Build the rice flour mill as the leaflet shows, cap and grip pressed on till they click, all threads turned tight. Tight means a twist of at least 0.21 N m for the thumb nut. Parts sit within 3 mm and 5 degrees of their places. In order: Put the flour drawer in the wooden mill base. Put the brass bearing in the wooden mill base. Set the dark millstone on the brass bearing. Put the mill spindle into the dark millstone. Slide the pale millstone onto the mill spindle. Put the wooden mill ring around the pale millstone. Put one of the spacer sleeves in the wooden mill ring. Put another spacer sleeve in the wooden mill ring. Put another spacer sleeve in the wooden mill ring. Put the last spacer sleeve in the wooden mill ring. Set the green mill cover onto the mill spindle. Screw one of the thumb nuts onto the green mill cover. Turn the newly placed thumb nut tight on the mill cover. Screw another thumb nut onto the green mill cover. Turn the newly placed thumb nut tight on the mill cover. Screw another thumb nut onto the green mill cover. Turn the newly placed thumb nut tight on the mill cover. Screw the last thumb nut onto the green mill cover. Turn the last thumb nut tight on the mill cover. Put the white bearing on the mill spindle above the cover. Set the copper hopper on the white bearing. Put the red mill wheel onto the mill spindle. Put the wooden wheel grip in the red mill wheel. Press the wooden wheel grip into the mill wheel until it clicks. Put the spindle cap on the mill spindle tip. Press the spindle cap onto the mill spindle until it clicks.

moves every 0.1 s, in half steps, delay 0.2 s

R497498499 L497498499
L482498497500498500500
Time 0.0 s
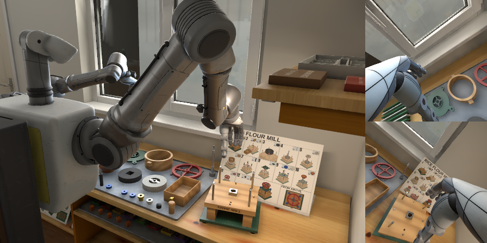C517 R542597490500600500545500589103t509490633i525612635m507613635r489613631e509496398 L443585599500600500455500411104t509510633i525388635m506387635r489387631e347565581

L458498494500496500500
L429498490500492500500
L408498489500488500500
L393498486500486500500
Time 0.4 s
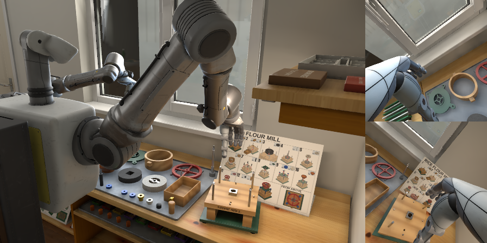C517 R543597490499600500545500589103t509490633i525612635m507613635r489613631e509496398 L436585598500600500457500410104t509510633i525388635m506387635r489387631e340565580

R496498498 L386498487500486500500
L384498486498486501500
L384498486498486501500
L385498485498486501500e392478454
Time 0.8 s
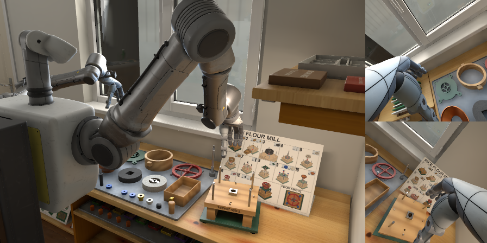C517 R542597490500600500545500589103t509490633i525612635m507613635r489613631e509496398 L413585596501600501467501406104t509510633i525388635m506387635r489387631e320565575

L385498485499486503500e392470445
L387496484498486501500
L390498485498486501500
L404498486498488501500
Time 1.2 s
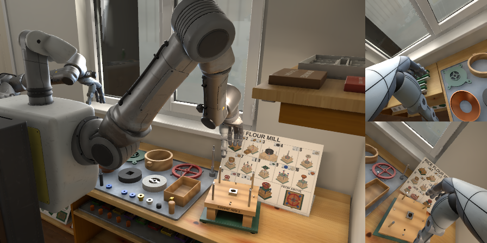C517 R542597490500600500545500589103t509490633i525612635m507613635r489613631e509496398 L393585593501600501475501403104t509510633i525388635m506387635r489387631e302561567

L424498488499490503500
L452498493
L480498498
L496498500
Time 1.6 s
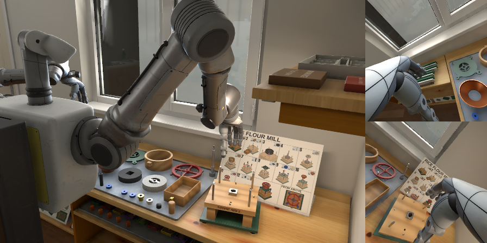C517 R542597490500600500545500589103t509490633i525612635m507613635r489613631e509496398 L374585590500600500483500401104t509510633i525388635m506387635r489387631e282551549

hold
hold
hold
hold
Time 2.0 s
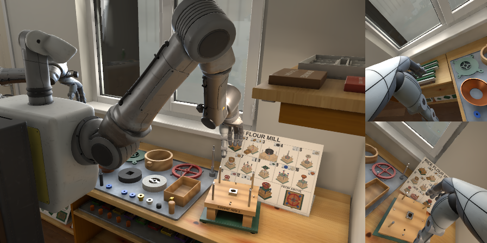C517 R542597490500600500545500589103t509490633i525612635m507613635r489613631e509496398 L373585590500600500483500401104t509510633i525388635m506387635r489387631e282551549

L497496495
hold
hold
hold
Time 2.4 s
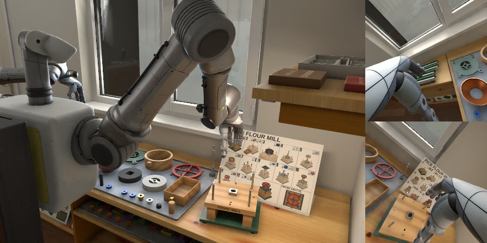C517 R542597490500600500545500589103t509490633i525612635m507613635r489613631e509496398 L373584590500600500483500401104t509510633i525388635m506387635r489387631e281550548

R499496498 L498496497
R499486498e501490502 L498488497e501488502
R498474497e503478501 L499474498e501476502
R498462497e503464501 L499462498e502464503
R500454496e497452506 L498452497e502460503
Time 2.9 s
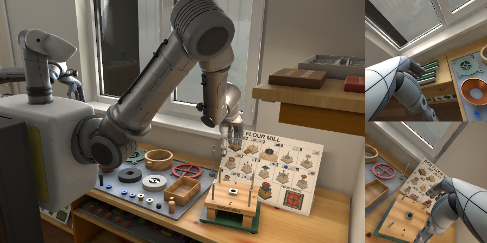C517 R542594490500600500545500589103t509490633i525612635m507613635r489613631e509493398 L373582590500600500483500401104t509510633i525388635m506387635r489387631e281548548

R501444497e486442512 L498444497e502456503
R499448498e492448509 L499448498e502458503
R497454499e499456505 L499454498e502460503
R499458498e502458503 L499458498e502460503
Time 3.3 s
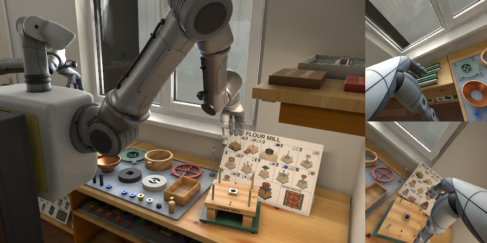C517 R542584490500600500545500589103t509490633i525612635m507613635r489613631e506482399 L373571590500600500483500401104t509510633i525388635m506387635r489387631e282538548

R501460497e505460501 L501458497e501460502
R501458497e504460500 L499456498e501460502
R498456497e501458502 L499456498e502460503
R498454497e499456503 L499456498e502460503
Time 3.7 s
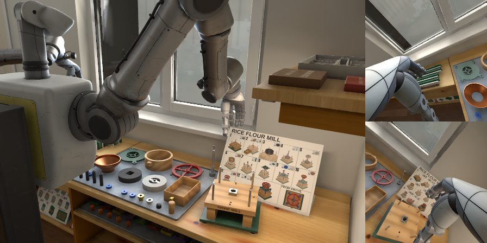C517 R542575490500600500545500589103t509490633i525612635m507613635r489613631e507474399 L373562590500600500483500401104t509510633i525388635m506387635r489387631e282530548

R499456498e504458502 L499456498e502460503
R499458498e505460501 L498458497e501460502
R499458498e504460502 L498458497e501460502
R498458497e504460502 L501458497e502462503
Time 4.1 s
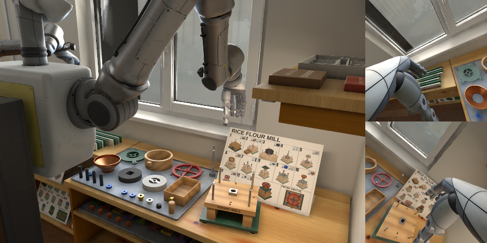C517 R542567490500600500545500589103t509490633i525612635m507613635r489613631e506467399 L373555590500600500483500401104t509510633i525388635m506387635r489387631e282523548

R498456497e504458502 L499456498e502460503
R501458497e509460499 L499458498e501458502
R501464497e519470493 L498464497e501460502
R498476497e519482493 L498476497e501474502
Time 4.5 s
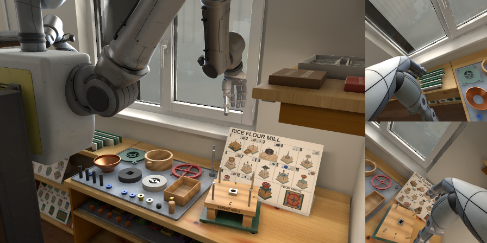C517 R542558490500600500545500589103t509490633i525612635m507613635r489613631e507458399 L373546590500600500483500401104t509510633i525388635m506387635r489387631e282514548

R498490497e511494498 Le501490502
Re502500503 L501496497
hold
hold
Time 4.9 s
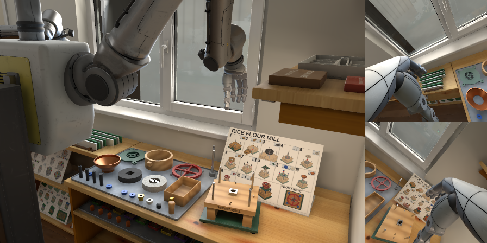C517 R542555490500600500545500589103t509490633i525612635m507613635r489613631e510454398 L373542590500600500483500401104t509510633i525388635m506387635r489387631e281508548

hold
B500501500
B501508499
B503520497
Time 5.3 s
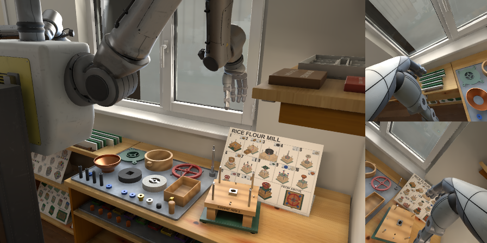C517 R542555490500600500545500589103t509490633i525612635m507613635r489613631e509454398 L373542590500600500483500401104t509510633i525388635m506387635r489387631e281508548

B505534495
B506546494
B507554493
B508559492
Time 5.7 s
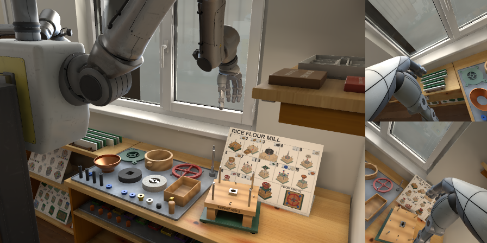C517 R533555495499600500547500589103t509490633i525612635m507613635r489613631e498453404 L366541597499600500482500402104t509510633i525388635m506387635r489387631e272508556

B508559492
B507555492
L505496493500500500500 B506547493
L507496492 B505535495
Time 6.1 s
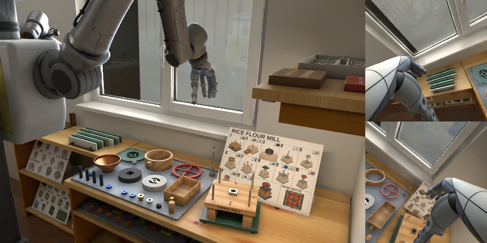C517 R512554507500600500549500587103t509490633i525612635m507613635r489613631e477454415 L347542613500600500480500402104t509510633i525388635m506387635r489387631e255508574

B503521497
hold
hold
hold
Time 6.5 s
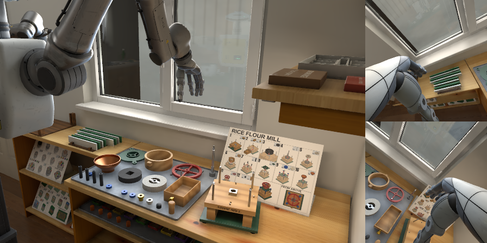C517 R505554511500600500549500587103t509490633i525612635m507613635r489613631e469454420 L340542619500600500479500402104t509510633i525388635m506387635r489387631e248508581

hold
L492500502
hold
hold
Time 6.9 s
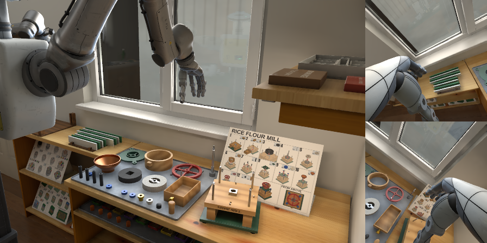C517 R507555510499600500549500587103t509490633i525612635m507613635r489613631e469454420 L342542617500600500479500402104t509510633i525388635m506387635r489387631e248508581

hold
hold
hold
R502500496500502500500
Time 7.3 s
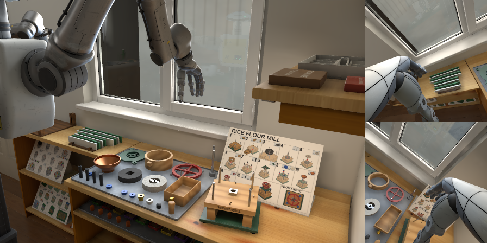C517 R505555511500600500549500587103t509490633i525612635m507613635r489613631e469454420 L341542618500600500479500402104t509510633i525388635m506387635r489387631e248508581

R509500492504508502500
R521504488506518506500
R535510480508530509500
R547522473510540513500e537552460
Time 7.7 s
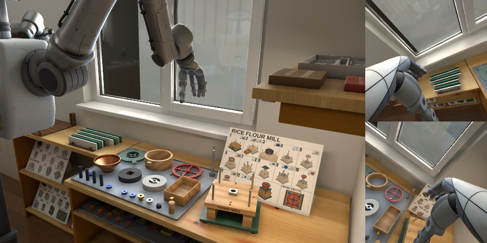C517 R508555510498600502555500584103t509490633i525612635m507613635r489613631e470456418 L341542618500600500479500402104t509510633i525388635m506387635r489387631e248508581

R552534470512548516500e549572453
R553550472510554522500e558584457
R548566479508558526500e567596468
R538582490505560529500e575610482
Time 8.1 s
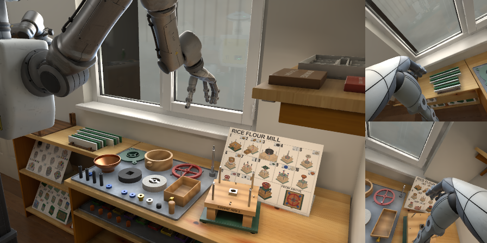C517 R518562505487598512579503561103t509490633i525612635m506613635r489613631e479468409 L342542618500600500479500402104t509510633i525388635m506387635r489387631e248508580

R525596504501560530500e579616501
R509606520495558528500e582618526
R494610534490554527500e581614552
R481606548484550521500e578604575
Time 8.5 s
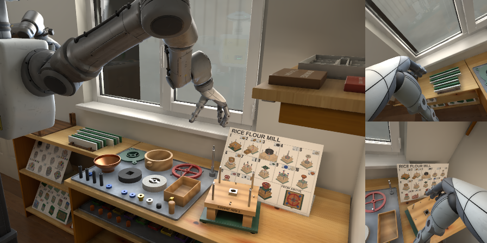C517 R524581506473594522595522523103t509490633i525612635m506613635r489613631e494491409 L342542618500600500479500402104t509510633i525388635m506387635r489387631e248508581

R471594554479544512500e569588596
R466576561476536502500e560572616
R465558559474530494500e549554624
R469540557474524487500e536536634
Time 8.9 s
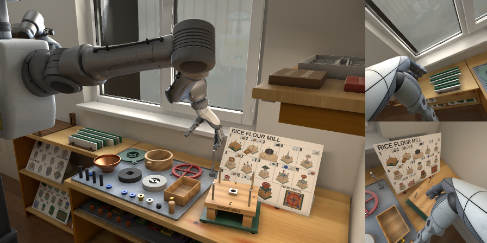C517 R519602516470593519594533488103t509490633i525612635m506613635r489613631e508509427 L342542618500600500479500402104t509510633i525388635m506387635r489387631e248508581

R476520551476520479500e523518632
R485504546479516475500e513508622
R491494537482514473500e505500605
R495488531488510475500e498492589
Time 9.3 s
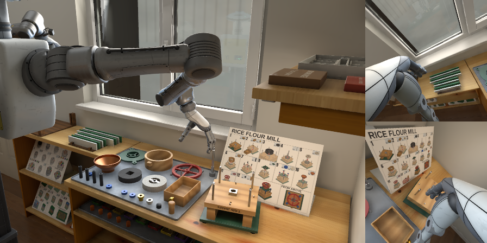C517 R515607527484598507593518469103t509490633i525612635m506613635r489613631e513514452 L342542618500600500479500402104t509510633i525388635m506387635r489387631e248507580

R498486524491506480500e496492569
R499488514494504485500e496496549
R499492505
hold
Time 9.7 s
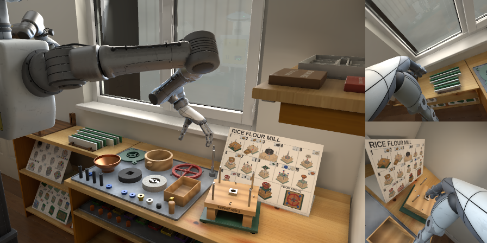C517 R515605532499600500593501463103t509490633i525612635m506613635r489613631e513512466 L341542618500600500479500402104t509510633i525388635m506387635r489387631e248508580

hold
hold
hold
hold
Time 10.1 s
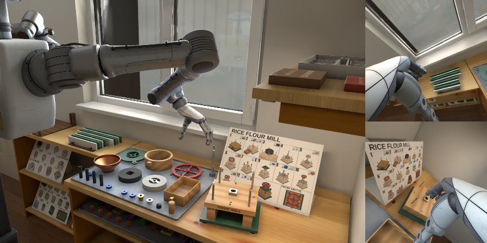C517 R515605532500600500593500463103t509490633i525612635m506613635r489613631e513512467 L342542618500600500479500402104t509510633i525388635m506387635r489387631e248508580

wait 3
Rt500499500i500502500
Rt499493498i500510496m500505498r500502499
Rt498483491i500519489m500515491r500509495
Rt497477487i500523484m500523484r500521487
Rt498479485i500519483m500521483r500523483
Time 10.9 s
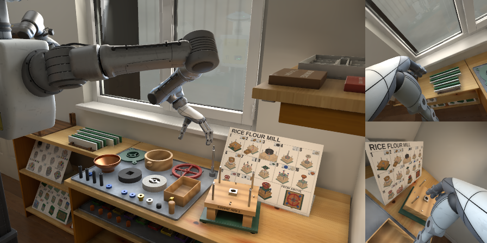C517 R515605533500600500593500463103t508482630i525622631m507619632r489616630e513512467 L342542618500600500479500402104t509510633i525388635m506387635r489387631e248508580

Rt499487489i500510489r500520483
Ri500507492m500508492r500510489
Rr500505494
hold
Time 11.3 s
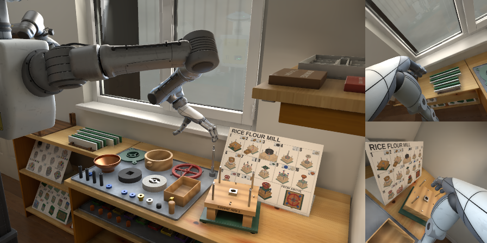C517 R515605532500600500593500463103t506462615i525640614m507640615r489641610e513512467 L342542618500600500479500402104t509510633i525388635m506387635r489387631e248508580

R495500496502500499500t500504502i500495504m500495504r500496504
R489504493506504499500t501507506i500491508m500491508r500492508
R479522487512508500500t501509508i500489510m500489510r500489510
R468550484517510502500t501511509i500489510m500489510r500489510
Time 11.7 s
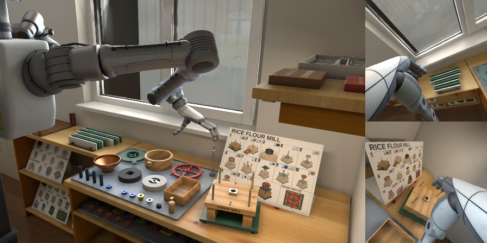C517 R514606532500600502593501462103t506465618i525638616m507638617r489639612e513512466 L342542618500600500479500402104t509510633i525388635m506387635r489387631e248508580

R463570480519512501500t500505504i500489509m500490508r500489509
R467574482516512500500t500502502i500495504m500495504r500496504
R469572486516510500500i500496503m500496502r500496503e503574489 Le503504505
R469578486516508500500t500501500e498622460
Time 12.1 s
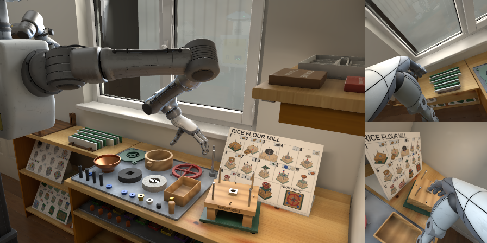C517 R507618529500599513589506455103t507474626i525625627m507625628r489626624e513521465 L341542618500600500479500402104t509510633i525388635m506387635r489387631e248508580

R468590484516508500500t500501500e487658441
R473596481516510500500t500502500e472660440
R477598483515510498500i500499500m500501500e465640451
R481592488511506498500t500504502i500497501m500499501e461616465
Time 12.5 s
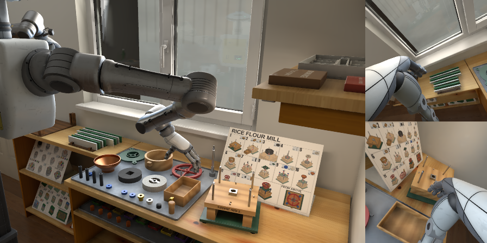C517 R502634528501597522587511451103t507475626i525624628m507624628r489624625e513541459 L341542618500600500479500402104t509510633i525388635m506387635r489387631e248508580

R489574493508504498500t500502500i500500499m500500501e465586476
R495548496t500502501i500499500m500499500e475556484
R499522498t499506502i500497501m500499500e487528494
Rt499511504i500494503m500497501
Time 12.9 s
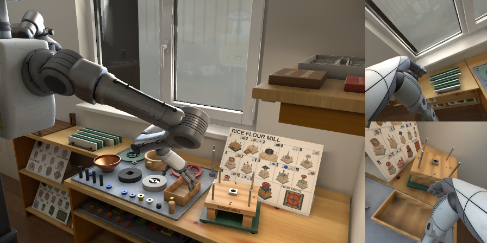C517 R499652526502596529584514448103t507479627i525622628m507623629r489624625e504567450 L342542618500600500479500402104t509510633i525388635m506387635r489387631e248508580

R499498498t499510503
Rt499506501m500498500
R499504498t499492496i500506497m500503499
R497518499500498500500i500507497e487526494
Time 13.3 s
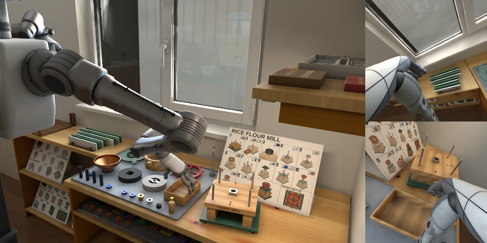C517 R499653526503596529584513448103t509489631i525617631m507620630r489624625e504569449 L342542618500600500479500402104t509510633i525388635m506387635r489387631e248508580

R496530498e477542488
R498536497e473546485
R499534498501500502500t500499500e475542489
R499530498e477536492
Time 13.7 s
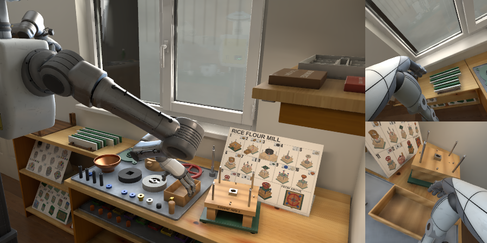C517 R498658526502596529585514449103t508480627i525623628m507624629r489624625e500575447 L341542618500600500479500402104t509510633i525388635m506387635r489387631e248508580

R499526498e481530495
R499524498e482526497
R499520498e485522497
hold
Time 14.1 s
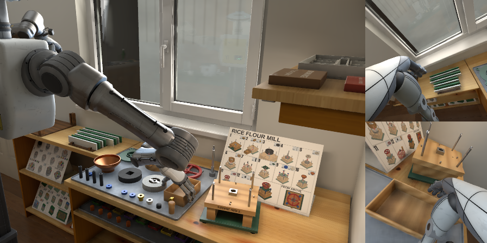C517 R498665526501596529585515449103t508479627i525623628m507624629r489624625e496582446 L341542618500600500479500402104t509510633i525388635m506387635r489387631e248508580

hold
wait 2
Rt500503501i500498502m500497502r500497502
Rt501505503i500496503m500495503r500494503
Ri500494503m500495503r500494503
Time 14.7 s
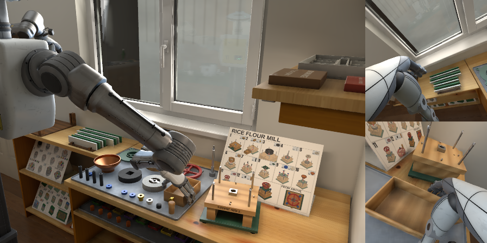C517 R498666526501596529585514449103t508479627i525623628m507624629r489624625e495583445 L341542618500600500479500402104t509510633i525388635m506387635r489387631e248508580

Ri500493504m500495503r500495503
Rt500498498i500495503m500495503r500496503
Ri500495503m500495503r500496503
R499500498t500499499i500494502m500495502r500495502
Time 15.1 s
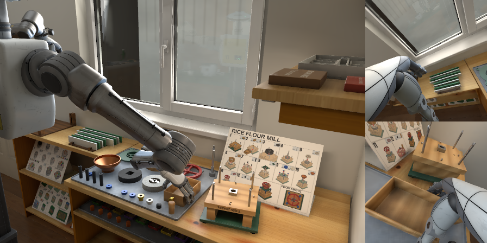C517 R498666526501596529585514449103t508484630i525617633m507617633r489617629e495583445 L341542618500600500479500402104t509510633i525388635m506387635r489387631e248508580

Rt500503503i500494502m500495501r500494501
Rt500504503i501500500m500495500r500494500
Rt501505503i500503499m500495500r500495500
Rt501506503m500495500r500495500
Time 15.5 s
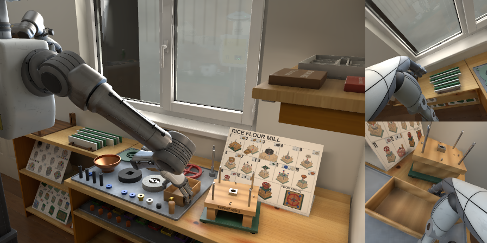C517 R498666526501596529585514449103t508483630i525610635m506611635r489611631e495583445 L341542618500600500479500402104t509510633i525388635m506387635r489387631e248508580

Rt501505502m500495500r500495500
Rt500503501i500499500m500499500r500499500
Rt500516503i500492502m500496500r500498500
Rt500529504i499486503m500492500r500496501
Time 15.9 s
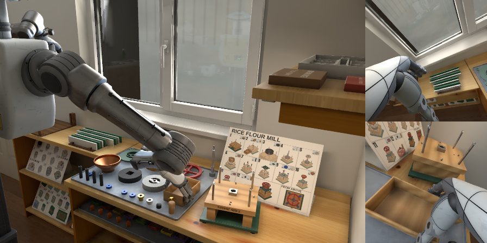C517 R498666526501596529585514449103t508487632i525613634m506607635r489607631e495583445 L341542618500600500479500402104t509510633i525388635m506387635r489387631e248508580

Rt500534503i499484503m500489500r500494501
Rt500531503m500487501r500492501
Rt500535503i499482503m500482500
Rt500534503
Rt500535503
Rt500536503i499484502e491512496
Rt500536503m500484499e469536483
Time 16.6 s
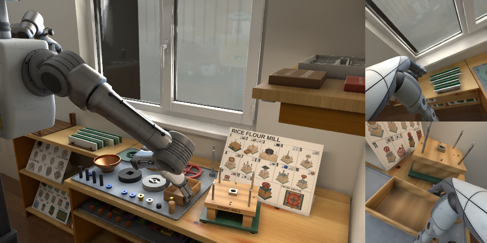C517 R498666526502596529585514449099t509491633i525607636m506607635r489607631e495583445 L341542618500600500479500402104t509510633i525388635m506387635r489387631e248508580

Rt500536503e450556473
R499500498t499536503e438564473
Rt499536503e431566477
Rt499536503e425566483
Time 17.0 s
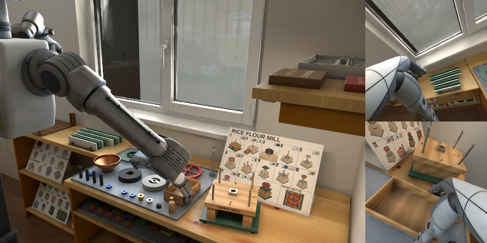C517 R498666526501596529585514449099t509491633i525606636m507606635r489607631e486593440 L342542618500600500479500402104t509510633i525388635m506387635r489387631e248508580

Rt499536503e421564488
R501498497t499536503e420560493
R501486497t499536503e445538497
R500468496501500497500t499536503
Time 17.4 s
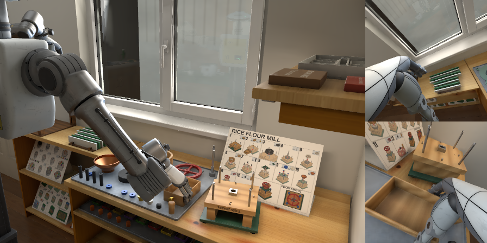C517 R498666526501596529585515449099t509491633i525606636m507606635r489607631e471605437 L341542618500600500479500402104t509510633i525388635m506387635r489387631e248508580

R502442492t499536503i500485502r500492501
R507422484t499536503m500484500
R514408469500498500500t498536503e526476473
R520404451500496500500t498536503e532466456
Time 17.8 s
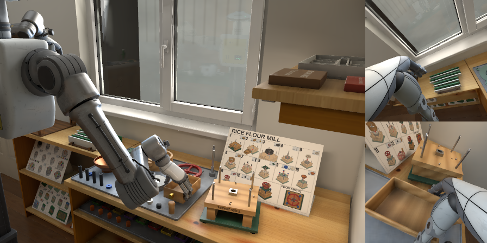C517 R499657525502596529585514449099t509491633i525606636m507606635r489607631e469606435 L341542618500600500479500402104t509510633i525388635m506387635r489387631e248508580

R528408437500494500500t498536503e533458442
R532416428500494500500t498536503e528452433
R535424420500494500500t498536503e524446421
R538432413500494500500t498535503i499486502e517440414
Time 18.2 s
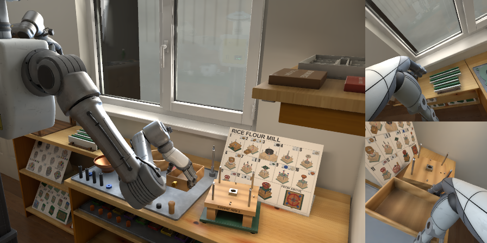C517 R503641517501596529586514451099t509491633i525606636m507606635r489607631e474600427 L341542618500600500479500402104t509510633i525388635m506387635r489387631e248508580

R539440408500492500500t498535503e510434409
R540446405500492500500t498535503e499430406
R542454402500492500500t498535503e489428405
R544462401499492498500t498535503e478426406
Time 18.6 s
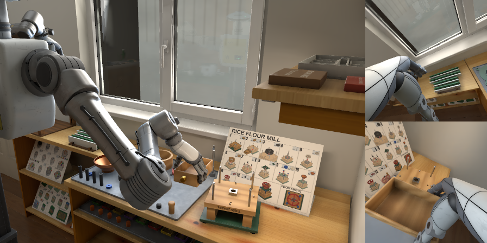C517 R512625497499596529589514456099t509491633i525606636m507606635r489607631e478584403 L342542618500600500479500402104t509510633i525388635m506387635r489387631e248508580

R543472399499492498500t497535503e467430411
R544482396499494498500t497535503e458436416
R545496393499494498500t497535503
R544510396499492498500t497535503
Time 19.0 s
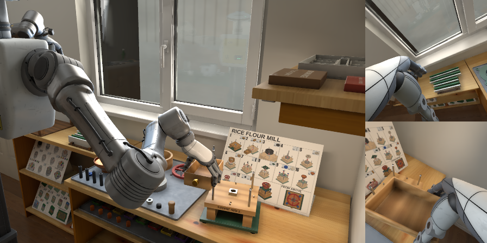C517 R521618476497596529591515462099t509491633i525606636m507606635r489607631e471569384 L342542618500600500479500402104t509510633i525388635m506387635r489387631e248508581

R542530402499494498500t497535503
R538550409501494497500t497535503
R530574427501496497500t497535503e461510481
R521592444499498498500t497535503r501492501
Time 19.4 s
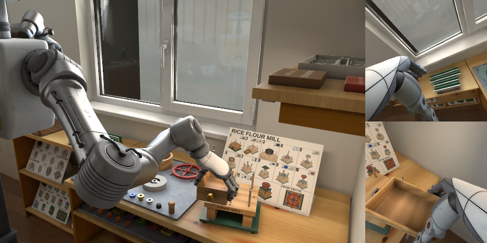C517 R531622456495596529593515467099t509491633i525606636m507606635r489607631e461563373 L342542618500600500479500402104t509510633i525388635m506387635r489387631e248508581

R512604465t497535503
R504608484t497535503
R500600496502500499500t496535503
R496584500t496535503
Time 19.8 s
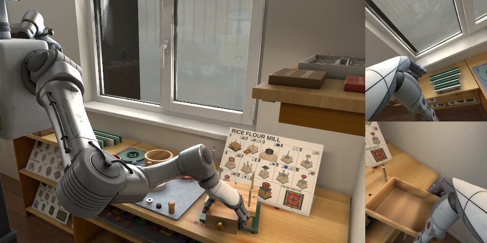C517 R536642445495596528594514469099t509491633i525606636m507606635r489607631e456572375 L342542618500600500479500402104t509510633i525388635m506387635r489387631e248508581

R495564503t496535503e491540524
R495552503t496535503e495530519
R497530502t496535503
Rt496535503
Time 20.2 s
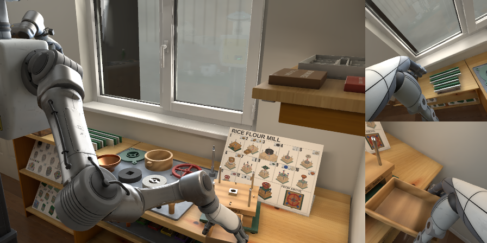C517 R536658445495596529594514469099t509491633i525606636m507606635r489607631e453580379 L342542618500600500479500402104t509510633i525388635m506387635r489387631e248508581

R498500501t496535503
Rt496535503
Rt496534503
R498496504502500499500t496534503
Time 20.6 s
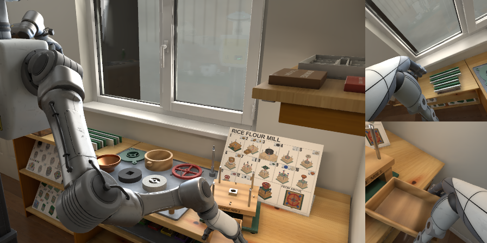C517 R536661445495596529594514469099t509491633i525606636m507606635r489607631e453582380 L342542618500600500479500402104t509510633i525388635m506387635r489387631e248508581

R498496508503500498500t496534503
R500496512t496534503
R502498515t496534503r500492501
R505498516502500499500t496534503
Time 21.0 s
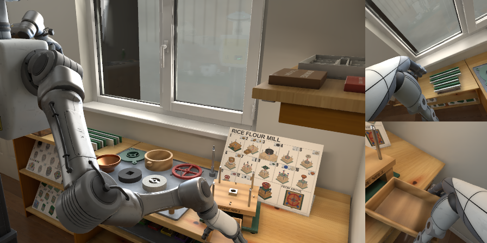C517 R536661446496595530594514469099t509491633i525606636m507606635r489607631e453583380 L342542618500600500479500402104t509510633i525388635m506387635r489387631e248508581

R504498514t496534503
R504496514t496534503
R505496516t496534503
R505496516t496534503
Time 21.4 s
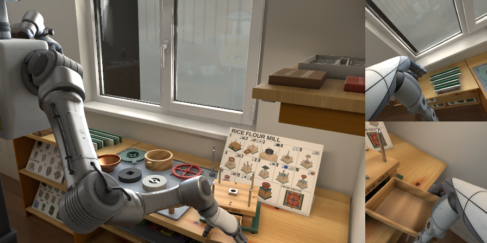C517 R537661450496595530594514469099t509491633i525606636m507606635r489607631e454584383 L342542618500600500479500402104t509510633i525388635m506387635r489387631e248508581

R504498514t495534503i500487502
R504498514t495534503
R504498514t495534503
R502496511t495534503
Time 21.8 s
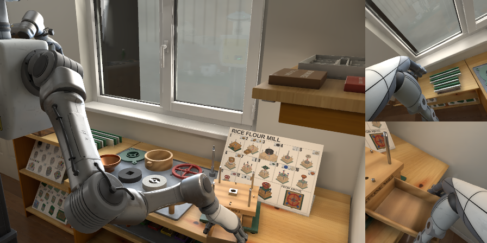C517 R538661453496595530594514469099t509491633i525606636m507606635r489607631e455586385 L342542618500600500479500402104t509510633i525388635m506387635r489387631e248508581

Rt495534503r500491502
Rt495534503
Rt495534503i499487502r500492501
R499498498t495534503r500493501
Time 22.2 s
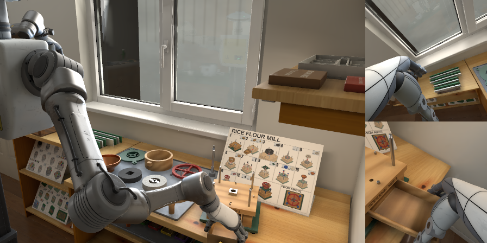C517 R538661455496595531594514469099t509491633i525606636m507606635r489607632e456586386 L342542618500600500479500402104t509510633i525388635m506387635r489387631e248508581

R504498511t495534503
R510498529t495534503
R513498543t495534503
R515498549t495534503e527514535
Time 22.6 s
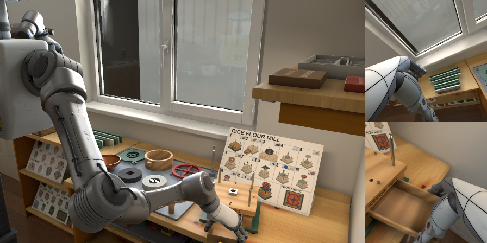C517 R539661457496595531594514469099t509491633i525606636m507606635r489607632e458588388 L342542618500600500479500402104t509510633i525388635m506387635r489387631e248508581

R516498551499500498500t495533503e529514539
R515498549t495533503
R513498546t495533503
R513496543t495533503
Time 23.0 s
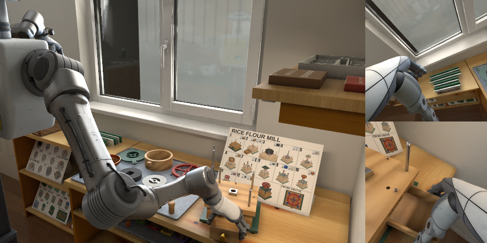C517 R542661468496595530594513469099t509491633i525606636m507606635r489607632e463591396 L342542618500600500479500402104t509510633i525388635m506387635r489387631e248508581

R508496530t495533503
Rt495533503
Rt495533503
Rt495533503
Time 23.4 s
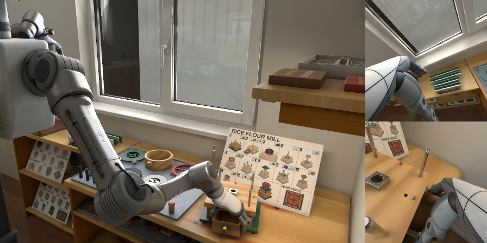C517 R545661475496595530594513469099t509491633i525606636m507606635r489607632e465593401 L342542618500600500479500402104t509510633i525388635m506387635r489387631e248508581

R499498498t495528503i499489502m500486500r500494501
Rt498512502i500495501m500494500r500497500
Rt500499500i501500500m500501500r500501500
Ri500501500
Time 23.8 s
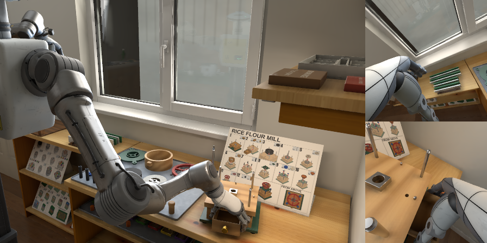C517 R545661475496595530594513469099t509491633i525606636m507606635r489607632e465593401 L342542618500600500479500402104t509510633i525388635m506387635r489387631e248508581

Rm500501500r500501500
Rt500501500i499501500m500501500r500501500
Rt500499500i500502500m500502500r500502500
Rt500497498i500506498m500507499r500507499
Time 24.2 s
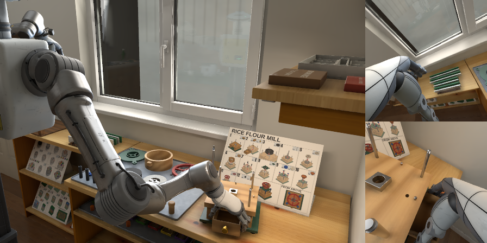C517 R545661475496595530594513469103t508487632i525609636m507608635r489608632e465593401 L342542618500600500479500402104t509510633i525388635m506387635r489387631e248508581

Rt499492496i500510496m500510497r500510497
Rt499491494i499513493m500512494r500510495
Rt499494496i499516491m500509495r500509495
Rt500499499i500512493
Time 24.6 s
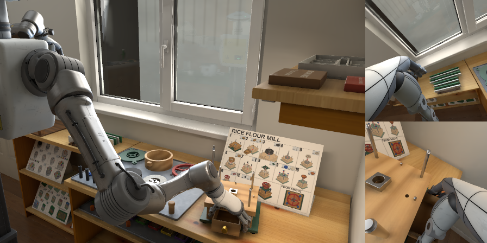C517 R545661475497595530594513469103t508481628i525616634m507618632r489618629e465593401 L342542618500600500479500402104t509510633i525388635m506387635r489387631e248508581

Ri501507495
Ri501503497
hold
Ri500503497
Ri500504497
Ri500504497
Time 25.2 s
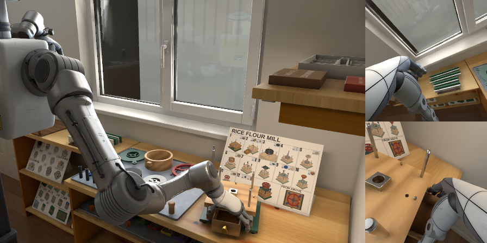C517 R545661475497595530594513469103t508480627i524623631m507623629r489624626e465593401 L342542618500600500479500402104t509510633i525388635m506387635r489387631e248508581

hold
hold
Ri501504497
Ri501504497
hold
Ri500504497
Ri500504497
Ri500504497
Ri500504497
Ri500504497
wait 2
Ri501504497
Ri501504497
hold
Ri500504497
Ri500504497
Ri500504497
Ri500504497
Ri500504497
Ri500504497
hold
Ri501504497
Ri501504497
Ri501504497
Ri500504497
Ri500504497
Ri500504497
Ri500504497
Ri500504497
Ri500504497
hold
R498498497i501504497
R492498482i501504497
R488498463i501504497
R482498448i500504497
R478500441i500504497e477478456
R475500441i500504497
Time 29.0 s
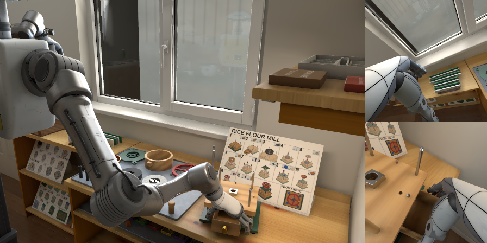C517 R543661469497595530594513469103t508480627i525623631m507623629r489624626e462592396 L342542618500600500479500402104t509510633i525388635m506387635r489387631e248508581

R475498441i500504497
R464500454i500504497
R454502469i500504497
R446502490i501504497
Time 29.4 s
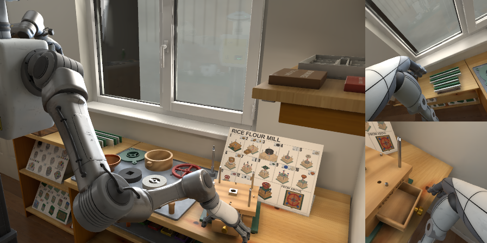C517 R537661457497595530594513469103t508480627i525623631m507623629r489624626e456587387 L342542618500600500479500402104t509510633i525388635m506387635r489387631e248508581

R440502504i501504497e465506488
R442502515i501504497
R447504519i500504497
R467502526i500504497
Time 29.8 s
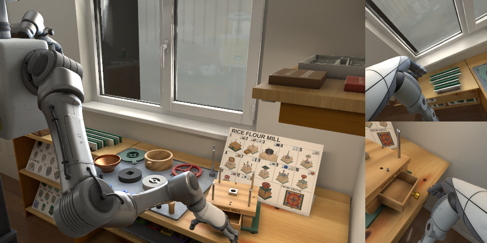C517 R525662457497595530594513469103t508480627i525623631m507623629r489624626e448589383 L341542618500600500479500402104t509510633i525388635m506387635r489387631e248508581

R487502530i500504497
R506500534i500504497
R512500537i500504497
R512498541i501504497e528514528
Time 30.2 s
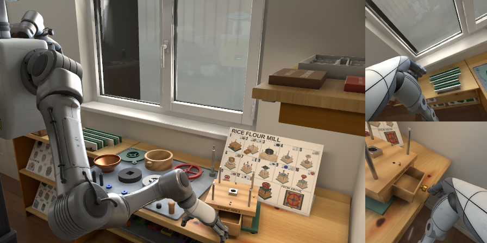C517 R522663463497595530594513469103t508480627i524623631m507623629r489624626e446593387 L341542618500600500479500402104t509510633i525388635m506387635r489387631e248508581

R512498541i501505496e529512530
R512498537i501506495
R512498532i501506493
R508500526i501503496
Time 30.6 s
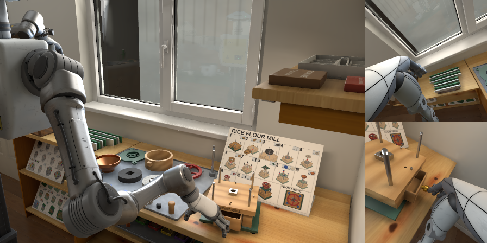C517 R524662472497595530594513469103t508480627i525626629m507623629r489624626e451596393 L342542618500600500479500402104t509510633i525388635m506387635r489387631e248508581

R507498519i501498499
R504498514i500495502
R503498510i500495502
R501498506i500497502
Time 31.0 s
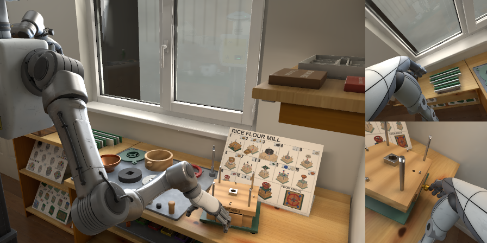C517 R526663477496595530594513469103t508480627i525625626m507623629r489624626e453597397 L342542618500600500479500402104t509510633i525388635m506387635r489387631e248508581

Ri500498502
Ri500499502
R499500498
hold
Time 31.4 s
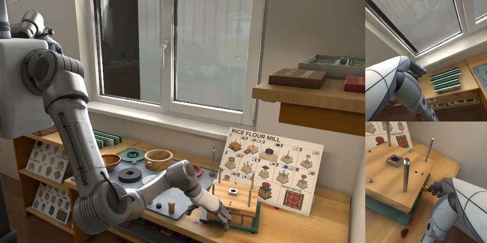C517 R526662478497595530594513469103t508480627i525623628m507623629r489624626e454598398 L342542618500600500479500402104t509510633i525388635m506387635r489387631e248508581

hold
R499498498
R498488492
R494476485
R494466485
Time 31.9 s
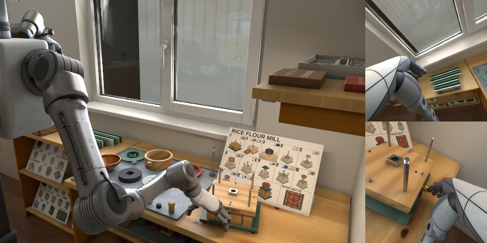C517 R526662477497595530594513469103t508480627i525622629m507623629r489624626e454598397 L342542618500600500479500402104t509510633i525388635m506387635r489387631e248508581

R497462490i500501500e511480482
R498472497
R499488498
hold
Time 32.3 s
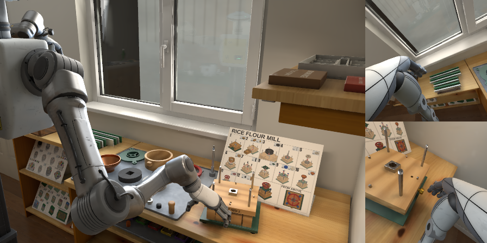C517 R525655475497595530594513469103t508480627i525623629m507623629r489624626e455594393 L341542618500600500479500402104t509510633i525388635m506387635r489387631e248508581

hold
hold
Ri500499500
Rt500503502i500496502m500497501r499485503
R499498498t501507505i501492505m500494504r498444494
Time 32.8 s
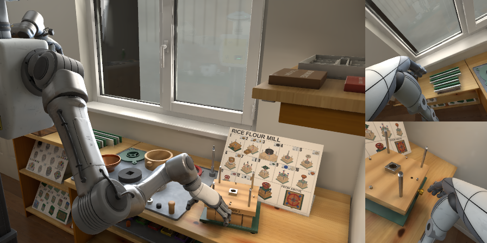C517 R525655475497595530594513469103t508480627i525623629m507623629r489624626e455594393 L342542618500600500479500402104t509510633i525388635m506387635r489387631e248508581

Rt501511505i501488506m500491505r499425466
Rt501508504i501492504m500492505r501442449
Rr502476458
Rm500498501
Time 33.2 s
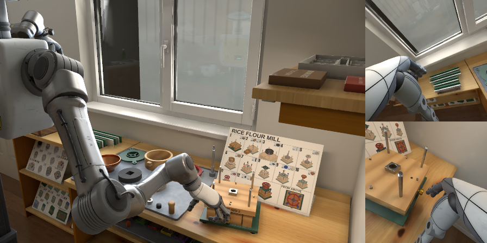C517 R525655475496595530594513469103t509489633i526612635m507615634r488547595e455594393 L342542618500600500479500402104t509510633i525388635m506387635r489387631e248508581

Rr501499493
R499498498t500503501i500499500m500499500r500500495
R497486499t501506501i500496501m500495500
R496468500500498500500t501509500i500493500m500492500
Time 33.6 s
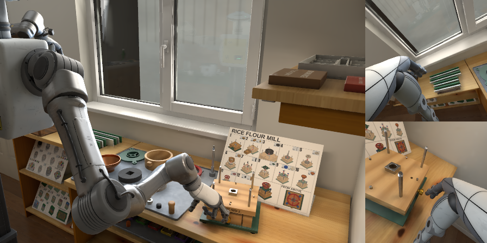C517 R525655475497595530594513469103t509491633i526612635m507613635r489543574e455594393 L342542618500600500479500402104t509510633i525388635m506387635r489387631e248508581

R488450507497494499500t502510500i500491500m500490500
R475440517497490499500t502509500i500490500m500490500
R458440531496484500500t502509500i500490500m500489500e522482494
R443446542493478500500t502510500i500490500m500489500e526484501
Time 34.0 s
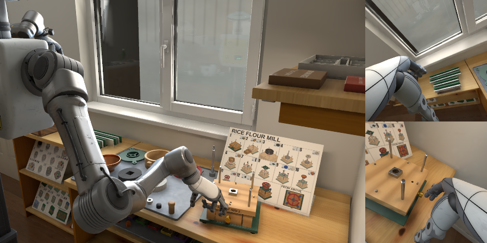C517 R523646477496596529595512473082t511503634i526601636m507602635r489543572e457591392 L342542618500600500479500402104t509510633i525388635m506387635r489387631e248508581

R432460553490472499500t502510500i500489500m500489500e527492510
R425474557490470499500t502510500i500489500m500489500e523502519
R419488560490468499500t502510500i500489500m500489500e519510526
R418498561491468496500t501509500i500495500m500495500e519516533
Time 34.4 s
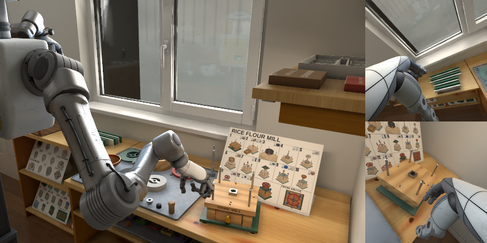C517 R509638487493597522599509490056t513515634i526587636m507587635r489543572e461590393 L342542618500600500479500402104t509510633i525388635m506387635r489387631e248508581

R418506561491468496500t500502500i500495500m500495500
R419510560492468498500t500502500i500496500m500496500
R418516559492468498500i500497500m500498500r500500499
R420520558493468495500t501510499i499494499m500495499r500501497e506530550
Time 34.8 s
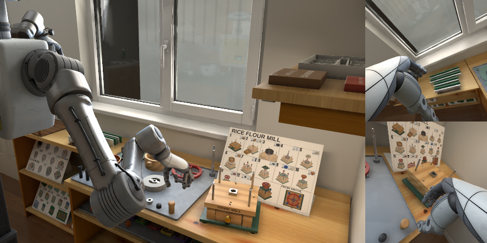C517 R494638497493599514599506509042t514522634i526580636m507580635r489543572e463593399 L341542618500600500479500402104t509510633i525388635m506387635r489387631e248508581

R420524558493468495500t500501500i500499500m500499500r500500499e504530551
R422528557493470495500r500500501e499530554
R424534556494470494500t499497500e493532552
R425538555494470494500t500499500i500501500e491532552
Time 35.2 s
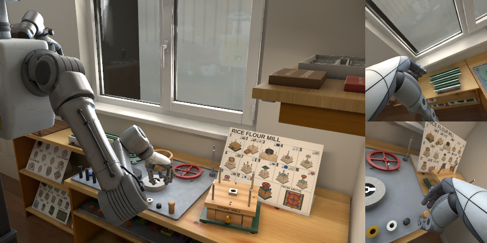C517 R475644511495600505594503533035t514525634i526576636m507577635r489543571e464601412 L341542618500600500479500402104t509510633i525388635m506387635r489387631e248508581

R433544548495474496500e488530546
R442544540498478497500e488524539
R458542527498484497500e490516527
R476536514499490498500
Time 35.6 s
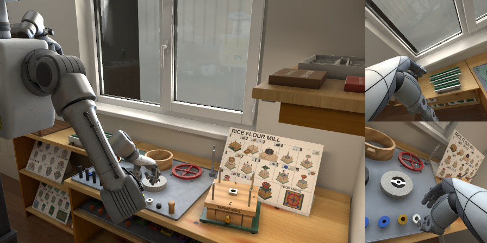C517 R461652521499600500586500550037t514524634i526577636m507577635r489543572e461607422 L341542618500600500479500402104t509510633i525388635m506387635r489387631e248508581

R490524506
R497510499501498502500
hold
R501498497
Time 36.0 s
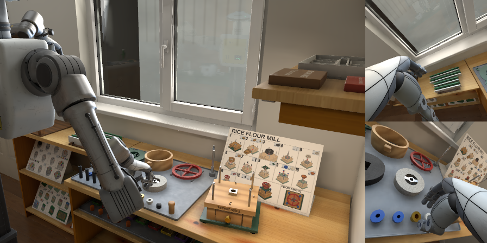C517 R458658523500600500584500555037t514524634i526577636m507577635r489543572e459609424 L341542618500600500479500402104t509510633i525388635m506387635r489387631e248508581

hold
Re540482514
Re586458529
Re607442545
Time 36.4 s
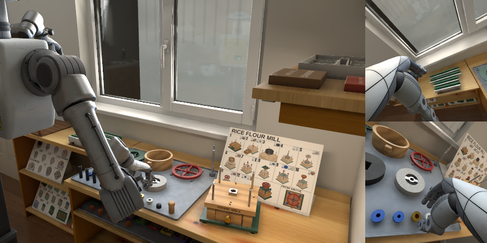C517 R458658523500600500584500555037t514524634i526577636m507577635r489543572e462607425 L341542618500600500479500402104t509510633i525388635m506387635r489387631e248508581

Re604436553
Re596432562
R499498498e587430567
Re577430573
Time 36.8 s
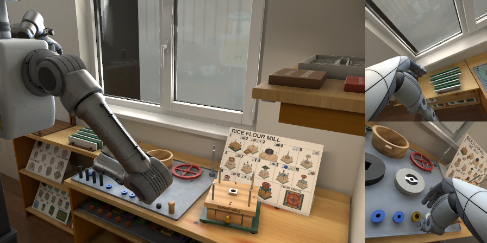C517 R458658523501600500584499555037t514524634i526577636m507577635r489543572e483595435 L342542618500600500479500402104t509510633i525388635m506387635r489387631e248508581

Re568430578
Re560430581
Re551430584
Re542430589
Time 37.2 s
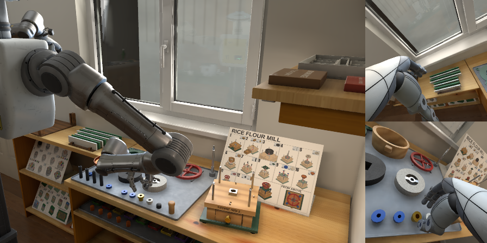C517 R458658523501600501584499555037t514524634i526577636m507577635r489543572e496581451 L341542618500600500479500402104t509510633i525388635m506387635r489387631e248508581

Re533430594
Re527430598
Re517430601
Re507432604
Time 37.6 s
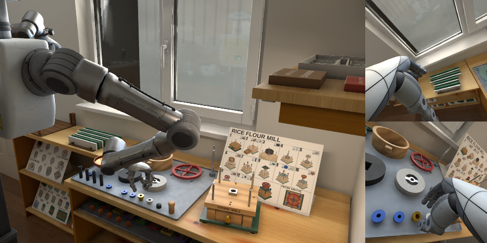C517 R458658523500600501584499555037t514524634i526577636m507577635r489543572e503568469 L341542618500600500479500402104t509510633i525388635m506387635r489387631e248508580

R499498498e497432610
Re487432614
Re475434616
Re467442607
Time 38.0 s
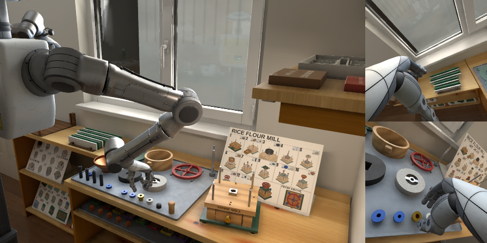C517 R458658523500600501584500555037t514524634i526577636m507577635r489543572e502555491 L341542618500600500479500402104t509510633i525388635m506387635r489387631e248508580

R501498497e478462566
Re490484527
hold
hold
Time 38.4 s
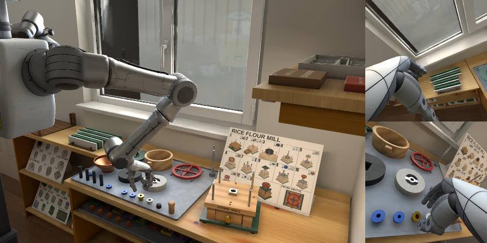C517 R458658523500600500584500555037t514524634i526577636m507577635r489543572e498547504 L341542619500600500479500402104t509510633i525388635m506387635r489387631e248508580

R501498497
R500506500
R501520502e502526480
R500530500e509540463
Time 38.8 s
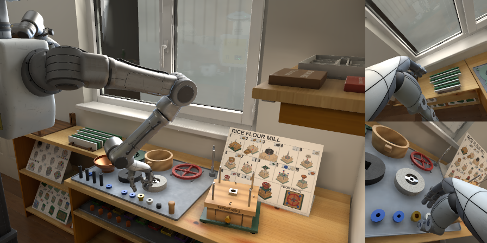C517 R458658523500600500584500555037t514524634i526577636m507577635r489543572e498548505 L341542618500600500479500402104t509510633i525388635m506387635r489387631e248508580

R501532497e508542461
R501530497e503538468
R499526498e501532474
R499516498e501522481
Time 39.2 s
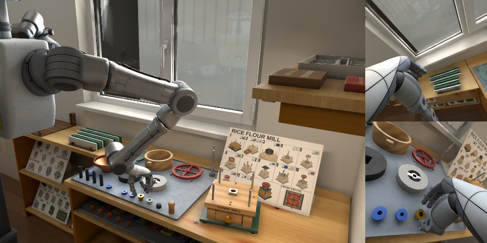C517 R458665524500600499584500555037t514524634i526577636m507577635r489543572e499556498 L341542618500600500479500402104t509510633i525388635m506387635r489387631e248508580

R501508497e499510491
hold
R499498498
R499498498
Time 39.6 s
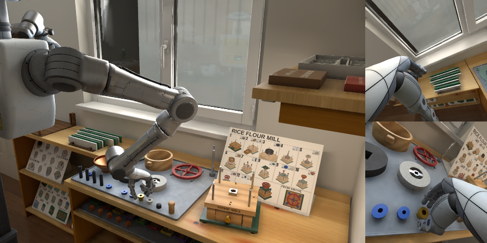C517 R458667524500600500584500555037t514524634i526577636m507577635r489543572e499559495 L341542618500600500479500402104t509510633i525388635m506387635r489387631e248508580

Rt500503500i500496500m500496500
Rt501504500i500495500m500495500
Rt501504500i500494500m500495500
Rt501503500i500494500m500495500
Rt500503501i500494500m500495500
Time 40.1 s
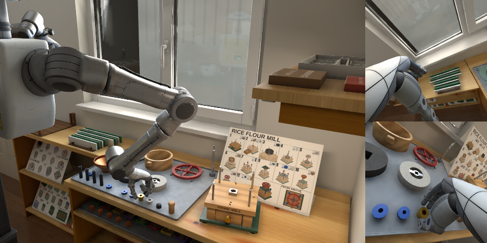C517 R458667524500600500584500555029t515527634i526573636m507573635r489543572e499559495 L341542618500600500479500402104t509510633i525388635m506387635r489387631e248508580

Rt500503501i500494500m500495500
Rt501504500i500494500m500495500
Rt500500499i500499500m500494500
Rt501508498i499497499m500498499r500500499
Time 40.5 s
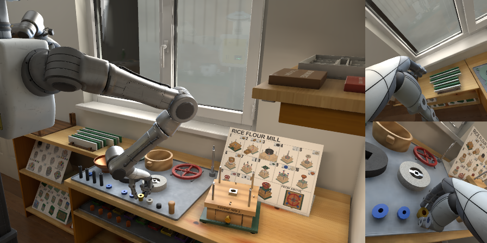C517 R458667524500600500584500555021t515529635i526567636m507568636r489543572e499559495 L341542618500600500479500402104t509510633i525388635m506387635r489387631e248508580

Rt502515496i499494497m500496497r500500497
Rt502515497i499494498
Rt501513497r500500497
Rt501512497m500495498r500500497
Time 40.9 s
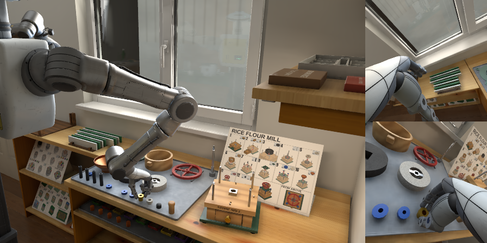C517 R458667524500600500584500555019t515531634i526566635m507567635r489544569e499559495 L341542618500600500479500402104t509510633i525388635m506387635r489387631e248508580

Rt501512497i498493498m500494498r500500497
R501490497t501512497r500500497
R501476497t501512497r500501497e512496477
R507460496500502500500t501513497i499492498r500501497e523492452
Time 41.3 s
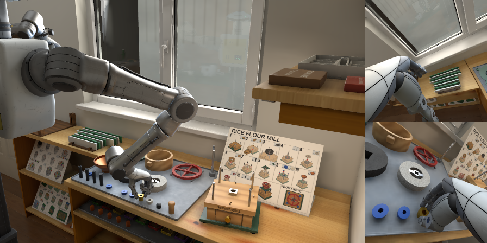C517 R458667524500600500584500555019t515531634i526567636m507567635r489544566e499559495 L341542618500600500479500402104t509510633i525388635m506387635r489387631e248508580

R521446492500506500500t501514496i499492497r500501497e531484434
R543438487503512501500t501514496m500493497r500501497e536476414
R566438483502518499500t501515496i498492497e539472392
R584444477500522500500t501516496i498491498r500501499e532468384
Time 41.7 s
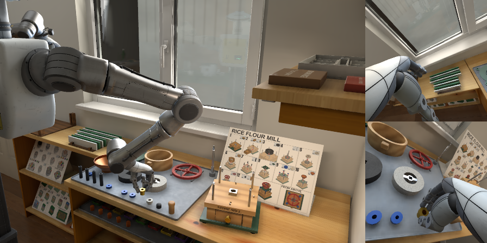C517 R462657523500600500586500551019t515531634i526566635m507567635r489545562e505555482 L341542618500600500479500402104t509510633i525388635m506387635r489387631e248508580

R592450475500524500500t501516496r500501499
R596458474502526499500t501516496i498491497
R597460476502526499500t501516496
R599464475502526499500t501516495e511438452
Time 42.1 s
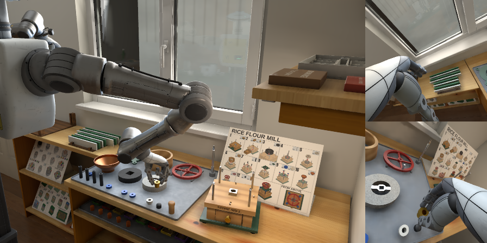C517 R481646518500600500594500535019t515532634i526566636m507567635r489546560e511546462 L342542618500600500479500402104t509510633i525388635m506387635r489387631e248508580

R599468475502526499500t501516495e508440458
R599472475500528500500t501516495e505448460
R601472474499528498500t501516495e502452464
R601474474499528498500t501516495e500460472
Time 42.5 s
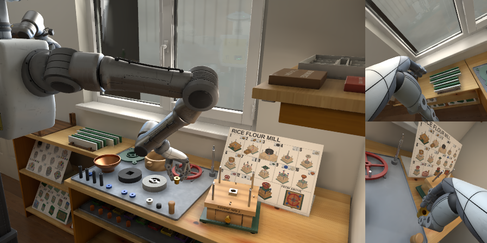C517 R502640514499600500599501516019t515532634i526566635m507567635r489546560e513534451 L342542618500600500479500402104t509510633i525388635m506387635r489387631e248508580

R601478474499528498500t501516496e498464473
R601480474502528499500t501516496e500470479
R602484473502528499500t501516496e499474487
R602488473499526498500t501516495
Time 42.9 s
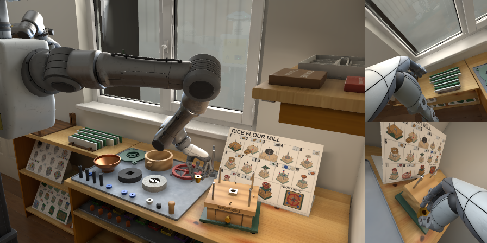C517 R524635509499600501600501496019t515531634i526566635m507567635r489546560e513526445 L342542618500600500479500402104t509510633i525388635m506387635r489387631e248508580

R602492473499526498500t501516495
R592500475499526498500t501516495
R578508478501522497500t501516496
R555516487501516497500t501516496
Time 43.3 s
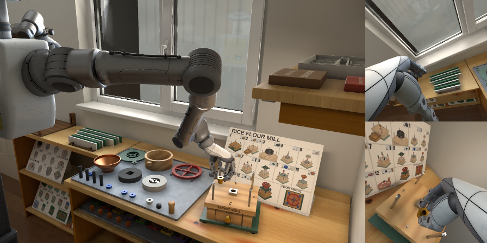C517 R545635504499600500597501477019t515532634i526566635m507567635r489546560e513524444 L342542618500600500479500402104t509510633i525388635m506387635r489387631e248508580

R530524492t501516496
R509522495499504498500t501516495
Rt501516495
Rt501516495
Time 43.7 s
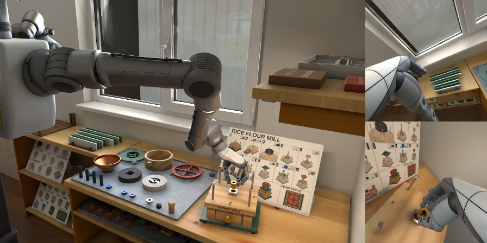C517 R553639502500600501595500469019t515531634i526566635m507567635r489546560e513527446 L342542618500600500479500402104t509510633i525388635m506387635r489387631e248508580

Rt500516496
R499498498t500516496
R499500498t500516496
R499504498503500501500t500516495m499493497
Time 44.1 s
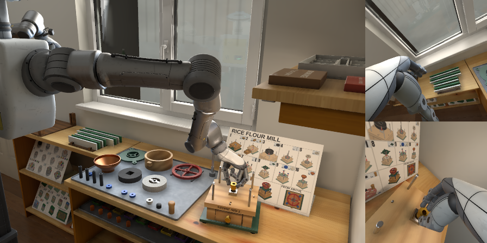C517 R553639502500600500595500469019t515531634i526566635m507567635r489546560e513528447 L342542618500600500479500402104t509510633i525388635m506387635r489387631e248508580

R499506498504500502500t500516495e500500504
R499506498t500516495e501498509
R499506498t500516495
R497508499t500515495
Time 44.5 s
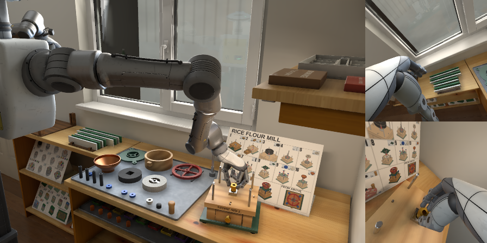C517 R553641502499600502595501469018t515532634i526566635m506567635r489546560e514528447 L342542618500600500479500402104t509510633i525388635m506387635r489387631e248508580

R497508499t500515495
Rt500515496
Rt500515496
Rt500515496
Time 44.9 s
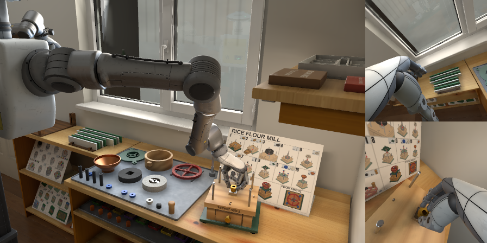C517 R553643502499600502595501469019t515532634i526566635m506567635r489546560e514529448 L342542618500600500479500402104t509510633i525388635m506387635r489387631e248508580

Rt500516496
R499500498t500516496
R499510498t499516496
R497512499t499516496
Rt499516496
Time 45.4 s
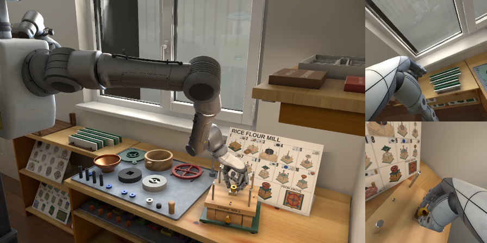C517 R553644502499600502595501469019t515531634i526566635m506567635r489546560e514530448 L342542618500600500479500402104t509510633i525388635m506387635r489387631e248508580

Rt499516495
Rt499516496
Rt499516496
Rt499508498i500496499m500497499
Rt500500499i500499500m500499500
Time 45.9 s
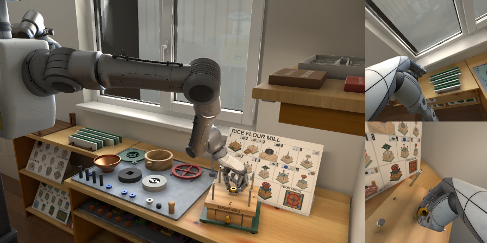C517 R553645502499600502595501469019t515531634i526566635m506567635r489546560e514530448 L342542618500600500479500402104t509510633i525388635m506387635r489387631e248508580

Rt500499500i500501500m500501500
hold
Rt500501500i500501500m500502500
Rt500500499i500501500m500502500
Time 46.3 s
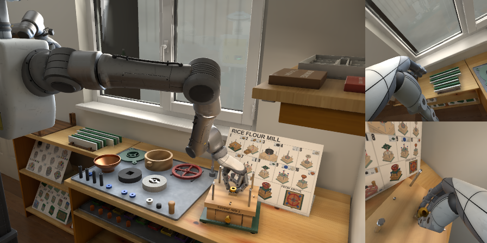C517 R553645502499600502595501469022t515529634i526567636m506567635r489546560e514530448 L342542618500600500479500402104t509510633i525388635m506387635r489387631e248508580

Rt499496500i499506500m500506500r500500501
Rt499495499i499508499m500508500r500498505
Rt499497500i500506500r500497507
Rm501502501r500497507
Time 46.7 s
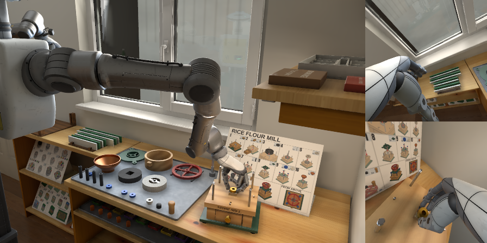C517 R553645502499600502595501469028t515527634i525571636m506572635r489546560e514530448 L342542618500600500479500402104t509510633i525388635m506387635r489387631e248508580

R499494498t500501500r500499506
R499484498
R499474498r500501503
R499470498
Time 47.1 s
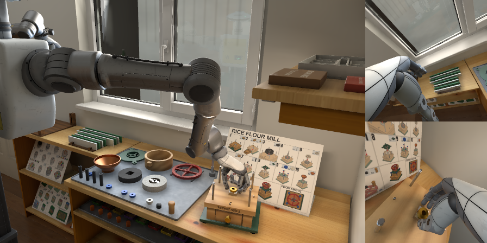C517 R553644502499600502595501469034t514525634i526576636m507575636r489543569e514529448 L342542618500600500479500402104t509510633i525388635m506387635r489387631e248508580

R497476499r500500501
hold
hold
hold
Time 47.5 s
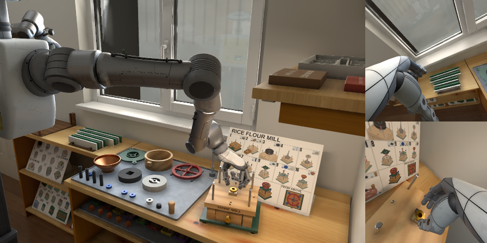C517 R553639502499600502595501469033t515526634i526576636m507575636r489544571e513527446 L342542618500600500479500402104t509510633i525388635m506387635r489387631e248508580

Rt500498501i500504500m500501500
Rt497484502i501521499m500512500r500500506
Rt494464499i500542492m500533496r498510528
Rt493448488i499555481m500554485r497548548
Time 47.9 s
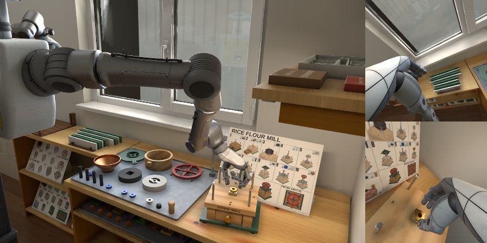C517 R553639502499600502595501469042t514521635i526582636m507578636r489543573e513527446 L342542618500600500479500402104t509510633i525388635m506387635r489387631e248508580

Rt494453480i498544478m499548481r494587534
Rt497470482i499525484m499534481r500581510
Rt499487489i500509492r503552489
Rr504519491
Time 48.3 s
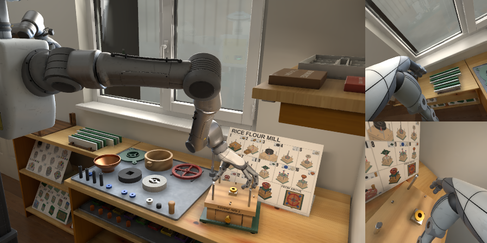C517 R553639502499600502595501469103t506465619i525640614m506636618r484622620e513527446 L342542618500600500479500402104t509510633i525388635m506387635r489387631e248508580

Ri500501499m500502498r503509494
R494488501500498500500t500502501i500496504m500496504r502497504
R487472505t501506504i500493507m500492508r500492508
R471460517500496500500t501508508i500490510m500489510r500488511
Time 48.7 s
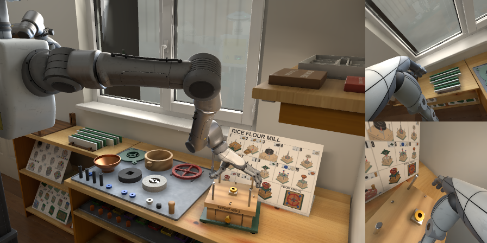C517 R553639502499600502595501470103t506461615i525641613m506642613r489641611e513526446 L342542618500600500479500402104t509510633i525388635m506387635r489387631e248508580

R446456534500492500500t501511509i500489509m500489509r500488509
R424462548500490500500t501511507i500489509m500494504r500494504e501486518 Le503506505
R412472555500488500500t500504503i500494504m500495504r500496503e503498529
R405484559498486501500t500501501i500496503m500496503e503506542
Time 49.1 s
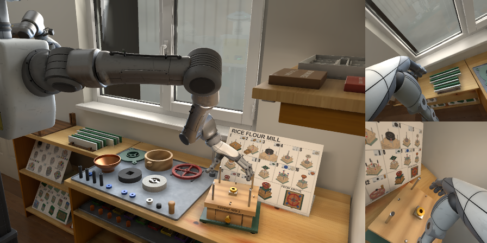C517 R543631509499600502597501474103t507473625i525628624m506629625r489627623e513523446 L342542618500600500479500402104t509510633i525388635m506387635r489387631e248508580

R402490561498486501500e504512551
R402494561500486500500t500501500e505522557
R402500561500486500500t500503500e501528562
R402504561498486501500t500503501i500497501m500498501e498530573
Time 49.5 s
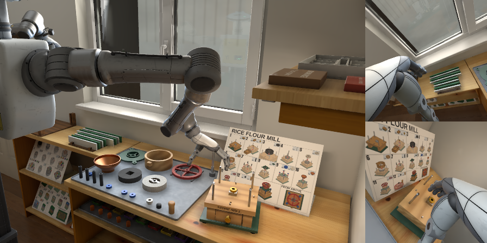C517 R523628521500600502599500484103t507475626i525625627m506625628r489626624e514525455 L342542618500600500479500402104t509510633i525388635m506387635r489387631e248508581

R404506562498486501500t500500499i500500501m500500501e495532575
R403508560501486502500t500501500i500501500e491532577
R403512560501486502500m500501500e487532581
R405514559500486500500
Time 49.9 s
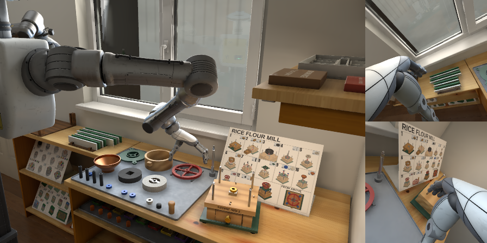C517 R503629534500600501600500494103t507478627i525624628m506625628r489625624e513531470 L342542618500600500479500402104t509510633i525388635m506387635r489387631e248508580

R405514559500488500500
R404518558498488501500e469542587
R404520558498486501500e462536591
R407522558500486500500e456540588
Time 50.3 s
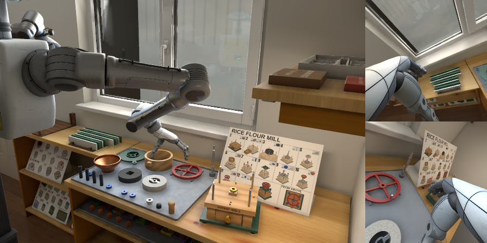C517 R483633547500600500600500503103t507478627i525625628m506625628r489625624e508540487 L341542618500600500479500402104t509510633i525388635m506387635r489387631e248508580

R407526558500486500500e451542584
R408530557500486500500e447544579
R410532556500488500500e442544575
R412538555503488501500e436546569
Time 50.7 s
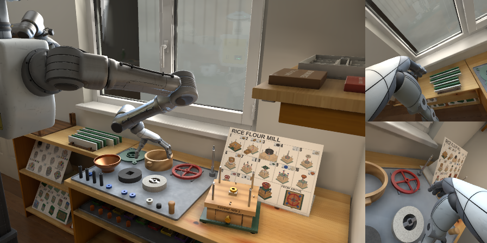C517 R463639559500600500599500513103t507478627i525625628m506625628r489625624e497548505 L341542618500600500479500402104t509510633i525388635m506387635r489387631e248508580

R414544554503488501500e431546565
R420554549501488502500e431548556
R429562541500490500500e431552544
R450562529502492499500e443548529
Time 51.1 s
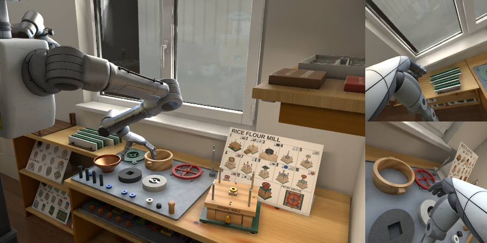C517 R445648571500600499598500522103t507478627i525625628m506625628r489625624e483558519 L341542618500600500479500402104t509510633i525388635m506387635r489387631e248508580

R472554516e460538514
R490538503503498501500
R499516498
hold
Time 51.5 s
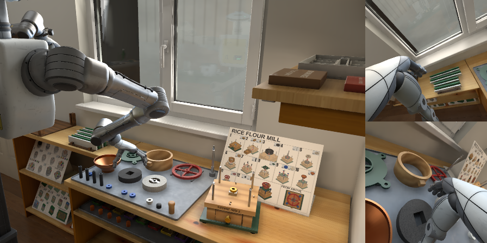C517 R437660576500600500597500525103t507478627i525625628m506625628r489625624e473566523 L341542618500600500479500402104t509510633i525388635m506387635r489387631e248508581

hold
hold
hold
hold
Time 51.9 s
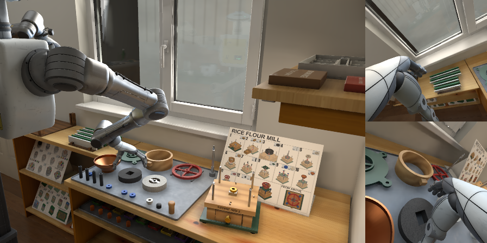C517 R437660576500600500597500525103t507478627i525625628m506625628r489625624e473567523 L341542618500600500479500402104t509510633i525388635m506387635r489387631e248508580

R504498495
hold
hold
hold
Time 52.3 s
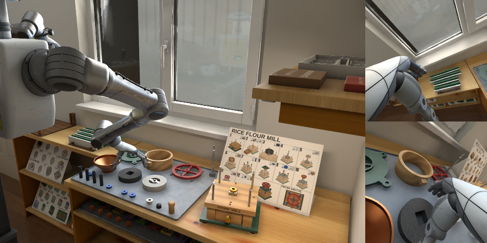C517 R437660575500600500597500525103t507478627i525625628m506625628r489625624e474566522 L341542618500600500479500402104t509510633i525388635m506387635r489387631e248508580

hold
R499516498500498500500
R497532499
R499536498
R501532497
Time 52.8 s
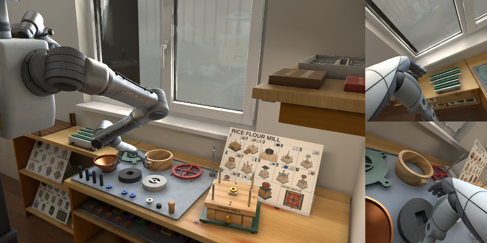C517 R437663575500600500597500526103t507478627i525625628m506625628r489625624e472569522 L341542618500600500479500402104t509510633i525388635m506387635r489387631e248508580

R501530497e487514501
R501524497
R501514497
hold
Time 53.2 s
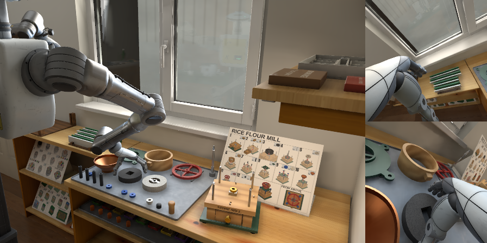C517 R437670576500600500596500526103t507478627i525625628m506625628r489625624e470572522 L341542618500600500479500402104t509510633i525388635m506387635r489387631e248508580

hold
hold
Rt500503502i500495503m500495503r500496503
Rt501505503i500494504m500494504r500494504
Rt500504502i500494504m500494504
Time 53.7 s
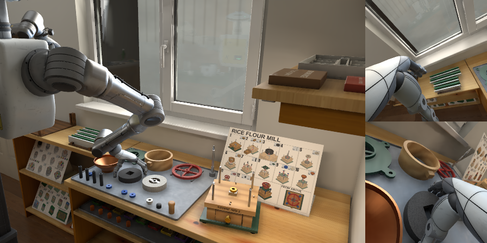C517 R437671576500600500597500526103t507478627i525625628m506625628r489625624e469573522 L341542618500600500479500402104t509510633i525388635m506387635r489387631e248508580

Rt500501500i500494504m500494503r500494503
Rt500499499i500493504m500494503r500494503
Rt500499499m500494502r500495503
Rt500503502i500496501m500495502r500495502
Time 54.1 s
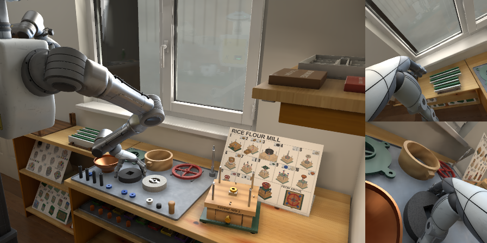C517 R437671576500600500597500526103t508482629i525618633m506617633r489618629e469573522 L341542618500600500479500402104t509510633i525388635m506387635r489387631e248508580

Rm500495501r500495501
Rt500501500m500495500r500495500
Rt500508502i499493502m500498500r500495500
Rt500522505i499485505m500494501
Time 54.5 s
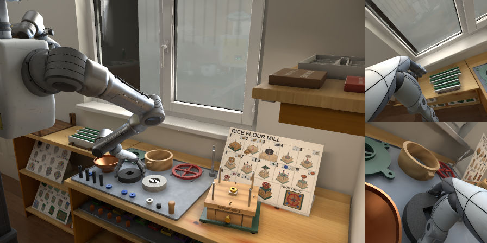C517 R437670576500600500597500526103t508482629i525616634m506612635r489611631e470572522 L341542618500600500479500402104t509510633i525388635m506387635r489387631e248508580

R498500497t500535505i499479505m500491501
Rt500539505i499477505m500488501r500494501
Rt500536504m500486501r500492501
Rt500535504i498477505
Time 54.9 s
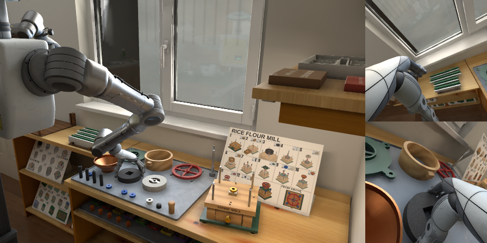C517 R437670576500600500596500526103t508486631i526613635m506612635r489610631e469572522 L341542618500600500479500402104t509510633i525388635m506387635r489387631e248508580

Rt500535503
Rt499535503r500491502
Rt499535503
R503494498t499535503
R503478498t499534503r501492501
R510456494498502501500t499533503m500484501
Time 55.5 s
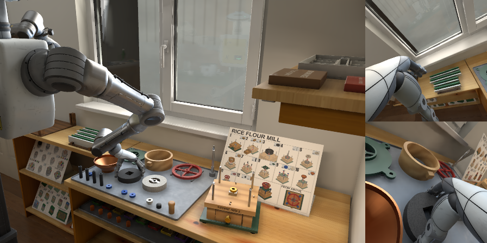C517 R436670576500600500596500526103t508486631i526614634m506613636r488610631e470572522 L341542618500600500479500402104t509510633i525388635m506387635r489387631e248508581

R520428486498506501500t499533502m501483500e535454501
R536410475500512500500t498533502e550446490
R555408464500518500500t498533502r502490502e559446475
R571420452500524500500t498532502i496476505e564450463
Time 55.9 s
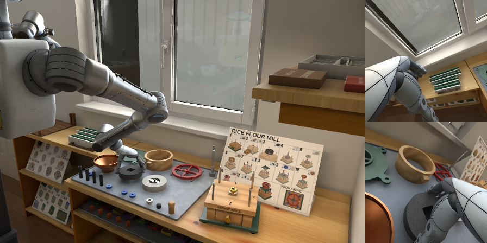C517 R440660574500600500597500524103t508487632i527614634m506614636r488612631e477565520 L342542619500600500479500402104t509510633i525388635m506387635r489387631e248508580

R581432449500526500500t498532502i495476505e564454454
R586442446497528499500t498532502e561458446
R590446444497530499500t498531502r502490502e557460442
R591450441497530499500t498531502e553458439
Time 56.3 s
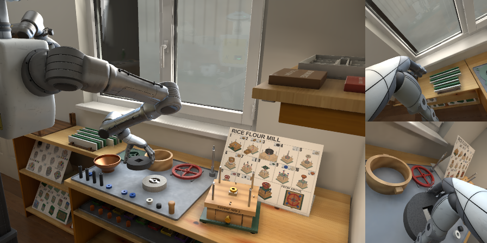C517 R454645565499600501600500507103t508487632i527614634m506614635r488612631e491555510 L341542618500600500479500402104t509510633i525388635m506387635r489387631e248508580

R591454438499530498500t497531502m501481501e549458437
R594458439500532500500t497531502e545458435
R594462439498532501500t497531502e540460433
R594464439498532501500t497530502e534462434
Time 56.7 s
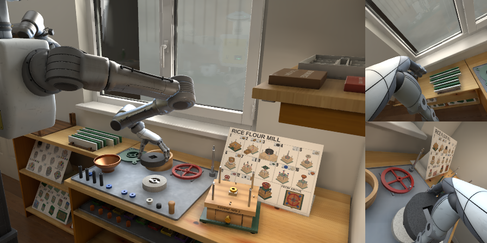C517 R473636553500600501599500485103t508487632i527614634m506614635r488612631e502547496 L341542618500600500479500402104t509510633i525388635m506387635r489387631e248508580

R594468439499530498500t497530502e529464435
R596470438499530498500t497530502r503490502e526460434
R596470438499532498500t497530502e521462437
R594472439500532500500t497530502e516468440
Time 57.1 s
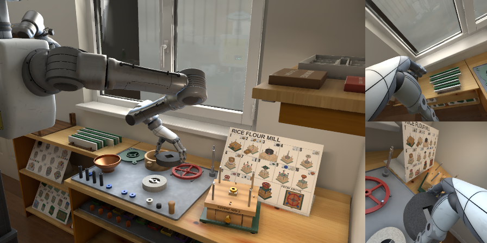C517 R493630541499600500593501464103t508487632i527614634m506614635r488612631e510539481 L342542618500600500479500402104t509510633i525388635m506387635r489387631e248508580

R593474437500532500500t496530502m500481501e513468446
R593476437499532498500t496529502i495475505e510470446
R594478439499532498500t496529502e506478455
R594480439500530500500t496529502e505478460
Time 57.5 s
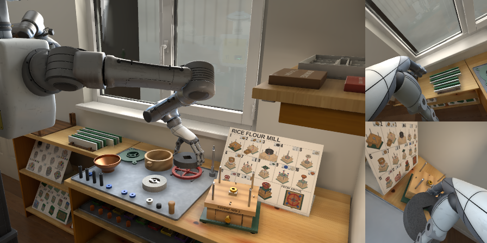C517 R514626529499600501582501443103t508487632i527614634m506614635r489612632e513532467 L342542618500600500479500402104t509510633i525388635m506387635r489387631e248508580

R593484437500530500500t496529502e503480466
R596486438499532498500t496529502e501484469
R594488439499532498500t496529502e501490481
R587496443499530498500t496529502
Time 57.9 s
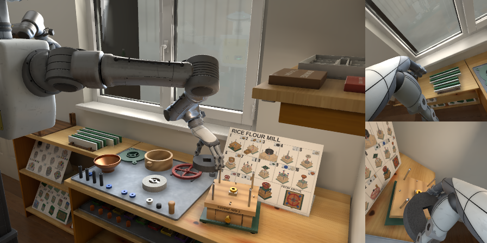C517 R534623517499600501567501426103t508487632i526614634m506614635r489612632e514527458 L342542618500600500479500402104t509510633i525388635m506387635r489387631e248508580

R577504446499526498500t496528502
R556514461499520498500t495528502
R531524478499512498500t495528502i495475505
R511536491t495528502
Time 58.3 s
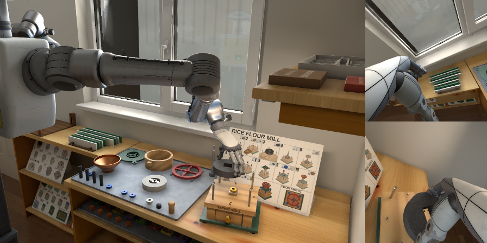C517 R552625505499600501550501413103t508487632i526614634m506614635r489612632e514528456 L342542618500600500479500402104t509510633i525388635m506387635r489387631e248507580

R501548497t495528502r503490502
R495552499t495528502
R495546499t495528502
R495532499t495527502e498522520
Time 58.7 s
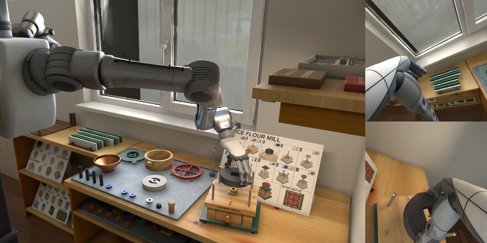C517 R556635503500600500547500412103t508487632i526614634m506614635r489612632e513535459 L342542618500600500479500402104t509510633i525388635m506387635r489387631e248507580

Rt494527502
R497496499t494527502
Rt494527502m501481501
Rt494527502
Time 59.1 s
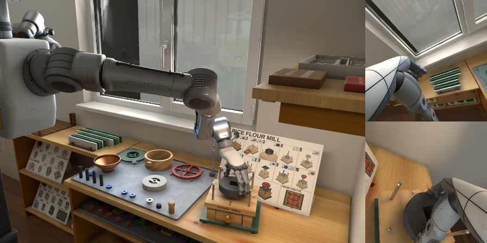C517 R556641504500600500547500412103t508487632i526614634m506614635r489612632e513538461 L342542618500600500479500402104t509510633i525388635m506387635r489387631e248508580

Rt494527502
Rt494527502
R494492501t494527502
Rt494527502
Rt494527502m501480501
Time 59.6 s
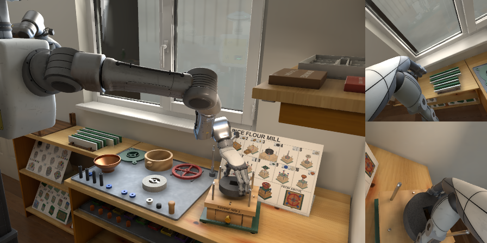C517 R555641503500600500547500412103t508487632i526614634m506614636r489612632e513538461 L342542618500600500479500402104t509510633i525388635m506387635r489387631e248508580

Rt494527502
Rt494527502
Rt494527502
R499496498t494527502
R501500497t494527502
R499504498t494527502
R497504499t494527502
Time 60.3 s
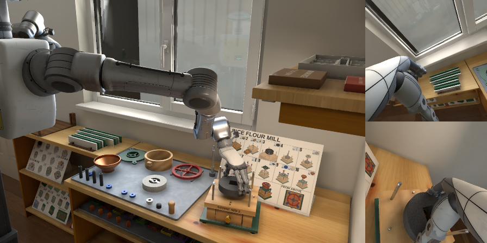C517 R555641504500600500547500412103t508487632i526614634m507614636r489612632e513538461 L342542618500600500479500402104t509510633i525388635m506387635r489387631e248508580

R497504499t494527502i495474505
R496504498t494527502
R496502498t494527502
Rt494527502
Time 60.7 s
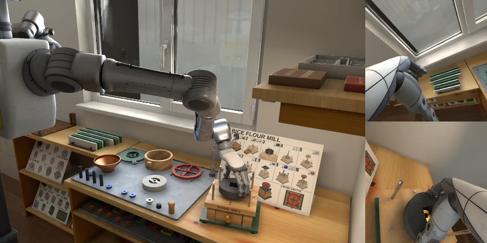C517 R556644504500600500547500412103t508487632i526614634m507614636r489612632e513540461 L342542618500600500479500402104t509510633i525388635m506387635r489387631e248508580

Rt494527502
R497492499t494527502
Rt494527502r503489502
R497496499t494527502
R497502499t494527502
R496506498t494527502
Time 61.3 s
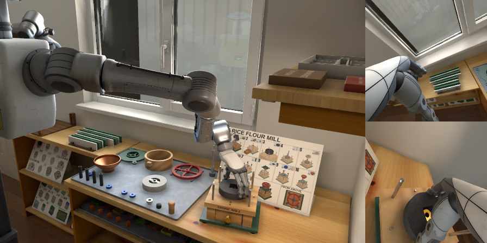C517 R556645504500600500547500412103t508487632i526614634m507614636r489612632e513541462 L342542618500600500479500402104t509510633i525388635m506387635r489387631e248508580

R496508498t494527502
Rt494527502
Rt494527502
Rt494527502
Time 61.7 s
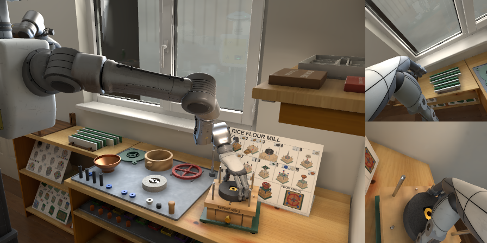C517 R555647504500600500547500412103t508487632i526614634m507614636r490612632e512542462 L342542618500600500479500402104t509510633i525388635m506387635r489387631e248508580

Rt494527502
R497500499t495522502i496480504m500484501r502492501
Rt498508502i498492502m500494501r501497501
Rt500499500i500501500m500501500r500501500
hold
R497500499t500501500i500502499m500501499r500501499
Rt500501500m500501499r500501499
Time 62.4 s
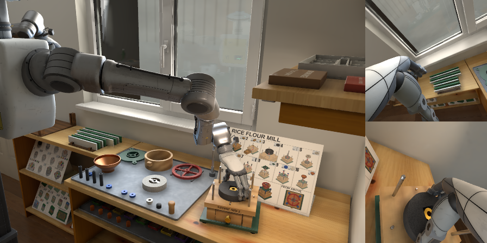C517 R555647503500600500547500412103t508484631i526614634m507615635r489613632e512542462 L342542618500600500479500402104t509510633i525388635m506387635r489387631e248508580

Rt500499499i500502498m500502498r500503498
Rt499495497i499506496m500506496r500506496
Rt499493496i499509494m500508494r500508495
Rt500496497i499506496m500505496
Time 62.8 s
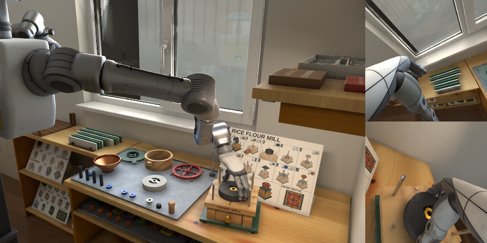C517 R555647504500600500547500412103t508484630i526616633m507617634r489616630e512543463 L342542618500600500479500402104t509510633i525388635m506387635r489387631e248508580

Rt500500499i500501499m500501499
Ri500499501
Rr499500500
Rt500501500
R499496498
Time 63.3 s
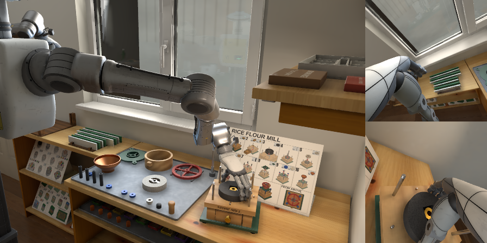C517 R555647504500600500547500412103t508480627i525622629m507623630r489623626e512543463 L342542618500600500479500402104t509510633i525388635m506387635r489387631e248508580

R499484498
R497470499
R497462499
R499460498
R499472498
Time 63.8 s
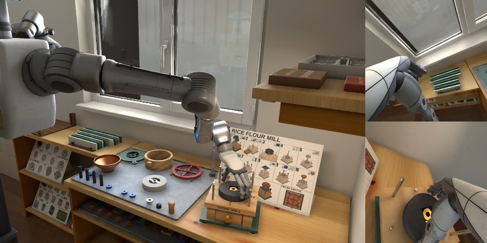C517 R555643504500600500547500412103t508481627i525622629m507623630r488623626e513539461 L342542618500600500479500402104t509510633i525388635m506387635r489387631e248508580

hold
R497498499
hold
hold
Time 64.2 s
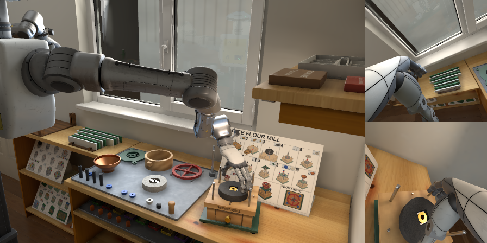C517 R555639503500600500547500412103t508481627i525622629m507623630r488623626e513537460 L342542618500600500479500402104t509510633i525388635m506387635r489387631e248508580

hold
Rm500499500
Rt500502502i497497502m499487502r500493502
Rt500505504i494494504m498454493r499463501
Rt501508505i493491505m499432466r499433480
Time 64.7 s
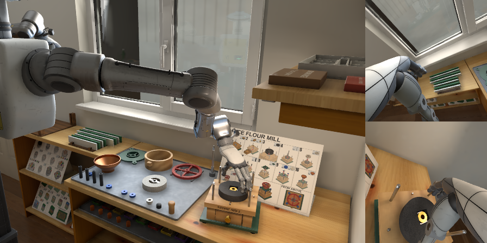C517 R555639504500600500547500412103t508481628i524622629m506619630r488621626e513537460 L342542618500600500479500402104t509510633i525388635m506387635r489387631e248508580

Rt501508504i494492503m501444452r501435453
Rm501473463r502461450
hold
Rm501498494r501498490
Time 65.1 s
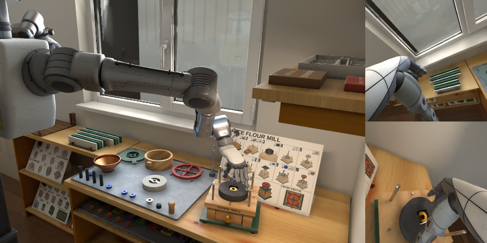C517 R555639504500600500547500412075t509489633i517612634m506549587r489545585e513537460 L342542618500600500479500402104t509510633i525388635m506387635r489387631e248508580

Rr500500494
hold
Rm500500499r500500497
hold
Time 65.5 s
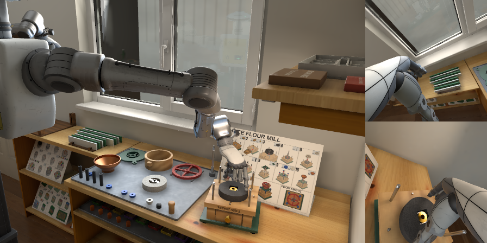C517 R555639504500600500547500412073t509490633i516612634m507547581r489543572e513537460 L342542618500600500479500402104t509510633i525388635m506387635r489387631e248508580

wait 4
R499484498t501505501i500492502
R499468498t501508501i500488502e503480501
R497452499t502510500i500487501
R497446499t502510500i500489500
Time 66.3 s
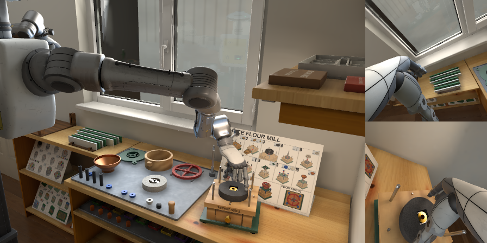C517 R555637504500600500547500412067t509493634i516608635m507547580r489543571e513535459 L342542618500600500479500402104t509510633i525388635m506387635r489387631e248508580

R495448512500496500500t502509500i500491500
R494456529498492501500t502509500i500490500
R491460552498486501500t502510500i500490500
R487464570500480500500t502510500i500490500
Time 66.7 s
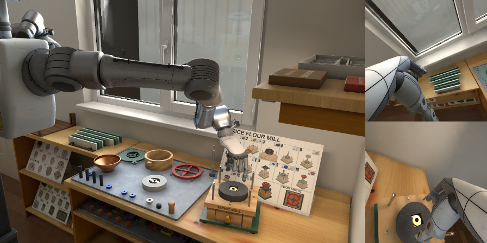C517 R555627505500600500549500413048t511506634i516593636m507547580r489543571e514530458 L342542618500600500479500402104t509510633i525388635m506387635r489387631e248508580

R485468582500476500500t502510500i500490500
R483474586500474500500t502509500e496500558
R484478588500472500500t501508500i500494499e494502557
R484482588502472499500t501507500i500495499e493506560
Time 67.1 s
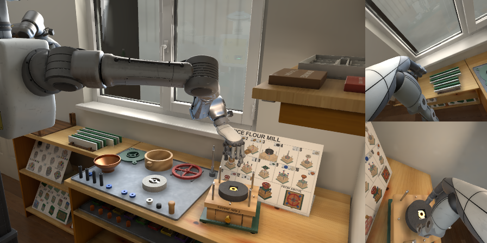C517 R552620521500600500561500421029t513518634i516580636m507547580r489543571e513529467 L342542618500600500479500402104t509510633i525388635m506387635r489387631e248508580

R484486588502472499500t499500500i500494499e490508559
R482488589502472499500t500511498i502483497m500500497r500500498e489510564
R483492591500474500500t500501500i500500501m500501500r500500499
R483496591500474500500t500501500i500502501m500500501r500500501
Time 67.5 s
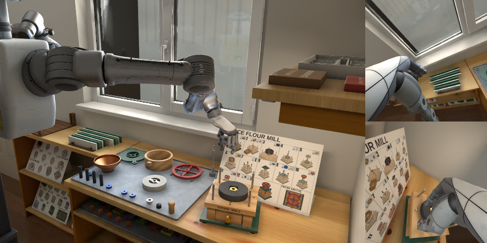C517 R549617539500600500576500435019t514524634i517573635m507547580r489543571e511530478 L342542618500600500479500402104t509510633i525388635m506387635r489387631e248508580

R485496590502472499500t500498501i499508502r500500501
R484500588502472499500i499503500
R484504588502472499500
R483510586502474499500e467518567
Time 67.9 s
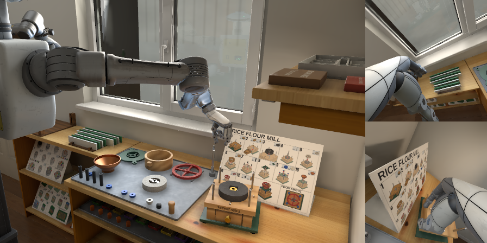C517 R546617559500600499587500451016t515527634i517573636m507547580r489543571e507533491 L342542618500600500479500402104t509510633i525388635m506387635r489387631e248508580

R485516578502476499500
R488520567503480498500
R493526543503486498500
R496526521502492499500
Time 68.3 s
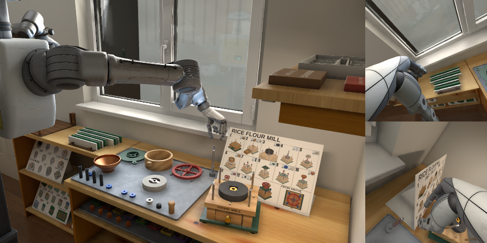C517 R542619577500600499595500468016t515527634i516574635m507547580r489543571e501537503 L341542618500600500479500402104t509510633i525388635m506387635r489387631e248508580

R499516505502496499500
hold
hold
R500500496
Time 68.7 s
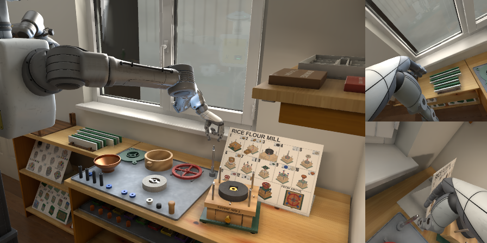C517 R541624582500600500596500473016t515527634i516574635m507547580r489543571e498540506 L341542618500600500479500402104t509510633i525388635m506387635r489387631e248508580

hold
hold
R501498497
R501500495
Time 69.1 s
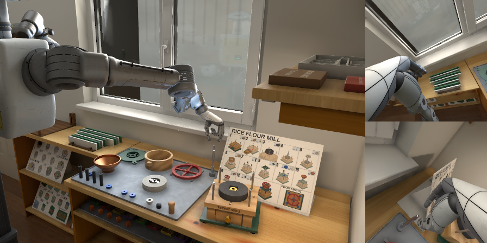C517 R541624582500600500596500473016t515527634i516574635m507547580r489543571e499540506 L341542618500600500479500402104t509510633i525388635m506387635r489387631e248508580

hold
hold
hold
R499514498
R497530499
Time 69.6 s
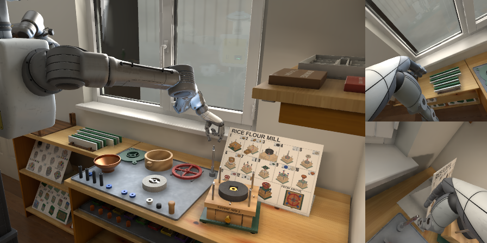C517 R542624581500600500596500473016t515527634i516574635m507547580r489543571e499540506 L341542618500600500479500402104t509510633i525388635m506387635r489387631e248508580

R496540498
R498540497
R501536497
R498532497
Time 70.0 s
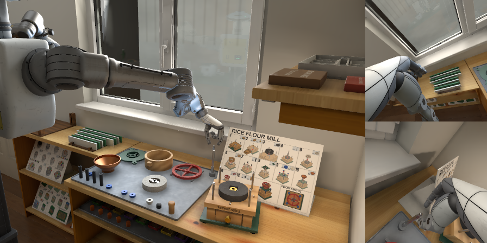C517 R541631582500600500596500473016t515527634i516574635m507547580r489543571e496546507 L341542618500600500479500402104t509510633i525388635m506387635r489387631e248508580

R498528497e484518516
R498526497500498500500
R499522498
R501520497
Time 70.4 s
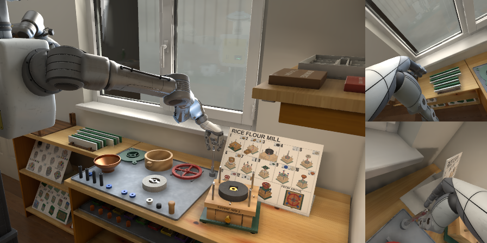C517 R541638582500600500596500473016t515527634i516574635m507547580r489543571e494549509 L341542618500600500479500402104t509510633i525388635m506387635r489387631e248508580

R500512496
hold
R498498497
hold
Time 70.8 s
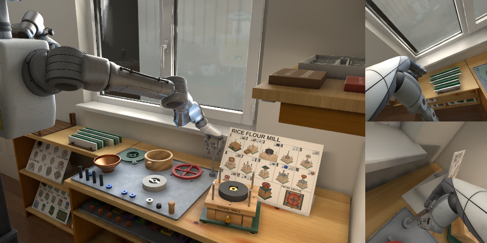C517 R541641582500600500596500474016t515527634i516574635m507547580r489543571e493552510 L341542618500600500479500402104t509510633i525388635m506387635r489387631e248508580

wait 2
Rt501504500i500497500
Rt501506500i500495500
hold
Rt501504500i500495500
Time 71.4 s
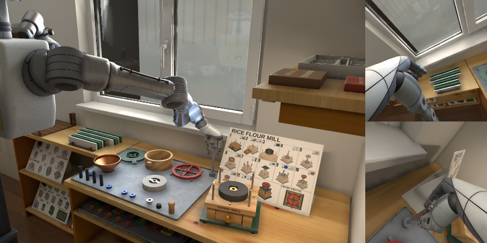C517 R541642582500600500596500474012t515530634i516571635m507547580r489543571e493552510 L341542618500600500479500402104t509510633i525388635m506387635r489387631e248508580

Rt500504500i500495500
Rt501504500i501495500
Rt501504500i501495500
Rt501504500i501495500
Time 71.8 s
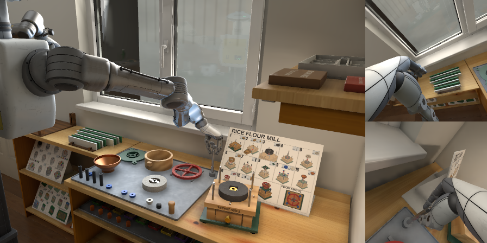C517 R541641582500600500596500474004t516536634i517565636m507547580r489543571e493552510 L341542618500600500479500402104t509510633i525388635m506387635r489387631e248508580

Rt500504500i500495500
Rt500504499i500496499m500500499
Rt501510496i502490496m500500497r500500497
Rt502516494i503484493m500500496
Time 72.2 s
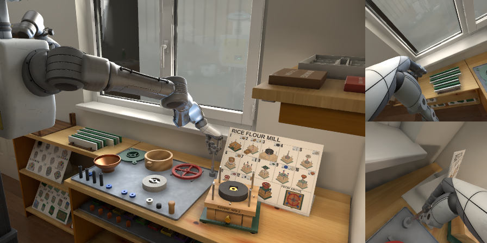C517 R541641582500600500596500474001t516538635i517562636m507547580r489543571e493552510 L341542618500600500479500402104t509510633i525388635m506387635r489387631e248508580

Rt502517494r500500497
Rt501517494i502484494m500500497r500500497
R500490496t501517494m500500497r500500497
R500478496t502517494m500500497r500500497
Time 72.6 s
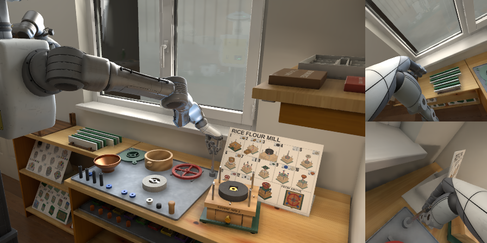C517 R541642582500600500596500474000t517538634i517561635m507547576r489543567e493552510 L341542618500600500479500402104t509510633i525388635m506387635r489387631e248508580

R499462498t501517494m500500497r500501497
R499448498t501517495m500500497r500501497
R500434496t501517495m500500497r500501497
R500426493t501516495m500500497
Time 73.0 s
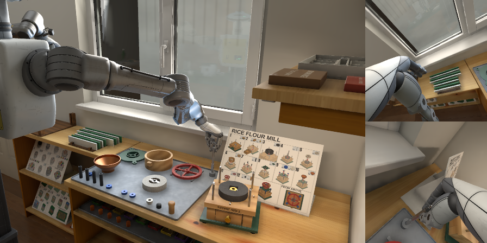C517 R541635582500600500596500474000t517539634i517561635m507547572r489544563e495547508 L341542618500600500479500402104t509510633i525388635m506387635r489387631e248508580

R501426478t501516494m500500497r500501498e524452474
R505430456500498500500t501516494m500501498e535444452
R510436429500494500500t501516494m500501498r500502499e543446431
R512442410499492503500t501516494e544450412
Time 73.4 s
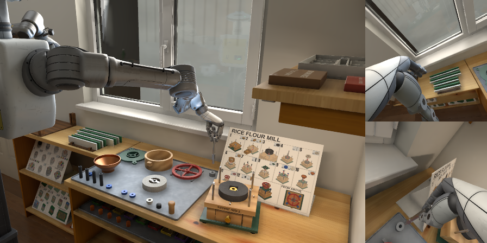C517 R542621578501600500597499474000t517539634i517562635m507548569r489545561e502537501 L341542618500600500479500402104t509510633i525388635m506387635r489387631e248508580

R514452397499492503500t501516494e539452404
R514462393499492503500t501516494e531456401 Le507508508
R514466393499492503500t501516494e523460399
R515470390498492501500t501516494e516464400
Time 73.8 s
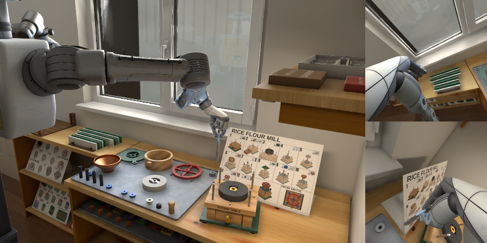C517 R545610558501600501598499480000t517539634i517562635m507548568r489547560e511526480 L342542618500600500479500402104t509510633i525388635m506387635r489387631e248508580

R514476388498492501500t501516494e509464400
R514480388499492503500t501516494
R513486386499492503500t501516494
R514484388500492500500t501516495
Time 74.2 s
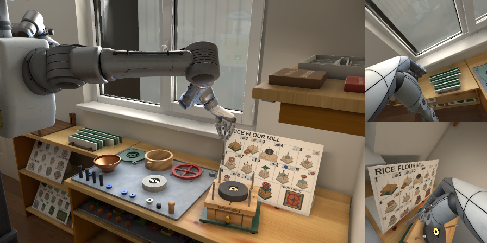C517 R548606536500600500599500486000t517539634i517562635m507548568r489547560e514518457 L342542618500600500479500402104t509510633i525388635m506387635r489387631e248508580

R514492388500492500500t501516495
R513500391498492501500t501516495
R512510405499492503500t501516494
R509520428501494502500t501516494
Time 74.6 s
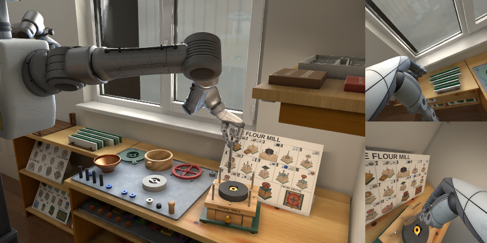C517 R552604513501600500600499492000t517539634i517562635m507548568r489547560e511512436 L342542618500600500479500402104t509510633i525388635m506387635r489387631e248508580

R504528454500496500500t501516494
R500534479t500516494
R499528494t500516494
Rt500516494
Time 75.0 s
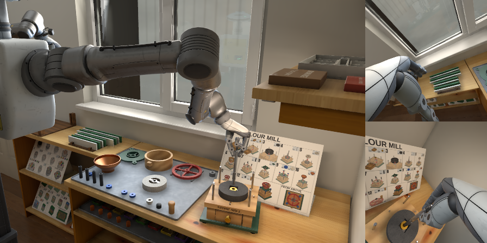C517 R554610502500600500600500495000t517539634i517562635m507548568r489547560e509512430 L342542618500600500479500402104t509510633i525388635m506387635r489387631e248508581

Rt500516494
R496496498t500516494
Rt500516494
Rt500516494
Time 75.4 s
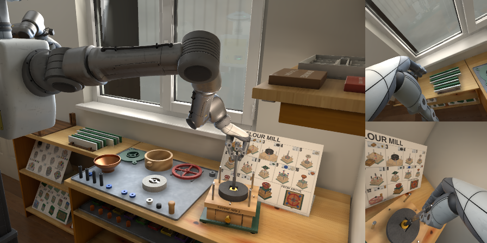C517 R554612502500600500600500495000t517539634i517562635m507548568r489547560e510512430 L342542618500600500479500402104t509510633i525388635m506387635r489387631e248508580

Rt500516494
R497496502t500516495
Rt500516495
Rt500516494
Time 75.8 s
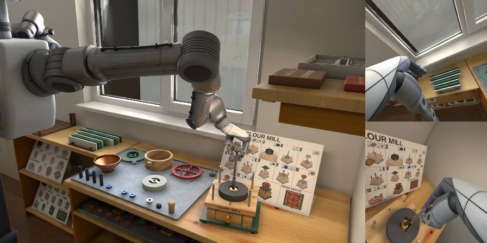C517 R554612502500600500600500495000t517539634i517562635m507548568r489547560e510513430 L342542618500600500479500402104t509510633i525388635m506387635r489387631e248508581

R497496499t500516494
Rt500516494
Rt500516494i503483493
R499500498t500516494
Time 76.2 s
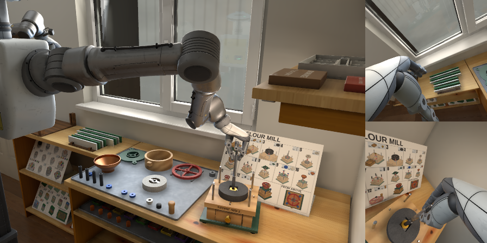C517 R553612503500600500600500495000t517539634i517562635m507548568r489547560e510513430 L342542618500600500479500402104t509510633i525388635m506387635r489387631e248508580

R500506496t500516494
R500508496t500516495
R499508498t500516495i503484494
Rt500517495
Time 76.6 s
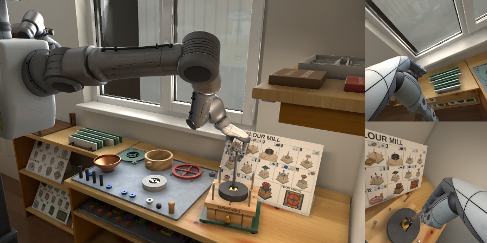C517 R554613502500600500600500495000t517539634i517561635m507548568r489547560e510513431 L342542618500600500479500402104t509510633i525388635m506387635r489387631e248508580

Rt500517494
Rt500516494
Rt500516494
Rt500516494
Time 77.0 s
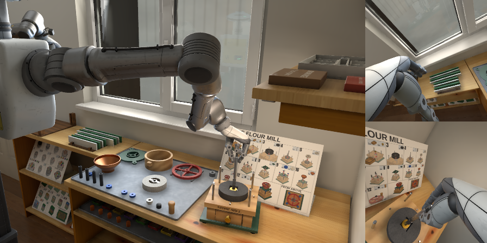C517 R554614502500600500600500495000t517539634i518562635m507548568r489547560e510514431 L342542618500600500479500402104t509510633i525388635m506387635r489387631e248508580

Rt500516494
R498502497t500516494
R497508495t500516494e502500508
R495514496t500516494
R496518498t500516494
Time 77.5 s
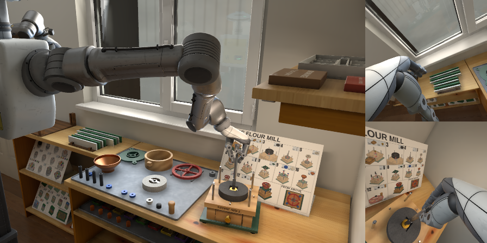C517 R554615502500600500600500495000t517539634i518562635m507548568r489547560e510514431 L342542618500600500479500402104t509510633i525388635m506387635r489387631e248508580

R495516496t500516494
R496506498t500516494
R497500499t500516494
Rt500516494
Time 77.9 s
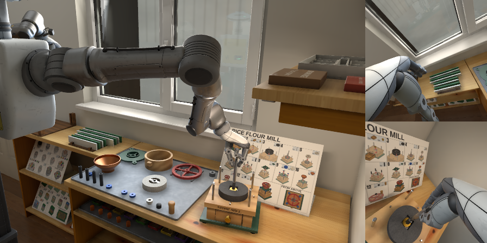C517 R553618502500600500600500495000t517539634i518562635m507548568r489547560e510515432 L342542618500600500479500402104t509510633i525388635m506387635r489387631e248508580

Rt500516494
Rt500508498i501491497
Rt500500501i500499500
Rt500499500i500501500
hold
Rt500500499i500501500
Ri500501500
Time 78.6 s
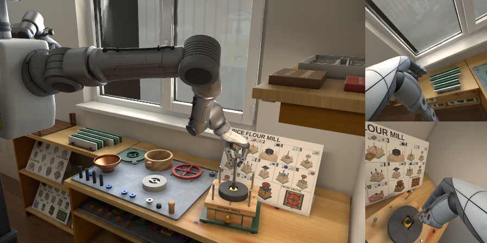C517 R553618502500600500600500495002t516537634i518563636m507548568r489547560e510515432 L342542618500600500479500402104t509510633i525388635m506387635r489387631e248508581

Rt499495500i499505500m500500501
Rt499491500i499509499m500500502r500498505
Rt499493500i499507500m500499508
Rt499497500m500499505r500499506
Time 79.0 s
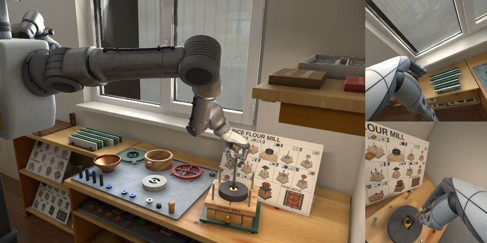C517 R553619502500600500600500495009t516533634i517568635m507548569r489546561e511515432 L342542618500600500479500402104t509510633i525388635m506387635r489387631e248508580

Rm500497505r500499506
Rm500499504r500499505
R499492498r500499504
R499480498
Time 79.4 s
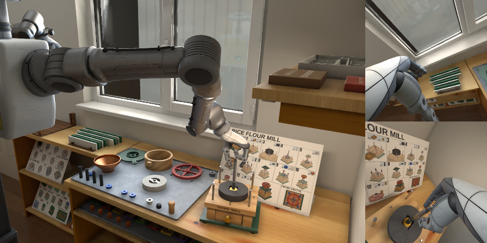C517 R553619502500600500600500495013t515529634i517572636m507545576r489544570e511515432 L342542618500600500479500402104t509510633i525388635m506387635r489387631e248508580

R497470499m499501502
R497466499
R499462498m500501502
R499456498
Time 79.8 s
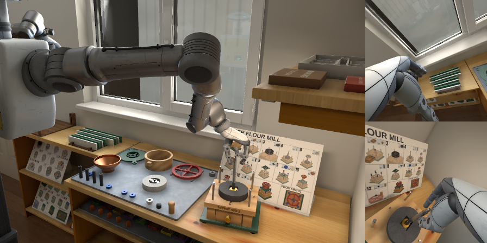C517 R553614502500600500600500495013t515529634i517572636m507546579r489544571e510513431 L342542618500600500479500402104t509510633i525388635m506387635r489387631e248508580

R497456499
R497458499
R497468499
hold
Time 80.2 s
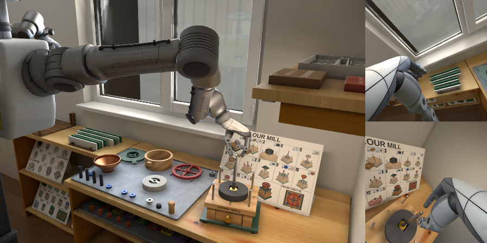C517 R553605502500600500600500495014t515529634i517572636m507547580r489544571e508509428 L342542618500600500479500402104t509510633i525388635m506387635r489387631e248508580

hold
hold
hold
hold
R498498497
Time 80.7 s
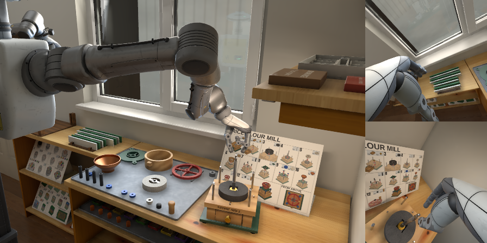C517 R553604502500600500600500495014t515529634i517572636m507547580r489544571e508508427 L342542618500600500479500402104t509510633i525388635m506387635r489387631e248508581

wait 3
Rt500498501i499504500m499500501
Rt497483502i500517499m499503510r500500506
Rt493457497i501547491m497528535r498510528
Rt492443485i507560480m497571538r496548548
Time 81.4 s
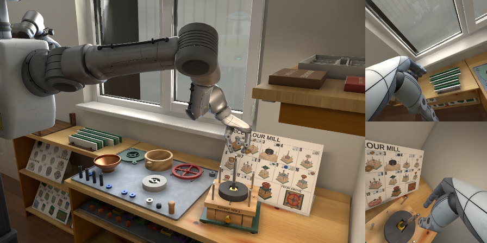C517 R554604502500600500600500495016t515528635i516574636m507547581r489544572e508508427 L342542618500600500479500402104t509510633i525388635m506387635r489387631e248508581

Rt494451480i506546481m500587519r499590532
Rt497472482i506522487m502567496r500580510
Ri503510492m503529490r503546491
Rm501509495r502516492
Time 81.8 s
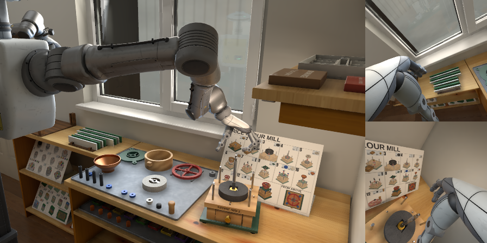C517 R554604502500600500600500495103t507472625i522632620m504611623r485590622e508508427 L342542618500600500479500402104t509510633i525388635m506387635r489387631e248508581

Rr501510494
R494492501t500504503i501495505m500498504r500500502
R485484506503502501500t501507507i500491509m500493507r500494507
R467484519506502499500t501511510i500488511m500490510r500489510
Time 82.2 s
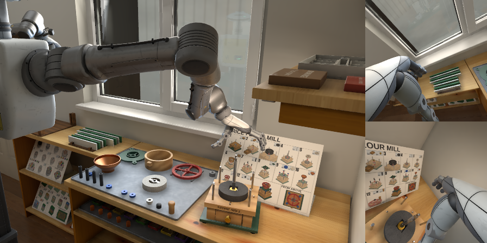C517 R553604502500600500600500495103t506461615i525642612m506642612r488641610e508508427 L342542618500600500479500402104t509510633i525388635m506387635r489387631e248508580

R445494532509504499500t501511508i500489509m500489509r500489509
R427506545511506498500t501506504i500494505m500489509r500495504
R415518553513506499500i500494504m500495504r500495504e515520538
R410528556513506499500m500496503e518526547
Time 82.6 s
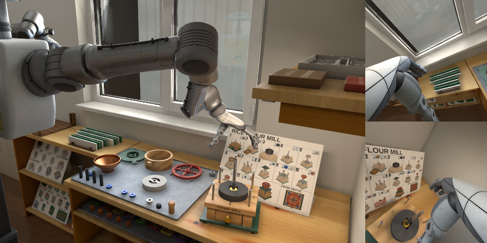C517 R545602507501600505600500493103t507473625i525629624m506630624r488629621e509509429 L342542618500600500479500402104t509510633i525388635m506387635r489387631e248508581

R410532556515506498500
R411538554515506498500t500501500
R413540553513506499500t500503500
R415542553513506499500t499502501i500498501m500499500
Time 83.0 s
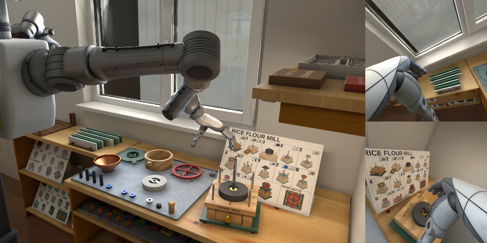C517 R527608519503599515599499488103t507475626i525624627m506625628r489625624e512516439 L342542618500600500479500402104t509510633i525388635m506387635r489387631e248508581

R414544554513506499500t500500499i500501500m501500500e510564577
R414548552513506499500t500501500i500501500e504570579
R417550552515506498500m500501500e497584571
R417554552515506498500e486614559
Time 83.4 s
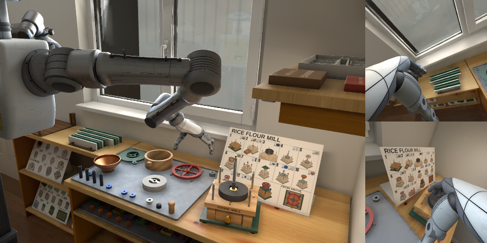C517 R509617531505597524599500483103t507477627i525624628m507624628r489625624e514530454 L342542618500600500479500402104t509510633i525388635m506387635r489387631e248508581

R418558550512506497500e474636547
R420560546512504497500e459646537
R423562547514504496500e445648529
R427568545514506496500e431648524
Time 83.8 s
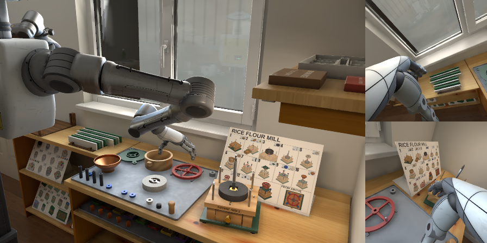C517 R492628542507594533598500479103t507478627i525625628m506625628r489625624e509556464 L341542618500600500479500402104t509510633i525388635m506387635r489387631e248508580

R430572543512506497500e418642518
R438578536511504496500e411632505
R448582530510502497500e406618497
R464574521508502498500e416592491
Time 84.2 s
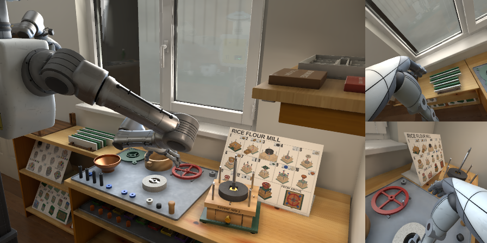C517 R477643552510591540597500475103t507478627i525625628m506625628r488625624e492585467 L341542618500600500479500402104t509510633i525388635m506387635r489387631e248508580

R480560509e436564486
R492540502e461538488
R499518498
hold
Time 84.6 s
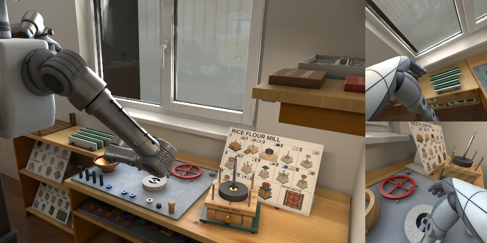C517 R470657556512590543596500473103t507478627i525625628m506625628r488625624e479600465 L341542618500600500479500402104t509510633i525388635m506387635r489387631e248508580

R502500499502500499500
R501500497
R501498497
Re513486511
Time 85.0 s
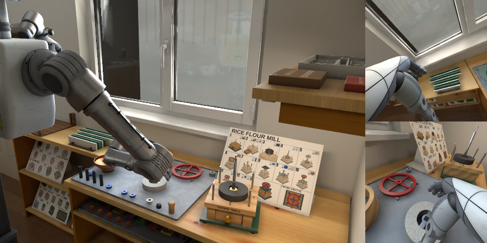C517 R470659556512589544596500473103t507478627i525625628m506625628r488625624e478601465 L341542618500600500479500402104t509510633i525388635m506387635r489387631e248508580

Re533466529
Re546450543
Re547442549
Re539446547
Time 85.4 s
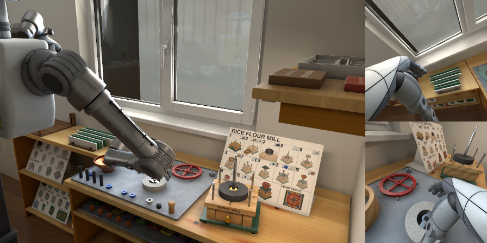C517 R470659556513589544596500473103t507478627i525625628m506625628r488625624e483595469 L341542618500600500479500402104t509510633i525388635m506387635r489387631e248508580

Re523464533
R501498497
hold
hold
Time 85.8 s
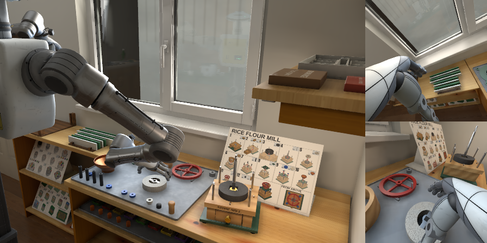C517 R470659556512589544596500473103t507478627i525625628m506625628r488625624e489588476 L341542618500600500479500402104t509510633i525388635m506387635r489387631e248508580

hold
R502510499e490514494
R502524499e479528484
R501530497e472536479
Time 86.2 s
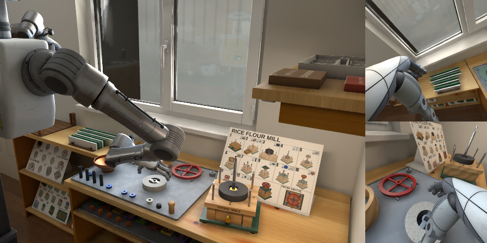C517 R470659556512589544596500474103t507478627i525625628m506625628r488625624e488588475 L341542618500600500479500402104t509510633i525388635m506387635r489387631e248508580

R501528497e472536479
R501526497500502500500e475530484
R501524497e478522490
R499522498e481518490
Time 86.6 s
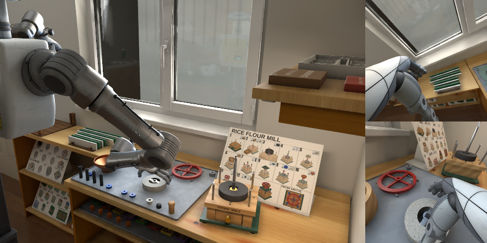C517 R470665556512589543596500473103t507478627i525625628m506625628r488625624e483595471 L341542618500600500479500402104t509510633i525388635m506387635r489387631e248508580

R501518497e483516491
R501510497e490510494
hold
R501500497
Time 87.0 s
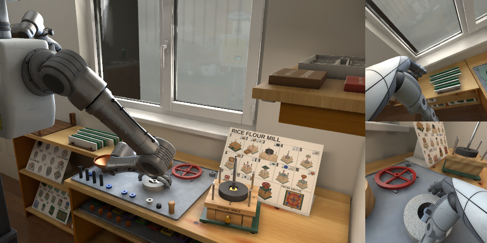C517 R470669556512589543596500473103t507478627i525625628m506625628r488625624e479599469 L341542618500600500479500402104t509510633i525388635m506387635r489387631e248508580

hold
Rt500501500i500497501m500498501r500498501
Rt501504502i500494503m500494503r500495503
Rt501505502i500495503m500495503r500495503
Rt500504502m500495503r500496503
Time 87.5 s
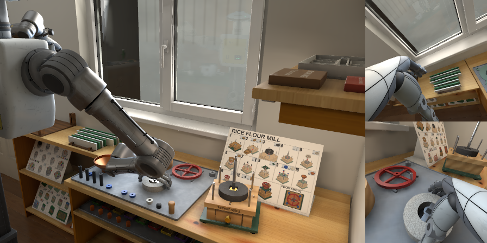C517 R470670556512589543596500473103t508479627i525623628m506624629r489624625e479599469 L341542618500600500479500402104t509510633i525388635m506387635r489387631e248508580

Rt500503502i500497503m500496503r500496503
Ri500496503m500495503r500496503
Rt500504502i500494503m500495503r500495503
Rt501505503i500493503m500495502r500493502
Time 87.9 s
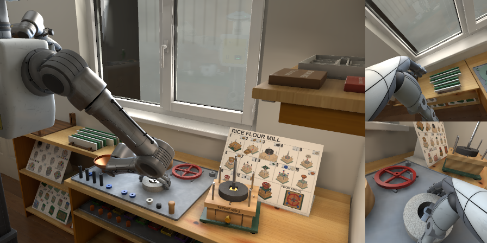C517 R471670556512589543596500473103t508483630i525619632m506617633r489619629e479599469 L341542618500600500479500402104t509510633i525388635m506387635r489387631e248508580

R499500498i500494502m500495501r500492502
Rm500495500
Rt500500499i500501500m500495500
Rt501512503i500497501m500497500r499494501
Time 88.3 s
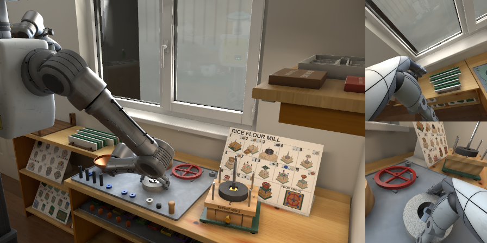C517 R470669556513589543596499473103t508485631i525612635m506611635r489614631e479599469 L341542618500600500479500402104t509510633i525388635m506387635r489387631e248508580

Rt501526506i500489503m500494501r499493501
Rt501539505i499480504m500489501
Rt501542504i499480504m500487501r499492502
Rt501541504r500492502
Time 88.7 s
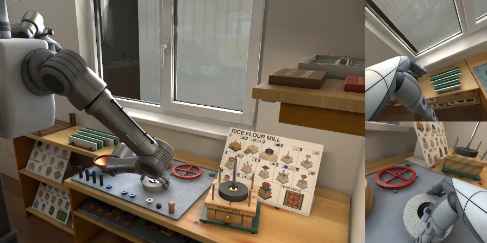C517 R470669556513589543596499473103t509488632i525611635m506611635r489613631e479599469 L341542618500600500479500402104t509510633i525388635m506387635r489387631e248508580

Rt500540504i499479504m500486501r500491502
Rt500539503
Rt500540503
Rt500540504i498479504
R502500499t500539504
R502488499t500539504e497506490
R503468498t500540504r501492502e493512481
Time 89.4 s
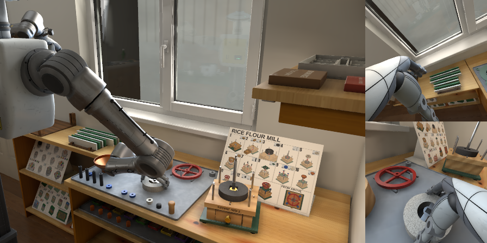C517 R470669556512589543596500473103t509489633i525611635m507611635r489613631e479599469 L341542618500600500479500402104t509510633i525388635m506387635r489387631e248508581

R508440493t500540504e494510469
R515418487502498499500t499540503e497508458
R528404477t499539503e497508446
R544402468500498500500t499539503e507496445
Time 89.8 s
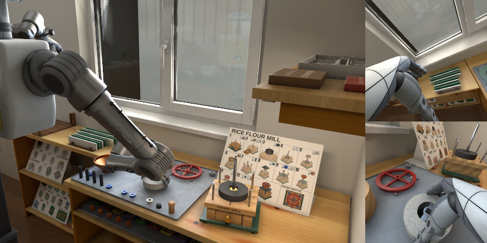C517 R471661555512589543596500473103t509490633i525611635m506611636r489613631e478601462 L342542619500600500479500402104t509510633i525388635m506387635r489387631e248508580

R556406461500496500500t499538503e530474448
R562414460t499538503i499478504e546456452
R566420458502496499500t499538503e553446451
R567422457501494497500t498538503e552438447
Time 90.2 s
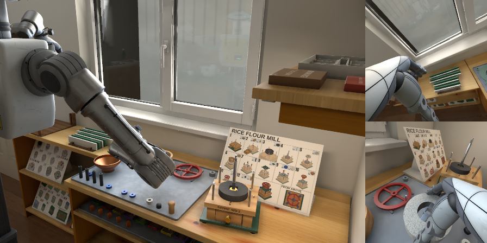C517 R481642549510589544597501476103t509490633i525611635m506611636r489613631e484597451 L341542618500600500479500402104t509510633i525388635m506387635r489387631e248508580

R568426454499494498500t498538503e550434443
R570428450500494500500t498538503e544428440
R572430449500494500500t498538503e542420437
R574430448t498538503e539412436
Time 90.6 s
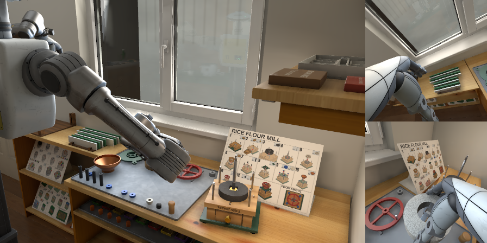C517 R495627540509589544598501480103t509490633i525611635m506611636r489613631e494583438 L342542618500600500479500402104t509510633i525388635m506387635r489387631e248508580

R576434447499496498500t498538503e533408437
R577436446499494498500t498538503e526402434
R577440446499494498500t498538503m500485500e519398433
R577442446499494498500t497538503e513392439
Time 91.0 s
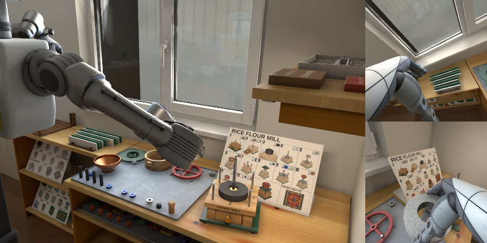C517 R512614530507589545599501484103t509490633i525611635m506611636r489613631e501563424 L342542618500600500479500402104t509510633i525388635m506387635r489387631e248508580

R581444444499494498500t497538503e506386443
R583448443500494500500t497538503e500386452
R584452442502494499500t497538503e494384457
R583458440501494497500t497538503r501492502e489384469
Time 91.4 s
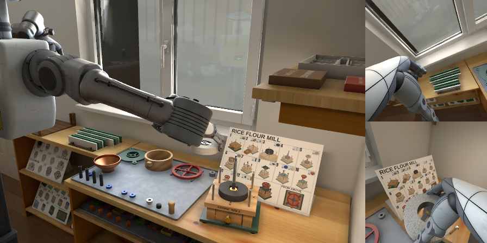C517 R527605521505589545599500488103t509490633i525611635m506611636r489613631e503546414 L342542618500600500479500402104t509510633i525388635m506387635r489387631e248508580

R580472442499496498500t497538503
R574486448499496498500t497538503i498478504
R555508459499496498500t497538503r501493502
R532524472t497538503
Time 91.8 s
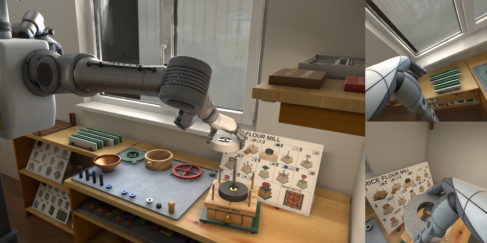C517 R547598509502589545600501493103t509490633i525611635m506611636r489613631e500520406 L342542618500600500479500402104t509510633i525388635m506387635r489387631e248508580

R513536486t496538503
R503534494t496538503
R496520498t496537503
Rt496537503
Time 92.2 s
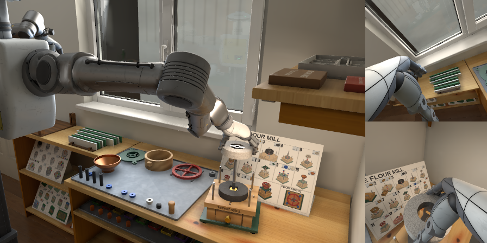C517 R554604504502589545600501495103t509490633i525611635m506611636r489613632e500527404 L342542618500600500479500402104t509510633i525388635m506387635r489387631e248508581

Rt496537503
Rt496537503
Rt496537503
Rt496537503
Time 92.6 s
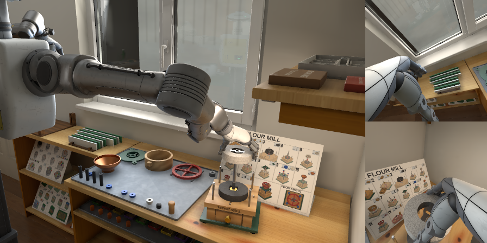C517 R554606504502589545600500495103t509490633i525611635m506611636r489613632e500529404 L342542618500600500479500402104t509510633i525388635m506387635r489387631e248508580

R496492498t495537503m501485501
Rt495537503
Rt495537503
Rt495537503
Rt495537503
Rt495537503
R495496499t495537503r502493501
R492500498497502499500t495537503
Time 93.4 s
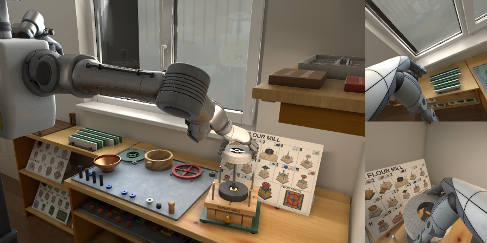C517 R553606504502589545600500495103t509490633i525611635m507611636r489613632e500528404 L342542618500600500479500402104t509510633i525388635m506387635r489387631e248508581

R492506498t495537503
R495510499t495537503
R496514498t495537503
R496512498t495537503
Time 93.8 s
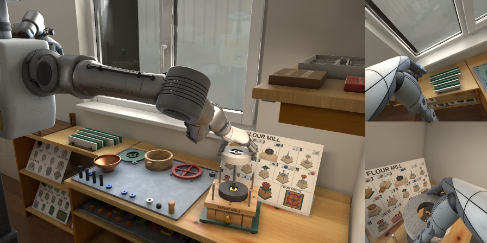C517 R553609504503590544600500494103t509490633i525611635m507611636r490613631e500531404 L342542618500600500479500402104t509510633i525388635m506387635r489387631e248508581

R496510498t495537503
R496508498t495537503r501494501e501518506
R496508498t495537503e502518508
R496508498t495537503e502516508
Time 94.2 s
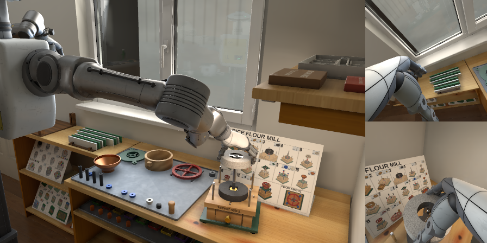C517 R553613504503590544600500494103t509490633i525611635m507611636r490613631e500536404 L342542618500600500479500402104t509510633i525388635m506387635r489387631e248508581

R496506498t495537503e502508503
Rt495537503e503504505
Rt495537503
Rt495537503
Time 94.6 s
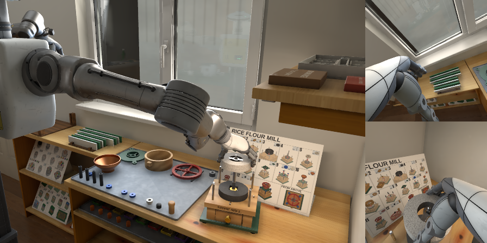C517 R553615504503590544600500494103t509490633i525611635m507611636r490613631e500538405 L342542618500600500479500402104t509510633i525388635m506387635r489387631e248508581

Rt495537503
R495496499499502498500t495537503i498478504
R495502499499504498500t495537503
R495516499t495537503
R495528499500502500500t495537503
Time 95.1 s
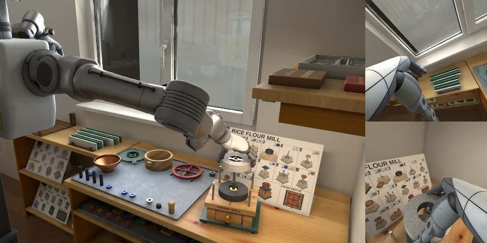C517 R553615504503590544600499493103t509490633i525611635m507611636r490613631e499538405 L342542618500600500479500402104t509510633i525388635m506387635r489387631e248508581

R495536499t495537503e496544509
R496538498t495537503e495542507
R496536498t495537503m500486500e495538507
R496532498t495537503e495534507
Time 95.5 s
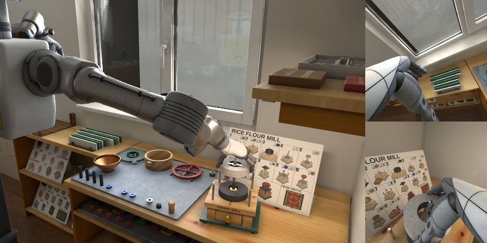C517 R552623504504590544600500491103t509490633i525611635m507610636r490613631e498547405 L342542618500600500479500402104t509510633i525388635m506387635r489387631e248508581

R496526498t495537503e495530507
R496524498t495537503e495528507
R496520498t495537503e498522508
R497518499t495537503e498522508
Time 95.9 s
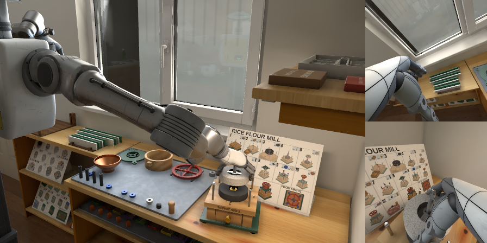C517 R553631504504590544600500492103t509490633i525611635m507610636r490613631e497554406 L342542618500600500479500402104t509510633i525388635m506387635r489387631e248508580

R497516499t495537503e497520506
R496514498t495537503e497518506
R496510498t495537503e497516506
R496510498t495537503e499512505
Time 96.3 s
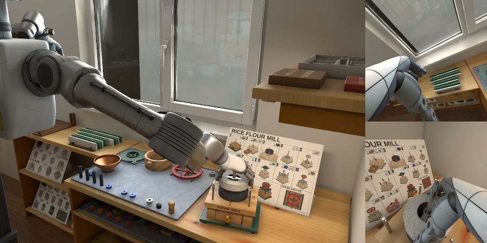C517 R553636504504590544600500492103t509490633i525611635m507610636r490613631e496558407 L342542618500600500479500402104t509510633i525388635m506387635r489387631e248508581

R496508498t495537503e500510507
R496506498t495537503e499510505
R496502498t495537503e500506504
Rt495537503i498477504e502502503
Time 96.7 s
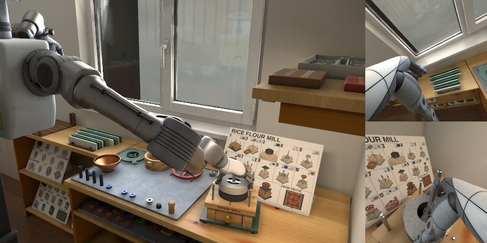C517 R553639504504590544600500491103t509490633i525611635m507610636r490613631e495561408 L342542618500600500479500402104t509510633i525388635m506387635r489387631e248508580

Rt495537503r500494501
Rt495537503
Rt495536503
R497502499t497518503i499489503m500493501r500497501
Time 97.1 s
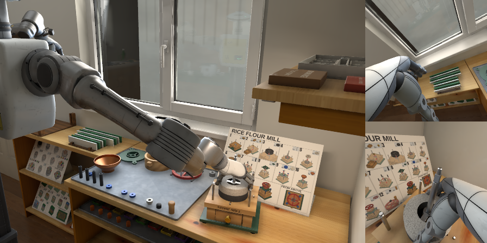C517 R553640504504590544600499491103t509490633i525611635m507611636r490613631e495561408 L342542618500600500479500402104t509510633i525388635m506387635r489387631e248508581

Rt500501500i500499500m500500501r501500500
Rt500500501i500501500m500501500r500501500
R496502500500500500500t500499500r500501499
Ri500501500m500501499r500501499
Ri500502499m500501499r500502499
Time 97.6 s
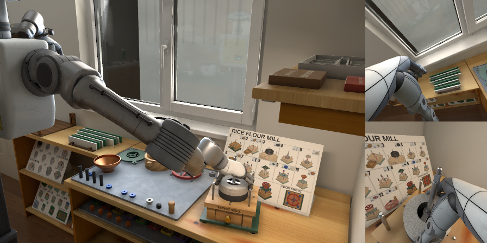C517 R553640504505590544600499491103t508486632i526613635m507612636r490614631e495562408 L342542618500600500479500402104t509510633i525388635m506387635r489387631e248508581

Rt500498499i500506497m500505497r500505497
Rt499492495i499508494m500509494r500508495
R499498498t499491494i499509494m500510494r499507495
Rt500495496i499504497m500505497r499504498
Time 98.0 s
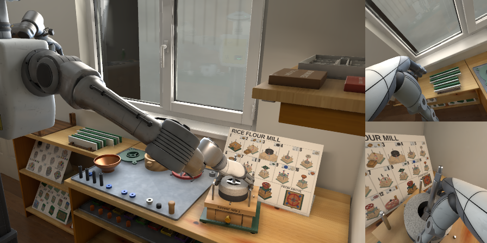C517 R552640504505590544600499491103t508484631i526618632m507617633r490619628e495562408 L342542618500600500479500402104t509510633i525388635m506387635r489387631e248508581

Rt500500499i500501500r499501500
hold
R499488498t500501501
R499472498
R497458499e512466497
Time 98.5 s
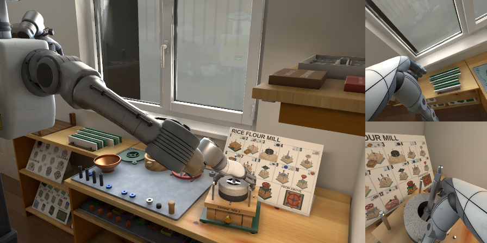C517 R552640504505590544600499491103t508480627i525622629m507622630r489623626e495562408 L342542618500600500479500402104t509510633i525388635m506387635r489387631e248508581

R497452499e514458496
R497462499e511468498
R497480499
hold
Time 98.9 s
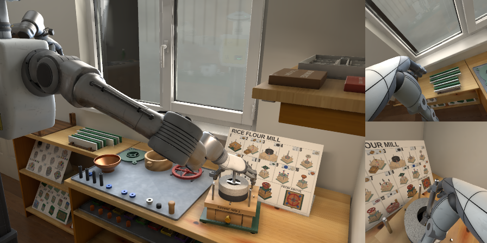C517 R553632504505590544600499491103t508480628i525622629m507622630r489623626e497554406 L342542618500600500479500402104t509510633i525388635m506387635r489387631e248508581

hold
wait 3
Rt500501501i500499501m500499501r500498501
Rt500504503i500496503m500497502r499479502
Rt501508505i500493505m500494504r499438489
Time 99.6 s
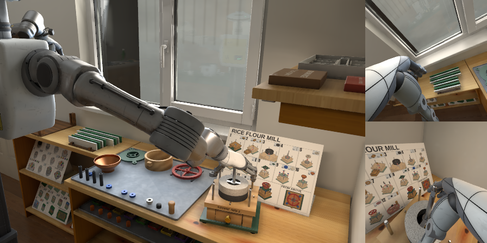C517 R552631504505590544600499491103t508480628i525622629m507622630r489623626e497554406 L342542618500600500479500402104t509510633i525388635m506387635r489387631e248508581

Rt501510504i501492504m500492504r500429462
Rt501507503m500493504r501448449
Ri500497501m500496502
Rr501496485
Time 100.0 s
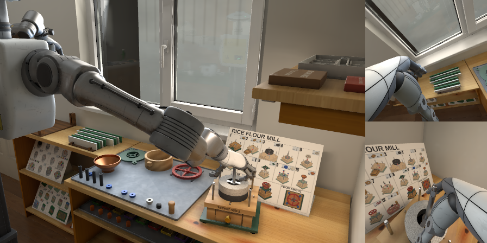C517 R552631504505590544600499491103t509489632i526614634m507615634r488552602e497554406 L342542618500600500479500402104t509510633i525388635m506387635r489387631e248508581

Rr501499493
R499494498t500503501i500495501m500498500r500501494
R499478498t501507501i500492501m500495500
R499456498t502510501i500489501m500492500
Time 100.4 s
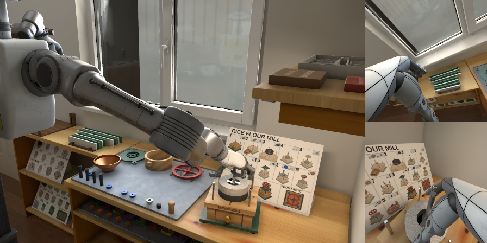C517 R552631504505590544600499491103t509490633i525612635m507613635r489543575e497553406 L342542618500600500479500402104t509510633i525388635m506387635r489387631e248508581

R497432499t502510500i500490500m500490500
R497416499t501508500i500490500m500489500e515424498
R496420498t501508500i500490500m500489500e512420497
R494436501t502509500i500489500m500489500e508440502
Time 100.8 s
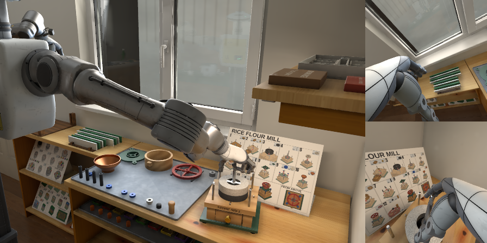C517 R552621504505590544600499491082t511502634i525599636m507603635r489544571e499542405 L342542618500600500479500402104t509510633i525388635m506387635r489387631e248508581

R483456514497496499500t501509500i500489500m500489500e508466507
R470472529495490496500t501509500i500495500m500489500e508490514 Le501504502
R449490548493484495500t501509500i500496500m500495500
R434494566491478492500t500502500i500497500m500495500
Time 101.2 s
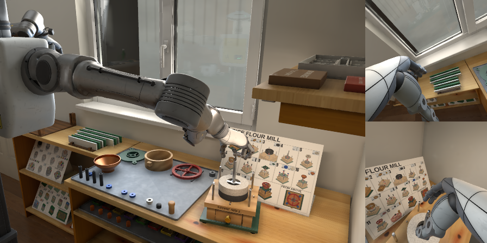C517 R550609506505590543600498493058t512512634i525585636m507588635r489544571e501534406 L342542618500600500479500402104t509510633i525388635m506387635r489387631e248509581

R422510573491474492500t500502500
R419512577490474490500t500502500m500498500
R418516578490474490500t501510498i500495499m500496499r500500498e511568556
R419520579491474489500t500502500i500499500m500499500r500499500e510566561
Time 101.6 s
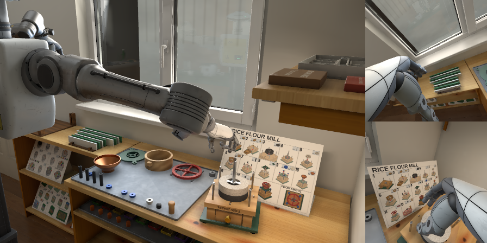C517 R536610519504593538599492509048t513517634i525582636m507582635r489544571e503545413 L342542618500600500479500402104t509510633i525388635m506387635r489387631e248508581

R419522577492474491500t500499500
R421524576494474490500m500502500r500500501
R420524574493474488500m500501500
R420526574493474488500e494564573
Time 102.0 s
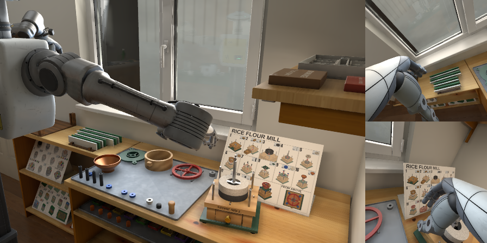C517 R520614536505595532595486528044t514521634i525581636m507581635r489543571e503559426 L342542618500600500479500402104t509510633i525388635m506387635r489387631e248508581

R420528574496474489500e493556576
R421530576496474489500e488554576
R422532573496474489500e481554576
R422532573497474488500e477550576
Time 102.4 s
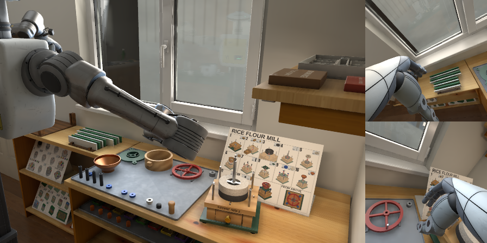C517 R503620551508595529586479546045t514520634i525581636m507582635r489544571e501572442 L342542618500600500479500402104t509510633i525388635m506387635r489387631e248508581

R423536570497476488500e474548575
R423536570497476488500e471544574
R424540569499476487500e470540573
R426542568500476488500e467536570
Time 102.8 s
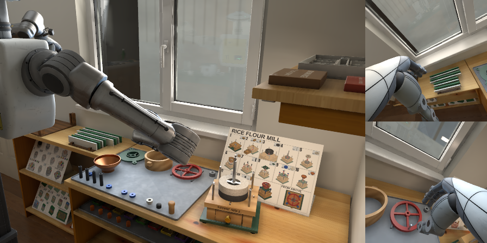C517 R487628567512595527574473561045t514520634i525581636m507582635r489544571e496582457 L341542618500600500479500402104t509510633i525388635m506387635r489387631e248508580

R426546568500476488500e463534568
R427548565502476487500e461532564
R435554559502478487500e460530558
R444556551502480492500e462528550
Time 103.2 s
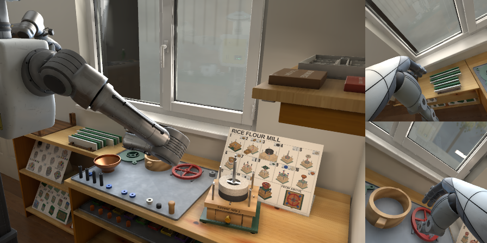C517 R471637582517594529559467573045t514520634i525581636m507582635r489544571e488590472 L341542618500600500479500402104t509510633i525388635m506387635r489387631e248508580

R462550534501486495500e468522532
R481542515e476516518
R495524503502498499500
R499508498
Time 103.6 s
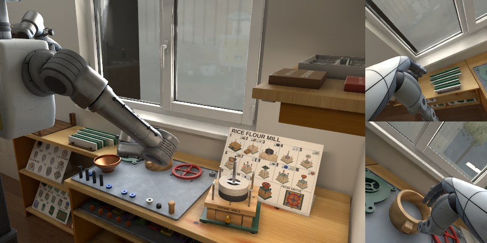C517 R460648592519593532548463580045t514520634i525581636m507582635r489544571e481594479 L341542618500600500479500402104t509510633i525388635m506387635r489387631e248508580

hold
hold
hold
hold
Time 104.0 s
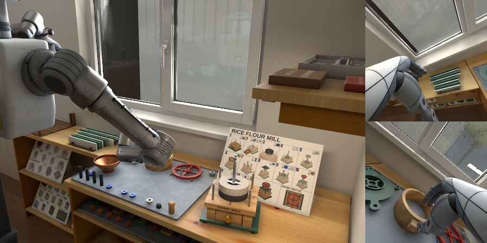C517 R460651592519593532547462580045t514520634i525581636m507582635r489544571e480595479 L341542618500600500479500402104t509510633i525388635m506387635r489387631e248508580

R502500496
R504500495
hold
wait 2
Re510486510
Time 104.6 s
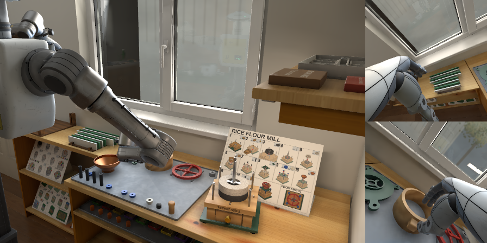C517 R460651592519593532547462580045t514520634i525581636m507582635r489544571e480595479 L341542618500600500479500402104t509510633i525388635m506387635r489387631e248508580

Re530460531
Re541436548
R502498499e540426558
Re533424562
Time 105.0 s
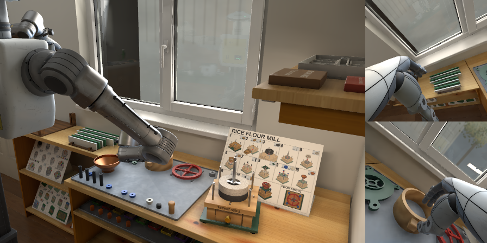C517 R460651592520592533547462580045t514520634i525581636m507582635r489544571e485588484 L341542618500600500479500402104t509510633i525388635m506387635r489387631e248508580

Re526424561
Re519422565
Re510422568
R501498497498500501500e502422571
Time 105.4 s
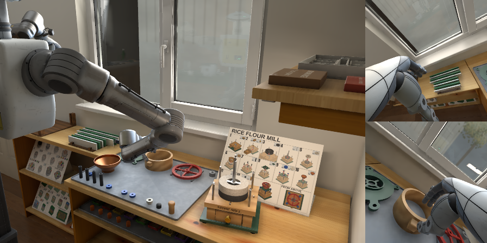C517 R460651592520592533547461579045t514520634i525581636m507582635r489544571e491572497 L341542618500600500479500402104t509510633i525388635m506387635r489387631e248508580

Re493424571
Re485428571
Re487450549
hold
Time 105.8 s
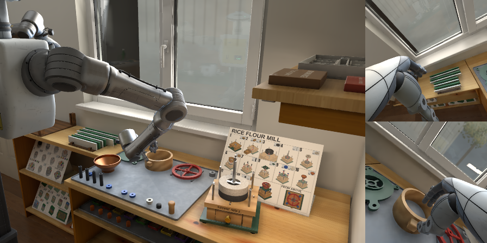C517 R460651592519592533547461579045t514520634i525581636m507582635r489544571e490557511 L341542618500600500479500402104t509510633i525388635m506387635r489387631e248508580

R501498497
hold
hold
R499514498e496520493
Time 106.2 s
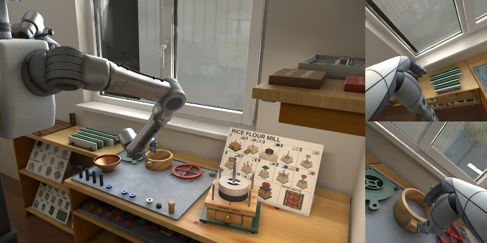C517 R460651592519593533547462580045t514520634i525581636m507582635r489544571e489555514 L341542618500600500479500402104t509510633i525388635m506387635r489387631e248508580

R497528499e494540482
R498534497498500501500
R498532497
R498528497
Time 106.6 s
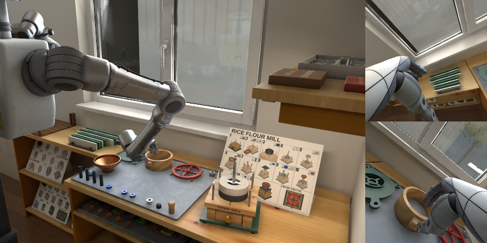C517 R460655592519593532547463580045t514520634i525581636m507582635r489544571e488560511 L341542618500600500479500402104t509510633i525388635m506387635r489387631e248508580

R501524497
R501514497
hold
hold
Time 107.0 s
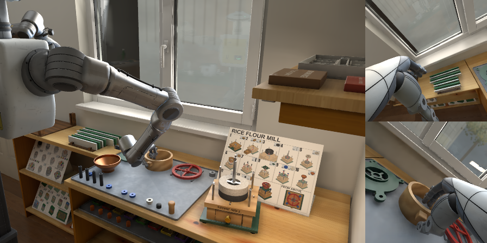C517 R460661592519593531547463580045t514520634i525581636m507582635r489544571e486564511 L341542618500600500479500402104t509510633i525388635m506387635r489387631e248508580

hold
Rt501504500i500496500m500497500
Rt501505500i500494500m500495500
Rt501505500
Rt501504500i500494500m500495500
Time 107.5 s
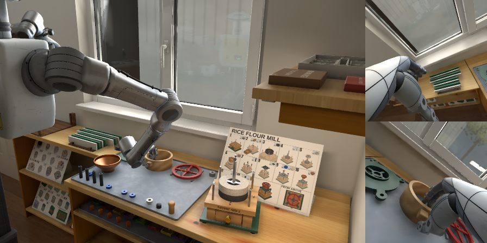C517 R460661592519593532547463580039t514523634i525578636m507579635r489544571e486565511 L341542618500600500479500402104t509510633i525388635m506387635r489387631e248508580

Rt501504500i500494500m500495500
Rt501504500i500494500m500495500
Rt501504500i500499499m500495500
Rt500499500m500495500
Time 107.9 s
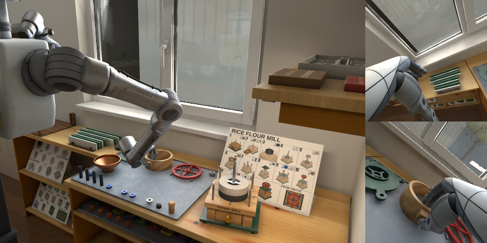C517 R460661592519593532547463580029t515527634i525572636m507573635r489544571e486564511 L341542618500600500479500402104t509510633i525388635m506387635r489387631e248508580

Rt500506499i500494499m500498499
Rt501517496i499488498m500494497r500500497
Rt503528491i498484496m499489495
Rt503529490i498484495m499488495r500500497
R501498497t503529490i498483495m499487495r500500497
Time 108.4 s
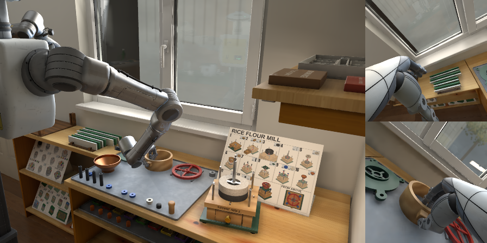C517 R460661592519593532548463580026t515528634i526571636m507571635r489544570e486564511 L341542618500600500479500402104t509510633i525388635m506387635r489387631e248508580

Rt503528491r500500497
Rt503528491r500501497
Rt503528491r500501497
Rt503528490r500501497
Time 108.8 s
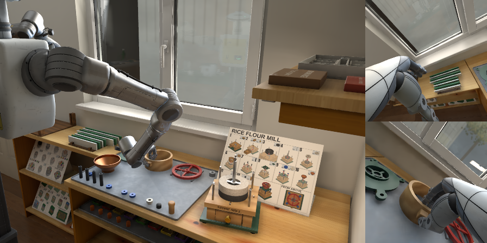C517 R460661592519593531548464580025t515529634i526570636m507571635r489544566e486564511 L341542618500600500479500402104t509510633i525388635m506387635r489387631e248508580

Rt503528490r500501497
R501490497t503528491r500501497
R501474497t503528491r500501498
R506450494502502499500t503528490r500501499e516470500
R511430487502506499500t503528490e526452497
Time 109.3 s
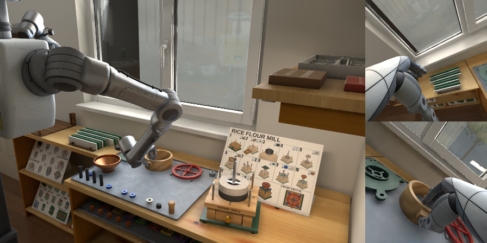C517 R460660592519593531548464580025t515529634i526570636m507571635r489546561e487563511 L341542618500600500479500402104t509510633i525388635m506387635r489387631e248508580

R519416473502512499500t503528490e532446488
R532412459502518499500t503528490e538444478
R543414447500522500500t503528490e539446468
R551420440500526500500t503528490e538450462
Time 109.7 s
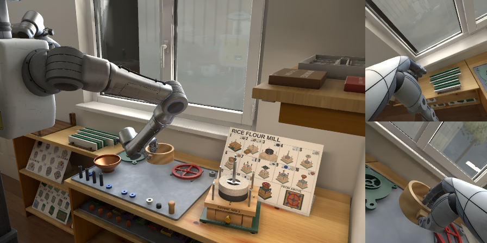C517 R463645588520593531552463577025t515529634i526570636m507571635r489546560e494552508 L341542618500600500479500402104t509510633i525388635m506387635r489387631e248508580

R554422437502530499500t503528490e536452458
R556428433501532497500t503528490e532460456
R558432432499532498500t503528490e530462452
R558438429499532498500t503528490e529460451
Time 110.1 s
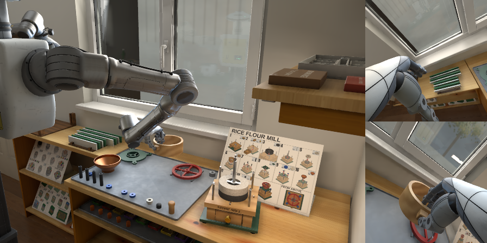C517 R472631578525593527564463567025t515529634i526570636m507571635r489546560e501544501 L341542618500600500479500402104t509510633i525388635m506387635r489387631e248508580

R559440427499534498500t503528490e525464451
R561442426499534498500t502528490e523464448
R564444426501534497500t502528490e520464447
R565446425501536497500t502528490e517466446
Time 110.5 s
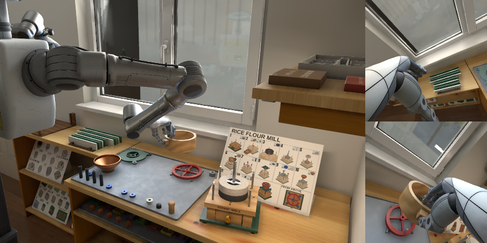C517 R486616562531593519579464549025t515529634i526570636m507571635r489546560e508534487 L341542618500600500479500402104t509510633i525388635m506387635r489387631e248508580

R564448424499536498500t502528490i497483494e515466443
R564448424499536498500t502528490e514464441
R566452423499536498500t502528490e512460440
R566454423499536498500t502528491e507462440
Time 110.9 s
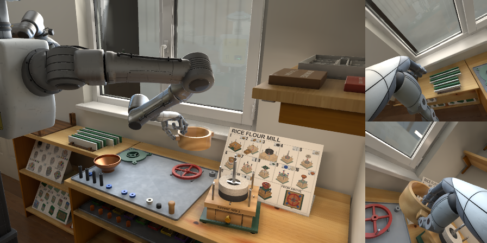C517 R500605547534593512589464528025t515529634i526570636m507571635r489546560e512526474 L341542618500600500479500402104t509510633i525388635m506387635r489387631e248507580

R568454422499538498500t502528491e504462440
R569458419499538498500t502528491e499466443
R569462419498538497500t502529491e499468443
R569464419498538497500t502529491e498468444
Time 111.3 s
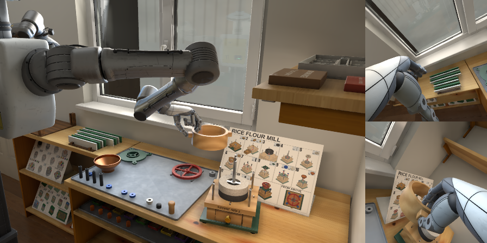C517 R514596531536593502593464504025t515529634i525570636m507570635r489546560e514517460 L342542618500600500479500402104t509510633i525388635m506387635r489387631e248508580

R564474424499536498500t502529491i498484495
R558484432499532498500t502529490
R544500449499524498500t502529490
R526516469499516498500t502529490
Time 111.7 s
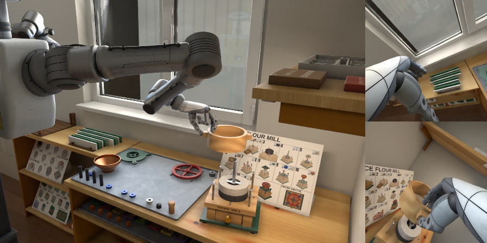C517 R528590515535593493591464481025t515529634i526570636m507570635r489546560e513512448 L342542618500600500479500402104t509510633i525388635m506387635r489387631e248508580

R512532484t502529490
R501548495t502529490
R499556498t502529490e506528527
R496558498t502529490
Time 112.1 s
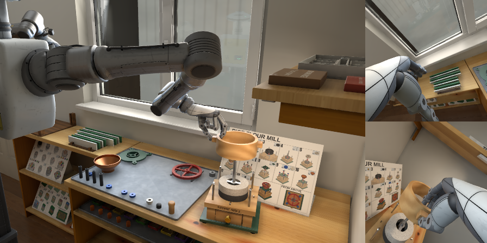C517 R534595509534593489589464472025t515529634i526570636m507570635r489546560e513515448 L342542618500600500479500402104t509510633i525388635m506387635r489387631e248508580

R496558498t502529490
R498560497t502529490
R499556498t502529490
R497552499t502529490e502532527
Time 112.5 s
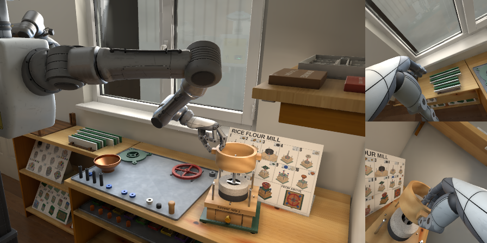C517 R534607509535593489589463472025t515529634i526570636m507570635r489546560e514520451 L342542618500600500479500402104t509510633i525388635m506387635r489387631e248507580

R497536499t502529490
R498514497t502529490
R498500497t502529490
Rt502529490
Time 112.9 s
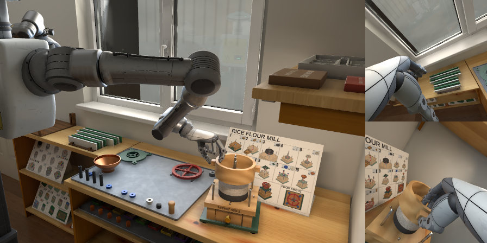C517 R534618509535593489589463472025t515529634i526570636m507570635r489546560e514527455 L342542618500600500479500402104t509510633i525388635m506387635r489387631e248508580

R497496499501500497500t502529490
Rt502529490
Rt502529490
R499500498500502500500t502529490
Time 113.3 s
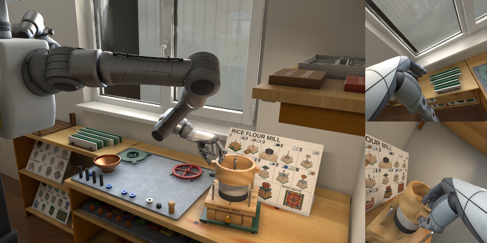C517 R534618509535593489589463472025t515529634i526570636m507570635r489546560e514527455 L342542618500600500479500402104t509510633i525388635m506387635r489387631e248508580

R500502500500504500500t502529490
R501508502500504500500t502529490
R501520502t502529490
R499530498t502529490
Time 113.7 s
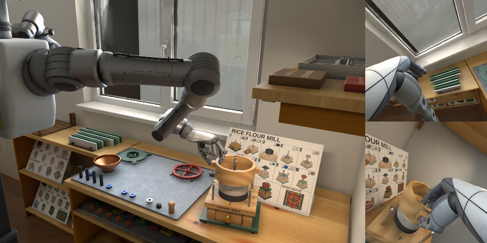C517 R534619509535593489588464471025t515529634i526570636m507570635r489546560e514527456 L342542618500600500479500402104t509510633i525388635m506387635r489387631e248508580

R499530498t502529490
R497528499t502529490
R499524498t502529490
R496520498t501529490
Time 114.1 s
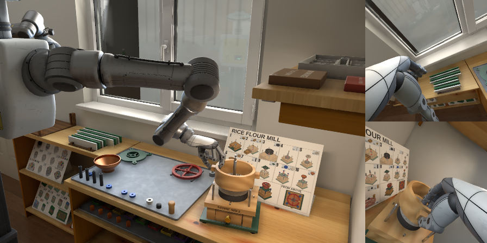C517 R534626509534593488588464470025t515529634i526570636m507570635r489546560e514532458 L342542618500600500479500402104t509510633i525388635m506387635r489387631e248508580

R496518498t501529490
R499518498t501529490e499508514
R499516498t501529490
R497512499t501529490
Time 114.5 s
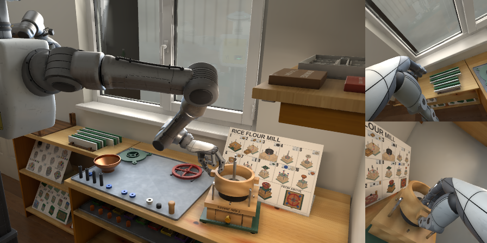C517 R534631509534593488588464470025t515529634i526570636m507570635r489546560e513535460 L342542618500600500479500402104t509510633i525388635m506387635r489387631e248508580

R498512497t501529490
R499508498t501529490
Rt501529490
Rt501529490
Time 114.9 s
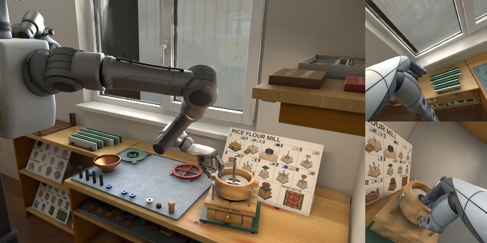C517 R534634509534593488588464470025t515529634i526570636m507570635r489546560e513537461 L342542618500600500479500402104t509510633i525388635m506387635r489387631e248508580

Rt501529490
Rt501529490
Rt501529490
Rt501529490
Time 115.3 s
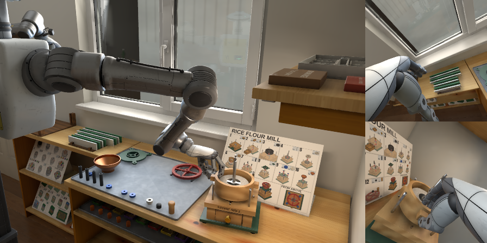C517 R534634509534593489588464470025t515529634i526570636m507570635r489546560e513537461 L342542618500600500479500402104t509510633i525388635m506387635r489387631e248508580

R497496499t501529490
Rt501529490
Rt501529490
Rt501529490
Rt501529490
R496498498499502498500t501529490
R498502497t501529490
R498506497t501529490
R498508497t501529490
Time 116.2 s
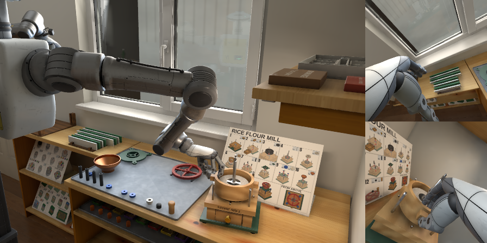C517 R534635509535593488588463469025t515529634i526570636m507570635r489546560e513538462 L342542618500600500479500402104t509510633i525388635m506387635r489387631e248508580

R498508497t501529490
Rt501529490
Rt501529490
R499498498500500500500t501529490
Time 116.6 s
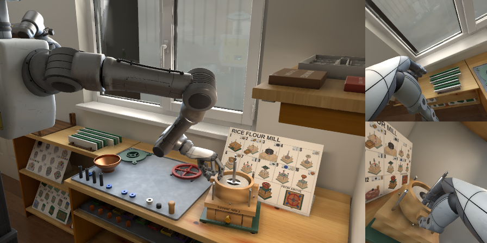C517 R534637509535593488588463469025t515529634i526570636m507570635r489546560e513539462 L342542618500600500479500402104t509510633i525388635m506387635r489387631e248508580

Rt501529490
Rt501529490
Rt501529490
Rt501529490
R499500498500500500500t500515496i499492497m500494497
Rt500501500i500499500m500499500
Rt500499500i500501500m500501500
hold
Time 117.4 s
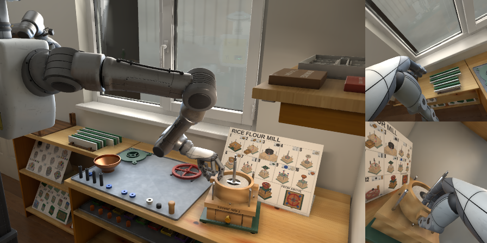C517 R534637509534593488588464469026t515528634i526570636m507571635r489546560e513539462 L342542618500600500479500402104t509510633i525388635m506387635r489387631e248508580

Rt500500499i500501500m500501500
Rt500499500i500501500m500501500
Rt499496500i500505500m500505500
Rt499493500i500510499m500510500r500498505
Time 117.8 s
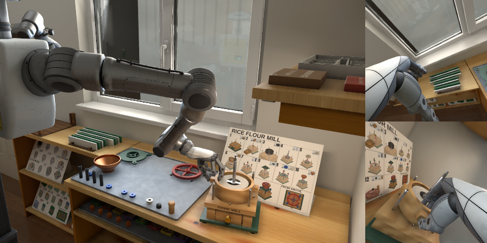C517 R534637509534593488588464469029t515526634i526572636m507572635r489546560e513539462 L342542618500600500479500402104t509510633i525388635m506387635r489387631e248508580

R499498498t499495500i500508499m500511500r500499506
Rt500499500i500503500m500505500r500499506
Ri500499500m500499500r500499506
hold
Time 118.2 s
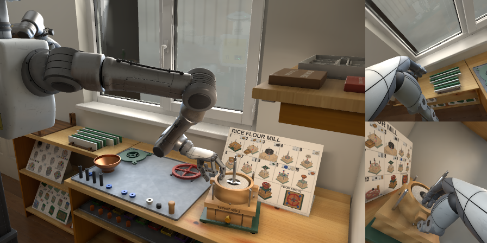C517 R534637509534593488588464469045t514520634i526581635m507582635r489545565e513539462 L342542618500600500479500402104t509510633i525388635m506387635r489387631e248508580

R499490498r500499503
R499478498
R499466498
R499460498
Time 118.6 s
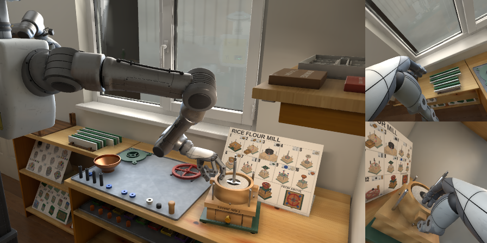C517 R534636509534593488588464469042t514522634i526580635m507580635r489544571e513538461 L342542618500600500479500402104t509510633i525388635m506387635r489387631e248508580

R499468498r500500501
R499484498
R499494498
hold
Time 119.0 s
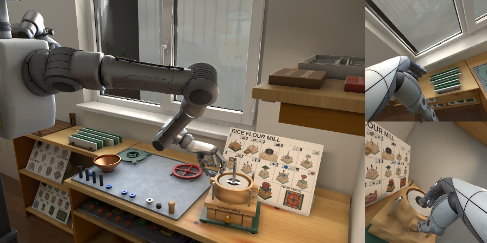C517 R534629509534593488588464469042t514522634i526580635m507580635r489543571e513534459 L341542618500600500479500402104t509510633i525388635m506387635r489387631e248508580

hold
Rt500499500i500502500m500499500
Rt499493501i498510502m499489494
Rt497481501i496518502m499476478
Rt496474500i493525500m500470458
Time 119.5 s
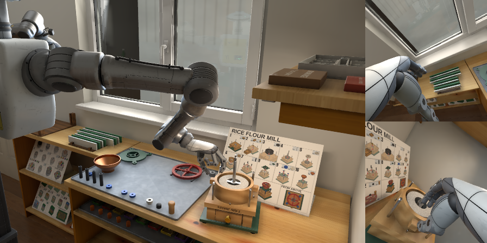C517 R534629509534593488588464469042t514521634i526581635m507579635r489543572e513534459 L342542618500600500479500402104t509510633i525388635m506387635r489387631e248508580

Rt496476498i494522497m501480454
Ri495513497m501493470
hold
Rm500500497
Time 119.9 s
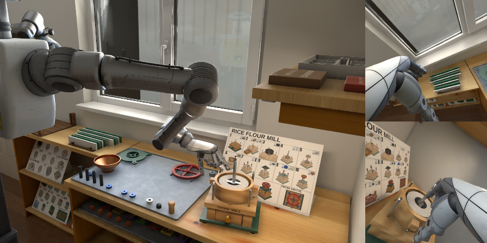C517 R534629509534593488588464469068t509493634i519609636m506547587r489543572e513534459 L342542618500600500479500402104t509510633i525388635m506387635r489387631e248508580

hold
R493492500500498500500t501505501i500497501m500500499
R480482505501494502500t501509501i499494501e501488502
R457476513502488503500t502511501i500491501e501484506
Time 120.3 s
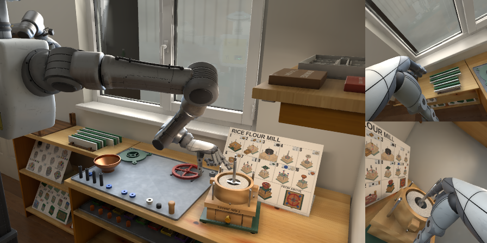C517 R533628509534593488588464470072t509491633i517612635m507547581r489543572e513534459 L342542618500600500479500402104t509510633i525388635m506387635r489387631e248508580

R431478524501478506500t502510500i500490500e500494512
R410486531501472506500t502509500i500490500e499504519
R397492534502468508500t502509500i500490500e498512524
R392498537502466511500t502509500i500490500e496520533
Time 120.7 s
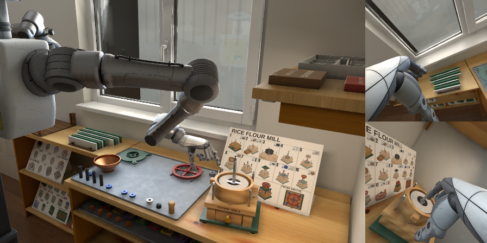C517 R520624514532594494593467482051t511505634i517599636m507547580r489543572e514532461 L342542618500600500479500402104t509510633i525388635m506387635r489387631e248508580

R391502535500466512500t502509500i500489500e494524538
R392506537501466509500t502509500i500489500e494528545
R392506537501466509500t502509500i500489500e488532555
R392510537499466510500t501508500i499489500e486534559
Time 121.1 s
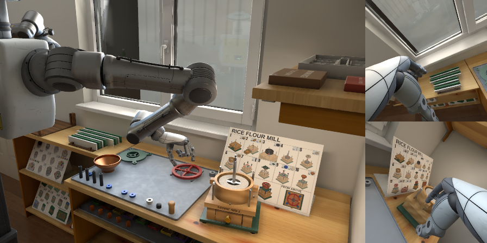C517 R498625522527596502596473506034t513516634i517585636m507547580r489543572e512537468 L341542618500600500479500402104t509510633i525388635m506387635r489387631e248508580

R393510539499466510500t501507500i499495500e484534560
R393512539499466510500t500499500i500498500e479536563
R392514537497466511500t500507499i501488498m500500499r500500499e477534564
R394514536497466511500t500501500i500497500m501500500r501500500e468534569
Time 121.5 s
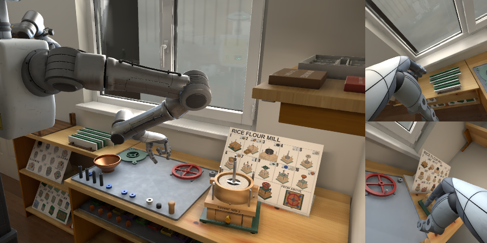C517 R475627530520598506593480530021t514524634i516577636m507547580r489543572e509545481 L341542618500600500479500402104t509510633i525388635m506387635r489387631e248508580

R395516538496466509500t501504500m500500501e467532570
R395518538496466509500m500500501e462532570
R395520538496466509500e459528570
R396522537496466509500r499500500e454526568
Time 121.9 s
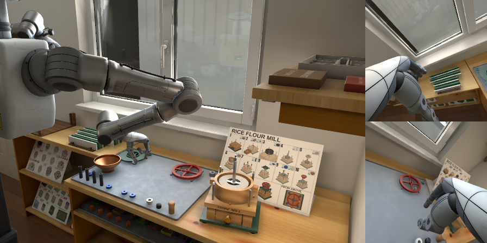C517 R455630537513599507586486550017t515527634i516573636m507547580r490543571e503550492 L341542618500600500479500402104t509510633i525388635m506387635r489387631e248508580

R396524537495466507500e449524568
R396528537493468508500e446524566
R396532537493468508500e444522563
R403536535495468507500e444522555
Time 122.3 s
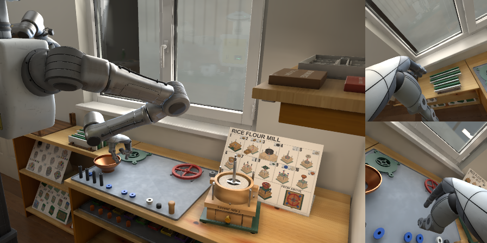C517 R429636546505600504570493571016t515528634i516573636m507547581r489543571e490558511 L341542618500600500479500402104t509510633i525388635m506387635r489387631e248508580

R411542533495470507500e445524545
R432546526497478506500e455522533
R456544516498486504500
R480532505499492503500
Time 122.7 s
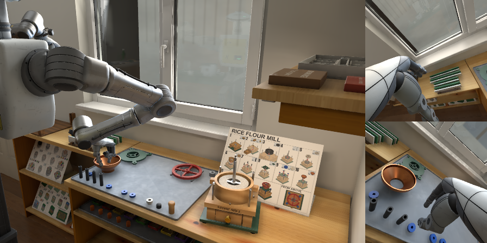C517 R412644552501600501555499583016t515528634i516573636m507547581r489543571e480562519 L341542618500600500479500402104t509510633i525388635m506387635r489387631e248508580

R495514499
R501502497
hold
hold
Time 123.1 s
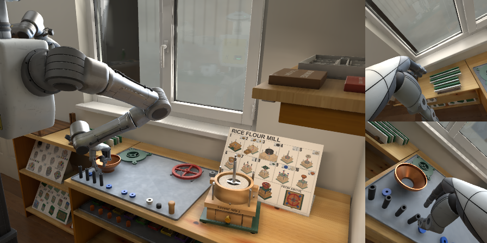C517 R407650554500600500551500586016t515528634i516573636m507547581r489543571e475566522 L341542618500600500479500402104t509510633i525388635m506387635r489387631e248508581

hold
hold
R502500496
hold
hold
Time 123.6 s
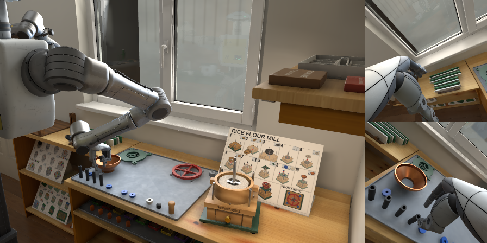C517 R407650554500600500551500586016t515528634i516573636m507547581r489543571e475566521 L341542618500600500479500402104t509510633i525388635m506387635r489387631e248508580

hold
R501512497
R500526496
R500532496
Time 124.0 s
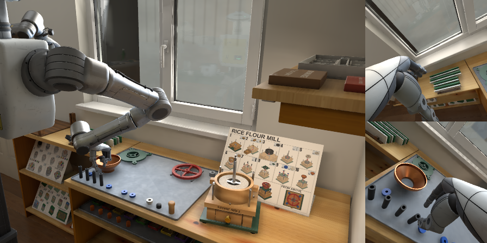C517 R407650554500600500551500586016t515528634i516573636m507547581r489543571e475566521 L341542618500600500479500402104t509510633i525388635m506387635r489387631e248508580

R501530497e492514498
R501526497e491510501
R501520497
R501512497
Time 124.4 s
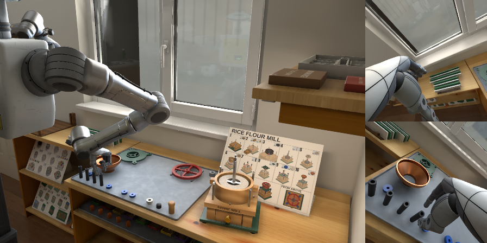C517 R407656554500600500551500586016t515528634i516573636m507547581r489543571e474570520 L341542618500600500479500402104t509510633i525388635m506387635r489387631e248508580

hold
hold
hold
Rt500503500i500495500
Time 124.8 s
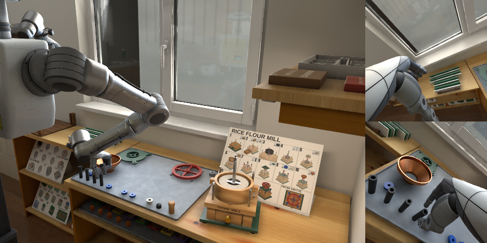C517 R407659554500600500551500586016t515528634i516573636m507547581r489543571e473571520 L341542618500600500479500402104t509510633i525388635m506387635r489387631e248508580

Rt501505500i500494500
Ri501493500
Rt501504500i501493500
Rt501504500i501494500
Ri500493499
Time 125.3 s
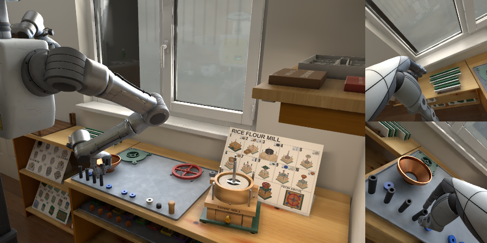C517 R407659554500600500551500586007t516533634i517566636m507547581r489543571e473571520 L341542618500600500479500402104t509510633i525388635m506387635r489387631e248508580

Rt500500499i500497499
Rt500506498i501492497m500500499r500500499
Rt501513496i502488495m500500496r500500497
Rt502517495i503485494
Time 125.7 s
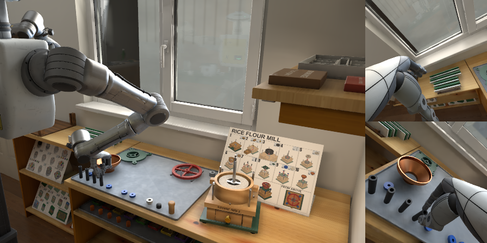C517 R407659554500600500551500586005t516533634i517562635m507547580r489543571e473571520 L341542618500600500479500402104t509510633i525388635m506387635r489387631e248508580

Rt501516495i502486495m500500496r500500497
Rt501515495m500500497r500500497
R501492497t501515496m500500497r500500497
R501480497t501514496m500500497r500501497
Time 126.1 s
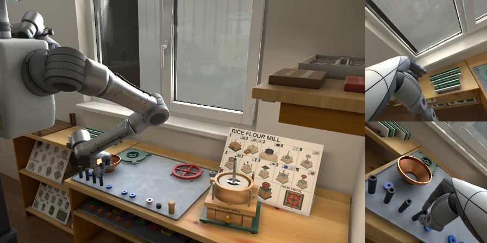C517 R407659554500600500551500586003t516535633i517561635m507547576r489544567e473571520 L341542618500600500479500402104t509510633i525388635m506387635r489387631e248508580

R501466497t501514496m500500497r500501497
R501458497t501514496m500500497r500501497e508474509
R511448496t501514496m500500497r500501497e516466507
R527440491500502500500t501514496m500500497r500501497e530456499
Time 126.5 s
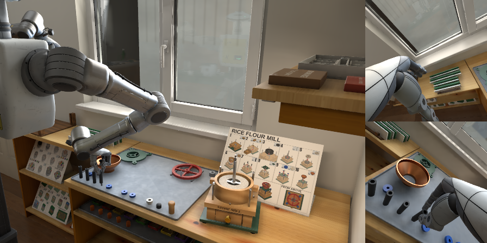C517 R408653554500600500551500586003t516535634i517561635m507547572r489545563e475568520 L341542618500600500479500402104t509510633i525388635m506387635r489387631e248508580

R550434487502506499500t501514496m500500497r500501498e547450485
R571436480500510500500t501514496m500501498r500501499e562442467
R590442476500512500500t501514496e571438452
R598448473499512498500t501514496m500501499e573436442
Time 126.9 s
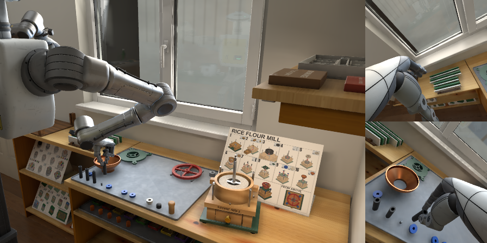C517 R417640552500600501554500584003t516535634i517561635m507548568r489546561e484558517 L341542618500600500479500402104t509510633i525388635m506387635r489387631e248508580

R600454472499512498500t501514496e569434435
R601458474500512500500t501514496e564432426
R601462474500512500500t501514496e558434420
R602464473499512498500t501514495e552438414
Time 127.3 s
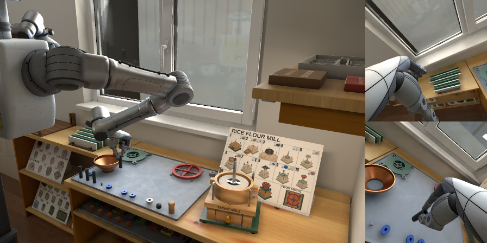C517 R438630547500600501561500579003t516535634i517561635m507549568r489546560e499544503 L341542618500600500479500402104t509510633i525388635m506387635r489387631e248508580

R604466472499512498500t501514495e546434411
R605466474500512500500t501514495e536436410
R604470472500514500500t501514496e531438406
R606472471500514500500t500514496e525440407
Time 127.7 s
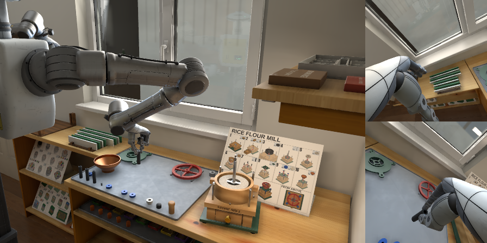C517 R460623542500600500568500573003t516536633i517561635m507549568r489546560e509531485 L341542618500600500479500402104t509510633i525388635m506387635r489387631e248508580

R607472473499512498500t500513496e516442412
R605474474501512497500t500514496e511450415
R605476474502514499500t500514496e503456422
R606476471500514500500t500514496e500458424
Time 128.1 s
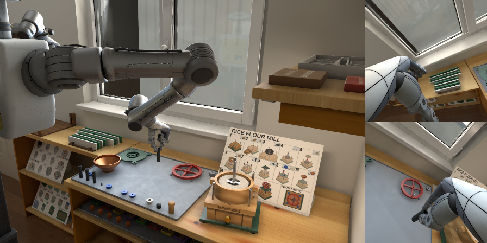C517 R482618537501600500574500567003t516535634i517561635m507549568r489546560e513519465 L341542618500600500479500402104t509510633i525388635m506387635r489387631e248508580

R607478473500514500500t500514496e497466430
R607480473502512499500t500514495e494468441
R607482473502512499500t500514495
R607484473499514498500t500514495
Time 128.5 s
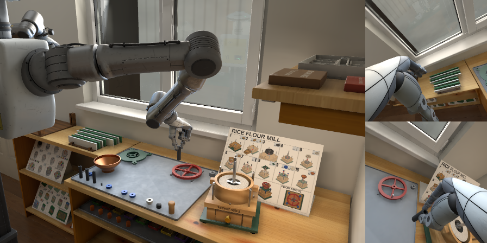C517 R505614532500600500580500559003t516535634i517561635m507549568r489546560e513511450 L342542618500600500479500402104t509510633i525388635m506387635r489387631e248508580

R607486473499514498500t500514496
R606490471501514497500t500514496
R598496473502512499500t500513496e496492486
R588504477502510499500t500514496
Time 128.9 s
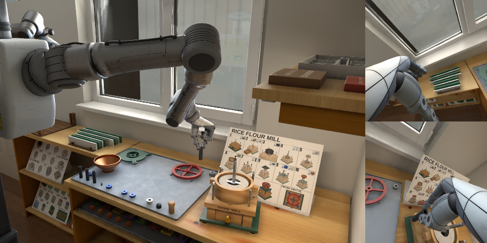C517 R527611527500600500586500551003t516536634i517561635m507549568r489546560e511508442 L342542618500600500479500402104t509510633i525388635m506387635r489387631e248508580

R566512483501508497500t500514496
R537522488499506498500t500514496
R513520495t500514496
Rt500514495
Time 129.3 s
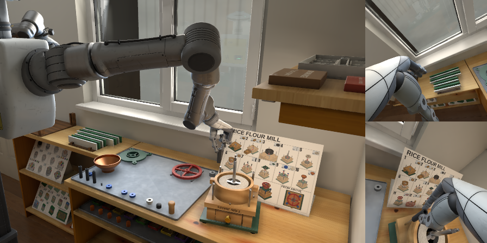C517 R542614524500600500589500546003t516536634i517561635m507549568r489546560e511508442 L342542618500600500479500402104t509510633i525388635m506387635r489387631e248508580

Rt500514495
Rt500514495
Rt500514496
R499498498t500513496
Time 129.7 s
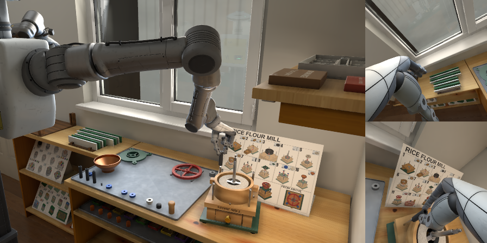C517 R542615524501600500589500546003t516536633i517562635m507549568r489546560e512509442 L342542618500600500479500402104t509510633i525388635m506387635r489387631e248508580

Rt500513496i503485494
R497498499t500514496
Rt500514496
R497498499t500514496i502486495
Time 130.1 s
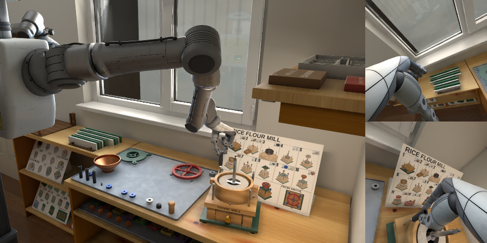C517 R543615524501600500589499546003t516535634i518561635m507549568r489546560e512509442 L342542618500600500479500402104t509510633i525388635m506387635r489387631e248508580

Rt500515496
Rt500515496
Rt500514495
R499502498501500502500t500514495i502485494
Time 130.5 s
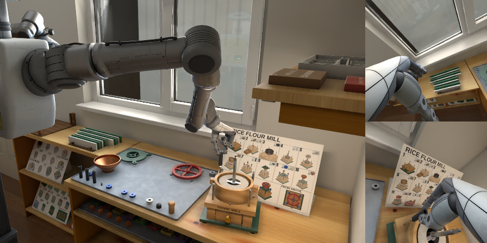C517 R542616524501600500589499546003t516536634i518562636m507549568r489546560e512509442 L342542618500600500479500402104t509510633i525388635m506387635r489387631e248508580

R499508498t500513495
R499512498503500501500t500513496
R500512500t500514496
R500510500t500514496
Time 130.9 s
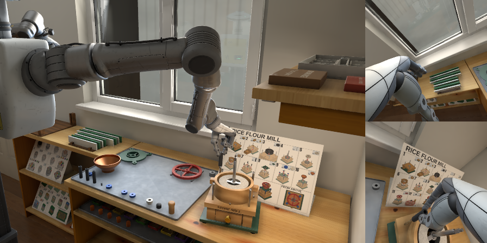C517 R542617524500600500589500546003t516535633i517561635m507549568r489546560e512510443 L342542618500600500479500402104t509510633i525388635m506387635r489387631e248508580

R497508499t500514496
R497504499t500514496
Rt500515496
Rt500515495
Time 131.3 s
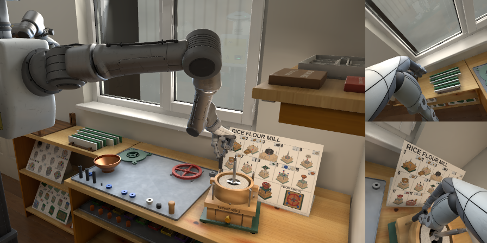C517 R543619524500600501589500546003t516535634i517561635m507549568r489546560e512512443 L342542618500600500479500402104t509510633i525388635m506387635r489387631e248508580

Rt500515495
R498500497t500514495
R498512497t500514496
R497524499t500514496
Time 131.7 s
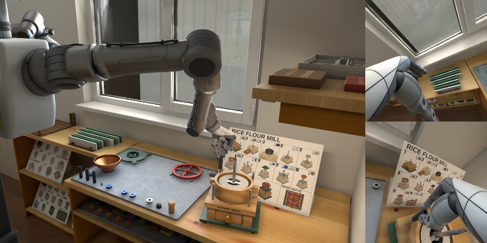C517 R543620524500600501589500546003t516535634i517561635m507549568r489546560e512512443 L342542618500600500479500402104t509510633i525388635m506387635r489387631e248508580

R497534499t500514496
R499538498t500514495e505522520
R499538498t500514495e504522523
R499532498t500514495
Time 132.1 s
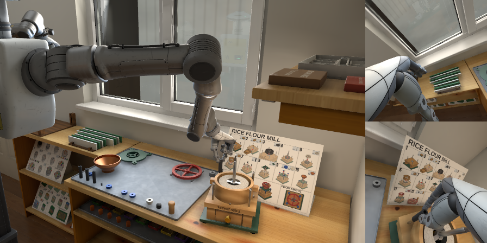C517 R543626524500600501589500546003t516535634i517561635m507549568r489546560e513516446 L342542618500600500479500402104t509510633i525388635m506387635r489387631e248508580

R497530499t499514496
R499528498t499514496
R498526497t499514496
R497522499t499515495
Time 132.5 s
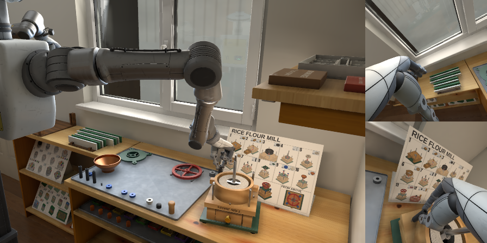C517 R543634524500600501589500546003t516535634i517561635m507549568r489546560e514520449 L342542618500600500479500402104t509510633i525388635m506387635r489387631e248508580

R497514499t499515495
Rt499515495
Rt499515495
Rt499514496
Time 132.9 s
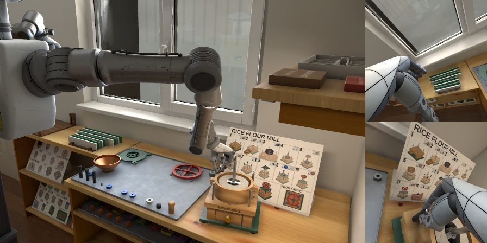C517 R543637524500600501589500546003t516535634i517561635m507549568r489546560e514523450 L342542618500600500479500402104t509510633i525388635m506387635r489387631e248508580

Rt500511497i502489497
Rt500504499i501496499
Rt500499500i500501500
hold
Rt500499500
Ri500501500
Rt500497500i500503500
Rt499494500i499509500m500499503r500499503
Rt499494500m500499505r500498506
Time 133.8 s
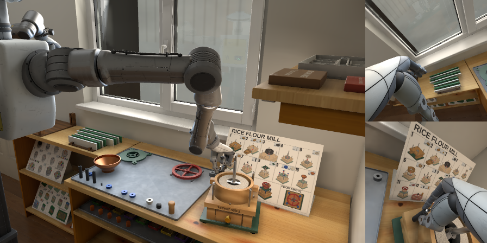C517 R543637524500600501589500546007t516533634i517564635m507549568r489546560e514523450 L342542618500600500479500402104t509510633i525388635m506387635r489387631e248508580

Rt499497500m500499508r500497507
R499494498t500501500m499500505r500499506
R499482498m499501504r500500505
R496466498m500500502
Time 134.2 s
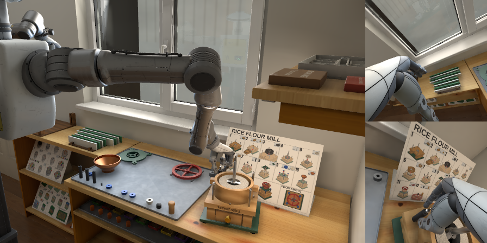C517 R543637524500600501589500546016t515528634i516572636m507547575r489543568e514523450 L342542618500600500479500402104t509510633i525388635m506387635r489387631e248508580

R493458500m500500502
R485458502500498500500m500500502
R465466507500496500500m500500502e498476501
R439474514498494501500m500500502
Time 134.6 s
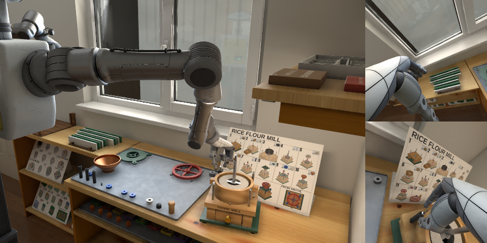C517 R541629524500600501589499546014t515529634i516572636m507548577r489544571e513518447 L342542618500600500479500402104t509510633i525388635m506387635r489387631e248508580

R416482523498490501500m500500502
R399490526500488500500
R390494526500488500500m500500501e504508530
R387498528500488500500e505510541
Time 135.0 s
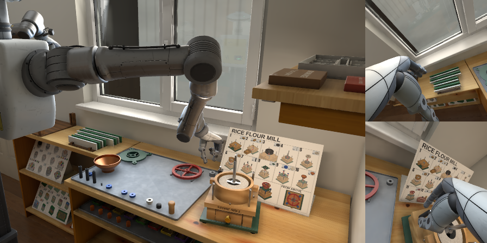C517 R525625528500600501586500552014t515529634i516572636m507547579r489544571e513516448 L342542618500600500479500402104t509510633i525388635m506387635r489387631e248508580

R389500527500488500500
R389504527498488501500
R390504529499488503500e501530557
R390506526501488502500e497530566
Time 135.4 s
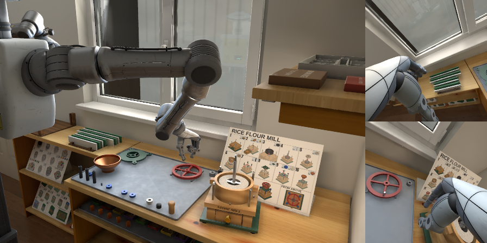C517 R502625534500600501581499559014t515529634i516572636m507547580r489544571e514520457 L342542618500600500479500402104t509510633i525388635m506387635r489387631e248508580

R390508526500486500500e495534572
R390508526500486500500e490540579
R389510527498488501500e486542587
R390512526498488501500e479546588
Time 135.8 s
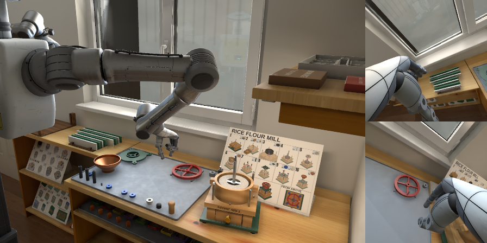C517 R479627540500600501575499566014t515529634i516572636m507547580r489544571e513527471 L342542618500600500479500402104t509510633i525388635m506387635r489387631e248508580

R390512526500488500500e473550589
R390514526500488500500e465552592
R390516526500488500500e459552593
R392516525500488500500e451552591
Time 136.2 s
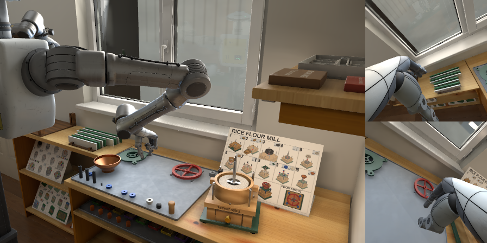C517 R456630545500600501569500572014t515529634i516572636m507547580r489544571e507538490 L341542618500600500479500402104t509510633i525388635m506387635r489387631e248508580

R393518527500488500500e448550586
R393518527500488500500e439552582
R392522525501488502500e434550577
R394524524501488502500e426548573
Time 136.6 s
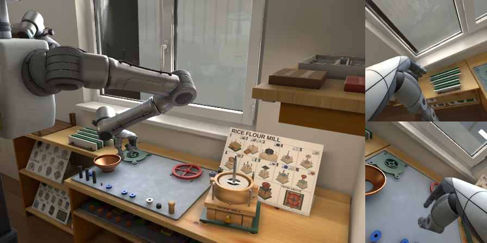C517 R434634551500600500562500578014t515529634i516572636m507547580r489544571e495549508 L341542618500600500479500402104t509510633i525388635m506387635r489387631e248508580

R397528525500488500500e422548566
R397530525500488500500e421546559
R404536521501488502500e422544549
R416540519501490502500e429542537
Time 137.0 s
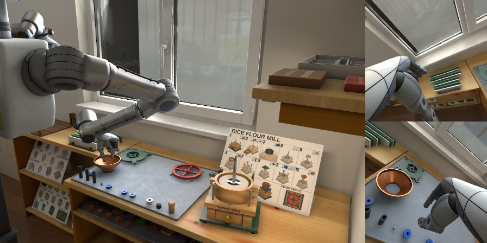C517 R411640557500600500555500583014t515529634i516572636m507547580r489544571e478559522 L341542618500600500479500402104t509510633i525388635m506387635r489387631e248508580

R443540512500494500500e448536521
R466536506501496502500e466528508
R487522501
hold
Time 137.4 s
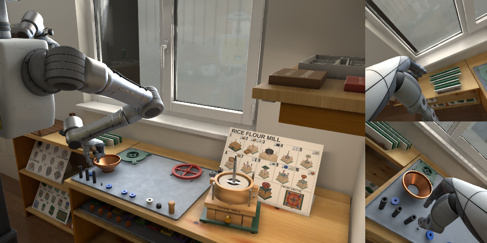C517 R398649560500600500551500586014t515529634i516572636m507547580r489544571e466567527 L341542618500600500479500402104t509510633i525388635m506387635r489387631e248508581

hold
hold
hold
hold
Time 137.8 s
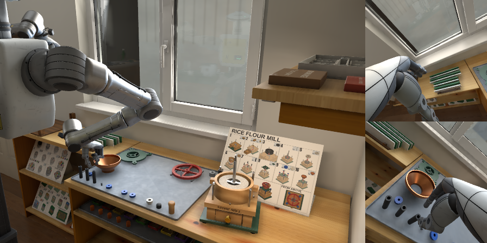C517 R397650560499600500551500586014t515529634i516572636m507547580r489544571e466568527 L341542618500600500479500402104t509510633i525388635m506387635r489387631e248508581

hold
R501500495
hold
R502498496
hold
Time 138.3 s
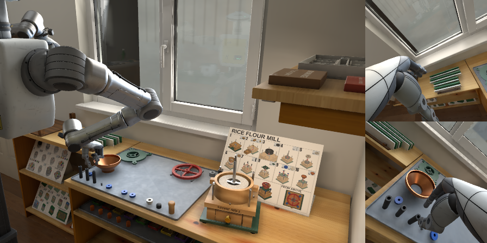C517 R397650560499600500551500586014t515529634i516572636m507547580r489544571e466568527 L341542618500600500479500402104t509510633i525388635m506387635r489387631e248508581

hold
R501514497499500498500t500499500i500501500
R501528497
R501532497
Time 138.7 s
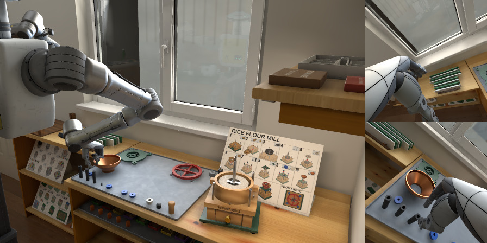C517 R397650560499600500551500586014t515529634i516572636m507547580r489544571e466568527 L341542618500600500479500402104t509510633i525388635m506387635r489387631e248508581

R501530497
R501526497e493510500
R501522497
R501512497
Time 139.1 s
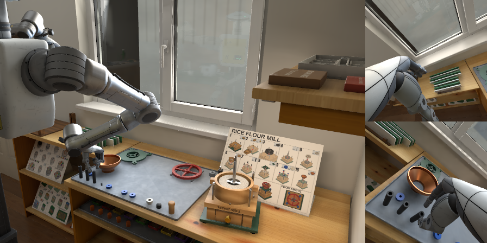C517 R397656560500600499551500586016t515528634i517573636m507547580r489544571e465572526 L341542618500600500479500402104t509510633i525388635m506387635r489387631e248508581

hold
hold
hold
Rt501502501i500496500
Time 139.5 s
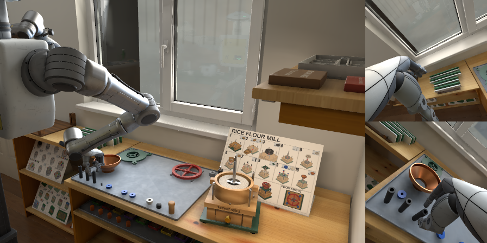C517 R397659560500600500551500586016t515528634i517573636m507547580r489544571e464573525 L341542618500600500479500402104t509510633i525388635m506387635r489387631e248508581

Rt501504501i500495500
Rt501504500i500495500
Rt501506500i500494500
Rt501505500i500494500
Rt501504500i501494500
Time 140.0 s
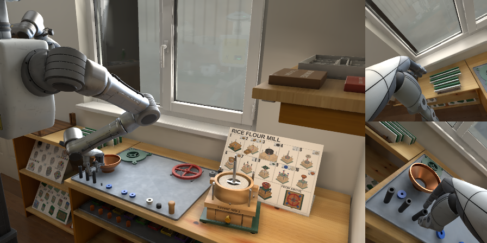C517 R397659560500600500551500586009t515532634i517568636m507547580r489544571e464573525 L341542618500600500479500402104t509510633i525388635m506387635r489387631e248508581

hold
Rt501506498i501494498
Rt501512496i501489496m500500497r500500497
Rt501517495i502484494
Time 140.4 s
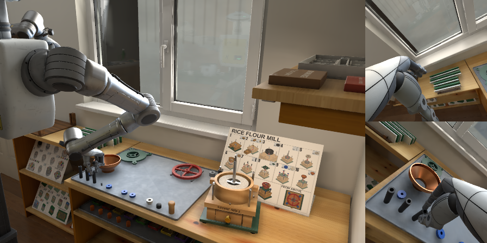C517 R397659560500600500551500586005t516535635i517564636m507547580r489544571e464573525 L341542618500600500479500402104t509510633i525388635m506387635r489387631e248508581

Rt502516495m500500496r500500497
Rt502516495i503484494m500500497r500500497
R501492497t501515495m500500497r500500497
R501478497t501515495m500500497r500501497
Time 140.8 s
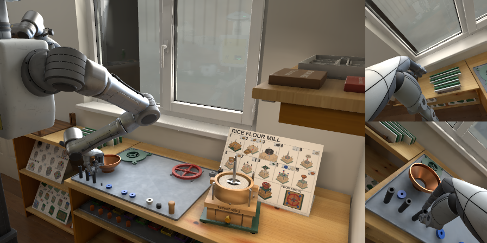C517 R397659560500600500551500586002t516537634i517563636m507548576r489544568e464573525 L341542618500600500479500402104t509510633i525388635m506387635r489387631e248508581

R502464499t501515495m500500497r500501497
R501454497t501515495m500500497r500501497e509474511
R513448495502504499500t501515495m500500497r500501497e516470507
R532442488500510500500t501515495m500500497r500501497e531464498
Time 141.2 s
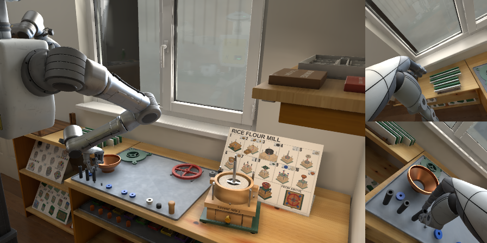C517 R397655560500600500551500586002t516537634i518563636m507548573r489545564e465571526 L341542618500600500479500402104t509510633i525388635m506387635r489387631e248508581

R558442480500518500500t501515495m500500497r500501498
R583442475500524500500t501515495m500501497
R599448471499528498500t501515495e572464456
R605454469499532498500t501515495e570462450
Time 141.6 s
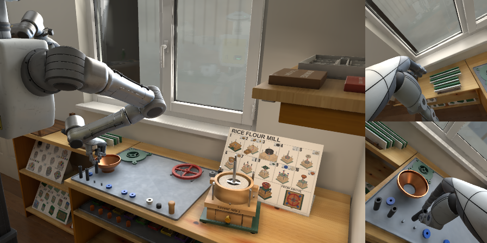C517 R406642557500600500558500581002t516537634i518563636m507548569r489546560e476563523 L341542618500600500479500402104t509510633i525388635m506387635r489387631e248508581

R605460469499532498500t501515495e569462444
R607464468500532500500t501515495e567462436
R608466467500534500500t501515495e563458433
R608468467499534498500t501515495e558460429
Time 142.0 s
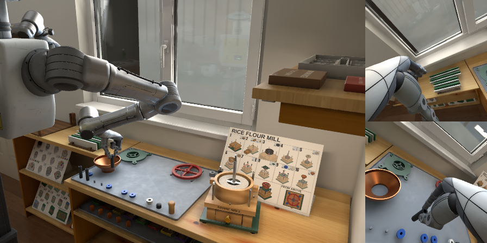C517 R428633552500600500575500566002t516537634i518563636m507549567r489546560e491555511 L341542618500600500479500402104t509510633i525388635m506387635r489387631e248508580

R610470466499534498500e555458424
R610472466499534498500e549454425
R610474466499534498500e543452427
R608474467501534497500e539450427
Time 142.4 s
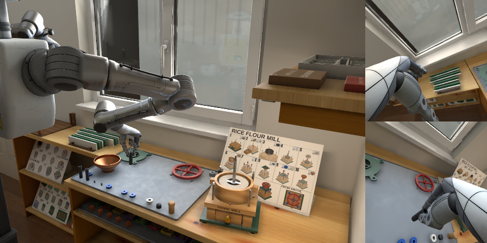C517 R451627546500600500589500546002t516537634i518563636m507549567r489546560e503546495 L341542618500600500479500402104t509510633i525388635m506387635r489387631e248508580

R608476467502534499500e534452423
R610476466500534500500e527450427
R610478466499534498500
R610478466499532498500
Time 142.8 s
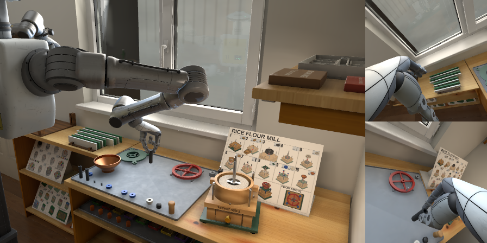C517 R474622540500600500597500523002t516537634i518563636m507549567r489546560e511536478 L341542618500600500479500402104t509510633i525388635m506387635r489387631e248508580

R610478466499532498500
R610478466500534500500e508462449
R608480467502534499500e506462455
R609482469501534497500e502470464
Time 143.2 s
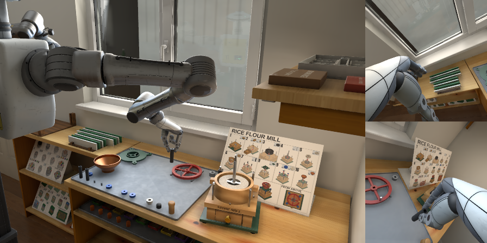C517 R497618533500600500600500499002t516537634i518563636m507549567r489546560e514527465 L341542618500600500479500402104t509510633i525388635m506387635r489387631e248508580

R610484466499534498500e501474469
R610484466499534498500
R608484467499534498500
R608484467499534498500
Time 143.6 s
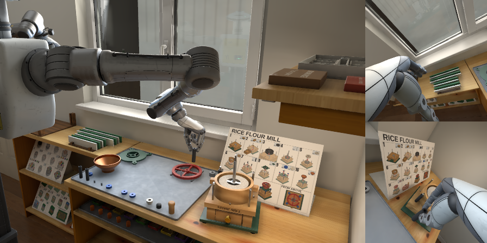C517 R521614527500600500597500474002t516537634i518563636m507549567r489546560e514521457 L342542618500600500479500402104t509510633i525388635m506387635r489387631e248508580

R610488466502534499500
R610488466501534497500e500500504
R610492466499534498500e500500516
R609494469499532498500
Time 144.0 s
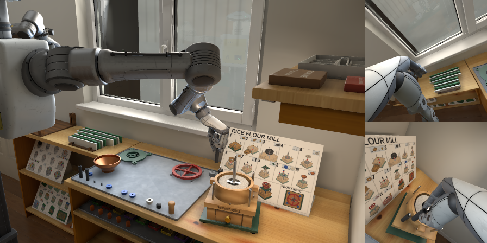C517 R544612521499600500587501451002t516537634i518563636m507549567r489546560e514520455 L342542618500600500479500402104t509510633i525388635m506387635r489387631e248508580

R603500470499532498500
R591504473501528497500
R569512479501520497500
R539520487500512496500
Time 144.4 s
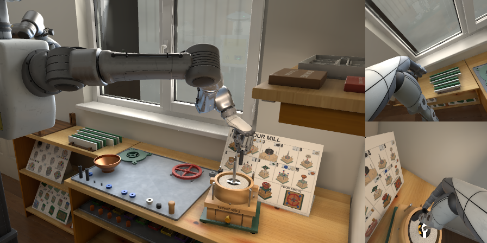C517 R567612515499600500573501431002t516537634i518563636m507549567r489546560e514523460 L342542618500600500479500402104t509510633i525388635m506387635r489387631e248508580

R515520494498506497500
hold
hold
hold
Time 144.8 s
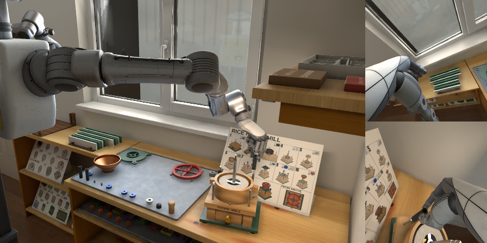C517 R575615513500600500567500426002t516537634i518563636m507549567r489546560e514527463 L342542618500600500479500402104t509510633i525388635m506387635r489387631e248508580

hold
hold
hold
R496498500
hold
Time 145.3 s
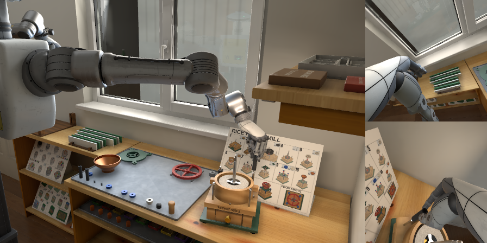C517 R575615513500600499567499426002t516537634i518563636m507549567r489546560e514527463 L342542618500600500479500402104t509510633i525388635m506387635r489387631e248508580

R496498500
hold
hold
R498502497499500498500
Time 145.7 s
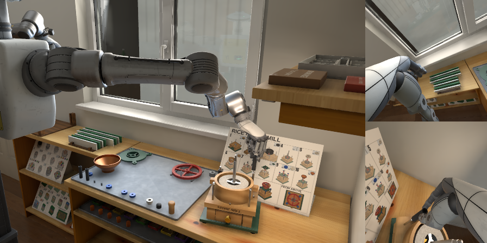C517 R574616513500600499567499426002t516537634i518563636m507549567r489546560e514527463 L342542618500600500479500402104t509510633i525388635m506387635r489387631e248508580

R498508497498500497500
R496510498
R497510499
R499510498
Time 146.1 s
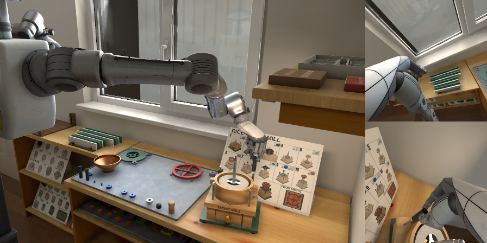C517 R574617513502600498567498426002t516537634i518563636m507549567r489546560e514528464 L342542618500600500479500402104t509510633i525388635m506387635r489387631e248508580

R499510498
hold
R497500499
hold
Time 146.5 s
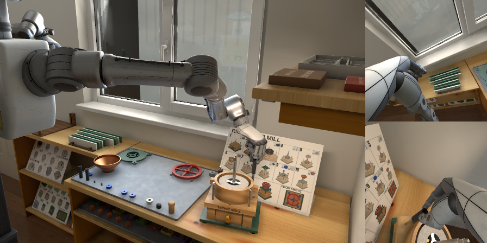C517 R574620513502600498567498426002t516537634i518563636m507549567r489546560e513529464 L342542618500600500479500402104t509510633i525388635m506387635r489387631e248508580

hold
R498510497e499502514
R498524497e497512515
R497534499
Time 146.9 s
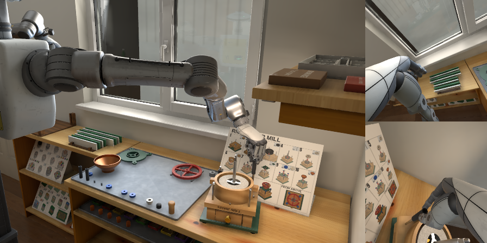C517 R574621513502600498567498426002t516537634i518563636m507549567r489546560e513529465 L342542618500600500479500402104t509510633i525388635m506387635r489387631e248508580

R497538499
R499536498
R497532499
R496530498
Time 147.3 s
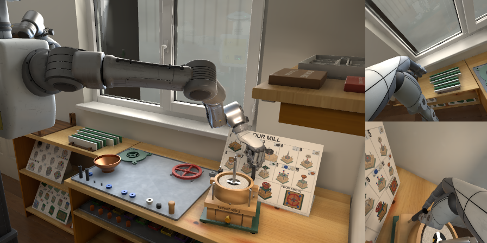C517 R574628513502600498567498426002t516537634i518563636m507549567r489546560e513534467 L342542618500600500479500402104t509510633i525388635m506387635r489387631e248508580

R496528498
R499526498
R499522498
R499512498
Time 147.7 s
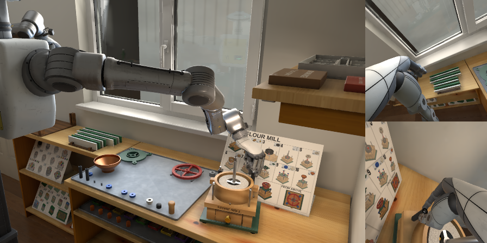C517 R574634513502600498567498426002t516537634i518563636m507549567r489546560e512538469 L342542618500600500479500402104t509510633i525388635m506387635r489387631e248508580

R497502499
hold
hold
Rt503511497i502488496
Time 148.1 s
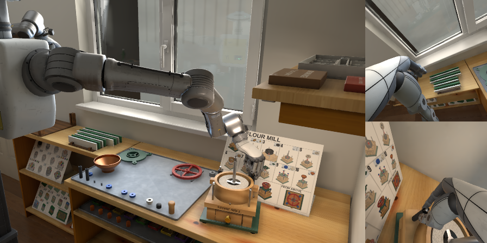C517 R574637513502600498567498426002t516537634i518563636m507549567r489546560e512540470 L342542618500600500479500402104t509510633i525388635m506387635r489387631e248508580

Rt501504499i501496499
Rt500499500i500501500
hold
Rt500499500
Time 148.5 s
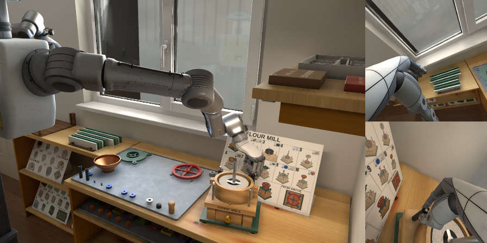C517 R574637513502600498567498426005t516536634i518565636m507549567r489546560e512540470 L342542618500600500479500402104t509510633i525388635m506387635r489387631e248508580

Ri500501500
Rt500497500i500503500
Rt499493500i499508500m500498503r500499503
Rm500499505r500499506
Rt500497500i499504500m500499509r500499506
Rr500499506
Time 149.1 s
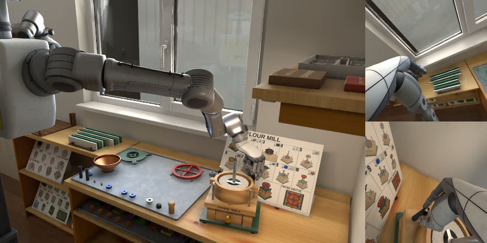C517 R574637513502600498567498426014t515529634i517572636m507547570r489545563e512540470 L342542618500600500479500402104t509510633i525388635m506387635r489387631e248508580

Rm500500503r500499505
R499494498m499500502r500499504
R499482498m499500502
R496464498
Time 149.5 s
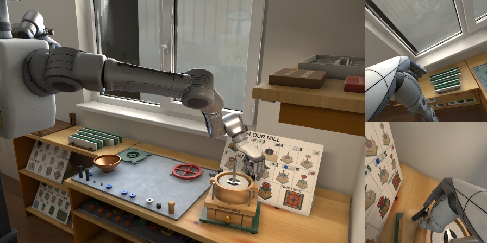C517 R574637513502600498567498426014t515529634i517573636m507547576r489544570e512540470 L342542618500600500479500402104t509510633i525388635m506387635r489387631e248508580

R493446500m500500502
R485436502500496500500m500500502e506454487
R461434509500490500500m500500502
R436438516500484500500
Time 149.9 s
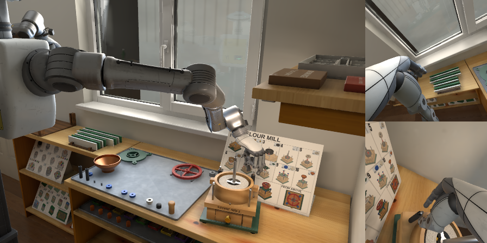C517 R573627513502600499568497427014t515529634i517573636m507547579r489544571e513533466 L342542618500600500479500402104t509510633i525388635m506387635r489387631e248507580

R414450522500480500500
R400462528501476502500
R392474530499474503500
R391482531499474503500e499484498
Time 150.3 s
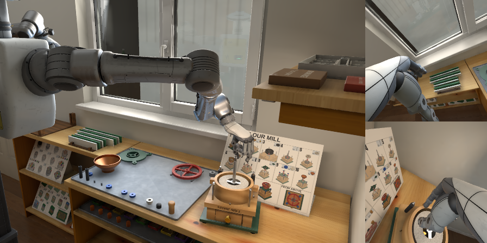C517 R557616518503600499577497437014t515529634i517573636m507547580r489544571e514524458 L342542618500600500479500402104t509510633i525388635m506387635r489387631e248507580

R389488532499474503500e500488504
R389490532499472503500e500498512
R389494532499472503500e500500521
R388500530499474503500
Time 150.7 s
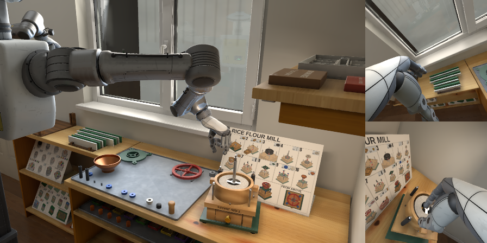C517 R537613523503600500587497451014t515529634i517573636m507547580r489544571e514521458 L342542618500600500479500402104t509510633i525388635m506387635r489387631e248508580

R389502532499474503500
R389504532499472503500
R389506532499472503500e497522550
R391508531501474502500e494524557
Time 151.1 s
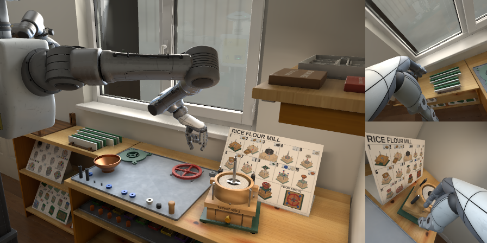C517 R511613531503600500596498471014t515529634i517573636m507547580r489544571e514524464 L341542618500600500479500402104t509510633i525388635m506387635r489387631e248508580

R391508531501474502500e491528561
R390510529499472503500e489530564
R390512529499472503500e484532572
R392512530501474502500
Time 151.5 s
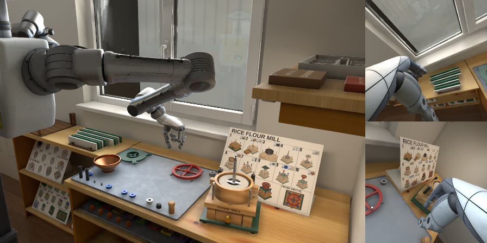C517 R488615537502600500600498491014t515529634i517573636m507547580r489544571e512529476 L341542618500600500479500402104t509510633i525388635m506387635r489387631e248508580

R392512530501474502500
R392516530498474501500e466544582
R392518530498472501500e459538586
R392518530501472502500e455538582
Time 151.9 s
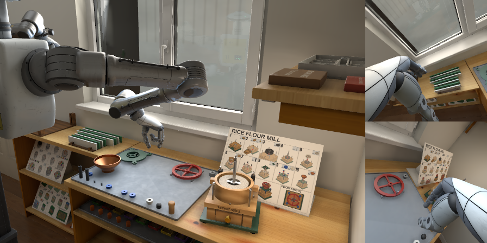C517 R465618544501600500599499510014t515529634i517573636m507547580r489544571e506538493 L341542618500600500479500402104t509510633i525388635m506387635r489387631e248508580

R392518530501474502500e448538581
R394522529499474503500e443540577
R394524529501474502500e437538575
R396526528501474502500e433536571
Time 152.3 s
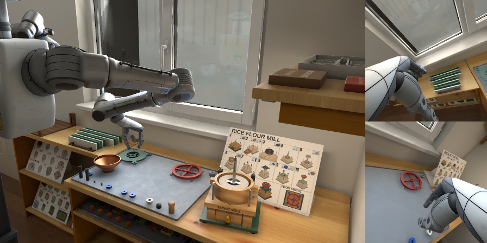C517 R443622550501600500596499529014t515529634i517573636m507547580r489544571e494546510 L341542618500600500479500402104t509510633i525388635m506387635r489387631e248508580

R396526528501474502500e430534566
R398528527501474502500e427532561
R398532527501474502500e424530556
R399536526501474502500e422530549
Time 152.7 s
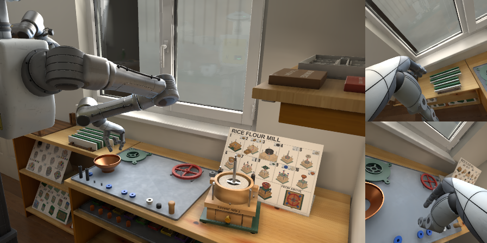C517 R420629556501600500588499547014t515529634i517573636m507547580r489544571e479554524 L341542618500600500479500402104t509510633i525388635m506387635r489387631e248508580

R402540527499474503500e421530543
R405544527501476502500e420530537
R412552523501478502500e425530530
R425558518501480502500e433530520
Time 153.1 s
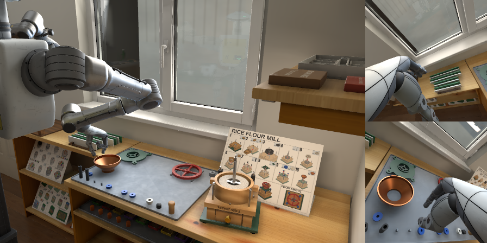C517 R399637562500600500578500562014t515529634i517573636m507547580r489544571e461560534 L341542618500600500479500402104t509510633i525388635m506387635r489387631e248508581

R451554512501486502500e454528508
R475544505e474522499
R493526500501498502500
hold
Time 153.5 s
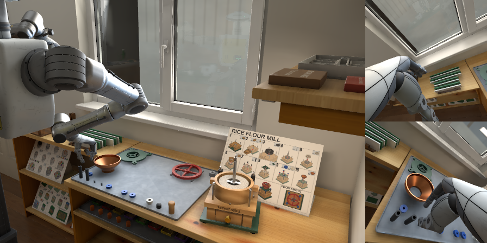C517 R387648565500600500572500570014t515529634i517573636m507547580r489544571e450566536 L341542618500600500479500402104t509510633i525388635m506387635r489387631e248508581

hold
hold
hold
hold
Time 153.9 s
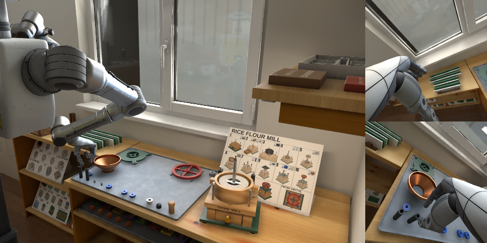C517 R387650565500600500571500570014t515529634i517573636m507547580r489544571e450567536 L341542618500600500479500402104t509510633i525388635m506387635r489387631e248508581

R502498496
R504498495
hold
hold
hold
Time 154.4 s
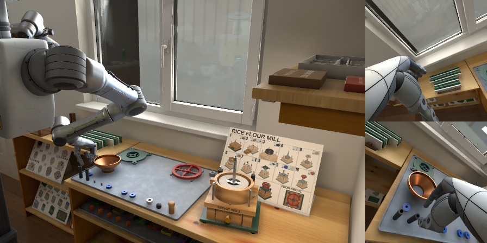C517 R388650565500600500571500570014t515529634i517573636m507547580r489544571e450567536 L341542618500600500479500402104t509510633i525388635m506387635r489387631e248508581

R500514500t500498500i500501500
R498528501
R500532500
R499530498
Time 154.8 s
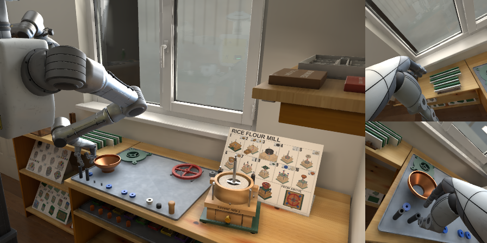C517 R387653566500600500571500570016t515528634i517573636m507547580r489544571e449569535 L341542618500600500479500402104t509510633i525388635m506387635r489387631e248508581

R501526497
R501522497e498522489
R501512497
hold
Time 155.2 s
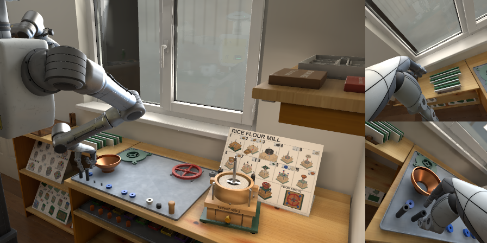C517 R387659566500600500571500570016t515527634i517574636m507547580r489544571e448573534 L341542618500600500479500402104t509510633i525388635m506387635r489387631e248508581

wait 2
Rt500502500i499497499
Rt501505500i500494499
Rt501505500i500494500
Rt501505500
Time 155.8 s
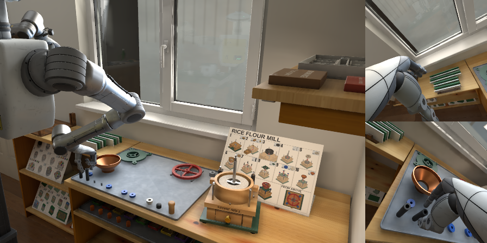C517 R387659566500600500571500570013t515529634i516571635m507547580r489544571e448574533 L341542618500600500479500402104t509510633i525388635m506387635r489387631e248508581

Rt501504500i500496500
Rt500504500i500494500
R501500497t500504500
Rt501504500i501494500
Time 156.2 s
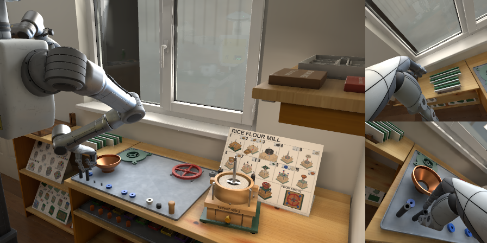C517 R387659566500600500571500570005t516535634i517565636m507547580r489544571e448573533 L341542618500600500479500402104t509510633i525388635m506387635r489387631e248508581

Rt500504499i501496499
Rt501509497i502490496m500500497r500500498
Rt501515495i502485494r500500497
Rt501516494m500500496r500500497
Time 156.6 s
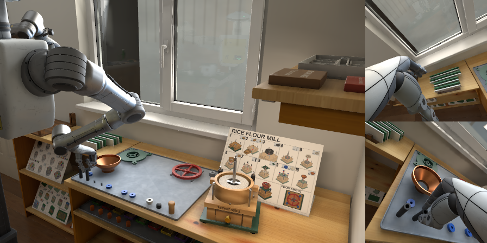C517 R387659566500600500571500570003t516536634i517563636m507547579r489544571e448574533 L341542618500600500479500402104t509510633i525388635m506387635r489387631e248508581

R501498497t501517495i502485495m500500497r500500497
Rt502516495m500500497r500500497
R501496497t502516495m500500497r500500497
R501486497t502516495m500500497r500501497
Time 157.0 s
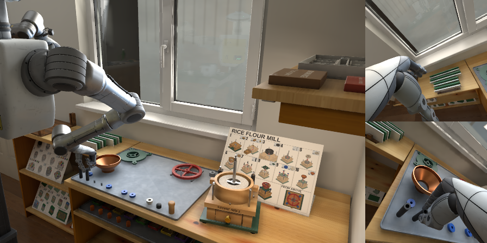C517 R387659566500600500571500570002t516537634i517562636m507547576r489544567e448574533 L341542618500600500479500402104t509510633i525388635m506387635r489387631e248508581

R501474497t502516495m500500497r500501497
R501462497t502516495m500500497r500501497
R504458495t502516495m500500497r500501497
R517460490500502500500t502516495i503484494m500500497e521476504
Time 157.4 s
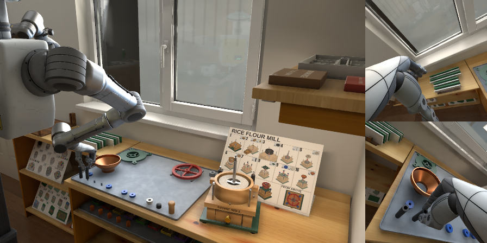C517 R387655566500600500571500570002t516537634i517562636m507548572r489545563e450572534 L341542618500600500479500402104t509510633i525388635m506387635r489387631e248508581

R532464484500504500500t502515495m500501497r500501499
R555466471500508500500t502515495
R575466459500510500500t501516495e568478474
R589464453500512500500t501516495e580470467
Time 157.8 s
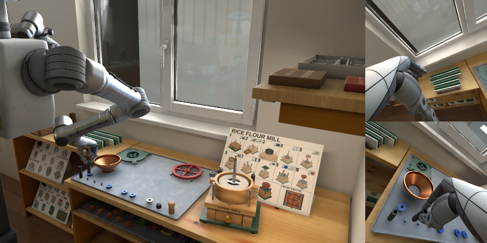C517 R394647563500600500573500568002t516537634i518562636m507549568r489546561e457568533 L341542618500600500479500402104t509510633i525388635m506387635r489387631e248508581

R595466452500512500500t501516495e583468459
R596468449499514498500t501516495e583470452
R597470448499514498500t502516495e580468447
R597472448499514498500t502516495e580464442
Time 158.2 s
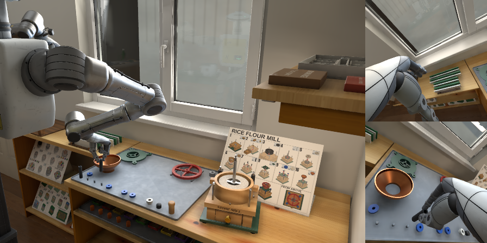C517 R413640553499600500579500561002t516537634i518562636m507549568r489546561e475561524 L341542618500600500479500402104t509510633i525388635m506387635r489387631e248508580

R598472450499512498500t502516495e577458437
R598474450499512498500t502516495e575456429
R598474450500514500500e572450424
R597476448500514500500e566450418
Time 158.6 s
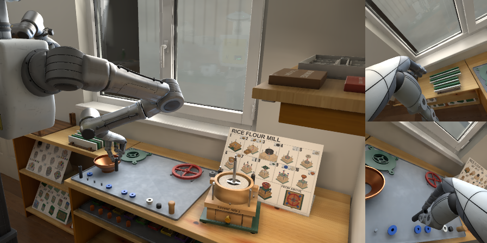C517 R434634544500600500584500554002t516537634i518562636m507549568r489546561e492553511 L341542618500600500479500402104t509510633i525388635m506387635r489387631e248508580

R597474448500514500500e560448412
R597474448499514498500e554446409
R597476448499514498500e550444402
R597476451500514500500e540444398
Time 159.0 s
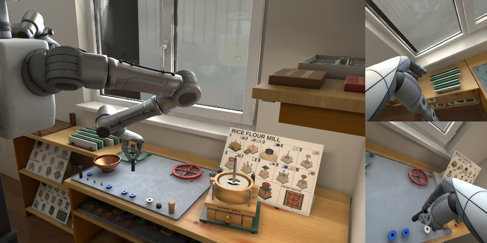C517 R454629534499600500589500545002t516537634i518562636m507549568r489546561e505542492 L341542618500600500479500402104t509510633i525388635m506387635r489387631e248508580

R597478448500514500500e536456378
R597476448501512497500
R599478447501512497500
R598478450502514499500
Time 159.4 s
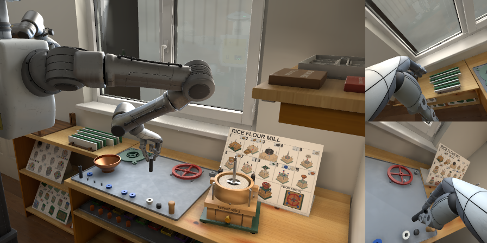C517 R475624524500600500593500536002t516537634i518562636m507549568r489546561e513532468 L341542618500600500479500402104t509510633i525388635m506387635r489387631e248508580

R597478448500514500500e500440403
R596478449500514500500e493438416
R597480451500514500500
R597480451500514500500
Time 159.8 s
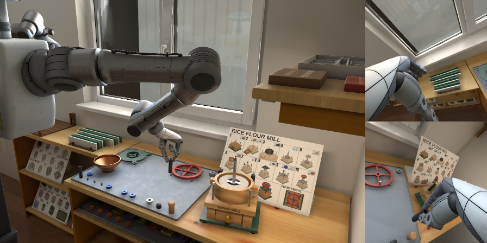C517 R496620514500600500596500527002t516537634i518562636m507549568r489546561e513520447 L342542618500600500479500402104t509510633i525388635m506387635r489387631e248508580

R597480448499514498500
R597480448501514497500
R598482450501512497500
R597484448502512499500
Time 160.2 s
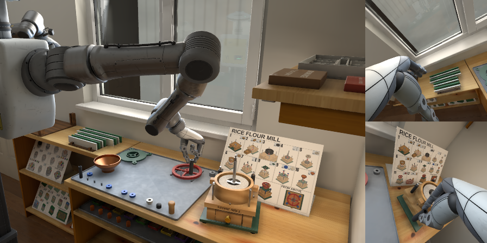C517 R517616504500600500599500517002t516537634i518562636m507549568r489546561e510511432 L342542618500600500479500402104t509510633i525388635m506387635r489387631e248508580

R597482448502514499500
R597484448500514500500
R596486449499514498500
R597488451499514498500
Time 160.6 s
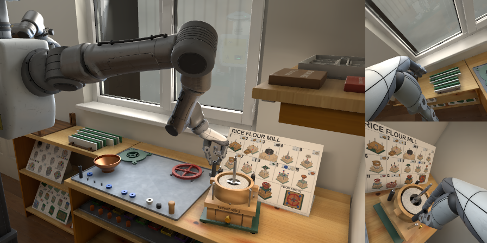C517 R538613494500600501600500508002t516537634i518562636m507549568r489546561e506506423 L342542618500600500479500402104t509510633i525388635m506387635r489387631e248508580

R597492451501514497500e497490499
R585498455501512497500
R570502464501510497500
R543512475
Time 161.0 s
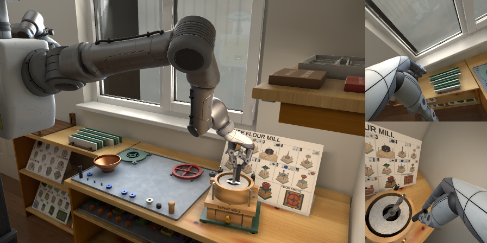C517 R558612484500600501600500498002t516537634i518562636m507549568r489546561e505504421 L342542618500600500479500402104t509510633i525388635m506387635r489387631e248508580

R521518488
R506514494499502498500
hold
hold
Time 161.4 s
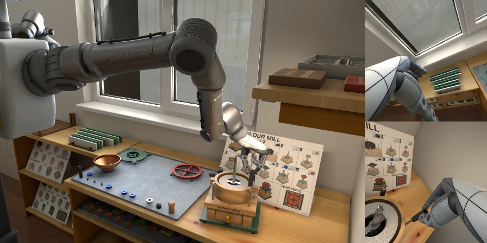C517 R565616481500600501600500495002t516537634i518562636m507549568r489546561e506506423 L342542618500600500479500402104t509510633i525388635m506387635r489387631e248508580

hold
hold
hold
R494498501
hold
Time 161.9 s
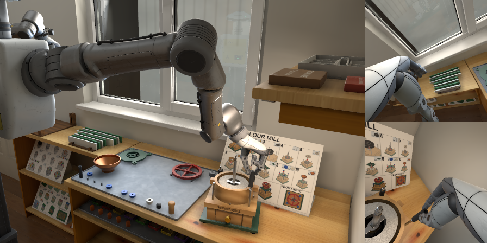C517 R565616481501600500600499495002t516537634i518562636m507549568r489546561e506506423 L342542618500600500479500402104t509510633i525388635m506387635r489387631e248508580

hold
hold
R496500498499500498500
R498504497498500497500
R498510497
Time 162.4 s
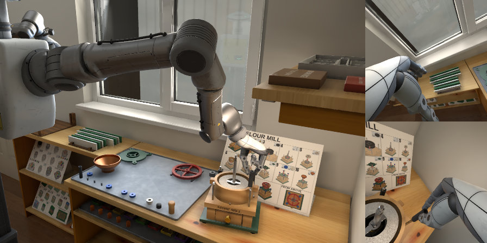C517 R564616481501600500600499495002t516537634i518562636m507549568r489546561e506506423 L342542618500600500479500402104t509510633i525388635m506387635r489387631e248508580

R498512497
R497510499
R497508499
R497506499
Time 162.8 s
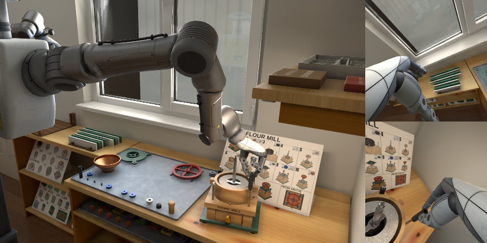C517 R564618481502600499600498495002t516537634i518562636m507549568r489546561e507508424 L342542618500600500479500402104t509510633i525388635m506387635r489387631e248508580

hold
hold
R499510498
R499520498
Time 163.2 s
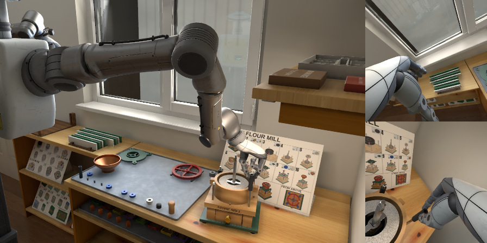C517 R564619481502600499600498495002t516537634i518562636m507549568r489546561e507508425 L342542618500600500479500402104t509510633i525388635m506387635r489387631e248508580

R496532498
R497538499
R499538498
R499536498t504515495i502485494
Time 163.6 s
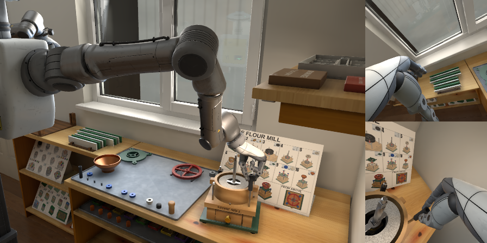C517 R564623481502600499600498495002t516537634i518562636m507549568r489546561e508511427 L341542618500600500479500402104t509510633i525388635m506387635r489387631e248508581

R498534497t504516495
R496528498t504515495
R496524498t504516495
R497520499t504516495
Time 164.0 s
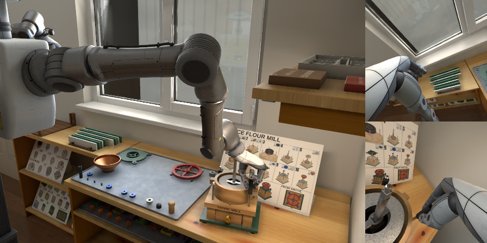C517 R564631481502600499600498495002t516537634i517562635m507549568r489546561e510515430 L342542618500600500479500402104t509510633i525388635m506387635r489387631e248508580

R497520499t504516495
R497518499t504515495
R497510499t504515495
Rt504515495
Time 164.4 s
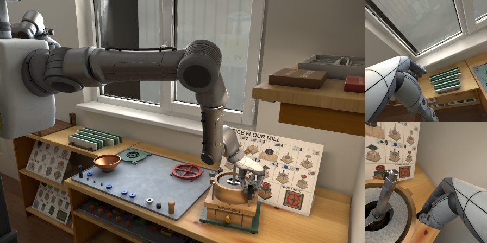C517 R564636481502600499600498495002t516537634i517562635m507549568r489546561e511519432 L342542618500600500479500402104t509510633i525388635m506387635r489387631e248508580

Rt504515495
Rt504515495
Rt503512497i502489496
Rt501504499i500496499
Rt500499500i500501500
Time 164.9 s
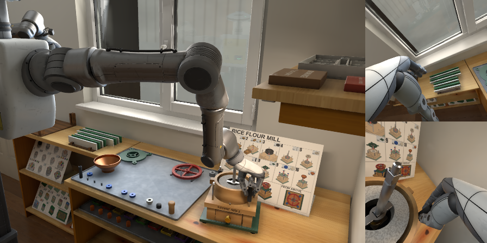C517 R564637481502600499600498495002t516537634i517562636m507549568r489546561e511519432 L342542618500600500479500402104t509510633i525388635m506387635r489387631e248508580

hold
Rt500499500
Rt500499500i500500499
Rt500497500i500502500
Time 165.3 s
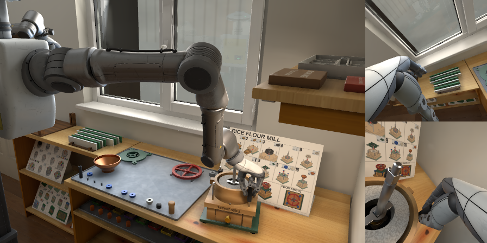C517 R564637481502600499600498495005t516535634i517564636m507549568r489546561e511519432 L342542618500600500479500402104t509510633i525388635m506387635r489387631e248508580

Rt499494500i499508500m500499503r500499503
Ri499508500m500498505r500498506
Ri499505500m500499508r500497507
Rm500501505r500499506
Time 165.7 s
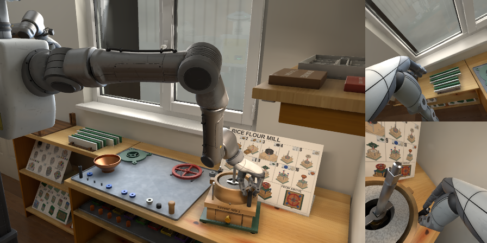C517 R564637481502600499600498495013t515530634i516571636m507547571r489545563e511519432 L342542618500600500479500402104t509510633i525388635m506387635r489387631e248508580

Rm500500503r500500505
R497496499m500500502
R497482499m500500502
R497464499m500500502
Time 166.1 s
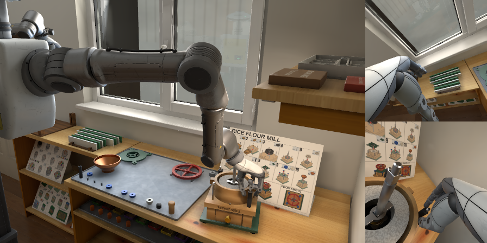C517 R564637481502600499600498495014t515529634i516573636m507547576r489544571e511519432 L342542618500600500479500402104t509510633i525388635m506387635r489387631e248508580

R494452501m500500502e494470490
R484446505500498500500m500500502e492466486
R460452519500494500500m500500502
R433460532500492500500m500500502
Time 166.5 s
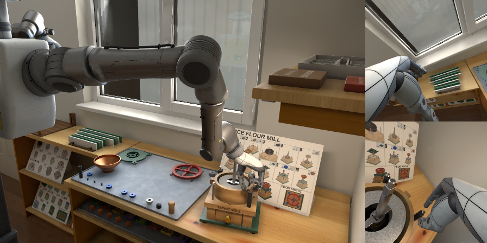C517 R563629482502600500600498495014t515529634i516573636m507547578r489544571e509513429 L342542618500600500479500402104t509510633i525388635m506387635r489387631e248508580

R406472545500488500500
R389478555500486500500
R378486561499484503500e507502519
R377492562499484503500e512508532
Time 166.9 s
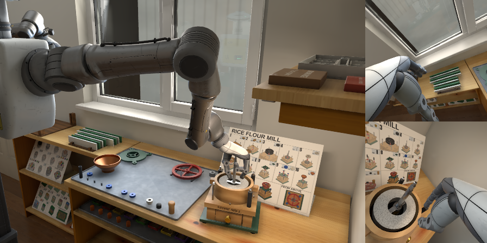C517 R545622490503600500600497503014t515529634i516573636m507547580r489544571e508510426 L342542618500600500479500402104t509510633i525388635m506387635r489387631e248508580

R377498562501484502500e515518542
R376502560501484502500e517530550
R376504560499484503500e520536562
R376504560499484503500e519542577
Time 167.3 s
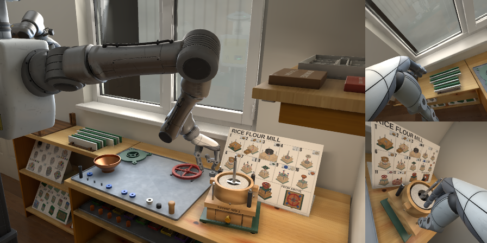C517 R520621503503600500599497515014t515529634i516573636m507547580r489544571e511513434 L342542618500600500479500402104t509510633i525388635m506387635r489387631e248508581

R377506559499484503500e515546590
R377508559499484503500e510554601
R377510559500484500500e507556612
R377510559500484500500e498560621
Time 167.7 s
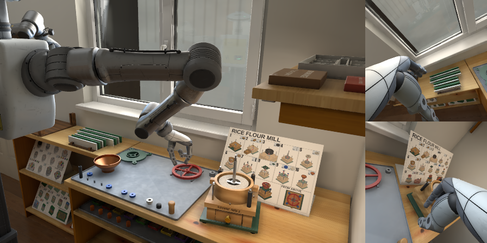C517 R494622515501600500597499526014t515529634i516573636m507547580r489544571e514523451 L342542618500600500479500402104t509510633i525388635m506387635r489387631e248508581

R379512558501484502500e487566621
R379512558499484503500e474568623
R379512558499484503500e461564629
R379516558500484500500e449564631
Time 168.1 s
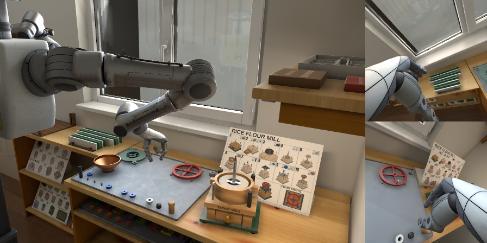C517 R468625527501600500593499537014t515529634i516573636m507547580r489544571e511537477 L342542618500600500479500402104t509510633i525388635m506387635r489387631e248508580

R379516558500486500500e439564623
R379516558501486502500e430560614
R381518557501484502500e423552607
R381520557501484502500e414550598
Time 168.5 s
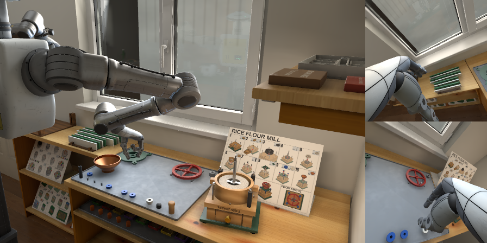C517 R443628540501600500589499546014t515529634i516573636m507547580r489544571e498550502 L341542618500600500479500402104t509510633i525388635m506387635r489387631e248508580

R381522557499484503500e409542590
R382522556499484503500e405538580
R382524556501484502500e401534573
R384526555501484502500e399530565
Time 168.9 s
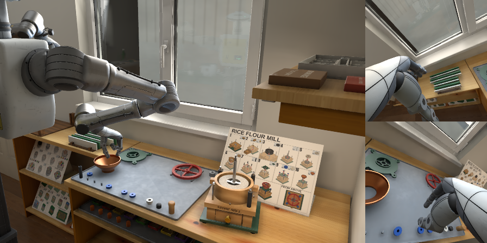C517 R417633552500600499583500556014t515529634i516573636m507547580r489544571e479560522 L341542618500600500479500402104t509510633i525388635m506387635r489387631e248508580

R384530555501484502500e399526556
R386532554501486502500e398524547
R396536551501486502500e404522537
R410540545502488503500e414520527
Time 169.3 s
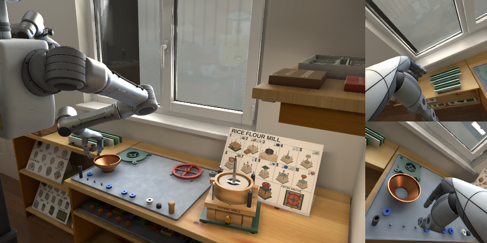C517 R392640564501600499576500565014t515529634i516573636m507547580r489544571e456566534 L341542618500600500479500402104t509510633i525388635m506387635r489387631e248508581

R437540532504490502500
R463536517
R485522506
R498508501501498502500
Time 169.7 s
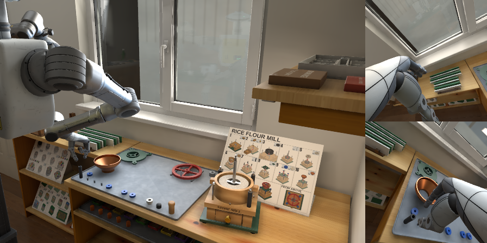C517 R377648571500600499572500570014t515529634i516573636m507547580r489544571e441570537 L341542618500600500479500402104t509510633i525388635m506387635r489387631e248508581

hold
hold
hold
hold
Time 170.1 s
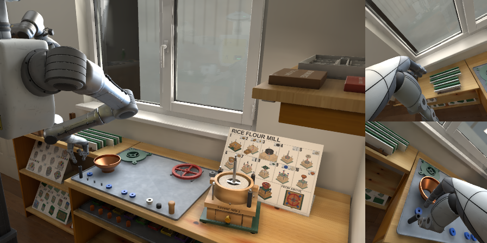C517 R377649572500600499571501570014t515529634i516573636m507547580r489544571e441571537 L341542618500600500479500402104t509510633i525388635m506387635r489387631e248508581

R502500496
R504500495
hold
R502498496
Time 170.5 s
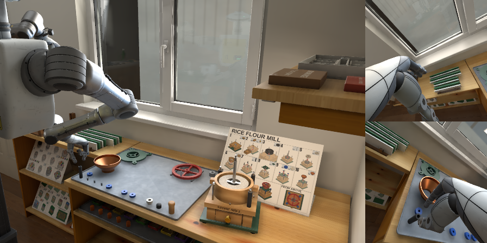C517 R377650572500600500571501570014t515529634i516573636m507547580r489544571e441571537 L341542618500600500479500402104t509510633i525388635m506387635r489387631e248508581

hold
hold
R501512497t500499500i500501500
R501528497502502499500
R501534497
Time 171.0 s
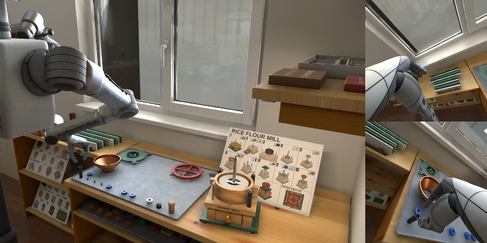C517 R377650572499600500571501570014t515529634i516573636m507547580r489544571e441571537 L341542618500600500479500402104t509510633i525388635m506387635r489387631e248508581

R501530497e489510497
R501524497
R501520497
R501512497
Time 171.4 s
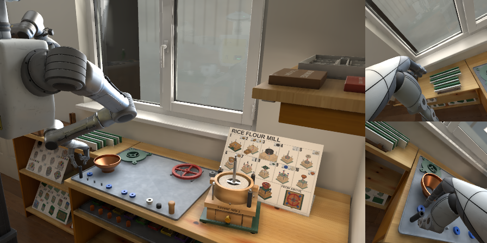C517 R377657572500600500572500570016t515528634i516573636m507547580r489544571e439574536 L341542618500600500479500402104t509510633i525388635m506387635r489387631e248508581

hold
hold
hold
Rt501504500i500495500
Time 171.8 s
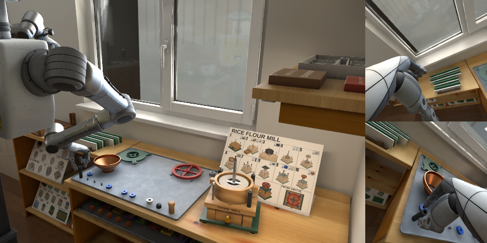C517 R377659572500600500572500570016t515528634i516573636m507547580r489544571e439575535 L341542618500600500479500402104t509510633i525388635m506387635r489387631e248508581

Rt501505500i500494500
Rt501505500i500494500
Rt501504500i501493500
Rt501504500i501494500
Rt501504500i501493500
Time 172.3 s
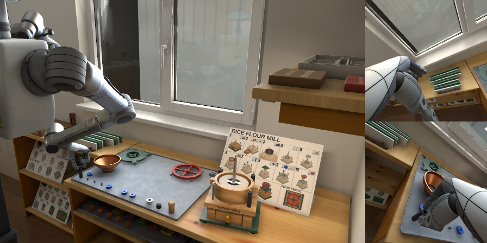C517 R377659572500600500572500570007t516533634i517566636m507547580r489544571e439575535 L341542618500600500479500402104t509510633i525388635m506387635r489387631e248508581

Rt500500499i500496500
Rt500506498i501493497m500500499
Rt501512496i502488495m500500497r500500497
Rt502517495i503485494m500500496
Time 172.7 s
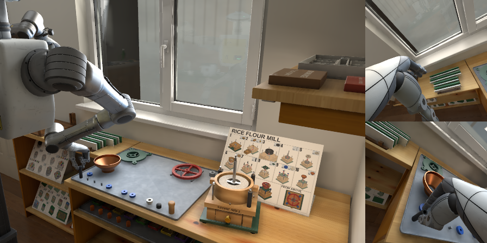C517 R377659572500600500572500570004t516534634i517562636m507547580r489544571e439575535 L341542618500600500479500402104t509510633i525388635m506387635r489387631e248508581

Rt501517495i502486495r500500497
Rt501516495i502486495m500500497r500500497
R501492497t501515495m500500497r500500497
R501480497t501515495m500500497r500501497
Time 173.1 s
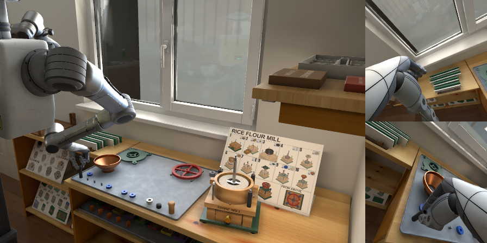C517 R377659572500600500572500570002t516536634i517562635m507547576r489544567e439575535 L341542618500600500479500402104t509510633i525388635m506387635r489387631e248508581

R501466497t501515495m500500497r500501497
R501456497t501514495m500500497r500501497
R511448496500502500500t501514495m500500497r500501497e518472511
R531444494500506500500t501514496m500500497r500501497e535466508
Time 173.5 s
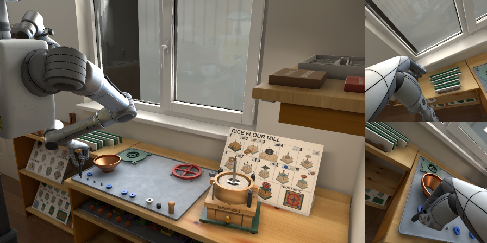C517 R377653572500600500572500570002t516536634i517562636m507547572r489545563e440573536 L341542618500600500479500402104t509510633i525388635m506387635r489387631e248508581

R557442490500512500500t501514496m500500497r500501498e553468500
R582444485500518500500t501514496m500501498e571472487
R598448482499520498500t501515495m500501498e582472478
R604454479499522498500t501515495e582474471
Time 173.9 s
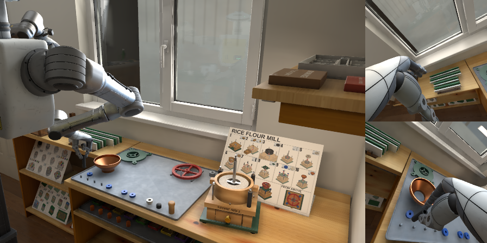C517 R388641570499600501577500564002t516536634i517561635m507548569r489546560e451567536 L341542618500600500479500402104t509510633i525388635m506387635r489387631e248508581

R604460477499524498500t501515495e584474465
R607464473499524498500t501515495e583474459
R608466470499524498500t501515495e581472453
R607468468500524500500t501515495e580472447
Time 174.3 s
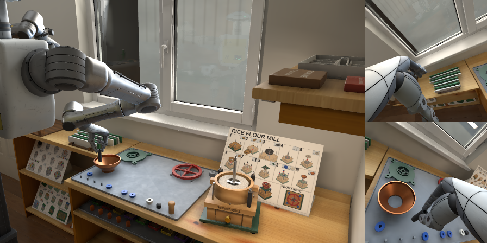C517 R410633566500600501586500551003t516536634i517562635m507548568r489546560e469561529 L341542618500600500479500402104t509510633i525388635m506387635r489387631e248508580

R606470464500524500500t501515495e575472443
R607472461499524498500t501514495e574472436
R606472460499524498500t501514495e569466435
R604474456499526498500t501514495e564468431
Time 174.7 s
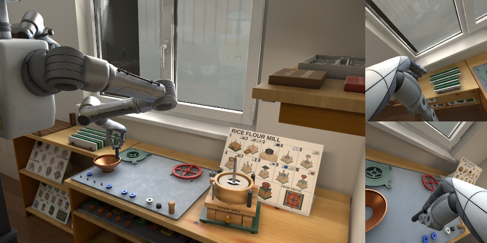C517 R432626560499600501594500535002t516536634i517562636m507548568r489546560e486555516 L341542618500600500479500402104t509510633i525388635m506387635r489387631e248508580

R602476453497526499500t501514496e559468427
R601476451499526498500t501514496e557464423
R602476448499524498500t501514496e552462419
R601478446500524500500t501515495e546462416
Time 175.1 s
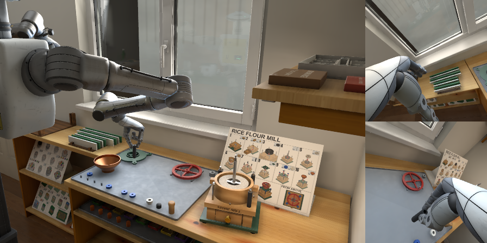C517 R454621551500600501598500517003t516536634i517561635m507548568r489546560e500548501 L341542618500600500479500402104t509510633i525388635m506387635r489387631e248508580

R597480444500526500500t501515495e541462414
R595480441499526498500t501515495e534460415
R596480438499526498500t501514496e529458414
R595482436500524500500t501514496e524456410
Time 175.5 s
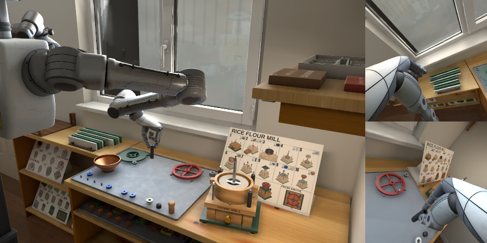C517 R474617540500600500600500499003t516536634i517562635m507548568r489546560e509540482 L341542618500600500479500402104t509510633i525388635m506387635r489387631e248507580

R592484431500524500500t501514496e518456411
R589484430499524498500t501515495
R588484428499526498500t501515495
R587486427500526500500t501515495
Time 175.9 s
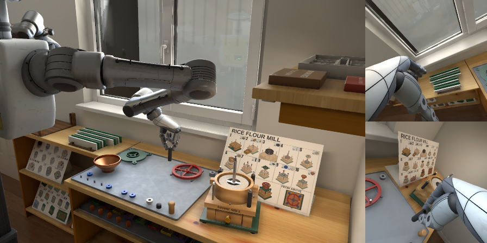C517 R494614527500600500598500482003t516536634i517561635m507548568r489546560e514530463 L341542618500600500479500402104t509510633i525388635m506387635r489387631e248508580

R582488422500524500500t501514495i503485494
R581490421499524498500t501514495e495456427
R580492419499524498500t501514496
R578494418500524500500t501515496
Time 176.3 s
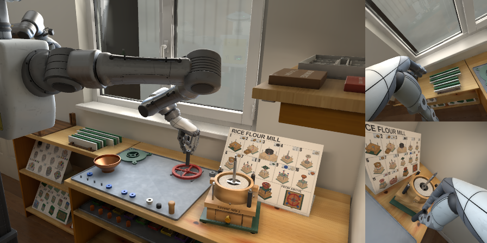C517 R512612511500600500593500464003t516536634i518561635m507548567r489546560e513522445 L342542618500600500479500402104t509510633i525388635m506387635r489387631e248508580

R570502421500522500500t501515496
R563506429501520497500t501516495
R547512445499516498500t501516495
R525520467t501515495
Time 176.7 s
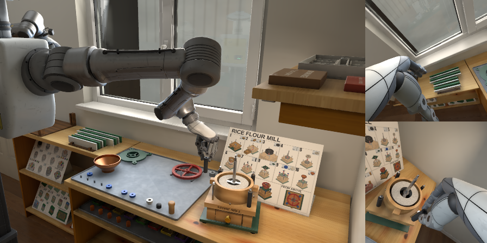C517 R528612495500600500586500449003t516535634i518561635m507548567r489546560e511515432 L342542618500600500479500402104t509510633i525388635m506387635r489387631e248507580

R510518485500504500500t501515495
R501508495t501515495
Rt501515495
Rt502515495
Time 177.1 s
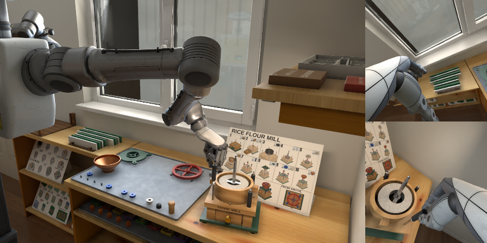C517 R532615491499600500584501446003t516536634i518561635m507548567r489546560e510516431 L342542618500600500479500402104t509510633i525388635m506387635r489387631e248508580

R497498499t502515495
hold
hold
R497498502
hold
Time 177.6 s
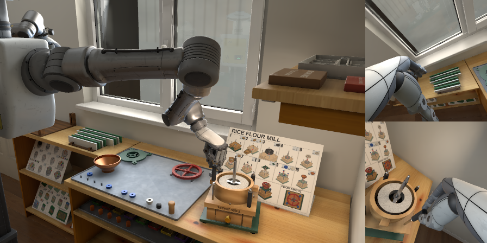C517 R532615491500600500584500446003t516536634i518561635m507548567r489546560e510516431 L342542618500600500479500402104t509510633i525388635m506387635r489387631e248507580

hold
hold
R500500496499500498500
R500502493496500498500
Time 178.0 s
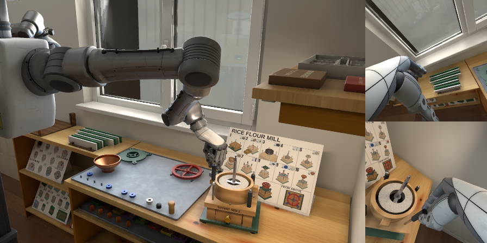C517 R532615491500600500584500446003t516536634i518561635m507548567r489546560e510516431 L342542618500600500479500402104t509510633i525388635m506387635r489387631e248507580

R500506496
R499508498
R499510498
R498510497
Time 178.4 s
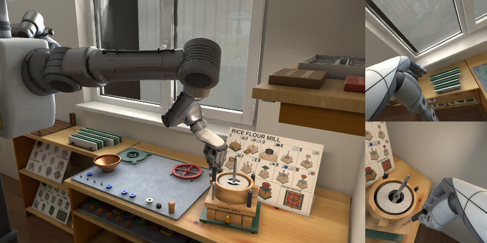C517 R532617491501600499584499446003t516536634i518561635m507548567r489546560e511517432 L342542618500600500479500402104t509510633i525388635m506387635r489387631e248507580

R496510498
R497510499
hold
hold
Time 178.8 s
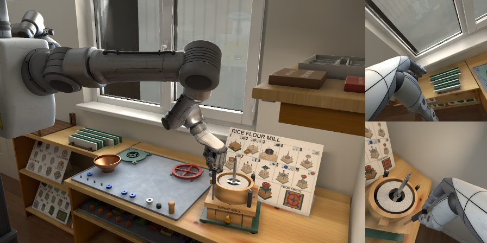C517 R532619491501600498584499446003t516536634i518561635m507548567r489546560e511519433 L342542618500600500479500402104t509510633i525388635m506387635r489387631e248507580

hold
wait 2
Rt503515495i501486495
R498496497
hold
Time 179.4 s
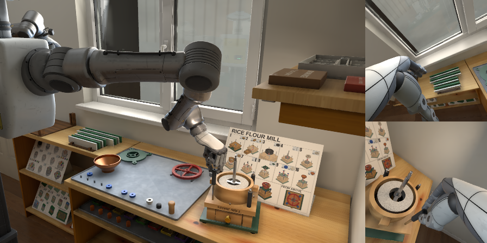C517 R532620491501600499584499446003t516536634i518561635m507548567r489546560e511519433 L342542618500600500479500402104t509510633i525388635m506387635r489387631e248507580

hold
hold
R499510498
R499520498
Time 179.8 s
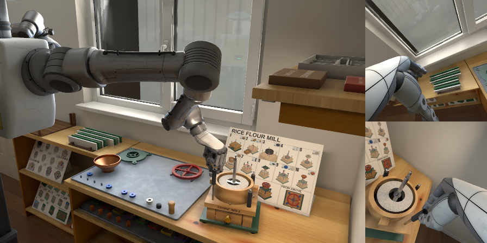C517 R532619491501600499584499446002t516536634i517562636m507548567r489546560e511519432 L342542618500600500479500402104t509510633i525388635m506387635r489387631e248507580

R499528498e505514516
R499532498
R497532499
R496532498
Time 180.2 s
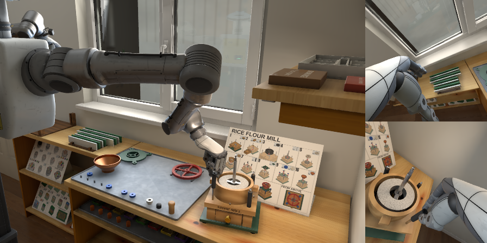C517 R532624491501600498584498446002t516536634i517562636m507548567r489546560e511521434 L342542618500600500479500402104t509510633i525388635m506387635r489387631e248508580

R498528497
R499526498
R499524498
R498524497
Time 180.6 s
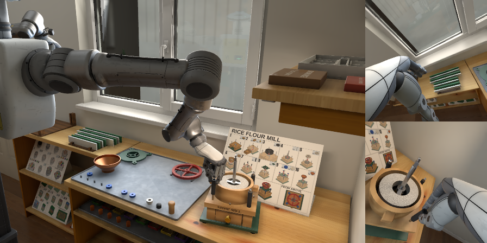C517 R532631491501600498584499446002t516536634i517562636m507548567r489546560e512526437 L342542618500600500479500402104t509510633i525388635m506387635r489387631e248508580

R498522497
R498518497
R498510497
hold
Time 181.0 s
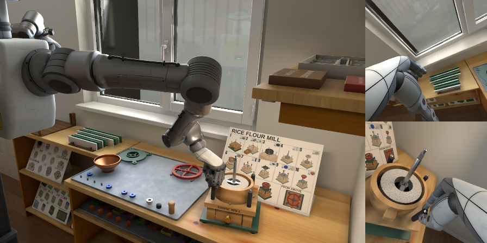C517 R532636491501600498584499446002t516536634i517562636m507548567r489546560e512529438 L342542618500600500479500402104t509510633i525388635m506387635r489387631e248508580

hold
Rt501507498i501493497
Rt500499500i500499500
Ri500501500
hold
R499500498t500499500i500501500
Ri500501500
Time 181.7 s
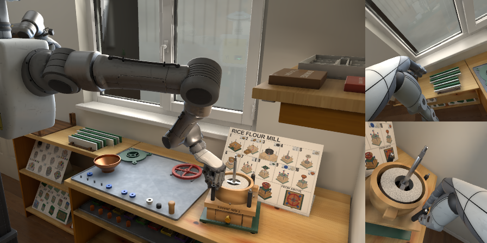C517 R532637491501600498584498446005t516534634i517563636m507548567r489546560e512529438 L342542618500600500479500402104t509510633i525388635m506387635r489387631e248508580

Rt499496500i499506500m500500501r500500501
Rt499493500i499509500m500500502r500498505
Rt499494500m500499507r500499506
Rt500498500m500499505r500499506
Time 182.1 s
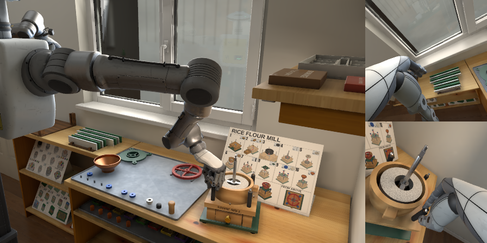C517 R532637490501600498584499446009t515532634i517566636m507548568r489546561e512529438 L342542618500600500479500402104t509510633i525388635m506387635r489387631e248508580

Rm499499508r500499506
Rt500502501
R497492499m499500505
R499480498t500501500r500500501
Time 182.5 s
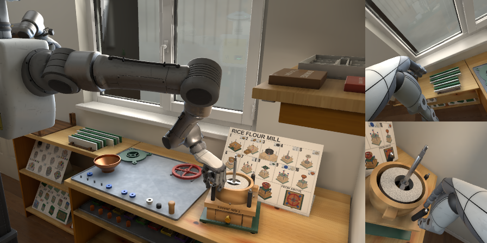C517 R532637490501600498584499446015t515528634i516573636m507547576r489544569e512529438 L342542618500600500479500402104t509510633i525388635m506387635r489387631e248508580

R499470498m500500502
R499464498
R497470499
hold
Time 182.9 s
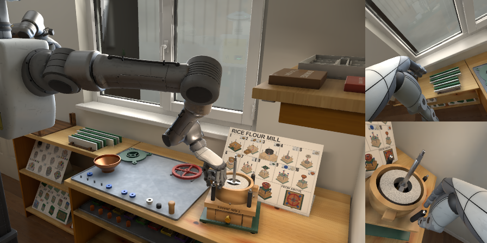C517 R532633490501600499584498446014t515529634i516573636m507546579r489544571e512526436 L342542618500600500479500402104t509510633i525388635m506387635r489387631e248508580

hold
hold
hold
hold
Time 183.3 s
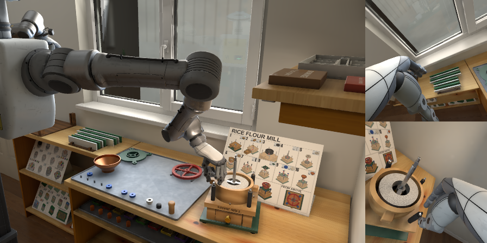C517 R532630491501600499584499446014t515529634i516573636m507546580r489544571e512525436 L342542618500600500479500402104t509510633i525388635m506387635r489387631e248508580

Rt499496501i500505501m500501505
Rt497484502i501516502m499506524
Rt495472501i504529501m498530547
Rt495469498i508531498m499553547
Rt496476497i506522497m501558528
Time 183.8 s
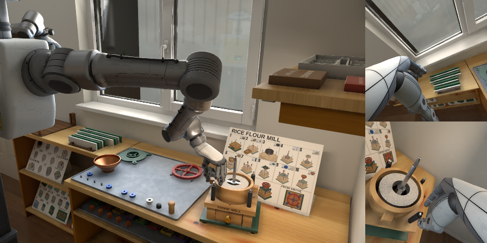C517 R532630491501600499584499446030t513519636i517584638m506548596r489544571e512525436 L342542618500600500479500402104t509510633i525388635m506387635r489387631e248508580

Ri505511498m502533508
Rm502517500
hold
R497496499t500503501i501499500m500497500
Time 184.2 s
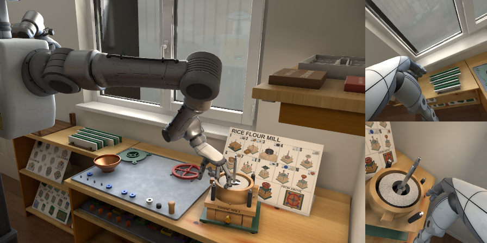C517 R532630491501600499584499446103t509490633i525612635m506607635r489544571e512525436 L342542618500600500479500402104t509510633i525388635m506387635r489387631e248508580

R490488510500496500500t501507501i500496500m500491500
R479478524500492500500t502510501i500494500m500488501
R462476545499484498500t502511500i500494499m500489500e504500528
R443480565499476498500t501509499m500489500e509512543
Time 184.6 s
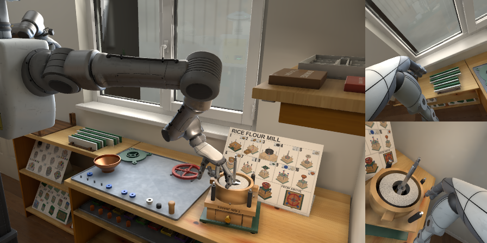C517 R531629492501600499585499447093t509495634i525605637m507604635r489544571e512525436 L342542618500600500479500402104t509510633i525388635m506387635r489387631e248508580

R431486581499470498500t501508500i501495499m500489500e509524555
R427492586499468498500t501509500i501493500m500494500e508534565
R426496589501468497500t502510500i500491500m500495500e505534573
R425498587501468497500t501503500i500490500m500496500
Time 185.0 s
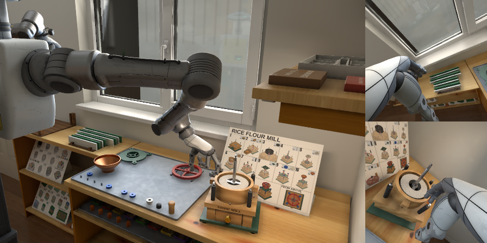C517 R519625506502600498593497463071t511507634i526598636m507590636r489544571e513529447 L342542618500600500479500402104t509510633i525388635m506387635r489387631e248508581

R424500588501468497500t500503500i500496500
R424504588501468497500t500502500i500496500
R426504589501468497500i500499500m500498500e490536587
R426506589499468498500t500510499i499494499m500495499r500500498e485532590
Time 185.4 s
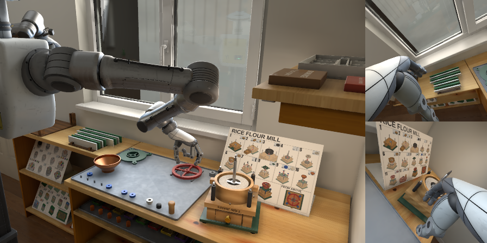C517 R503625525505600499599495486057t513514634i526589636m507586636r489544571e513537463 L342542618500600500479500402104t509510633i525388635m506387635r489387631e248508580

R426506589501468497500t500501500i500498500m500501500r500500501e481530587
R425508587502468499500i500499500m500502500e476528586
R425510587502468499500e472528583
R425512587502468499500e467524584
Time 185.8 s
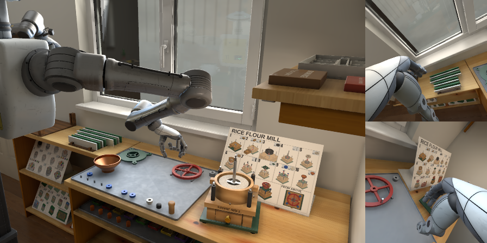C517 R487627544507600500599493509049t513519634i525585635m507584635r489544571e509543481 L341542618500600500479500402104t509510633i525388635m506387635r489387631e248508580

R427512586503468498500e462524582
R427514586503468498500e461522576
R427514586502468499500e457522573
R427518586502468499500e454518573
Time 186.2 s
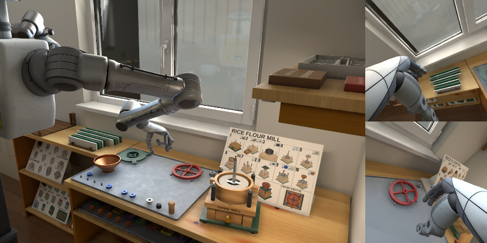C517 R472630563508600502594491532053t513516634i525585636m507586635r489544572e501548498 L341542618500600500479500402104t509510633i525388635m506387635r489387631e248508580

R429520585503468498500e450516570
R429520585504468500500e449516564
R430522582504470500500e447514561
R432526583504470500500
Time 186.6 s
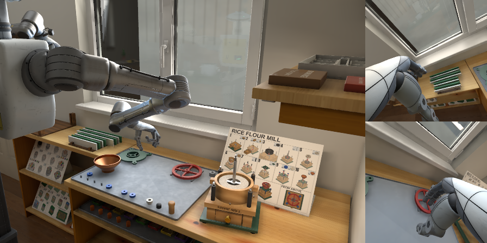C517 R456634581509599504584490553053t513516634i525585636m507586635r489544572e490552513 L341542618500600500479500402104t509510633i525388635m506387635r489387631e248508580

R432530583504468500500
R431534581504468500500e438522549
R435540579504470500500e433522548
R437546578504472500500e428528544
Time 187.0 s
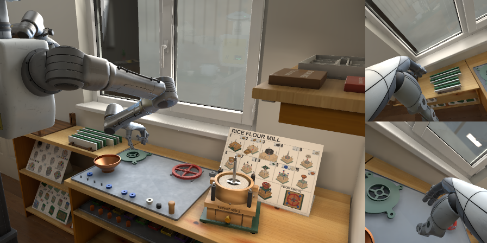C517 R441640599509599508570488570053t513516634i525586636m507586635r489544572e477556525 L341542618500600500479500402104t509510633i525388635m506387635r489387631e248508580

R443554570504474500500
R452560558503476501500
R470558536503484501500
R486548515
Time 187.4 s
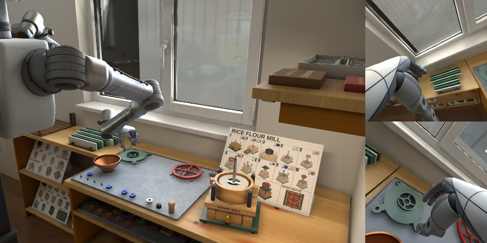C517 R427651615508599510555487582053t513516634i525586636m507586635r489544572e462563532 L341542618500600500479500402104t509510633i525388635m506387635r489387631e248508580

R498528504504498502500
hold
hold
R502498496
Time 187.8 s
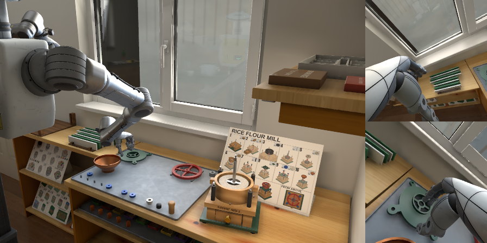C517 R424659620507599511551487585053t513516634i525586636m507586635r489544572e458568532 L341542618500600500479500402104t509510633i525388635m506387635r489387631e248508581

hold
hold
R502498496
R504500495
hold
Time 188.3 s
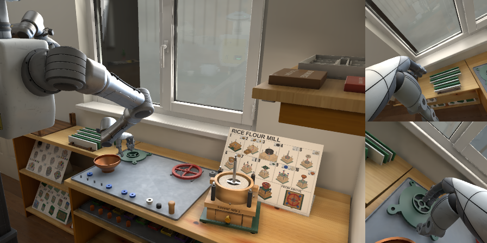C517 R424659620507599512551486585053t513516634i525586636m507586635r489544572e458568532 L341542618500600500479500402104t509510633i525388635m506387635r489387631e248508580

hold
hold
R498510497e487504505
R496524498
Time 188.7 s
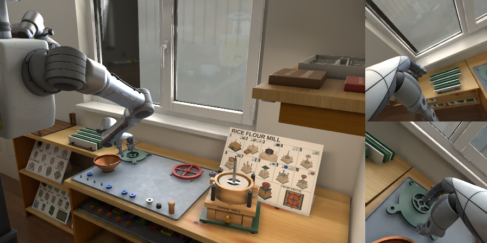C517 R425660619507599512551486585053t513516634i525586636m507586635r489544572e458568532 L341542618500600500479500402104t509510633i525388635m506387635r489387631e248508580

R497530499
R501530497501500497500
R500526496
R501520497
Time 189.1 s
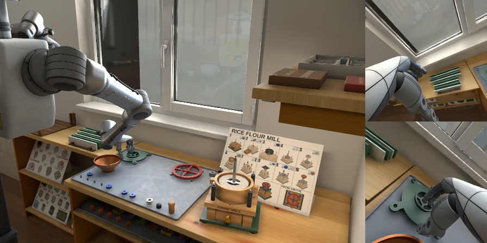C517 R424665620507599512551486585053t513516634i525586636m507586635r489544572e454572531 L341542618500600500479500402104t509510633i525388635m506387635r489387631e248508580

R502510496
hold
R501498497
hold
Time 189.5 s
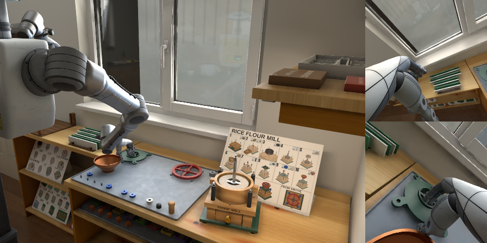C517 R424669619508599512550486585053t513516634i525586636m507586635r489544572e453574531 L341542618500600500479500402104t509510633i525388635m506387635r489387631e248508580

Rt500502500i500498500m500498500
Rt501505500i500495500m500495500
Ri500495500m500495500
Rt501504500i500495500m500495500
Rt501504500i500500499m500501500
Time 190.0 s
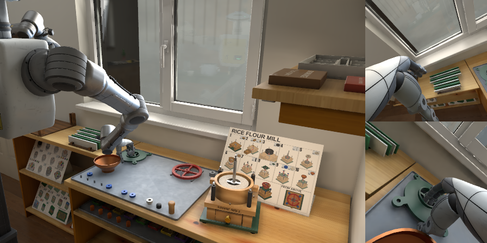C517 R424669619508599512550486585046t514520634i526582636m507582635r489544572e452575531 L341542618500600500479500402104t509510633i525388635m506387635r489387631e248508580

Ri500501500m500501500
Rt500504499i500496499m500497499r500500499
Rt501515497i499489499m500489498r500500497
Rt502526493i499484497m499484495
Rt502530491i498484497m499484495r500500497
Rt503531491i498484497m499484495r500500497
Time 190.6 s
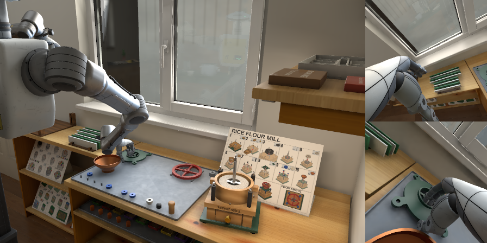C517 R424669619508599512550486585040t514523634i526580635m507580635r489544570e452575531 L341542618500600500479500402104t509510633i525388635m506387635r489387631e248508580

Rt502530491r500500497
Rt502530491r500500497
Rt502530491i499484496r500501497
Rt502530491r500501497
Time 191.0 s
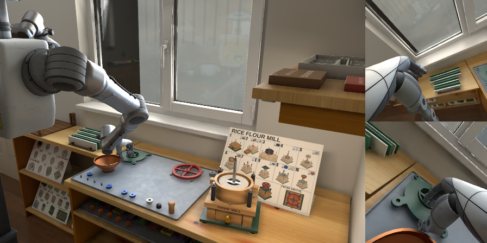C517 R424669619508599512550486585039t514524634i525579636m507579635r489544566e452574531 L341542618500600500479500402104t509510633i525388635m506387635r489387631e248508580

Rt502530491r500501497
R501494497t502530490r500501497
R501480497t502531490m500485495
R502460496t502531490r500501498e518472508
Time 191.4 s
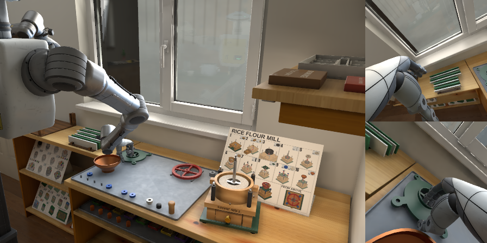C517 R424669619508599512550486585039t514523634i525579635m507579635r489545562e453574531 L341542618500600500479500402104t509510633i525388635m506387635r489387631e248508580

R509436488500502500500t502530491e537454509
R519414477500506500500t502530491e554448501
R536406463502512499500t502530491e565442492
R550406450502516499500t502530491e570442485
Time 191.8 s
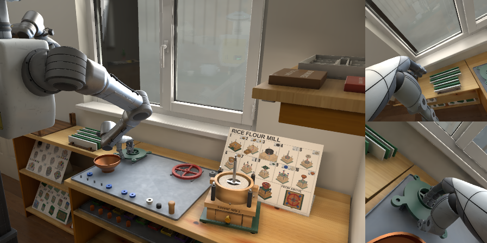C517 R425662619507599512551486585038t514524634i526579635m508579635r489546560e457569532 L341542619500600500479500402104t509510633i525388635m506387635r489387631e248508580

R559414438500520500500t502530491e571448475
R563422433500522500500t502530491e569454467
R568430430499524498500t502530491e564458463
R572436428499524498500t502530491e561462458
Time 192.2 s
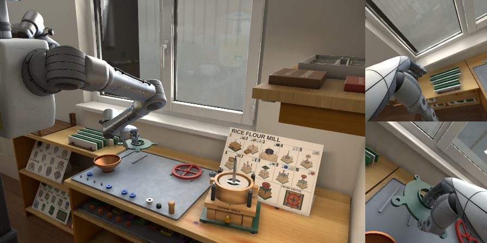C517 R434644609508599511560486579038t514524634i526579635m508579635r489546560e473558528 L341542618500600500479500402104t509510633i525388635m506387635r489387631e248508580

R573442426499526498500t502530491e557464455
R573446423501526497500t502530491e556466449
R575448422499526498500t502530491e552468447
R577450421499526498500t502530491e549468444
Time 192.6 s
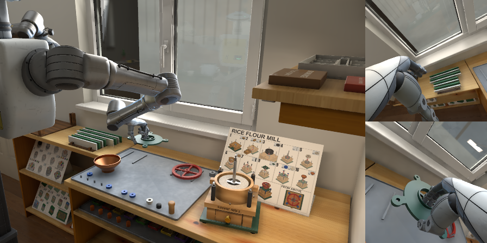C517 R450630593510599509574486566038t514524634i526579635m508579635r489546560e490548516 L341542618500600500479500402104t509510633i525388635m506387635r489387631e248508580

R577454421499526498500t502530491e549468437
R579456420499528498500t502530491e545466437
R579458420501528497500t502530491e541468435
R579460420501528497500t502530491e537468432
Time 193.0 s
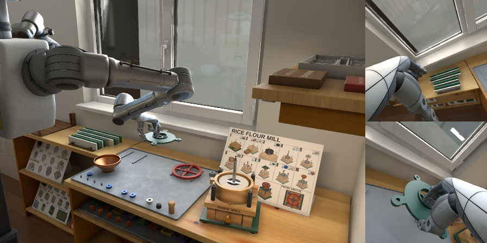C517 R464622580511599507584487553038t514524634i526579635m508578635r489546560e498543506 L341542618500600500479500402104t509510633i525388635m506387635r489387631e248507580

R579462417499528498500t502530491e534468427
R579462417499528498500t502530491e530466427
R580464419499528498500t502530491e526468425
R579466417499528498500t502530491e522466422
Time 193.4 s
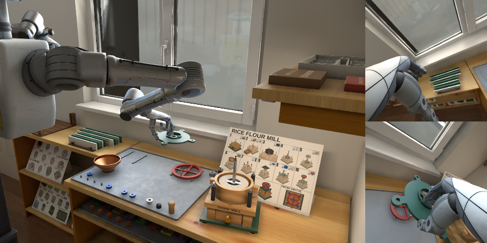C517 R483613562512599505593487533038t514524634i526579635m508578635r489546560e509534486 L341542618500600500479500402104t509510633i525388635m506387635r489387631e248507580

R579468417499526498500t502530491e518464423
R579470417501528497500t502530491e514460425
R579470417501528497500t502530491
R580470419498528497500t502530491
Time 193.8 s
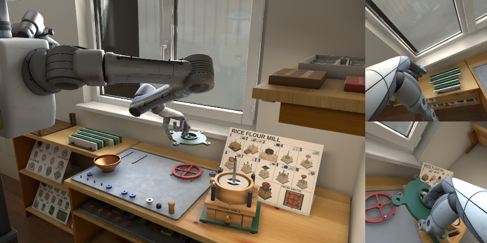C517 R500607545513599502598487515038t514524634i526579635m508578635r489546560e513526469 L342542618500600500479500402104t509510633i525388635m506387635r489387631e248507580

R579474417498528497500t502530491
R578478418499528498500t502530491m498485495
R579480417499528498500t502530491e493468437
R579484420499528498500t502530491e493468440
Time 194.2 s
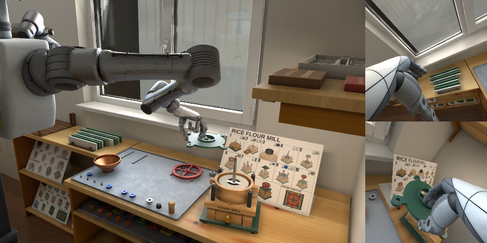C517 R515603530513599500599487497038t514524634i526579635m508578635r489546560e514521456 L342542618500600500479500402104t509510633i525388635m506387635r489387631e248508580

R573490423501526497500t502530491e490476455
R564496431500522496500t502530491
R545506451498516497500t502530491
R527514471499510498500t501530491
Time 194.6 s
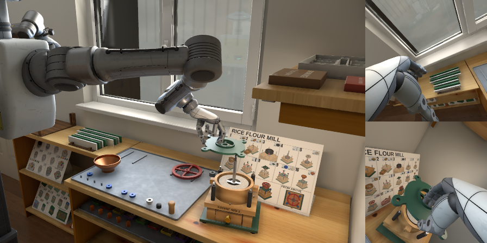C517 R534601512512599497596487476038t514524634i525579635m506578635r489546560e512513440 L342542618500600500479500402104t509510633i525388635m506387635r489387631e248508580

R509510488t501530491
R501500495t501530491
Rt501530491
R496494498498500497500t501530491
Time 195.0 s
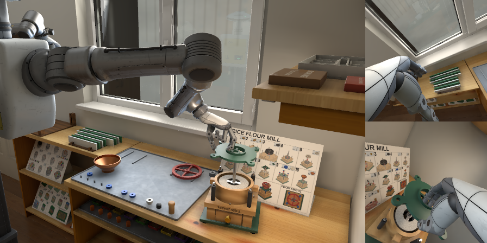C517 R539603507512599496594487470038t514524634i525579635m506578635r489546560e512514438 L342542618500600500479500402104t509510633i525388635m506387635r489387631e248508580

Rt501530491
Rt501530491
Rt501530491
Rt501530491
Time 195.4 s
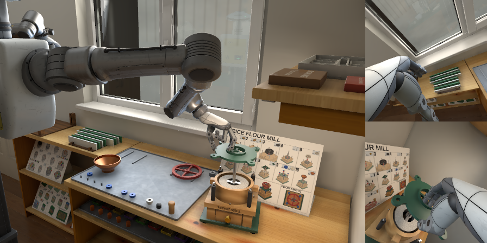C517 R539603507513599495594486470038t514524634i525579635m506578635r489546560e512514438 L342542618500600500479500402104t509510633i525388635m506387635r489387631e248508580

R496494500t501529491
R494494501t501529491
R494494501t500529491
Rt500530491
Rt500530491
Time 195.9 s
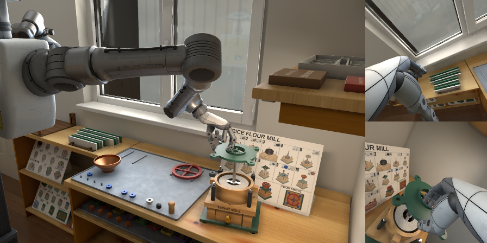C517 R539603507513599495594486470038t514524634i525579635m506578635r489546560e512514439 L342542618500600500479500402104t509510633i525388635m506387635r489387631e248508580

Rt500529491
R499496498498498497500t500529491
R500498496497494495500t500529491
R501504495497492495500t500529491
R500516496498494497500t500529491m500486495
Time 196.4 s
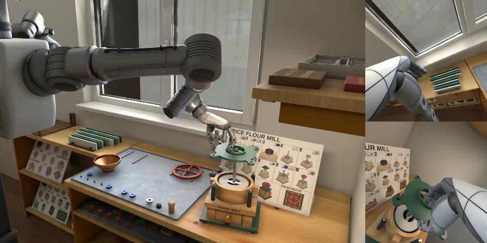C517 R539603507514599495595485472038t514524634i525579635m506578635r489546560e512514439 L342542618500600500479500402104t509510633i525388635m506387635r489387631e248508580

R498528497498496497500t500529491
R496538498t500529491
R497540499t500529491
R497538499t500529491
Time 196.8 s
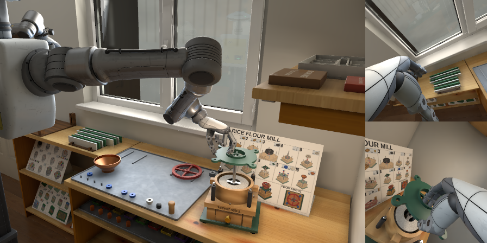C517 R539610506516599494595483475038t514524634i525579635m507578635r489546560e512518440 L342542618500600500479500402104t509510633i525388635m506387635r489387631e248508580

R497532499t500529491
R498528497t499529491
R497524499t499529491
R497522499t499529491e503512517
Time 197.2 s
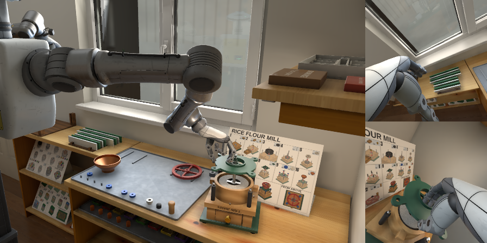C517 R539618507516599494595483475038t514524634i525579635m507578635r489546560e513522443 L342542618500600500479500402104t509510633i525388635m506387635r489387631e248508580

R497520499t499529491
R497516499t499529491
R498514497t499529491
R499512498t499529491
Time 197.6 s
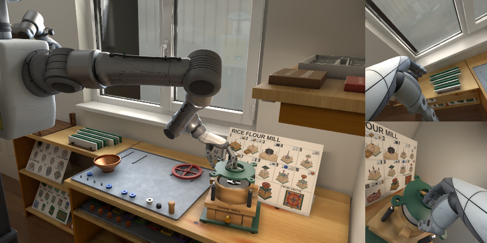C517 R539623507516599494595483475038t514524634i525579635m507578635r489546560e513525445 L342542618500600500479500402104t509510633i525388635m506387635r489387631e248508580

R499510498t499529491
R497508499t499529491
R497506499t499529491i499484496
Rt499529491
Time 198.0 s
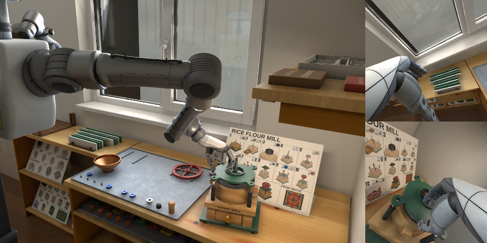C517 R540626506516599494595483475038t514524634i525579635m507578635r489546560e513527446 L342542618500600500479500402104t509510633i525388635m506387635r489387631e248508580

Rt499529491
Rt499529491
Rt499529491
R498498497t499529491
R498502497499502498500t499529491
R498506497t499529491
R497508499500502500500t499529491
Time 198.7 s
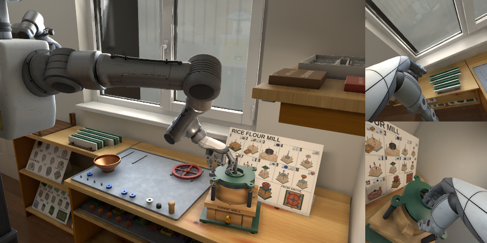C517 R540627506516599494595483475038t514524634i526579635m507578635r489546560e513528446 L342542618500600500479500402104t509510633i525388635m506387635r489387631e248508580

R497508499t499529491
R497508499t499529491
R497506499t499529491
Rt499529491
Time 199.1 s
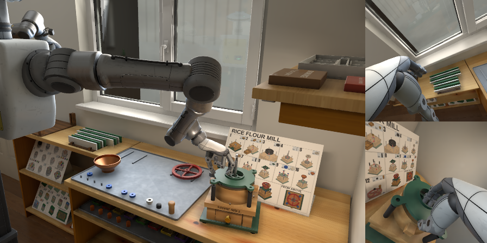C517 R540630506515599494595484474038t514524634i526579635m507578635r489546560e513530447 L342542618500600500479500402104t509510633i525388635m506387635r489387631e248508580

Rt499529491
Rt499529491
Rt499529491
R499498498t499529491
R499502498t499529491
R497504499499500498500t499529492
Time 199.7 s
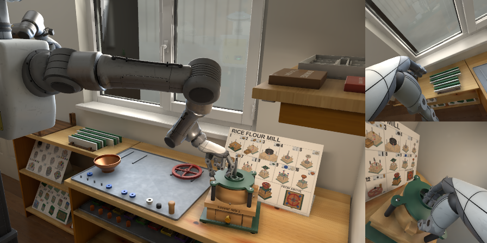C517 R539631506515599494595484474038t514524634i526579635m507578635r489546560e513530447 L342542618500600500479500402104t509510633i525388635m506387635r489387631e248508580

Rt499529492
Rt499529491
Rt499529491
R498496497t499529491
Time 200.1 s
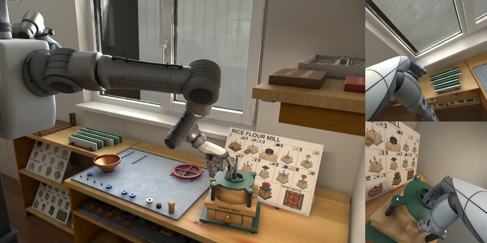C517 R540632506515599493595484474038t514524634i526579635m507578635r489546560e513531448 L342542618500600500479500402104t509510633i525388635m506387635r489387631e248508580

Rt499529491
Rt499529491
R498496497t499529491
Rt499529491
Rt499529492
Rt499529492
Rt499529492
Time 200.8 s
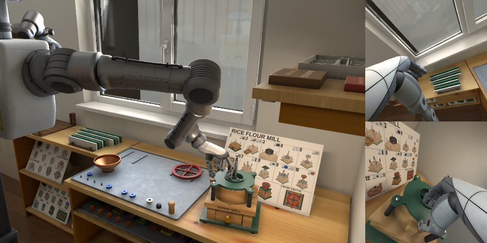C517 R540632506515599493595484474038t514524634i526579635m507578635r489546560e513531447 L342542618500600500479500402104t509510633i525388635m506387635r489387631e248508580

R499498498500500500500t499522494i499488497m499489496
Rt499508499i500496499m500496499
Rt500499500i500501500m500501500
hold
Ri500501500m500501500
Rt500500499i500501500m500501500
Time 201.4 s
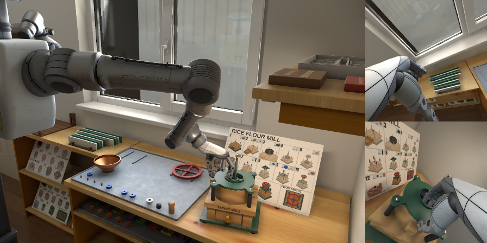C517 R540632506515599493595484474043t514521634i526581635m507580636r489546560e513531447 L342542618500600500479500402104t509510633i525388635m506387635r489387631e248508580

Rt500498500i500503500m500503500
Rt499494500i500505500m500506500r500499503
Rm500507499r500499506
Rt500497500i499501500r500499506
R499496498r500499506
R499482498t500501500m500502500r500499505
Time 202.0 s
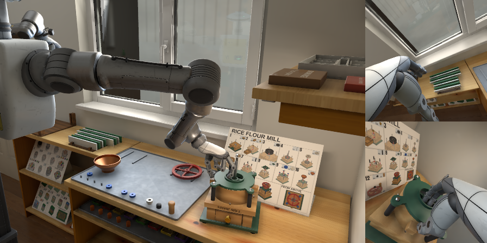C517 R540632506515599493595484474053t513516634i526585635m507586635r489545564e513531447 L342542618500600500479500402104t509510633i525388635m506387635r489387631e248508580

R497466499m500501500r500499504
R495458499m499500500r500499503
R493460500m500498500e501474497
R496472500m500497500
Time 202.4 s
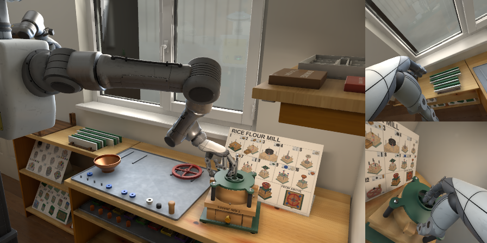C517 R539628506515599493595484474053t513517634i525585635m507588635r489544570e513528445 L342542618500600500479500402104t509510633i525388635m506387635r489387631e248508580

hold
hold
hold
hold
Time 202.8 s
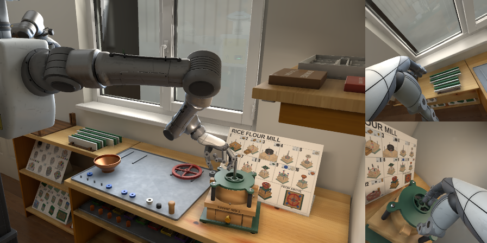C517 R539624506515599493595484474052t513517634i525585635m507585635r489543571e513525445 L341542618500600500479500402104t509510633i525388635m506387635r489387631e248508580

hold
R488488500500498500500t500503500i500497500m500497500
R474480503501494502500t501505500i500495500m500496500
R449480511501490502500i500495500m500496500
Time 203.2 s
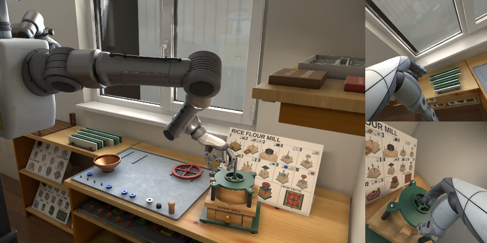C517 R538623506515599493595484474050t513517634i525584635m507584635r489543571e513525445 L342542618500600500479500402104t509510633i525388635m506387635r489387631e248508580

R427490517502486503500t501504500i500496500m500496500
R409502523502484503500t500501500i500499500m500499500
R399512526501482506500t501512498i500494499m500495499r500500498e504522530
R396518528501480506500t500501500i500499500m500498500r501500500
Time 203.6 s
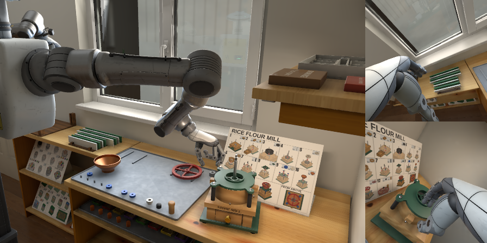C517 R524621510514599496598486483040t514522634i525579635m507580635r489543571e513526445 L342542618500600500479500402104t509510633i525388635m506387635r489387631e248508580

R398522527501480506500t500504500i500497500m500498500
R397528525501482506500t499495501i500502500m500501501r500500501
R397530525501482506500e497550555
R398534524501482506500e493554560
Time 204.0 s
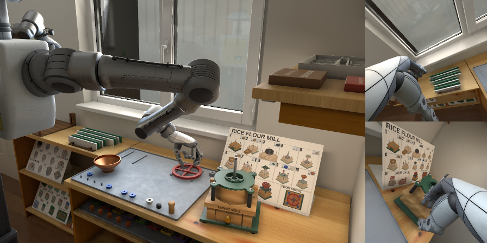C517 R503626515510599498599490497034t515526634i525576635m507577635r490543571e514534453 L342542618500600500479500402104t509510633i525388635m506387635r489387631e248508580

R401534525501482506500e488558560
R403540524500482507500e484562560
R404540526500482507500e478566561
R405546523500482504500e473570562
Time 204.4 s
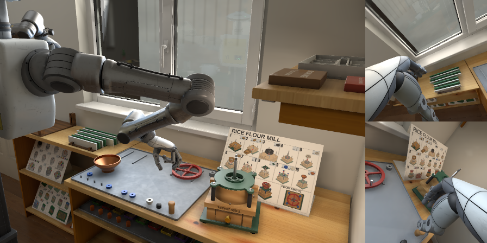C517 R481633521506600500599494510038t514524634i525577635m507578635r489543571e511546466 L341542618500600500479500402104t509510633i525388635m506387635r489387631e248508580

R407550524500482504500e468570560
R409554523501484506500e461570557
R413558521501484506500e458566552
R425564518500486504500e459562545
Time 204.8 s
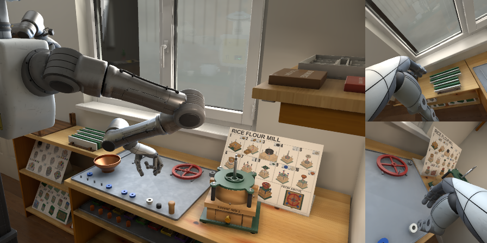C517 R462644526503600500597497522038t514524634i525577635m507578635r489543571e504561478 L341542618500600500479500402104t509510633i525388635m506387635r489387631e248508580

R441566513500488504500e460556535
R463560508e470542520
R481546504501496502500
R495524499
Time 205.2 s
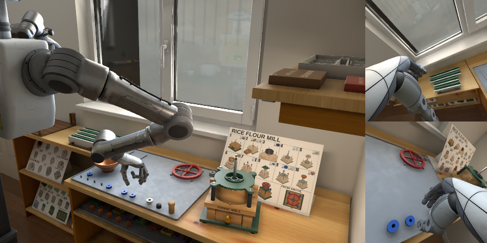C517 R449658529501600500595499530038t514524634i525577635m507578635r489543571e496573486 L341542618500600500479500402104t509510633i525388635m506387635r489387631e248508580

R498508497
hold
hold
hold
hold
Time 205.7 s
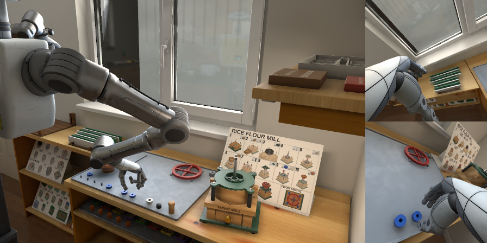C517 R448661529500600500595500531038t514524634i525577635m507578635r489543571e494575486 L341542618500600500479500402104t509510633i525388635m506387635r489387631e248508580

hold
R502498499
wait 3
R499514498
R500528500
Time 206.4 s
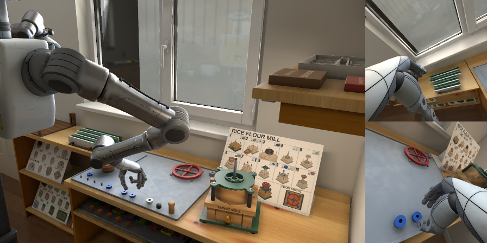C517 R448661529500600500595500531038t514524634i525577635m507578635r489543571e494575486 L341542618500600500479500402104t509510633i525388635m506387635r489387631e248508580

R499534498
R501532497e493510504
R501528497
R499522498
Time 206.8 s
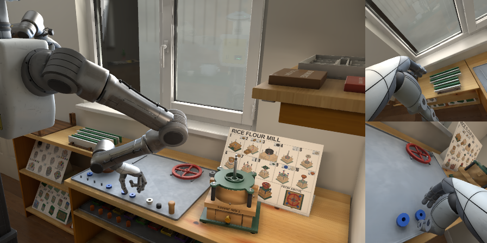C517 R448667530500600500595500531038t514524634i525577635m507578635r489543571e492578486 L341542618500600500479500402104t509510633i525388635m506387635r489387631e248508580

hold
R501502497
hold
hold
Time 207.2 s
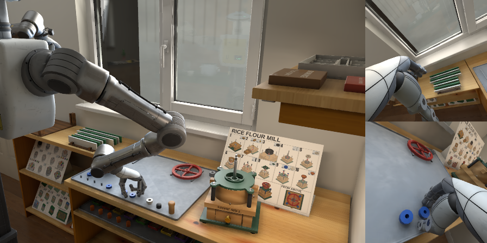C517 R448671530500600500595500531038t514524634i525577635m507578635r489543571e491580486 L341542618500600500479500402104t509510633i525388635m506387635r489387631e248508580

Rt500501500m500498500
Rt501505500i500496500m500495500
hold
Rm500495500
Rt500503500i500497500m500495500
Rt500503500i500497500m500495500
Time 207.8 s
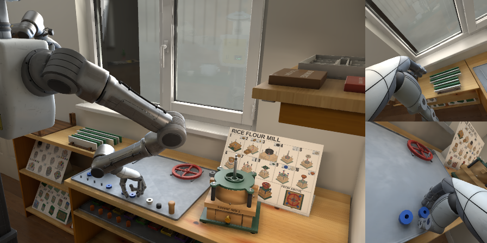C517 R448671530500600500595500531029t515528634i525574635m507573635r489543571e491580486 L341542618500600500479500402104t509510633i525388635m506387635r489387631e248508580

Ri500497500m500495500
Rt501503500i500497500m500495500
Rt500499500i500497500m500500499
Ri500497500m500501499
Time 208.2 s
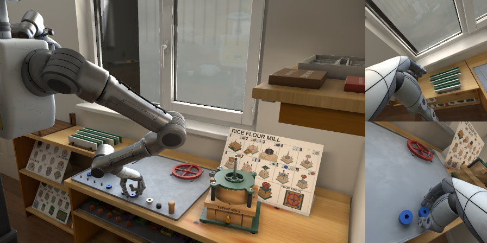C517 R448670530500600500595500531023t515530634i525570635m507568636r489543571e491580486 L341542618500600500479500402104t509510633i525388635m506387635r489387631e248508580

Ri500496500
Ri500496500
Rt500505499i500499500m500499500
Rt501514497i499497499m500495499r500501497
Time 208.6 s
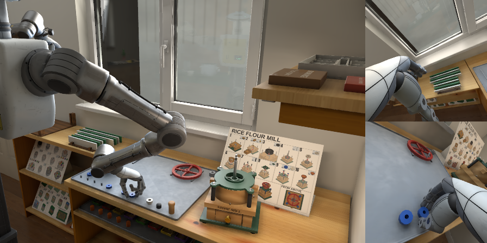C517 R448670530500600500595500531023t515528634i525567635m507569635r489543571e491580486 L341542618500600500479500402104t509510633i525388635m506387635r489387631e248508580

Rt502522494i499493497m500491497r500500497
Rt502520494i498490496m500492496r500500497
Rt501516496m499492497r500500497
Rt500512497i499491497m499494498r500500497
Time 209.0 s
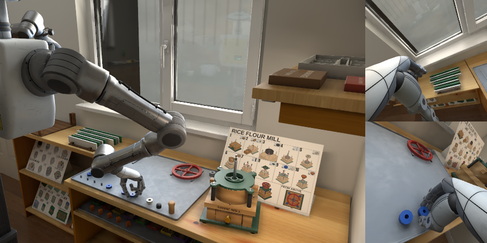C517 R448670530500600500595500531018t516533634i526568635m507567634r489544568e491580486 L341542618500600500479500402104t509510633i525388635m506387635r489387631e248508580

R499496498t501513497r500500497
R501482497t501514496i499492498r500501497
R502464496t501514496r500501497
R516440491t501514496r500501497e528460493
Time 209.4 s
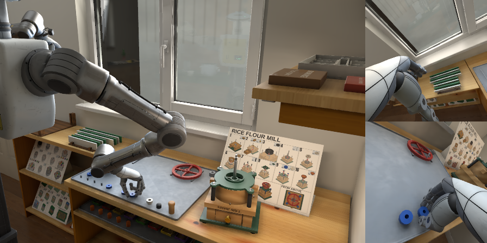C517 R448669530500600500595500531019t515532634i526568635m506566634r489544564e492579486 L341542618500600500479500402104t509510633i525388635m506387635r489387631e248508580

R530424485498498501500t501515496i499491497r500501497e542442485
R553420472498496501500t501517495i499490497m500494498e553426465
R570424464t501519494i498489496m500493497r500501499e559416445
R583428459500496500500t501520494m500492497r500501499e555408431
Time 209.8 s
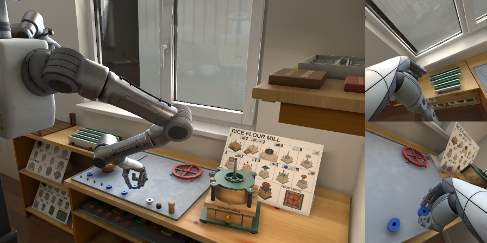C517 R454655527500600500595500532018t516532634i526568635m506566634r489545561e500568482 L341542618500600500479500402104t509510633i525388635m506387635r489387631e248508580

R588434456500496500500t501520494i498488497e550402423
R591442454500496500500t501520494m500492497e542400413
R593446453500494500500t501520494e531400406
R593450453500494500500t501520494i498488496e519404401
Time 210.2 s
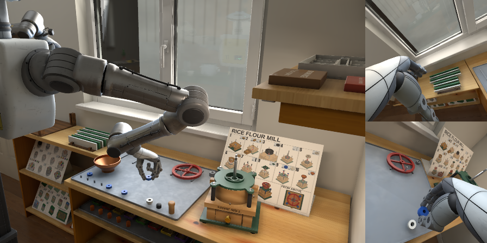C517 R470643520500600500594500535018t516532634i526568635m507566635r489546560e509554470 L341542618500600500479500402104t509510633i525388635m506387635r489387631e248508580

R595452452500496500500t501520494e509404400
R597456451500496500500t501520494e499408406
R597460451500494500500t501520494
R599462452500494500500t501521494
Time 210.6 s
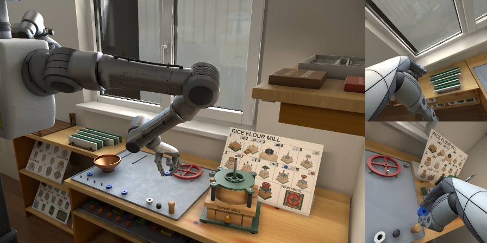C517 R492631509500600500592501539018t516532634i526567636m507565635r489546560e513528445 L342542618500600500479500402104t509510633i525388635m506387635r489387631e248508580

R599464452502496499500t501521494
R601470451502496499500t501521494
R598476450500494500500t501521493
R593486453500494500500t501521493
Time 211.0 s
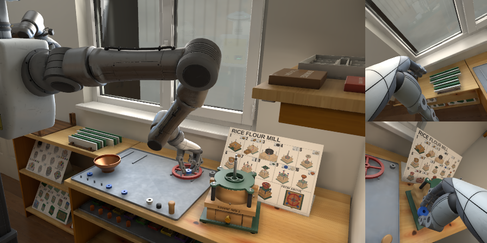C517 R513625500499600500591501542018t516532634i526567636m507565635r489546560e509514427 L342542618500600500479500402104t509510633i525388635m506387635r489387631e248508580

R581496460t501521493
R556512472502498499500t500520493
R530520485t500520493
R510516494t500520494
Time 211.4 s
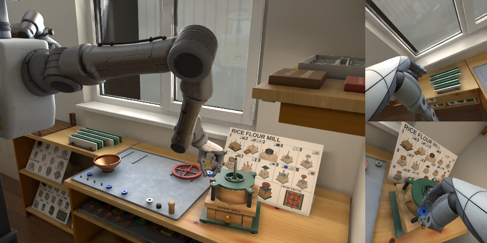C517 R530624492499600500589501545018t516532634i526567636m507566635r489546560e506509420 L342542618500600500479500402104t509510633i525388635m506387635r489387631e248508581

Rt500514496i498491497m500495498
Rt500514496
R496496498t500514496
Rt500514496
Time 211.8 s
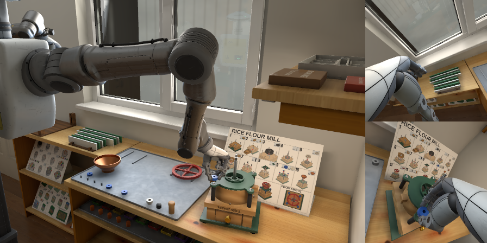C517 R532627492499600500589501545018t515532634i526567636m507566635r489546560e506511420 L342542618500600500479500402104t509510633i525388635m506387635r489387631e248508581

R498500497t500515496
R497504495t500515496
R497506495t499515496
R498508497t499515496
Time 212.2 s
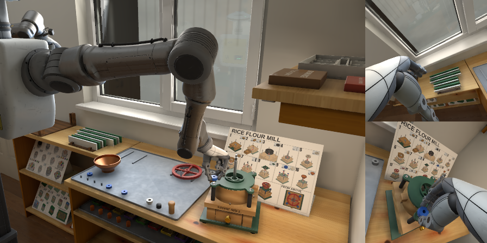C517 R532627491499600500589500545018t515532634i525567635m507566635r489546560e506511420 L342542618500600500479500402104t509510633i525388635m506387635r489387631e248508581

R498508497t499515496e505502513
R499508498t499515496e505502513
Rt499515495
R496502498498500501500t499514496
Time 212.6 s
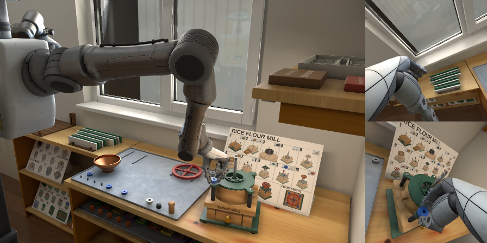C517 R532629491499600500589500545018t515532634i525567635m507566635r489546560e506511421 L342542618500600500479500402104t509510633i525388635m506387635r489387631e248508581

Rt499515496i499490497
Rt499514496m500496499
R496498498500502500500t499517495i498489496m499494498
R496500498500510500500t500519494i498488496m499493497
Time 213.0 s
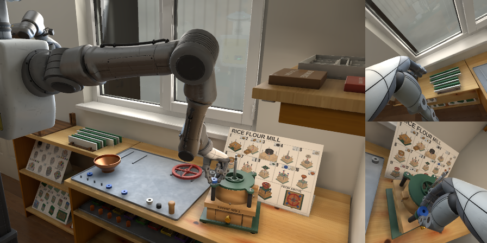C517 R532629491499600500589501545018t516532634i526568635m507565635r489546560e507511422 L342542618500600500479500402104t509510633i525388635m506387635r489387631e248508581

R496500498500520500500t500520494i498487496
R496498498500540500500t500520493
R497498499500560500500t500520494
R496500500500586500500t500520494
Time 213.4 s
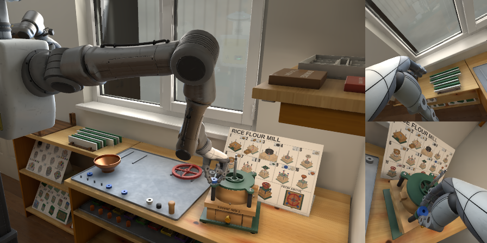C517 R532629491499600500595501531017t516533634i527568635m506565634r489546560e507512424 L342542618500600500479500402104t509510633i525388635m506387635r489387631e248508580

R496500500497604499500t500520494
R496498500497600499500t500520494e522522575
R496496500497586499500t500520494m500494498
R496494500497566499500t500520494
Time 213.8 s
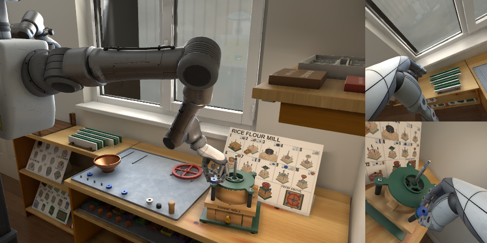C517 R532629491499600501594501466017t516532634i527567636m506565634r489546560e511517435 L342542618500600500479500402104t509510633i525388635m506387635r489387631e248508581

R496492500497546499500t500520493
R497492499498524501500t500520493i497487495
R497492499t500520493
Rt499520493
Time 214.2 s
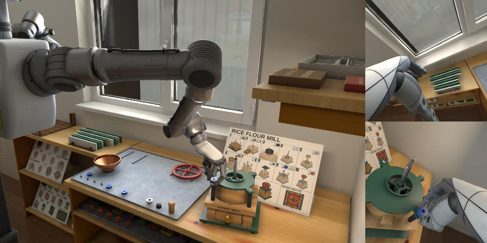C517 R531629491499600501576501435017t516533634i527568636m507565635r489546560e513518442 L342542618500600500479500402104t509510633i525388635m506387635r489387631e248508580

Rt499520493
Rt499515496i498490497m500495498
R497496499t500505499i499496499m500498499
R495498499499498498500t500499500i500501500m500501500
R483498482499490498500
R476498466500482500500t500499500i500501500m500501500
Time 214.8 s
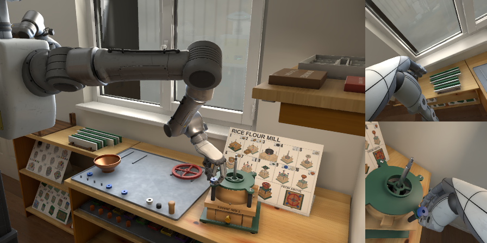C517 R531629491499600500576501435019t515532634i526568636m507566635r489546560e513519442 L342542618500600500479500402104t509510633i525388635m506387635r489387631e248508580

R493498472500478500500m500501500
R519500493500478500500t500497500i500502500m500503500r500500501
R536500526500478500500t500499500m500505500r500498505
R533500550502478499500t500499500i499501500r500497507e506502527
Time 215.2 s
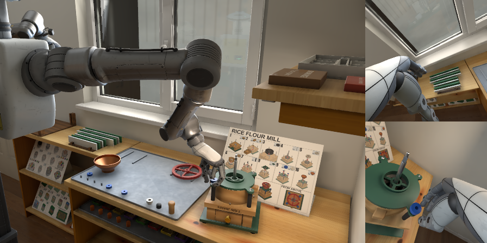C517 R530629487500600499585500447022t515530634i526570636m507568635r489546560e512517437 L341542618500600500479500402104t509510633i525388635m506387635r489387631e248508580

R518498559502476499500r500498507
R497498548500478500500t501507499
R475498517500478500500r500500503
R463496484502478499500t500501500r500500502
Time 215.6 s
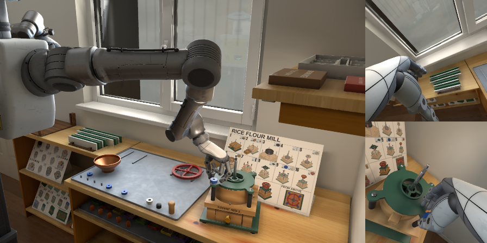C517 R534629497499600499592500462026t515529634i526571636m507572635r489544568e513518442 L342542619500600500479500402104t509510633i525388635m506387635r489387631e248508581

R465498451502476499500r500500502
R474500434500476500500
R491500436501478502500m499491498
R506500450501478502500
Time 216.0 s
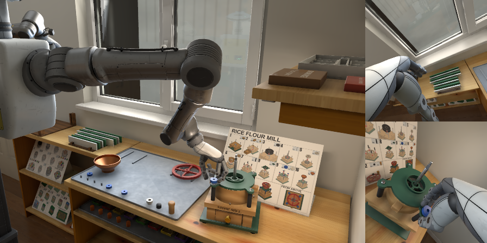C517 R529629491501600499598499479030t515530634i527578637m507575636r489544570e511517433 L342542618500600500479500402104t509510633i525388635m506387635r489387631e248508580

R522498485500478500500i499493498m500499500
R529498518500478500500i500498499
R522500550501478502500i500500499m500501500r500500501
R507500563502478499500i500501500
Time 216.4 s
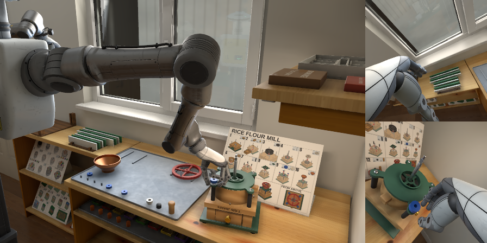C517 R533629486500600499600500495024t515530634i526570635m507571635r489544570e509514427 L341542618500600500479500402104t509510633i525388635m506387635r489387631e248508580

R487496558502478499500e510506529
R474496538502478499500t501506499
R467498503502478499500
R473498469500478500500
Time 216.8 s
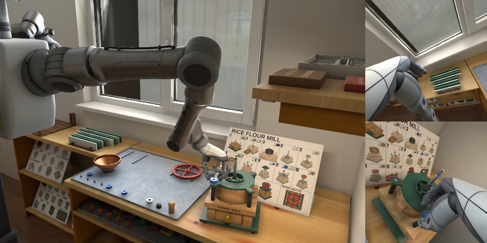C517 R531629498500600499599500511026t515529634i526571635m507571635r489544571e510516432 L342542618500600500479500402104t509510633i525388635m506387635r489387631e248508581

R490498443500478500500
R506500430500478500500
R521502437501478502500m499492498
R531502457501478502500m499492498
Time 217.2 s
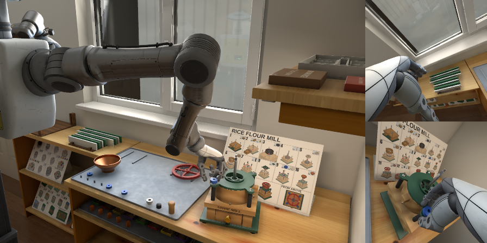C517 R530629490501600500596499528030t515530634i527576636m507577637r489544571e508513424 L342542618500600500479500402104t509510633i525388635m506387635r489387631e248508580

R527498494501478502500i498492499m500498500
R517496529500480500500m500501500
R496498553500486500500t500499500i500500501
R477498560i500501500
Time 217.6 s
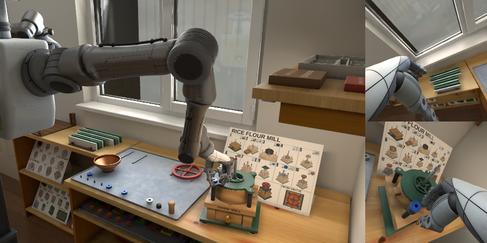C517 R535629487500600500591500542024t515530634i525570635m507571635r489544571e506511421 L342542617500600500479500402104t509510633i525388635m506387635r489387631e248508581

R464498549
R463498528t501507499e510506525
R471498494t500503500
R485496467t500501500
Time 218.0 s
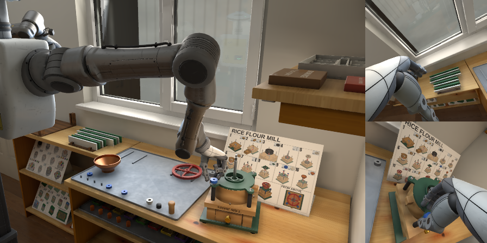C517 R529629497500600500589500545026t515529634i525571635m507572635r489544571e508514426 L342542618500600500479500402104t509510633i525388635m506387635r489387631e248508581

R505498444
R521500437
R531502443m499491498
R533502460m499491498
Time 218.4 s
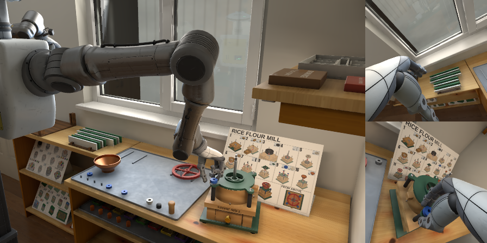C517 R529629490501600500589499545031t515530634i527577636m507578637r489544571e506511421 L341542618500600500479500402104t509510633i525388635m506387635r489387631e248508580

R524500498i499492499m500498500
R513498530i500497500
R493498552i501500500
R476498558i500501500m500501500
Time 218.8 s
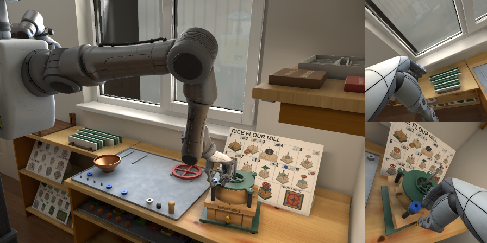C517 R535629488500600500589500545024t515530634i525571635m507571635r489544571e506511421 L342541617500600500479500402104t509510633i525388635m506387635r489387631e248508580

R464496549
R463496533t501506499
R473498513
hold
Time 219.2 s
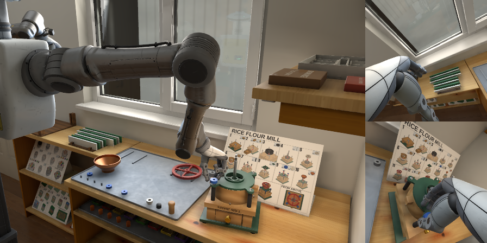C517 R529629497500600500589500545026t515529634i525572635m507572635r489544571e508514426 L342542618500600500479500402104t509510633i525388635m506387635r489387631e248508581

hold
hold
R496500481
R494500462
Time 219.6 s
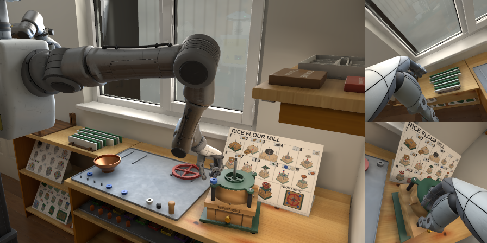C517 R528629498500600500589500545025t515530634i525572635m507572635r489544571e509514426 L342542618500600500479500402104t509510633i525388635m506387635r489387631e248508580

R505498444
R521498437
R531500443m498491498
R533502460m499491498
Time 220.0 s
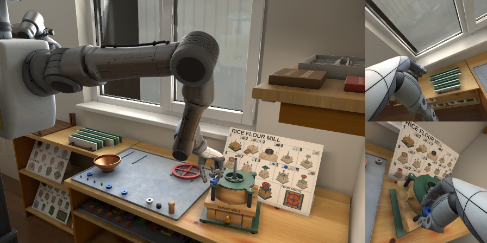C517 R530629490500600500589500545031t515530634i527577636m507578637r489544571e506512420 L341542619500600500479500402104t509510633i525388635m506387635r489387631e248508580

R524500498i499492498m500498499e505500513
R513498530i500497499m500501500
R494498554
R474500559i500501501
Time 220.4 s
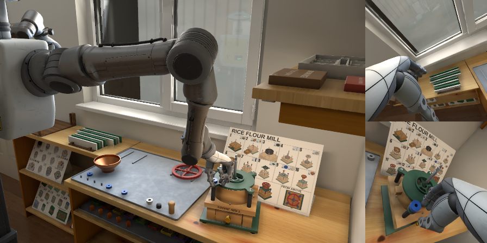C517 R535629488500600500589500545024t515530634i526571635m507571635r489544571e506511421 L342541617500600500479500402104t509510633i525388635m506387635r489387631e248508581

R462496550
R461496529
R472498495
R485498467
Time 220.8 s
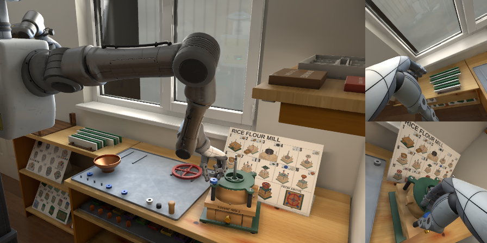C517 R529629497500600500589500545026t515529634i526572636m506572635r489544571e508514426 L342542618500600500479500402104t509510633i525388635m506387635r489387631e248508581

R505498444
R520500435
R531502443m499491498
R534502462m500491498
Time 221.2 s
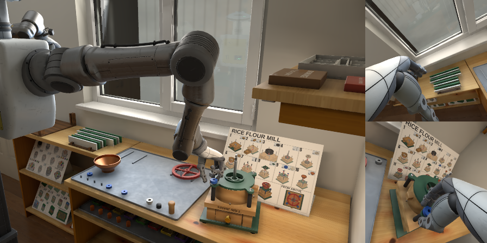C517 R530629490501600500589499545031t515530634i527577637m507578637r489544571e506511421 L341542618500600500479500402104t509510633i525388635m506387635r489387631e248508580

R524500498i498492498m500498499
R512498528m500501500
R493498552i500499500
R477498560i500501500e518514543
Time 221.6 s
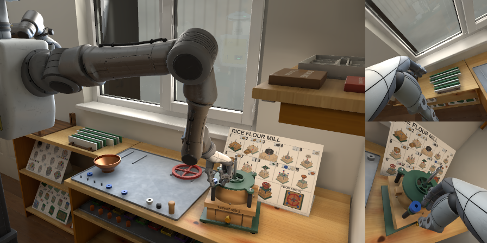C517 R535630488500600500589500545024t515530634i525571635m507571635r489544571e506511420 L342542617500600500479500402104t509510633i525388635m506387635r489387631e248508581

R463496552
R461496529i500501500
R470500492
R484498465
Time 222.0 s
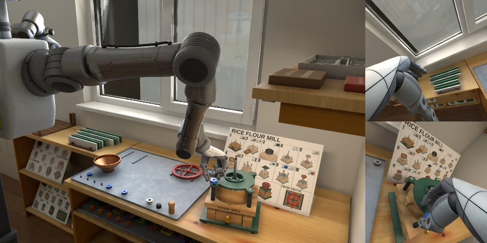C517 R530629497500600500589500545026t515529634i525571635m507572635r489544571e508513426 L342542618500600500479500402104t509510633i525388635m506387635r489387631e248508581

R505498444
R521500437
R531502443m499491498
R534502462i499494499m499491498
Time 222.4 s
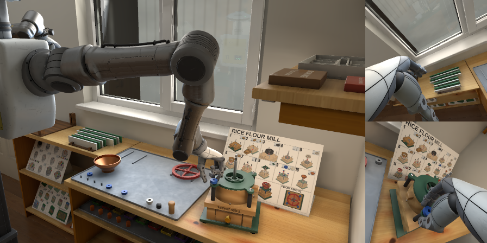C517 R529629491500600500589500545031t515530634i526574636m508580637r489544571e507512423 L341542618500600500479500402104t509510633i525388635m506387635r489387631e248508580

R524500498i498491499m500498500
R511498531i500497500
R493498552m500501500
R477498560i500501500m500501500
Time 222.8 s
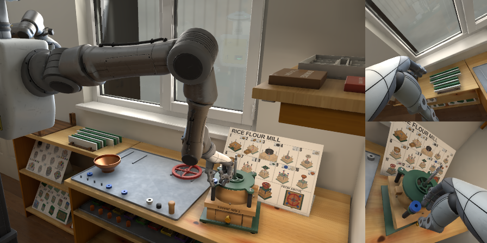C517 R535630488500600500589500545024t515530634i525570635m507571635r489544571e506511421 L342542617500600500479500402104t509510633i525388635m506387635r489387631e248508580

R464496549
R461496529
R469498495
R485498467
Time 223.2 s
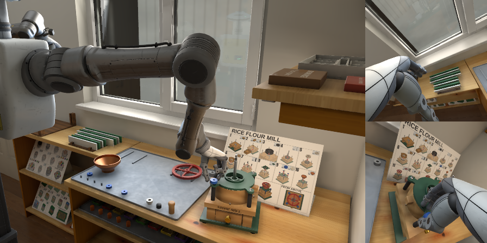C517 R529630497500600500589500545026t515529634i525571635m507571635r489544571e508514426 L342542618500600500479500402104t509510633i525388635m506387635r489387631e248508581

R506498446
R521500437
R531502443m499491498
R534502459m499491497
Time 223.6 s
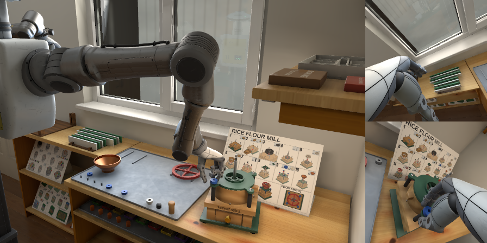C517 R529629490501600500589499545031t515530634i527576636m507578637r489544571e506512421 L341542618500600500479500402104t509510633i525388635m506387635r489387631e248508580

R523500496i499492498m500498499e504498511
R512498528i500497499m500501500
R494498554i500499500
R477498560i500501501
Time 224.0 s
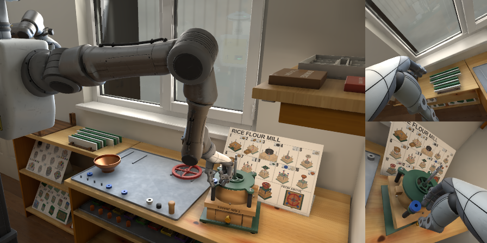C517 R535630486500600500589500545024t515530634i526571635m507570635r489544571e506511419 L342541617500600500479500402104t509510633i525388635m506387635r489387631e248508580

R462498550
R462496531
R475498512
R489498502
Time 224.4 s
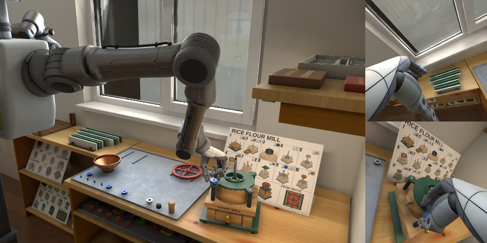C517 R529630497500600500589500545026t515529634i526572636m507572635r489544571e509514426 L342542618500600500479500402104t509510633i525388635m506387635r489387631e248508581

hold
hold
R494498482
R492498463
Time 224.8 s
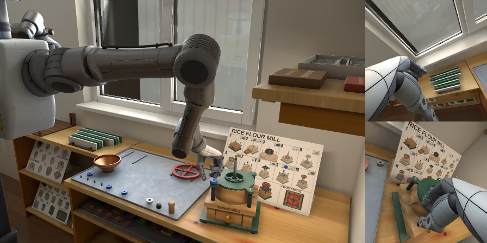C517 R528630498500600500589500545025t515530634i526572636m507572635r489544571e509514427 L342542618500600500479500402104t509510633i525388635m506387635r489387631e248508580

R506498446
R521500437
R531502443m498491498
R533502460m499491498
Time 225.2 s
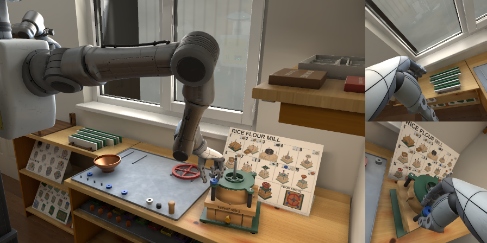C517 R530629490500600500589500545031t515530634i527576637m507578637r489544571e506512421 L341542619500600500479500402104t509510633i525388635m506387635r489387631e248508580

R525500495i498492498m500498499
R513498530i499497499m500501500
R492498553i500500499e517512537
R475498561i500501500
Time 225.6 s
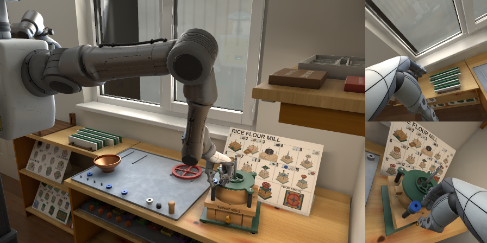C517 R535630487500600500589500545024t515530634i525571635m507571635r489544571e506512421 L342541617500600500479500402104t509510633i525388635m506387635r489387631e248508581

R463496552
R463496528
R471498494
R484500465
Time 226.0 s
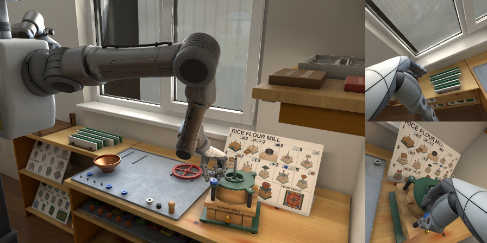C517 R529630497500600500589500545026t515529634i525572635m506572635r489544571e509514427 L342542618500600500479500402104t509510633i525388635m506387635r489387631e248508581

R505498444
R520500435
R531502443m499491498
R534502462i499494499m500491498
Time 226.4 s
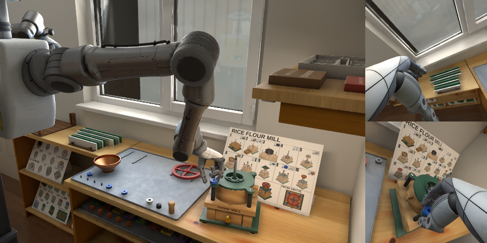C517 R530630490501600500589499545031t515530634i527577636m507578637r489544571e506512421 L341542618500600500479500402104t509510633i525388635m506387635r489387631e248508580

R524498498i499491499m500498500
R511498531i500497500
R492498553i500500501m500502500
R477498560i500501500e517516541
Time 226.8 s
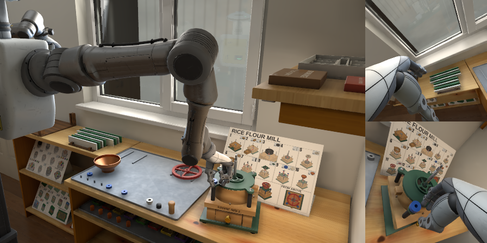C517 R535630488500600500589500545024t515530634i526570635m507570635r489544571e506512421 L342541617500600500479500402104t509510633i525388635m506387635r489387631e248508580

R464498549m500501500
R463496528
R471498494
R484498465
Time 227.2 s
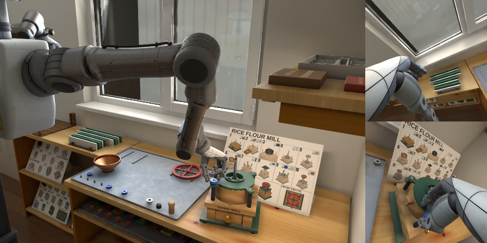C517 R529630497500600500589500545026t515529634i526571635m507572635r489544571e509514427 L342542618500600500479500402104t509510633i525388635m506387635r489387631e248508581

R505498444
R521500437
R532502444m499490498
R534502462m499491497
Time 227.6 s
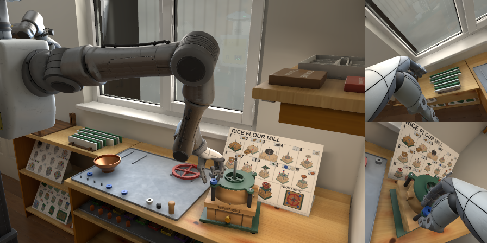C517 R530630490501600500589499545031t515530634i527577636m507578637r489544571e506512421 L341542618500600500479500402104t509510633i525388635m506387635r489387631e248508580

R524500498i498492498m500498499
R511498531i499497499m500501500
R493498552i500500501
R476498558i500501501
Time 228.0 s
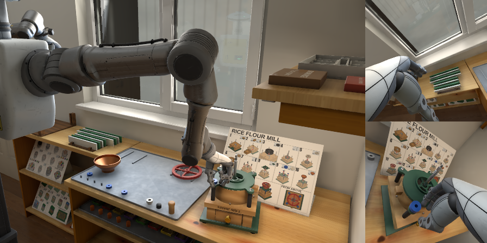C517 R535630488500600500589500545024t515530634i525571635m507571635r489544571e506512421 L342541617500600500479500402104t509510633i525388635m506387635r489387631e248508580

R462496550e514512536
R461496529t501506499
R472498495
R484498465
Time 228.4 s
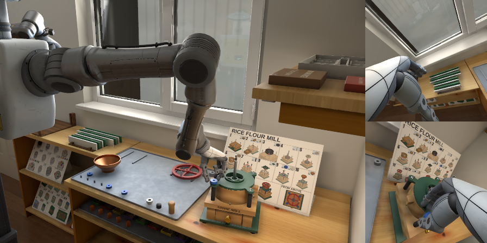C517 R529630497500600500589500545026t515529634i525571636m507571635r489544571e509514427 L342542618500600500479500402104t509510633i525388635m506387635r489387631e248508581

R505498444
R521500437t500500501
R531502443m498491498
R531502461i499495499m499490498
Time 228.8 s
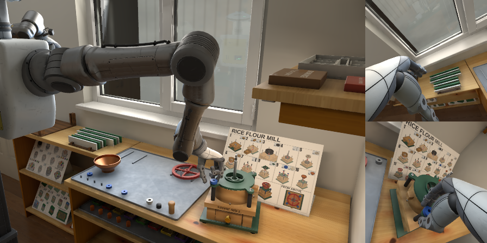C517 R529630490500600500589499545031t515530634i527576637m508579637r489544571e507512422 L341542618500600500479500402104t509510633i525388635m506387635r489387631e248508580

R510500501i498491498m500497499
R485498539m500501500
R481498539i500499500
hold
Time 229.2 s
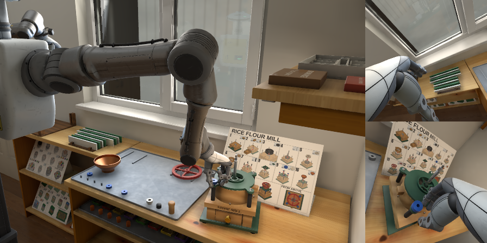C517 R533630487500600500589500545025t515530635i525572635m507570635r489544571e506511420 L342541617500600500479500402104t509510633i525388635m506387635r489387631e248508580

Rt500500499
hold
Ri500501500
hold
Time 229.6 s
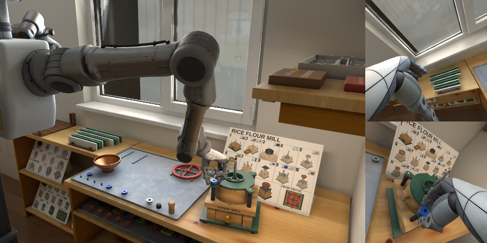C517 R531630491500600500589500545025t515530634i526571636m506573635r489544571e507512422 L342542618500600500479500402104t509510633i525388635m506387635r489387631e248508580

Rt500503501i500498500
Rt501504501i500498500
Rt501504500i500499500
Rt501506500
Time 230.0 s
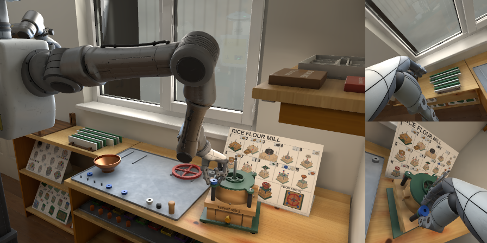C517 R531630491500600500589500545025t515531635i526572636m506573635r489544571e507512423 L342542618500600500479500402104t509510633i525388635m506387635r489387631e248508580

Rt501508498i499495499m500497499
Rt502517494i499489497m500492497r500500497
Rt502525490i498485495m500487495
Rt502525490i498485495r500500497
Rt502525490r500500497
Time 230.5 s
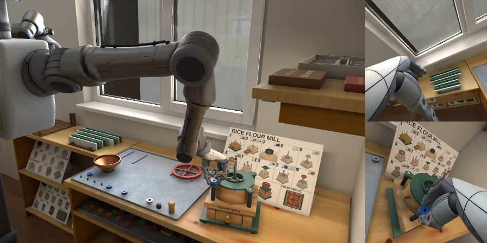C517 R531630491500600500589500545019t516535634i526570636m507571635r489544570e507512423 L342542618500600500479500402104t509510633i525388635m506387635r489387631e248508581

Rt503529488i498484495m499487495r500500497
Rt503532486i497483494m499485494r500500497
R499496498500502500500t503533486i497482494m499484494r500501497
R499496498500506500500t503533486r500501497
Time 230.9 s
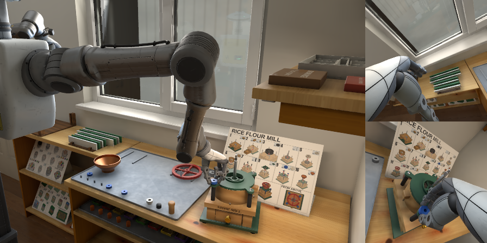C517 R531630491500600500590500545018t516536634i526570635m507571635r489544566e507513423 L342542618500600500479500402104t509510633i525388635m506387635r489387631e248508581

R499496498500508500500t503533486r500501497
R499496498500512500500t503533485r500501497
R499496498500518500500t503533485m500485493
R498496497500518500500t503533485r500501499
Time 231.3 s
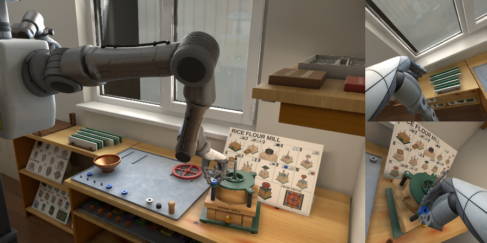C517 R531630491500600500591500541017t516536634i526569635m506570635r489545562e507513423 L342542618500600500479500402104t509510633i525388635m506387635r489387631e248508580

Rt503533485r500501499
Rt503533485
Rt503533485
Rt503533485
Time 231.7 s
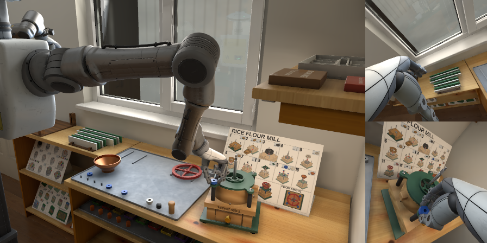C517 R531630491500600500595500532017t516536634i527569635m506571635r489546560e508513424 L342542618500600500479500402104t509510633i525388635m506387635r489387631e248508580

R499496498499508498500t503533485
R499496498499520498500t503533485m500484493e508502521
R499496498500534500500t503533485
R499496498500544500500t503533485
R499496498500558500500t503533485
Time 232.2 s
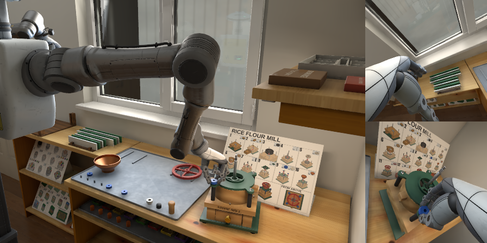C517 R531630491500600500597500523017t516536634i527568635m507571635r489546560e509514427 L342542618500600500479500402104t509510633i525388635m506387635r489387631e248508580

R499496498500576500500t503533485
R499496498500588500500t503533485
R498496497497592499500t503533485e517514569
R498496497497580499500t503533485i496485494
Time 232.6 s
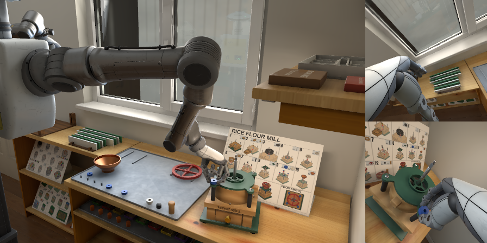C517 R531630492499600501597501476017t516536634i527568635m508571635r489546560e511518436 L342542618500600500479500402104t509510633i525388635m506387635r489387631e248508580

R498496497497556499500t503533485
R499496494497532499500t503533485
Rt503533485
Rt503533485
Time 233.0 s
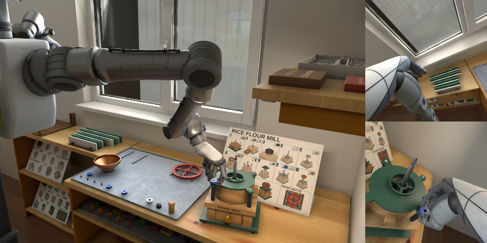C517 R531630492500600500575500433017t516536634i527567635m507571635r489546560e513519444 L342542619500600500479500402104t509510633i525388635m506387635r489387631e248508580

Rt503533485
Rt503533485
Rt501517494i498492498m499492497
R498496492500498500500t500499500i500499500m500499500
R496496493500492500500i500501500m500501500
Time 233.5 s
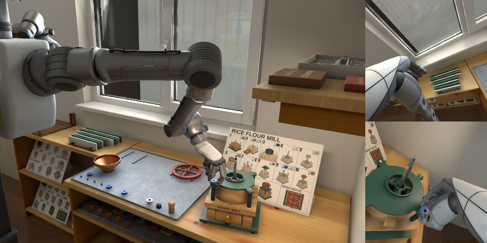C517 R531630492500600500573500432017t516536634i527567635m507571635r489546560e513519445 L342542618500600500479500402104t509510633i525388635m506387635r489387631e248508580

R497498495500484500500
R497498495501470502500t500501500i499501500m500502500
R498500497501454502500t500501499m500502500
R496500498500432500500t500497499i500504499m500505500r500500501
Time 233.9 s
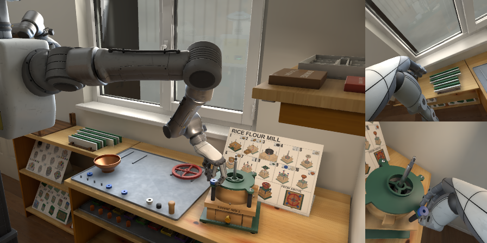C517 R531630491500600500580500440022t515532635i528570635m507572635r489546560e513519442 L342542618500600500479500402104t509510633i525388635m506387635r489387631e248508580

R497498499500410500500t499493499i499506499m500505500r500498505e487484445
R496498498503394501500i499505500r500497507
R497498499503388501500t499496500i498502500m500500501r500497507
R495500496503396501500t500500501m500498500r500499506
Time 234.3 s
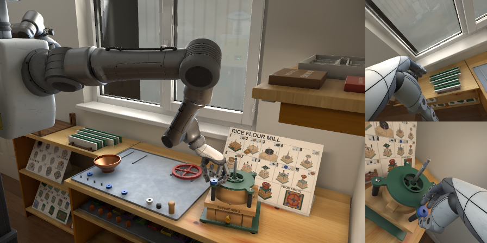C517 R531630491500600499600500494033t515527634i527575635m507577635r489544564e510516431 L342542618500600500479500402104t509510633i525388635m506387635r489387631e248508580

R494498497503410501500i499499500r500500504
R494498497503428501500t500501500
R494498497501446502500r500500501e492488486
R494500497501466502500r500500501
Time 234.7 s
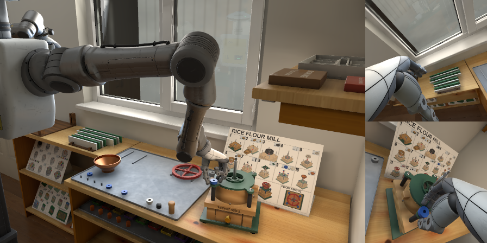C517 R531630491501600499586500550033t515526634i525575635m507575635r489543570e507513423 L342542618500600500479500402104t509510633i525388635m506387635r489387631e248508580

R496498498501484502500
hold
R496498498500498500500
hold
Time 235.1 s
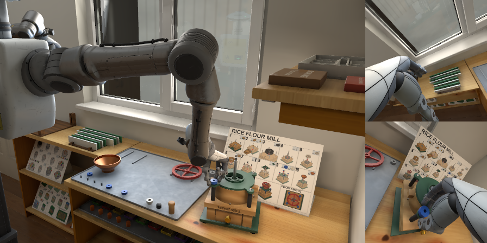C517 R531630491500600500575500566032t515527634i525575635m507575635r489543571e506511420 L342542618500600500479500402104t509510633i525388635m506387635r489387631e248508581

hold
Rt500503500i500498500m500497500
Rt501504500i500497500m500496500
Ri500496500m500496500
Rt501504500i500496500m500496500
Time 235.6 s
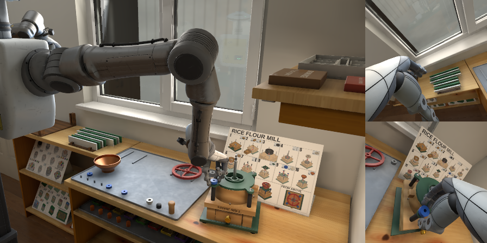C517 R531630491500600500574500567029t515528634i525574635m507574635r489543571e506511420 L342542618500600500479500402104t509510633i525388635m506387635r489387631e248508581

Ri500501500m500501500
Rt500503500
Rt500503500
Rt500503500
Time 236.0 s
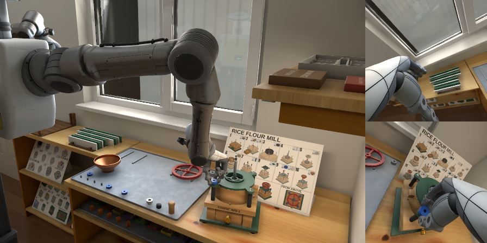C517 R531630491500600500574500567024t516532634i525573635m507573635r489543571e506511420 L342542618500600500479500402104t509510633i525388635m506387635r489387631e248508580

Rt501503500i500501500
Rt500505499i500498500m500497499
Rt501513496i499493499m499493498r500500497
Rt501514495i499492498m499492497
Rt501516495r500500497
Rt501519493i499492497m500492497r500500497
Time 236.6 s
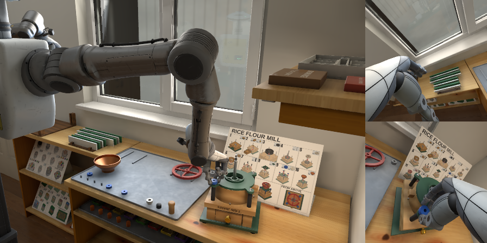C517 R531630491500600500574500567020t516535634i525572635m506571635r489543569e506511420 L342542618500600500479500402104t509510633i525388635m506387635r489387631e248508581

Rt502522492i499490497m500491497r500500497
R497496499500502500500t502522492r500500497
R498496501500506500500t502524491i499489497m500489496r500501497
R498496501500508500500t502524491r500501497
R497496499500512500500t502527489i498487497m499488496r500501497
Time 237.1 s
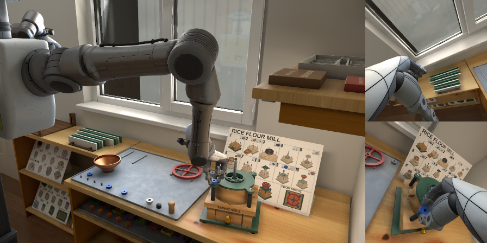C517 R531630491500600500575500566019t516536634i526572635m507571634r489543565e506511420 L342542618500600500479500402104t509510633i525388635m506387635r489387631e248508581

R497496499500518500500t503530487i498486496m499487495
R497496499500518500500t503532485i497485495m499486494r500501498
Rt503532485
R497498499499504498500t503532485r500502499
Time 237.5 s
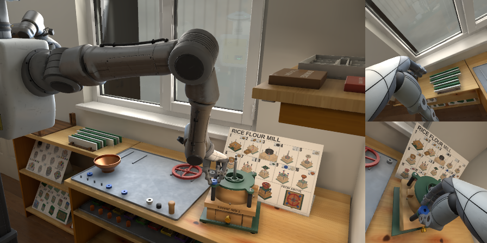C517 R531630491499600500581501559018t516536634i526571635m506571635r489545562e506511421 L342542618500600500479500402104t509510633i525388635m506387635r489387631e248508581

Rt503532486
Rt503532486
Rt503532486
Rt503532485
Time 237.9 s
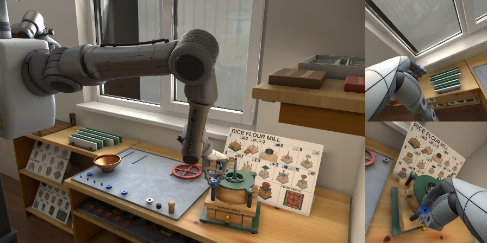C517 R531630491500600499582500557018t516536634i525571635m506571635r489547560e507511421 L342542618500600500479500402104t509510633i525388635m506387635r489387631e248508581

Rt503532485
R498496501t503532486
Rt503532486
Rt502532486
Rt502532485
Rt502532485
R497496499502504499500t502532485
R497496502502516499500t502532486
R498496501500528500500t502532486
R498496501500540500500t502532486
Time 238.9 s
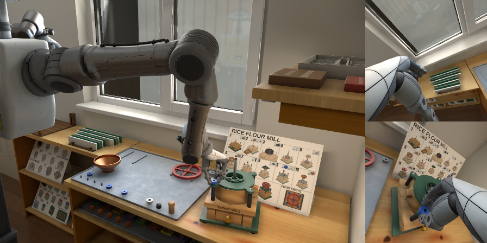C517 R531630491500600500584500555018t516536634i525571635m506571635r489547560e507512422 L342542618500600500479500402104t509510633i525388635m506387635r489387631e248508581

R499496498500550500500t501528488i499488497m500486495
R501496497500568500500t501529487i499489496m500485494
R500496496499584498500t502530486i498489496m500483493e520516555
R499496494497592499500t502531486
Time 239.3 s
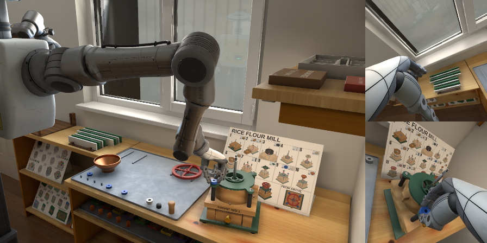C517 R531630492499600501596500527017t516537633i526568634m507572635r489547560e509514427 L342542618500600500479500402104t509510633i525388635m506387635r489387631e248508580

R499498494497590499500t502531486i498491497m498481492
R498498492497568499500t502531486
R496498486496544500500t501528487m497479491
R495498484497522499500t501528487i498492497m497476490
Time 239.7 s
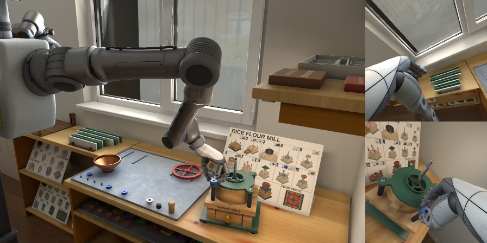C517 R531630493500600501594500466014t517540633i525565633m509575636r489547560e512518438 L342542619500600500479500402104t509510633i525388635m506387635r489387631e248508580

Rt501528487
Rt503529486i497490496m498479492
R495498484498502501500t503530486
Rt503530486
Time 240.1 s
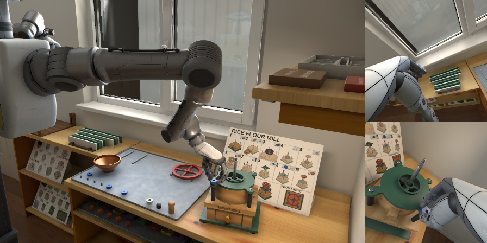C517 R531630493501600500589500454013t517540633i526564633m508574636r489547560e512518440 L342542618500600500479500402104t509510633i525388635m506387635r489387631e247507580

Rt502523491i498493498m499484495
R495498484498500501500t501508497i499497499m500494498
R495500484498496501500t500499500i500501500m500500499
R495500484498490501500m500500499
R495500484500480500500t500499500i499501500m500501500
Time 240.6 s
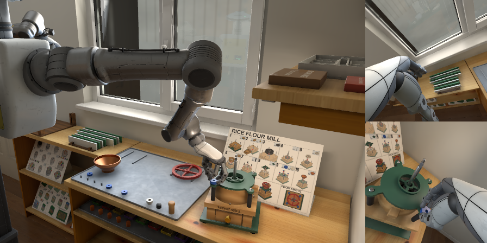C517 R531630493500600500589500455015t517539633i527565634m508575636r489547560e512518439 L342542619500600500479500402104t509510633i525388635m506387635r489387631e248507580

R496500486500468500500
R497500488500458500500t500498499i499502499m500503500
R497500488500452500500t500497499i499503499m500504500e492486474
R498500489500448500500i498502499m500503500
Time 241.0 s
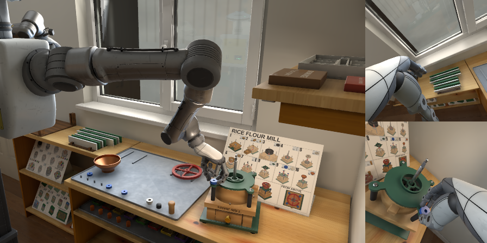C517 R531630492500600500596500471020t516536633i528568634m508577636r489547560e511517435 L342542618500600500479500402104t509510633i525388635m506387635r489387631e248507580

R497500495500454500500m499500500
R496500498500466500500m500498500
R497500499501482502500t499493502i499504501m499495499r500497511
Rt499497501i499503501m499498499
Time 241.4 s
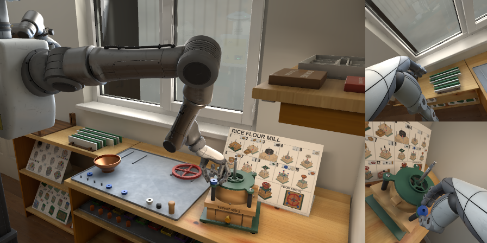C517 R531630491501600499600499502027t516533632i526573634m507579636r489547560e510515430 L342542618500600500478500402104t509510633i525388635m506387635r489387631e248508580

R496498500t500503500i499500501m499497499r500498506
Rt500509498i500496500m500496499r500500497
Rt500508498r500500497
R499498498t499493501i501500500m500500501r500500503
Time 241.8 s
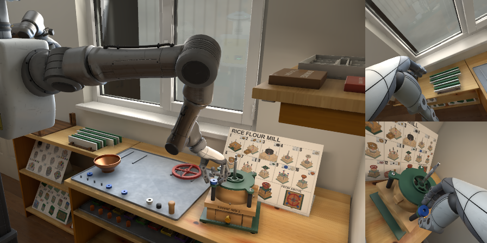C517 R531630491500600499600500507027t516532633i525575635m507575635r489544570e510514429 L342542618500600500479500402104t509510633i525388635m506387635r489387631e248508580

Rt499499501i500498500m500499500r500500504
Rt501513496i499492498m500492497r500500501
Rt503529490i498486496m499486495r500500497
Rt503529488i498485495m499486494
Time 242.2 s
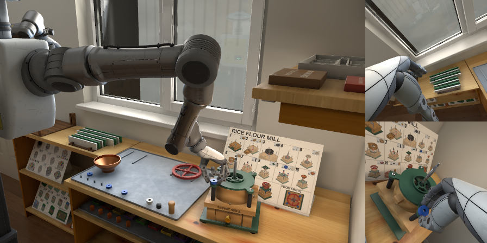C517 R531630491500600500600500508025t516532633i526573635m507574635r489544571e510514429 L342542618500600500479500402104t509510633i525388635m506387635r489387631e248508580

Rt503528488i498484495m499486494r500500497
Rt502527488m500486494r500500497
Rt502527488r500500497
Rt502527488i497484495r500501497
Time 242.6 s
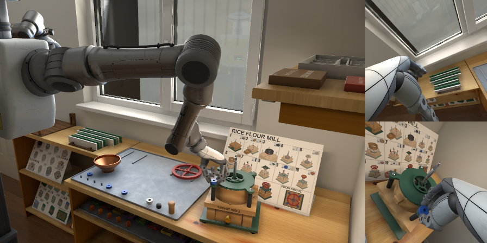C517 R531630491500600500600500508017t517537632i526571635m506571634r489544567e510514429 L342542618500600500479500402104t509510633i525388635m506387635r489387631e248508580

Rt502527488r500501497
R500498500500502500500t502527488m500486495r500501497
R500498500500506500500t502527488
R497498499502508499500t502527488r500501498
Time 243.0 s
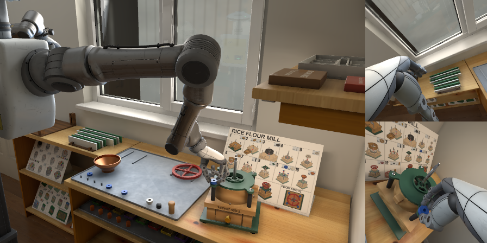C517 R531630491500600500600500507017t517537632i526571635m506571634r489545563e510515429 L342542618500600500479500402104t509510633i525388635m506387635r489387631e248508580

R497498499502512499500t502528488
R499498498500518500500t502527488r500502499
R499498498500518500500t502527488
Rt502528488
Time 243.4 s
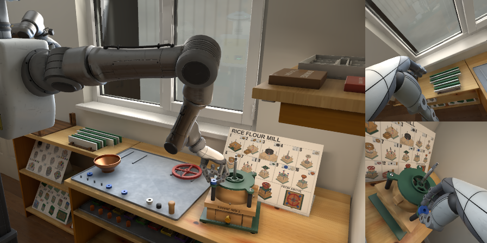C517 R531630491500600500600500500017t517537633i526571635m506570634r489546560e510515431 L342542618500600500479500402104t509510633i525388635m506387635r489387631e248508581

Rt502528488
R499498498t501528488
Rt501527488
Rt501528488
R499498498500504500500t501528488
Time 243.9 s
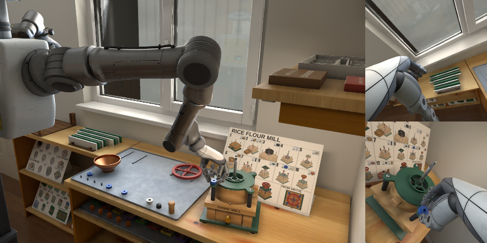C517 R531630491500600500600500495017t516537633i526571635m506570634r489547560e510515431 L342542618500600500479500402104t509510633i525388635m506387635r489387631e248508580

R499498498500516500500t501528488
R499498498500528500500t501528488
R499498498499542498500t501528488
R499498498499548498500t501528488
R498498501500544500500t501528488m500489495
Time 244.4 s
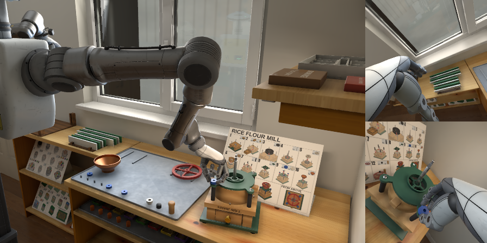C517 R531630491500600500598500482017t516537633i527571635m506569634r489547560e511517434 L342542618500600500479500402104t509510633i525388635m506387635r489387631e248508580

R499500503500534500500t501528488e507504533
R499500503498520501500t501528488i497483495
Rt501528488m500492497
R502500503t501528487i496482494m500493497
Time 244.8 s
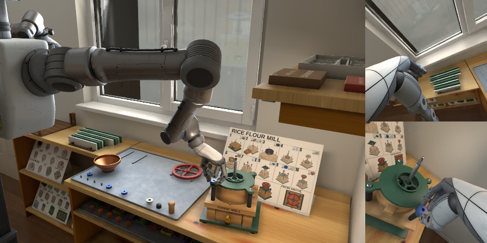C517 R530630491500600500590500456016t516537633i527572635m506566633r489547560e512518439 L342542618500600500479500402104t509510633i525388635m506387635r489387631e248508581

Rt501528488
R502500503502504499500t501528488
R502500503502516499500t501528488
R502500503500528500500t501528488m500494498
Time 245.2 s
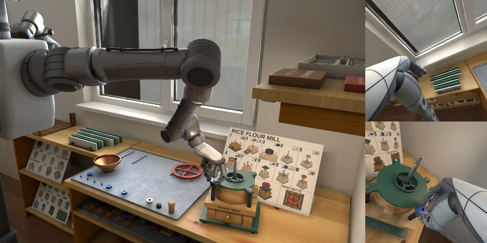C517 R530630491500600500589500454015t516537633i527572635m506566633r489547560e512518440 L341542618500600500479500402104t509510633i525388635m506387635r489387631e248508581

R502500503500536500500t501528488
R502500503500536500500t501528487
R504502502500524500500t501528488
Rt501528488m501493497
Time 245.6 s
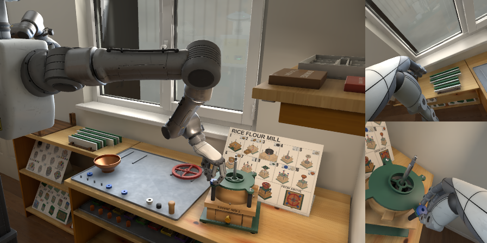C517 R530629491499600500577500436015t517537633i527572635m506567633r489547560e513519443 L341542618500600500479500402104t509510633i525388635m506387635r489387631e248508581

R501504497t502522490i496484495m501489495
Rt501520491
Rt501520491
R501506497499500498500t500512495i497489496m501493496r500499502
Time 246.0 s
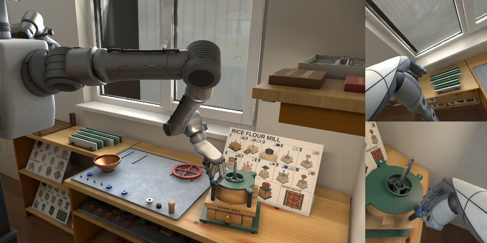C517 R530629492499600500574501433009t518544630i527572635m506568634r489547560e513519444 L341542618500600500479500402104t509510633i525388635m506387635r489387631e248508580

Rt498496501i498497499m501501499r500497507
Rt497484503i499503500m501507501r500499508
R499506498t497482504i499504501m501508502r500497508
Rt496480504i500504501m501507502r500499505
Rt496478504i500502500m500502500
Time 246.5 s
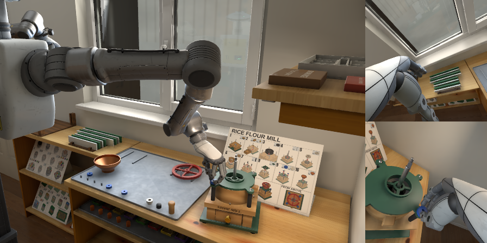C517 R531629491500600500574500432013t517542631i526572635m506569634r489545566e513519444 L341542618500600500479500402104t509510633i525388635m506387635r489387631e248508581

Rt496476504
R494504501t496475504i500499500
R496490500t497484502
R497468499t501504499
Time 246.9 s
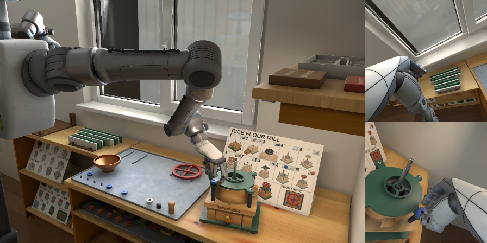C517 R531629491500600500574500432036t514523634i525576635m507575635r489544571e513519444 L342542618500600500479500402104t509510633i525388635m506387635r489387631e248508580

R491460501500498500500t502510499
R482464506500494500500t502510499
R462474518500484500500
R441486530500476500500e503500517
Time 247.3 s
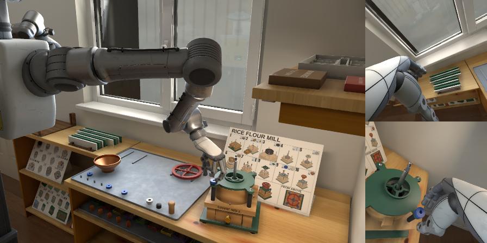C517 R530624492500600500574500433036t514523634i525575636m507575635r489544571e512516441 L342542618500600500479500402104t509510633i525388635m506387635r489387631e248508580

R421498539500468500500e505512529
R409506543500464500500e507522540
R405512543500462500500e508530546
R405516543501462502500e507536552
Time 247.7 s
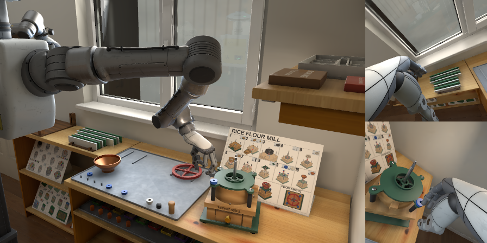C517 R517621498500600500586500449033t515526634i525575636m507575635r489544571e513518446 L342542618500600500479500402104t509510633i525388635m506387635r489387631e248508581

R407520542501462502500e504540560
R407524542500464500500
R406524545500464500500
R405528543501462502500
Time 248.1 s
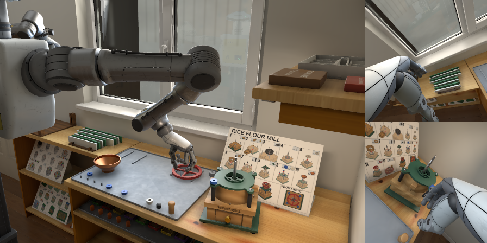C517 R497625508500600500597499474033t515526634i525575636m507575635r489544571e514526459 L342542618500600500479500402104t509510633i525388635m506387635r489387631e248508580

R407532542501462502500e488556576
R407534542501462502500e480568574
R408534544501462502500e474578563
R407538542501464502500e468578565
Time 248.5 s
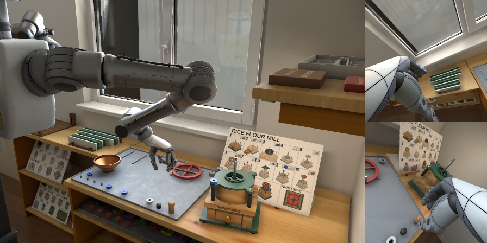C517 R477631517501600499600499501033t515526634i525575636m507575635r489544571e511539474 L341542618500600500479500402104t509510633i525388635m506387635r489387631e248508580

R408542541501464502500e463566572
R411546542500464500500e458560575
R413552541500464500500
R416556539503466501500e452574541
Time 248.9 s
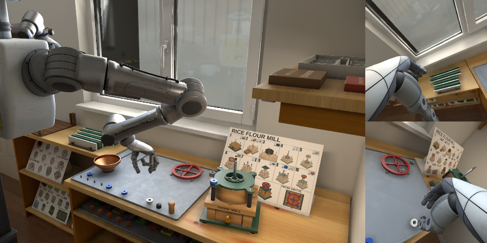C517 R458640526500600499596500528033t515526634i525575636m507575635r489544571e503555489 L341542618500600500479500402104t509510633i525388635m506387635r489387631e248508580

R427562533503470501500e454572529
R441564525501476502500e458556527
R462558515501484502500e468536521
R481546507501490502500e480524509
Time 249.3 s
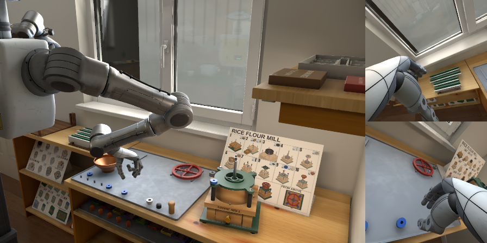C517 R441652534501600499587499549033t515526634i525575636m507575635r489544571e493569497 L341542618500600500479500402104t509510633i525388635m506387635r489387631e248508580

R496526500e492512502
hold
R503500498
hold
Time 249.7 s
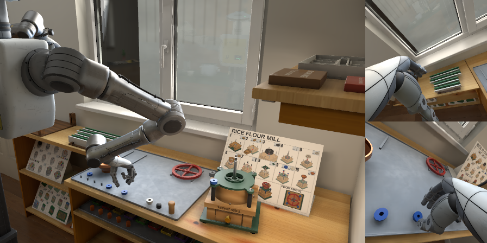C517 R437661536501600499584500555033t515526634i525575636m507575635r489544571e490572499 L341542618500600500479500402104t509510633i525388635m506387635r489387631e248508580

R501500497t500498500i500503500m500503500
R504512495e501516481
R507526496503502501500e499530466
R507534496e496528472
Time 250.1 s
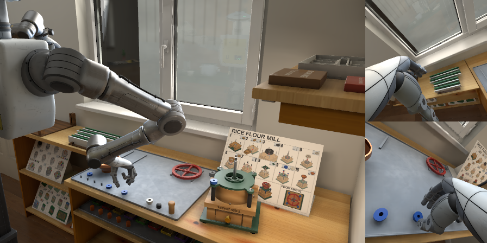C517 R437661536500600499584500555035t514525634i525576636m507577635r489544571e490573497 L341542618500600500479500402104t509510633i525388635m506387635r489387631e248508580

R502532496
R501530497
R501524497
R499514498
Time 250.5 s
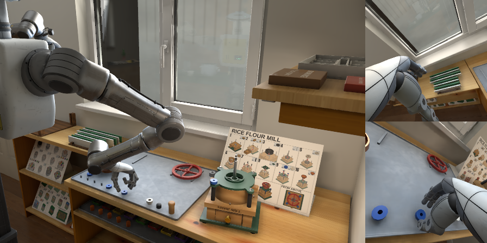C517 R438668536500600500584500554037t514524634i525578636m507578635r489544571e489579493 L341542618500600500479500402104t509510633i525388635m506387635r489387631e248508580

hold
hold
hold
hold
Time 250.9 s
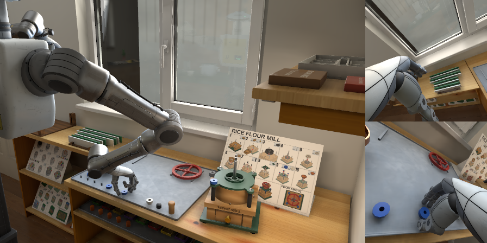C517 R438670536500600500584500554037t514524634i525578636m507578635r489544571e488580493 L341542618500600500479500402104t509510633i525388635m506387635r489387631e248508580

hold
R502500496
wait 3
Rt501503500i500496500m500497500
Rt501505500i500494500m500496500
Rm500496500
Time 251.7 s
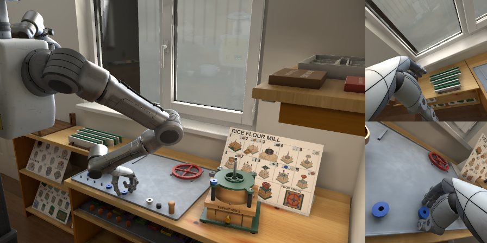C517 R438671536500600500584500554036t514524634i525577636m507578635r489544571e488580493 L341542618500600500479500402104t509510633i525388635m506387635r489387631e248508580

Rt501504500i500494500m500496500
Rt500503500i500494499m500496500
Rt500503500i500494499m500496500
Rt500499500i500499500m500496500
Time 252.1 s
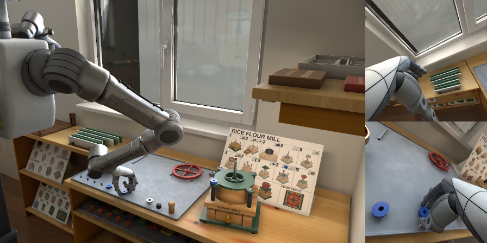C517 R438671536500600500584500554025t515530634i526569636m507572635r489544571e488580493 L341542618500600500479500402104t509510633i525388635m506387635r489387631e248508580

Rm500496500
Rm500496500
Rm500496500
Ri500499500m500501500
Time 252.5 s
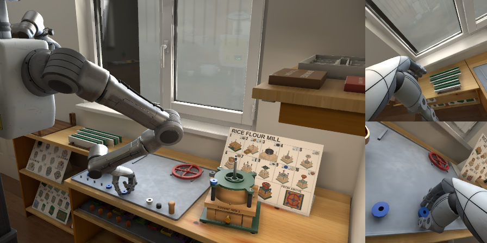C517 R438671536500600500584500554023t515528634i526569636m507567635r489544571e488580493 L341542618500600500479500402104t509510633i525388635m506387635r489387631e248508580

Rt501507499i500496499m500498499r500500499
Rt501511497i499495498m500497498r500500497
Rt501510498
Rt501511497i499494498m500495498r500500497
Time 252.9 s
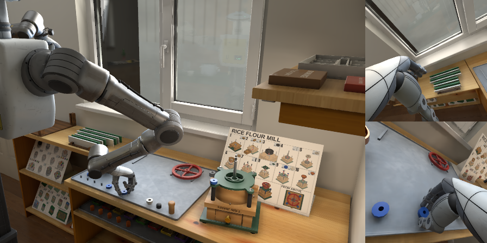C517 R438671536500600500584500554020t515530634i526567635m507567635r489544570e488580493 L341542618500600500479500402104t509510633i525388635m506387635r489387631e248508580

Rt501512497i499493498r500500497
R501490497t501513497i499492498m500494498r500500497
R501474497t501513497r500500497
R510454494500502500500t501513497r500501497e519472501
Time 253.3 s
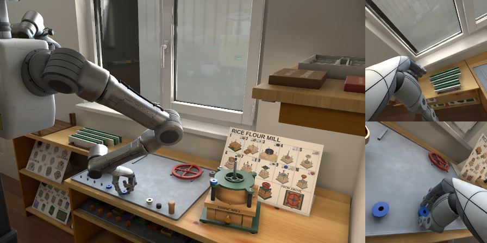C517 R438670536500600500584500554019t515531634i526567635m507566635r489544566e488579493 L341542618500600500479500402104t509510633i525388635m506387635r489387631e248508580

R524438486500506500500t501513497r500501497e533458493
R547430477500512500500t501514496r500501497e543450475
R567428468500518500500t501517495i498491497m499493497r500501498e551442457
R580432463500520500500t501519495i498490497m499492497r500501498e554436446
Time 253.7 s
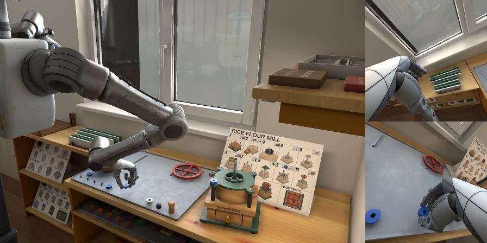C517 R443658533500600500586500550019t515531634i526567635m507566635r489545562e494572490 L341542618500600500479500402104t509510633i525388635m506387635r489387631e248508580

R587438459500522500500t501519494i498489496m499491496r500502499e552432438
R591446457500524500500t501519494e548432431
R592450456500524500500t501519494e541428428
R594452455499524498500t501519494m500492497e534428427
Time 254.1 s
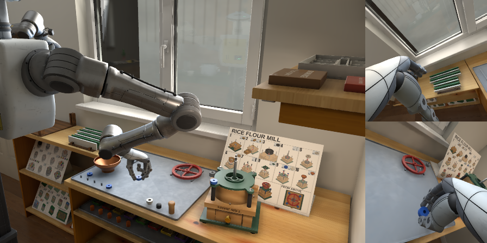C517 R461645526499600501593500536018t515532634i525567635m506565634r489547560e506558477 L341542618500600500479500402104t509510633i525388635m506387635r489387631e248508580

R595454457499526498500t501519494e530424427
R596458454499526498500t501519494e521428425
R596460454500526500500t500519494e514430425
R596462454500524500500t500519494e508432426
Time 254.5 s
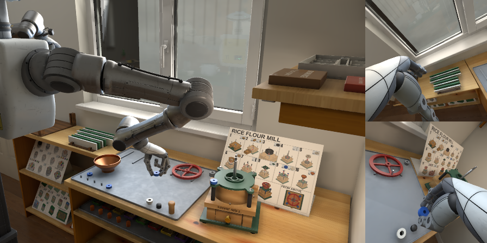C517 R478637518500600501598500521018t515532634i525567635m506565635r489547560e511546465 L341542618500600500479500402104t509510633i525388635m506387635r489387631e248508580

R597464456499524498500t500519494e505430433
R599464455499526498500t500519494e499434443
R599466455499526498500t500519494
R599468455500526500500t500519494
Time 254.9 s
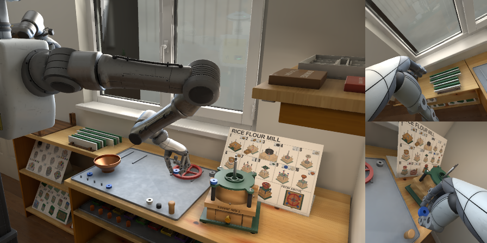C517 R501629508500600500600500500018t515532634i525567635m506565635r489547560e513528446 L342542618500600500479500402104t509510633i525388635m506387635r489387631e248508580

R598472453500526500500t500519494
R599474452499526498500t500519494
R599474452499526498500t500519494
R600476454501528497500t500519494e491468477
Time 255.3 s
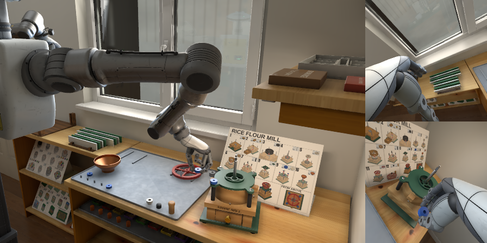C517 R523623499500600500598500481018t515532634i525567635m506565635r489547560e511518435 L342542618500600500479500402104t509510633i525388635m506387635r489387631e248508580

R600482454501528497500t500519494
R600486454499526498500t499519494
R601492451500526500500t499519494i499489497
R596502454500526500500t499519494
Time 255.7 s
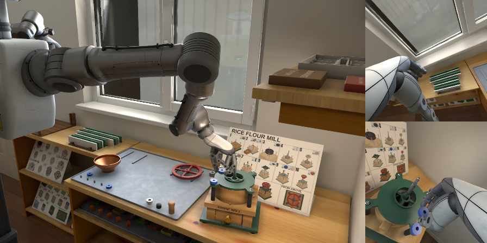C517 R544620490500600500593500462018t515532634i525567635m506565635r489547560e510513430 L342542618500600500479500402104t509510633i525388635m506387635r489387631e248508580

R585514460499522498500t499519494
R564526470499516498500t499519494
R536534482499510498500t499519494e510524525
R512530493t499519494e508520521
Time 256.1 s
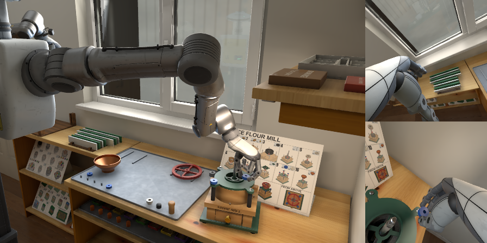C517 R563622482499600500585501448018t515532634i527567635m506565635r489547560e510515432 L342542618500600500479500402104t509510633i525388635m506387635r489387631e248508580

Rt499519494e505508516
R496502498501500497500t499519494
R496496498t499519494
Rt499519494
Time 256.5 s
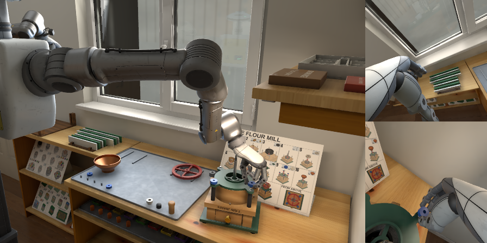C517 R565627481499600500584501446018t515532634i527567635m506565635r489547560e511517434 L342542618500600500479500402104t509510633i525388635m506387635r489387631e248508580

R497498499499500498500t499519494
R495500499500500496500t499519494
R492504498500500496500t499519494
R494508497t499519494
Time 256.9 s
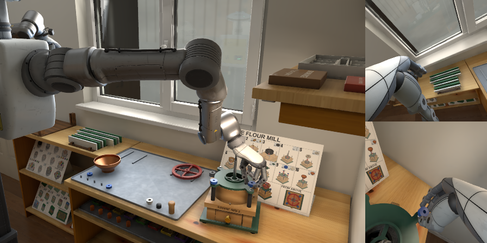C517 R564627481501600500584499446018t515532634i527567635m506565635r489547560e511517434 L342542618500600500479500402104t509510633i525388635m506387635r489387631e248508580

R496510498t499519494
R498510497t499519494
R499506498t499519494
R499502498t499519494i497489496m500493497
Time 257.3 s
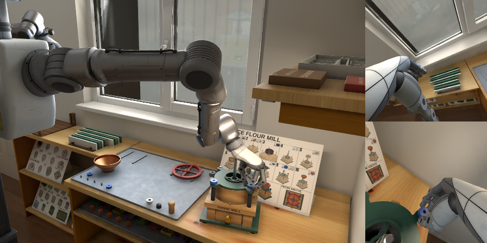C517 R564629480502600500584498446018t515532634i527567635m506565634r489547560e511519435 L342542618500600500479500402104t509510633i525388635m506387635r489387631e248508580

Rt499519494
Rt499519494
Rt499519493
R498500497500506500500t498519494
R496500498500514500500t498520494m500494498
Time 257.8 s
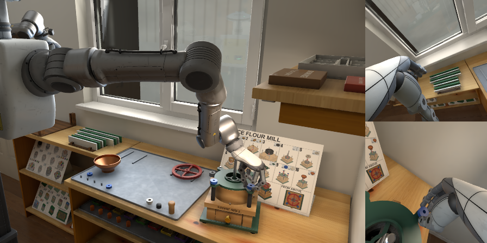C517 R564629480502600500584498446018t515531634i526567635m506564634r489547560e511519435 L342542618500600500479500402104t509510633i525388635m506387635r489387631e248508580

R496500498500526500500t498520494
R496500498500538500500t498520494
R496500498500556500500t498519494
R497500499498574501500t498516495i498490497m500495498
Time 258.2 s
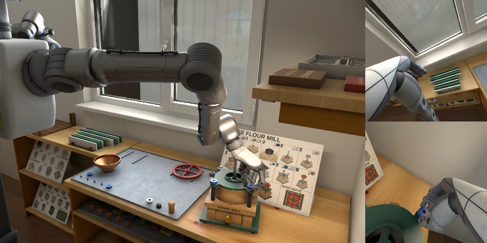C517 R564629480502600500573498432018t515531634i526567635m506564634r489547560e512520438 L342542618500600500479500402104t509510633i525388635m506387635r489387631e248508580

R497498499498580501500t498519495
R497496499498572501500t498520494i498489497m500494498
R497494499497558499500t498520494e503514549
R497494499499540498500t498520493i498489496
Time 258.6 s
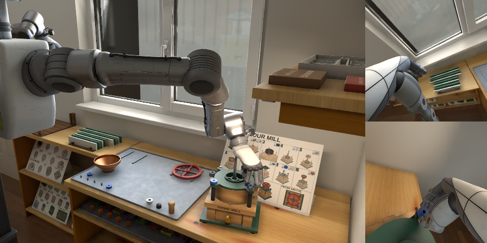C517 R564629480502600499529499404018t515531634i526567635m507564635r489547560e514525448 L342542618500600500479500402104t509510633i525388635m506387635r489387631e248508580

R497494499500524500500t498517495i498491497m500496498
Rt498519494i498489496m500494497
Rt498520494
R496494498499500498500t498520493
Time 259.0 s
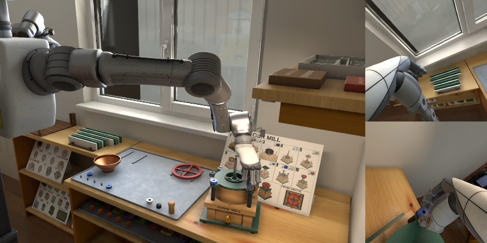C517 R564629481501600498509498400018t515531634i526567635m507565635r489547560e514527452 L342542618500600500479500402104t509510633i525388635m506387635r489387631e248507580

Rt498520493
Rt498520493
R497494499t499510497i499495498m500497498
R499496503501500502500t500500501i500499500m500499500
R487496501501496502500t500499500i500501500m500501500
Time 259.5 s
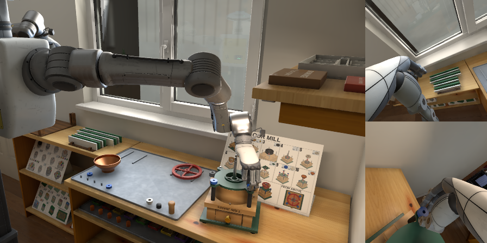C517 R564629481502600498509498400018t515531634i526567635m507565635r489547560e514527453 L342542618500600500479500402104t509510633i525388635m506387635r489387631e248507580

R466498497503486501500
R465498488503476501500t500499500i500500499m500501500
R492498479501474502500t500498500i499499499m500502500
R526498485501474502500i500502500m500504500r500499502
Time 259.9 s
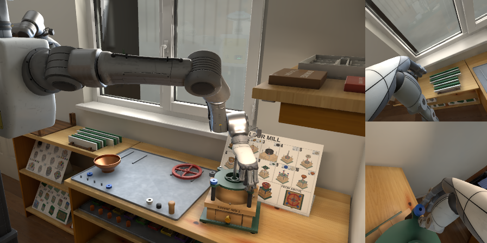C517 R559629480501600499518499402021t515530634i526569635m507566635r489547560e514524448 L342542618500600500479500402104t509510633i525388635m506387635r489387631e248507580

R553500504501476502500t500499500i500503500m500505500r500498505
R557498523500474500500t500501500r500499506
R542498533501476497500t501507499r500498505
R512498532501476497500r500499503
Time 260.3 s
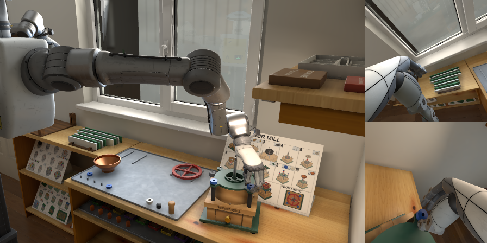C517 R567629481499600499536499407029t514525634i526571635m507571635r489545565e514526449 L341542618500600500479500402104t509510633i525388635m506387635r489387631e248507580

R478498522502474499500t500502500r500499503
R452496500502474499500r500499503
R439496478502474499500t500499500
R443498461500476500500t500499500
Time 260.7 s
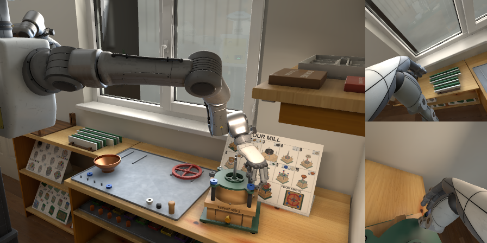C517 R566629485500600499553499415027t515530634i526571635m508577636r489544569e514524447 L342542618500600500479500402104t509510633i525388635m506387635r489387631e248507580

R462498455501476502500i499498500m499492498
R492500466501476502500i498493499m500498499
R522498483500474500500m500500501
R542498508500474500500i499499500m500501501r500500501e501502506
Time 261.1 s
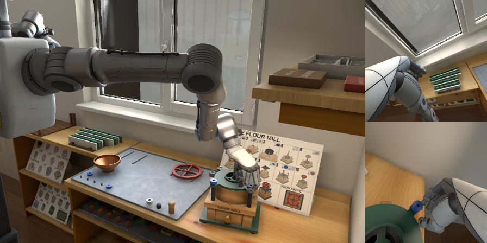C517 R559629477500600500567500426025t515529634i526572635m507571635r489543570e512520436 L341542618500600500479500402104t509510633i525388635m506387635r489387631e248507580

R548498535500476500500i500501500e505508525
R536498551502476499500e507514533
R517496550502476499500t501506500e505508525
R491498533502474499500t501505500
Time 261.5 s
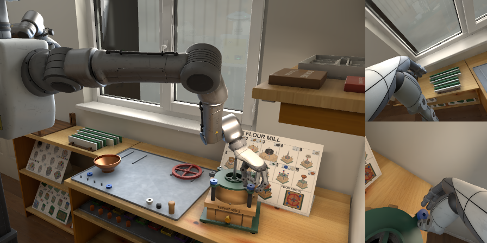C517 R568629483500600500580500440029t515526634i526571635m507572636r489543571e512521439 L342542618500600500479500402104t509510633i525388635m506387635r489387631e248508580

R469498506501474497500t500501500
R455496475502474499500
R458496451500476500500
R470500436500476500500
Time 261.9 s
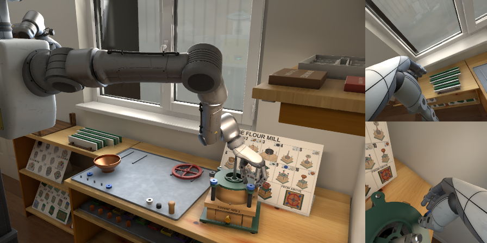C517 R564629486501600500590499456028t515530634i526572635m508577637r489543571e512519436 L342542618500600500479500402104t509510633i525388635m506387635r489387631e248508580

R490500443501476502500m499491497
R510500464501476502500i498492499
R528498496501474502500m500500499
R530498529500480500500i500499500m500501500
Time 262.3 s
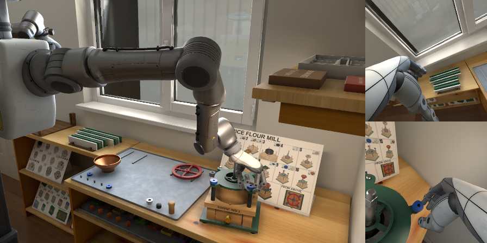C517 R562629475501600500596499473025t515530634i526572635m507570635r489543571e509515426 L342542618500600500479500402104t509510633i525388635m506387635r489387631e248508580

R524498553i500501500m500501501
R507498560502498499500
R495496556t501507499
R482498529t501506499
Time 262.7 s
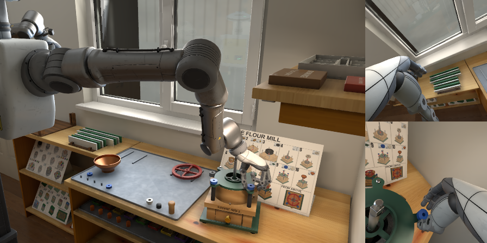C517 R566629484500600500598500482030t514525635i525571635m507572635r489543571e510518431 L342542618500600500479500402104t509510633i525388635m506387635r489387631e248508581

R469498495t500502500
R467496463t500499500e493486481
R476496442t500499500e489482469
R486500432m499494498e488484468
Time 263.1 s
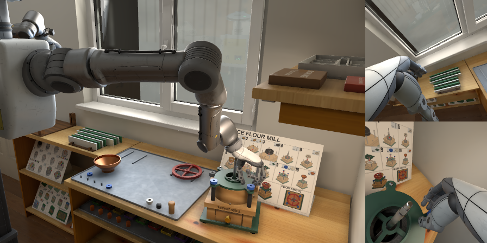C517 R562629486501600501598499482028t515530634i525572635m508577637r489543571e510517430 L342542618500600500479500402104t509510633i525388635m506387635r489387631e248508580

R498500441m499490497e490488475
R512500465i498492499e498494497
R525498499m500499500e505508513
R527498535i500499500m500501500e511516526
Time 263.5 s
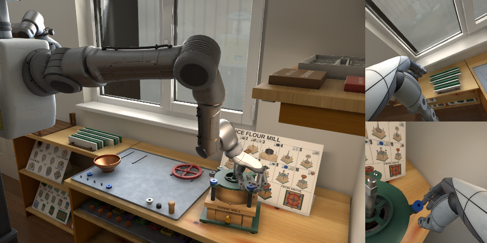C517 R563629474501600500598499482025t515530634i525572635m507570635r489543571e508514425 L342542618500600500479500402104t509510633i525388635m506387635r489387631e248508580

R520498555e515518542
R508498562m500501500e513518539
R494496554t501507499i500501500e511516535
R487498533e507508524
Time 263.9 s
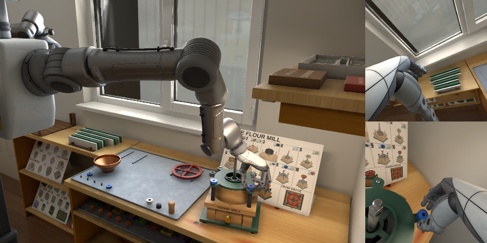C517 R567629484500600500598500482029t514525635i525571635m507571635r489543571e510518431 L342542618500600500479500402104t509510633i525388635m506387635r489387631e248508581

R490496515e503506510
Re501506502
Rt500499500
hold
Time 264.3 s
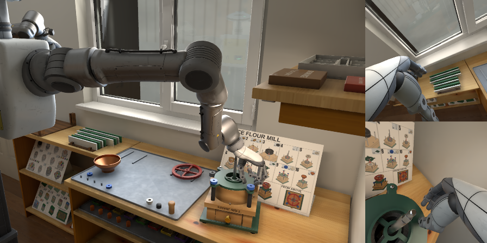C517 R565629489500600500598500482025t515530634i525572635m507571635r489543571e511519433 L342542618500600500479500402104t509510633i525388635m506387635r489387631e248508580

hold
hold
R496496500
R496496500
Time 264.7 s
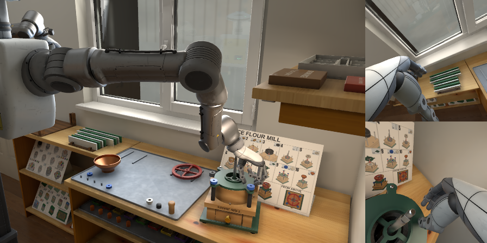C517 R565630489500600500598500482026t515529634i525572635m507571635r489543571e511519433 L342542618500600500479500402104t509510633i525388635m506387635r489387631e248508580

hold
hold
hold
R483498487
R472498472
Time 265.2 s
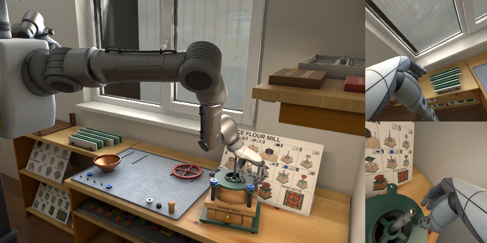C517 R565629489500600500598500482026t515529634i525572635m507571635r489543571e511519433 L342542618500600500479500402104t509510633i525388635m506387635r489387631e248508580

R472498452
R479498436
R491500433m498491498
R504500447i499495499m499490497
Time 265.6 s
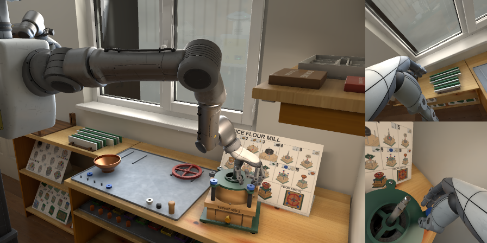C517 R561629483501600500598499482031t515529634i526573636m508581637r489543571e509516427 L342542618500600500479500402104t509510633i525388635m506387635r489387631e248508580

R517498481i498491498m500497499
R526498517i500497499m500501500
R525500548t500501500
R517500562i500501501e516518548
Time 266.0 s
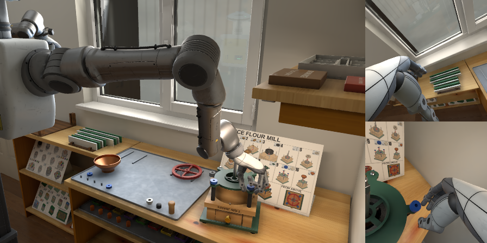C517 R564629475501600501598500482025t515529634i525571635m507570634r489543571e509516426 L341541617500600500479500402104t509510633i525388635m506387635r489387631e248508580

R500496560
R488496544t501507499
R474496511t500502500
R467496480
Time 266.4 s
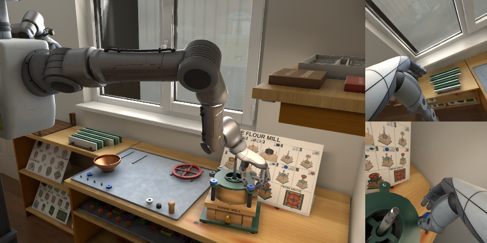C517 R566630486500600500598500482027t515528634i525572636m507572635r489543571e511518432 L342542618500600500479500402104t509510633i525388635m506387635r489387631e248508581

R472498452
R479500436
R492502435m498491498
R505500449m499490498
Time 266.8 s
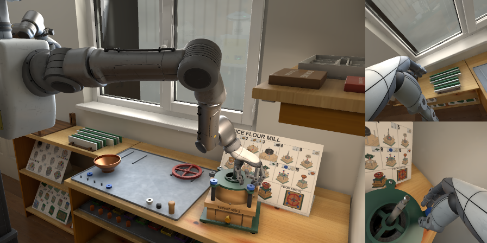C517 R562629483501600500598499482030t515530634i526573636m508581637r489543571e509516427 L342542618500600500479500402104t509510633i525388635m506387635r489387631e248508580

R517498481i499492498m500497500
R525496516m501500500
R525498548i500499500
R517500562i500501500m500501500
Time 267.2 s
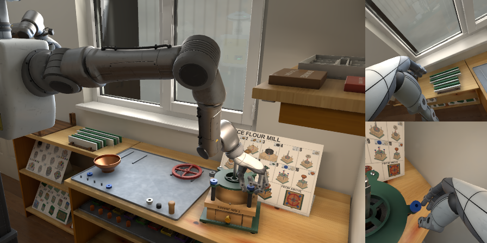C517 R564629475500600500598500482024t515530634i526571635m507570635r489543571e509516426 L341541617500600500479500402104t509510633i525388635m506387635r489387631e248508580

R500498560
R488498544t501506499i500501500
R474498511e502498508
R466498481e496486489
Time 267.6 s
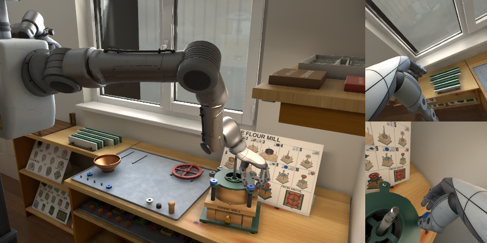C517 R566630486500600500598500482027t515528634i526571635m507571635r489543571e511519431 L342542618500600500479500402104t509510633i525388635m506387635r489387631e248508581

R472496452
R481498435
R493500432m498491498
R504500447i499495499m499490497
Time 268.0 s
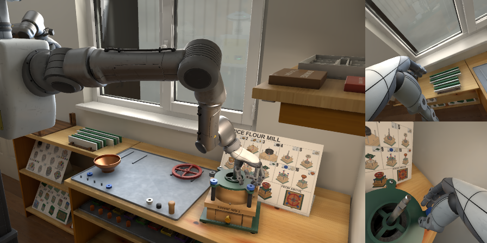C517 R561629483501600500598499482030t515530634i526573635m508581637r489543571e509516428 L342542618500600500479500402104t509510633i525388635m506387635r489387631e248508580

R517498481i498492498m500497499
R526498517t500499500i499497499m500501500
R524500549
R517498562i500501501
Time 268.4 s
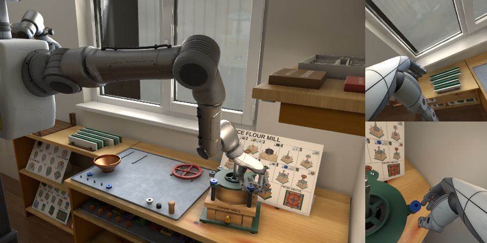C517 R564630475501600501598500482024t515530634i525571635m507570635r489543571e509516426 L341541617500600500479500402104t509510633i525388635m506387635r489387631e248508580

R502496559
R487496542t501506499
R474498511
R467498482t500501500
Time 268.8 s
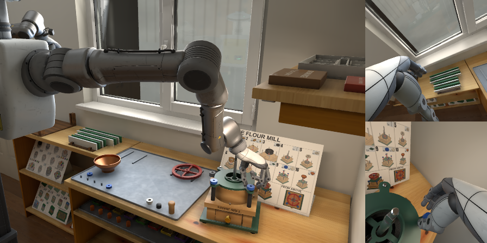C517 R566630487500600500598500482027t515528634i525572636m507572635r489543571e511519432 L342542618500600500479500402104t509510633i525388635m506387635r489387631e248508581

R472498452
R481498435e488478468
R491500433m498491498
R505500449m499490498
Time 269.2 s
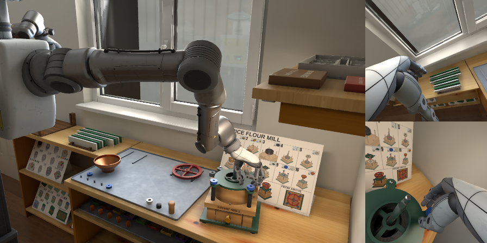C517 R562629483501600500598499482031t515530634i526573636m508581637r489543571e509516427 L342542618500600500479500402104t509510633i525388635m506387635r489387631e248508580

R518498483i499491498m500497499
R527498515i500496499m501500500
R523498547i500499500
R515498563i500501500
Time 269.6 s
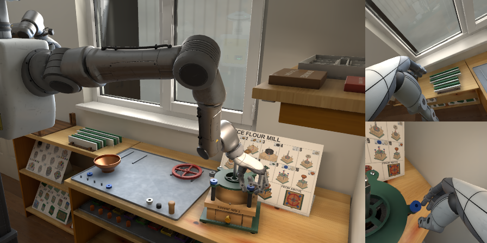C517 R564630476500600501598500482024t515530634i525571635m507570635r489543571e509516426 L341541617500600500479500402104t509510633i525388635m506387635r489387631e248508580

R501496562m500501500
R491498544t501506499i500501500
R487498521t500502500
hold
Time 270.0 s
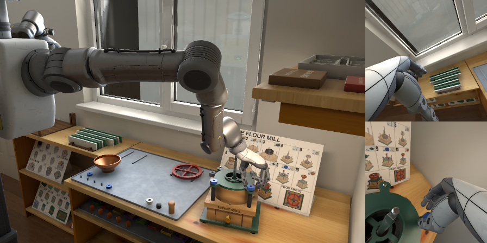C517 R566630487500600500598500482026t515529634i526571635m507571635r489543571e511519433 L342542618500600500479500402104t509510633i525388635m506387635r489387631e248508581

hold
hold
R486498487
R473498474
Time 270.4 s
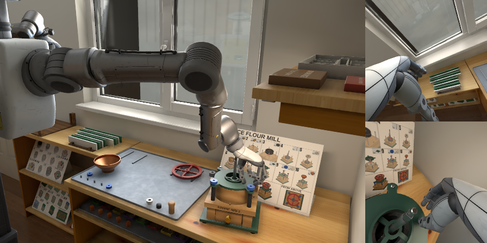C517 R565630489500600500598500482025t515530634i526572635m507572635r489543571e511519433 L342542618500600500479500402104t509510633i525388635m506387635r489387631e248508580

R472498452
R479500436
R490502432m498492498
R504500447m498490498
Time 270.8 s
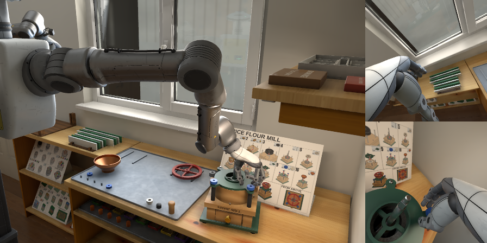C517 R562630483501600500598499482030t515530634i526572635m509580637r489543571e509516427 L342542619500600500479500402104t509510633i525388635m506387635r489387631e248508580

R518498483i498492499m499497500e502498508
R527496519m500500501
R524498549i500499500m500501500
R516500560i500501500
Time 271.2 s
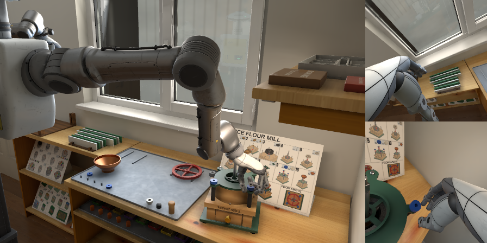C517 R564630475501600501598500482024t515530634i525571635m506570635r489543571e509516427 L341541617500600500479500402104t509510633i525388635m506387635r489387631e248508580

R502496559m500501500
R487498542t501506499
R474498511
R467496482
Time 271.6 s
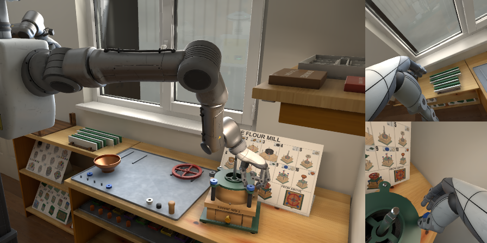C517 R566630487500600500598500482026t515529634i525572635m506572635r489543571e511519433 L342542618500600500479500402104t509510633i525388635m506387635r489387631e248508581

R470496453t500499500
R479500436
R493502432m499490497
R505500449i499494499m499489497
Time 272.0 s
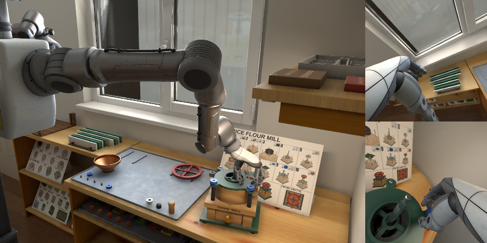C517 R561630483501600500598499482031t515530634i526573636m508581638r489543571e509516427 L342542618500600500479500402104t509510633i525388635m506387635r489387631e248508580

R518498483i499491498m500497499
R527498515i500497499m500501500
R524500546e515514542
R515498563i500501501
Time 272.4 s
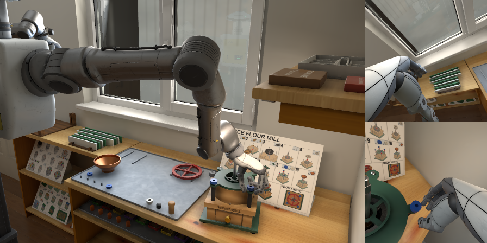C517 R564630475500600501598500482025t515529634i526571635m507570635r489543571e509516426 L341541617500600500479500402104t509510633i525388635m506387635r489387631e248508580

R501496562t501504500
R487498542t501507499
R474496511t500502500
R467496480
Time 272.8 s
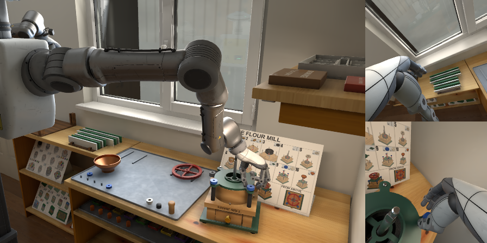C517 R566630487500600500598500482026t515529634i526571636m507572635r489543571e511519433 L342542618500600500479500402104t509510633i525388635m506387635r489387631e248508581

R472498452
R479500436
R491502433m498491498
R505500449m499490498
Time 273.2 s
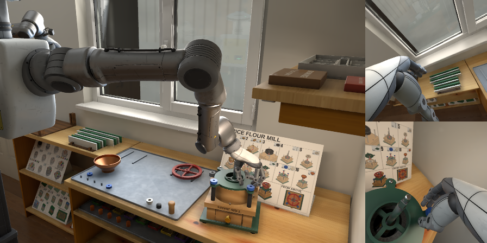C517 R562630483501600500598499482030t515530634i526572636m508580637r489543571e509516428 L342542618500600500479500402104t509510633i525388635m506387635r489387631e248508580

R518498483i498491498m500497500
R526496517i499497499m500501500
R523498547
R516498560i500501500
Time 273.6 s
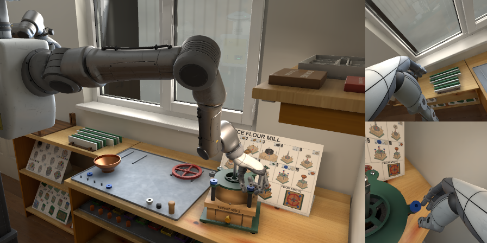C517 R564630476500600501598500482024t515530635i525571635m507570635r489543571e509516426 L341541617500600500479500402104t509510633i525388635m506387635r489387631e248508580

R502498559
R488498544t501506498e509508532
R474498511t500502499
R467496480
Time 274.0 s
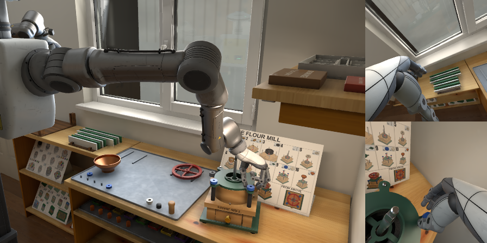C517 R566630487500600500598500482026t515529635i525571635m507572635r489543571e511519433 L342542618500600500479500402104t509510633i525388635m506387635r489387631e248508581

R469496451
R479498436
R491502433m499490498
R504500451m499489497
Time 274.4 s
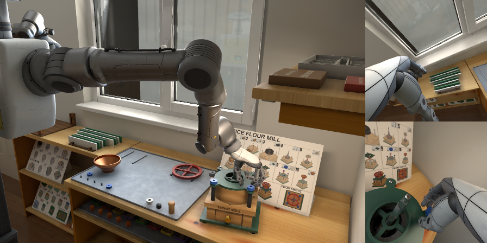C517 R561630483501600500598499482030t515530634i526573635m508581637r489543571e509516428 L342542618500600500479500402104t509510633i525388635m506387635r489387631e248508580

R508498498i498491499m500497500
R511496540m500501500
R506498543i501500500
Ri500498499
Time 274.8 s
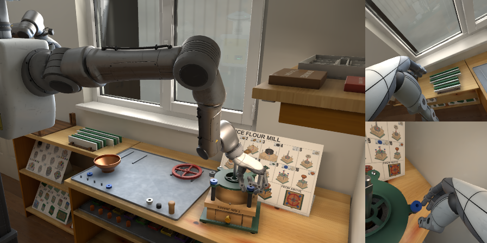C517 R563630477501600501598500482025t515530634i525572636m507570635r489543571e509516427 L341541617500600500479500402104t509510633i525388635m506387635r489387631e248508580

hold
hold
Rm500499500
hold
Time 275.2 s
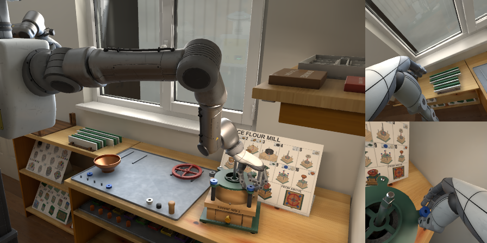C517 R563630482500600500598500481026t515530634i525571635m507573635r489543571e510517429 L342542618500600500479500402104t509510633i525388635m506387635r489387631e248508580

Rt500502500i500501500m501500500
Rt501504500m500501500
Rm500501500
R497498499t500503500m499500500
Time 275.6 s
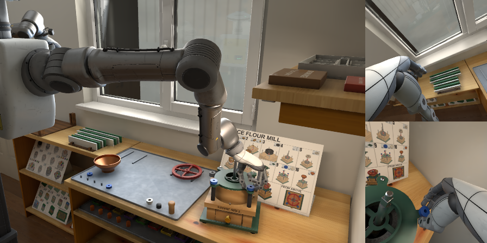C517 R563630481500600500598500482025t515531634i525572635m507573635r489543571e510517429 L342542618500600500479500402104t509510633i525388635m506387635r489387631e248508580

Rt500503500m500499500
Rt500504499i500498500m500497499
Rt501512496i499494498m500493497r500500497
Rt501514495i499493498m500492497
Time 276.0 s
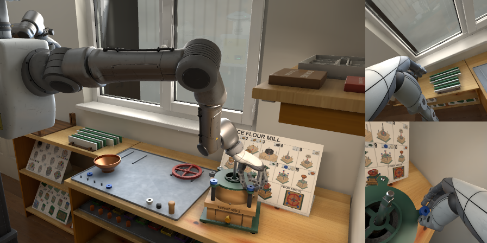C517 R563630482500600500598500482022t516534634i525572635m507573635r489543571e510517429 L342542618500600500479500402104t509510633i525388635m506387635r489387631e248508580

Rt501515495i499493498m500492497r500500497
Rt501518494i499492498m500491497r500500497
Rt502521492i499490497m499489496r500500497
R499496498500504500500t501521492r500500497
R497496499500506500500t501521492r500501497
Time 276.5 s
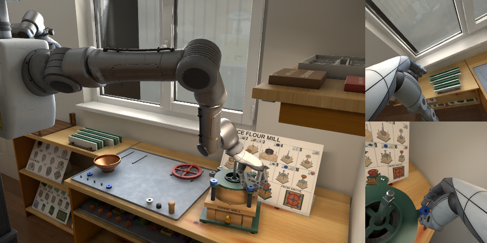C517 R563630482500600500598500482020t516535633i525571635m507572635r489543567e510517429 L342542618500600500479500402104t509510633i525388635m506387635r489387631e248508580

R497496499500508500500t501521493r500501497
R499496498500512500500t501523491i498490497m500489496r500501497
R499496498500518500500t502526490i498488497m500487496
R497496499500518500500t502529488i498486496m500486495r500501498
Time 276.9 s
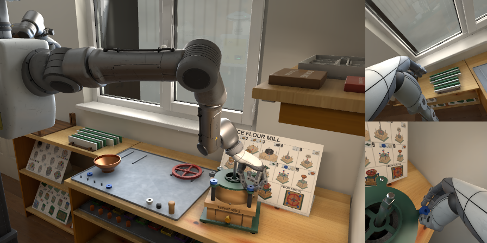C517 R563630482500600500598500478019t516536633i526570634m506572635r489544563e510517429 L342542618500600500479500402104t509510633i525388635m506387635r489387631e248508580

Rt503531487i498485496m500485494
Rt503532486i498484495m500483493r500502499
Rt503532486
Rt503532486
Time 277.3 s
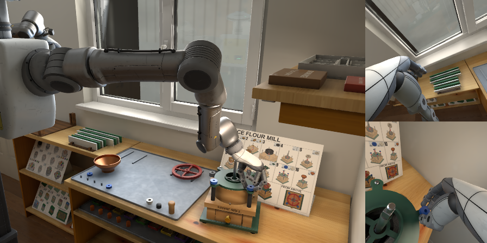C517 R563630482500600500595500468018t516536633i526570635m507571635r489546560e510518431 L342542618500600500479500402104t509510633i525388635m506387635r489387631e248508580

Rt503532486
Rt503532486
Rt501525490i497489496m499487495
R498496497t501522492i497490497m499488496
Rt501522492
R496496498t501524491i498489497
Rt502528489i498487496m499486495
R497496499500504500500t503532486i498484495m499483493
R496496498500514500500t503532486
R498496497500528500500t502531486e507506524
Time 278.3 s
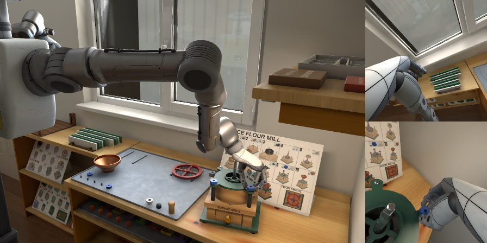C517 R563630482500600500595500468019t516536634i526570635m506571635r489547560e510518431 L342542618500600500479500402104t509510633i525388635m506387635r489387631e248508580

R499496498500540500500t502531486
R497496499499550498500t502532486m500484493
R498496497499566498500t502532486e512520553
R498496497498582501500t502532486
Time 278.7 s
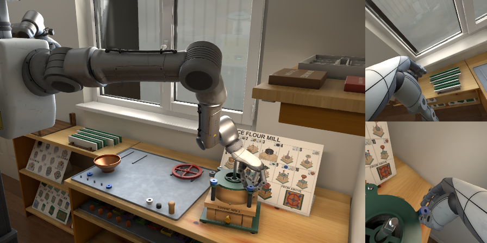C517 R563630482500600501586500448018t516536634i526570635m506571635r489547560e512520436 L342542618500600500479500402104t509510633i525388635m506387635r489387631e248508580

R498496497498592501500t502532486
R494496497498588501500t502532486i497487495
R494496497498568501500t502532486e504524551
R491496496498542501500t502531486
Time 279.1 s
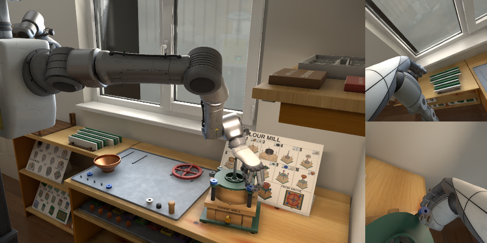C517 R564630482501600500542500409017t516536634i526567635m507571635r489547560e514525448 L342542618500600500479500402104t509510633i525388635m506387635r489387631e248507580

R489496497498520501500t502531486
Rt502531486
Rt502531486
Rt502531486i497488496
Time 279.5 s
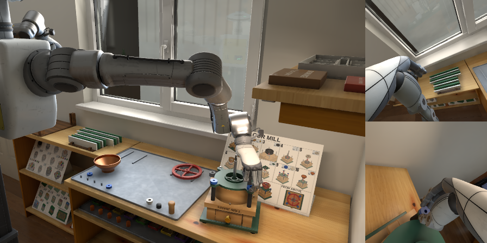C517 R565630482500600500517500401016t516536633i526567634m507572635r489547560e514526452 L342542618500600500479500402104t509510633i525388635m506387635r489387631e248507580

R491496496500502500500t502531486
R491496496500510500500t502531486m499482492
R491496496500518500500t502531486
R489496497500524500500t502531486
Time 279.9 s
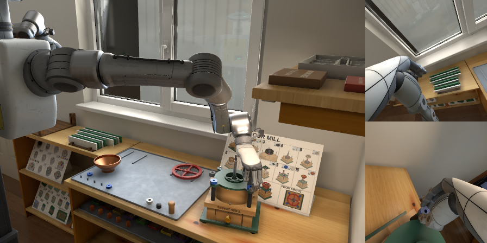C517 R565630482500600500514500401017t516537633i526567634m507572635r489547560e514527452 L342542618500600500479500402104t509510633i525388635m506387635r489387631e248507580

R489496497500522500500t502531486
R489496497500514500500t502531486
Rt502531486
Rt502531486
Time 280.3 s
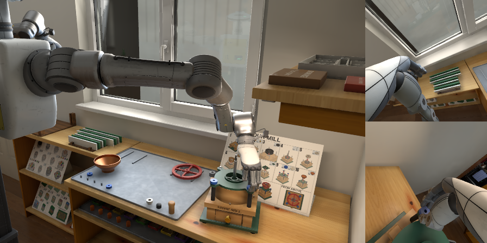C517 R565630482501600500501500400017t516536634i526567635m508572635r489547560e514528454 L342542618500600500479500402104t509510633i525388635m506387635r489387631e248507580

Rt502531486
Rt501524490i498491497m498487495
Rt500509497i499497499m499495498
R489496497501496502500t500499500i500501500m501500500
R490496499501488502500m501501500
R493496500500478500500m500501500
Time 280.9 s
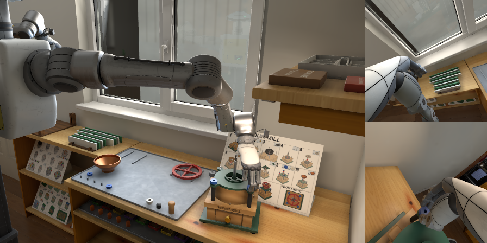C517 R564630482500600500501500400020t516534634i526569635m508572635r489547560e514528454 L342542618500600500479500402104t509510633i525388635m506387635r489387631e248507580

R496498498500462500500t500501500i499500500m500501500e500486488
R496498498500444500500t500499500i499501500m500503500
R497498499500420500500t499494500i499504500m500504500r500499503
R497498499502402499500t499493500i500505500m499502500r500499506
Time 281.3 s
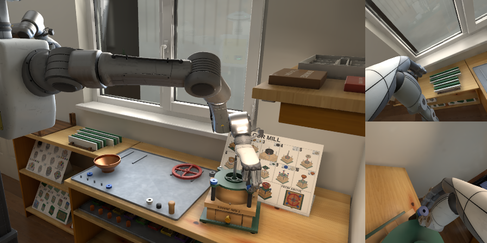C517 R563630481500600499527499404024t516532634i526571635m509574636r489547560e514525450 L342542618500600500479500402104t509510633i525388635m506387635r489387631e248508580

R497498499502392499500t499495500m499500500r500499506
R495498499502392499500i500501500m499498500r500499506
R494498501503402501500i500499500r500498505e485470442
R494498501503418501500r500498504
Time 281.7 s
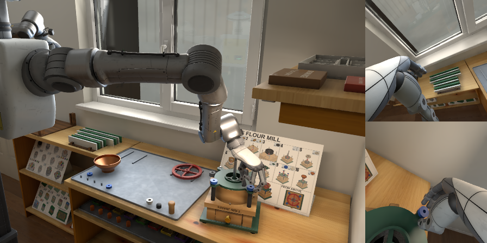C517 R564630481500600499584499445033t515526634i526576635m508576635r489545567e512520436 L342542618500600500479500402104t509510633i525388635m506387635r489387631e248508580

R496498500503438501500t500501500
R496498500503456501500
R496498500503476501500
hold
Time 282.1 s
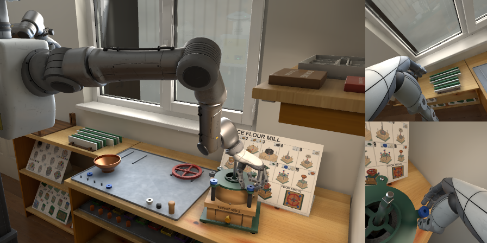C517 R563630481500600499599500488031t515527634i526575635m507574635r489543571e510516428 L342542618500600500479500402104t509510633i525388635m506387635r489387631e248508580

R497498499502498499500
hold
hold
Rt500501500i500499500m500498500
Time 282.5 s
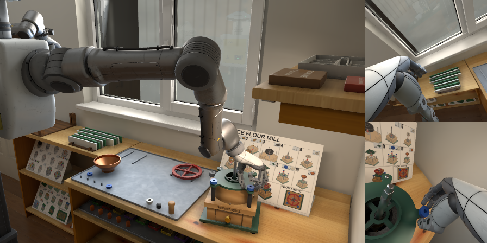C517 R563630481500600500600500492031t515527634i526575635m507575636r489543571e509516428 L342542618500600500479500402104t509510633i525388635m506387635r489387631e248508580

Rt501504500i500496500m500494500
Ri500496500
Rt501504500i500496500m499500499
Rt501504500i500496500
Ri500496500
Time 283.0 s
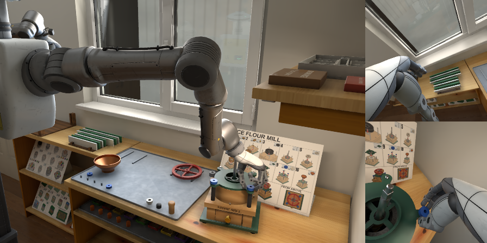C517 R563630481500600500600500492024t515531634i526571635m507572636r489543571e509516427 L342542618500600500479500402104t509510633i525388635m506387635r489387631e248508580

Rt501503500i500501500
Rt500501500i500501500
Rt501509497i499494498m500495498r500500499
Rt501517494i498488497m500491497r500500497
Rt501516495
Rt501518494i498489497m500491497r500500497
Rt502521492i498488496m500489496r500500497
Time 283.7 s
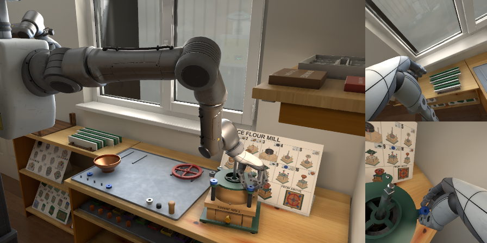C517 R563630481500600500600500492018t516536633i526569635m506573635r489543569e509516428 L342542618500600500479500402104t509510633i525388635m506387635r489387631e248508580

R497496499500502500500t502522492r500500497
R497496499500504500500t502522492i498488496r500500497
R497496499500506500500t502522492r500501497
R497496499500510500500t501522492r500501497
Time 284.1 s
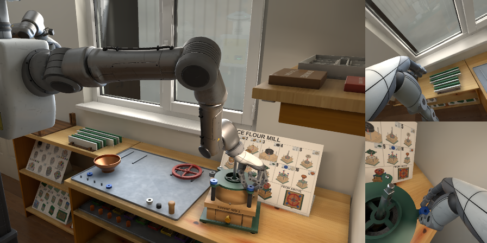C517 R563630481500600500600500491018t516536633i526568635m507572634r489543565e509516428 L342542618500600500479500402104t509510633i525388635m506387635r489387631e248508580

R497496499500516500500t502525490i497486495m500488495
R497496499500520500500t502528488i497484495m499486495r500501498
Rt503531486i497483494m499485494
R496496498499506498500t503531486r500501499
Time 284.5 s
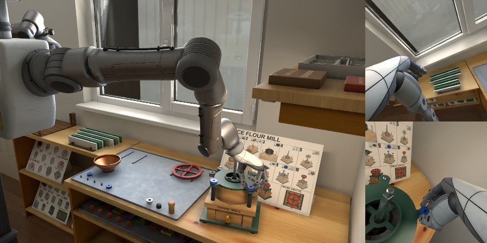C517 R563630482500600500598500482018t516536633i526568635m507572634r489544562e510517429 L342542618500600500479500402104t509510633i525388635m506387635r489387631e248508580

Rt503531486r500502499
Rt503531487
R499496498500504500500t503531487
R497496499500514500500t503531486
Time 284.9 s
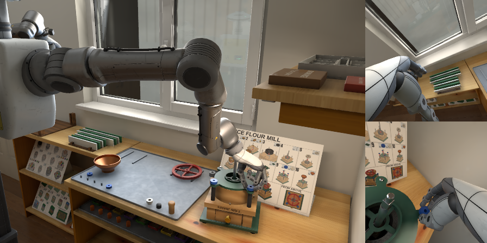C517 R563630481501600500598499479016t516536633i527568635m506571634r489546560e510517430 L342542618500600500479500402104t509510633i525388635m506387635r489387631e248508580

R497496499500528500500t503531486
R499496498500540500500t503531486
R499496498500552500500t503531486
R499496498500570500500t503531486
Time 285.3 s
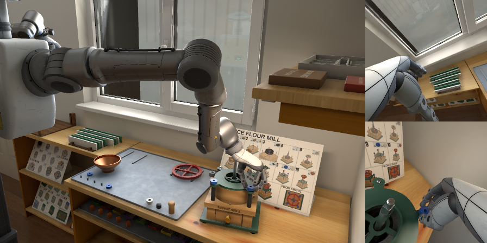C517 R563630482500600500594500466016t516536633i528567635m506571634r489547560e511518432 L342542618500600500479500402104t509510633i525388635m506387635r489387631e248508580

R499496498500586500500t503531486e515524565
R497498495498592501500t503531487i496483494m500482494
R493496492497590502500t502529487i496486495m500481493
R490496490497570502500t502529487i496488495m499479492
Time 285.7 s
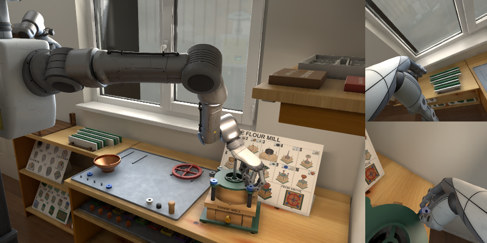C517 R564630483501600501571500430014t517538633i527564634m506573635r489547560e513521440 L342542618500600500479500402104t509510633i525388635m506387635r489387631e248508580

R484498488497544502500t503529486i497489495m499479492
R480502489498522501500t502525488i498493497
Rt502524489
Rt502524489
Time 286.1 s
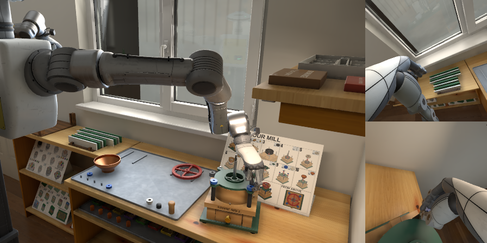C517 R566629483501600501528500404004t518545631i525555632m508575636r489547560e514525449 L343542618500600500479500402104t509510633i525388635m506387635r489387631e247507580

Rt502524488i498493497m497478491
Rt501518492i499495498m497483494
R481504488497500502500t500506497i499498499m499494498
R481504488497496502500t500499500i500501500m501500500
R481504488498488504500e500500504 Le508506509
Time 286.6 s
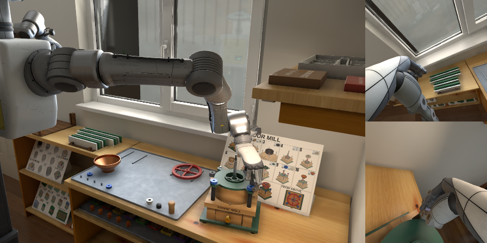C517 R566629483501600501527501404003t518546631i525555632m509576637r489547560e514525449 L342542618500600500479500402104t509510633i525388635m506387635r489387631e247507580

R481504488498480504500t500499500i500501500m500500499
R484504488497464502500t500499500i500502500m499500499
R483504487498450501500t499497500i500503500m499502499
R486504487498438501500t498488502i499512502m499506500r500499503
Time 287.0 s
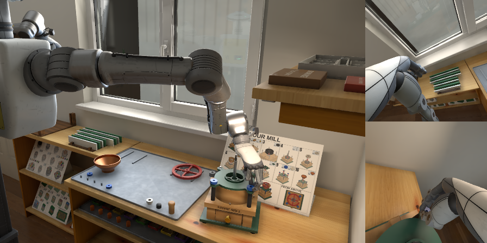C517 R565629483501600500538500408007t518544631i526557632m510578637r489547560e513523447 L342542618500600500479500402104t509510633i525388635m506387635r489387631e247507580

R488506486498434501500t497482503i499516502m499504499r500497506
R490506487499444503500t496478504i499518503m498500499r500497507
R492506486499460503500t498489502i499518503m498497499r500498507
R496504493499478503500t500498501i498513502m499496500
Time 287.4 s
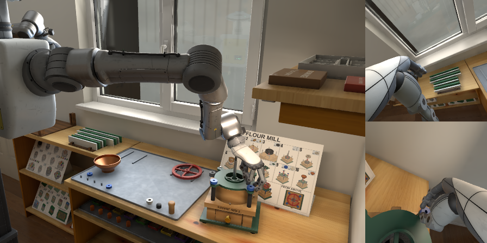C517 R564629483501600500574499432026t516531633i526566633m508582636r489545565e512520438 L341542618500600500479500402104t509510633i525388635m506387635r489387631e248507580

R498500501500490500500i500500501m500497500r500500503
Ri501494500m500497500
Rt500501500m500497500r500500501
hold
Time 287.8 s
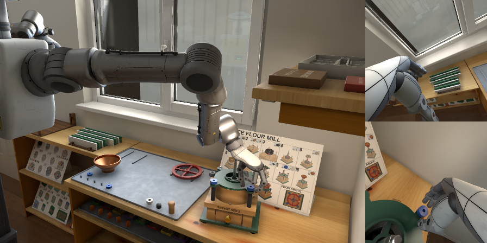C517 R563630481500600500582499443037t514526634i525580636m507578635r489543570e512520436 L342542618500600500478500402104t509510633i525388635m506387635r489387631e248508580

hold
Rt500503500i500496500m500497500
Rt501504500i500495500m500495500
R499498498t501504500i500495500m500495500
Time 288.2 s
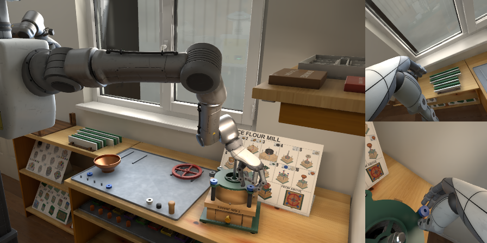C517 R563630482500600500583499444033t515526634i526575635m507575635r489543571e512520436 L342542618500600500479500402104t509510633i525388635m506387635r489387631e248507580

Rt501504500i500499500m500495500
Rt501504500m500501500
Rt501504500m500501500
Rt501504500
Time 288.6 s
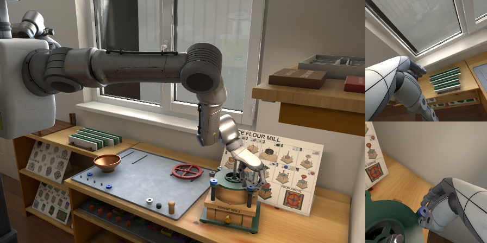C517 R563630481500600500582499443023t515531634i526571636m507571636r489543571e512520436 L342542618500600500479500402104t509510633i525388635m506387635r489387631e248507580

Rt500504499i499496499m500496499
Rt501517494i498489497m499489496r500500498
Rt503529488i498483494m499483493r500500497
Rt503532486i498482494m499483492r500500497
Rt503532486m500483493r500500497
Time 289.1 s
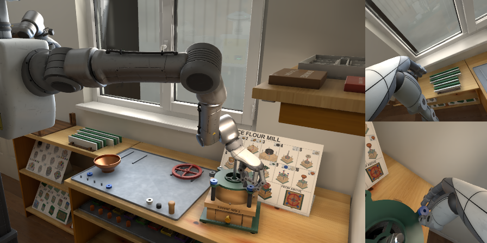C517 R563630481500600500583500444019t516535634i525571635m506571635r489543570e512520436 L342542618500600500479500402104t509510633i525388635m506387635r489387631e248507580

R497496499500502500500t503532486r500500497
R497496499500504500500t503532486i497483494r500500497
R498496501500506500500t503531486r500501497
R498496501500508500500t503531486r500501497
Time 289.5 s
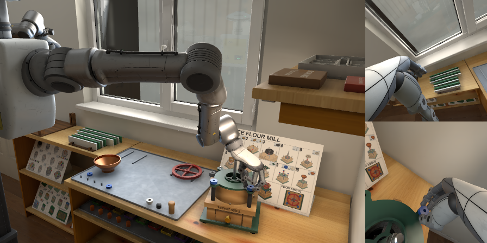C517 R563630481500600500582500443018t516536634i527570635m507570635r489543566e512520436 L342542618500600500479500402104t509510633i525388635m506387635r489387631e248507580

R498498501500512500500t503531486r500501497e504502519
R497498499500518500500t503531486
R497496499500516500500t503531486r500501498
R497496499500510500500t503531486m498482492
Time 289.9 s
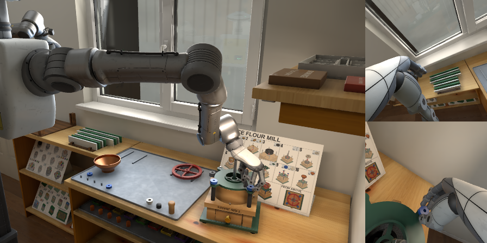C517 R563630481500600500579500438018t516536634i527569635m508571635r489545563e512520438 L342542618500600500479500402104t509510633i525388635m506387635r489387631e248507580

Rt503531486r500501499
Rt503531487r500501499
Rt503531487i497484495
R496496498500508500500t503531487
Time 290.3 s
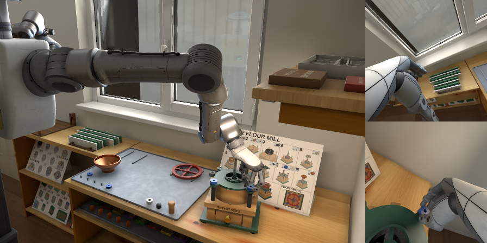C517 R564630482500600500574500432017t516536633i527569635m506571635r489546560e512520440 L342542618500600500479500402104t509510633i525388635m506387635r489387631e248507580

R496498498500520500500t503531486
R496498498500534500500t503531486
R495496499500546500500t503531486
R495498499500546500500t503531486i497486495
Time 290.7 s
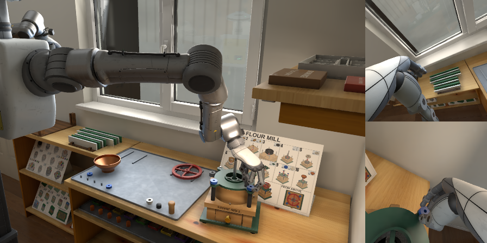C517 R564630482500600500564500423017t516536634i527567635m507571635r489546560e513522442 L342542618500600500479500402104t509510633i525388635m506387635r489387631e248507580

R494498497500540500500t503531486m499480491
R494496497500528500500t502530487m500481492
Rt502530487
Rt502530487i495486495
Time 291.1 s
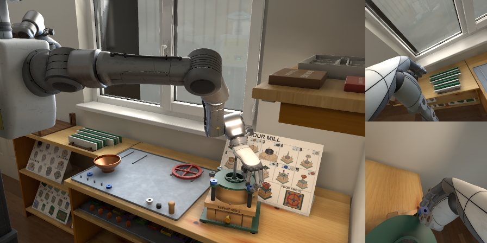C517 R564630482500600500542500409016t516537633i528567635m506571635r489546560e513524447 L342542618500600500479500402104t509510633i525388635m506387635r489387631e248507580

Rt502530487
Rt502530487
R494498497498510501500t502530487
R494498497498524501500t502530487e503506526
R494496497500536500500t502530487
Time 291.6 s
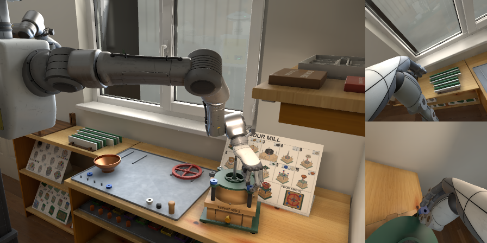C517 R564630482500600500540500409016t516536633i527567635m507571635r489546560e514524447 L342542618500600500479500402104t509510633i525388635m506387635r489387631e248507580

R494496497500538500500t502530487
R494498497500530500500t502530487
R493496495500518500500t502530487
Rt502531487
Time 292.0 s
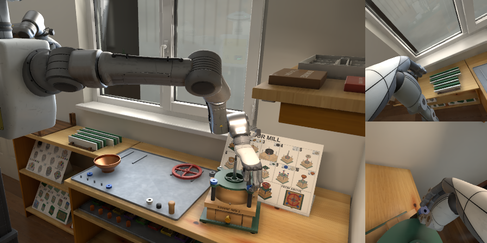C517 R564630482500600500520500402016t516536633i527567635m507571635r489546560e514526452 L342542618500600500479500402104t509510633i525388635m506387635r489387631e248507580

Rt502531486
Rt502531486
Rt501516494i497493497m500490496
Rt500501500i500499500m500499500
Rt500499500i500501500m500501500
hold
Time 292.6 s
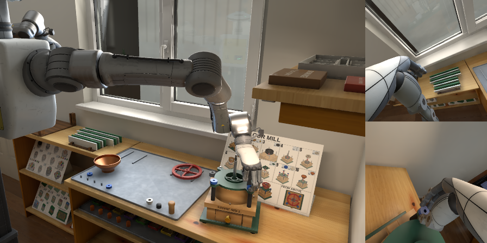C517 R564630482500600500516500401018t516535634i528568635m507571636r489546560e514526452 L342542618500600500479500402104t509510633i525388635m506387635r489387631e248507580

Ri499500500m500501500
Rt500500499m500502500
Rt500499499i499501499m500502500
Rm500501500
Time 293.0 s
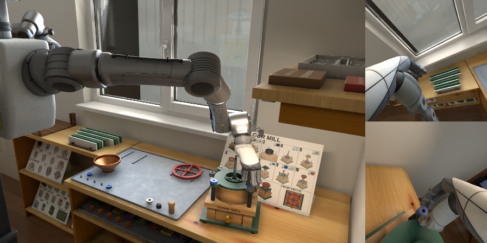C517 R563630481500600500515500401022t516533634i528571636m507572636r489546560e514526452 L342542618500600500479500402104t509510633i525388635m506387635r489387631e248507580

R485498495500496500500t500499500m500499500
R464498490500486500500
R466496485500478500500t499498501i498500501r500497511
R492496479500478500500t500503500i498498500m499497499r500497510
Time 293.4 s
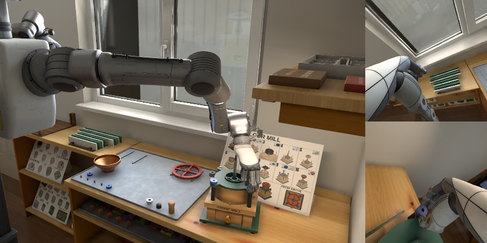C517 R561630481500600500519500402025t516532633i527573635m507573636r489546560e514525449 L342542618500600500479500402104t509510633i525388635m506387635r489387631e248507580

R529498486500478500500t500508498i498496499m499495498r500499505
R553500504500476500500t500498501i500499500m499500500r500500503
R557500523500476500500m500502501
R548500535499478498500
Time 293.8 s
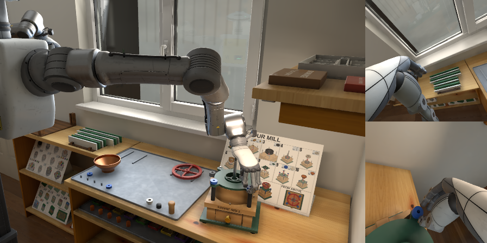C517 R563630479500600500536500407026t515526635i525570635m506569634r489544569e513524447 L341542618500600500479500402104t509510633i525388635m506387635r489387631e248507580

R514500531500478500500t501504499i500501500
R478498522502478499500e501488497
R452494497501478497500
R438494476501478497500t500499500
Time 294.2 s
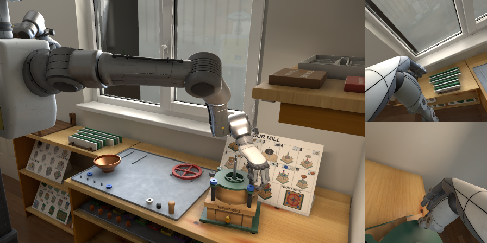C517 R568630485499600499550500413025t515530634i526571635m506572636r489543571e514525449 L342542618500600500479500402104t509510633i525388635m506387635r489387631e248507580

R442498460500478500500m499493498
R461498456501478502500m499491497
R489500465501478502500i498491499m500497499
R522498483501478502500m500501500
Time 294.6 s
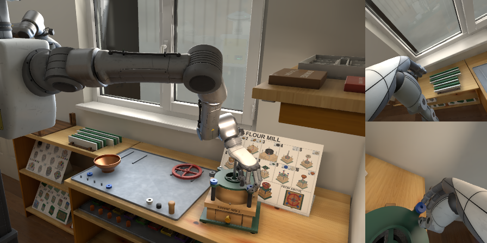C517 R559630479501600499564499423027t515529634i526575636m507571635r489543571e512520439 L342542618500600500479500402104t509510633i525388635m506387635r489387631e248507580

R542500508501478502500i500499500
R550500534500478500500i500501500
R537498548502478499500
R517496550501476497500t501505499e505508529
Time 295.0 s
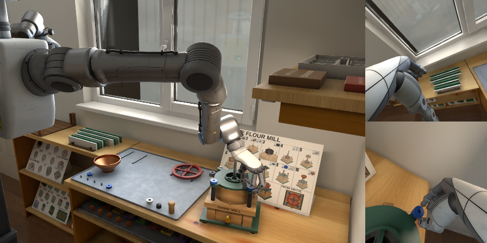C517 R565630480499600499576500435030t514525635i525571635m507572635r489543571e512521439 L342542618500600500479500402104t509510633i525388635m506387635r489387631e248508580

R491496533501476497500
R468496509502478499500t500501500
R456496477502478499500
R458498451500478500500
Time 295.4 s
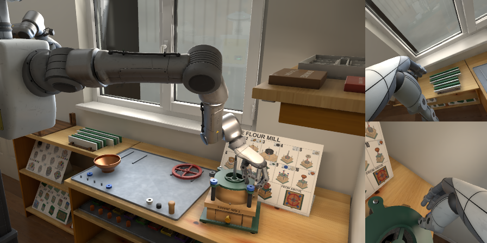C517 R565630487500600500586500448026t515529634i525572635m507572635r489543571e512520440 L342542618500600500479500402104t509510633i525388635m506387635r489387631e248508580

R466502434498478501500m499494499
R485500437501478502500m498488497
R505498456501480502500i497492499m499492498
R525496495501478502500i499493499m500499500
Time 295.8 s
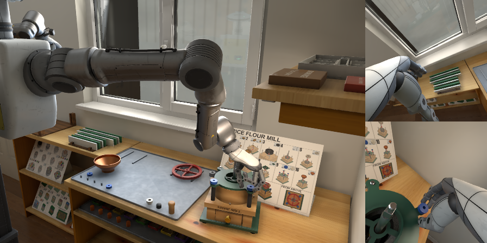C517 R561630477501600499593499464028t515529634i526576636m507572635r489543571e510516429 L342542618500600500479500402104t509510633i525388635m506387635r489387631e248507580

R533498529500482500500i500499499
R529500555i500501500m500502501
R513498559
R499496554t501507499m500501500e510510538
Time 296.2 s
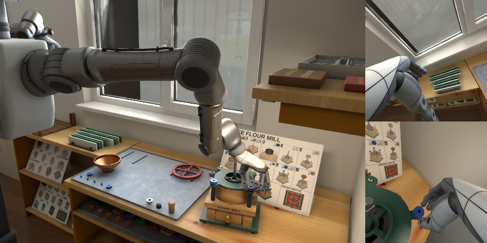C517 R566630480500600500597500475031t514523635i525571635m507571635r489543571e510518430 L342542618500600500479500402104t509510633i525388635m506387635r489387631e248508581

R485496518
R477496472t500501500
R478498450
R488498468
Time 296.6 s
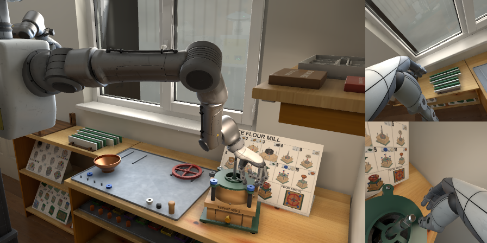C517 R565630487500600500597500475025t515530634i525572636m507572635r489543571e511519435 L342542618500600500479500402104t509510633i525388635m506387635r489387631e248508580

Rm500498499
hold
Ri500499500m500498499
hold
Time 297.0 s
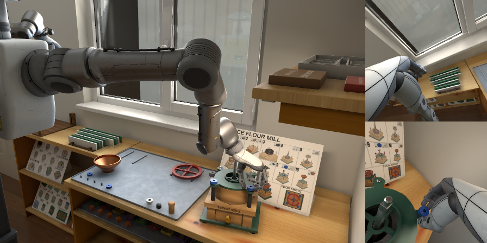C517 R563630481501600500597500475026t515530634i525572636m507573635r489543571e510517430 L342542618500600500479500402104t509510633i525388635m506387635r489387631e248508580

Rt500502500i500498500m500499500
Rt501505500i500495500m500499500
Ri500494500m500499500
Rt501504500i500499500m500499500
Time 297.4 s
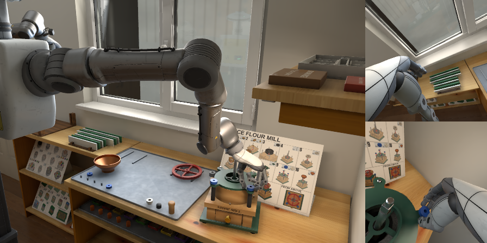C517 R563630481500600500597500475024t515532634i526571636m507573636r489543571e510517430 L342542618500600500479500402104t509510633i525388635m506387635r489387631e248508580

Rt500501500i500497499
Rt501513496i499491497m500493497r500500499
Rt503525491i498484495m499486495r500500497
Rt504533485i497480493m499482492
Rt502525490i497485495m499487495r500500497
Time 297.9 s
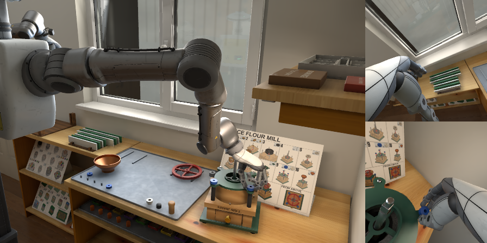C517 R563630481500600500597500475018t516535634i526568636m507572635r489543570e510517430 L342542618500600500479500402104t509510633i525388635m506387635r489387631e248508580

Rt502522492i497488496m500489496r500500497
Rt502521492r500500497
R497496499500502500500t502523491i497486495m500488495r500500497
R497496499500504500500t502522492i498487496r500501497
R497496499500506500500t502524491i498486495r500501497
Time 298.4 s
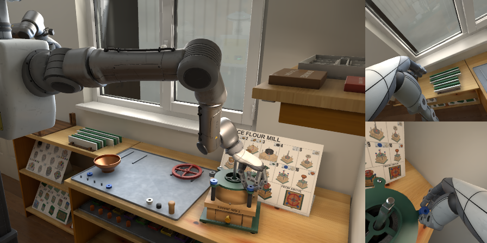C517 R563630482500600500597500475017t516536634i526568636m507571635r489543565e510517430 L342542618500600500479500402104t509510633i525388635m506387635r489387631e248508580

R496496498500510500500t502524490r500501497
R497496499500516500500t502527489i497485495m499486495r500501498
R497496499500520500500t503530487i496483494m499484494
R496496500500514500500t503532486m499483493r500502499
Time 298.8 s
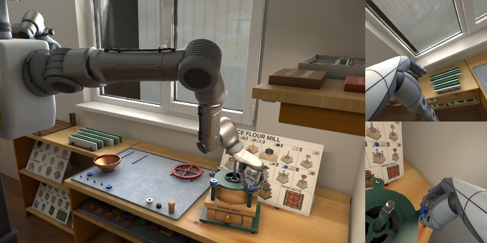C517 R563630481500600500595500469017t516536634i527567635m507572635r489545562e511518432 L342542618500600500479500402104t509510633i525388635m506387635r489387631e248508580

Rt503532486
Rt503531486
R496496498t503531486
R496496498500504500500t503531486
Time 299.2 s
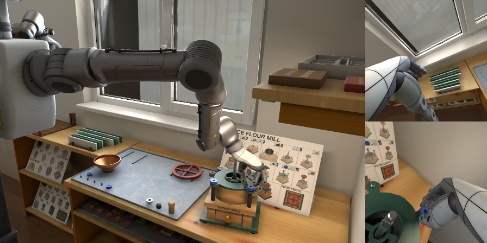C517 R563630482500600500593500462017t516536634i526567635m508572635r489547560e511518433 L342542618500600500479500402104t509510633i525388635m506387635r489387631e248508580

R496496498500516500500t503531486
R496496498500528500500t503531486
R496496498500540500500t503531486
R496496498500550500500t503531486
R496496498499570498500t503531486e511516556
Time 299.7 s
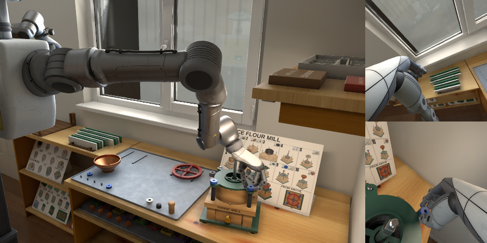C517 R563630482500600500587500451017t516536634i527567635m508572635r489547560e512519436 L342542618500600500479500402104t509510633i525388635m506387635r489387631e248508580

R497496495497586499500t503531486
R493496492497592502500t503531486i496485494m498479491
R491496492498590501500t503530487i497487495m498478491
R485496490498570501500t503530487i497490496m497477490
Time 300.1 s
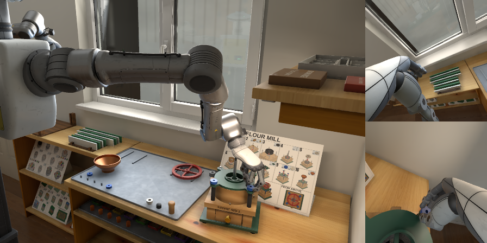C517 R565630483501600501552500414013t517538633i526562634m508573636r489547560e514523447 L342542618500600500479500402104t509510633i525388635m506387635r489387631e248507580

R481494490499544503500t503528487i498490496m498480492
R479494491499522503500t503527487
Rt503527487
R478496494t503529487m497478492
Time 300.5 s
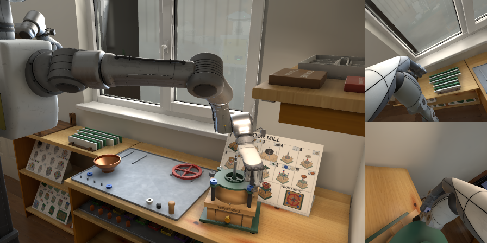C517 R566630482501600501512501401006t517541632i524553631m508574636r489547560e514527452 L343542618499600500479500402104t509510633i525388635m506387635r489387631e247507579

R480496493498502501500t503529487i499495498
Rt503529486
Rt502522491i499496499m498482494
R481496495499500503500t501508497i500501500m499494498
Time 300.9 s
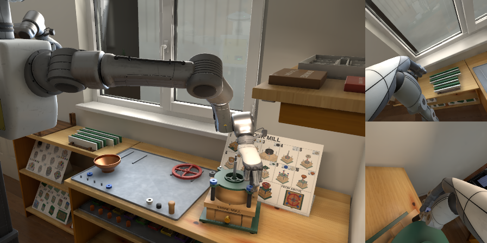C517 R566630482501600500510500401005t517542633i524552631m508575637r489547560e514527453 L342542618500600500479500402104t509510633i525388635m506387635r489387631e247507579

R481498495499496503500t500499500i500502501m500500499
R481498495498488501500i500503501
R482498492500480500500t500499500i500503501m500500499e501490497
R482498492499470503500t500499500i500503500e498488489
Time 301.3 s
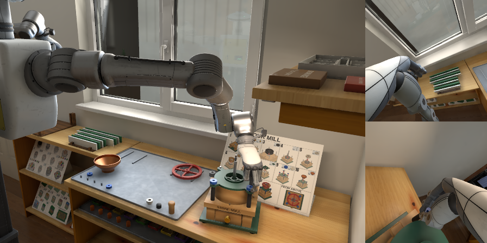C517 R565630482501600500513500401007t517540633i524551631m509577637r489547560e514527452 L342542618500600500479500402104t509510633i525388635m506387635r489387631e247507579

R483498491499460503500t500498500i500505501m500502500
R485500490498444501500t498490500i502514502m499504500r500499503
R485500490498432501500t498486501i500520503m498506499r500499506
R486500487498434501500t498489501i500524503m498502499r500499506
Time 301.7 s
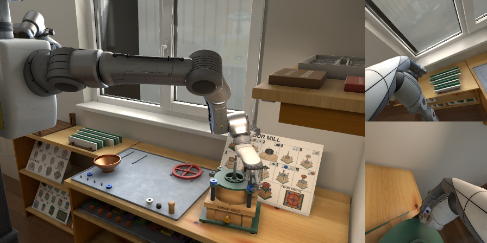C517 R565630483501600500537500407013t517538633i525555632m509579636r489547560e514523447 L342542618500600500479500402104t509510633i525388635m506387635r489387631e247507580

R490502487501442502500t499496501i499523503m499499499r500499506
R497504495501456502500i499515502m500496500r500498505
R500500500501470502500i500499501m500496500
R499500503500484500500i501492500m500496500r500499502
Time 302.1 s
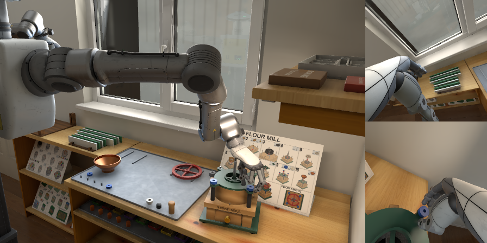C517 R563630481500600499573499432039t515526634i525582635m507581635r489545568e512521439 L341542618500600500478500402104t509510633i525388635m506387635r489387631e248507580

R498498501i501491500
Rm500497500
hold
hold
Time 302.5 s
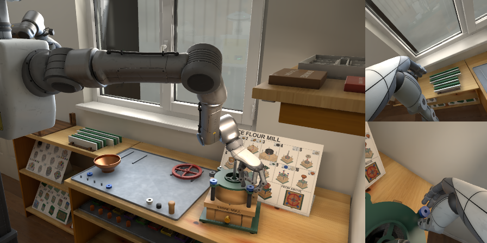C517 R563630482500600499580499439033t515527634i526576635m507577635r489543571e512520438 L342542618500600500479500402104t509510633i525388635m506387635r489387631e248508580

hold
Rt501503500i500496500m500497500
Rt501505500i500494500m500495500
Rt501505500i500494500m500495500
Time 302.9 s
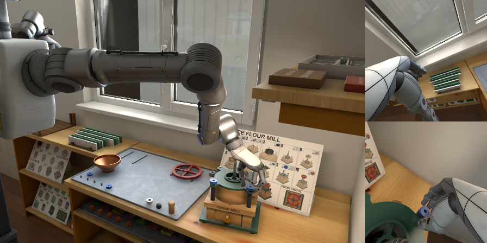C517 R563630481500600499580499439032t515527634i526575636m507575635r489543571e512520438 L342542618500600500479500402104t509510633i525388635m506387635r489387631e248508580

Rt501505500i500494500m500500499
Rt501504500i500499499m500501499
Rt500500499i499497500m500498500
Rt501512496i498491497m499492498r500500499
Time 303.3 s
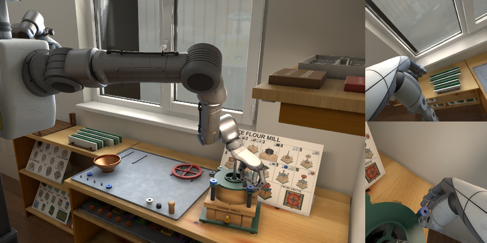C517 R563630481500600499580499439023t515532634i526570636m507572636r489543571e512520437 L342542618500600500479500402104t509510633i525388635m506387635r489387631e248508580

Rt502524491i497484495m499486495r500500497
Rt504533486i497480492m499482492
Rt503532487i497481493r500500497
Rt503531487r500500497
Rt503531487r500500497
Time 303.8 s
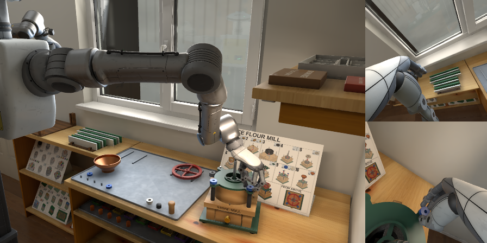C517 R563630482500600499580499439018t516535633i526567635m506571635r489543568e512520438 L342542618500600500479500402104t509510633i525388635m506387635r489387631e248508580

Rt503531487r500500497
R496496498500502500500t503531487r500501497
R496496498500506500500t503531487i497483494r500501497
R496496498500508500500t502531487r500501497
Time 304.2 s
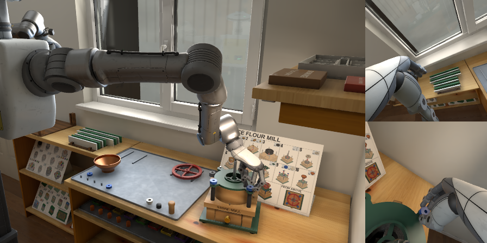C517 R563630482500600499580499439017t516535633i526567635m506571635r489544565e512520438 L342542618500600500479500402104t509510633i525388635m506387635r489387631e248508580

R496496498500512500500t502531487r500501498
R496496498500518500500t502531487e504504519
R496496498500518500500t502531487r499502499
Rt502530487m500482492
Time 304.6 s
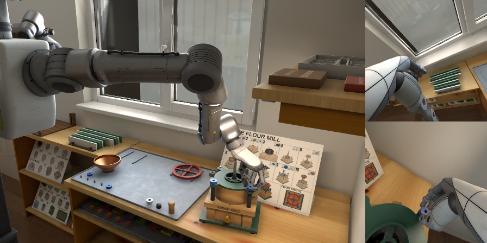C517 R564630482500600500575500434017t516535633i526567635m506571635r489545561e512521439 L342542618500600500479500402104t509510633i525388635m506387635r489387631e248507580

R494496497500504500500t502530487
Rt502530487
Rt502530487
R494496497500508500500t502530487
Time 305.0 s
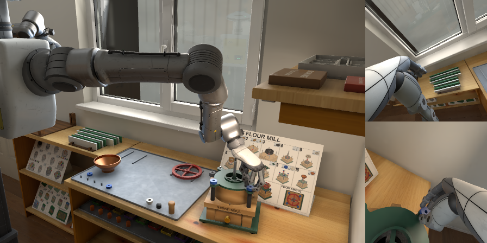C517 R564630482500600500571500430016t516536633i527566635m507571635r488547560e513521440 L342542618500600500479500402104t509510633i525388635m506387635r489387631e248507580

R494496497500522500500t501530487
R495496499500536500500t501530487
R495496499500546500500t501530487
R494496497500546500500t501529487e505514541
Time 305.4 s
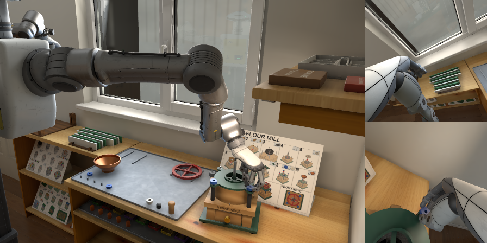C517 R564630482500600500564500423016t516536633i527565635m507571635r488547560e513522443 L342542618500600500479500402104t509510633i525388635m506387635r489387631e248507580

R491496496500540500500t501529487i497487495
R489496497498528501500t501529487m498481492
R489496497498514501500t501529487
Rt501529487m497480491
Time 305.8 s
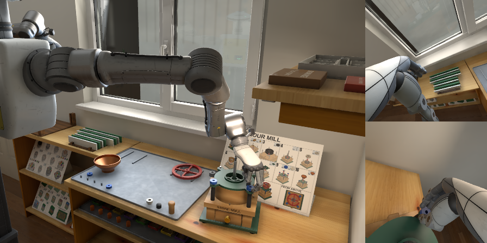C517 R564630482501600500539500408015t516536633i527564635m508572635r488547560e514524448 L342542618500600500479500402104t509510633i525388635m506387635r489387631e248507580

Rt501529487
Rt501529488m498479491
R489496497500510500500t501529488
R489496497500524500500t501529487
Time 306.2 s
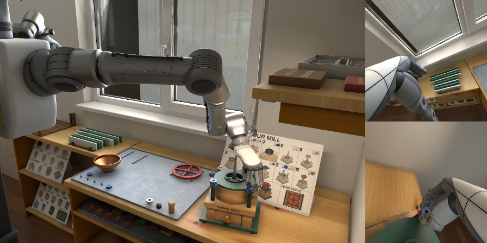C517 R564630482500600500537500407015t516536633i527564635m507572635r488547560e514524448 L342542618500600500479500402104t509510633i525388635m506387635r489387631e248507580

R491496496500536500500t501529487
R492496498500540500500t501529487
R489498497499532503500t501529487i497489496
R485496497499518503500t503529487i497489495m498481492
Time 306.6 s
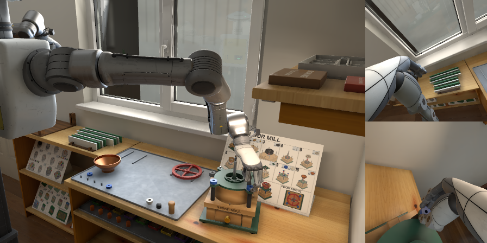C517 R565630482501600500521500402014t516537633i526562634m508573636r488547560e514526452 L342542618500600500479500402104t509510633i525388635m506387635r489387631e248507580

R483496498t503528487
Rt503528487
Rt503528488
Rt501515495i499495498m498490497
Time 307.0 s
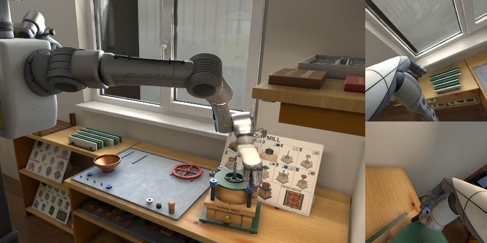C517 R565630482500600500511499401012t517538632i526561634m509573635r488547560e514527453 L342542618500600500479500402104t509510633i525388635m506387635r489387631e247507579

Rt500499500i500499500m500499500
Ri500501500m500501500
hold
Rt500500499i499500499
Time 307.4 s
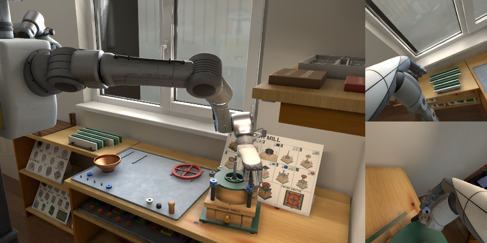C517 R565630482500600499511499401017t516536633i527563634m509575636r488547560e514527453 L342542618500600500479500402104t509510633i525388635m506387635r489387631e247507579

Rm500500499
Rt499496500i499502499m500503499
Rt499492501i499508500m499505499r500498505
Rt498490502i499510501m498503500r500499505
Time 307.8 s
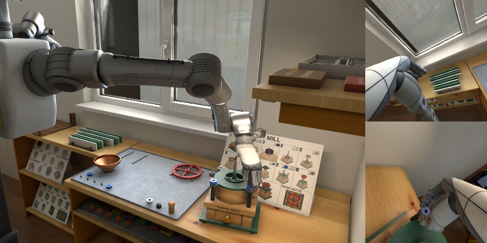C517 R564630482500600500511500401021t516534633i527566634m509576635r488547560e514527453 L342542618500600500479500402104t509510633i525388635m506387635r489387631e247507580

Rt499494501i498508501m498500500r501499506
R497486499t500498500m499498500r501499506
R500472500t500501500i499500500m500497500
R500450500i500498500m500497500r500499504
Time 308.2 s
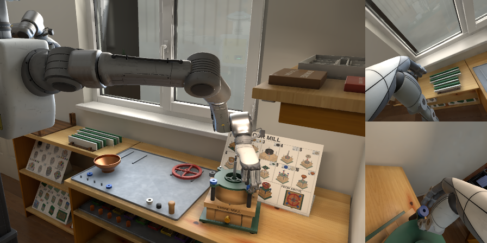C517 R563630481500600499510499401036t514525634i526576635m507579635r489545566e514527453 L341542618500600500479500402104t509510633i525388635m506387635r489387631e248507580

R499430498r500499502
R493426500500496500500
R482438506500490500500m500499500e496460486
R462452518500478500500e496464486
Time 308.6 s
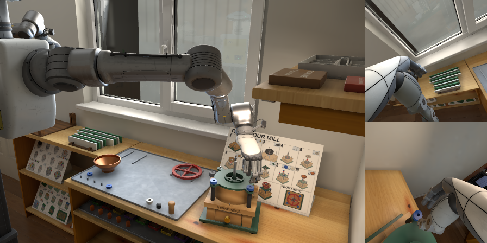C517 R563617482500600500511500401033t515526634i526575635m507576635r489544571e513519448 L342542618500600500479500402104t509510633i525388635m506387635r489387631e248507580

R437464534499462503500
R412476548499446503500
R392486558498434504500
R382494564498428504500
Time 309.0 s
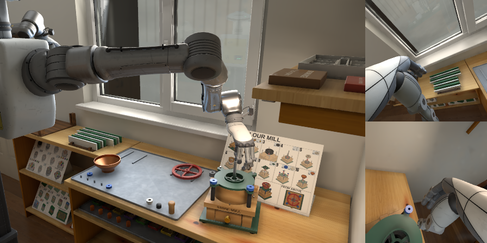C517 R552609488500600499536499407032t515526634i526575635m507575635r489543571e512512443 L342542618500600500479500402104t509510633i525388635m506387635r489387631e248507580

R380500565499426505500
R380506565499426505500e504510519
R380510565498426504500e506514531
R379514566498426504500e508520546
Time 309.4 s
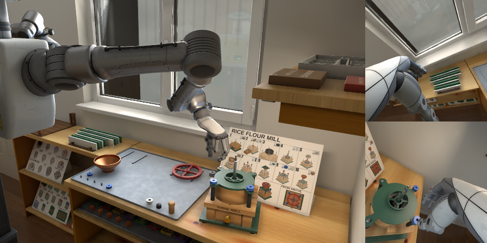C517 R527609501499600496579499438032t515526634i526575635m507575635r489543571e512512443 L341542618500600500479500402104t509510633i525388635m506387635r489387631e248507580

R379516566498426504500
R380518565499426503500
R379522563498426501500
R381522562498426501500e502544575
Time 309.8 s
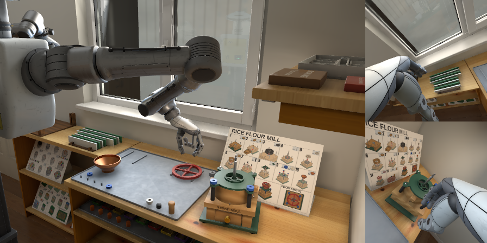C517 R505611513500600494598499481032t515526634i526575635m507575635r489543571e513516451 L342542618500600500479500402104t509510633i525388635m506387635r489387631e248507580

R379524563497426502500e495544588
R380524565497426502500e489548589
R380528565498426501500e485548590
R381530562498426501500e479544591
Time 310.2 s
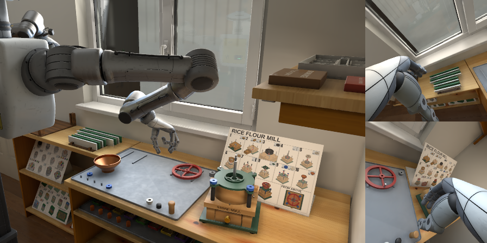C517 R477616528505600492592499540032t515526634i526575635m507575635r489543571e513528471 L341542618500600500479500402104t509510633i525388635m506387635r489387631e248507580

R383530561497426499500e472540592
R383532561499426498500e466536593
R383534561500428500500e463532588
R383536561500428500500e459526586
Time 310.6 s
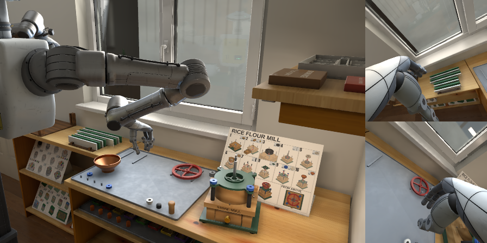C517 R453622541510599493559499581032t515526634i526575635m507575635r489543571e507536491 L341542618500600500479500402104t509510633i525388635m506387635r489387631e248507580

R384536560500428500500e452520585
R384540560499428498500e448516586
R386542559502428499500e446516578
R389546560502428499500e443516572
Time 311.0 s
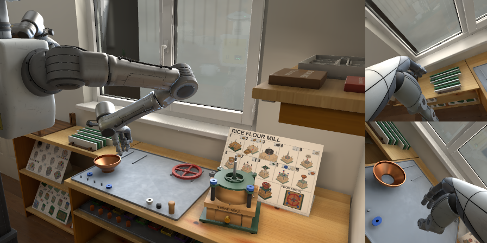C517 R429630554514599498511500599032t515526634i526575635m507575635r489543571e496541509 L341542618500600500479500402104t509510633i525388635m506387635r489387631e248507580

R390550557502428499500e437514571
R392554558502430499500e432514570
R396560556503432501500e428522563
R404566551501438502500
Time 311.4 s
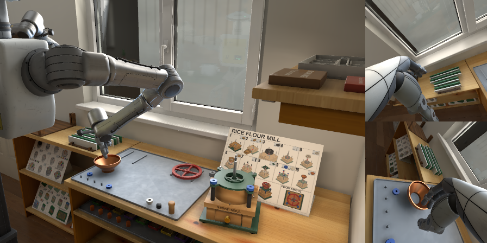C517 R405640566515599506461500592032t515526634i526575635m507575635r489543571e482544525 L341542618500600500479500402104t509510633i525388635m506387635r489387631e248507580

R417572544501446502500
R439570531501460502500
R464560518503478501500
R485542506503490501500
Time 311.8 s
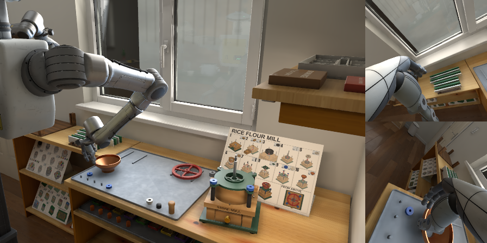C517 R388655575512599512429501571032t515526634i526575635m507575635r489543571e468552534 L341542618500600500479500402104t509510633i525388635m506387635r489387631e248508580

R496520500501496502500
hold
hold
hold
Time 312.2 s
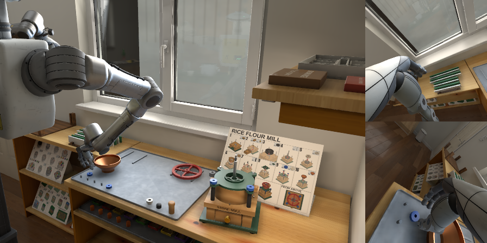C517 R386660576512599513426500567032t515526634i526575635m507575635r489543571e466557533 L341542618500600500479500402104t509510633i525388635m506387635r489387631e248508580

hold
hold
R502500496
hold
hold
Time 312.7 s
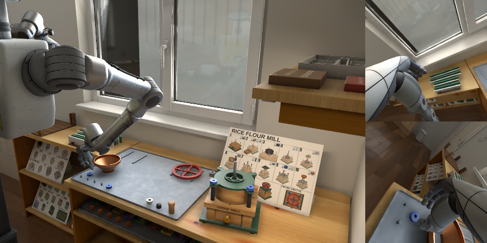C517 R386661577511599513426500567032t515526634i526575635m507575635r489543571e466557533 L341542618500600500479500402104t509510633i525388635m506387635r489387631e248508580

hold
R501514497t500497500i500503500m500503500
R502528496e492524493
R502534496i500502500m500502500e489528493
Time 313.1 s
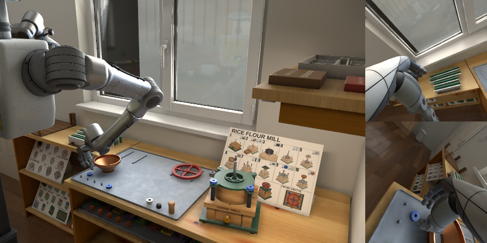C517 R386661576511599513426500567032t515526634i526575635m507575635r489543571e466559532 L341542618500600500479500402104t509510633i525388635m506387635r489387631e248508580

R502530496
R500528496
R501522497
R501512497
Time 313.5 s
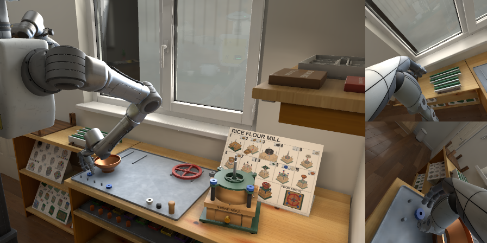C517 R386668576511599513426500567038t514523634i526578635m507578635r489543571e464564530 L341542618500600500479500402104t509510633i525388635m506387635r489387631e248507580

hold
R501500497
hold
Rt500502500i500499500m500499500
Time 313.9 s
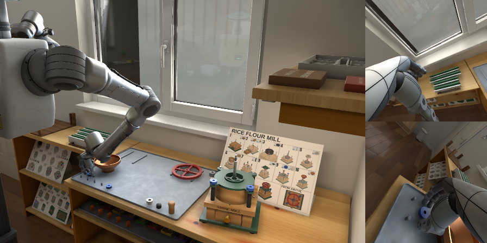C517 R386670576511599513426500567038t514523634i526577635m507578635r489543571e464566530 L341542618500600500479500402104t509510633i525388635m506387635r489387631e248507580

Rt501505500i500496500m500495500
Rt501505500
Rt501505500i500496500m500495500
Rt501504500i500495500m500495500
Rt501504500m500495500
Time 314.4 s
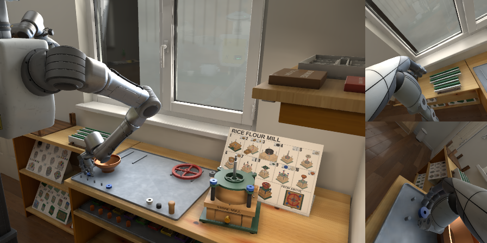C517 R386670576511599513426500567029t515529634i526575635m507573635r489543571e464566529 L341542618500600500479500402104t509510633i525388635m506387635r489387631e248507580

Rt501504500i500495500m500495500
Rt500499500i500495500m500500499
Ri500495500m500501500
Ri500495500
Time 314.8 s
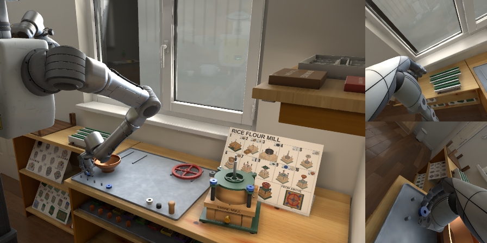C517 R386670576511599513426499567022t515531634i526570636m507570636r489543571e464566529 L341542618500600500479500402104t509510633i525388635m506387635r489387631e248507580

Ri500494500
Ri500494500
Rt500505499i500497499m500497499
Rt501514497i499495498m500493498r500500498
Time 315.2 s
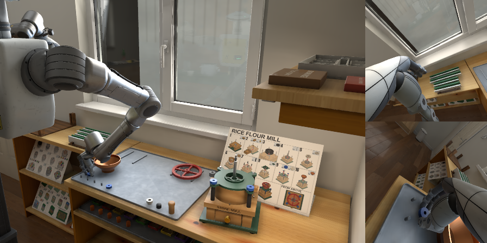C517 R386670576511599513426499567023t515529634i526565636m507571636r489543571e464566529 L341542618500600500479500402104t509510633i525388635m506387635r489387631e248507580

Rt502521494i498492496m499490496r500500497
Rt502521493i498490496m499491496r500500497
Rt502521494i498488496m499490496r500500497
Rt501520494r500500497
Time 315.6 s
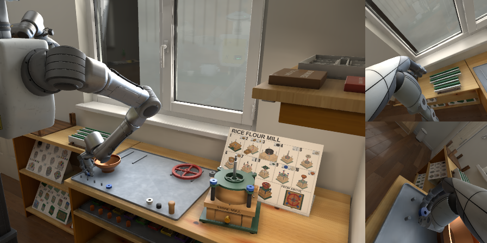C517 R386670576511599513426500567018t516533634i526565635m506568635r489543569e464566529 L341542618500600500479500402104t509510633i525388635m506387635r489387631e248507580

R501498497t501520494r500500497
R501484497t501520493i498489496m500490496r500500497
R501466497t501517495i498491497m500491497r500501497
R502444499t500514496i498492497m500493497r500501497
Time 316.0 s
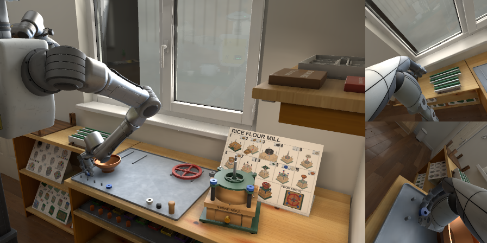C517 R386669576511599513426500567017t516532634i526564635m506568635r489543565e464565530 L341542618500600500479500402104t509510633i525388635m506387635r489387631e248507580

R502430496t500514496r500501497e511436524
R515430494500504500500t500515496m500492497r500501498e519434517
R530440487500510500500t501518495i499491497e529444502
R557446479500518500500t501520494i498490497m500491497r499502499
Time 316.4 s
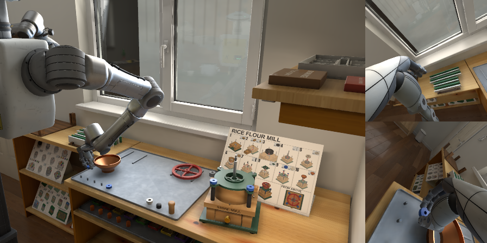C517 R387657576511599513427499568018t515532634i525564635m507568635r489545561e468554533 L341542618500600500479500402104t509510633i525388635m506387635r489387631e248508580

R580446470500522500500t501521493m499490496
R593450465500526500500t501521493i498489496e571456455
R596456463499530498500t501521493e568460449
R599462464499530498500t501520494e563462445
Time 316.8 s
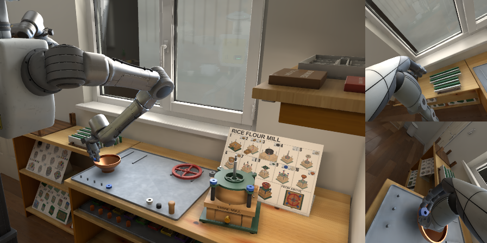C517 R402646571513599511438499578018t516532634i525565636m506568635r489547560e481544526 L341542618500600500479500402104t509510633i525388635m506387635r489387631e248507580

R601466463499530498500t501520493m500490496e564466435
R602468464500530500500t500520493e559468431
R603470462500530500500t500520493e556466429
R603472462499530498500t500521494
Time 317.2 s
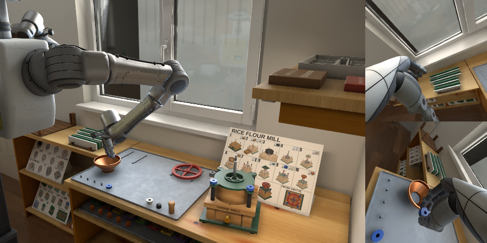C517 R423638564515599508456499590017t516532634i526564635m507568635r488547560e495537513 L341542618500600500479500402104t509510633i525388635m506387635r489387631e248507580

R604472463499532498500t500521494
R604474463499532498500t500521494e542468420
R603474462500530500500t500521493i498490497e536462422
R603476462500530500500t500521493e530464425
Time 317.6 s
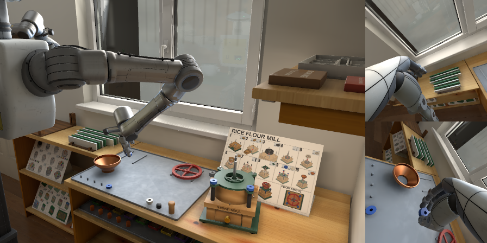C517 R445632557517599504478500597017t516532634i526564635m507568635r488547560e505530496 L341542618500600500479500402104t509510633i525388635m506387635r489387631e248507580

R604478463499530498500t500518494i498492497m500492496
R604478463499530498500t499515495i498492497m500492497e524482410
R604478463499530498500t499517495i498491497
R604480461500532500500t500520494i498490497m499491497
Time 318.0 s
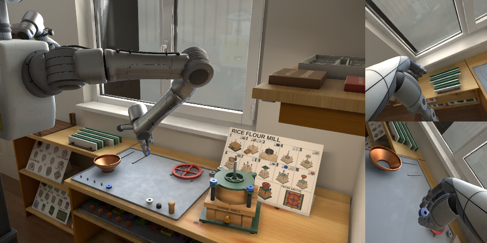C517 R466628550517599500499500600018t516532634i526564635m507568635r488547560e512524478 L341542618500600500479500402104t509510633i525388635m506387635r489387631e248508580

R604480463502532499500t499515496i499493498m500493498
R604482463501532497500t499514496m500493497e504468442
R604484463499530498500t499514496
R604482463499530498500t499516495i498492497m499492496
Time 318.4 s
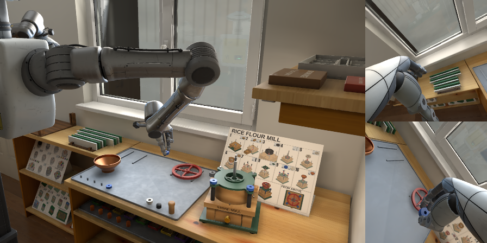C517 R489624542517599497522500598018t516532634i526565636m507568635r488547560e514519462 L342542618500600500479500402104t509510633i525388635m506387635r489387631e248507580

R604482463500532500500t499514496m499493497
R603484462500532500500t499517495m500492497e496480461
R604486461499532498500t499516495e496480472
R605488462501530497500t499518494i498491497m500492497e496482477
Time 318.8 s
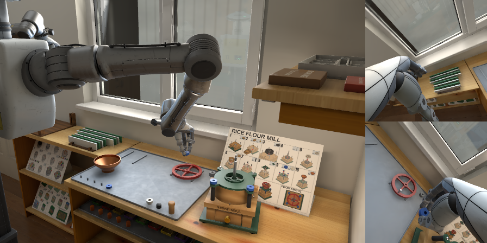C517 R511621535515599492543500590018t515532634i526564635m507568635r488547560e513513451 L342542618500600500479500402104t509510633i525388635m506387635r489387631e248507580

R604490463499530498500t499516495i499492497m499493497
R604490463499532498500t499518495i498491497m499492497
R604490463499532498500t499520494i498490497m499491497
R605494462501532497500t499521493m500490496
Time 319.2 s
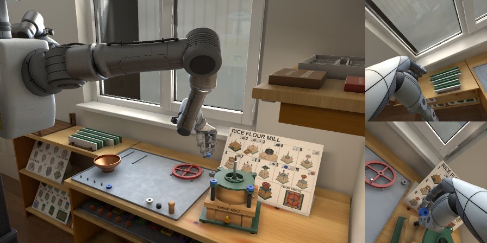C517 R533619527513598489563501578018t516532634i526564635m507568635r488547560e512510446 L342542618500600500479500402104t509510633i525388635m506387635r489387631e248507580

R605496462501532497500t499521493e501498509
R603500462499530498500t499520493i498489496e503508512
R602504464499530498500t499520493e504520511
R596516466499530498500t499520493e507528524
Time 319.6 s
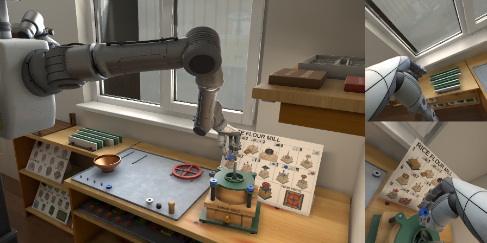C517 R556618520510598486579500562018t516532634i526565636m507568635r488547560e512510445 L342542618500600500479500402104t509510633i525388635m506387635r489387631e248508580

R582524471501526497500t499520493i498490496e507530533
R555532480501516497500t499520493
R528534488499508498500t499520493
R506522494499504498500t499520494
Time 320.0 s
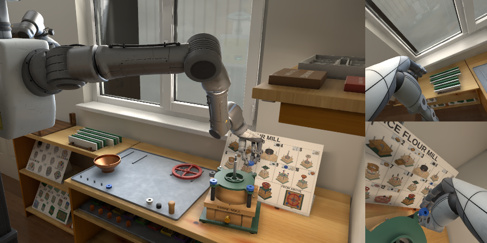C517 R573623514508599485588500547018t516532634i526564635m507568635r488547560e513516450 L342542618500600500479500402104t509510633i525388635m506387635r489387631e248507580

Rt499520494
R496498498t498517495i499491497m499491497
Rt498514496i499493498m499493497
Rt498514496
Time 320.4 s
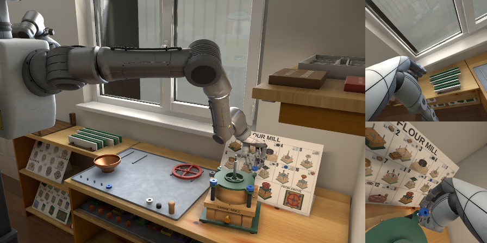C517 R574626513508598484589500545018t516532634i526564635m507568635r488547560e514518451 L342542618500600500479500402104t509510633i525388635m506387635r489387631e248507580

Rt498515496
R498498501t498515496
R497498502t498515496
R496496500t498515496
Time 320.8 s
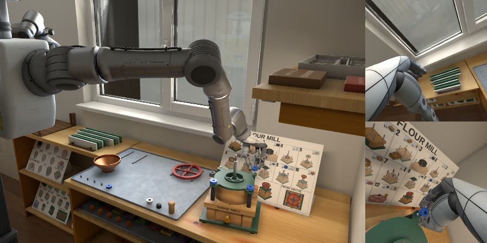C517 R574627513508598484589500545018t515532634i526564635m507568635r488547560e514518451 L342542618500600500479500402104t509510633i525388635m506387635r489387631e248507580

Rt498515496
Rt497515496
Rt497515496
R499498498502500499500t497515496
R501500497504500500500t497515496
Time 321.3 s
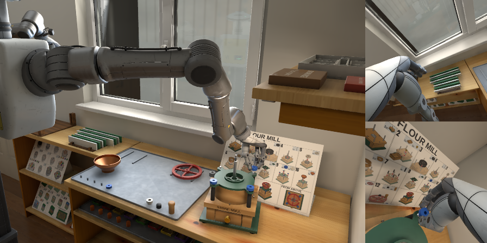C517 R574626514508598484589500545018t515532634i526564635m507568635r488547560e514518451 L342542618500600500479500402104t509510633i525388635m506387635r489387631e248507580

R500504496t497515496
R498506497t497515496
R497508499t497515496
R497510499t497515496
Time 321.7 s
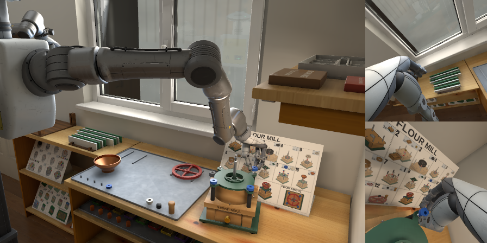C517 R574627513508599486589499545018t515532634i526564635m507568635r488547560e514519450 L342542618500600500479500402104t509510633i525388635m506387635r489387631e248507580

Rt497515496
R498502497t497515495i499494498m500494498
Rt497518495i499493498m500493498
Rt497516495
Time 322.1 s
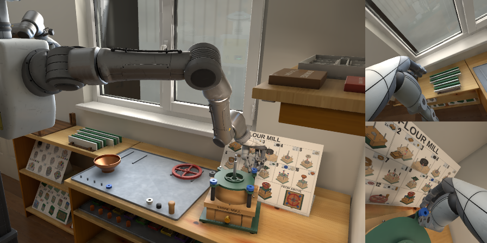C517 R574629514508599486589499545018t515531634i526564635m507568635r488547560e514520451 L342542618500600500479500402104t509510633i525388635m506387635r489387631e248507580

Rt497518494i498492497m500492497
R501500497500504500500t498521493i498490496m500490496
R501500497500514500500t498521493
R501500497500530500500t498521493i498491497
R501500497500548500500t498521493
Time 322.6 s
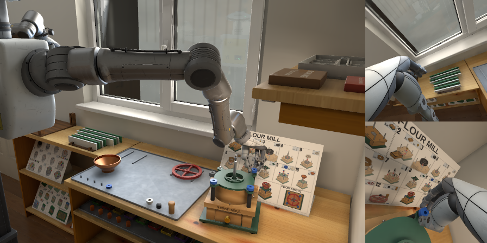C517 R574629514508599486590499543018t515532634i526564635m507568635r488547560e514520451 L341542618500600500479500402104t509510633i525388635m506387635r489387631e248507580

R503500498500570500500t498521493e501510562
R505500497500596500500t498521493
R504500495499610498500t498521493m499491497e495528602
R503500494497616499500t498522493m499492497
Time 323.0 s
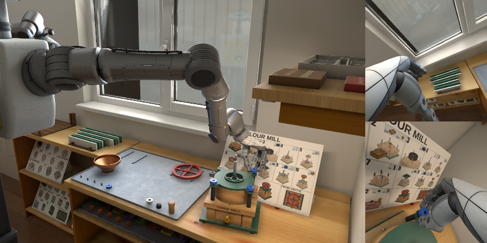C517 R575629514501599485600499504018t515532634i526564635m508568635r488547560e514522462 L341542618500600500479500402104t509510633i525388635m506387635r489387631e248507580

R503498494496608500500t498522493
R500498493497594502500t498522493
R499496494497574499500t498522493i498492497
R497494495497552499500t498522493
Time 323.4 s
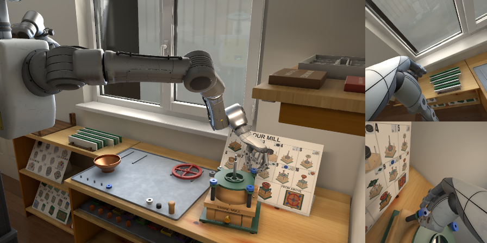C517 R575629513490599489573500431018t515531634i526563635m507567635r488547560e511531481 L342542619500600500479500402104t509510633i525388635m506387635r489387631e248507580

R497492495497532499500t498522493
Rt498522493
Rt497522493
Rt497522493
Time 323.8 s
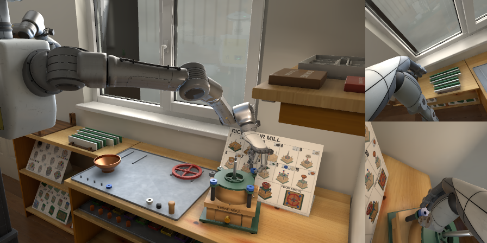C517 R575629513486599492546499411018t515532634i526564635m507568635r488547560e507538488 L342542618500600500479500402104t509510633i525388635m506387635r489387631e248507580

Rt497521493m499491496
R496496498502500496500t498511497i499495499m500495498
R493498500505500493500t500501500i500499500m501500500
R483498494507494489500t500499500i500501500m500501500e514464469
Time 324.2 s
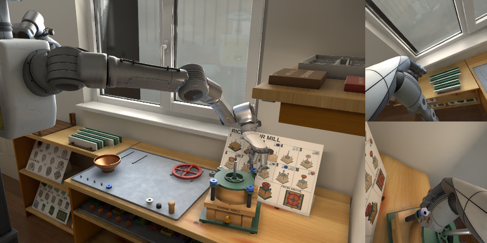C517 R575629513487599492545499411018t515532634i526564635m507568635r488547560e507538488 L342542618500600500479500402104t509510633i525388635m506387635r489387631e248507580

R464498482508486486500e522440439
R464498474509482488500t500499500i499500499m499500500e520444435
R490500475510480490500t500499500i499498499m500501500
R526498497508480493500t500498500i499500499m500502500
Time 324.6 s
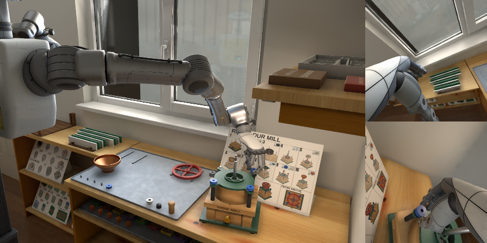C517 R571629510497600496552498415022t515530634i526568636m507569635r488547560e512528477 L342542618500600500479500402104t509510633i525388635m506387635r489387631e248507580

R549500520505480497500t500499500i500503500r500499503
R547500542502480499500i500504500r500498505
R530500545500480500500t501507499m500501500
R501500534502480499500i500502500
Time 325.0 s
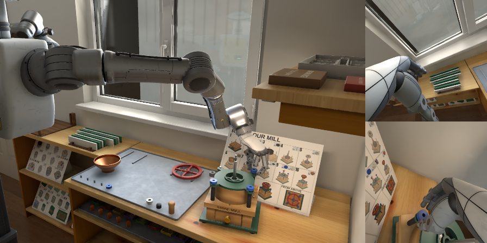C517 R578629514500600500564500423028t514525635i526569635m507571635r489546563e511530478 L341542618500600500479500402104t509510633i525388635m506387635r489387631e248507580

R472496512501478497500r501499504
R453494483501478497500r501499505e510466462
R447496461502480499500e510460446
R457498449501480502500
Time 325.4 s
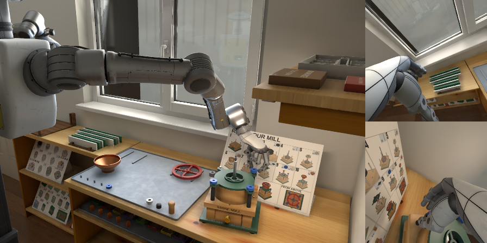C517 R576629517501600499575499434027t515530634i526571635m508576636r489544568e512526474 L342542618500600500479500402104t509510633i525388635m506387635r489387631e248507580

R477500449501480502500m499493498r500500501
R501500465501480502500i498494499
R525498490501480502500t500499500i499496499m500499500
R536498518500480500500i500499500m500501500r500500501
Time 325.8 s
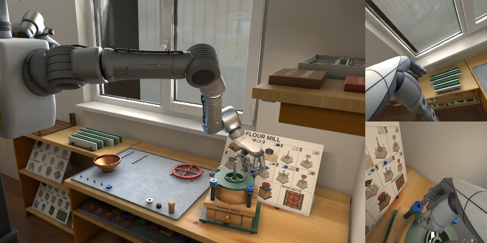C517 R571629508501600500584499446025t515530634i526572635m507571635r489544570e514521462 L342542618500600500479500402104t509510633i525388635m506387635r489387631e248507580

R538498545500480500500
R526498557500480500500i500501500
R508498553500480500500t501507499e497508539
R486498531502480499500t501506500e498496513
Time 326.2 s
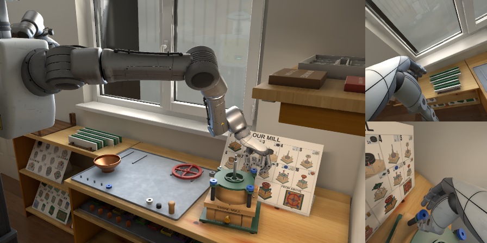C517 R578629516500600500591500459030t514526634i525571635m507572635r489544571e513524467 L341542618500600500479500402104t509510633i525388635m506387635r489387631e248507580

R468496500501480497500t500502500
R462496466502482499500
R467496443502480499500t500499500
R483500434501480502500m499496499
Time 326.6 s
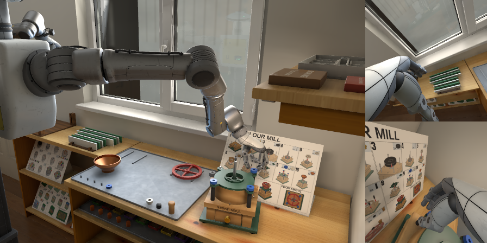C517 R573629518501600500596499472027t515530634i525572635m507576636r489544571e514522464 L342542618500600500479500402104t509510633i525388635m506387635r489387631e248507580

R500502440501480502500i500499500m499491498
R517500465501480502500i499493499
R528498500500480500500m500499500
R525498536500486500500i500499500e501508534
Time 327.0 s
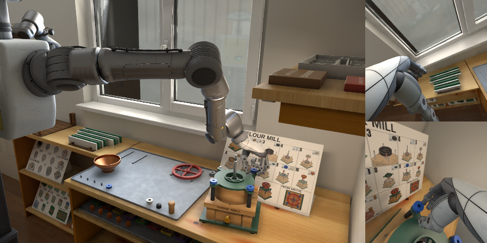C517 R574630507500600500599500487025t515530634i526572635m506571635r489544571e514519452 L342542618500600500479500402104t509510633i525388635m506387635r489387631e248508580

R515498558500494500500
R501496562i500501500m500501500
R487496554t502509499
R477498525t501507499
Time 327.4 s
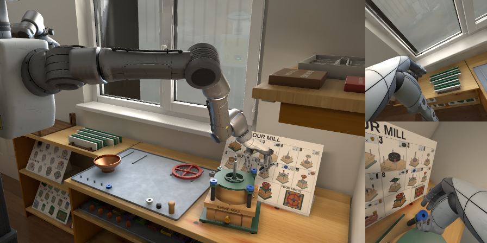C517 R577630515500600500600500494032t514522635i526571635m507571635r489544571e514521457 L342542618500600500479500402104t509510633i525388635m506387635r489387631e248507580

R470498492t500502500
R474496459
R484496440t500499500
R496500433e498486460
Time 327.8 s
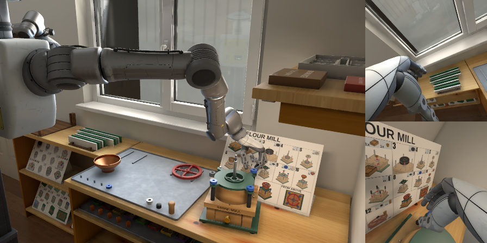C517 R572629517501600500600499494027t515530634i526572635m507576636r489544571e514521458 L342542618500600500479500402104t509510633i525388635m506387635r489387631e248507580

R506502443m499491498e499492478
R516500468i499494499
R524498502i499496500m500499500
R523496535i500499500m500501500
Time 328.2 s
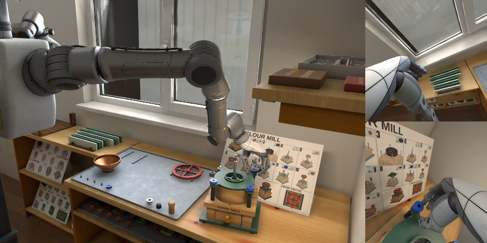C517 R574630507500600500600500494025t515530634i526572635m506570635r489544571e514519452 L342542618500600500479500402104t509510633i525388635m506387635r489387631e248507580

R513498559
R499498563
R488498555t502509499
R485498534t501507499
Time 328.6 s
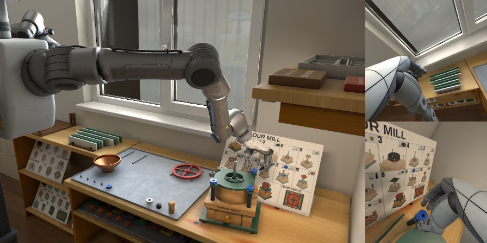C517 R577630516500600500600500494030t514525635i526571635m506571635r489544571e514522460 L342542618500600500479500402104t509510633i525388635m506387635r489387631e248507580

Rt500502500
R495496499
Rt500499500
hold
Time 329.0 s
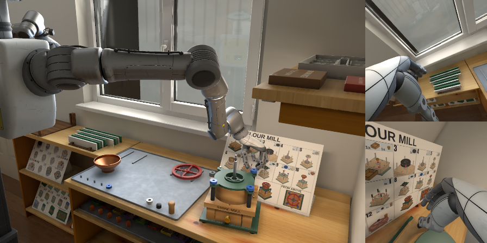C517 R575630521500600500600500493024t515531634i526571635m506571635r489544571e514522462 L342542618500600500479500402104t509510633i525388635m506387635r489387631e248507580

hold
R486498487
R476498470
R477498449e500486463
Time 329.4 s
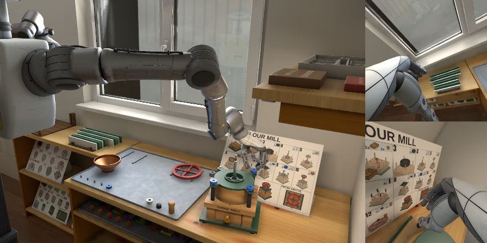C517 R574630520500600500600500493025t515530634i526571635m506571635r489544571e514522461 L342542618500600500479500402104t509510633i525388635m506387635r489387631e248507580

R487498434e498484457
R500500433e498488464
R512500449m500493498
R520500486i498494499m500498500
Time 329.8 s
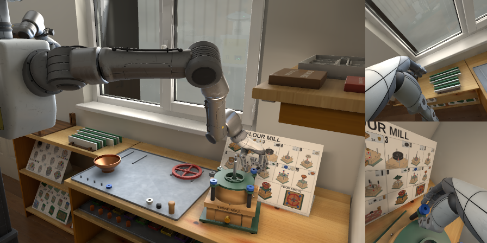C517 R573629509501600500600499494028t515530634i527577636m507573635r489544571e514519452 L342542618500600500479500402104t509510633i525388635m506387635r489387631e248507580

R525498520m500500501
R519498549i500500501
R507498563i500501500m500501500
R493496564
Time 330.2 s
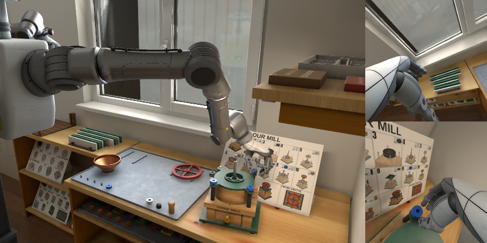C517 R577630510500600500600500493030t514524635i525571635m507571636r489544571e514521456 L342542618500600500479500402104t509510633i525388635m506387635r489387631e248508580

R484498544t502509499
R474498508t501503500
R470496476e500488479
R476496447t500499500e500484463
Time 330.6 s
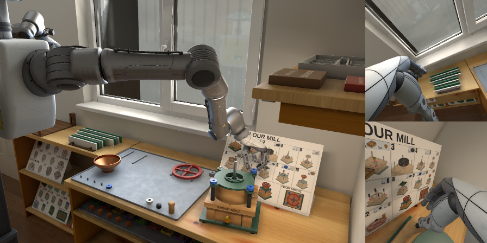C517 R574630520500600500600500493025t515530634i525572635m507572635r489544571e514522461 L342542619500600500479500402104t509510633i525388635m506387635r489387631e248508580

R488498435e498486457
R502502436m499492498e498492464
R511502452i499495499m499493498
R520498486i499493499m500498500
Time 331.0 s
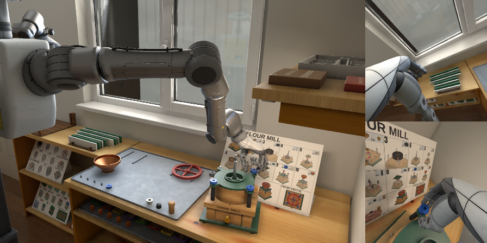C517 R573630509501600500600499494029t515529634i526577636m507573635r489544571e514519453 L342542618500600500479500402104t509510633i525388635m506387635r489387631e248507580

R525498520i500498500m500501500
R519498549
R507498563i500501500
R492496562t501506499
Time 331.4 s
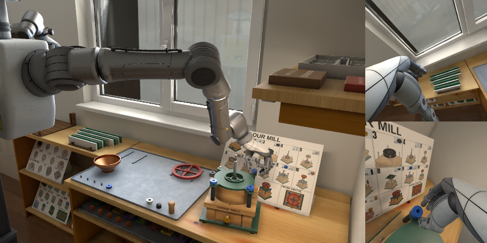C517 R577630511500600500600500493031t514524635i525571635m507572635r489544571e514521456 L342542618500600500479500402104t509510633i525388635m506387635r489387631e248508580

R483498542t502510499e498502533
R474498508t501503500e500494507
R470496476e501492481
R478498446t500499500e499488459
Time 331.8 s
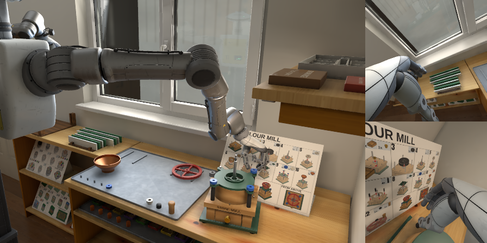C517 R574630520500600500600500494024t515531634i525571635m507572635r489544571e514521462 L342542619500600500479500402104t509510633i525388635m506387635r489387631e248507580

R489498433m500499500e499490454
R501502435m499492498e498490464
R511500452m500493498e499496482
R521498488i499494499m500498500
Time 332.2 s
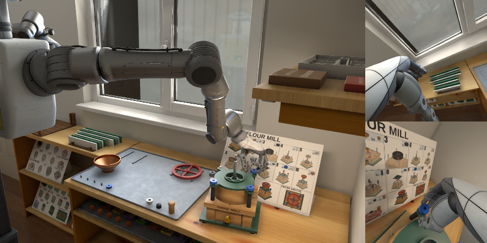C517 R573630509501600500600499494028t515530634i526577636m507573635r489544571e514519453 L342542618500600500479500402104t509510633i525388635m506387635r489387631e248507580

R525498520i500499500m500501500
R519500549
R508498562m500501500
R492496562
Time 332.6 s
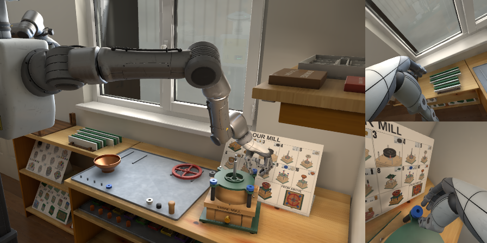C517 R577630511500600499600500493031t514524635i525571635m507572635r489544571e514520456 L342542618500600500479500402104t509510633i525388635m506387635r489387631e248507580

R484496544t502510499
R473498509t501504500
R471496478t500501500
R477496449t500499500e500486463
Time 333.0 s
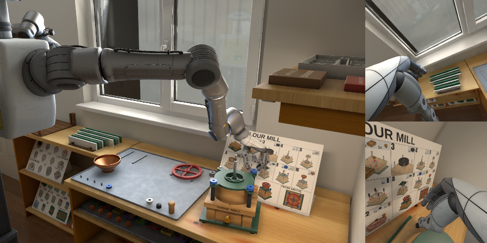C517 R574630520500600500600500494024t515531634i525571635m507572635r489544571e514522462 L342542619500600500479500402104t509510633i525388635m506387635r489387631e248507580

R488498435e499488459
R501500435m499493498e499492466
R513500451m499492498
R520498486i499494499m500498500
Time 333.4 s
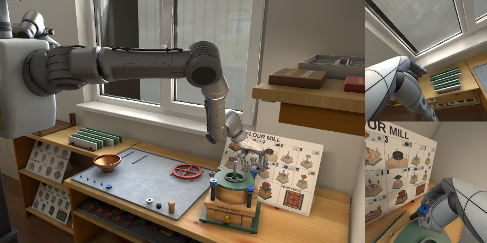C517 R573630509501600500600499494028t515530634i526577636m507573635r489544571e514519453 L342542618500600500479500402104t509510633i525388635m506387635r489387631e248507580

R524498518
R518500547i500499500m500501500
R508498562i500501500m500501500
R493496564i500501500
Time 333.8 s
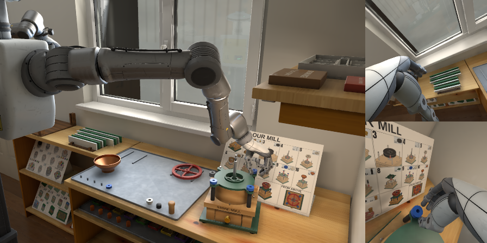C517 R577630510500600499600500493030t514525635i525571635m507571635r489544571e514521456 L342542618500600500479500402104t509510633i525388635m506387635r489387631e248508580

R486498547t502509499e499506538
R485498522e499500522
Rt500501500e500502512
Rt500499500
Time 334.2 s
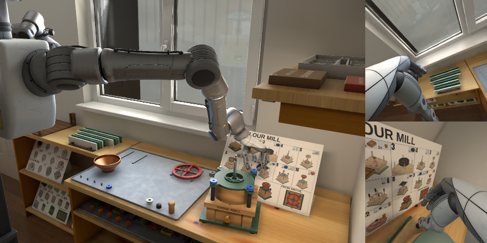C517 R575630521500600500600500493025t515530634i525572635m507571635r489544571e514522463 L342542619500600500479500402104t509510633i525388635m506387635r489387631e248507580

hold
hold
hold
R486498487
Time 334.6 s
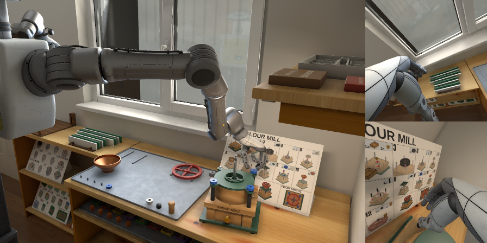C517 R575630521500600500600500493026t515530634i525572635m507571635r489544571e514522463 L342542618500600500479500402104t509510633i525388635m506387635r489387631e248507580

R475498468
R478498446
R488498435
R500500436m499493498e499492466
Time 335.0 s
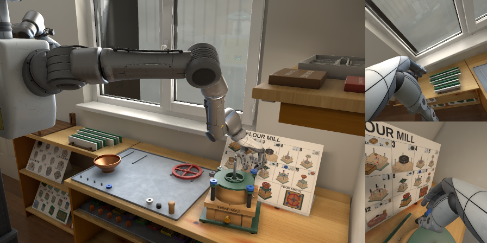C517 R572630516501600500600499494029t515529634i525572635m508578637r489544571e514520457 L342542618500600500479500402104t509510633i525388635m506387635r489387631e248507580

R511500452i499495499m499493498e499494487
R521498488i499493499m500498500
R525498520i500498500m500500501
R519500549m500501500
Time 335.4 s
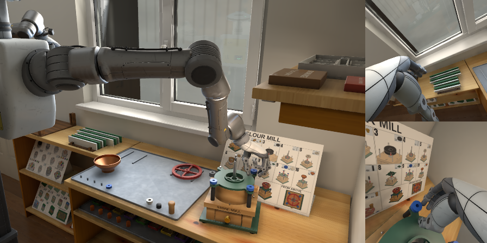C517 R575630507500600500600500493025t515529634i526571635m507571635r489544571e514519453 L342541617500600500479500402104t509510633i525388635m506387635r489387631e248507580

R508498562i500501500m500501500
R492496562
R483496542t502510499
R473498509t501504500
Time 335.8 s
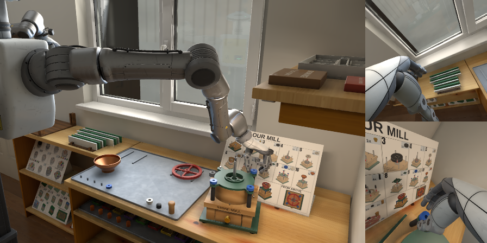C517 R577630518500600500600500494028t515527634i526571635m507572635r489544571e514522461 L342542618500600500479500402104t509510633i525388635m506387635r489387631e248508580

R471496478t500501500
R477496449t500499500e500486463
R488498435e499488459
R501502435m499492498e499492466
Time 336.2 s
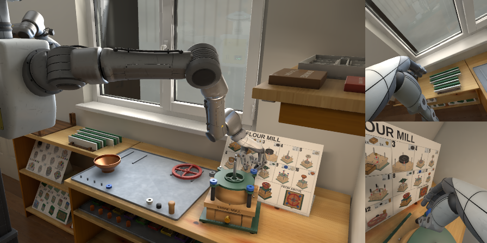C517 R572630516501600500600499494028t515530634i526571635m508578637r489544571e514520458 L342542618500600500479500402104t509510633i525388635m506387635r489387631e248507580

R513500451m499492498
R520498486i499493499m500498499
R524498518i500498500m500501500
R519498549
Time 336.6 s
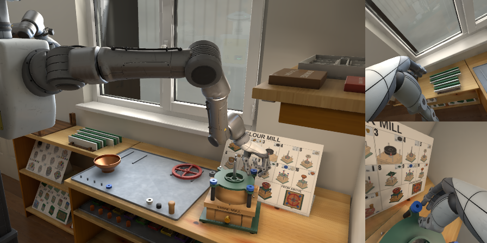C517 R575630507500600500600500493024t515530634i526572635m507570635r489544571e514519453 L342542618500600500479500402104t509510633i525388635m506387635r489387631e248507580

R508498562i500501500
R493496564
R484498544t502510499e498500536
R473498509t501504500
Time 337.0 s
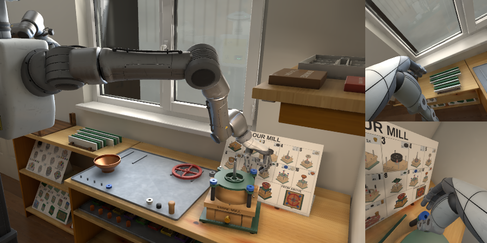C517 R577630518500600500600500494028t515527634i526571635m507572635r489544571e514522461 L342542618500600500479500402104t509510633i525388635m506387635r489387631e248508580

R470496476t500501500
R478496446t500499500
R488498435
R501502435m499493498
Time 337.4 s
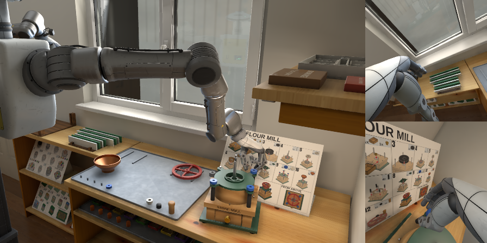C517 R572630516501600500600499494028t515531634i526572635m508578637r489544571e514520458 L342542618500600500479500402104t509510633i525388635m506387635r489387631e248507580

R512500454m499493498
R521498488i498493499m500498500
R524498521i499498500
R518498547m500501500e501512550
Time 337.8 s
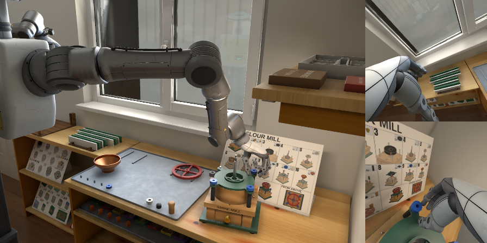C517 R575630507500600500600500493025t515530634i526572635m507571635r489544571e514519452 L342542618500600500479500402104t509510633i525388635m506387635r489387631e248507580

R507498560i500501500m500501500e501514557
R493498564e498510549
R486498543t502510499e498504533
R483498494t501503500
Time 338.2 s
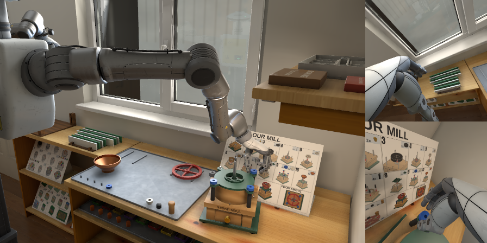C517 R577630518500600500600500494028t515527634i525571635m507572635r489544571e514522462 L342542618500600500479500402104t509510633i525388635m506387635r489387631e248507580

R486496452
R493496451t500499500
R496496477
hold
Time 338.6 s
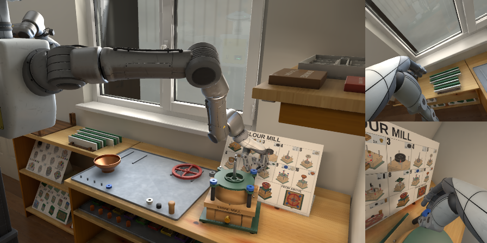C517 R574630513500600500600500493025t515530634i525572635m507572635r489544571e514520457 L342542618500600500479500402104t509510633i525388635m506387635r489387631e248507580

hold
hold
hold
hold
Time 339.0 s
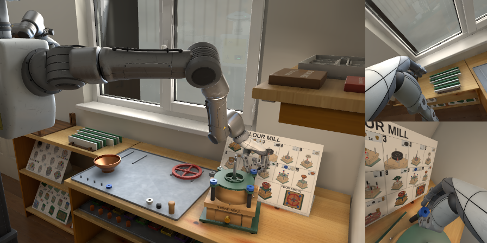C517 R574630514500600500600500493026t515530634i525572635m507572635r489544571e514520457 L342542618500600500479500402104t509510633i525388635m506387635r489387631e248507580

R497496495
hold
hold
hold
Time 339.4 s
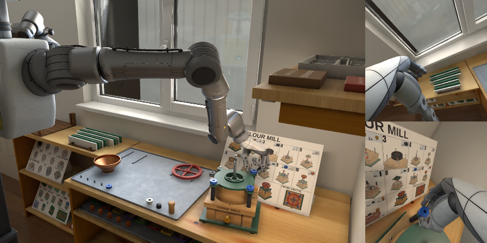C517 R574630513500600500600500493026t515530634i525572635m507572635r489544571e514520457 L342542618500600500479500402104t509510633i525388635m506387635r489387631e248507580

Rt501504500i500497500m500496500
Rt501505500i500496500m500495500
Rt501505500i500495500m500495500
Rt500502500i500499500m500499500
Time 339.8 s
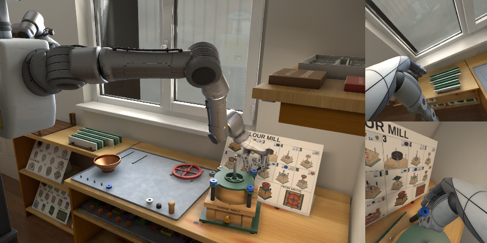C517 R574630513500600500600500493022t515531634i525570635m507570636r489544571e514520457 L342542618500600500479500402104t509510633i525388635m506387635r489387631e248507580

Rt501514496i499494498m499493497r500500499
Rt503527490i498488496m499487494r500500497
Rt504535485i498483494m499483492
Rt504534485r500500497
Rt504534485i497483493m500483492r500500497
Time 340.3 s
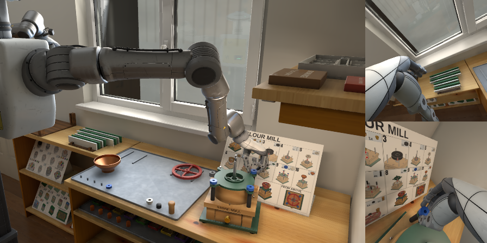C517 R574630513500600500600500494018t516534634i526568635m506569635r489544569e514520457 L342542618500600500479500402104t509510633i525388635m506387635r489387631e248507580

Rt504533486i497483494r500500497
Rt503533486r500500497
R499496498500502500500t504534485r500501497
R499496498500506500500t504534485r500501497
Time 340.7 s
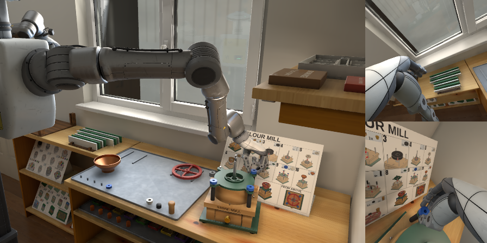C517 R574630513500600500600500494017t516534634i527567635m507568635r489544565e514520457 L342542618500600500479500402104t509510633i525388635m506387635r489387631e248507580

R499496498500508500500t503531487i496486495m499484493r500501497
R499496498500512500500t502526490i497488496m499487495
R499496498500518500500t503529488i497486495m499485494r500501498
R497496499500518500500t503533486i497484494m499484493
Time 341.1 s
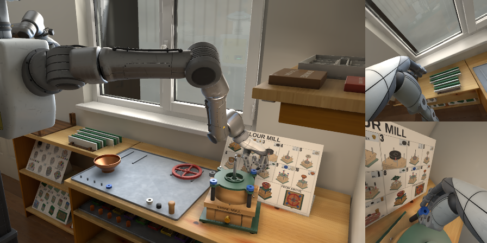C517 R574630513500600500599500488018t516534634i526567635m507568635r489545561e514520458 L342542618500600500479500402104t509510633i525388635m506387635r489387631e248507580

Rt504534485m499483492r499501499
Rt504534485
Rt504534485i497484494
R499496498t504534485
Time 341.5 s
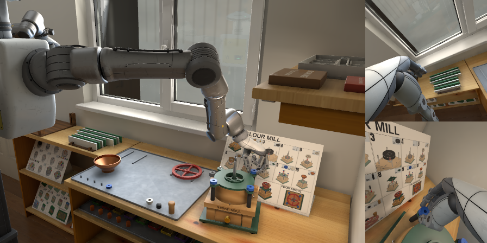C517 R574630513500600500598500480017t516534634i526567635m506568635r489546560e514521460 L342542618500600500479500402104t509510633i525388635m506387635r489387631e248507580

R499496498500508500500t504534485
R499496498500520500500t504534485
R499496498500534500500t504534485e498504536
R499496498499544498500t504534485
R500494500499558498500t504534485
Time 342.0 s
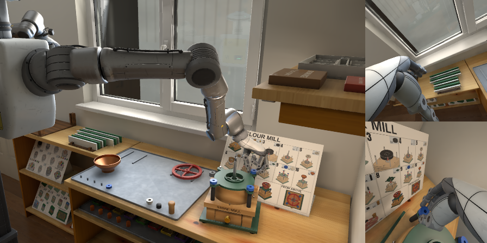C517 R574630513500600500597500474017t516534634i527567635m506568635r488546560e514521461 L342542618500600500479500402104t509510633i525388635m506387635r489387631e248507580

R502496499500576500500t504534485
R502496499500590500500t504534485i496484494e486540587
R501494497499594498500t504534485
R499496498497580499500t504535485
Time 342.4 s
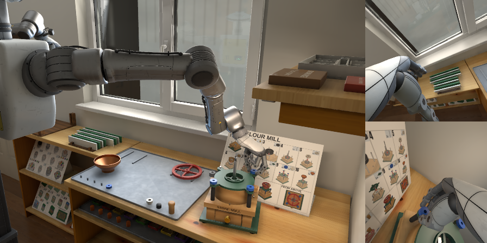C517 R574630513500600501573501432017t516534634i527567635m506568635r488546560e512526475 L342542618500600500479500402104t509510633i525388635m506387635r489387631e248507580

R497496499498556501500t504535485
R496496498500532500500t504535485
R496496498500514500500t504535485
Rt503534485
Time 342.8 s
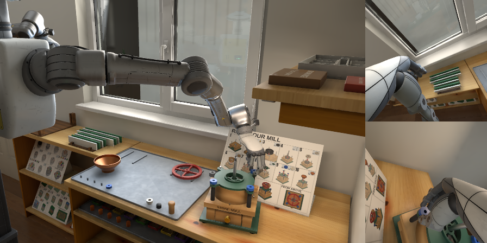C517 R575630513500600500532500405018t516534634i525567635m507569635r488546560e509534486 L342542618500600500479500402104t509510633i525388635m506387635r489387631e248507580

Rt503534485
Rt503534485
Rt501518494i499492497m500490496
R494496497500498500500t500499500i500499500m500499500
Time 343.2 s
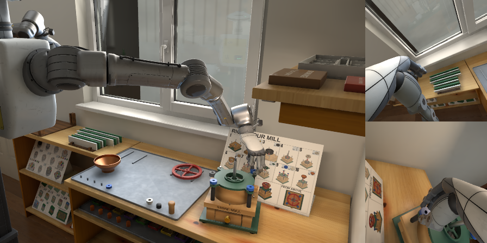C517 R575630513500600500529500404017t516534634i525566635m507569635r488546560e509535486 L342542618500600500479500402104t509510633i525388635m506387635r489387631e248507580

R494496497500492500500i500501500m500501500
R494496497500484500500
R495496499500470500500t500501500i499501500
R495498499500454500500t500500499m500501500e510468469
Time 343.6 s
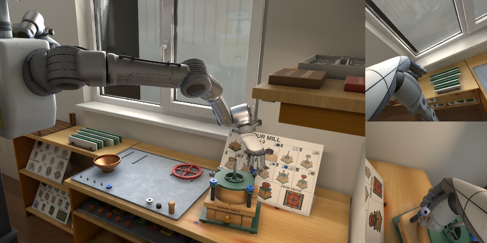C517 R575630513500600500534500406022t515532634i526568635m507571636r488546560e509533485 L342542618500600500479500402104t509510633i525388635m506387635r489387631e248507580

R496498498500432500500t499496499i500504499m500504499r500500501
R498496497500410500500t499494499i500506499m500507499r500498505
R496498498502396499500t499495500i500506500m500504500r501497507e513458419
R494500497503392501500t500498501i500502501m500501501r501497507
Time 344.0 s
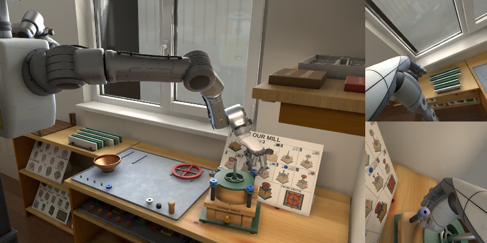C517 R575630513500600499572499431029t515528634i525572635m507575635r489546562e512525474 L342542618500600500479500402104t509510633i525388635m506387635r489387631e248507580

R494500497503398501500m500498501r500499506
R495500496503412501500m500498500r500500504
R496500498503430501500t500501500
R496498498503450501500
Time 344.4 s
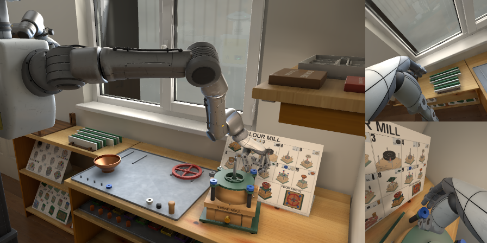C517 R574630513501600499600499495033t514526634i525575636m507575636r489543570e514520457 L342542618500600500479500402104t509510633i525388635m506387635r489387631e248507580

R496498498503470501500r500500501e499498482
R498498497503486501500
hold
hold
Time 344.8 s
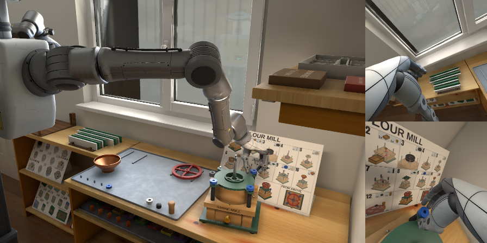C517 R574630513500600500598500520032t515527634i525575636m507575636r489543571e514519452 L342542618500600500479500402104t509510633i525388635m506387635r489387631e248508580

hold
Rt501504500i500496500m500496500
Rt501505500i500494500m500494500
Rt501505500
Rt501504500i500494500m500494500
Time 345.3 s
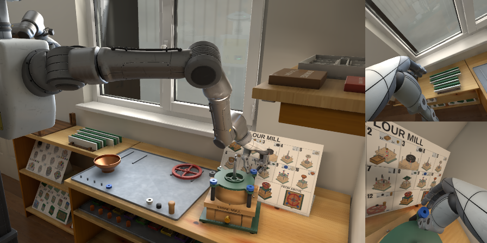C517 R574630513500600500598500521028t515529634i525573636m507573636r489543571e514519452 L342542618500600500479500402104t509510633i525388635m506387635r489387631e248507580

Rt500499500i500494500m500497500
Rt500502499i500499499m500498499
Rt501515496i499494498m500493497r500500498
Rt503529490i498488495m500488494r500500497
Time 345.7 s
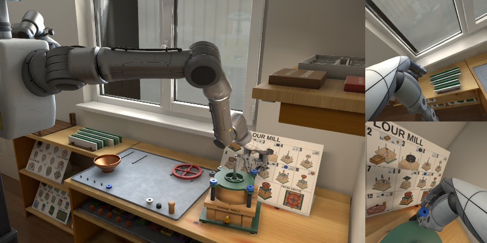C517 R574630513500600500598500521022t515529635i526567636m507569636r489543571e514519452 L342542618500600500479500402104t509510633i525388635m506387635r489387631e248507580

Rt504536485i498483494m499483492r500500497
Rt504534486r500500497
Rt504534486i497483494m499482492r500500497
Rt504533486r500500497
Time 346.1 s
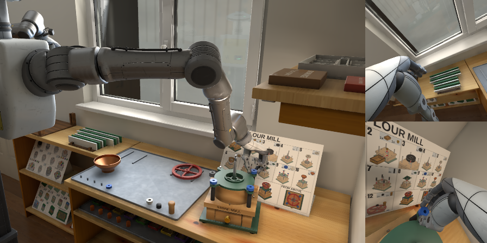C517 R574630513500600500598500521017t516533634i526566635m506568635r489543568e514519452 L342542618500600500479500402104t509510633i525388635m506387635r489387631e248507580

Rt504534486r500500497
R497496499500502500500t504534486i497484494m499483492r500501497
R497496499500506500500t504534486r500501497
R497496499500508500500t504534486r500501497
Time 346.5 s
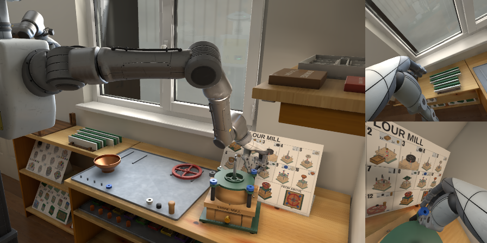C517 R574630513500600500598500520018t516533634i526566635m507568635r489544564e514519452 L342542618500600500479500402104t509510633i525388635m506387635r489387631e248507580

R497496499500512500500t504534486r500501498
R497496499500518500500t504534486
R497496499500518500500t504534486r500502499
Rt503533486
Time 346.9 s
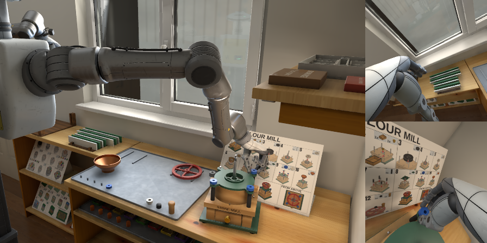C517 R574630513500600500599500511017t516533634i525566635m506568635r489545561e514519454 L342542618500600500479500402104t509510633i525388635m506387635r489387631e248507580

R498496497t503533486
Rt503533486
Rt503533486
R498496497499508498500t503533486
R498496497500522500500t503533486
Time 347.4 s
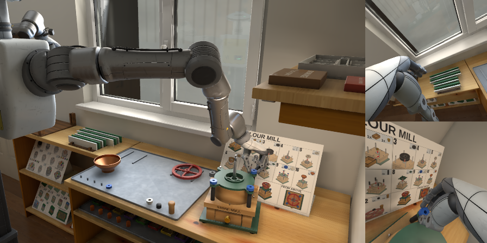C517 R574630513500600500600500508017t516533634i525565635m506568635r489547560e514519454 L342542618500600500479500402104t509510633i525388635m506387635r489387631e248507580

R496496498500536500500t503533486
R496496498500544500500t503533486m499481491e500502544
R499496498500558500500t503533486i497486494
R501496497497578499500t503533486
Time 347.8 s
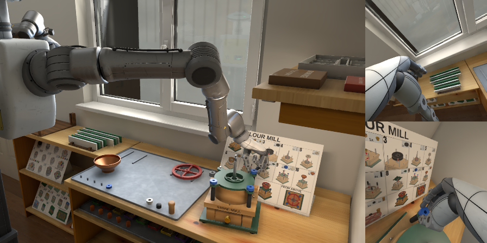C517 R574630513500600501599500486017t516534634i526565635m506569636r489547560e514520459 L342542618500600500479500402104t509510633i525388635m506387635r489387631e248507580

R501496497497590499500t503533486
R499496498497594499500t503534486i497487495e488536590
R494498494498580501500t503532486
R491496492498556501500t502531487i498491497m500479490
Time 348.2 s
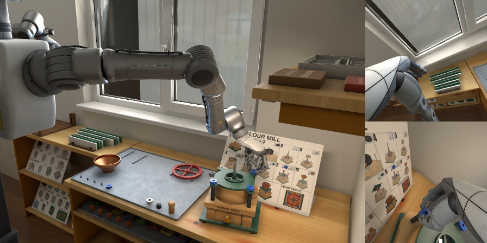C517 R575630514500600501574500433013t516535633i525561634m506570636r489547560e512524473 L342542619500600500479500402104t509510633i525388635m506387635r489387631e248508580

R490496490498532501500t502530487i498493497m500477489
Rt502530487
Rt503531486i498491496m498480491
Rt503531486
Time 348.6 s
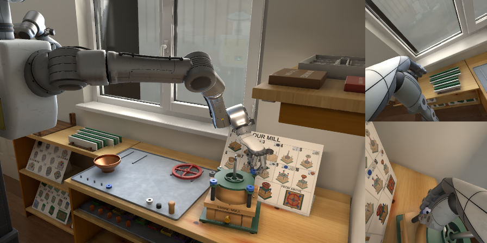C517 R576630514500600501554501416013t516536633i525559633m509571636r489547560e511528480 L342542618500600500479500402104t509510633i525388635m506387635r489387631e247507580

Rt503530486
Rt501516494i498496498m500489496
R489496488500498500500t500499500i499500500m501499500
R489496488500492500500i500501500m501500500
R489496488498486501500t500499500m501500500
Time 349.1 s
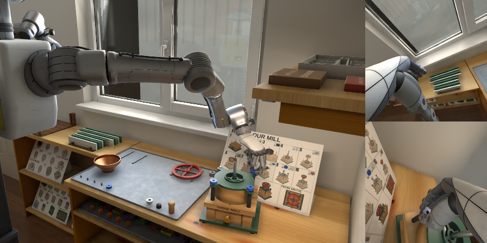C517 R576630515500600500554500416013t516536633i526559633m507572636r489547560e511528480 L342542618500600500479500402104t509510633i525388635m506387635r489387631e247507580

R490496490498478501500i499501500m501500500
R490496490500472500500t500499500i499501500m500500499
R491496489500466500500t499495500i499505499m500504499e505482481
R492498491500462500500t499492500i499511500m499506499r500498505e502486480
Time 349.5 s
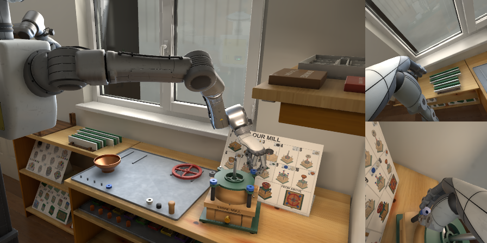C517 R575630514500600500564500423017t516534633i527562634m508574636r489547560e512526476 L342542618500600500479500402104t509510633i525388635m506387635r489387631e247507580

R494496490500466500500t499494501i499513501m499504500r500497507
R496498498502472499500i498510501m499500500r500497507
R500498500500482500500i499503501m499497500r500499506
Ri500499501m500496500
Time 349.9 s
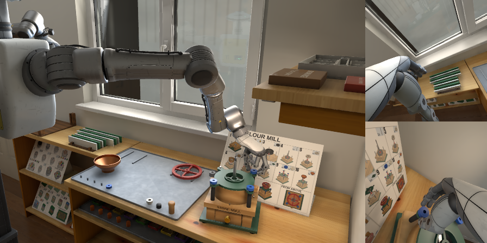C517 R574630512500600500580500440033t515527634i526574635m507579636r489544566e513522470 L341542618500600500478500402104t509510633i525388635m506387635r489387631e248507580

hold
Rr500500501
hold
Rt501504500i500496500m500496500
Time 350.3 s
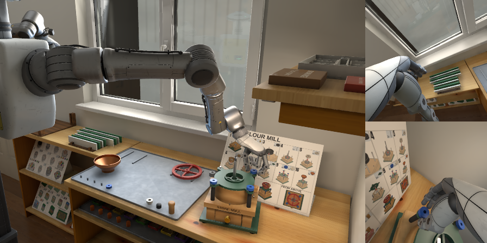C517 R574630513500600499584500445032t515527634i526575636m507575636r489543571e513522470 L342542618500600500479500402104t509510633i525388635m506387635r489387631e248507580

Rt501505500i500494500m500494500
Rt501505500i500494500
Rt501505500i500494500m500494500
Rt500499500i500493500m500499500
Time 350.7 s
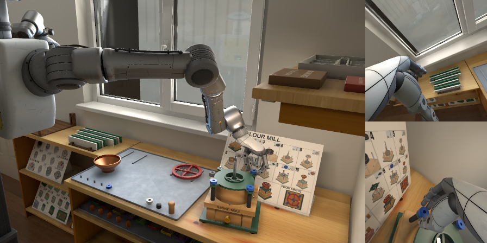C517 R574630513500600500584500445024t515530634i526570636m507570636r489543571e513522470 L342542618500600500479500402104t509510633i525388635m506387635r489387631e248507580

Rt501507498i499496498m499496498
R497500499t502521493i498490496m499490495r500501498
Rt504533487i497485494m499485493r500500497
Rt503530489m499486494r500500497
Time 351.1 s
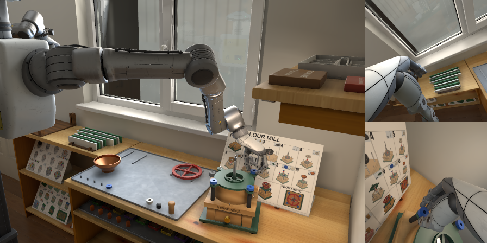C517 R574630513500600500584500445021t515531634i526567636m507568635r489543571e513522470 L342542618500600500479500402104t509510633i525388635m506387635r489387631e248507580

Rt503529489r500500497
Rt503529489r500500497
R497498499502502499500t503530488i498484494m500486494r500500497
R497498499502506499500t503533486i497482493m500484493r500501497
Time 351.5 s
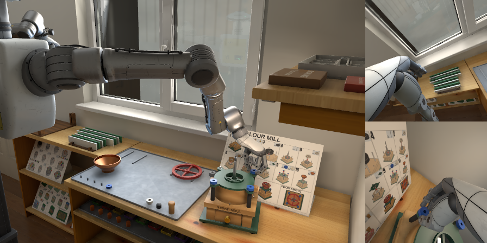C517 R574630513500600500584500445018t516533634i526567635m506568635r489544567e513522470 L342542618500600500479500402104t509510633i525388635m506387635r489387631e248507580

R497498499500508500500t503533486r500501497
R499498498500512500500t503533486r500501497
R497498499500518500500t503533486
R497498499500518500500t503533486r500501498
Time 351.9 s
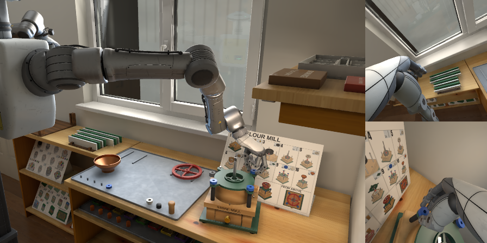C517 R574630513500600500581500442018t516533634i525567635m507568635r489545563e513523471 L342542618500600500479500402104t509510633i525388635m506387635r489387631e248507580

Rt503533486
Rt503532486i498484494m499483492r500502499
Rt503532486
Rt502532486
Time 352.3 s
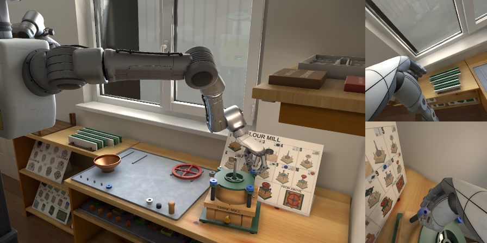C517 R575630513500600500575500434017t516534634i525566635m507568635r489546561e513524473 L342542618500600500479500402104t509510633i525388635m506387635r489387631e248507580

R496496498500508500500t502532487
R496496498500520500500t502532487
R499498498500534500500t502532487
R499498498500544500500t502532486m499482492
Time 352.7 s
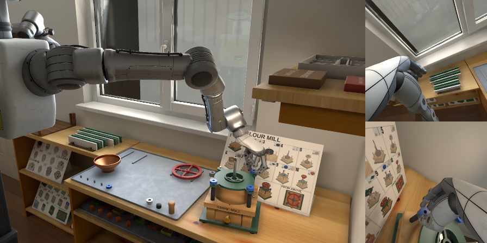C517 R574630513500600500573500431017t516534634i526566635m507569635r489547560e512525474 L342542618500600500479500402104t509510633i525388635m506387635r489387631e248507580

R496496498500546500500t502532486e488526551
R494496497500540500500t502532486i497487495
R492496498498528501500t502532486i497488495
Rt502532487m498480491
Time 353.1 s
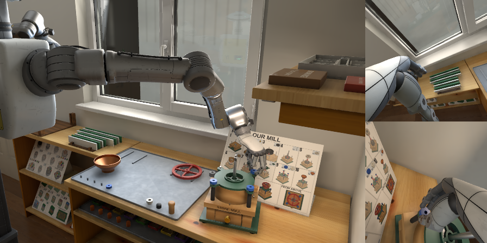C517 R575630514500600500550500414016t516534634i526563634m508570635r489547560e510529482 L342542618500600500479500402104t509510633i525388635m506387635r489387631e248507580

Rt502532487
Rt502532487i497489496
Rt502532487
Rt501517495i498494498m500489496
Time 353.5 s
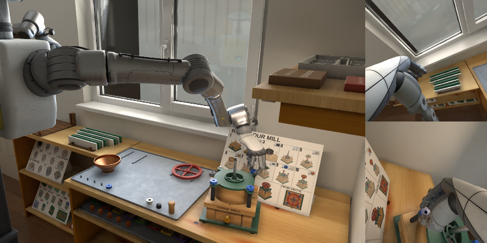C517 R575630514500600500543500410017t516534634i526564634m507570636r489547560e510530483 L342542618500600500479500402104t509510633i525388635m506387635r489387631e248507580

Rt500499500i500499500m501500500
Ri500500499
Rt500499500m500501500
Ri499500500
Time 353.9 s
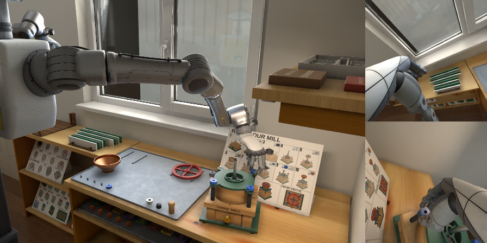C517 R575630513500600500543500410020t516532634i527566635m507572636r489547560e510530483 L342542618500600500479500402104t509510633i525388635m506387635r489387631e248507580

R496498498t500499500i499500500m500501500
Rt499495500i499504500m500504500
Rt499493500i499508500m500505500r500498505
Rt499495500i499509500m500503499
Rt500498500i499506500m500500499r500499506
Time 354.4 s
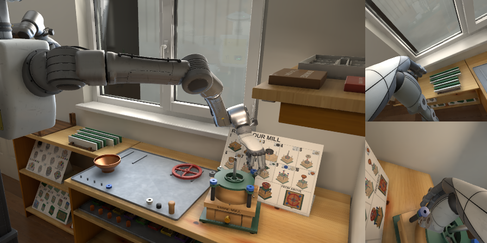C517 R574630513500600500542500409029t515527634i527571635m507576636r489546561e510530483 L342542618500600500479500402104t509510633i525388635m506387635r489387631e248507580

R499488498i499501500r500499506
R499472498t500501500
R494460501r500499504
R485460506500496500500r500499502
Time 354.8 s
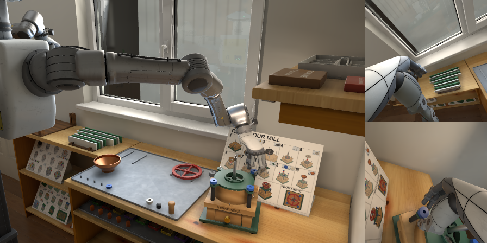C517 R574628513500600500542500409034t514526634i525576635m507576635r489544569e510529483 L342542618500600500479500402104t509510633i525388635m506387635r489387631e248507580

R468470521500488500500
R445480536500482500500
R422490549500476500500e498468504
R410494556500470500500e496470509
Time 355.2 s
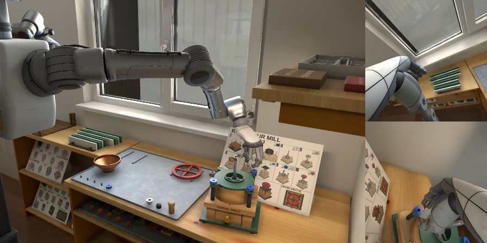C517 R568622518500600500549500413033t515526634i525575635m507576635r489543571e511522480 L342542618500600500479500402104t509510633i525388635m506387635r489387631e248507580

R402500559501466502500e495478512
R398506555501466502500e496490516
R397508553501466502500e494494522
R396510551501466502500e493498527
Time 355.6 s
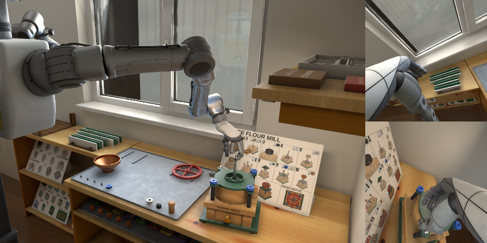C517 R548622530501600500568499426033t515526634i525575635m507576635r489543571e510516481 L341542618500600500479500402104t509510633i525388635m506387635r489387631e248508580

R395512547501466502500e491502533
R393514543500466500500e490508536
R393516539500466500500
R391518535501466502500e493528527
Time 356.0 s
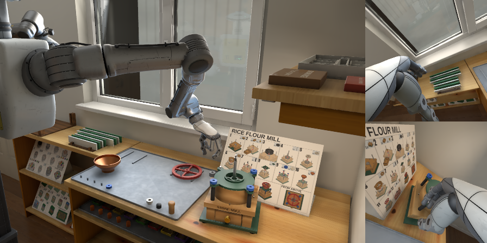C517 R526624540501600500584499446033t515526634i525575635m507576635r489543571e509516487 L342542618500600500479500402104t509510633i525388635m506387635r489387631e248507580

R391518531499466503500e493536525
R390518529499466503500
R389520525501466502500e487544530
R388522523501466502500e485550534
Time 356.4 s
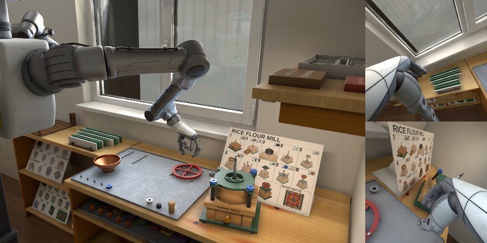C517 R503628547501600499595499468033t515526634i525575635m507576635r489543571e507522493 L341542618500600500479500402104t509510633i525388635m506387635r489387631e248507580

R388524518501466502500e482560533
R388524514501466502500e480564533
R388526509501466502500e473556541
R388528507500466500500e466546552
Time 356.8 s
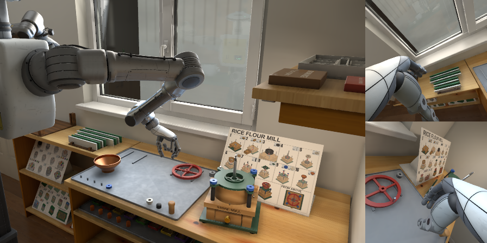C517 R480633551500600500600500493033t515526634i525575635m507576635r489543571e503533500 L341542618500600500479500402104t509510633i525388635m506387635r489387631e248507580

R389530504500466500500e460544555
R389532500501466502500
R390532497501466502500e459570533
R390534494501468502500e454574531
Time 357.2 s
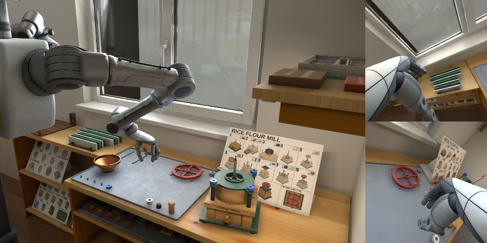C517 R456639552501600500598499518033t515526634i525575635m507576635r489543571e495543510 L341542618500600500479500402104t509510633i525388635m506387635r489387631e248507580

R393538490501470502500e446566538
R394542488501470502500e439558542
R399548485500470500500e436558537
R408554484500472500500e441570518
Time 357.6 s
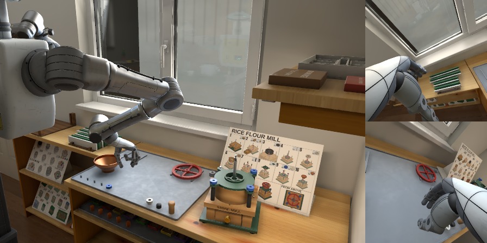C517 R433648550500600500592500539033t515526634i525575635m507576635r489543571e484558518 L341542618500600500479500402104t509510633i525388635m506387635r489387631e248508580

R429554485501480502500e456574495
R459548489501488502500
R482534492501494502500
R495516496
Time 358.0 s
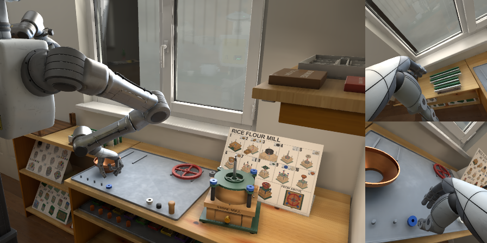C517 R418659548501600499585500553033t515526634i525575635m507576635r489543571e473571520 L341542618500600500479500402104t509510633i525388635m506387635r489387631e248508580

hold
hold
hold
hold
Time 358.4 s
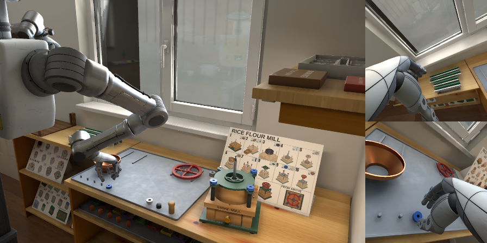C517 R417661548500600500584500554033t515526634i525575635m507576635r489543571e472573519 L341542618500600500479500402104t509510633i525388635m506387635r489387631e248508580

hold
R502500496
hold
R502500496
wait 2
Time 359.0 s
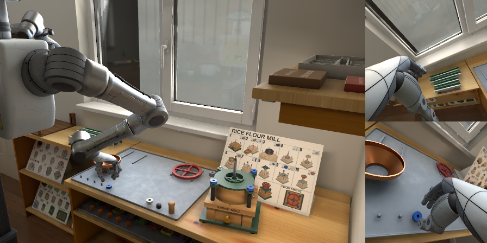C517 R417661547500600500584500554033t515526634i525575635m507576635r489543571e473573519 L341542618500600500479500402104t509510633i525388635m506387635r489387631e248508580

R502512499t500497500i500502500m500502500e499518487
R502528499e497536471
R501534497502498499500
R501530497
R501526497503500501500
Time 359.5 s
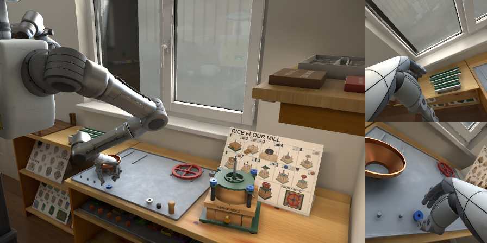C517 R417665548500600499584500554037t514524634i525577635m507577635r489543571e472578515 L341542618500600500479500402104t509510633i525388635m506387635r489387631e248507580

R501522497e497522483
R499512498e498516485
hold
R501500497
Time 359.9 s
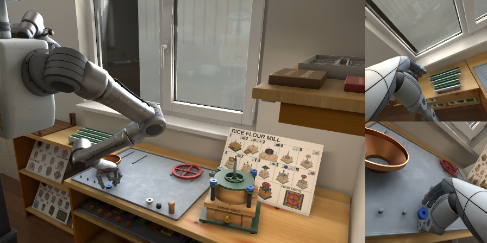C517 R417670548500600500584500554038t514523634i525577635m507578635r489543571e471582512 L341542618500600500479500402104t509510633i525388635m506387635r489387631e248508580

hold
R501498497
hold
Rt501504500i500498500m500497500
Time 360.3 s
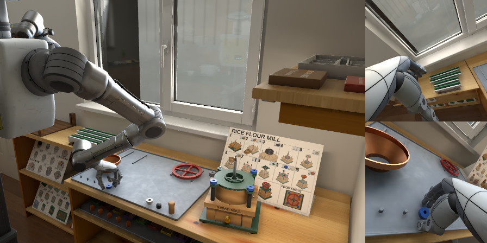C517 R417670548500600501584500554038t514523634i525577635m507578635r489543571e471582512 L341542618500600500479500402104t509510633i525388635m506387635r489387631e248507580

Rt501505500i500496500m500495500
hold
Rt501504500i500496500m500495500
Rt501503500i500496500m500495500
Rt500503500i500496500m500495500
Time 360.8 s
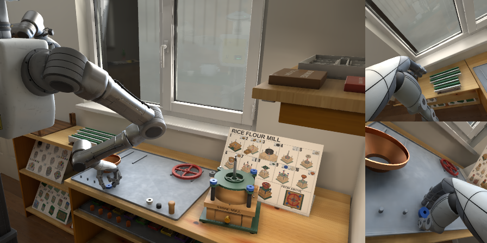C517 R417670548500600501584500554028t515529634i525573635m507572635r489543571e471582512 L341542618500600500479500402104t509510633i525388635m506387635r489387631e248507580

Rt501503500i500496500m500495500
Rt500499500i500496500m500501500
Ri500496500
Rt500501500i500501500m500499499
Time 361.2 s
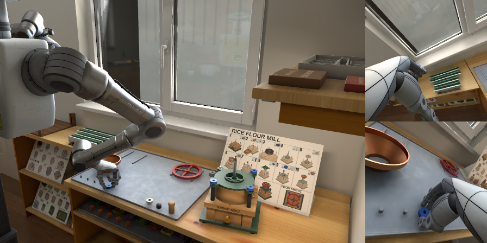C517 R417670548500600501584500554022t515530634i525568635m507569636r489543571e471582512 L341542618500600500479500402104t509510633i525388635m506387635r489387631e248507580

Rt501510498i500498499m500494498r500500499
Rt501514497i499496499m499492498r500500497
Rt501510498m499494499
Rt501511498i499495499m500493498r500500497
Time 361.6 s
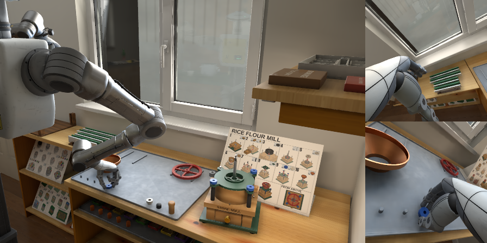C517 R417670548500600501584500554020t515531634i526568635m507568635r489543570e471582512 L341542618500600500479500402104t509510633i525388635m506387635r489387631e248507580

R501490497t501513497i499494498m500492497r500500497
R501474497t501514496r500500497
R510456497t501514496r500500497
R526438492t501515496m500492497r500501497e537462500
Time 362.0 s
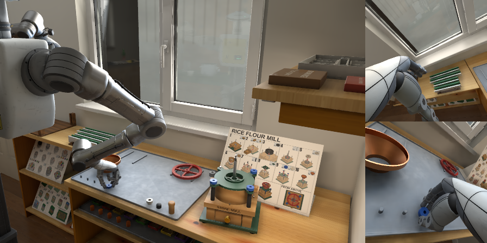C517 R417669548500600501584500554019t515531634i525567635m507568636r489543567e471581512 L341542618500600500479500402104t509510633i525388635m506387635r489387631e248507580

R549430488t501515495i499493498m500491496r500501497e554446494
R572430484500502500500t501517494i499492497m500490495r500501497e569436479
R588436481500504500500t501520494i499491497m499489495e576430463
R595442477t501520494r500501498e577424453
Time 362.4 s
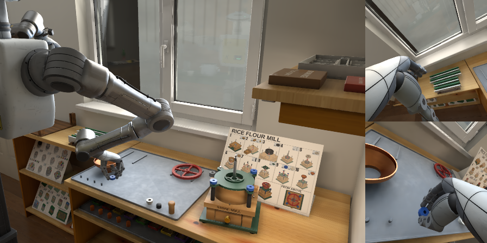C517 R426655546500600501584500554019t516532634i525567635m507568635r489545562e483571510 L341542618500600500479500402104t509510633i525388635m506387635r489387631e248508580

R599448475t501520494e572424445
R600452477499502498500t501520494r500502499e568426438
R603456478499504498500t501519494e562424432
R603458478500504500500t500519494e555424427
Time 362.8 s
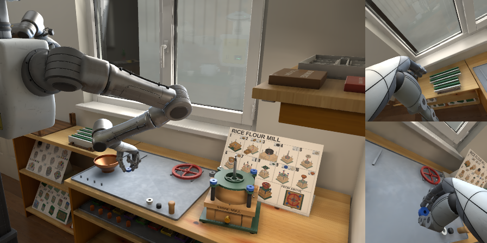C517 R447644542500600501585500552018t516532634i526566635m506567635r489546560e498555499 L341542618500600500479500402104t509510633i525388635m506387635r489387631e248507580

R603462475500504500500t500519494e548424424
R605464474t500519494e543424418
R606464476500502500500t500519494e533428416
R606466476500504500500t500519494e524432421
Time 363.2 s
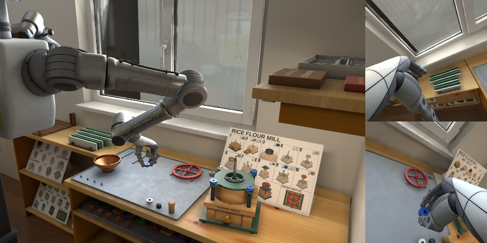C517 R469636538500600501586500550018t516532634i526566635m506567635r489547560e509540482 L341542618500600500479500402104t509510633i525388635m506387635r489387631e248507580

R606470476t500519494
R606470476500504500500t500519494
R606472476t500519494
R606474476t500519494e500452440
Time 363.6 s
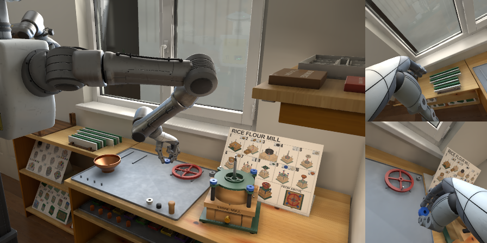C517 R491629534500600500588500548018t516532634i526566635m506567635r489547560e514526465 L341542618500600500479500402104t509510633i525388635m506387635r489387631e248508580

R609476476501502497500t500519494
R609476476499504498500t499519494
R608482475500504500500t499519494
R606484476502504499500t499519494e495474468
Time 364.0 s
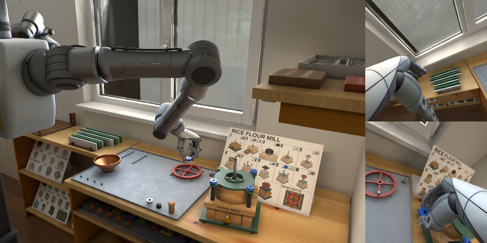C517 R514625529500600499588500547018t516532634i526566635m506567635r489547560e514517452 L342542618500600500479500402104t509510633i525388635m506387635r489387631e248507580

R602490476t499519494e496486477
R595496480t499519494e497494488
R573508483500502500500t499519494
R542516489t499519494
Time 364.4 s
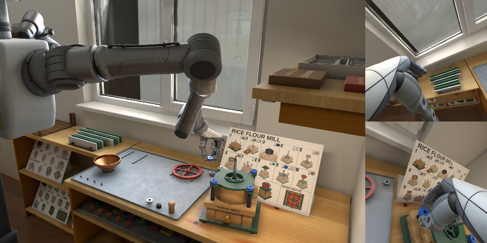C517 R534623525500600500589500545018t516532634i526566635m506567635r489547560e513514447 L342542618500600500479500402104t509510633i525388635m506387635r489387631e248507580

R519518493t499519494
R505510497501502497500t499519494
Rt499519494
Rt498519494
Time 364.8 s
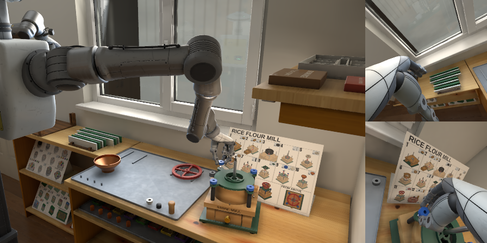C517 R543626524499600500589501545018t516532634i526566635m506567635r489547560e513515446 L342542618500600500479500402104t509510633i525388635m506387635r489387631e248508580

Rt498519494
Rt498519494
Rt498519494
R496498500t498519494
Rt498519494
Rt498519494
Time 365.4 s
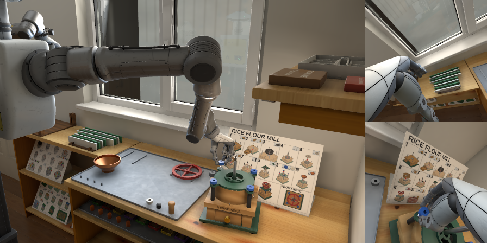C517 R542626524500600500590500544018t516532634i526566635m506567635r489547560e513516447 L342542618500600500479500402104t509510633i525388635m506387635r489387631e248508580

Rt498519494
Rt498519494
Rt498519494m501490496
R498500497t497519494
R500504496t497519494
R500506496t497519494
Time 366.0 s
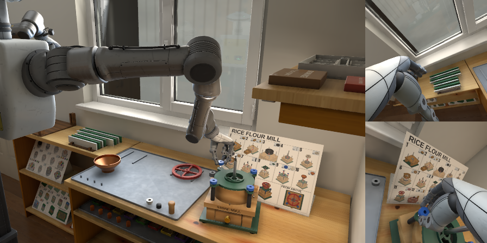C517 R542626524500600500590500544018t516532634i526566635m507567635r489547560e513516447 L342542618500600500479500402104t509510633i525388635m506387635r489387631e248508580

R498508497t497519494m499490496
R497508499t497519494
R497508499t497519494
Rt497519494
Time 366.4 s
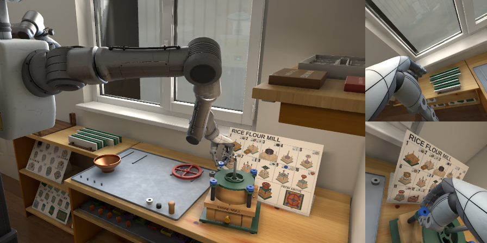C517 R542628523500600500590500544018t516532634i526566635m507567635r489547560e513517447 L342542618500600500479500402104t509510633i525388635m506387635r489387631e248508580

Rt497519494
R498500497t497519494
Rt497519494
Rt497519494
R498500497500510500500t497519494
R498500497500520500500t497519494
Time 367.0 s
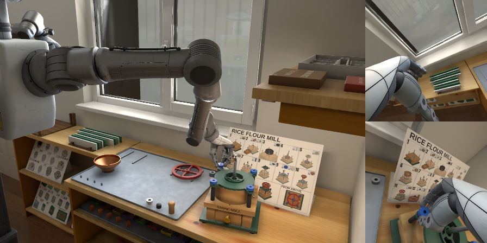C517 R542629524500600500590500544018t516532634i526566635m507567635r489547560e513518447 L342542618500600500479500402104t509510633i525388635m506387635r489387631e248508580

R499500498500534500500t497519494
R499500498500548500500t497519494
R499500498500570500500t497519494e503510558
R499500498500586500500t497519494
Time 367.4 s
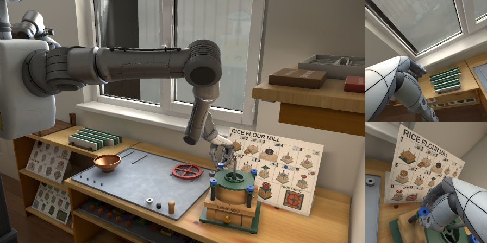C517 R542629524500600500596500527018t516532634i526566635m507567635r489547560e514519451 L342542618500600500479500402104t509510633i525388635m506387635r489387631e248508580

R497500499499594498500t497519494
R496500498497594499500t497519494e496520581
R496498498497584499500t497519494
R496496498498570501500t497519494
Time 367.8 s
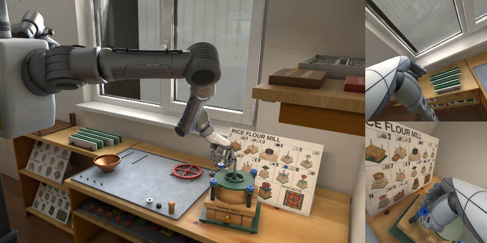C517 R542629524501600501597500475018t516532634i526566635m507567635r489547560e514521461 L341542618500600500479500402104t509510633i525388635m506387635r489387631e248507580

R496494498498552501500t497519494
R496492498498536501500t497519494
R496492498497520499500t497519494
Rt497519494
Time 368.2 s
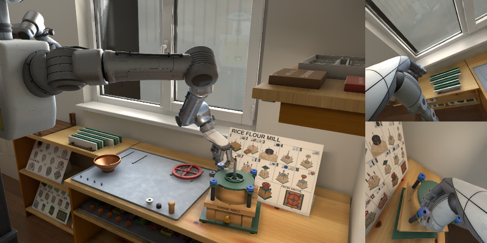C517 R542629524500600500573500431018t516532634i526567635m507567635r489547560e513524471 L342542618500600500479500402104t509510633i525388635m506387635r489387631e248508580

R496492498500502500500t497519494
Rt497519494
R496494498t497514496i498493498m500492497
R496496500t499505499i499498499m500497499
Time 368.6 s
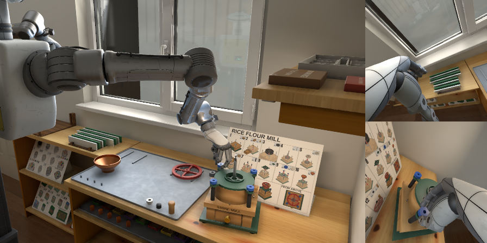C517 R542629524500600499566499425018t516532634i526567635m507567635r489547560e512524473 L342542618500600500479500402104t509510633i525388635m506387635r489387631e248508580

R495498499502498499500t500499500i500501500m500501500
R481498483502490499500e501490490
R470498469500482500500t500499500
R489498474501478502500t500499500i500499500m500501500
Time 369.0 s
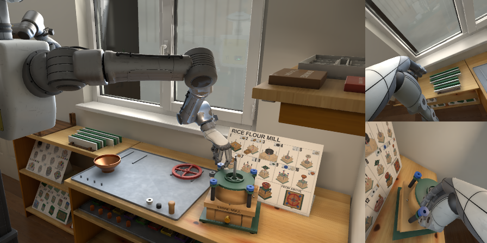C517 R541629522501600500568499427022t515531634i527570636m507569635r489547560e513524472 L342542618500600500479500402104t509510633i525388635m506387635r489387631e248507580

R520500491501478502500i500500499m500502500
R540498521501478502500i500502500m500503500r500499503
R541498543500476500500i499502500r500497506
R527498554502476499500r500498506
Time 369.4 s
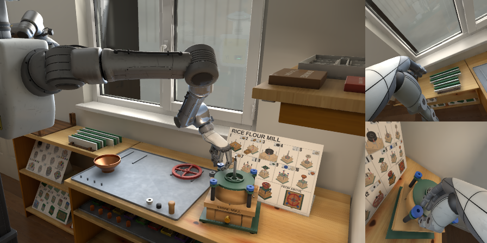C517 R543629521499600500579501438028t514526635i526570635m507571635r489547561e513523468 L341542618500600500479500402104t509510633i525388635m506387635r489387631e248507580

R505498545502478499500t501507499
R479498519502478499500r500500502
R462496490502476499500t500501500r500499503e501488486 Le502504503
R460496459502478499500r500499504
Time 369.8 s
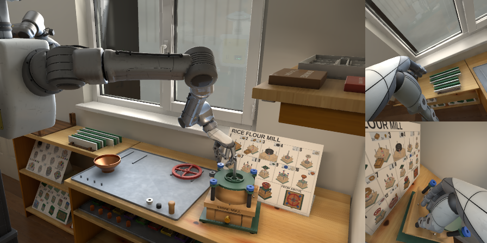C517 R545629530499600500588501453025t515530634i525571635m507572635r489544567e513524471 L342542619500600500479500402104t509510633i525388635m506387635r489387631e248507580

R466498441500478500500t500499500
R483502438501478502500m498492498
R502502451501478502500m499493498
R521498481500478500500i499493499m500499500
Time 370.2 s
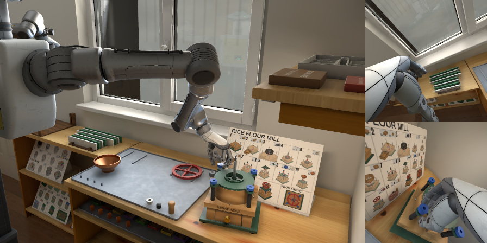C517 R539629520500600500595500468029t515530634i527577636m507572635r489543571e514520461 L342542618500600500479500402104t509510633i525388635m506387635r489387631e248507580

R531498514500478500500i500498500
R528500544500476500500i500501500
R514498561500476500500i500501500e499506542
R497496559502478499500t501504500
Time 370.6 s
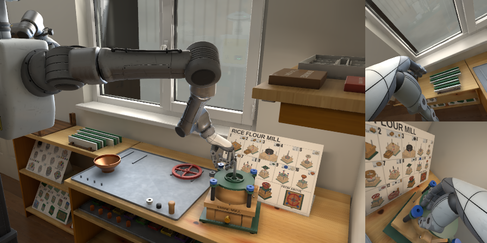C517 R544630522499600500599501485029t514526635i526571635m507571635r489544571e514520458 L341542618500600500479500402104t509510633i525388635m506387635r489387631e248507580

R481496543502478499500t501508499
R469498506502478499500t500503500
R469496474502478499500
R484498445500478500500t500499500
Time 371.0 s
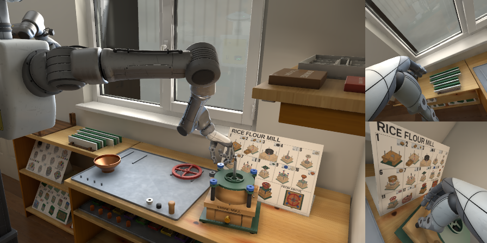C517 R541629531500600500600500501025t515530634i526572635m507571635r489544571e514520462 L342542619500600500479500402104t509510633i525388635m506387635r489387631e248508580

R499500431501478502500
R515502434501478502500
R524502454501478502500m499493497
R527498491500478500500i498493499m500498499e498496489
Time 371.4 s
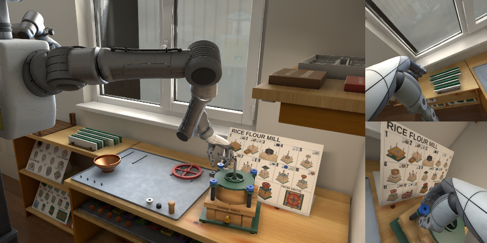C517 R541629520500600500598500518029t515530634i527577636m507573636r489544571e513518449 L342542618500600500479500402104t509510633i525388635m506387635r489387631e248507580

R520498527500480500500i499498500m500501500e502500520
R503498554500486500500m500501501e504506539
R487498561e504510551
R472496555
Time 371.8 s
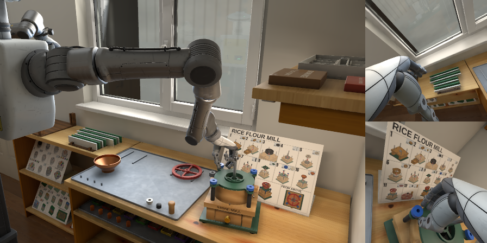C517 R545629521500600500595500530027t515528634i525571636m507571635r489544571e513518448 L342542618500600500479500402104t509510633i525388635m506387635r489387631e248508580

R468498532t502509499i501500500
R471498498t501504500
R481496467t500501500
R498496444t500499500
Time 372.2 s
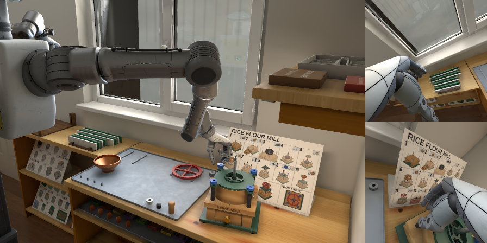C517 R539629530500600500595500532024t515531634i526571636m507572635r489544571e514519455 L342542619500600500479500402104t509510633i525388635m506387635r489387631e248507580

R511500436
R525502439m499492498
R530502460i498496499m499492498
R525500495i498493498m500498499e502498511
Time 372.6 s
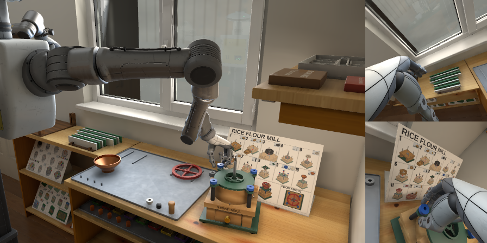C517 R542629520500600500595500532029t515530634i527577637m507573636r489544571e513518446 L342542618500600500479500402104t509510633i525388635m506387635r489387631e248507580

R516498528i499498499m500501500
R499498554
R484500560
R472496555
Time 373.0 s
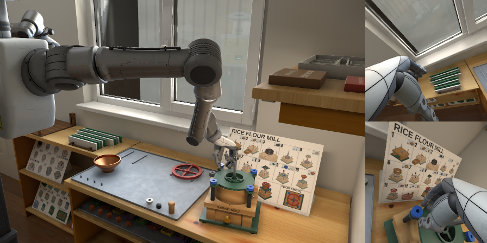C517 R545630522499600500595501531029t514525635i525571635m507571635r489544571e514518450 L342542618500600500479500402104t509510633i525388635m506387635r489387631e248507580

R470496536t501508499i500501501
R477498516
Rt500501500
R496498498
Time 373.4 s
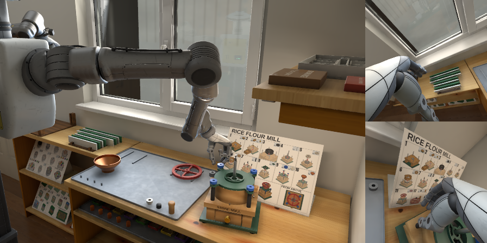C517 R540629531500600500595500531025t515530634i525572636m507572635r489544571e514520455 L342542618500600500479500402104t509510633i525388635m506387635r489387631e248507580

hold
R498498497
R492498482e499494498
R489498465
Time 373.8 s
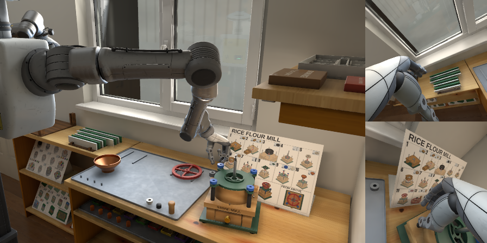C517 R540629531500600500595500531025t515530634i525572636m507572635r489544571e514520456 L342542618500600500479500402104t509510633i525388635m506387635r489387631e248507580

R499498445
R513498435
R524502438m499493498
R529502458m499492498
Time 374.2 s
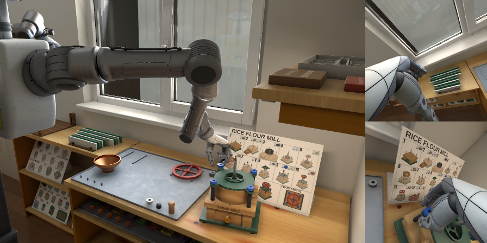C517 R540629523500600500595500532030t515530634i526576637m507577637r489544571e513518448 L342542619500600500479500402104t509510633i525388635m506387635r489387631e248507580

R525500495i499493498m500498499
R517498529
R501498555i500499500m500501501
R485498562i500501501m500501501e504508555
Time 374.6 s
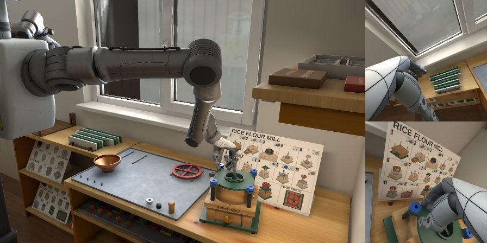C517 R545630520499600500595500531024t515530634i525571635m507571635r489544571e513518447 L342542617500600500479500402104t509510633i525388635m506387635r489387631e248507580

R470496556i500501500
R467496535t502509499
R471498498t501503500
R481496467
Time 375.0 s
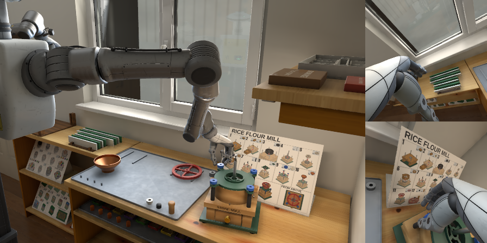C517 R541630531500600500595500531026t515529634i525571635m507571636r489544571e514519455 L342542619500600500479500402104t509510633i525388635m506387635r489387631e248508580

R498498444t500499500
R513500435
R525502439m499493498
R527502459m499493498e498490485
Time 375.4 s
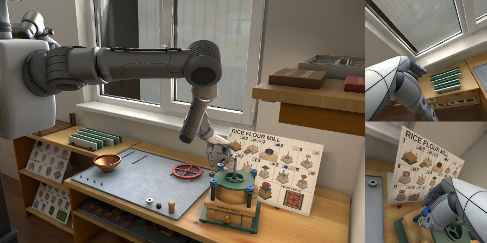C517 R540629523500600500595500532030t515530634i526576636m507577637r489544571e513518448 L341542618500600500479500402104t509510633i525388635m506387635r489387631e248507580

R525500495i499493499m500498499e502496511
R517496529i500498500m500500499
R500498553m500501500
R484498560i500501500
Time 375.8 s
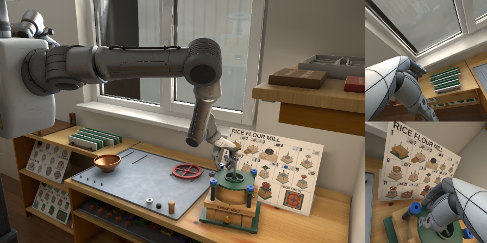C517 R545630519500600500595500532025t515530634i525571635m507571635r489544571e513517446 L342542618500600500479500402104t509510633i525388635m506387635r489387631e248507580

R472498555t501505499
R467498535t502509499
R469498499t501504499
R481496467t500501500e499492482
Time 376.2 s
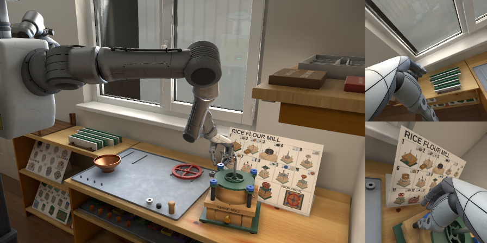C517 R541630531499600500595501531026t515529634i526572635m507572635r489544571e514520455 L342542618500600500479500402104t509510633i525388635m506387635r489387631e248507580

R498498444t500499500e498488464
R513498435e496490461
R525502439m499493498
R530502460m499492498
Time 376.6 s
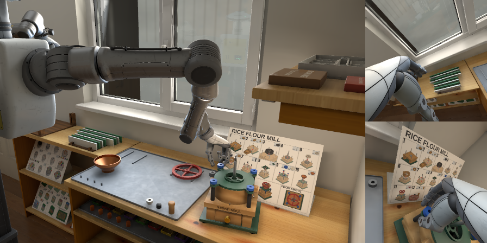C517 R540629523500600500595500532030t515530634i527576636m507577637r489544571e513518449 L342542618500600500479500402104t509510633i525388635m506387635r489387631e248507580

R525498495i499493499m500498500
R516498528i500498500
R499498554m500501500
R483498563m500501500
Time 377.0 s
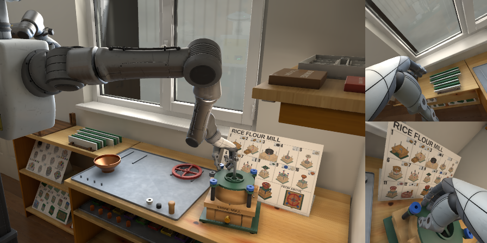C517 R545630520499600500595500531025t515530634i526571635m507571635r489544571e513518448 L342542618500600500479500402104t509510633i525388635m506387635r489387631e248508580

R472496555
R469496534t501508499e501502534
R469498499
R479498468t500501500
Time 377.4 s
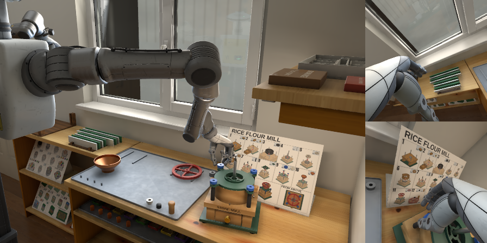C517 R541630530499600500595501531026t515529634i526571635m507571635r489544571e514519456 L342542618500600500479500402104t509510633i525388635m506387635r489387631e248508580

R498498444
R515498434
R527502438m499493498
R529502458m499492498
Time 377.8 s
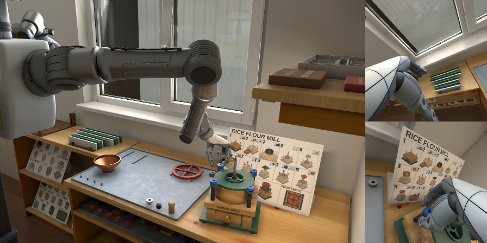C517 R540629523500600500595500532030t515530634i527575636m507577637r489544571e513518449 L341542618500600500479500402104t509510633i525388635m506387635r489387631e248507580

R524500493i498494499m500498500
R516498528m500501500
R499498554e505506553
R483498563i500501500m500501500
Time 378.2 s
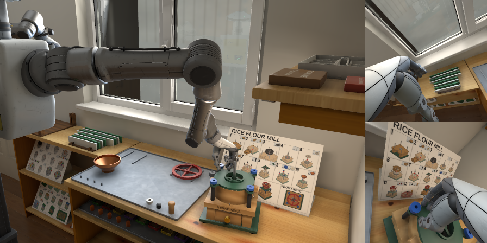C517 R545630519499600500595500531024t515530634i525571635m507570635r489544571e513518446 L342542617500600500479500402104t509510633i525388635m506387635r489387631e248507580

R472496555
R470496536t501508499
R477498516
Rt500501500
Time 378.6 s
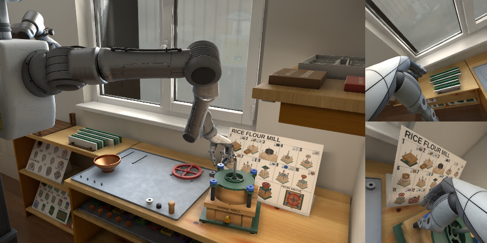C517 R541630531500600500595500531026t515529634i525572635m507572635r489544571e514519456 L342542619500600500479500402104t509510633i525388635m506387635r489387631e248508580

Rt500499500
hold
R498498497
R493498483
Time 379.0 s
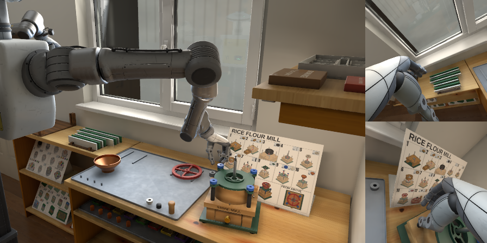C517 R540630531500600500595500531026t515530634i525572635m507572635r489544571e514520456 L342542618500600500479500402104t509510633i525388635m506387635r489387631e248508580

R489498465
R499498445
R513498435
R524502438m499493498e496490470
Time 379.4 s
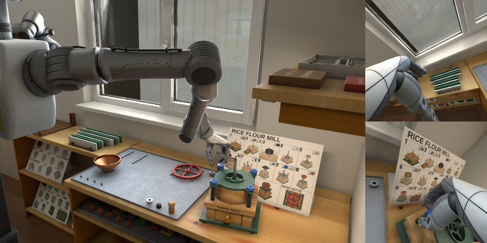C517 R539630526500600500595500532029t515529634i525572635m508578637r489544571e514519451 L342542618500600500479500402104t509510633i525388635m506387635r489387631e248508580

R529502458i499496499m499492498
R525500495i499493499m500498500
R516498528
R500498553i500499500m500501500
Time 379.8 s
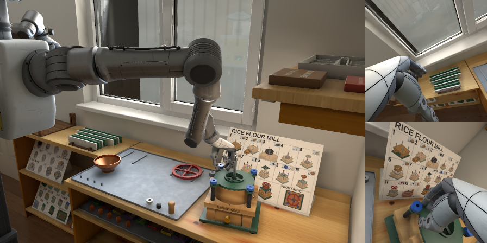C517 R544630517500600500595500531026t515529634i525573635m507571635r489544571e513517446 L342542618500600500479500402104t509510633i525388635m506387635r489387631e248507580

R485498562i500501500m500501500
R472496555
R469496534t502509499
R471498498t501504500
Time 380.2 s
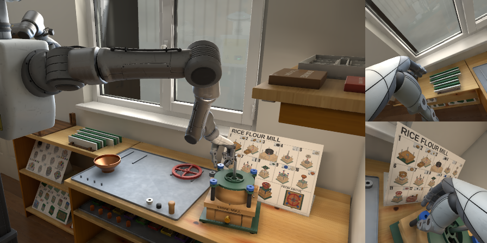C517 R542630529499600500595501531028t515527634i525572635m507571635r489544571e514519455 L342542618500600500479500402104t509510633i525388635m506387635r489387631e248508580

R479498468t500501500e499494487
R496498445
R513498435t500499500
R525502439m499493498
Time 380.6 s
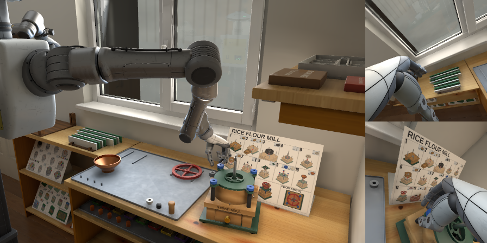C517 R539630526500600500595500532028t515530634i525572635m508578637r489544571e514518452 L341542618500600500479500402104t509510633i525388635m506387635r489387631e248507580

R530502460i499495499m499492498
R525500495i499493499m500498499
R516498528i500498500
R500498553m500501500
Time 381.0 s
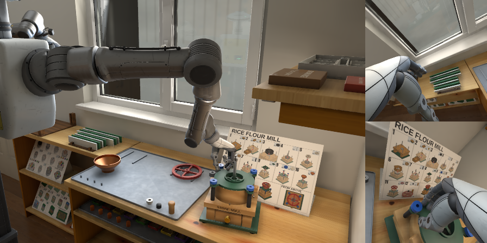C517 R545630518500600500595500531025t515530634i525571635m507570635r489544571e513518446 L342542618500600500479500402104t509510633i525388635m506387635r489387631e248507580

R485498562e504506555
R470496556
R467496535t502509499
R470498496t501504499
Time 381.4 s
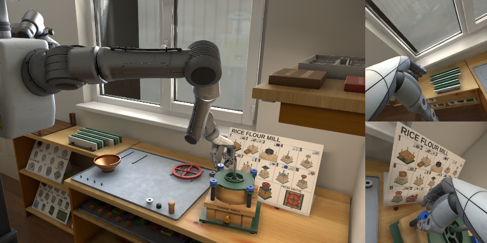C517 R542630529499600500595501532028t515527635i526571635m507571635r489544571e514519455 L342542618500600500479500402104t509510633i525388635m506387635r489387631e248507580

R481498467t500501500
R498498444t500499500
R513500435m500499500
R523502440m499493498
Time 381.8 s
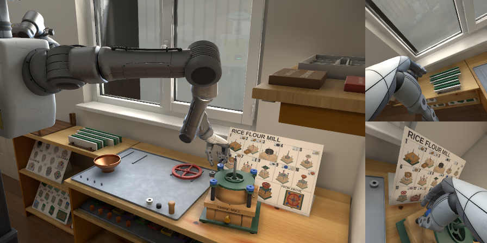C517 R539630526500600500595500532028t515530634i526571635m508578637r489544571e514519452 L341542618500600500479500402104t509510633i525388635m506387635r489387631e248507580

R529502458m500493498
R525498495i498493499m500498500
R516496528m500500501e503502533
R499498554i500500499m500501500e505504553
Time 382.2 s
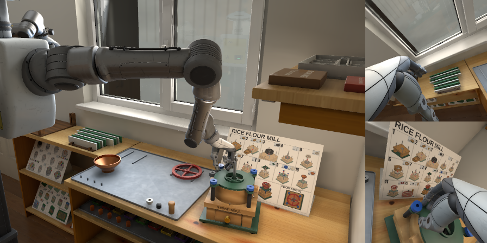C517 R545630518500600500595500531025t515530634i526571636m507571635r489544571e513518446 L342542618500600500479500402104t509510633i525388635m506387635r489387631e248507580

R485498562i500501500m500501500
R472496555
R468498532t501509499
R471498498t501504500
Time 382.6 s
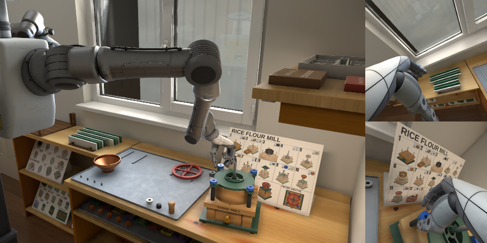C517 R542630529499600500595501531028t515527634i525572635m507572635r489544571e514519455 L342542618500600500479500402104t509510633i525388635m506387635r489387631e248507580

R481498467t500501500
R496498445t500499500
R513498435
R524500442m499492498
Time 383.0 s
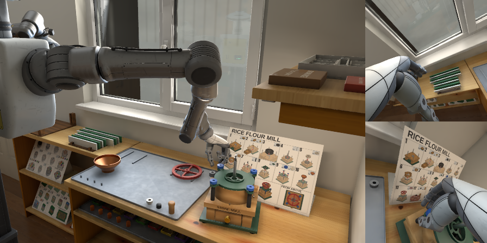C517 R539630526500600500595500532029t515530634i525572635m508579637r489544571e514519451 L341542618500600500479500402104t509510633i525388635m506387635r489387631e248507580

R528502461m499492498e498492485
R509498504i499492498m500498499
R491496540i500498500
R486498540m500501500
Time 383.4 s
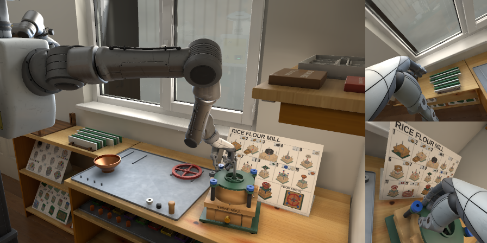C517 R543630519500600500595500531025t515530634i525572635m507571635r489544571e513517447 L342541618500600500479500402104t509510633i525388635m506387635r489387631e248507580

Ri500499500
hold
hold
hold
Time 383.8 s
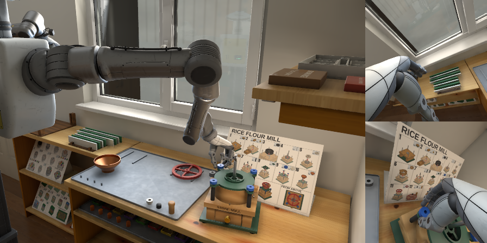C517 R542630524500600500595500531025t515529634i525571635m507571635r489544571e514518451 L342542619500600500479500402104t509510633i525388635m506387635r489387631e248507580

hold
R498500501t501503500i500496500m500497500
Rt501505500i500495500m500496500
Ri500495500m500496500
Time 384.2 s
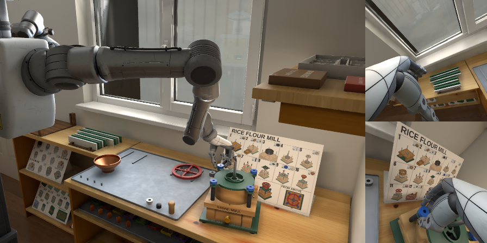C517 R542630524500600500595500531024t515530634i525571636m507571635r489544571e514518451 L342542618500600500479500402104t509510633i525388635m506387635r489387631e248507580

Rt500506498i500497499m500498499
Rt502519494i499491497m500492497r500500498
Rt503531487i497485494m499486493r500500497
Rt504533486i497483494m499484493r500500497
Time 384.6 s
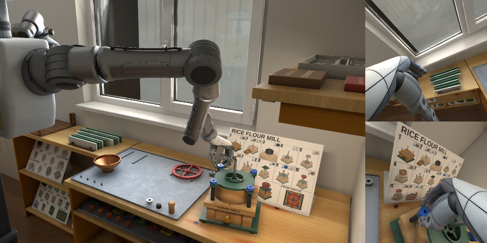C517 R542630524500600500595500531020t516532634i526568636m507569635r489544570e514518451 L342542618500600500479500402104t509510633i525388635m506387635r489387631e248507580

Rt504533486i497482493m499484493r500500497
Rt503533486r500500497
R499496498500504500500t503533486r500500497
R499496498500506500500t503533486r500501497
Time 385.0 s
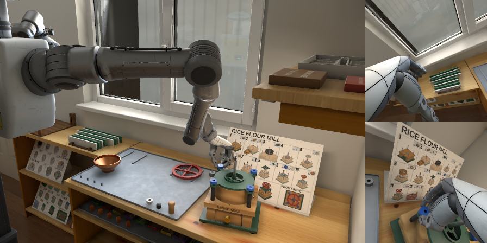C517 R542630524500600500595500531018t516534634i526568635m506568635r489544566e514518451 L342542618500600500479500402104t509510633i525388635m506387635r489387631e248507580

R499496498500508500500t503533486r500501497
R499496498500512500500t503533486r500501497
R497496499500518500500t503533486
R497496499500518500500t503533486r500501498
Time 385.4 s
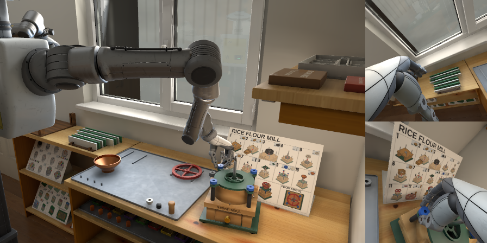C517 R542630524499600500597501526018t516533634i526568635m506568635r489545562e514519452 L342542618500600500479500402104t509510633i525388635m506387635r489387631e248507580

Rt503533486
Rt503533486r500502499
Rt503533486
R499496498t503533486
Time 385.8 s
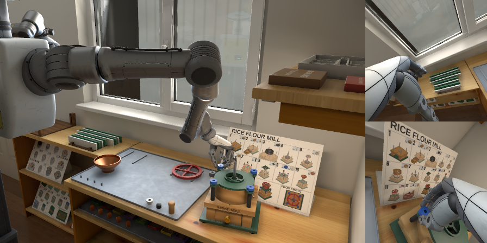C517 R542630524499600500598501518018t516533634i526567635m506568635r489547560e514519453 L342542618500600500479500402104t509510633i525388635m506387635r489387631e248507580

Rt503533486
Rt503533486
R499494498t503533486
Rt503533486
Rt503533486
Rt503533486
Rt503533486
R499494498500504500500t503533486
R499494498500514500500t503533486
R499494498500528500500t503533486e501500525
R499494498499540498500t503533486i497483494
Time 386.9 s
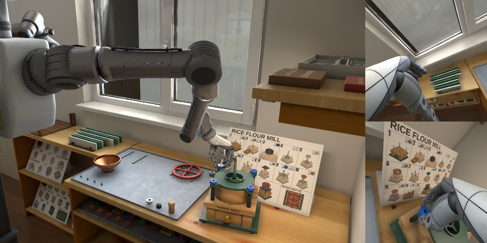C517 R542630524499600500599501516018t516533634i526567635m506568635r489547560e514519454 L342542618500600500479500402104t509510633i525388635m506387635r489387631e248507580

R499494498499550498500t503533486
R499494498500568500500t503533486e498508561
R500494496500584500500t502532486i497485494m500483492
R498494497497590499500t502532486
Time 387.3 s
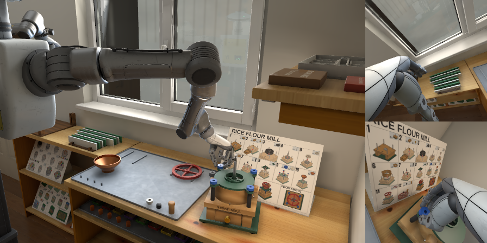C517 R542630524499600501600501491017t516534634i526566635m506569635r489547560e514520459 L342542618500600500479500402104t509510633i525388635m506387635r489387631e248507580

R497494495497588499500t502532486i497487495
R495494496497568499500t502532486e493516555
R494496494498542501500t502532486
R494496494498520501500t502532486m497481491
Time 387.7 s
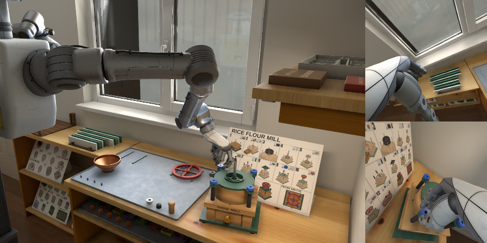C517 R543630525500600501572501430016t516534633i526564634m509570635r489547560e512524474 L342542618500600500479500402104t509510633i525388635m506387635r489387631e248507580

Rt502532486i497488495m497480491
Rt502532486
Rt502532487
Rt501524491i498491497m498485494
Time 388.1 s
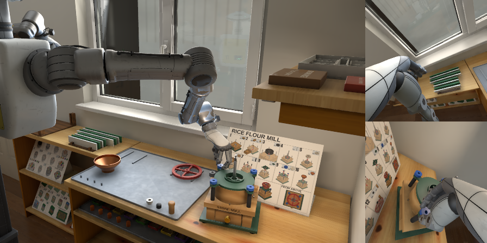C517 R543630525500600500562501422016t516534633i525564634m508571635r489547560e512524476 L342542618500600500479500402104t509510633i525388635m506387635r489387631e247507580

R494496494500500500500t500508498i499497499m499495498
R494496494500496500500t500499500i500501500m501500500
R494496494500488500500m500501500
R494496494500478500500
R495498496500462500500t500500499i500500499m500501500
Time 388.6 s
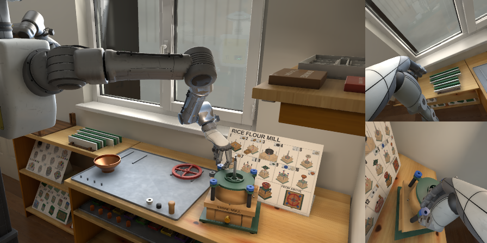C517 R543630524500600500564500423020t516532634i526566635m508572636r489547560e512524475 L342542618500600500479500402104t509510633i525388635m506387635r489387631e248507580

R496500498500448500500t500498500i500501500m500503500
R497500499500436500500t499495500i499506500m500505500r500499503e504486467
R497498499502432499500t499495500i499507500m499503500r500497506 Le504508507
R496498498503442501500m499500500r500497507
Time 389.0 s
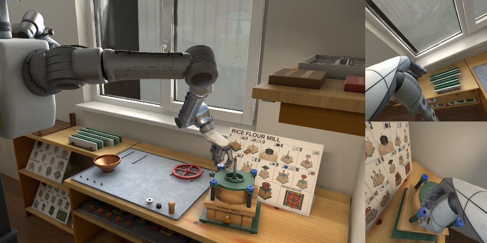C517 R542630524500600499586500450026t515529634i526569635m508575636r489547561e513522469 L342542618500600500479500402104t509510633i525388635m506387635r489387631e248507580

R496500498501456502500t500499500i500502500r500498507
R497498499501474502500
Rr500500503
hold
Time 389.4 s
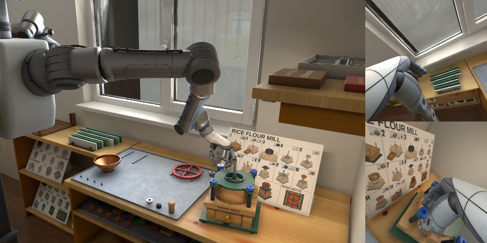C517 R542630524500600499598500478032t515526634i525575635m507575636r489543569e514520463 L342542618500600500479500402104t509510633i525388635m506387635r489387631e248508580

Rr500500501
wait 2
R499500498
hold
R499500498
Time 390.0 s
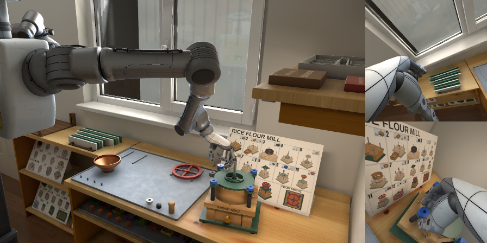C517 R542630524499600500598501480032t515526634i525575635m507575636r489543571e514520461 L342542618500600500479500402104t509510633i525388635m506387635r489387631e248508580

hold
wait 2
Rt500502501i500498501m500496500
Rt501504501i500497501m500494500
Ri500495500
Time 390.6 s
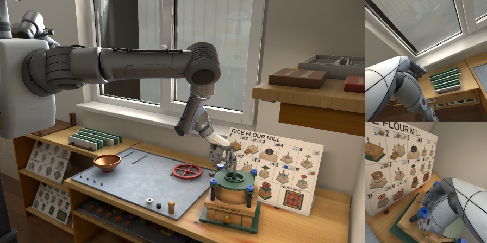C517 R542630524499600500598501480032t515526634i525574635m507575636r489543571e514520461 L342542618500600500479500402104t509510633i525388635m506387635r489387631e248508580

Rt501506500i500493500m500494500
Rt501505500i500494500m500499500
Rt500503500i500499500m500500499
Rt501513496i499494498m499492497r500500499
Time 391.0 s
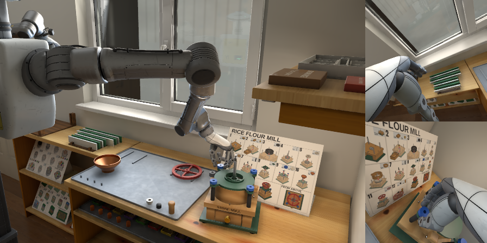C517 R542630524499600500598501480023t515531635i525570636m507570636r489543571e514520461 L342542618500600500479500402104t509510633i525388635m506387635r489387631e248508580

Rt503525491i498487495m499486494r500500497
Rt502525491i498486495m499486494
Rt502525491i498486495m500486494r500500497
Rt503528489i498485495m500485494r500500497
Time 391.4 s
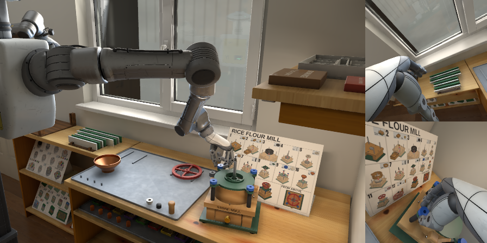C517 R542630524499600500598501480018t516533634i526568635m506568635r489544568e514520461 L342542618500600500479500402104t509510633i525388635m506387635r489387631e248508580

Rt503531487i497483494m500484493r500500497
R497498499502502499500t503530488i497484494r500500497
R497498499500504500500t502524491i497487496m499487495r500501497
R497496499500506500500t502524491r500501497
R497498499500508500500t503528489i497485495m499485494r500501497
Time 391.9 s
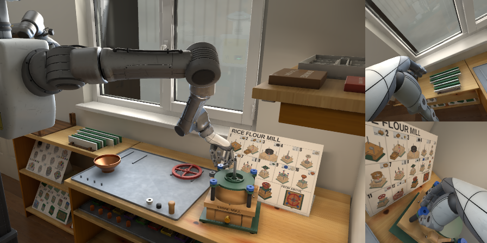C517 R542630524500600501598501479018t516534634i526568635m508568635r489544564e514521462 L342542618500600500479500402104t509510633i525388635m506387635r489387631e248508580

R497498499500512500500t503531488i497483494m499483493r500501498
R497498499500518500500t504534485i497481493m499482492
R497498499500518500500t504534485r500502499
Rt504534485e498498517
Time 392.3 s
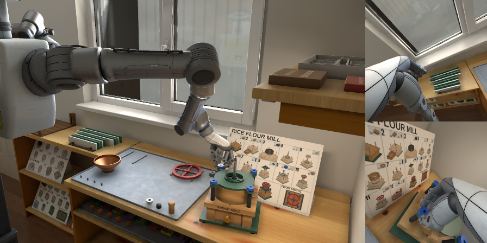C517 R542630524499600500597501474018t516534634i526568636m507568636r489545561e514521463 L342542618500600500479500402104t509510633i525388635m506387635r489387631e248508580

Rt504534486
Rt504534486
R500498500t504534486
R500498500500508500500t504534485
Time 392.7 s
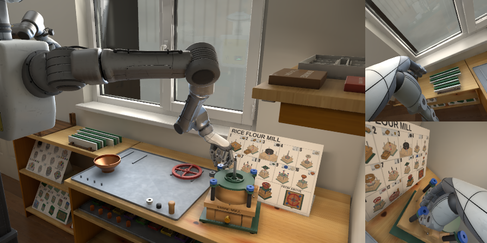C517 R542630524500600500594500467018t516534634i527568636m508568636r489547560e513521465 L342542618500600500479500402104t509510633i525388635m506387635r489387631e248508580

R500498500500522500500t504534485
R498498501500536500500t504534485
R499498503500546500500t504534485
R501498502500548500500t504534485
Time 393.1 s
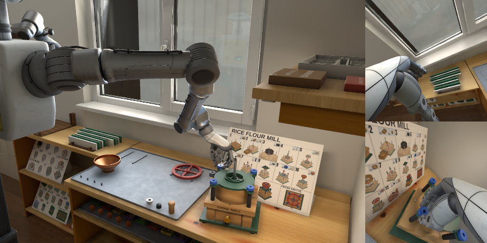C517 R542630524500600500591501458018t516533634i527567636m508568636r489547560e513522467 L341542618500600500479500402104t509510633i525388635m506387635r489387631e248508580

R500498500500542500500t504534485
R495498496500528500500t504533486i496485494m498480491
R495498496t504533486
Rt504533485
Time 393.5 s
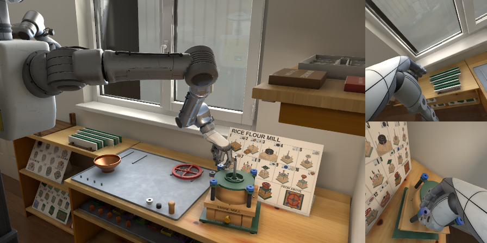C517 R542630524500600501574501433016t516534634i527564635m508570636r489547560e513524472 L342542618500600500479500402104t509510633i525388635m506387635r489387631e248508580

Rt504533485m498479490
Rt504533486
Rt502517495i498493498m499489496
Rt500499500i500499500m500499500
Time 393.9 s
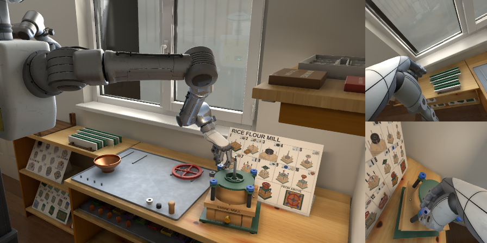C517 R542630524500600501573501432016t516534634i526565635m507570636r489547560e513524473 L342542618500600500479500402104t509510633i525388635m506387635r489387631e248508580

Ri500501500m501500500
Rm500501500
R495498496t500500499i500500499
Rt500499500i500500499
Rt499495499i499504499m500504499
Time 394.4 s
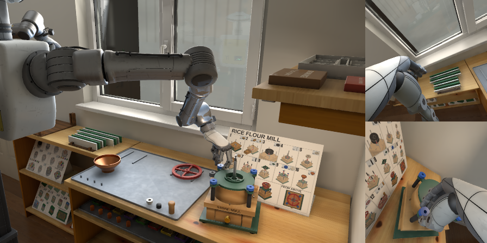C517 R542630524500600501573501431021t516532634i527568635m508572637r489547560e513524472 L342542618500600500479500402104t509510633i525388635m506387635r489387631e248508580

Rt499493500i499508500m500506499r500498505
Rt499495500i499508500m499505499
Rm499500500r500499506
R499492498i500501501r500499506e498492508
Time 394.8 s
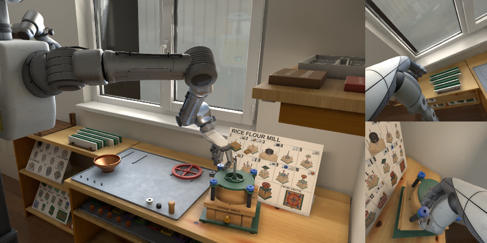C517 R542630524500600501572501431033t515526634i526575635m507577636r489545564e513524472 L342542618500600500479500402104t509510633i525388635m506387635r489387631e248508580

R499484498i500499501m500498500r500499505 Le503506505
R499474498r500499504
R499470498
R498478497
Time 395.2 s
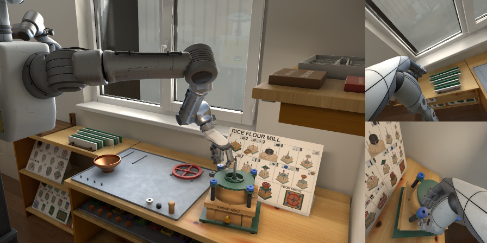C517 R542628524500600501572501431034t515526634i526576636m507576636r489544570e512522473 L342542618500600500479500402104t509510633i525388635m506387635r489387631e248509580

hold
hold
hold
hold
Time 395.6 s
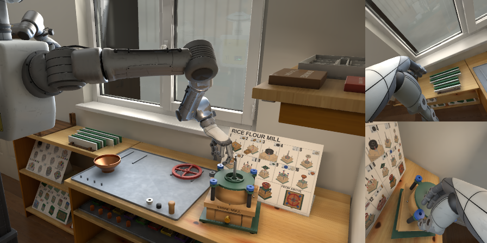C517 R542624524500600501573501431033t515526634i526575636m507576636r489544571e513519472 L342542618500600500479500402104t509510633i525388635m506387635r489387631e248508580

R499498498
Rt499497501i499505501m500496497
Rt498486502i497517502m499482485
Rt496474501i496528500m499475467
Rt495470499i495529498m500479458
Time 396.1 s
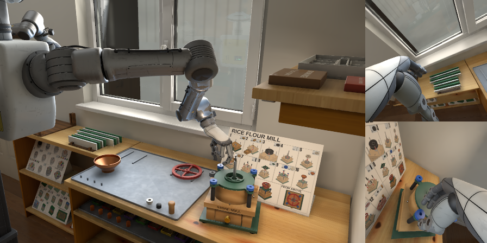C517 R542624524500600501572501431035t514524634i525578637m507573633r489544571e513519472 L342542618500600500479500402104t509510633i525388635m506387635r489387631e248508580

Rt497478497i494520496m501489465
Ri495509498
Rm500498493
Rt500498500m500501495
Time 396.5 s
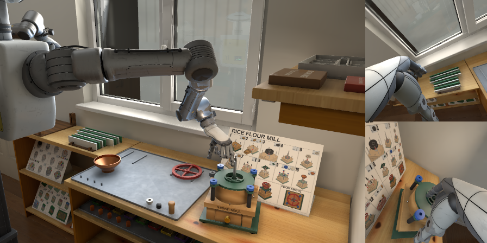C517 R542625524500600501572501431069t509493634i519610635m506547587r489544571e512519472 L342542618500600500479500402104t509510633i525388635m506387635r489387631e248508580

hold
hold
hold
hold
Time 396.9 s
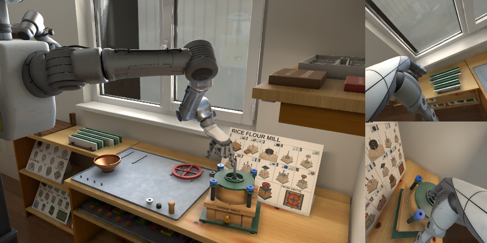C517 R542624524500600501572501431074t509489633i517612634m506547580r489544571e512519472 L342542618500600500479500402104t509510633i525388635m506387635r489387631e248508580

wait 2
R492488498499498498500t500503501i499496501
R482480497501496497500t501506501i499491501
R465480495504490495500t502509501i500489501
R445488493509484495500t502510500i500489500
R428498488509478492500t501510500i500490500
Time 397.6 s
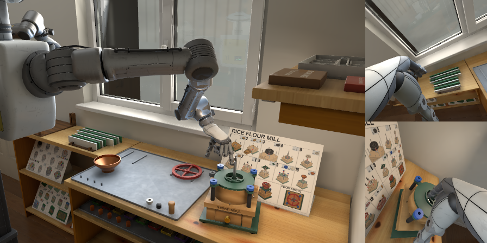C517 R540622524501600501574500433065t509494634i516605635m506547580r489544571e513517469 L342542618500600500479500402104t509510633i525388635m506387635r489387631e248508580

R416510486511474491500t502509500i500490500
R410518488512472493500t502510500i500490500e504524475
R409524490513472495500t502510500i500489500e504540475
R411528489513472495500t502510500i500489500e504566467
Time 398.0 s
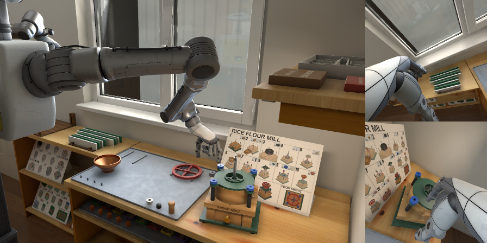C517 R525622522506599509584499446046t511507634i516592635m506547580r489544571e513519463 L341542618500600500479500402104t509510633i525388635m506387635r489387631e248508580

R410532488515472494500t502510500i500495500e500588456
R411534487516472495500t501508500i500496500e495596455
R413538486516472495500t500504499i501491499m500500499r500500499e491590464
R414542487514472496500t499496500i500499500m500500501r500499500e488584475
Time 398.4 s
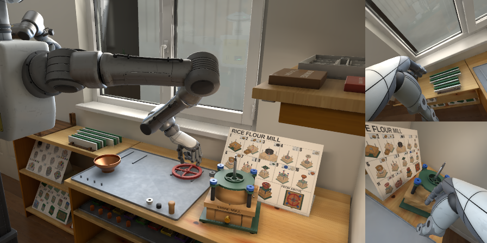C517 R508627521508598518592500462030t513518634i516581635m507547580r489544571e514529457 L341542618500600500479500402104t509510633i525388635m506387635r489387631e248509580

R415546489514474496500t500498500i499500500m500500501e484586477
R418550490515474498500i500501500m500500501r500500501e476594470
R422554489515474498500t501513498i501487498m500500498r500501498e467602455
R427560489513476499500t500502500i500501500m500499500r500501500e458606448
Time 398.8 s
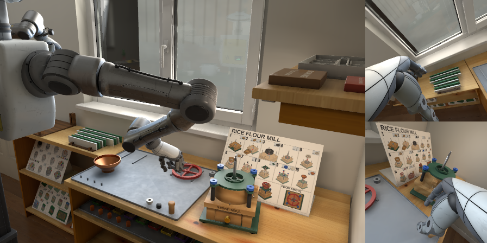C517 R488637518506595530599500483028t513519634i516579635m507547580r489543571e510552449 L341542618500600500479500402104t509510633i525388635m506387635r489387631e248508580

R433564488513478499500t500502500i500501500m500500501e450600446
R446566490512482500500t499497501i499507501m500500501e449588448
R458564492509486499500e451574455
R474554494506492499500e458558464
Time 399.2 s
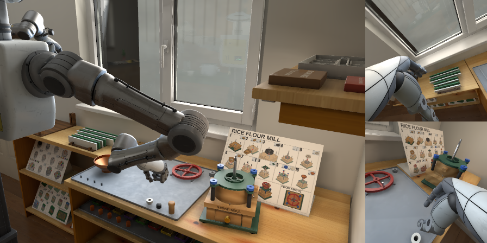C517 R473649517500592539600500500022t514524634i517576635m507547580r489544571e501573439 L341542618500600500479500402104t509510633i525388635m506387635r489387631e248508580

R488542495e468540472
R496524498e481522483
hold
R501500497
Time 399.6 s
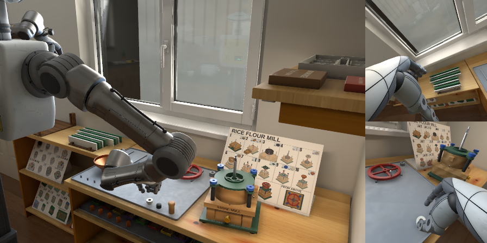C517 R469659516499591542600500504023t514523634i516578635m507547580r489544571e494582433 L341542618500600500479500402104t509510633i525388635m506387635r489387631e248509581

hold
hold
hold
R498514501500498500500e489514493
R499528503e477526483
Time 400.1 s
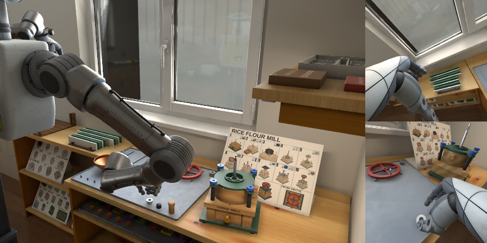C517 R469659516499591542600500504023t514523634i516578635m507547580r489544571e494582432 L341542618500600500479500402104t509510633i525388635m506387635r489387631e248508581

R497532499501498502500e472530479
R499530498e472528479
R501528497e474524483
R499522498e478520490
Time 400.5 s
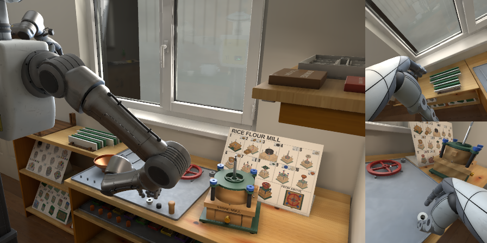C517 R468665517497591542600500506023t514523634i516578635m507547580r489544571e489587428 L341542618500600500479500402104t509510633i525388635m506387635r489387631e248509581

R499512498e488512495
R499504498
hold
hold
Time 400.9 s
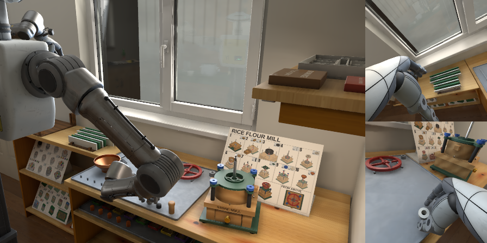C517 R468669517497591542600500506023t514523634i516578635m507547580r489544571e486590427 L341542618500600500479500402104t509510633i525388635m506387635r489387631e248509581

Rt501504500i500496500
Rt501506500i500495500
Ri500495500
Rt501504500i500495500
Rt501504500i500495500
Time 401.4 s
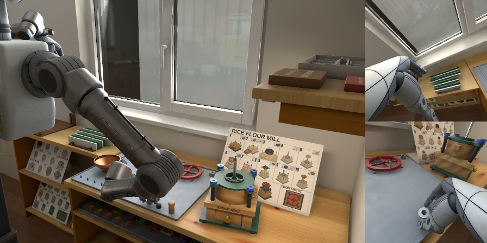C517 R468669517497591542600500506016t515528634i517574636m507547580r489544571e486590427 L341542618500600500479500402104t509510633i525388635m506387635r489387631e248509581

Ri500494500
Rt501504500i500494500
Rt500504499i500495498
Rt500510497i501490496m500500497r500500497
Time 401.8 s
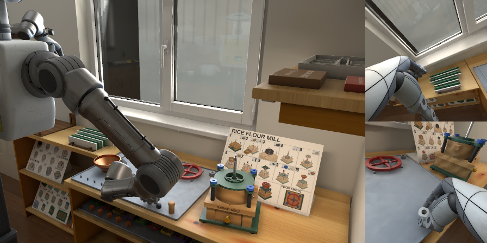C517 R468669517497591542600500506012t515530634i516570636m507547580r489544571e486590427 L341542618500600500479500402104t509510633i525388635m506387635r489387631e248509581

Rt501515495i502486495
Rt501514496i502487496m500500496r500500497
Rt501514496m500500497r500500497
R499490498t501514496m500500497r500500497e497500495
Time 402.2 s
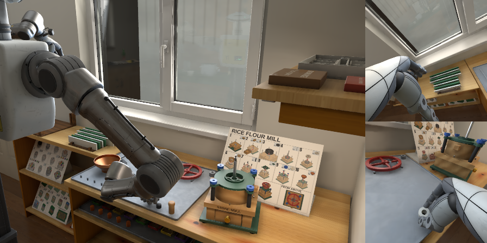C517 R468669517497591542600500506010t515531634i516569635m507547577r489544568e486590427 L341542618500600500479500402104t509510633i525388635m506387635r489387631e248509581

R501474497t501514496m500500497r500500497e490500483
R505452497t501514496m500500497r500500497e498492476
R515430494t501513497m500500497r500501497e516472479
R529414490500502500500t500513497m500500497r500501497e533452481
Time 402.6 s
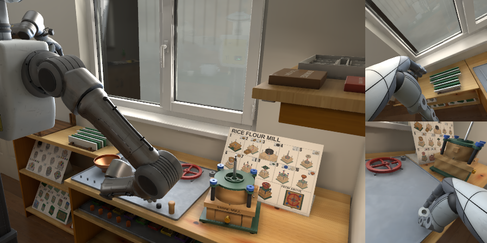C517 R468666517497591542600500506010t515531634i516569635m507547574r489544565e485590425 L342542618500600500479500402104t509510633i525388635m506387635r489387631e248508581

R548406486t500513496m500500497e542432480
R562408483500502500500t500514496m500500497r500501498e544418477
R570414481502502499500t500514496m500501498e545406474
R575418478502504499500t500514496m500501498r499501499e542396476
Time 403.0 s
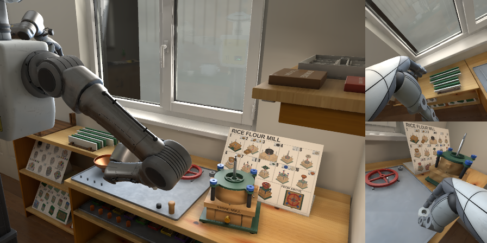C517 R478645514497591542600501504010t515531634i516569635m507547569r489545561e493576419 L341542618500600500479500402104t509510633i525388635m506387635r489387631e248509581

R578422476t500514496m500501499
R583426475499504498500t500514496
R586430473t500514496
R589432474500504500500t500513496
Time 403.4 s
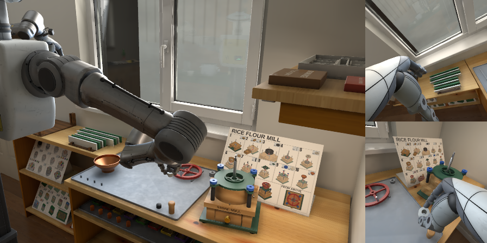C517 R495629510499591542600500502011t515531634i516569635m507548568r488546560e501553413 L342542618500600500479500402104t509510633i525388635m506387635r489387631e248508581

R591436473t500514496e509372488
R592440472500504500500t500513496e502376492
R592440472499504498500t500514496e496384500
R594442471499504498500t500514496
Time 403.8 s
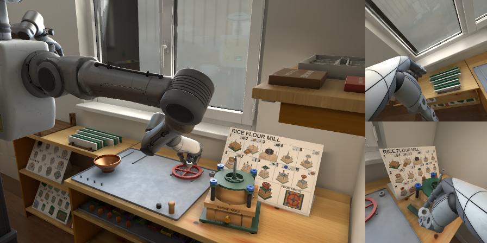C517 R514616505500591542600501500011t515531634i516569635m507548568r488546560e503526410 L342542618500600500479500402104t509510633i525388635m506387635r489387631e248509581

R596446470502504499500t500513497
R599450471502504499500t500513497
R600454470499504498500t500514496
R596462470499504498500t500514496
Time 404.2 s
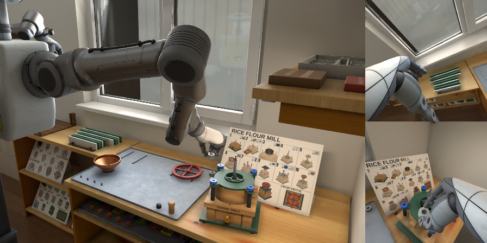C517 R535605500501590543600500497011t515531634i516569635m507548568r488546560e500506410 L342542618500600500479500402104t509510633i525388635m506387635r489387631e248509581

R586474473500504500500t500514496
R567490480t500514496
R542506485499502498500t500514496
R520514491t500514496
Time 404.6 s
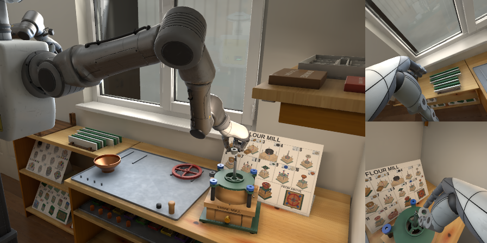C517 R553600495501591542600501495011t515531634i516569635m507548568r488546560e499501411 L342542618500600500479500402104t509510633i525388635m506387635r489387631e248509581

R504508495501502497500t500514496
Rt499514496
Rt499514496
Rt499514496
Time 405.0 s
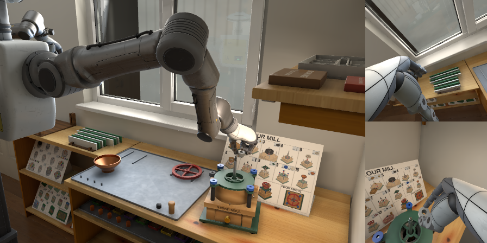C517 R556602494503591542600500494011t515531634i516569635m507548568r488546560e499504410 L342542618500600500479500402104t509510633i525388635m506387635r489387631e248509581

Rt499514496
Rt499514496
Rt499514496
R497498499t499514496
Rt499514496
Rt499514496
R496498498t499514496
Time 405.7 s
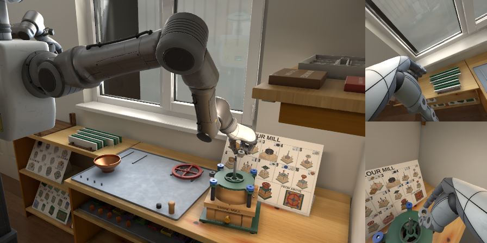C517 R556602494503591542600500494011t515531634i516569635m507548568r488546560e499504410 L342542618500600500479500402104t509510633i525388635m506387635r489387631e248509581

R496498500t499514496
R494498506t499514496
R494498513t499514496
R491498517498500501500t499514496
R491498517t499514496
R491496517t499514496
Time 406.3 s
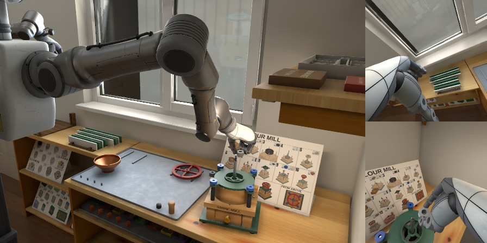C517 R555602496503591542600500494011t515531634i516569635m507548568r488546560e500506411 L342542618500600500479500402104t509510633i525388635m506387635r489387631e248509581

R491496517498500501500t499514496
R491496517t499514496
R492498514499500503500t499514496
R493498508t499514496
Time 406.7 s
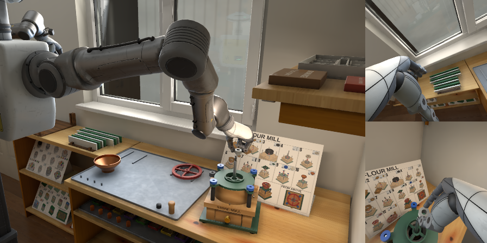C517 R554602500502591541600501494011t515531634i516569635m507548568r488546560e501508411 L342542618500600500479500402104t509510633i525388635m506387635r489387631e248509581

Rt499514496
Rt499514496
Rt498514496
Rt498514496
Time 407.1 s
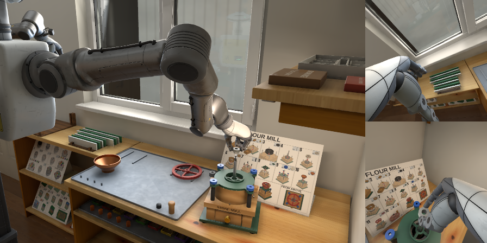C517 R553602502501591541600502494011t515531634i516569635m507548568r488546560e501509411 L342542618500600500479500402104t509510633i525388635m506387635r489387631e248509581

Rt498514496
R499498498t498514496
R501496497t498514496
Rt498514496
Rt498514496
R497498499t498514496
Rt498514496
R497502499t498514496
R497506499497500499500t498514496
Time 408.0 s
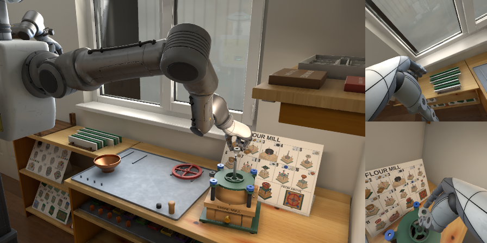C517 R553602502501591541600502494011t515531634i516569635m507548568r488546560e501509411 L342542618500600500479500402104t509510633i525388635m506387635r489387631e248509581

R497512499t498514496
R497512499t498514496
R496512498t498514496
R496512498t498514496
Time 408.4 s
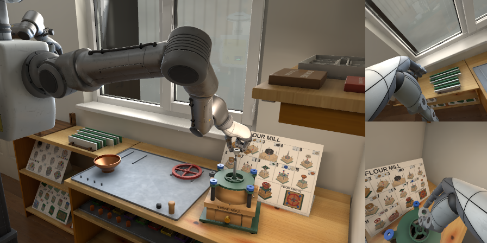C517 R553604502501592540600502494011t515531634i516569635m507548568r488546560e502512412 L342542618500600500479500402104t509510633i525388635m506387635r489387631e248509581

R497512499t498514496
R499512498t498514496
R499508498t498514496
Rt498514496
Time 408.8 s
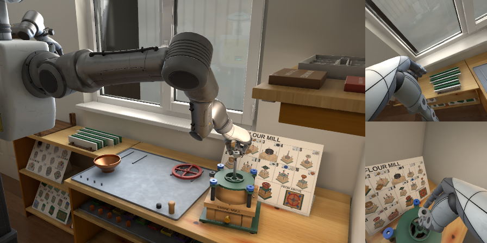C517 R553607502501592540600502494011t515531634i516569635m507548568r488546560e503515412 L342542618500600500479500402104t509510633i525388635m506387635r489387631e248509581

Rt498514496
Rt498514496
Rt498514496
R496504498t498514496
R497514495t498514496
R497526495t497514496
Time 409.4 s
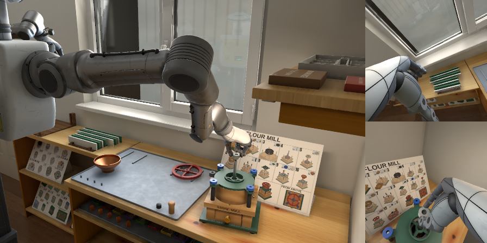C517 R553608502501592540600501494011t515531634i516569635m507548568r488546560e503515412 L342542618500600500479500402104t509510633i525388635m506387635r489387631e248509581

R496534498t497514496
R496536498t497514496
R498534497t497514496
R499530498t497514496
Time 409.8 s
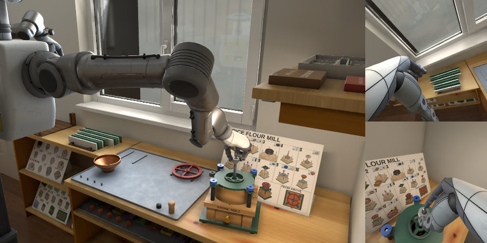C517 R553614501501592540600502494011t515531634i516569635m507548568r488546560e503522412 L342542618500600500479500402104t509510633i525388635m506387635r489387631e248509581

R497526499t497514496
R497522499t497514496
R497520499t497514496
R497518499t497514496
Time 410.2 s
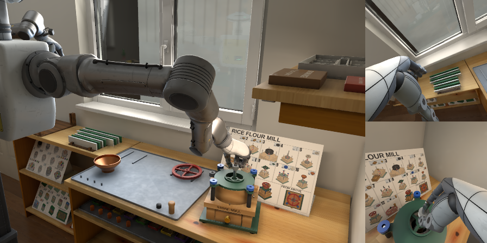C517 R553621501501592540600502494011t515531634i516569635m507548568r488546560e504528412 L342542618500600500479500402104t509510633i525388635m506387635r489387631e248509581

R497516499t497514496
R498514497t497514496
R498512497t497514496
R497508499t497514496
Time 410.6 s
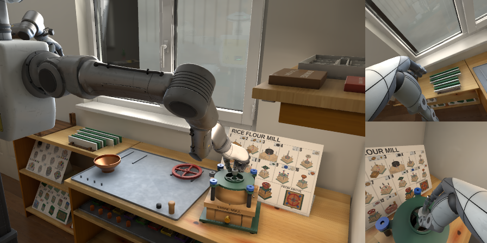C517 R553625501501592540600501494011t515531634i516569635m507548568r488546560e504531412 L342542618500600500479500402104t509510633i525388635m506387635r489387631e248509581

R497504499t497514496
Rt497514496
Rt497514496
Rt497514496
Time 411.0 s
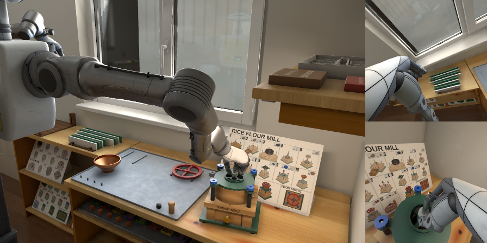C517 R553627501501592540600502494011t515531634i516569635m507548568r488546560e504533412 L342542618500600500479500402104t509510633i525388635m506387635r489387631e248509581

R499498498498500501500t497514496
R499502498498500504500t497514496
R499506498t497514496
R497508499t497514496
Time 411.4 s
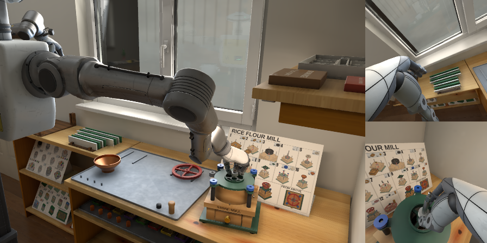C517 R553627501500592539600503494011t515531634i516569635m507548568r488546560e504533412 L342542618500600500479500402104t509510633i525388635m506387635r489387631e248509581

R496510498t497514496
R496510498t497514496
R499508498t497514496e501508506
Rt497514496e504500507
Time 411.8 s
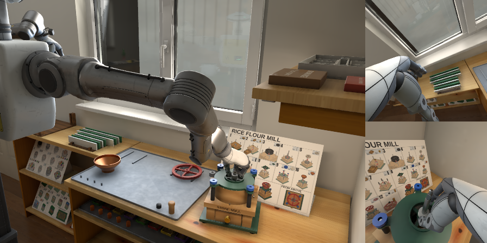C517 R553630501499592539600503494011t515531634i516569635m507548568r488546560e504535412 L342542618500600500479500402104t509510633i525388635m506387635r489387631e248509581

Rt496514496
Rt496514496
Rt496514496
Rt496514496
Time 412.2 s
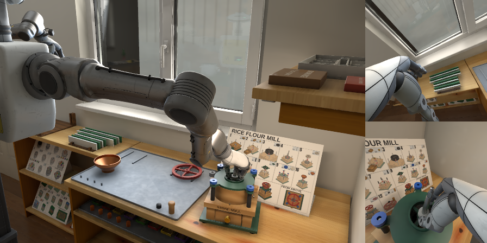C517 R553630501500592539600503494011t515531634i516569635m507548568r488546560e504535413 L342542618500600500479500402104t509510633i525388635m506387635r489387631e248510581

Rt498507498i501493498
Rt500499500i500499500
Ri500501500
hold
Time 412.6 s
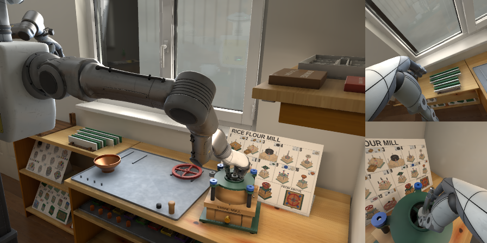C517 R553630501499592539600503494012t515530634i516569635m507548568r488546560e504535413 L342542618500600500479500402104t509510633i525388635m506387635r489387631e248509581

Rt500499500i500501500
Ri500501500
Rt499497500i500503500
Rt500498500
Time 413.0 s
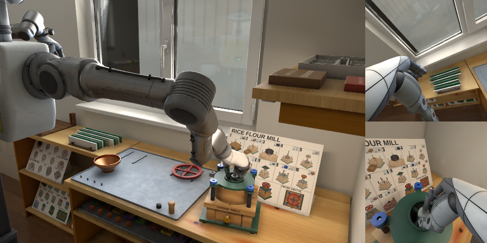C517 R553630501499592539600503494014t515529634i516571635m507548568r488546560e504535413 L342542618500600500479500402104t509510633i525388635m506387635r489387631e248509581

Rm500499505r500498505
Rt500499500i500502500m500499506r501497507
R497492499m500500506r501497507
R497482499m500501505r500499506
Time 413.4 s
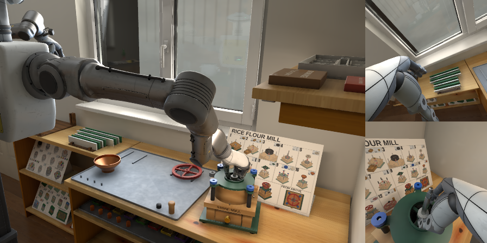C517 R553630501499592539600503494017t515527634i516574635m507548570r489545563e504535413 L342542618500600500479500402104t509510633i525388635m506387635r489387631e248509581

R497474499m500501504r500500504
R497470499
R497476499m499500502
Rm499500502
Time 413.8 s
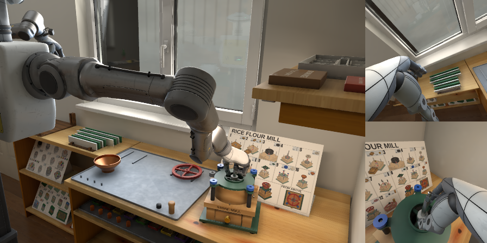C517 R553626501500592539600503494019t515527634i516575635m507548577r489543571e504531413 L342542618500600500479500402104t509510633i525388635m506387635r489387631e248509581

Rm500500502
Rm500500502
Rm500499501
R498486497t499495500i500504500m500499501
R496462498t499492500i500508500
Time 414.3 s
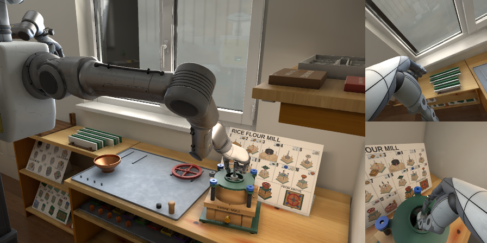C517 R553625501499592539600503494019t515526634i516575635m507548579r489543571e504530413 L342542618500600500479500402104t509510633i525388635m506387635r489387631e248509581

R497436499t498490500i499510500
R497414499t498489500i499511500
R497414499t498489500i500511500
R494430501t498489500i500511500
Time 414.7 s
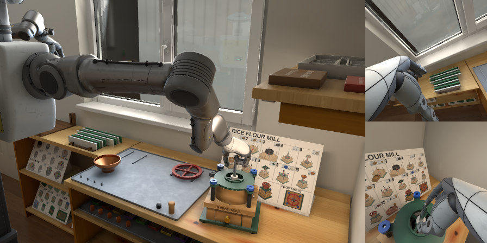C517 R553616501500592539600503494031t513518634i516584635m507547580r489543571e504524412 L342542618500600500479500402104t509510633i525388635m506387635r489387631e248509581

R480454509498498501500t498489500i500511500
R458474524496498500500i500507500
R433488541493496500500
R410500556493494500500
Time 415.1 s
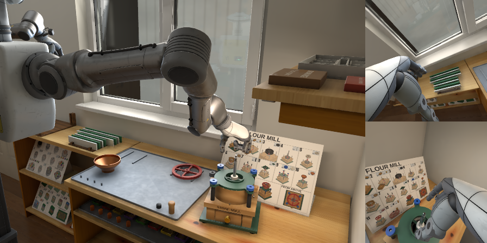C517 R549603504499593537600503495054t511502634i516600635m507547580r489543571e502511412 L342542618500600500479500402104t509510633i525388635m506387635r489387631e248509581

R396506567493492500500e523566528
R387512572491492501500
R385516573491492501500
R385520573491492501500
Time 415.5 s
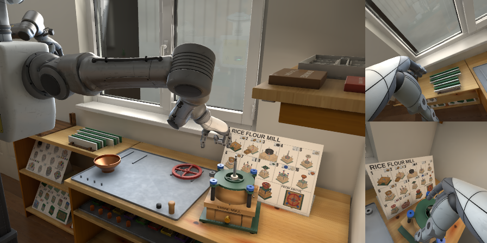C517 R528604516498595532600502499056t511501634i516600635m507547580r489543571e506524417 L342542618500600500479500402104t509510633i525388635m506387635r489387631e248509581

R385522573491492501500e519616588
R384524574491492501500e513610606
R384524574491492501500e503606616
R385526573490492499500e491602625
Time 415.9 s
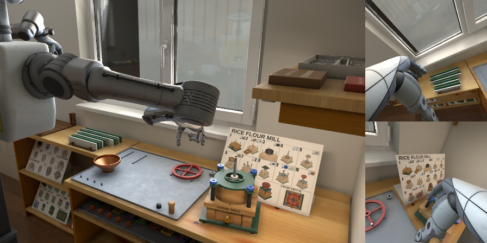C517 R504609531497597526600502504056t511501634i516600635m507547580r489543571e510547434 L342542618500600500479500402104t509510633i525388635m506387635r489387631e248509581

R385528573492492498500e479594632
R387530572492494498500e469584634
R387530572491494501500e457574633
R388532569491492501500e448564629
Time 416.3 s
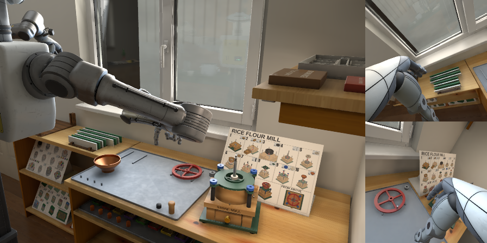C517 R480615546497598519600501509056t511501634i516600635m507547580r489543571e506567461 L342542618500600500479500402104t509510633i525388635m506387635r489387631e248509581

R388534569492492498500e441554626
R388534569492492498500e444522631
R388534569493492500500e445494633
R390536570493492500500e438488628
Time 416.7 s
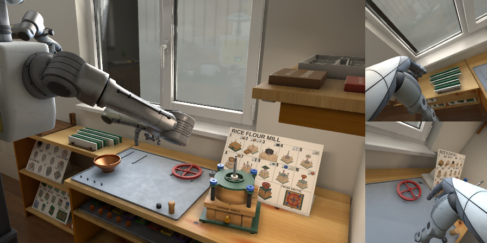C517 R456622561498599513599500515056t511501634i516600635m507547580r489543571e493577488 L341542618500600500479500402104t509510633i525388635m506387635r489387631e248509581

R392538569493494500500e423500614
R391540567493492500500e409514599
R393544566493492500500e402518587
R394548564493492500500e396518576
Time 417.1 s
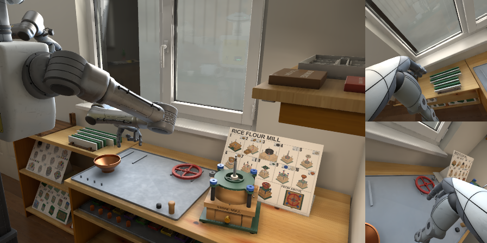C517 R436630574499600507598500519056t511501634i516600635m507547580r489543571e482576508 L341542618500600500479500402104t509510633i525388635m506387635r489387631e248509580

R400550562495494499500e395516565
R409556555496494500500e398514555
R430556543496494500500
R458550527
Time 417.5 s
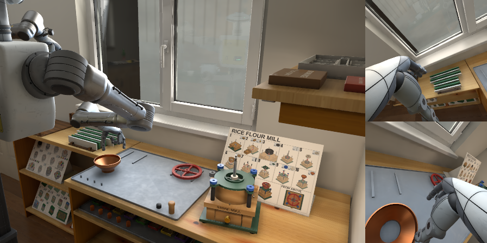C517 R414640587500600501597499523056t511501634i516600635m507547580r489543571e460580524 L341542618500600500479500402104t509510633i525388635m506387635r489387631e248509581

R481534511
R496516500
R502504496
hold
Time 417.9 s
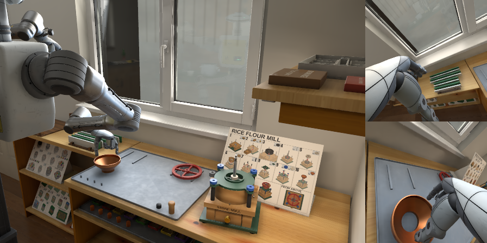C517 R405650593501600499597500526056t511501634i516600635m507547580r489543571e446583529 L341542618500600500479500402104t509510633i525388635m506387635r489387631e249509581

hold
hold
hold
hold
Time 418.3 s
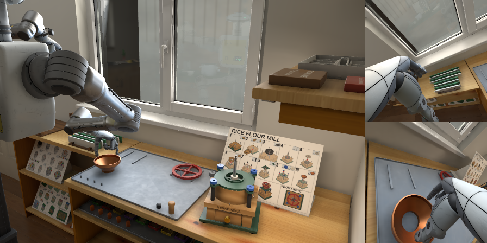C517 R405650593500600500597500526056t511501634i516600635m507547580r489543571e446583529 L341542618500600500479500402104t509510633i525388635m506387635r489387631e248509581

R502500496
hold
hold
hold
Re502478515
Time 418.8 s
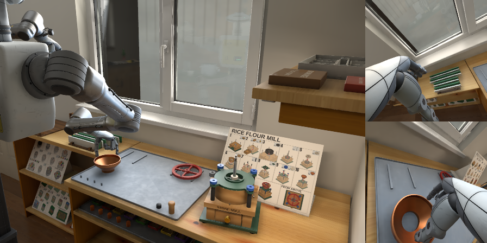C517 R406650593500600500597500526056t511501634i516600635m507547580r489543571e446583529 L341542618500600500479500402104t509510633i525388635m506387635r489387631e248509581

Re508446534
Re508424546
R501496497e501414550
Re492410551
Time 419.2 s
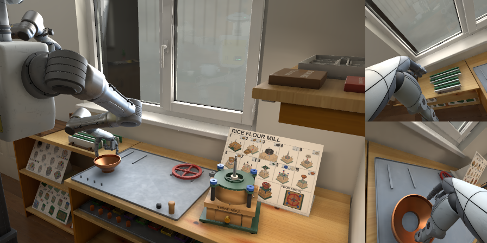C517 R405650593500600500597500526056t511501634i516600635m507547580r489543571e448574534 L341542618500600500479500402104t509510633i525388635m506387635r489387631e248509581

Re481410548
Re472410544
Re461412541
Re468438528
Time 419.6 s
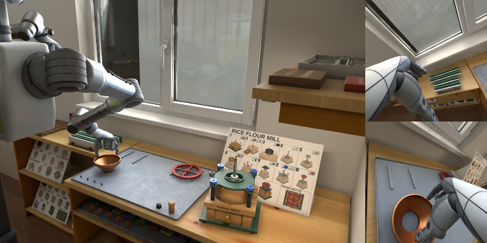C517 R405650593500600500597499526056t511501634i516600635m507547580r489543571e445556544 L341542618500600500479500402104t509510633i525388635m506387635r489387631e248509581

hold
hold
hold
R503514498e500524493
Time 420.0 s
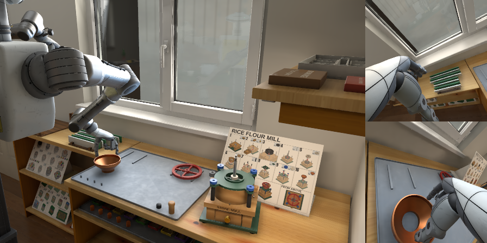C517 R405650593500600500597500525056t511501634i516600635m507547580r489543571e441547547 L341542618500600500479500402104t509510633i525388635m506387635r489387631e248509581

R502528499e503550485
R501534497e505558481
R501532497500498500500e502556480
R501528497e501550481
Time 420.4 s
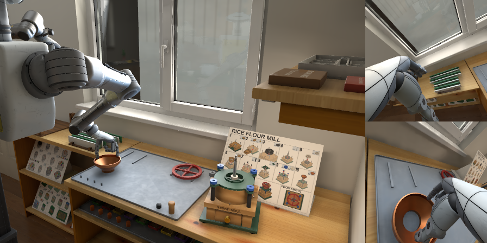C517 R406654593500600499597500526056t511501634i516600635m507547580r489543571e441552546 L341542618500600500479500402104t509510633i525388635m506387635r489387631e248509581

R501522497e498538485
R501514497
R501504497
hold
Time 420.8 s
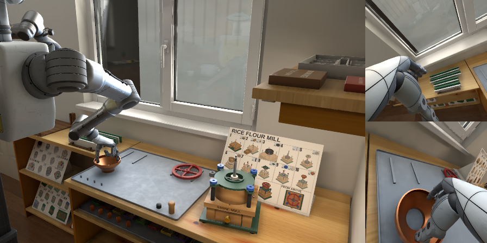C517 R406660593500600499596500526056t511501634i516600635m507547580r489543571e442563542 L341542618500600500479500402104t509510633i525388635m506387635r489387631e248509581

hold
Rt499491500i507503501
Rt498486498i508515497
Rt498483496i508515497
Rt497476490i506514496
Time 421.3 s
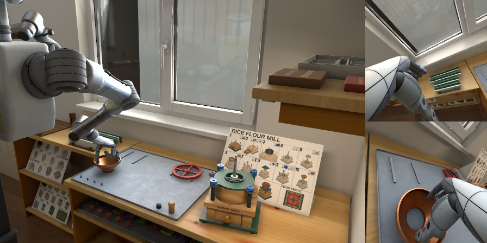C517 R406660593500600499596500526062t510496634i520603636m507547580r489543571e442563542 L341542618500600500479500402104t509510633i525388635m506387635r489387631e248509581

Rt497474489i507514496
Rt497473488i507514496
Rt497473487i505514497
Ri502515497
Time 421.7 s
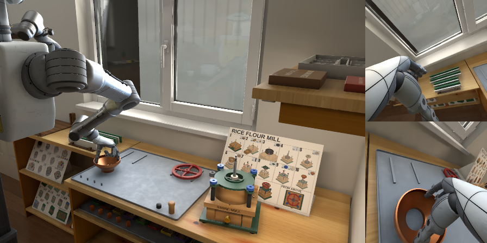C517 R406660593500600499596500526065t509492634i526601636m507547580r489543571e442562542 L341542618500600500479500402104t509510633i525388635m506387635r489387631e248509581

Ri497515496
hold
hold
hold
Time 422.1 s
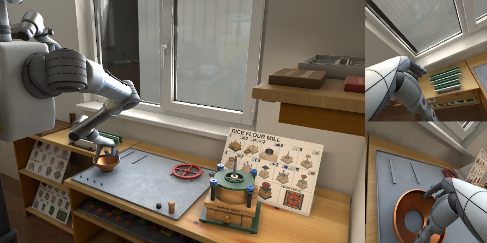C517 R406660593501600500596499526067t509489633i525597637m507547580r489543571e442562542 L341542618500600500479500402104t509510633i525388635m506387635r489387631e248509581

R500484496e510506494
R503466494e522506490
R515442489
R527426480
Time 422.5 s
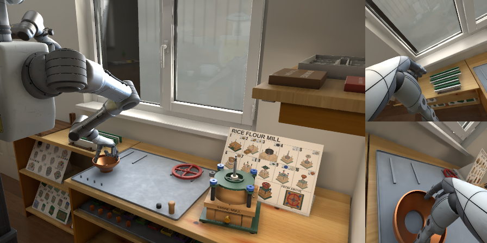C517 R406658593500600500596500526068t508487632i523596636m507547580r489543571e444563541 L341542618500600500479500402104t509510633i525388635m506387635r489387631e248509581

R548420468
R566424458500502500500
R576430452e586446473
R581436449e585444467
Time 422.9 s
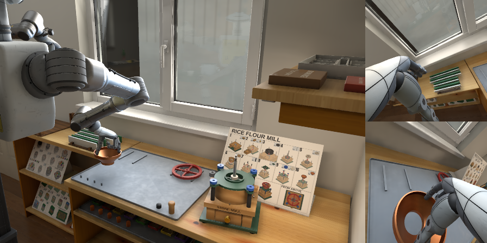C517 R411645589500600500596500527068t508487632i523596636m507547580r489543571e454557540 L341542618500600500479500402104t509510633i525388635m506387635r489387631e248509581

R582440446e583448459
R585444444498502501500e582450450
R585448444e577448446
R587450443e575452438
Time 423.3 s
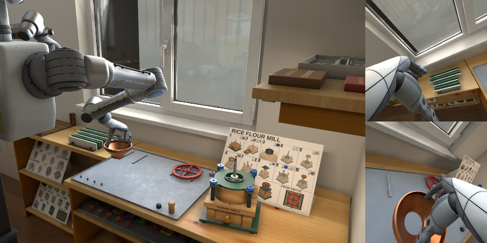C517 R430630578500600501597500526068t508487632i523596636m507547580r489543571e477543530 L341542618500600500479500402104t509510633i525388635m506387635r489387631e248509580

R589452442499502498500e573454430
R591456441e568452426
R589458442e562450423
R588460440e558456416
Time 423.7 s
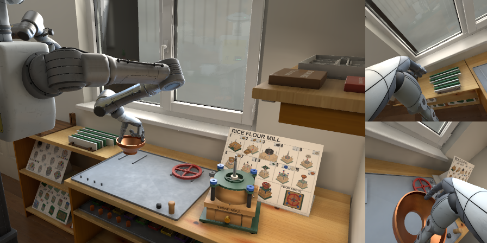C517 R448621567499600501597500525068t508487632i523596636m507547580r489543571e493533515 L341542618500600500479500402104t509510633i525388635m506387635r489387631e248509580

R591458441500502500500e553454407 Le506502506
R591460441e547454401
R591462441500502500500e540454398
R590464439e531458397
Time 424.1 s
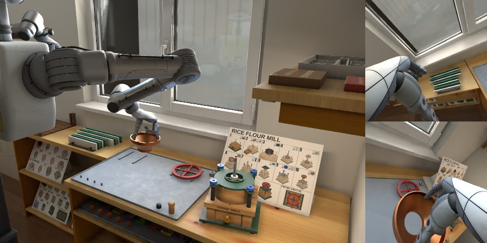C517 R467612556500600501597500524068t508487632i523596636m507547580r489543571e506523496 L341542618500600500479500402104t509510633i525388635m506387635r489387631e248509580

R590464439499502498500
R590466439
R591466441500502500500
R591468441500504500500e505462393
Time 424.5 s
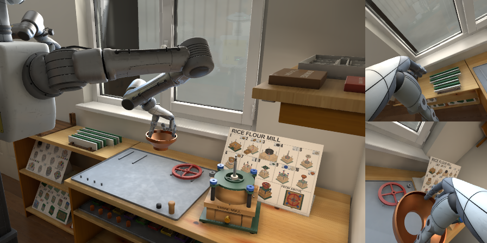C517 R486605544500600500597500523068t508487632i523596636m507547580r489543571e512515472 L341542618500600500479500402104t509510633i525388635m506387635r489387631e248509580

R591468441e495464404
R591470441e491470404
R591470441e486476404
R591470441e482478413
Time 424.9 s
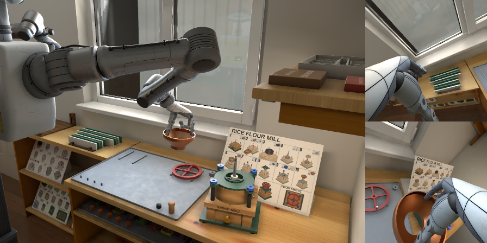C517 R505599532500600500598500522068t508487632i523596636m507547580r489543571e512508450 L342542618500600500479500402104t509510633i525388635m506387635r489387631e248509580

R590472439500502500500e480480421
R591474438
R592478440502502499500
R591480441
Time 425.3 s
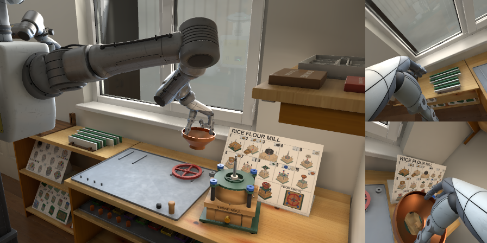C517 R525593520499600500598501521068t508487632i523596636m507547580r489543571e508503432 L342542618500600500479500402104t509510633i525388635m506387635r489387631e248509580

R588484440
R583488443501502497500
R566498455
R548508468
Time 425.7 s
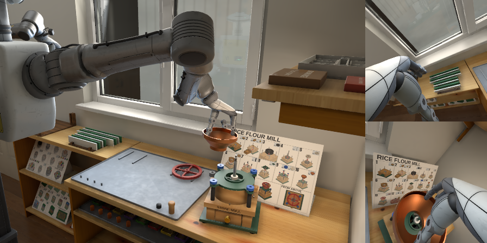C517 R545590508499600500598501521068t508487632i523596636m507547580r489543571e504502421 L342542618500600500479500402104t509510633i525388635m506387635r489387631e248509580

R524524482
R508540493
R497552499
R497558499500500500500
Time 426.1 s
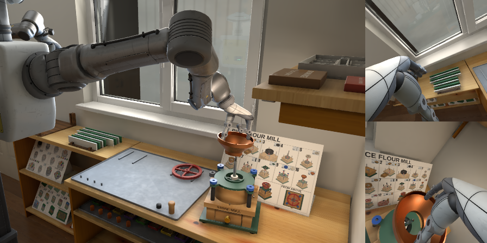C517 R554594502500600501598500520068t508487632i523596636m507547580r489543571e504503421 L342542618500600500479500402104t509510633i525388635m506387635r489387631e248509581

R496560498e515516530
R496560498
R496552500
R496546498
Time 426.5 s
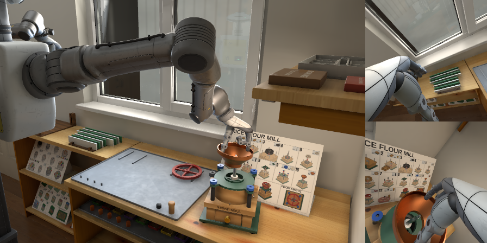C517 R554607502500600500598500520068t508487632i523596636m507547580r489543571e507507427 L342542618500600500479500402104t509510633i525388635m506387635r489387631e248509580

R497526499
hold
hold
hold
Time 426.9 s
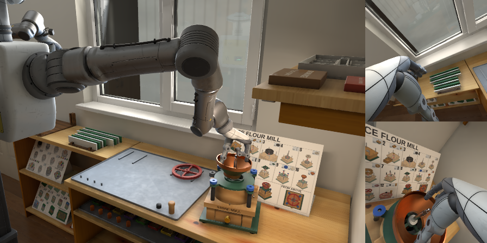C517 R554615502500600500598500520068t508487632i523596636m507547580r489543571e508510429 L342542618500600500479500402104t509510633i525388635m506387635r489387631e248509580

hold
hold
R496496500
R494496501
hold
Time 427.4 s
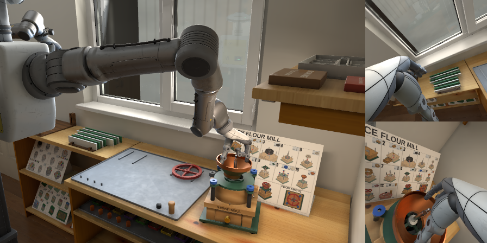C517 R554615502500600501598500520068t508487632i523596636m507547580r489543571e508509429 L342542618500600500479500402104t509510633i525388635m506387635r489387631e248509580

R497496499
hold
R499496498
R504496500500500496500
R507494500499500491500
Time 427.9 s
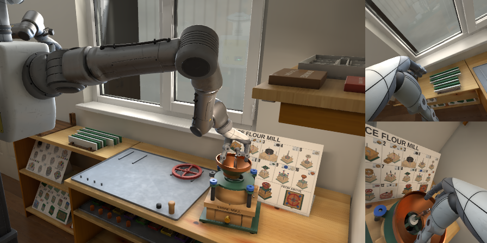C517 R553615503500600501598500520068t508487632i523596636m507547580r489543571e508509429 L342542618500600500479500402104t509510633i525388635m506387635r489387631e248509580

R504494500498500489500
R500494500498500492500
R500494500
hold
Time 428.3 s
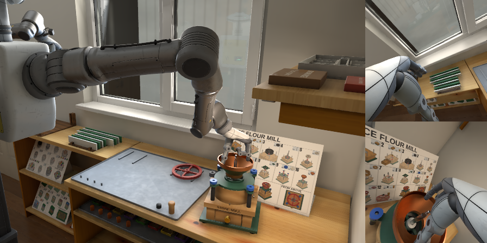C517 R555615503506600499598494520068t508487632i523596636m507547580r489543571e509510430 L342542618500600500479500402104t509510633i525388635m506387635r489387631e248509580

hold
hold
R496502498501500497500
R496510498
R496514498
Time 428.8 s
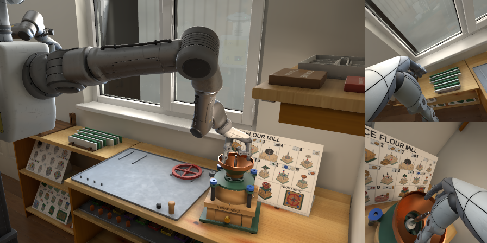C517 R555614503507600499598494520068t508487632i523596636m507547580r489543571e509510430 L342542618500600500479500402104t509510633i525388635m506387635r489387631e248509580

R496512498
R497510499
R497510499
hold
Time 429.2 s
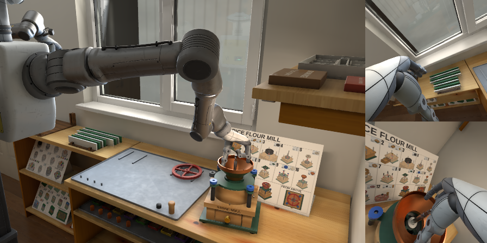C517 R555618503507600499598493520068t508487632i523596636m507547580r489543571e509512431 L342542618500600500479500402104t509510633i525388635m506387635r489387631e248509580

hold
hold
hold
Rt501506502i493505499
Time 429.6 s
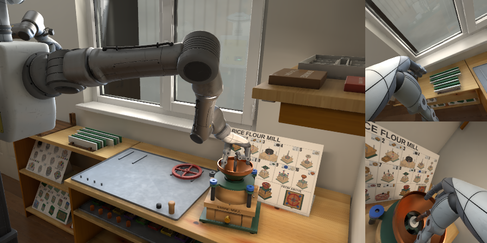C517 R555619503507600500598493520068t508487632i523596636m507547580r489543571e510513432 L342542618500600500479500402104t509510633i525388635m506387635r489387631e248509580

Rt501510502
R497484499t502513502
R499472498t500507502i499496500
R499460498t500516503i501481500m500500497r500501498
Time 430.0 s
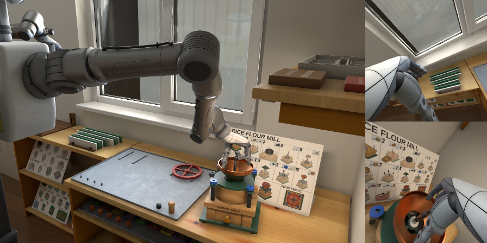C517 R555618503507600499598493520060t510496634i516599636m507547580r489543571e509512431 L342542618500600500479500402104t509510633i525388635m506387635r489387631e248509580

R495454503t500528502i502469498r500500497
R485454511t500527500m500500496r500500497
R471462526t499491497i499520500m500500503r500500502
R455472542m500500502r500500503
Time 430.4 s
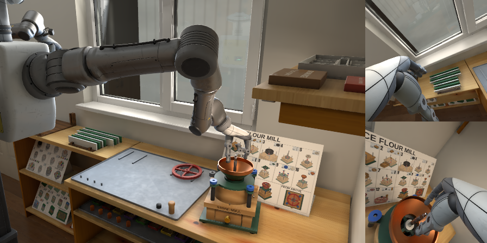C517 R554610504507600500598493520021t513521637i518571634m507547577r489543568e508509428 L342542618500600500479500402104t509510633i525388635m506387635r489387631e248509580

R441480557t497481497m500500503e511498540
R438494561m500500501e515502554
R442506556
R456520539
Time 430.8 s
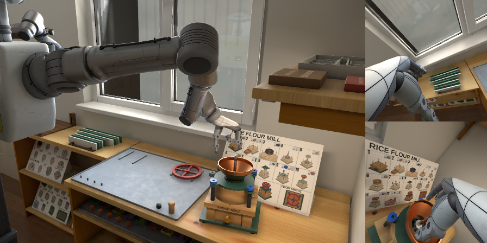C517 R543606514508600500598492520055t511502634i516600636m507547580r489543571e510508434 L342542618500600500479500402104t509510633i525388635m506387635r489387631e248509581

R474524522
R488516507
R497504499
hold
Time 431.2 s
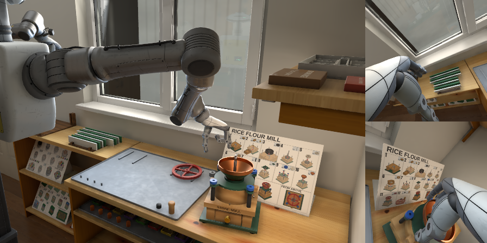C517 R537610520508600499598493520055t511502634i516600636m507547580r489543571e511511441 L342542618500600500479500402104t509510633i525388635m506387635r489387631e248509580

hold
R497498502
R472492519502502503500
R422482549502506508500
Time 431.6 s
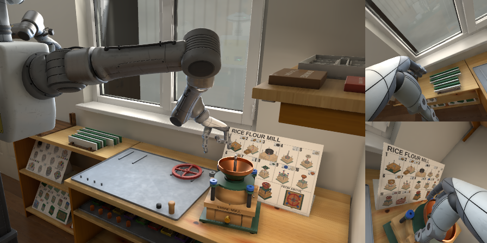C517 R537610520507600499598493520055t511502634i516600636m507547580r489543571e511511441 L342542618500600500479500402104t509510633i525388635m506387635r489387631e248509580

R380472567502510511500
R388472553499508510500
R434482526
R478492506e501494518
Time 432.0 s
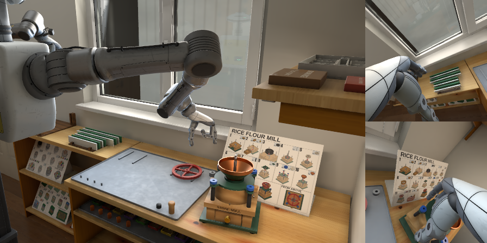C517 R518606531501600501599499515055t511502634i516600636m507547580r489543571e513512451 L342542618500600500479500402104t509510633i525388635m506387635r489387631e248509581

Re501496509
hold
Rt501502500
R497492506t501506501i500496500
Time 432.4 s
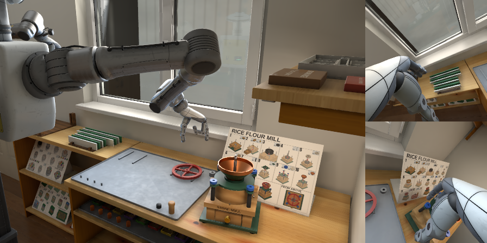C517 R515605532500600500599500514055t511502634i516600636m507547580r489543571e513511453 L342542618500600500479500402104t509510633i525388635m506387635r489387631e248509580

R496482516500498500500t502509501i500493500
R494488534500496500500t502511500i500490500
R493504552500494500500t502509500i500490500
R493528571500492500500t502509500i500489500e503520572
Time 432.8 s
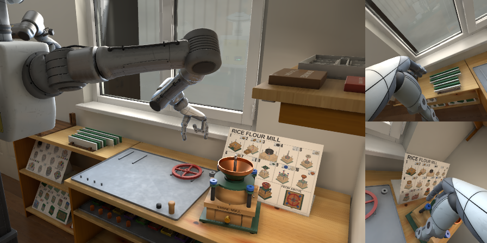C517 R515603536500600500599500516043t512511634i516593636m507547580r489543571e513511456 L341542618500600500479500402104t509510633i525388635m506387635r489387631e248509580

R493544585500490500500t502508500i500490500e498530589
R491554588500488500500t500505499i500494499m500500499e495540588
R490560587500488500500t500496500i500499500m500500501e489548589
R491566581503490501500t500497500i500499500e485554585
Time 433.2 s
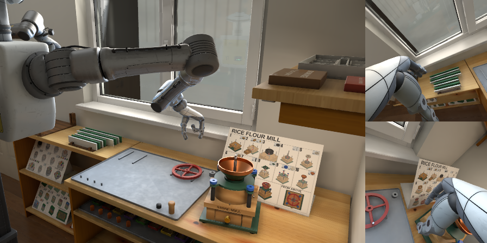C517 R513611553500600499597501522027t514521634i516581635m507547580r489543571e512517472 L342542618500600500479500402104t509510633i525388635m506387635r489387631e248509580

R491570577503492501500t500502500m500500501e482558580
R491574572502492499500t501510499i501490499m500500499r500500499e477564576
R493580568502490499500t500501500i500499500m500500499r500500501e473568573
R494584566503492498500t500501500e468568565
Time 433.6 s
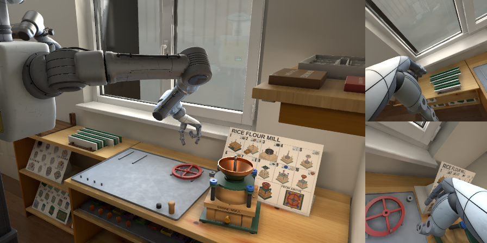C517 R511626569499600498596501529025t514521634i517579635m507547580r489543571e508528489 L341542618500600500479500402104t509510633i525388635m506387635r489387631e248509580

R495588559503492498500t500498501r500500501e464574562
R495588547e463574552
R497588534502496499500e463576540
R498572520503496501500e469562527
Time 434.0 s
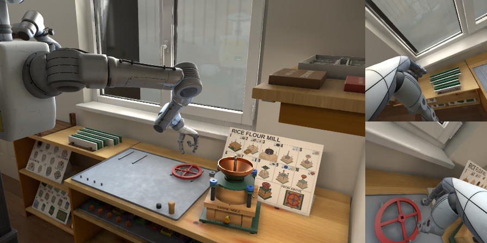C517 R510645582499600499594501534025t514522634i517580635m507547580r489543572e501542502 L341542618500600500479500402104t509510633i525388635m506387635r489387631e248509580

R498556508e477548516
R500532500e486530508
hold
hold
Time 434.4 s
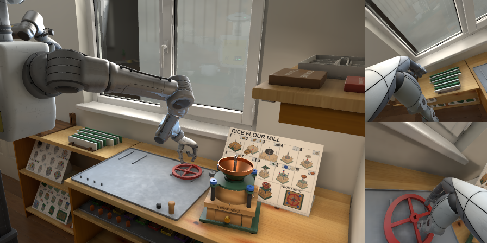C517 R509657586499600499594502535025t514522634i517580635m507547580r489543572e496552505 L341542618500600500479500402104t509510633i525388635m506387635r489387631e248509580

hold
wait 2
R502500496
hold
R501500495
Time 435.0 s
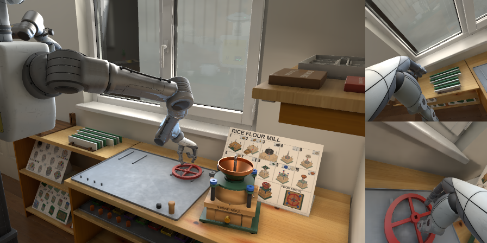C517 R509657586499600500594501535025t514522634i517580635m507547580r489543572e496552505 L341542618500600500479500402104t509510633i525388635m506387635r489387631e248509580

hold
hold
R497508499501502497500
R495520503
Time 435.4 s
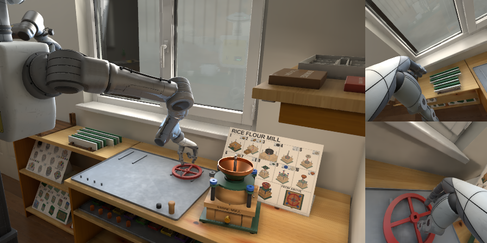C517 R510657585499600500594501535025t514522634i517580635m507547580r489543572e497552505 L341542618500600500479500402104t509510633i525388635m506387635r489387631e248509580

R495530503
R498530501
R501528497502502499500
R500524496
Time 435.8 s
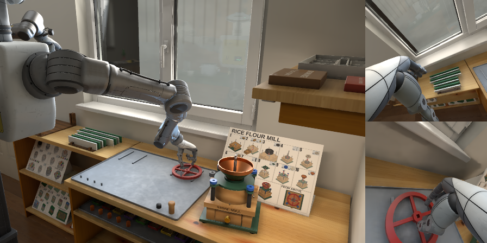C517 R509662586500600500594500534025t514522634i517580635m507547580r489543572e494557506 L341542618500600500479500402104t509510633i525388635m506387635r489387631e248509580

R498522497
R501520497
Re489508513
R499502498
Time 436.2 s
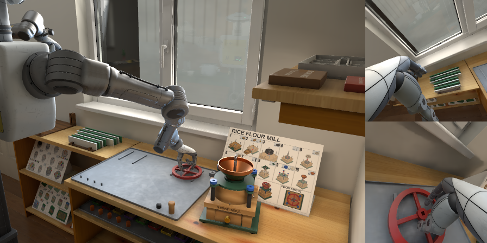C517 R509668586500600500594500534025t514522634i517580635m507547580r489543572e492562507 L341542618500600500479500402104t509510633i525388635m506387635r489387631e248509580

hold
hold
Rt501503500i500498500
Rt501507500i499495500
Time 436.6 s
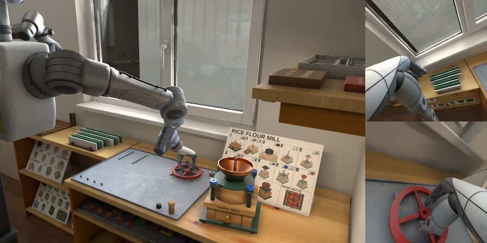C517 R509669586500600500594499534025t514522634i517580635m507547580r489543572e491561508 L341542618500600500479500402104t509510633i525388635m506387635r489387631e248509580

hold
Rt501505500i500495500m500500501
Rt501505500i500494500
Ri500494500
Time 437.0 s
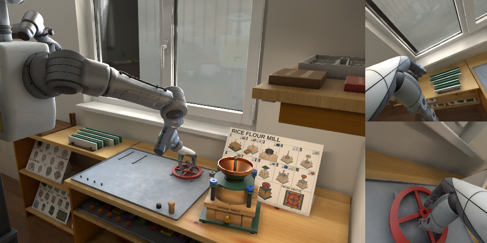C517 R509669586500600500594500534016t515528634i516575636m507547580r489543572e491561508 L341542618500600500479500402104t509510633i525388635m506387635r489387631e248509580

Rt500499500i500494500
Rt500502499i500498499
Rt501514496i502488496m500500498r500500498
Rt503526492i504478492m500500496r500500497
Rt503532488i505471488r500500497
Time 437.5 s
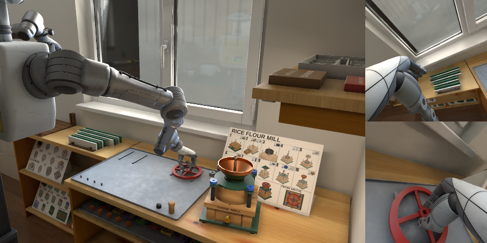C517 R509669586500600500594500534012t515530634i516570635m507547580r489543571e491561508 L341542618500600500479500402104t509510633i525388635m506387635r489387631e248509580

Rt503531488m500500496r500500497
Rt503530489i503471488m500500497r500500497
Rt503529489m500500497r500500497
Rt504529489m500500497r500500497
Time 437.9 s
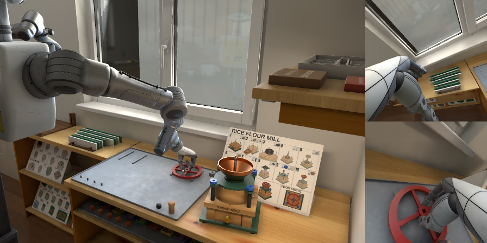C517 R509669586501600500594499534010t516532634i521569635m507547575r489543567e491562508 L341542618500600500479500402104t509510633i525388635m506387635r489387631e248509580

Rt504530488m500500497r500501497e496528486
Rt504527490i505474490m500500497r500501497e495552468
Rt503523492i504478492m500500497r500501497e491564461
R501498497t502515496i502485496m500500497r500501497e484564465
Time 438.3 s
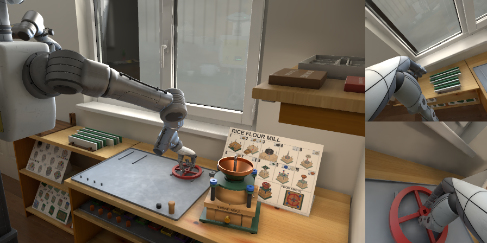C517 R509669586500600500594500534010t516532634i517569635m507547571r489544563e491566504 L341542618500600500479500402104t509510633i525388635m506387635r489387631e248509580

Rt502515496m500501498e478564469
Rt502516495i501484495r500501499e472564472
R499498498t503519494i502481494m500502499r500502499e467564475
Rt503523492i503478492e462564478
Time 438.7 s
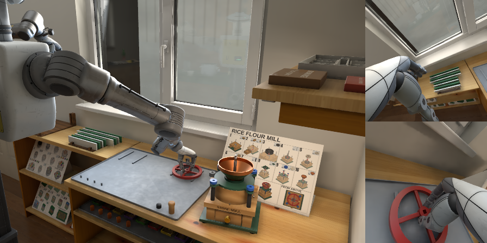C517 R509669586500600500594500534011t515531634i517570635m507548568r489545561e488579496 L341542618500600500479500402104t509510633i525388635m506387635r489387631e248509580

Rt503524492i504476491e456562484
Rt503526491i504475490e452558489
Rt504529489i505472489e448554493
Rt504530488i505471488e444550500
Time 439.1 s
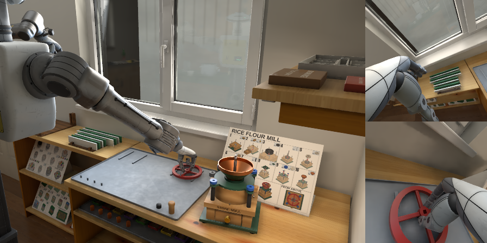C517 R509669586500600500594500534011t515532634i516570635m507549567r489547560e482589492 L341542618500600500479500402104t509510633i525388635m506387635r489387631e248509580

R499496498t504530488e440546504
Rt504530489e439542510
Rt504529489i496471487e436538514
R499492498e446528515
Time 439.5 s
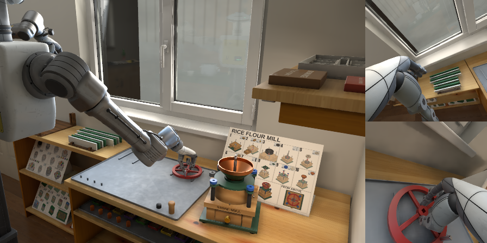C517 R509669586500600500594500534009t516533634i528568636m507549568r489547560e468602491 L341542618500600500479500402104t509510633i525388635m506387635r489387631e248509580

R498476497e473512509
R499452498t506530488i505472488
R501424495499496498500
R508406486500492500500
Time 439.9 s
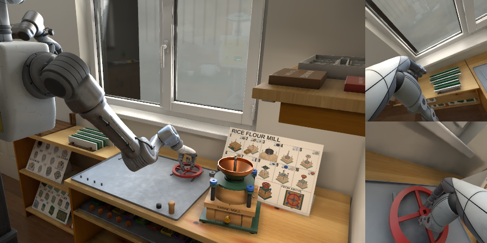C517 R509664586500600500594500534011t516532634i520569635m507549568r489547560e462606491 L341542618500600500479500402104t509510633i525388635m506387635r489387631e248509580

R513396474500486500500t507529489i488471486
R519392461500478500500t508529488i487471485
R526394448500472500500t509529489e558482441
R529402439500466500500t510530488i500471487e565474432
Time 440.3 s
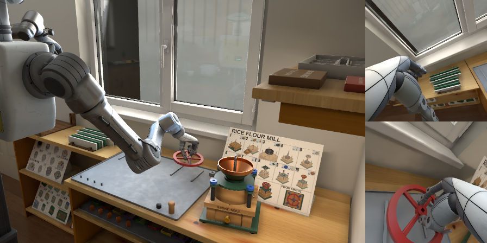C517 R512644581501600500590499543010t516532634i522569635m507549568r489547560e469605483 L341542618500600500479500402104t509510633i525388635m506387635r489387631e248509580

R533412433498462501500t510531488i504473489e564470426
R534420432499460503500t510531488e562464423
R533430430499460503500t510530488i501471488
R535436429499460503500t511530488i496469485
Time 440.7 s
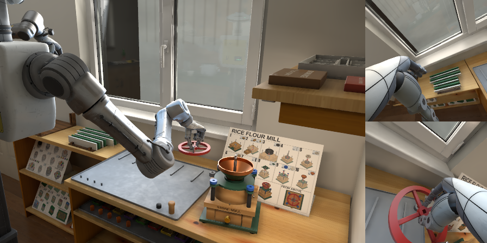C517 R519626568501600500577499564010t516533634i527568636m507549568r489547560e481599467 L341542618500600500479500402104t509510633i525388635m506387635r489387631e248509580

R535444429501460502500t511529488i494468484
R535450429501460502500t512530488i497469485
R532454428498460501500t512531488i503472489
R532456428498458501500t512531488i504473489
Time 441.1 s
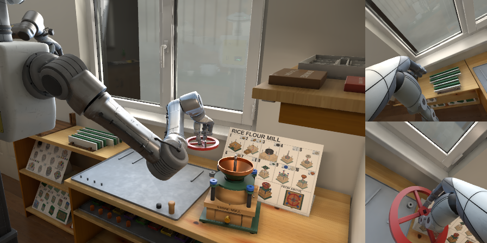C517 R526615554501600501555499583011t516532634i517569635m507549568r489547560e491590450 L342542618500600500479500402104t509510633i525388635m506387635r489387631e248509580

R533460430501458502500t512531488
R533462430501460502500t512530488
R533464430501462502500t512530488
R533468430499460503500t512530488
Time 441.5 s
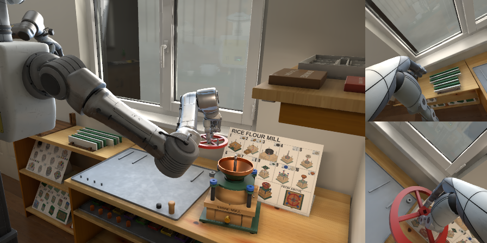C517 R533608539501600500529500596011t516532634i516570635m507549568r489547560e498578435 L342542618500600500479500402104t509510633i525388635m506387635r489387631e248509580

R535472429499460503500t512530488
R535474429501460502500t512530488
R533476430500460500500t512530488
R533480430498460501500t512530488
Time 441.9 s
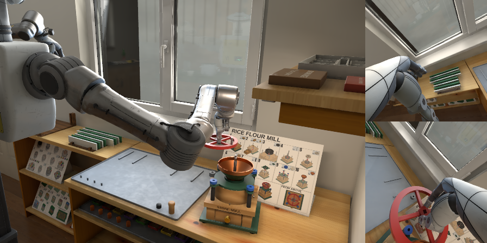C517 R541602525500600500500500600011t516533634i516570635m507549568r489547560e501567425 L342542618500600500479500402104t509510633i525388635m506387635r489387631e248509580

R532484431499460503500t512530488
R530488432501462502500t512530488
R528496437500464500500t512530488
R525504444498470501500t512530488
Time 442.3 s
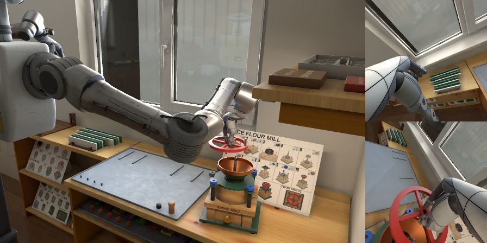C517 R548600511500600501472499596011t516533634i516570635m507549568r489547560e502561422 L342542618500600500479500402104t509510633i525388635m506387635r489387631e248509580

R516514460498478501500t512530488
R508516477498486501500t512530488
R501508490t512530488
Rt512529488i505471488
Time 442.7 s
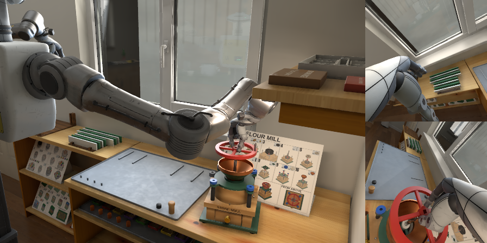C517 R553603502500600501456499590011t516533634i517570635m507549568r489547560e503560423 L342542618500600500479500402104t509510633i525388635m506387635r489387631e248509580

Rt512529488
Rt512530488
R497496499t512529489
Rt512529488
R497496499501496502500t512529488
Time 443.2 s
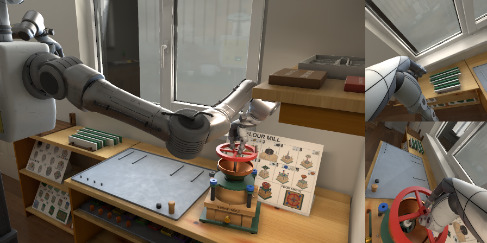C517 R553603502500600500455500590010t516533634i517570635m507549568r489547560e503560423 L342542618500600500479500402104t509510633i525388635m506387635r489387631e248509580

R495496499501492502500t512529488
R495500499501494502500t512529488
R496506498t512529488
R496508498t512529488
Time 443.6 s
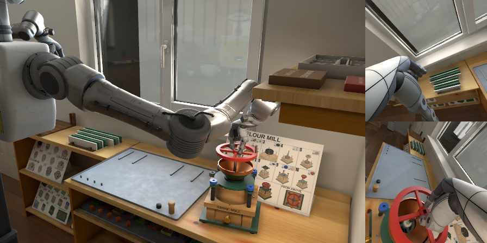C517 R553604502498600501452499588010t516533634i517570635m507549568r489547560e504560425 L342542618500600500479500402104t509510633i525388635m506387635r489387631e248509580

R496508498t512529488
R496508498t512529488
R497510499t512529489
R496510500t512529489
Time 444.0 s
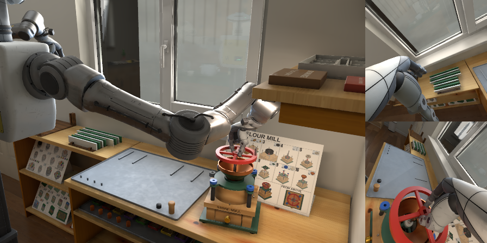C517 R553607502498600501452499588010t516533634i517570635m507549568r489547560e503561425 L342542618500600500479500402104t509510633i525388635m506387635r489387631e248509580

R496508500t512529489
R496504498t512529488
Rt512529488
Rt512529488
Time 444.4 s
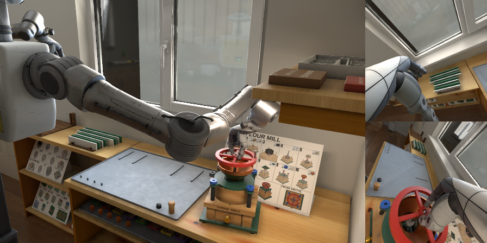C517 R553609502498600501452499588010t516533634i517570635m507549568r489547560e503563425 L342542618500600500479500402104t509510633i525388635m506387635r489387631e248509580

Rt512529489
Rt511529489
Rt511529489
R496494500t511529489
R494492501t511529489
Rt511529489
R496494500502498499500t511529489
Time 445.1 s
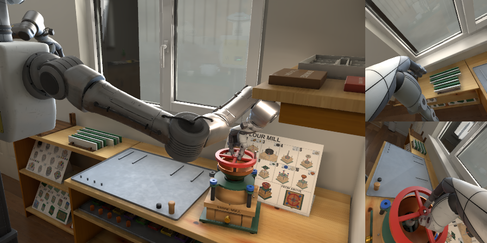C517 R553609502498600501452499588011t516532634i517570635m507549568r489547560e503563425 L342542618500600500479500402104t509510633i525388635m506387635r489387631e248509580

Rt511529489
R496496500500500500500t511529489
Rt511529489
R496496498t511529489
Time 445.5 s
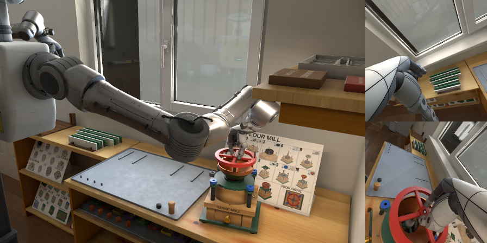C517 R552609502498600501452498588011t516532634i517570635m507549568r489547560e503563425 L342542618500600500479500402104t509510633i525388635m506387635r489387631e248509580

R496502498t511529489
R497506499t511529489
R497508499t511529489
R497506499t511529489
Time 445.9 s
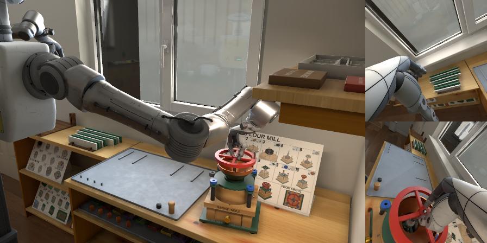C517 R552610502498600501452498588011t516532634i517570635m507549568r489547560e503563425 L342542618500600500479500402104t509510633i525388635m506387635r489387631e248509580

Rt511529489
R496498498t511529489
Rt511529489
Rt511529489
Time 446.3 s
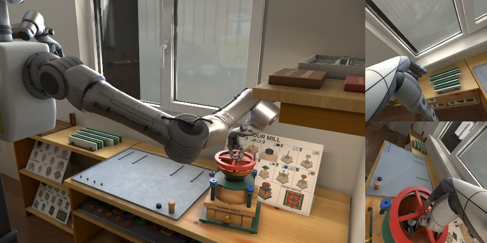C517 R552612502498600501452498588011t516532634i517570635m507549568r489547560e502564425 L342542618500600500479500402104t509510633i525388635m506387635r489387631e248509580

R497498499t508519494i503480493
Rt502505499i501495499
Rt500499500i500501500
hold
hold
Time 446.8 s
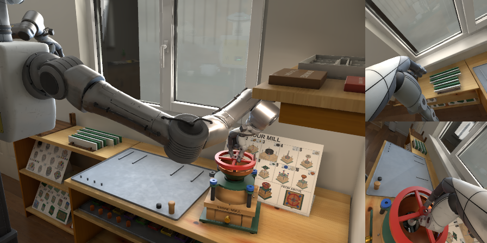C517 R552612502498600501452498588012t515532634i517571636m507549568r489547560e502564425 L342542618500600500479500402104t509510633i525388635m506387635r489387631e248509580

Rt500499500i500500499
Rt499497500i500503500
Rt499492500i500507500m500499505r500498504
R497498499m500498508r500498505
Rt500496500i500502500m500498508r500499506
R497494499m500500506r500499506
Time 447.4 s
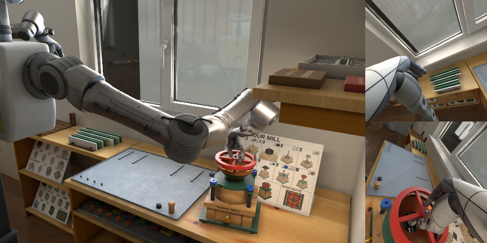C517 R552612502498600501452498588023t514524634i516578635m507548572r489545563e502564426 L342542618500600500479500402104t509510633i525388635m506387635r489387631e248509580

R497480499t500501500m500500505r500499505
R497464499r500498504
R496454498r500499503
R496448498
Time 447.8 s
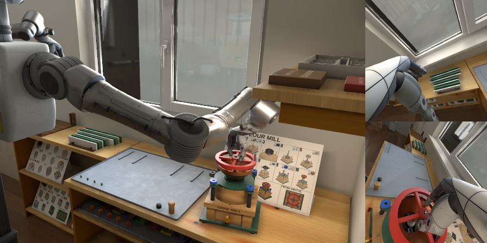C517 R552608502498600501452498588022t514524634i516578635m507547579r489544570e503562425 L342542618500600500479500402104t509510633i525388635m506387635r489387631e248509580

R495446499
R488450500500504500500
R474468499500512500500
R458488499500520500500
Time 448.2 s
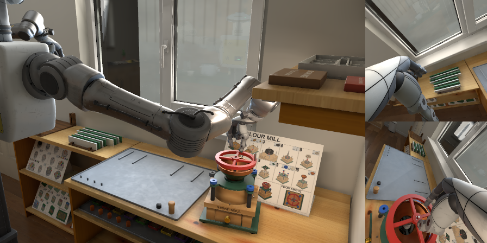C517 R552598502499600501453499588022t514524634i516578635m507547580r489543571e504558423 L342542618500600500479500402104t509510633i525388635m506387635r489387631e248509580

R437508499500528500500
R423524498500534500500
R414538499500536500500
R410546501502538499500
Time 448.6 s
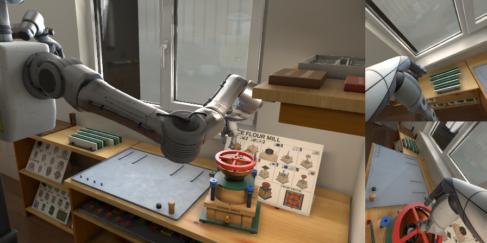C517 R540599502499600500471500596022t514524634i516578635m507547580r489543571e498560411 L342542618500600500479500402104t509510633i525388635m506387635r489387631e248509580

R411554503502540499500
R410560501500540500500e441558458
R412566500501538502500
R412572500500538500500
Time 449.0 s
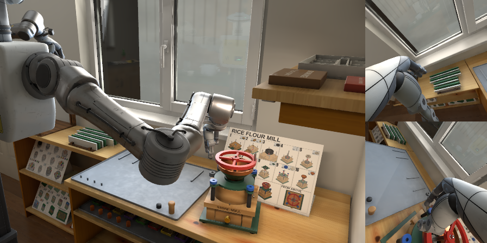C517 R522610502500600500499500600022t514524634i516578635m507547580r489543571e487569399 L342542618500600500479500402104t509510633i525388635m506387635r489387631e248509581

R415576501502538499500
R418582501502538499500
R424588500500534500500e397606513
R432592502499530498500e395596522
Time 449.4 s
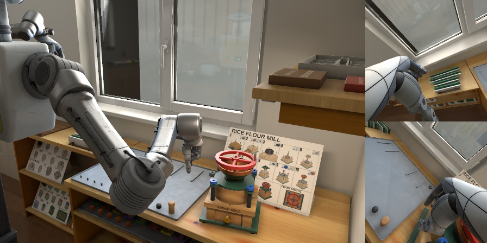C517 R505626502500600501527499596022t514524634i516578635m507547580r489543571e470587396 L342542618500600500479500402104t509510633i525388635m506387635r489387631e248509581

R445594501499524498500e400578523
R458590499499518498500
R476576498497510499500
R487554498
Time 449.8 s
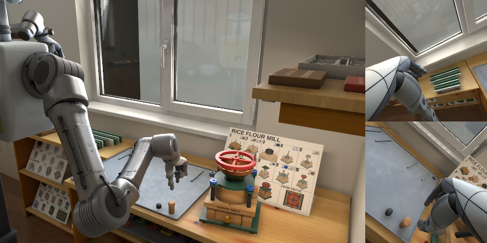C517 R493646503500600501544499590022t514524634i516578635m507547580r489543571e449604399 L341542618500600500479500402104t509510633i525388635m506387635r489387631e248509581

R496526498500502500500
hold
hold
hold
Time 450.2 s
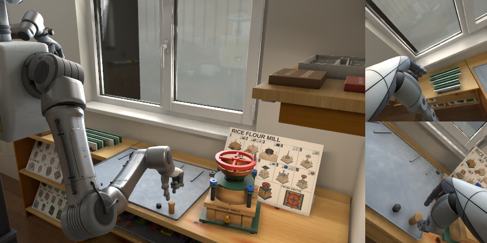C517 R491653503500600500546500589022t514524634i516578635m507547580r489543571e444606400 L341542618500600500479500402104t509510633i525388635m506387635r489387631e248509581

hold
hold
R503502498
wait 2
R501498497
hold
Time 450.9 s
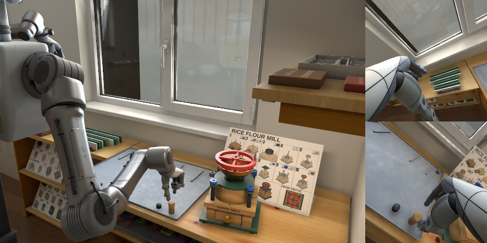C517 R492653503500600500546500589022t514524634i516578635m507547580r489543571e445606400 L341542618500600500479500402104t509510633i525388635m506387635r489387631e248509581

hold
Re531478486
Re573446470
Re598422466
Re603414475
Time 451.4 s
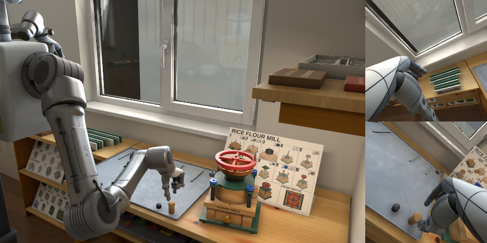C517 R492653503500600500546500589022t514524634i516578635m507547580r489543571e447605399 L341542618500600500479500402104t509510633i525388635m506387635r489387631e248509581

R499500498e600414486
Re594414499
Re588414509
Re584416518
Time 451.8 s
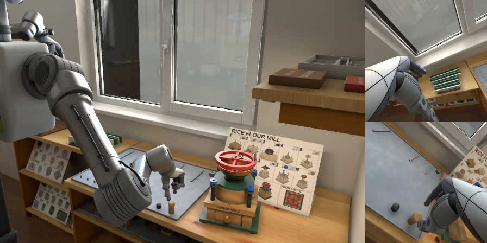C517 R492653503501600499546500589022t514524634i516578635m507547580r489543571e472584395 L342542618500600500479500402104t509510633i525388635m506387635r489387631e248509581

Re577422525
Re569426532
Re563430537
Re558434540
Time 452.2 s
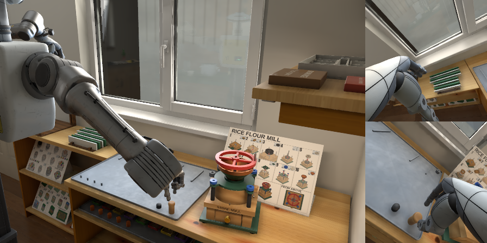C517 R492653503501600500546500589022t514524634i516578635m507547580r489543571e488568399 L342542618500600500479500402104t509510633i525388635m506387635r489387631e248509581

Re554438545
Re548442546
Re541448548
Re528464537
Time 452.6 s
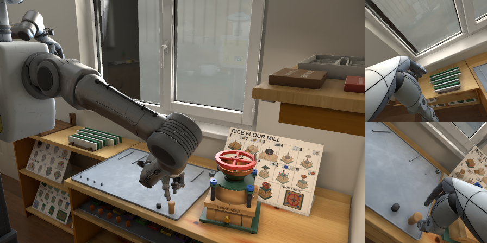C517 R492653503501600500546500589022t514524634i516578635m507547580r489543571e498555408 L342542618500600500479500402104t509510633i525388635m506387635r489387631e248509581

hold
hold
R498500497t500499500i500501500
R500512496t500498500i500502500
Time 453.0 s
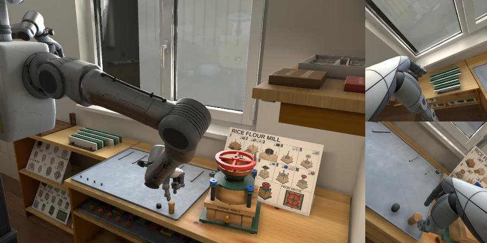C517 R492653503500600500546500589022t514524634i516578635m507547580r489543571e502550413 L342542618500600500479500402104t509510633i525388635m506387635r489387631e248509581

R500526496500498500500
R498532497
R499532498
R499528498501500502500
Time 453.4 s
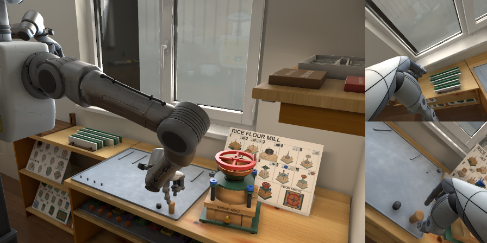C517 R492657502500600500545500589025t514522634i517579635m507547580r489543571e501552413 L342542618500600500479500402104t509510633i525388635m506387635r489387631e248509581

R499524498
R499512498
hold
hold
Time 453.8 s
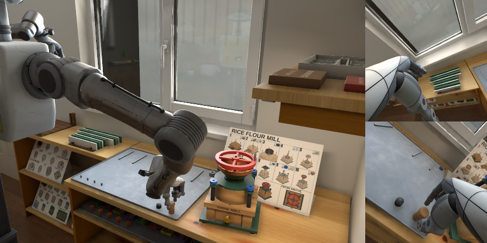C517 R492663502499600500545500589025t514522634i516579635m507547580r489543571e499558413 L342542618500600500479500402104t509510633i525388635m506387635r489387631e248509581

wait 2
Rt501503500i500497500
Rt501505500i500495500
hold
Rt501504500i500495500
Rt501503500i500495500
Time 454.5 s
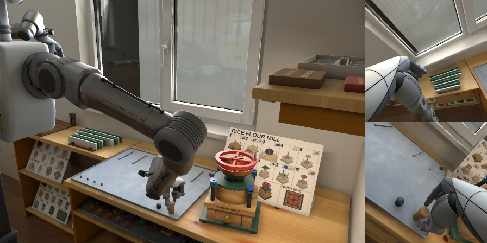C517 R492663502499600500545500589019t515526634i517575635m507547580r489543571e499558413 L342542618500600500479500402104t509510633i525388635m506387635r489387631e248509581

Ri500495500
Rt501503500i500495500
Ri500495500
Rt499500500i500498499
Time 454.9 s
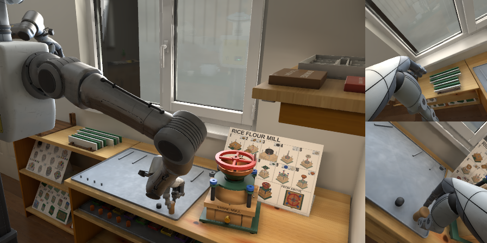C517 R492663502499600500545500589014t515529634i517571636m507547580r489543571e499558413 L342542618500600500479500402104t509510633i525388635m506387635r489387631e248509581

Rt501510498i502489497m500500499r500500498
R499500498t502521494i503479493m500500496r500500497
Rt503529490i504474489r500500497
Rt503528490m500500497r500500497
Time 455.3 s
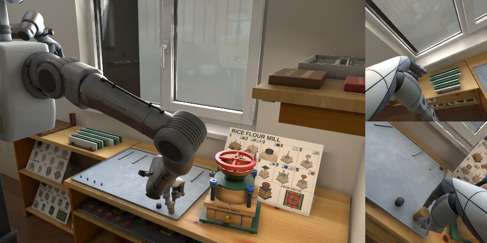C517 R492663502499600500545500589011t515530634i517568635m507547578r489543570e499558413 L342542618500600500479500402104t509510633i525388635m506387635r489387631e248509581

Rt503528490i505473489m500500497r500500497
R499490498t503528490m500500497r500500497
R499474498t503528490m500500497r500500497
R497448499t503528490m500500497r500501497
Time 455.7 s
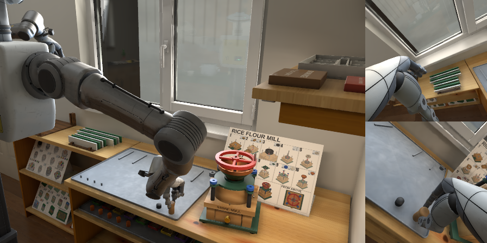C517 R492662502499600500545500589010t515531634i517567635m507547574r489544566e499558412 L342542618500600500479500402104t509510633i525388635m506387635r489387631e248509581

R499424498t503528490m500500497r500501497e519432501
R503404498t502528490m500500497r500501497
R511392498t502528490m500500497r500501498
R521388497t502528490m500501498
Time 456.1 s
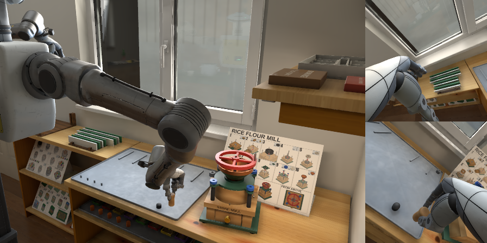C517 R492648502500600500545500589010t515531634i517568635m507547570r489545562e502545412 L342542618500600500479500402104t509510633i525388635m506387635r489387631e248509581

R533388497500502500500t502528490r500502499
R545394495t502528490m499501499
R556400493500502500500t502528490
R566406494500502500500t502528490
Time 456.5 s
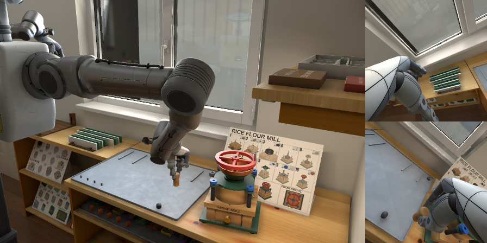C517 R499625501500600500546500589011t515531634i517568635m507548568r489547560e503521411 L342542618500600500479500402104t509510633i525388635m506387635r489387631e248509581

R574412492500504500500t502528490
R583418491t502528490
R588426488500504500500t502528490
R593434490499504498500t502528490
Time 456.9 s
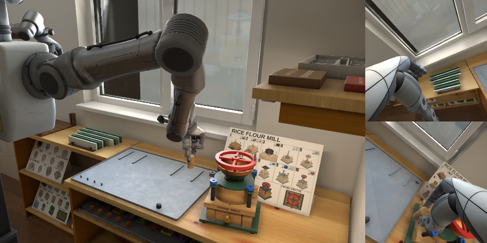C517 R515607500500600500548500588011t515531634i517568635m507549568r489547560e498500410 L342542618500600500479500402104t509510633i525388635m506387635r489387631e248509581

R598440490501506497500t502528490
R600446489t502528490
R604452488499506498500t502528490e500484516
R609460488499506498500t502528490e508500518
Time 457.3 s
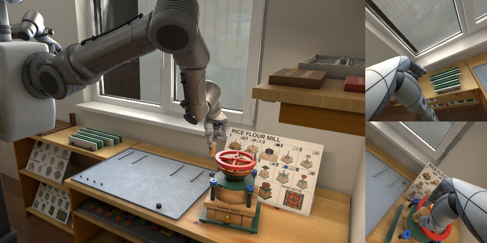C517 R535594499500600500551500586011t515531634i517568635m507549568r489547560e495491412 L342542618500600500479500402104t509510633i525388635m506387635r489387631e248509581

R609468488499506498500t502528490e517532506
R604478488499506498500t502528490
R598492490t502528490
R576508488499504498500t502528490
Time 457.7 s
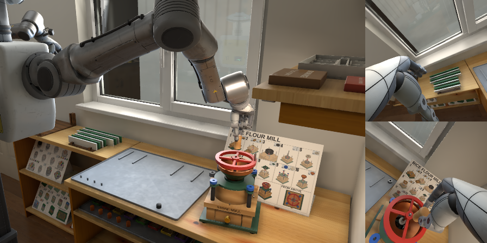C517 R558587498500600501554499584011t515531634i517568635m507549568r489547560e498496413 L342542618500600500479500402104t509510633i525388635m506387635r489387631e248509581

R543524491t502528490
R518524494t502528490
Rt502528490
Rt502528490
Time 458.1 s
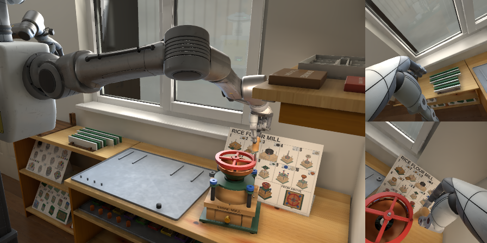C517 R570591497500600501555499583011t515531634i517568635m507549568r489547560e502511412 L342542618500600500479500402104t509510633i525388635m506387635r489387631e248509581

Rt502528490
R496500498t502528490
R499502498501500502500t502528490
R500504500502500503500t502528490
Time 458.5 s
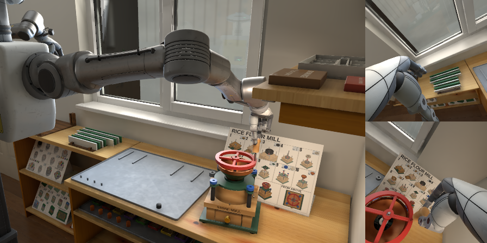C517 R570591497501600500555499583011t515531634i517568635m507549568r489547560e502511412 L342542618500600500479500402104t509510633i525388635m506387635r489387631e248509581

R499506503502500503500t502528490
R498508501t502528490
R497510499t502528490
R496510498t502528490
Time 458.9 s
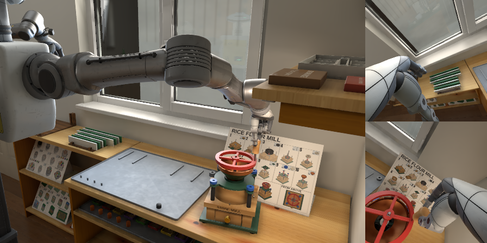C517 R570593497498600501555500583011t515531634i517568635m507549568r489547560e502514412 L342542618500600500479500402104t509510633i525388635m506387635r489387631e248509581

R496508498t502528490
Rt502528490
Rt502528490
Rt502528490
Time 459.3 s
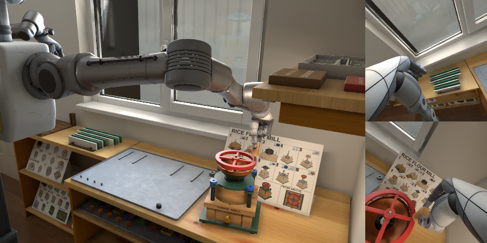C517 R570595497498600501555500583011t515531634i517568635m507549568r489547560e503516412 L342542618500600500479500402104t509510633i525388635m506387635r489387631e248509581

Rt502528490
Rt502528490
Rt502528490
R495496499t502528490
R493496500t502528490
Rt502528490
Rt502528490
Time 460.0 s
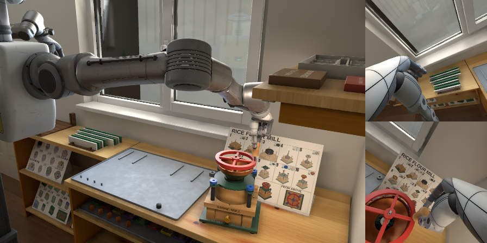C517 R570595497499600501555500583011t515531634i517568635m507549568r489547560e503515412 L342542618500600500479500402104t509510633i525388635m506387635r489387631e248509581

Rt502528490
Rt502528490
R497504499t502528490
R497512499t502528490
R496516498t502528490
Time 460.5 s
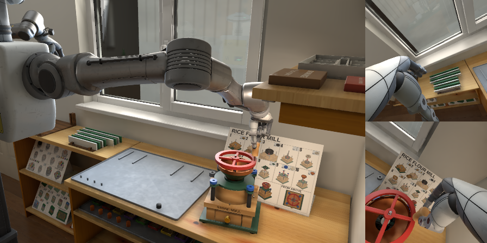C517 R570595497499600501555500583011t515531634i517568635m507549568r489547560e503516412 L342542618500600500479500402104t509510633i525388635m506387635r489387631e248509581

R496516498t502528490i504474489
R497518499t502528490
R497516499t502528490
R497508499t502528490
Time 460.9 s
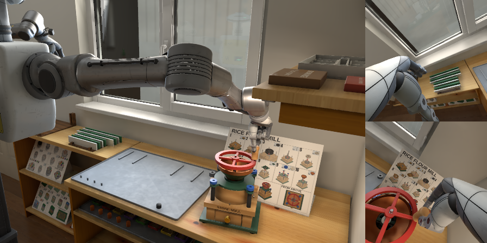C517 R569600497499600501555500583011t515531634i516568635m507549568r489547560e503519412 L342542618500600500479500402104t509510633i525388635m506387635r489387631e248509581

Rt502528490
R496498498t502528490
Rt502528490
Rt501521493i503480493
Rt500507498i501493498
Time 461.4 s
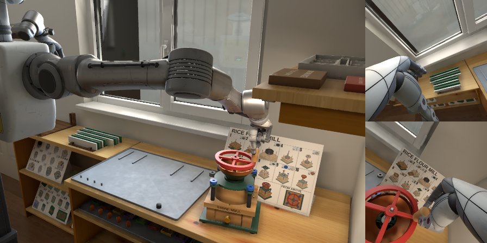C517 R570601497499600501555500583011t515531634i517568635m507549568r489547560e503520412 L342542618500600500479500402104t509510633i525388635m506387635r489387631e248509581

Rt500499500i500501500
hold
Rt500499500
Ri500500499
Rt500498500i500502500
Rt499494500i500508500m500499503r500499503
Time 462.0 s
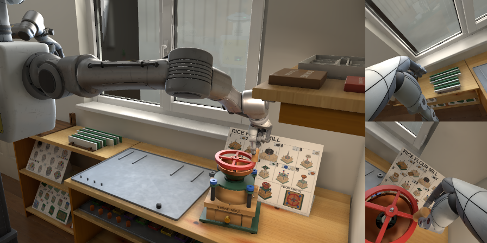C517 R570601497499600501555500583014t515528634i516570635m507549568r489547560e503520412 L342542618500600500479500402104t509510633i525388635m506387635r489387631e248509581

R497498499t499493500i500509500m500500505r500499505
Rt499496500i500506500m500498508r500499506
Rm500499508r500499506
Rm500500506r500499505
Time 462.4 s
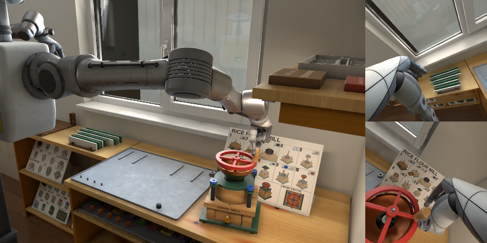C517 R570601497499600501555500583024t514523634i516578635m507548572r489546564e503520412 L342542618500600500479500402104t509510633i525388635m506387635r489387631e248509581

R496496498m500500502r500498504
R496484498m500500502
R497470499m500500502
R497462499
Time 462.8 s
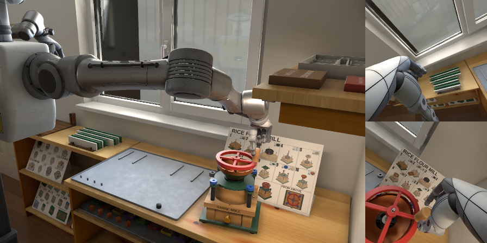C517 R569601497499600501555500583024t514522634i516579635m507547578r489544570e503519412 L342542618500600500479500402104t509510633i525388635m506387635r489387631e248509581

R497464499
R497476499
hold
hold
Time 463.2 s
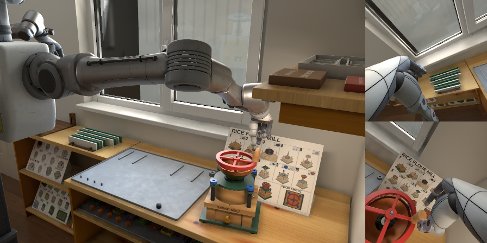C517 R570594497499600501555500583024t514522634i516579635m507547580r489543571e502515412 L342542618500600500479500402104t509510633i525388635m506387635r489387631e248509581

hold
hold
R496496498
Rt499493502i500510500m500501505r500500502
Rt496473501i500530496m499513524r499503517
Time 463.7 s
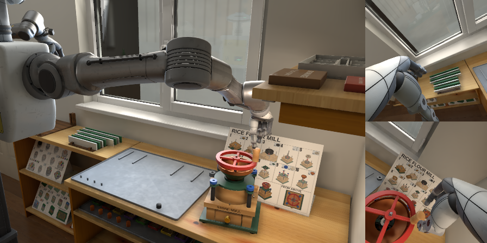C517 R570594497499600501555500583024t514522634i516579635m507547580r489543571e502515412 L342542618500600500479500402104t509510633i525388635m506387635r489387631e248509581

Rt493455492i504550485m497548540r497529544
Rt494453483i507548479m498583528r495576544
Rt496465480i505528484m501575508r497588520
Ri505515489m502545493r502564496
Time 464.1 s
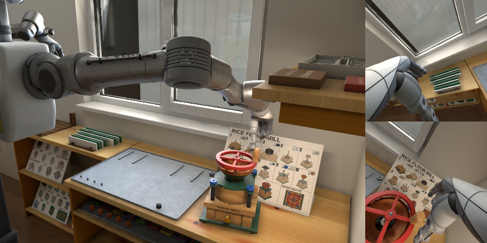C517 R570594497499600501555500583103t507479628i520627623m504593622r486572617e502515412 L342542618500600500479500402104t509510633i525388635m506387635r489387631e248509581

Rm502520492r504526490
Rr503513492
R496496498500502500500t500501501i500499502m500501502r501503500
R493490500502510499500t501505503i500494505m500494506r500496505
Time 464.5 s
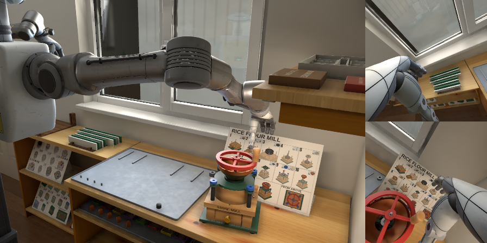C517 R570594497499600501555500583103t506461615i525642612m506642613r488638612e502514412 L342542618500600500479500402104t509510633i525388635m506387635r489387631e248509581

R488484500503520498500t501508507i500491509m500490509r500490509
R482484501506534494500t501511509i500489509m500489509r500489509e489476488
R475488505507544492500t501512508i500489509m500489509r500496504e490494483
R466496508508556491500t500505503i500494504m500495504r500496504e493518481
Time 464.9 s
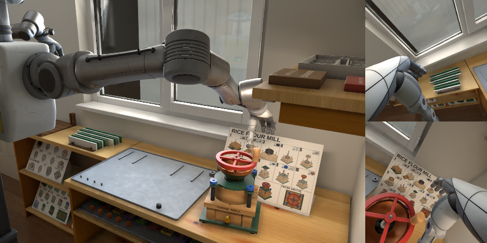C517 R568592497501600503567497574103t506469622i525633621m506633622r489631619e501510411 L342542618500600500479500402104t509510633i525388635m506387635r489387631e248509581

R464500509511564487500t500501501i500496503m500496502r500497503e500556479
R467502510511570482500i500498502m500499501
R467502510508572482500t500501500i500498502m500499501r500498501
R464508514506572483500t500503500
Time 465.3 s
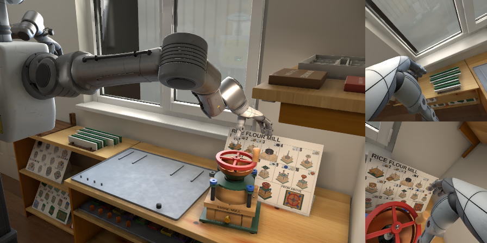C517 R562591499512599507591486538103t507475626i525626626m506626627r489627623e500519407 L341542618500600500479500402104t509510633i525388635m506387635r489387631e248509581

R463514517502572483500t500503501i500497501m500498500
R465518516497568483500t500501500i500499500m500499500e526614582
R468520516496560486500i500501500e522594589
R475522512496546489500m500501500e513576578
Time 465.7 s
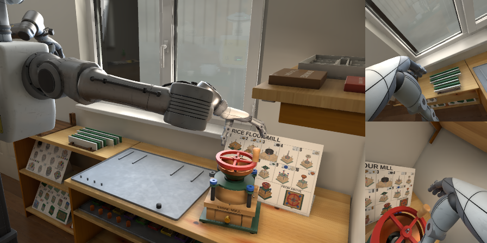C517 R556594502527596500596474488103t507477627i525623627m506624627r489626624e505544416 L342542618500600500479500402104t509510633i525388635m506387635r489387631e248509581

R482526508494532494500i500501500
R489518502496516498500
R495508499497506499500
hold
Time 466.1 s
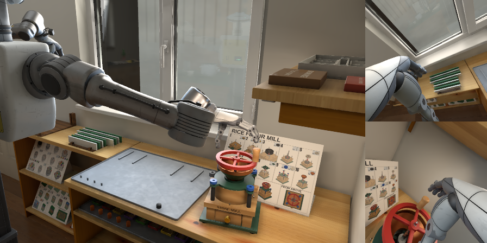C517 R553599504531595492588468466103t507478626i525625627m506625627r489626624e506556428 L342542618500600500479500402104t509510633i525388635m506387635r489387631e248509580

hold
hold
hold
hold
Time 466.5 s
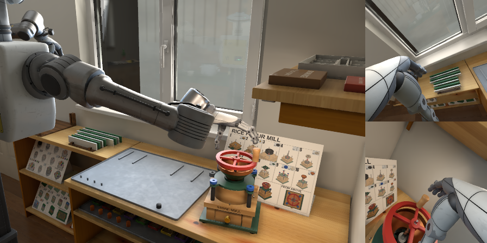C517 R553599503531594491588467465103t507478626i525625627m506625627r489626624e506556428 L342542618500600500479500402104t509510633i525388635m506387635r489387631e248509580

R499500498
hold
hold
hold
R502508499
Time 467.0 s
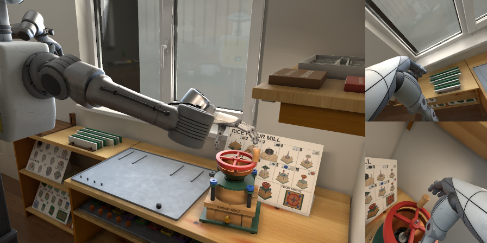C517 R553599503531595491588467465103t507478626i525625627m506625627r489626624e506556428 L342542618500600500479500402104t509510633i525388635m506387635r489387631e248509580

R503516498
R502520496
R501518497
R499516498
R499514498
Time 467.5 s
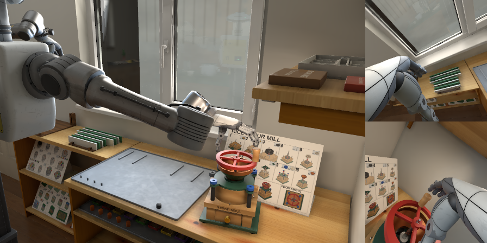C517 R554603503531595491588467465103t507478626i525625627m506625627r489626624e505558429 L342542618500600500479500402104t509510633i525388635m506387635r489387631e248509580

R497514499
R497516499
R498522497i500499500
R501528497m500497501
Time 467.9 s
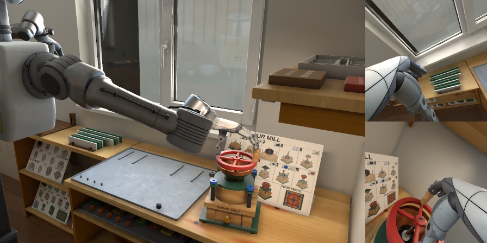C517 R554605504532594491588467465103t507478626i525626627m506627627r489626624e505560429 L341542618500600500479500402104t509510633i525388635m506387635r489387631e248509580

R502534496499500503500m500496502
R502538496m500495503
R503540494i500497502m500493504
Ri500496502
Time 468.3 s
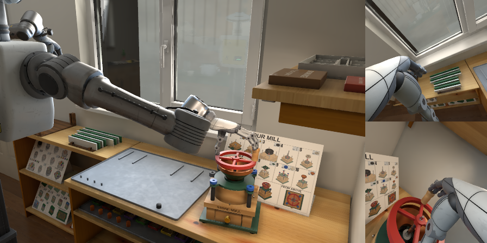C517 R553605504532594491588467465103t507478627i525627626m507629625r489626624e505561429 L340542618500600500479500402104t509510633i525388635m506387635r489387631e248509581

Rt500498499m500491504
Rt500497499i499495502m499490505
Ri499495502m499489505
Ri499495502m499489505
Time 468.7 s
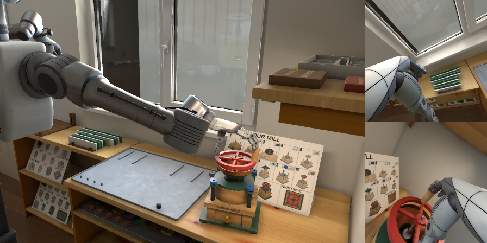C517 R553605504532594491588467465103t508479627i525627626m507630625r489626624e505561430 L340542618500600500479500402104t509510633i525388635m506387635r489387631e249510581

R503538494i500495502m500488505
R504528495t500497499m500488505
R504514495i500495502m500487505
R504498495i499496502e503490498
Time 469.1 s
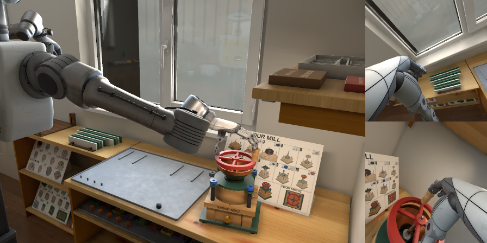C517 R553605504532594491588467465103t507478627i525625627m507628626r489626624e505561430 L340542618500600500479500402104t509510633i525388635m506387635r489387631e249510581

R501484495e505482497
R500468496i500500501m500490503
R495460496t500499500i500503499m500498501
R494472497t500501500m500507497
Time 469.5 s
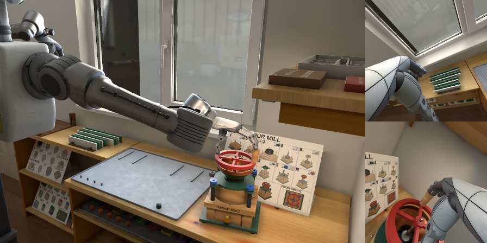C517 R554603504531595490588468465103t507476626i524621629m506617631r489626624e506558429 L342542618500600500479500402104t509510633i525388635m506387635r489387631e248509581

Ri500503498m500509496
Rm500507497
hold
hold
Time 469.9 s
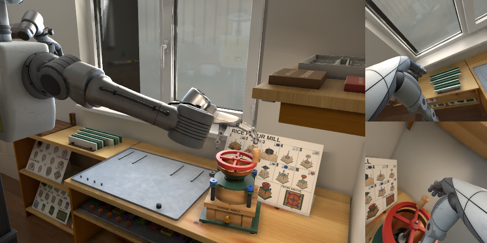C517 R553599503531595491588468465103t507478626i524625627m507623628r489626624e506556428 L341542618500600500479500402104t509510633i525388635m506387635r489387631e248509580

Rm500501500
Ri500499501m500499500
Rt500502502i497496503m499483503r500490503
R499498498t501506504i495492505m498445490r498455501
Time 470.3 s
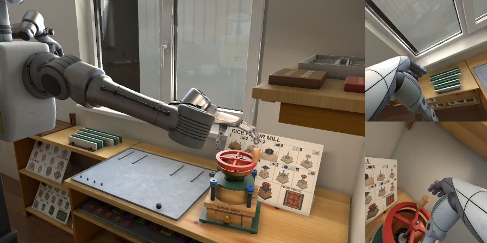C517 R554599503531595491588468465103t507478626i525625627m507625628r489626624e506556428 L342542618500600500479500402104t509510633i525388635m506387635r489387631e248509580

R499498498t501511506i493489506m500430466r499425475
Rt501511505i494491505m501446453r501434450
Rt501507503i497494503r501466454
Rm501495488r501492473
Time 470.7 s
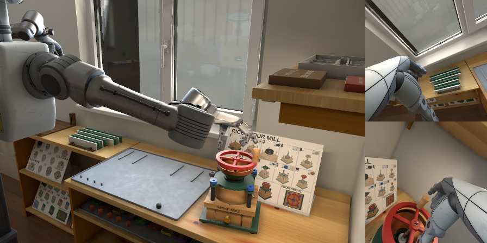C517 R554599504531595491588468465080t508487632i517615633m506553597r488551600e506556428 L342542618500600500479500402104t509510633i525388635m506387635r489387631e248509580

Rm500499495r501499490
Rr501500495
R499496498t501503501i500493501
R499490498t501506501i500490501r500500499
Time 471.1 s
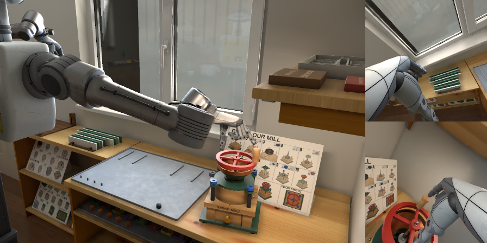C517 R554599503531595491588468465073t509490633i516612634m506547581r489543572e506556428 L342542618500600500479500402104t509510633i525388635m506387635r489387631e248509580

R502484496501500502500t502509501i500488501
R506482494502500503500t502510500i500490500
R509480492501500506500t502509500i500489500
R514478492502498508500t502508500i500489500
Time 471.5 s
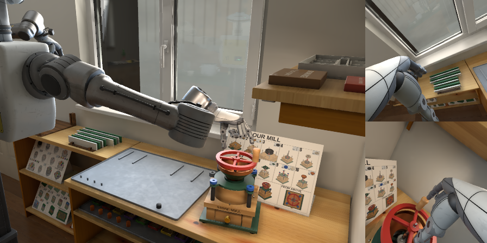C517 R554597503530595491589469465056t510500634i516598636m506547581r489543572e506555428 L342542618500600500479500402104t509510633i525388635m506387635r489387631e248509580

R517480490503498510500t502509500i500489500
R521484488504498511500t502509500i500490500
R523484487504498511500t502509500i500495500
R525484488505498513500t502509500i500495500
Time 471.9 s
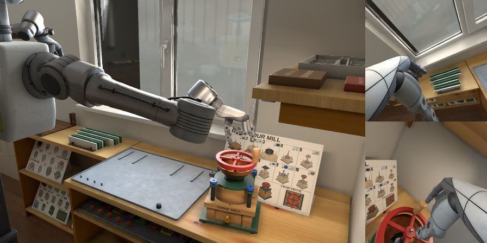C517 R558593502523597493591476466038t512511634i517584636m506547581r489543572e507551426 L342542618500600500479500402104t509510633i525388635m506387635r489387631e248509580

R527488487504498514500t500499500i500499500e503476494
R529490486504498514500t500505499i501489498m500500498r500500499
R526492485505498513500t500498500i500499500m501500500r500500499
R523494487505498513500t500503500r500501500
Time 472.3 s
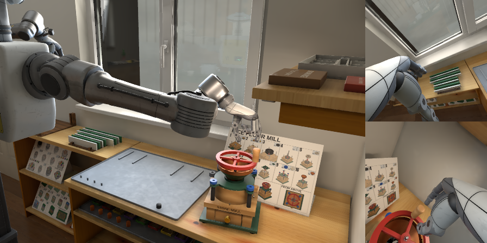C517 R564591499513599496593487467030t513516634i517579635m506547580r489543571e507546424 L342542618500600500479500402104t509510633i525388635m506387635r489387631e248509580

R519496489504498511500i499502500m500500501r500500501
R516500491502498508500t501513498i501488498m500500498r500500499
R514502492501498506500t500501500i499500500m499500500r500499500
R510504494501498506500t500502500i500501500
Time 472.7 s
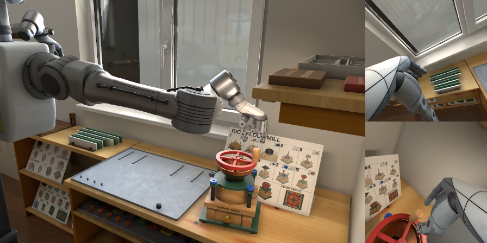C517 R568591497504600499594496468024t514521634i517576635m507547580r489544571e507544423 L342542618500600500479500402104t509510633i525388635m506387635r489387631e248509580

R508506493503500505500t499497501i499507501m500500501r500500501
R504510495
R501508497
hold
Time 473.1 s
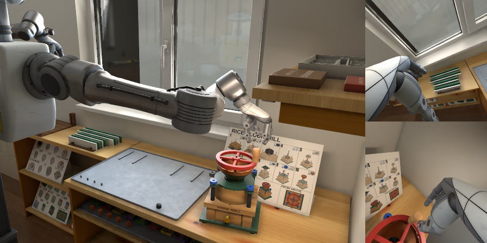C517 R570593497500600500595500468025t514522634i516579635m507547580r489543571e507544423 L342542618500600500479500402104t509510633i525388635m506387635r489387631e248509580

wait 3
R498498497
hold
R496496498
hold
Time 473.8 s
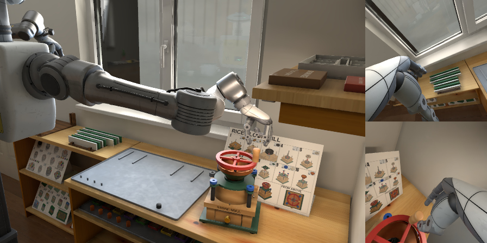C517 R571593497500600500595500468025t514522634i516579635m507547580r489543572e507545423 L342542618500600500479500402104t509510633i525388635m506387635r489387631e248509580

hold
hold
R499514498
R499528498
R497536499498498501500
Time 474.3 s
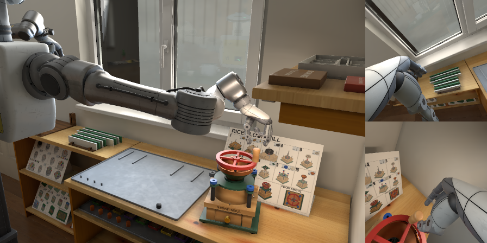C517 R570593497501600500595500468025t514522634i516579635m507547580r489543572e507545423 L342542618500600500479500402104t509510633i525388635m506387635r489387631e248509581

R497532499
R497520499500500500500
hold
hold
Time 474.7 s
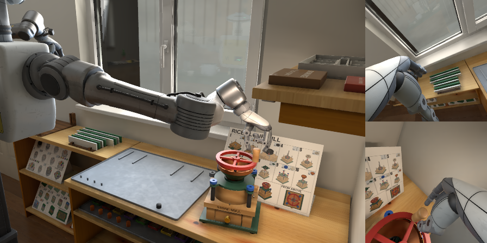C517 R570601497500600499595500469025t514522634i516579635m507547580r489543572e506549424 L342542618500600500479500402104t509510633i525388635m506387635r489387631e248509581

hold
Rt501505500i500496500
Rt501507500i500495500
Ri500495500
Rt501505500i500495500
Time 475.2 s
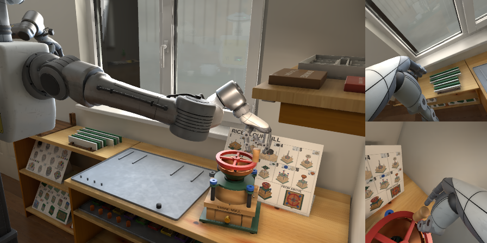C517 R570601497500600499595500468022t514524634i516578636m507547580r489543572e506549424 L342542618500600500479500402104t509510633i525388635m506387635r489387631e248509580

Rt501504500i500495500
Rt501504500i500495500
Rt501504500i500494500
Rt500504499i500495499r500500499
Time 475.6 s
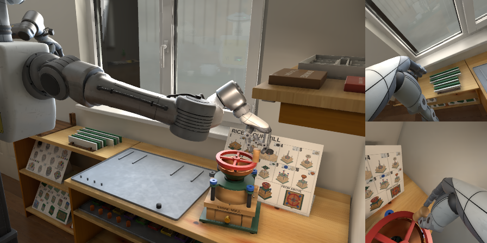C517 R570601497500600499595500468013t515530634i517572636m507547580r489543572e506549424 L342542618500600500479500402104t509510633i525388635m506387635r489387631e248509581

Rt501510497i502489497m500500497r500500497
Rt501517494i502484494
Rt501517495m500500496r500500497
Rt501518495i502483495m500500497r500500497
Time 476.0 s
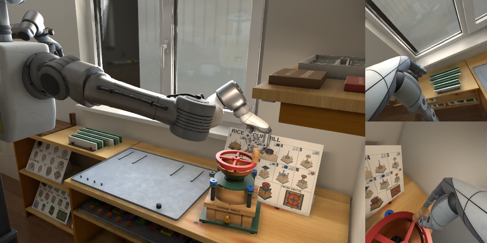C517 R570601497500600499595500468011t515531634i517570636m507547578r489543570e506549424 L342542618500600500479500402104t509510633i525388635m506387635r489387631e248509580

Rt502518495m500500497r500500497
R497494499t502518495m500500497r500500497
R497490499t501518495m500500497r500501497
R497488499t501518495m500500497r500501497
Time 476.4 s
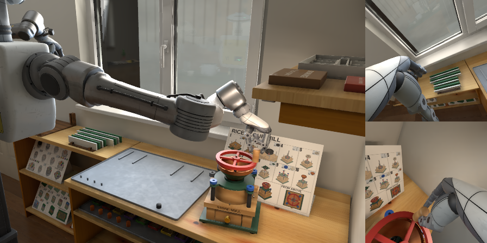C517 R570601497500600499595500468010t515532634i516569635m507547574r489543566e506549424 L342542618500600500479500402104t509510633i525388635m506387635r489387631e248509580

R499490498t501518495m500500497r500501497
Rt502519495m500500497
R496494498t502519494m500501497r500501498
Rt501519494
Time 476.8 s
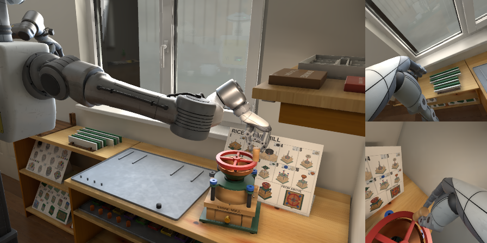C517 R571600497500600499595500468010t515531634i516568635m507547571r489545562e507548424 L342542618500600500479500402104t509510633i525388635m506387635r489387631e248509580

Rt501519494r500502499
Rt501519494m500501499
R497498499t501519495
R493502500t501519495
Rt501519495
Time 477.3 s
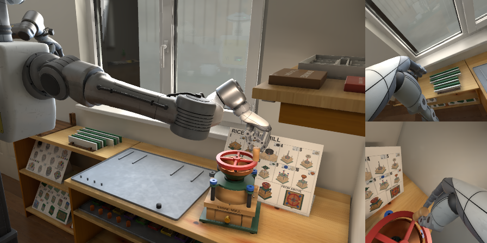C517 R570599497500600499595500468011t515531634i516569635m507549568r489547560e507548423 L342542618500600500479500402104t509510633i525388635m506387635r489387631e248509580

R495500499t501518494
Rt501518494
Rt501518494
Rt501518494
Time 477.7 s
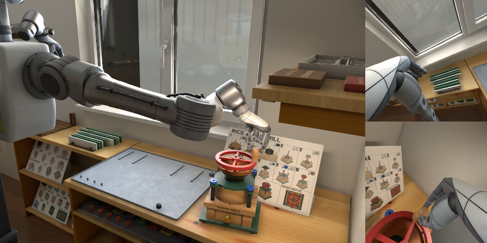C517 R570600497500600499595500468011t515532634i516569636m507549567r489547560e506549423 L342542618500600500479500402104t509510633i525388635m506387635r489387631e248509580

Rt500509498i501491498
Rt500500501i500499500
Rt500499500i500501500
hold
Rt500500499i500500499
Rt500499500i500501500
Rt499495500i500505500m500500501
Rt499492500i500508500m500500502r500498505
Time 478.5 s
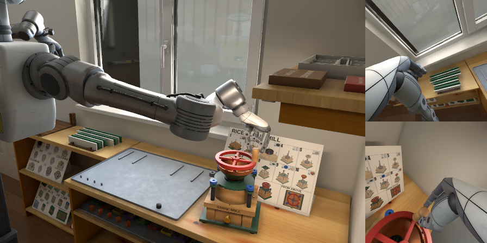C517 R570600497500600499595500468014t515530634i516571636m507549567r489547560e506549423 L342542618500600500479500402104t509510633i525388635m506387635r489387631e248509580

Rt499494500m500498508r500497507
Ri500503500m500498508r500497507
Rm500499508r500499506
Rm499500505
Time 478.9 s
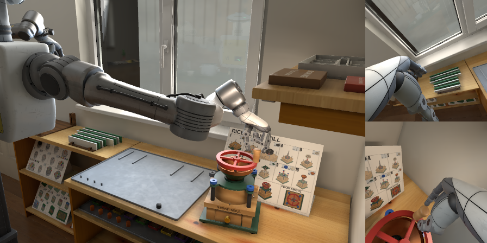C517 R570600497500600499595500468024t514523634i516579636m507547574r489544567e506549423 L342542618500600500479500402104t509510633i525388635m506387635r489387631e248509580

R497490499
R496474498m500500502r500500501
R496460498e504476500
R493454500
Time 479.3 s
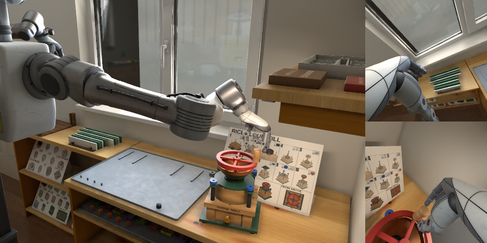C517 R570598497500600499595500468024t514522634i516579636m507547579r489544571e507548423 L342542618500600500479500402104t509510633i525388635m506387635r489387631e248509580

R480460502500498500500
R459472505501496502500
R433486509500492500500
R410498513500490500500
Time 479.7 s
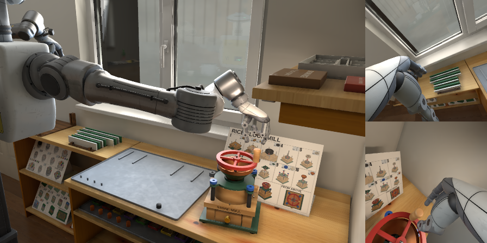C517 R566591497500600500595500470024t514522634i516579636m507547580r489543571e507543421 L342542618500600500479500402104t509510633i525388635m506387635r489387631e248509581

R398514515500488500500
R392524516499488503500e494512490
R392532516499488503500
R394536517501488502500
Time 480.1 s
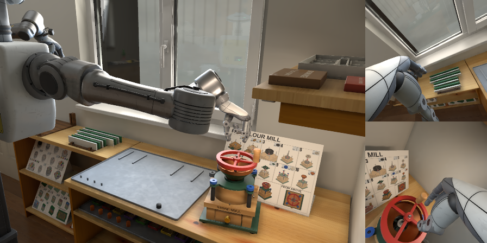C517 R546593500501600500597499478024t514522634i516579636m507547580r489543571e505543417 L342542618500600500479500402104t509510633i525388635m506387635r489387631e248509581

R396542516501488502500
R398546515499488503500
R401550516499488503500
R403554517501488502500
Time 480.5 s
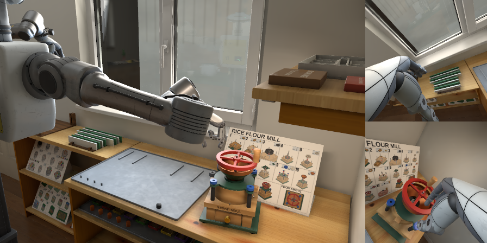C517 R525601503501600500599499486024t514522634i516579636m507547580r489543571e504551418 L342542618500600500479500402104t509510633i525388635m506387635r489387631e248509581

R405560516501488502500e488562523
R409566514499490503500
R413570513499490503500
R417574513500490500500
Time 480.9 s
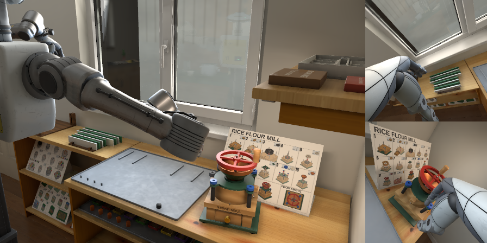C517 R505614507500600500600500494024t514522634i516579636m507547580r489543571e501565422 L342542618500600500479500402104t509510633i525388635m506387635r489387631e248509581

R424578512500490500500
R430584511501492502500e468564521
R438590508501494502500e468558516
R447596505500494500500e466556513
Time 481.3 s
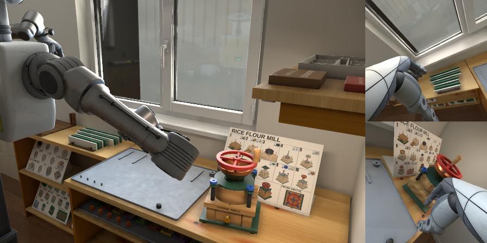C517 R489630509500600500600500501024t514522634i516579636m507547580r489543571e494580426 L341542618500600500479500402104t509510633i525388635m506387635r489387631e248509581

R458598503500494500500e466550508
R470596504e469542506
R479586500501498502500e472532504
R490568499e480522502
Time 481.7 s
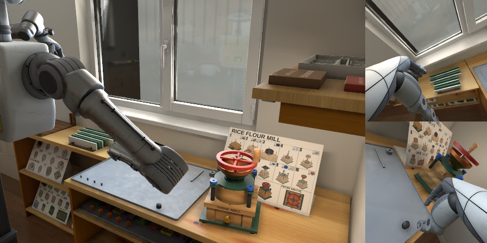C517 R480651511500600499600500505024t514522634i516579636m507547580r489543571e487590429 L341542618500600500479500402104t509510633i525388635m506387635r489387631e248509581

R496542498
R499516498
hold
R501498497
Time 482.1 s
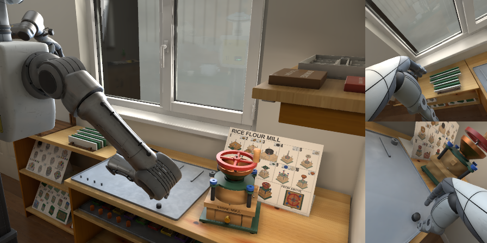C517 R478661511500600499600500505024t514522634i516579636m507547580r489543571e484594429 L341542618500600500479500402104t509510633i525388635m506387635r489387631e248509581

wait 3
R502500499
hold
R502500499
hold
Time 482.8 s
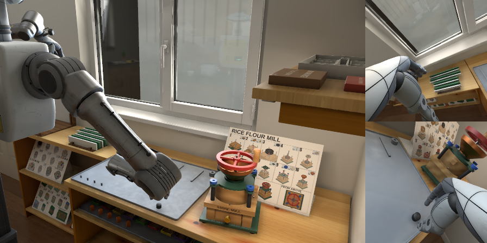C517 R479661511500600499600500505024t514522634i516579636m507547580r489543571e484594429 L341542618500600500479500402104t509510633i525388635m506387635r489387631e248509581

hold
Re507494505
R499498498e530474520
Re554452538
Re561440550
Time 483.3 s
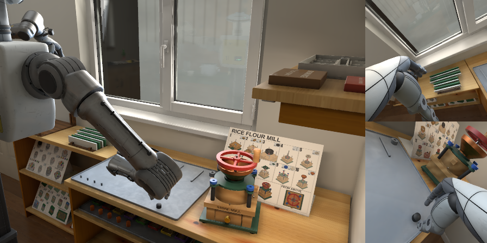C517 R479661511500600499600500505024t514522634i516579636m507547580r489543571e487592430 L341542618500600500479500402104t509510633i525388635m506387635r489387631e248509581

Re559438554
Re552438558
Re547440561
Re541440564
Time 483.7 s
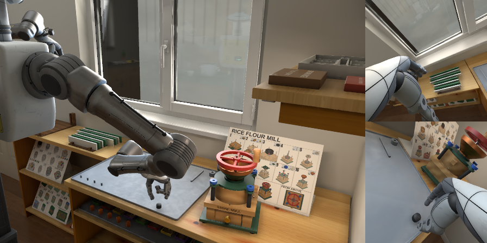C517 R479661511500600500600500505024t514522634i516579636m507547580r489543571e498579441 L342542618500600500479500402104t509510633i525388635m506387635r489387631e248509581

Re536440567
Re531440570
Re526442573
Re519446577
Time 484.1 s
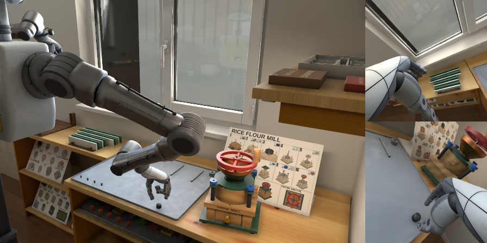C517 R479661511500600500600500505024t514522634i516579636m507547580r489543571e505567455 L341542618500600500479500402104t509510633i525388635m506387635r489387631e248509581

Re512458557
hold
hold
hold
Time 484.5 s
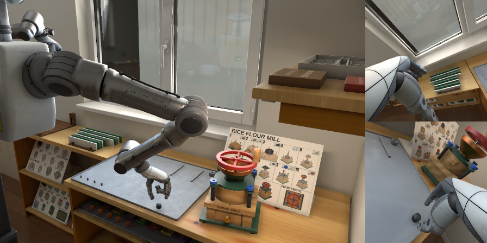C517 R479661511500600500600500505024t514522634i516579636m507547580r489543571e508560466 L341542618500600500479500402104t509510633i525388635m506387635r489387631e248509580

hold
R500514500t500502500i500498500e496516493
R500528500502500499500t500506499i500494499e490534483
R499532498t500502500i500498500e487540477
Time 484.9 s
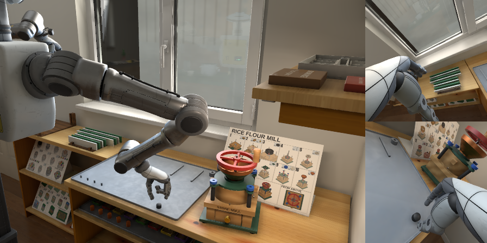C517 R479662511500600499600500505024t514523634i516579636m507547580r489543571e508561465 L341542618500600500479500402104t509510633i525388635m506387635r489387631e248509580

R498530497e486538476
R498526497e487532482
R499522498e489526485
R500512500
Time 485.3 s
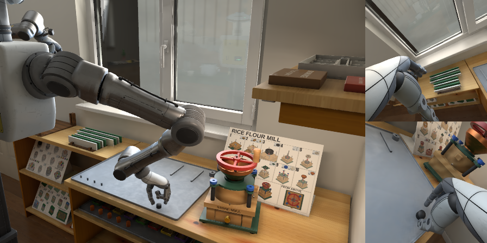C517 R479668511500600500600500505020t514525634i516577636m507547580r489543571e505567461 L341542618500600500479500402104t509510633i525388635m506387635r489387631e248509580

hold
hold
hold
Rt500502500i500497500
Rt501505500i500494500
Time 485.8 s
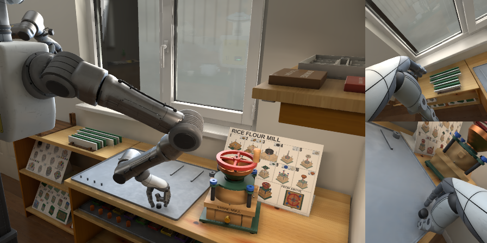C517 R479670511500600500600500505021t514525634i516577636m507547580r489543571e504570459 L341542618500600500479500402104t509510633i525388635m506387635r489387631e248509580

Rt501505500i500494500
Rt501505500i500494500
Rt501505500i500493500
Rt501504500i501493500
Rt501505500i501493500
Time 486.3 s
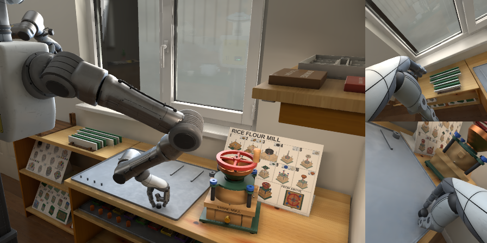C517 R479670511500600500600500505011t515531634i516570636m507547580r489543571e504570459 L341542618500600500479500402104t509510633i525388635m506387635r489387631e248509580

Rt501505499i501494498
Rt501511497i501489496m500500497r500500498
Rt502518494i503483493r500500497
Rt502518494m500500496r500500497
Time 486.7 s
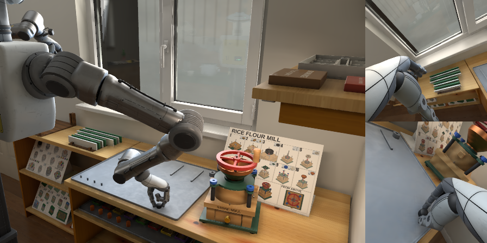C517 R479670511500600500600500505008t515532635i517566636m507547580r489543571e504570459 L341542618500600500479500402104t509510633i525388635m506387635r489387631e248509580

Rt502519494i503483494m500500497r500500497
R499496498t502519494m500500497r500500497
R499484498t502518494m500500497r500500497e501500486
R501466497t502518494m500500497r500501497e503496473
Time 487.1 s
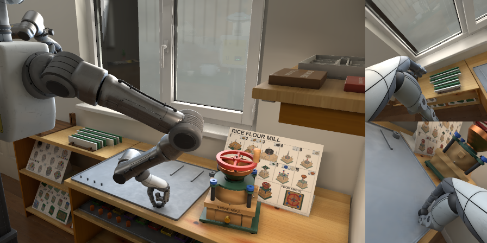C517 R479670511500600500600500505006t516533634i518565635m507547575r489544567e504570459 L341542618500600500479500402104t509510633i525388635m506387635r489387631e248509580

R502444496t502518495i502482494m500500497r500501497
R505426497t502518495m500500497r500501497
R515410498t502518495m500500497r500501497
R525400495t502519494m500501497e526428481
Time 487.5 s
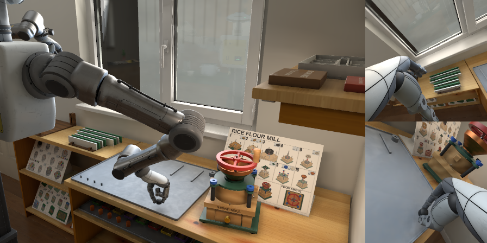C517 R479662511500600500600500505006t516533634i517565636m507547572r489545563e506566454 L341542618500600500479500402104t509510633i525388635m506387635r489387631e248509580

R535398493500502500500t502519494r500501499e527414475
R544402493t502519494r500501499e522410471
R553406492500502500500t502518494
R561410490500502500500t502518494
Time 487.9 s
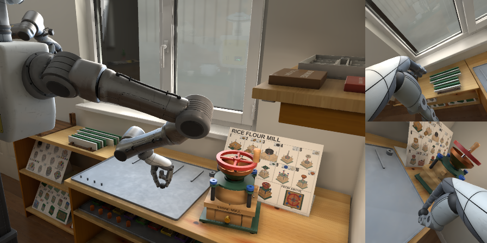C517 R485641510500600501600500504007t516533634i517565636m507548568r489546561e511550448 L341542618500600500479500402104t509510633i525388635m506387635r489387631e248509580

R569416488500504500500t502518495
R574422487t502518495
R579428489500504500500t502518495
R584432489500504500500t502519494
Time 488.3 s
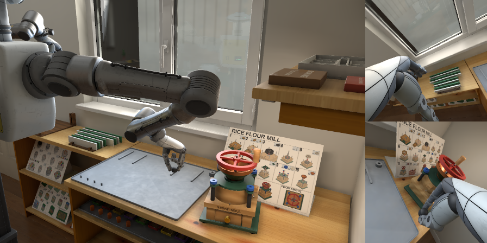C517 R496625509500600501600500503007t516533634i517565636m507548568r489546560e512536441 L342542618500600500479500402104t509510633i525388635m506387635r489387631e248509580

R588438488500504500500t502519494
R591444486499504498500t502519494
R593448485499504498500t502518494
R595454484500504500500t502518494
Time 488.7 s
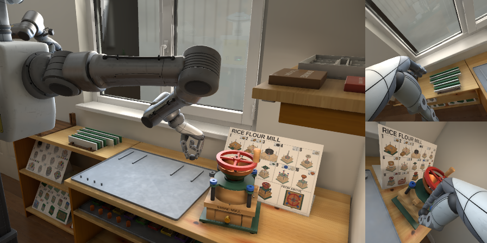C517 R516610507499600500600501500007t516533634i517565636m507548568r489546560e509517429 L342542618500600500479500402104t509510633i525388635m506387635r489387631e248509580

R599462484502504499500t502518495
R599468484501504497500t502518495
R593482485501504497500t502518495e498490501
R583494487502504499500t502519494e503496512
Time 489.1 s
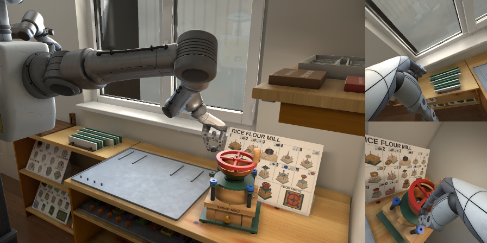C517 R537602504499600500600501497007t516533634i517565636m507548568r489546560e507511424 L342542618500600500479500402104t509510633i525388635m506387635r489387631e248509580

R557510490t502519494e505508513
R531520494499502498500t502519494
R511516496t502518494
Rt502518494
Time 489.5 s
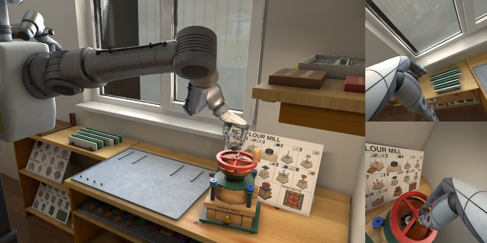C517 R553602502499600500600501495007t516533634i517565636m507548568r489546560e507511425 L342542618500600500479500402104t509510633i525388635m506387635r489387631e248509581

Rt502518495
Rt502518495
R497500499t502518495
Rt502519494
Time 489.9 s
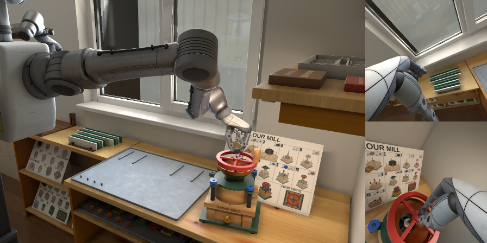C517 R554603502500600500600500494007t516533634i517565636m507548568r489546560e508512426 L342542618500600500479500402104t509510633i525388635m506387635r489387631e248509580

R497500499t502519494
R496498500t502519494
R496498500t502518494
Rt502518494
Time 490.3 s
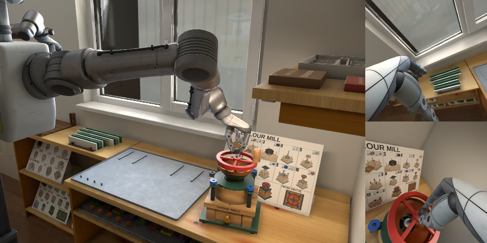C517 R553604502500600500600500494007t516533634i517565636m507548568r489546560e508512426 L342542618500600500479500402104t509510633i525388635m506387635r489387631e248509581

Rt502518494
Rt502518495
R497502499t502518495
R496506498502500499500t502518495
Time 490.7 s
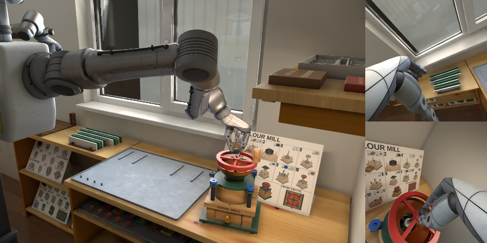C517 R553604503500600500600500494007t516533634i517565636m507548568r489546560e508512426 L342542618500600500479500402104t509510633i525388635m506387635r489387631e248509580

R496510498t502519494
R496512498t502519494
R497512499t502519494
R499512498t502519494
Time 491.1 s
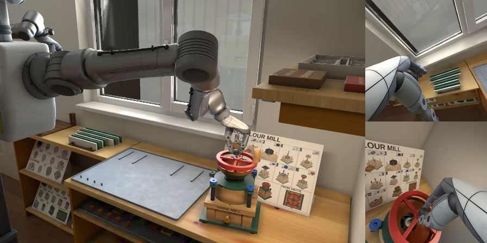C517 R553605503500600501600500494007t516533634i517565636m507548568r489546560e508513426 L342542618500600500479500402104t509510633i525388635m506387635r489387631e248509580

R498514497t502518494
Rt502517495
Rt502517495
Rt502517495
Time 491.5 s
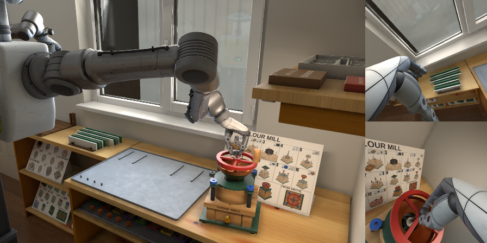C517 R553607503501600501600499494006t516534634i517565636m507548568r489546560e508514427 L341542618500600500479500402104t509510633i525388635m506387635r489387631e248509581

Rt502517495
Rt502517495
R498500497t502517495
R498496497t502517495
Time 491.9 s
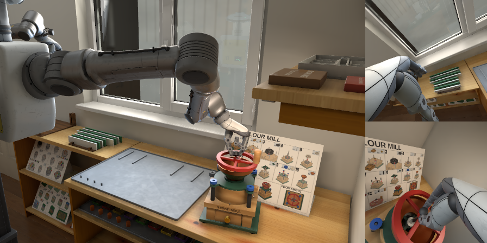C517 R553607503501600501600500494006t516534634i517565636m507548568r489546560e508514427 L341542618500600500479500402104t509510633i525388635m506387635r489387631e248509581

R498494497t502517495
Rt502517495
Rt502517495
Rt502517495
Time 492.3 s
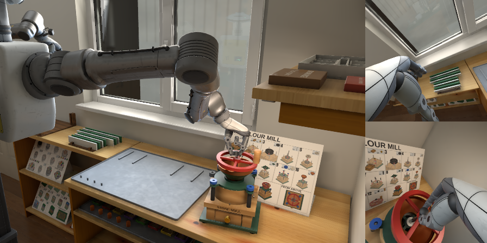C517 R553607502500600501600500494006t516534634i517565636m507548568r489546560e508513426 L342542618500600500479500402104t509510633i525388635m506387635r489387631e248509581

Rt502517495
Rt502517495
Rt502518495
Rt502518495
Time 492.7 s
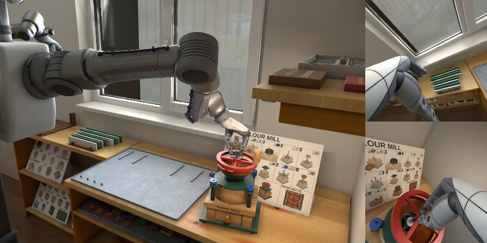C517 R553607502500600501600500494006t516534634i517565636m507548568r489546560e508513426 L342542618500600500479500402104t509510633i525388635m506387635r489387631e248509581

R499496498t502518495
Rt502517494
Rt502517494
Rt502517494
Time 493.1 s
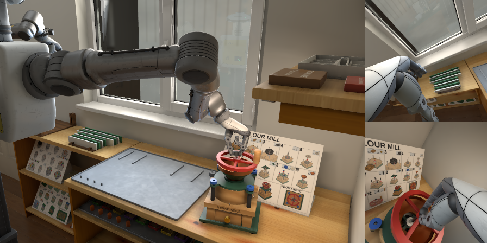C517 R553606502500600501600500494006t516534634i517565636m507548568r489546560e508513426 L342542618500600500479500402104t509510633i525388635m506387635r489387631e248509580

R496498498t502517495
R496502498501500502500t502517495
R496504498504500502500t502517495
R497506499t502517495
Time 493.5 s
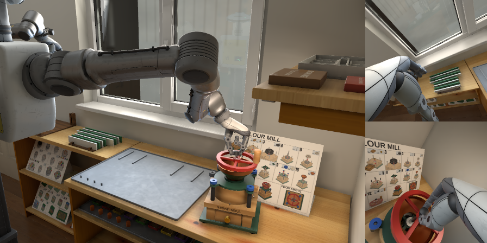C517 R553607502500600501600500494006t516534634i517565636m507548568r489546560e508513426 L342542618500600500479500402104t509510633i525388635m506387635r489387631e248509580

R497508499t502517495
Rt502517495
Rt502517495
Rt501517495
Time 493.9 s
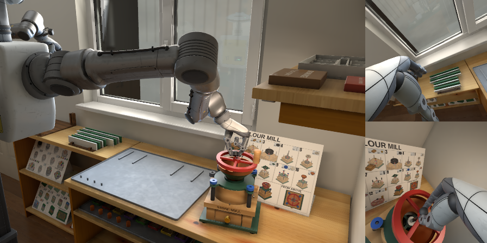C517 R553607503499600502600501494006t516534634i517565636m507548568r489546560e508513426 L341542618500600500479500402104t509510633i525388635m506387635r489387631e248509581

Rt501517495
Rt501517495
R498498497t502517495
R498494497t501517495
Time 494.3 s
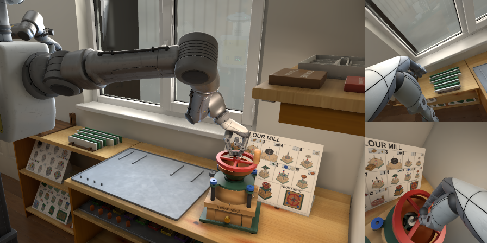C517 R553608503499600502600501494006t516534634i517565636m507548568r489546560e508513426 L341542618500600500479500402104t509510633i525388635m506387635r489387631e248509581

Rt501517495
Rt501518495
Rt501518495
Rt501518495
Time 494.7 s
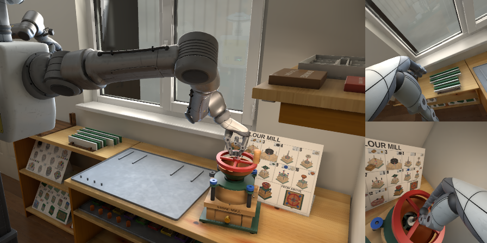C517 R553607503499600502600501494006t516534634i517565636m507548568r489546560e508513426 L342542618500600500479500402104t509510633i525388635m506387635r489387631e248509581

Rt501517495
R499504498498500501500t501517494
R500508496499500503500t501518494
Rt501517495
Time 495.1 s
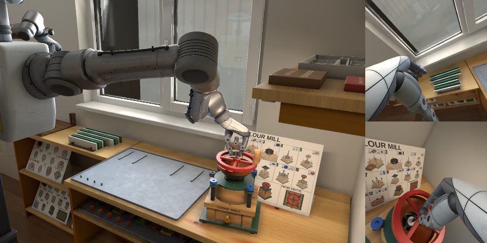C517 R553607503499600502600501494006t516534634i517565636m507548568r489546560e508513426 L342542618500600500479500402104t509510633i525388635m506387635r489387631e248509581

Rt501517495
R498504497t501517495
Rt501517495
Rt501517495
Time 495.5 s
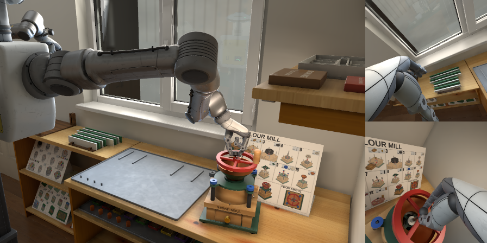C517 R553608503498600502600502494006t516534634i517565636m507548568r489546560e508513426 L341542618500600500479500402104t509510633i525388635m506387635r489387631e248509580

R500498496t501517495
R498494497t501517495
R498494497t501517495
Rt501518495
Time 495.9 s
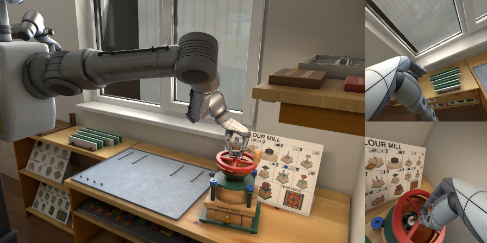C517 R553607502498600502600502494006t516534634i517565636m507548568r489546560e508513426 L341542618500600500479500402104t509510633i525388635m506387635r489387631e248509581

Rt501518495
Rt501518495
Rt501518494
R496500498t501518494
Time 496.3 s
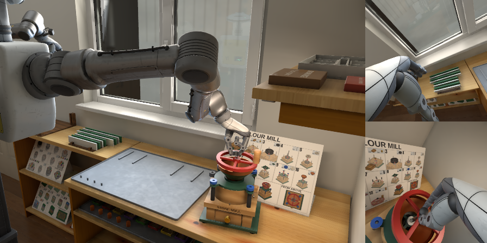C517 R553607502498600502600502494006t516534634i517565636m507548568r489546560e508513426 L342542618500600500479500402104t509510633i525388635m506387635r489387631e248509581

R496502498501500502500t501518494
R496506498t501517494
R496508498t501517495
Rt501517495
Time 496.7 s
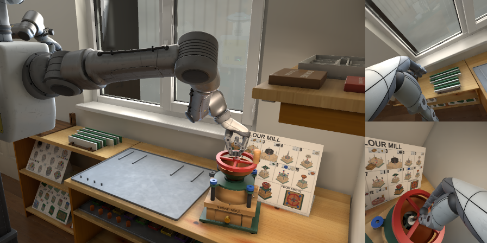C517 R552607502497600502600503494006t516534634i517565636m507548568r489546560e508513426 L342542618500600500479500402104t509510633i525388635m506387635r489387631e248509580

Rt501517495
Rt501517495
Rt501518495
Rt501517495
R499498498t501517495
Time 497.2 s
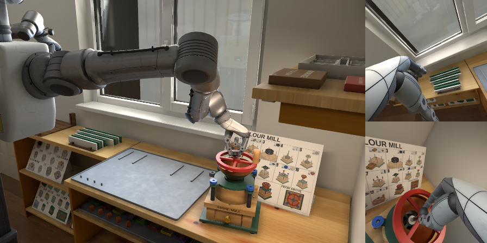C517 R552608503497600502600503494006t516534634i517565636m507548568r489546560e508513426 L341542618500600500479500402104t509510633i525388635m506387635r489387631e248509580

R498494497t501517495
Rt501518495
Rt501518494
Rt501518494
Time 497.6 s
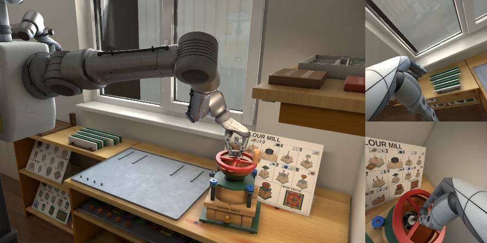C517 R552607502497600502600503494006t516534634i517565636m507548568r489546560e508513426 L342542618500600500479500402104t509510633i525388635m506387635r489387631e248509581

Rt501517495
R499500498t501517495
R501504497501500502500t501517495
R501508497502500503500t501517495
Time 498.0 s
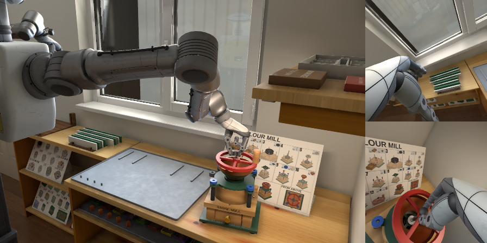C517 R552607502497600502600503494006t516534634i517565636m507548568r489546560e508513426 L342542618500600500479500402104t509510633i525388635m506387635r489387631e248509581

R500506496t501517495
R500504496501500502500t501518495
Rt501518495
Rt501518495
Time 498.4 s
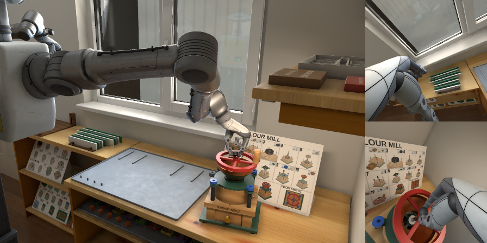C517 R552608503496600503600505494006t516534634i517565636m507548568r489546560e508513426 L341542618500600500479500402104t509510633i525388635m506387635r489387631e248509580

Rt501518494
R498498497t501518494
R498494497t501518494
Rt501518494
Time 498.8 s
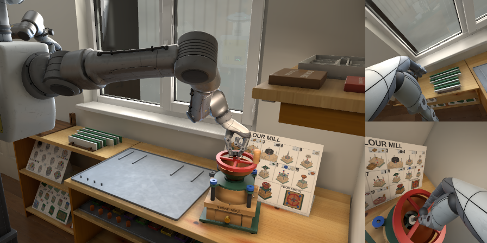C517 R553608503495600503600505494006t516534634i517564636m507548568r489546560e508513426 L341542618500600500479500402104t509510633i525388635m506387635r489387631e248509581

R498498497t501518495
Rt501518495
Rt501518495
Rt501518494
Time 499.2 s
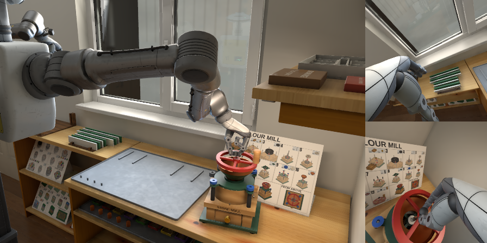C517 R553607502495600503600505494006t516534634i517564636m507548568r489546560e508513425 L342542618500600500479500402104t509510633i525388635m506387635r489387631e248509581

R497500495503500501500t501518494
R495502491504500500500t501518494
R496504493t501518494
R497508495t501518495
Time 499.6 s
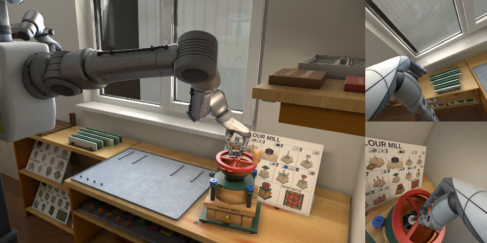C517 R552607502495600504600505494006t516534634i517564636m507548568r489546560e507512424 L342542618500600500479500402104t509510633i525388635m506387635r489387631e248509580

R499508494t501518495
R499508494t501518495
R499506494t501518494i503483494
Rt501518494
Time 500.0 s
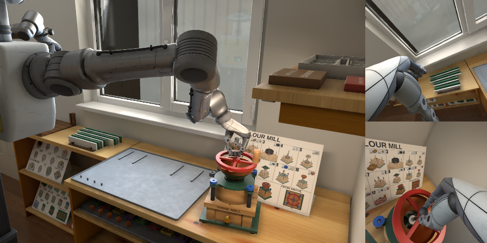C517 R552607502495600505600505495006t516534634i517564636m507548568r489546560e507512424 L341542618500600500479500402104t509510633i525388635m506387635r489387631e248509580

Rt501518494
R499500494t501518495
R499496494t501518495
Rt501518495
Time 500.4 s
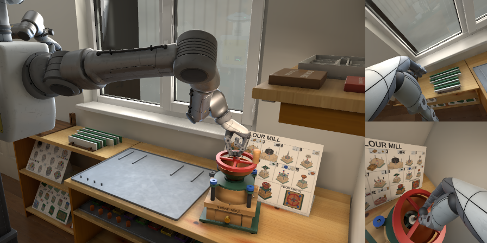C517 R552607502495600505600505495006t516534634i517564636m507548568r489546560e507512424 L341542618500600500479500402104t509510633i525388635m506387635r489387631e248509580

Rt501518494
Rt501518494
Rt501518494
Rt501518494
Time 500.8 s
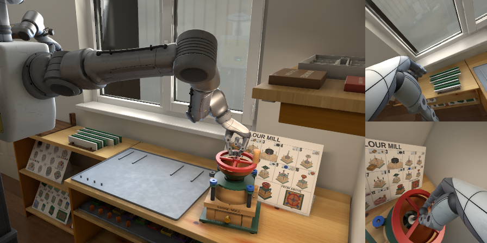C517 R552607502495600505600505495006t516534634i517564636m507548568r489546560e507512424 L342542618500600500479500402104t509510633i525388635m506387635r489387631e248509580

R500502493501500502500t501518495
R502502492500500504500t501518495
R502506492t502518495
R500510493t502518494
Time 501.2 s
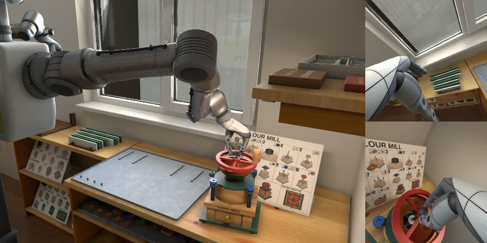C517 R552607502495600506600506495006t516534634i517564636m507548568r489546560e507512424 L342542618500600500479500402104t509510633i525388635m506387635r489387631e248509580

Rt502518494
Rt502518494i502484494
Rt502518494
Rt502518494
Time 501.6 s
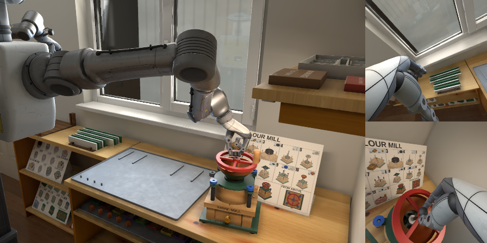C517 R552607502494600506600507495006t516533634i517564636m507548568r489546560e507512424 L341542618500600500479500402104t509510633i525388635m506387635r489387631e248509580

R499504491t502519494
R499496491t502519495
R498486492t502519495
R499480494t502519494
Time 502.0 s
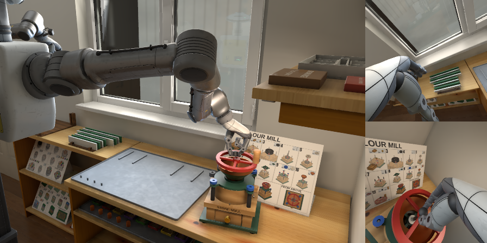C517 R553607502494600505600507495007t516533634i517564635m507548568r489546560e507512424 L341542618500600500479500402104t509510633i525388635m506387635r489387631e248509580

R498476497t502518494
R497482499t502518494
Rt502518494
R498496501t502518494
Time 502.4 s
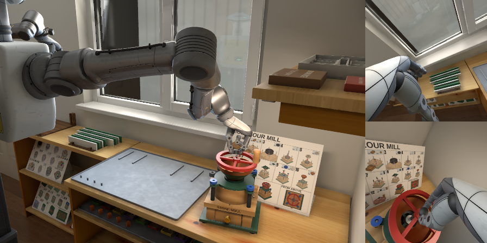C517 R553604500493600505600507495006t516534634i517564635m507548568r489546560e506510422 L342542618500600500479500402104t509510633i525388635m506387635r489387631e248509581

Rt502518494
Rt502518494
Rt502518494
R499498498503502498500t502518494
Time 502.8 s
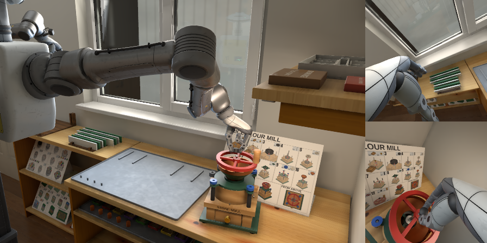C517 R553603501493600505600507495006t516534634i517565635m507548568r489546560e506510423 L342542618500600500479500402104t509510633i525388635m506387635r489387631e248509581

R501500495510502497500t502518494
R504502491517500497500t502518494
R503504489525500495500t502518494
R501504490531500494500t502518494
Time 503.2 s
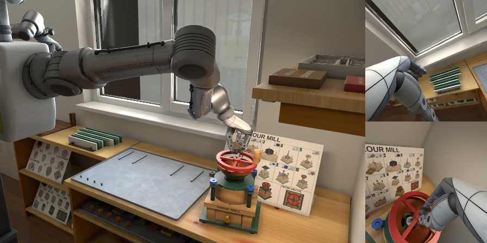C517 R553603500495599511600506494006t516534634i517565636m507548568r489546560e505509421 L342542618500600500479500402104t509510633i525388635m506387635r489387631e248509581

R499506491533500493500t502518494
R499508491529502495500t502518494
R498510492523502496500t502518494
R497506495515500498500t502518494
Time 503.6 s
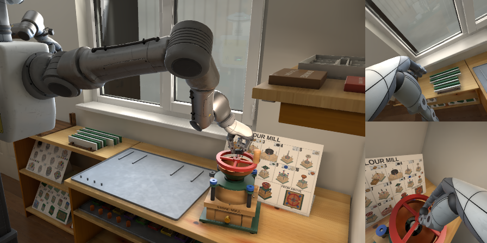C517 R554605500499595532600503495006t516534634i517565636m507548568r489546560e503507416 L342542618500600500479500402104t509510633i525388635m506387635r489387631e248509580

Rt502518494
Rt502518494
Rt502518494
Rt502518494
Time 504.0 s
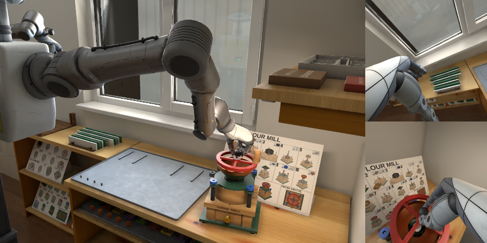C517 R554606500500592538600502495006t516534634i517565636m507548568r489546560e502507414 L342542618500600500479500402104t509510633i525388635m506387635r489387631e248509581

R497498499503500498500t502518494
R496500498505500497500t502518494
R496502498506500499500t502518494
R496504498504500500500t502518494
R497504499t502518494
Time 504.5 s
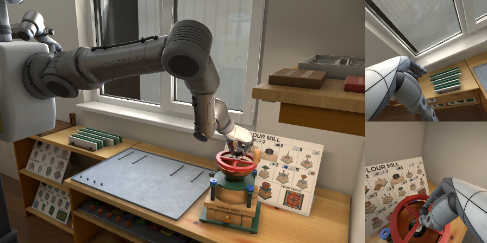C517 R554606500501591541600501495006t516534634i517565636m507548568r489546560e502507414 L342542618500600500479500402104t509510633i525388635m506387635r489387631e248509581

R497506499t502518494
R499506498t502518494
R499506498t502518494
Rt502518494
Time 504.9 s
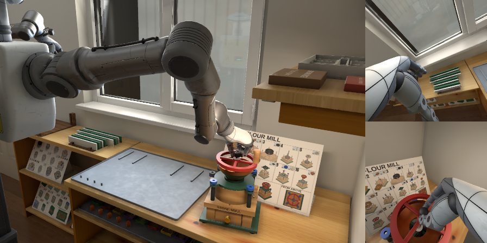C517 R554608500501591542600502495006t516534634i517565636m507548568r489546560e502508414 L342542618500600500479500402104t509510633i525388635m506387635r489387631e248509581

Rt502518494
R496498498t502518494
Rt502518494
R497498499t502518494
Rt502518494
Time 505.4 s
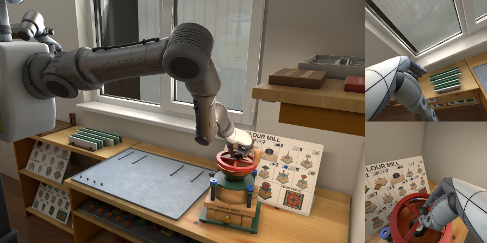C517 R554608500501591542600502495006t516534634i517565636m507548568r489546560e503509415 L342542618500600500479500402104t509510633i525388635m506387635r489387631e248509581

R497498499499500498500t502518494
R497500502t502518494
R494502506496500498500t502518494
R494500506t502518494
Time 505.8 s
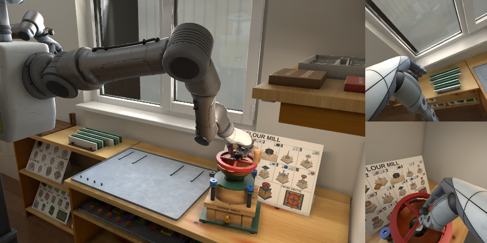C517 R554608500501591541600501495006t516534634i517565636m507548568r489546560e503509415 L342542618500600500479500402104t509510633i525388635m506387635r489387631e248509581

R492500507t502518495
R492500507t502518495
R493500504499500498500t502518495
Rt502518494
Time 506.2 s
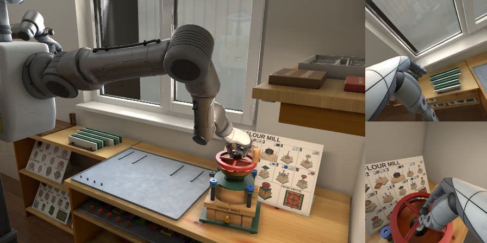C517 R553609501502592540600500495006t516534634i517565636m507548568r489546560e503510416 L342542618500600500479500402104t509510633i525388635m506387635r489387631e248509581

Rt502518494
Rt502518494
Rt502517494
Rt501509498i502491498
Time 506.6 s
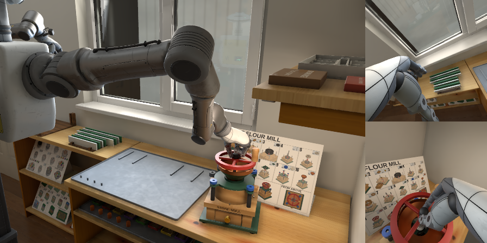C517 R553609502503592539600499495006t516534634i517565636m507548568r489546560e504510416 L342542618500600500479500402104t509510633i525388635m506387635r489387631e248509581

Rt500500501i500499500
Rt500499500i500501500
hold
Rt500500499i500500499
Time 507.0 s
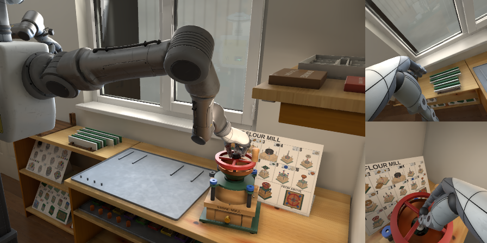C517 R553609502503592539600499495008t516533635i517566636m507548568r489546560e504510416 L342542618500600500479500402104t509510633i525388635m506387635r489387631e248509581

Rt500499500i500501500
Rt499495500i499505500m500500501r500500501
Rt498491500i499510500m500499505r500498505
Rt499493500i499511499m500499504r500497507
Rt500498500i500506499m499499508r500497507
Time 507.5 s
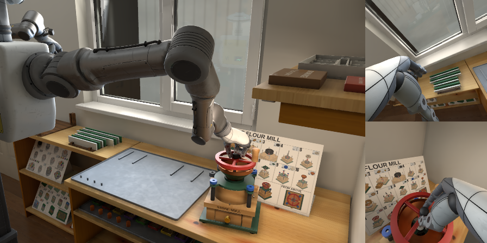C517 R553609502503592539600499495013t515530634i516570636m507548569r489546560e504510416 L342542618500600500479500402104t509510633i525388635m506387635r489387631e248509581

Ri501500500m499500507r500499506
Ri500498501m500500506r500500504
R498494501496500500500
R499488503489500502500m500500502
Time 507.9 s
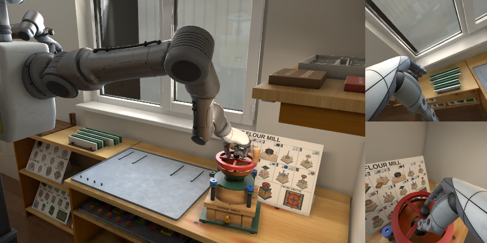C517 R553609502503592539600499495020t514526634i517578635m506547578r489543569e504510416 L342542618500600500479500402104t509510633i525388635m506387635r489387631e248509581

R499482503479500500500r500500501
R498476504470500501500
R498474504464500502500
R497474506463500503500
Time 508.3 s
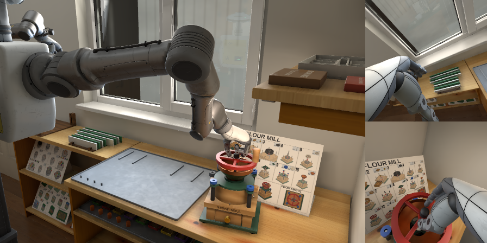C517 R553607502502595532600500495019t514526634i516577636m507547580r489543571e504510417 L342542618500600500479500402104t509510633i525388635m506387635r489387631e248509581

R497476506467500503500e516506535
R498480504473500502500e514502536
R498486501481500499500e511504526
hold
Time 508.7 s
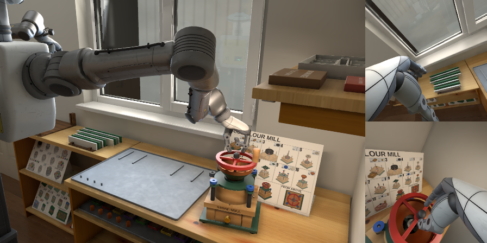C517 R553602502500600506600500495019t514526634i516577636m507547580r489543571e507510423 L342542618500600500479500402104t509510633i525388635m506387635r489387631e248509581

hold
hold
hold
Rt500503500i500494499
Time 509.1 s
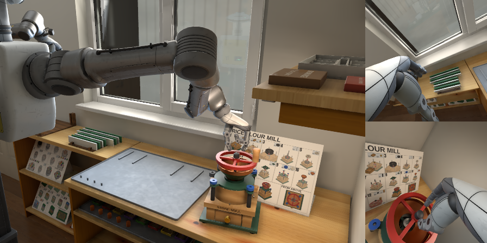C517 R553602502500600500600500495019t514526634i516577636m507547580r489543571e507510425 L342542618500600500479500402104t509510633i525388635m506387635r489387631e248509580

Rt501505500i500492499
hold
Rt501504500i501495500
Rt501504500i501496500
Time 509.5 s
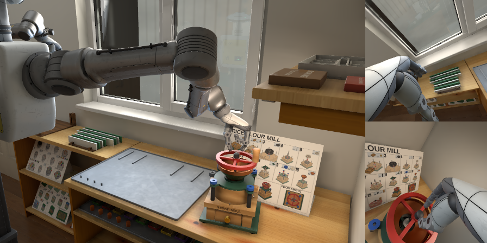C517 R553602502501600500600500495012t515530634i516570635m507547580r489543571e507510425 L342542618500600500479500402104t509510633i525388635m506387635r489387631e248509580

Ri500496500
Rt501504500i500496500
Rt501504500i500496500
Rt501504500i501496500
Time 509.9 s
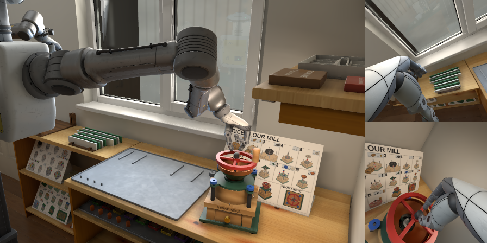C517 R553602502501600500600499495006t516534634i517565635m507547580r489543571e507510425 L342542618500600500479500402104t509510633i525388635m506387635r489387631e248509580

Rt501504500i501496500
Rt500504500i500496500
Rt501504500i500496500
Rt501504500i500495500
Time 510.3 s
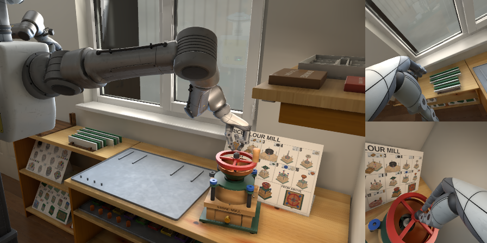C517 R553602502501600500600499495000t517539634i518560635m507547580r489543571e507510425 L342542618500600500479500402104t509510633i525388635m506387635r489387631e248509580

Rt501504500
Rt501504500
Rt500502499i501496499
R499502498t501513495i503485494m500500498r500501498
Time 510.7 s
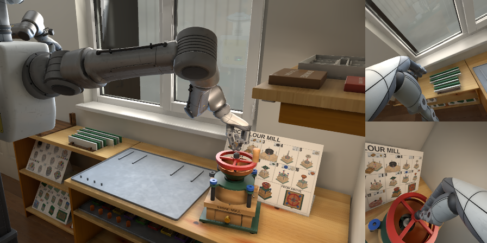C517 R553602502501600500600499495000t517543635i518557636m507547580r489543571e507510425 L342542618500600500479500402104t509510633i525388635m506387635r489387631e248509580

R502510499t502517493i504481492m500500496r500500497
R503516498498500501500t501508498i501491497r500500497
R502516499t501503499i501497499m500500497r500500497
R499514498t501502499m500500497r500500497
R496516498t501506498i501494498m500500497r500501497
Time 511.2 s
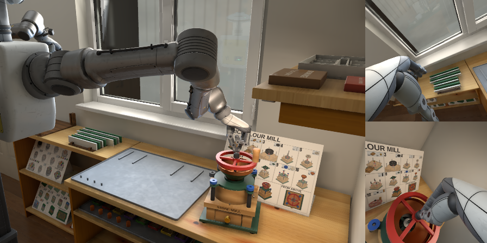C517 R554604502500600500600500495000t517543634i518555635m507547577r489543568e508512426 L342542618500600500479500402104t509510633i525388635m506387635r489387631e248509580

R498518497i501493498m500500499r500501499
Rm500500501r500500501
Rt501508498i501493498
Rt501508498
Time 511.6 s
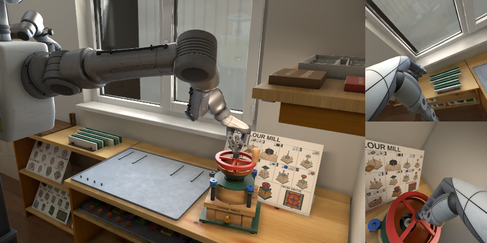C517 R553605502501600500600499495000t517543634i518554635m507547574r489544565e508512426 L341542618500600500479500402104t509510633i525388635m506387635r489387631e248509581

Rt501508498m500500501r500500501 L503498498
R498510497t501508498
R498500497t501507498
R500490496
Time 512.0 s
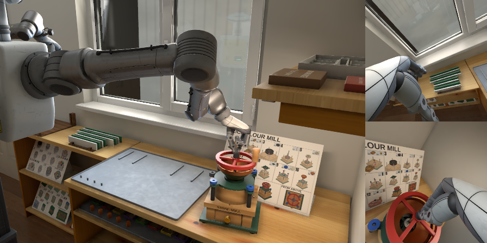C517 R553605502501600500600499495000t517543634i518554635m507547575r489544567e508512426 L341542618500600500479500402104t509510633i525388635m506387635r489387631e248509581

R500480496t501508498
R498478497t501509497i502491497
R496484498t501510497i502490497
Rt501512496i502489496m500500499r500500499
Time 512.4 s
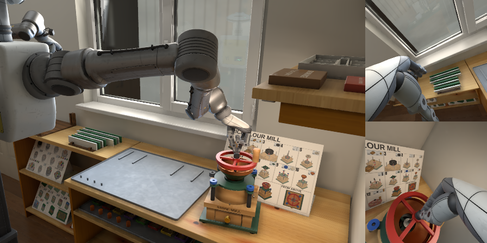C517 R554602502500600500600500495000t517543635i518555635m507547576r489544567e507511425 L342542618500600500479500402104t509510633i525388635m506387635r489387631e248509581

Rt501513495i501488495
Rt502514495i502486495
Rt501515495i502485494m500500499r500501499
Rt501515495
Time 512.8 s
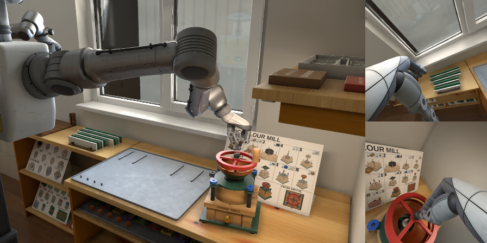C517 R553601502500600500600500495000t517544634i518555635m507547575r489544567e507511425 L342542618500600500479500402104t509510633i525388635m506387635r489387631e248509580

R497498499t501506497i501494498m500500501r500500501
Rt498491499i499512501m500500504r500499504
Rt497481499i499522500m500500506r500499505
Rt497481500i499522500
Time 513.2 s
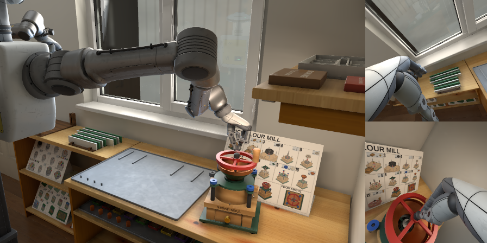C517 R554601502500600500600500495000t517542634i518556636m507547576r489544568e507511425 L342542618500600500479500402104t509510633i525388635m506387635r489387631e248509580

Ri499514500
hold
Rt500499500
R497500499
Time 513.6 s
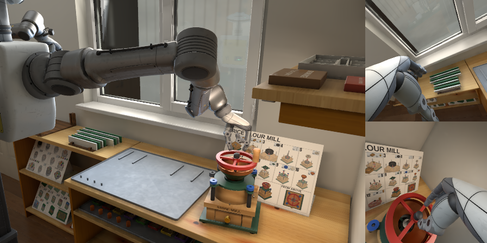C517 R554601502500600500600500495022t514524634i517578636m507547580r489544571e507511425 L342542618500600500479500402104t509510633i525388635m506387635r489387631e248509580

R499510498
R500522500503502501500
R500530500
R500528500
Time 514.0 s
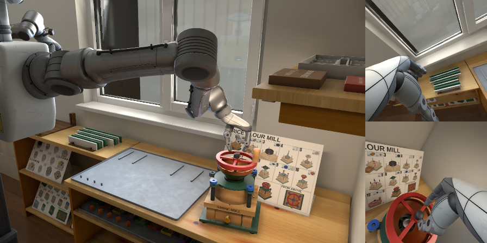C517 R554604502500600500600500495022t514524634i517578636m507547580r489544571e508512426 L342542618500600500479500402104t509510633i525388635m506387635r489387631e248509580

R497516499
hold
R496498498t500501501
hold
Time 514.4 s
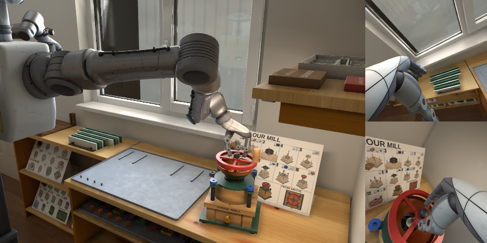C517 R554608502500600501600501494022t514524634i517578636m507547580r489544571e508514427 L342542618500600500479500402104t509510633i525388635m506387635r489387631e248509580

Ri500498500
Rt501503500i500495500
Rt501506500i500495500
Ri500494500
Rt501505500i500494500
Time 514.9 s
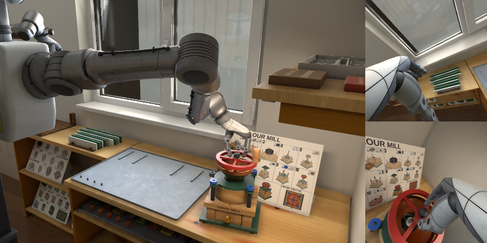C517 R554608502500600501600500494018t514526634i517575636m507547580r489544571e508514427 L342542618500600500479500402104t509510633i525388635m506387635r489387631e248509580

Rt501505500i500494500
Ri500494500
Rt501505500i501494500
Rt501506498i501493498m500500499
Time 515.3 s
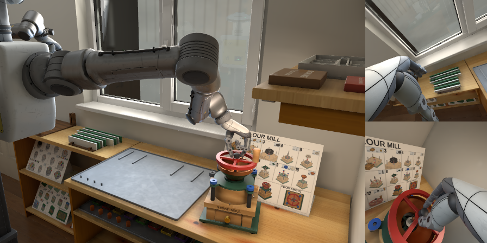C517 R554608502500600501600500494009t515532635i517568636m507547580r489544571e508514427 L342542618500600500479500402104t509510633i525388635m506387635r489387631e248509580

Rt503516495i502483494m500500497r500500498
Rt505526490i504474488m500500496r500500497
Rt506528489i505473487r500500497
Rt506529489i506472488m500500497r500500497
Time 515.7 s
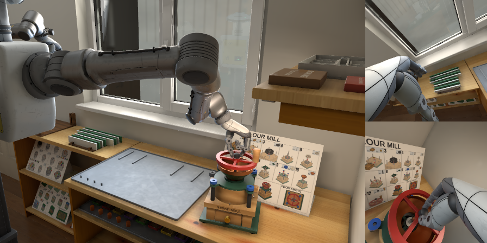C517 R554608502500600501600500494007t516533634i517566636m507547579r489544571e508514427 L342542618500600500479500402104t509510633i525388635m506387635r489387631e248509580

Rt503529489i505472488m500500497r500500497
Rt503529489m500500497r500500497
Rt503529489m500500497r500501497
Rt503526491i504475490m500500497r500501497
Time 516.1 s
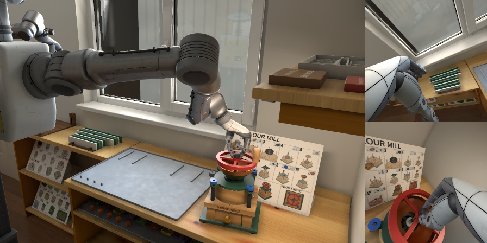C517 R554608502500600501600500494005t516534634i517565636m507547575r489544566e508514427 L342542618500600500479500402104t509510633i525388635m506387635r489387631e248509580

R497492499499498498500t502521493i502480492m500500497r500501497
R497488499t502521493m500500497r500501497
Rt501517495i503483494m500500497
Rt501514496i502486496m500501497r500501498
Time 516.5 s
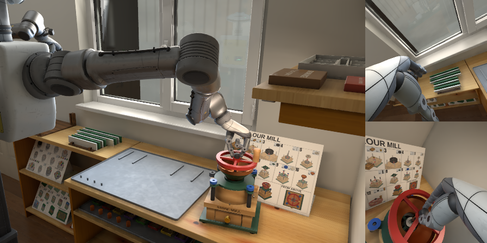C517 R554608502500600500600500495006t516534634i517565636m507548571r489545562e508514427 L342542618500600500479500402104t509510633i525388635m506387635r489387631e248509580

Rt501514496r500501499
Rt501514496
Rt501514496
Rt501514496
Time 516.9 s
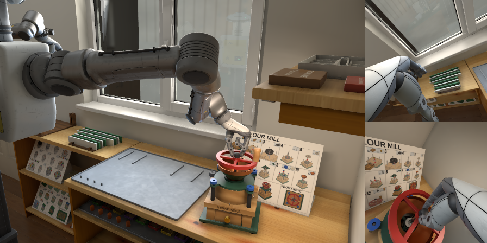C517 R554607502500600500600500495007t516533634i517565636m507548568r489546560e508514427 L342542618500600500479500402104t509510633i525388635m506387635r489387631e248509580

R495492499t501514496
R495490499t501514496
Rt501514496
Rt501516495i503484494
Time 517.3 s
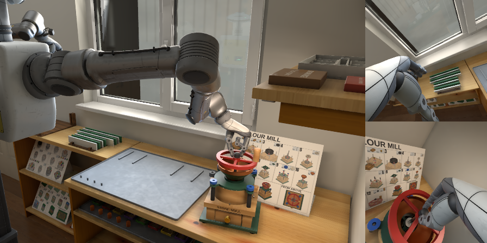C517 R554607502500600500600500495007t516533634i517565636m507549568r489546560e508513426 L342542618500600500479500402104t509510633i525388635m506387635r489387631e248509580

Rt501519494i503482493
Rt502522493i504479492
Rt502525491i504477491
Rt502527490i504475489
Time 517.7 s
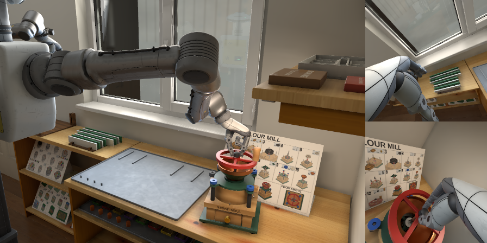C517 R554607502500600500600500495007t516533634i517565636m507549568r489546560e508513426 L342542618500600500479500402104t509510633i525388635m506387635r489387631e248509580

Rt503529489i504472488
Rt503529488i502472487
Rt503529488
Rt503529488
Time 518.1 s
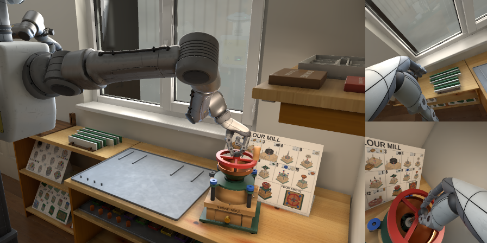C517 R554607502500600500600500495006t516534634i521564636m507549568r489546560e508513426 L342542618500600500479500402104t509510633i525388635m506387635r489387631e248509580

Rt503529489i505473488
Rt503529489
Rt503529489
Rt503529489
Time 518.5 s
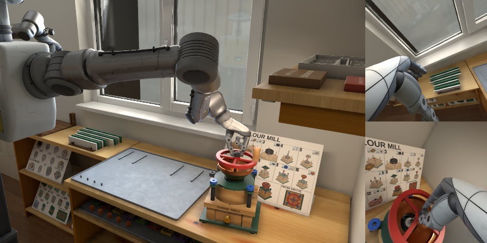C517 R554607502500600500600500495006t516534634i517564636m507548568r489546560e508513426 L342542618500600500479500402104t509510633i525388635m506387635r489387631e248509580

Rt504529488
Rt504529488
R496496500t503526490i503476489
R493498500500502500500t503523492i503478491
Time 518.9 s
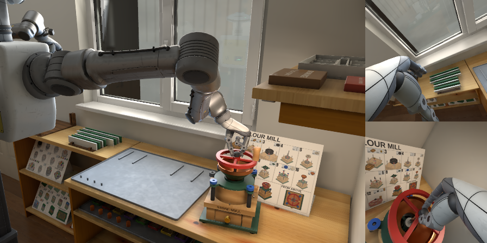C517 R554607502500600500600500495006t516534634i518564636m507548568r489546560e508513426 L342542618500600500479500402104t509510633i525388635m506387635r489387631e248509580

R489500502498504501500t503522492i501479491
R489500502t503521493i499480492
R492500502500502500500t503520493i500481492
Ri503482493
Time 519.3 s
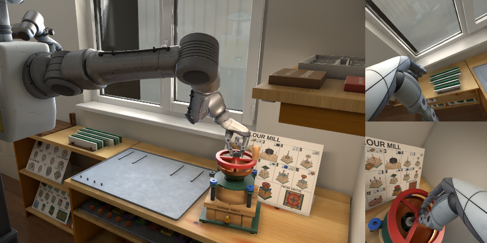C517 R553608502500600500600500493006t516534634i518565636m507548568r489546560e509514427 L342542618500600500479500402104t509510633i525388635m506387635r489387631e248509580

R495496499t503519494
Ri503482494
hold
hold
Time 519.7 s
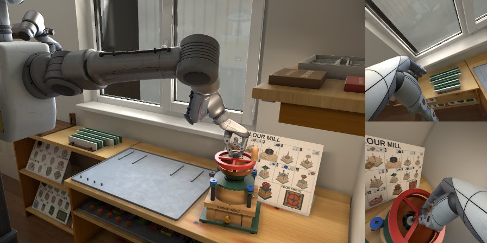C517 R552608503500600500600500493006t516534634i517565635m507548568r489546560e509514427 L342542618500600500479500402104t509510633i525388635m506387635r489387631e248509580

hold
hold
R497494499500504500500
R496494500500506500500
R496494500500508500500
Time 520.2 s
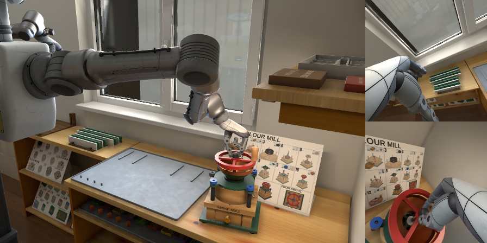C517 R552608503500600500600500492006t516534634i517565636m507548568r489546560e509514428 L342542618500600500479500402104t509510633i525388635m506387635r489387631e248509580

R496494500500506500500
R496494500500504500500
hold
hold
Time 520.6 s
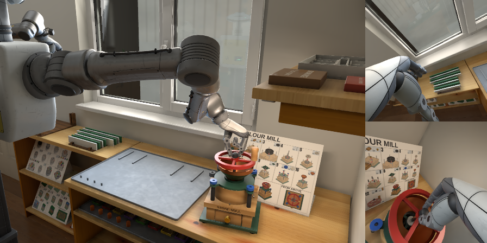C517 R552608503501600500599499488006t516534634i517565636m507548568r489546560e509515428 L342542618500600500479500402104t509510633i525388635m506387635r489387631e248509580

hold
Rt502514496i502487496
Rt501505499i501495499
Rt500499500i500501500
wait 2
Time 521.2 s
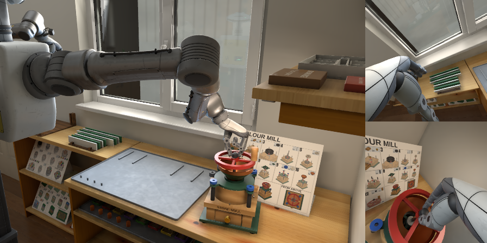C517 R552608503501600500599499488008t516533635i517566636m507548568r489546560e509515429 L342542618500600500479500402104t509510633i525388635m506387635r489387631e248509580

Rt500499500i500500499
Rt500497499i500502499
Rt499494499i499507499m500499503r500499503
Rt499493500i499510500m500499505r500499505
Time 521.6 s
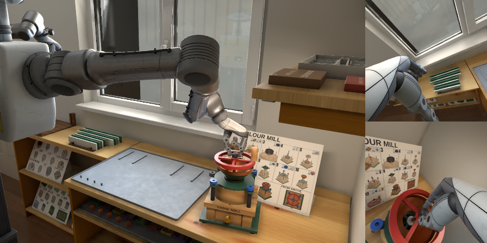C517 R552608503500600500599500487010t515532635i517568636m507548568r489546560e509515429 L342542618500600500479500402104t509510633i525388635m506387635r489387631e248509580

Rt499496500i499506500m500499508r500499506
R499496498m500499508r500499506
R499486498i500499500m500500503r500499505
R499476498m500500502r500499505
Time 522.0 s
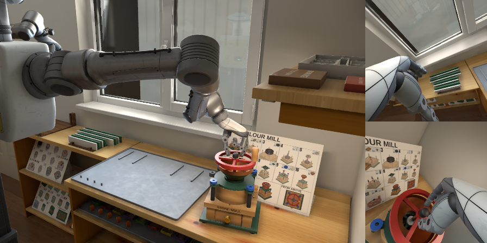C517 R552608503500600500599500487020t514525634i516577635m507547574r489545565e509515428 L342542618500600500479500402104t509510633i525388635m506387635r489387631e248509580

R497468499m500500502r500499503
R496468498
R496478498m500500502
Rm500501502
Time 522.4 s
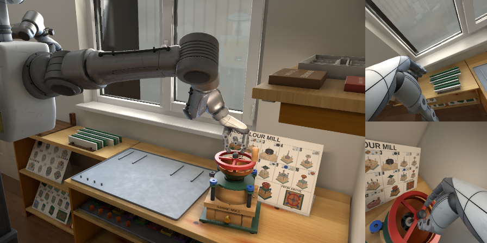C517 R552603503500600500599500487019t514525634i516576635m507546578r489544571e508512427 L342542618500600500479500402104t509510633i525388635m506387635r489387631e248509580

hold
hold
hold
hold
R499500498
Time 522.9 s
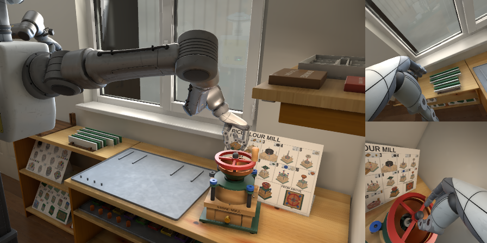C517 R552601503500600500599500487020t514525634i516576635m507547580r489544571e508512427 L342542618500600500479500402104t509510633i525388635m506387635r489387631e248509580

hold
hold
hold
R499510498
R500524496
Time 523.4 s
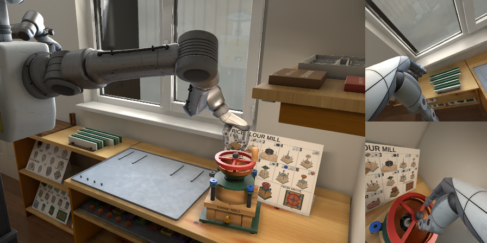C517 R552602503500600500599500487020t514525634i516576635m507547580r489544571e508512427 L342542618500600500479500402104t509510633i525388635m506387635r489387631e248509580

R500530496501502502500
R500528496
R498518497
hold
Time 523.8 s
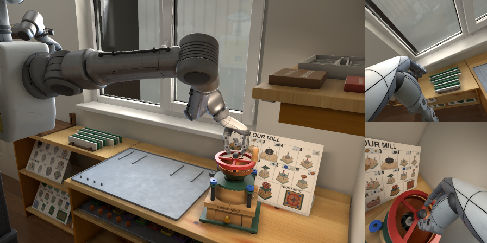C517 R553607502499600500599501487020t514525634i516576635m507547580r489544571e509515428 L342542618500600500479500402104t509510633i525388635m506387635r489387631e248509580

hold
hold
Rt500502500i500496500
Rt500504500i500495500
Ri500495500
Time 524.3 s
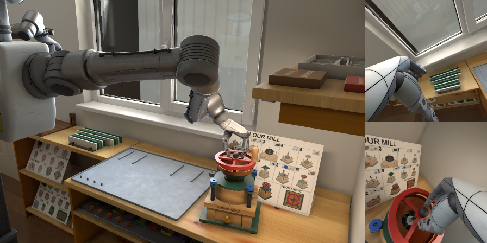C517 R552608502499600500599501487019t515526634i516576635m507547580r489544571e509515428 L342542618500600500479500402104t509510633i525388635m506387635r489387631e248509580

Rt500503500i500495500
Rt500503500i500495500
Rt501503500i501495500
Rt501503500i501494500
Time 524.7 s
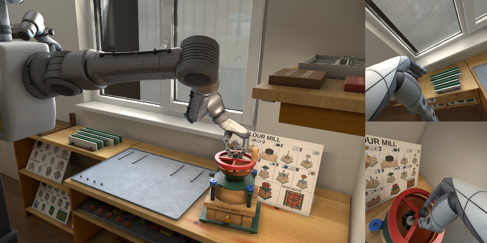C517 R552608502499600500599501487012t515530634i516569636m507547580r489544571e509515428 L342542618500600500479500402104t509510633i525388635m506387635r489387631e248509580

Rt501503500i501494500
R499498498t500502500i500497499
Rt501509498i501491497m500500498r500500498
Rt501516495i502486494m500500496r500500497
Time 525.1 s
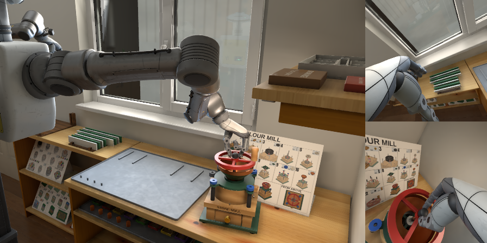C517 R553608502499600500599501487009t515531634i517565636m507547580r489543571e509515428 L342542618500600500479500402104t509510633i525388635m506387635r489387631e248509580

Rt502517495i503484494r500500497
Rt502518495i503483494m500500497r500500497
R497496499t502517495m500500497r500500497
Rt501517495m500500497r500500497
R497496499500504500500t501517495m500500497r500501497
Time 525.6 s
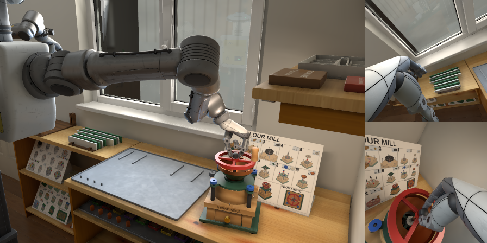C517 R553608502499600500599501487007t516533634i517564635m507548575r489544567e509515428 L342542618500600500479500402104t509510633i525388635m506387635r489387631e248509580

Rt501517495m500500497r500501497
R498496501t501517495m500500497r500501497
Rt501517495m500500497r500501497
Rt501517495m500500497
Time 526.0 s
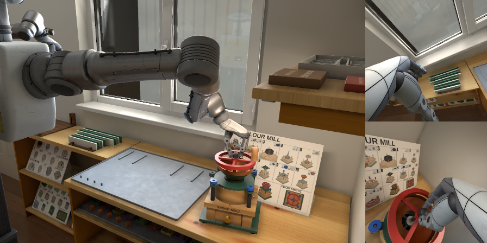C517 R553608502499600500599501485007t516533634i517564635m507548572r489545563e509515429 L342542618500600500479500402104t509510633i525388635m506387635r489387631e248509580

Rt501517495m500501497r500501499
Rt502517495r500501499
Rt502517495
Rt502517495
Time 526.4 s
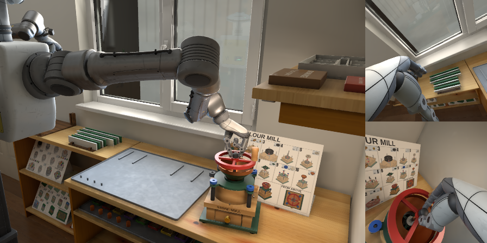C517 R553608503499600500599501485008t516533634i517564635m507549568r489546560e509515429 L342542618500600500479500402104t509510633i525388635m506387635r489387631e248509580

Rt502517495
Rt502517495
Rt502517495
Rt502517495
R497494499502502499500t502517495
R496494498502504499500t502517495
R498496497500506500500t502517495e502498508
Rt502517495e502496508
Rt502517495
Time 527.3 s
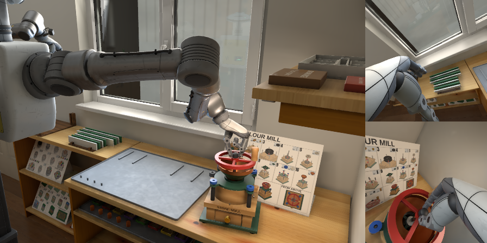C517 R553608502500600500599500483008t516533634i517564635m507549568r489546560e509515429 L342542618500600500479500402104t509510633i525388635m506387635r489387631e248509580

Rt502515496i502486496
Rt502515496
Rt501509498i501491498
Rt500503500i500497499
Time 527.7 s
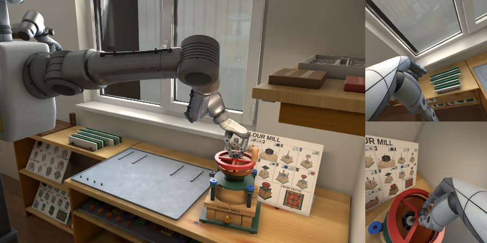C517 R553608502499600500598501482008t516533634i517565636m507549568r489546560e509515429 L342542618500600500479500402104t509510633i525388635m506387635r489387631e248509580

Rt500499500i500500499
hold
Rt500499499i500500499
Ri500501500
Rt500497500i500502500
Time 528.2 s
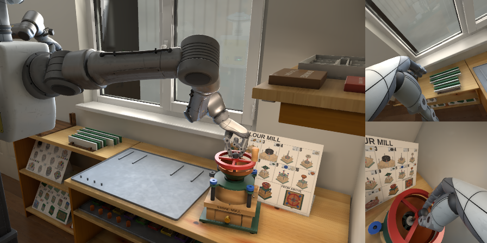C517 R553608502499600500598501482011t515530634i517567635m507549568r489546560e509515429 L342542618500600500479500402104t509510633i525388635m506387635r489387631e248509580

Rt499494500i500509500m500499503r500499503
Rm500499505r500498506
Rt499497500m499499508r500497507
Ri499502500m499499508r500498507
Rt500501500m499500506
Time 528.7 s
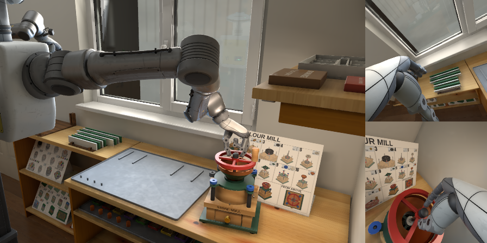C517 R553608502499600500598501482020t514525634i517575635m507547573r489544566e509515429 L342542618500600500479500402104t509510633i525388635m506387635r489387631e248509580

R499496498m500500502r500500503
R497486499m500500502
R497474499i500499500m500500502r500500501
R496466498
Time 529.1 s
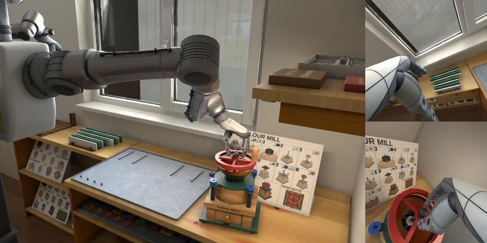C517 R553607502499600500598501482019t515526634i516576635m507547578r489543570e509514429 L342542618500600500479500402104t509510633i525388635m506387635r489387631e248509580

R498468497
R499478498
hold
hold
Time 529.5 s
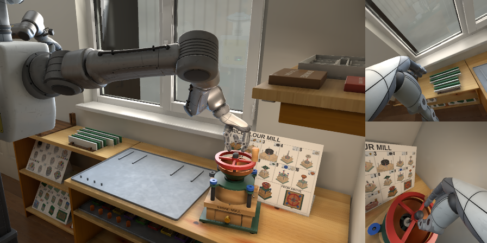C517 R553602502500600500598500482019t515526634i516576635m507547580r489543571e508512428 L342542618500600500479500402104t509510633i525388635m506387635r489387631e248509580

hold
hold
hold
R498500497
hold
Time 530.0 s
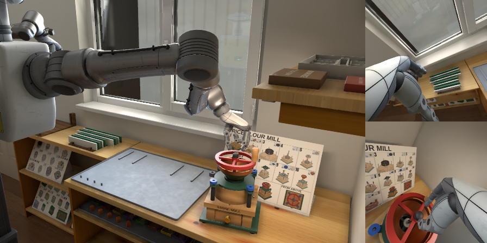C517 R553601502499600500598501482019t515526634i516576635m507547580r489543571e508512428 L342542618500600500479500402104t509510633i525388635m506387635r489387631e248509580

hold
hold
R493482504
R485466513
R467458531
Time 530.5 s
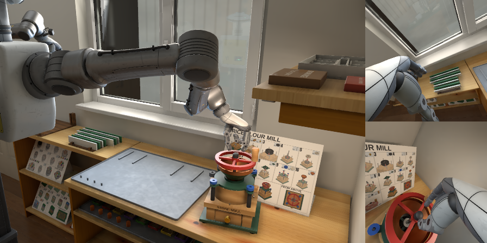C517 R553602502499600500598501482019t515526634i516576635m507547580r489543571e508512427 L342542618500600500479500402104t509510633i525388635m506387635r489387631e248509580

R450460550
R434466566
R427478574
R427486577e519518572
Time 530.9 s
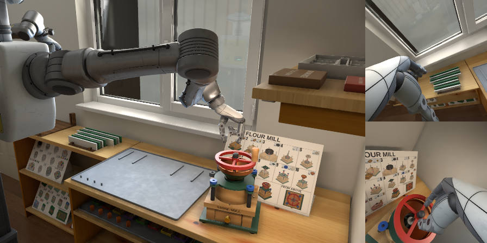C517 R545594510500600501598500482019t515526634i516576635m507547580r489543571e510512432 L342542618500600500479500402104t509510633i525388635m506387635r489387631e248509580

R424494576e517518578
R424500576
R426508575
R432518570
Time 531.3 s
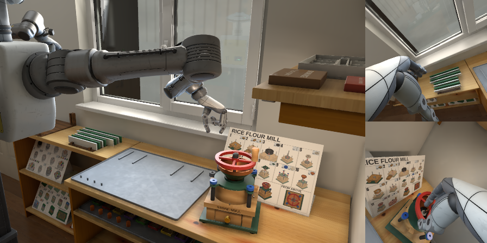C517 R530591526500600500598500482019t515526634i516576635m507547580r489543571e513516447 L342542618500600500479500402104t509510633i525388635m506387635r489387631e248509581

R442528559
R459534540
R475532521
R490520506
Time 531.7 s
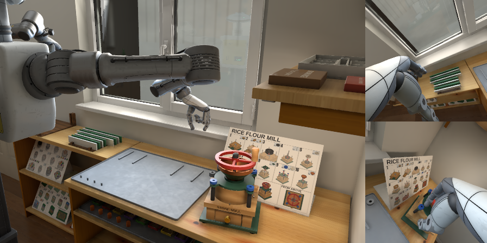C517 R516596540500600500598500482019t515526634i516576635m507547580r489543571e514523462 L341542618500600500479500402104t509510633i525388635m506387635r489387631e248509580

hold
hold
hold
hold
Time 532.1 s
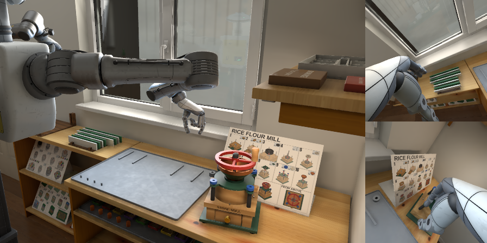C517 R514600542500600500598500482019t515526634i516576635m507547580r489543571e514525464 L342542618500600500479500402104t509510633i525388635m506387635r489387631e248509580

hold
hold
R501500497
hold
hold
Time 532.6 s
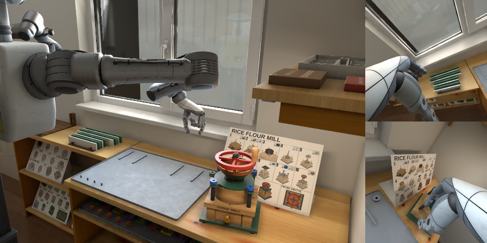C517 R514600542500600500598500482019t515526634i516576635m507547580r489543571e514525464 L341542618500600500479500402104t509510633i525388635m506387635r489387631e248509580

hold
hold
hold
hold
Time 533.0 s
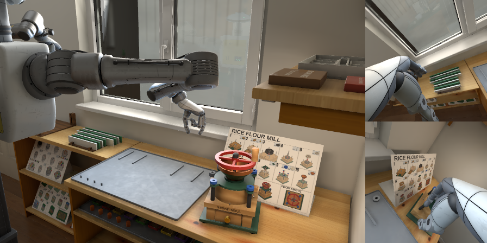C517 R514600542500600500598501482019t515526634i516576635m507547580r489543571e514525464 L341542618500600500479500402104t509510633i525388635m506387635r489387631e248509580

hold
hold
hold
hold
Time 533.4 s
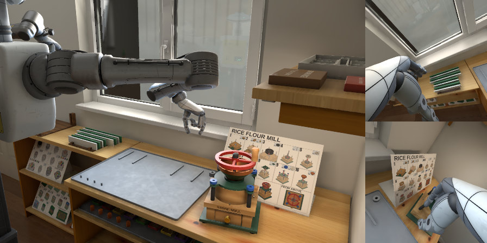C517 R514600542500600500598501482019t515526634i516576635m507547580r489543571e514525464 L341542618500600500479500402104t509510633i525388635m506387635r489387631e248509580

done
